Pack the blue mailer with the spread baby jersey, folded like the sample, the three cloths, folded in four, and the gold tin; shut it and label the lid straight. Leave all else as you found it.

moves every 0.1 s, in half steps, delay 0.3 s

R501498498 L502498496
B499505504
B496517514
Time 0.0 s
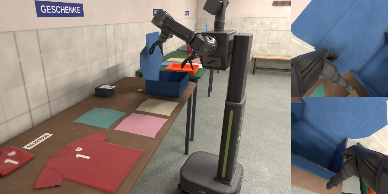C520 R590612737500600500415500552080t513490603i518589604m503590605r489590602l476588586e679545747 L521572692500600500585500448081t513510603i518411604m503410605r489410602l476412586e524508607

B492532527
B488544538
B486551543
R500496489 B486551542
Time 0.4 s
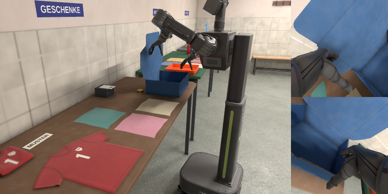C520 R587613733500600499413500550080t513490603i518589604m503590605r489590602l476588586e676545745 L519572686500600499587500450081t513510603i518411604m503410605r489410602l476412586e523508603

B488543536
B492529525
B497513512
B500506503
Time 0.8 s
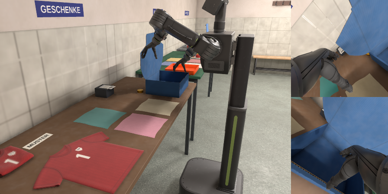C520 R568611703500600500408500539080t513490603i518589604m503590605r489590602l476588586e657545730 L506572648500600501592500461081t513510603i518411604m503410605r489410602l476412586e521508570

L502502512 B500508499
B500515499
B500522500
B500529501
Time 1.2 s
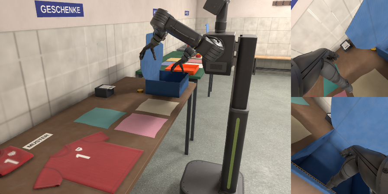C520 R564612698500600500407500536080t513490603i518589604m503590605r489590602l476588586e650545723 L504572641500600500593500464081t513510603i518411604m503410605r489410602l476412586e521508559

B500536500
B500541500
B500546500
B500551501
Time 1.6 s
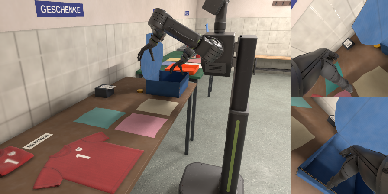C520 R560612687500600500407500536080t513490603i518589604m503590605r489590602l476588586e647545715 L500572630500600500593500464081t513510603i518411604m503410605r489410602l476412586e518508549

B500557500
B500561500
B500565501
B500568501
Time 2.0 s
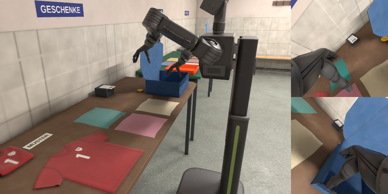C520 R553612669500600500407500536080t513490603i518589604m503590605r489590602l476588586e640545697 L493572613500600500593500464081t513510603i518411604m503410605r489410602l476412586e511508532

B500571500
B500573500
B500575501
B500576501
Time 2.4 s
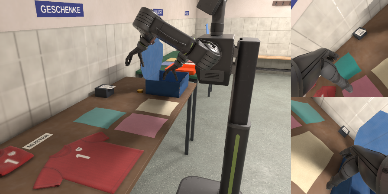C520 R543612643500600500407500536080t513490603i518589604m503590605r489590602l476588586e630545672 L483572586500600500593500464081t513510603i518411604m503410605r489410602l476412586e502508507

B500577501
B500576500
B500575500
B500574500
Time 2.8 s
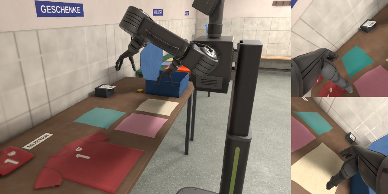C520 R531612614500600500407500536080t513490603i518589604m503590605r489590602l476588586e619545643 L472572557500600500593500464081t513510603i518411604m503410605r489410602l476412586e491508478

B500573501
B500570501
B500567501
B500563500
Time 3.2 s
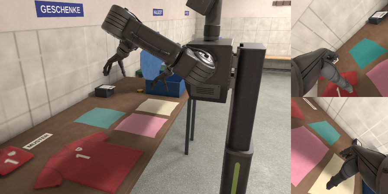C520 R520612584500600500407500536080t513490603i518589604m503590605r489590602l476588586e607545614 L460572527500600500593500464081t513510603i518411604m503410605r489410602l476412586e480508449

B500559500
B500554500
B500549501
B500544501
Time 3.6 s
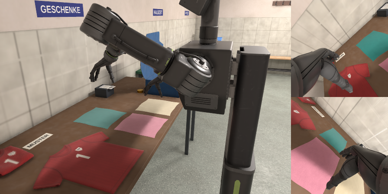C520 R510612558500600500407500536080t513490603i518589604m503590605r489590602l476588586e597545587 L450572501500600500593500464081t513510603i518411604m503410605r489410602l476412586e469508422

B500538500
B500532500
B500526500
B500519500
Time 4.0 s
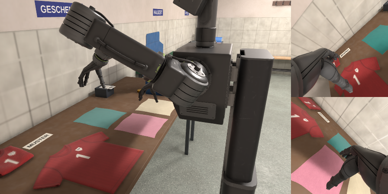C520 R503612539500600500407500536080t513490603i518589604m503590605r489590602l476588586e589545568 L443572482500600500594500465081t513510603i518411604m503410605r489410602l476412586e462508402

B500512500
B500506500
hold
hold
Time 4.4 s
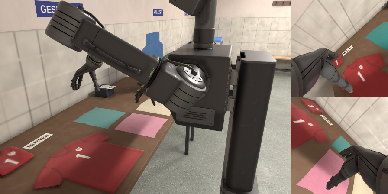C520 R499612530500600500407500536080t513490603i518589604m503590605r489590602l476588586e585545557 L440572473500600500594500465081t513510603i518411604m503410605r489410602l476412586e458508392

hold
hold
hold
R487504495500492500500t500501501i500499501m500498500r500498500l500499501 L512514496500508500500t500499500i500501500m500502500r500502500l500501501
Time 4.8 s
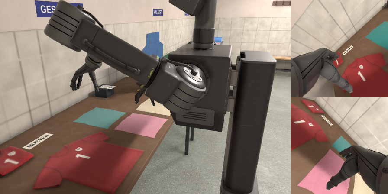C520 R499612530500600500407500536080t513490603i518589604m503590605r489590602l476588586e585545555 L440572473500600500594500465081t513510603i518411604m503410605r489410602l476412586e457508390

R474512496500484500500t500507501i500493501m500493500r500493500l500495503 L524530499500518500500t500493501i500507501m500507500r500507500l500505503
R459520494500476500500t500511501i500488501m500488500r500488500l500491504 L534544501500526500500t500489501i500512501m500512500r500512500l500509504
R453522493500470500500t500514501i500490500m500488500r500488500l501491504 L538552503500530500500t500486501i500514501m500512500r500512500l501509504
R447524491502466501500t500513500m500488500r500488500l501492503 L542558502500532500500t500487500i500512500m500512500r500512500l501508503
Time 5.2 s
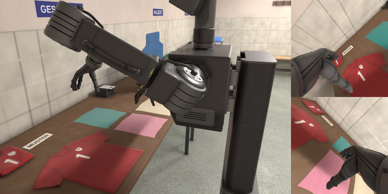C520 R498613529500600500406500533080t513491604i518588605m503589605r489589602l476587586e585545556 L441574472500600500593500462081t513510603i518412605m503411605r489411602l476413586e457508390

R444526489501464503500t500512500i500493499m500488500r500488500l500491502 L549562503500536500500t500488500i500511500m500512500r500512500l500509502e486528503
R437530489501462503500t500511500i500489500m500488500r500488500l500491501 L553568503503538499500t500488500i500511500m500512500r500512500l500509501e487532505
R435532490499460502500t500506500i500488500m500495500r500495500 L555572503503542499500t500494500i500502500m500501500r500506500l500507501
R430534490500458500500t500504500i500495500m500495500r500496500l500495500 L559578505501544498500t501484497i500507499m500503499r500505500l500506500
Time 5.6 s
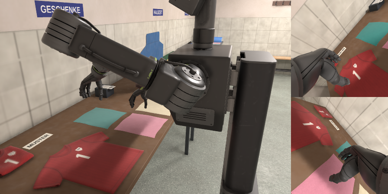C520 R489617529501600500401501516056t513506605i518576605m503574605r490574602l477577591e579553557 L447583473500600499584500446055t513494605i518428606m503426605r490426602l477423591e455512390

R427534489500456500500t500499500m500499500r500498500l500496500 L559580503500546500500t500498500i500502500m500503500r500502500
R425534488502454501500t500509498i500496499m500496499 L561582504500546500500t500493499i500507499
R424536490501452503500t500501500i500498500m500499500 L563584505501546498500t501484496i500512498m500508499e485554520
R422536489501452503500t500507499i500495499m500497499 L565584505501548498500t500504500i500499500m500501500e488554523
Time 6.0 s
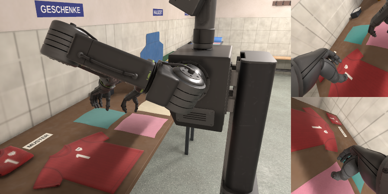C520 R478623527501600500400501492038t513514605i518565605m503565605r490565602l477568592e571563557 L456596474500600500568500427034t513481604i518436605m503433605r490435602l477433592e453518391

R422536489501452503500t500498500i500501500m500500501 L565584505501548498500e490558524
R424536490502454501500t500498500 L563584505500548500500e490562524
R426534491502454501500 L561582504500546500500t499506501e494564526
R428534490502456501500 L559580503502546501500e497562527
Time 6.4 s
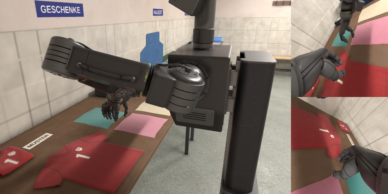C520 R464630526501600500407501464031t513518604i518561605m503562605r490564602l477565592e558572555 L467611476500600500545500411022t513475603i518442605m503439605r490436602l477435592e450528394

R431534489501456503500 L558578502503544499500e500570522
R433530489501458503500m500500499e408522451 L555572503501542498500e499576513
R437528489501460503500 L553568503501538498500e502586505
R441526491502464501500 L549562503500536500500e505580504
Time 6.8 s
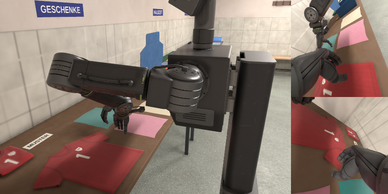C520 R451636525501600500420501440035t513516604i518563605m503563606r490564602l477565592e542579549 L477625477499600500519500402036t512485604i518437605m503437605r490436602l477435592e449539399

R447526491502468501500 L545558501502532501500e508568508
R454522491502472501500 L539552501502530501500e510558508
R462516493502474501500 L534544501500526500500e510552506
R474510494 L523530501e507532505
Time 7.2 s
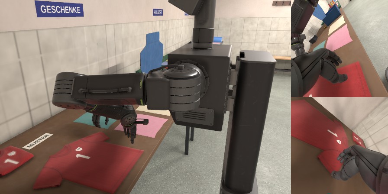C520 R440641524501600500437500423035t513516604i518563605m503563605r490564602l477565592e526582541 L486637478500600500495499400036t512485604i518437605m503437605r490436602l477435592e449552401

R489504495502492501500 L513514499500508500500e504518502
Le500502500
L503498499
hold
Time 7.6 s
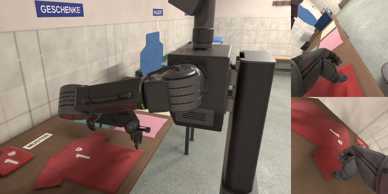C520 R433645523501600500448500415035t513516604i518563605m503563605r490564602l477565592e514582531 L491644478500600500482499402036t512485604i518437605m503437605r490436602l477435592e451561402

hold
hold
R504498495 L502498496
R504496495
hold
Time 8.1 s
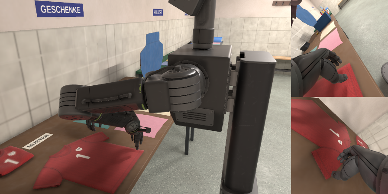C520 R433645523500600500448500414035t513516604i518563605m503563605r490564602l477565592e513582530 L492644478500600500481500402036t512485604i518437605m503437605r490436602l477435592e451562403

R503496497
hold
hold
R502508496 L501508498
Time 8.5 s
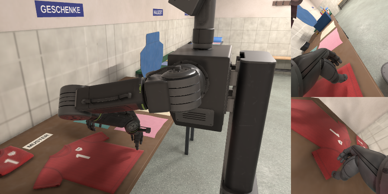C520 R433644523500600500448501414035t513516604i518563605m503563605r490564602l477565592e513582531 L492644478500600500481500402036t512485604i518437605m503437605r490436602l477435592e451562402

R502516496 L503518499e504526491
R502526496 L503528499501500498500e508544486
R501530498499500502500 L501532498e510550482
R502530496 L501532498e511546485
R503526497 L501528498e510538487
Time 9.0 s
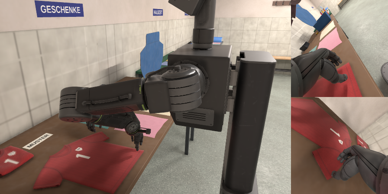C520 R433646523500600500448500414035t513516604i518563605m503563605r490564602l477565592e513582530 L492646478500600500481500402036t512485604i518437605m503437605r490436602l477435592e451563402

R503516497500500500500 L503518499e507524494
Le503512497
hold
hold
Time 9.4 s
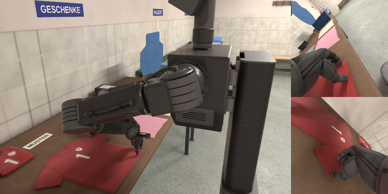C520 R433652522500600500448499414035t513516604i518563605m503563605r490564602l477565592e511584527 L492652478501600500481500402036t512485604i518437605m503437605r490436602l477435592e453571399

hold
R503498497 L501500498
R503500497 L501502498
R503502497 L501504498
R503504497 L503506499
L503506499
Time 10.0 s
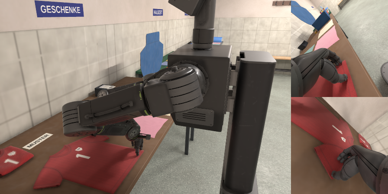C520 R433652522500600500448500414035t513516604i518563605m503563605r490564602l477565592e510584526 L492652478501600500481500402036t512485604i518437605m503437605r490436602l477435592e453573399

L501506498
R503502499t500500501m500500501
L501504498t501499500
Ri500500501
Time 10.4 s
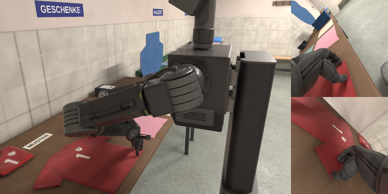C520 R433653522500600500448500414035t512516604i518563605m503563605r490564602l477565592e510584525 L492653479500600500481500402036t512485604i518437605m503437605r490436602l477435592e454573399

R503504499
Rm500501500
Lt501499501
Lm500500501
hold
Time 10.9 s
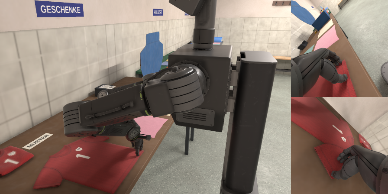C520 R433653522500600500448500414034t513516605i518563606m503563605r490564602l477565592e510584525 L492653478500600500481500402036t512485604i518437605m503437605r490436602l477435592e454573399

hold
Lt502499500
Ri500500499
Rt500504499i500494499m500496500r500496500l500496500 Lt501494500i500504500m500504500r500504500l500504500
R503504499t500505500i500494500m500495500r500495500l500494500 Lm500506500r500505500l500505500
R503502499i500496500r500495500 Li500505500r500505500l500505500
Rt500504500i500496500m500495500r500495500l500495500 L501504498t500493499i500505500m500506500r500505500l500505500
Rt500505500i500495500m500495500r500495500l500495500 Lt500493499i500505500m500506500r500505500l500505500
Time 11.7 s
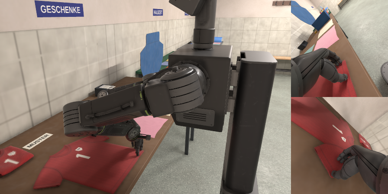C520 R433653522500600500448500414031t513517605i518561605m503561605r490562602l477563592e509584525 L492653479500600500481500402033t512484605i518439605m503439605r490438602l477437592e454573399

R503504499t500505500m500495500r500495500l500495500 Li500505500r500505500l500505500
Rt500505500i500495500m500495500r500494500l500495500 Lt500495500i500505500m500505500r500505500l500505500
Rt500505500i500494500m500495500r500495500l500495500 Li500505500m500505500r500505500l500505500
R504502500t500506500m500495500r500494500l500495500 Lt500496500i500505500m500505500r500505500l500505500
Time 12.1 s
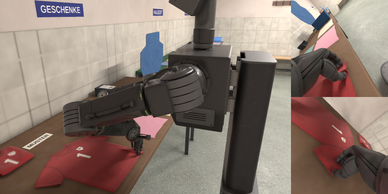C520 R433653522500600500448500414022t513521605i518555605m503555605r490556602l477557592e509584525 L492653478500600500481500402020t512478604i518445605m503446605r490444602l477443592e454573399

Rt500506500i500494500m500495500r500494500l500495500 Lt501495500i500505500m500505500r500505500l500505500
Rt500506500i500494500m500495500r500494500l500495500 Lt501495500i500505500m500505500r500505500l500505500
R503504497t500506500i500494500m500495500r500494500l500495500 Lt500495500i500505500m500505500r500506500l500505500
Rt500506499i500493499m500495500r500494500l500495500 Lt500494500i500506500m500506500r500506500l500505500
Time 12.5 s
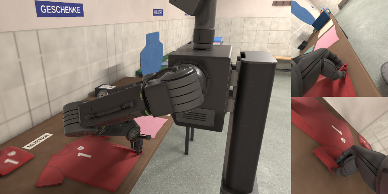C520 R433653522500600500448500414011t512526605i518550606m503550605r490549602l477551592e509584525 L492653478500600500481500402011t512475605i518450605m503452605r490450602l476449592e454573399

Rt500507499i500493498m500495500r500494500l501495500 Lt500493499i500506499m500506499r500506500l501505500
R503504499t500508499i500493498m500495500l501495500 Lt501493499i500507498m500506499r500506500l501505500
Rt500503499m500494499r500497499l501496500 Lt501493498i500504499m500502499l501505500
Rt501512496i499494498m500497498l500497500 Lt503480493i499509497m501505497l500503500
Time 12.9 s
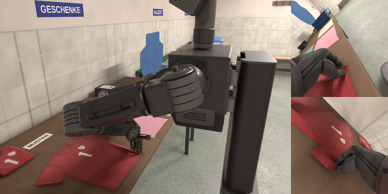C520 R433653522500600500448500414001t512530605i518544606m503544606r489542603l476545592e510584525 L492653478500600500481500402003t512472605i518455606m503457606r489457603l476455592e454573399

R503504499t503527489i498486494m501492496 Lt504468484i498516492m501509494
Rt505538480i497480490m501490494 Lt506463479i497520490m501511494r500501499
Rt506539478i498479489m501489494
Li498519490
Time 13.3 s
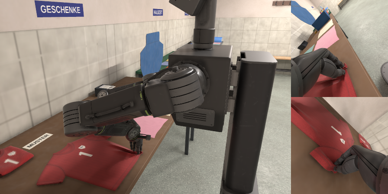C520 R433653522500600500448500414000t512530605i518542606m503542606r489538602l477540592e509584525 L492653478500600500481500402000t512471605i518458605m503458606r489461603l477460592e454573399

Lt505464480
hold
hold
Li498520490
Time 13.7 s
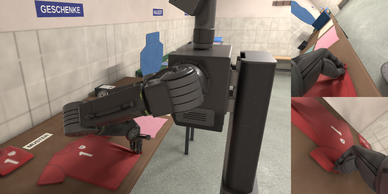C520 R433653522500600500448500414000t512532605i518543606m503542606r489538602l477540592e509584525 L492653478500600500481500402000t512470605i518458605m505458606r489462602l477460592e454573399

hold
hold
hold
L501506498
hold
L501504498
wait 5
R504486500 L503494499
R506468500501500503500 L502484501
R506448500 L503470503
R508436501502502505500 L504460506
R509426499502502505500 L505452509
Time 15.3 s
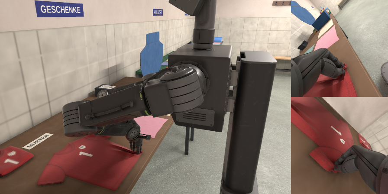C520 R433652522500600500448500414000t512532605i518543606m503542606r489538602l477540592e510584525 L492652478500600500481500402000t512469605i517458605m505458606r489462602l477460592e453573399

R506420500502502505500 L505448509502500501500
R504414500501502507500 L504444510504500500500
R504412502502504510500 L505442513507500499500
R504410502504504510500e524466536 L505438515508500497500
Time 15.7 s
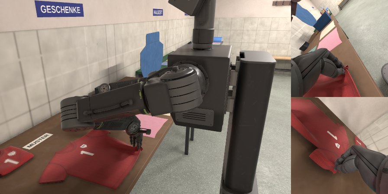C520 R434641523497600502448500415000t512532605i518543606m503542606r489538602l477540592e516582533 L492646480500600500481500402000t512469605i517458605m505458606r489462602l477460592e452569400

R504410502504504512500 L506438516510500498500
R504412502502504512500 L508438516510500496500
R504414502502504512500 L508442518510500496500e495472502
R504420502502504510500 L508444518510500496500e496472505
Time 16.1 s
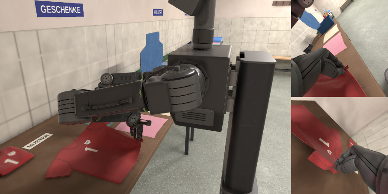C520 R434626524491600504446499416000t512532605i518543606m503542606r489538602l477540592e522578540 L493635483501600504481504402000t512469605i517458605m505458606r489462602l477460592e451564400

R502428501502502510500 L508448518508500497500e497472507
R502436501503502508500 L508454516508500497500e498478506
R502446501503502508500 L507460514
R503464499 L505474509505500498500
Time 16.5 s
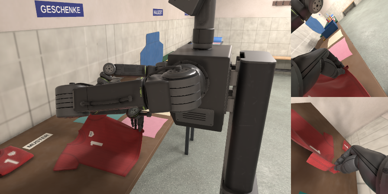C520 R434611524485599506444496417000t512532605i518543606m503542606r489538602l477540592e525573545 L494625486504599510481510402000t512469605i517458605m505458606r489462602l477460592e450559400

R502482496
hold
hold
hold
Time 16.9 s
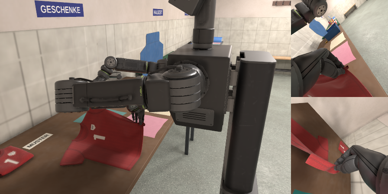C520 R434603525481598508443495418000t512533605i518543606m503542606r489538602l477540592e527569547 L495619489505599513481514403000t512469605i517458605m505458606r489462602l477460592e450556401

hold
hold
hold
hold
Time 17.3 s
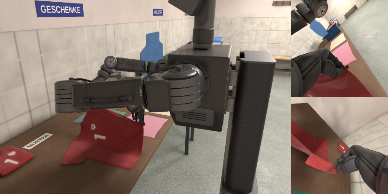C520 R434603525481598507443495418000t512533605i518543606m503542606r489538602l477540592e527569547 L495619489505599513481514403000t512469605i517458605m505458606r489462602l477460592e450556400

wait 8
R503494499 L503496499
R502482501501502503500 L505484504502500501500
R503464503502502505500 L506470511504500500500
R503448503502502510500 L510456517507500499500
R505436504502504512500 L510446522508500497500
R505428504504504512500 L512438524510500496500
R505422504504504512500 L510432524510500496500
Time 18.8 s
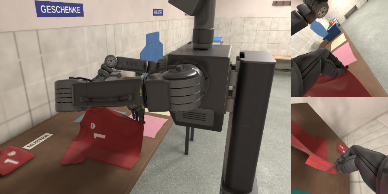C520 R434601525480598508443495418000t513533605i518543606m503542606r489538602l477540592e528568548 L495617490505599514482515403000t512469605i517458605m505458606r489462602l477460592e450555401

R503416503503504514500 L510426524512500496500
R503412503503506514500e506466511 L509420521512500496500e500458506
R504410502505506515500 L509416519513500495500
R504408500504506517500 L509414515513500495500
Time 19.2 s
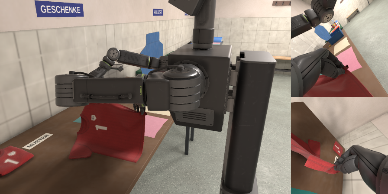C520 R435589527473596510441492419000t513533605i518543606m503542606r489538602l477540592e530565550 L497607495507598519482520404000t512469605i517458605m505458606r489462602l477460592e450551403

R503408497504504517500 L508414512513500495500
R503408497504504517500 L506414507513500495500
R502412494505502515500 L505416504513500495500
R502416494504502512500 L504418502512502496500e503454488
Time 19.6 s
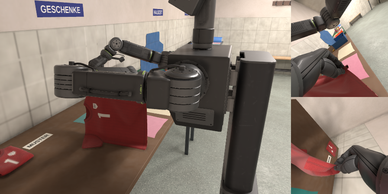C520 R435574528465593514440489421000t513533605i518543606m503542606r489538602l477540592e531559552 L498593499510596526483528405000t512469605i517458605m505458606r489462602l477460592e450544403

R500422494504502512500 L504424502512502496500
R500428494502504512500 L502428501510500498500
R500436494502502512500 L503436499510500498500
R503446493502502510500 L503446499508500497500
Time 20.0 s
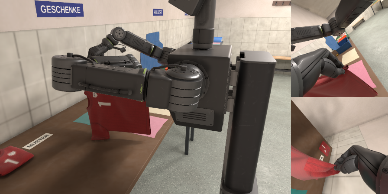C520 R435559527457589516439485422000t513533605i518543606m503542606r489538602l477540592e531555552 L499578501513593533483535408000t512469605i517458605m505458606r489462602l477460592e450538401

R502464494 L503464497
hold
hold
hold
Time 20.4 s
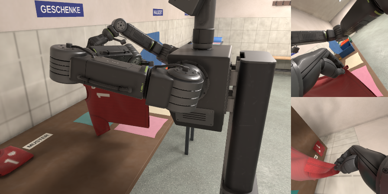C520 R434547527452586518439482423000t513533605i518543606m503542606r489538602l477540592e530551552 L499567501514591538484540410000t512469605i517458605m505458606r489462602l477460592e450531399

hold
hold
hold
hold
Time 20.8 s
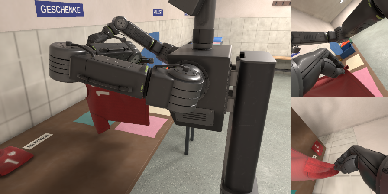C520 R434545527451585519439482423000t513533605i518543606m503542606r489538602l477540592e529550552 L499565501515591539484541410000t512469605i517458605m505458606r489462602l477460592e450531399

hold
hold
hold
hold
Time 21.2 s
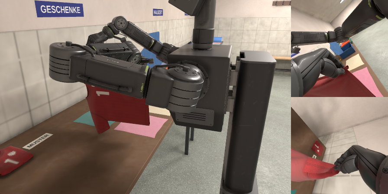C520 R434545527451585519439482423000t513533605i518543606m503542606r489538602l477540592e529550552 L500565501515591539484541410000t512469605i517458605m505458606r489462602l477460592e450531399

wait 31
Rt505536479
hold
hold
hold
hold
hold
hold
hold
R499484491 L497482492
R498470484 L495468487
R495466476502500501500 L492464477
R493472469 L493474471
R488486460 L489488463
R485496453500500500500 L487498458501500498500e495498455
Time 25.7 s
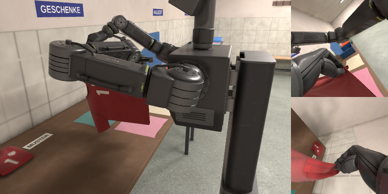C520 R434543526451585519439482423000t513534605i518543606m503542606r489538602l477540592e528549552 L499563501515591539484541410000t512469605i517458605m505458606r489462602l477460592e450529398

R482506445 L484508450e495502446
R480512440499500497500 L482512445
R480518440 L482518445
R481522442499500497500e471502481 L485524448497500501500
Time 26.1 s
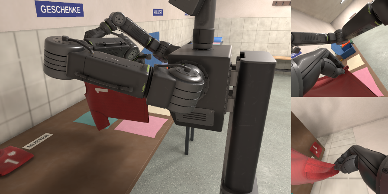C520 R432540521451585519439482423000t513534605i518544606m503542606r489538602l477540592e524547550 L497560495515591539484542410000t512469605i517458605m505458606r489462602l477460592e450527392

R483532447499500497500e475506483 L487534453
R484542450497500497500e476510484 L488542456
R483552452498500495500 L485552457497500501500
R484558450 L485560457495500502500
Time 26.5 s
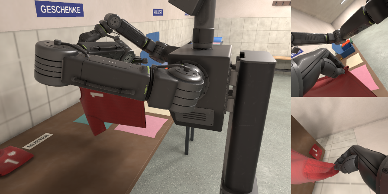C520 R428543511452586519439483423000t513534605i518544606m503542606r489538602l477540592e519548547 L493562487515590540484542411000t512469605i517458605m505458606r489462602l477460592e449528382

R482562449500500496500 L484562454
R483562447497500497500 L487562453495500502500
R483560447497500497500 L486560451
R481560447497498497500 L484560450495500502500
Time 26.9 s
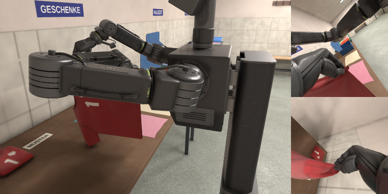C520 R425552502455587518438484423000t513534605i518543606m503542606r489538602l477540592e516550544 L490571479515591538484540410000t512469605i517458605m505458606r489462602l477460592e449534374

R481558447500500496500 L482560449493500501500
R480558444498500495500 L482558449493500501500e512506455
R480556444 L483558447493500501500
R482558445497500497500 L483558447495500502500
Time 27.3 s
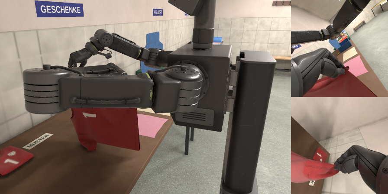C520 R421564492457589517438484423000t513534605i518543606m503542606r489538602l477540592e511556539 L487583470513592536484538409000t512469605i517458605m505458606r489462602l477460592e450541363

R482558445499500497500 L483558447494500504500
R482558445500500496500 L485558448492500503500
R482556445 L485556448
R483556447497498497500 L485556448493500501500
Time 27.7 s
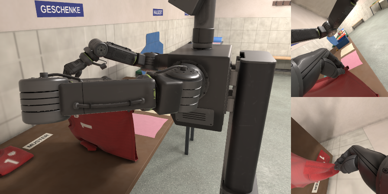C520 R417573484459590516437485423000t513534605i518543606m503542606r489538602l477540592e507559535 L483592462513594533484535408000t512469605i517458605m505458606r489462602l477460592e452542357

R484554450497498497500 L484554450492500503500
R484554450 L485554453492500503500
R483552452499498497500 L486552455492500503500
R485552453500498496500 L486552455492500503500e511502479
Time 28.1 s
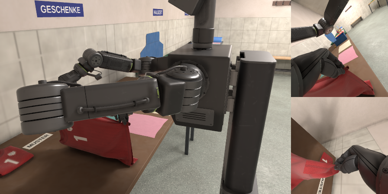C520 R414583475462591515437487423000t513534605i518543606m503542606r489538602l477540592e502564528 L480602453512595530483532407000t512469605i517458605m505458606r489462602l477460592e455544350

R486548455e478514458 L488550456490500502500e514512478
R486546455e480512459 L487548458492500503500e514520476
R487544458499498497500 L488546460492500503500e516526476
R488544460 L488544460492500503500e517524475
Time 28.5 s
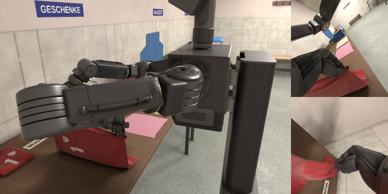C520 R410594465464592514438488423000t513534605i518543606m503542606r489538602l477540592e498569520 L476613443510596525483527405000t512469605i517458605m505458606r489462602l477460592e458545344

R489542463499498497500 L489542463492500503500e519530475
R489540463 L490540466e517526479
R490536468501500498500 L492538468495500502500e517526479
R491534470 L491534470495500502500e518528482
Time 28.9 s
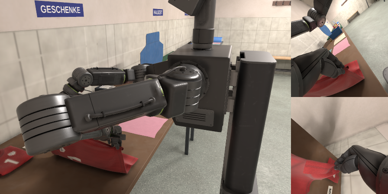C520 R407601458466593513438489422000t513534605i518543606m503542606r489538602l477540592e496570515 L474620437508597522482523404000t512469605i517458605m505458606r489462602l477460592e460548341

R492530473499498497500 L493532471495500502500
R494526474 L493528475495500502500
R496518483 L498518484
L500508494
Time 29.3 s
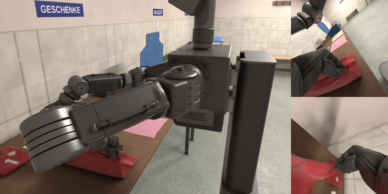C520 R405608452467593514438490422000t513534605i518543606m503542606r489538602l477540592e494572508 L471627431507598519482520404000t512469605i517458605m505458606r489462602l477460592e464552336

hold
hold
hold
hold
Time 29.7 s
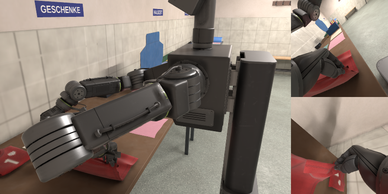C520 R404612449468594513439490421000t513534605i518543606m503542606r489538602l477540592e493573504 L470631427506598517482518403000t512469605i517458605m505458606r489462602l477460592e466554335

hold
R505496504 L505498504
hold
hold
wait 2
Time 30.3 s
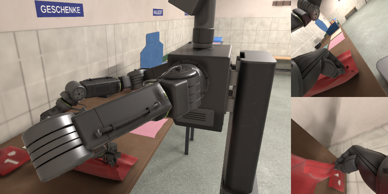C520 R404612449468594513439490421000t513534605i518543606m503542606r489538602l477540592e493573504 L470631427506598517482517403000t512469605i517458605m505458606r489462602l477460592e465554335

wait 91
R507486509 L507486509
R510474517499502502500 L510474517503500499500
R513462527501502503500 L513464525504500500500
R514458530501502503500 L514460530505500498500
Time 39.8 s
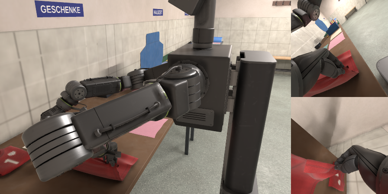C520 R404612449468594513439490421000t512535605i518544606m503542606r489538602l477540592e493573504 L470631428506598517482517403000t512469605i517458605m505458606r489462602l477460592e465554335

R515454532501502503500 L515456532505500498500
R517454533501502503500 L515452532505502498500
R518450536500502504500 L517450533507502499500
R518446540 L518448536507500499500
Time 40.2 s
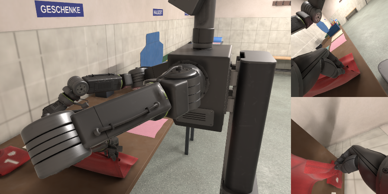C520 R405607453467593513438489422000t512535605i518544606m503542606r489538602l477540592e494572509 L472626431507598518482519404000t512469605i517458605m505458606r489462602l477460592e465553335

R519442543500502504500 L518446540508500497500
R521442543 L519444543508500497500
R520440545500502504500 L519440543508500497500
R521438548500502504500 L520438545508500497500e480482528
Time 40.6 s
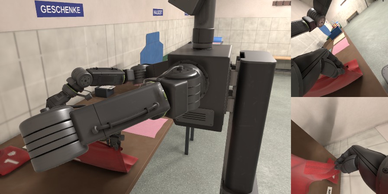C520 R407599459465593514438488423000t512535605i518544606m503542606r489538602l477540592e496569515 L474618436508597522482523404000t512469605i517458605m505458606r489462602l477460592e463552337

R523436549500502504500 L522436546508500497500e479480530
R522432550500500504500 L521436548507500499500e477480534
R521430552502500505500 L523434549507500499500e476482536
R523430553502500505500 L522432550507500499500
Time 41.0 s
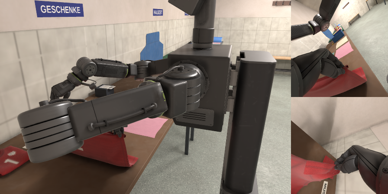C520 R411588466463592515437487423000t512535605i518544606m503542606r489538602l477540592e499566522 L477607444510596526482527406000t512469605i517458605m505458606r489462602l477460592e460549341

R525430554502500505500 L524430551508500497500
R525430554502500505500 L524430551508500497500
R524430556502500505500 L524430551508500497500
R524430558502500505500 L523432553507500499500
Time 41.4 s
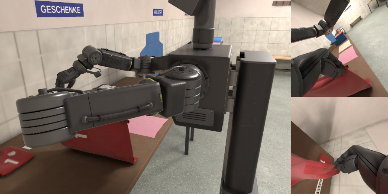C520 R414577475460590515437485423000t512535605i518544606m503542606r489538602l477540592e502561529 L480596452511595530482531407000t512469605i517458605m505458606r489462602l477460592e457546347

R525432558502500505500e526466532 L524434556507500499500
R525434558502500505500 L526436556507500499500
R527434561502500505500 L526436556506500496500e483468560
R527434561502500505500 L526436556505500498500
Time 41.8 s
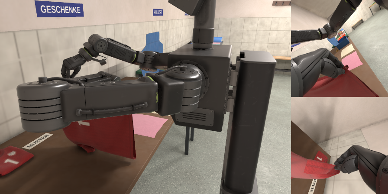C520 R418565485457589516438484423000t512535605i518544606m503542606r489538602l477540592e507556535 L484584461513593533483535408000t512469605i517458605m505458606r489462602l477460592e453542354

R527434561502500505500 L524436558
R525436560502500505500 L525436558504500500500
R524442562503500503500 L525440558
R525448560503500503500 L525448558504500500500
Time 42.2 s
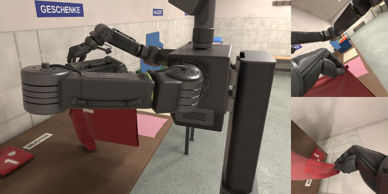C520 R422553495454587517439483423000t512535605i518544606m503542606r489538602l477540592e512551541 L488573471514592536484538409000t512469605i517458605m505458606r489462602l477460592e450537365

R527456561502500505500 L525458558504500500500
R527468559502500505500 L524468556
R525478558 L524478556505500498500e502488562
R524486558501500503500 L524486556e503494560
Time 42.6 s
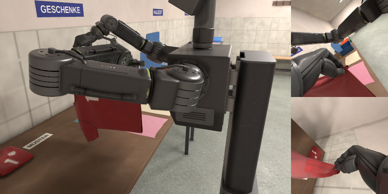C520 R426543506451585518439482423000t512535605i518544606m503542606r489538602l477540592e517547545 L492563482515592537483540410000t512469605i517458605m505458606r489462602l477460592e449531377

R524490556 L523492553505500498500
R523494555501500503500 L521494552
R521494552 L522496550504500500500
R521496548 L521496548
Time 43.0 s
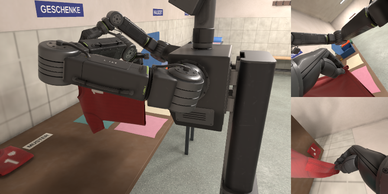C520 R430539517449584519440481422000t512535605i518544606m503542606r489538602l477540592e522547549 L496558492515591539484541410000t512469605i517458606m505458606r489462602l477460592e449528388

R520496545502502501500 L520496545504500500500
R518496540e521494511 L518498540
R513496527 L513498525
L507498509503498499500
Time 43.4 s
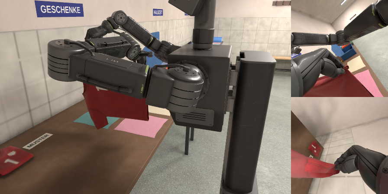C520 R434538526448583519440481422000t512535605i518544606m503543606r489538602l477540592e527547551 L499558502516590541484543411000t512469605i517458606m505458606r489462602l477460592e450529398

L503498499
hold
hold
hold
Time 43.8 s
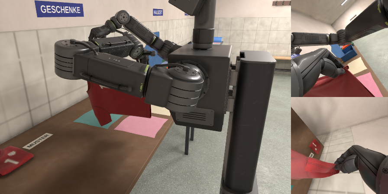C520 R436538533448583520439481423000t512535605i518544606m503543606r489538602l477540592e531547553 L502557508516589542484544412000t512469605i517458606m505458606r489462602l477460592e452530404

hold
L502500496
R500500494 L500500494
R501500492
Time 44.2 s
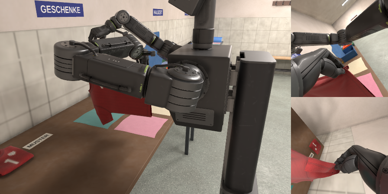C520 R436538532448583520439481423000t512535605i518544606m503543606r489538602l477540592e531547553 L502557507516589542485545412000t512469605i517458606m505458606r489462602l477460592e452530404

hold
hold
hold
hold
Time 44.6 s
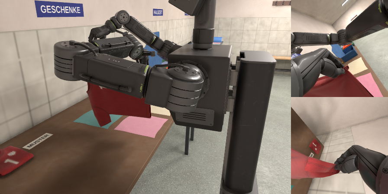C520 R436538532448583520439481423000t512535605i518544606m503543606r489538602l477540592e531547553 L501557507516589542485545412000t512469605i517458606m505458606r489462602l477460592e451531404

hold
hold
hold
hold
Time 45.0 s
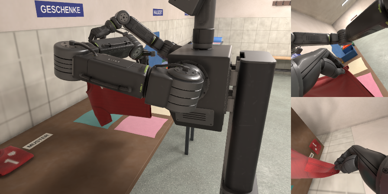C520 R436538532448583520439481423000t512535605i518544606m503543606r489538602l477540592e531547553 L501557507516589542485545412000t512469605i517458606m505458606r489462602l477460592e451531404

hold
hold
hold
hold
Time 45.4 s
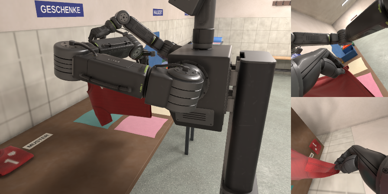C520 R436538532448583520439481423000t512535605i518544606m503543606r489538602l477540592e531547553 L501557507516589542485545412000t512469605i517458606m505458606r489462602l477460592e451531404

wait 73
R502506496 L502508494
R502516496501498498500 L500518494499500502500
R500524494499498497500 L499526491497500501500
R499528493 L499528491
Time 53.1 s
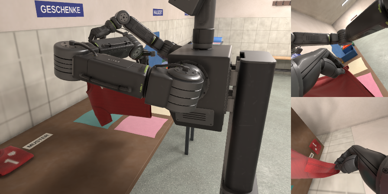C520 R436538532448583520439481423000t512535605i518544606m503543606r489538602l477540592e531547553 L501557507516589542485545412000t512469605i517458606m505458606r489462602l477460592e451531404

R498528490499500497500 L498526488
R498524488500500496500 L497526486497500501500
R497522481 L494522482
R495520476499500497500 L494520478
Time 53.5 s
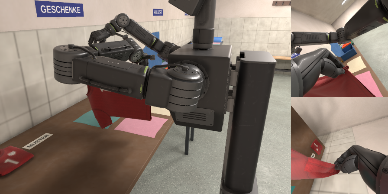C520 R436542531449584519440481422000t512535605i518544606m503543606r489538602l477540592e531549553 L501562506516590541484544411000t512469605i517458606m505458606r489462602l477460592e451533404

R491518470 L492518473e493508475
R489516465499500497500 L492518466e493504469
R487516458 L489518463e493504465
R487516453499500497500 L489518459497500501500e491510459
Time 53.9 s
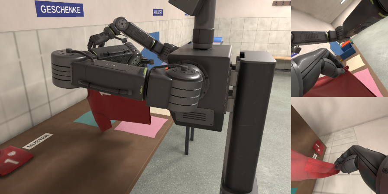C520 R435547529451585519439482423000t512535605i518544606m503543606r489538602l477540592e531550553 L500566504515590540484543411000t512469605i517458606m505458606r489462602l477460592e450536402

R485516448 L486516455e494508458
R485516448499500497500 L486518455e493508454
R484520450 L488520456
R485520453 L487522458
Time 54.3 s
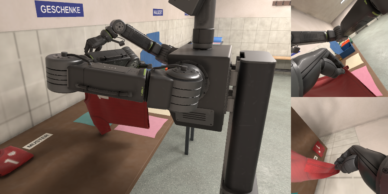C520 R432550522452586518439483423000t512535604i518544606m503543606r489538602l477540592e528551551 L498569498515590540484542411000t512469605i517458606m505458606r489462602l477460592e449537396

R485522453 L487522458497500501500
R486524455498500499500 L486524460
R486526455499500497500 L488524460
R486526455 L488526460497502501500
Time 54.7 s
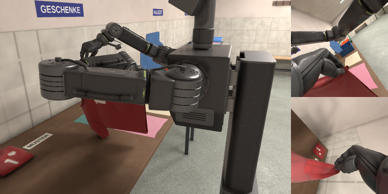C520 R429553514453587518439483423000t512535604i518544606m503543606r489538602l477540592e524553549 L495573490515591540484542411000t512469605i517458606m505458606r489462602l477460592e448539388

R486526455499500497500 L489526459
R486526455 L489526459496500500500
R486526455 L488528460
R486526455 L488528460
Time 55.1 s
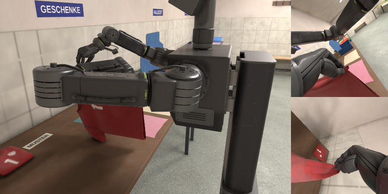C520 R427558507454587518439483423000t512535604i518544606m503543606r489538602l477540592e520554547 L492577484514591538484541410000t512469605i517458606m505458606r489462602l477460592e447541381

R487526458499500497500 L488528460497500501500
R487526458 L488526462
R487526458 L489526463497500503500
R487526458 L490526466
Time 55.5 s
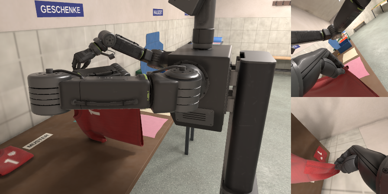C520 R423564498455588517438484423000t512535604i518544606m503543606r489538602l477540592e515557543 L489583476514592537484539409000t512469605i517458606m505458606r489462602l477460592e448544371

R488524460499500497500 L490526466495500502500
R489524463 L490524466e509488473
R489524465499500497500 L490524466496502500500e509484473
R490524466 L490522468496500500500
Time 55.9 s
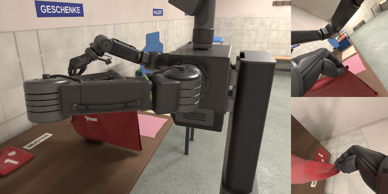C520 R421568492456588517438484423000t512535604i518544606m503543606r489538602l477540592e512559540 L487587471513592536484538409000t512469605i517458606m505458606r489462602l477460592e449545366

R490522468499500497500 L491522470496500500500
R492522468 L493522471495500502500
R491520470 L492522473
R493518471 L494520474
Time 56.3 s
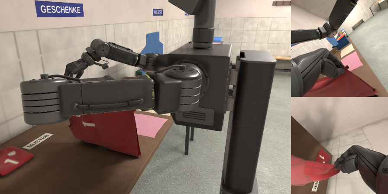C520 R419572486458589516438485423000t512535604i518544606m503543607r489538602l477540592e509560537 L485591465513593534483535408000t512469605i517458606m505458606r489462602l477460592e451543361

R491516475498500499500 L495518476497500501500
R493516475499500497500 L494516478
R494516478 L495516481497500501500
R495514481 L496514483497500501500
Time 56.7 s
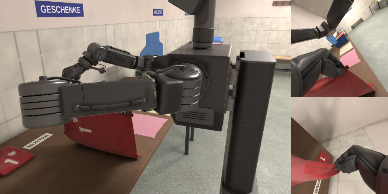C520 R417576481459590516438485423000t512535604i518544606m503543607r489538602l477540592e506562534 L483595460512594532483534407000t512469605i517458606m505458606r489462602l477460592e452543356

R498510488 L498510488
R500504494
hold
hold
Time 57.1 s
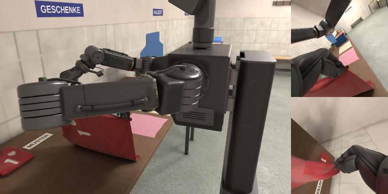C520 R415579477460590516437486423000t512536604i518544606m503543607r489538602l477540592e504563531 L482598457512594531483532407000t512469605i517458606m505458606r489462602l477460592e453543353

hold
hold
hold
R504498502 L504498502
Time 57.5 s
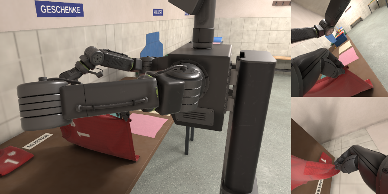C520 R415579477460590516437486423000t512536604i518544606m503543607r489538602l477540592e504563530 L481598456512595530483532407000t512469605i517458606m505458606r489462602l477460592e454543353

R503498503
hold
L504500502
hold
hold
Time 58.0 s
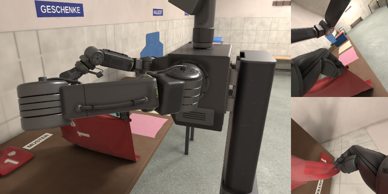C520 R415579477460590516437486423000t512536604i518544606m503543607r489538602l477540592e504563530 L481598456512595530483532407000t512469605i517458606m505458606r489462602l477460592e454543353

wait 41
R503498499
R500504494498500499500 L502504494
R498510488 L500510489497500501500
R496514483 L498516484
R496516479501500498500 L497518481497500501500
R496518479 L496518479497500501500
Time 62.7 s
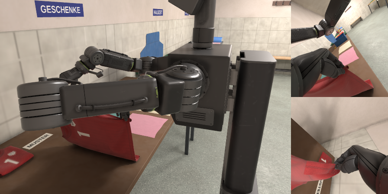C520 R415579477460590515437485423000t512536604i518544606m503543607r489538602l477540592e504563530 L481598456512595530483532407000t512469605i517458606m505458606r489462602l477460592e454543353

R494518478e487502484 L496518479497500501500
R494520478498500499500e490502487 L496520479497500501500
R494520478e489504485 L494522478497500503500
R495522476 L494522478495500502500
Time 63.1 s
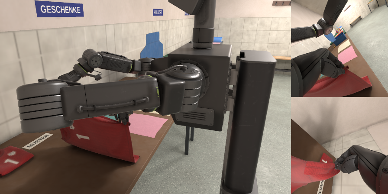C520 R414582474461591515437486423000t512536604i518544606m503543607r489538602l477540592e502564528 L480601453511595529482531406000t512469605i517458606m505458606r489462602l477460592e455543351

R494524474499500497500 L495524476
R494524474 L493526475495500502500
R492524473 L494526474
R492526473 L492526473495500502500
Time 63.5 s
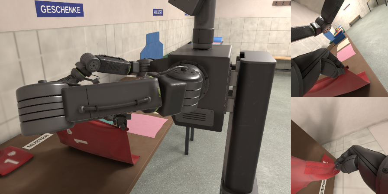C520 R412586470462591515437486424000t512536604i518544606m503543607r489538602l477540592e501565525 L479605449510596527482529406000t512469605i517458605m505458606r489462602l477460592e456543348

R493528471498500499500 L494526474e509506484
R491528470 L493528471495500502500e512518481
R491528470 L493530471495500502500e514524478
R492528468499500497500 L493530471495500502500e514522478
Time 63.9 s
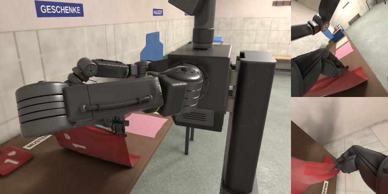C520 R410591465463592514437486424000t512536604i518544606m503543607r489538602l477540592e498567521 L477610445509596525482527405000t512469605i517458605m505458606r489462602l477460592e457542346

R492530466 L491532470495500502500e517526475
R490532466 L492532468495500502500e519528475
R489532465 L492532468495500502500e520526474
R489532463500500500500 L492532466495500502500e518520477
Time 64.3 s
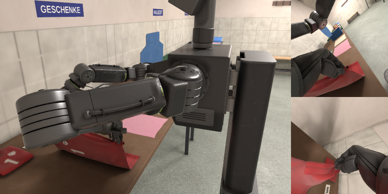C520 R408596460464592514437487424000t512536604i518544606m503543607r489538602l477540592e496569517 L475615439508597523482524405000t512469605i517458605m505458606r489462602l477460592e460546342

R489530463498498499500 L490532466493500501500
R490532466 L490534468493500501500
R490534468499500497500 L490534468495500502500
R492534468 L490536468495500502500e518522482
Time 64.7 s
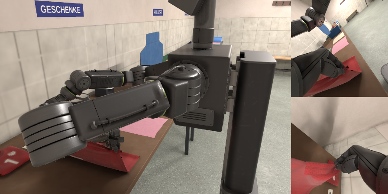C520 R406602453465593513437487424000t512536604i518545606m503543607r489538602l477540592e494571511 L473621434507598520481521404000t512469605i517458605m505458606r489462602l477460592e463550337

R492534468 L490536466495500502500
R493536471498500499500 L490538466492500503500
R494538474e491502464 L490540466492500503500
R495540476498500499500e490494468 L489542465491500505500
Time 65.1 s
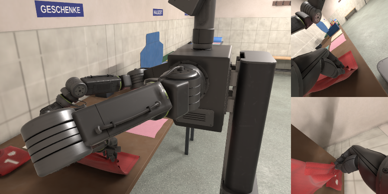C520 R403608447467593513437488424000t512536604i518544606m503543607r489538602l477540592e492573504 L470627428507598517481518403000t512469605i517458605m505458606r489462602l477460592e466552334

R496540479e488488471 L489542465492500503500
R496538483501500498500e490488472 L491538470492500503500
R498534488499500497500e490488476 L496532479492500503500
R504530502e496492490 L499524491
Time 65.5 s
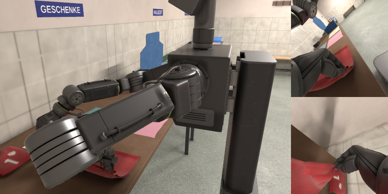C520 R402615442467594512437488424000t512536604i518545606m503543607r489538602l477540592e491574498 L468634421505599513481513403000t512469605i517458605m505458606r489462602l477460592e468555331

R508526516499500497500e500498504 L502518501495500502500
R515524532499500497500 L504514506
R519522543498500495500 L505512509495500502500
R521522548 L507510509e494512508
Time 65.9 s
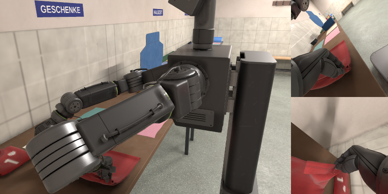C520 R401622440469594512437488424000t512536604i518545606m503543607r489538602l477540592e490572494 L466641417503600509481509402000t512469605i517458605m505458606r489462602l477460592e469556331

R522520550 L506508511e497516507
R522522550499500497500 L508508512497498501500
R521522548498500495500 L508506512
R519524543 L506506511497500501500
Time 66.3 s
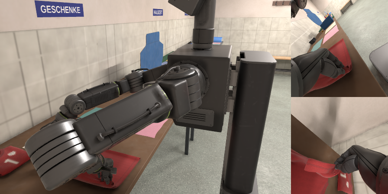C520 R403626446471595511436489424000t512536604i518545606m503543607r489538602l477540592e491573500 L466643418502600506480507402000t512469605i517458605m505458606r489462602l477460592e467557333

R519524538498498495500 L506508511
R516526535499498493500 L506508511497500501500
R515526532499498493500 L506506511
R513526531499498493500 L506506511497500503500
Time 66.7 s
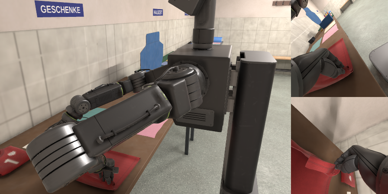C520 R406630454473596510436490424000t512536604i518545606m503543607r489538602l477540592e494576506 L467645419502600505481505402000t512469605i517458605m505458606r489462602l477460592e466559335

R514526530498498495500 L507506509
R514526528498498495500 L509506510
R515526526498500495500 L506506511497500501500
R513524525498500495500 L506504511
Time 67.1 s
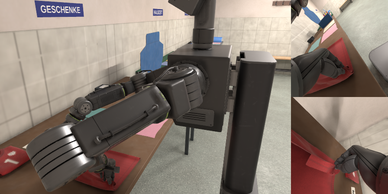C520 R409635460476597509437491423000t512536604i518545606m503543607r489538602l477540592e496578509 L468646421501600504481504402000t512469605i517458605m505458606r489462602l477460592e465561336

R512524524500500496500 L506504511497500501500
R510524522500498496500 L507504509
R511524520500498496500 L507504509497500501500
R509522519500498496500 L507504509
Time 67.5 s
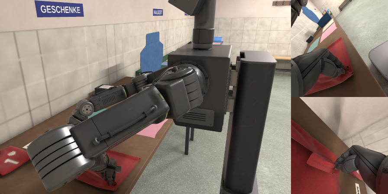C520 R411640464479598507437492423000t512536604i518545606m503543607r489538602l477540592e498580511 L468647423501600502481502402000t512469605i517458605m505458606r489462602l477460592e464562338

R509520519 L506504511
R510520517499500497500 L506504511
R509518515499500497500 L505502509497500501500
R507512509499500497500
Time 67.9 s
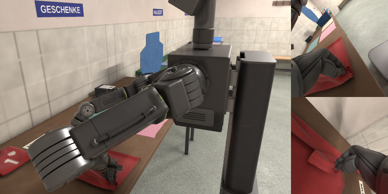C520 R412645468482598507437494422000t512536604i518545606m503543607r489538602l477540592e499582511 L469648424500600501481501402000t512469605i517458605m505458606r489462602l477460592e464564339

L503500503
R504500502
hold
hold
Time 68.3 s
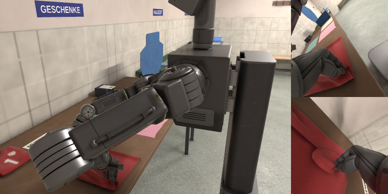C520 R413648470484599506437495422000t512536604i518545606m503543607r489538602l477540592e500583510 L470649425500600500481500402000t512469605i517458605m505458606r489462602l477460592e463565341

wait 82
R500498494 L503498497
R496500488 L500500494
R494500482 L499500491
R494500484 L499502491
R496500488 L500500494
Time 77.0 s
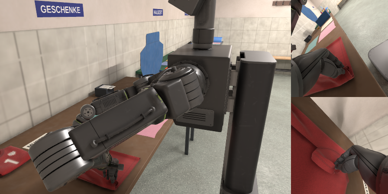C520 R413648470484599506437495422000t512536604i518545606m503543607r489538602l477540592e500584510 L469649426500600500481500402000t512469605i517458605m505458606r489462602l477460592e463565341

hold
R503498499
hold
hold
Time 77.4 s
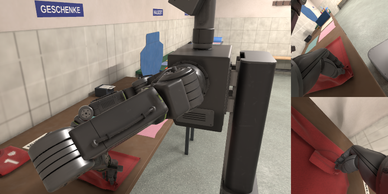C520 R412649467484599506437495422000t512536604i518545606m503543607r489538602l477540592e498584506 L469649424500600500481500402000t512469605i517458605m505458606r489462602l477460592e464564340

hold
Rt504525486i498484492m501493495r499504501l499504501 L503500503t504472486i499513493m499507495r500496501l499496501
Rt502503497i499501498m500508499r499515502l498514502 L504500506t502493496i500497499m499492499r499485502l498487501
R504498502499500502500t501484500i499514500m501517499r499521501l499523500 Lt501512500i500483500m499485500r499476502l499478500
Rt501478501i500516500m501515499r500519500l500520500 L504500506t501518501i501481500m500482500r499480499l501482500
R504496502t501476501i500518499m501514499r501510499l501511499 L504498506502498501500t500520501i501481499m500484499r501487499l501489499
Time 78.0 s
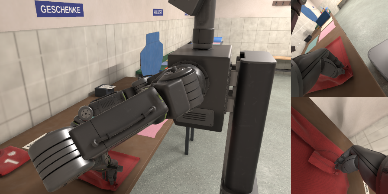C520 R412649467484599506437495422000t512536604i518545606m503544607r489539602l477540592e498584506 L469649424500600500481500402000t512469605i517458606m505458606r489461602l477459592e464564340

R504496502t500488500i500509499r501507499l502506499 L505498509t500510500i500491499m500492499r501495498l501493499
Rt500497500i500503499m500503500 L505498509t500503500i500498500l501496499
L503500508500500500500t500499500
L504500506
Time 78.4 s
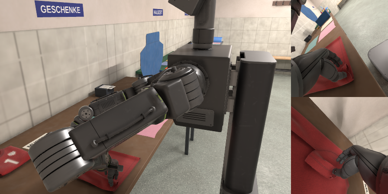C520 R412649467484598506437494422029t513518605i518560606m503560605r489560603l475562593e499584507 L469649425500600500481500402030t513482605i518439605m504440605r488439603l476439593e463565340

R504498502 L504500506
L504498506
hold
hold
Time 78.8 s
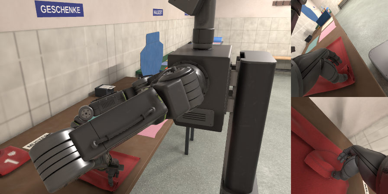C520 R412649467484598506437494422035t513515604i518564605m503563605r489564602l477565592e499584507 L469649426500600501481500402035t513485605i518437605m504437605r489437602l477435592e463566341

hold
R505472504t500502500i500498500m500499500r500499500l500499500e497484518 L505476504t500497500i500503500m500502501r500502500l500503500
R508450508502498501500t500506499r500495500l500495500e499472534 L506454507t500496500i500502500m500500501r500505500l500505500
R512438518t500501500r500499500l500499500 L509444515498502499500t501485497i500508499m500503500r500506500l500505500
R519446527499496497500 L514450528t500499500i500501500m500501500r500502500l500501500
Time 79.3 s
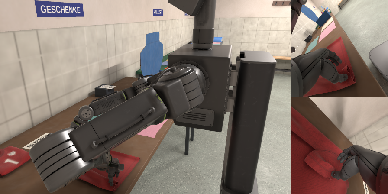C520 R412649467484598506437494422035t513515605i518564605m503563605r489564602l477565592e499584507 L470649426500600501481501402035t513484604i518437605m504437605r489437602l477435592e463566341

R530458554499494493500 L526460552498504499500t501489498i500507499m500505499r500504500l500504500
R539468577498492490500t500499500 L537470578500504500500t499506501i500498500m500502500r500498500l500499500
R548480598498490490500 L547480600500506500500
R552488609498490490500 L552488609l500497500e462538601
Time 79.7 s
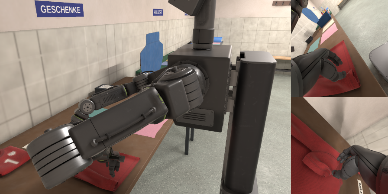C520 R413640470483598507438495422031t513518604i517562605m503562605r489562602l477563592e499579514 L471642428500600500481500402022t513475603i518443605m504439605r489442602l477440592e462563341

R553500607498490490500 L551498606500504500500
R550508599498490490500 L546506597502504501500
R545520588497490492500 L542516587502504501500
R540528580499492493500 L537522576502504501500
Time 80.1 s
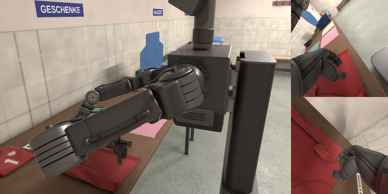C520 R420636484488599505442497419032t513517604i517562605m503562605r489562602l477564592e506578526 L477638443500600499478499402026t512480604i518441605m504441605r489440602l477439592e457568353

R534532568500494496500e517508516 L533526566502504501500
R530532558500494496500 L525526554
R520520536 L518518534
hold
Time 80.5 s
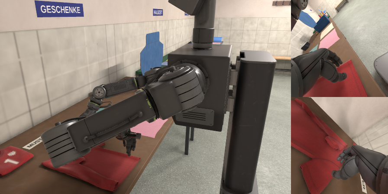C520 R429640502493600502447498415032t513517604i517562605m503562605r489562602l477564592e514579533 L486640461500600499475499403028t512481604i518441605m504441605r489440602l477438592e454577373

hold
hold
hold
hold
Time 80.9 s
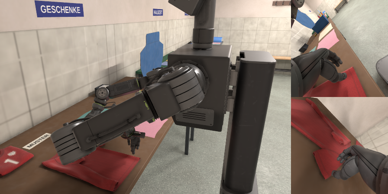C520 R432643508494600502449499414032t513517604i517562605m503562605r489562602l477564592e515580534 L488643467500600500474500403028t512481604i518441605m504441605r489440602l477438592e455580378

L501500498
L499500497
hold
hold
hold
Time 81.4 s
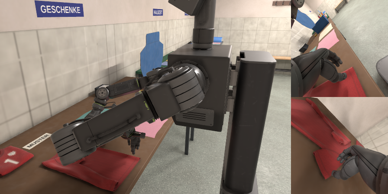C520 R432643508494600502449499414032t513517604i517562605m503562605r489562602l477564592e515580534 L488643467500600500474500403028t512481604i518441605m504441605r489440602l477438592e455580378

R503510499499500497500 L502510496500502500500
R503520499498500495500 L502520494
R501532498499500493500 L503532493
R501536498499500493500 L503536493500502500500
R501536498498502495500 L503536493
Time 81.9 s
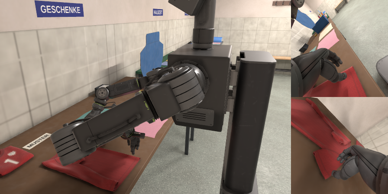C520 R432643508495600502449499414032t513517604i517562605m503562605r489562602l477564592e515580534 L488644467500600500474500403028t512481604i518441605m504441605r489440602l477438592e455580377

R501532498498502495500 L505530493499504502500
R503520499 L502520494
hold
hold
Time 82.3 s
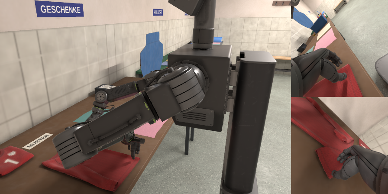C520 R432650508499600500449500414032t513517604i517562605m503562605r489562602l477564592e512582529 L488650466500600500473500404028t512481604i518441605m504441605r489440602l477438592e456582377

hold
hold
R501502498 L503500499
R501504498 L503504499
R503506499 L503506499
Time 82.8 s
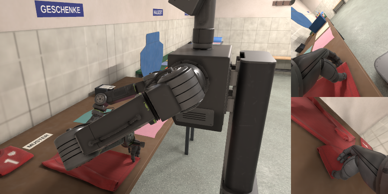C520 R432652508500600500448500414032t513517604i517562605m503562605r489562602l477564592e511583527 L488652465500600499472499404028t512481604i518441605m504441605r489440602l477438592e457583377

R503506499 L503506499
R503506499 L501506498
L500506500t501500500
R503504499
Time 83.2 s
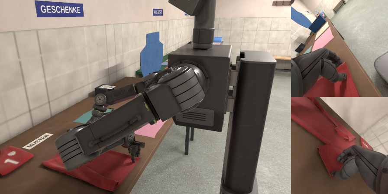C520 R432653508500600500448500414032t513517604i517562605m503562605r489562602l477564592e511584527 L488653465500600500472499404028t512481604i518441605m504441605r489440602l477438592e457584377

Ri500500501 L500504500
Lt501500501
Ri500501501
Rt500501501m500500501
hold
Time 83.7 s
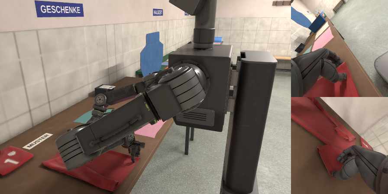C520 R432653508500600500448500414032t513516604i517561605m503562605r489562602l477564592e511584526 L488653465499600499472499404028t512481604i518441605m504441605r489440602l477438592e457584378

hold
Ri501501500 Lt501501500
Rt500507500i500493500m500494500r500495500l500496500 Lt501495500i500504500m500505500r500504500l500505500
L503504499t500495500
R503504499t500508499r500495500 Lm500505500r500504500l500505500
Rt500507499i500492499m500494499r500495500l500495500 Lt500494500i500504500m500505500r500504500l500505500
Rt500507499i500493499m500494499r500495500l500495500 Lm500505500r500504500l500505500
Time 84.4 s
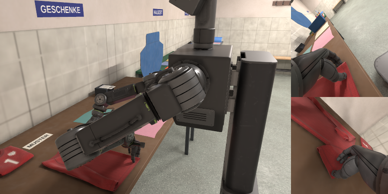C520 R432653508500600500448500415028t513518605i518559606m503559606r489560602l477562592e511584526 L488653465499600499472499404025t512480605i518442605m504443605r489442602l477440592e457583378

Ri500493500m500495500r500495500l500495500 Lt501494500i500504501m500505500r500504500l500505500
Rt500504500i500495500m500496500r500495500l500494500 Lt501493500i500504501m500505500r500504500l500505500
Rt500504500i500495500m500496500r500495500l500494500 L500502500t501493500i500505500m500505500r500504500l500505500
Rt500504500i500494499m500495500r500495500l500494500 Lt501492499i500507499m500506499r500505500l500505500
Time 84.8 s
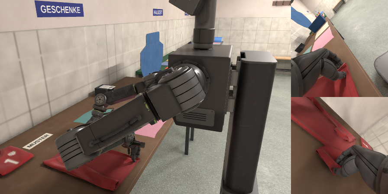C520 R432653508500600500448500414012t512526604i518550605m503552605r489554602l477556592e511584526 L488653465499600499472499404016t512477605i518447605m504449605r489446602l477447592e457584378

Rt500504500i500494499m500496500r500495500l500494500 L502504501t501498499i500507499m500506499r500505500l501505500
Rt500505500i500494499m500496500r500495500l500494500 Li500506500m500505500r500505500l501506500
Rt500506500m500495500r500495500l500494500 L503504499i500505500m500505500r500505500l500506500
Ri500494498m500495500r500494500l500494500 Li500505499m500505500r500505500l500505500
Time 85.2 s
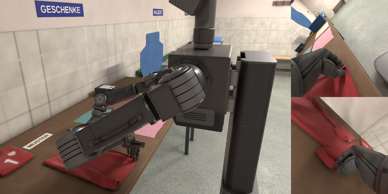C520 R432653508500600500448500414004t512529605i518545606m503547605r489548602l477550592e511584526 L488653465499600499472499404005t512471605i518453605m504455605r489452602l476453592e457583378

Rt500502499m500495500r500494500l501495499 Li500505499m500503500r500505500
Rt500505498i499497499m500498499 Lt502486496i499508497m500504498r500505500
Rt501518494i498491497m500496498 Lt503473489i498514494m500507496
Rt503531486i498485493m501494496 L501504498t505464481i498518490m501510493
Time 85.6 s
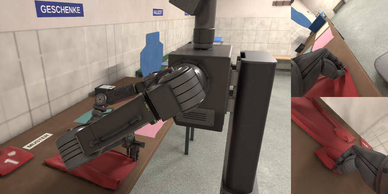C520 R432653508500600500448500414000t513531606i518543606m503543606r489542603l476542592e511584527 L488653465499600500472499404001t512472604i518458605m504459606r489457602l476459592e457584378

Rt505538479i498479490m501491495
Lt505465481i497519490m502510494
hold
Rt505537478i498479489 L503504499
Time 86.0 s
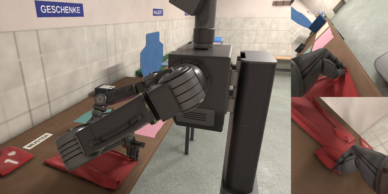C520 R432653508500600500448500414000t512532605i517544606m504542605r489539602l477540591e511584527 L488653465499600499472499404000t513470604i518459605m502460605r489461602l477460592e457584378

Lm501511494
Lt504465481
Rt505537479
R503502499
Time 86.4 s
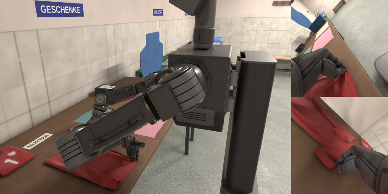C520 R432653508500600500448500414000t512533605i518543606m504542605r489539602l477540591e511584526 L488653465499600500472499404000t513470604i518458605m504459606r489461602l477460592e457584378

Li497521489m501512494
R503504499
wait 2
L501506498
hold
R502498496 L501502498
R500488494501500503500 L500498496503498499500
R500476489 L500494494
R499466487 L499490491505500498500
R499462482501500503500 L501486492505500498500
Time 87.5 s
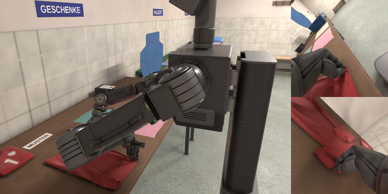C520 R432653508500600500448500414000t513534605i518544606m504542606r489539602l477540591e511584527 L488653465499600500472499404000t513469604i518458605m503460606r489461602l477460592e457584378

R498460480502502505500 L499482491t504465480m502511493
R497460477 L499482491505500498500
R495460476502502505500 L498484488
R494462472500500504500 L496484488505500498500
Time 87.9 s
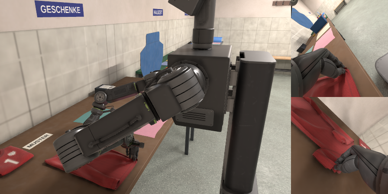C520 R431648506499600501448500415000t513534605i518544606m504542606r489539602l477540591e512582529 L488652464500600502472502404000t514469605i518458605m503461606r489462602l477460592e457583375

R492464468502500505500 L495484485506498496500
R490464466500502504500 L494486482508498497500
R488462460502502505500 L495486481510500498500
R489462454500502506500 L495486476510500498500
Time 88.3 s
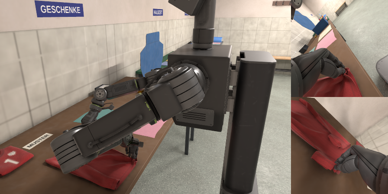C520 R430642502496600502447499415000t513534605i518544606m504542606r489539602l477540591e513580532 L487649463502600504472505404000t514469604i518458605m503462605r489462602l477460592e457582372

R486464451501502507500e483482493 L493486475510500496500
R484466446501502507500 L494488474510500496500
R483468443501502507500 L492488473510500496500
R483474441502502505500 L492492473510500496500
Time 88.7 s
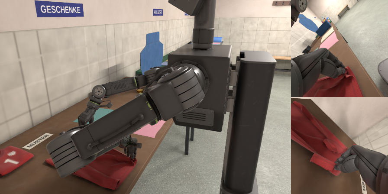C520 R428635496493600503446499416000t513534605i518544606m504542606r489539602l477540591e512578532 L486646460503599510473510404000t514469604i518458605m503462605r489462602l477460592e457580367

R483478443502502505500 L492494473510500496500
R483486443502502505500 L492496473510500496500
R483494443500502504500 L492498473510500496500
R483504443500502504500 L494502474510500496500
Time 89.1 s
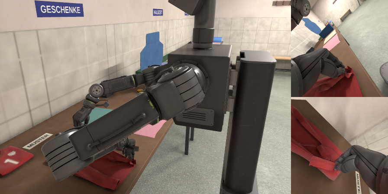C520 R424630486489599504445497416000t513534605i518544606m504542606r489539602l477540591e509575530 L484644455506599516473517405000t514469604i518458605m503462605r489462602l477460592e458577360

R483512443500502504500 L493506475510500496500
R485518444500502504500 L495508476510500498500
R484522446500502504500 L492508477510500498500
R487524449500502504500 L493508480508500497500
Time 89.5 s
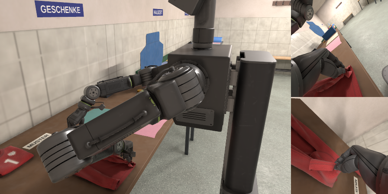C520 R421629476487599505445497417000t513534605i518544606m504542606r489539602l477540591e504575525 L483644451509597522474524406000t514469604i518458605m503462605r489462602l477460592e458573355

R487524453e478506458 L494508482508500497500
R489526459 L496510483508500497500
R489526463 L496510483
R492528468 L495510485505500498500
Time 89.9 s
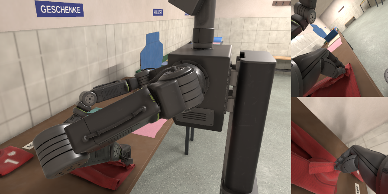C520 R417633467485599506444496418000t513534605i518544606m504542606r489539602l477540591e500577518 L481645447511595528474530408000t514469604i518458605m503463605r489462602l477460592e457569354

R493530469 L496510488505500498500
R496532474 L498510490
R497532477 L499510491503500499500
R497530481501502503500 L501510492503500499500
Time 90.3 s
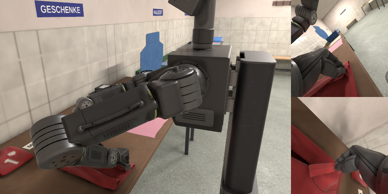C520 R415638460484599506444496418000t513534605i518544606m504542606r489539602l477540591e497579511 L480647444512594532475534409000t514469604i518458605m503463605r489462602l477460592e455565356

R499528482 L500510494503500499500
R498522488 L500508496
R500512494
hold
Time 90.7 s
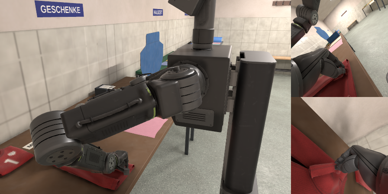C520 R413644456484599506443496418000t513534605i518544606m504542606r489539602l477540591e496581504 L479649442513593534475537410000t514469604i518458605m503463605r489462602l477460592e454564357

hold
hold
hold
hold
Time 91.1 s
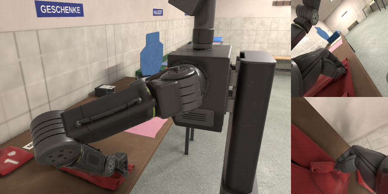C520 R413647454484598506443496418000t513534605i518544606m504542606r489539602l477540591e496583501 L479650442514593535476537411000t514469604i518458605m503463605r489462602l477460592e454564358

L505498504
hold
hold
hold
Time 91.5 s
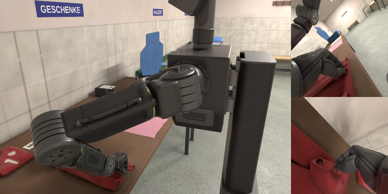C520 R413647454483598506443496418000t513534605i518544606m504542606r489539602l477540591e496583501 L479650442514593535476537410000t514469604i518458605m503463605r489462602l477460592e454564358

hold
R506500507 L503500499
R508500512 L501500498502500501500
R508500516 L502500496e501500498
R508500516 L502498496e500498500
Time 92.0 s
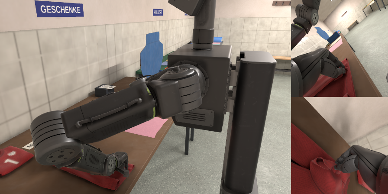C520 R413647454483598506443496418000t513534605i518544606m504542606r489539602l477540591e496583501 L479650442514593535476537410000t514469604i518458605m503463605r489462602l477460592e454564358

R508500512 L502498496500502500500e501500498
Le498498504
hold
hold
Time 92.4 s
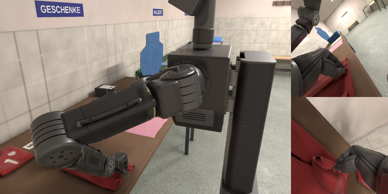C520 R413647457483598506443496418000t513534605i518544606m504542606r489539602l477540591e497583503 L479650441513592536475538411000t514469604i518458605m503463605r489462602l477460592e454564357

hold
Rt505535479i497478489 Lt503466481
Rt503525487i498487494m500497497r500505501l498505502 L502498501497500501500t502475489i498513494m501501498r500495501l499496501
R503496499498500499500t501502497i499504499m500510500r499514501l498515502 L501498498t500495497i500497499m500490501r500489501l498487501
Rt500485500i500514500m500517500r499521500l499521501 L501496498495498502500t498510500i499486500m500481501r499481501l500483500
R503496499t501481500i502516499m500515500r500515500 L502496496495498502500t498513500i499484500m500483501r500487500l500483500
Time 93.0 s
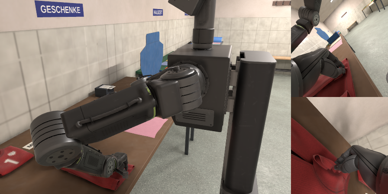C520 R414647457483598506443496418000t513534605i518544606m504542606r489539602l477540591e497583504 L479650441514593535475538411000t514469604i518458605m503463605r489462602l477460592e454564357

R503496499t500480501i501515499m500513500r501508499l501508499 L502496496495498502500t498514501i498485499m500487500r501493499l501491499
R503494499t500491500i500507499m500506500r501506499l501505499 L502496496495500502500t500506501i499493500r501496499l501496499
Rt500498500i500502500l501503499 L501496498495500502500i500499500l501499499
R503496499 L501498498495500502500r500497500
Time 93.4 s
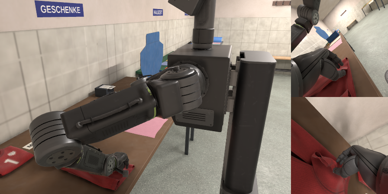C520 R414647457484599506443495418024t513521605i518558606m503558605r489557603l476560593e497583504 L478650440513594533475535410019t513476604i518445606m503446605r489445603l476442593e454563356

Ri500499500 L501498498495500502500
Rt500501500i500499500
hold
hold
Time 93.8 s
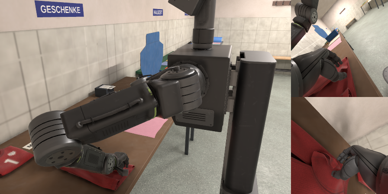C520 R413646457484599506443495418033t513516605i518562605m503562605r489562602l477563592e497583504 L478649440512595530475532409026t513480605i518442605m503442605r489442602l477440592e455563355

R506484500501502498500 L501488498495494502500
R508470501499506497500 L502476496488488502500
R513454501499510497500 L501464492481482503500
R514448502497512497500 L501458487480480502500
R513448501497512497500 L497458486479480504500
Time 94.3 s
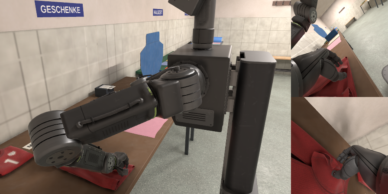C520 R414646456484599506443496418032t513517605i518562605m503562605r489562602l477564592e497583504 L478649440511595528475530408026t513480605i518442605m503442605r489442602l477440592e455563354

R512456503497512497500 L496462488481482503500
R507470503 L498476495
hold
hold
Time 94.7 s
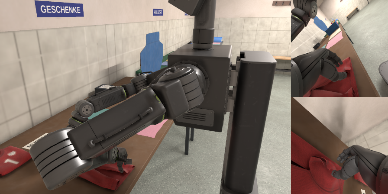C520 R415638456487599506437496422032t513517605i518561605m503562605r489562602l477564592e497579509 L477642437507598518485519403026t513480605i518442605m503442605r489442602l477440592e462567343

hold
R502510494500494500500 L502498501499500502500
R502522490499490497500
R501534487499484497500
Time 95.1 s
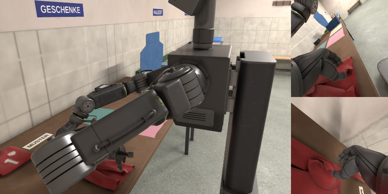C520 R416634457488599505435496424032t513517605i518561605m503562605r489562602l477564592e497578511 L476640436505599514490514402026t513480605i518442605m503442605r489442602l477440592e464567341

R500542489500482496500
R501546492500482496500 L504500502
R502548496501484498500
R503544499501488498500
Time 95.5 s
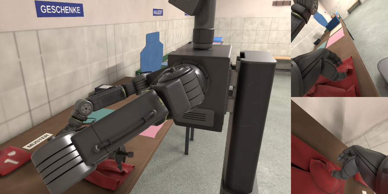C520 R416639455489599504440497420032t513517605i518561605m503562605r489562602l477564592e497579508 L476639436504599513490514401026t513480605i518442605m503442605r489442602l477440592e464568341

R504538502502492501500
R504522502500496500500
R504510502
hold
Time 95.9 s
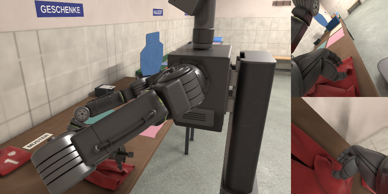C520 R416647454490599503447498415032t513517605i518561605m503562605r489562602l477564592e496583501 L476640436504599513490514401026t513480605i518442605m503442605r489442602l477440592e464568341

hold
hold
hold
hold
hold
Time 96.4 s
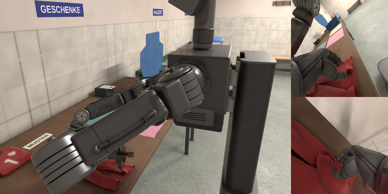C520 R416649454490599503448498414032t513517605i518561605m503562605r489562602l477564592e496584499 L476640436505599513490514401026t513480605i518442605m503442605r489442602l477440592e464568341

R503496503
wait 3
Rt500503500i500497500m500497500r500498500l500497500
Rt500505500i500495500m500495500r500495500l500495500
Rt500505500m500495500l500495500
Rt500505500i500495500m500495500r500495500l500495500
Rt500504500i500495500m500495500r500495500l500495500
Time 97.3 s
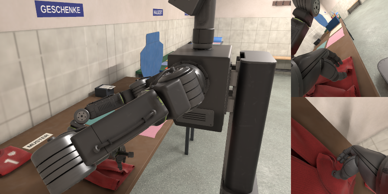C520 R415649454490599503448498414031t513517605i518561605m503562605r489562602l477563592e496584499 L476640436505599513490514401026t513480605i518442605m503442605r489442602l477440592e464568341

Rt500504500i500495500m500495500l500495500
Rt500504500i500495500m500495500r500495500l500495500
Rt500504500i500495500m500495500r500495500l500495500
Rt500504500i500495500m500495500l500495500
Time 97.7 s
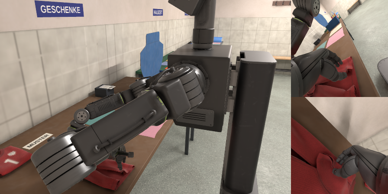C520 R415649454490599503448498414019t513523605i518555605m504555605r489556602l477557592e496584499 L476640436505599513490514401026t513480605i518442605m503442605r489442602l477440592e464568341

Rt499505500i500495500m500495500r500495500l500495500
Rt499505500i500495500m500494500r500495500l500495500
Rt500505500i500494500m500494500r500495500l501495500
Rt500505500i500494500m500494500r500495500l501494500
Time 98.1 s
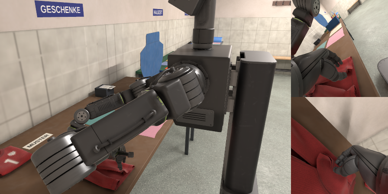C520 R415649454490599503448498414008t513528605i518549605m504549606r489550602l476550592e496584499 L476640436505599513490514401026t513480605i518442605m503442605r489442602l477440592e464568341

Rt500505500i500494499m500494500r500495500l501494500
Rt500507499i500495498m500494499r500495500
Rt500508499r500495500
Rt501512496i499496498m500494497
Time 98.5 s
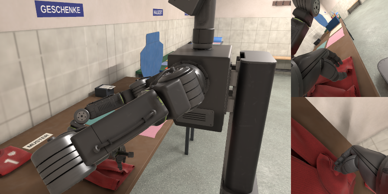C520 R415649454490599503448498414000t512532605i518543606m503543606r489544602l477543592e496584499 L476640436505599513490514401026t513480605i518442605m503442605r489442602l477440592e464568341

Rt503526490i498490496m501491495
Rt505538480i498484491m502487492
Rt506540478i497483491m503487492
Ri495484491
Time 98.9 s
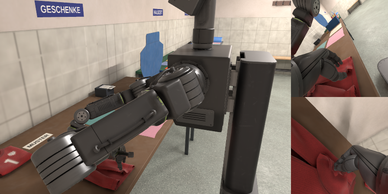C520 R415649454490599503448498414000t512532606i518539604m503542607r489539602l477540592e496584499 L476640436505599513490514401026t513480605i518442605m503442605r489442602l477440592e464568341

hold
Ri497482490
Rt506531481
hold
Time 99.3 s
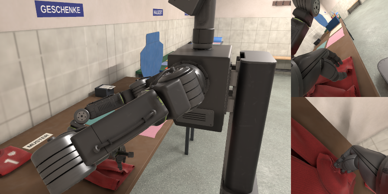C520 R415649454490599503448498414000t511541604i518539604m501543607r489538602l477540592e496584499 L476640436505599513490514401026t513480605i518442605m503442605r489442602l477440592e464568341

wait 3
R507492505
R509484510
R510476517e500486530
R510472522502498501500
R511470520
R510474517
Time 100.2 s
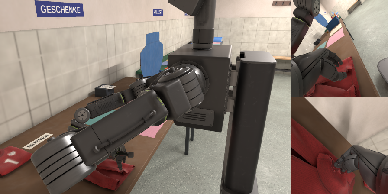C520 R416648455490599503448498414000t511542604i518539604m501543607r489538602l477540592e497584500 L476640436505599513490514401026t513480605i518442605m503442605r489442602l477440592e464568341

R508482512
hold
hold
hold
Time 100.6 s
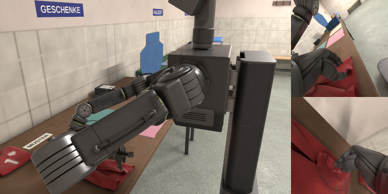C520 R417643458490599504449499414000t511542604i518539604m501543607r489538602l477540592e497581507 L476640436505599513490514401026t513480605i518442605m503442605r489442602l477440592e464568341

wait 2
R505488509
R508476516
R512466529
R515462532498502499500
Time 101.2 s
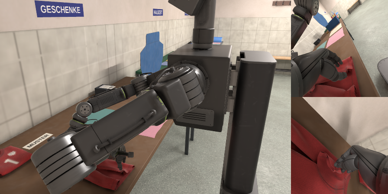C520 R418643459490599504449498414000t511542604i518539604m501543607r489538602l477540592e497581508 L476640436505599513490514401026t513480605i518442605m503442605r489442602l477440592e464568341

R518460540
R518460544
R519464549
R520468552
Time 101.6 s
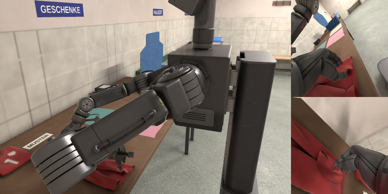C520 R419638463490599504449498414000t511542604i518539604m501543607r489538602l477540592e499579513 L476640436505599513490514401026t513480605i518442605m503442605r489442602l477440592e464568341

R521474552
R521476554
R521482554
R520484552
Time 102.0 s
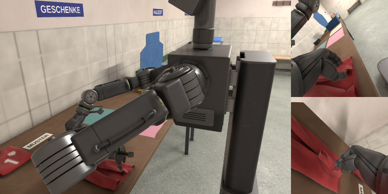C520 R422631472490599504448498414000t511542604i518539604m501543607r489538602l477540592e502577521 L476640436505599513490514401026t513480605i518442605m503442605r489442602l477440592e464568341

R518490544
R516492539e514490523
R511496526
hold
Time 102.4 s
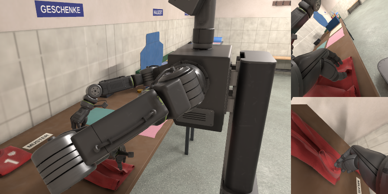C520 R425628481490599504448498414000t511542604i518539604m501543607r489538602l477540592e507575528 L476640436505599513490514401026t513480605i518442605m503442605r489442602l477440592e464568341

hold
hold
hold
hold
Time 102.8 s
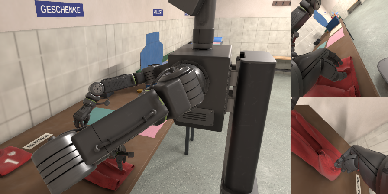C520 R427628485490599503448498414000t511542604i518539604m501543607r489538602l477540592e509574532 L476640436505599513490514401026t513480605i518442605m503442605r489442602l477440592e464568341

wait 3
R500502489
R495506481
R493510471
R490514466
R489518463
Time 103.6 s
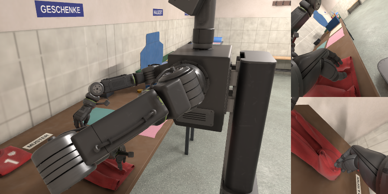C520 R426628483490599504448498414000t511542604i518539604m501543607r489538602l477540592e508574531 L476639436504599513490514401026t513480605i518442605m503442605r489442602l477440592e464568341

R490520461
R490522461
R490526461
R489530463
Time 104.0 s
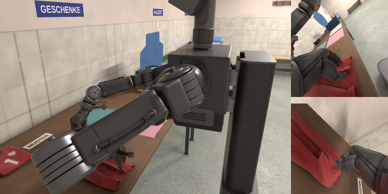C520 R424631478491599504448498414000t511542604i518539604m501543607r489538602l477540592e506575527 L476640436504599513490514401026t513480605i518442605m503442605r489442602l477440592e464568341

R491532464
R492534466
R493534471
R493536475
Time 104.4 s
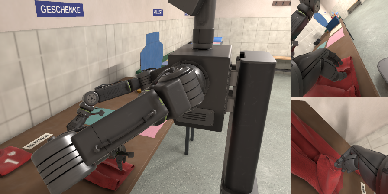C520 R422636472491600504448498414000t511542604i518539604m501543607r489538602l477540592e503578521 L476640436504599513490514401026t513480605i518442605m503442605r489442602l477440592e464568341

R494534478
R497530481
R499526487
R499516491
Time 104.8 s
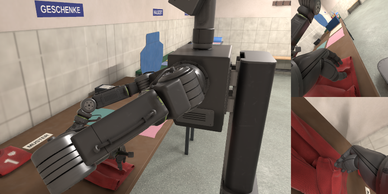C520 R420642466491600504448498414000t511542603i518539604m501543607r489538602l477540592e501581515 L476640436504599513490514401026t513480605i518442605m503442605r489442602l477440592e464568341

R502508496
hold
hold
hold
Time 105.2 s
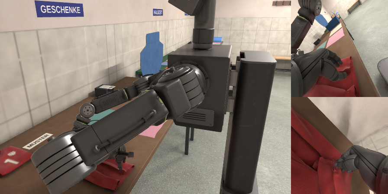C520 R419647464491599504448498414000t511542603i518539604m501543607r489538602l477540592e500583510 L476640436504599513490514401026t513480605i518442605m503442605r489442602l477440592e464568341

R500498496
R498500488
R496502483
R496502483502498501500
hold
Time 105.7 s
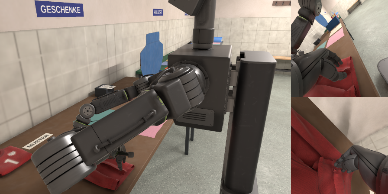C520 R419647464490599504448498414000t511542603i518539604m501543607r489538602l477540592e500583510 L476640436504599513490514401026t513480605i518442605m503442605r489442602l477440592e464568341

hold
R503498499
hold
hold
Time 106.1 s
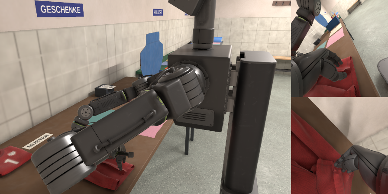C520 R418648461490599504449499414000t511542603i518539604m501543607r489538602l477540592e499583507 L476640436505599513490514401026t513480605i518442605m503442605r489442602l477440592e464568341

hold
Rt505519489i499493496m503493494r500506501l498505501
R503498499t502495499i500508501m502507499r499514501l498514501
R503496499t502482501i500516501m501516499r500521500l499520501
R501496498497502501500t501475502i499519501m501513499r500515500l501519500
R501494498t502473502m501513498r501507499l501510499
Rt500487501m501506499r501505499l501504499
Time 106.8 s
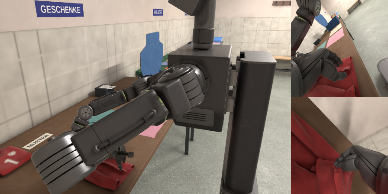C520 R418648461490599504449499414000t512542602i519543605m502548607r489547603l475548593e498583506 L476640436505599513490514401026t513480605i518442605m503442605r489442602l477440592e464568341

R503496499t500496500m500502499
Rr500503500
R503496499m500499500
hold
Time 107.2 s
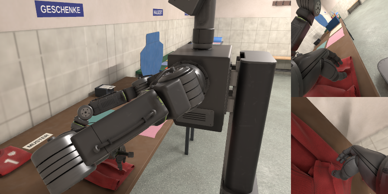C520 R418647460490599503448498414032t513516605i518560606m503562605r490559602l476562592e498584506 L476640436505599513490514401026t513480605i518442605m503442605r489442602l477440592e464568341

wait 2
R506476500498504499500 L502496496496494498500t500502500i500498500m500498500r500497500l500497500
R511454500498508499500e498474532 L499492491494486500500
R517436501499512497500e500466546 L497490486494480500500r500498500
R523436501499514497500 L496488483493478501500
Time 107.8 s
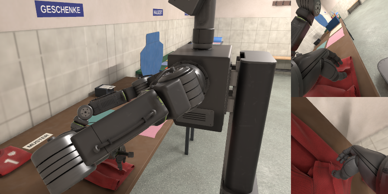C520 R418647460490599503448498414030t513518604i518560606m503561605r489561602l477562592e498583506 L476640436505599513490514401026t513480605i518442605m503442605r489441602l477440592e464568341

R532448502497518497500 L494492482491476501500
R542464504497520497500 L492496482491476501500
R559478509497522497500 L491500481493478501500
R577486513497524497500 L491500481493478501500
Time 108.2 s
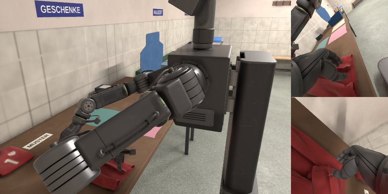C520 R420637460491600503442498418030t513518604i518560606m503561605r489561602l477562592e499579513 L475638433504599510501510400029t513481605i518440605m503440605r489439602l477437592e466569338

R595488516495526496500 L491500481493478501500
R611492514495528496500 L491502481493476501500
R619494511496528494500 L491502481492476503500
R618496502496528494500 L492504482492476503500
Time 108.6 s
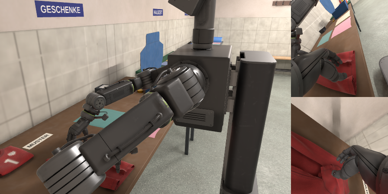C520 R430633461493600503431497427030t513518604i518560606m503561605r489561602l477562592e504577523 L473638430502600505515505401029t513482605i518440605m503440605r489439602l477437592e469569335

R610500490496528494500 L494504484495478502500
R602504480498530495500e545534512 L495506487496480500500
R591512473498532495500e535538499 L496506490497482501500
R587518469499532497500 L498508490497484501500
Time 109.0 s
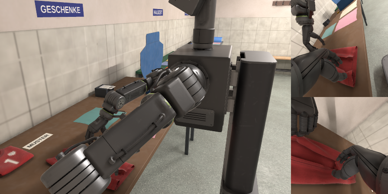C520 R450632462496600501420497440030t513518604i518560606m503561605r489561602l477562592e515580534 L471639426501600501529501404029t513482605i518440605m503440605r489439602l477437592e472570333

R580526469499530497500 L499510491499486502500
R576530469499528497500 L499512493499488502500
R571534471499526497500 L498512495500488500500
R565534473499524497500 L500512496500488500500
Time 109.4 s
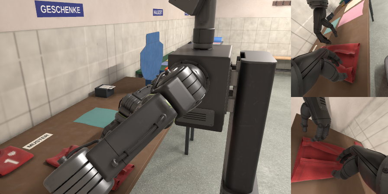C520 R466634458498600501410498456030t513518604i518560606m503561605r489561602l477562592e523587535 L470640424501600500539500408029t513482605i518440605m503440605r489439602l477437592e473572332

R558532475499522497500 L501510498500490500500
R550528478499518497500 L503510499500492500500
R535518484 L502506501500494500500
R518510492500506500500
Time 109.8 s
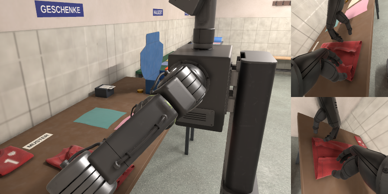C520 R478640453499600500404499471030t513518604i518560606m503561605r489561602l477562592e529596530 L470642423501600500546500411029t513482605i518440605m503440605r489439602l477437592e474573332

hold
hold
hold
R502498501
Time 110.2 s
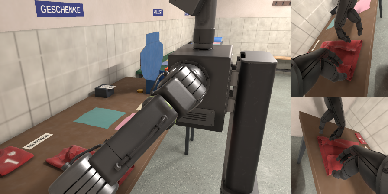C520 R483643450500600500403500478030t513518604i518560606m503561605r489561602l477562592e532602527 L470643423501600500549500413029t513482605i518440605m503440605r489439602l477437592e475574332

hold
R502504501e495494502 L500504500
R500514500 L500514500
R497526501 L499524502
R496532500 L499532502499500502500
R497534501500498500500 L497534501
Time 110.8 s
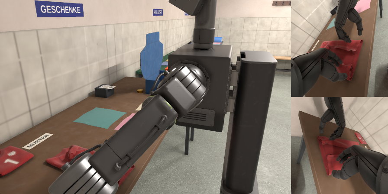C520 R483644450500600500403500478030t513518604i518560606m503561605r489561602l477562592e532602527 L470644423501600500549500413029t513482605i518440605m503440605r489439602l477437592e475574332

R497532501 L499534502
R498524499 L499524502
R500514500500500500500
L502504501
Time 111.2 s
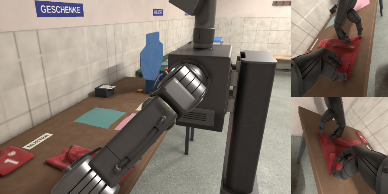C520 R482649450500600500403500477030t513518604i518560606m503561605r489561602l477562592e533602526 L469649423500600500549500413029t513482605i518440605m503440605r489439602l477437592e475577333

hold
hold
hold
Li499499500
hold
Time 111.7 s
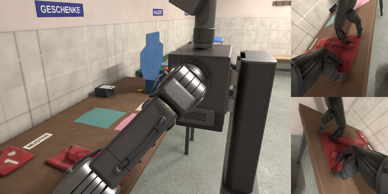C520 R482652450500600500403500477030t513518604i518560606m503561605r489561602l477562592e533603526 L469652424500600500549500413029t513482605i518440605m503440605r489439602l477437592e475579334

L500500500
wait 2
Lm500499501
hold
Li501500500
R502500501 Lm500499500
R502502501
R502504501 L502502501
R502506501 L502504501
R502506501
R502506501
Ri499501499
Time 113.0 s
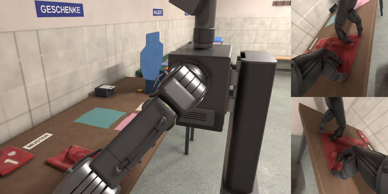C520 R482652450500600500403500477030t513518604i518560606m503561605r489561602l477562592e533603526 L469652424500600500549500413030t513482605i518439605m503439605r489439602l477437592e475578334

R502504501 L502504501t500501499
R502504501
R502504501
Li499500500
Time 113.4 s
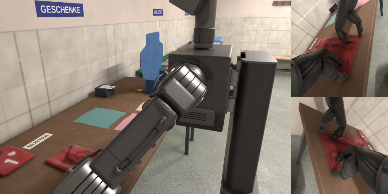C520 R482653450500600500403500477030t513518604i518560605m503561605r489561602l477562592e534603526 L469652424500600500549500413030t513482605i518439605m503440605r489439602l477437592e475579334

hold
Ri500501501
Lm501498501
Rt500503500i500499501m500498501r500497500l500498500 Lt500498501i500502500m500502501r500503500l500503500
Rt500505500i500496500m500496500r500495500l500496500 Lt500496500i500505500m500504500r500505500l500505500
Ri500495500m500495500r500495500 Lm500505500r500505500l500505500
Rt499505500i500494500m500495500r500495500l500495500 L501504498t500495500i500505500m500505500r500505500l500505500
Rt499504500i500495500m500495500r500495500l500494500 Li500505500m500504500r500505500l500505500
R504506502t500504500i500494500m500495500r500495500l500494499 Lt500497500i500505500m500504500r500506500l500505500
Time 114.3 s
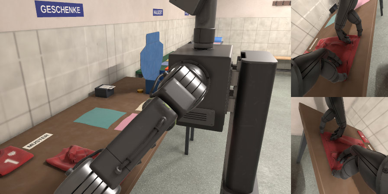C520 R482653450500600500403500477027t513520604i517559605m503559605r489559602l477561592e534603526 L469652424500600500549500413028t513481604i517441605m503441605r489441602l477440592e475579334

Rt500504500i500494500m500495500r500495500l500494499 Lt500496500i500506500m500504500r500506500l500505500
Rt500504500i500494500m500495500r500495500l500494500 Lt500496500i500506500m500504501r500506500l500505500
R504504502t500505500i500493499m500495500r500495500 Lt500496500i500507499m500504500r500506500l500505500
Rt500505500i500498499m500495500r500495500l501495500 Lt500495500i500507499m500505500r500506500l500505500
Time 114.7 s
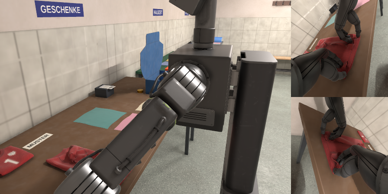C520 R481653450500600500403499477017t512525605i518555606m503554605r489552602l476554592e534603526 L469652424500600500549500413019t513477604i517446606m503446605r489447602l477446592e475579334

R504506502t500505500m500495500r500495500l501494500 Lt500495500i500507499m500505500r500506500l500505500
Rt500505500m500495500r500495500l500494500 Lt500495500i500506500m500505500r500506499l501505500
Rt500505500m500494500r500495500l500495500 Lt500494500i500506500m500505500r500506499l501505500
Rt500506500m500494500r500495500l500496500 Lt500493500i500507499m500505500l501505500
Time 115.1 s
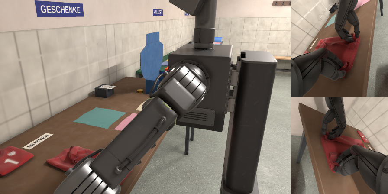C520 R481653450500600500403499477007t513530605i518550606m503548605r489547602l476548592e534603526 L469652424500600500549500413010t513474605i518451606m503450605r489454603l476452592e475579334

Rt500506499m500499499 Lt499493500i500508498m500506500l500504500
Rt500507499m500498499r500499500 Lt499492499i500507498m500506500
Rt501516493i500494498m501494497r500501500l500502500 Lt499493499m500506499
R502504501t503527486i499487495m501490496 Lt501481493i498510496m501505497
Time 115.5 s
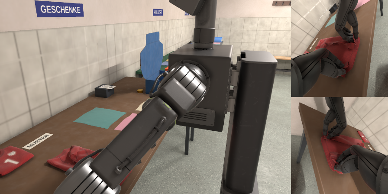C520 R482653450500600500403500477001t513534605i518550605m503544606r489541603l476541592e534603526 L469652424500600500549500413002t513470605i518455606m503455606r489461602l477458592e475579334

Rt505534478i499482492m501487494 Lt503467485i497517492m501508495
Rt504533479i499483493 Lt505458477i497522488m501510493
Lt505459477
Li497522488
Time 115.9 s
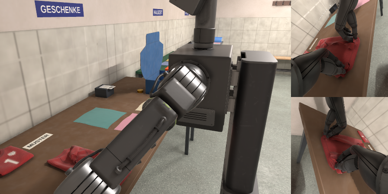C520 R482653450500600500403500477000t514538605i518549605m503545606r489540602l477542592e534603526 L469652424500600500549500413000t513469606i518458606m503459606r489462602l477460592e475579334

Ri495485494
hold
Rm497488494
Ri497485493 L502504501
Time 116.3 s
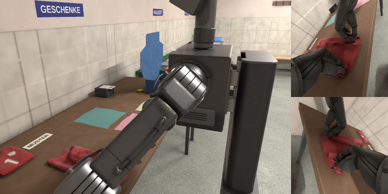C520 R482653450500600500403500477000t516538604i521548605m507544606r489540603l476543592e534603526 L469652424500600500549500413000t513467606i518457606m505459605r489462602l477460592e475579334

hold
Ri498484493
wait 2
R496490505502500501500 L497490503501502503500
R488476508501500503500 L489476506
R479460513502502505500 L480462511504500506500
R474450515503502508500 L477452514504500506500
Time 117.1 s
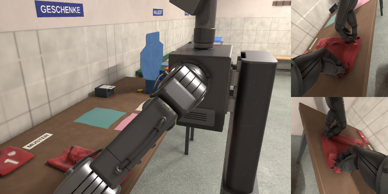C520 R482653450500600500403500477000t516538604i520548605m507544606r489540603l476543592e534603526 L469652424500600500549500413000t513467606i518457606m505459605r489462602l477460592e475579334

R469442517503502508500 L471446518503500508500
R466440520503500508500 L466442518501500507500
R460438522 L458438522503500508500
R454438526502500505500e469464517 L453436524
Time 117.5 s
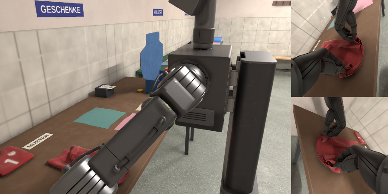C520 R478646452497600502403497478000t516538604i520548605m507544606r489540603l476543592e532602527 L465646426497600502548503412000t513467606i518457606m505459605r489462602l477460592e474577334

R447438528501500507500e467462517 L450438527502500505500
R445440527503500508500 L446440530502500505500
R442446530 L442446530502500505500
R442452530 L441452532
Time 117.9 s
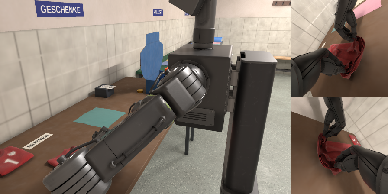C520 R470635456494600503403494478000t516538604i520548605m507544606r489540603l476543592e528597529 L457635429493600503548506412000t513467606i518457606m505459605r489462602l477460592e471573335

R439458531 L441458532501500503500
R440464529 L439462531e468476530
R443468528 L442468530e470480531
R447472528 L445472527
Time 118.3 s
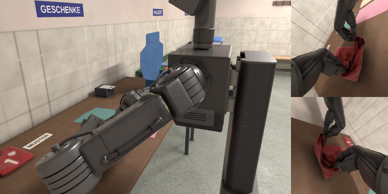C520 R460626461491600504403492478000t516538604i520549605m507544606r489540603l476543592e523591532 L447626435491600504548508413000t513467606i518457606m505459605r489462602l477460592e467570338

R452478526 L452478526
R458482524 L458482522
R472488514 L474488515
R488494508
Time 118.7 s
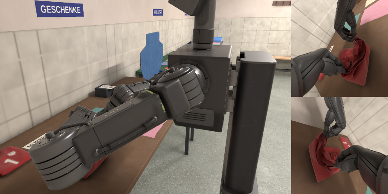C520 R449621466491600504403492478000t516538604i520549605m507544606r489540603l476543592e519586533 L437621440491599504548508413000t513467606i518457606m505459605r489462602l477460592e462566343

hold
hold
hold
hold
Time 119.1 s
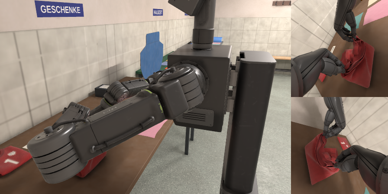C520 R445619469491600504403492478000t516538604i520548605m507544606r489540603l476543592e517584533 L432619442491599504548508413000t513467606i518457606m505459605r489462602l477460592e459565347

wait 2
R491500507e495490502 L489500506
R479502515 L474502511498500499500
R468504524498502499500 L462504514499498497500
R462506528497502497500 L456506518
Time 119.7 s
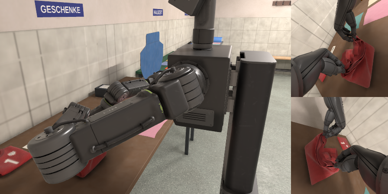C520 R445620469491600504403492478000t516538604i520549605m507544606r489540603l476543592e517584533 L432619442490599504548508413000t513467606i518457606m505459605r489462602l477460592e459566347

R457510530 L453510519499496497500
R455512531499502497500 L448512520499496497500
R450516531499504497500 L446516521499496497500
R448518530497504497500 L442520524499496497500
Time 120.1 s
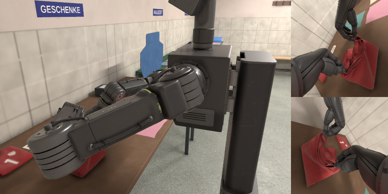C520 R440620472492600503403493478000t516538604i520549605m507544606r489540603l476543592e516582533 L426620444492600503548507413000t513467606i518457606m505459605r489462602l477460592e458565350

R448524530497504497500 L442524524497496497500
R446528530497504497500 L442528525498496495500
R446534530499504497500 L444532526498496495500e485510563
R447540528500504496500 L445538527498496495500e487512566
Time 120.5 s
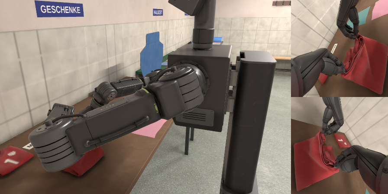C520 R431623477494600502402495480000t516538604i520549605m507544606r489540603l476543592e513582531 L417623448494600502551505414000t513467606i518457606m505459605r489462602l477460592e455567357

R452546527500504496500 L451542525499496497500e489514567
R456548523498504495500 L453544524499496497500
R461548521497504497500 L458544522499496497500
R464546518497506497500 L462544519498498495500
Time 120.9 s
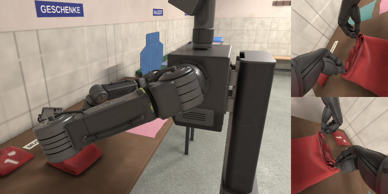C520 R421629483497600501402498482000t516538604i520549605m507544606r489540603l476543592e509581527 L407629453498600501552502415000t513467606i518457606m505459605r489462602l477460592e452568367

R469544517500506496500 L469542517498498495500
R472544514500504496500 L472542514497500497500
R478540510500504496500 L478538512497500497500
R484534508499504497500 L483534510
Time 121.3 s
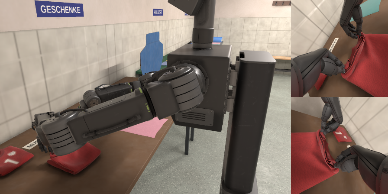C520 R414638486501600499401501485000t516538604i520549605m507544606r489540603l476543592e505582520 L399637457501600500554499416000t513467606i518457606m505459605r489462602l477460592e452572378

R491522505499502497500 L491520505
L497508501
hold
hold
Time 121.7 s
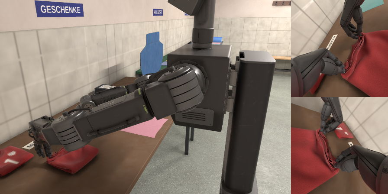C520 R409645489504600498401504487000t516538604i520549605m507544606r489540603l476543592e501583513 L394644459505600498554496416000t513467606i518457606m505459605r489462602l477460592e453576389

hold
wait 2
L504496500
L507496499
hold
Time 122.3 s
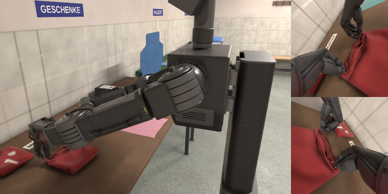C520 R408646489505600498401504487000t516538604i520549605m507544606r489540603l476543592e500583511 L393645459504600498554496416000t513467606i518457606m505459605r489462602l477460592e454576391

hold
L503498499
hold
L504498500
R507502499501500498500 L507502499499500497500
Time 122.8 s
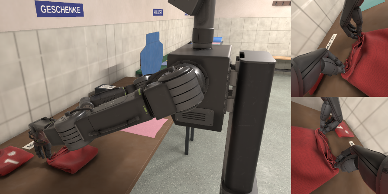C520 R408646489505600498401504487000t516538604i520549605m507544606r489540603l476543592e500583511 L393645459504600498554496416000t513467606i518457606m505459605r489462602l477460592e454576391

R512506496500502496500 L512506496498500495500
R516510494498502495500 L515510495499500493500
R516510494498500495500 L517510496499500493500
R510508496 L512506496
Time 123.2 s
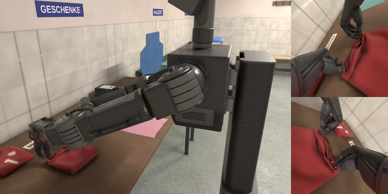C520 R408647489505600498401504487000t516538604i520549605m507544606r489540603l476543592e500583511 L393645459504600498554496416000t513467606i518457606m505459605r489462602l477460592e454576391

R507502499
hold
hold
hold
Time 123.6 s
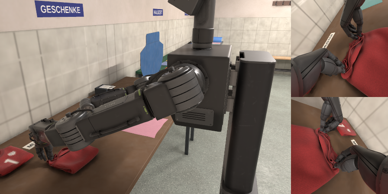C520 R411649488508600497401507488000t516538604i520549605m507544606r489540603l476543592e501584511 L395647459508600497554493416000t513467606i518457606m505459605r489462602l477460592e454577391

R500498500t502531480r500501500 L501498503t505461478m499509495
R496496498t500522488i497489495m497493496r500504500l500504500 L498498504t503471486i498515493m499504497r500495501l499496501
R492496499t498501497i498499499m496506500r500508500l499509500 L497496507t501493495i499497499m499492499r500491501l499489501
R491494501t497486500i498507500m498511499r500518501l500515500 L496496509t501511499i500488499m500484501r499485501l499483500
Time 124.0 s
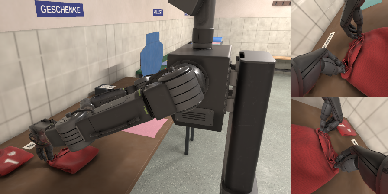C520 R411649488508600497401508488000t516538604i520549605m507544606r489540603l476543592e501584511 L396647459509600497554493416000t513467606i518457606m505459605r489462602l477460592e454577391

R491496501t497483500i498508500m498511499r500514500l500510500 L496496509499498502500t501515499i500489499m500487500r500484501l500487500
R491494501500502500500t498482501i499508501m499510499r500509499l500506500 L496496509t501518501i500488499m500488501r500490500l501493499
R492496499t499492501i500504501m499504500r500502499l501504499 L496494509t500508500i500494500m500495500r501495499l501496499
R492496499 L497494507t500502500i500498500m500498500
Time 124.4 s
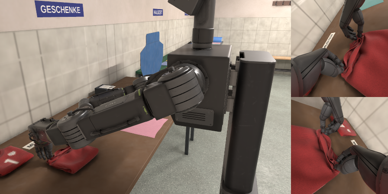C520 R408648488508600497401508488011t513529604i518553605m504553605r489555603l476555592e499583508 L394647460509600497554493416011t513471604i518448605m503447605r489448603l476446592e454577395

R496496498t500501500i500499500l501502500 L498496504m500501500
R500496500 Lr500499500
hold
Lt500499500
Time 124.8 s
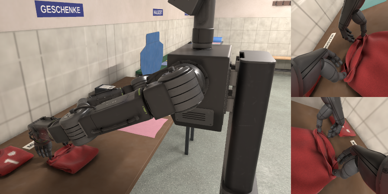C520 R407648488508600497401508488024t512521605i518558606m503557605r489557602l477559591e497582506 L393647462508600497555493417024t513479604i518443605m504443605r490444602l477442592e455577397

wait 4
R504496500
hold
hold
hold
R500480500501498503500t500497500i500503500m500503500r500503500l500503500 L500480500499500502500t500504500i500496500m500496500r500496500l500496500
R497464503t500492500i500509500m500509500r500509500l500509500 L496462500500500504500t500509500i500491500m500491500r500491500l501492500
R495450502504498506500t500492500 L496448498501500507500
R499450502503500508500 L500446496503500508500l500494500
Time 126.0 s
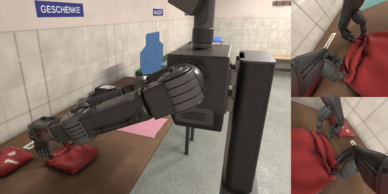C520 R406648488508600497401508488022t512522604i518556605m503557605r489557602l477559592e497582505 L393647462508600497555493417022t513478604i518443605m504444605r490443602l477442591e455577398

R510452496503502508500e510488539 L509452489504500506500
R524456490501502507500 L522458483504500506500e485476442
R543460479500502504500 L544464473502498505500
R562466470501502503500 L563470463501496503500
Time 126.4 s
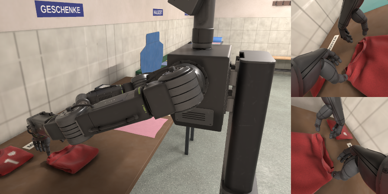C520 R405641489505600499401505488038t512514604i518565605m503565605r489566602l477567592e498580509 L391640462505600497555495417038t513486604i518435605m504435605r490434602l477434592e453574393

R578474463501504503500 L579476457501496503500
R583480461501504503500 L584484455502496501500
R581492462499504502500 L580492458502496501500
R575500466500504500500 L574500462
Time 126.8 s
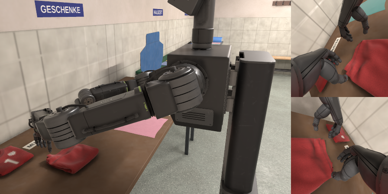C520 R411634486502600500401502489039t512513604i518565605m503566605r489566602l477568592e502580518 L397634458501600499556499417040t513487604i518434605m504435605r490434602l477432592e451569380

R570508468e525514519 L570508467501496498500
R564510471499502497500 L565512469
R562514472499502497500 L561514473
R556516474 L556516476498498499500
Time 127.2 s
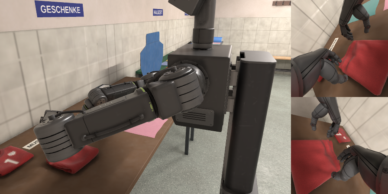C520 R424632479499600501400499492039t512513604i518565605m503566605r489566602l477568592e509583525 L410632450499600500558501419040t513487604i518434605m504435605r490434602l477432592e453568365

R552520479500504500500 L552518480
R544520482 L544518484
R530514486 L529512488
R516506494
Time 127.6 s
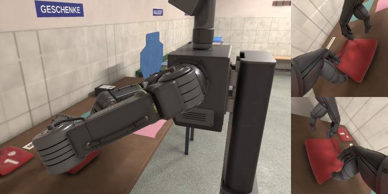C520 R434634474500600500400500493039t512513604i518565605m503566605r489566602l477568592e513586528 L420634445500600500559500419040t513487604i518434605m504435605r490434602l477432592e456570357

hold
hold
hold
L504500502500498500500
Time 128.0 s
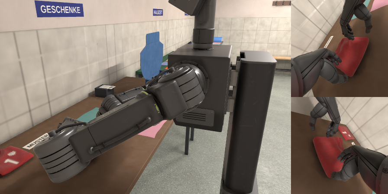C520 R440637472500600500400500495039t512513604i518565605m503566605r489566602l477568592e516589528 L426637443500600500560500420040t513487604i518434605m504435605r490434602l477432592e458572354

hold
hold
R500500500 L502498501
hold
hold
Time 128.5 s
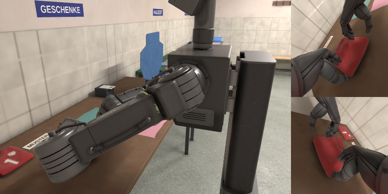C520 R440637472500600500400500495039t512513604i518565605m503566605r489566602l477568592e516589528 L426637443500600500560500420040t513487604i518434605m504435605r490434602l477432592e458572354

hold
R496508498501504503500 L502508505503500503500e497502507
R492518499501510507500 L500520511503502508500
R490532498504514512500 L500534515504502510500
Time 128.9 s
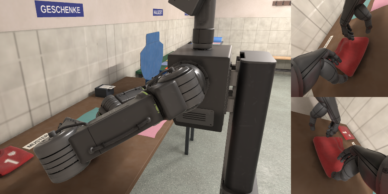C520 R440637472500600500400500495039t512513604i518565605m503566605r489566602l477568592e516589528 L426637443500600500560500420040t513487604i518434605m504435605r490434602l477432592e458572354

R490538498503516514500 L499540517505502513500
R494544500504514512500 L501544513504500510500
R496546498 L502546510
R500544500e502512486 L502542505
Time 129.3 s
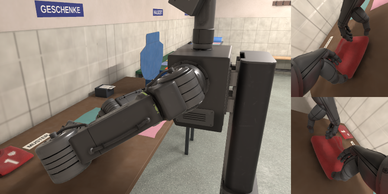C520 R438641472496600502400496500039t512513604i518565605m503566605r489566602l477568592e516591526 L425641445496600501560503420040t513487604i518434605m504435605r490434602l477432592e458573355

R502538501 L501536503
L502524501
R502510501
hold
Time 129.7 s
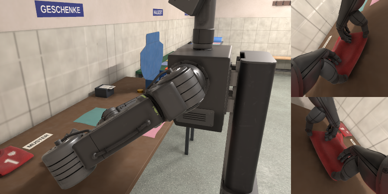C520 R437649471492600503400492505039t512513604i518565605m503566605r489566602l477568592e517595522 L425649447493600503559507420040t513487604i518434605m504435605r490434602l477432592e459579358

hold
hold
hold
hold
L500500500
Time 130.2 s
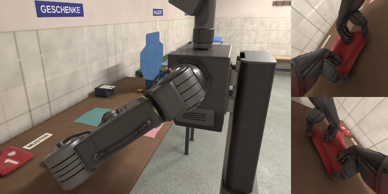C520 R437651472492600503400492505039t512513604i518565605m503566605r489566602l477568592e517596522 L425651447492600503559507420040t513487604i518434605m504435605r490434602l477432592e460581359

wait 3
L502498501
L502500501
R503502499i500501500
L502502501
hold
L502502501
R502502501t501499500 Li500500501
hold
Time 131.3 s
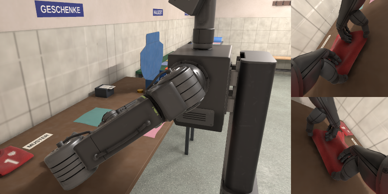C520 R437651471492600503400492505040t512513604i518566605m503566605r489566602l477568592e517596522 L425651447492600503559507420040t513487604i518434605m504435605r490434602l477432592e460581359

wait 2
Rt500504500i500497500m500497500r500497500l500498500 L502502501t500497501i500504500m500503501r500503500l500504500
R502502501t500505500i500495500m500495500r500495500l500496500 Lt500495500i500506499m500504500r500505500l500506500
Lm500505500
Rt500504500i500495500m500495500r500495500l500496500 Lt500495500i500506500m500505500r500505500l500506500
Rt500504500i500495500m500495500r500495500l500496500 Lm500505500r500505500l500506500
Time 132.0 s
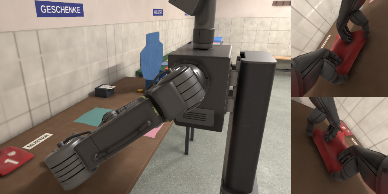C520 R437651471492600503400492505040t513513604i518566605m503566605r489566602l477567592e517596521 L425651447492600503559507420039t513487604i518435606m504435605r490434602l477433592e460581359

R502502501i500495500m500495500r500495500l500496500 Lt500496500i500504500m500505500r500505500
Rt499504500i500494500m500495500r500495500l500496500 L501502498t500496500i500506500m500505500r500505500l500505500
Rt499504500i500494500m500495500r500495500l500495500 Lt500495500i500507500m500505500r500505500l500505500
Rt499505500i500494500m500494500r500495500l500495500 Lm500505500r500505500l500505500
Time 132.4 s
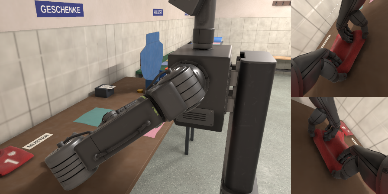C520 R437651471492600503400492505030t513517604i518561606m503560605r489560602l477562592e517596521 L425652447492600503559507420028t513481604i518440606m504441605r490441602l476441592e460581359

Rt500505500i500493500m500494500r500495500l500495500 Lt499495500i500508499m500506500r500505500l500505500
Rt500505500i500492499m500494499r500495500l500494500 Lt499495500i500509499m500506500r500505500l501505500
Rt500505500i500492499m500493499r500495500l500494500 Lt499494500m500506499r500505500l501505500
Rt500506500i500492499m500493499r500494500l500494500 L503504499t500494499i499508499m500507499r500505500l500505500
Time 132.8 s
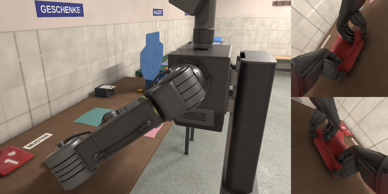C520 R437651471492600503401491505023t513521605i518556606m503556606r489554602l477557592e517596521 L425652447492600503559507420020t513477605i518444606m504445606r490446602l476447592e460581359

Rt500507499i500493499m500494499r500494500l500494500 Lt500493499i499502499m500507499r500505500l500505500
Rt500508499i499493499m500493499r500494500l500494500 Lt500492499r500505500l500505500
R502504501t500508499i499493499m500493499r500494499l500494500 L502502496t500496499i500505499m500502499r500505500l500502500
Rt500503499i499493499r501493499l501494499 Lt501482494i499513496m500506497l500501500
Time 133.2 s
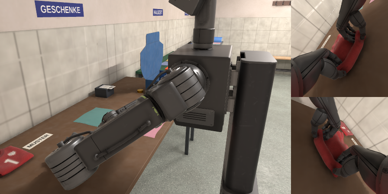C520 R437651471491600503401491505014t513524605i518550606m503551606r489548603l477550592e517596521 L425651447492600504559508420013t513475605i518449606m504450606r490452602l477453592e460581359

Ri500492498m501498499 Lt503470486i499520493m500510495r500504499l500501500
R504502502t500514496i499492497m501495498 L501504498t504464481i498523490m501512494
Rt502528490i499486494m501492496r500498499
Rt504539481i498481490m501490495
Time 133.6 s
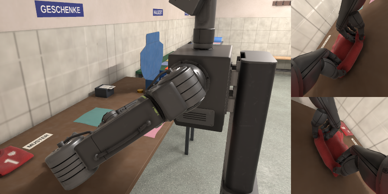C520 R437651471491600503401491505009t513525606i518547607m503547606r489542603l476542592e517596521 L425651447492600504559508420009t514472605i518450606m503451606r489456603l477457592e460581359

Rt504538480i498480490m501490495 L503502499m500511495r501504499l500501500
Rt504537480 Li497522490
R501504503r501497499
Ri498479490 Lt503467481
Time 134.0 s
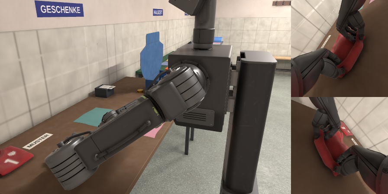C520 R437651471492600503400491505004t514528605i519545606m504545605r489541603l477540591e517596521 L425651447492600504559508420004t515469604i519452606m504453605r489456603l477458592e460581359

Rt504537480 Lm500511494r500504499
R501502503i498478489m499490495 Li498523489l500501500
hold
Rm499489495 Lt504466481m502511495
hold
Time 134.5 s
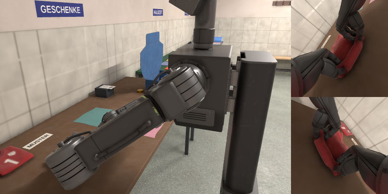C520 R437651471492600503400491505003t514529605i518545606m505545605r489541603l477540591e517596521 L425651447492600504559507420004t514469604i517452606m503453606r489457603l476459592e460581359

hold
hold
Ri497477489
hold
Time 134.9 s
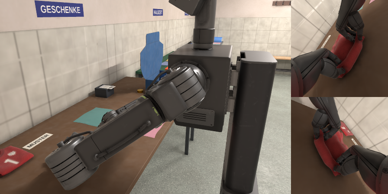C520 R437651471492600503400491505003t513529605i518545606m502545605r489541603l477540591e517596521 L425651447492600504559507420004t514469604i519452606m502454605r488458604l476460592e460581359

hold
Rt504538480
R503500503 L501502498
R498490504 L496490498
R492476508t504538479m502489494 L491476501499500502500
R487462510 L486462503
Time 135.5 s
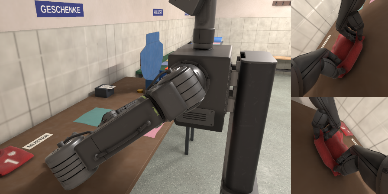C520 R437651471492600503400491505003t513529605i519545606m502544605r489540603l477540591e517596521 L425651447492600504559507420004t514469604i519452606m503454606r488458604l476460592e460581359

R485452511i497476488 L484452506501498503500
R485446509501500503500t504538479 L484444508
R485442509m503489495 L486440507501498503500
R483438510501500503500 L484436506
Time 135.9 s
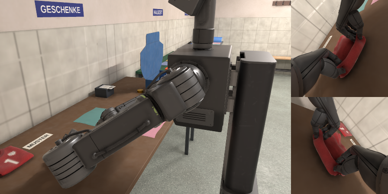C520 R435646473492600503400492505002t513529605i518545606m501544605r489540603l477540591e516594523 L422646448491600503559508420003t514469604i519452606m503454606r488458604l476460592e459578359

R483434510501500503500e480468511 L486434507
R483430510 L485430509501498503500
R482426512501500503500 L485426509500498504500
R482422512501498503500 L485422509e486462503
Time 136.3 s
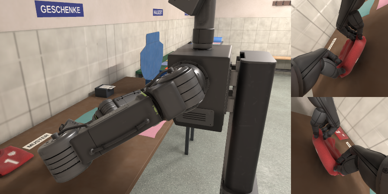C520 R432637474491599504401490505002t513529605i518546606m501543606r490539602l477540591e515591524 L420637449490599504560509421003t514469604i519452606m503454606r488458604l476460592e457575358

R484418513 L485418509501496503500e485458505
R487418510503498503500m503489494 L490416509501496503500
R492416510 L494416508501496503500
R500416506e485456515 L504416506501498503500
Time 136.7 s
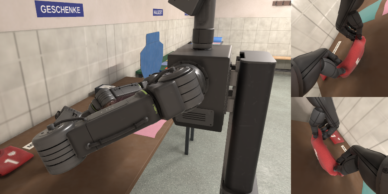C520 R428624476489599504401489505002t513529605i518546606m501543606r490539602l477540591e511585526 L417624450488599504561511421003t514469604i519452606m503454606r488458604l476460592e455570358

R510416506501500503500e486438524 L511416505501498503500
R521416507t504538479e490422535 L524416506501498503500
R532416507501500503500e495410539 L534416506501498503500
R543418507501500503500e503410540 L545420506
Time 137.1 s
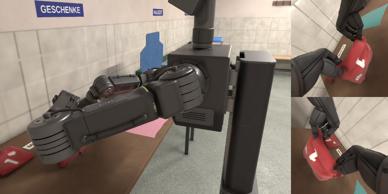C520 R427610477487599505401487504002t514529605i518546606m503544606r490539602l477540591e509579528 L416610452487599505562512423003t514469604i519452606m503454606r488458604l476460592e453563358

R549420507e508406538 L550422506501500503500
R551426508501500503500e515408537 L554426505501498503500
R552432506e517410531 L557430504
R552438506e519418527 L557438504501498503500
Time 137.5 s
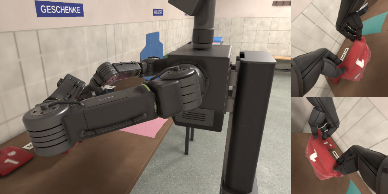C520 R432596478485599506401485504002t514530605i518546606m503544606r490539602l477540591e508564534 L422596453485599506563514423003t514469604i519452606m503454606r488458604l476460592e453557357

R554444505502500501500e523424523 L555444503
R554448505e525430519 L553450503501500503500e496464509
R555452503e527434518 L554454501e495452507
R556458502500500500500e529438514 L556458502501498503500e495446507
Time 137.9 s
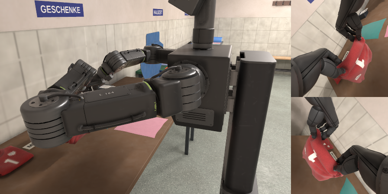C520 R440584479483598506402483503002t514530605i518546606m503544606r490539602l477540591e511549540 L431584453483598507563516424003t514469604i519452606m503454606r488458604l476460592e452553357

R556462500e530440512 L556462500e498444510
R555468499502500501500e528442510 L554466501499498502500e498446510
R554470501502500501500e529444508 L552470500499500502500e502446510
R549474501e530448506 L550474499e502446510
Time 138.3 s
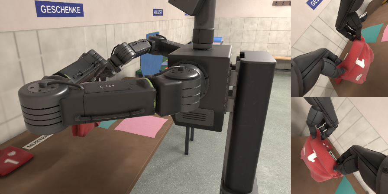C520 R449576480482598507402482503002t514530605i518546606m503544606r490539602l477540591e515537543 L440576454482598507564517425003t514469604i519452606m503454606r488458604l476460592e452545358

R546478500500500500500e529452503 L544478499502500501500e505450509
R530486500e519466501 L530484500e504466506
hold
R505498498500500500500
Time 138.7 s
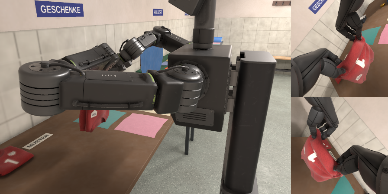C520 R458571480481598507402481503002t514530605i518546607m503544606r490539602l477540591e521528545 L448571454481598507564518425003t514469604i519452606m503454606r488458604l476460592e452536359

L501500498
hold
hold
hold
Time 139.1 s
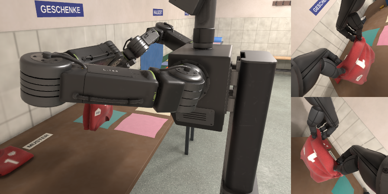C520 R461570480481598507402481503002t514530605i518546606m503544606r490539602l477540591e523523545 L451570454481598508564519425003t514469604i519452606m503454606r488458604l476460592e452532360

L505498498
R503498499
hold
L503498499
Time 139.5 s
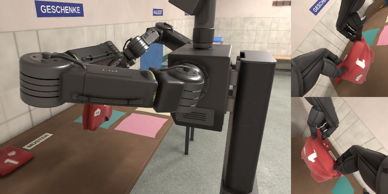C520 R461570480481598507402481503002t514530605i518546607m503544606r490539602l477540591e523523545 L451570454481598508564519425003t514469604i519452606m503454606r488458604l476460592e452532360

hold
hold
hold
hold
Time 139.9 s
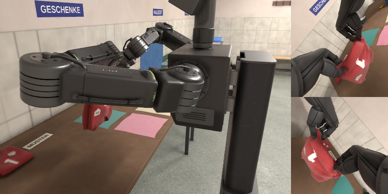C520 R461570480481598507402481503002t514530605i518546606m503544606r490539602l477540591e523523545 L451570454481598508564518425003t514469604i519452606m503454606r488458604l476460592e452532360

hold
hold
B500497500
B500493500
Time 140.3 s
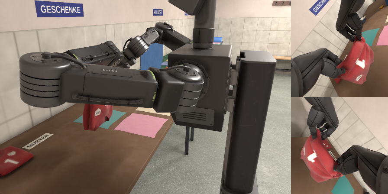C520 R461570480481598507402481503002t514530605i518546606m503544606r490539602l477540591e523523545 L451570454481598508564519425003t514469604i519452606m503454606r488458604l476460592e452532360

B500488500
B500484500
B500480500
B500476500
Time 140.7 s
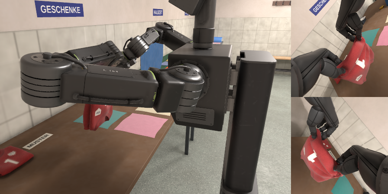C520 R461570481481598507402481503002t514530605i518546606m503544606r490539602l477540591e523523546 L452570455481598508564519425003t514469604i519452606m503454606r488458604l476460592e453532361

R504498502 B500472500
B500469500
B499465500
B499460500
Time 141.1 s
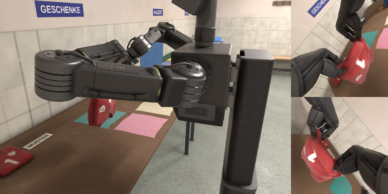C520 R465570489481598507402481503002t514530605i518546606m503544606r490539602l477540591e526523554 L455570464481598508564519425003t514469604i519452606m503454606r488458604l476460592e456532368

B500456500
B500454500
B500451500
B499447500
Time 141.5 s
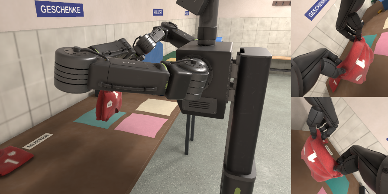C520 R470570503481598507402481503002t514530605i518546606m503544606r490539602l477540591e532523567 L461570477481598508564519425003t514469604i519452606m503454606r488458604l476460592e461532382

B499444500
B499441500
B500438500
B500436500
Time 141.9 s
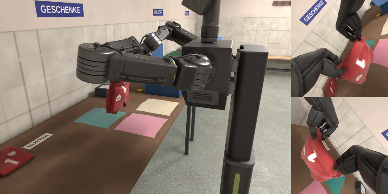C520 R478570523481598507402481503002t514530605i518546606m503544606r490539602l477540591e539523586 L468570497481598508564519425003t514469604i519452606m503454606r488458604l476460592e468532401

B500434500
B499432500
B499431500
B499429499
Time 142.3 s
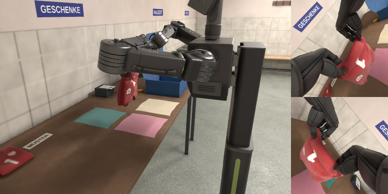C520 R487570548481598507402481503002t514530605i518546606m503544606r490539602l477540591e548523610 L478570522481598508564519425003t514469604i519452606m503454606r488458604l476460592e477532425

B500427499
B500426500
B500426500
B499425500
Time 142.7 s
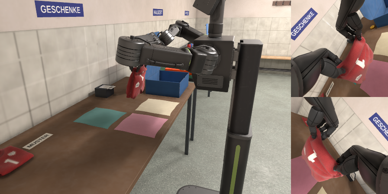C520 R498570575481598507402481503002t514530605i518546606m503544606r490539602l477540591e559523637 L489570549481598508564519425003t514469604i519452606m503454606r488458604l476460592e488531452

B499425500
B499425500
B500425500
B500425500
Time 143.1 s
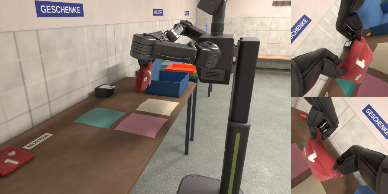C520 R509570604481598507402481503002t514530605i518546606m503544606r490539602l477540591e570523666 L500570579481598508564518425003t514469604i519452606m503454606r488458604l476460592e499532481

B500426500
B499427500
B499428500
B499429500
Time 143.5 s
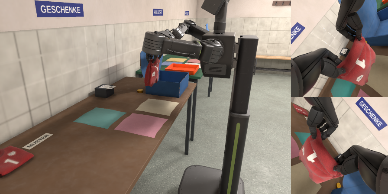C520 R520570634481598507402481503002t514530605i518546606m503544606r490539602l477540591e581523696 L511570608481598508564518425003t514469604i519452606m503454606r488458604l476460592e510532510

B500431500
B500433500
B500434500
B499436500
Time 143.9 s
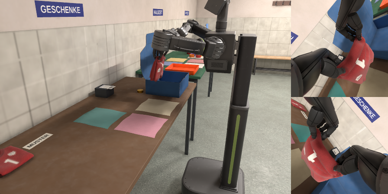C520 R532570662481598507402481503002t514530605i518546606m503544606r490539602l477540591e592523724 L522570636481598508564519425003t514469604i519452606m503454606r488458604l476460592e521531539

B499439500
B499443500
B500445500
B500448500
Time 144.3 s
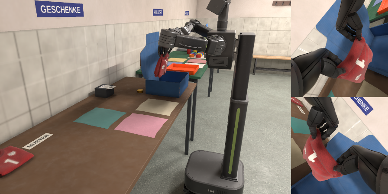C520 R541570687481598507402481503002t514530605i518546606m503544606r490539602l477540591e602523750 L532570662481598508564518425003t514469604i519452606m503454606r488458604l476460592e531532564

B500451500
B499455500
B500458500
B500462500
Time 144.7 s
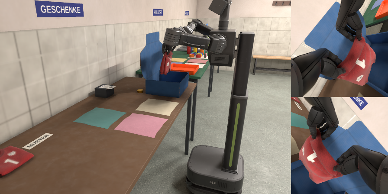C520 R549570708481598507402481503002t514530605i518546606m503544606r490539602l477540591e611523771 L540570683481598508564518425003t514469604i519452606m503454606r488458604l476460592e540532586

B500465500
B499469500
B500473500
B500477500
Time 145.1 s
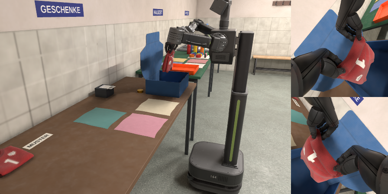C520 R556570724481598507402481503002t514530605i518546607m503544606r490539602l477540591e617523788 L546570699481598508564518425003t514469604i519452606m503454606r488458604l476460592e546531603

B500482500
B500486500
B500490500
B500494500
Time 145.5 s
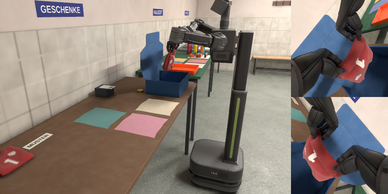C520 R560570735481598507402481503002t514530605i518546606m503544606r490539602l477540591e622523800 L550570710481598508564518425003t514469604i519452606m503454606r488458604l476460592e551532615

hold
hold
hold
hold
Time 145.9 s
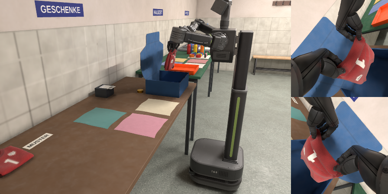C520 R561570738481598507402481503002t514530605i518546607m503544606r490539602l477540591e623523803 L551570712481598508564518425003t514469604i519452606m503454606r488458604l476460592e552532618

L503498499
hold
hold
hold
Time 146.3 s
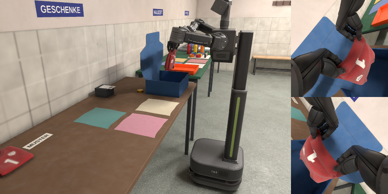C520 R561570737481598507402481503002t514530605i518546606m503544606r490539602l477540591e623523803 L551570712481598508564519425003t514469604i519452606m503454606r488458604l476460592e552532618

hold
hold
hold
R506508500501500498500 L506508500501500498500
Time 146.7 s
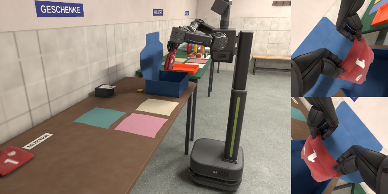C520 R561570738481598507402481503002t514530605i518546606m503544606r490539602l477540591e623523803 L551570712481598508564519425003t514469604i519452606m503454606r488458604l476460592e552531618

R511516500500502496500e499496497 L510516502500500496500e499498502
R513526501e499492497 L513526501500502496500e502496505
R514528502500504496500e500488496 L513528501500502496500e500494504
R516532502500504494500e499486493 L515530500500502494500e498504504
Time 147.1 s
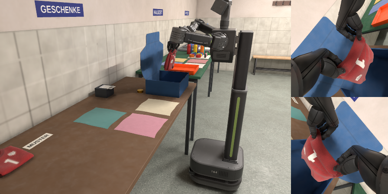C520 R561571738481598507402481503002t514530605i518546606m503544606r490539602l477540591e623523803 L552571712481598508564518425003t514469604i519452606m503454606r488458604l476460592e552532618

R516534502501504492500e496482490 L517532501499500493500
R516534502501504492500e496478490 L517536501499500491500
R518536503499504491500e495482487 L517538501499502491500
R519538501499504491500e492492492 L517540501499502491500
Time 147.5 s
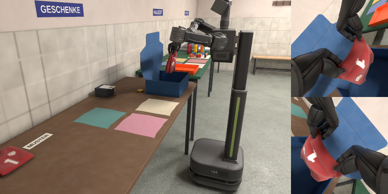C520 R563576738485599507401484505002t514530605i518546606m503544606r490539602l477540591e623522802 L554576712485598508563516424003t514469604i519452606m503454606r488458604l476460592e552531618

R521542502499504491500e490514498 L520540500499502491500
R521544502501504492500e487526501 L520542500499502491500
R521546502499506491500 L522544500499502491500
R522546500499506491500 L522546500499502491500
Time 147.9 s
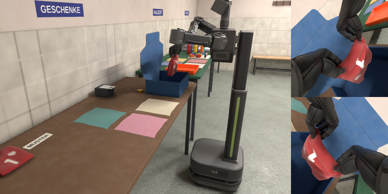C520 R566583738490599507401489508002t514530605i518546606m503544606r490539602l477540591e622519801 L556583713490599508564512424003t514469604i519452606m503454606r488458604l476460592e551534619

R523548501500506489500 L524548499499502491500
R526550500500504489500 L524550499500502489500
R529552499500504489500 L527552498500502489500
R531556498500504489500 L529556497500502489500
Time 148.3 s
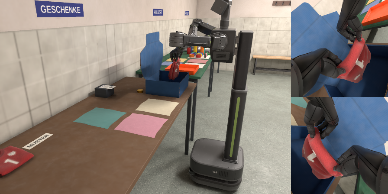C520 R570591739495600507401494511002t513530605i518545606m503544606r490539602l477540591e620523801 L560591713495600507563509423003t514469604i519452606m503454606r488459604l476460592e550539621

R533558499500506489500 L532558496498502488500e498532506
R531558498498506488500 L532558496498502488500
R531556498498506488500e484530496 L531556498498502488500m501511494
R527552498499504487500e483526493 L527554498498502488500e501546503
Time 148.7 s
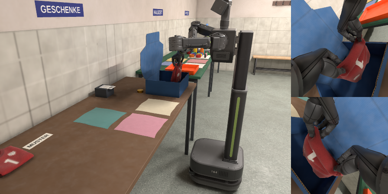C520 R574600739502600507401501513002t513530605i518545606m503544606r490539602l477540591e617528801 L565600713502600507563504422003t514469604i519452606m503454606r488459604l476460592e550545621

R522548498501504487500e484526491 L520550498499502487500r501503499
R509542499500504489500e487522495 L509544499498502488500m503510495
R497538503498504490500 L495536502500502489500i497524489
R474530511498502490500 L475528509499502491500
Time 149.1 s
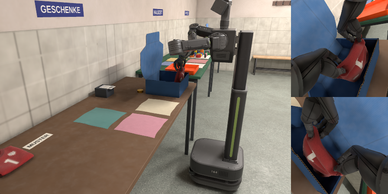C520 R579610738509599506402508516002t513530605i518545606m503544606r490539602l477540591e614534800 L570610712509599506562499421003t514469604i519452606m501455605r488459603l476460592e549552623

R458526517498502490500 L457524515497502492500
R448520521 L445520518496500494500t503465481m503510495
R445518523498502495500 L442518519498500495500
R446516521e493502495 L444516520
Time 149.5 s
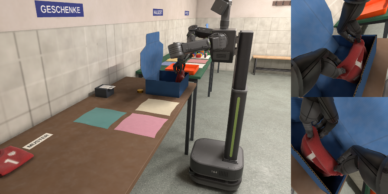C520 R578617739516599505403514518002t513530605i518545606m503544606r490539602l477540591e613538799 L568617713516599505560495421003t514469604i518452607m501455605r489460603l476460592e550556622

R448514520499500497500e490500492 L448514520501500498500m500511495
R452512517 L452512517
R454512517 L453512515500500500500t503465480
R458514517500500500500 L456514516500500500500i498525489
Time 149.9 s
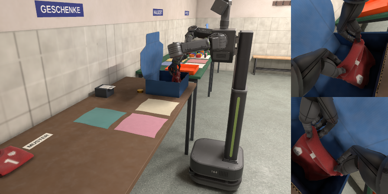C520 R568620743519598504403518519002t513530605i518545606m503544606r490539602l477540591e612539799 L559620717519598504560491420003t515469605i518452607m504455605r489460603l476460592e550556624

R461516516 L459516515
R463518515 L462518514e496500520
R464520513 L463518511m503511495
R469522513 L466520510i497525488
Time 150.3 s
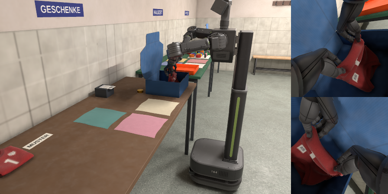C520 R561623746520598504404519518002t513530605i518545606m503544606r490539602l477540591e610540798 L551623720520598503560491420003t514469605i518452607m501455605r489460603l476460592e549557627

R471522512 L469520511
R474520511 L472520510t503463479
R476520510 L475520509i497525488
R477520508e488512488 L475520507
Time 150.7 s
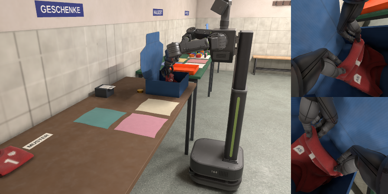C520 R554627748520598504404519518002t513530605i518545606m503544606r490539602l477540591e608542796 L545627722520598503560491420003t515469605i518452607m501456606r489460603l476460592e549557630

R480518507e489510491 L480518507
R487512505e492506492 L487510505
Re495504496 L493504501
hold
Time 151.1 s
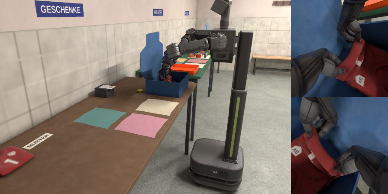C520 R550631750520598504404519518002t513530605i518545606m503544606r490539602l477540591e607545795 L540631724520598503560491420003t514469605i518453607m501456606r489460603l476460592e549559633

L501498498
hold
R502500501 L501500498
R497506501 L496504500
R492512503499500502500 L493512501
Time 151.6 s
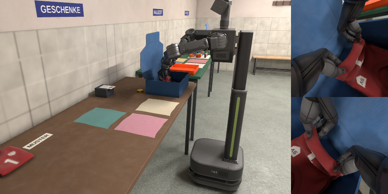C520 R549632751520598504404519518002t513530605i518545606m503544606r490539602l477540591e606546794 L539632725519598504560491420003t514469605i518453607m501456606r489460603l476460592e549560634

R488520504500500504500 L488518504501500503500
R484524506 L486524503500498504500m503511494
R484528506502500505500 L483528504502498505500
R484530506502500505500 L482530506502498505500
R484532506503500508500 L482532506503500508500
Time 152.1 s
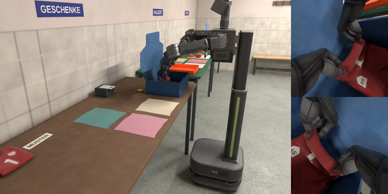C520 R547634751519598504403518518002t513530605i518545606m503544606r490539602l477540591e605547793 L537634725519598504560491420003t514469605i518453607m501456606r489460603l476460592e549561635

R484534506503500508500 L485532505502500510500
R487532505502498510500 L488532504502500510500
R490532504502498510500e492522488 L488530502502498510500
R492528503502498510500e492520488 L491528501503498508500
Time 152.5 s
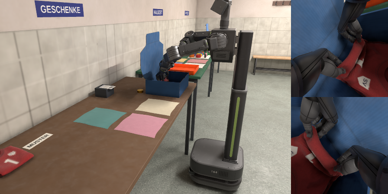C520 R544639752516599505403515519002t513530605i518545606m503544606r490539602l477540591e604551792 L534639726516599505561494421003t514469605i518453607m501456606r489460603l476460592e549564637

R493524501503500508500e494520489 L493524501503498508500
L496514500
R499506502
R502502501
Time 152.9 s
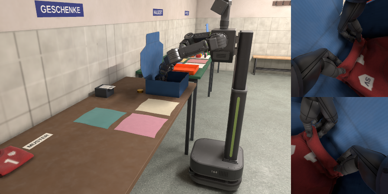C520 R541645753511599506402510518002t513530605i518546606m503544606r490539602l477540591e603555790 L531645727511599507561498421003t514469605i518452607m501456606r489460603l476460592e550569638

hold
hold
R500500500 Lt503464480
R500498500501500503500t503529486i498484493m500494496r499504501l498504501 L500498500501500503500t502473487i498517493m503506496r500497500l499496501
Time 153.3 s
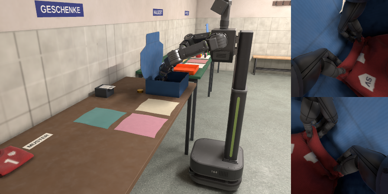C520 R540647753509599507402507518002t513530605i518546606m503544606r490539602l477540591e603557790 L531647727509599508562501421003t514469605i518452607m501456606r489460603l476460592e551571638

R499498502t500507496i500501499m500508499r499511501l497514502 Lt499494497i499500498m502493499r500488501l498488501
R499496502501500503500t499489499i499515499m500519500r499520501l499520501 L499496502501500503500t498512500i500487499m501486500r500480500l500479500
R497496501503500503500t498485499i495516499m501516499r500519499l501520500 L499496502501500503500t498517500i503485499m501484500r500481499l501479499
R497496501t499482500i497517498m500513499r501514499 L499494502500500504500t498519500i502486498m501485500r501488498l502486499
R498496499502498505500t499486500i498509499m500505499r501507499l501507499 L501494503t499511500i501493499m501492500r501494499
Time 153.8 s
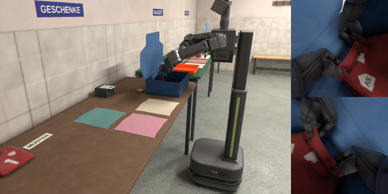C520 R540647754508599508402506518005t514530604i522547607m503549606r489546603l475548593e603557790 L530647727508599508562502421006t514469604i516450607m502451605r489453604l475453593e551571638

R498494499t499490500i500503500m500501500l501503499 L501494503502500505500t500503500i500499500m500498500l501498500
R498494499t500499500 L500496504t500499500
R497496501501500503500t500504500 L498496504r500499500
R497496501501500503500i500499500 L499496502501500503500
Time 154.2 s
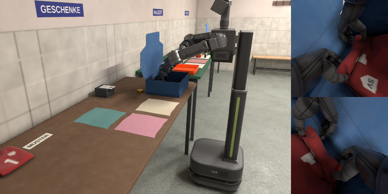C520 R539646754506599509402504518039t512513604i517565605m503564605r489563602l476565592e603557790 L530646728506599508562503421038t512486604i518435605m503436606r490438602l477436592e551571638

R500496500501500503500
R500496500501500503500 L502498501
hold
hold
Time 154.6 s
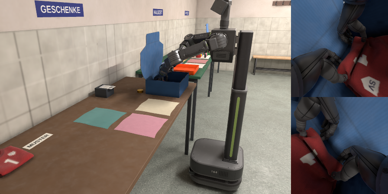C520 R539646754504599509402503517036t512514604i518563605m504563605r489563602l477565592e604557790 L529645729504599509562505421036t512485604i518437606m503437606r490436602l477435592e551571638

hold
hold
hold
R501500498
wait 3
R503488499501500503500 L500488500500500504500
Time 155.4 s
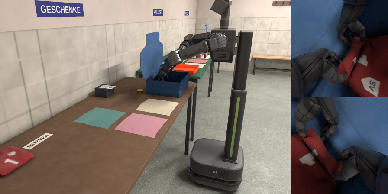C520 R538646754504599510402502517035t512515604i518563605m504563605r489563602l477565592e604557790 L529645729504599510562505421036t512485604i518437606m503437606r490436602l477435592e551572638

R503476499500500504500 L503476499501500507500
R503464499501500509500 L503464499501500509500e494484493
R505458498501498509500 L503458497501500509500e493480491
R505454498500498511500 L503456499501498509500e494482493
R503454499500500511500 L503454499500498511500e496482490
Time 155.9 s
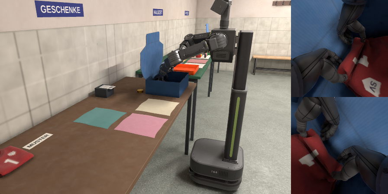C520 R538644754502599510402501517035t512515604i518563605m504563605r489563602l477565592e604557790 L529644729502599510561506421036t512485604i518437606m503437606r490436602l477435592e551571637

R503458499501500509500 L503458497501498509500e497486492
R503464499500500506500 L503464497501500509500e497486492
R503476499500500504500 L503478499
hold
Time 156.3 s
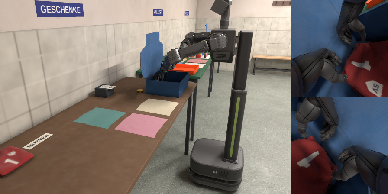C520 R538637754496599510402494517035t512515604i518563605m504563605r489563602l477565592e606553793 L529637729496599510562510422036t512485604i518437606m503437606r490436602l477435592e550568635

hold
L503498499
hold
R505494498500498500500t500502500i500497500m500497500r500497500l500497500 L503494497t500497500i500504500m500504500r500503500l500502500
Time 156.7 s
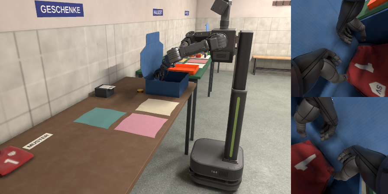C520 R538632754493599510402491517035t512515604i518563605m504563605r489563602l477565592e607551795 L529632728493599510561513422036t512485604i518437606m503437606r490436602l477435592e550566634

R513472495500494500500t500504500i500495500m500495500r500495500l500495500 L511472489499502502500t500495500i500505500m500505500r500505500l500504500
R525446493497490501500t500504500e518460520 L517446481497502501500
R538424492497486501500t500504500 L528424468497504503500t501492499i500505499m500503499l500503500
R552418489496482500500t500504500i500498500 L537416457495504502500t500499500i500501500m500501500
R564426488496478498500t501513497i500493498m500496498 L547424444493506501500e503448447
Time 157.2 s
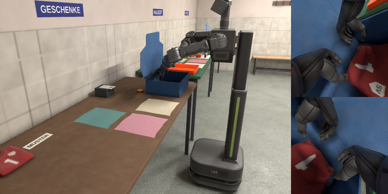C520 R539631753493599510402491516032t512516604i518561605m504561605r489561602l477563592e608551795 L529631728492599510561513422031t513483604i518440606m503440606r490439602l477437592e550566633

R575440486496474498500t500501500i500499500m500499500 L554440434494508500500t500502500e508450438
R587454484497470497500i500502500m500501500 L562456424494510498500e517462429
R596466484498468495500i500504501m500502501 L568466416493510497500
R601474486498468495500t500497501 L573474409493508497500
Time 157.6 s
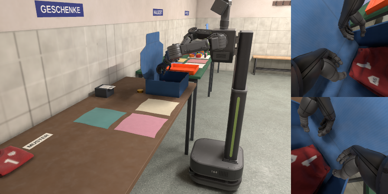C520 R546618752491599507401491506022t513523604i518557605m504558605r489558602l477561592e614542801 L535618721491599508559512420024t513479604i518443606m503442605r490441602l477439592e550558625

R601480486498470495500 L573480409494508498500
R596488488497472497500e573512533 L569488414494508498500
R584494490499478497500 L562494424
R557498493499486497500 L541498450497504497500
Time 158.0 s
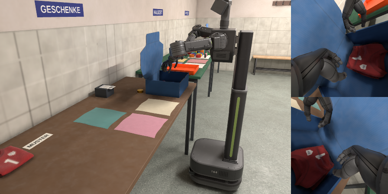C520 R562611749492600505401492488024t512521604i518558605m504558605r489558602l477561592e626537808 L545611707492600505555509417025t513480604i518442606m503442606r490441602l477439592e553553612

L522500474497502497500
hold
hold
hold
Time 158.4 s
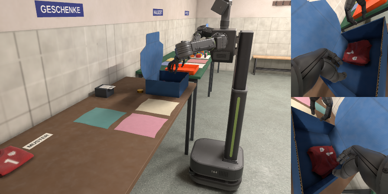C520 R576610747492600503403493475025t512521605i518558605m504558605r489558602l477561592e637539813 L556609694492600504552507415025t513480604i518442606m503442606r490441602l477439592e560552599

hold
B500504500
L503498499 B500512500
B500522500
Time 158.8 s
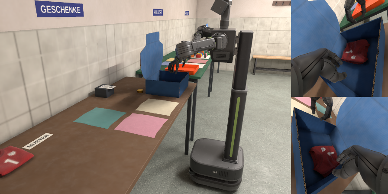C520 R577610747493600502404494474025t512521605i518558605m504558605r489558602l477561592e638539813 L556610693494600503551506414025t513480604i518442606m503442606r490441602l477439592e561552598

B500531500
B500539500
B500547500
B500554500
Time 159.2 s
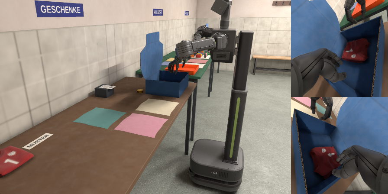C520 R576610744493600502404494474025t512521605i518558605m504558605r489558602l477561592e636539809 L555609690493600502551505414025t513480604i518442606m503442606r490441602l477439592e559552594

B500559500
B500563500
B500566500
B500568499
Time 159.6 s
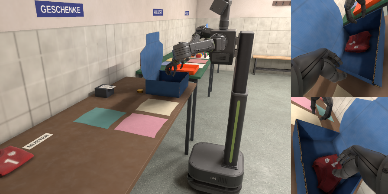C520 R569610725493600502404494474025t512521605i518558605m504558605r489558602l477561592e629539791 L548610672494600502551505414025t513480604i518442606m503442606r490441602l477439592e552552576

B500569499
B500569500
B500568500
B500564500
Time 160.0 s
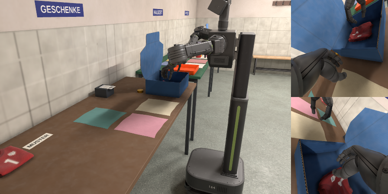C520 R559610700493600502404494474025t512521605i518558605m504558605r489558602l477561592e620539766 L539610646494600503551505414025t513480604i518442606m503442606r490441602l477439592e542552551

B500560500
B500554500
B500548500
B500540500
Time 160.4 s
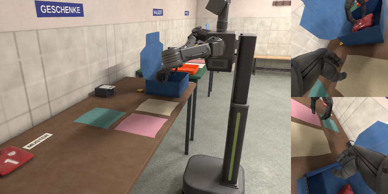C520 R549610673493600503404494474025t512521605i518558605m504558605r489558602l477561592e610539739 L528610619494600503551506414025t513480604i518442606m503442606r490441602l477439592e532552525

B500533500
B500524500
B500515500
hold
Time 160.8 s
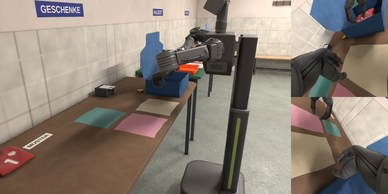C520 R542610654493600503404494474025t512521605i518558605m504558605r489558602l477561592e603539720 L521610600494600503551506414025t513480604i518442606m503442606r490441602l477439592e525552506

hold
hold
hold
R502498496
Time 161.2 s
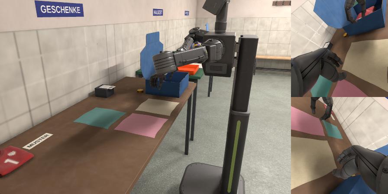C520 R539610647493600503404494474025t512521605i518558605m504558605r489558602l477561592e600539714 L518610593494600503551506414025t513480604i518442606m503442606r490441602l477439592e522552499

hold
hold
hold
R502502501i500499500l500499500 L504502502l500501500
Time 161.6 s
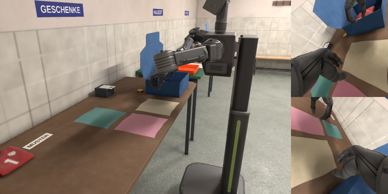C520 R539610648493600502404494474025t512521605i518558605m504558605r489558602l477561592e600539714 L519610594494600503551505414025t513480604i518442606m503442606r490441602l477439592e523552499

R503516497500504500500 L504516500500496500500
R503532493498508499500 L506532500501492498500
R505548487499512497500 L509548499499488497500
R508556486499516497500 L513556499499484497500t500499501
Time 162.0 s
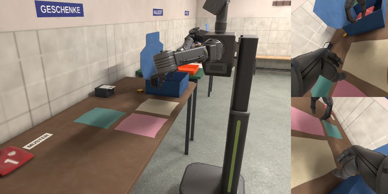C520 R539610648493600502404494474025t512521605i518558605m504558605r489558602l477560592e600539714 L519610594494600503551506414025t513480604i518442606m503442606r490441602l477440592e523552499

R513564484499518497500 L518564499499482497500
R517568485497520497500e469556485 L523568497499480497500
R526570485497522497500e472556484 L528570494500478496500
R532570485497524497500 L532570490500476496500
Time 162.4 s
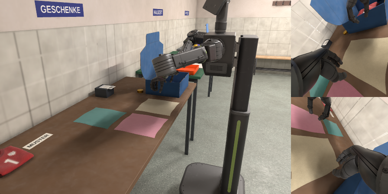C520 R540617646495600502402495480024t512521605i518557605m504558605r489558602l477560592e596544713 L520617594495600502556504418025t513480604i518442606m503442606r490441602l477440592e522556501

R542568483497528497500 L538568486500474496500
R549568481499530497500 L544566482499474497500e510554517
R552564480499530497500 L546564483499474497500e510554517
R549562481499528497500 L544562484499476497500e512552518
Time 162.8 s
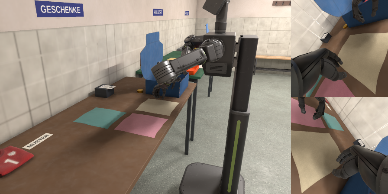C520 R544630644497600501400497495024t512521605i518557605m504558605r489558602l477560592e591558710 L525631593498600501568502427024t513479605i518442606m503442606r490441602l477440592e523568505

R538560486499524497500 L535560489499478497500e515550517
R528558490499520497500 L525558491498482499500e514544514
R518556494500514500500 L518556494500486500500e514538514
R510548496500510500500 L510550496500490500500e511530511
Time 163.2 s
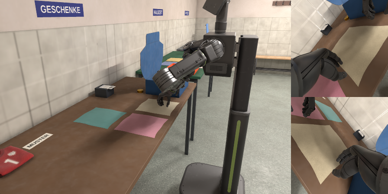C520 R552641641499600501401499511024t512521605i518557605m504558605r489558602l477560592e589567707 L531641590499600500578501437024t513479605i518442606m503442606r490441602l477440592e524575507

R508532497500506500500 L505532498
L503514499
hold
hold
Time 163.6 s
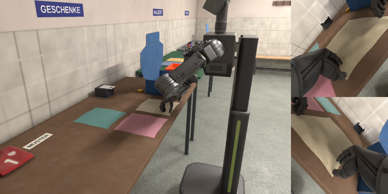C520 R555651639500600500402500521024t512521605i518557605m504558605r489558602l477560592e589576703 L535651589500600500583500445024t513479605i518442606m503442606r490441602l477440592e527582509

hold
R500500500 L503500499
R500504500 L503502499
L503504499
R503506499 L502504501
R503504499 L502506501
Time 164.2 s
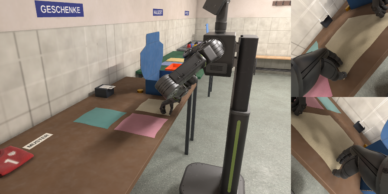C520 R556652639500600500403500522024t512521605i518557605m504558605r489558602l477560592e589577702 L535652589500600500584500445024t513479605i518442606m503442606r490441602l477440592e527583510

R503506499
L501506498
Lt500500499
Ri500501500
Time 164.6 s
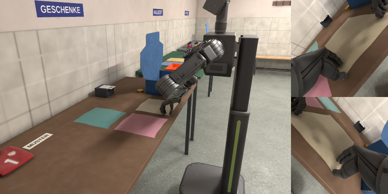C520 R556653639500600500403500522024t512521605i518557605m504558605r489558602l477560592e589578702 L535653589500600500584500445024t513479605i518442606m503442605r490441602l477440592e527583510

Rm500499500 Lt500501499
Lm501499500
Rt501503500i500498500m500498500r500497500l500497500 Lt500498500i500503500m500503500r500503500l500503500
R502504501t500505500i500496500m500496500r500494500l500495500 Lt500497501i500505500m500505500r500505500l500505500
Rm500496500 L503504499r500506500l500505500
Rt500505500i500496500m500496500r500494500l500495500 Lt500496500i500505500m500505500r500506500l500506500
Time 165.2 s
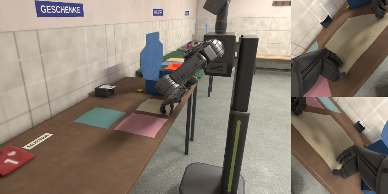C520 R556653639500600500402500522024t512521604i518557605m504558605r489558602l477560592e589578702 L535653589500600500584500445024t513479604i518443605m503443605r490441602l477440592e527583510

Rt501505500i500496500m500496500r500494500l500495500 Lt500495500i500505500m500505500r500506500l500506500
Rt501505500i500496500m500496500r500494500l500495500 L501504498t500495500i500505500m500505500r500506500l500506500
Rt501506500i500496500m500495500r500494500l500495500 Lt500495500i500506500m500505500r500506500l500506500
R500502500t501506500i500496500m500495500r500494500l500495500 Lt500494500i500506500m500505500r500506500l500506500
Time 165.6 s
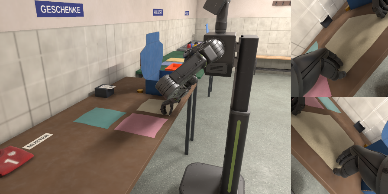C520 R556653639500600500402500522016t512524605i518553605m504553605r489552602l477554592e589578702 L535653589500600500584500445015t513476605i518448605m503448605r490448602l477447592e527584510

Rt500506499i500496500m500495500r500494500l500495500 L501504498t500494500i500507500m500505500r500506500l500506500
R502504501t500507499i500495500m500495500r500494499l500495500 Lt500494500i500508499m500505500r500506500l501506500
Rt500506500i500495500m500495500r500495499l500495500 Lt500493500i500508498m500505500r500506499l501505500
Ri500495500m500495500l501495500 Lt500492500i499504499m500506500
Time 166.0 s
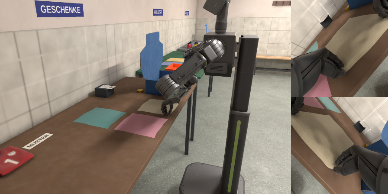C520 R556653639500600500402500522006t513529605i518548605m504548605r489544603l476548592e589578702 L535653589500600500584500445005t513471605i518452606m503455605r490455603l476454592e527583510

Rt500506500i500494499m500495500l501496500 Lt500489496i498509497m500503498
Rt500503499i500493498m500499499 L501504498t502475489i497516493m501507496
Rt500512496m500497498 Lt504461480i497523489m502512494
Rt502525489i498486494m500493496 Lt505459478i496523488m502513494
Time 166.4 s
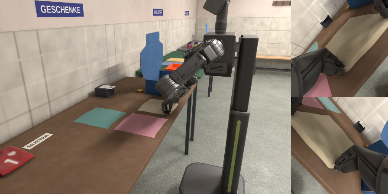C520 R555653639500600500402500522000t513532606i518545606m504545606r489539602l477542592e589578702 L535653589500600500584500445000t513469606i518455606m503458607r490462602l477460592e527583510

Rt504536481i497480491m500489495
R502504501t505539478i497478489m501488494 Lt505469481
Lt506474483
Lm501506496
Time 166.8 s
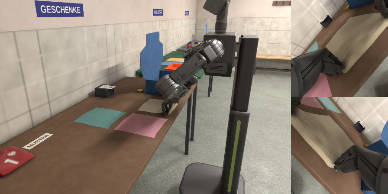C520 R555653639500600500402500522000t513533605i518545606m503545606r489538602l477540592e589578702 L535653589500600500584500445000t512455602i519461605m503464604r490462602l477460592e527583510

Lt506477485
L503502499
hold
L503504499
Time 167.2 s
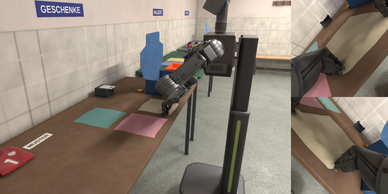C520 R555653639500600500402500522000t513534606i518545606m504545606r489538602l477540592e589578702 L535653589500600500584500445000t511451601i518462604m504467602r490462602l477460592e527584510

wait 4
R503502499
hold
R502504501
hold
hold
hold
L500494500
L500488500499500497500
L500480500
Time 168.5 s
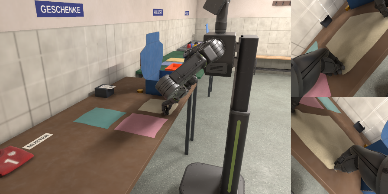C520 R555653639500600500402500522000t513534606i518545606m504545606r489538602l477540592e589578702 L535653589500600500584500445000t511451601i518462604m504467602r490462602l477460592e527584510

L502478501499500497500
hold
L503492499
hold
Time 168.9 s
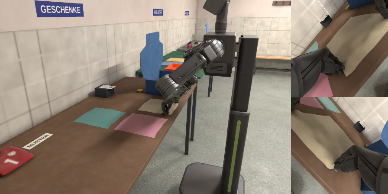C520 R555653639500600500402500522000t513534606i518545606m504545606r489538602l477540592e589578702 L535651589501600500584499445000t511451601i518462604m504467602r490462602l477460592e527582509

Lt501512504i499496501m499491503r500496500l500496500
Li500496500
Lt501512504m499491503
L501500503t500511504i501497500m499490504r500497501l499497500
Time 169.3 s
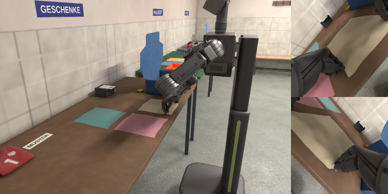C520 R555653639500600500402500522000t513534606i518545606m504545606r489538602l477540592e589578702 L535650589502600499584498445000t511451601i518462604m504467602r490462602l477460592e527582509

L500498504t500518505i502490503m498487504r499492501l498491501
L500498506t500523504i503482503m498479505r500483501l499484500
L500496506t500528504i501478502m498476505r500481500l500485500
L501496509499500497500t499527504i501480501m497479505
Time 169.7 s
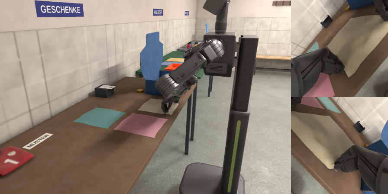C520 R555653639500600500402500522000t513534606i518545606m504545606r489538602l477540592e589578702 L535650589502600499584498445000t511453601i519459604m504465600r490457602l477456592e527582509

L501496509t497525502m499485503l501492499
L500496511t499511500i499496500m500492501
L500496511i499499500
L501498509t501502500m501496500
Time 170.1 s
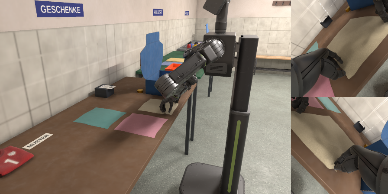C520 R555653639500600500402500522000t513534606i518545606m504545606r489538602l477540592e589578702 L535649590502600499584498445023t511477605i520439606m502444605r489438602l476440592e526582510

L501498507i499501500
L500498504
hold
Li499500500
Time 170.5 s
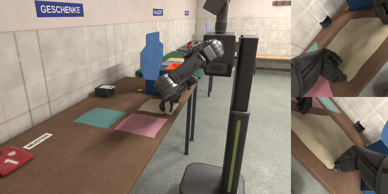C520 R555653639500600500402500522000t513534606i518545606m504545606r489538602l477540592e589578702 L535649592503600499584497445035t511484604i519437606m502437605r489437602l477435592e526583512

Lt501500500m501500500
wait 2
L504506502
L506514502499498497500
L507520503
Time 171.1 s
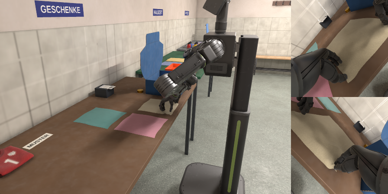C520 R555653639500600500402500522000t513534605i518545606m504545606r489538602l477540592e589578702 L535649592503600499584497445035t512484604i518437606m504437605r489437602l477435592e525583512

L508518501
L506512500
hold
hold
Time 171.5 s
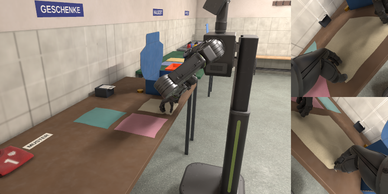C520 R555653639500600500402500522000t513534605i518545606m504545606r489538602l477540592e589578702 L535651593504600498584496446035t512484604i518437606m504437605r489437602l477435592e526584513

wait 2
L502502501
L502504501
L502506501
hold
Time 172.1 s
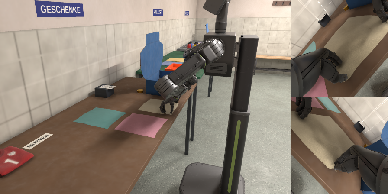C520 R555653639500600500402500522000t513534605i518545606m504545606r489538602l477540592e589578702 L536652593504600498584496446035t512484604i518437606m504437605r489437602l477435592e526585513

L503506499
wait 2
L501504498t500497500i500503500m500502501r500503500l500503500
Lt500495500i500505500m500504500r500505500l500506500
Li500505500m500504500r500506500
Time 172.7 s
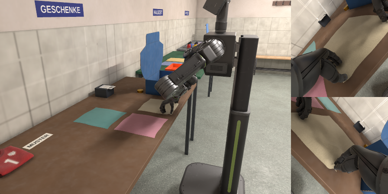C520 R555653639500600500402500522000t513534605i518545606m504545606r489538602l477540592e589578702 L536653593503600499584497446034t512484604i517438605m504437605r489437602l477435592e526585514

L503504499t500496500i500505500m500505500r500506500l500505500
Lt500496500i500505500m500504500r500506500l500505500
Lt500496500i500505500m500504500r500506500l500505500
Lt500496500i500505500m500504500r500506500l500505500
Lt500496500i500505500m500504500r500506500l500505500
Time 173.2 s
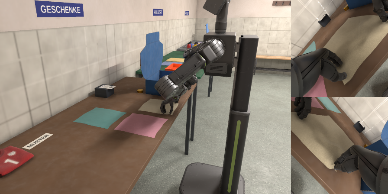C520 R555653639500600500402500522000t513534605i518545606m504545606r489538602l477540592e589578702 L536653593504600499584496446025t513480604i517442605m504441605r489443602l477441592e526585513

Lt500496500i500505500m500504500r500506500l500505500
Lt500495500i500505500m500504500r500506500l500505500
Lt500495500i500505500m500504500r500506500l501505500
Lt500495500i500505500m500504500r500506500l501505500
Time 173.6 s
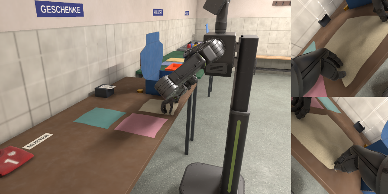C520 R555653639500600500402500522000t513534605i518545606m504545606r489538602l477540592e589578702 L536653593504600499584496446015t513475605i517448605m504447605r489450603l476447592e526585514

Lt500495500i500505500m500504500r500506499l500505500
Lt500495500i500505500m500504501l500505500
Lt500495500i500505500m500504501l500505500
L503504499t500494500i500505499m500504500r500501500
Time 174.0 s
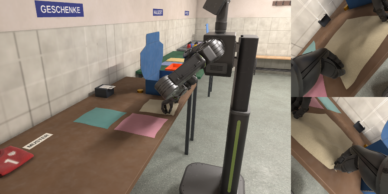C520 R555653639500600500402500522000t513534605i518545606m504545606r489538602l477540592e589578702 L536653593504600499584496446004t513470605i517454605m504452605r489458603l477453592e526585514

Lt500493500m500505500
R503504499 Lt500492499m500505500l500501500
L501504498i500502500m500503500
Lt502481494i499509497m500504498
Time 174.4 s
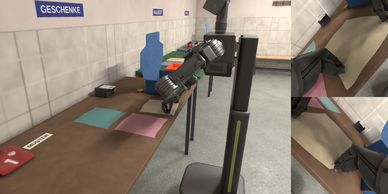C520 R555653639500600500402500522000t513534605i518545606m504545606r489538602l477540592e589578702 L536653593504600499584496446000t513467605i518458605m504456605r489462602l477459592e526585514

Lt504468485i498517492m500507496
Lt506460477i497521488m501510494
Lt507464478i497521489
Lt507467480i497520489m502509495
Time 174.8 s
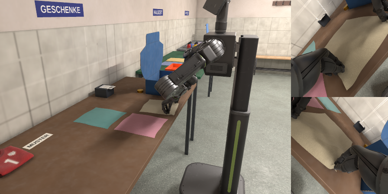C520 R555653639500600500402500522000t513534605i518545606m504545606r489538602l477540592e589578702 L536653593504600498584496446000t512463605i518458605m504461605r489462602l476460592e526585514

hold
hold
Lt506470481
hold
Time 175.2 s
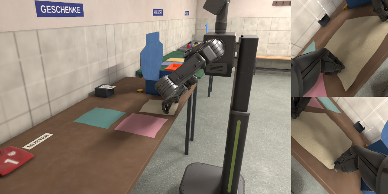C520 R555653639500600500402500522000t513534605i518545606m504545606r489538602l477540592e589578702 L536653593504600498584496446000t511455603i518459605m503461605r489462602l476460592e526585514

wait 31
L503494499501500503500
L505490498
L508484497503502503500
L509484495501502503500
L506488496501502503500
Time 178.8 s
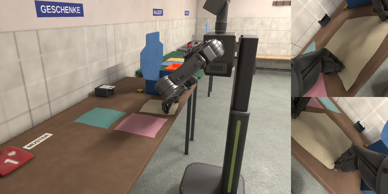C520 R555653639500600500402500522000t513534605i518545606m504545606r489538602l477540592e589578702 L536653593503600499584496446000t512455603i519459605m504461605r489462602l476460592e526585513

Lt500505501i499500500m499498500r500498500
Lt499508500i500499500r500496500l500496500
hold
Lt499505500m499498501
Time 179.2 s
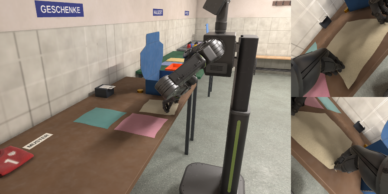C520 R555653639500600500403500522000t513534605i518545606m504545606r489538602l477540592e589578702 L537650592502600500584498445000t512455603i519459605m504461605r489462602l476460592e527585512

Lt499501499i500503499m499499501
L503498499t499503500i501501500m499496501r500498500l500498500
L505498498t498512501i501493502m499488502r500492501l498492501
Lt498523501i500482502m499481503r500483501l500483500
L508500497t498525501i500480501m499482502r500481500l501483500
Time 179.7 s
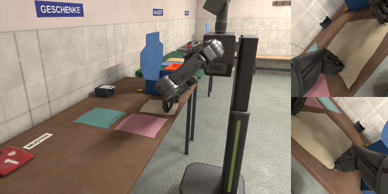C520 R555653639500600500403500522000t513534605i518545606m504545606r489538602l477540592e589578702 L537650592502600500584498445000t512459602i519457606m503461604r489458602l476456592e527585512

L509498495t500517500m501489499r500487499l501488499
L509498493t501508501i499492499m501492499r500493499l501493499
L509498493i499498499
L509498495500498500500
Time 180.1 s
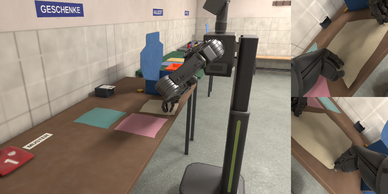C520 R555653639500600500403500522000t513534605i518545606m504545606r489538602l477540592e589578702 L537650592502600500584498445020t510477603i520444608m502445607r489444603l476442592e527585512

L509498495i499500499
L508498497t501499500
hold
Lt501499501i499501500
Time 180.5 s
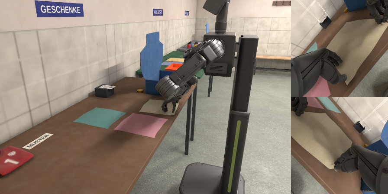C520 R555653639500600500403500522000t513534605i518545606m504545606r489538602l477540592e589578702 L539650591502600500584498445035t511485604i519437606m503437606r489437602l477435591e528585511

hold
L501500498
Lt501500500m501500499
hold
hold
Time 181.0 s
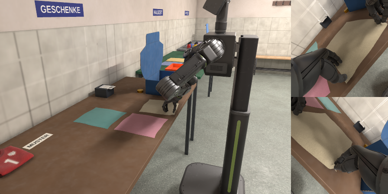C520 R555653639500600500403500522000t513534605i518545606m504545606r489538602l477540592e589578702 L540650591502600500584498446034t512484605i518437606m503437606r489437602l477435591e528586511

L500510500499500502500
L500518500500502504500
L501518498
hold
hold
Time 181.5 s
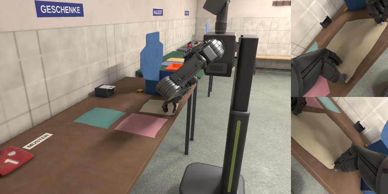C520 R555653639500600500403500522000t513534605i518545606m504545606r489538602l477540592e589578702 L539651590501600499584499446034t513484604i518438606m504437605r489437602l477435591e528586511

hold
hold
hold
L500500500
L499500502
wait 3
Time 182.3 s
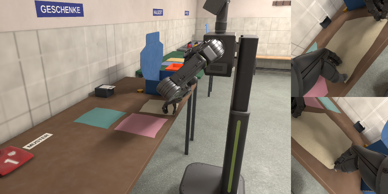C520 R555653639500600500403500522000t513534605i518545606m504545606r489538602l477540592e589578702 L539653590500600500584500445034t513484604i518438606m504437605r489437602l477435591e529587511

hold
L503502499
L503506499
L502508501
L500508500
hold
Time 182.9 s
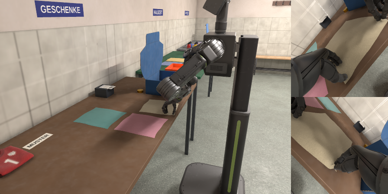C520 R555653639500600500403500522000t513534605i518545606m504545606r489538602l477540592e589578702 L539653590500600500584500445034t513484604i518438606m504437605r489437602l477435591e529587511

hold
L503506499t500499500
Li500499499
hold
Li500498499
Li500499500
Lt501498500r500502500l500502500
Lt501493499i500503500m500501500r500505500l500505500
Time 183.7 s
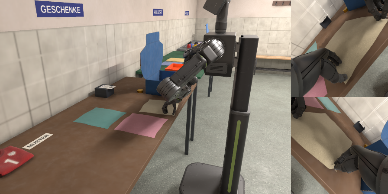C520 R555653639500600500402500522000t513534605i518545606m504545606r489538602l477540592e589578702 L539653591500600500584500445034t512484604i517438605m504437605r489437602l477435591e529587511

Lt501487498i500506500m500503500
L501506498501500498500t502483496i500508499m500504499
L501504498499500497500t501490498i500506500m500503500r500502500l500502500
L501504498t500498500i500503500m500502500r500503500l500503500
L501506498t499504502r500504500l500504500
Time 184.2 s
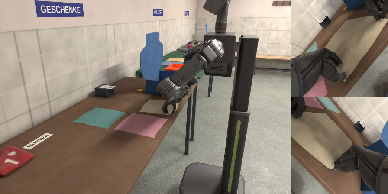C520 R555653639500600500402500522000t513534605i518545606m504545606r489538602l477540592e589578702 L539653591500600500584500445025t513476603i517440605m504439604r489441602l477439591e529587511

Lt499505502m500501501
Lt499504501i500499501l500503500
Lt500503501r500502500
L503506497t500503501
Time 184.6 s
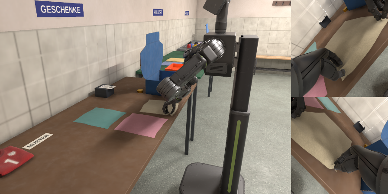C520 R555653639500600500402500522000t513534605i518545606m504545606r489538602l477540592e589578702 L539653591501600500584499445017t513472603i517444604m504442604r489445602l477443591e529587511

Lt500503501m500500501l500501500
Lr500501500
Ll500501500
Lt500499500i500501500m500501500
Lt501488497i500506499m500504500r500501500
Lt502477491i500512496m500507498
Lt504470485i500516494m500509497l500501500
Lt503479489i499512496m500507498r500502500l500503500
Lt502489495i499508498m500504500
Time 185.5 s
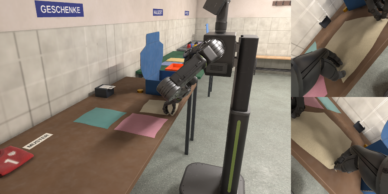C520 R555653639500600500402500522000t513534605i518545606m504545606r489538602l477540592e589578702 L539653591500600500584499445016t513473604i517445605m504444604r489448602l476446591e529587511

Lt501493498i499507499m500501501r500503500
Lt501498500i500505500m500500501r500503500l501502500
L501506498t500501501i500504500r500503500l501503500
Lt500503502i500503500m500500501r500503500
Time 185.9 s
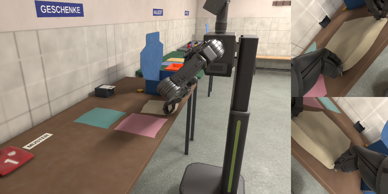C520 R555653639500600500402500522000t513534605i518545606m504545606r489538602l477540592e589578702 L539654591501600500584499445000t514460599i517450603m504451603r489449602l476448591e529587511

Lt500504502i500501500m500499501l500503500
Lt500504502
Lt500503502i500499501r500501500
Lt500503501
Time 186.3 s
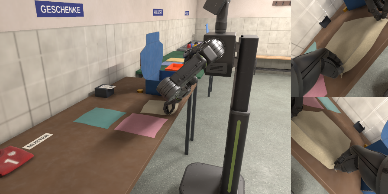C520 R555653639500600500402500522000t513534605i518545606m504545606r489538602l477540592e589578702 L539653591501600500584499445000t513464602i517452604m504452604r489454602l477452591e529587511

hold
L503506497t501493497i500504499m500502500r500501500l500501500
Lt502481491i500510496m500505498
L503504497t504472484i499515493m500508497
hold
L501504498r500501500
Li502516494l500501500
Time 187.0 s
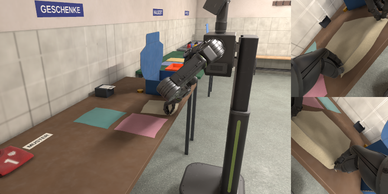C520 R555653639500600500402500522000t513534605i518545606m504545606r489538602l477540592e589578702 L539653591501600500584499445000t513464602i518453604m504454603r489455602l477454591e529587511

Lt506474484m501506497
Lr500501500
Lt506473484i502517493l500501500
hold
Lr500501500
Lm501507497
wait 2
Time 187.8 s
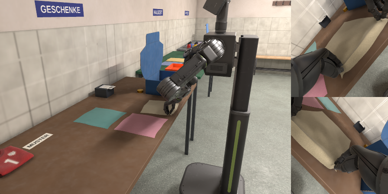C520 R555653639500600500402500522000t513534605i518545606m504545606r489538602l477540592e589578702 L539653590501600500584499445000t513463602i517453604m503455603r489457602l477455591e529587511

R499498502 L500498500t504472483l500501500
R497490503 L497490503
R493480506 L491480505i499517492
R491470505 L491470505t504473484i499518492r500501500
R491468505 L491468505499498502500
R492470503 L492470503
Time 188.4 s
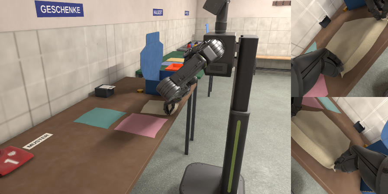C520 R555652639500600500402500522000t513534605i518545606m504546607r489538602l477540592e589577702 L538652591501600499584499445000t513462602i517452605m504455604r489457602l477456591e529587511

R494480504500502500500 L492478503m500508497
hold
R500496500 L500496500l500501500
Li496518491m500508496r500501500
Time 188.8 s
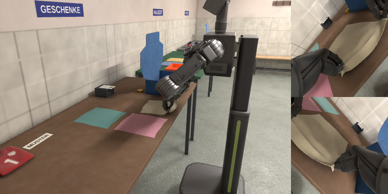C520 R553647640500600500403500522000t513534605i518545606m504546607r489538602l477540592e589574704 L537647592500600499584499446000t514459602i521453605m504455604r489458602l477456591e527585511

hold
Li496519491
hold
hold
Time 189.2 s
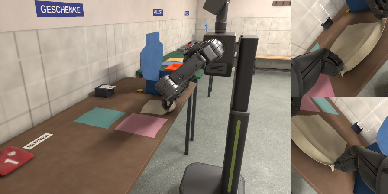C520 R553646641500600500403500523000t513534605i518545606m504546607r489538602l477540592e589574704 L536646592500600499584499446000t513459602i518452605m503456604r489459602l476457591e527584511

Lt504475484
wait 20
R495486502500498500500 L496488500
R485472505e493476506 L488474502502498501500
R476460505500496500500e492466510 L480462502
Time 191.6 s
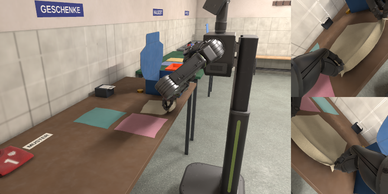C520 R553646640500600500403500523000t513534605i518545606m504546607r489538602l477540592e589574704 L536646592500600499584499446000t514459602i520453605m503456604r489459602l477457591e527584511

R471458507500496500500e490462509 L475458503502498501500
R464458509500496500500e492462510 L469462502502496501500
R459462511500496500500e491462507 L465464505
R452470512499496497500 L458474506501496498500
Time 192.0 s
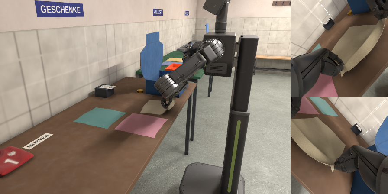C520 R550642641500600500402500522000t513534605i518545606m504546607r489538602l477540592e589571705 L534642592500600500585500447000t514459602i520453605m503456604r489459602l477457591e526583511

R444478514497496497500 L450482510498496495500
R437484517498496495500 L443490511497496492500e482472508
R430488518497498492500 L438492513497494492500e479472513
R430494518496498490500 L436496514497494492500
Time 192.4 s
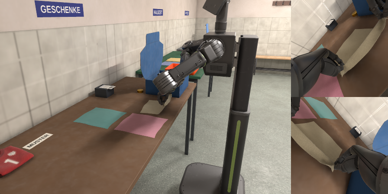C520 R542636643501600500402501519000t513534605i518545606m504546607r489538602l477540592e587564706 L527637593501600500586500448000t514459602i520453605m503456604r489459602l477457591e524578510

R430502518496498490500e472474488 L437500515496494490500
R434512518494496489500 L440512514495494487500
R438526518495496487500 L443522513495494487500
R444534515495498487500 L450532511495496487500
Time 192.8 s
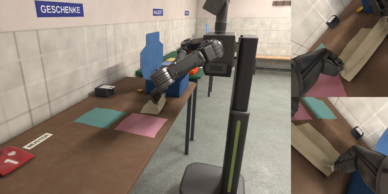C520 R530634646507600497402507517000t513534605i518545606m504546607r489538602l477540592e584560706 L517636596506600498587494451000t514459602i520453605m503456604r489459602l477457591e521574511

R451540514495498487500 L457536510495496487500
R459540511494500489500 L466536510496498488500
R468540510496500490500 L471536507496498488500
R475538507496500490500 L478534506496500490500
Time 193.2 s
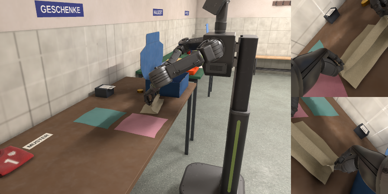C520 R520639649515599494402516515000t513534605i518544606m504546607r489538602l477540592e579558702 L507640598515599495587484454000t514459602i520453605m502456604r489459602l477457591e519573515

R481536505498500490500 L483530504496500490500
R488524504 L490520502
R495510502499500497500
hold
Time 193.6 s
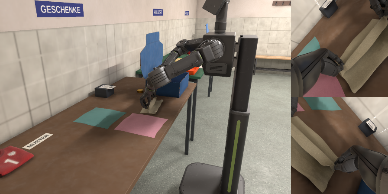C520 R514647651523597491404524514000t513534605i518544606m504546607r489538602l477540592e574561698 L502647599523597492586476455000t514459602i520453605m502456604r489459602l477457591e518575520

hold
hold
hold
hold
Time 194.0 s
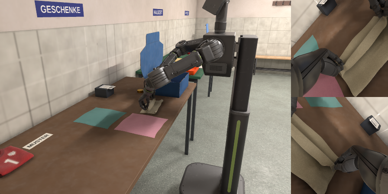C520 R513649651524596490404526514000t513534605i518544606m504546607r489538602l477540592e573562697 L501649600525597491586474455000t514459602i520453605m502456604r489459602l477457591e518575521

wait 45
R508500497e498496499 L508500497
R514502497502500501500e498496499 L515502495
R519504495 L519504495497500501500
R521504496 L519504495
hold
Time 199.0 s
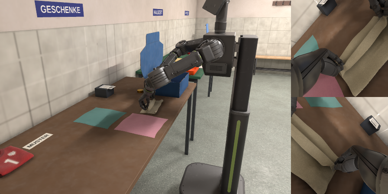C520 R513649651524597490404525514000t513534605i518544606m504546607r489538602l477540592e573562697 L501649600524597491586474455000t514459602i520453605m502456604r489459602l477457591e518575521

hold
R504500500
hold
hold
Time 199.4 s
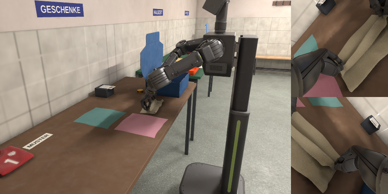C520 R516649651524597491404525514000t513534605i518544606m504546607r489538602l477540592e574562697 L504649599524597490586474456000t514459602i520453605m502456604r489459602l477457591e518576521

R500498500 L500498500
R498496499t503528485i498485493m500492495r500504501l498504501 L500496500t502484491i497513494m501503498r500496501l499496501
R496496500t500506496i499502499m499504498r499509501l498511501 L497496501t500503499i498500498m501493500r500488501l499489501
R496494500t499487499i500513499m499511499r499517501l499520501 L495494502t499519503i499490500m501488501r500484501l500483500
R493494501t500484499i500515500m499511499r500517500l500515500 L494494504t499523503i499488500m501487501r500483500
R493494501t500482500i500514499m500512500l501509499 L494494504t500522503i498488501m500489501r500490499
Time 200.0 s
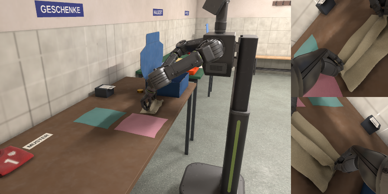C520 R516649651524597491404525514000t513534605i518545606m504546606r489540602l476542592e574562697 L504649599524597490586474456000t514459602i520452605m503455604r489457602l476456592e518576521

R493494501t500491500i500506500m500506500r501507499l502505499 L494494504t500510501i499495500m500494500l501496500
R493494501t500498500l501504499 L495494502t500502500m500498500
R496494500 L495496502
R496496500r500501500 L497496501l500499500
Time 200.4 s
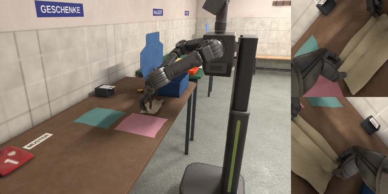C520 R514649651524597491404525514029t513519604i518560605m503560605r489558602l476559592e573561697 L502648600524597490586474456030t513482605i518440605m503440605r489440602l476440592e518575521

hold
hold
hold
hold
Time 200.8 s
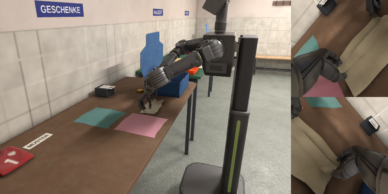C520 R513648651524597491404525514028t513519604i518560605m503560605r489560602l477562592e573561697 L501648600524597490586474456028t513481604i518440605m504440605r489440602l477438592e518575522

hold
R504498495503502508500 L503498503505500509500e499498502
R505498489506502516500 L506498507508500516500
R507498483510504524500 L509500510511500526500
R506498481511504531500 L511500511511500531500
R506498481513504536500 L511500511513500536500
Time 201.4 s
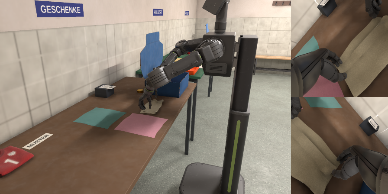C520 R513648651522597492404523515028t513519604i518560605m503560605r489560602l477562592e573561697 L501648600522597492586477456028t513481604i518440605m504440605r489440602l477438592e518575522

R506500481514504538500 L511502511515500537500
R506504481514504538500e508538492 L512506512515500537500
R505508483513502536500 L512510512515500537500
R504514484510500532500 L511516509512500533500
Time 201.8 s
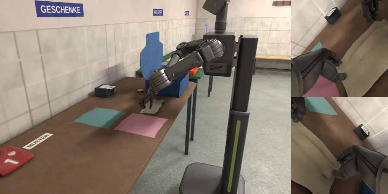C520 R513648648501600500402501518028t513519604i518560605m503560605r489560602l477562592e575567697 L502648603501600500589499454028t513481604i518440605m504440605r489440602l477438592e520579520

R505520489510500528500 L510520506510500528500
R503516493 L509516504508500518500
L506508502e502508505
hold
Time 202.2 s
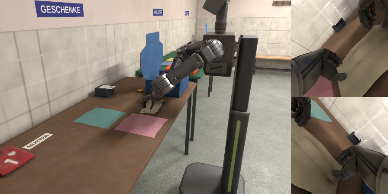C520 R513650645482598507404481518028t513519604i518560605m503560605r489560602l477562592e576574695 L503650605481598507587520455028t513481604i518440605m504441605r489440602l477438592e524585520

hold
hold
R497498501 L497498501
R495500502 L493498501
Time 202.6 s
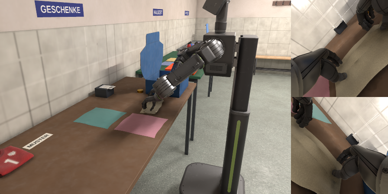C520 R513651645478597509404477518028t513519604i518560605m503560605r489560602l477562592e577576694 L503651605477597509586525456028t513481604i518440605m504441605r489440602l477438592e524587520

R490500502 L486500503
R488500504 L483500504
R485498505 L481498505
R483498504 L481498505
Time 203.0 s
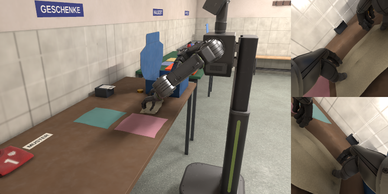C520 R512651645478597509404477518028t513519604i518560605m503560605r489560602l477562592e577576694 L502651605477597509586525456028t513481604i518440605m504440605r489440602l477438592e524586521

R483498504 L481498505
R483500504e490494494 L479498504
R484500506 L481498505
R485498505 L481498505
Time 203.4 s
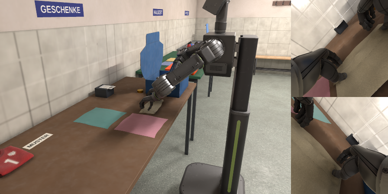C520 R509651646478597509404477518028t513519604i518560605m503560605r489560602l477562592e576575694 L499651606477597509586525456028t513481604i518440605m504440605r489440602l477438592e524586521

R488498504 L483500504
R490498502 L488498504
hold
L497498501
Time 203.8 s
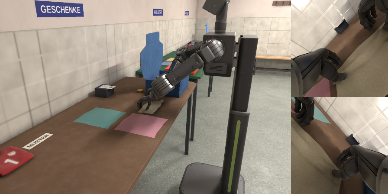C520 R506651647478597509404477518028t513519604i518560605m503560605r489560602l477562592e574575693 L495651607477597509586525456028t513481604i518440605m504440605r489440602l477438592e523585522

hold
hold
hold
hold
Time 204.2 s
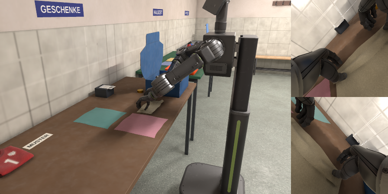C520 R505651647478597509404477518028t513519604i518560605m503560605r489560602l477562592e574575693 L494651608477597509586525456028t513481604i518440605m504440605r489440602l477438592e523585523

R497500501 L497498501
R492500503 L495496502
R490498504 L490496504
R487498505 L487498505
R485498505 L484498506
R484498506 L482498506
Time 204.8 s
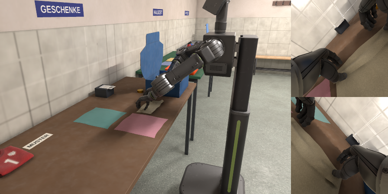C520 R504651648478597509404477518028t513519604i518560605m503560605r489560602l477562592e574575692 L493651608477597509586525456028t513481604i518440605m504441605r489440602l477438592e522585523

R482498506 L482498506
R482498506 L482498508e492492514
R482498506 L482498508
R484498506 L481498509
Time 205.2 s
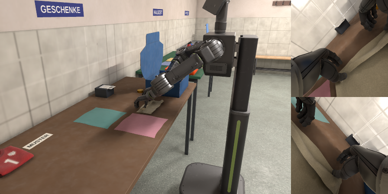C520 R501651649478597509404477518028t513519604i518560605m503560605r489560602l477562592e573574692 L490651609477597509586524456028t513481604i518440605m504440605r489440602l477438592e522585524

R486498507 L482498508
R487498505 L482498506
R490498504e492494494 L485498505
R490498504 L488498504
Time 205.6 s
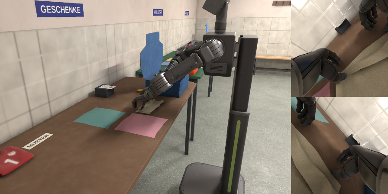C520 R498651650478597509404477518028t513519604i518560605m503560605r489560602l477562592e572574691 L486651611477597509586525456028t513481604i518440605m504441605r489440602l477438592e521584526

hold
L497498501
hold
hold
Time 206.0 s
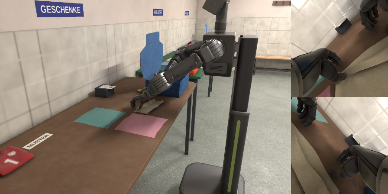C520 R495651651478597509404477518028t513519604i518560605m503560605r489560602l477562592e571573690 L483651611477597509586524456028t513481604i518440605m504440605r489440602l477438592e520583527

hold
R503484499500502500500t500497500i500503500m500503500r500503500l500503500 L503484499499502497500t500503500i500497500m500497500r500497500l500497500
R504468500498504499500 L503470499497504497500
R508458501497506497500m500502500 L503460497496504494500
R513458501496506494500 L507460494494506493500
R524464499497506492500e501474513 L512462488495506491500
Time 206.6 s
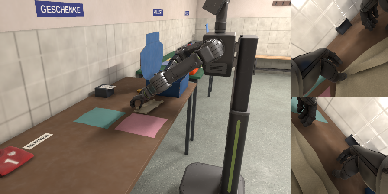C520 R495651651478597509404477518029t513519604i518560605m503561605r489561602l477562592e571573690 L483651612478597509586524455029t513481604i518440605m504440605r489439602l477438592e520583528

R538468496495506491500e506474518 L521468481493508491500
R557474493495508491500 L529474471494508489500e494468472
R571478491494508489500 L538478466494508489500e497468466
R576484489495508487500 L541482463494508489500
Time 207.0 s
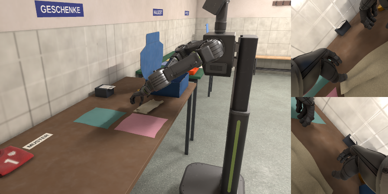C520 R497644651481598507405480522034t513516604i518563605m503563605r489563602l477565592e572569693 L484644611481598507585520452034t513484604i518437605m504438605r489437602l477435592e518578525

R576490489495508487500 L543490464495508487500
R572498489495508487500 L540496467495506487500
R567504489496508488500 L535502469496504488500
R561508489496508488500e510504506 L531506472496504490500
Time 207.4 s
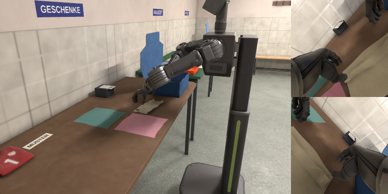C520 R508640649487599505405486527034t513516604i518563605m503563605r489563602l477565592e575566697 L490640605488599504584513447034t513484604i518437605m504438605r489437602l477435592e518573519

R554508490496508490500e508504506 L530508474496504490500
R548510490496508490500e507504505 L527510477496504490500
R542512492497506492500e506506502 L523510481497502492500
R528508494e506506502 L515506489498502495500
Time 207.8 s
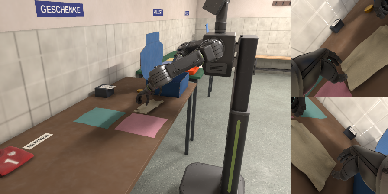C520 R520640647494600502406494532034t513516604i518563605m503563605r489563602l477565592e578567699 L496640600495600502583505444034t513484604i518437605m504438605r489437602l477435592e519571514

R514504497
hold
hold
hold
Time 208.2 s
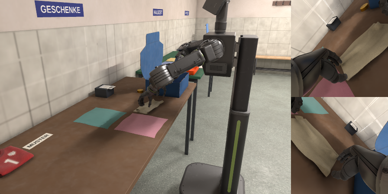C520 R527642646499600500407499536034t513516604i518563605m503563605r489563602l477565592e579568700 L500642596500600500582500443034t513484604i518437605m504438605r489437602l477435592e520571511

R500506494500506500500 L502506501499496502500
R499512487499512502500 L503516503501492503500
R498522484499518502500 L504524506503490503500
R498528484501520503500 L504530506502488505500
R499532487 L504534506
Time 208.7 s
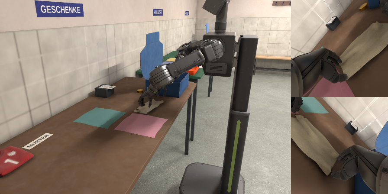C520 R527642645499600500407499536034t513516604i518563605m503563605r489563602l477565592e579568700 L500642596500600500582500443034t513484604i518437605m504438605r489437602l477435592e520571511

R501534492 L503534503
R502532496 L504532502
R503528499e496512490 L504528502
R503518499
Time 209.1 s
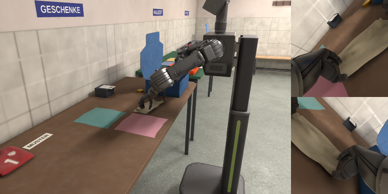C520 R527647643498600501411498546034t513516604i518563605m503563605r489563602l477565592e577574695 L500647597498600501586502448034t513484604i518437605m504438605r489437602l477435592e521576514

L502508501
hold
R503500499500502500500
hold
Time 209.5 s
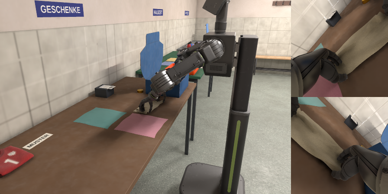C520 R527652642498600501411498546034t513516604i518563605m503563605r489563602l477565592e576576694 L501652597498600501586502449034t513484604i518437605m504438605r489437602l477435592e522579515

hold
R500498500t500503500i500497500m500497500r500498500l500497500 Lt500497500i500502500m500503500r500503500l500502500
Rt500505500i500494500m500495500r500495500l500495500 Lt500494500i500504500m500505500r500505500l500504500
Rm500495500l500495500 Li500504500l500504500
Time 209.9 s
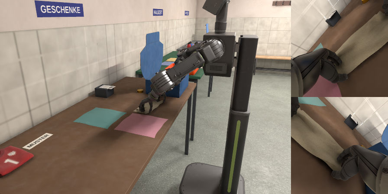C520 R527653642498600501412498547034t513516604i518563605m503563605r489563602l477565592e576576693 L501653597497600501586502449034t513484604i518437605m504438605r489437602l477435592e522579515

Rt500504500i500494500m500495500r500495500l500495500 Li500504500m500505500r500505500l500505500
Rt500503500i500494500m500495500r500496500l500495500 Lt500496500i500504500m500505500r500505500l500505500
Rt500503500i500494500m500495500r500496500l500495500 Li500504500m500505500r500505500l500505500
Rt500503500i500494500m500495500r500496500l500495500 Lt500496500i500504500m500505500r500505500l500505500
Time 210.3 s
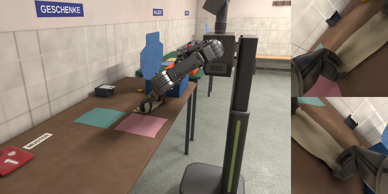C520 R526653642498600501412498547024t513521604i518557606m503558605r489559602l477560592e576576693 L501653597497600501586502449025t513479604i518441605m504442605r489441602l477439592e522579515

Rt500503500i500494500m500495500r500495500l500495500 Lt500496500i500504500m500505500r500505500l500506500
Rt500504500i500494500m500495500l500495500 Lt500496500i500505500m500505500r500505500l501506500
Ri500494500m500495500r500495500l501495500 Lt500496500i500505500m500505500r500505500l501506500
Rt500504500i500494499m500495500r500495500l501495500 Lt500496500i500505500m500505500r500505500l500506500
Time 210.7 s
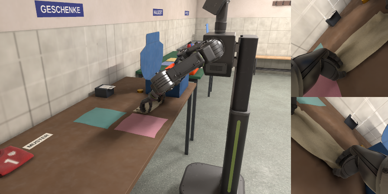C520 R526653642498600501412498547015t513524604i518551606m503552605r489554602l476554592e576576693 L501653597497600501586503449016t513475604i518446605m504448605r489447602l476445592e522579515

Rt500504500i500493499m500495500r500495500l500495500 Lt500495500i500505500m500505500r500505500l500506500
Rt500504500i500494499m500495500r500495500l500495500 Lt500495500i500505500m500506500r500505500l500506500
Rt500504500m500495500r500495500l500495500 Lt500494500i500506500m500506500r500505500l500506500
Rt500505500i500497499m500495500r500495500l500495500 Lt500492499i500506499m500507499r500505500l500505500
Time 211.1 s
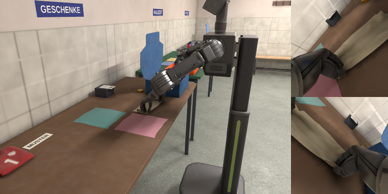C520 R526653642498600501412498547004t513528604i518543605m503546605r489548602l477548592e576576693 L501653597497600501586503449007t513472605i518451605m504453606r489453602l477453592e522579515

Rt500506500m500495500r500495500l500495500 Lt500497499i500507498m500507498r501505500
Rt500508499r500495500 Lt500495498m500505498
Rt500510497i499495498m500497499 Lt501480493i499509497m501507496
Rt502523490i498487494m501494496 Lt503467486i498515494m501509495
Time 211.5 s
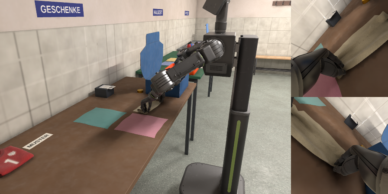C520 R527652642498600501412498547000t513529605i518540605m503541606r489542602l476542592e576576693 L501652598497600501586503449003t513471606i518455606m503456607r489459602l476459592e522579515

Rt504534482i497481490m501490494 Lt505459478i497520490m501511493
Rt505538478i497479488m502489493 Lt506463479
Rt505537479 Lt506463479
Rt505536479
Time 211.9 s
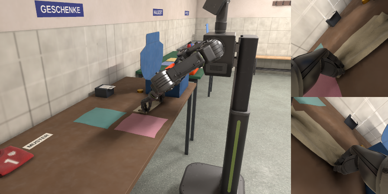C520 R527652642498600501412498547000t513531605i517541605m503539606r489538602l477539592e576576693 L501652598497600501586503449000t512468605i517456606m504459606r490462602l476460592e522578515

hold
Rm502490494
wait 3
R494488504500498500500 L496492500e494490504
R487474510499494502500 L490480502500498500500
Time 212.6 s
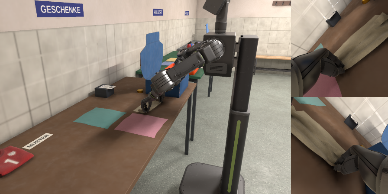C520 R527652642498600501412498547000t513532605i518541605m503538606r489538602l477539592e576576693 L501652598497600501586503449000t512467605i518456606m504459606r490462602l476460592e522578515

R479460515499492502500 L486466507
R476454516501492503500 L485456511500496500500
R473448517502492501500 L482446512
R470442520501490503500e500456520 L482442512502496501500
R469436522501490503500e500450520 L480438511501496503500
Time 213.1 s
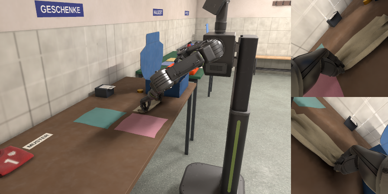C520 R524649643498600501411498545000t513532605i518541605m503538606r489538602l477539592e576574695 L499650598498600501586502449000t512467605i519456606m504459606r490462602l477460592e521577516

R469434522501490503500 L482436512501494503500
R469432522501492503500 L481432514500494504500
R471432523503492503500 L483432515502494505500e485468509
R472432521502492505500 L483432515502494505500
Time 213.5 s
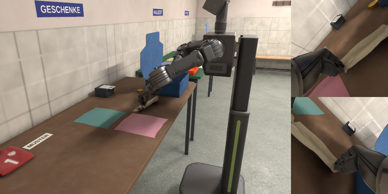C520 R519640647496600501408496540000t513532605i518541605m503538606r489538602l477539592e576567698 L496640600497600501587503451000t512467605i519456606m504459606r490462602l477460592e519573516

R474434522 L486434514
R477438519501494503500 L486438512501496503500
R480442518501494503500e508464512 L489444511501496503500
R483450515501494503500e505464509 L492450510501496503500
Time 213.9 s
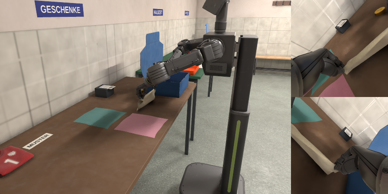C520 R513628650495600502407494535000t513532605i518541605m503538606r489538602l477539592e577559701 L492629603495600502589506455000t512467605i519456606m504459606r490462602l477460592e517567517

R486458514503496503500 L492456508501496503500
R492472510501498503500 L496470505
R498486506
hold
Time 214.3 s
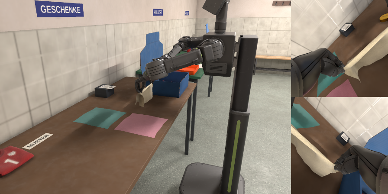C520 R509618653493600502406492532000t513532605i518541605m503538606r489538602l477539592e579553703 L490619605493600503590507457000t512467605i519456606m504459606r490462602l477460592e515563518

hold
hold
hold
hold
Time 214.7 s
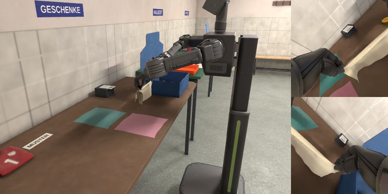C520 R508615655492600503405491531000t513532605i518541605m503538606r489538602l477539592e579551704 L489615606492600503590508458000t512467605i519456606m504459606r490462602l477460592e515562519

hold
hold
hold
hold
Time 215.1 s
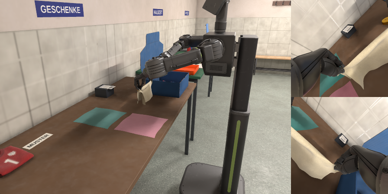C520 R508614655492600503405491531000t513532605i518541605m503538606r489538602l477539592e579551704 L489615606492600503590508458000t512467605i519456606m504459606r490462602l477460592e515562519

hold
hold
hold
hold
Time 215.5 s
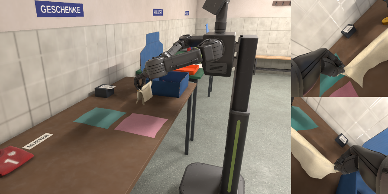C520 R508614655492600503405491531000t513532605i518541605m503538606r489538602l477539592e579551704 L489615606492600503590508458000t512467605i519456606m504459606r490462602l477460592e515562519

hold
hold
hold
hold
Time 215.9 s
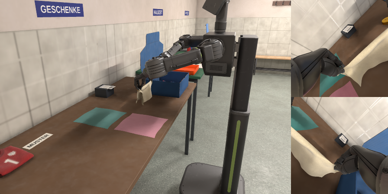C520 R508614655492600503405491531000t513532605i518541605m503538606r489538602l477539592e579551704 L489615606492600503590508458000t512467605i519456606m504459606r490462602l477460592e515562519

hold
hold
hold
hold
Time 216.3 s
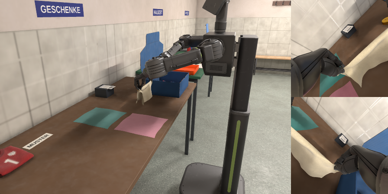C520 R508614655492600503405491531000t513532605i518541605m503538606r489538602l477539592e579551704 L489615606492600503590508458000t512467605i519456606m504459606r490462602l477460592e515562519

hold
hold
hold
hold
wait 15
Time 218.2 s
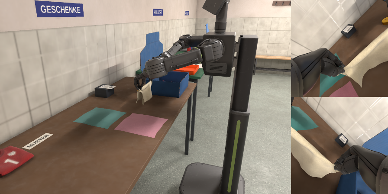C520 R508614655492600503405491531000t513532605i518541605m503538606r489538602l477539592e579551704 L489615606492600503590508458000t512467605i519456606m504459606r490462602l477460592e515562519

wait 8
R493508501 L493508501
R484518502501500498500 L485516505
R479526504 L480524507498500499500
R479528504500500496500 L482526508499500497500
R484530502 L486528507497500497500
R492530499499498497500 L492528503
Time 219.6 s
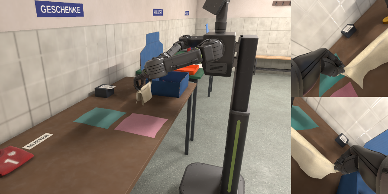C520 R506616655492600503405492531000t513532605i518541605m503538606r489538602l477539592e579551703 L488617607492600503590508458000t512467605i519456606m504459606r490462602l477460592e514562519

R504528495 L504526500
R516526492499500502500 L518524494501500503500
R533524488500500504500 L533524488
R544522484502500505500e509516504 L544524482502500505500e509514484
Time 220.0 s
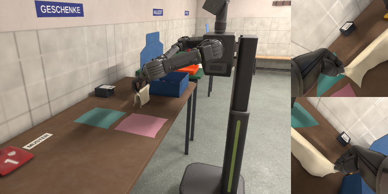C520 R503621655495600502405494531000t513532605i518541605m503538606r489538602l477539592e576554701 L485621608494600502591506458000t512466605i519456606m504459606r490462602l477460592e514564522

R551522482502500505500e509516504 L549524481502500505500e510514482
R551522482502500505500e509518504 L549524481502500505500e511518483
R548524483502500505500e510522502 L547524481502500505500e511520485
R546526483502500505500e508526501 L546524483502500505500e512520486
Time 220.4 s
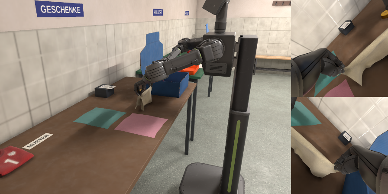C520 R508626653492600503405492530000t513532605i518541605m503538606r489538602l477539592e578557702 L490626606492600502590508458000t512466605i519456606m504459606r490462602l477460592e515567520

R544526484502500505500e509526499 L546526484501500507500e511520485
R544526484502500505500e509526499 L544526484501500507500
R541526485502500505500e507524499 L541526485502500505500
R538526486502500505500 L538526486503500503500
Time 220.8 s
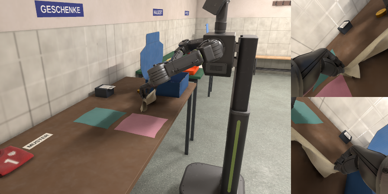C520 R516630650489599504405488530000t513532605i518541605m503538606r489538602l477539592e579561702 L498630603489599504590512458000t512466605i519456606m504459606r490462602l477460592e517570517

R536526487 L536526487
R533526488501500503500 L533526488501500503500
R531524489501500503500 L531526489
R528524490501500503500 L528524490501500503500
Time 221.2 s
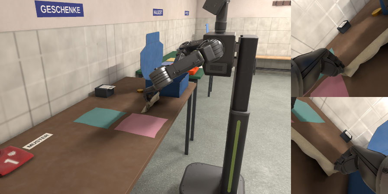C520 R523635648486599506406485530000t513532605i518541605m503538606r489538602l477539592e581565702 L505635600486599505590515458000t512466605i519456606m504459606r490462602l477460592e520574516

R525522491501500503500 L524522490501500503500
R520520493 L521518491
R515512495 L513512495
L508506497
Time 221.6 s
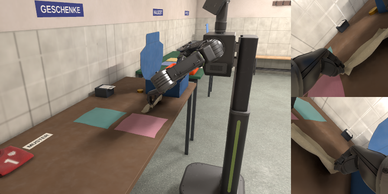C520 R528639646484599506406483530000t513532605i518541605m503538606r489538602l477539592e582569701 L510639598485599506589517458000t512466605i519456606m504459606r490462602l477460592e522578515

hold
hold
hold
hold
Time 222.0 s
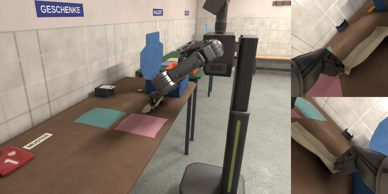C520 R530641645484598506406483530000t513532605i518541605m503538606r489538602l477539592e583572701 L511641597484599506589517459000t512466605i519456606m504459606r490462602l477460592e523580514

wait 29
R508506497 L510506498
R515514495 L516512494499502502500
R523522492e500514494 L523520492
R526526489e500516494 L526524489
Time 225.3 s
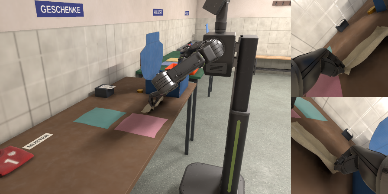C520 R530641645484599506406483530000t513532605i518541605m503538606r489538602l477539592e583572701 L511641597484599506589517459000t512466605i519456606m504459606r490462602l477460592e523580514

R530526486499500502500e509528493 L531528489
R527526487e548562499 L531528489
R526524489e570578499 L528524490
R524522495e572572498 L523520492
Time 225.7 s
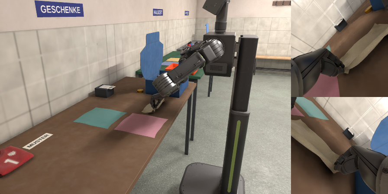C520 R533645644484598506406483530000t513532605i518541605m503538606r489538602l477539592e583574700 L515645596483598506589518458000t512466605i519456606m504459606r490462602l477460592e524581514

R516514498e547544496 L515512495
hold
R503502499
hold
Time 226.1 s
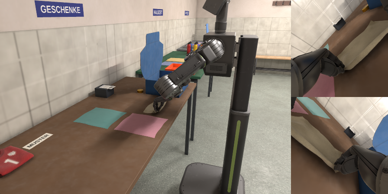C520 R537649642484598506406483530000t513532605i518541605m503538606r489538602l477539592e592585699 L519649594483598506589518458000t511466605i519456606m504459606r490462602l477460592e526584513

hold
R505498498t504534480i497479489l500501500e512512498 L505498498t506466480
R507498499t503525487i498487493m501497496r500505501l499504500e526522496 Lt504476487i498513494m500505496r499495501l499496500
R510496496t500505497i500503499m500511501r500511501l499513501e540532493 L510496498t502496497i499498499m500492500r499489501l499488501
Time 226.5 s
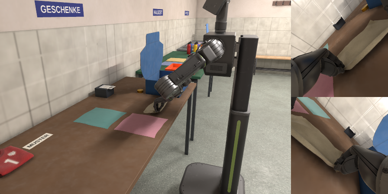C520 R538650642483598506406482530000t513533605i518541605m503538606r489538602l477539592e595587699 L520650594483598506589518458000t511466605i519456606m504459606r490462602l477460592e526585513

R512496498t499490500i500514501m500518500r499518500l499519501e547536491 L510494496t501512500i499489500m500488500r499482500l500482500
R512496496t499486500i499516500m500517500r500513500l501513500e548538488 L512494496t501515501i499485500m500485500r500486500
R512496496500502500500t499484501i499515500m500512500r501507499l501508499e545534486 L510496496t501517501i499486499m500488499r501492499l501492499
R510496496t500492500i499507499r501505500l501504499e538528488 L510496496t500508500i499493499m500494499r501495499l501495499
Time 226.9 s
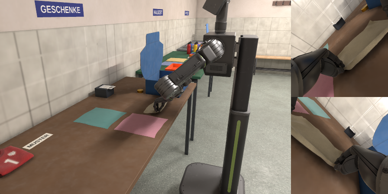C520 R539649641484598506406483530000t513534604i518544605m504544605r489545603l475547592e598590699 L520650594483598506589518458000t512465604i519455606m503454606r489455603l475453593e526585513

R510496498t500498500i500502500m500501500e531522489 L510496498t500502500i499499500
Ri500499500e518514492
L504498500503500499500
Rt500501500l500501500
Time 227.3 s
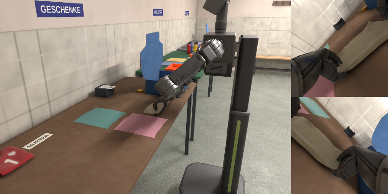C520 R540649641484599506406483531027t512519604i517559605m504559606r490556602l476559592e606596697 L522649593483598506589518458027t513481604i517441605m503441605r490443602l477441592e527585513

hold
L501498498500500500500
R503496499500498500500t500497500i500503500m500503500r500504500l500503500 L501496498t500502500i500497500m500498501r500497500l500498500
R503480499501494498500t500491500i500509500m500509500r500509500l500509500e505498504 L503482499498502499500t500507500i500492500m500493501r500492500l500493500
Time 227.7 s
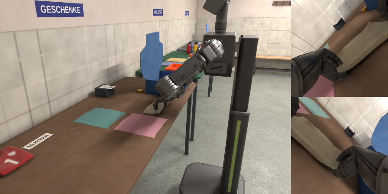C520 R541649641484598506406483531025t513520604i517558605m504558605r490558603l477560592e609598696 L523649593484598507589518458026t513480605i517442606m503441605r490442602l477440591e527585512

R503464499500488494500t500490500i500509500m500510500r500510500l500509500e510496506 L504464500495504496500e486478498
R502452496499482491500i500507500m500507500 L504452500495506491500m500495500l500495500e483468495
R500448496499476491500 L500448500495506491500l500498500e483464493
R492448492501470492500 L496450500495510491500e485462489
R487452490501464492500 L493452501496512494500
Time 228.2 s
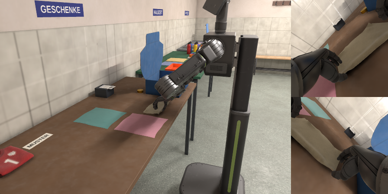C520 R541646641485599506405484528038t513514604i517565605m504565606r490565603l476568592e609598696 L523646593485599506589516457036t513485605i517436606m503436606r490435602l477434592e526584512

R475458487501460492500 L488456504496514494500
R465462485501460492500 L483462504498514495500
R457470484500460494500 L478468506498512495500
R454474481500464494500 L476476505498512495500
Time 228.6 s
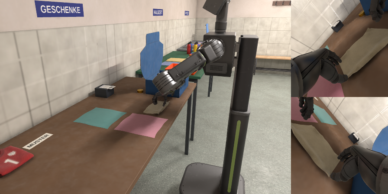C520 R540638640490599504401489512045t512510604i517568605m504568605r490568603l476570592e608593700 L522638593490599504587511452040t513487605i517434606m503434605r490434602l477432592e524577510

R453482483500468496500 L476484505497510497500
R458488482499474497500 L478490506497510497500
R472494490501482498500
R487496495 L495496502
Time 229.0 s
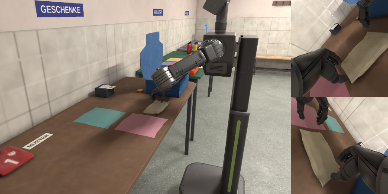C520 R532632636494600503401494485045t513510604i517568605m504568605r490568603l476570592e599586702 L518632594494600502583507444040t513487605i517434606m503434605r490434602l477432592e522571508

hold
hold
hold
hold
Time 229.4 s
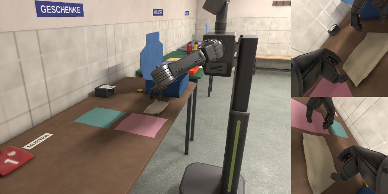C520 R527631635495600503403496476045t513510604i517568605m504568605r490568603l476570592e596585701 L516631595495600501581505441040t513487605i517434606m503434605r490434602l477432592e521570508

hold
hold
L503500499
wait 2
R499500493500490500500t500502500i500499500m500499500r500497500l500497500
R495500487500482500500t501511499i500495499m500497499
R493502480498472499500t500503500i500498500m500498500r500498500l500499500
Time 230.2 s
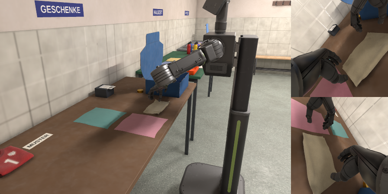C520 R527631635495600503403496476045t513510604i517568605m504568605r490568603l476570592e596585701 L516631595495600501581505441040t513487605i517434606m503434605r490434602l477432592e521570508

R490502476499466497500t500509500i500495500m500497500r500499500l500499500
R488506476499460497500t500497500i500500501m500499500
R487508473501458498500t500498500
R487514473501454498500i500501500e466476494
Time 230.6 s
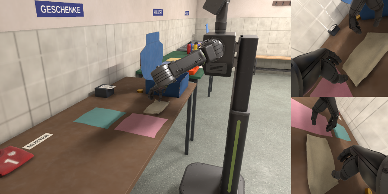C520 R526631632495600502406496465036t513516604i517565605m504566605r490566603l476567592e595584701 L516631595495600501581505441040t513487605i517434606m503434605r490434602l477432592e521570508

R487518473501452498500
R487522475499452497500
R487524475499452497500
R488528476499454497500
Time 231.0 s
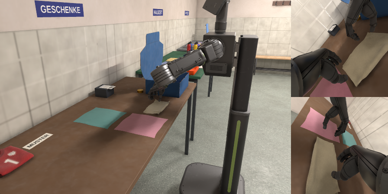C520 R524633628497600501419498442037t513515604i517565606m504565605r490566603l476567592e590581700 L516631595495600501581505441040t513487605i517434606m503434605r490434602l477432592e521570508

R490530478499454497500
R491540481499458497500
R490550483500462500500
R493560486500466500500
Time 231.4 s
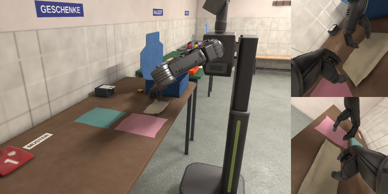C520 R521638624498600500439499421037t513514604i517565605m504565605r490566603l476567592e583578698 L516631595495600501581505441040t513487605i517434606m503434605r490434602l477432592e521570508

R495562487500470500500
R499544493500480500500
hold
hold
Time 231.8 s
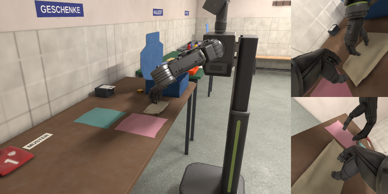C520 R519647621500600500458500409037t513514604i517565605m504565605r490566603l476567592e577579693 L516631595495600501581505441040t513487605i517434606m503434605r490434602l477432592e521570508

R503500499500500500500
hold
hold
hold
R502500501
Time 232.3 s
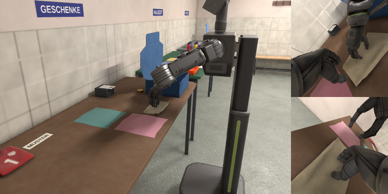C520 R519651620500600500464500407037t513514604i517565605m504565605r490566603l476567592e576582690 L516631595495600502581505441040t513487605i517434606m503434605r490434602l477432592e521570508

R502504501
R502506501
R503506499
R503506499
R503506499
R502506501
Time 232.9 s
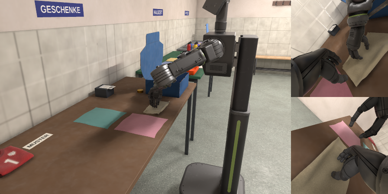C520 R519652620500600500464500407037t513514604i517565605m504565605r490566603l476567592e576582690 L516631595495600502581505441040t513487605i517434606m503434605r490434602l477432592e521570508

R502506501
R502508501
R502506501
hold
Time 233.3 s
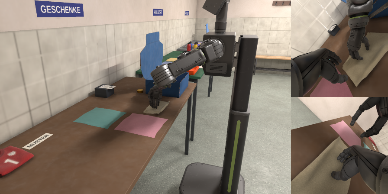C520 R519653620500600499464499407037t513514604i517565605m504565605r490566603l476567592e576583689 L516631595495600502581505441040t513487605i517434606m503434605r490434602l477432592e521570508

Rt500499501
hold
Rt499499501m499500501
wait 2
R504506502500500500500
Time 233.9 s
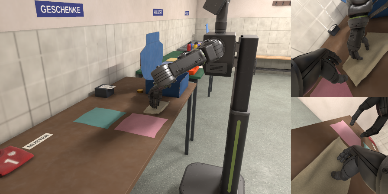C520 R519653620500600500464500407037t513514604i518564605m504565605r490566603l476567592e576583689 L516631595495600502581505441040t513487605i517434606m503434605r490434602l477432592e521570508

R502506501503500499500
Rm501500500
hold
hold
Rm500501500
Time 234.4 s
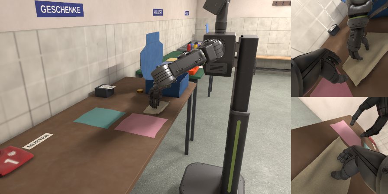C520 R519653620500600501464501407037t513514605i517564605m503564605r490566603l476567592e576583689 L516631595495600502581505441040t513487605i517434606m503434605r490434602l477432592e521570508

hold
Rt499500499
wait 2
Rt500505500i500496500m500496500r500494500l501495500
hold
R504506502i500496500r500494500
Rt500504500i500496500m500496500r500494500l500496500
Rt500504500i500496500m500496500r500494500l500496500
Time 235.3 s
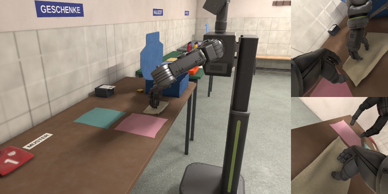C520 R519653620500600500464500407035t512515604i518563605m504563605r490563603l477564592e576583689 L516631595495600502581505441040t513487605i517434606m503434605r490434602l477432592e521570508

Rt500504500i500496500m500496500r500494500l500496500 L502500501
Rt500504500i500496500m500496500r500494499l500495500
Rt500505500i500496500m500496500r500494499l500495500
Rt500505500i500496500m500496500r500494500l500495500
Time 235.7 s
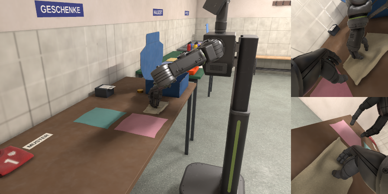C520 R519653620500600501464501407028t512518604i517559605m504558605r490555603l477559592e576583689 L516631595495600502581505441040t513487605i517434606m503434605r490434602l477432592e521570508

R504506502t500505500i500496500m500496500l500495500
Rt500506500i500496500m500496500r500495500l500495500
Rt500506500i500496500m500496500r500494500l500495500
Rt501506500i500495500m500496500r500494500l500495500
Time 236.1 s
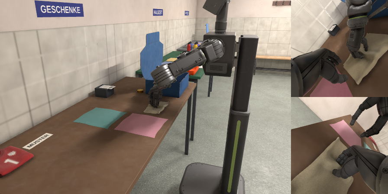C520 R519653620500600501464501407021t512521605i517556605m504554605r490549602l477553592e575582689 L516631595495600502581505441040t513487605i517434606m503434605r490434602l477432592e521570508

Rt501507500i500495500m500496500r500495500l500495500
Rt501502499i500495500m500496500r500495499l500494500
R504506500i500494500m500495500l500494500
Ri500494500m500495500l500495500
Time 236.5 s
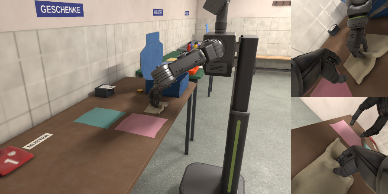C520 R519653620500600501464501407013t512525605i517552605m504549605r490543603l477547592e575582689 L516631595495600502581505441040t513487605i517434606m503434605r490434602l477432592e521570508

R504504502i500493500m500495500
R503506503t500502500i500493499m500495500r500499500
Ri500492498m500495500
R504506502m500495500
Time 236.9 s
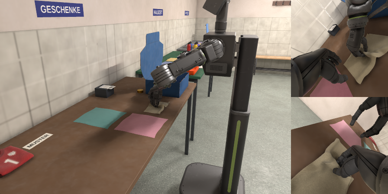C520 R519653620500600501464501407009t513524605i517547606m504545605r489539602l476541592e575582689 L516631595495600502581505441040t513487605i517434606m503434605r490434602l477432592e521570508

Rt501515496i499492497m500497498
Rt502528489i498486493m500495496
Rt504538481i498481490m501492495
Ri498482490
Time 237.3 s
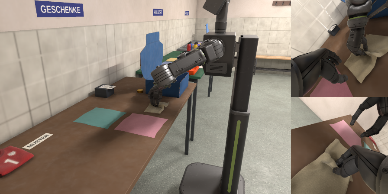C520 R519653620500600501464501407003t513524605i518541605m504539605r489538602l477540592e576582689 L516631595495600502581505441040t513487605i517434606m503434605r490434602l477432592e521570508

hold
R504506502t504535481i497481489m502491495
hold
Rt504535481m502490495
hold
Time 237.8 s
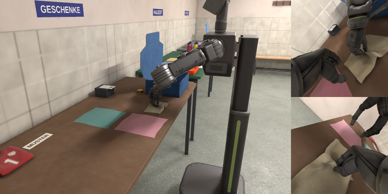C520 R519653620500600501464501407000t513528604i517540605m502539605r489538602l477540592e575582689 L516631595495600502581505441040t513487605i517434606m503434605r490434602l477432592e521570508

R504506500
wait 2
R502488501
R504476502
R504458502
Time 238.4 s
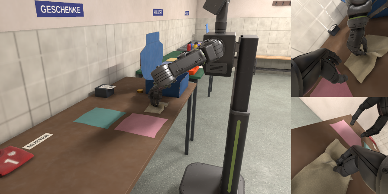C520 R519653620500600501464501407000t514528604i518540605m504539605r489538602l477540592e576582689 L516631595495600502581505441040t513487605i517434606m503434605r490434602l477432592e521570508

R504446500
R503436499
R502430501
R502424501498500499500
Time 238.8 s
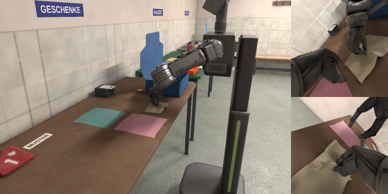C520 R519650620501600501464501407000t514529604i518540605m504540605r489538602l477540592e576581690 L516631595495600502581505441040t513487605i517434606m503434605r490434602l477432592e521570508

R504424502
R504424502e497460518
R503426503
R501430507
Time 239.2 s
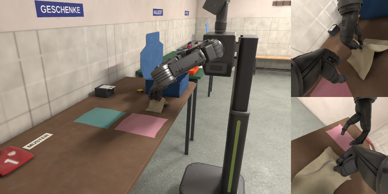C520 R519638620500600501464501407000t514529604i518540605m503540605r489538602l477540592e576576693 L516631595495600502581505441040t513487605i517434606m503434605r490434602l477432592e521570508

R499436508500500500500
R499444508
R499454508
R501470507
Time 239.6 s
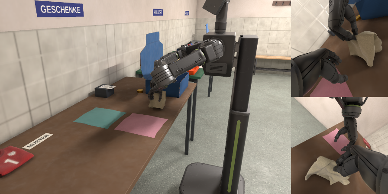C520 R519626621500600500464501407000t514529604i518540605m503540605r489538602l477540592e575569696 L516631595495600502581505441040t513487605i517434606m503434605r490434602l477432592e521570508

hold
hold
hold
hold
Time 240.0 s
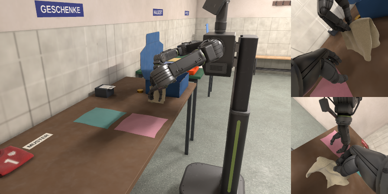C520 R519617622500600500464500407000t514529604i518540605m503540605r489538602l477540592e576565698 L516631595495600502581505441040t513487605i517434606m503434605r490434602l477432592e521570508

hold
hold
hold
hold
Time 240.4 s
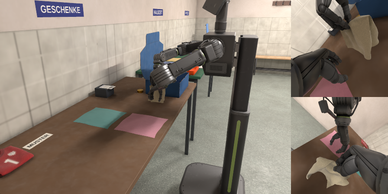C520 R519617622500600500464500407000t514529604i518540605m503540605r489538602l477540592e576565698 L516631595495600502581505441040t513487605i517434606m503434605r490434602l477432592e521570508

hold
hold
hold
hold
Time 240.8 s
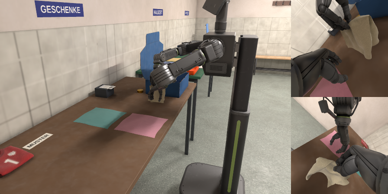C520 R519617622500600500464500407000t514529604i518540605m503540605r489538602l477540592e576565698 L516631595495600502581505441040t513487605i517434606m503434605r490434602l477432592e521570508

hold
hold
hold
hold
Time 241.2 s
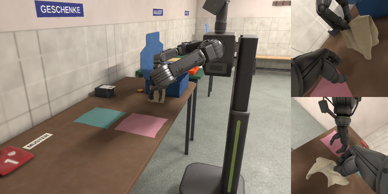C520 R519617622500600500464500407000t514529604i518540605m503540605r489538602l477540592e576565698 L516631595495600502581505441040t513487605i517434606m503434605r490434602l477432592e521570508

hold
R502482512499508502500
R502464522499516502500
R502450536500524500500
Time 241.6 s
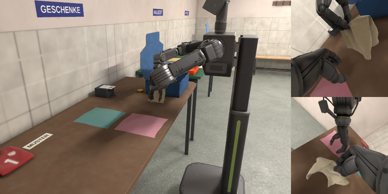C520 R519617622500600500464500407000t514529604i518540605m503540605r489538602l477540592e576565698 L516631595495600502581505441040t513487605i517434606m503434605r490434602l477432592e521570508

R506446542500526500500
R506444548500530500500
R506444552500532500500e538464533
R508446558500534500500e541462532
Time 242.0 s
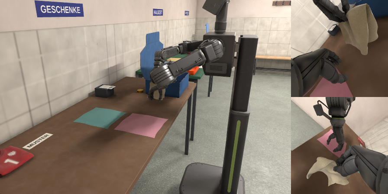C520 R519611626500600500455500411000t514529604i518540605m503540605r489538602l477540592e578563701 L516631595495600502581505441040t513487605i517434606m503434605r490434602l477432592e521570508

R513448562498536499500
R516452570499538497500
R520456576500540496500
R523460585500542496500
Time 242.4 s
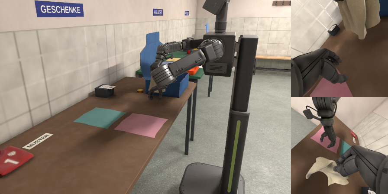C520 R520602636500600500439500421000t514529604i518540605m503540606r489538602l477540592e585557706 L516631595495600502581505441040t513487605i517434606m503434605r490434602l477432592e521570508

R525464591500544494500
R530470595500544494500
R532476596499546493500
R534486594499546493500
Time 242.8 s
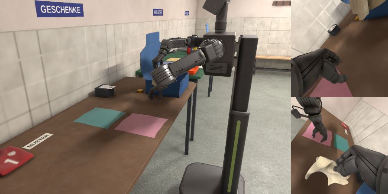C520 R523594649501600499421500438000t513529604i518540605m503540606r489538602l477540592e595552712 L516631595495600502581505441040t513487605i517434606m503434605r490434602l477432592e521570508

R536494595499548493500
R538498592499548493500
R540502590499548493500
R540502586499546493500
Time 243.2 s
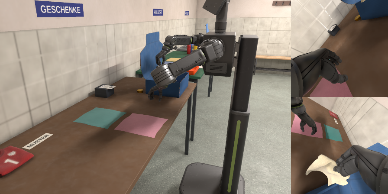C520 R528591666505600497408503462000t513529604i518540605m503540606r489538602l477540592e609550716 L516631595495600502581505441040t513487605i517434606m503434605r490434602l477432592e521570508

R540504582499546493500
R540510575500546494500
R541520567500544494500
R543534557502542494500
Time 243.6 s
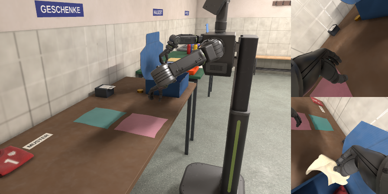C520 R535591682507600494401507490000t513529604i518540605m503540606r489538602l477540592e622549718 L516631595495600501581505441040t513487605i517434606m503434605r490434602l477432592e521570508

R545548547502540496500
R542556528503534499500
R539562510502528501500
R534564497504518502500
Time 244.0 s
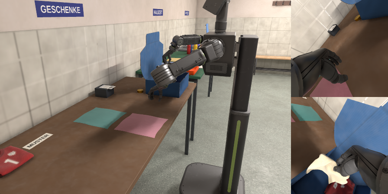C520 R542595693509599491402510516000t513529604i518540605m503540606r489538602l477540592e632548717 L516631595495600501581505441040t513487605i517434606m503434605r490434602l477432592e521570508

R532568490503512503500
R531568487502506505500
R531568487502506505500
R530568486502504505500
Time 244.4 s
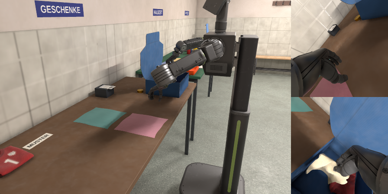C520 R549606696507599491406510531000t513529604i518540605m503540606r489538602l477540592e638549716 L516631595495600501581505441040t513487605i517434606m503434605r490434602l477432592e521570508

R527562487502504505500
R519542491
R510520496
hold
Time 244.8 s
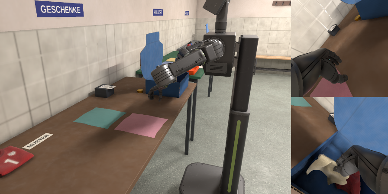C520 R554620694503600492406506535000t513529604i518540605m503540606r489538602l477540592e641550716 L516631595495600501581505441040t513487605i517434606m503434605r490434602l477432592e521570508

hold
hold
hold
hold
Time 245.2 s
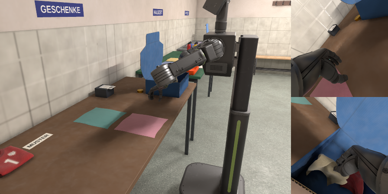C520 R555623693503600493407505535000t513529604i518540605m503540606r489538602l477540592e642551716 L516631595495600501581505441040t513487605i517434606m503434605r490434602l477432592e521570508

hold
hold
hold
hold
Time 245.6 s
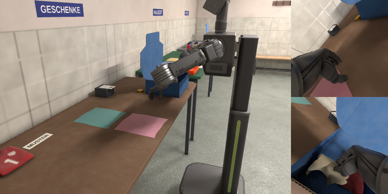C520 R555622693503600493407505535000t513529604i518540605m503540606r489538602l477540592e642551716 L516631595495600501581505441040t513487605i517434606m503434605r490434602l477432592e521570508

hold
hold
hold
hold
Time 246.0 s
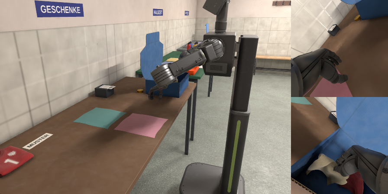C520 R555622693503600493407505535000t513529604i518540605m503540606r489538602l477540592e642551716 L516631595495600501581505441040t513487605i517434606m503434605r490434602l477432592e521570508

R502500496
R502514496502500501500
R502528496
R498532499503502503500
R490528502
R475520509502500505500
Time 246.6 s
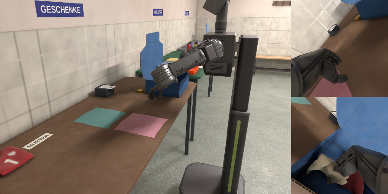C520 R555623693503600493407505535000t513529604i518540605m503540606r489538602l477540592e641551716 L516631595495600501581505441040t513487605i517434606m503434605r490434602l477432592e521570508

R457512515500500506500e463510506
R442510519500500506500
R436510523500502506500
R438516524500500506500
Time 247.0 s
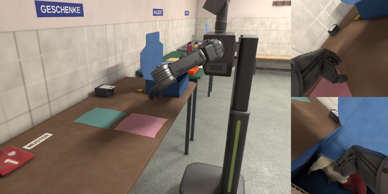C520 R553628694501600494407503536000t513529604i518540605m503540606r489538602l477540592e638553716 L516631595495600501581505441040t513487605i517434606m503434605r490434602l477432592e521570508

R441520523500500506500
R443526522500500506500
R444530520498502506500
R449536518498502506500
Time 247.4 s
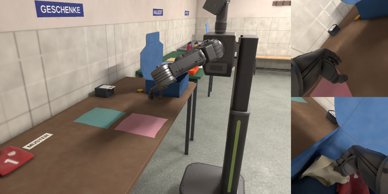C520 R543631698498600493407500536000t513529604i518540605m503540606r489538602l477540592e630556717 L516631595495600501581505441040t513487605i517434606m503434605r490434602l477432592e521570508

R452538517500502506500
R457540515500500506500
R462540514500500506500
R467540512
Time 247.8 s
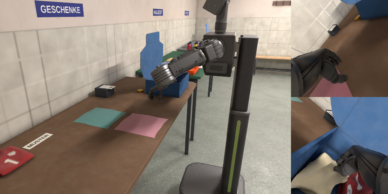C520 R533636702495600492407498536000t513529604i518540605m503540606r489538602l477540592e622560717 L516631595495600501581505441040t513487605i517434606m503434605r490434602l477432592e521570508

R471538512500500504500
R475534509500502504500
R480530507
R488518504
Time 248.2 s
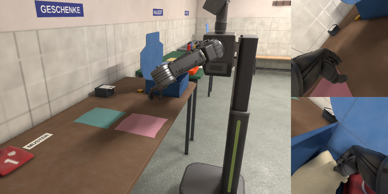C520 R525643705492599491407495536000t513529604i518540605m503540606r489538602l477540592e615564715 L516631595495600501581505441040t513487605i517434606m503434605r490434602l477432592e521570508

hold
hold
R501500498502500501500
hold
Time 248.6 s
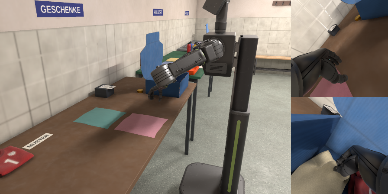C520 R521649706490599491407494537000t513529604i518540605m503540606r489538602l477540592e611568714 L516631595495600501581505441040t513487605i517434606m503434605r490434602l477432592e521570508

hold
R503498499
hold
R501498503501496503500
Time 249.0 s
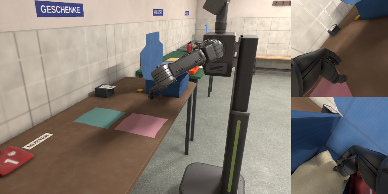C520 R521649706490599492407493537000t513529604i518540605m503540606r489538602l477540592e611568713 L516631595495600501581505441040t513487605i517434606m503434605r490434602l477432592e521570508

R500500504501490503500
R499502508502484501500
R498502510504482502500
R498502510504484502500
R499502508504486502500
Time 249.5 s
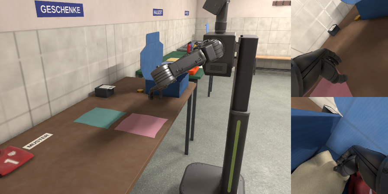C520 R521649707489599492407493535000t513529604i518540605m503540606r489538602l477540592e611568713 L516631595495600501581505441040t513487605i517434606m503434605r490434602l477432592e521570508

R500500504
hold
hold
hold
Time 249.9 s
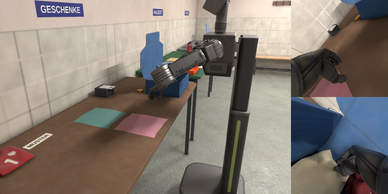C520 R520650708489599493404491525000t513529604i518540605m503540606r489538602l477540592e610567714 L516631595495600501581505441040t513487605i517434606m503434605r490434602l477432592e521570508

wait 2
R500500500t504534483i497481490
R497500501500504500500t502526489i498489494m500496496r500505501l499504500
R496498500499506502500t500508497i499506500m500508498r500509501l499510501
R496498500499508502500t499494500i500514501m500514500r499516501l499519501
R496498500499508502500t500491501i500515501m501512500r500515500l500514500
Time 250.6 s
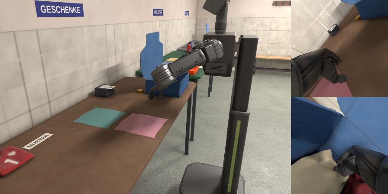C520 R520650709489599493403491523000t513529604i518540605m503540606r489538602l477540592e609566714 L516631595495600501581505441040t513487605i517434606m503434605r490434602l477432592e521570508

R495498502500508500500t500488501i500513499m501512500l501508499
R497498501500508500500t500494501i500506500m500505500l501504499
R496498500500506500500t500498500i500501499l501502499
R498498499i500499500
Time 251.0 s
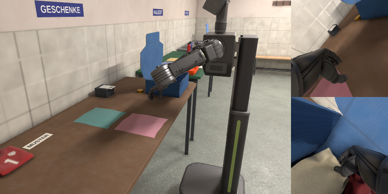C520 R519650709488599493404491527012t513527604i518552606m503552605r489552603l475555593e609567713 L516631595495600501581505441040t513487605i517434606m503434605r490434602l477432592e521570508

Rt500501500
hold
hold
R501480498502502501500
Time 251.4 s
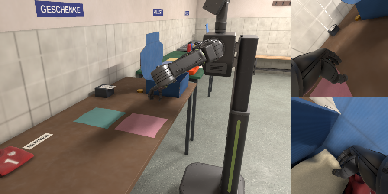C520 R518650710488599493405491531023t513521605i517557605m503557605r489557603l477559592e609568713 L516631595495600501581505441040t513487605i517434606m503434605r490434602l477432592e521570508

R502462496e501476507
R502442494e511466511
R507432494e514462512
R511426489502500501500
R517426485503500499500
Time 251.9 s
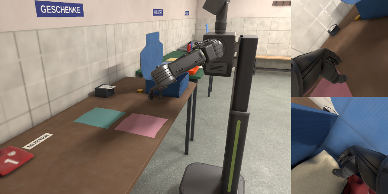C520 R518647710488599494406491532022t513522605i517557605m503557605r489557603l477559591e609567714 L516631595495600501581505441040t513487605i517434606m503434605r490434602l477432592e521570508

R521434481
R523446481
R517466485
R509482493
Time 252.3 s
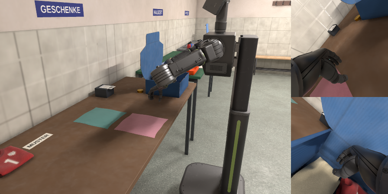C520 R520635709488599495406490532022t513522605i517557605m503557605r489557603l477559591e614561716 L516631595495600501581505441040t513487605i517434606m503434605r490434602l477432592e521570508

hold
hold
hold
hold
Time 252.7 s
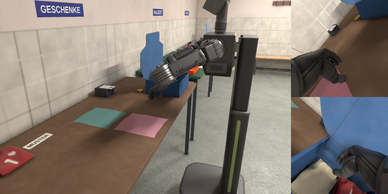C520 R523628706488599495406490532022t513522605i517557605m503557605r489557603l477559591e618558717 L516631595495600501581505441040t513487605i517434606m503434605r490434602l477432592e521570508

hold
R507474494503496499500t500494500i500506500m500506500r500506500l500506500 L499498497t500496500i500502500m500501500r500502500l500502500
R514450488504494500500t500493500i500507500m500507500r500507500l500507500 L496498494t501491498i500505499m500503499
R518430482507492499500 L492498492502498501500t500496500i500502500m500501500
R521426476507490499500 L491498490t500501500m500501500
R519434471508488497500 L490498492
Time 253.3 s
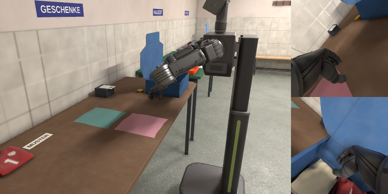C520 R523628706489599495406491531024t513521605i517558605m503558605r489558603l477560591e618557717 L516631595495600501581505441040t513486605i517434606m503434605r490434602l477433592e521570508

R518448462506488496500 L490500492500498500500
R513464449505488498500 L490500494
R507476431505488498500 L490500492500498500500t500501500
R500484407505488498500e463496500 L490500492500498500500
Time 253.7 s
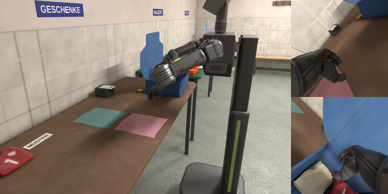C520 R526616703490599499404490526036t513515605i518564605m503564605r489564603l477565591e623553718 L514631594495600502581506442035t513483604i517436606m503436605r490435602l477434592e522569507

R492488388503488497500 L491502490
R489490376503486499500 L490502492500498500500
R488494374503486499500 L490502492
R493504378503488499500 L492502492500498500500
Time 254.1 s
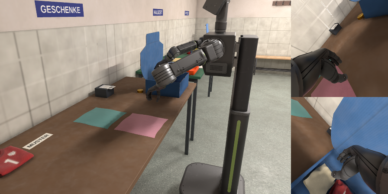C520 R527611692491600502402491519036t513515605i518564605m503564605r489564603l477565591e621552718 L513631593495600502582505443036t513485604i517436606m503436605r490435602l477434592e522569506

R497514384 L492504492500498500500
R499526389501496498500 L492504492
R499538393499496497500e415536465 L492504492500498500500
R499548400e419540460 L492504492
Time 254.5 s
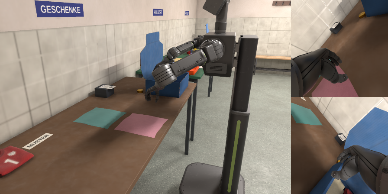C520 R525610671492600503401491511036t513515605i518564605m503564605r489564603l477565591e608554716 L511631592495600502583505444036t513485604i517436606m503436605r490435602l477434592e523568505

R499554409499496497500e427542457 L492504492501498498500
R499554419e438546457 L492506492501498498500
R500552428499500497500e445546455 L492506492
R500554437497504497500e453544457 L494506493500496500500
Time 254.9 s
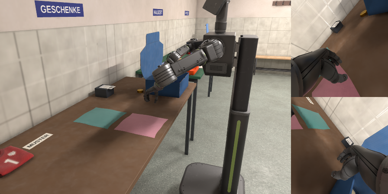C520 R524616653493600503401493508036t513515605i518564605m503564605r489564603l477566591e594560710 L509632591495600502583505445036t513485604i517436606m503436605r490435602l477434592e523568504

R501554446497506497500 L494504493
R499554456497506497500 L496504494
R500550463499506497500 L496504494498498499500
R501534477 L498504495
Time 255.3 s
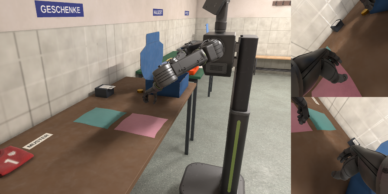C520 R524626639495600503400495508036t513515605i518564605m503564605r489564603l477566591e583568703 L507634589496600502584504446036t513485604i517436606m503436605r490435602l477434592e524568503

hold
hold
hold
hold
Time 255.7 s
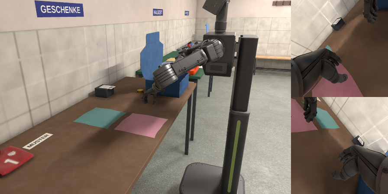C520 R523634633497600502401497512036t513515605i518564605m503564605r489564603l477566591e579575697 L506634588496600501585504447036t513485604i517436606m503436605r490435602l477434592e524568503

hold
L504498502
R501498503
L504496502
hold
L502498501
hold
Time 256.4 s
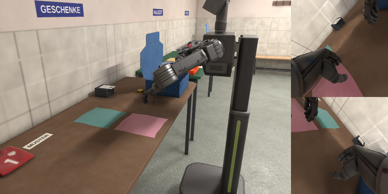C520 R523635632497600502401497512036t513515605i518564605m503564605r489564603l477565591e579575697 L506634588497600501585503447036t513485604i517436606m503436605r490435602l477434592e524568503

hold
B500503500
B500511500
B500524500
B500536501
B500547501
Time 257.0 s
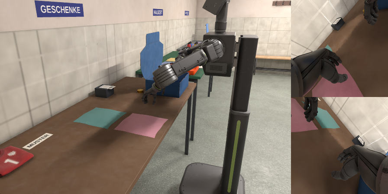C520 R523635632497600502401497512036t513515605i518564605m503564605r489564603l477566591e579575696 L506634588497600501585503447036t513485604i517436606m503436605r490435602l477434592e524568503

B500554501
B500560501
L502498501 B500562502
B500561501
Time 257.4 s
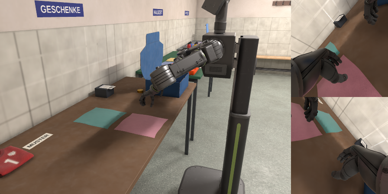C520 R518635620497600502401497512036t513515605i518564605m503564605r489564603l477565591e574575683 L501634575496600501585503447036t513485604i517436606m503436605r490435602l477434592e519568489

B500557501
B500550501
B500542501
B500531501
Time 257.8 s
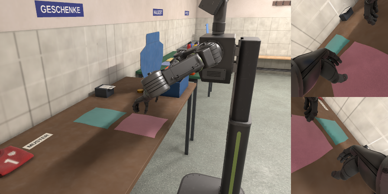C520 R509635595497600502401497511036t513515605i518564605m503564605r489564603l477566591e565575660 L492634551497600501585503448036t513485604i517436606m503436605r490435602l477434592e510568466

B500518500
hold
hold
hold
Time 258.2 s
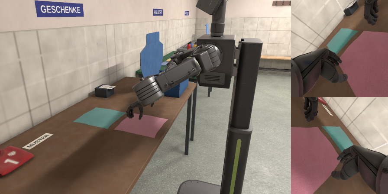C520 R502635578497600502401497511036t513515605i518564605m503564605r489564603l477566591e558575643 L486634533497600501585504448036t513485604i517436606m503436605r490435602l477434592e504568449

hold
hold
hold
hold
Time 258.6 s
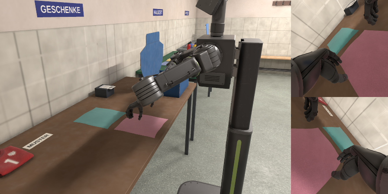C520 R502635578497600502401497511036t513515605i518564605m503564605r489564603l477565591e558575642 L486634533496600501585503448036t513485604i517436606m503436605r490435602l477434592e503568447

hold
R505518504498502499500 L501518503
R505540504499504497500 L499540502499498497500
R507562505498506495500 L497562501498498495500
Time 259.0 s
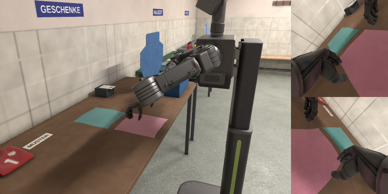C520 R502635577497600502401497511036t513515605i518564605m503564605r489564603l477566591e557575641 L485634532497600501585503448036t513485604i517436606m503436605r490435602l477434592e504568447

R507572505498508495500 L495572502498496495500
R507570505497508497500e508532486 L495572502
R507560505497506497500e505524487 L497562503499496497500
R506538502e501514492 L499540502
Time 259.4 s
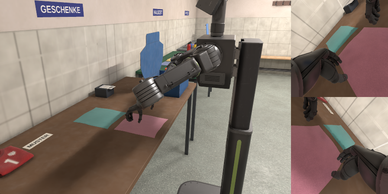C520 R502640577498600501401498513036t513515605i518564605m503564605r489564603l477566591e558578640 L485640533498600500586502448036t513485604i517436606m503436605r490435602l477434592e504571449

hold
R504504502 L502504501500500500500
hold
hold
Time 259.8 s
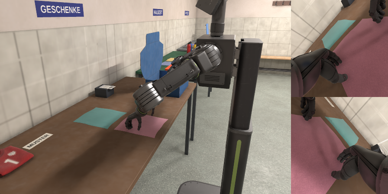C520 R503651578501600500401501517036t513515605i518564605m503564605r489564603l477566591e559582638 L484651533500600499587499450036t513485604i517436606m503436605r490435602l477434592e504576452

hold
R500502500 L503502499
R500504500 L503504499
R503506499 L503506499
R503508499 L502506501
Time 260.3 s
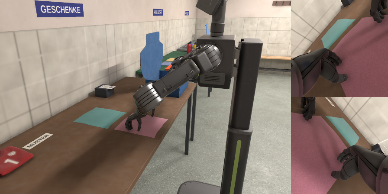C520 R503652578501600500401501517036t513515605i518564605m503564605r489564603l477566591e560583638 L484652533501600499587499450036t513485604i517436606m503436605r490435602l477434592e504576452

R503508499 L502508501
R502508501 L502508501
R502508501 Li501500500
hold
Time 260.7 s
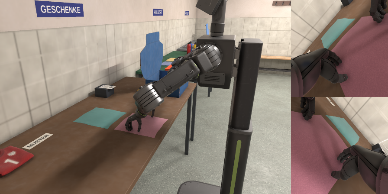C520 R503653578501600500401501517036t513515605i518564605m503564605r489564603l477565591e560583638 L484653533500600500587499450036t513485604i517436606m503436605r490435602l477434592e504577452

hold
hold
Ri500500501 L503506499i501499500
hold
hold
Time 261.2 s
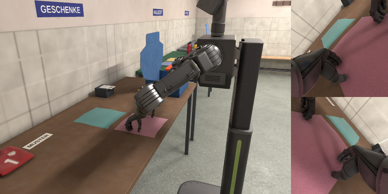C520 R503653578500600500401500517036t512515605i517563605m503563605r489564603l477566591e560584638 L484653533500600500587500450036t512485604i518437605m503437605r490435602l477434592e504577453

hold
R504506502500502500500i501501500m500501501
Lm500499501
L503506499500500500500
R502508501i500501500
Rm500501501
hold
Rt500501500
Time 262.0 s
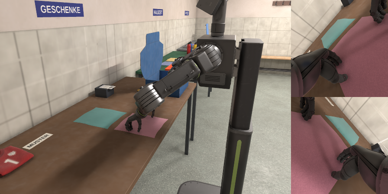C520 R503653578500600500402500518036t513515605i518563605m503563605r489564603l477566591e560584638 L484653533500600500587500450036t513485604i518437605m504437605r490435602l477434592e504577453

Lt500501501
Ri500502500
Rt500506500i500495500m500495500r500494499l500494500 Lt500495500i500504500m500505500r500504500l500505500
hold
Rr500494500l500494500 Lt500494500i499505500m500505500r500504500l500505500
R502506501t500505500i500495500m500495500r500495500l500495500 Li499505500m500505500r500504500l500505500
Rt500505500i500495500m500495500r500495500l500495500 Lt501495500m500505500r500504500l500505500
Ri500495500m500495500r500495500l500495500 Lt501494500i500505500m500505500r500504500l500505500
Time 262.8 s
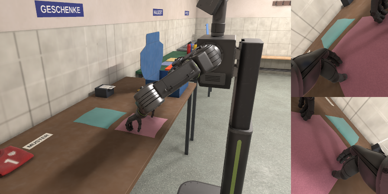C520 R503653578500600500402500518029t512518605i518560605m503559605r489559602l477560591e560584638 L484653533500600500587500450031t512483605i518439605m503440605r490439602l477439592e504577453

R502508501t501506500i500495500m500495500r500495500l500495500 Lt501494500i500505500m500505500r500504500l500505500
Rt501506500i500494500m500495500r500495500l500495500 Lt501494500i500505500m500505500r500504500l500505500
Rt501506500i500494500m500495500r500495500l500495500 Lt500494500i500505500m500505500r500504500l500505500
Rt500506500i500494500m500495500r500495500l500495500 L500506500t500493499i500505500m500505500r500504500l500505500
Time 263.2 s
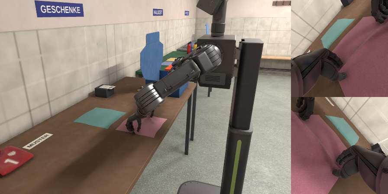C520 R503653578500600499402500518021t512521605i518555605m503554605r489553602l477555592e560584638 L484653533500600500587500450022t512480605i518444605m504446605r490443602l477444592e504577453

Rt500506500i500494500m500495500r500495500l500495500 Lt500493499i500505500m500505500r500504500l500505500
Rt500507500i500494500m500495500r500495500l501495500 Lt501493499i500505500m500505500r500504500l501505500
Rt501507500i500494500m500495500r500495500l501495500 Li500505500m500505500r500504500l501505500
R504506502t501507500i500493499m500495500r500495500l500495500 Lt500496500i500505500m500505500r500504500l500505500
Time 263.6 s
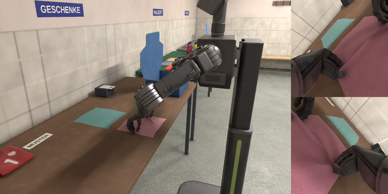C520 R503653578500600499402500518009t512526605i518549606m503548605r489547602l476549592e560584638 L484653533500600500587500450011t512474605i518450605m504452605r490448602l476450592e504577453

Rt501508499i500494498m500495500r500495500l500495500 L503506497t500496500i500505499m500505500r500504500l500505500
Rt500502499i499494498m500494500 L503508497t500496500i500505499m500505500r500504500l500505500
R502508501t501513496i499493497m500496498 Lt500494500i500506499r500504500
Rt503528489i498487494m501493496 Lt500499500m500500499r500504500
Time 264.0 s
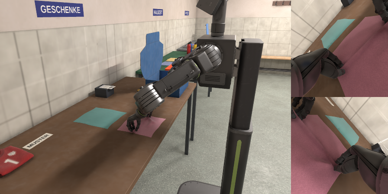C520 R503653578500600499402500518000t512531606i519544606m503544606r489541602l477543592e560584638 L484653533500600500587500450001t512470605i518456606m504457605r490453602l477456592e504577453

Rt505539480i497481490m501491494 L503508497t501490497m500503498r500506500
Rt506541477i497480489m501489493 Lt503475490i498513495m501508496
Lt505465481i497518491m501512494
Lt505462479i497520490m501513494
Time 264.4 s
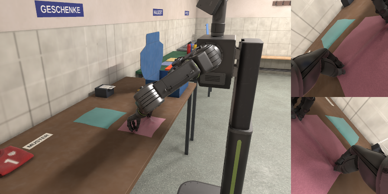C520 R503653578500600500402500518000t512531606i516542605m504542606r489539602l477540592e560584638 L484653533500600500587500450000t512470606i518458606m503458606r490458602l477460592e504577453

Rm501488494 L502506496
R504508502
hold
L501508498m501512493
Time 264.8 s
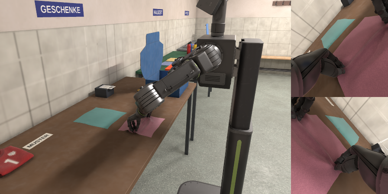C520 R503653578500600500402500518000t512533605i519544606m503544606r489539602l477540592e560584638 L484653533500600500587500450000t513469605i518458605m504459606r490461602l477461592e504577453

hold
hold
hold
hold
hold
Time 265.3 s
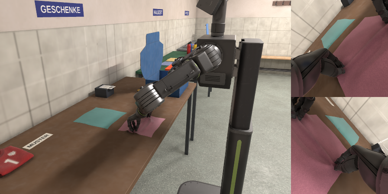C520 R503653578500600499402500518000t512533606i519543606m501542605r489539602l477540592e560584638 L484653533500600500587500450000t512469605i518458605m503460606r490462602l477461592e504577453

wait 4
R502488501 L502488496
R500470500502498501500 L501470498
R498452499 L500452500
R500446500 L502448501
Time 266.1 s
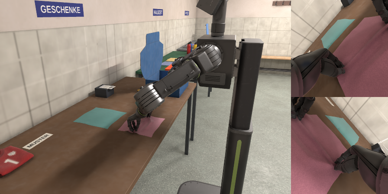C520 R503653578500600499402500518000t512533605i519543606m501542605r489539602l477540592e560584638 L484653534500600500587500450000t512469605i518458605m503460606r490462602l477461592e504577453

R503460499 L503462499
R503478499
hold
hold
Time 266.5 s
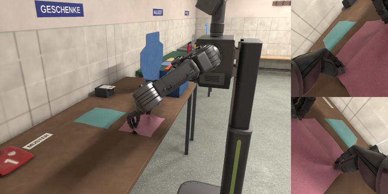C520 R503647578500600500401500517000t513533605i519543606m501542605r489539602l477540592e560582639 L484647533500600500587500450000t512468605i518458605m503459606r490462602l477461592e504575451

hold
hold
hold
hold
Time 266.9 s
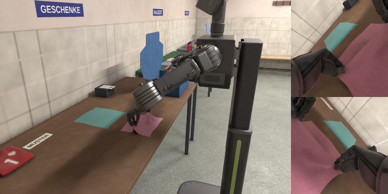C520 R503644578500600500401500517000t513533605i519543606m501542605r489539602l477540592e559581640 L484644533500600500587500450000t512468605i518458606m503459606r490462602l477461592e504573450

hold
R500484500 L502482501
R500466500500498500500e492478508 L502464501
R497448501501496503500e491468511 L499448502
R496442500 L497440503502502501500
R492438503501496503500 L492436503e492466494
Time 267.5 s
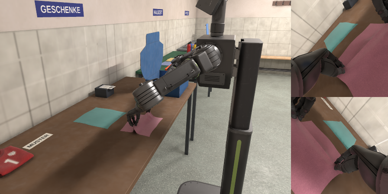C520 R503644578500600500401500517000t513533605i519543606m501542605r489539602l477540592e559580640 L484644533500600500587500450000t512468605i518458606m503459606r490462602l477461592e504573450

R485434505 L489432506501502503500e491466496
R502500501500500500500 L502500501500500500500
L507524499
hold
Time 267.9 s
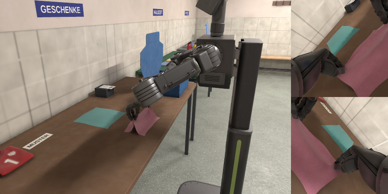C520 R501635578499600501401498515000t513533605i519544606m501542605r489539602l477540592e558575642 L483634534500600500586501450000t512468605i518458606m503459606r490462602l477461592e503569449

hold
hold
Rt504537478
hold
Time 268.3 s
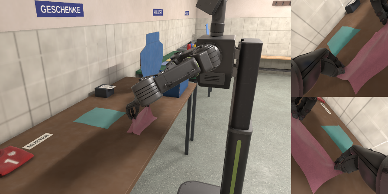C520 R501635578499600501401499515000t513534605i519545606m501542605r489539602l477540592e558575642 L483634534500600500586500450000t512468605i518458606m503459606r490462602l477461592e503569449

hold
hold
hold
hold
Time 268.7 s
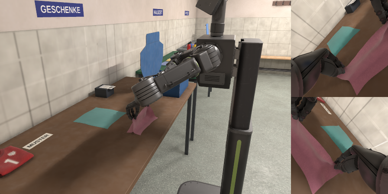C520 R502634578499600501401499515000t514535605i519546607m501543606r489539602l477540592e558575642 L483635534500600500586500450000t512468605i518458606m503459606r490462602l477461592e503569449

hold
hold
hold
hold
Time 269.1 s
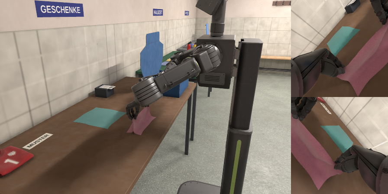C520 R501635578499600501401499515000t514535605i519546607m501543606r489539602l477540592e558575642 L483635534500600500586500450000t512468605i518458606m503459606r490462602l477461592e503569449

hold
hold
hold
hold
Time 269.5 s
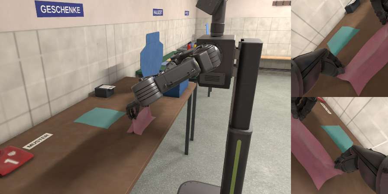C520 R502635578499600501401499515000t513536605i519546607m501543606r489539602l477540592e558575642 L483635534500600500586500450000t512468605i518458606m503459606r490462602l477461592e503569449

hold
hold
Rt505534479
hold
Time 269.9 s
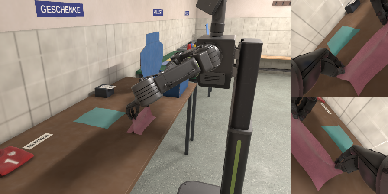C520 R502635578499600501401499515000t513536605i519546607m501543606r489539602l477540592e558575642 L483635534500600501586500450000t512468605i518458606m503459606r490462602l477461592e503569449

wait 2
Rt504530484i496478490m503490495
Rt503526486i496480491m503491495
Rt503523488i497481492
Rt503522490i497482493m503492496
Rt502521491i497483493
Rt503520492
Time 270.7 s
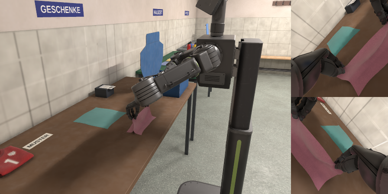C520 R501635578499600501401499515000t513536605i519546607m501543606r489539602l477540592e558575642 L483635534500600501586500450000t512468605i518458606m503459606r490462602l477461592e503569449

Rt502520492i498485494m501492496
hold
Rt502520492i496488495
hold
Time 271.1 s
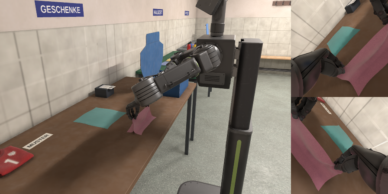C520 R501635578499600501401499515000t512534605i519543606m504543607r489539602l477540592e558575642 L483635534500600501586500450000t512468605i518458606m503459606r490462602l477461592e503569449

R502496501m500493496 Lt505465481i497519490m502511494
R499488502 L500488500t504469485i498517492m502510495
R499476502 L497476501t503472487i498515493m502509495
R495468502499498502500 L495466502499500502500t503475489i498514494
R490462504 L492464503t503476490i499513494m503508496
R487460505501498503500e487464505 L488462504499500502500t503477491i499513495
R482458508e481452505 L482460506501500503500t502478491
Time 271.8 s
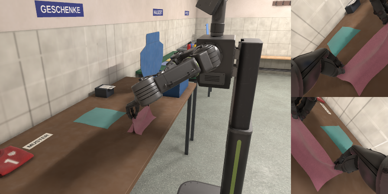C520 R501633578499600501401499515000t512534605i520543606m503543607r489539602l477540592e558575642 L483633534500600501586501450000t512468605i517457606m501460606r490462602l477461592e503568449

R475458509e481450505 L477458508t502479492i499512495m499508496
R467460512 L469460511501502503500i498511496
R461462516t502519492 L463464515t501479492
R456468518 L458468517501502503500
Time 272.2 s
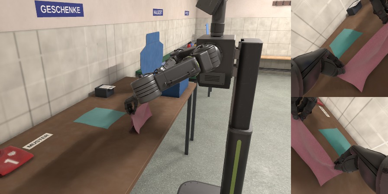C520 R499627579497600501401497514000t512534605i520543606m503543606r489539602l477540592e556569643 L480627535499600500586501450000t513469606i519458606m507459607r490462602l477461592e502565448

R455478520 L456478518
R454490517t502519493 L456488518t501479492
R456496518501500503500 L456496516i497509496
R456500518501502503500 L459500515
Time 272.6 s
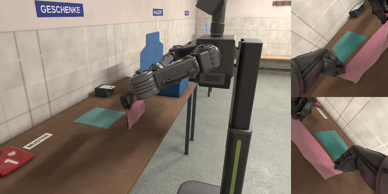C520 R491620582498600501401497514000t512534605i520543606m503543606r489539602l477540592e553563643 L473620537498600501586503449000t513469606i520459605m506459607r490462602l477461592e500562451

R458500517e489494491 L461500516e486494522
R461502516e487494490 L462502514
R466502514e489494491 L466502514
R470504514 L472504510
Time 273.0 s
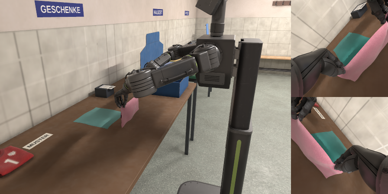C520 R484619585497600501401497514000t512534605i519543606m503543606r489539602l477540592e552563642 L466619540498600501586503449000t513469606i519459605m505459607r490462602l477461592e498562453

R482502508 L482502508
L492500503
hold
hold
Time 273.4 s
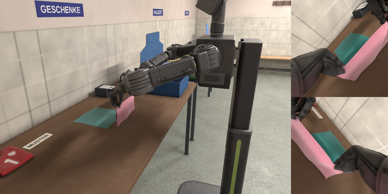C520 R477620587497600501401497515000t512534605i519543606m503543606r489539602l477540592e550561640 L460620543497600501586503449000t513469606i519458606m505459607r490462602l477461592e496561457

hold
hold
hold
hold
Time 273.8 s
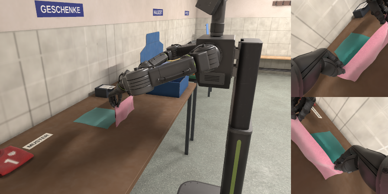C520 R476620588497600502401497515000t512534605i519543606m503543606r489539602l477540592e550562640 L458620543497600501586503449000t513469606i519458606m505459607r490462602l477461592e496561458

hold
hold
hold
hold
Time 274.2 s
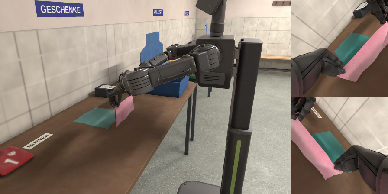C520 R476620588497600502401497515000t512534605i519543606m503543606r489539602l477540592e550562640 L458620543497600501586503449000t513469605i519458606m505459607r490462602l477461592e496561458

hold
hold
hold
hold
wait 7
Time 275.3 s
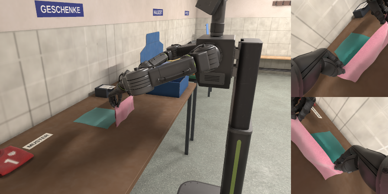C520 R476620588497600502401497515000t512534605i519543606m503543606r489539602l477540592e550562640 L458620543497600501586503449000t513469605i519458606m505459607r490462602l477461592e496561458

R509512499500502500500 L508512497499502502500
R515526495 L516526494
R525536491499502502500 L525534491
R533534488 L533534488501500503500
R546532484 L546532484
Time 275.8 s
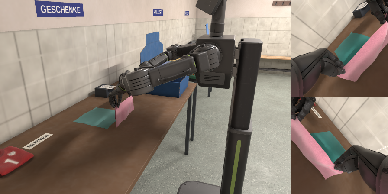C520 R476621588497600501401497516000t512534605i519543606m503543606r489539602l477540592e550562640 L459621543497600501586503448000t513469605i519458606m505459607r490462602l477461592e496561458

R555530482501500503500 L556530480500500504500
R561530478501500503500e514522504 L562532476500500504500
R564532477500500504500e516524504 L565532475
R564536477501500503500e514528502 L564536477503500503500
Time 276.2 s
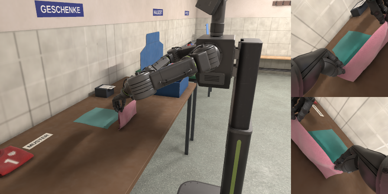C520 R482627585496600501401496516000t512534605i519543606m503543606r489539602l477540592e552566640 L465627541496600502585505448000t513469605i519458606m505459607r490462602l477461592e498565455

R564540477501500503500e516534498 L562540476
R561544478501500503500e515536495 L561544478501500503500
R559546479501500503500e516536494 L559546477501500503500
R556546480501500503500e515536491 L556548480
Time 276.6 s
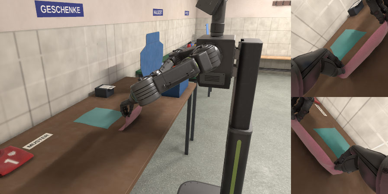C520 R492633581494600502402493516000t512534605i519543606m503543606r489539602l477540592e554571641 L475633537493600502585507448000t513469605i519458606m505459607r490462602l477461592e502569451

R553546481501500503500e515536491 L552546480501500503500
R549544481 L546544483
R543540485501500503500 L541540485
R536536487 L536538487499500502500
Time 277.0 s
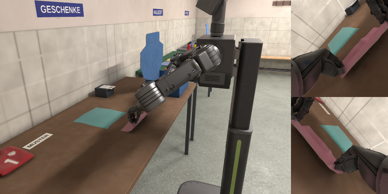C520 R502641577492600503402492516000t512534605i519543606m503543606r489539602l477540592e557577640 L485641533492600503585509448000t513469605i519458606m505459607r490462602l477461592e506574448

R531532489 L531532489
R520522493 L520520493
R512510498 L512510496
L504502500502500501500e497496501
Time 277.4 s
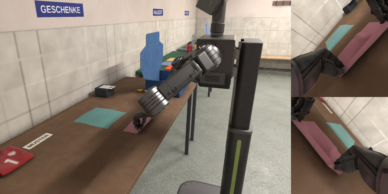C520 R509648575491599503402490516000t512534605i519543606m503543606r489539602l477540592e560583638 L492648530490599503585510449000t513469605i519458606m505459607r490462602l477461592e509578446

hold
hold
hold
R504500500500496500500 L503498497t502481493l500499500
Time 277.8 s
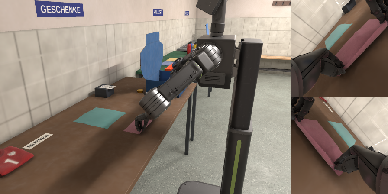C520 R511650574491599503402490516000t512534605i519543606m503543606r489539602l477540592e561585638 L494651529490599504585510449000t513469605i519458606m505459607r490462602l477461592e510580446

R508500497502494501500t502512496i498495498m500498498r500505500l499505501 L505500498t501487495i498504498m498502497r499495501l499496501
R512502496502490501500t501497498i499506500m500508499r499511500l498511501 L510500498498502499500t500501498i499493500m498491499r499489501l498488501
R514502497502488501500t501488499i499512500m500514499r500518500l499517501 L510500496t500510499i500486501m499484499r499482500l499482501
R516502498500486500500t501485499i499515500m500514500r500513500l500517500 L512500496t500512500i500485500m499487500l500482500
R517502496500486500500t500487500i499513499m500509500r501508500l501510499 L512500496m500490499r501491499l501490499
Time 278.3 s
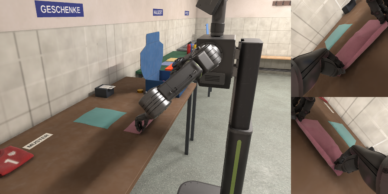C520 R511650574491599504402490514000t512534605i519543606m503543606r489539602l477541592e561585638 L494650529490599504585511449000t513469605i519457606m505458607r490461602l477459592e510579446

R518502494502486501500t500494500i499506499r501505500l501505499 L512500496500502500500t500505500i499496499r501495500l502496499
R516502494502486501500t500499500l501501499e498492506 L513500495l501499499
R515502495502488501500 L512500496
R512502496501490498500 L510500498
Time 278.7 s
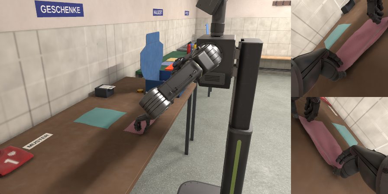C520 R513651573490599504401490507023t513522604i518557606m503558606r489555602l476559592e562584639 L495651529490599503585510448023t512478605i518443606m503444606r489444602l476441593e510579446

L507500499
hold
hold
hold
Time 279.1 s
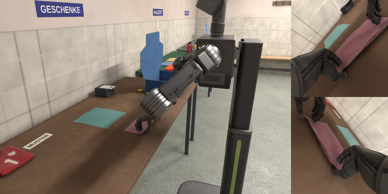C520 R516652572490599504401490499025t513520604i517558605m503558605r490559602l477560592e562583640 L497651528490599503584510447025t513480604i517442605m504442605r490442602l477440592e511580445

R502482501500490500500 L503484499500504500500
R502464501501482498500 L503466497500506500500
R497446501502472496500 L502448496500508500500
R492438499502468494500 L495440496
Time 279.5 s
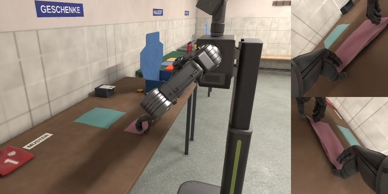C520 R516651572490599504401490497025t513521604i517558605m503558605r490559602l477560592e562583640 L497651528490599503584510447025t513480604i517442605m504441605r490441602l477440592e511579444

R478436500500468494500e481430520 L483436495499504497500
R467438497500468496500e475426513 L470436494
R458448498500472496500 L461442495498502495500
R458458498500476496500 L461452495
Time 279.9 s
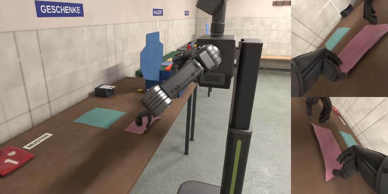C520 R515643572492600503402493482025t513521604i517558605m503558605r490559602l477560592e561576644 L497642527491599504582510444026t513480604i517442605m504441605r490441602l477440592e511576442

R470472498501484498500 L473468497499502497500
hold
hold
hold
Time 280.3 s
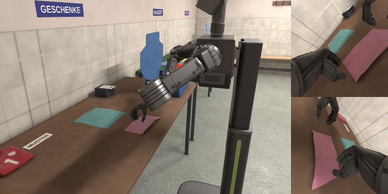C520 R508634572495600502406496466025t513521604i517558605m503558605r490559602l477560592e557565645 L491633526493600503582507443026t513480604i517442605m504441605r490441602l477440592e510569439

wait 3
R503502499 L503500499
hold
hold
L502500501
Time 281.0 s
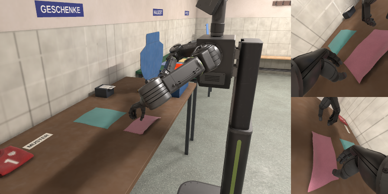C520 R507633572494600502407496464025t513521604i517558605m503558605r490559602l477560592e556563645 L489632526493600503581507442026t513480604i517442605m504441605r490441602l477440592e510567439

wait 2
R497500492501492498500t500497500i500503500m500503500r500503500l500504500
R489500485499482497500t500494500i500505500m500505500r500505500l500506500
R480502474499472497500t500495500
R476504470499468497500
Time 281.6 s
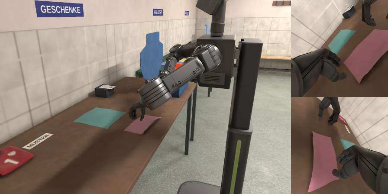C520 R507634572494600502407496464025t513521604i517558605m503558605r490559602l477560592e556563645 L489632526493600503581507442026t513480604i517442605m504441605r490441602l477440592e510567439

R475508466499464497500
R475510466500460496500
R476514464500456496500e449462455
R473518465499456497500e444452446
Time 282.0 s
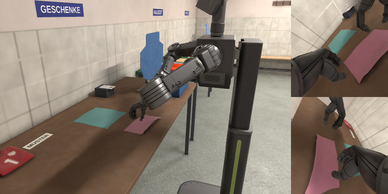C520 R503634567496600501414497449035t513516604i517563605m503563605r490564602l477566592e553561643 L489632526493600503581507442026t513480604i517442605m504441605r490441602l477440592e510567439

R475522466499456497500e441450434
R476526468499458497500e438448420
R479536472502460496500e440454410
R481546477501464498500e441464397
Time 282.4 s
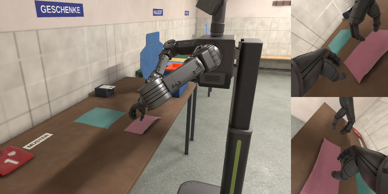C520 R499637561498600500430499429035t513515604i517563605m503563605r490564602l477566592e544555636 L489632526493600503581507442026t513480604i517442605m504441605r490441602l477440592e510567439

R485550483501472498500
R488548488500478500500
R493544491500484500500e479514441 Le499502502
R498530495500490500500e492522473
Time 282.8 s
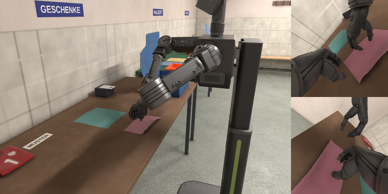C520 R495645556501600500449501414035t513515604i517563605m503563605r490564602l477566592e534547621 L489632526493600503581507442026t513480604i517442605m504441605r490441602l477440592e510567439

Re497520492
Le495494502
hold
hold
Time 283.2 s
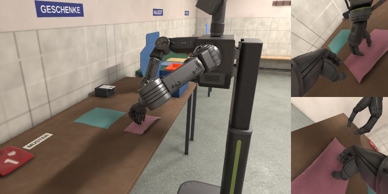C520 R493652554501600500457501410035t513515604i517563605m503563605r490564602l477566592e529547609 L489632526493600503581507442026t513480604i517442605m504441605r490441602l477440592e510567439

hold
hold
hold
hold
R504498502
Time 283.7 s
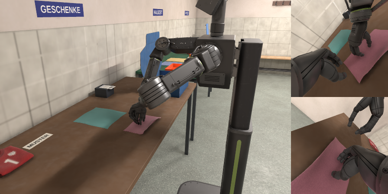C520 R493652554501600500457501410035t513515604i517563605m503563605r490564602l477566592e529548609 L489632526493600503581507442026t513480604i517442605m504441605r490441602l477440592e509566439

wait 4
R502502501
R502504501
R502506501
R504506502
R504506502
R504506502
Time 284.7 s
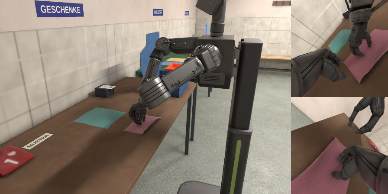C520 R493652554501600501457501410035t513515604i517563605m503563605r490564602l477566592e529548609 L489632526493600503581507442026t513480604i517442605m504441605r490441602l477440592e509567439

R502506501
R502508501
R504506502
Ri500501501m500501501
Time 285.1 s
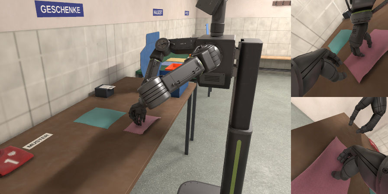C520 R493653554501600500457501410035t513515604i517563605m503563605r490564602l477566592e529549610 L489632526493600503581507442026t513480604i517442605m504441605r490441602l477440592e509566439

hold
hold
Rm500502501
hold
R504506502500500500500
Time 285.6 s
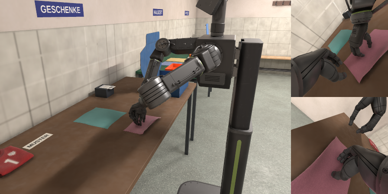C520 R493653554501600500457500410035t512515604i517563605m503563605r490564602l477566592e529550610 L489632526493600503581507442026t513480604i517442605m504441605r490441602l477440592e509567439

Ri501502501
hold
Rt500500501
Ri501502500
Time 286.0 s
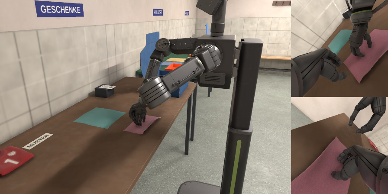C520 R493653554500600500457500410035t512515604i517563605m503563605r490564602l477566592e529550610 L489632526493600503581507442026t513480604i517442605m504441605r490441602l477440592e509567439

R504506502
Rm500502500
hold
Rt500503500i500498500m500498500r500497500l500497500
Rt500506500i500494500m500495500r500495500l500494500
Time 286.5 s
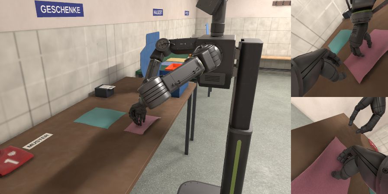C520 R493653554500600500457500410035t512515605i518564606m503564605r490564602l477566592e529550610 L490632526493600503581507442026t513480604i517442605m504441605r490441602l477440592e509567439

Rt500507500r500495500
R502504501i500494500m500495500r500495500l500494500
Rt500507499i500494500m500495500r500495500l500495500
R502506501t501507499i500493500m500495500r500495500l500495500
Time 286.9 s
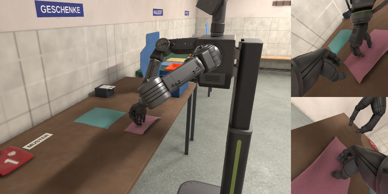C520 R493653554501600500457500410034t512516605i518563606m503562605r490561602l477563592e529549610 L489632526493600503581507442026t513480604i517442605m504441605r490441602l477440592e509567439

Ri500493499m500495500r500495500l500495500
Rt500505500i500493499m500495500r500495500l500495500
Rt500504500i499493499m500495500r500495500l500495500
Rt500504500m500495500r500495500l500495500
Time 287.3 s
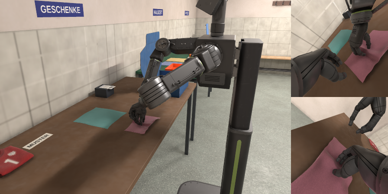C520 R493653554501600500457500410021t512522605i518557606m503556605r490555602l476556592e529549610 L489632526493600503581507442026t513480604i517442605m504441605r490441602l477440592e509567439

Rt501505500i500495500m500495500r500494500l501495500
Rt501505500i500495500m500495500r500494500l501495500
Rt501505500i500495500m500495500r500494500l500495500
Rt500506500i500493500m500495500r500494499l500495500
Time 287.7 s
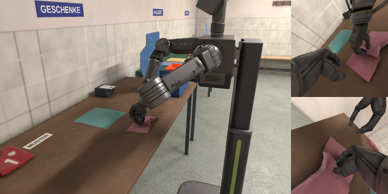C520 R493653554501600500457500410011t512527605i517550605m504550605r490549602l476550592e529550610 L490632526493600503581507442026t513480604i517442605m504441605r490441602l477440592e509567439

Ri500498500m500495500r500494499l500495500
Rt501502499i500499499m500494500l500495500
Rm500493499
R503506503t501513496i499491497m500497498
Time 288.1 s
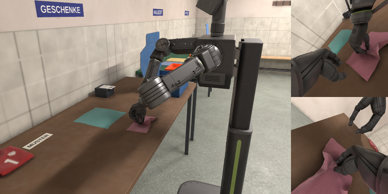C520 R493653554501600500457500410004t512529605i518547606m503545606r490543603l477544592e529549610 L489632526493600503581507442026t513480604i517442605m504441605r490441602l477440592e509567439

Rt502524491i499486495m500496496
Rt504532486i499482493m501494496
Rm501493496
R504506502t504529486i499484493
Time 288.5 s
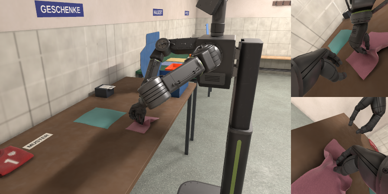C520 R493653554500600500457500410002t513528605i518546606m503541606r490539602l476540592e529549610 L489632526493600503581507442026t513480604i517442605m504441605r490441602l477440592e509567439

hold
R502506501
hold
hold
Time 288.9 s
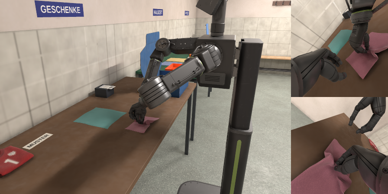C520 R493653554501600500457500410000t512532605i516544606m503543606r490539602l477539592e529549610 L490632526493600503581507442026t513480604i517442605m504441605r490441602l477440592e509567439

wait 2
R502488501t504528487
R502474501t503526488i500486494m501493496
R502458501502500501500t503524489
R504446500t503523490i500487495
R506436500m500493497
R504430502t502522491
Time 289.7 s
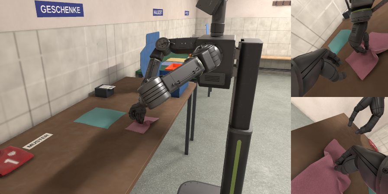C520 R493651554501600500457500410000t512532605i516544606m504543606r490539602l477539592e529548610 L489632526493600503581507442026t513480604i517442605m504441605r490441602l477440592e509567439

R503426503m499494497
R503424503i501488495
R505426504t503522491m500494497
R504428506e516436498
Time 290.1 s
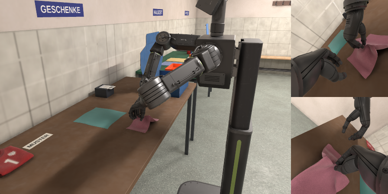C520 R493641554500600501457501410000t512532605i515544606m504543605r490539602l477539592e530538610 L489632526493600503581507442026t513480604i517442605m504441605r490441602l477440592e509566439

R502432510e518442503
R502436512t503521491e520446504
R501444513e519452501
R501454513e516462502
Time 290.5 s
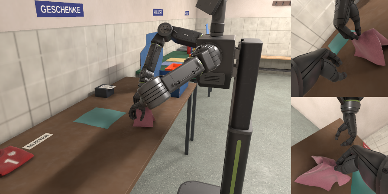C520 R494628555500600501457501410000t512532605i515545606m503543606r490539602l477539592e532525610 L489632526493600503581507442026t513480604i517442605m504441605r490441602l477440592e509566439

R501470509498502499500e510478502
Re504490500
hold
hold
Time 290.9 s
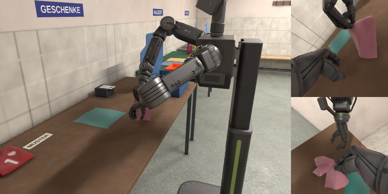C520 R493618557500600501457501410000t512532605i516545606m503543606r490539602l477539592e535517611 L489632526493600503581507442026t513480604i517442605m504441605r490441602l477440592e509567439

hold
hold
hold
hold
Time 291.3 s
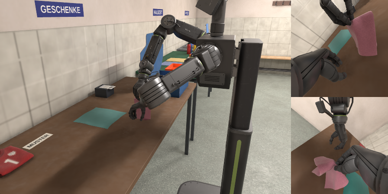C520 R493617557501600500456500410000t512532605i516545606m503543606r490539602l477539592e536515611 L489632526493600503581507442026t513480604i517442605m504441605r490441602l477440592e509567439

hold
hold
hold
hold
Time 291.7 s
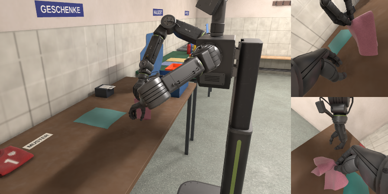C520 R493617557501600500456500410000t512532605i516545606m503543606r490539602l477539592e536515611 L489632526493600503581507442026t513480604i517442605m504441605r490441602l477440592e509567439

hold
hold
hold
hold
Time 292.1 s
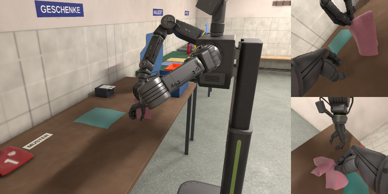C520 R493617557501600500456500410000t512532605i516545606m503543606r490539602l477539592e536515611 L489632526493600503581507442026t513480604i517442605m504441605r490441602l477440592e509567439

hold
hold
hold
hold
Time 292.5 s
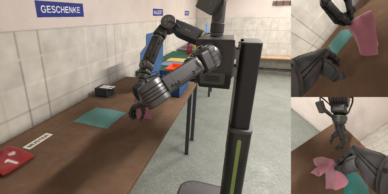C520 R493617557501600500456500410000t512532605i516545606m503543606r490539602l477539592e536515611 L489632526493600503581507442026t513480604i517442605m504441605r490441602l477440592e509567439

R508486518499504502500
R511476537499508502500e522484535
R514466554499514502500e533478551
R516464561500516500500e538478555
R518460566500518500500e544478560
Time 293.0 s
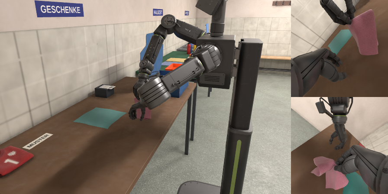C520 R494616559500600500455500411000t512532605i516545606m503543606r490539602l477539592e536515611 L489632526493600503581507442026t513480604i517442605m504441605r490441602l477440592e509567439

R518460570500518500500e551480565
R519458575502518501500e559484570
R520460578500520500500e565490573
R522460583500522500500e572496576
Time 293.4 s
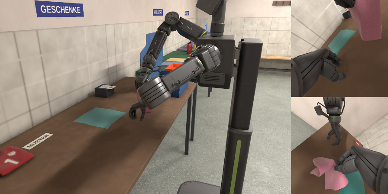C520 R496609569499600500447499415000t512532605i516545606m503543606r490539602l477539592e543511621 L489632526493600503581507442026t513480604i517442605m504441605r490441602l477440592e509566439

R526460589501522498500e582502580
R529462592503524499500e588510580
R529464597503524499500e595518579
R532466600501526498500e601528575
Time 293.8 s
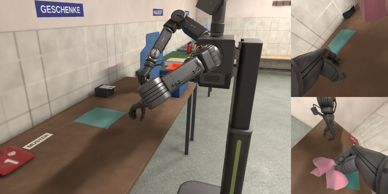C520 R499603583499600499437499423000t512532605i516545606m503543606r490539602l477539592e555509633 L489632526493600503581507442026t513480604i517442605m504441605r490441602l477440592e509566439

R533466603501528498500e606532568
R536466606501528498500e610542563
R537466609501530498500e611548555
R539468614500530496500e614558548
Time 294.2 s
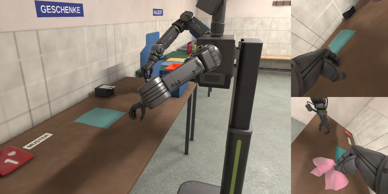C520 R505596602499600500425499434000t512532605i516545606m503543606r490539602l477539592e576512650 L489632526493600503581507442026t513480604i517442605m504441605r490441602l477440592e509567439

R540470616500530496500e611574540
R540472616502530496500e605588533
R541474619502530496500e597592523
R543480620502532496500e588586513
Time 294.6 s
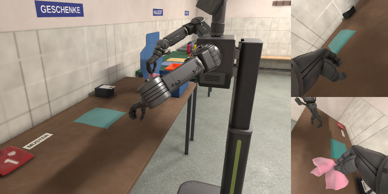C520 R511591618500600499415500447000t512532605i516545606m503543606r490539602l477539592e591519657 L490632526493600503581507442026t513480604i517442605m504441605r490441602l477440592e509566439

R545484621500532496500e574578505
R547490621500534496500
R549494622500536496500
R549498620501536498500
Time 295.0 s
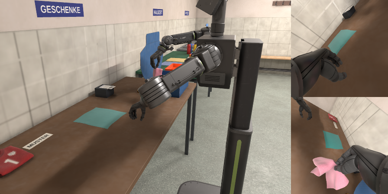C520 R518587639501600499407501464000t512532605i516545606m503543606r490539602l477539592e609534662 L490632526493600503581507442026t513480604i517442605m504441605r490441602l477440592e509567439

R552500619501538498500
R555502616499538497500
R557502613499538497500
R557502608499536497500
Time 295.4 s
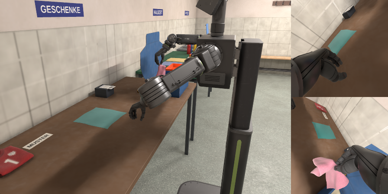C520 R526586660502600497401502484000t512532605i516545606m503543606r490539602l477539592e620544661 L490632526493600503581507442026t513480604i517442605m504441605r490441602l477440592e509567439

R555504601499536497500
R555512590499534497500
R559520583501530498500
R562536574501526498500
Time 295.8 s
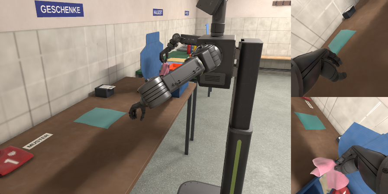C520 R536587680503600495400503507000t512532605i516545606m503543606r490539602l477539592e627549659 L490632526493600503581507442026t513480604i517442605m504441605r490441602l477440592e509567439

R565552562500522500500
R559564540500518500500e528526486
R550568516500514500500e531526483
R539568501500510500500e529526482
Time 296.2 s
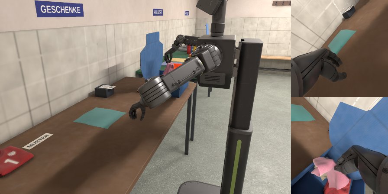C520 R546591694503600494403504525000t512532605i516545606m503543606r490539602l477539592e632552657 L490632526493600503581507442026t513480604i517442605m504441605r490441602l477440592e509567439

R532568492
R528570490502504501500
R524570488
R524568490501504503500e514498493
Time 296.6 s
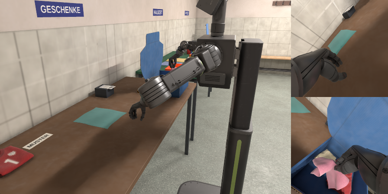C520 R554603698502600493406504533000t512532605i516545606m503543606r490539602l477539592e637556654 L490632526493600503581507442026t513480604i517442605m504441605r490441602l477440592e509567439

R521562491e508492497
R516542492e504488500
R509520495e499492502
Re497496503
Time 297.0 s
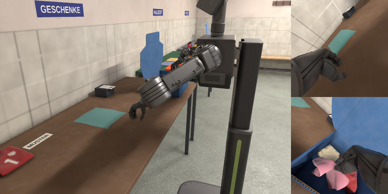C520 R558616696501600494406503535000t512532605i516545606m503543606r490539602l477539592e640558652 L490632526493600503581507442026t513480604i517442605m504441605r490441602l477440592e509567439

hold
hold
hold
hold
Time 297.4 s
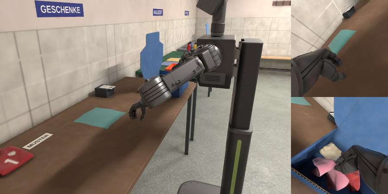C520 R559620696501600494406503535000t512532605i516545606m503543606r490539602l477539592e641556652 L490632526493600503581507442026t513480604i517442605m504441605r490441602l477440592e509566439

R500496496
R498496495
hold
R500498496
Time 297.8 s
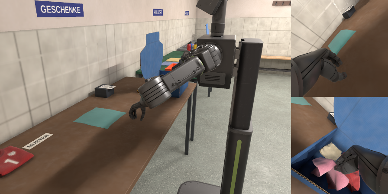C520 R559620696501600494406503535000t512532605i516545606m503543606r490539602l477539592e641556652 L490632526493600503581507442026t513480604i517442605m504441605r490441602l477440592e509566439

hold
hold
hold
hold
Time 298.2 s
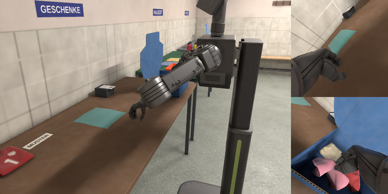C520 R559620695501600494406503535000t512532605i516545606m503543606r490539602l477539592e641556652 L490632526493600503581507442026t513480604i517442605m504441605r490441602l477440592e509566439

hold
R503514497
R503530497e491488507
R505540498501500498500e481480514
R500540500e476476516
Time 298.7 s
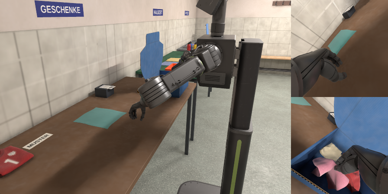C520 R559620695501600494406503535000t512532605i516545606m503543606r490539602l477539592e641556652 L490632526493600503581507442026t513480604i517442605m504441605r490441602l477440592e509566439

R485530505502502501500e466478520
R468520510503502503500e456480523
R450514516502502505500e441482527
R439514522501500507500
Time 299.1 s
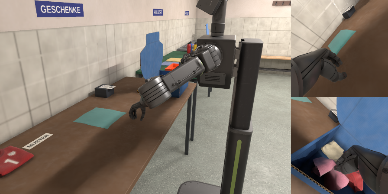C520 R559627695501600494406503535000t512532605i516545606m503543606r490539602l477539592e639553653 L490632526493600503581507442026t513480604i517442605m504441605r490441602l477440592e509567439

R434514524
R434516524500500506500
R437518521e420504516
R440522520502500505500
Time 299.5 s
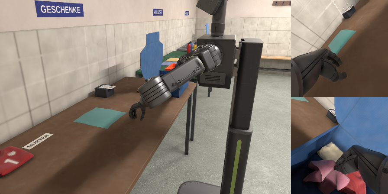C520 R550630699498600494407500536000t512532605i516545606m503543606r490539602l477539592e629550658 L490632526493600503581507442026t513480604i517442605m504441605r490441602l477440592e509566439

R442528519502500505500
R444532520502502505500
R449536518500502506500
R456538516
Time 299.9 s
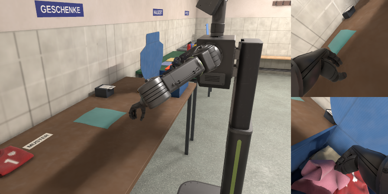C520 R539633703496600494407498536000t512532605i516545606m503543606r490539602l477539592e615550662 L490632526493600503581507442026t513480604i517442605m504441605r490441602l477440592e509567439

R462540512500500504500
R468538510
R474536506503500503500
R480530507
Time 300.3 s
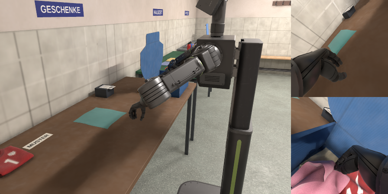C520 R530640707493600493407496536000t512532605i516545606m503543606r490539602l477539592e603555662 L489632526493600503581507442026t513480604i517442605m504441605r490441602l477440592e509567439

R488520504
R495508502501502503500
hold
hold
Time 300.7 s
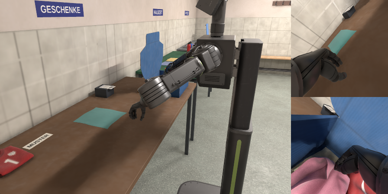C520 R525646708491599494407494536000t512532605i516545606m503543606r490539602l477539592e596562661 L490632526493600503581507442026t513480604i517442605m504441605r490441602l477440592e509567439

hold
R501498498t502520492m501494497l500501500
R498498499t502513495i502494497m500499498r499505501l499505501
R496498498t501498499i502508501m500509500r499512501l498514501
R496498500t500488499i502514500m500512499r499519501l499519501
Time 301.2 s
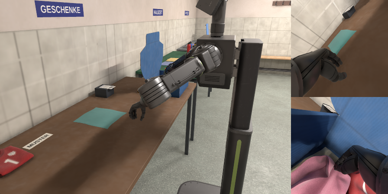C520 R525647709490599494407493537000t512532605i516545606m503543606r490539602l477539592e594564660 L490632526493600503581507442026t513480604i517442605m504441605r490441602l477440592e509567439

R496498500t500485500i500513499m501512499r500514500l501518500
R494500500i500510499m500510500r501507499l502510499
R494500498501498498500t500494500i500504499r501505499l502504499
R496500498l501501499
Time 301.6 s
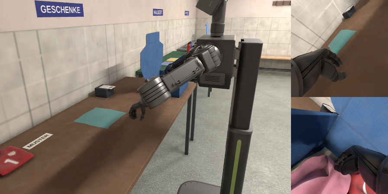C520 R524647709490599494407493537007t513531604i518551606m503550605r489549603l475551593e594564660 L490632526493600503581507442026t513480604i517442605m504441605r490441602l477440592e509567439

R498498499
hold
hold
hold
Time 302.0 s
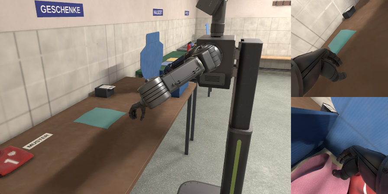C520 R523648709491599494407494536028t513519604i518560605m503560605r490559602l477561592e592565660 L490632526493600503581507442026t513480604i517442605m504441605r490441602l477440592e509567439

R495496491498500504500
R489496485496502505500
R485496479493502506500
R483494473491502507500
R481496468490500509500
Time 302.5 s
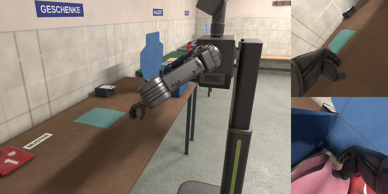C520 R522647709490599494407493536028t513519604i518560605m503560605r490560602l477561592e592565660 L490632526493600503581507442026t513480604i517442605m504441605r490441602l477440592e509567439

R479496463490500509500
R480498464490500509500
R482494466490500509500
R491478475
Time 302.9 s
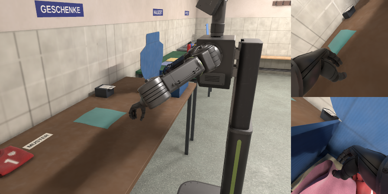C520 R519647704486598489408491537028t513519604i518560605m503560605r490560602l477561592e592565660 L490632526493600503581507442026t513480604i517442605m504441605r490441602l477440592e509567439

R499462482
R506450490500498500500
R509448495501498498500
R510450498503496497500
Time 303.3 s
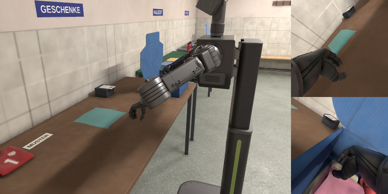C520 R516645699482597484408489538028t513519604i518560605m503560605r490560602l477561592e593565660 L489632526493600503581507442026t513480604i517442605m504441605r490441602l477440592e509567439

R512452498505496498500m500499500
R514454502505496498500
R514456502505496498500
R516460504503496497500
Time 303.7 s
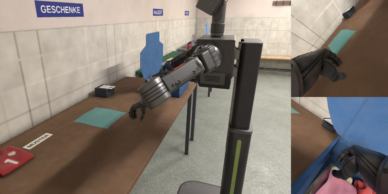C520 R517636698483598486407489536028t513519604i518560605m503560605r490560602l477562592e598557662 L490632526493600503581507442026t513480604i517442605m504441605r490441602l477440592e509567439

R516464502503496497500
R516468504503496497500
R514472504
R510480502
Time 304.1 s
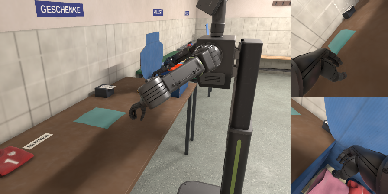C520 R520630699485598488406490534028t513518604i518560605m503559605r490560602l477562592e601553663 L490632526493600503581507442026t513480604i517442605m504441605r490441602l477440592e509567439

R506490500
hold
hold
hold
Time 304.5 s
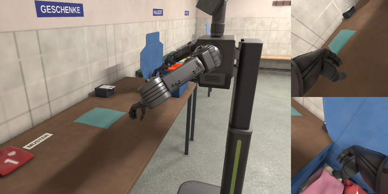C520 R522626700486598489406490533028t513518604i518560605m503559605r490560602l477562592e604550663 L490632526493600503581507442026t513480604i517442605m504441605r490441602l477440592e509567439

hold
Re503508497
Re507520499
Re512528496
hold
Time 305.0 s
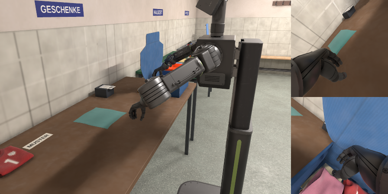C520 R522626700486598488406490532028t513518604i518560605m503559605r490560602l477562592e605550663 L490632526493600503581507442026t513480604i517442605m504441605r490441602l477440592e509567439

Re513526495
Re510528496
Re508532497
Re506530496
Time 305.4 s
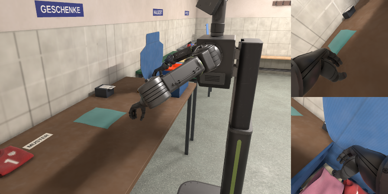C520 R522626700486598488406491532028t513518604i518560605m503559605r490560602l477562592e606554662 L490632526493600503581507442026t513480604i517442605m504441605r490441602l477440592e509567439

Re507530494
Re508532492
Re508538490
Re506540490
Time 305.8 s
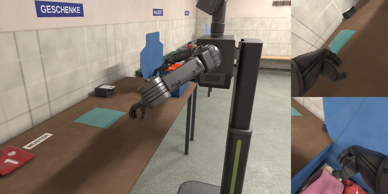C520 R522626700486598488406491532028t513518604i518560605m503559605r490560602l477562592e608558662 L490632526493600503581507442026t513480604i517442605m504441605r490441602l477440592e509567439

Re505544489
R501496498e504548486
R501496498502500501500e501554483
Re497562477
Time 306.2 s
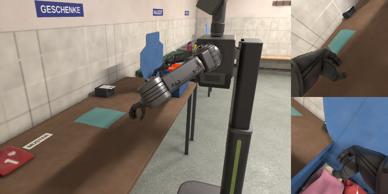C520 R522626700486598488406491532028t513518604i518560605m503559605r490560602l477562592e610564660 L490632526493600503581507442026t513480604i517442605m504441605r490441602l477440592e509566439

Re489568474
Re483574469
Re476576464
R501496498t500499500i500502500m500502500r500502500l500502500e467574460 Lt500502500i500498500m500498500r500498500l500498500
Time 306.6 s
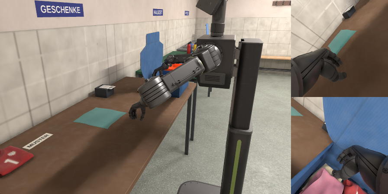C520 R521626700486598489406490532028t513518604i518560605m503559605r490560602l477562592e610573658 L490632526493600503581507442026t513480604i517442605m504441605r490441602l477440592e509566439

R508478490504496500500e484548472 L493494501t500503500i500497500m500497500r500497500l500497500
R515454480509490499500e509516489 L483490504500498500500
R518432468513484499500e533492503 L472484510
R518426458515480500500 L464480513500496500500
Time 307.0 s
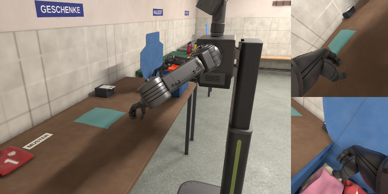C520 R522626700486598489406490532029t513518604i518560605m503560605r490561602l477562592e607586652 L490632526493600503581507442027t513481604i517441605m504441605r490441602l477439592e509567439

R508436445515478500500 L451476519500496500500
R498454436513476499500 L438472524500496500500
R485472418513474501500 L422468532501496498500
R476482401513470501500e504518486 L408464539501494498500
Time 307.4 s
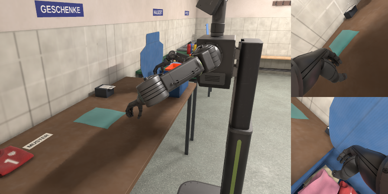C520 R525615695487599495403488523031t513518604i518561605m503561605r490562602l477563592e611587650 L484630528494600502582507444031t513483604i517439605m504439605r490439602l477437592e508566441

R467486382512470503500 L395462545
R462490374512468503500 L389462549500494500500e457480567
R457494369511470505500 L384466549500494500500e457478571
R455498373509472504500 L386472550500492500500
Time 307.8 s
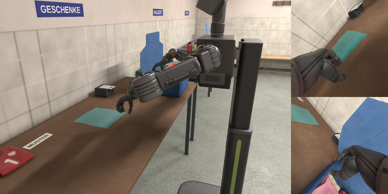C520 R522610681487599502401487507031t513518604i518561605m503561605r490562602l477563592e615587650 L470624535495600502584505446031t513483604i517439605m504439605r490439602l477437592e503564446

R453500379507474505500 L389476549500494500500
R453504385505476504500 L392480546500494500500
R453508389505478504500 L395482543500494500500
R453510396505480504500 L401486541500494500500
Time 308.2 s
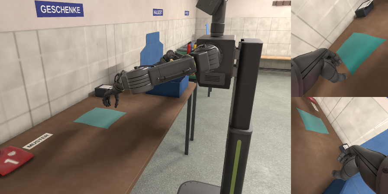C520 R514610660485599507402486489031t513518604i518561605m503561605r490562602l477563592e613591647 L450619544496600501586504449031t513483604i517439605m504439605r490439602l477437592e496560458

R451512404504482506500 L408490539500494500500
R454514413502482505500 L416492536500494500500e489498593
R458514424502484505500 L425494534e494498593
R463514433503486503500 L434494529499496502500
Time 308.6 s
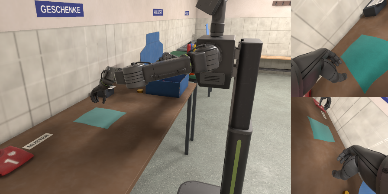C520 R506611642482598509404485476031t513518604i518561605m503561605r490562602l477563592e606596645 L432617552498600501588502452031t513483604i517439605m504439605r490439602l477437592e491560473

R474508452 L456498518
L477500508499498502500
R498500490
hold
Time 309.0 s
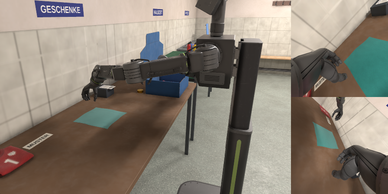C520 R498614629479597509407483468031t513518604i518561605m503561605r490562602l477563592e598600640 L419616558499600501589501454031t513483604i517439605m504439605r490438602l477437592e490559488

L503498497
hold
hold
R502500501 L503498497
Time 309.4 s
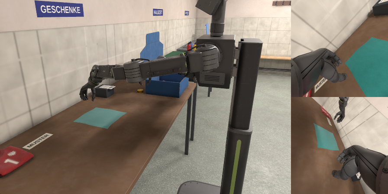C520 R497615627479597509407483467031t513518604i518561605m503561605r490562602l477563592e596601639 L417616558498600501589502455031t513483604i517439605m504439605r490439602l477437592e490560493

hold
hold
L503498497
hold
hold
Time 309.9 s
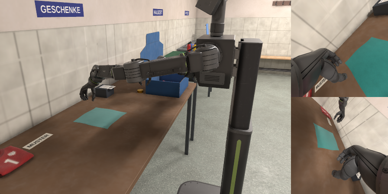C520 R497615628479597508407483467031t513518604i518561605m503561605r490562602l477563592e596601639 L417616558498600501589502455031t513483604i517439605m504439605r490439602l477437592e490560493

hold
R498498490497496501500
R488496478493490506500e489498500
R476492458487482510500e481500499
R465486438480474516500e471500497
R453478420471466523500e462502493
R442466404464464530500e453500489
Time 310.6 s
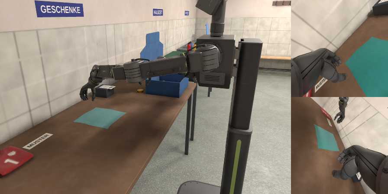C520 R496615627478597506408481465031t513518604i518561605m503561605r490562602l477563592e596601639 L417616558498600501589502455031t513483604i517439605m504439605r490438602l477437592e490559492

R434452394459464537500e445498486
R426436391452468543500e437496485
R419422397446474547500e430492481
R410412408443486548500e424488479
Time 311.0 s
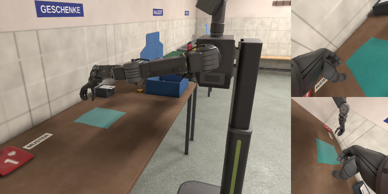C520 R488612614467594487419465453031t513518604i518562605m503561605r490562602l477563592e590601638 L417616558498600501589502455031t513483604i517439605m504439605r490439602l477437592e490560492

R401410426442500545500e419482477
R390414447443516537500e414478473
R380430470446530525500e411472469
R372452490454542511500e410466467
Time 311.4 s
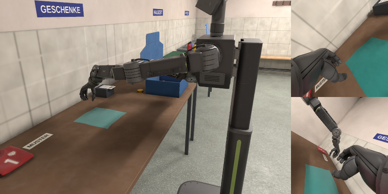C520 R473599595450574455440433456031t513518604i518562605m503561605r490562602l477563592e579600636 L417616558498600501589502455031t513483604i517439605m504439605r490439602l477437592e490559492

R371482507466552494500e412458466
R375512519479558478500e415452465
R386542528491560464500e420446464
R404568532504558450500e422442463
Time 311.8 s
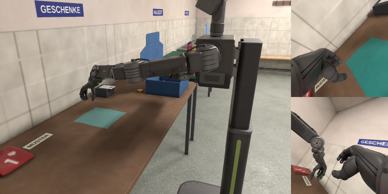C520 R452585588432547444450414488031t513518604i518562605m503561605r490562602l477563592e564595632 L417616558498600501589502455031t513483604i517439605m504439605r490439602l477437592e490559492

R427584535513552438500e428438464
R453588535520546430500e435436464
R480586533525536426500e441434465
R503576529525528426500
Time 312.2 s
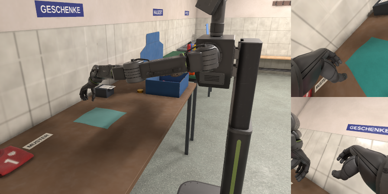C520 R431591593425555463437424515031t513518604i518562605m503561605r490562602l477563592e550586626 L417616558498600501589502455031t513483604i517439605m504439605r490438602l477437592e490559492

R520562524524518428500
R531546519521512433500
R537532515517506440500e466448468
R537520511513502449500e472450473
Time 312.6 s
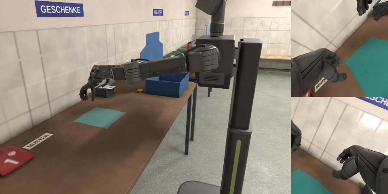C520 R425607599449585486415453525031t513518604i518562605m503561605r490562602l477563592e540576620 L417616558498600501589502455031t513483604i517439605m504439605r490439602l477437592e490559492

R534510508509500458500
R529502503507500468500
R523498503505500478500
hold
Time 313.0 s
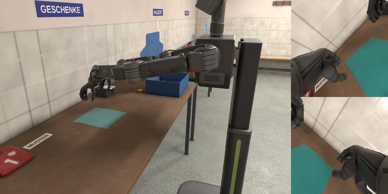C520 R432615603483598498405484527031t513518604i518562605m503561605r490562602l477563592e535567616 L417616558498600501589502455031t513483604i517439605m504439605r490439602l477437592e490559492

hold
hold
hold
hold
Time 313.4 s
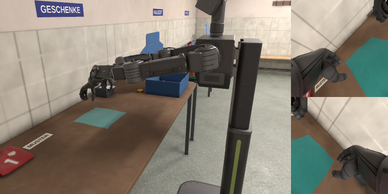C520 R436616604498600501404498526031t513518604i518562605m503561605r490562602l477563592e533564615 L417616558498600501589502455031t513483604i517439605m504439605r490439602l477437592e490559492

R505498498
R507498499
hold
R506498500
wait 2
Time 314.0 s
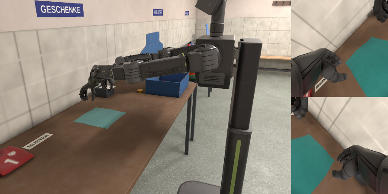C520 R436616603498600501403498526031t513518604i518562605m503561605r490562602l477563592e533564615 L417616558498600501589502455031t513483604i517439605m504439605r490439602l477437592e490560492

R504500500
R504508500e496504494 L503508499e501510509
R504524500e496520494 L504524500e501526509
R504542500e497538492 L504542500e501544509
R504556502e496554488 L504556500e502554510
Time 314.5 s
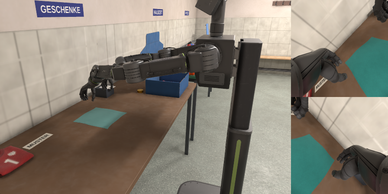C520 R436616603498600501404498526031t513518604i518562605m503561605r490562602l477563592e533564615 L417616558498600501589502455031t513483604i517439605m504439605r490439602l477437592e490560492

R502554501e498552490 L503554499e502552510
R504554500e498552490 L503554499e501554509
R504544500e496548494 L503544499e501550507
R504544500e498548495 L504542500e501550507
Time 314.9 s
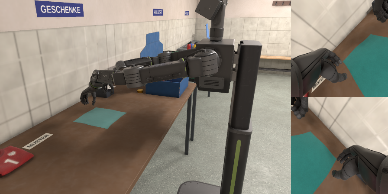C520 R436624604498600501404498526031t513518604i518562605m503561605r490562602l477563592e533569615 L417624558498600501589502455031t513483604i517439605m504439605r490439602l477437592e490565492

R504544500e497550492 L504544500e501550507
R504544500e497548492 L504544500e501548507
R504536500e498542495 L503536499e500544506
R503520499e497530497 L503520499e498532504
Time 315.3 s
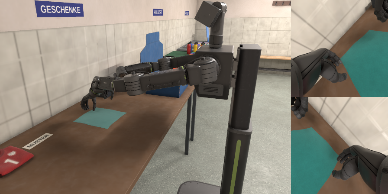C520 R436632604498600501404498526031t513518604i518562605m503561605r490562602l477563592e533578615 L417632558498600501589502455031t513483604i517439605m504439605r490439602l477437592e490574493

hold
hold
hold
hold
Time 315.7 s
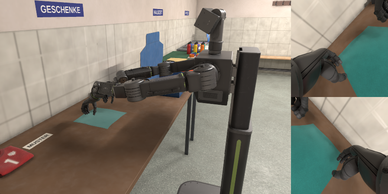C520 R436638603498600501403498526031t513518604i518562605m503561605r490562602l477563592e533585615 L417638558498600501589502455031t513483604i517439605m504439605r490438602l477437592e490581492

R504500500
R504502500 L504502500
R504524502498498499500 L503524503
R501550503499498497500 L500550504499500497500
R498572504497496497500 L500572506
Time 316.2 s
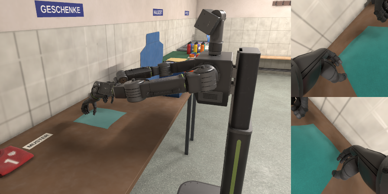C520 R436638603498600501404498526031t513518604i518562605m503561605r490562602l477563592e533586615 L417638558498600501589502455031t513483604i517439605m504439605r490438602l477437592e490582492

R498576504 L498576506497500497500
R501554503499498497500 L500556504
R504528500 L504528502
R505506498
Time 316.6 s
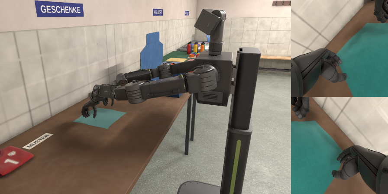C520 R436645604500600500403500525031t513518604i518562605m503561605r490562602l477563592e532589611 L417645559500600500589501454031t513483604i517439605m504439605r490438602l477437592e491585496

hold
L504498500
hold
hold
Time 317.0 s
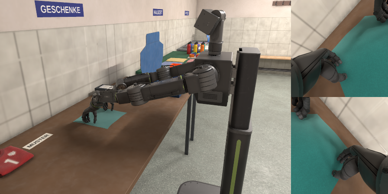C520 R435653604501600499403501524031t513518604i518562605m503561605r490562602l477563592e531591605 L416652559500600499589499454031t513483604i517439605m504439605r490439602l477437592e493589501

hold
hold
L506496500
R508496501
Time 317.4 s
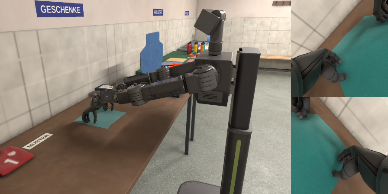C520 R435652604501600500403501524031t513518604i518562605m503561605r490562602l477563592e531591604 L416653559500600499589499454031t513483604i517439605m504439605r490439602l477437592e493589501

L506496500
hold
hold
hold
R507500499
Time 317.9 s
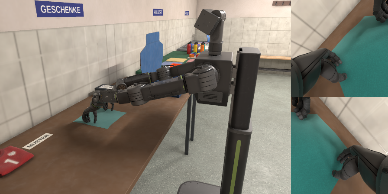C520 R435652604501600500403501524031t513518604i518562605m503561605r490562602l477563592e531591605 L417652559500600499589499454031t513483604i517439605m504439605r490439602l477437592e493589501

R507502499 L504502500
R507504499 L504506500
R504506500 L504508500
R504506500 L504508500
R504508500 L505508498i501499500
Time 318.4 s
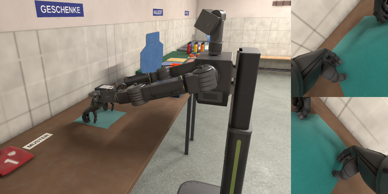C520 R435653604501600500403501524031t513518604i518562605m503561605r490562602l477563592e531591605 L417653559500600499589499454031t513483604i517439605m504439605r490439602l477437592e493589501

Ri500500501
R504508500500500500500
Lm500501501
hold
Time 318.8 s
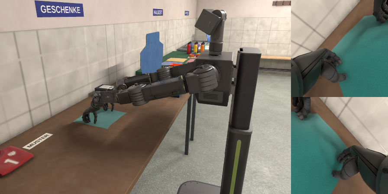C520 R435653604500600500403500524031t513518604i518561605m503561605r490562602l477563592e531592604 L417653559500600500589500454031t512482604i517439605m504438605r490439602l477437592e493590502

R506506500 Lm499501501
Rm501501501 Li500500501
Rt500500501
hold
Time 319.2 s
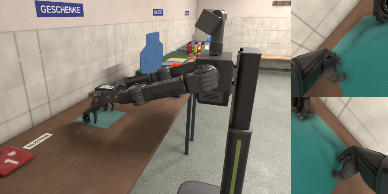C520 R435653604500600500403500524030t513517604i517561605m503561605r490562602l477563592e531592603 L417653560500600500589500454031t512482604i518439605m504439605r490438602l477437592e493590503

Lt501500501m500499501
hold
R504508500t500505500i500494500m499495500r500495500l500495500 Lt501495500i500506500m500505500r500505500l500505500
Rt500506500 Lt500494500
Ri500493500m500495500r500495500l500495500 Lt500494500i500507500m500506500r500505500l500505500
Rt500506500i500493500m500495500r500495500l500495500 Lt500494500i500507500m500505500r500505500l500505500
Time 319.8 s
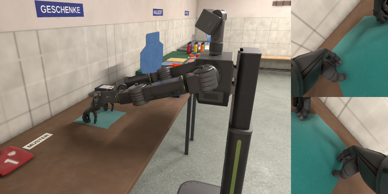C520 R436653604500600500403500524030t513518605i518561606m504561605r490562602l477563592e531592604 L417653560499600500589500454030t512482605i518439606m503440605r490439602l477437592e493590502

Rt500505500i500493500m500495500r500495500l500495500 Lt500495500i500507500m500505500r500505500l500505500
Rt500506500i500493500m500495500r500495500l500495500 Lt500494500i500507500m500506500r500505500l500505500
Rt500506500i500493500m500495500r500495500l500495500 L503508497t500494500i500507500m500505500r500506500l501505500
Rt500506500i500493500m500495500r500495500l500495500 Lt500494500i500507500m500505500r500506500l501505500
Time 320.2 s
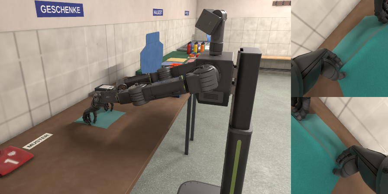C520 R436653604500600500403500524019t513523605i518555606m503556605r490556602l477558592e531592604 L417653560500600500589500454019t512477605i518446606m503446605r490444602l476443592e493590503

Rt500507499i500493499m500495499r500495500l500495500 Lt501493500i500507499m500506500r500506500l500505500
Rt500507499i500492498m500494499r500495500l500495500 Lt501493500i500507498m500506500r500506500l500505500
Rt500506500i500493498m500495500r500495500l500495500 Lt501493499i500506498m500506500r500506500l500505500
Rt500502500m500496501r500495500l500495500 L501508498t500496499m500506499r500506500l500505500
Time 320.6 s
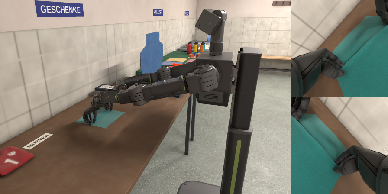C520 R435653604500600499403500524006t513529605i518547606m503549606r490550602l477551592e531592604 L417653560500600500589500454006t512471605i518454606m503452606r490451602l477449592e493590502

Rt500500499i499499500m500495500r500495500l500495500 Lt501491498m500502499r500505499l500507500
R504508502m500493499r500495500l500495500 Lt502480493i498510496m501504497
Rt501509498i499494498m500498499r500496500 Lt503471487i498514494m501506496
Rt502520494i499488496m501497498 Lt504468484i498517492m501508495r500501500
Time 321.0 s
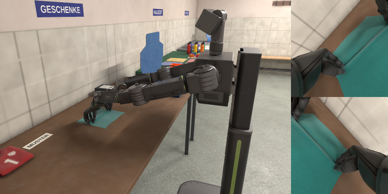C520 R436653604500600499403500524000t512532606i519543606m503545606r490544602l477545592e531592604 L417653560500600500589500454000t512469606i518457606m503458606r490458603l477455592e493590502

Rt503529488i498484493m501495497 Lt504469485
Rt504531485i497483492m501493496
Lm501508496
Ri497482491m500492495
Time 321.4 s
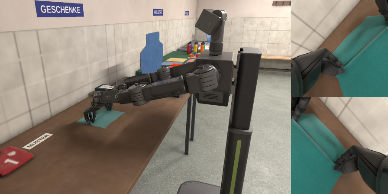C520 R436653604500600500403500524000t513532605i519543606m503543606r489539602l476541592e531592604 L417653560500600500589500454000t511467605i516456606m503457606r490461602l477460592e493590503

Lt504471486
R504502502t503527487i498483492m500493496 L501500498t504473487i499516493m500507496
R504492502t503526489i498484493 L501492498t503474489i499515494
R504478502t503524489 L501478498t503475489i499514494m500507497
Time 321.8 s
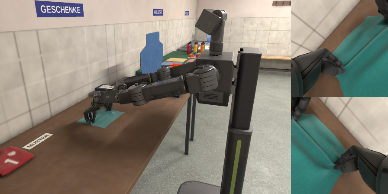C520 R436653604500600500403500524000t512533605i518543606m503543606r490539602l476540592e531592604 L417653560500600500589500454000t512467605i517456606m504457606r490462602l477460592e493590503

R504466502t503524490i498485493 L502466496t503476490
R506456500t503523490m502494497 L506456496502500501500
R507454499i498485494 L506454496
R506458500t502522491 L505458498
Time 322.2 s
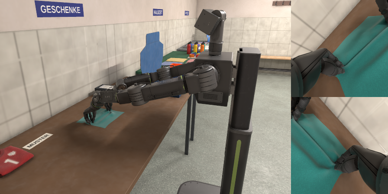C520 R435652604501600500403501524000t512534605i518544606m502543606r490539602l476540592e531591606 L417652560500600499589499454000t512467605i518457606m503457605r490462602l477460592e493589501

R504464500 L503464499
R504476502 L503476499
Ri501485494 Lt502475491
hold
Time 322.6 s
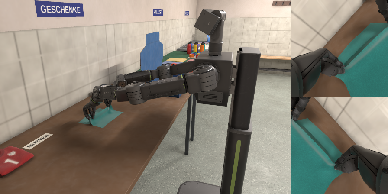C520 R435644604500600500403500524000t511534605i515544606m504544606r490539602l476540592e532588611 L417644560500600500589500455000t513468606i519458605m503458606r490462602l477460592e491585497

hold
Lm501508496
hold
hold
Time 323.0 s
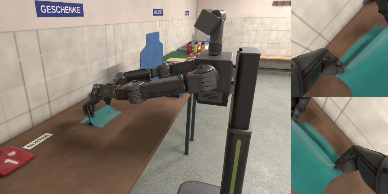C520 R435642604501600500403501524000t513534605i519543606m504544606r490539602l476540592e532588611 L417642560500600500589500455000t512467606i519458605m503457606r490462602l477460592e491585497

R504486500502500501500 L504486500
R504472500 L504472500
R505460498 L504460500
R505456498 L507456499
R506454496499500502500 L507454499
R507452499 L507452499
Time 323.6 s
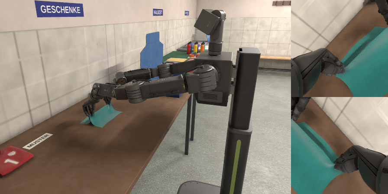C520 R435640604500600500403500524000t514534605i521543606m504543606r490539602l476540592e532587612 L417640560500600500589500454000t512467606i519458605m503457606r490462602l477460592e491584496

R507450499501500503500 L510452498499500502500
R510450498 L512450498e496472488
R515446495 L518446494
R522444494e507472525 L524444490
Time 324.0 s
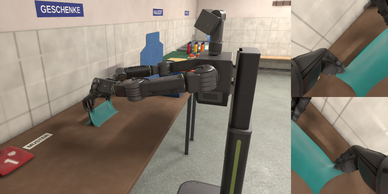C520 R435633603500600500403499524000t514534605i521543606m504543606r490539602l476540592e533584615 L417633560500600500589500455000t512467606i519458605m503457606r490462602l477460592e490580494

R531448489 L534446486502500501500
R540456486499500502500 L544454484
R551474482501498503500 L553474481
R558490481 L561490478499502502500
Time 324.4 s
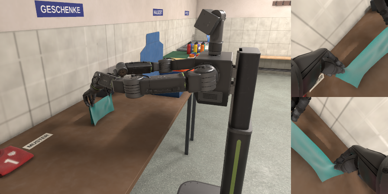C520 R437624603499600501403499524000t514534605i521543606m504543606r490539602l476540592e534580619 L419624559499600500589501455000t512467606i519458605m503457606r490462602l477460592e489575489

R564506477 L566504478
R566514478500498500500 L566512476501502503500
R564526477 L564524477
R557536478499498502500 L559536479502502501500e511514459
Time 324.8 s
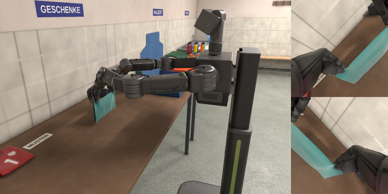C520 R444618600497600502403497524000t514534605i521543606m504543606r490539602l476540592e538578626 L427618556498600501589503454000t512467606i519458605m503457606r490462602l477460592e489573480

R556542480499498502500 L556542480e510516465
R555540482501498503500 L556542480500502500500e509512467
R559538479e522522520 L559538479499500502500e512518466
R560534480501500503500e522518520 L559534477501500503500e512518466
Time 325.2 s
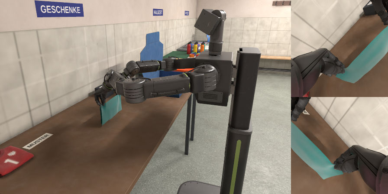C520 R455622596496600502403496523000t514534605i521543606m504543606r490539602l476540592e543582633 L438622552496600502589505454000t512467606i519458605m503457606r490462602l477460592e491575470

R561532478e521514517 L559530477501500503500
R559532479501500503500e517508516 L559532479
R556532480e514500514 L556534480501500503500
R553536481e512504512 L553534481
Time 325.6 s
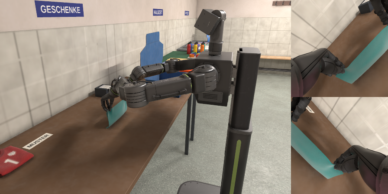C520 R464629592494600503403494522000t514534605i521543606m504543606r490539602l476540592e547586637 L447629548494600502588506454000t512467606i519458605m503457606r490462602l477460592e493577464

R550536484500500500500e512512507 L551536482
R547536485501500503500e515520506 L548536483499500502500
R543536485 L546538484
R541536485 L541536485501500503500
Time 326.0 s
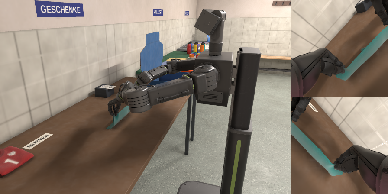C520 R474635589493600503403492522000t514534605i521543606m504543606r490539602l476540592e550587639 L457635545493600503588508454000t512467606i519458605m503457606r490462602l477460592e495580458

R538534486 L538534486
R538534488 L536532487
R534532490501500503500 L533530488
R532530492 L531530489
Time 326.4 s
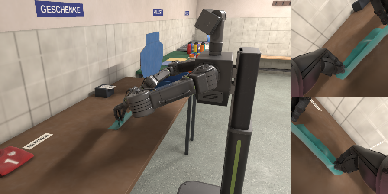C520 R481641586491600504403491522000t514534605i521543606m504543606r490539602l476540592e553590640 L464641542491600503588509454000t512467606i519458605m503457606r490462602l477460592e497584455

R528528490 L528528490499500502500
R525526491 L525526491
R518516494 L516516494
R510508498
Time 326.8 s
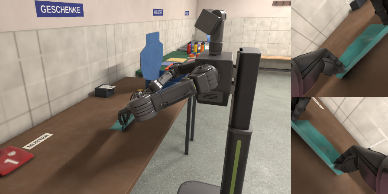C520 R487647584490599504403489522000t514534605i521543606m504543606r490539602l476540592e555595641 L470647540491600503588510454000t512467606i519458605m503457606r490462602l477460592e499587453

hold
hold
hold
R497484503500498500500 L497486501
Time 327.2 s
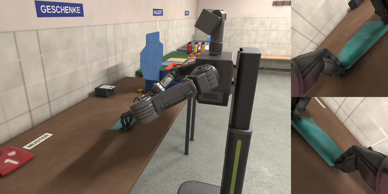C520 R490650583490599504403489522000t513534605i521543606m504543606r490539602l476540592e556597640 L473650538490599503588510454000t512467606i519458605m503457606r490462602l477460592e500589452

R490470504e491478505 L490472502500502500500
R482456508498496499500e489466506 L482456506501502498500
R477450508499496497500e484450508 L477450508
R471442512499496497500e482440508 L472444510
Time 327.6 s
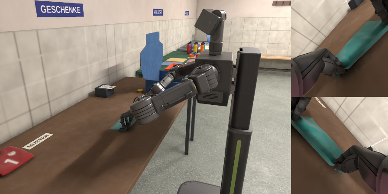C520 R490650583490599504403490522000t513534605i521543606m504543606r490539602l476540592e556597640 L473650539490599503588510454000t512467606i519458605m503457606r490462602l477460592e500589452

R466440514499496497500e482442506 L467442512499500497500
R461436516497498497500 L462438514
R458438517498498495500 L458436517500500496500
R454440517498500495500 L454440517500500496500e483466525
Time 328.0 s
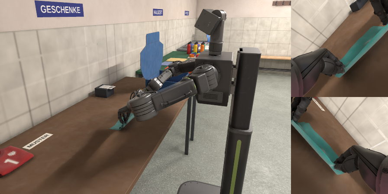C520 R486642584491600504402491520000t513534605i521543606m504543606r490539602l476540592e553589642 L469642540491600504588509453000t512467606i519458605m503457606r490462602l477460592e499585453

R453448519 L451446519498500495500e482466527
R450454520499502497500 L451454519
R452462521499502497500 L453462519499500497500
R456470518 L456470516
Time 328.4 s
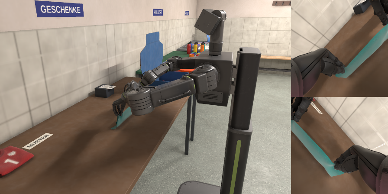C520 R478632587494600502402494519000t513534605i521543606m504543606r490539602l476540592e551581642 L461632543494600503588507453000t512467606i519458605m503457606r490462602l477460592e496580455

R463478515498502499500 L462476514499500497500
R476486510 L475486509
R490492504 L490492504500500500500
hold
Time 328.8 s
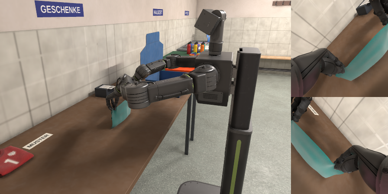C520 R470625590496600501402496520000t513534605i521543606m504543606r490539602l476540592e548578640 L453625546496600502588504453000t512467606i519458605m503457606r490462602l477460592e494576460

L503498499
hold
hold
hold
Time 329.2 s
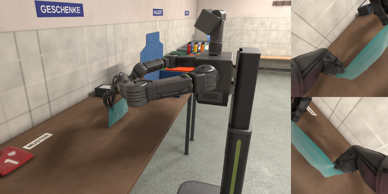C520 R466623591496600501402496521000t513534605i521543606m504543606r490539602l476540592e547577639 L449623547497600502588504453000t512467606i519458605m503457606r490462602l477460592e493575462

hold
hold
hold
hold
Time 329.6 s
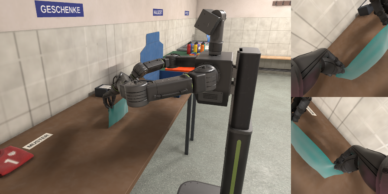C520 R466623591496600501402496521000t513534605i521543606m504543606r490539602l476540592e547577639 L449623547497600502588504453000t512467606i519458605m503457606r490462602l477460592e493575462

hold
hold
hold
hold
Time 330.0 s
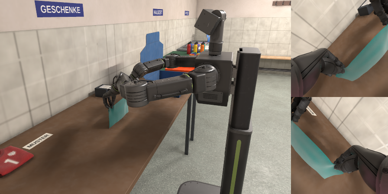C520 R466623591496600501402496521000t513534605i521543606m504543606r490539602l476540592e547577639 L449623547497600502588504453000t512467606i519458605m503457606r490462602l477460592e493575462

hold
hold
hold
hold
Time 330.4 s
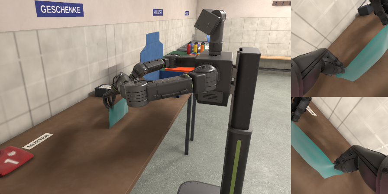C520 R466623591496600501402496521000t513534605i521543606m504543606r490539602l476540592e547577639 L449623547497600502588504453000t512467606i519458605m503457606r490462602l477460592e493575462

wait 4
R494488504 L492488503
R484478506501500498500 L484478506
R478468510 L476468510
R478468510 L476468510497500501500
R484476508 L482476506
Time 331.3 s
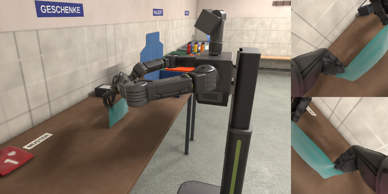C520 R466622592496600501402496521000t513534605i521543606m504543606r490539602l476540592e547577638 L449622547497600502588504453000t512467606i519458605m503457606r490462602l477460592e493575462

hold
L500494500500500500500
hold
hold
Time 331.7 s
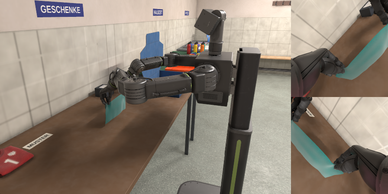C520 R462618593497600501402497521000t513534605i521543606m504543606r490539602l476540592e545574637 L445618549497600501588503453000t512467606i519458605m503457606r490462602l477460592e492573465

hold
hold
hold
hold
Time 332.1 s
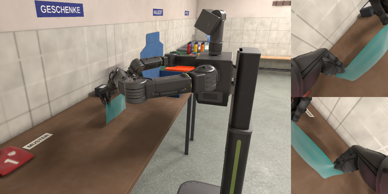C520 R462618593497600501402497521000t513534605i521543606m504543606r490539602l476540592e545574637 L445618549497600501588503453000t512467606i519458605m503457606r490462602l477460592e492573465

hold
hold
hold
hold
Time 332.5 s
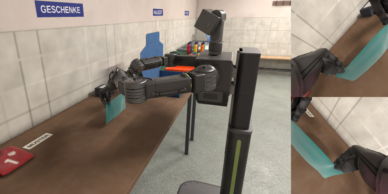C520 R462618593497600501402497521000t513534605i521543606m504543606r490539602l476540592e545574637 L445618549497600501588503453000t512467606i519458605m503457606r490462602l477460592e492573465

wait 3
R509512499 L505514498
R514526497502500501500e505506504 L510526496
R523534492 L521534491
R531532489501498503500 L531532489
R546526484501496503500 L544526484501502503500e509510478
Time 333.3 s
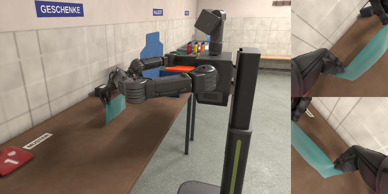C520 R462619593497600501402497521000t513534605i521543606m504543606r490539602l476540592e545575637 L445619549497600501588504453000t512467606i519458605m503457606r490462602l477460592e492574465

R557524483501494503500 L556522480e512508470
R563524479501494503500 L564524477501502503500e514508467
R566528478500494500500 L566528476
R566530478500494500500 L565532475502502501500
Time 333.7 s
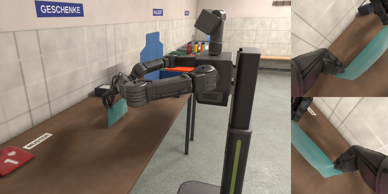C520 R466624591496600502402496520000t513534605i521543606m504543606r490539602l476540592e547576639 L449624547496600501588504453000t512467606i519458605m503457606r490462602l477460592e493576462

R566534478500494500500 L565534475502504501500
R564540477502492501500 L565540475
R564544477 L564544477499504502500
R560546480502494501500 L559546477
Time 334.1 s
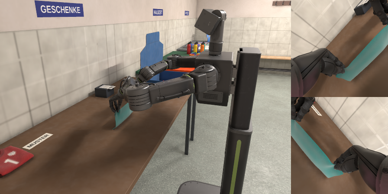C520 R477628588495600502402494516000t513534605i521543606m504543606r490539602l476540592e551579642 L460628543495600502587506452000t512467606i519458605m503457606r490462602l477460592e496577456

R558548481501494503500e515524506 L557546478499502502500
R553548483e514524504 L552548480
R548548483500494500500 L549548481499502502500
R543544485500494500500 L544544484
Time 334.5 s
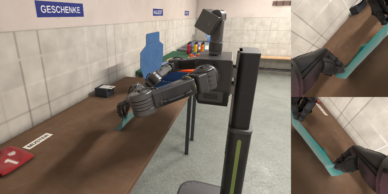C520 R488636583494600503401493513000t513534605i521543606m504543606r490539602l476540592e554585644 L470636539493600503586507450000t512467606i519458605m503457606r490462602l477460592e499582451

R538542488 L538542486
R532538490501496503500 L533538488500502500500e509518493
R529534493 L528534490e507512494
R519522495 L518522492e504506495
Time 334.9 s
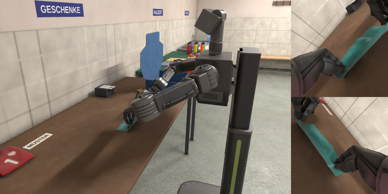C520 R496644580493600503401492509000t513534605i521543606m504543606r490539602l476540592e556589644 L479644536492600503586508449000t512467606i519458605m503457606r490462602l477460592e502586448

L510512496e503506499
Le500502500
hold
hold
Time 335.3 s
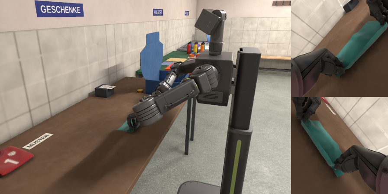C520 R500650578491600503401491507000t513534605i521543606m504543606r490539602l476540592e558593644 L483650534492600503585508449000t512467606i519458605m503457606r490462602l477460592e503589447

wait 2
R504500500501498498500t501518492i496489495m500496497r500501500l500501500 L503500497t503479492i498510496m501506497r500498500l500498500
R507502499501496498500t500506496i497498498m500503499r499509501l499507501 L506500496499502502500t502492496i499500499m501497498r499491501l498492501
R512502498503494499500t500491499i498510500m500511500r500517500l499515501 L510500496t501507498i499489500m501489500r499481502l499484501
R512502498502494501500t500486500i499514500m500511500r499517500l500517500 L510500496t501512499i499488500m500486500r499482500l500484500
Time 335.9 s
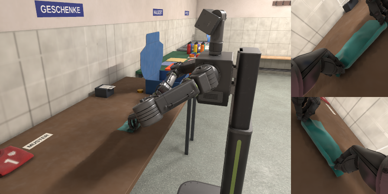C520 R501650578491600503401491507000t513534605i521543606m504543606r490539602l476540592e558593644 L484650534492600503585508449000t512467606i519458605m503457606r490462602l477460592e503589447

R514502497500492500500t500484500i499515499m500512500r501512500l501511499 L512502496t501514499i498484499m500487500r501488500
R513502495500492500500t500491500i499509499m500507500r500506500l501505499 L515502495t500509500i499489499r501495499
R513502495501492498500t500497500i500503500l501504499 L515502495500502500500i499495500m500497500l501496499
R512502496501494498500 L513502495
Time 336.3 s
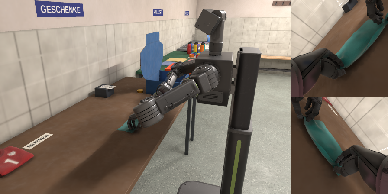C520 R502651578492600504400492504014t513526604i518553606m504553605r489554602l476555593e559593644 L485651533492600503585509448014t513474605i518449606m503446606r489444603l476445593e504589446

R512502496500494500500l500502500 L512502496
R512500498500496500500i500499500 L510500496m500501500l500499500
R507500499500496500500
L504498500
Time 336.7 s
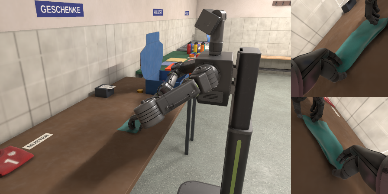C520 R504651577492600504400492500026t513520604i518559606m504558605r489558603l477560591e559594645 L487651532492600503585509447026t513480604i517442605m503441606r489441602l477440591e505589445

R503500499
hold
hold
hold
hold
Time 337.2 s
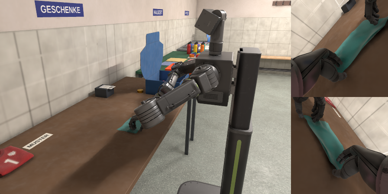C520 R505652577492600503400492498025t513520604i518558606m504558605r489558603l477560592e560594645 L488651532492600503584509447026t513480604i517442605m503442606r489441602l477440591e505590445

R500500500 L500500500
R497500501
hold
L500500500
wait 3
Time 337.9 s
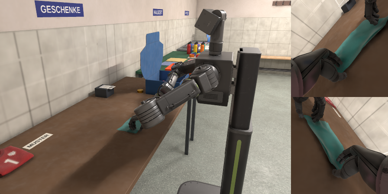C520 R505652577492600503400493498025t513520604i518558606m504558605r489558603l477560592e560594645 L488651532492600503584509447026t513480604i517442605m503442606r489441602l477440591e505590445

R505482498500492500500 L505482498499504502500
R507462494501482498500 L506462496499506502500
R501444492501474498500e496450516 L502444494500508500500
R493438491502470496500 L495436491
R479438493502468496500 L478432491499504497500
R467442495500468496500 L465434490e501454483
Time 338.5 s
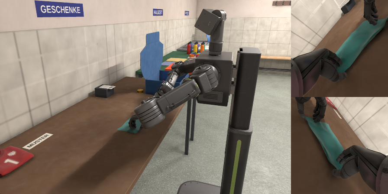C520 R505649577493600503400493493025t513520604i518558606m504558605r489558603l477560592e560592646 L488649532491600503583509446026t513480604i517442605m503442606r489441602l477440591e505589444

R458450498499472497500 L456442490
R458460498499476497500 L456452490500502500500
R470474498501484498500 L470470494
L484486496
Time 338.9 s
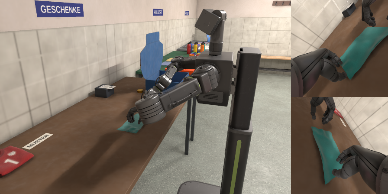C520 R502639575494600503403495475025t513520604i518558606m504558605r489558603l477560592e559582648 L485638530492600503582508443026t513480604i517442605m503442606r489441602l477440591e506582441

hold
R502498501499500502500 L502498501500500500500
L502498501
hold
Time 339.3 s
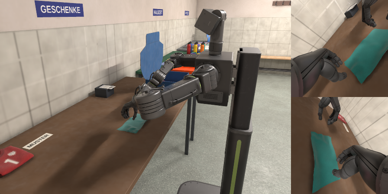C520 R496634575496600502407497464025t513520604i518558606m504558605r489558603l477560592e557577647 L479632529493600503581508442026t513480604i517442605m503442606r489441602l477440591e506578439

hold
R495500491500492500500t500497500i500503500m500503500r500503500l500503500
R488500482501482498500t500495500i500505500m500505500r500506500l500506500
R481502473501470498500t500495500i500505500
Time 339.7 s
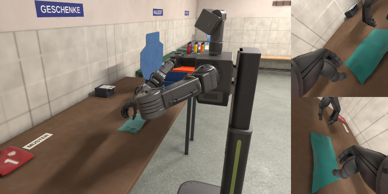C520 R496634575495600502407496464025t513520604i518558606m504558605r489558603l477560592e557577647 L479632529493600503581508442026t513480604i517442605m503442606r489441602l477440591e506578439

R476504468501464498500
R475508466499460497500
R476510464499458497500
R475514466499456497500e464482468
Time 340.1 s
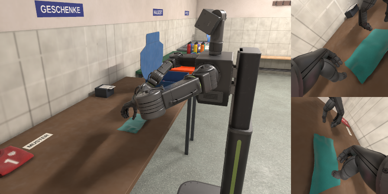C520 R494634572496600502411497454034t513516604i518563606m504563605r489564603l477565592e555576646 L479632529493600503581508442026t513480604i517442605m503442606r489441602l477440591e506578439

R475518466499454497500
R476522470499452497500
R479526472499454497500
R483538478501456498500
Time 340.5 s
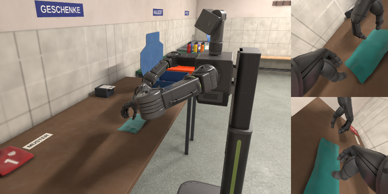C520 R489637566498600501426499432035t513515604i518564606m504563605r489564603l477566592e549574641 L479632529493600503581508442026t513480604i517442605m503442606r489441602l477440591e506578439

R487550479501460498500
R490560483500464500500
R493560486500470500500
R498544495
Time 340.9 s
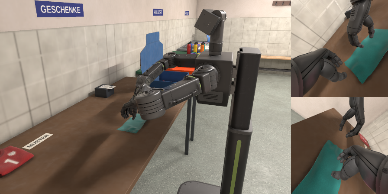C520 R485643561500600501450501413035t513515604i518564606m504563605r489564603l477566592e542577634 L479632529493600503581508442026t513480604i517442605m503442606r489441602l477440591e506578439

R501522498500490500500
hold
hold
hold
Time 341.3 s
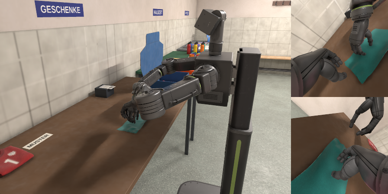C520 R484652559500600501462501408035t513515604i518564606m504563605r489564603l477566592e541584630 L479632529493600503581508442026t513480604i517442605m503442606r489441602l477440591e506578439

hold
R502500501
R502504501
R503506499
R504508500
R504508502
R504508502
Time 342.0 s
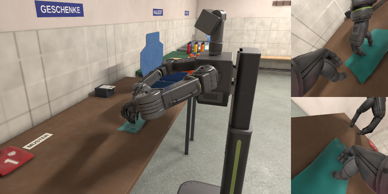C520 R484652559501600501463501407035t513515604i518564606m504563605r489564603l477566592e541585629 L479632529493600503581508442026t513480604i517442605m503442606r489441602l477440591e506578439

R502508501
hold
hold
hold
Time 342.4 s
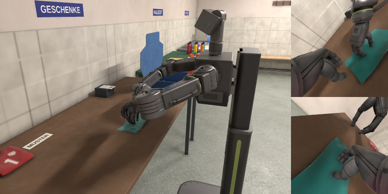C520 R484653559500600500463500407035t513515604i518564605m504563605r489564603l477566592e541585629 L479632529493600503581508442026t513480604i517442605m503442606r489441602l477440591e506578439

Rm500501501
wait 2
Rt500503500i500498500m500498500r500496500l500497500
R503506503t500505500i500495500m500495500r500494500l500495500
Rl500495500
Rt500505500i500495500m500495500r500494500l500495500
Rt500505500i500495500m500495500r500494500l500495500
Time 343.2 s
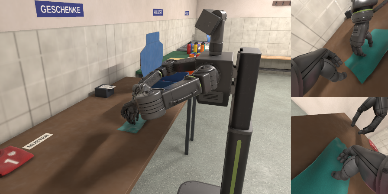C520 R484653558500600500463500407034t513515604i518563605m504562605r489562603l477564592e541586629 L479632529493600503581508442026t513480604i517442605m503442606r489441602l477440591e506578439

R504506502i500495500r500494500l500495500
Rt500505500i500495500m500495500r500494499l500495500
Rt500505500i500495500m500495500r500494499l500495500
Rt500505500i500495500r500494500l500495500
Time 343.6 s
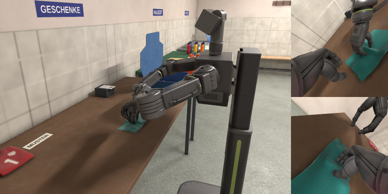C520 R484653559500600500463500407024t513519605i518557605m504556605r489555603l476558592e541586629 L479632529493600503581508442026t513480604i517442605m503442606r489441602l477440591e506578439

Rt500506500i500495500m500495500r500495500l501495500
Rt500506500i500495500m500495500r500495500l501495500
Rt500506500i500495500m500495500r500494500l500495500
Rt501506500i500495500m500495500l500495500
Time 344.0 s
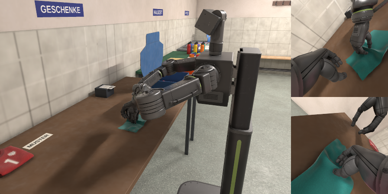C520 R484653559500600501463501407014t512524605i518551605m504550605r489547602l476551592e541586629 L479632529493600503581508442026t513480604i517442605m503442606r489441602l477440591e506578439

Rt501507500i500494500m500495500r501494500l500495500
Rt501508499i500494499m500495500l500495500
Rt500503499i500492498m500495500l500495500
R504506502t501506499i500496499m500498500l500496500
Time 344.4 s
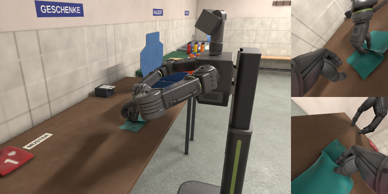C520 R484653559500600501463501407006t512527605i518547606m504545605r489542603l477546592e541585629 L479632529493600503581508442026t513480604i517442605m503442606r489441602l477440591e506578439

Rt502516495i499493497m500497498
Rt503526490i498488495m500495496
Rt504532485i498484493m501492495
R502506501
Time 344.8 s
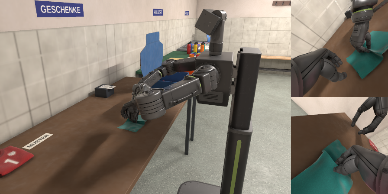C520 R484653558500600501463501407002t512528606i518543606m503542606r490539603l476541592e541585629 L479632529493600503581508442026t513480604i517442605m503442606r489441602l477440591e506578439

hold
hold
Ri499485493
hold
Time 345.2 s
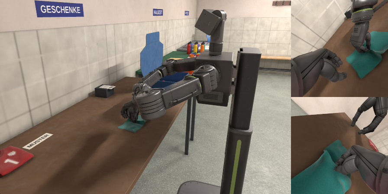C520 R484653559500600501463501407000t512530605i517542605m505543606r490539603l477540592e541585629 L479632529493600503581508442026t513480604i517442605m503442606r489441602l477440591e506578439

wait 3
R502488501t503528487i498487494m499492496
R504474500t503527488
R503456499t503526490i498488495m499493497
R504444500t502525490
R504436502499502502500t502524490i498488495
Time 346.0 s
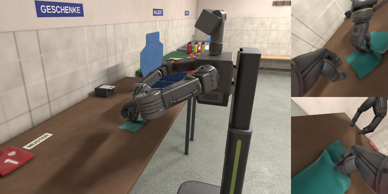C520 R484652559500600501463501407000t513530605i518542606m505543606r490540603l477540592e541585629 L479632529493600503581508442026t513480604i517442605m503442606r489441602l477440591e506578439

R504428502t503524490
R503426503e502458512
R503422503498500499500e501456509
R504424506
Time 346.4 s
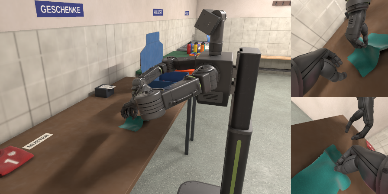C520 R484643559500600501462501407000t511530605i515542605m504543606r490540603l477540592e541581631 L479632529493600503581508442026t513480604i517442605m503442606r489441602l477440591e506578439

R504424506498502499500t503524491
R505430509
R504436510500504500500
R504444512500504500500
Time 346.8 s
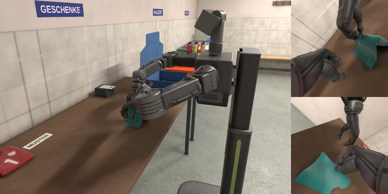C520 R484630559500600500462500408000t511530605i514542605m504543606r490540603l477540592e542573633 L479632529493600503581508442026t513480604i517442605m503442606r489441602l477440591e506578439

R504454512500504500500
R502468510
hold
hold
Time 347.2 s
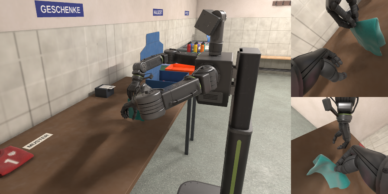C520 R484619561500600500460500408000t511530606i514542605m504543606r490540603l477540592e543568636 L479632529493600503581508442026t513480604i517442605m503442606r489441602l477440591e506578439

hold
hold
hold
hold
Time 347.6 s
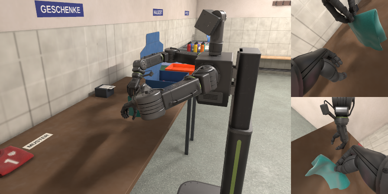C520 R484616562500600500459500409000t511530606i514542605m504543606r490540603l477540592e544566636 L479632529493600503581508442026t513480604i517442605m503442606r489441602l477440591e506578439

hold
hold
hold
hold
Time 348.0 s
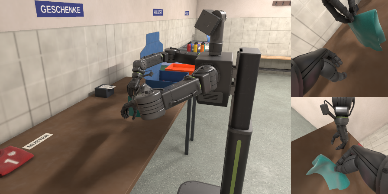C520 R484616562500600500459500409000t511530606i514542605m504543606r490540603l477540592e544566636 L479632529493600503581508442026t513480604i517442605m503442606r489441602l477440591e506578439

hold
hold
hold
hold
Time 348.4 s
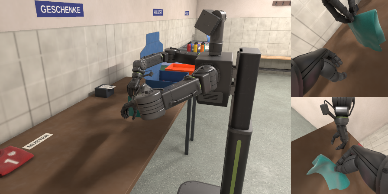C520 R484616562500600500459500409000t511530606i514542605m504543606r490540603l477540592e544566636 L479632529493600503581508442026t513480604i517442605m503442606r489441602l477440591e506578439

hold
hold
hold
hold
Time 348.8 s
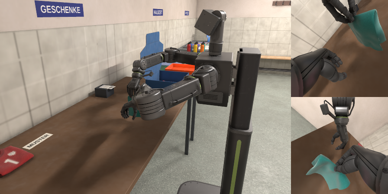C520 R484616562500600500459500409000t511530606i514542605m504543606r490540603l477540592e544566636 L479632529493600503581508442026t513480604i517442605m503442606r489441602l477440591e506578439

hold
hold
hold
R508488516500506500500
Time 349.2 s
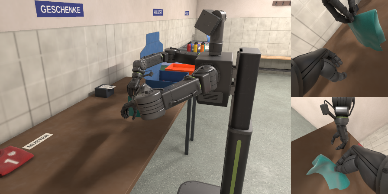C520 R484616562500600500459500409000t511530606i514542605m504543606r490540603l477540592e544566636 L479632529493600503581508442026t513480604i517442605m503442606r489441602l477440591e506578439

R514478534500512500500e524480525
R520468552500516500500
R521464559500518500500
R524460562500518500500
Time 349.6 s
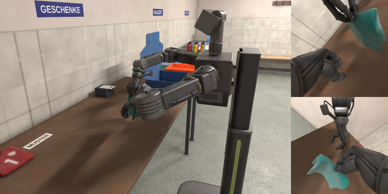C520 R485615563500600500457500409000t511530606i514542605m504543606r490540603l477540592e544566637 L479632529493600503581508442026t513480604i517442605m503442606r489441602l477440591e506578439

R524460566500520500500
R525460569501520498500
R527460574501522498500e559476540
R530460580501524498500
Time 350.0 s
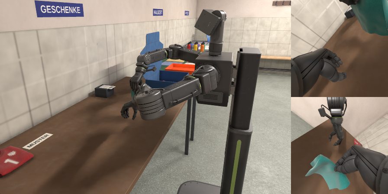C520 R489608574499600500447499415000t511530606i514542605m504543606r490540603l477540592e554561646 L479632529493600503581508442026t513480604i517442605m503442606r489441602l477440591e506578439

R533460583500526500500
R533462587500526500500
R534464590501526498500
R536464595501526498500
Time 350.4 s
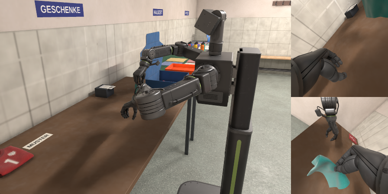C520 R493602586500600500437500423000t511530606i514542605m504543606r490540603l477540592e562558651 L479632529493600503581508442026t513480604i517442605m503442606r489441602l477440591e506578439

R539464599502528496500e578492526
R541462604501528498500
R542464606501528498500
R543464609501528498500
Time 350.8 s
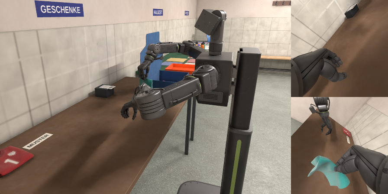C520 R499596602500600500425500434000t511530606i514542605m504543606r490540603l477540592e576557657 L479632529493600503581508442026t513480604i517442605m503442606r489441602l477440591e506578439

R543466611502530496500
R544468614500532496500
R544472614500532496500
R545476616502530496500
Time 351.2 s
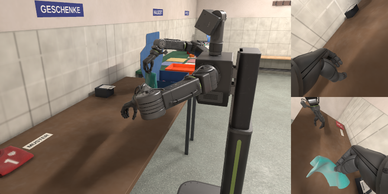C520 R506590620501600499415500447000t511530606i514542605m504543606r490540603l477540592e591557661 L479632529493600503581508442026t513480604i517442605m503442606r489441602l477440591e506578439

R545482616502530496500
R547488617501532498500
R547494617501534498500
R548498618501536498500
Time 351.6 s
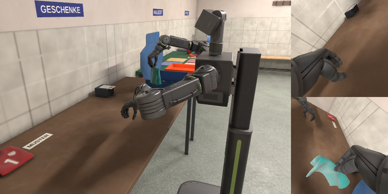C520 R513586640502600499407502464000t511530606i514542605m504543606r490540603l477540592e603560662 L479632529493600503581508442026t513480604i517442605m503442606r489441602l477440591e506578439

R551500617500538496500
R554500616499538497500
R555502612499538497500
R555502607501538498500
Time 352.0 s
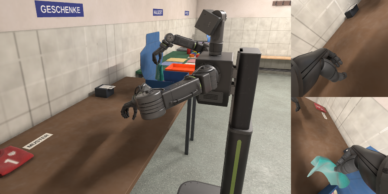C520 R522585661503600497401502484000t511530606i514542605m504543606r490540603l477540592e612563662 L479632529493600503581508442026t513480604i517442605m503442606r489441602l477440591e506578439

R555504601501538498500
R555508592501534498500
R555516586499530497500
R557532576499526497500
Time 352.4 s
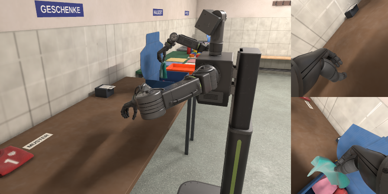C520 R531585680503600495400504506000t511530606i514542605m504543606r490540603l477540592e619565661 L479632529493600503581508442026t513480604i517442605m503442606r489441602l477440591e506578439

R560550569501524498500
R556562547500520500500
R548566526500516500500e540522486 Le501500503
R539566505502512501500
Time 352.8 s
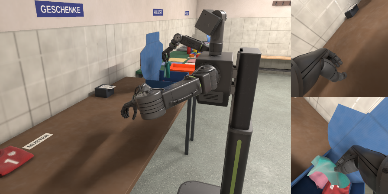C520 R541589695504600493403505524000t511530606i514542605m504543606r490540603l477540592e623567660 L479632529493600503581508442026t513480604i517442605m503442606r489441602l477440591e506578439

R530566495502508501500
R526570489
R524568488499504502500
R524566490
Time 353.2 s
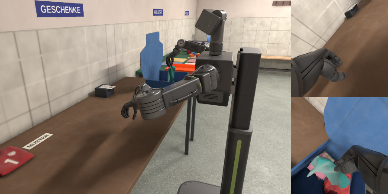C520 R549601700503600493406505533000t511530606i514542605m504543606r490540603l477540592e630570658 L479632529493600503581507442026t513480604i517442605m503442606r489441602l477440591e506578439

R521560491501504503500
R516542494
hold
hold
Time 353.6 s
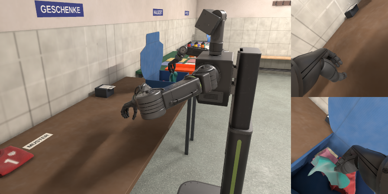C520 R553613698502600493406504535000t511530606i514542605m504543606r490540603l477540592e636573655 L479632529493600503581507442026t513480604i517442605m503442606r489441602l477440591e506578439

hold
hold
hold
R502498496
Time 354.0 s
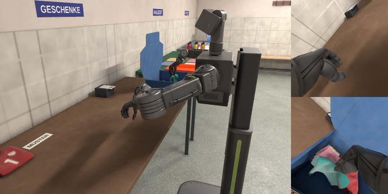C520 R554617698501600494407503536000t511530606i514542605m504543606r490540603l477540592e638573654 L479632529493600503581508442026t513480604i517442605m503442606r489441602l477440591e506578439

R500496496
hold
hold
hold
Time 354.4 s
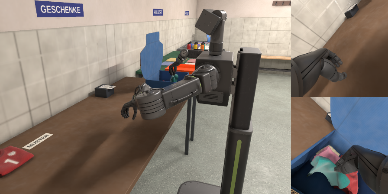C520 R554617698501600494407503536000t511530606i514542605m504543606r490540603l477540592e638573654 L479632529493600503581508442026t513480604i517442605m503442606r489441602l477440591e506578439

hold
R492506499
R481514503
R472520506501500503500
R466522510
R460520512503500503500
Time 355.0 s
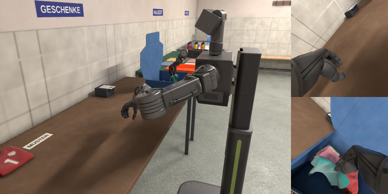C520 R554617698501600494407503536000t511530606i514542605m504543606r490540603l477540592e638573654 L479632529493600503581508442026t513480604i517442605m503442606r489441602l477440591e506578439

R455518514
R450516516503500503500
R447516519502500505500
R444518520
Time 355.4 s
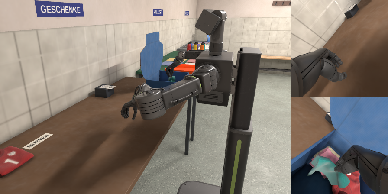C520 R548621699500600494407502536000t511530606i514542605m504543606r490540603l477540592e633572656 L479632529493600503581508442026t513480604i517442605m503442606r489441602l477440591e506578439

R442520519502500505500
R442524519
R445530518502502505500
R450534516504502506500
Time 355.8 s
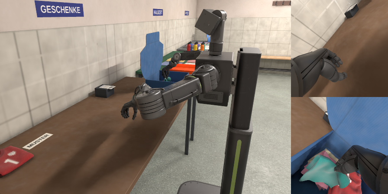C520 R538624703498600495407500536000t511530606i514542605m504543606r490540603l477540592e624570660 L479632529493600503581508442026t513480604i517442605m503442606r489441602l477440591e506578439

R457538515
R462542512504500506500
R468544510504500506500e450506505
R473544508503500508500
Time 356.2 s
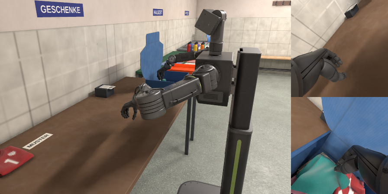C520 R528630707496600495407498536000t511530606i514542605m504543606r490540603l477540592e613569662 L479632529493600503581508442026t513480604i517442605m503442606r489441602l477440591e506578439

R479540509503502508500
R484538506503502508500
R488534504
R494522500503500503500
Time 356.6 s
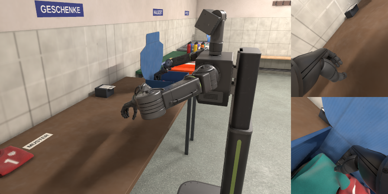C520 R522637709492600497407494536000t511530606i514542605m504543606r490540603l477540592e605570663 L479632529493600503581508442026t513480604i517442605m503442606r489441602l477440591e506578439

hold
R501500498
hold
hold
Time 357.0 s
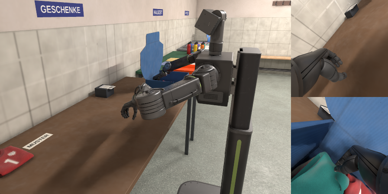C520 R519644710489599498407491536000t511530606i514542605m504543606r490540603l477540592e601573663 L479632529493600503581508442026t513480604i517442605m503442606r489441602l477440591e506578439

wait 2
Rt504521492i502491496m500495497r500501500l500502500
R501498498501500503500t503509496i503500499m499504499r499509501l498508501
R498498499t502495498i503512500m499510500r499516500l499516501
R498500499503500503500t501489499i502515500m500512499r500517499l500517500
R498500499501500503500t501487500i501515500m500513500
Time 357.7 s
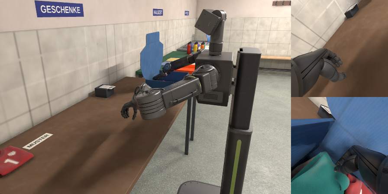C520 R519644710489599499407490536000t511530606i515542605m504543606r490540603l477540592e601574663 L479632529493600503581508442026t513480604i517442605m503442606r489441602l477440591e506578439

R498500499500500504500t500491501i500509500m500508500l501505499
R499498502500500504500t500497500i500503500l501504499
R500498500
R500498500i500499500
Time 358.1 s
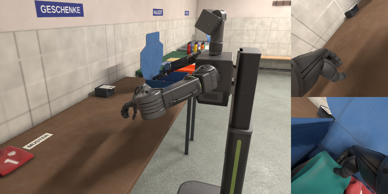C520 R519644711487599500407488536020t513523604i518556605m503555605r489557602l476557592e601574663 L479632529493600503581508442026t513480604i517442605m503442606r489441602l477440591e506578439

R501498498502500501500
R501498498
hold
hold
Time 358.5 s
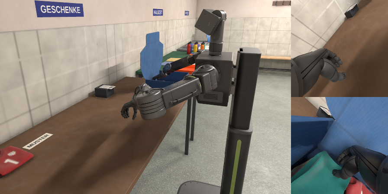C520 R518644711485599500408486536026t513520604i518559605m503559605r489559602l477561591e601575663 L479632529493600503581508442026t513480604i517442605m503442606r489441602l477440591e506578439

R504482495 L496500494498508499500t500505500i500494500m500494500r500495500l500494500
R505466493 L489500489497518497500t500511500i500489500m500489500r500490500l501491500
R508448490 L482502482497526497500t500516500i500484500m500485500r500488500l500485500
R510438487 L476504479498532495500t500518500i500483500m500483500r500485500l500484498
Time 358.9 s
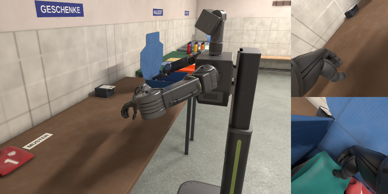C520 R518644711485599500408486536026t513520604i518559605m503559605r489559602l477561591e601575663 L479632529493600503581507442026t513480604i517442605m503442606r489441602l477440591e506578439

R516430483 L468506474498536495500m500487500r500486500
R519424480503498499500 L461506473498540495500l500494498
R525420476503496499500 L456506466498542495500
R530418469503494499500 L454506464498542495500i500499500
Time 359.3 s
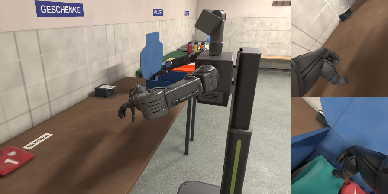C520 R520636710485599501408486536026t513520604i518559605m503559605r489559602l477561591e605572663 L475633527496600501571504430061t513497605i517424606m503425606r489426603l477422591e508576437

R536420465503494499500 L459506459498544495500
R538424460503494499500 L466508458498544495500
R545430456503494499500 L473508456498544495500
R549436449503494499500 L477508456499542493500
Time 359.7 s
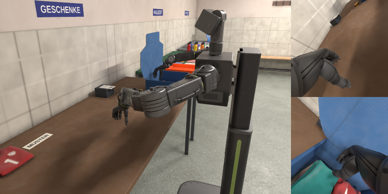C520 R524623706485599502407486534026t513520604i518559605m503559605r489559602l477561591e614569662 L468634522500600500552500414070t513502604i517420606m503420606r489419603l477418589e510574435

R551444445503494499500 L482508460500540494500
R551450445503494497500e557522478 L483506463500538494500e491502511
R549458449 L488506467500534496500
R543466455501496498500 L490506472500528496500
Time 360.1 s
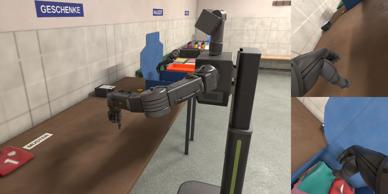C520 R531611698486599504406485531026t513520604i518559605m503559605r489559602l477561591e626570659 L463636514504600499528498404070t513502604i517419606m503420606r489419603l477418589e510574434

R528480468 L494504482
R516490483 L498502490
L500500496500502500500
hold
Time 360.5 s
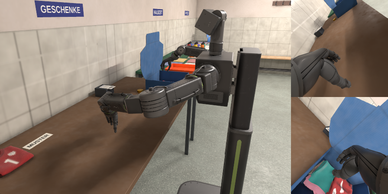C520 R539604690487599506405486528026t513520604i518559605m503559605r489559602l477561591e635573655 L461637509506600498509497400070t513502604i517419606m503420606r489419603l477418589e509575436

hold
B500500499
B504496493
B510489482
B517481468
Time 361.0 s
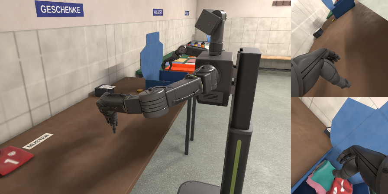C520 R540603689487599505405486528026t513520604i518559605m503559605r489559602l477561591e637574655 L460637508507600498507497400070t513502604i517419606m503420606r489419603l477418589e508575436

B524473454
R501504509 B530466443
B534461434
B536457428
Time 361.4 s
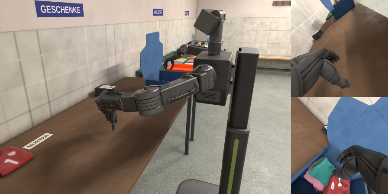C520 R548603698487599506407486534026t513520604i518559605m503559605r489559602l477561591e644574660 L456637523507600498501498400070t513502604i517419606m503420606r489419603l477418589e497575453

B538454424
B539453422
B539453423
B537456426
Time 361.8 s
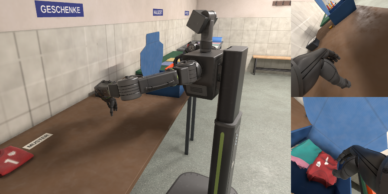C520 R570603723489599508414486549026t513520604i518559605m503559605r489559602l477561591e657574668 L451637566506600497484498401070t513502604i517419606m503420606r489419603l477418589e481575485

B534460433
B530466442
B524472453
B518480465
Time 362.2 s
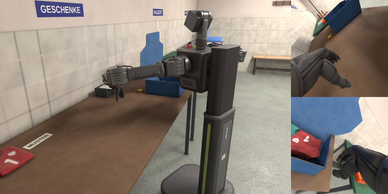C520 R607604750491599510427486567026t513520604i518559605m503559605r489559602l477561591e679574676 L455637623505600495462497407070t513502604i517419606m503420606r489419603l477418589e467575536

B511488479
hold
hold
hold
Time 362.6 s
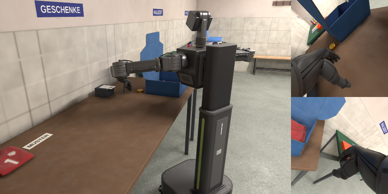C520 R633604762492599511437486577026t513520604i518559605m503559605r489559602l477561591e693574678 L465637658504600494450497414070t513502604i517419606m503420606r489419603l477418589e464575570

hold
hold
hold
hold
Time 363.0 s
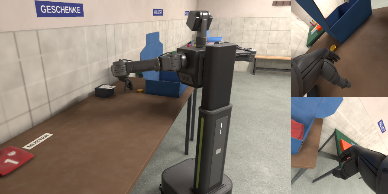C520 R635603762492599512438486577026t513520604i518559605m503559605r489559602l477561591e695574678 L466637660504600495448498414070t513502604i517419606m503420606r489419603l477418589e464575573

hold
hold
hold
hold
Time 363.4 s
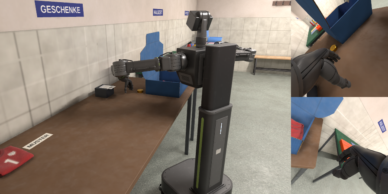C520 R635603762492599511438486577026t513520604i518559605m503559605r489559602l477561591e695574679 L466637661504600494448497414070t513502604i517419606m503420606r489419603l477418589e464575574

L506500511t500499500i500499500r500501500l500501500
L513502525501502498500t500493501i500502501m500501500
L521506539503504499500t500499500i500501500
L524508547503504499500t500495500i500502500
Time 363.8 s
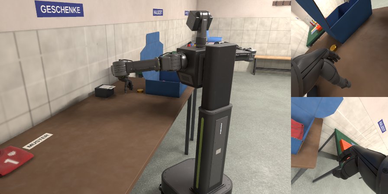C520 R635603762492599512438486577026t513520604i518559605m503559605r489559602l477561591e695574679 L466637660504600494448497414070t513502604i517419606m503420606r489419603l477418589e464575574

L527508555503504499500t500490500i500505500m500502499
L528508557503506499500t500502500i500500499m500500499l501502501
L530508562503506499500
L531510565505506498500m500499500
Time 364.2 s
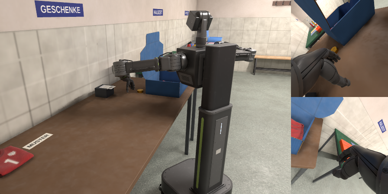C520 R635603762492599512438486577026t513520604i518559605m503559605r489559602l477561591e695574679 L470638669505600495447499415062t513496605i517422606m503421606r489420603l477419589e464577581

L534510568e507510570
L535512571503506499500l500499500
L535510573
L535510571502504501500l499498500
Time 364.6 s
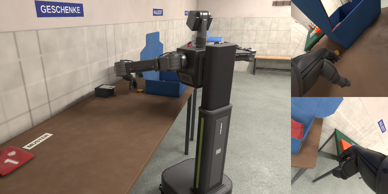C520 R635603762492599512438486577026t513520604i518559605m503559605r489559602l477561591e695574679 L475640679506600496444501417067t513500605i517421605m503420605r489420603l477421590e464579589

L534510568502504501500
L532510563
L527514555502504501500
L522518546
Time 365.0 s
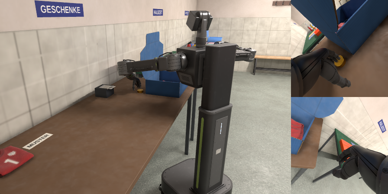C520 R635603762492599512438486577026t513520604i518559605m503559605r489559602l477561591e695574679 L481642691507600497442501419067t513500605i517421605m503420605r489420603l477420590e467581602

L518524536
L513528525
L509522515
hold
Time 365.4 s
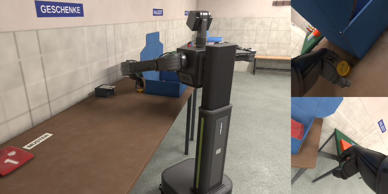C520 R635603762492599512438486577026t513520604i518559605m503559605r489559602l477561591e695574678 L485645701506600497440501420067t513500605i517421605m503420605r489420603l477421590e471583613

hold
hold
hold
hold
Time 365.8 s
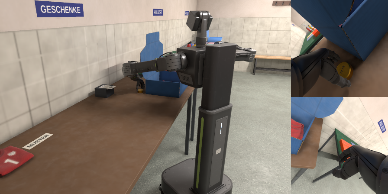C520 R635603762492599512438486577026t513520604i518559605m503559605r489559602l477561591e695574678 L487648704506600497440501420067t513500605i517421605m503420605r489420603l477421590e473586617

L498498495e499494502
hold
hold
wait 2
L499506497
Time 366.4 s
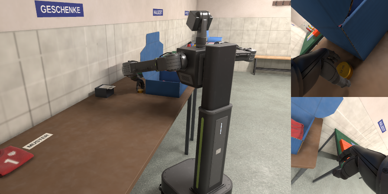C520 R635603762492599512438486577026t513520604i518559605m503559605r489559602l477561591e695574678 L487648704506600497440501420067t513500605i517421605m503420605r489420603l477421590e473585617

L498514499501500498500
L500520500
L500522500
hold
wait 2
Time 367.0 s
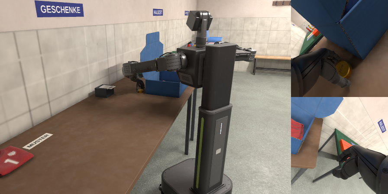C520 R635603762492599512438486577026t513520604i518559605m503559605r489559602l477561591e695574678 L487650704507600497440502420067t513500605i517421605m503420605r489420603l477421590e474587617

hold
Lt500497499i500507500m500505500r500504500l500506501
hold
Lt500496500i500507500m500505500l500505501
Lt500494500i500506500m500505500r500504500l500502499
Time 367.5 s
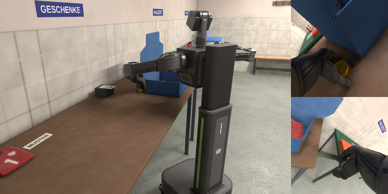C520 R635603762492599512438486577026t513520604i518559605m503559605r489559602l477561591e695574678 L487652704507600497440502420067t513500605i517421605m503421605r489420603l477421590e474588618

Lt500494500i500506500m500505500r500504500
Lt500495500i500506500m500505500r500504500
Lt500495500i500505500m500505500r500504500l499502499
Lt500500501i500500501m500505500r500504500l499505500
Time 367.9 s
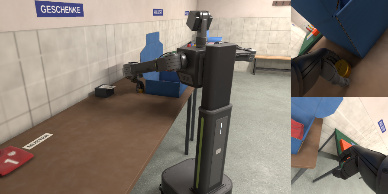C520 R635603762492599512438486577026t513520604i518559605m503559605r489559602l477561591e695574678 L487652704507600497440502420054t513495604i517430605m503427605r490425603l478430593e474588618

Li500499500m500505500r500504500l500506500
Lt500499500i500501500m500499500r500505500
Lt501490499i500505499m500501499r500507500
Lt501481498i500509499m500503499
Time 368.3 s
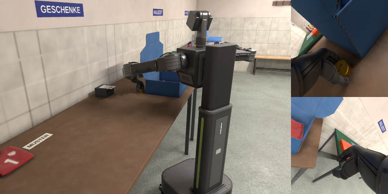C520 R635603762492599512438486577026t513520604i518559605m503559605r489559602l477561591e695574678 L487652704507600497440502420049t512494605i517432606m503433605r490430603l477433591e474588618

Lt501477497i500512499m500506499
Lt501479497
Lt501479496i500514498m500508499r500502500l500501500
hold
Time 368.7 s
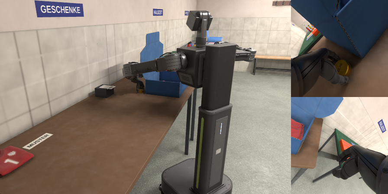C520 R635603762492599512438486577026t513520604i518559605m503559605r489559602l477561591e695574678 L487652704507600497440502420046t513491605i518432605m503432605r490437603l477436591e474588618

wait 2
L495482491
L490466483
L487458475
L484462465
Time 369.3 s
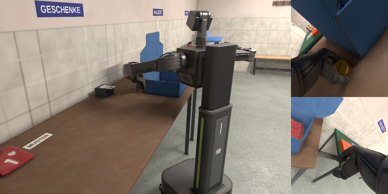C520 R635603762492599512438486577026t513520604i518559605m503559605r489559602l477561591e695574678 L487652704507600497440502420046t513490604i518432605m503433605r490439603l477437591e474588618

L482470456
L477478445
L475482435e477482441
L473484426e477482436
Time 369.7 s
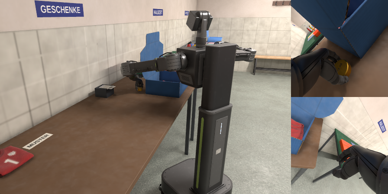C520 R635603762492599511438486577026t513520604i518559605m503559605r489559602l477561591e695574678 L484646700507600498440502420046t513490604i518432605m503433605r490439603l477437591e471585613

L470484420e479482431
L470486416
L471482414500498500500
L476478412
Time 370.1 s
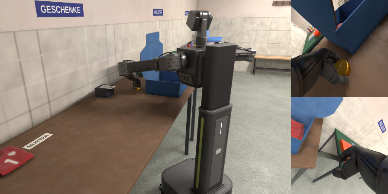C520 R635603762492599511438486577026t513520604i518559605m503559605r489559602l477561591e695574678 L479643687507600498440502420046t513490604i518432605m503433605r490439603l477437591e466581600

L485472405500496500500
L495466398499494497500
L509462395499494497500
L521460398499494497500
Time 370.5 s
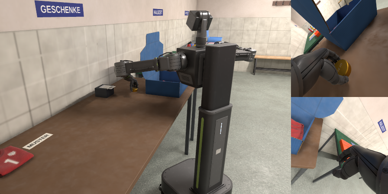C520 R635603762492599511438486577026t513520604i518559605m503559605r489559602l477561591e695574678 L475640675506600498441502419045t512490604i518432605m503433605r490439603l477437591e464579589

L534458414498494499500
L547456435498494499500
L563452459
L578448474499496497500
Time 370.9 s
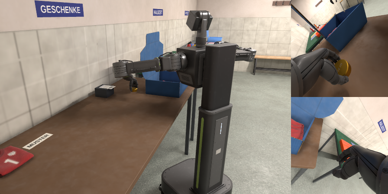C520 R635603762492599512438486577026t513520604i518559605m503559605r489559602l477561591e695574679 L476633657507600499444503417045t512490604i518432605m503433605r490439603l477437591e464575570

L594444487
L604442494501496498500
L610444501e493484517
L610450507500498500500
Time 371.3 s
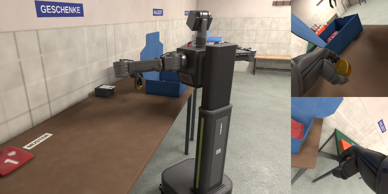C520 R635603762492599512438486577026t513520604i518559605m503559605r489559602l477561591e695574679 L487625650507600498446502416045t512490604i518432605m503433605r490439603l477437591e467572560

L605462513t502479497i498514498
L597474521
L593482532499502497500
L592484545498506499500
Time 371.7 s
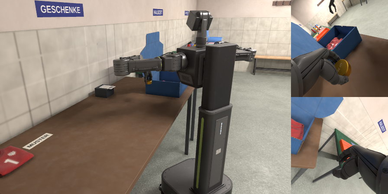C520 R635603762492599512438486577026t513520604i518559605m503559605r489559602l477561591e695574679 L506616650506600499448502415045t512490604i518432605m503433605r490439603l477437591e466570561

L593486558498506499500e493486631
L591488566498506499500
L590492575498506499500
L587492577500506500500
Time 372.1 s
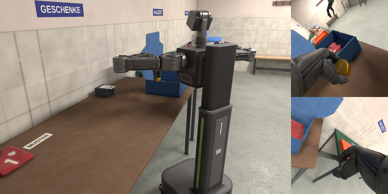C520 R635603762492599512438486577026t513520604i518559605m503559605r489559602l477561591e694574679 L522613657506600497446501416046t513491604i517432605m503433605r490439603l477437591e463569575

L582494578500506500500
L579496576500506500500
L574502577498508499500
L571508579498510499500e553500607
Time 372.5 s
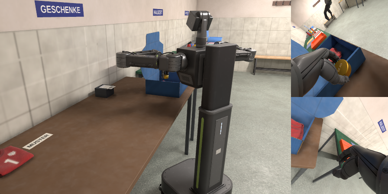C520 R635603762492599512438486577026t513520604i518559605m503559605r489559602l477561591e695574679 L538611670506600495443499418046t513491604i517432605m503433605r490439603l477437591e465567600

L568520581497512501500
L562528580499512502500t500479496i500514498m501507498
L554538568499512502500
L542544554500510500500
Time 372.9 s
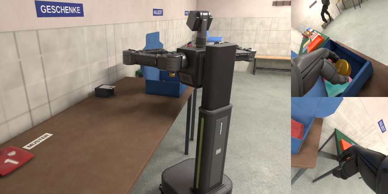C520 R635603762492599512438486577026t513520604i518559605m503559605r489559602l477561591e695574679 L551612683506600492439497421046t513491604i517432605m503433605r490439603l477437591e473567621

L528554536498508499500
L519562523
L510572513500502500500
L508578508500502500500e515536511
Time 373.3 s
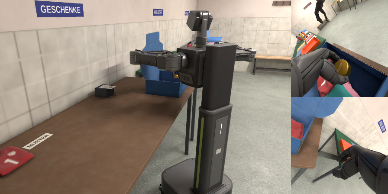C520 R635603762492599511438486577026t513520604i518559605m503559605r489559602l477561591e695574679 L561619695504599490434495425046t512491604i517432605m503433605r490439603l477437591e483569635

L503578503e514536508
L502574501500502500500
L498566499
L499562497
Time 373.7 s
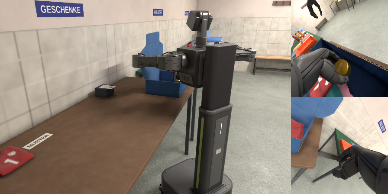C520 R635603762492599512438486577026t513520604i518559605m503559605r489559602l477561591e695574678 L563631698504599489432495427046t512490604i517432605m503433605r490439603l477437591e487576638

L499558497
L500552496
L499534497
hold
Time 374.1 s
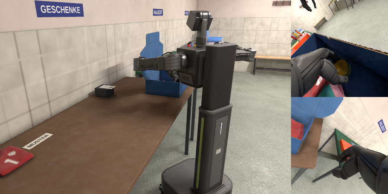C520 R635603762492599512438486577026t513520604i518559605m503559605r489559602l477561591e695574678 L563643698504599489432494427046t512490604i517432605m503433605r490439603l477437591e489583639

hold
hold
hold
L501502498
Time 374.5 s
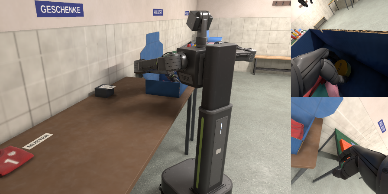C520 R635603762492599512438486577026t513520604i518559605m503559605r489559602l477561591e695574679 L563649698504599489432495427046t512490604i517432605m503433605r490439603l477437591e490587638

L501504498
L502506496499500502500
L499506497
L499508497
L499508497
L499508497
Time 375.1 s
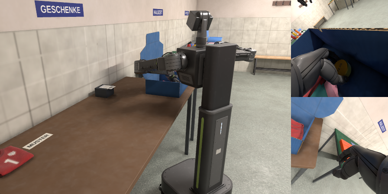C520 R635603762492599512438486577026t513520604i518559605m503559605r489559602l477561591e695574679 L563650698503599489432494427046t512490604i517432605m503433605r490439603l477437591e490587639

L499506497
hold
L499498497
hold
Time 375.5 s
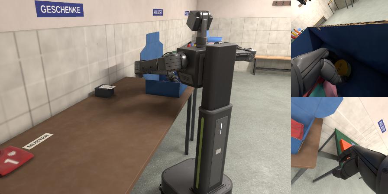C520 R635603762492599512438486577026t513520604i518559605m503559605r489559602l477561591e695574679 L563651698503599489432494427046t512491604i517432605m503433605r490439603l477437591e491588639

hold
hold
hold
hold
Lt500487499i500508499m500504500
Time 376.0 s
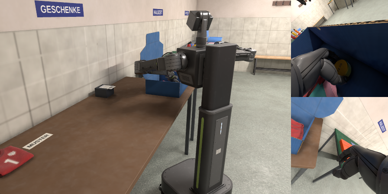C520 R635603762492599512438486577026t513520604i518559605m503559605r489559602l477561591e695574679 L563651698503599489432494427046t512491604i517432605m503433605r490439603l477437591e491588639

Lt500498500i500501500m500501500
Lt500501500i500499500m500499500r500499500l500499500
Lt500501500i500499500m500499500r500498500l500498500
Lt500502500i500498500m500498500r500497500l500497500
Lt500502500i500497500m500497500r500496500l500496500
Lt500507500i500493500m500493500r500490500l500490500
Lt500505500m500493500r500487500l500488499
hold
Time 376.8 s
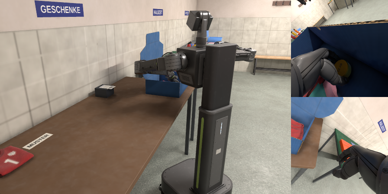C520 R635603762492599512438486577026t513520604i518559605m503559605r489559602l477561591e695574679 L563651698503599489432494427051t512494604i517430605m503431605r490437603l477435591e491588639

Ll501498500
Ll500499500
Lt500499500
hold
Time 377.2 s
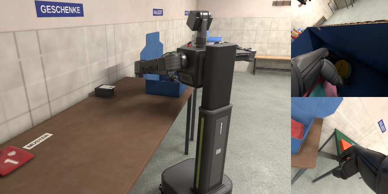C520 R635603762492599512438486577026t513520604i518559605m503559605r489559602l477561591e695574679 L563651698503599489432494427062t512499604i517424605m503424605r490424603l477422591e491588639

hold
L500478496
L500456496
L498434495
L496422494501498498500
L493410495501496498500
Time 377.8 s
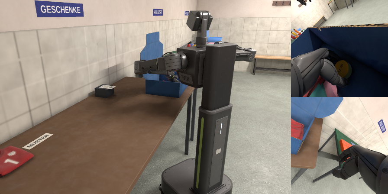C520 R635603762492599511438486577026t513520604i518559605m503559605r489559602l477561591e695574679 L563650698503599489432494427062t512498604i517424605m503424605r490423603l477422591e491588639

L492404494503494499500
L488400493503492499500e482440492
L487402490503488499500
L481406483504484500500
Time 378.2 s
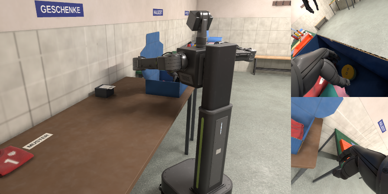C520 R635603762492599511438486577026t513520604i518559605m503559605r489559602l477561591e695574679 L562636698504599489433495426062t512498604i517424605m503424605r490423603l477422591e488582638

L480414481504482500500
L477426477504484500500
L479440478503486499500
L485462483503490499500
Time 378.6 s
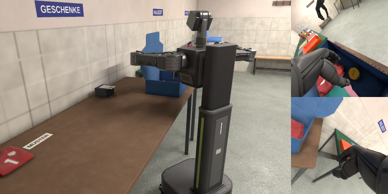C520 R635603762492599511438486577026t513520604i518559605m503559605r489559602l477561591e695574679 L560619696505600492439497421062t512498604i517424605m503424605r490423603l477422591e484572636

hold
L498494495
hold
hold
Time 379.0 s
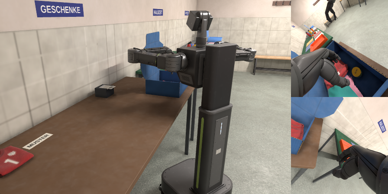C520 R635603762492599512438486577026t513520604i518559605m503559605r489559602l477561591e695574679 L556610693506600495446499416062t512498604i517424605m503424605r490423603l477422591e480566631

hold
B499496503
B498490508
B497482514
B496474520
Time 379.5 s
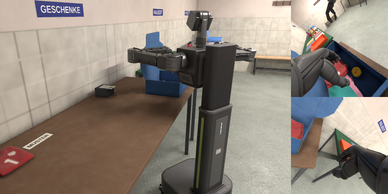C520 R635603762492599512438486577026t513520604i518559605m503559605r489559602l477561591e695574679 L556609693506600495446499416062t512498604i517424605m503424605r490423603l477422591e480565631

B494466526
B493460531
B492454535
B492449539
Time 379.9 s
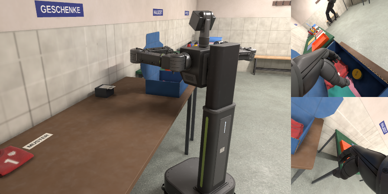C520 R635603767492599511435486574026t513520604i518559605m503559605r489559602l477561591e698574685 L559609695506600495450499414062t512498604i517424605m503424605r490423603l477422591e485565630

B491444543
B491440546
B491437548
B490435550
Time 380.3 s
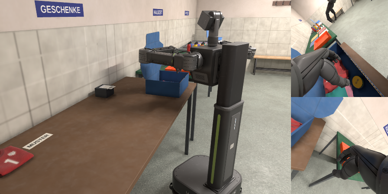C520 R635603780491599510427486567026t513520604i518559605m503559605r489559602l477561591e706574703 L568609699507600496459499409062t512498604i517424605m503424605r490423603l477422591e500565627

B490435551
B490435551
B491436549
B491437548
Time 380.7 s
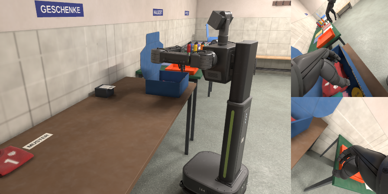C520 R633603796489599509418486556026t513520604i518559605m503559605r489559602l477561591e713574730 L578610707507600497473499404062t512498604i517424605m503424605r490423603l477422591e520566626

B491440546
B491444543
B492450539
B492455535
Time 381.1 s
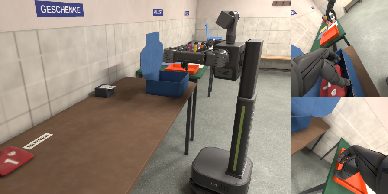C520 R628603812488599507411486544026t513520604i518559605m503559605r489559602l477561591e717574758 L586610716508600498487499401062t512498604i517424605m503424605r490423603l477422591e541566627

B493461530
B494467525
B496474520
B497482514
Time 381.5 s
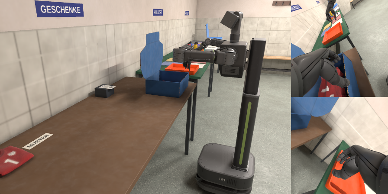C520 R623603824487599506407486534026t513520604i518559605m503559605r489559602l477561591e717574781 L592610724508600499498499400062t512498604i517424605m503424605r490423603l477422591e557566630

B498490508
hold
hold
hold
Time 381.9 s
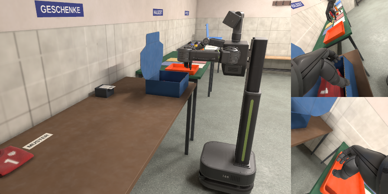C520 R620604830487599505405486529026t513520604i518559605m503559605r489559602l477561591e716574794 L594610728508600499503499400062t512498604i517424605m503424605r490423603l477422591e566566633

hold
hold
R503496499 L503496499
R502486496e497488501 L502488496e500490500
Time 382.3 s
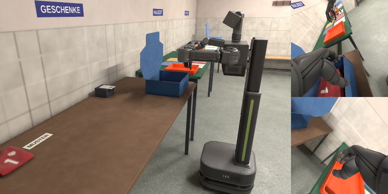C520 R619603829487599505405486529026t513520604i518559605m503559605r489559602l477561591e716574794 L594610728508600499503499400062t512498604i517424605m503424605r490423603l477422591e566566633

R500470496e497474501 L502474496e500474500
R502456496e497456501 L502456496e499458502
R502442496e497446501 L502444496e499448502
R503432497e497442501 L501432498e499440502
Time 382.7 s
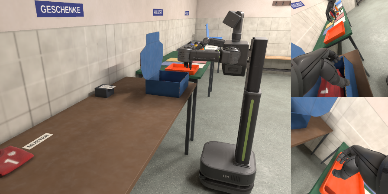C520 R620602830487599505405486529026t513520604i518559605m503559605r489559602l477561591e716574794 L594608728508600499503499400062t512498604i517424605m503424605r490423603l477422591e566565634

R502432496e497440503 L501432498e499440502
R501438498e497442503 L501438498e499442502
R501444498e497446501 L502444496e499446502
R501444498e497446501 L502444496e499446502
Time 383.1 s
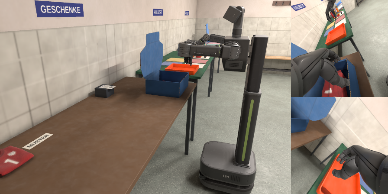C520 R620592830487599505405486529026t513520604i518559605m503559605r489559602l477561591e716566794 L594599728508600499503499400062t512498604i517424605m503424605r490423603l477422591e566557634

R502442496e497444501 L502442496e499446502
R502442496e499442502 L502444496e499444502
R502446496e497444501 L501446498e499448502
R502444496e497444501 L501446498e501446503
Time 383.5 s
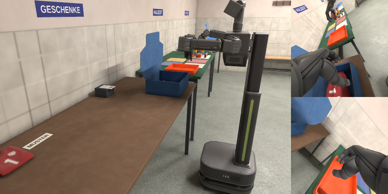C520 R620582830487599505405486529026t513520604i518559605m503559605r489559602l477561591e716556795 L594589728508600499503499400062t512498604i517424605m503424605r490423603l477422591e566547634

R502448496e497448501 L501448498e501450503
R502456496e497454501 L502456496e499456502
R502470496e500460500 L502470496e499466502
hold
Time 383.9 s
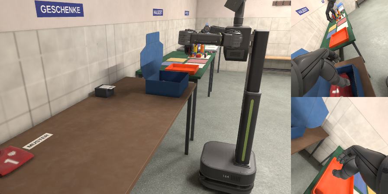C520 R620573830487599505405486529026t513520604i518559605m503559605r489559602l477561591e716546795 L594579728508600499503499400062t512498604i517424605m503424605r490423603l477422591e566537634

hold
hold
hold
hold
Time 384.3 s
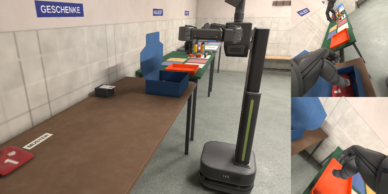C520 R620568830487599505405486529026t513520604i518559605m503559605r489559602l477561591e716539794 L594575728508600499503499400062t512498604i517424605m503424605r490423603l477422591e566531634

hold
Lt503499501i501498500
Lt525485500i501490498m500493501r500497500l500499500
Lt544463490i503472490m500478499r499488498l498496498
Lt545443474i503466484m500458489r498476494l494487493
Lt520434462i504468480m501461486r496462482l492480487
Lt494445465m501474486r497468482l491478483
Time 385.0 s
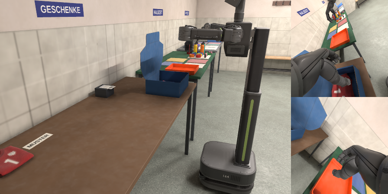C520 R620568830487599505405486529026t513520604i518559605m503559605r489559602l477561591e716539794 L594575728508600499503499400062t518496605i518421605m503422605r490423603l477422591e566531633

Lt485468479l494483485
Lt487486491i501497496m500494494r499493494l497492492
Lt492496499m500495494r499497497l499497496
Rt502501501i500503500 Lt496498500i500499498l499498498
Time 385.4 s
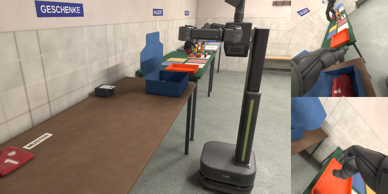C520 R620568830487599505405486529026t513520604i518559605m503559605r489559602l477561591e716539794 L594575728508600499503499400034t561427571i522383586m504378593r486386589l470405581e566531634

Rt521510499i501516500m500509502r500504501 Li500499499r500499499
Rt539527489i503537494m500532502r499519502l497507500
Rt541543475i504551483m500556491r498536498l494520496 Ll500499499
Rt522552464i504545478m501556481r497548487l491535486 Lt501500500l500499499
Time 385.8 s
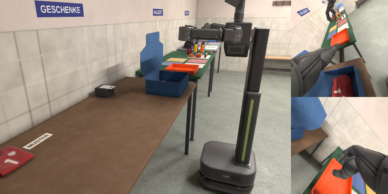C520 R620568830487599505405486529026t513520604i518559605m503559605r489559602l477561591e716539794 L594575728508600499503499400024t547413563i523380582m504372586r485379582l467398573e566531633

Rt498546466m501539479r497540483l492533482 Ll500499498
Rt488530477i501510490r498524485l496520487
Rt490512491i500504495m500507493r499510492
Rt494503499i500503496r500507493l499504496 Lt499500500l500499499
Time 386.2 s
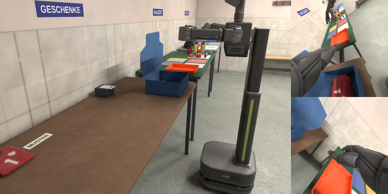C520 R620568830487599505405486529039t559558584i521609592m503610601r487593601l471580588e716539794 L594575728508600499503499400025t547413563i523379581m504372585r485378582l466397572e566531633

R499500493i500502497 L498494495501496498500
R493508480499498502500r500504496 L489484489504490495500l500499499
R488514467 L479474483505484493500l500499498
R484518456499498502500 L472466478508478492500
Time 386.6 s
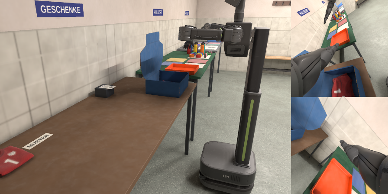C520 R620568830487599505405486529024t548587562i522618584m504628586r485618586l467601575e716539794 L594575728508600499503499400025t547413563i523379581m504372585r485378582l467397572e566531633

R481520453499498502500 L468460474508476490500
R477522447497496503500 L464456472509474489500l500499499
R474526444497496503500 L460454472510472487500l500499499
R469526439497496503500 L455452473510468487500
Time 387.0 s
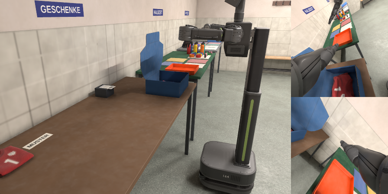C520 R618571826486599505405486528024t547587563i522618585m504629586r485622582l466603572e716539794 L591571726511599502511501401025t546413563i523379581m504372585r485378582l467397572e566530629

R466526436498496504500 L451450471511466485500l499499498
R461526432498496506500 L448448469511464485500
R457526426496496505500 L444448468511464485500
R455526421496494505500 L441446469508464486500l500499499
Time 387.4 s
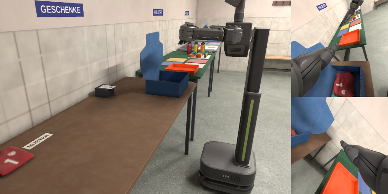C520 R613575816485599503405485526024t547587563i522618585m504629586r485622582l466603572e715538795 L584563722518598510528505404025t546413563i523379581m504371585r485378582l467396571e567529621

R450524416498494506500 L438442467504468491500l500499499e509476469
R447524415498494506500 L435436469498472495500e508464480
R442522411500494506500 L431432469492476499500l500499498
R436522408500492506500 L425430471487478501500
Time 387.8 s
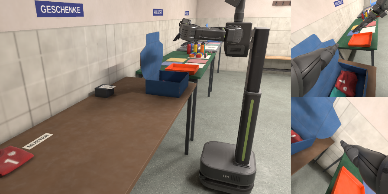C520 R605580805482598501405483524024t547587563i522618585m504629585r485622582l466603572e710537797 L574554718523595521548507413025t546413563i523379581m504371585r485378582l466397572e568527614

R431520406500492506500 L423432472487478501500
R426520406500492506500e394484514 L422436474486480503500l500499499
R425518410500494506500e388484509 L425446477486480503500l500499499e509448519
R426516413501494507500e386488502 L428460481486480503500e510446522
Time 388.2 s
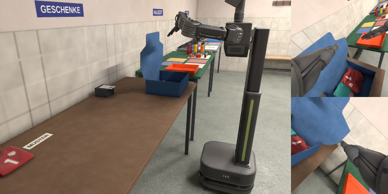C520 R595584790479598500404480521024t547587563i522618584m504629585r485622582l466603572e699534801 L562543713522595521562503421025t546413563i523379581m504371585r485378582l467397572e569521611

R426516417501494507500e388496494 L434472486487480501500l500499499e512446524
R427516420500494506500e390502489 L440482492488482502500e509458530
R428516424500496506500 L443488496488484502500e506470533
R427514431500496504500 L449492498490486502500e505474535
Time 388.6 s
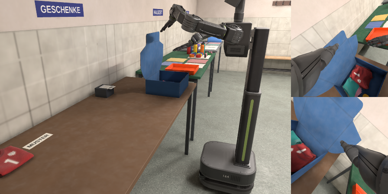C520 R581588775476597499404477517024t547587563i522618584m504629585r485622582l466603572e680532803 L548534709519597515571497430025t547413563i523379581m504371585r485378582l467396571e570512614

R429512438500496504500 L450494501490486502500e506474537
R431510447500496504500 L454496502491486501500e507476540
R434508455500498504500 L455500503493490501500e505480541
R436506467 L456506506495492502500e504490538
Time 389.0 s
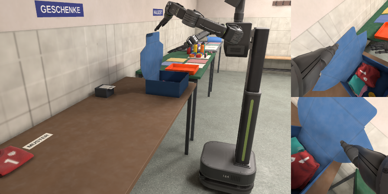C520 R568591762474596498404474514024t547587563i522618584m504629585r485622582l466603572e662532801 L538531709518598510577492437025t547413563i523379581m504371585r485378582l467396571e572506619

R438504476501500503500 L456516506e498502536
R439500485 L456528506
R450500490i500502497 L465530505
L480520502
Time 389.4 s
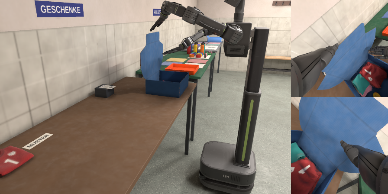C520 R556593753472596498405473512024t547587563i522619584m504629585r485622582l466603572e648534796 L529532709518598507581489443025t547413563i523379581m504371585r485378582l467396571e573502626

R490498498
hold
hold
hold
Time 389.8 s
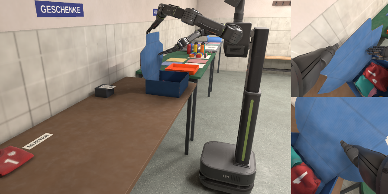C520 R546594751472596498405472512024t547587563i522619584m504629585r485622582l466603572e640534791 L522536711517598507582489444025t547413563i523379581m504371585r485378582l467396571e572505630

hold
hold
R502502501
hold
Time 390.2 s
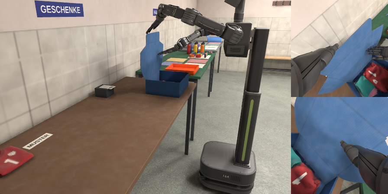C520 R547593752471596498405472512024t547587563i522619584m504629585r485622582l466603572e640534791 L522536711517598507582490444025t547413563i523379581m504371585r485378582l467396571e572505630

hold
hold
R501498498
hold
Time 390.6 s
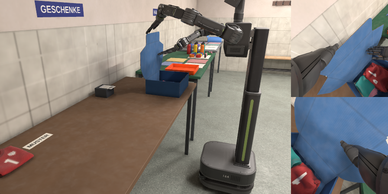C520 R546594752471596498405472512024t547587563i522619584m504629585r485622582l466603572e640535792 L522536711517598507582490444025t547413563i523379581m504371585r485378582l467396571e572505630

L503500497
L505506498
L510510498
L515510495
L518508492499500497500
L524504490
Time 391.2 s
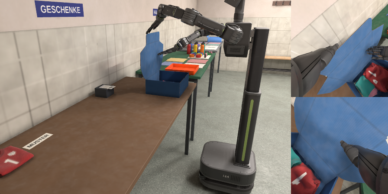C520 R546594752471596498405472512024t547587563i522619584m504629585r485622582l466603572e640535791 L522537711517598507582490444025t547413563i523379581m504371585r485378582l467396571e572505630

L529502488
L533502488
L534504486499500497500l500501501
L531506487
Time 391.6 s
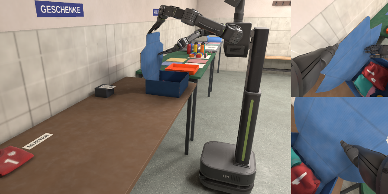C520 R546594752471596498405472512024t547587563i522619584m504629586r485622582l466603572e640535791 L525538710518598507582489444025t547413563i523379581m504371585r485378582l467396570e572505628

L529508488
Rm499501499 L526510489499500497500i500502502
L526512489l500501501
Rm498501498 L524514490498500495500l500502501
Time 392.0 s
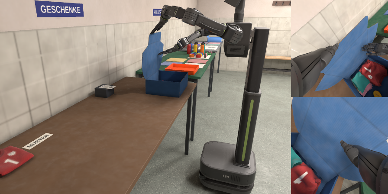C520 R546594752471596498405471512024t547587563i522619584m505628587r485622582l466603572e640535791 L531539708518598506582488444026t547413563i522378580m504371585r485378582l467396570e572504623

Rm498502498 L518514492i500503503l500502502e500500494
L513510495e501498498
Rm498503497 Ll500502502
Rm498504495 Li499502502
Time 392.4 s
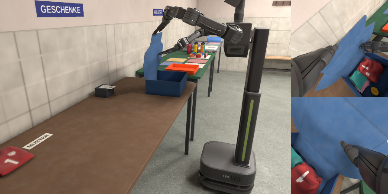C520 R546594752471596498405471512024t547587563i522619583m505627587r485622582l466603572e640535791 L535541706519598506582487444026t547413563i523378580m504371585r485378582l467397571e572505620

Rm497504495
Li499501502l500501501
Rm498502497
Li499502503
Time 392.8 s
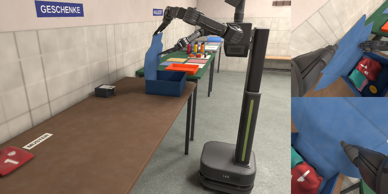C520 R546594752471596498405472512024t547587563i522619583m504628587r485622582l466603572e640535791 L536541706520598506582487444025t547413563i523379580m504371585r485378582l467398573e573504619

Rm499502497 Li499504505
Rm499501497 Li499505506
hold
Rm499501498 Li499504505l500499499
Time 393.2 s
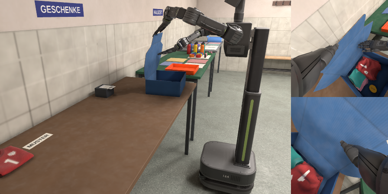C520 R546594752471596498405472512025t547587563i522620583m503629585r485622582l466603572e640534791 L536541706520598506582487444026t547413563i523378579m504371585r485378582l467399573e573504619

Rm499503496
Rm499504496
R500506500502498505500 Ll500499499
R498512499504496512500m499503497
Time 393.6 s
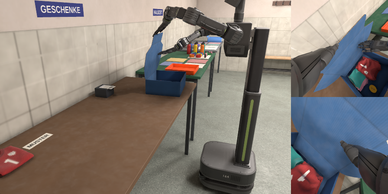C520 R546594752471596498405471512024t547587563i522620583m503628585r485622582l466603572e640535791 L536541706520598506582487444025t547413563i522380582m504371585r485378582l467399573e573504619

R498518499506496518500m500501499
R498520499506494522500 L503502499
R500520500508494523500i501501498m501500500
R501518498509492525500
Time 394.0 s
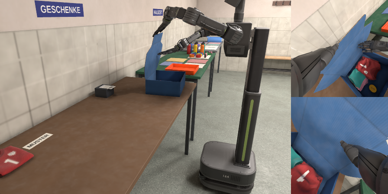C520 R546595752467594499406468510025t547587563i522620583m502630583r485622582l466603572e641536792 L536541706520598506582487444025t547413563i522380583m504371585r485378582l467398572e573504619

R501516498508492527500m501499502
R502514496509492530500
R502510496508492527500m500498502 Li500501501
R503506493507492525500e512532498
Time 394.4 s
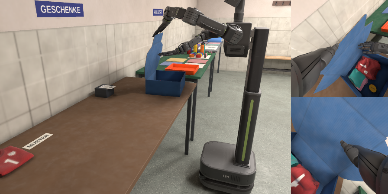C520 R545598752455589502411455505025t547587563i523619583m503630583r485622582l466603572e643544792 L536542706520598506582486444024t547413563i522382584m504371585r485378582l467398572e573504619

R501498481505494515500e500518496 Li501500500
R499490465503494508500e485508489
R496480446501494503500e474500485 Li500500499
R494474432e465494481 Li500499499
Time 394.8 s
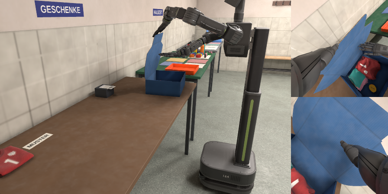C520 R545600752441581504419441498024t547587563i523619584m503628586r485622582l466603572e646552793 L536542706520598505582486444024t547413563i522382584m504371585r485378582l467398572e573504619

R493470423500494500500e456490475 Li500499498
R491468418 Li501498497
R488466419503494499500
R487466423
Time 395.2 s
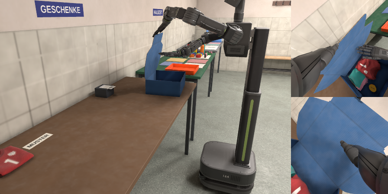C520 R543597743439580503420440495024t547587563i523619584m503628585r485622582l466603572e643552791 L536542706520598505582486444025t547413563i522380583m504371585r485378582l467398572e573504619

R485470431502494501500
R482472438e457490467
R482472445500496500500e462484471
R482472449500496500500e463484469
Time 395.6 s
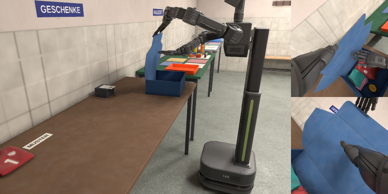C520 R541591729440580502420440492024t547587563i523619584m503628585r485622582l466603572e635550786 L536542706520598505582486444025t547413563i523379580m504371585r485378582l467398572e573504619

R485476457500496500500e471488475
R485478463500496500500e473486476
R482482475e480492481
R480484485e482494482
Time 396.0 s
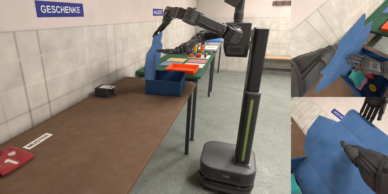C520 R537587719440580500420440490024t547587563i523619583m503628585r485622582l466603572e628548781 L536542706520598505582486444025t547413563i523379580m504371585r485378582l467398572e573504619

R485490494e489496489 Li500500501
hold
R500496500
Rm500501500 Li500502503
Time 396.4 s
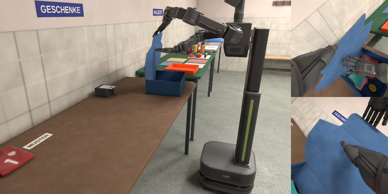C520 R534584715440580499420440489024t547587563i523619583m503628585r485622582l466603572e625546777 L536542706520598505582486444025t547413563i523379580m504371585r485378582l467398572e573504619

hold
Li500502502
Rm500501499 L510496498
L517494496501498498500i500503503
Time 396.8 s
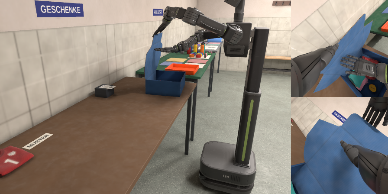C520 R533583715440580499421440489024t547587563i523619583m504628587r485622582l466603572e624546776 L536542706520598505582486444026t547413563i523377579m504371585r485378582l467398572e573504619

Ri500501498 L524492495503496497500i500503503
Rm500502498 L526494494504494495500i500501501
L529498493
Rm498502497 L532506492i501500500
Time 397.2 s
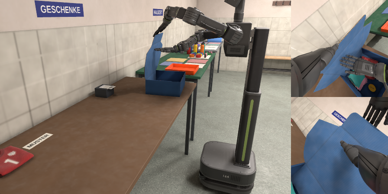C520 R533583715440580499421440489024t547587563i523620583m504628587r485622582l466603572e624546776 L537541706521598506582486445025t547413563i522380582m504371585r485378582l467398572e573504619

L532514492i501501500
Rm497503496r500501499 L530520491i502501500
Rr499501499 L530524491i502502501
Rm496504495r499501499 L529526493501500498500i502502501
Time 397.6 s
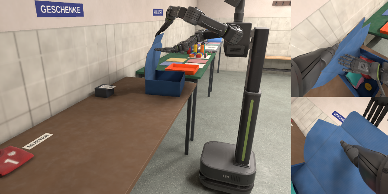C520 R533583715439580499421440489023t547587563i523618584m506627588r486622582l466603572e624546776 L541541704522597508583486447025t547413563i521379581m504371585r485378582l467398572e573503616

Rm496504494r499501498 L526526494i502503502
Rm496504494 L522526494499500497500i502502501l500499500
Rm496504493 L519524495i501503501l499499500
Rm495504493r500501498 L517522496i501502500m500501501l499500501
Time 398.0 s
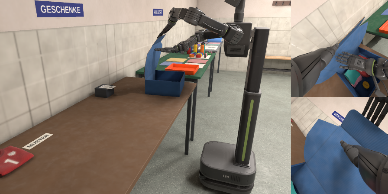C520 R533583715439579499421440489023t547587563i523618584m505627588r486622582l466603572e624546776 L546544703521597509584487447026t547413563i522378580m504371585r485378582l467397571e574504613

Rm495504492 Li501502500m500501501l499500500
Rm495505491 L509512499i500504502m500501502l500501501
Rm495505491 Li500503503m500503504r500502503l500501502
Rm495506491 L504506500r500503503l500501501
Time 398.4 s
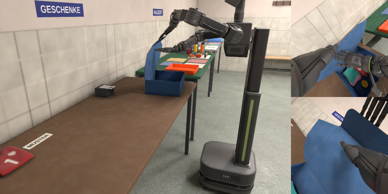C520 R533584715439580499421440489023t547587563i523618584m505627588r485620584l466603572e624546776 L548547702521597509584487447027t547413563i524378578m504370583r485377580l466395570e574505611

Rm494508488 Li499502504r500503504
Rm494505493 Li499503504r500503504l500502502
Lm499503504r500503504
Rm495504496 Li499503504r500502502l500501500
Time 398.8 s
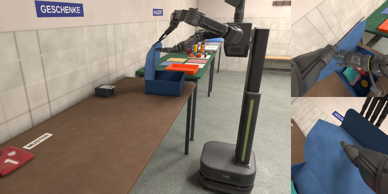C520 R533584715440580499421440488023t547587563i523619584m505628585r485620585l466603572e624546776 L549548702521597509584487447026t547413563i524379578m504370584r485377580l466396571e574505611

Rm495504497 Lm499503504r500503503
Li499499500r500502502l500500499
Li499501501m500502503r500503503l500500499
Rm495503496 Li499501502m500502502l500500498
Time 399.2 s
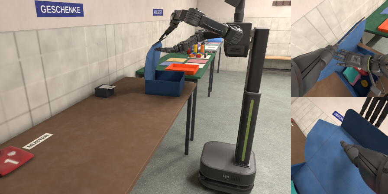C520 R533584715440580499421440488024t547587563i523619584m503629583r485620585l466603572e624546776 L549548702521597509584487447026t547413563i523380580m503370585r485378581l467398573e574505611

Rm495503496 L506508500497498497500l500499498
Rm495503497 L512510503497496497500m500503504l500499497e501494509
Rm496503497 L516516504495494496500i500503503m500504504l500498496
Rm496503496 L516520502496494494500m500503503l499498495
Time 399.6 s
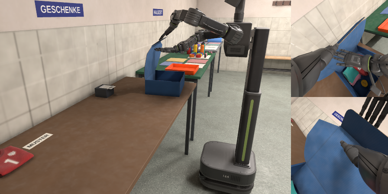C520 R533584715439580499421440488024t547587563i523619584m503629584r485620584l466603572e624546776 L549548702521597509584487447026t547413563i522379581m503370585r485378581l467398573e574505611

R498498504m496503496 L517524501m501503503l499497494
L515526500r501504504l500498497
L513530499m501505505l500499499
Rm496502497 L512532498i500501502l500499499
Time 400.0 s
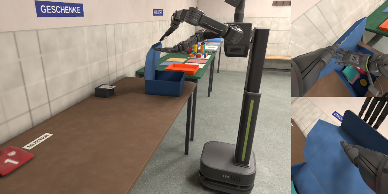C520 R533584715439580499421440488024t547587563i523619583m503629585r485620584l466603572e624546776 L550550703522597508585485450026t547413563i522380582m503370584r485378581l466397572e574504612

Ri500502497m496502496 L510534498m501506507
L509532499i500499499m501506506
Rm496502497 L506532500
Rm496504496 L504530500i500498498m500507507r501505506
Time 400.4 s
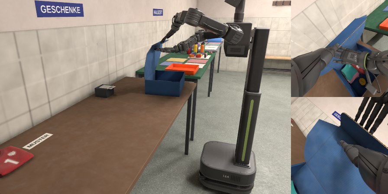C520 R533584715439579499421440488025t547587563i523619583m503629585r485620584l466603572e624546776 L552554702521597508585485450026t547413563i522381583m503369582r485377580l466396570e573505612

L502528501m500509509
Rm497502498 L502524501m500510510r501505506
L502518501m500510511
Rm497501498
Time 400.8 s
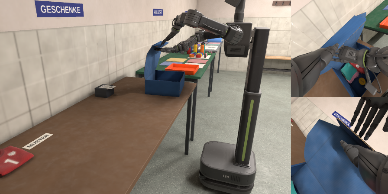C520 R533584715439580499421440488025t547587563i522619583m503629585r485620584l466603572e624546776 L552558702521597508585485450026t547413563i522380582m504369582r485378581l466395570e573507611

hold
Lr499500500
Lm499507507r499497497
Rm498501499 L503504499r499497496
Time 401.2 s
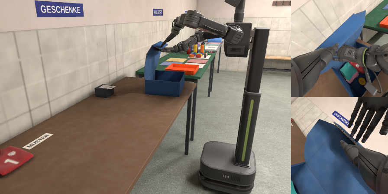C520 R533583715440580499421440489025t547587563i522619583m503630584r485620584l466603572e624546776 L552560702521597508585485450025t547413563i522379582m504372586r486382586l466395570e572508612

Rm498500500 L501490498m499506507r500497497
L501474498
L499458497m498505506r500499499e507480503
Rm500499501 L499448493m498505505
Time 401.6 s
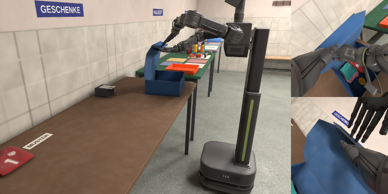C520 R533583715440580499421440489025t547587563i522619583m503630584r485620584l466603572e624546776 L552560702522597508585485450025t547413563i522379582m505372586r485380583l466395570e572508612

Rm501499501 L495438485m497502502
Rm502499501 L492432473m497501501
L488436460501498498500m497499499
L485446453503498497500m498499498
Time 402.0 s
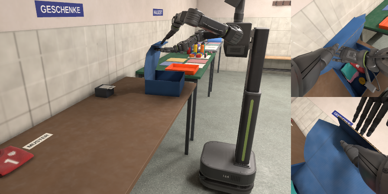C520 R533584715440580499421440489025t547587563i522619583m501630584r485621584l466603572e624546776 L552553702523597508585484450023t547413563i522379582m505375591r485378582l466395570e573506611

L481458447510498496500m499498498
L477468441515500495500m501498498
L476478438518500494500m502497497e517520440
L474486437516500494500m502498497
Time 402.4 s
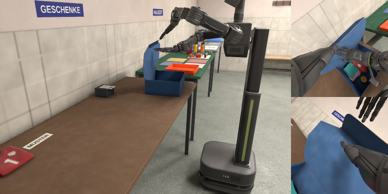C520 R533583715440580499421440489024t547587563i522619583m503629585r485621583l466603572e624546776 L549543695524597509585484450024t547413563i522379582m502375590r485378582l466395570e576503606

L476490442514500493500
L479494448513500495500
L486496466
Ri500501499 L494498482
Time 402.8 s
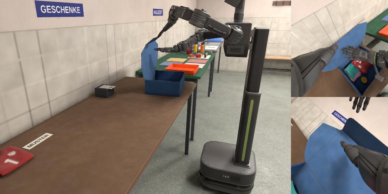C520 R533583715440580499421440489024t547587563i522620583m503629585r485621583l466603572e624546776 L544539685527594519585486449025t547413563i522379582m504373588r485378582l466395570e579507596

hold
Ri500501498
Ri500502498
hold
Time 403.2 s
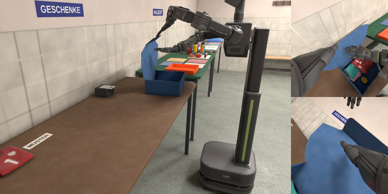C520 R533584715440580499421440489025t547587563i522620583m503629585r485621583l466603572e624546776 L541539679529593523584487448024t547413563i522379582m504373588r485378582l466395570e581510590

Ri500501498
Ri500501498 L504500502
Rr500501498 L505500504
Ri500501499
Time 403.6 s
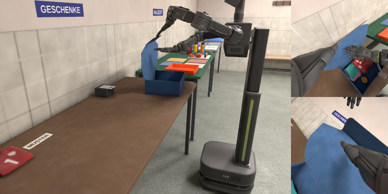C520 R533584715440580499421440489025t547587563i522621582m503629585r485621583l466603572e624546776 L541539679529593523584487448024t547413563i522379582m504373588r485378582l466395570e581510590

Ri500502498
L504498502
Ri500502498
Ri500501498r500502497
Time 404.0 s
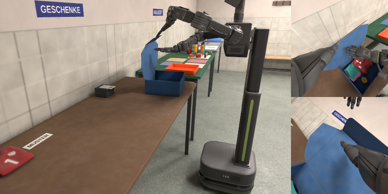C520 R533584715440580499421440489025t547587563i522620583m503629585r485620584l466603572e624546776 L542539680529593523584487448024t547413563i522379582m504373588r485378582l466395570e580510590

R509500499 L500496494503498499500
R520504500499498497500 L495492481510496496500
R532506500500496496500i500501499 L489490465516494492500
R541508500499496493500 L483488454522492490500
R550510499499496493500 L476488449526490489500
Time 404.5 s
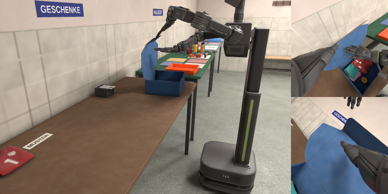C520 R533584715440580499421440489025t547587563i522620582m503629585r486620584l466603572e624546776 L542539680529593523585487448024t547413563i522379582m504373588r485378582l466395570e581510590

R554512501498494490500i500502498 L472490447529488488500
R559514505498494490500e524492525 L470494448531488487500
R562516507498494490500 L466496451532488485500
R566518508498494488500 L463498454535488484500
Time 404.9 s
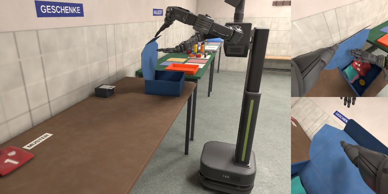C520 R539585715443582498419443488025t547587563i522621581m503629585r486620585l466603572e627546779 L538537673533588535586488451024t547413563i522379582m504373588r485378582l466395570e583515583

R569518511496492488500 L461500458536486482500
R570520514496492488500 L463500465537484483500
R574520516496492488500 L465504475537484483500
R573522517498494488500e542494530 L465508485537484483500
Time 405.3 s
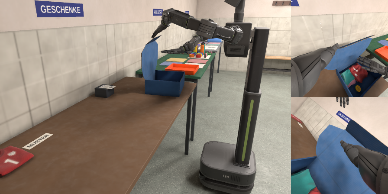C520 R550588715447585495416447486025t547587563i522621581m503629585r486620585l466603572e632546784 L532536665537576554588489454024t547413563i522379582m504373588r485378582l466395570e587521577

R574520520498494488500 L461518490537484483500
R572520524498494488500 L456526497537484483500
R571520527496494490500 L452536500537486483500e486528512
R568522529496496490500 L450544505537486485500e482532516
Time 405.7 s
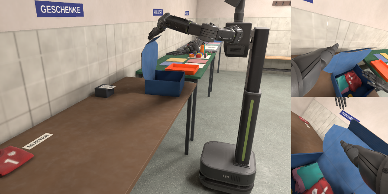C520 R562592717454588491414453483025t547587563i522621581m503629585r486620584l466603572e639546790 L525536660538558572591489460024t546413563i522379582m504373588r485378582l466395570e588526574

R566520530498496490500 L449548507534486486500
R562518528498496490500 L452550510531486487500e478556528
R558518528499494493500 L454548511530486486500e474564532
R552516526499496493500 L458548513527488487500e480566533
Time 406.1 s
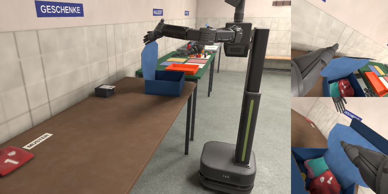C520 R574595721459591488411458481025t547587563i522621581m503629585r486620584l466603572e649546795 L517541660537536586593488465025t547413563i522379582m504373588r485378582l466395570e587531576

R546514526499496493500 L460544512524488488500e482558534
R537510520 L471536512518492492500e485548531
R523506512 L484522506510494496500e492530518
Le496514509
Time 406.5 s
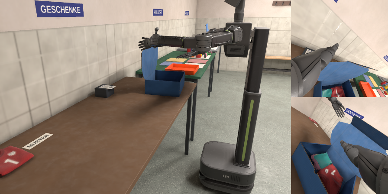C520 R584599726464592486410461479025t547587563i522621581m503629585r486620584l466603572e659545799 L508549662532517593594486470025t546413563i522379582m504373588r485378582l466395570e583540581

hold
hold
R502500501
hold
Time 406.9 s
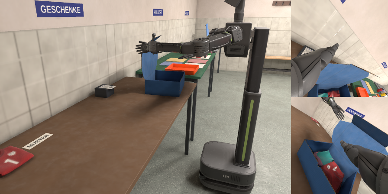C520 R589600728466593485410463478025t547587563i522621581m503629585r486620584l466603572e664545801 L504553664529508595595485472025t546413563i522379582m504373588r485378582l466395570e581546584

hold
R504500502 L502496501m500498497
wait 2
L504498502
Lm500498497
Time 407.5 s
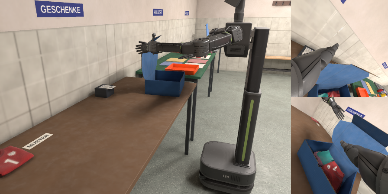C520 R589600729466593485409464478025t547587563i522621581m503629585r486620584l466603572e665545801 L503553664529508595595485472025t546413563i522379582m504373588r485378582l466395570e581546584

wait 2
R502504501e498502499 L503504499e497508503
R502518501e498516499 L503516499e497520503
R502534501e498532499 L502534501e498538506
R503550499e498546499 L502550501e498548506
R503554499e498550499 L504554502e498552506
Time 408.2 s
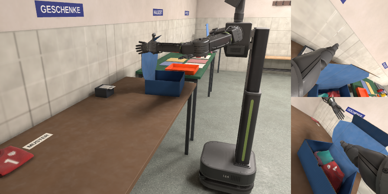C520 R589601729466593485409464478025t547587563i522621581m503629585r486621583l466603572e665545801 L503554664529508595595485472024t546413563i522379582m504373588r485378582l466395570e581547584

R503550499e498548499 L504550502e498548504
R504546502e500546500 L504544502e497546503
R504546502e500548500 L504544500e497548503
R504548502e500550500 L504548500e497550503
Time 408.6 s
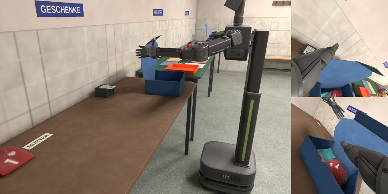C520 R589609729466593485409464478025t547587563i522621581m503629585r486621583l466603572e664552800 L503562664529508595595485472024t546413563i522379582m504373588r485378582l466395570e581554584

R503548499e498550499 L503548499e498552504
R503546499e498546499 L502546501e496548505
R503544499e498544499 L502542501e496546505
R502542501e498544499 L504542502e497544503
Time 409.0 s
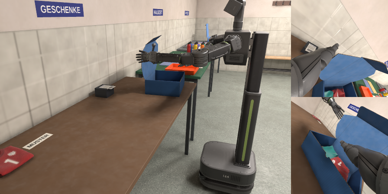C520 R589618729466593485409464478025t547587563i522621581m503629585r486621583l466603572e665560800 L504570664529508595595485472024t546413563i522379582m504373588r485378582l466395570e581562584

R502546501e498546499 L504544500e497548503
R502546501e498546499 L503544499e497548503
R502542501e498544499 L503540499e497546503
R502530501e499538502 L502530501e497540503
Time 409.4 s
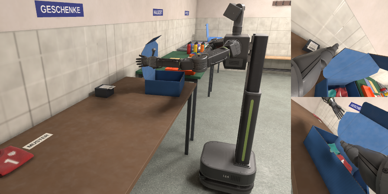C520 R589626729466593485409464478025t547587563i522621581m503629585r486621583l466603572e665568800 L503578664529508595595485472024t546413563i522379582m504373588r485378582l466395570e581570584

R502516501r500501498
hold
R503500499
hold
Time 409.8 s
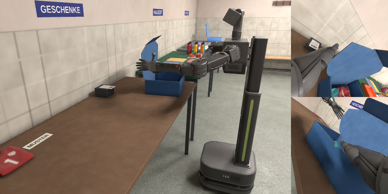C520 R589632729466593485409464478025t547587563i522621581m503629585r485621583l466603572e665576800 L503585664529508595595485472024t546413563i522379582m504373588r485378582l466395570e581578584

L503500499
hold
hold
R502504501
R503508499
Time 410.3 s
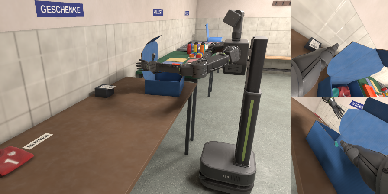C520 R589633729466593485409464478025t547587563i522621581m503629585r486620584l466603572e665577801 L503586664529508595595485472024t546413563i522379582m504373588r485378582l466395570e581579584

R504512500
R504512500
R504512500
R504510500
R503510499
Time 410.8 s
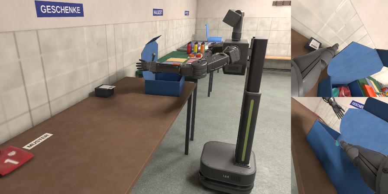C520 R589634729466593485409464478025t547587563i522621581m503629585r486620584l466603572e665578800 L503586664529508595595485472024t546413563i522379582m504373588r485378582l466395570e581579584

R502508501
R502508501
R504510500
R504512500
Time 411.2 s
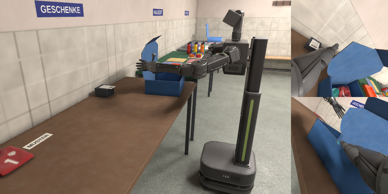C520 R589636729466593485409464478025t547587563i522621581m503629585r486620584l466603572e665579800 L503586664529508595595485472025t546413563i522379582m504373588r485378582l466395570e581579584

R504512500
R504512500i501499501
Rr499501498
Ri501498502r499501498
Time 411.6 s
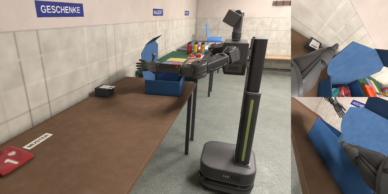C520 R590638729466593485410464478026t547587563i522622580m503629585r486620584l466603572e665580800 L503586664529508595595485472025t546413563i522379582m504373588r485378582l466395570e581579584

R502508501499500497500
Ri501497503r500501497
Rr500501497
Ri500496504r500502497
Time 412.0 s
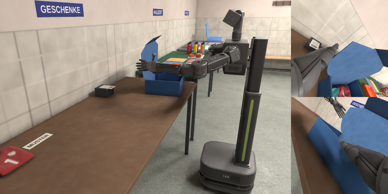C520 R590638728465593485410463478026t547587563i522623578m503629585r485621583l466603572e665581800 L504586664529508595595485472025t546413563i522379582m504373588r485378582l466395570e581579584

Ri500496504r499502496
Ri500496504r499502496 Lm500498497
Ri500495504r499501496 L503498503
Rr499501496 L509500510
R502508501i500496502r500501496 L515500517
R503506499i500496502r501500500 L521500517m500498497
R504508500r500501501 L526500515500502500500e507510494
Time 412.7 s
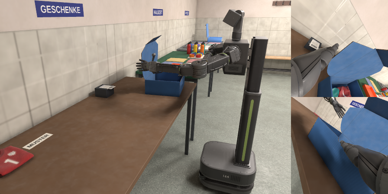C520 R590639729465592484410463478026t547587563i523622580m503629585r485622582l466603572e665581800 L504586664529508595595485472025t546413563i522379582m504373588r485378582l466395570e581579584

Ri500499501r500501501 L532500507e514514486
Ri500499502r500499502 L537500500e518518482
R503508499m501499501l501499501 L541498495m500498498e526516474
L545498497m500498497e523512475
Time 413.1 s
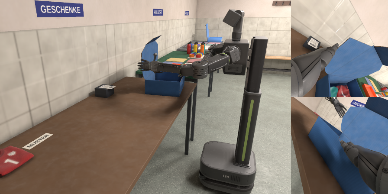C520 R590639729466593485410463478024t547587563i523618581m503629585r485623580l466604571e665581800 L507586667529508595595485472024t546413563i522379582m504373588r485378582l466395570e582580583

Ri500498503r500499501 L548498500e526510474
R502508501r500499501l500499502 L547498502m500499498e523506477
L545498506e521510481
R504510502i500497504l500498502 L544498510e520510484
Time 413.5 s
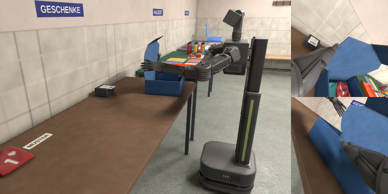C520 R590639728466593485410463478024t547587563i522620580m504628586r485622581l467604571e665581800 L514586666529508595595485472025t546413563i522379582m503371586r485378582l466395570e586582579

R504510502i500497504l500497503 L541500515m501499497e516508487
Ri500497505m500501500l500497503 L537498515i500503503m501500498
Ri500495506 L532498518i500502502m501499497r500501501
Ri500495507l500498502 L526498515m501500498
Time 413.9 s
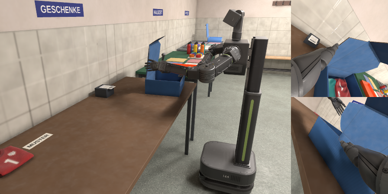C520 R590639728465593485410463478025t547587563i522620580m504628586r485621582l467604571e665582800 L521586666529508595595485473025t546413563i522379582m503371586r485378581l466395570e590583574

Ri500496506m499500500 L519498512i501499498m501499497
Rm500499501 Lm501499497
Ri500493508m500498502r500501500l500499501 Li500498498m501498495
Li500499499m501498495
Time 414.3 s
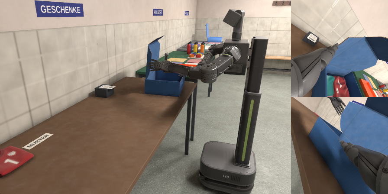C520 R590639728465592485410462478027t547587563i522623579m504631583r485621582l467602573e665582800 L526586668529508595595485473025t546413563i522381583m503371585r485378582l466395570e593583572

Rm500498502l500501499 Lm501497494
R502512501i500492509m500498501l500502498 Lm501498494
R502510501i500491509m500500499r500501499 L508500508m501497494r501501502
Ri500491509m500500499 L515502511m501499497
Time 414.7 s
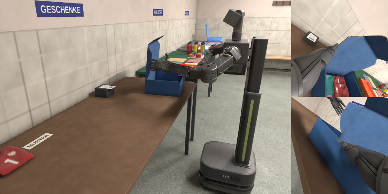C520 R590639728464592484410462478026t547587563i523623579m504629586r485622582l467601574e666582800 L526586668529508595595485472026t546413563i523379581m503369584r485378581l466395570e593583572

Ri500494506 L524504514m500501502r501503504
Ri500491509m500501497 L532504518m499505507
R503512503i500494505m499501497 L535502521m499504506r501504505
R503510503i500491508m499501496r500500499 L537502526r501503503
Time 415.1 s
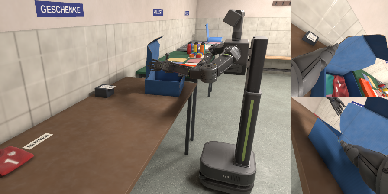C520 R590638728464592484410462478024t547587563i523621581m504627588r485623581l467603572e665581800 L527586669529508595595485472027t546413563i523380581m504367579r485376579l466395570e593583572

Ri500494505m499502495 L537500531
Ri499492507m500504493 L537498535m500500501r501503503
Ri500496502m501502498r500499500 L538498538
R504508502i499496503m501500501r500501499 L538498540
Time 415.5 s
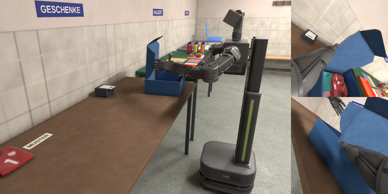C520 R590639728465592484410462478024t547587563i523620583m503627587r485622582l467603572e666581800 L533587672529508595595485472025t546413563i523380581m504371585r485378581l466395570e594582570

Rm500499502 L535498541m500500499
Ri499498502m500499502r500501498 L530498543m500501501
R504508502i500499502r500500499 L525498543m500501500
Ri500499501r500500499 L522498542m500502503
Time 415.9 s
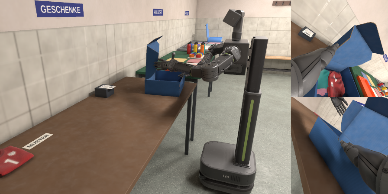C520 R590639728466593484410463478023t547587563i523616584m504629584r485622582l467603572e665581800 L539587678529508595595485472026t546413563i523379581m504370584r485378582l466395570e594580570

R504508502i500499502r500500499l500500501 L516498539i500501501m500503503r500501501
Rr500500501 L513498536498502499500
R504510502 L508498527m501503503r499499499
Lm501504504r499498498
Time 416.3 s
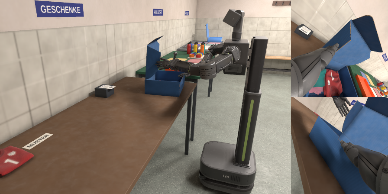C520 R590639728466593484410463478024t547587563i522619582m504629585r485622581l467603571e665581800 L543587685529508595595485472027t546413563i522379581m503369583r486380583l466395570e591578572

R502510501r500499501l500497503 L505498509m501503504
Rr500497503 Lr500499499
Rr500497503 Lm501505506
Rr501496503l501500500 Lm501505506
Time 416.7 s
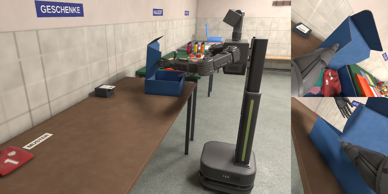C520 R590639729465593485410463478025t547587563i523620581m504629585r485623581l466604570e665581800 L544587688530508595595484472026t546413563i522380581m504369583r485379582l466395570e588574575

Ri499498504r500500498l500501499 L501498492m501506506
L496496468m500505506
R504510500i500498503r500501497 L493496445m500505505
R504510500i500497503r500501497 L493496434m500504505
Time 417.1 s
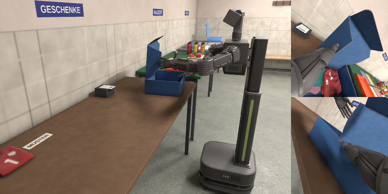C520 R590639728465593485410463478024t547587563i523619582m504629586r485620584l467602573e665581800 L544587688530508595595484472026t546413563i522380581m504370584r485378582l466395570e588573575

Rr500501496 L498498436498502506500m501503503
R502510501i500496506 L507504447494506515500
L517512453489510521500
Rr500501500 L525524456485512526500m500500501
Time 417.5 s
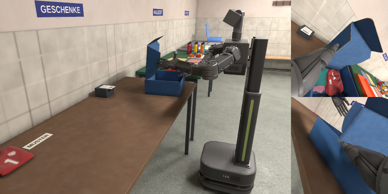C520 R590639728465592484410462478026t547587563i522623578m504629586r485621584l467603572e665582800 L542586679530509595595484472024t546413563i522380582m504373588r485378582l466395570e593578571

Rr500501500 L530532458481514529500m499500500
R504508502i500495505r500500501 L532540464481514531500m499499499
Ri500495506r500499501 L529542473480514533500
Ri500494506 L522540483480514533500m500496495
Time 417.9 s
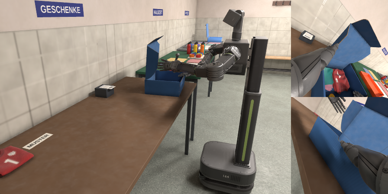C520 R590639728465592484410463478026t547587563i522622579m504629586r485622580l466603572e665582800 L545590670533519593595494468024t546413563i522380582m504374589r485378582l466395570e600579566

R502510501i500494506 L518538492477516534500
L514536497476516536500
L513536499476516536500
L513536499476516538500
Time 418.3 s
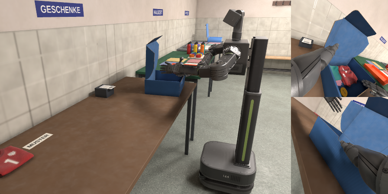C520 R590639728466593484410463478025t547587563i522621581m504629586r485621582l466603571e665582800 L549597665534536587591508460023t546413563i522380582m504375590r485378582l466395570e604577563

L513536501476516538500m500501500
L513534501476516538500m500497496
L512534503476516538500m500497496
L512534503476516538500
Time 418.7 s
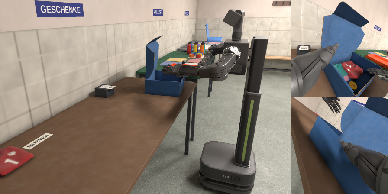C520 R590640728465593485410463478024t547587563i522619582m504629585r485621582l466603571e665582800 L551604665532555577584521450024t546413563i522380582m504374589r485378582l466395570e604578563

L510536502478516538500
L510536502478516536500
L507536503478514536500
Ri501497505 L508536506476514536500
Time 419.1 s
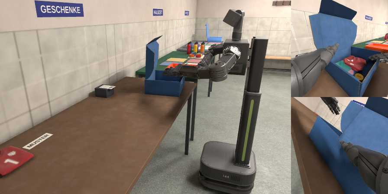C520 R590640728465593485410463478024t547587563i522619582m504629585r485621582l466603571e665582800 L553611665524572565572531439024t546413563i522380582m504374589r485378582l466395570e603578563

L507536505477514534500
L506534507477514534500
Ri500494507 L504534510480514533500
L505534515481514531500e486512512
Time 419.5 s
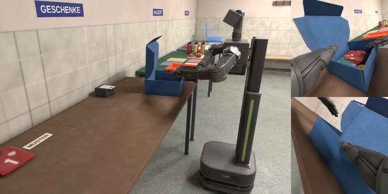C520 R590639728465593485410463478026t547587563i522622580m504629585r485621582l466603571e665582800 L553618665512584553559537428024t546413563i522380582m504374589r485378582l466395570e603580564

Ri500493508 L505534519481512529500
R504510502i500493509 L503532523482512527500m500501500
Ri500492509 L503532525483510525500m500497496
Ri500492509 L503530525486510524500m500497496
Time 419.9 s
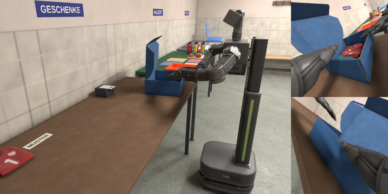C520 R590639728465592484410462478026t547587563i523623578m504629586r485621582l466603572e665582800 L554625667498591541544538418024t546413563i522380582m504374589r485378582l466395570e600582566

Ri500493507 L503528523486508522500
Ri500493507 L502526522486508522500
L501518518490506518500
L502510512494504510500
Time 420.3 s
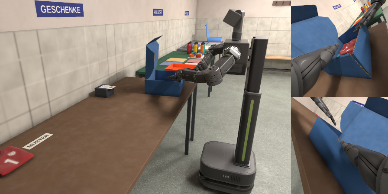C520 R590639728465592484410462478025t547587563i523621581m504629586r485621582l466603572e665582800 L554630670487593534534536413024t546413563i522380582m504374590r485378582l466395570e598586569

Ri499494506
R504510500 L502500501
hold
Ri500496505
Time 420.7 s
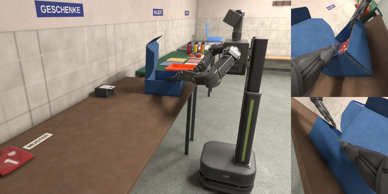C520 R590639728466593484410463478024t547587563i523619582m504629586r485621582l466603572e665582800 L553634673480594529528534410024t546413563i522380582m504374589r485378582l466395570e597590571

R502498501500500500500
R500482504501500498500 Lm500501500
R501466509 Lm500497496
R500450515i500495505 Lm500497496
R500440520i500500499
R499438528493502497500i500503496
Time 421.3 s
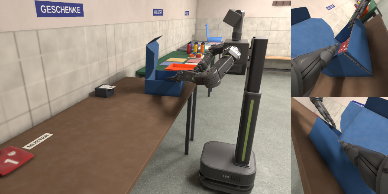C520 R590639729465592484410462478024t547587563i523619584m504629586r485621582l466603572e666581800 L553634673480594529528534410023t546413563i522380582m504374590r485378582l466395570e597590571

R498444536481504494500i500505494
R497448549473506493500i500505495
R497450559466508492500
R496452572464510492500
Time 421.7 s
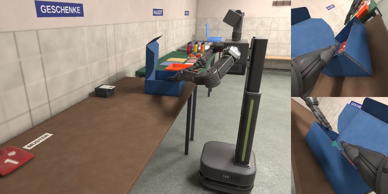C520 R590629732467593484409464479022t547587563i522616586m504629586r485621582l466603572e669575802 L553634673480594529528534410024t546413563i522380582m504374589r485378582l466395570e597590571

R495454578464510492500
R495460578466510492500
R494466571470508494500
R495472565472508495500
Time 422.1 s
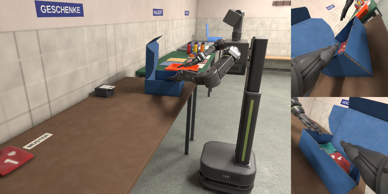C520 R589621741470590468407465489025t547587563i522621581m504629586r485621582l466603572e680569803 L553634673480594529528534410024t546413563i522380582m504374589r485378582l466395570e597590571

R492474562474508496500
R491474563474510496500 Lm500501500
R490472561473508493500 Lm500497496
R487470562468508493500 Lm500497496
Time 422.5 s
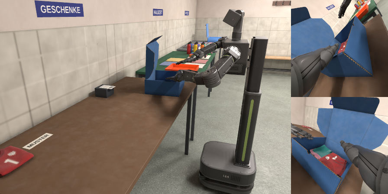C520 R588614753472584453405468500025t547587563i522621581m504629586r485621582l466603572e688564803 L553634673480594529528534410024t546413563i522380582m504374589r485378582l466395570e597590571

R482464564462508493500
R477460566458510491500
R472454566456512490500
R469452563456512490500
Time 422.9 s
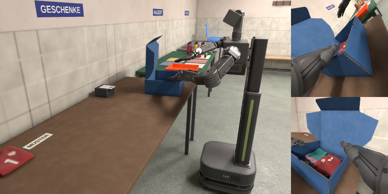C520 R586610764472576442404473510025t547587563i522621581m504629586r485621582l466603572e691564802 L553634673480594529528534410023t546413563i522380582m504374590r485378582l466395570e597590571

R468452560456512492500e475514503 Le499502502
R467456558456512492500e471516501
R465460557456512490500e465520501
R461462553458512491500e461520501 Le499502502
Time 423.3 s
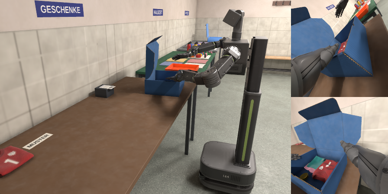C520 R582602775472561426404482522025t547587563i522621581m504629586r485621582l466603572e689566803 L553634673480594529528534410024t546413563i522380582m504374589r485378582l466395570e597590571

R456466549460512492500e452524500
R452472543460512492500e451526497
R449478539461512490500e443528496 Lm500501500
R445484533464510492500e440526492 Lm500497496
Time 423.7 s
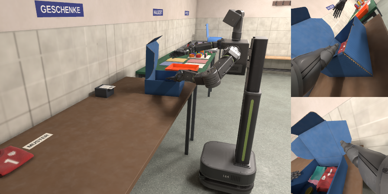C520 R574593786469539413405496532025t547587563i522621581m504629586r485621582l466603572e681570803 L553634673480594529528534410024t546413563i522380582m504374589r485378582l466395570e597590571

R441488527470510494500e435528490 Lm500497496
R434490518478508495500e430524486
R428492511486506496500e422528480
R422494506490504498500e409528473
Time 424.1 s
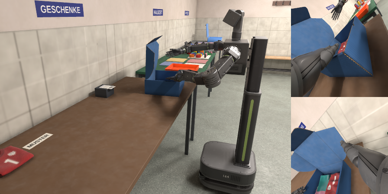C520 R566589793465522409407508537025t547587563i522621581m504629586r485621582l466603572e674573802 L553634673480594529528534410023t546413563i522380582m504376591r485378582l466395570e597590571

R417496502492504499500e402532464
R418496498494504500500e398526459
R422498495e399520451
R440498492496502498500
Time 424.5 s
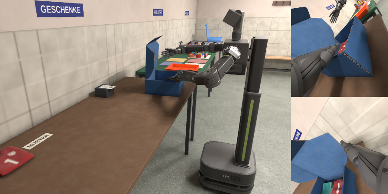C520 R552588796463512408409514539025t547587563i522621581m504629586r485621582l466603572e657579798 L553634673480594529528534410024t546413563i522380582m504374589r485378582l466395570e597590571

R466498492
R489498495
hold
hold
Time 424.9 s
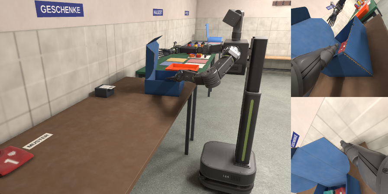C520 R540588796462509408409516539025t547587563i522621581m504629586r485621582l466603572e645581792 L553634673480594529528534410024t546413563i522380582m504374589r485378582l466395570e597590571

hold
Lm500501500
Lm500497496
R502496496 Lm500497496
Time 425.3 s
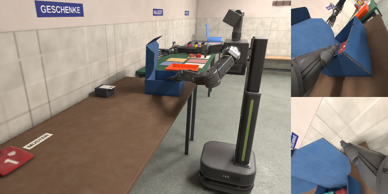C520 R538587796462509408410517539025t547587563i522621581m504629586r485621582l466603572e643581791 L553634673480594529528534410024t546413563i522380582m504374589r485378582l466395570e597590571

hold
hold
hold
L503500499
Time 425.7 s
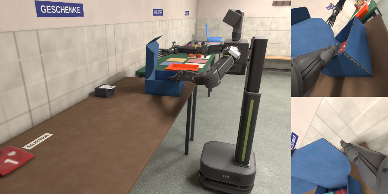C520 R538587795461509408410517539025t547587563i522621581m504629586r485621582l466603572e643581791 L553634673480594529528534410024t546413563i522380582m504374589r485378582l466395570e597590571

L503504499
L503508497
L502512496
L502512496
L501512498
L501512498m500501500
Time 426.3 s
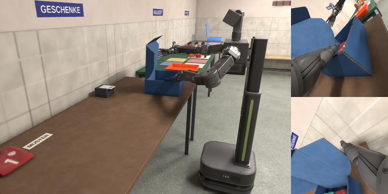C520 R538587795461509408410517539025t547587563i522621581m504629586r485621582l466603572e643581791 L553634673480594529528534410024t546413563i522380582m504374589r485378582l466395570e597590571

L501514498t499499500m500497496
L502514496m500497496
hold
Lt500501501
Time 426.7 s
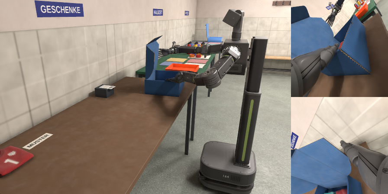C520 R538587795461509408410517539025t547587563i522621581m504629586r485621582l466603572e643581791 L553636672480594529528534410023t547413563i522380582m504374590r485378582l466395570e597591571

Lt501502502
hold
L499510497t501502503
hold
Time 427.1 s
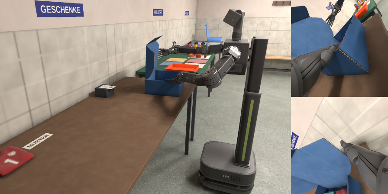C520 R538587796461509408410517539025t547587563i522621581m504629586r485621582l466603572e642581791 L554637672480593529528534410022t546411561i522380582m504374589r485378582l466395570e598591571

Lt502502504
Lt500502504
Lt500502504
hold
Lt499502504
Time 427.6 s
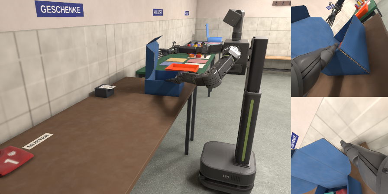C520 R538587796461509408410517540025t547587563i522621581m504629586r485621582l466603572e642581791 L553637672480593530528534410023t548412561i522380582m504374589r485378582l466395570e597591571

hold
Lm500501500
R500498496 Lt500502504m500497496
R498496488 Lm500497496
R498492480501500503500
R501492477e514514504 L499510497t500503504
R507492477 Lt500503504
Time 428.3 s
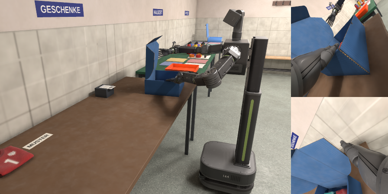C520 R538587795461509408410516539025t547587563i522621581m504629586r485621582l466603572e642581791 L554637672480593530528534410023t548413563i522380582m504375590r485378582l466395570e598591571

R518496482499498502500 Lt500502503
R528498486499496502500
R535498489500494500500e530518510 Lt500501502
R540500488500492500500 Lt501501501
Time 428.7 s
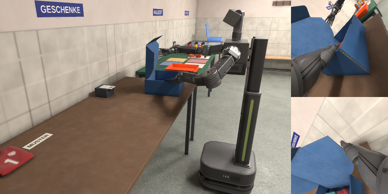C520 R539586792461509408409515540025t547587563i522621581m504629586r485621582l466603572e645583792 L553637672480594530528534410024t546413564i522380582m504374589r485378582l466395570e597591571

R538500486500492500500
R537500485500492500500
R536500482500492500500r500500501
R536500480500492500500 Lm500501500
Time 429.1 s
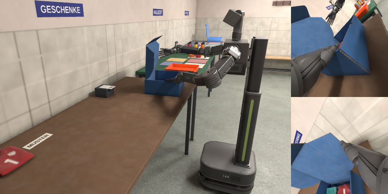C520 R545586790464509407408515537025t547587563i522621581m504629586r485622581l466603572e650585794 L553637672480594529528534410023t546413563i522380582m504374589r485378582l466395570e597591571

R533502477500492500500 Lm500497496
R530500476500490500500r500498502 Lm500497496
R526500474i500499501 Lt501501501
R523500475500492500500r500497503
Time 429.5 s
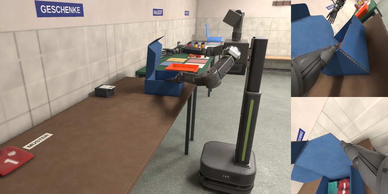C520 R551586788468509406407515533025t547587563i522621581m504629585r485624579l466603572e657587796 L553637672480594530528534410023t546413563i522380582m504375591r485378582l466395570e597591571

R521500476498492499500r500496505 L499510497t502501501
R517500479m500499501
R509500484500494500500i500499501r500496505
R505500489500496500500r500495506
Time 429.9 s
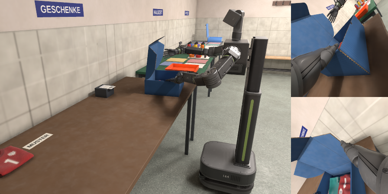C520 R556587784471509405406515530025t547587563i522621581m504629585r485624579l466603572e661587798 L553637672480593530528534410023t546413562i522380582m504374589r485378582l466395570e598591571

L499512497t501502502
Rr501495506
Ri500501500r501495506 Lt500502503
Rr501495505
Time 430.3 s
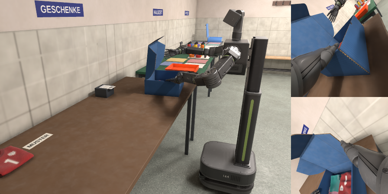C520 R557587782473509404405515528024t547587563i522620582m504628586r485623580l466603572e663587798 L553637672480593530528534410023t548413562i522380582m504374589r485378582l466395570e597591571

Rr501496504 Lt500502503
Ri500500499
Ri500499500r501497503 Lm500501500
R499500491500496500500 Lt500501503m500497496
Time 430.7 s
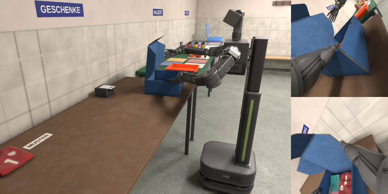C520 R557587782473509404405515528025t547587563i522621581m504628586r485621583l466603572e663587798 L553637672480593530528534410023t546413562i522380582m504374589r485378582l466395570e597591571

R501500481500494500500 Lm500497496
R503500471497492501500i500501500
R505500461497490501500 L499510497t502502503
R510500456 L499510497
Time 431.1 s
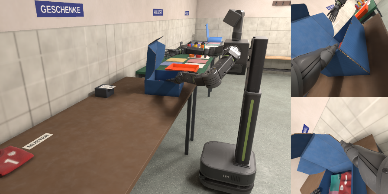C520 R558587782474509404405515527024t547587563i522620581m504628586r485621583l466603572e663587798 L553637672481593530528534410022t545412562i522380582m504375590r485378582l466395570e597591571

R514498452500494500500e513494505 Lt502503502
R516498450
R515498448r500498503 Lt501502502
R512498446 Lt501502502
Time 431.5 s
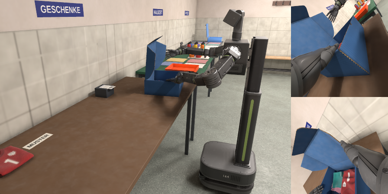C520 R559587776478508403404515523025t547587563i522621581m504628586r486621583l466603572e663588798 L553637672480593530528535410024t547413563i522380582m504374589r485378582l466395570e598591571

R509498447r501498502 Lt502502502
R505498448r501498502 Lt503502502
R499498452
R494498456 Lt504502502
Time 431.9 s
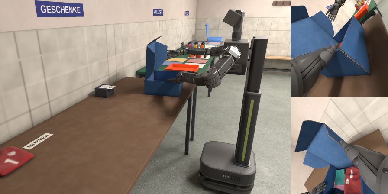C520 R561587768478508403404515523025t547587563i522621581m504629585r485621583l466603572e667587799 L553637672481594530528534410023t545413563i522380582m504374589r485378582l466395570e597591571

R493498460r501499501 Lt502502502
R495500470r500500499 Lt503502502
R497500481m500498503r500502498 Lm500501500
Lm500497496
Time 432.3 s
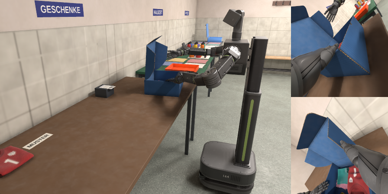C520 R561587760479508403404515522026t547587563i522621581m503630584r486620584l466603572e667587799 L553637672481594530528534410023t547413562i522380582m504374589r485378582l466395570e597591571

Rm500497504 Lm500497496
Rm501497504
hold
R497496507500498500500 L499498493
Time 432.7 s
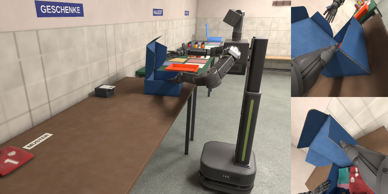C520 R560587757479508403404515522026t547587563i522621581m503631583r486622582l466603572e667588799 L553637672480593530528534410023t548413562i522380582m504375590r485378582l466395570e597591571

R492492529500496500500 L497476486
R489488541m501496504 L495456481500500500500
R490486539500496500500m501496504 L493444480504498495500t500501501
R493486527500496500500 L495444481507498488500t498499499
R495486517 L495448481510496480500t498498498
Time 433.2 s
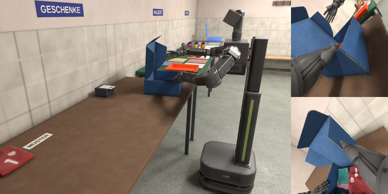C520 R560587759479508402404515522026t547587563i522621581m503630585r486622582l466603572e666588798 L553636671480594529528534410025t549414563i522380582m504374589r485378582l466395570e598590571

R495490511499498502500 L496454479513494475500
R496492509m501499500 L496456479515492469500
R497492507m501500500 L497460477516492468500
R499490508 L498462480518492466500
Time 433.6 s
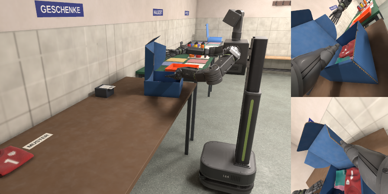C520 R558584765482508402403515519024t547587563i522621581m504627588r486622582l466603572e663587798 L552627668486594532531535412024t547414563i522380582m504374589r485378582l466395570e599584568

R500490506499500502500m501499501 L500464478519492465500
R500490504m501500500 L502466479520492463500
R498492504499498502500 L502466479521492461500
R498492504m500501500 L502468479521492461500
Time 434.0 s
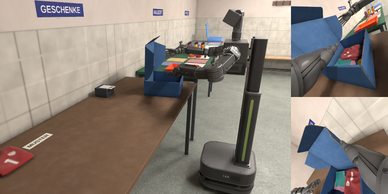C520 R557583767482507402403515519024t547587563i522621581m504627587r486622582l466603572e662587798 L551620665501592540542536416023t547413562i522380582m504374589r485378582l466395570e600580566

R498492504501498503500m499500500 L502466479521490461500
R499490502m499500499 L501466477521490459500
R499488502499500502500m499502498 L499460476521490459500
R498488504499500502500m500502498 L498458478522490457500
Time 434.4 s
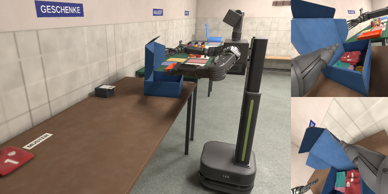C520 R556582768482507402403514518025t547587563i522621581m505628586r486622582l466603572e661587797 L552613662519584551554534423023t547413562i522380582m504374589r485378582l466395570e602578564

R497486503498500504500 L492450477521492459500
R496484505498498504500m501502497 L486444477521490459500
R494482504 L477438477521492459500
R494482504499498502500 L470432479520490458500
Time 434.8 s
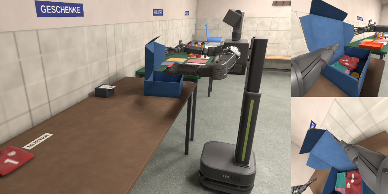C520 R556580769483507402403513518025t547587563i522621581m503629586r486622582l466603572e660587797 L552607658535570562566528431023t547413562i522380582m504374589r485378582l466395570e604576562

R494480504499498502500m500502498 L460428481521492459500
R494480504499498502500 L455428483521490461500
R494478504499498502500e484488498 L451430488521490461500
R495480502499498502500e484488498 L451434493518492462500
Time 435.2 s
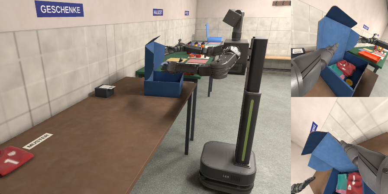C520 R554577769484506402402512517025t547587563i522621581m504628587r486622582l466603572e658586797 L549596654547551572576519437023t547413562i522380582m504374589r485378582l466395570e604575562

R497480503498498504500e486488498 L451440499519492465500
R497480503498498504500e484490498 L453448504518492466500
R497482501e486494496 L455456514516492472500
R497484501 L459464526511494479500e462532540
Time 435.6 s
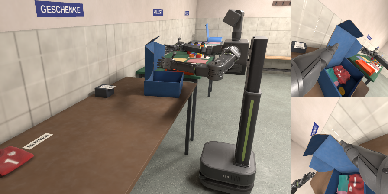C520 R553574770485505401402511516026t547587563i522621581m504630584r486622582l466603572e655585796 L540583652553530579582506443023t547413562i522380582m504374589r485378582l466395570e600577565

R499484502 L462470540509496484500e456534549
R500486500 L463476558507496488500
R500488500 L465478568506496492500r501500499
R500488500 L467482573503498493500r501500500
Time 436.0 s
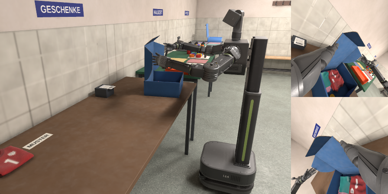C520 R552571770486505401402509515026t547587563i522621581m504630584r486622582l466603572e654583796 L532574654553513584585496447023t547413562i522380582m504374589r485378582l466395570e594581571

L475486559502498494500
R503492499 L487492536
L496496514
Lr499500500
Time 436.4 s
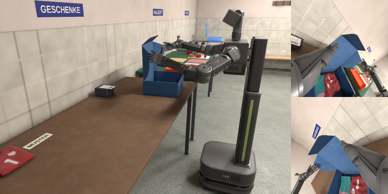C520 R552569771486505401402510515026t547587563i522621581m504630584r486622582l466603572e653582796 L525570665553507585585492448023t547413562i522380582m504374589r485378582l466395570e586585580

L503498499
hold
hold
hold
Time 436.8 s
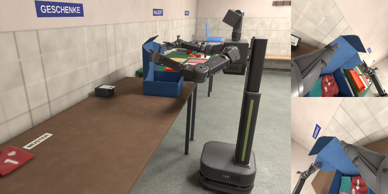C520 R552568771486505401402510515026t547587563i522621581m504630584r486622582l466603572e653582796 L523569670552506585585491448023t547413562i522380582m504374589r486378582l466395570e583585584

L502500496
hold
hold
L503500499
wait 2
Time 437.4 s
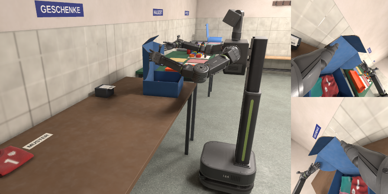C520 R552568771486504401402510515026t547587563i522621581m504630584r486622582l466603572e653582796 L523570670552506585585492448023t547413562i522380582m504374589r485378582l466395570e583586584

L509496504500498500500
L516494509500496500500
R503500497501500503500 L522494514500494500500
L525494517500492500500
R506498496 L528494522501492498500
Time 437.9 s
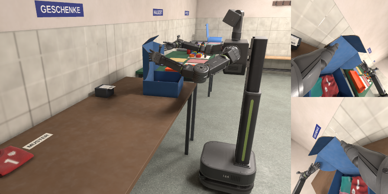C520 R551568771486504401402510515026t547587563i522621581m504630584r486622582l466603572e653582796 L523569670552506585585491449023t547413562i522380582m504374589r485378582l466395570e583586584

R506498496 L527494524503490499500
R508498492 L528496527503488499500
R507500488500498500500 L527498529502486501500
R508500482500496500500 L526498530500486500500
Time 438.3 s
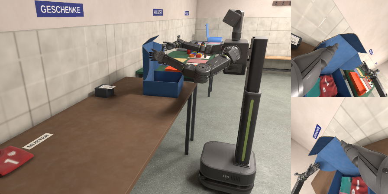C520 R552568770486505401401508515026t547587563i522621581m504630584r486622582l466603572e653582796 L527569673548505588588491453023t547413562i522380582m504374589r485378582l466395570e585585581

R507498477i500497503 L524498532500486500500m500501500
R506498476500496500500 L519498532500488500500m500497496
R504498476i500498502r499500500 L516498530500492500500m500497496
R502500475500496500500i501501498 L513500525500494500500
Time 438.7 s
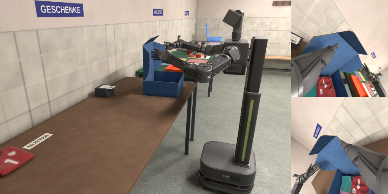C520 R553568768487505401401508514026t547587563i522621581m504630584r486622582l466603572e654583796 L531568679541505591591491460023t547413562i522380582m504374589r485378582l466395570e587584578

R500500478 L511498520500496500500
R501498483i501501498 L508498512
hold
Rr501499500 L504500502
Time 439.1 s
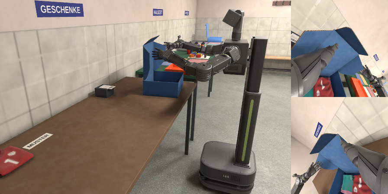C520 R553568765488505401401509512026t547587563i522620581m504631584r485622582l466603572e654583796 L534568684536505593593491465023t547413562i522380582m504374589r485378582l466395570e587582578

Ri500500501r501501499
Rr501500499
Rm500499501r500500501
Rr500499501
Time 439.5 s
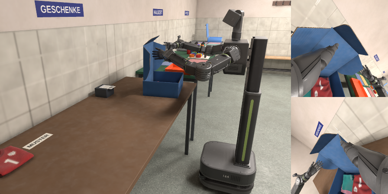C520 R553568763489505401401509512026t547587563i523621580m504631584r485622582l466603572e654583796 L534568685535505594593491465023t547413562i522380582m504374589r485378582l466395570e586582578

Ri500500499 L507498488
Ri500500499m500498501 L516498472
Ri500499501m500498502 L525498452
Rm500497502 L529496436
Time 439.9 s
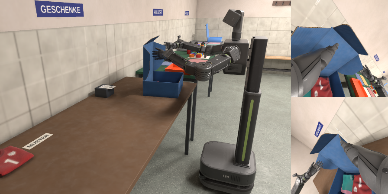C520 R553568763489505401401509512026t547587563i523621581m504631584r485622582l466603572e654583796 L534568685535505594593491465023t547413562i522380582m504374589r485378582l466395570e586582578

L527496425
Rm500497503 L519498417500500500500
Rm501497503 L509498411e551474456
L498498402e548474462
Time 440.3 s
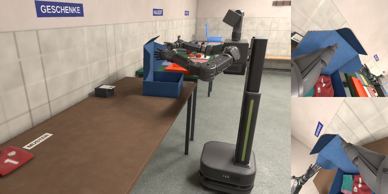C520 R553568763489505401401509512025t547587563i523621581m503629585r485622582l466603572e654583796 L538568677535505594594491466023t547413562i522380582m504374589r485378582l466395570e591580573

Rm501498502 L487498397e544478468
L477498395502504501500e527494483
L459498407501510503500e497532507
Rm502499501 L435498421501516503500e459572541
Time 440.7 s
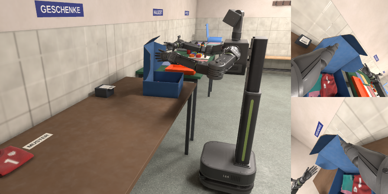C520 R553568763489505401401509512024t547587563i523620582m503627586r485622582l466603572e654583796 L538568661534505594594491466023t547413562i522380582m504374589r485378582l466395570e601576564

Rm502500501 L422502452502516501500
L424504490500514500500
L436502528500512500500
Rm501498503 L449498555500510500500
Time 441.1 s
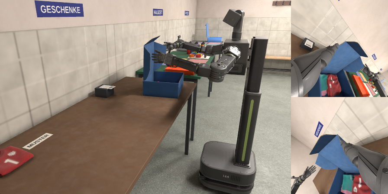C520 R553568763489505401401509512024t547587563i523620582m503628586r485622582l466603572e653583796 L528568645541505591591492460023t547413562i522380582m504374589r485378582l466395570e599583567

Rm501499502 L460498570
L468498578500504500500
Rm500499501 L479498567
L489498543499502502500
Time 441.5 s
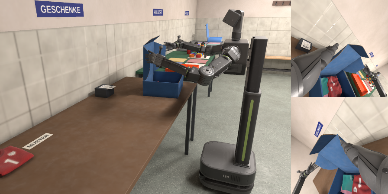C520 R553568763489505401401509512025t547587563i523620582m504629586r485622582l466603572e654583796 L519568650546504588588492454023t547413562i522380582m504374589r485378582l466395570e590588577

hold
hold
hold
hold
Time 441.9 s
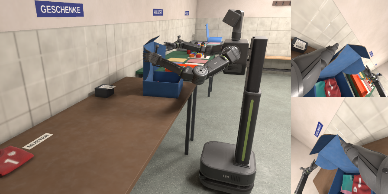C520 R553568763489505401401509512025t547587563i523620582m504629586r485622582l466603572e654583796 L515568660548505588588492452023t547413562i522380582m504374589r485378582l466395570e583589586

L509498504
L517500507503500499500
Rm500499501 L525500513
L529500514
L532498518
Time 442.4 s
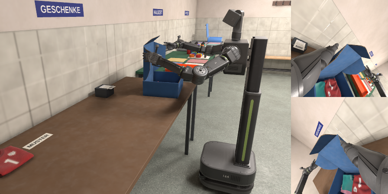C520 R553568763489505401401509512025t547587563i523620582m504629586r485622582l466603572e654583796 L515568661548505588588492452023t547413562i522380582m504374589r485378582l466395570e582589587

L533498520500498500500
L534498523498496499500
L535498525498494499500m500497496
R502498494 L533498529498494499500m500497496
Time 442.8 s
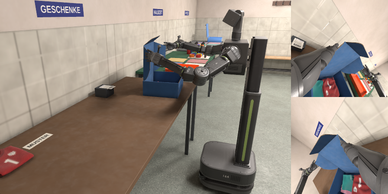C520 R553568763489505401401509512025t547587563i523620582m504629586r485622582l466603572e654583796 L520568663548504588588492452023t547413562i522380582m504374589r485378582l466395570e584590584

R500498489499502502500 L532498533500494500500
R499498482 L527498533500494500500m500498496e506494492
R497498475499504502500m501499501 L525498534500492500500
R497498471 L521498533500492500500m500499497
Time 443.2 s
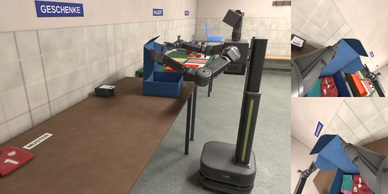C520 R553568763489505401401509512025t547587563i523620582m503629586r485622582l466603572e654583796 L525568667545504589589492456024t547413562i522380582m504372587r485378582l466395570e587590581

R498500469 L517498531500494500500m500500498
R497498471 L516498528500496500500m500502501
R498498473m501499502 L513498525502496501500m500503501
R500498480500498500500 L510500517m500502500
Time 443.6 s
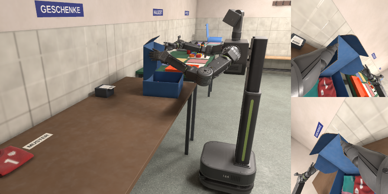C520 R552568760486504401401508514025t547587563i523620582m503629585r485622582l466603572e654584796 L529568673540504592591492460025t547413562i522380582m504370585r485378582l466395570e588589579

Rm501498503 Lm500501499
Lm500501498
Rm500497504 Lm500502500
Rm500496504 Lm500502502
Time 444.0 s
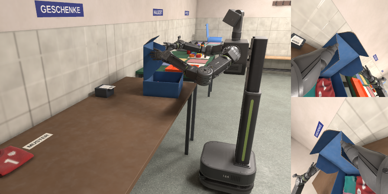C520 R551568755486505401401508515026t547587563i523620582m504630584r485622582l466603572e653584796 L530568677537504593593492464026t547413562i522380582m504368582r485378582l466395570e588588579

R503498497m500495505 Lm500502504
R508498492m500496504 L508500497498502499500m500503505
R514500488501496498500m500497503 L516502494496502498500i500501501
R521502487502496496500 L524504490495502496500m500503505
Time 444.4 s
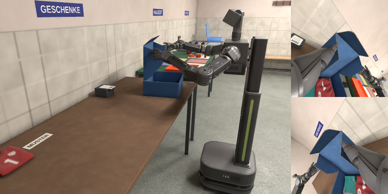C520 R551568755486505401401508515025t547587563i523620582m504630585r485622582l466603572e653584796 L530568678537504593593492464026t547413562i523379581m503369579r485378582l466395570e588589579

R527504487502496494500 L530504491495502496500i500501501m500503505
R531506487502496494500 L534506492495502496500
R536508487502498494500m500497504e528492512 L535508493495502496500i499501501m500504505
R538510486502498494500m500496504e530490512 L537510494493502495500m499504505
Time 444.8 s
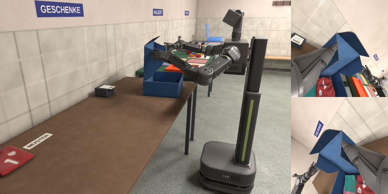C520 R552569754486505401401509514025t547587563i523620582m504630584r485622582l466603572e655584796 L532569677537505593593491464026t547413562i523380582m504369581r485378582l466395570e589587577

R538512486503498493500m500496505 L538512492494502493500m499504506
R538514488503496493500 L540514493493502495500i500500501
R538514488503496493500 L540514493494502493500m498504506
R537516489501498492500 L537516494493504495500i500499500m498506507
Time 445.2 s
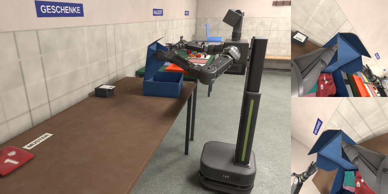C520 R559570752486507401402513514025t547587563i523620582m504630584r485622582l466603572e661582799 L538570675537507593592487464025t547413562i522381583m505369582r485378582l466395570e594584572

R535516489501498492500 L535516493494504493500i500499499
R532516490m499496505 L533516494495502496500m498507507
R530516491502496494500m499496504 L530516495495502496500i501498497m498505505
R525514491502498494500 L528514496495502496500i500499498m498504504
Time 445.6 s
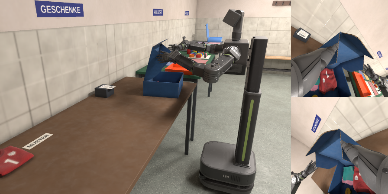C520 R564573750487509401402516514025t547587563i523620582m504630584r485622582l466603572e666581800 L544573674537509592592483465025t547413562i522381583m505370584r485378582l466395570e597581569

R521512491m499496504 L523512497
R515508495502498496500m499495505 L516508498i500498498m499503503
R508504497 Li501499498
Rm499495505 Li501499498m500503503
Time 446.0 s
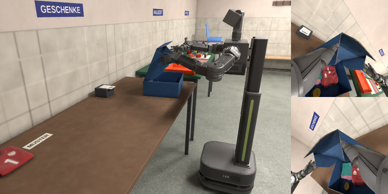C520 R569576749488511401403520514025t547587563i523620582m504629585r485622582l466603572e670580801 L548576672537511592592480466024t547413562i522381583m503372587r485378582l466395570e600579566

hold
hold
R510504496 L513504501499502497500i500498497m500502502
R518512494501498498500 L520512500497502497500i500498496
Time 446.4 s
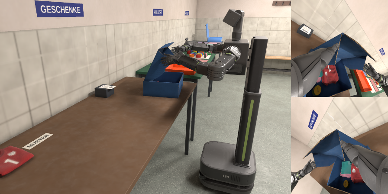C520 R570577749488512401403521515024t547587563i523620582m504628586r485622582l466603572e672580801 L550577672537512592591479465024t547413562i522381584m503372587r485378582l466395570e601578565

R525518493500498496500 L529518497495502496500i500498496
R527522492500496494500 L532524496495502496500i500498496m500502502
R528526490501496492500 L534528497495502496500i500498496
R531532489503498493500 L534532497495502496500i500498496
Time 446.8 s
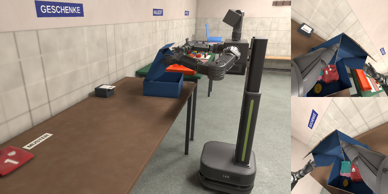C520 R572578748488512401403522515024t547587563i523620582m504628586r485622582l466603572e673580801 L552578672538512592591477466024t547413562i522381583m503372586r485378582l466395570e602577564

R532536490504498491500 L535536495494502493500i500498495
R533540488504498491500m499496504 L535540495492502492500
R531544489505498489500 L533544494492502492500i500499496
R529546488504498491500i500500499 L530546495492502492500i500500501
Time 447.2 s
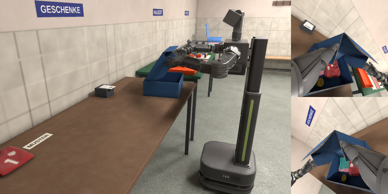C520 R576583747489514402404525514024t547587563i523620582m504628587r485622582l466603572e677580802 L557583671538514592591474466024t547413562i523380582m504372586r485378582l466395570e605574562

R526548489504498491500m499497503 L528546494492502492500i500501502
R524548490503498488500 L526548496490502492500i500503505
R519548491503498488500i500501499m500498502 L523548497490502492500i500501501
R516546494504498491500i500502499 L518546499492502492500
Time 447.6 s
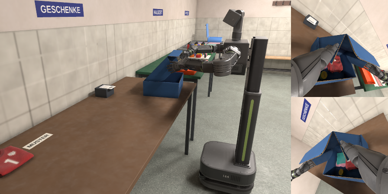C520 R582591745490517402406530515024t547587563i523620581m503626588r485622582l466603572e681579802 L562591670539516591589469468025t547413562i523378579m504372586r485378582l466395570e607571560

R513544495504498491500m500499502 L515542500493502495500i500501501
R510540496503498493500i500500501m499499501e500502500 L513540501493502495500i500500501m499501502
R509536495503498493500m499500500e496500500 L511536500493502495500
R506532496502498494500i500498503m499501499 L508532501i500501502m499500500
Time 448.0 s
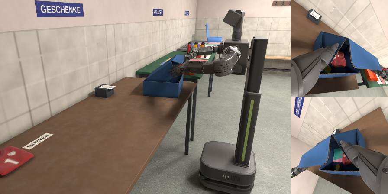C520 R585599744491519402408536516025t547587563i523622579m504626588r485622582l466603572e683580802 L566599669540519590588463469024t547413562i523379580m504373587r485378582l466395570e608570560

Ri500497503 L504520502497500497500i500501501m500500501
R502510496m500501499
Rm501501499 Lm500499499
Ri500499501 L502500501500502500500i500501501m501499498
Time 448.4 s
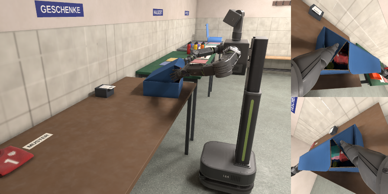C520 R586605743492521403409539516025t547587563i522622580m503627587r485622582l466603572e683580802 L567605669540521589587460470025t547413562i522378580m503373588r485378582l466395570e608572560

Li500502502
Ri500498502
Lm500499499
R502498501 L500498500
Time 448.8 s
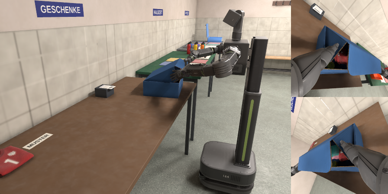C520 R586606743492521403409539516025t547587563i522621580m504629586r485622582l466603572e683580802 L568606669540521589587460471025t547413562i522379580m503372587r485378582l466395570e608573560

R505498513 L496498488
R508498527i500498503 L494498472i500502503
R513494542i500497503 L490494457
R516488550502496501500m500500499 L487490449497504501500
R521482552508492501500i500499500 L480484448491508505500i500500499
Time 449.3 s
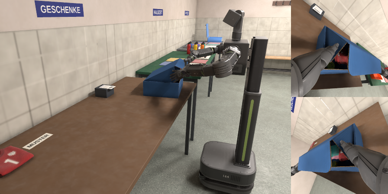C520 R586606744492521403410539516025t547587563i522621580m504629586r485622582l466603572e683580802 L567606669540521589587460471025t547413562i522379581m504371585r485378582l466395570e608572560

R526474546516486504500i500502498m500500499 L473480452485514511500i500499498
R537466537522482505500i500502499 L462476462481518514500
R545458527524480506500 L451476471479518515500
R554454516522480505500i500501500m500500501 L443476481479518513500
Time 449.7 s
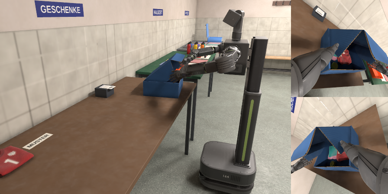C520 R589605752494523403409539515024t547587563i522618583m504629586r485622582l466603572e687578802 L565605661542523588586460470024t547413562i522381583m504371585r485378582l466395570e611565558

R558450507519480506500 L440476488481516514500
R559452499517482505500i500501499 L441476497482514512500e455564529
R552456494516484504500i500499500 L447480502485510511500
R537472494i500500499 L465486505
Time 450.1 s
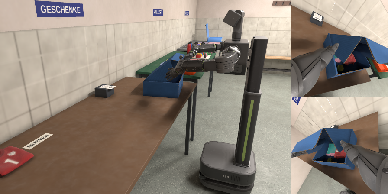C520 R596599757503535406407535510025t547587563i522621582m504629585r485622582l466603572e692574802 L557602655548537580586463465025t547413562i522380581m504371585r485378582l466395570e609568559

hold
Ri500501499
hold
hold
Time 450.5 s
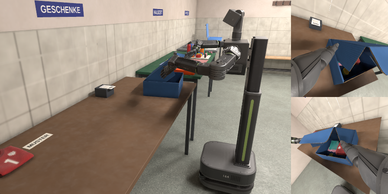C520 R605592757510544411405532505024t547587563i522620582m504629586r485622582l466603572e698568801 L547599655551547572586465462025t547413562i522380581m504371585r485378582l466395570e602577564

R503480497504496502500 L484496496495504502500
R506462496508492501500 L467494495491510507500
R509446495512490503500 L450494496485514509500
R508442492514488504500 L444494500483514510500
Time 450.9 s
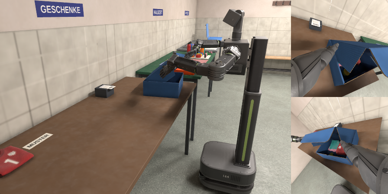C520 R606591757511544411405532504025t547587563i523621581m504629586r485622582l466603572e698568801 L547598655551547572586465462025t547413562i522380581m504371585r485378582l466395570e601578564

R508438490516486504500 L439494505482514512500
R508438490517486505500 L438494509479516513500e437506563
R507442488517484505500 L437496515479518515500e435492566
R506448485517484505500 L435496521477520514500e433476572
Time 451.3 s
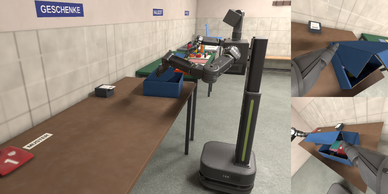C520 R607583756516551415405530500025t547587563i523621581m504629586r485622582l466603572e697568801 L538598654554556564584466459025t547413562i522380581m504371585r485378582l466395570e594582571

R500456478519482506500 L433498531477520514500e435468577
R496464468519482506500 L433502541477518514500e437460582
R487468449521480507500e427496504 L432512558476518516500e439454594
R479472426521480507500e413482501 L432524575478518517500e443450606
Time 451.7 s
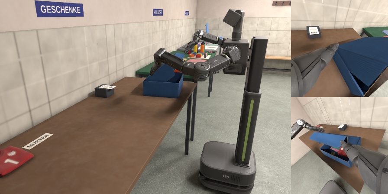C520 R608573754521560423404528495025t547587563i523621581m504629586r485622582l466603572e691568802 L527598656555567550582467453025t547413562i522380581m504371585r485378582l466395570e584582582

R469474403521480507500e400466495 L437534589478518517500e446448618
R465478388522480505500e392450488 L444540593478518517500e455454629
R462482382522480505500e391432476 L459542589475518518500e468468628
R464488383521480507500e398424468 L476542579477518519500e480484611
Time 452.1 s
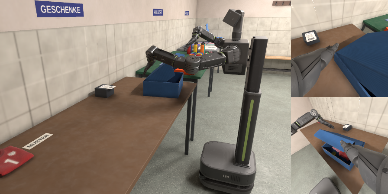C520 R605569745528570434404526487025t547587563i523621581m504629586r485622582l466603572e680567803 L515601667555577534579466448025t547413562i522380581m504371585r485378582l466395570e573575598

R468494389518484508500e407434463 L493542562483514515500
R471498397513490505500e414454462 L506540548489508511500
R473502404509492504500e416470458 L512538540
R471506408507494503500e421474456 L514534534497502503500
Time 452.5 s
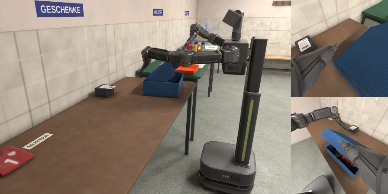C520 R598566726533579448406526478025t547587563i523621581m504629586r485622582l466603572e661557800 L507608681550585517576466444025t547413562i522380581m504371585r485378582l466395570e567569619

R473510413507494503500 L515532532497502503500
R475512416506494502500 L514532528
R477512419505494504500 L513530525497502503500
R480514424505496504500 L512528524
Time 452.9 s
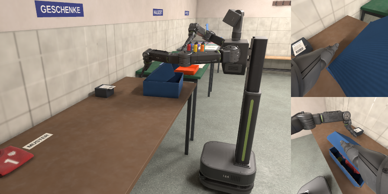C520 R592567708535583457407526475025t547587563i523621581m504629586r485622582l466603572e643548791 L509616689548587512575466443025t547413562i522380581m504371585r485378582l466395570e566571626

R481518431506496502500 L510526522499502502500
R483518437504496502500 L510524517499502502500
R485516442504496502500 L509520515
R487516449 L508518512497502501500
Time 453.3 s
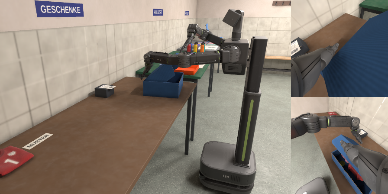C520 R588569697535585461407525473025t547587563i523621581m504629586r485622582l466603572e635546784 L510620693547588510575466443025t547413562i522380581m504371585r485378582l466395570e566573628

R492510466e480492474
R498506484e492496488 L505504504
R502500496499500502500
hold
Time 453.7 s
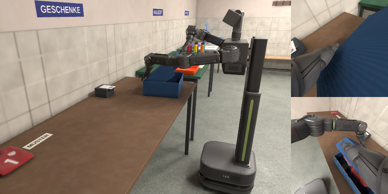C520 R585572687535586463408526471025t547587563i523621581m504629586r485622582l466603572e627544776 L511624695547588509574466442025t547413562i522380581m504371585r485378582l466395570e567575630

L504498500
hold
hold
hold
hold
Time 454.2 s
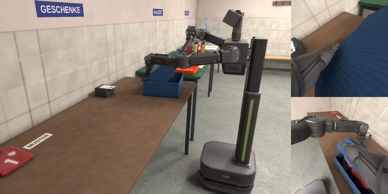C520 R585573686535586463408525471025t547587563i523621581m504629586r485622582l466603572e626544775 L512625696547588508574466442025t547413562i522380581m504371585r485378582l466395570e567575631

R504498502
L504496500
R504500502
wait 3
R504506500
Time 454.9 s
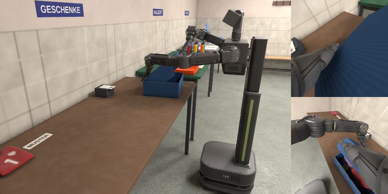C520 R585573686535586463408525471025t547587563i523621581m504629586r485622582l466603572e626544775 L512625696547588508574466442025t547413562i522380581m504371585r485378582l466395570e567575631

R507516499
R509524499
R510528498
R512530498
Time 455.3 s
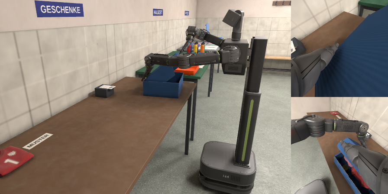C520 R585574686535586463408525471025t547587563i523621581m504629586r485622582l466603572e626544775 L512625695547588508574466442025t547413562i522380581m504371585r485378582l466395570e567575631

R514534497
R517538496
R517540496
R517542496
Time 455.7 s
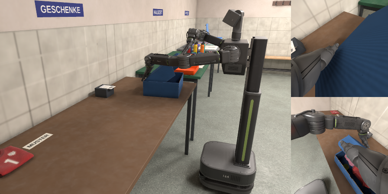C520 R586578686535586463408525471025t547587563i523621581m504629586r486622581l466603572e626546776 L512624696547588508574466442025t547413562i522380581m504371585r485378582l466395570e567575631

R514544497r499499501
R510546498r498499501
R507546499
R504546500e497516501
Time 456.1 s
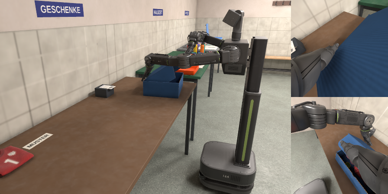C520 R589586685534586463407525471025t547587563i523621581m504629586r486622582l466603572e626549777 L512624696547588508574466442025t547413562i522380581m504371585r485378582l466395570e567575631

R503546499r497501499e496520500
R500546500e496520500
R496544500r497502498
R492542503
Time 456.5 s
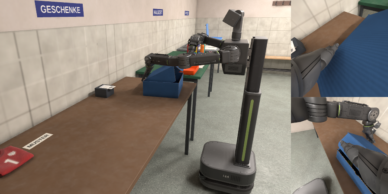C520 R590594685535586463408525471025t547587563i523621581m504629586r486620584l466603572e626553778 L512624695547588508574466442025t547413562i522380581m504371585r485378582l466395570e567575631

R490538504r497501498 Li500500501
R488534504r497500500
R485530505
R485526505r496502497
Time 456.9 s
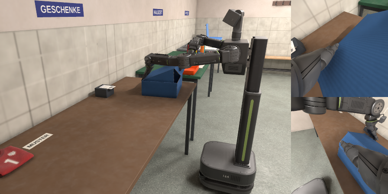C520 R589601685535586463408525471025t547587563i523621581m504629586r486621583l466603572e625556778 L512624695547588508574466442025t547413562i522379580m504371585r485378582l466395570e567575631

R485520505 Li500503503
R488512504r495505494 Li500504504
Rm499501499r495506492 Li501503503l500501501
R497500501m499502498r495506491 Li501502502
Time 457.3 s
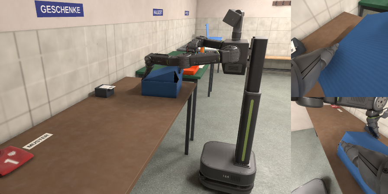C520 R587606686535586463408525471025t547587563i523621581m504628586r487618587l466603572e624560778 L512624695546588508575466443026t547413562i522378580m504371585r485378582l466395570e567575631

Rm499502498r495506491
Rm499502498r495506491 Ll500501501
Rm499502497r495506490 Li501503503l500502502
R497498503r495506490 L504500500
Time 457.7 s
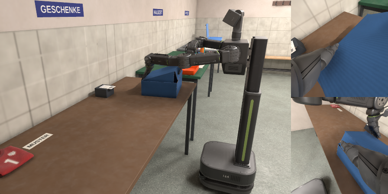C520 R585608686535586463408525471025t547587563i523621581m504628587r486618586l466603572e624561778 L512624696547588508575466443026t547413562i522378580m504371585r485378582l466396570e567575631

R495498502m499501498r495506489 L507502499i501503504
R492498503 Ll500501501
R492498503m500501498r495507488 L507504499
R492498503m500501499r495507489 L507506499i501505505
R492498503m501500500r495509487 L510508498i501504505r501500500l500502502
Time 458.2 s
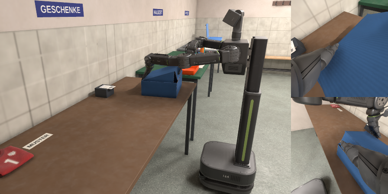C520 R585608686535586463408525471025t547587563i523621581m503628587r486619585l466603572e624561778 L512625696547588508574466443026t547413562i522378580m504371585r485378582l466397571e567575631

R492498503r495507490 Li500505506
R492498503m500501499r495508490 L510508498i500506506
R492498503m500502497 Li500507508r500501501
Ll500502503
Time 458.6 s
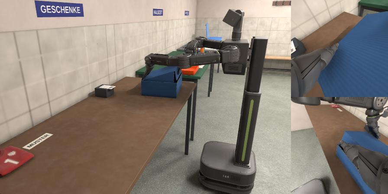C520 R584608686535586463408525470025t547587563i523621581m503628588r486619581l466603572e624561777 L512625695546588509575467443026t547413562i523378579m504371585r485378581l466397571e567575630

Rm500500499r495507492
Rm500499500 Li500508508m500501501r500501501
Rm500499500r495506493
Rm500503497 Li500508508
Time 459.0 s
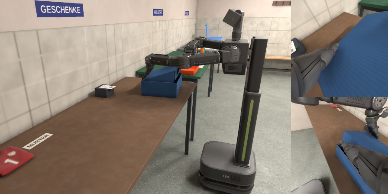C520 R583608687535586463408525471025t547587563i523621581m504628587r485621579l466603572e624561777 L512625695545589509575467443026t547413562i522377579m504371585r485378581l466396571e567575629

Rm500504495
Rr495505494 Li501508508
Rm500500499 Ll500503503
Rm500499500
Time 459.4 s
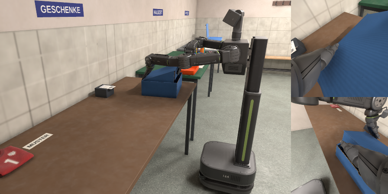C520 R583608687535586463408525471023t547587563i523621581m504625591r485622580l466603572e624561777 L512625695545589509575467443025t547413562i522379580m504372586r485379582l466396571e567575629

Rm500503496r495505494 Li501508508l500503503
R497502501m500504495
R499508502r495504494 Li500508509
R500514500 Ll500502503
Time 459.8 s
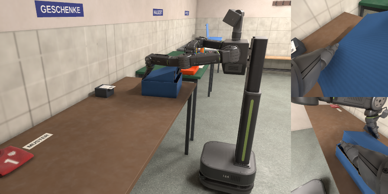C520 R583608687535586463408525471023t547587563i523621581m504625591r485622580l466603572e624561777 L512625695545589509575467443025t547413562i523379580m504372586r485379582l467397572e567575629

R500518500
R500520500r496504495
R502522501r496504495
R502522501 Ll501504504
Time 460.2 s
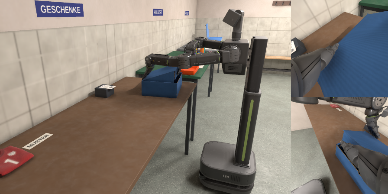C520 R583609687535586463408525471024t547587563i523621581m504626589r484622581l466603572e624562777 L512625695545589509575468443025t547413562i523379581m504372586r485379582l467397572e567575629

R502522501m500499500
R502522501m500503496r497503496
R502520501m500503496 Ll500501501
R504518500
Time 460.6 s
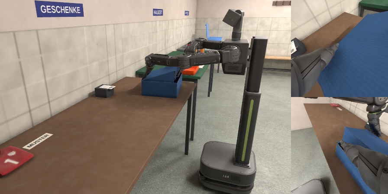C520 R584613686535586463408525471024t547587563i523621581m504626589r484623580l466603572e623564777 L512625695545589509575468443025t547413562i523379581m504372586r485379582l467397572e567575629

R504514500e497502497 Ll499500500
R504510500r498502497
Rr499502497 Li500507507l499500500
Rr500502498
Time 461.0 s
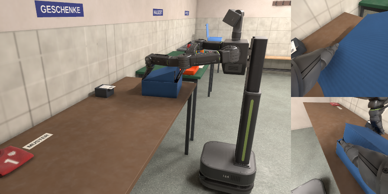C520 R584617686535586463408525471024t547587563i523621581m504626589r483624580l466603572e623566777 L512625695545589509575468443025t547413562i523380582m504372586r485379582l467398573e567575629

Rr502499501 Li499505505l500499499
Rr503497504 Li499504504
Rr502497504
Li498504504
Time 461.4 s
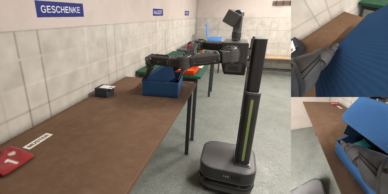C520 R584618686535586463408525471024t547587563i523621581m504626589r482626577l466603572e623566777 L512625695546588509575467443023t547413562i523383585m504372586r485379582l466398573e567576629

Rr500499500 Li498503503
R509494499m500499500
R528480501m500503496r501500500 Li498503502
R548462500m500503496r500503496 Li499502502
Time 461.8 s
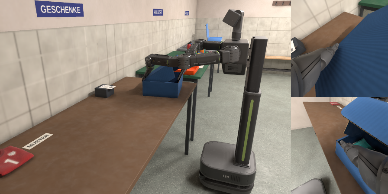C520 R584618686535586463408525471024t547587563i523621581m504626589r485621584l466603572e623566777 L512625695546588509575467443023t547413562i523383585m504372586r485379582l466397572e567576629

R560448501 Li499501501
R562434498502500501500
R557420493502500505500 Li499500500
R548404488502498510500e512438503
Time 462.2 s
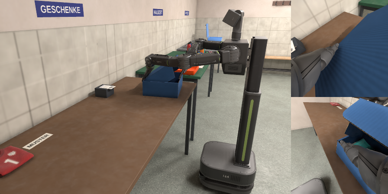C520 R588615686535586463407525471023t547587563i523621581m504626590r486619586l466603572e625565779 L512626695546588509575467442023t547413562i522383585m504372586r485379582l466397572e567576629

R541390485503498514500e512426496 Li500499500
R529388482505500519500
R513406484506500528500
R490432487507500535500r500499500 Li500502502
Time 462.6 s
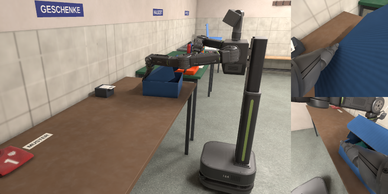C520 R597602686532588464407522472024t547587563i523621581m504626589r485619585l466603572e627557781 L513626695546588509575466442024t547413562i522381583m504372586r485379582l466397572e567576629

R463454489508500542500r500502497 Li500503503
R444466489509500545500
R432472491509502547500m500499500 Li501501501
R430474497509502547500m500503496
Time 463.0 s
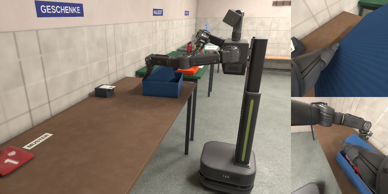C520 R599586683518593467404508472024t547587563i523621581m504626589r486619586l466603572e629545779 L513626695546588509575466442025t547413562i522379581m504372586r485379582l466397572e567576629

R430472501507502546500m500503496e493494491
R432474506507500544500 Li500501500
R433474509508500542500
R434478512507500540500
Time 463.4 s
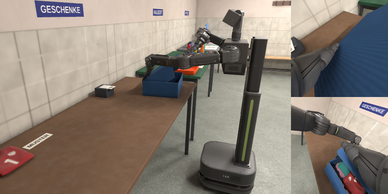C520 R587581682492596473405484473023t547587563i523621581m504624591r486619586l466603572e627541775 L513626695547588508574466443025t547413562i522380582m504372586r485379582l466397572e567576629

R436480512506502537500 Li500499500
R440482514505502535500 Li500499499
R444484514507502531500e494514500 Li501500500
R456486512504502526500e497508501 Li500501501
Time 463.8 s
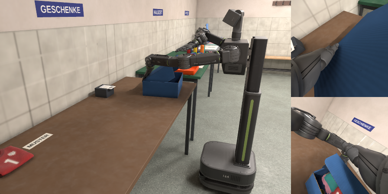C520 R574576683468592477412463471024t547587563i523621581m504626589r486619585l466603572e626541774 L513626695547588508574466443024t547413562i522381581m504372586r485379582l466397572e567576629

R474490506m500499500e496508498
Rm500503496e499506502
Rm500503496
hold
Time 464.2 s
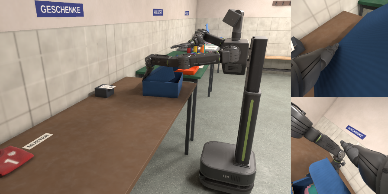C520 R564573686452585481420448470024t547587563i523621581m504626589r486619585l466603572e625544774 L513626695547588508574466442025t547413562i523380581m504372586r485379582l466397572e567576629

hold
Rt501500500i500499501r500501498
Rt513488507i499494507m500499500
Rt519465522i497483516m500491507r501495504l501498502 Li500501501
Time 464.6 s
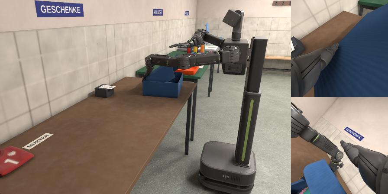C520 R562572686449584481421446471024t547587563i523621581m504626589r486619585l466603572e625544774 L513626695547588508574466442025t547413562i522379581m504372586r485379582l466397572e567576629

Rt506440535i496476519m500478513r502488509l504494507
Rt473424536i496476516m500469512r503477514l508489511
Rt453432523i498483509m500476507r503479511l509486512 Li500501502
Rt460458508i499491504l506491507
Rt478478498m500495500r501493502l503495504 Li500501501
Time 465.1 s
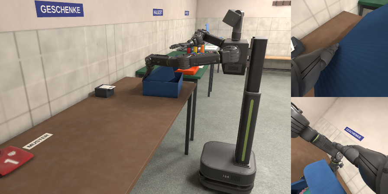C520 R562572686449584481421446471040t565559581i520607595m504616598r487613591l468601574e625544774 L513626695547588508574466442025t547413562i522380581m504372586r485379582l466397572e567576629

Rt491491498 Li500500501
R502502501t493502500i500493502m500493500r500493500l501497502
R497510503i500493501r500494500l501497502 Li500501501
R492520503i500494501m500495500r500495500 Li500501501
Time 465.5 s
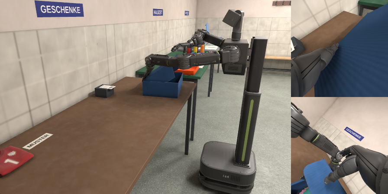C520 R562572686449584481421446471080t520494605i518590604m504592605r490592602l476588585e625544774 L513626695547588508574466442025t547413562i522379581m504372586r485379582l466397572e567576629

R490528504t499504501i500499500m499500500r500497500l500497502
R490532502t500512501i500496501m500498500 Li500501501
R492536503t500501500i500499500m500499500
R497540503t500506501i500495501m500497500
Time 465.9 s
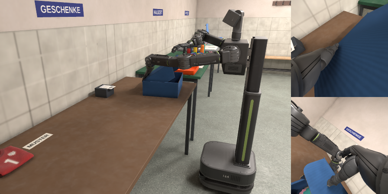C520 R561575687449584481421446471076t513495605i518583605m504585605r490585602l477585587e624546774 L513626695547588508574466442025t547413562i522379581m504372586r485379582l466397572e567576629

R501544503t500494499i500502499
R506546500500498500500e495532502 Li500501501
R509548499t500495499e495534502
R510550498t499496499e495534502
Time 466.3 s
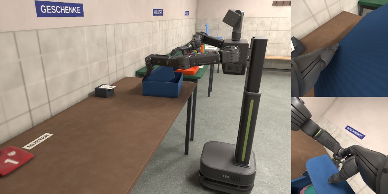C520 R559580687449584481421446471069t513500605i518580606m504584605r490584602l476583588e623550775 L513626695547588508574466442025t547413562i522380581m504372586r485379582l466397572e567576629

R506552500t498497499e494536498
R502550501
R495550502
R490546502t497500500 Li500501502
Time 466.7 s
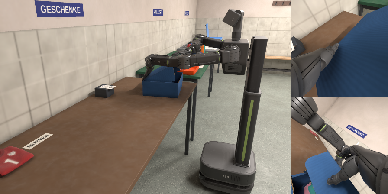C520 R560589687449584481422446470073t514497605i518582605m503583605r490584602l476583588e622556775 L513626695547588508574466442025t547413562i522380581m504372586r485379582l466397572e567576629

R490546504
R488542504t496502500 Li500501502
R485538505t496503500
R483532504t495504500e497520497 Li500504504
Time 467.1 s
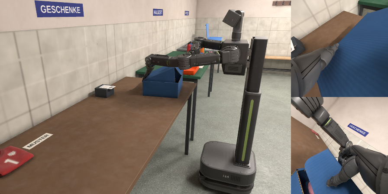C520 R560597687449584481421446470076t514493604i518582605m503583605r490584602l476583588e621562775 L513626695547588508574466443025t547413562i522379581m504372586r485379582l466397572e567576629

R482528506t495505501 Le500494506
R484522506t494506501
R490514504 Li500501501
Rt494508501
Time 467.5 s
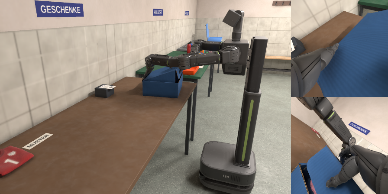C520 R557604688450584481421446470077t515492603i518582605m503583605r490584602l476583588e621567774 L513626695546588508575466443025t547413562i522379581m504372586r485379582l466397572e567576629

Rt493509501 Ll500500499
Rt493510501 Li501502503
Rt493510501
Rt494509501
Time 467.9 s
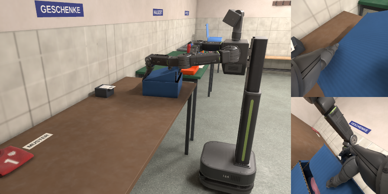C520 R555607688450584481421446470078t514492603i518582605m503583605r490584602l476583588e621569774 L513626695547588508575466443025t547413562i522379581m504372586r485379582l466397572e567575629

Rt494509502 Li501503504l500500501
hold
R499502502t495510501
R499506502t495509501 Li502504504
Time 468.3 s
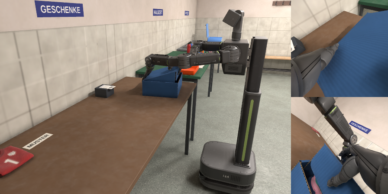C520 R555607688450584481421446470075t513494604i518582605m503583605r490584602l476583588e621569774 L513626695547588509575466443026t547413562i522377579m504372586r485379582l466397571e567575629

R500514500t495509501 Ll500500499
R502518501 Li502504504
R503520499t496508501 Li501505505l501500500
R504522500
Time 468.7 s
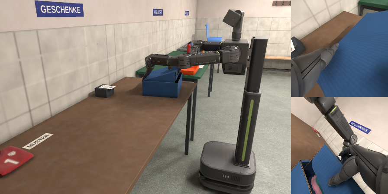C520 R556608688450584481421446470073t512496605i518582605m503583605r490584602l476583588e621569774 L513626695546588509575466443026t547413562i522377579m504372586r485379582l466397572e567575629

R504522500 Li501505505l500500501
R504522500t497506500 Li501505505
R504518500 Li501505505
R504516500t498505500 Ll500500499
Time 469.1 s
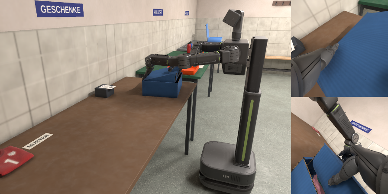C520 R556611688450584481421446470072t511497605i518582605m503583605r490584602l476583588e621572774 L512626695547588508575466443025t547413562i523379580m504372586r485379582l467396571e567575629

Li501504505l500501501
Rt498504500 Ll500500499
R500500500 Ll500501501
hold
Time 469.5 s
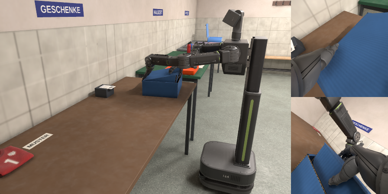C520 R557615688450584481421446470072t511498605i518582605m503583605r490584602l476583588e621575774 L512626695547588508575466443024t547413562i522381581m504372586r485379582l466396571e567575629

Rt498504501 Li501504505l500500501
Rt499504501
R503500499501500498500t499504501
R505502498503500493500 Ll500501501
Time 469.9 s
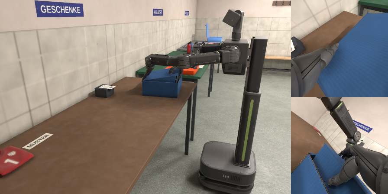C520 R557615688450584481421446470072t512497604i518582605m503583605r490584602l476583588e621576774 L512626695547588509575466443025t547413562i522379581m504372586r485379582l466397571e567575629

R508504497505500487500t498504501 Ll501502502
R510504496507500483500 Li501505506
R510504496508500480500e486464486 Ll501500500
R508504497509500478500e485458483 L504498500i501506506l500500499
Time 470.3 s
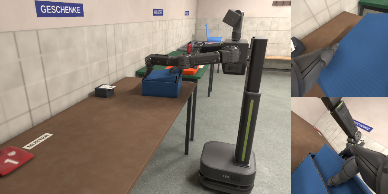C520 R558616688451585481420448470073t512496604i518582605m503583605r490584602l476583588e621575774 L512626695546588509575466443025t547413562i523379581m504372586r485379582l466396571e567575629

R507504499510500476500i500499501 L499494502i501507507
R505506498511500474500 L494490504i501507506l499500499
R505506498512500472500t499502500 L492482503i501503503l500499500
R503504499512500472500t500500499 L490476502i500502501l500499500
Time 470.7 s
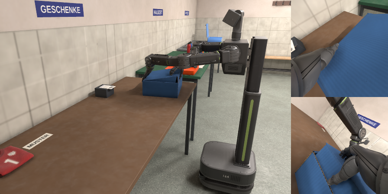C520 R559617687461591485415459468073t512497605i517583605m503583605r490583602l476583588e619570772 L512626695546588509575466443025t547413562i523379582m504372586r485379582l467397572e567575629

R503504499511500474500t501497499 L490468498i499496496
R503504499511500474500t502496499i500499500 L490462494i499495495
R503506499510500476500 L492456488
R500506500509500478500 L494452484
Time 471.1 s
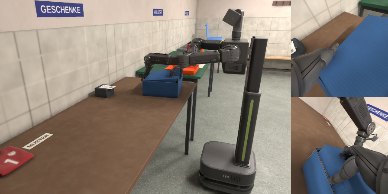C520 R560618687476597491409475466070t511500605i518583605m503583605r490583602l476583588e617563768 L511623696547588508574466442022t547413562i524385587m504372586r485379582l467396571e567573633

R500506500508500480500i500499500e490478476 L495450481i500499499
R502504501507500483500 L495454481
R502502501505500487500 L497466486
hold
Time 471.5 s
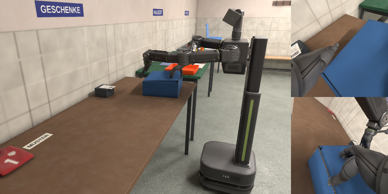C520 R561620687491600497407490465074t513496604i518583605m503583605r490583602l476583588e614558764 L508617694547588508574466442024t547413562i523380582m504372586r485379582l467397572e567570634

Ri500501500m500498501
hold
L504498500
Rm500497500
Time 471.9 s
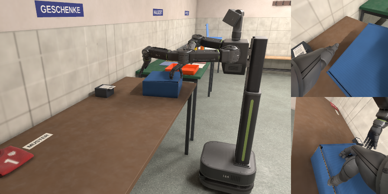C520 R561620687499600500406499465074t513496604i517582605m503584605r490583602l476583588e613555762 L507611692547588508574466442025t547413562i523380582m504372586r485379582l467397572e566567633

R504502502
R504506502
R504508502m499497500
R503508499
R503508499
R502510501
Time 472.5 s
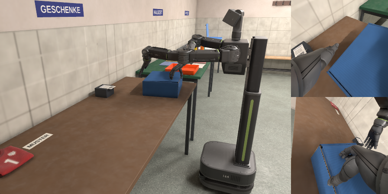C520 R561621687499600500406499465074t513496604i518583605m504583605r490583602l476583588e613555762 L507611691547588508574466442025t547413562i523380582m504372586r485379582l467397572e566567633

R502508501m500499501 L504498500
R502508501m500500501
R504508502
R502508501
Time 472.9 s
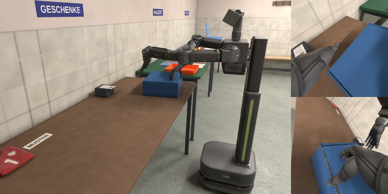C520 R561622687499600500406499465073t513496604i518583605m503581605r490583602l476583588e613556761 L507611691547588508574466442025t547413562i523380582m504372586r485379582l467397572e566567633

R502506501m501501500
R502504501
Rm501502500
hold
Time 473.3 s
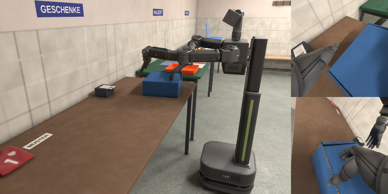C520 R561624687499600500406499465073t513496604i518583605m503581606r490583602l476583588e613557761 L507610691547588508574466442025t547413562i523380582m504372586r485379582l467397572e566567633

hold
Rm500502500
hold
Rm500502500
hold
Rm500502500
hold
Rm500502500 Lt506504502i499502503m500501501
Lt518523514i498511511m500508507r500503503l500501501
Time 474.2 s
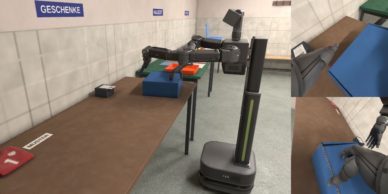C520 R561624687499600500406499465074t513496604i518583605m503582605r490583602l476583588e613558762 L507610692547588508574466442025t547413562i523380582m504372586r485379582l467397572e566567633

Lt515548530i496521518m500520515r502511510l502504505
Lt491570538i496527519m500528515r503518514l505508509
Lt452578529m500530512r503521514l508513512
Lt455555515i499513506r503519511l507509508
Lt466531501r502514506
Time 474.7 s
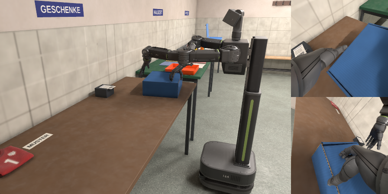C520 R561624687499600500406499465074t513496604i518583605m503583605r490583602l476583588e613558761 L507610692547588508574466442040t565441581i520393595m504384597r486385588l468399574e566567633

Rm500502501 Lt487513498m500504501l502504503
Lt493506498r500504501
R502500501 L503498499499502502500t497495500i500508501m500504500r500505500l501504503
R502494501 L500496494498506506500t498487501i500513501m500509500r500510500l501507504
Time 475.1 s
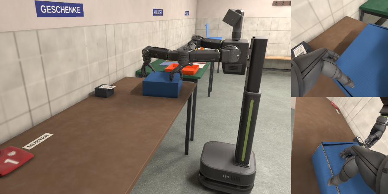C520 R561624687499600500406499465074t513496604i518583605m503583605r490583602l476583588e613558761 L507610691547588508574466442081t517507604i518411604m504409605r490408602l475410584e566567633

R502486501m501501500 L498496488496512509500i500515501m500512500r500513500l501509504
R502478501 L498494484493516512500i500513500m500512500r500513500l501509504
R503474499m500499499 L498492484492518514500t500495500i500513500m499512500r500513500l501509503
R504472500e503482499 L496492483491518516500t500496499i500511500m499512500r500513500l500509502
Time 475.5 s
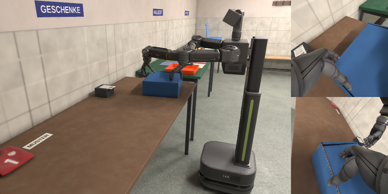C520 R561623687499600500406499465075t513496604i518583605m503584606r490583602l476583588e613557762 L506610691545589506573467441068t513501604i518423605m504418605r490418602l476417589e566567633

R504472502m499499500e504478500 L496492483490520518500t500498498i500505500m500512500r500511500l500508501
R502474501 L495494481490522518500t500493499i500503500m500505500r500505500l500506500
R502474501 L496494479490522520500t500490500m500505500r500503500l500505500
R503474499 L494494478490524520500t500495500i500504500m500501500l500505500
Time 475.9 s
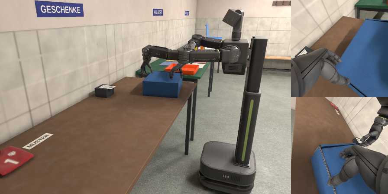C520 R561619687499600500406499465074t513496604i518583605m504583605r490583602l476583588e613555762 L505610688538593498570470435049t513494605i518436605m503431605r490432602l477428592e566566631

R502474501 L494494478490524520500t500499500i500501500m500502500l500503500
R504474502500498500500 L493496480488526519500t500500499
R505476504500496500500 L493496480487526521500t500491499i500503500m500503500
R505476509500494500500 L491498479485528520500t500497500i500499500m500501500
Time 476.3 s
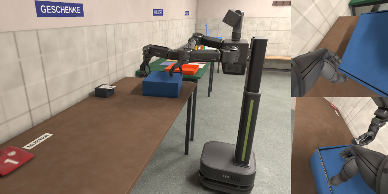C520 R561615687499600500406499465074t513496604i518583605m503583605r490583602l476583588e614552762 L503609684526596488564474427037t513487605i518439605m503436605r490437602l477434592e566566628

R507476514500494500500 L492496477485530520500t500495500i500502500m500501500
R509476521501494498500 L491498475483530519500t500502501i500498500m500499500
R513476527501492498500 L491498475483530521500
R515478532501492498500 L489498474483532521500e499494491
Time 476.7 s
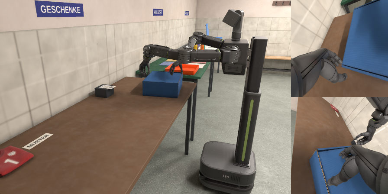C520 R561611688499600500407500462074t513496604i518583605m503583605r490583602l476583588e615550763 L501609680512597477554475420031t513483604i518439605m503438605r490437602l477435592e566565626

R517478537501492498500 L488498476483532521500e504492486
R517478542501492498500 L488498476483532521500
R517480546501492498500 L490500476482534523500
R520484550501490498500 L490500476482534523500
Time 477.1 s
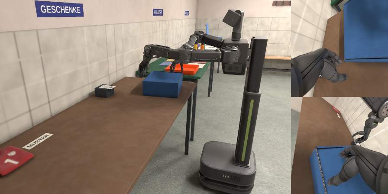C520 R563607692500600501409501458074t513496604i518583605m503583605r490583602l476583588e618548767 L498608675495594467542472413034t513484605i518438605m503437605r490437602l477435592e566565623

R522486550501490498500 L491498479482534523500
R522490550502490496500 L492498482480534522500
R521492552503490497500e537500537 L492500482478536521500
R522494557503490497500e539498536 L492500484478536521500
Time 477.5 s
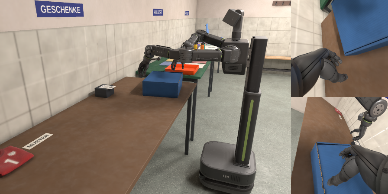C520 R566604700501600501411502454074t513496604i518583605m503583605r490583602l476583588e624546774 L495609671475588461528468410034t513485605i518438605m503437605r490437602l477435592e567564619

R524494562503490499500 L492500482476536520500
R528494568501492498500 L492498484476536520500
R530496573502490496500 L494500484476536520500
R532496578502490496500 L492500484476536520500e504496484
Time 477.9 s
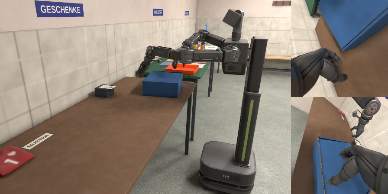C520 R569603710502600503415503448074t513496604i518583605m503583605r490583602l476583588e630546781 L492608667455579458513459410034t513485605i518438605m503437605r490437602l477435592e567564615

R533496581502490496500 L493500486476536520500e504494484
R533496581502490496500 L493500486474536520500
R533496581502490496500 L493500486474534520500
R531498580503490497500e560514532 L495500487476534520500
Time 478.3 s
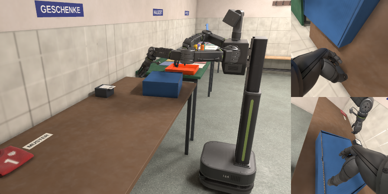C520 R574602723503600503418505443074t513496604i518583605m503583605r490583602l476583588e640548789 L489608665437566459500447415034t513485605i518438605m503437605r490437602l477435592e568564612

R530498578503490499500e558514527 L496500488476534520500
R528498572503490499500e554512522 L498500488477534519500
R528498568502490496500 L499500491477534519500
R524498562502492496500 L500500494477534519500
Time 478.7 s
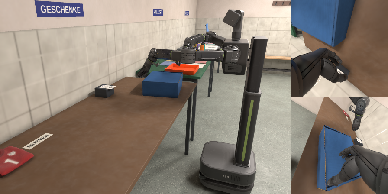C520 R580602737505600504421506438074t513496604i518583605m503583605r490583602l476583588e652551796 L487608663421551465490434425034t513484605i518438605m503437605r490437602l477435592e569563609

R523500555502492496500 L504500495475534518500
R520500550503492499500 L503500497475532518500
R521500548503492499500 L506500496475530518500
R520500545503494499500 L505500498475530518500
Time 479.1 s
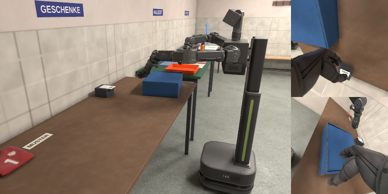C520 R584601749506600505425508434074t513496604i518583605m503583605r490583602l476583588e662553800 L486608662410537477484423438034t513484605i518438605m503437605r490437602l477435592e570563605

R518500544501494498500 L507500499476530516500
R517500542501494498500 L507498499476528516500
R516500539501494498500 L506498500478528517500
R515500537501494498500 L506498500478526517500
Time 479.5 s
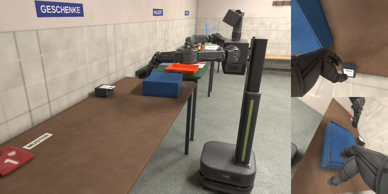C520 R588602757506600506428509431074t513496604i518583605m503583605r490583602l476583588e668556801 L487608662404524490483413454034t513484605i518438605m503437605r490437602l477435592e571563602

R516500535503494499500 L508498501479526515500
R515498532503494499500 L509498499479524513500
R514500530503494499500 L510500502481524514500
R513500527501494498500 L510498502481524514500
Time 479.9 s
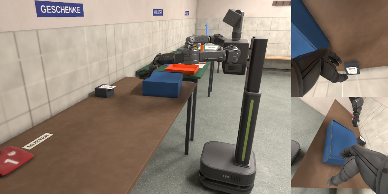C520 R590602764507600507431509428074t513496604i518583605m503583605r490583602l476583588e672557802 L488607662401514503486406469034t513484605i518438605m503437605r490437602l477435592e572563599

R512500524 L509498504481522514500
R512500524501496498500 L508498501482522512500
R510500522501496498500 L509498504484520513500
R509500519 L509496504485520511500
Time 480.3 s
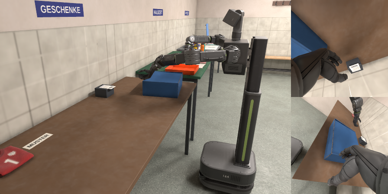C520 R592602769507599508434510426074t513496604i518583605m503583605r490583602l476583588e675558802 L489607663402507516490402482034t513484605i518438605m503437605r490437602l477435592e573563597

R508500516501496498500 L509498504485518511500
R506500516502496501500 L509498504485518509500
R507500514502496501500 L509498504488516508500
R505500509 L508498501493510506500
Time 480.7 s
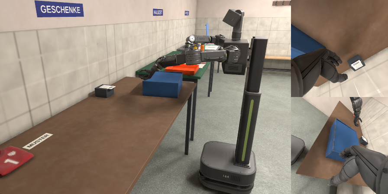C520 R594602773508599508435511425074t513496604i518583605m503583605r490583602l476583588e676559803 L490606665404502528495400493034t513484605i518438605m503437605r490437602l477435592e574563595

R505500504e496492498 L504498500
Le498492506
hold
hold
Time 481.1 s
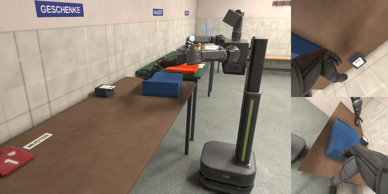C520 R595602776507599509437512423074t513496604i518583605m503583605r490583602l476583588e677559803 L491606665407500536500400500034t513484605i518438605m503437605r490437602l477435592e574563594

hold
hold
hold
R502498496
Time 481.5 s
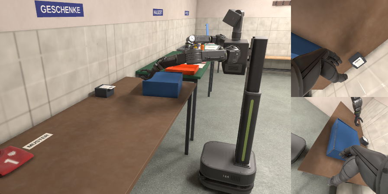C520 R595602776507599509437512423074t513496604i518583605m503583605r490583602l476583588e677558803 L491606666407500536500400499034t513484605i518438605m503437605r490437602l477435592e574562594

L501500498
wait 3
B501500500
B507502500
L501498498 B518506500
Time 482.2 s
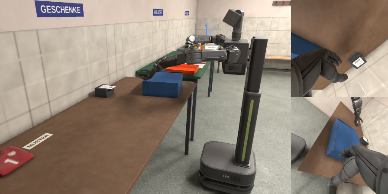C520 R595602775508599509437512423074t513496604i518583605m503583605r490583602l476583588e677558803 L491606665407500536500400499034t513484605i518438605m503437605r490437602l477435592e574562594

B531511500
B541514500
B548516501
B550517501
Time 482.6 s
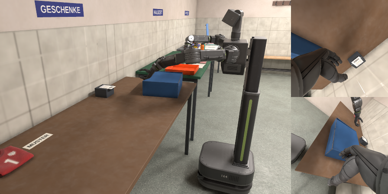C520 R591602776507599509437511423074t513496604i518583605m503583605r490583602l476583588e674558803 L488605666407499536500400499034t513484605i518438605m503437605r490437602l477435592e571562595

L505496498499500502500 B549517500
R508496497500500500500 B544515500
L507494499 B536512500
B526508500
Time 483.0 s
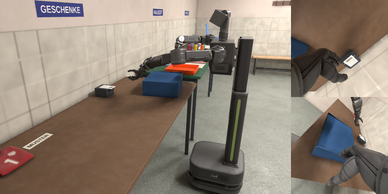C520 R565603777508599509437512423074t513496604i518583605m503583605r490583602l476583588e648558804 L462607666407500536500400500034t513484605i518438605m503437605r490437602l477435592e546562595

R506498500 B514504500
hold
hold
hold
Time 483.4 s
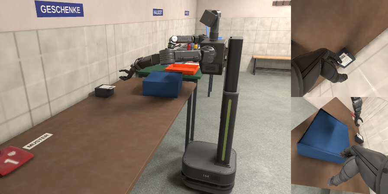C520 R554603777508599509437512423074t513496604i518583605m503583605r490583602l476583588e638558804 L450607667407500536500400500034t513484605i518438605m503437605r490437602l477435592e535562595

hold
hold
hold
hold
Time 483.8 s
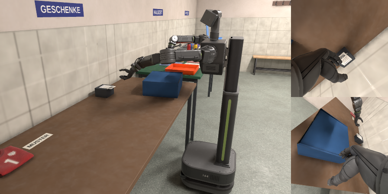C520 R555602777508599509437512423074t513496604i518583605m503583605r490583602l476583588e637558804 L451606667407499536501400500034t513484605i518438605m503437605r490437602l477435592e534562596

hold
L503518503
L500542506
L495566513
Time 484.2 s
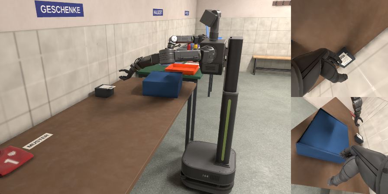C520 R554603777508599509437512423074t513496604i518583605m503583605r490583602l476583588e636558804 L451606667407500536500400500034t513484605i518438605m503437605r490437602l477435592e534562596

L489576515
L487582521
L484584524
L478580528
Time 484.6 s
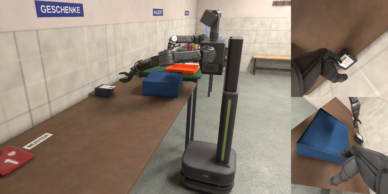C520 R554603777508599509437512423074t513496604i518583605m503583605r490583602l476583588e636558804 L450614668407500535500400500034t513484605i518438605m503437605r490437602l477435592e533565598

L471574529
L469562528
L470550524
L480530516
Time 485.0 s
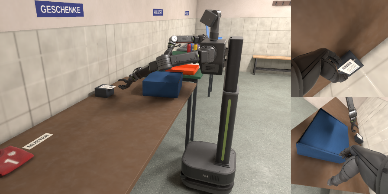C520 R554602777508599509437512423074t513496604i518583605m503583605r490583602l476583588e636558804 L446628673407499536501400500034t513484605i518438605m503437605r490437602l477435592e530573605

hold
hold
hold
L491500501t500496500i500502500m500503500r500502500l500503500
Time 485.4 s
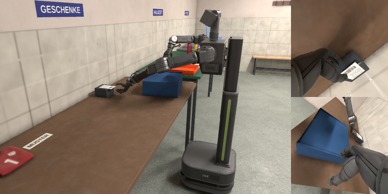C520 R554603777508599509437512423074t513496604i518583605m503583605r490583602l476583588e636558804 L441637677407499536500400500034t513484605i518438605m503437605r490437602l477435592e528579615

L481502505t500494500i500505500m500505500r500505500l500505500
L468502508t500494500m500505500l500505500
L464502509499502497500t500495500i500505500m500505500r500505500l500505500
L466502510t500494499i500502500m500502500l500503500
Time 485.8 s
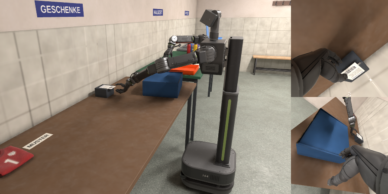C520 R554602777508599509437512423074t513496604i518583605m503583605r490583602l476583588e636558804 L440637677407500536500400500032t513483605i518439605m503439605r490438602l477436592e528580616

L470498509t500499500i500502500m500502500
L481498505
hold
L501498498
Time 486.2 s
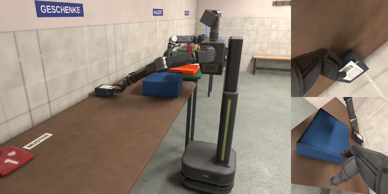C520 R554603777508599509437512423074t513496604i518583605m503583605r490583602l476583588e636558804 L434638679407501537499400500020t513476605i518444605m503444605r490443602l477442592e527580623

hold
hold
hold
hold
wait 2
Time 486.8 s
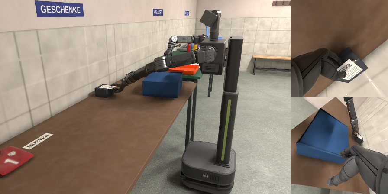C520 R554603777508599509437512423074t513496604i518583605m503583605r490583602l476583588e636558804 L432638680407501536499400500020t513477605i518445605m503445605r490444602l477442592e527580627

hold
Lt500494500i500505500m500505500r500504500l500505500
hold
Lt500494500i500505500m500505500r500505500l500505500
Lt500494500i500505500m500505500r500505500l500505500
Lt500494500i500505500m500505500r500505500l500505500
Lt500494500i500505500m500505500r500505500l500505500
Lt500494500i500506500m500506500r500505500l500505500
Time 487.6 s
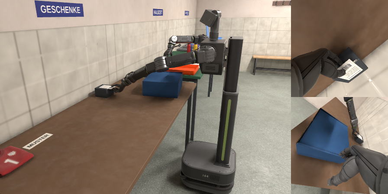C520 R554603777508599509437512423074t513496604i518583605m503583605r490583602l476583588e636558804 L432638680407501536499400500009t513471605i518450605m503450605r490448602l477447592e527580627

Lt500496499i500502500m500501500r500506500l500505500
Lt501492497i499503498m500501499r500506500l501505500
Lt501486494i499506497m500502498
Lt502485493i499507496m500504497
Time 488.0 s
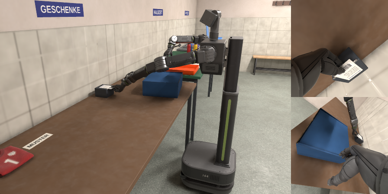C520 R554603777508599509437512423074t513496604i518583605m503583605r490583602l476583588e636558804 L432638680407501536499400500000t513466606i518455606m503455606r490454602l476454592e527580627

Ll500501500
Lt501486494i499508496m501505498r500502500l500502500
hold
Li500508497
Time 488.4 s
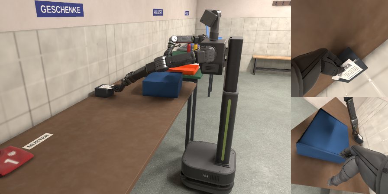C520 R554603777508599509437512423074t513496604i518583605m503583605r490583602l476583588e636558804 L432637680407501536499400500000t513464604i518455605m503455605r490459602l477458592e527580627

hold
hold
hold
Lr500497500l500497500
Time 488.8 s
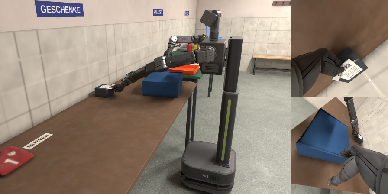C520 R554603777508599509437512423074t513496604i518583605m503583605r490583602l476583588e636558804 L432637680407501537499400500000t513464604i518456605m504455605r490461602l477459592e527580627

hold
hold
Lr500497500l500497500
Lr500497500
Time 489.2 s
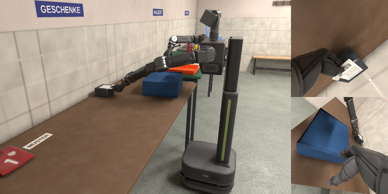C520 R554603777508599509437512423074t513496604i518583605m503583605r490583602l476583588e636558804 L432637680407501537499400500000t513464604i518456605m504456605r490460602l477458592e527580627

Lr500497500l500497500
hold
hold
hold
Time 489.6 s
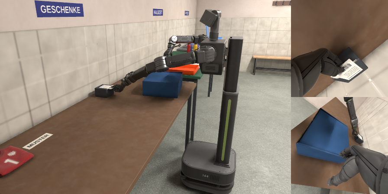C520 R554603777508599509437512423074t513496604i518583605m503583605r490583602l476583588e636558804 L432637680407501537499400500000t513464604i518456605m504456605r490456602l477455592e527580627

L505498498501498498500
L505494498499498493500
L503490497496498488500
L502486496494500484500
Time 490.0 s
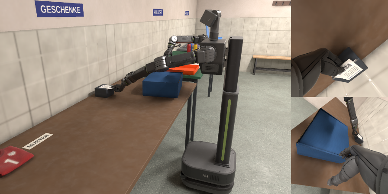C520 R554603777508599509437512423074t513496604i518583605m503583605r490583602l476583588e636558804 L432637680407501536499400500000t513464604i518456605m504456605r490455602l477453592e527580627

L502482496492500482500
L501480498491500479500
L501480498491498479500
L500482500493500480500
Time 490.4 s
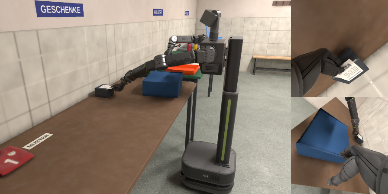C520 R554603777508599509437512423074t513496604i518583605m503583605r490583602l476583588e636558804 L432636680407509536492400503000t513464604i518456605m504455605r490455602l477453592e527577629

L498482499495500481500
L498482499494500482500
L498482499494500482500
L496484500494500484500
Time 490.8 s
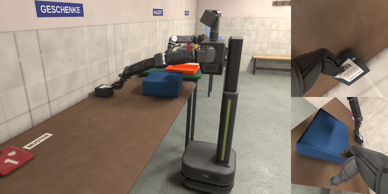C520 R554603777508599509437512423074t513496604i518583605m503583605r490583602l476583588e636558804 L431634680409522535480402508000t513464604i518456605m504455605r490455602l477453592e526575632

L497484501494500484500
L501482503496500490500
L504484502497500492500
L505490498498498495500
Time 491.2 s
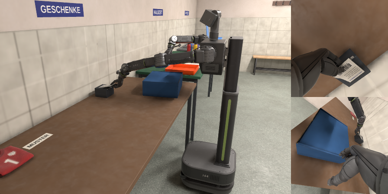C520 R554603777508599509437512423074t513496604i518583605m503583605r490583602l476583588e636558804 L430632680412532534470405511000t513464604i518456605m504455605r490455602l477453592e527576638

hold
hold
hold
hold
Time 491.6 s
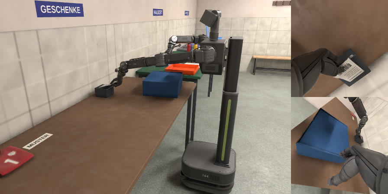C520 R554603777508599509437512423074t513496604i518583605m503583605r490583602l476583588e636558804 L430630681414538533465407513000t513464604i518456605m504455605r490455602l477453592e528577645

hold
L509478495502500505500
L514460493504502512500
L520446489506502516500
L527444487508502516500
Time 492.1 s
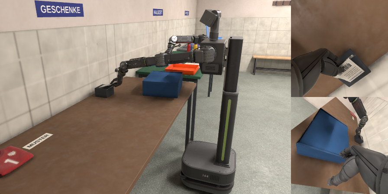C520 R554603777508599509437512423074t513496604i518583605m503583605r490583602l476583588e636558804 L430630681413538533464408513000t513464604i518456605m504455605r490455602l477453592e528577646

L533440488506502511500
L541438489503502508500
L550436489
L561436489
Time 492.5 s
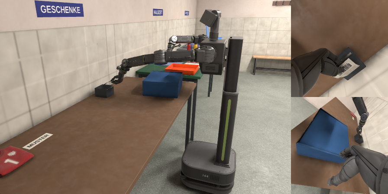C520 R554602777508599509437512423074t513496604i518583605m503583605r490583602l476583588e636558804 L433621680410529534473404510000t513464604i518456605m504455605r490455602l477453592e526566627

L572436489502500501500
L578440489
L584450492
L584458496e519464456
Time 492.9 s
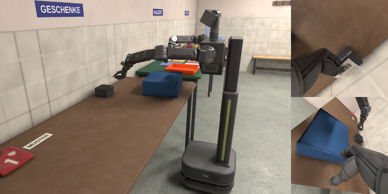C520 R554603777508599509437512423074t513496604i518583605m503583605r490583602l476583588e636558804 L440612678410526535476404510000t513464604i518456605m504455605r490455602l477453592e527559618

L587466504499498497500
L592470514
L596472525498498495500
L601474533
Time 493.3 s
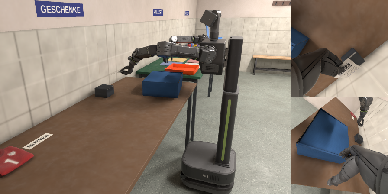C520 R554602777508599509437512423074t513496604i518583605m503583605r490583602l476583588e636558804 L454603677410526535476403509000t513464604i518456605m504455605r490455602l477453592e530552607

L605476539498498495500
L609478545e502470522
L609480550498498495500
L610484553
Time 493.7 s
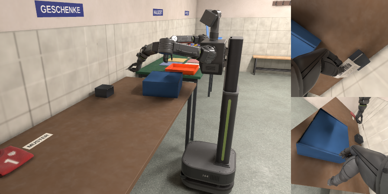C520 R554603777508599509437512423074t513496604i518583605m503583605r490583602l476583588e636558804 L470598680410528534474404510000t513464604i518456605m504455605r490455602l477453592e532547604

L609488550498498495500
L608492547e500460556
L605494544500496496500e504452562
L603498543500496496500e511442572
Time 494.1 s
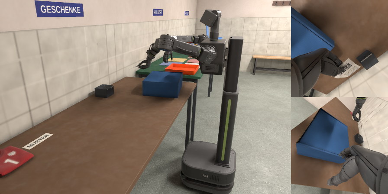C520 R554603777508599509437512423074t513496604i518583605m503583605r490583602l476583588e636558804 L488595688410530532472405510000t513464604i518456605m504455605r490455602l477453592e533542608

L600500540e515444573
L597504538498498495500e521442578
L593506537e525448580
L589508535500498496500e525458580
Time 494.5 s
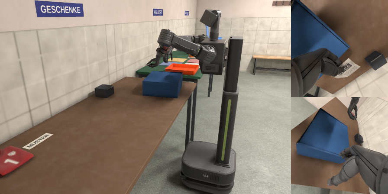C520 R554603777508599509437512423074t513496604i518583605m503583605r490583602l476583588e636558804 L507594696410532530470405510000t513464604i518456605m504455605r490455602l477453592e533534618

L584510533499496497500e530460580
L580510531499496497500e531466580
L576512530e527476574
L573512528500498496500e522490568
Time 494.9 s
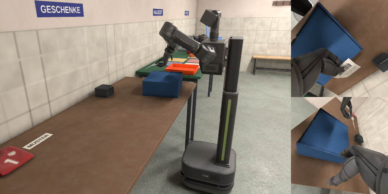C520 R554603777508599509437512423074t513496604i518583605m503583605r490583602l476583588e636558804 L523595703411534529468406511000t513464604i518456605m504455605r490455602l477453592e538525632

L569512527
L564514524500498496500
L558514522
L551512519
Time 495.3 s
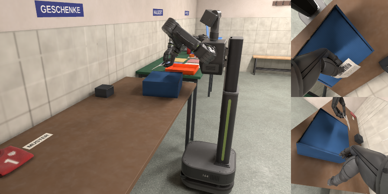C520 R554603777508599509437512423074t513496604i518583605m503583605r490583602l476583588e636558804 L537597708410535527466406511000t513464604i518456605m504455605r490455602l477453592e543520645

L536508513
hold
hold
hold
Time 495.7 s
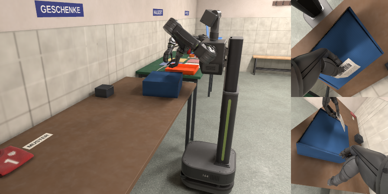C520 R554603777508599509437512423074t513496604i518583605m503583605r490583602l476583588e636558804 L547599713411537526465407511000t513464604i518456605m504455605r490455602l477453592e546521655

hold
hold
hold
L499498497
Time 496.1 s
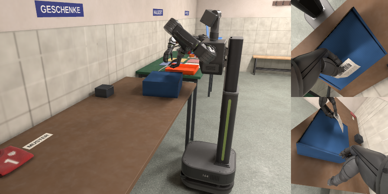C520 R554603777508599509437512423074t513496604i518583605m503583605r490583602l476583588e636558804 L549600714411537526464407510000t513464604i518456605m504455605r490455602l477453592e546521657

hold
hold
hold
hold
Rt504502501i500502499
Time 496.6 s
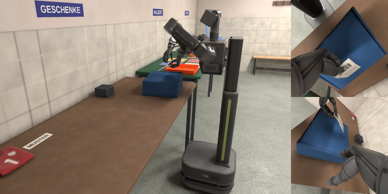C520 R554603777508599509437512423074t513496604i518583605m503583605r490583602l476583588e636558804 L549600714411537526464407511000t513464604i518456605m504455605r490455602l477453592e546521656

Rt526517501i501510497m500508500r500503500
Rt545541491i503526487m500521497r499512497l498504498
Rt545562474i504532479m501538487r497524491l495511493
Rt518571461i504524482m501533485r496531484l492517487
Rt494556466m501521487r497525484l492517485
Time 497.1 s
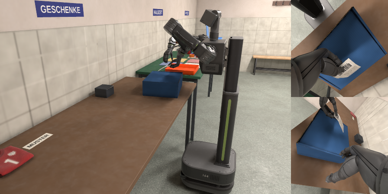C520 R554603777508599509437512423072t527503606i518589604m503587606r490585602l476583588e636558804 L549600714411537526464407511000t513464604i518456605m504455605r490455602l477453592e546521656

Ri501506494m500509492l495510489
Rt488514491m500506494r499506493
Rt493505498l499502497
R498504490497498501500t495503499i500501499 L501504498
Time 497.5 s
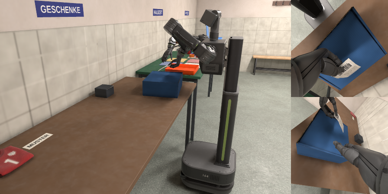C520 R554603777508599509437512423029t558578567i522617584m504624591r486618586l468600576e636558804 L549600714411537526464407511000t513464604i518456605m504455605r490455602l477453592e546521656

R491516479491492505500m500501499l499502497 L499508497500498500500
R484528465485486509500 L496516498
R480538455482482512500r500500501 L494520500
R477544447479480513500 L492524499
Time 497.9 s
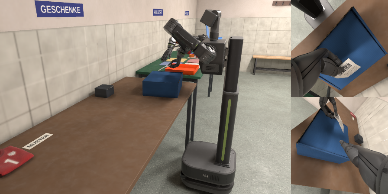C520 R554603777507599508437511423025t548587563i522620582m504628586r485621582l467601574e636558804 L549600714411537526464407511000t513464604i518456605m504455605r490455602l477453592e546521656

R475548442477478514500t501500500 L492526499
R473550441474476515500 L494528500
R475550442474476515500 L493528501500498500500
R477546447477478514500 L493524501
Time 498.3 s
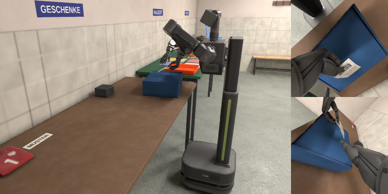C520 R550610769501600498446498416024t547587563i522620581m504629586r485622582l467601574e633561804 L547604714411537525464407510000t513464604i518456605m504455605r490455602l477453592e545523658

R480540455481482514500t499501500r500500499 L494522500
R484528465485488509500 L496514498
R492514477e484512496 L499508497
R498504488497498503500e490498498
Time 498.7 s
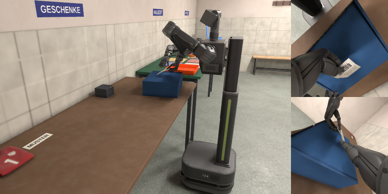C520 R545618759494598483459481411025t548587562i522620581m504629586r485621582l467601574e626567804 L546609714410537524464407510000t513464604i518456605m504455605r490455602l477453592e544526660

Re498498499
Rr500500501
hold
hold
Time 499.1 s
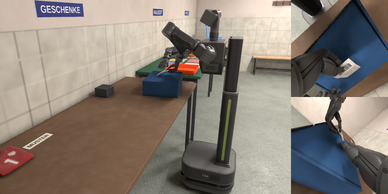C520 R543621756491597477464476410024t547587562i522620581m504629586r485621581l467601574e623570803 L545611715410537524464407510000t513464604i518456605m504455605r490455602l477453592e544527661

hold
R498500488 L501500498
R494500478r500500499 L501504498
R490500468500498500500 L502506496
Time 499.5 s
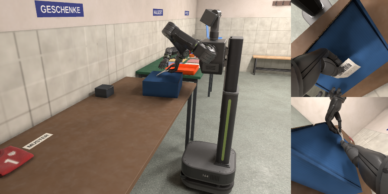C520 R543621756491597477464475410024t547587562i522620581m504629586r485621582l467601574e623570803 L545611715410537524464407510000t513464604i518456605m504455605r490455602l477453592e544527661

R488502460 L502508496e492518499
R488504456e473496493 L502510496
R489506454e469494491 L501512498
R489506454r500500501e472496490 L501514498e492518503
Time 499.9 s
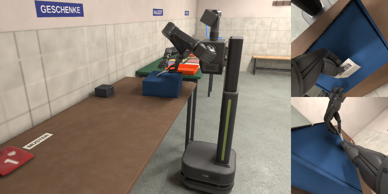C520 R541621752491597477464476410024t547587562i522620581m504629586r485621582l467601574e622570802 L545611715410537524464407510000t513464604i518456605m504455605r490455602l477453592e544528662

R491510455 L503514499e488524504
R490514457 L503512497
R493516460 L502512496
R495518465 L502510496
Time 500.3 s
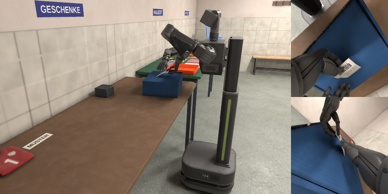C520 R539623745491597477464476410024t547587562i522620581m504629586r485622582l467601574e617569801 L545614715410537524464407510000t513464604i518456605m504455605r490455602l477453592e542530662

R497516471r500500499 L501510498
R500510480
R500504489
hold
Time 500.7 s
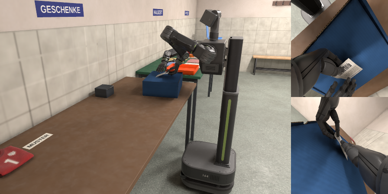C520 R537626739491597477464476410024t547587562i522620581m504629586r485621582l467601574e613570800 L545616715410537524464407510000t513464604i518456605m504455605r490455602l477453592e541533662

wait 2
R500504500502498501500r500500501
R498510504
R497514507500496500500
R495516511500496500500
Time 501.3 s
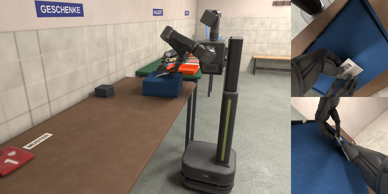C520 R537627737491597477464475410024t547587562i522620581m504629586r485621581l467602574e612571799 L545616715410537524464407510000t513464604i518456605m504455605r490455602l477453592e541534663

R495516511
R497514507r500500499
R498508504500498500500
R500504500
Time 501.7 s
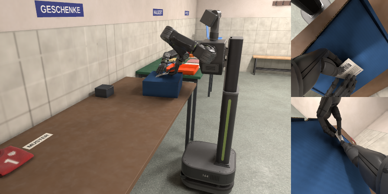C520 R537629738491597477466476409024t547587562i522620581m504629586r485621582l467602574e611573799 L545616715410537524464407510000t513464604i518456605m504455605r490454602l477453592e541534663

hold
R501500498502500501500
hold
Rr500500501
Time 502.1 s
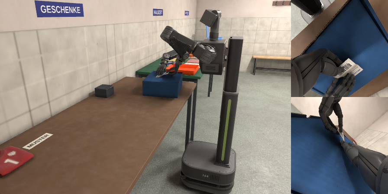C520 R536631740492597477467475409024t547587562i522620581m504629586r485621582l467602574e610574798 L545616715410537524464407510000t513464604i518456605m504455605r490455602l477453592e541534663

hold
R501500498
R501502498
R503504499
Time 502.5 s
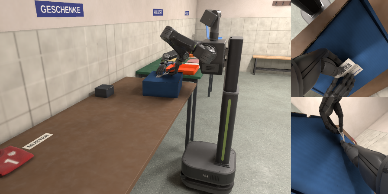C520 R536632740492597477467476409024t547587562i522620581m504629586r485622581l467602574e610574798 L545616715410537524464407510000t513464604i518456605m504455605r490455602l477453592e541534663

R503504499
R503504499
R501506498r500500499
R500506500
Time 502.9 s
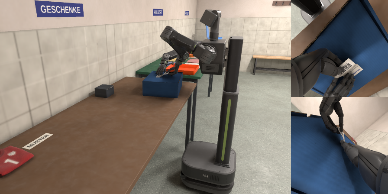C520 R536632740492597477467476409024t547587562i522620581m504629586r485621582l467602574e610574798 L545616715410537524464407510000t513464604i518456605m504455605r490455602l477453592e541534663

R502506501
R503504499
R503504499
hold
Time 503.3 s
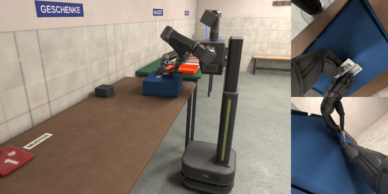C520 R536633740491597477467476409025t547587562i522620581m504630585r485621582l467602574e611575798 L545616715410537524464407510000t513464604i518456605m504455605r490455602l477453592e541534663

Rm499498502r500499501
R501502498m499497503r500499501
hold
Rm499497504
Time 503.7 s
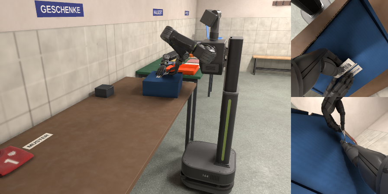C520 R536634740491597477467476409025t547587562i522621581m504630584r485622581l467602574e611576798 L545616715410537524464407510000t513464604i518456605m504455605r490455602l477453592e541534663

Rr500500501
hold
Rm499496504 Lt501490496i499506498m500504499r500498500l500498500
R501502498m499496505 Lt500496499i500502500m500501500r500499500l500499500
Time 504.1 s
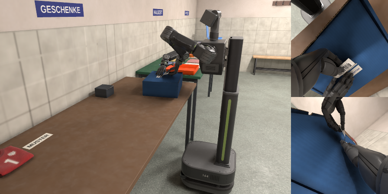C520 R536634740491597477467475409025t547587562i522621581m504630584r485622581l467602573e611576798 L545616715410537524464407510000t513464604i518456605m504455605r490455602l477453592e541534663

R501504498m499496504r500499501 Lt500501500i500499500m500499500
Rm499495505l500501498 Lt500501500i500499500r500499500l500499500
Ri500499501l500500499 Lt500502499i500498499m500498499r500498500l500498500
R503504499m499495506r500499502l500501498 Lt500502500i500497500m500497500r500497500l500497500
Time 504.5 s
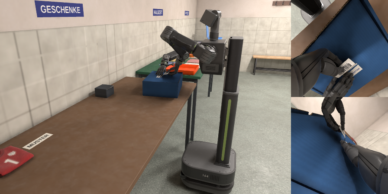C520 R536634740491597477467475409025t547587562i522621581m504630584r485622581l467602573e611576798 L545616715410537524464407510000t513465604i519455606m504455606r490453602l477452592e541534663

Lt500506500i500493500m500494500r500495500l500494500
Lt500507500i500492500r500495500
Ri501499502m499494507r501497503 Li499492500l500496500
R501504498r501496504 Li499494500
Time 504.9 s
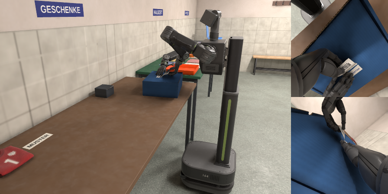C520 R536634740491597476468475409025t547587562i522621581m504630584r485623581l467601574e611576798 L545616715410537524464407510002t513467604i518453605m504452605r490451602l477450592e541534663

Rr501497503 Lt500502501
Ri500497503r501499501 Li500501500
Ri500496504 Li500503500
Ri500497503 Lm499499499
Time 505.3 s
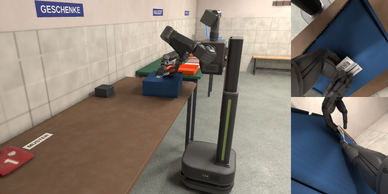C520 R536634740491597476468475409025t547587562i523621581m503630584r485622582l467601574e611576798 L545616715410537524464407510015t513473604i518444605m504448606r490447602l477445592e541534663

Ri501500500 Li500502500
Rm500494506r501498502
Ri500499500
Ri500499500m500493507 Lm500500501
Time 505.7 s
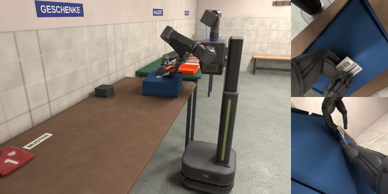C520 R536634740491597476468474409025t547587562i523620582m503630584r485622581l467602574e611576798 L545616715410537524464407510015t513474605i518447605m503447605r490447602l477445592e541534663

Ri500499501m499492508
L505498498
Ri500500501m499492508 L512498496e496510500
Ri500499501m499492508 L520498493e490516498
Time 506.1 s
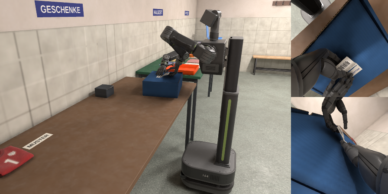C520 R536634740491597476468474409025t547587562i523620581m504630584r485622581l467602574e611576798 L545616715410537524464407510015t513474605i518447605m503447605r490447602l477445592e541534663

L527498492e489520500
Rm498491509r500498503 L532494490e496514505
Ri499499501 L537492489m501501499e497514507
L537490489i500502500m501502499e499514508
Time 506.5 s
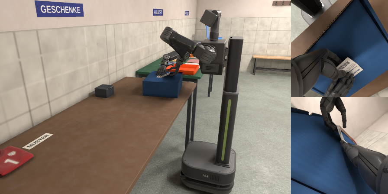C520 R536634740491597476468474409025t547587562i523621581m505629585r486622582l467602573e611576798 L547616714410537524464407510015t513474605i518446606m503446606r490447602l477445592e540535663

Ri499499502m496491509 L537490489
Rm496491509r500498503 L532490490
Ri499498502m496491509 L530488491i500502499
Ri499500500r500496504l500500499 L520490493
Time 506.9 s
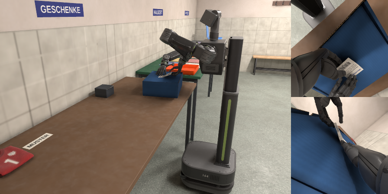C520 R536634740491597476468474409025t547587562i523621580m506629585r485621583l467602573e611576798 L553615713410537524464407510016t513474605i518446606m504446606r490447602l477445592e540538664

Ri499499501r500499500l500501498 Li500500499
Rm496492508l500500499 L503498497i500499500m499500499
Ri501500500r500500499l499502498
Rm495493507r500500499
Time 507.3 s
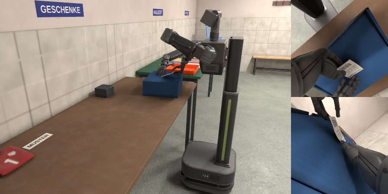C520 R536634740490597476468474409024t547587562i522620582m505628586r485620584l467602574e611576798 L557613712410537524464407510013t513474605i518449605m504448605r490447602l477445592e541537665

R501506498r500500498
Rr500500498 Lm500500501
R499504497r500500498l500501499
R499500497m495493507r500500498
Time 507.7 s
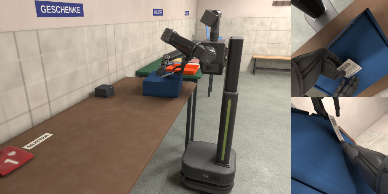C520 R536634740490597476468474409024t547587562i523620582m504628586r485621583l466603572e611577798 L558613712410537524464407510014t513474605i518447605m503448604r490447602l477445592e541537666

R499494497r500500497
R499488497
R498484499r500501497 Lm501499500
R501484498r500501500
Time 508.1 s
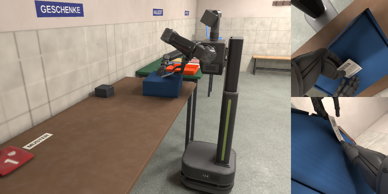C520 R536634740490597476468474409024t547587562i523620582m504628587r485620584l466604571e611576798 L557613712410537524464407510014t513474605i518447605m503448605r490447602l477445592e541537665

R502484496m498496504r500500502 L501498498
R505486493503502497500r500499502 L494500500
R506488492m502504496r500500501 L484502502
R505492489m504507493r500501499 L477504503
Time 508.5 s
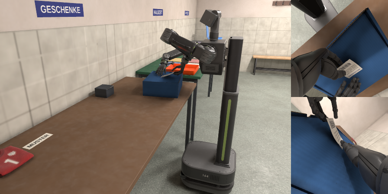C520 R536631740491597477468476409021t547587562i523620582m500623592r485622581l466604571e611575799 L557613712410537524464407510014t513474605i518447605m504447605r490447602l477445592e541537666

R504494491502500496500m504507493 L475504503
Rr500501498 L475506503
Rm501501498r500501498 L478506502m499501500e497496492
L481508503e498496495
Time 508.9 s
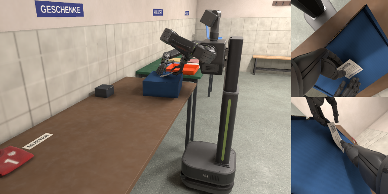C520 R537630739492597478467477409023t547587562i523620582m502626589r485622582l466604571e611573799 L554614713410537524464407510015t513474605i518447605m504447605r490447602l477445592e540538664

L486506503e499496497
L487508501e501498498
L489506500e504492500
L494504500e504492502
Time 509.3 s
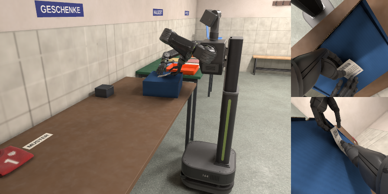C520 R537629739494598479466478408024t547587562i523620582m504628586r486620585l466604571e611573799 L550615713410537524464407510014t513474605i518447605m503448605r490447602l477445592e539537663

Le502494501
L501500498m500499500
hold
Lm501499500
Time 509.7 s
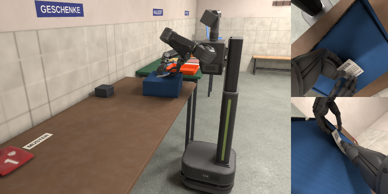C520 R537629739494598479466478408024t547587562i523620582m504628586r486620585l466604571e611573799 L548616714410537524464407510014t513474605i518447605m503448605r490447602l477445592e540536663

hold
hold
hold
R502504494499500502500
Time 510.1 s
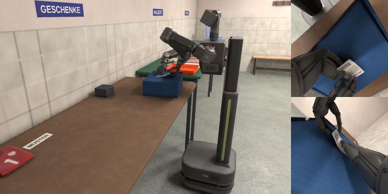C520 R537629739494598479466478408024t547587562i523620582m504628586r486620585l466604571e611573799 L548616714410537524464407510014t513474605i518447605m503447605r490447602l477445592e540536663

R500510494497498503500
R501516492496496505500
R502520490494496504500 Lm499501500
R502520490494496504500
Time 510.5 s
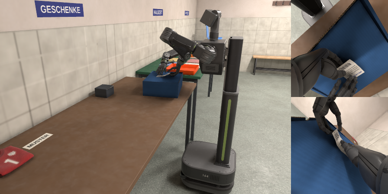C520 R537630739493597478467477409024t547587562i523620582m504628586r486620585l466604571e611573799 L548616714410537524464407510014t513474605i518447605m504447605r490447602l477445592e540536663

R504518491495496502500
hold
R502504496499498502500i500500499
hold
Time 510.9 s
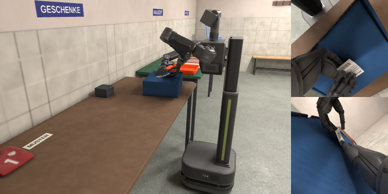C520 R537633738492596475469473409024t547587562i523620582m504628586r486620585l466604571e611576798 L548616714410537524464407510014t513474605i518447605m503448605r490447602l477445592e540536663

Rr500502497
hold
Rr499502496 Lm501499500
R502500496i500500501r499502496
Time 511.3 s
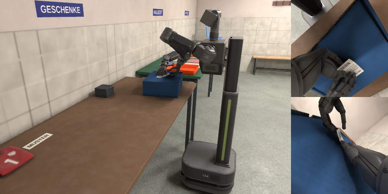C520 R537634737491596473471472409024t547587562i523620581m504629585r486620584l466604571e611578798 L548616714410537524464407510014t513474605i518447605m503448605r490447602l477445592e540536663

Rr499502496
R500502494r499501496
Rr500501496
R502500496i500500499r500501497
Rm500500501r500500501
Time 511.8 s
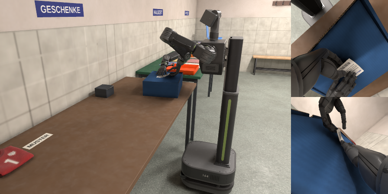C520 R537634737491596473471472409024t547587562i523621581m504629585r485621583l466604571e611578798 L549616714410537524464407510014t513474605i518447605m504447605r490447602l477445592e540536663

Ri499500500r500501501
Ri500500501m500499502r500499502
R501502498
R501506498m500498502
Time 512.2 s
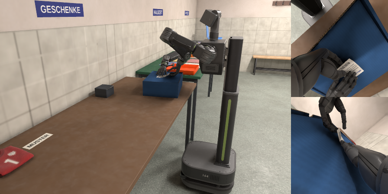C520 R537634737491596473471472409025t547587562i523621581m504629585r485623579l466604571e611578798 L548616714410537524464407510015t513474605i518447605m504447605r490447602l477445592e540536663

R501508498i500498502m500497503
R503510499m500497503
R503510499m500498503
Ri500499500r501499502
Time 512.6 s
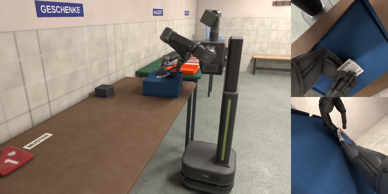C520 R537634737491596473471472409025t547587562i522621581m504630585r485622581l466604571e610578798 L548616714410537524464407510015t513474605i518447605m504447605r490447602l477445592e540536663

R500508500r501499502
Ri500498502m500497504r501498503
R501508498i500497504r500498502
Ri500497504r500498503
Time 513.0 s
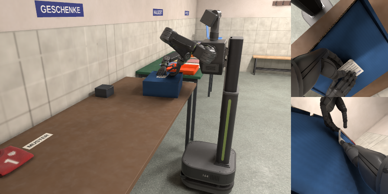C520 R537635737490596473471471409027t547587562i522622579m504632582r485624579l466604571e611579798 L549616714410537524464407510015t513474605i518447605m504447605r490447602l477445592e540536663

R503510499m499496504
Rm499495505r500496504
Rr500496504
R501510498m500493507r500496505
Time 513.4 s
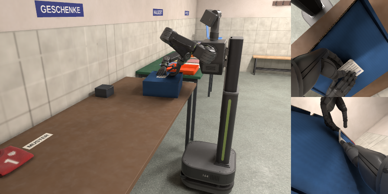C520 R537636737490596472471470409027t547587562i523622579m504632582r485624579l466604571e611580798 L549616714410537524464407510015t513474605i518447605m504447605r490447602l477445592e540536663

Rm500494506r501495506
R502510501i500496505m500494507
Rm500493508r501493508
R502512501m500492509
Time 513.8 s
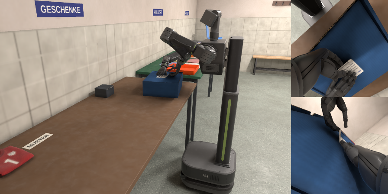C520 R537636737490595472471470409027t547587562i522623578m503632581r485624578l466604571e611580798 L549616714410537524464407510015t513474605i518447605m504447605r490447602l477445592e540536663

Ri500495506r501492508
Ri500494507r501492509
Rm500492510r501491509
Ri500493508m500491510r500492508
Ri500493508r500491509
Ri500492508m500490511r500492509
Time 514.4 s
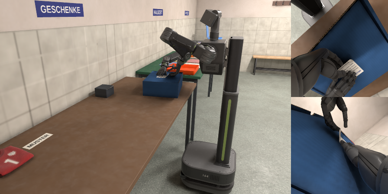C520 R537636737489595471471469409027t547587562i522622579m504632582r485624579l466604571e611580798 L549616714410537524464407510015t513474605i518447605m504447605r490447602l477445592e540536663

Ri500492508m500489512
Ri501492508m500488512r501492509
Ri501492508m500489512r501491510 L510498498501498498500
Ri500492509m500488512 L526496494499498493500
R504514502m500488512r501491509 L537492489498500488500e495508496
R502512501m500488512 L533488488496500483500e492498484
Rm500488512 L518476482497500481500e498474469
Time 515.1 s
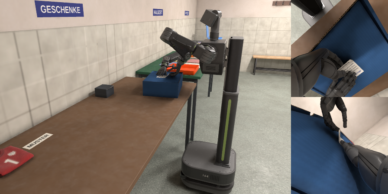C520 R537636737489595471471469409025t547587562i523621580m504630584r485623581l466604571e611580798 L549616714410538524464407510015t513474605i518447605m504447605r490447602l477445592e540536663

R502514501m500487512r501491508 L502458470496500479500e505446448
L488450460495500481500e500446428
R504514502 L478454454495502485500
R502512501m500488512r500491508 L466464451497506492500
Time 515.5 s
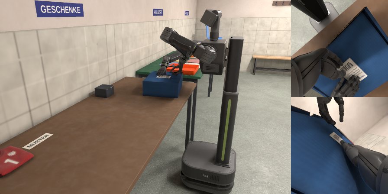C520 R537635737489595470471469410025t547587562i523620582m504630585r486622582l466604571e611580798 L555614711415546523455411511015t513474605i518447605m504447605r490447602l477445592e540535661

Rm500488512r501491509 L454468448498508495500e477500404
Ri500493507 L444472446499510497500
Ri500493507 L434476444499508497500
Rm500489511r500493507 L430480445499510497500
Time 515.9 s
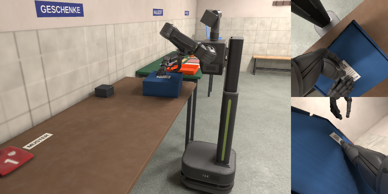C520 R537635737489595471471469410024t547587562i522620582m504629586r485620583l466604571e611580798 L551607703419554524448416515015t513474605i518447605m504447605r490447602l477445592e538528648

Ri500494506 L430482445498510499500
R504514502i500494505m500489510r500494506 L432484445499512502500
L434484446500514504500
L434486446502514505500
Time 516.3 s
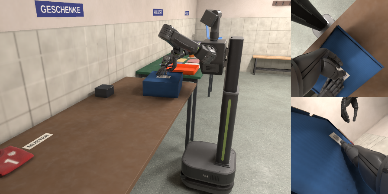C520 R537635737489595471471469409024t547587562i522619583m504629586r485620583l466604571e611580798 L539602694422556529447417518015t513474605i518447605m504447605r490447602l477445592e535529629

Ri500495505r501494506 L435486449504516506500
R503512503i500495504r501495505 L436488451503516508500e520520415
L439488455501516507500
Ri501496504 L440490457501514507500
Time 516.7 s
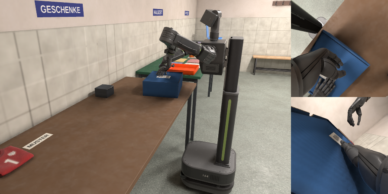C520 R537635737489595471471469409023t547587562i522619583m504628586r485621583l466604571e611580798 L528600685424554536450416522015t513474605i518447605m504447605r490447602l477445592e536533612

L443492461502512505500
Rm500489510r500496505 L446494462502512505500
Rr500496504 L449494466502510505500
Ri500496504m499489510 L454496470502510505500
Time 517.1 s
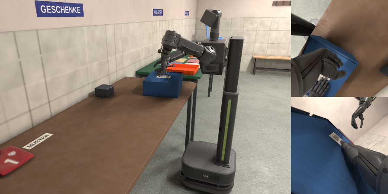C520 R537635737489595471471469409023t547587562i523619582m504628586r485621583l466604571e611580798 L517598678426551544456414525015t513474605i518447605m504447605r490447602l477445592e539536597

Rr500494506 L459496474502510505500
Rr500496504 L469498481
L481498488
Ri500497504m500490510
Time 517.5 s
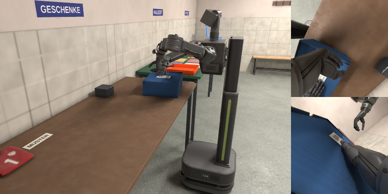C520 R537635737489595471471469409024t547587562i523619582m504629586r485621583l466604571e611580798 L508597672428548550460412526015t513474605i518447605m504447605r490447602l477445592e542541589

hold
Rr500496504
hold
R502514501i500497503r500496504 L502500501
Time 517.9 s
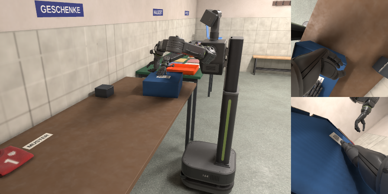C520 R537635737489595471471469409024t547587562i523620582m504629585r485621582l466604571e611580798 L504597670428547552462412527015t513474605i518447605m504447605r490447602l477445592e544543586

hold
L502500505
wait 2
Rm499488511r501496504
hold
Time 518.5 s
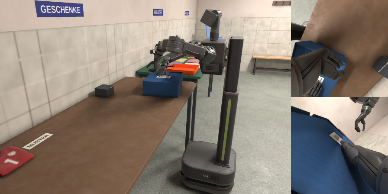C520 R537635737489595471471469409025t547587562i522620581m504629585r485622582l466604571e611580798 L504597670428547552462412527015t513474605i518447605m504447605r490447602l477445592e544543586

hold
R504504502
R504496502r500496505
R504488500m500488511
R506484500 L502500501
R511484500i500499501
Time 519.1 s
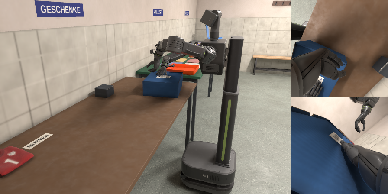C520 R537635737489595471471469409024t547587562i522620582m503629585r485621582l466604571e611580798 L504597670428547552462412527015t513474605i518447605m504447605r490447602l477445592e543543586

R513484499i500502498m500493506r500501499
R521488496i500503497r500503496
R528488490m501498502r500504496
R533492488m501498502
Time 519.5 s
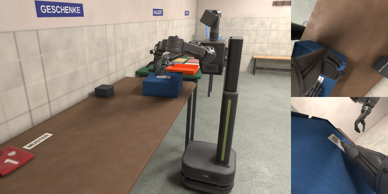C520 R537633737490596473471471409020t547587562i522617585m503623591r485618586l466604571e612578798 L504597671428547552462412527015t513474605i518447605m504447605r490447602l477445592e543543586

R538494488m501505496
R540498488m500508493r500501499
R540500488m500508492r500501498
R537506489m500506494e520492508
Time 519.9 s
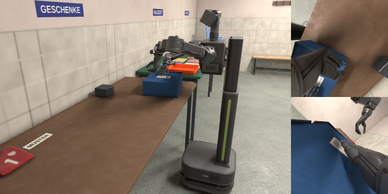C520 R541631736491596474471472409019t547587562i522620582m503619595r485622582l466604571e615576800 L504597671428547552462412527015t513474605i518447605m504447605r490447602l477445592e543543586

R536510491m500503497
R529514493r500501499
R522516494r500501499
R512520496
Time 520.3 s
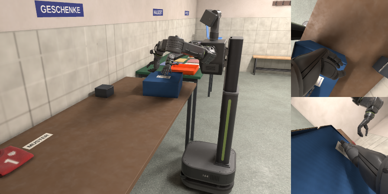C520 R548631734491596474470472409024t547587562i522620582m504627587r485622582l466604571e619576801 L504597671428547552462412527015t513474605i518447605m504447605r490447602l477445592e543543586

R507520499r500502498
R504522500
R504520500
R503516499i500501499r500499501
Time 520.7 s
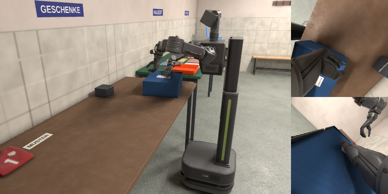C520 R552634733491596474471472409024t547587562i522620582m504629586r485622582l466604571e621576802 L504597671428547552462412527015t513474605i518447605m504447605r490447602l477445592e544543586

Rm500497503
Rm501496505 L501500498
Rm501495505r500497503l500498502
Ri501498502r500497504l500499500
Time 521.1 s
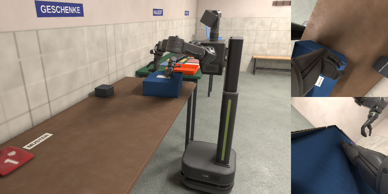C520 R552636733490596473471471409027t547587562i522623579m503632582r485624579l466604571e621578802 L504597671428547552462412527015t513474605i518447605m504447605r490447602l477445592e544543586

Rm501495506r500496504l500499501
Rm501496504r500496503l500500499
Ri500497503m501496505r500496504l501500500
Ri500496504r500496504
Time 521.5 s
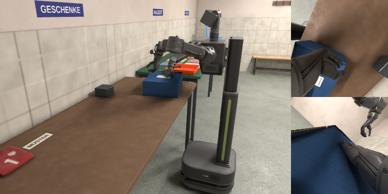C520 R552636733490595472471470409027t547587562i522623579m503632582r485624579l466603572e621578802 L504597671428547552462412527015t513474605i518447605m504447605r490447602l477445592e544543586

R502506501m501495506r500495504l500500501
R503498499505500498500m501495507r500497502
R503486499506500500500m501494507r500497502l499500500
R500478494506500502500i501496504m501494508r500498500
R498474488505498504500i500497503m501493507
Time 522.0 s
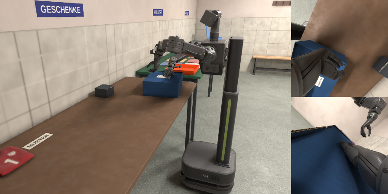C520 R552636733489595472471470409026t547587562i522621579m503631582r485623580l467604571e621578802 L504597670428547552462412527015t513474605i518447605m504447605r490447602l477445592e544543586

R495482476i500500501r500503495l500499500
R492494468m500500499r500501499l500499501
R493512469i500502498m499505495r500499502l500502497
R496524479i500502498m499505495r500499503
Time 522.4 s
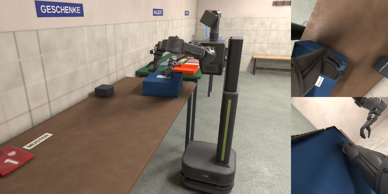C520 R552633731488596474471471409021t547587562i523618584m504624591r485620582l467602574e622576802 L504597671428547552462412527015t513474605i518447605m504447605r490447602l477445592e544543586

R498530488r500500501
R502530494m500501499
R503522497
hold
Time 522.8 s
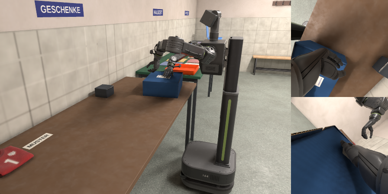C520 R550635727488596474472471408025t547587562i523621581m504630584r485622581l467601574e617578801 L504597671428547552462412527015t513474605i518447605m504447605r490447602l477445592e544543586

R501514498505500498500i500497503r501498502l500501498
R501512498i500496504m501496505l500501498
Rl500501498
Ri500497504m501495506r501497503l500501498
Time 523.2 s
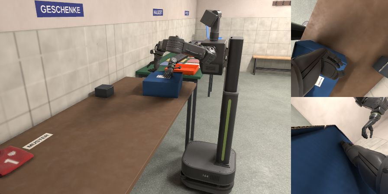C520 R550637727486595472472469409027t547587562i522623578m503632581r484624579l467603573e618579800 L505597671428547552462412527015t513474605i518447605m504447605r490447602l477445592e543543586

Rm501494507r501497503l500501497
Rm501493508r501497503l500501497
Ri500496506r501497503l500501497
R501510498i500495506m501492509r501496503l500498500e486484498
R501502498i500494507r501498501l499501496e484480498
R498492499i500493507m501491510e486480498
R496486500m501491510r501498500l500501497
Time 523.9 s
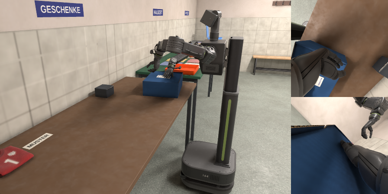C520 R550637727486595471472468409027t547587562i522623578m503632582r485624580l467603572e618580800 L504597671428547552462412527015t513474605i518447605m504447605r490447602l477445592e543543586

R493480501i500495506m500491509r501498501l500502499
R486480503i499496504r500498503l500502499
R478482506r499500502l500500503
R470486509i500502497m498496504r499500502
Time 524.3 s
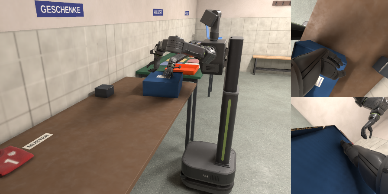C520 R550635726487595472472470409024t547587562i523619582m505629586r486621581l466603569e617578800 L504597671428547552462412527015t513474605i518447605m504447605r490447602l477445592e543543586

R463490511i500505495m499497503
R460494512m499498502r500501499
R459500511m500505495r500501499
R463506511m500508493l500500499
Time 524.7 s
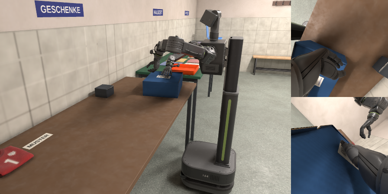C520 R546632727488596474472472408019t547587562i522616586m504622592r485621582l466604570e615576800 L504597671428547552462412527015t513474605i518447605m504447605r490447602l477445592e543543586

R466510508m500507493
R478516506l500500499
R485520505l500500501e484508491
R494524504l500500501
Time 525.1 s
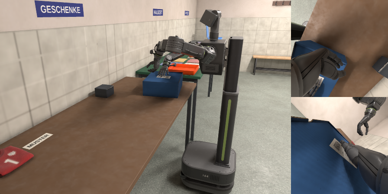C520 R539632730488596474472472408023t547587562i523621581m504625589r485622582l466603572e610578798 L504597671428547552462412527015t513474605i518447605m504447605r490447602l477445592e544543586

R497524501
R499520502l500500499
Rm498497504l500499500
Rr500497504
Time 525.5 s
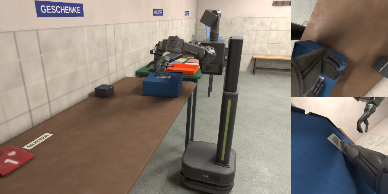C520 R535635731488596474472471408026t547587562i523621580m505631584r485622581l466604571e608579797 L504597671428547552462412527015t513474605i518447605m504447605r490447602l477445592e544543586

Rr500496505l500500499
R501510498i499496505m497494507
Ri499495506m497493508r499495506
Rm497493508r499494506l500501498
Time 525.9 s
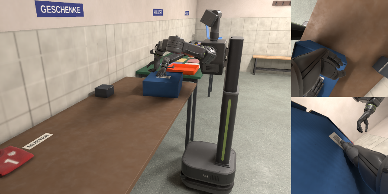C520 R535636731486595472473469409028t547587562i523624577m505633581r486625578l467603573e608581796 L504597671428547552462412527015t513474605i518447605m504447605r490447602l477445592e543543586

Ri499494507r499494506l500501498
Ri499494507m497493508l500501497
R500510500i499493508l500501497
R499502502i499493508m497492508l500501497
R501492503i499492508m497492509r500495506l500501496
R500486504l500499500
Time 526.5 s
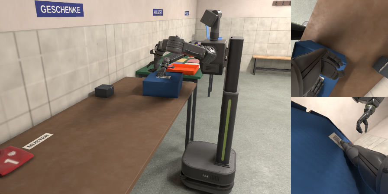C520 R535636730486595472473469409027t547587562i523623579m504632582r485623580l467602573e608581796 L504597670428547552462412527015t513474605i518447605m504447605r490447602l477445592e543543586

R502482510i499493507m497492508r500496505l500500499
R506480518i499495505m497493507r500496504
R508480527i499497503r500499501l500501500
R510486532m500498503r500503497
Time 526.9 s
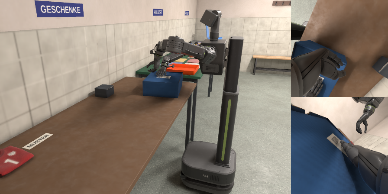C520 R535634731487595473472470409023t547587562i522618583m503628587r485620584l467602572e608580797 L504597670428547552462412527015t513474605i518447605m504447605r490447602l477445592e543543586

R511492537i500504496m501502499r500504495
R512504538i501505495m502505495r500503496
R511512537i501505495m502504495r500502498
R509518525m502504495e506500502
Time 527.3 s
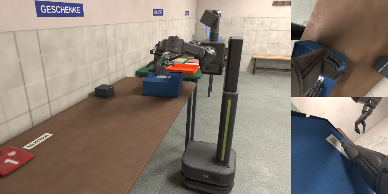C520 R536631735487596474472472408018t547587562i521614587m501623592r485619585l467603572e611578798 L504597671428547552462412527015t513474605i518447605m504447605r490447602l477445592e544543586

R506522518e498502499
R503524508i500501499e499508497
R503524503
R504518502
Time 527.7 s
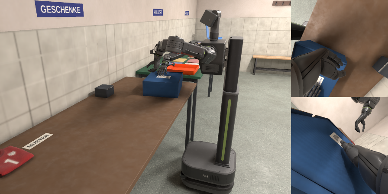C520 R538634741488596474472472408024t547587562i522620582m503628587r485622581l467603572e614579799 L504597671428547552462412527015t513474605i518447605m504447605r490447602l477445592e544543586

Ri500498503m500498503r500499501
hold
Rr501497504
Rm500495507r501496505
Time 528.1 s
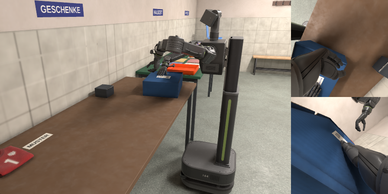C520 R538636742487595473472470409028t547587562i522624577m503633580r485625578l467603572e614580799 L504597671428547552462412527015t513474605i518447605m504447605r490447602l477445592e543543586

Ri501496505m500494508
Rm500492509r501494507
Ri501495505m501492509
Ri501495505
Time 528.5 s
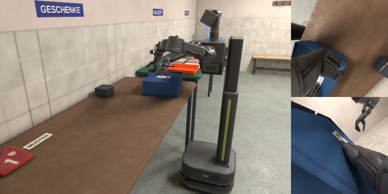C520 R538636742487595473472470409028t547587562i522624578m503633581r485625578l467603572e614580799 L504597671428547552462412527015t513474605i518447605m504447605r490447602l477445592e543543586

Ri501495506m501492509r501494507
R503502499i501495506m500492509r501494507
R504492500m500491510r501493507
R507484499i500494507m500491510
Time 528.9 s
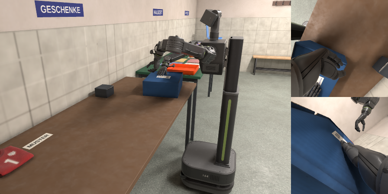C520 R538636742486595472472469409027t547587562i523622579m504632582r485623580l467603572e614580799 L504597670428547552462412527015t513474605i518447605m504447605r490447602l477445592e543543586

R512482498i500495505m500492508
R519482495r501496504
R526486494i500499501m501495505r500499501
R536488491i500503497m501496503r500503497
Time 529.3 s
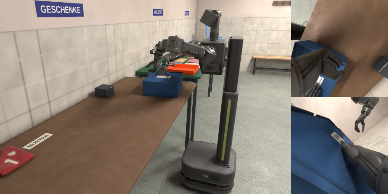C520 R538634741487595473472470409023t547587562i523618584m503627587r485619585l467603572e615579799 L504597670428547552462412527015t513474605i518447605m504447605r490447602l477445592e543543586

R541490489i500504496m501497503r499505495
R546496489m500504496
R546502489i500502498m500507494
R541510491m500507493r500501499e523492507
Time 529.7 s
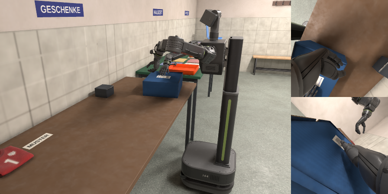C520 R543632741487596474471472408019t547587562i523618584m504621593r486618585l467603572e618578801 L504597671428547552462412527015t513474605i518447605m504447605r490447602l477445592e543543586

R536516491e517496505
R526520494
R519522497
R510524498
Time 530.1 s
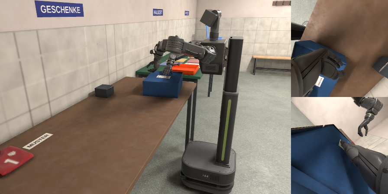C520 R550633739487596475471472408024t547587562i523621581m504628587r485621582l467603572e623577802 L504597671428547552462412527015t513474605i518447605m504447605r490447602l477445592e543543586

R507524499
Ri500499500
Ri500499502
Ri501497504
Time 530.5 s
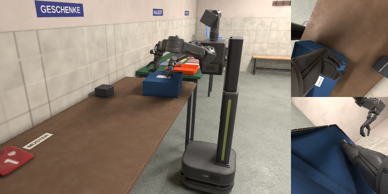C520 R553636738487596474471471409026t547587562i522622580m503631583r485623580l467603572e625577803 L504597671428547552462412527015t513474605i518447605m504447605r490447602l477445592e544543586

Ri501497504r501497504
Ri501495506m503495506
Ri502495506m503495507r501496505
Rm503494507r502495506
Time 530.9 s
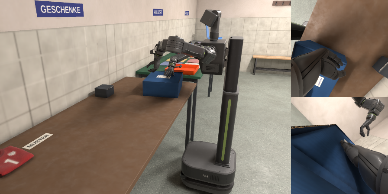C520 R553637738486595472471469409028t547587562i522624578m502633581r484625578l467603572e626578803 L504597671428547552462412527015t513474605i518447605m504447605r490447602l477445592e543543586

R503510499i502494506m503494508r502495506
Ri502494507m503492509r502494507
R503506499i502493507m503491510r502494507
R503488499i502494506r502493508
R503466499i501494507m503491509
R503448503m503492508
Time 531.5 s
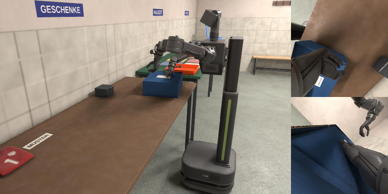C520 R553637738486595472471469409027t547587562i522623578m503632582r485624579l467603572e626578803 L504597671428547552462412527015t513474605i518447605m504447605r490447602l477445592e543543586

R505436513i500498502r500498502
R511434537i499502497m499503498r499503497
R518436566i499504496m498505495r499504495
R521442589m498505495r499504496e551474508
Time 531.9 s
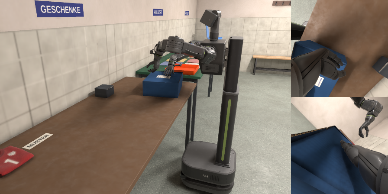C520 R553632738487596473471471409020t547587562i524617585m505624591r487618586l467603572e626576803 L504597671428547552461412527015t513474605i518447605m504447605r490447602l477445592e543543586

R523448601e552476506
R522454602
R520460602m500501499r500500499
R519464599r500499500
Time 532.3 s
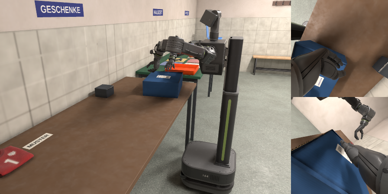C520 R555621748487596475472472408023t547587562i523620582m504627587r486621583l467603572e634572804 L504597671428547552462412527015t513474605i518447605m504447605r490447602l477445592e544543586

R518468596501500498500
R515474593
R513480588r500501500
R513486579
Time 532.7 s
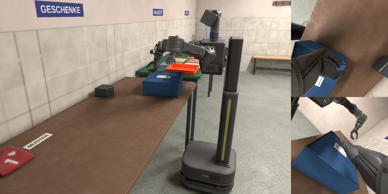C520 R559613768487596474472472408025t547587562i523621581m504629586r485621582l467603572e642569805 L504597671428547552462412527015t513474605i518447605m504447605r490447602l477445592e543543586

R511490567
R507494544r500500499
Rr500499500
hold
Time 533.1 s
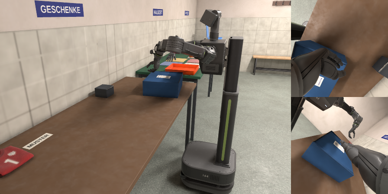C520 R561610781488596474471472408025t547587562i523621582m504629586r485622581l467603572e643569805 L504597671428547552462412527015t513474605i518447605m504447605r490447602l477445592e543543586

Rr500499500
Rr500499500
Rr500503497
hold
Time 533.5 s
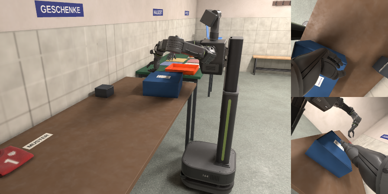C520 R562609787488596474471472408025t547587562i523621582m504629586r485620585l467603572e643569805 L504597671428547552462412527015t513474605i518447605m504447605r490447602l477445592e543543586

R500498500
Rr500500499
Rr500500499
hold
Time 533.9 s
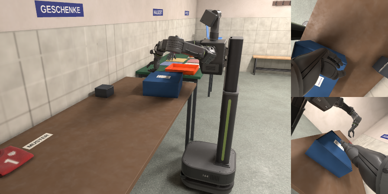C520 R562609787488596474471472408025t547587562i523621582m504629586r486620584l467603572e643568805 L504597671428547552462412527015t513474605i518447605m504447605r490447602l477445592e543543586

Rr500499500
R503500499r499503496
hold
hold
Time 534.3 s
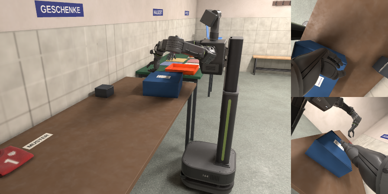C520 R562609787488596474471472408025t547587562i523621582m504629586r486619586l467603572e643569805 L504597671428547552462412527015t513474605i518447605m504447605r490447602l477445592e543543586

Rr500503496
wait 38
R503494499500502500500 L499496493t500505500i500495500m499495500r500495500l500495500
R504492502500504500500 L494494489500498500500t500511500i500489500m499490500r500491500l500490500
R506488502500508500500 L490492483500496500500t500516500i500484500m500487500r500486500l500488500
R507486503500508500500 L488492482500496500500t500518499i500482500m500485500r500484500l500483500
R507484505500510500500 L487492479500494500500t500518499i500482500m500483500r500485501l500483498
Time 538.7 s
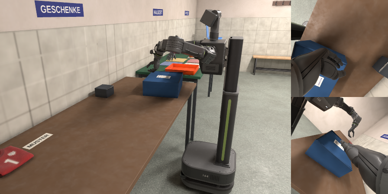C520 R562609787488596474471472408025t547587562i523621582m504629586r486619585l467603572e643569805 L504597671428547552462412527016t513475605i518447605m504446605r490446602l477444592e544543586

R508484506500510500500 L485492479500494500500t500518500i500482500m500481500r500481500l500484495
R508484506500512500500 L484490476500494500500t500517499i500485499m500482500r500482499l501490496
R508482506500512500500 L482488475500494500500r500487499e508500490
R508480506502512501500 L483488473500494500500l500494497e510496491
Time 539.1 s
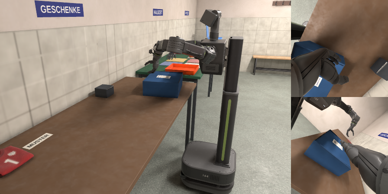C520 R563607788487596475467472410025t547587562i523621582m504629586r486619585l467603572e645568805 L502596668427547550461412526054t512494605i518426605m503429606r490428603l476425592e545544584

R508480508500512500500 L481488473500492500500r500498500l499496498
R508480506500512500500 L481488473500492500500
R508480506500512500500 L481488473500492500500
R510480506500512500500 L481490473500492500500
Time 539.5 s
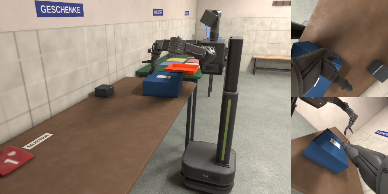C520 R564605789485596476460472412025t547587562i523621582m504629586r486619585l467603572e649567804 L499594664426547547460412525081t512510603i518411604m503411606r490411602l477415587e546544582

R510482506499512502500 L480490474
R508482506499512502500 L482490475500494500500
R508484506500512500500 L484490476499494502500
R506484507500510500500 L485490479499492502500
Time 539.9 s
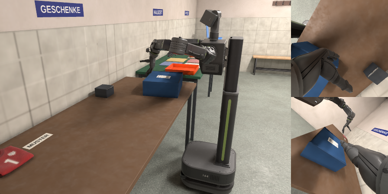C520 R565601791483596478454472416025t547587562i523621582m504629586r486619585l467603572e652567804 L495592659424548544458412523081t512511603i518411604m503411606r490410602l476412586e548545580

R507486505500510500500 L487490479
R507486505500508500500 L488492482500494500500
R506488502500508500500 L489492485
hold
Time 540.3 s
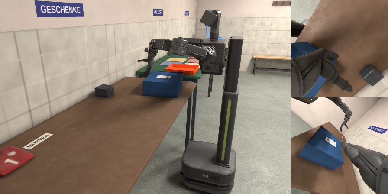C520 R566599792482596479448472419025t547587562i523621582m504629586r486619585l467603572e655566803 L492591655422547541458412522081t512511603i518411604m503411606r490410602l476412586e549545579

hold
hold
hold
hold
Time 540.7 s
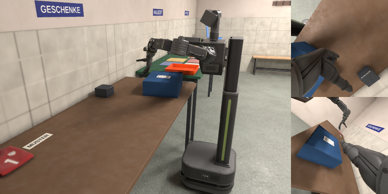C520 R567597793481596479445472422025t547587562i523621582m504629586r486619585l467603572e657566803 L489589653421548539457412521081t512511603i518411604m503411606r490410602l476412586e549546578

R503498499 L502498496
L502498494
hold
hold
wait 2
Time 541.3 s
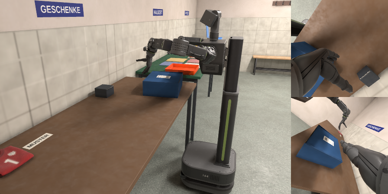C520 R567597793481596479444472422025t547587562i523621582m504629586r486619585l467603572e657566803 L489589652421548539457412521081t512511603i518411604m503411606r490410602l476412586e549546578

hold
hold
hold
hold
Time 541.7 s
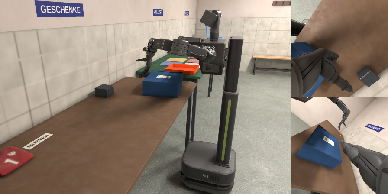C520 R567597793481596479444472422025t547587562i523621582m504629586r486619585l467603572e657566803 L489589652421548539457412521081t512511603i518411604m503411606r490410602l476412586e550546578

hold
hold
hold
hold
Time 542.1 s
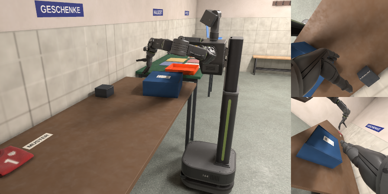C520 R567597793481596479444472422025t547587562i523621582m504629586r486619585l467603572e657566803 L489589652421548539457412521081t512511603i518411604m503411606r490410602l476412586e550546578

done
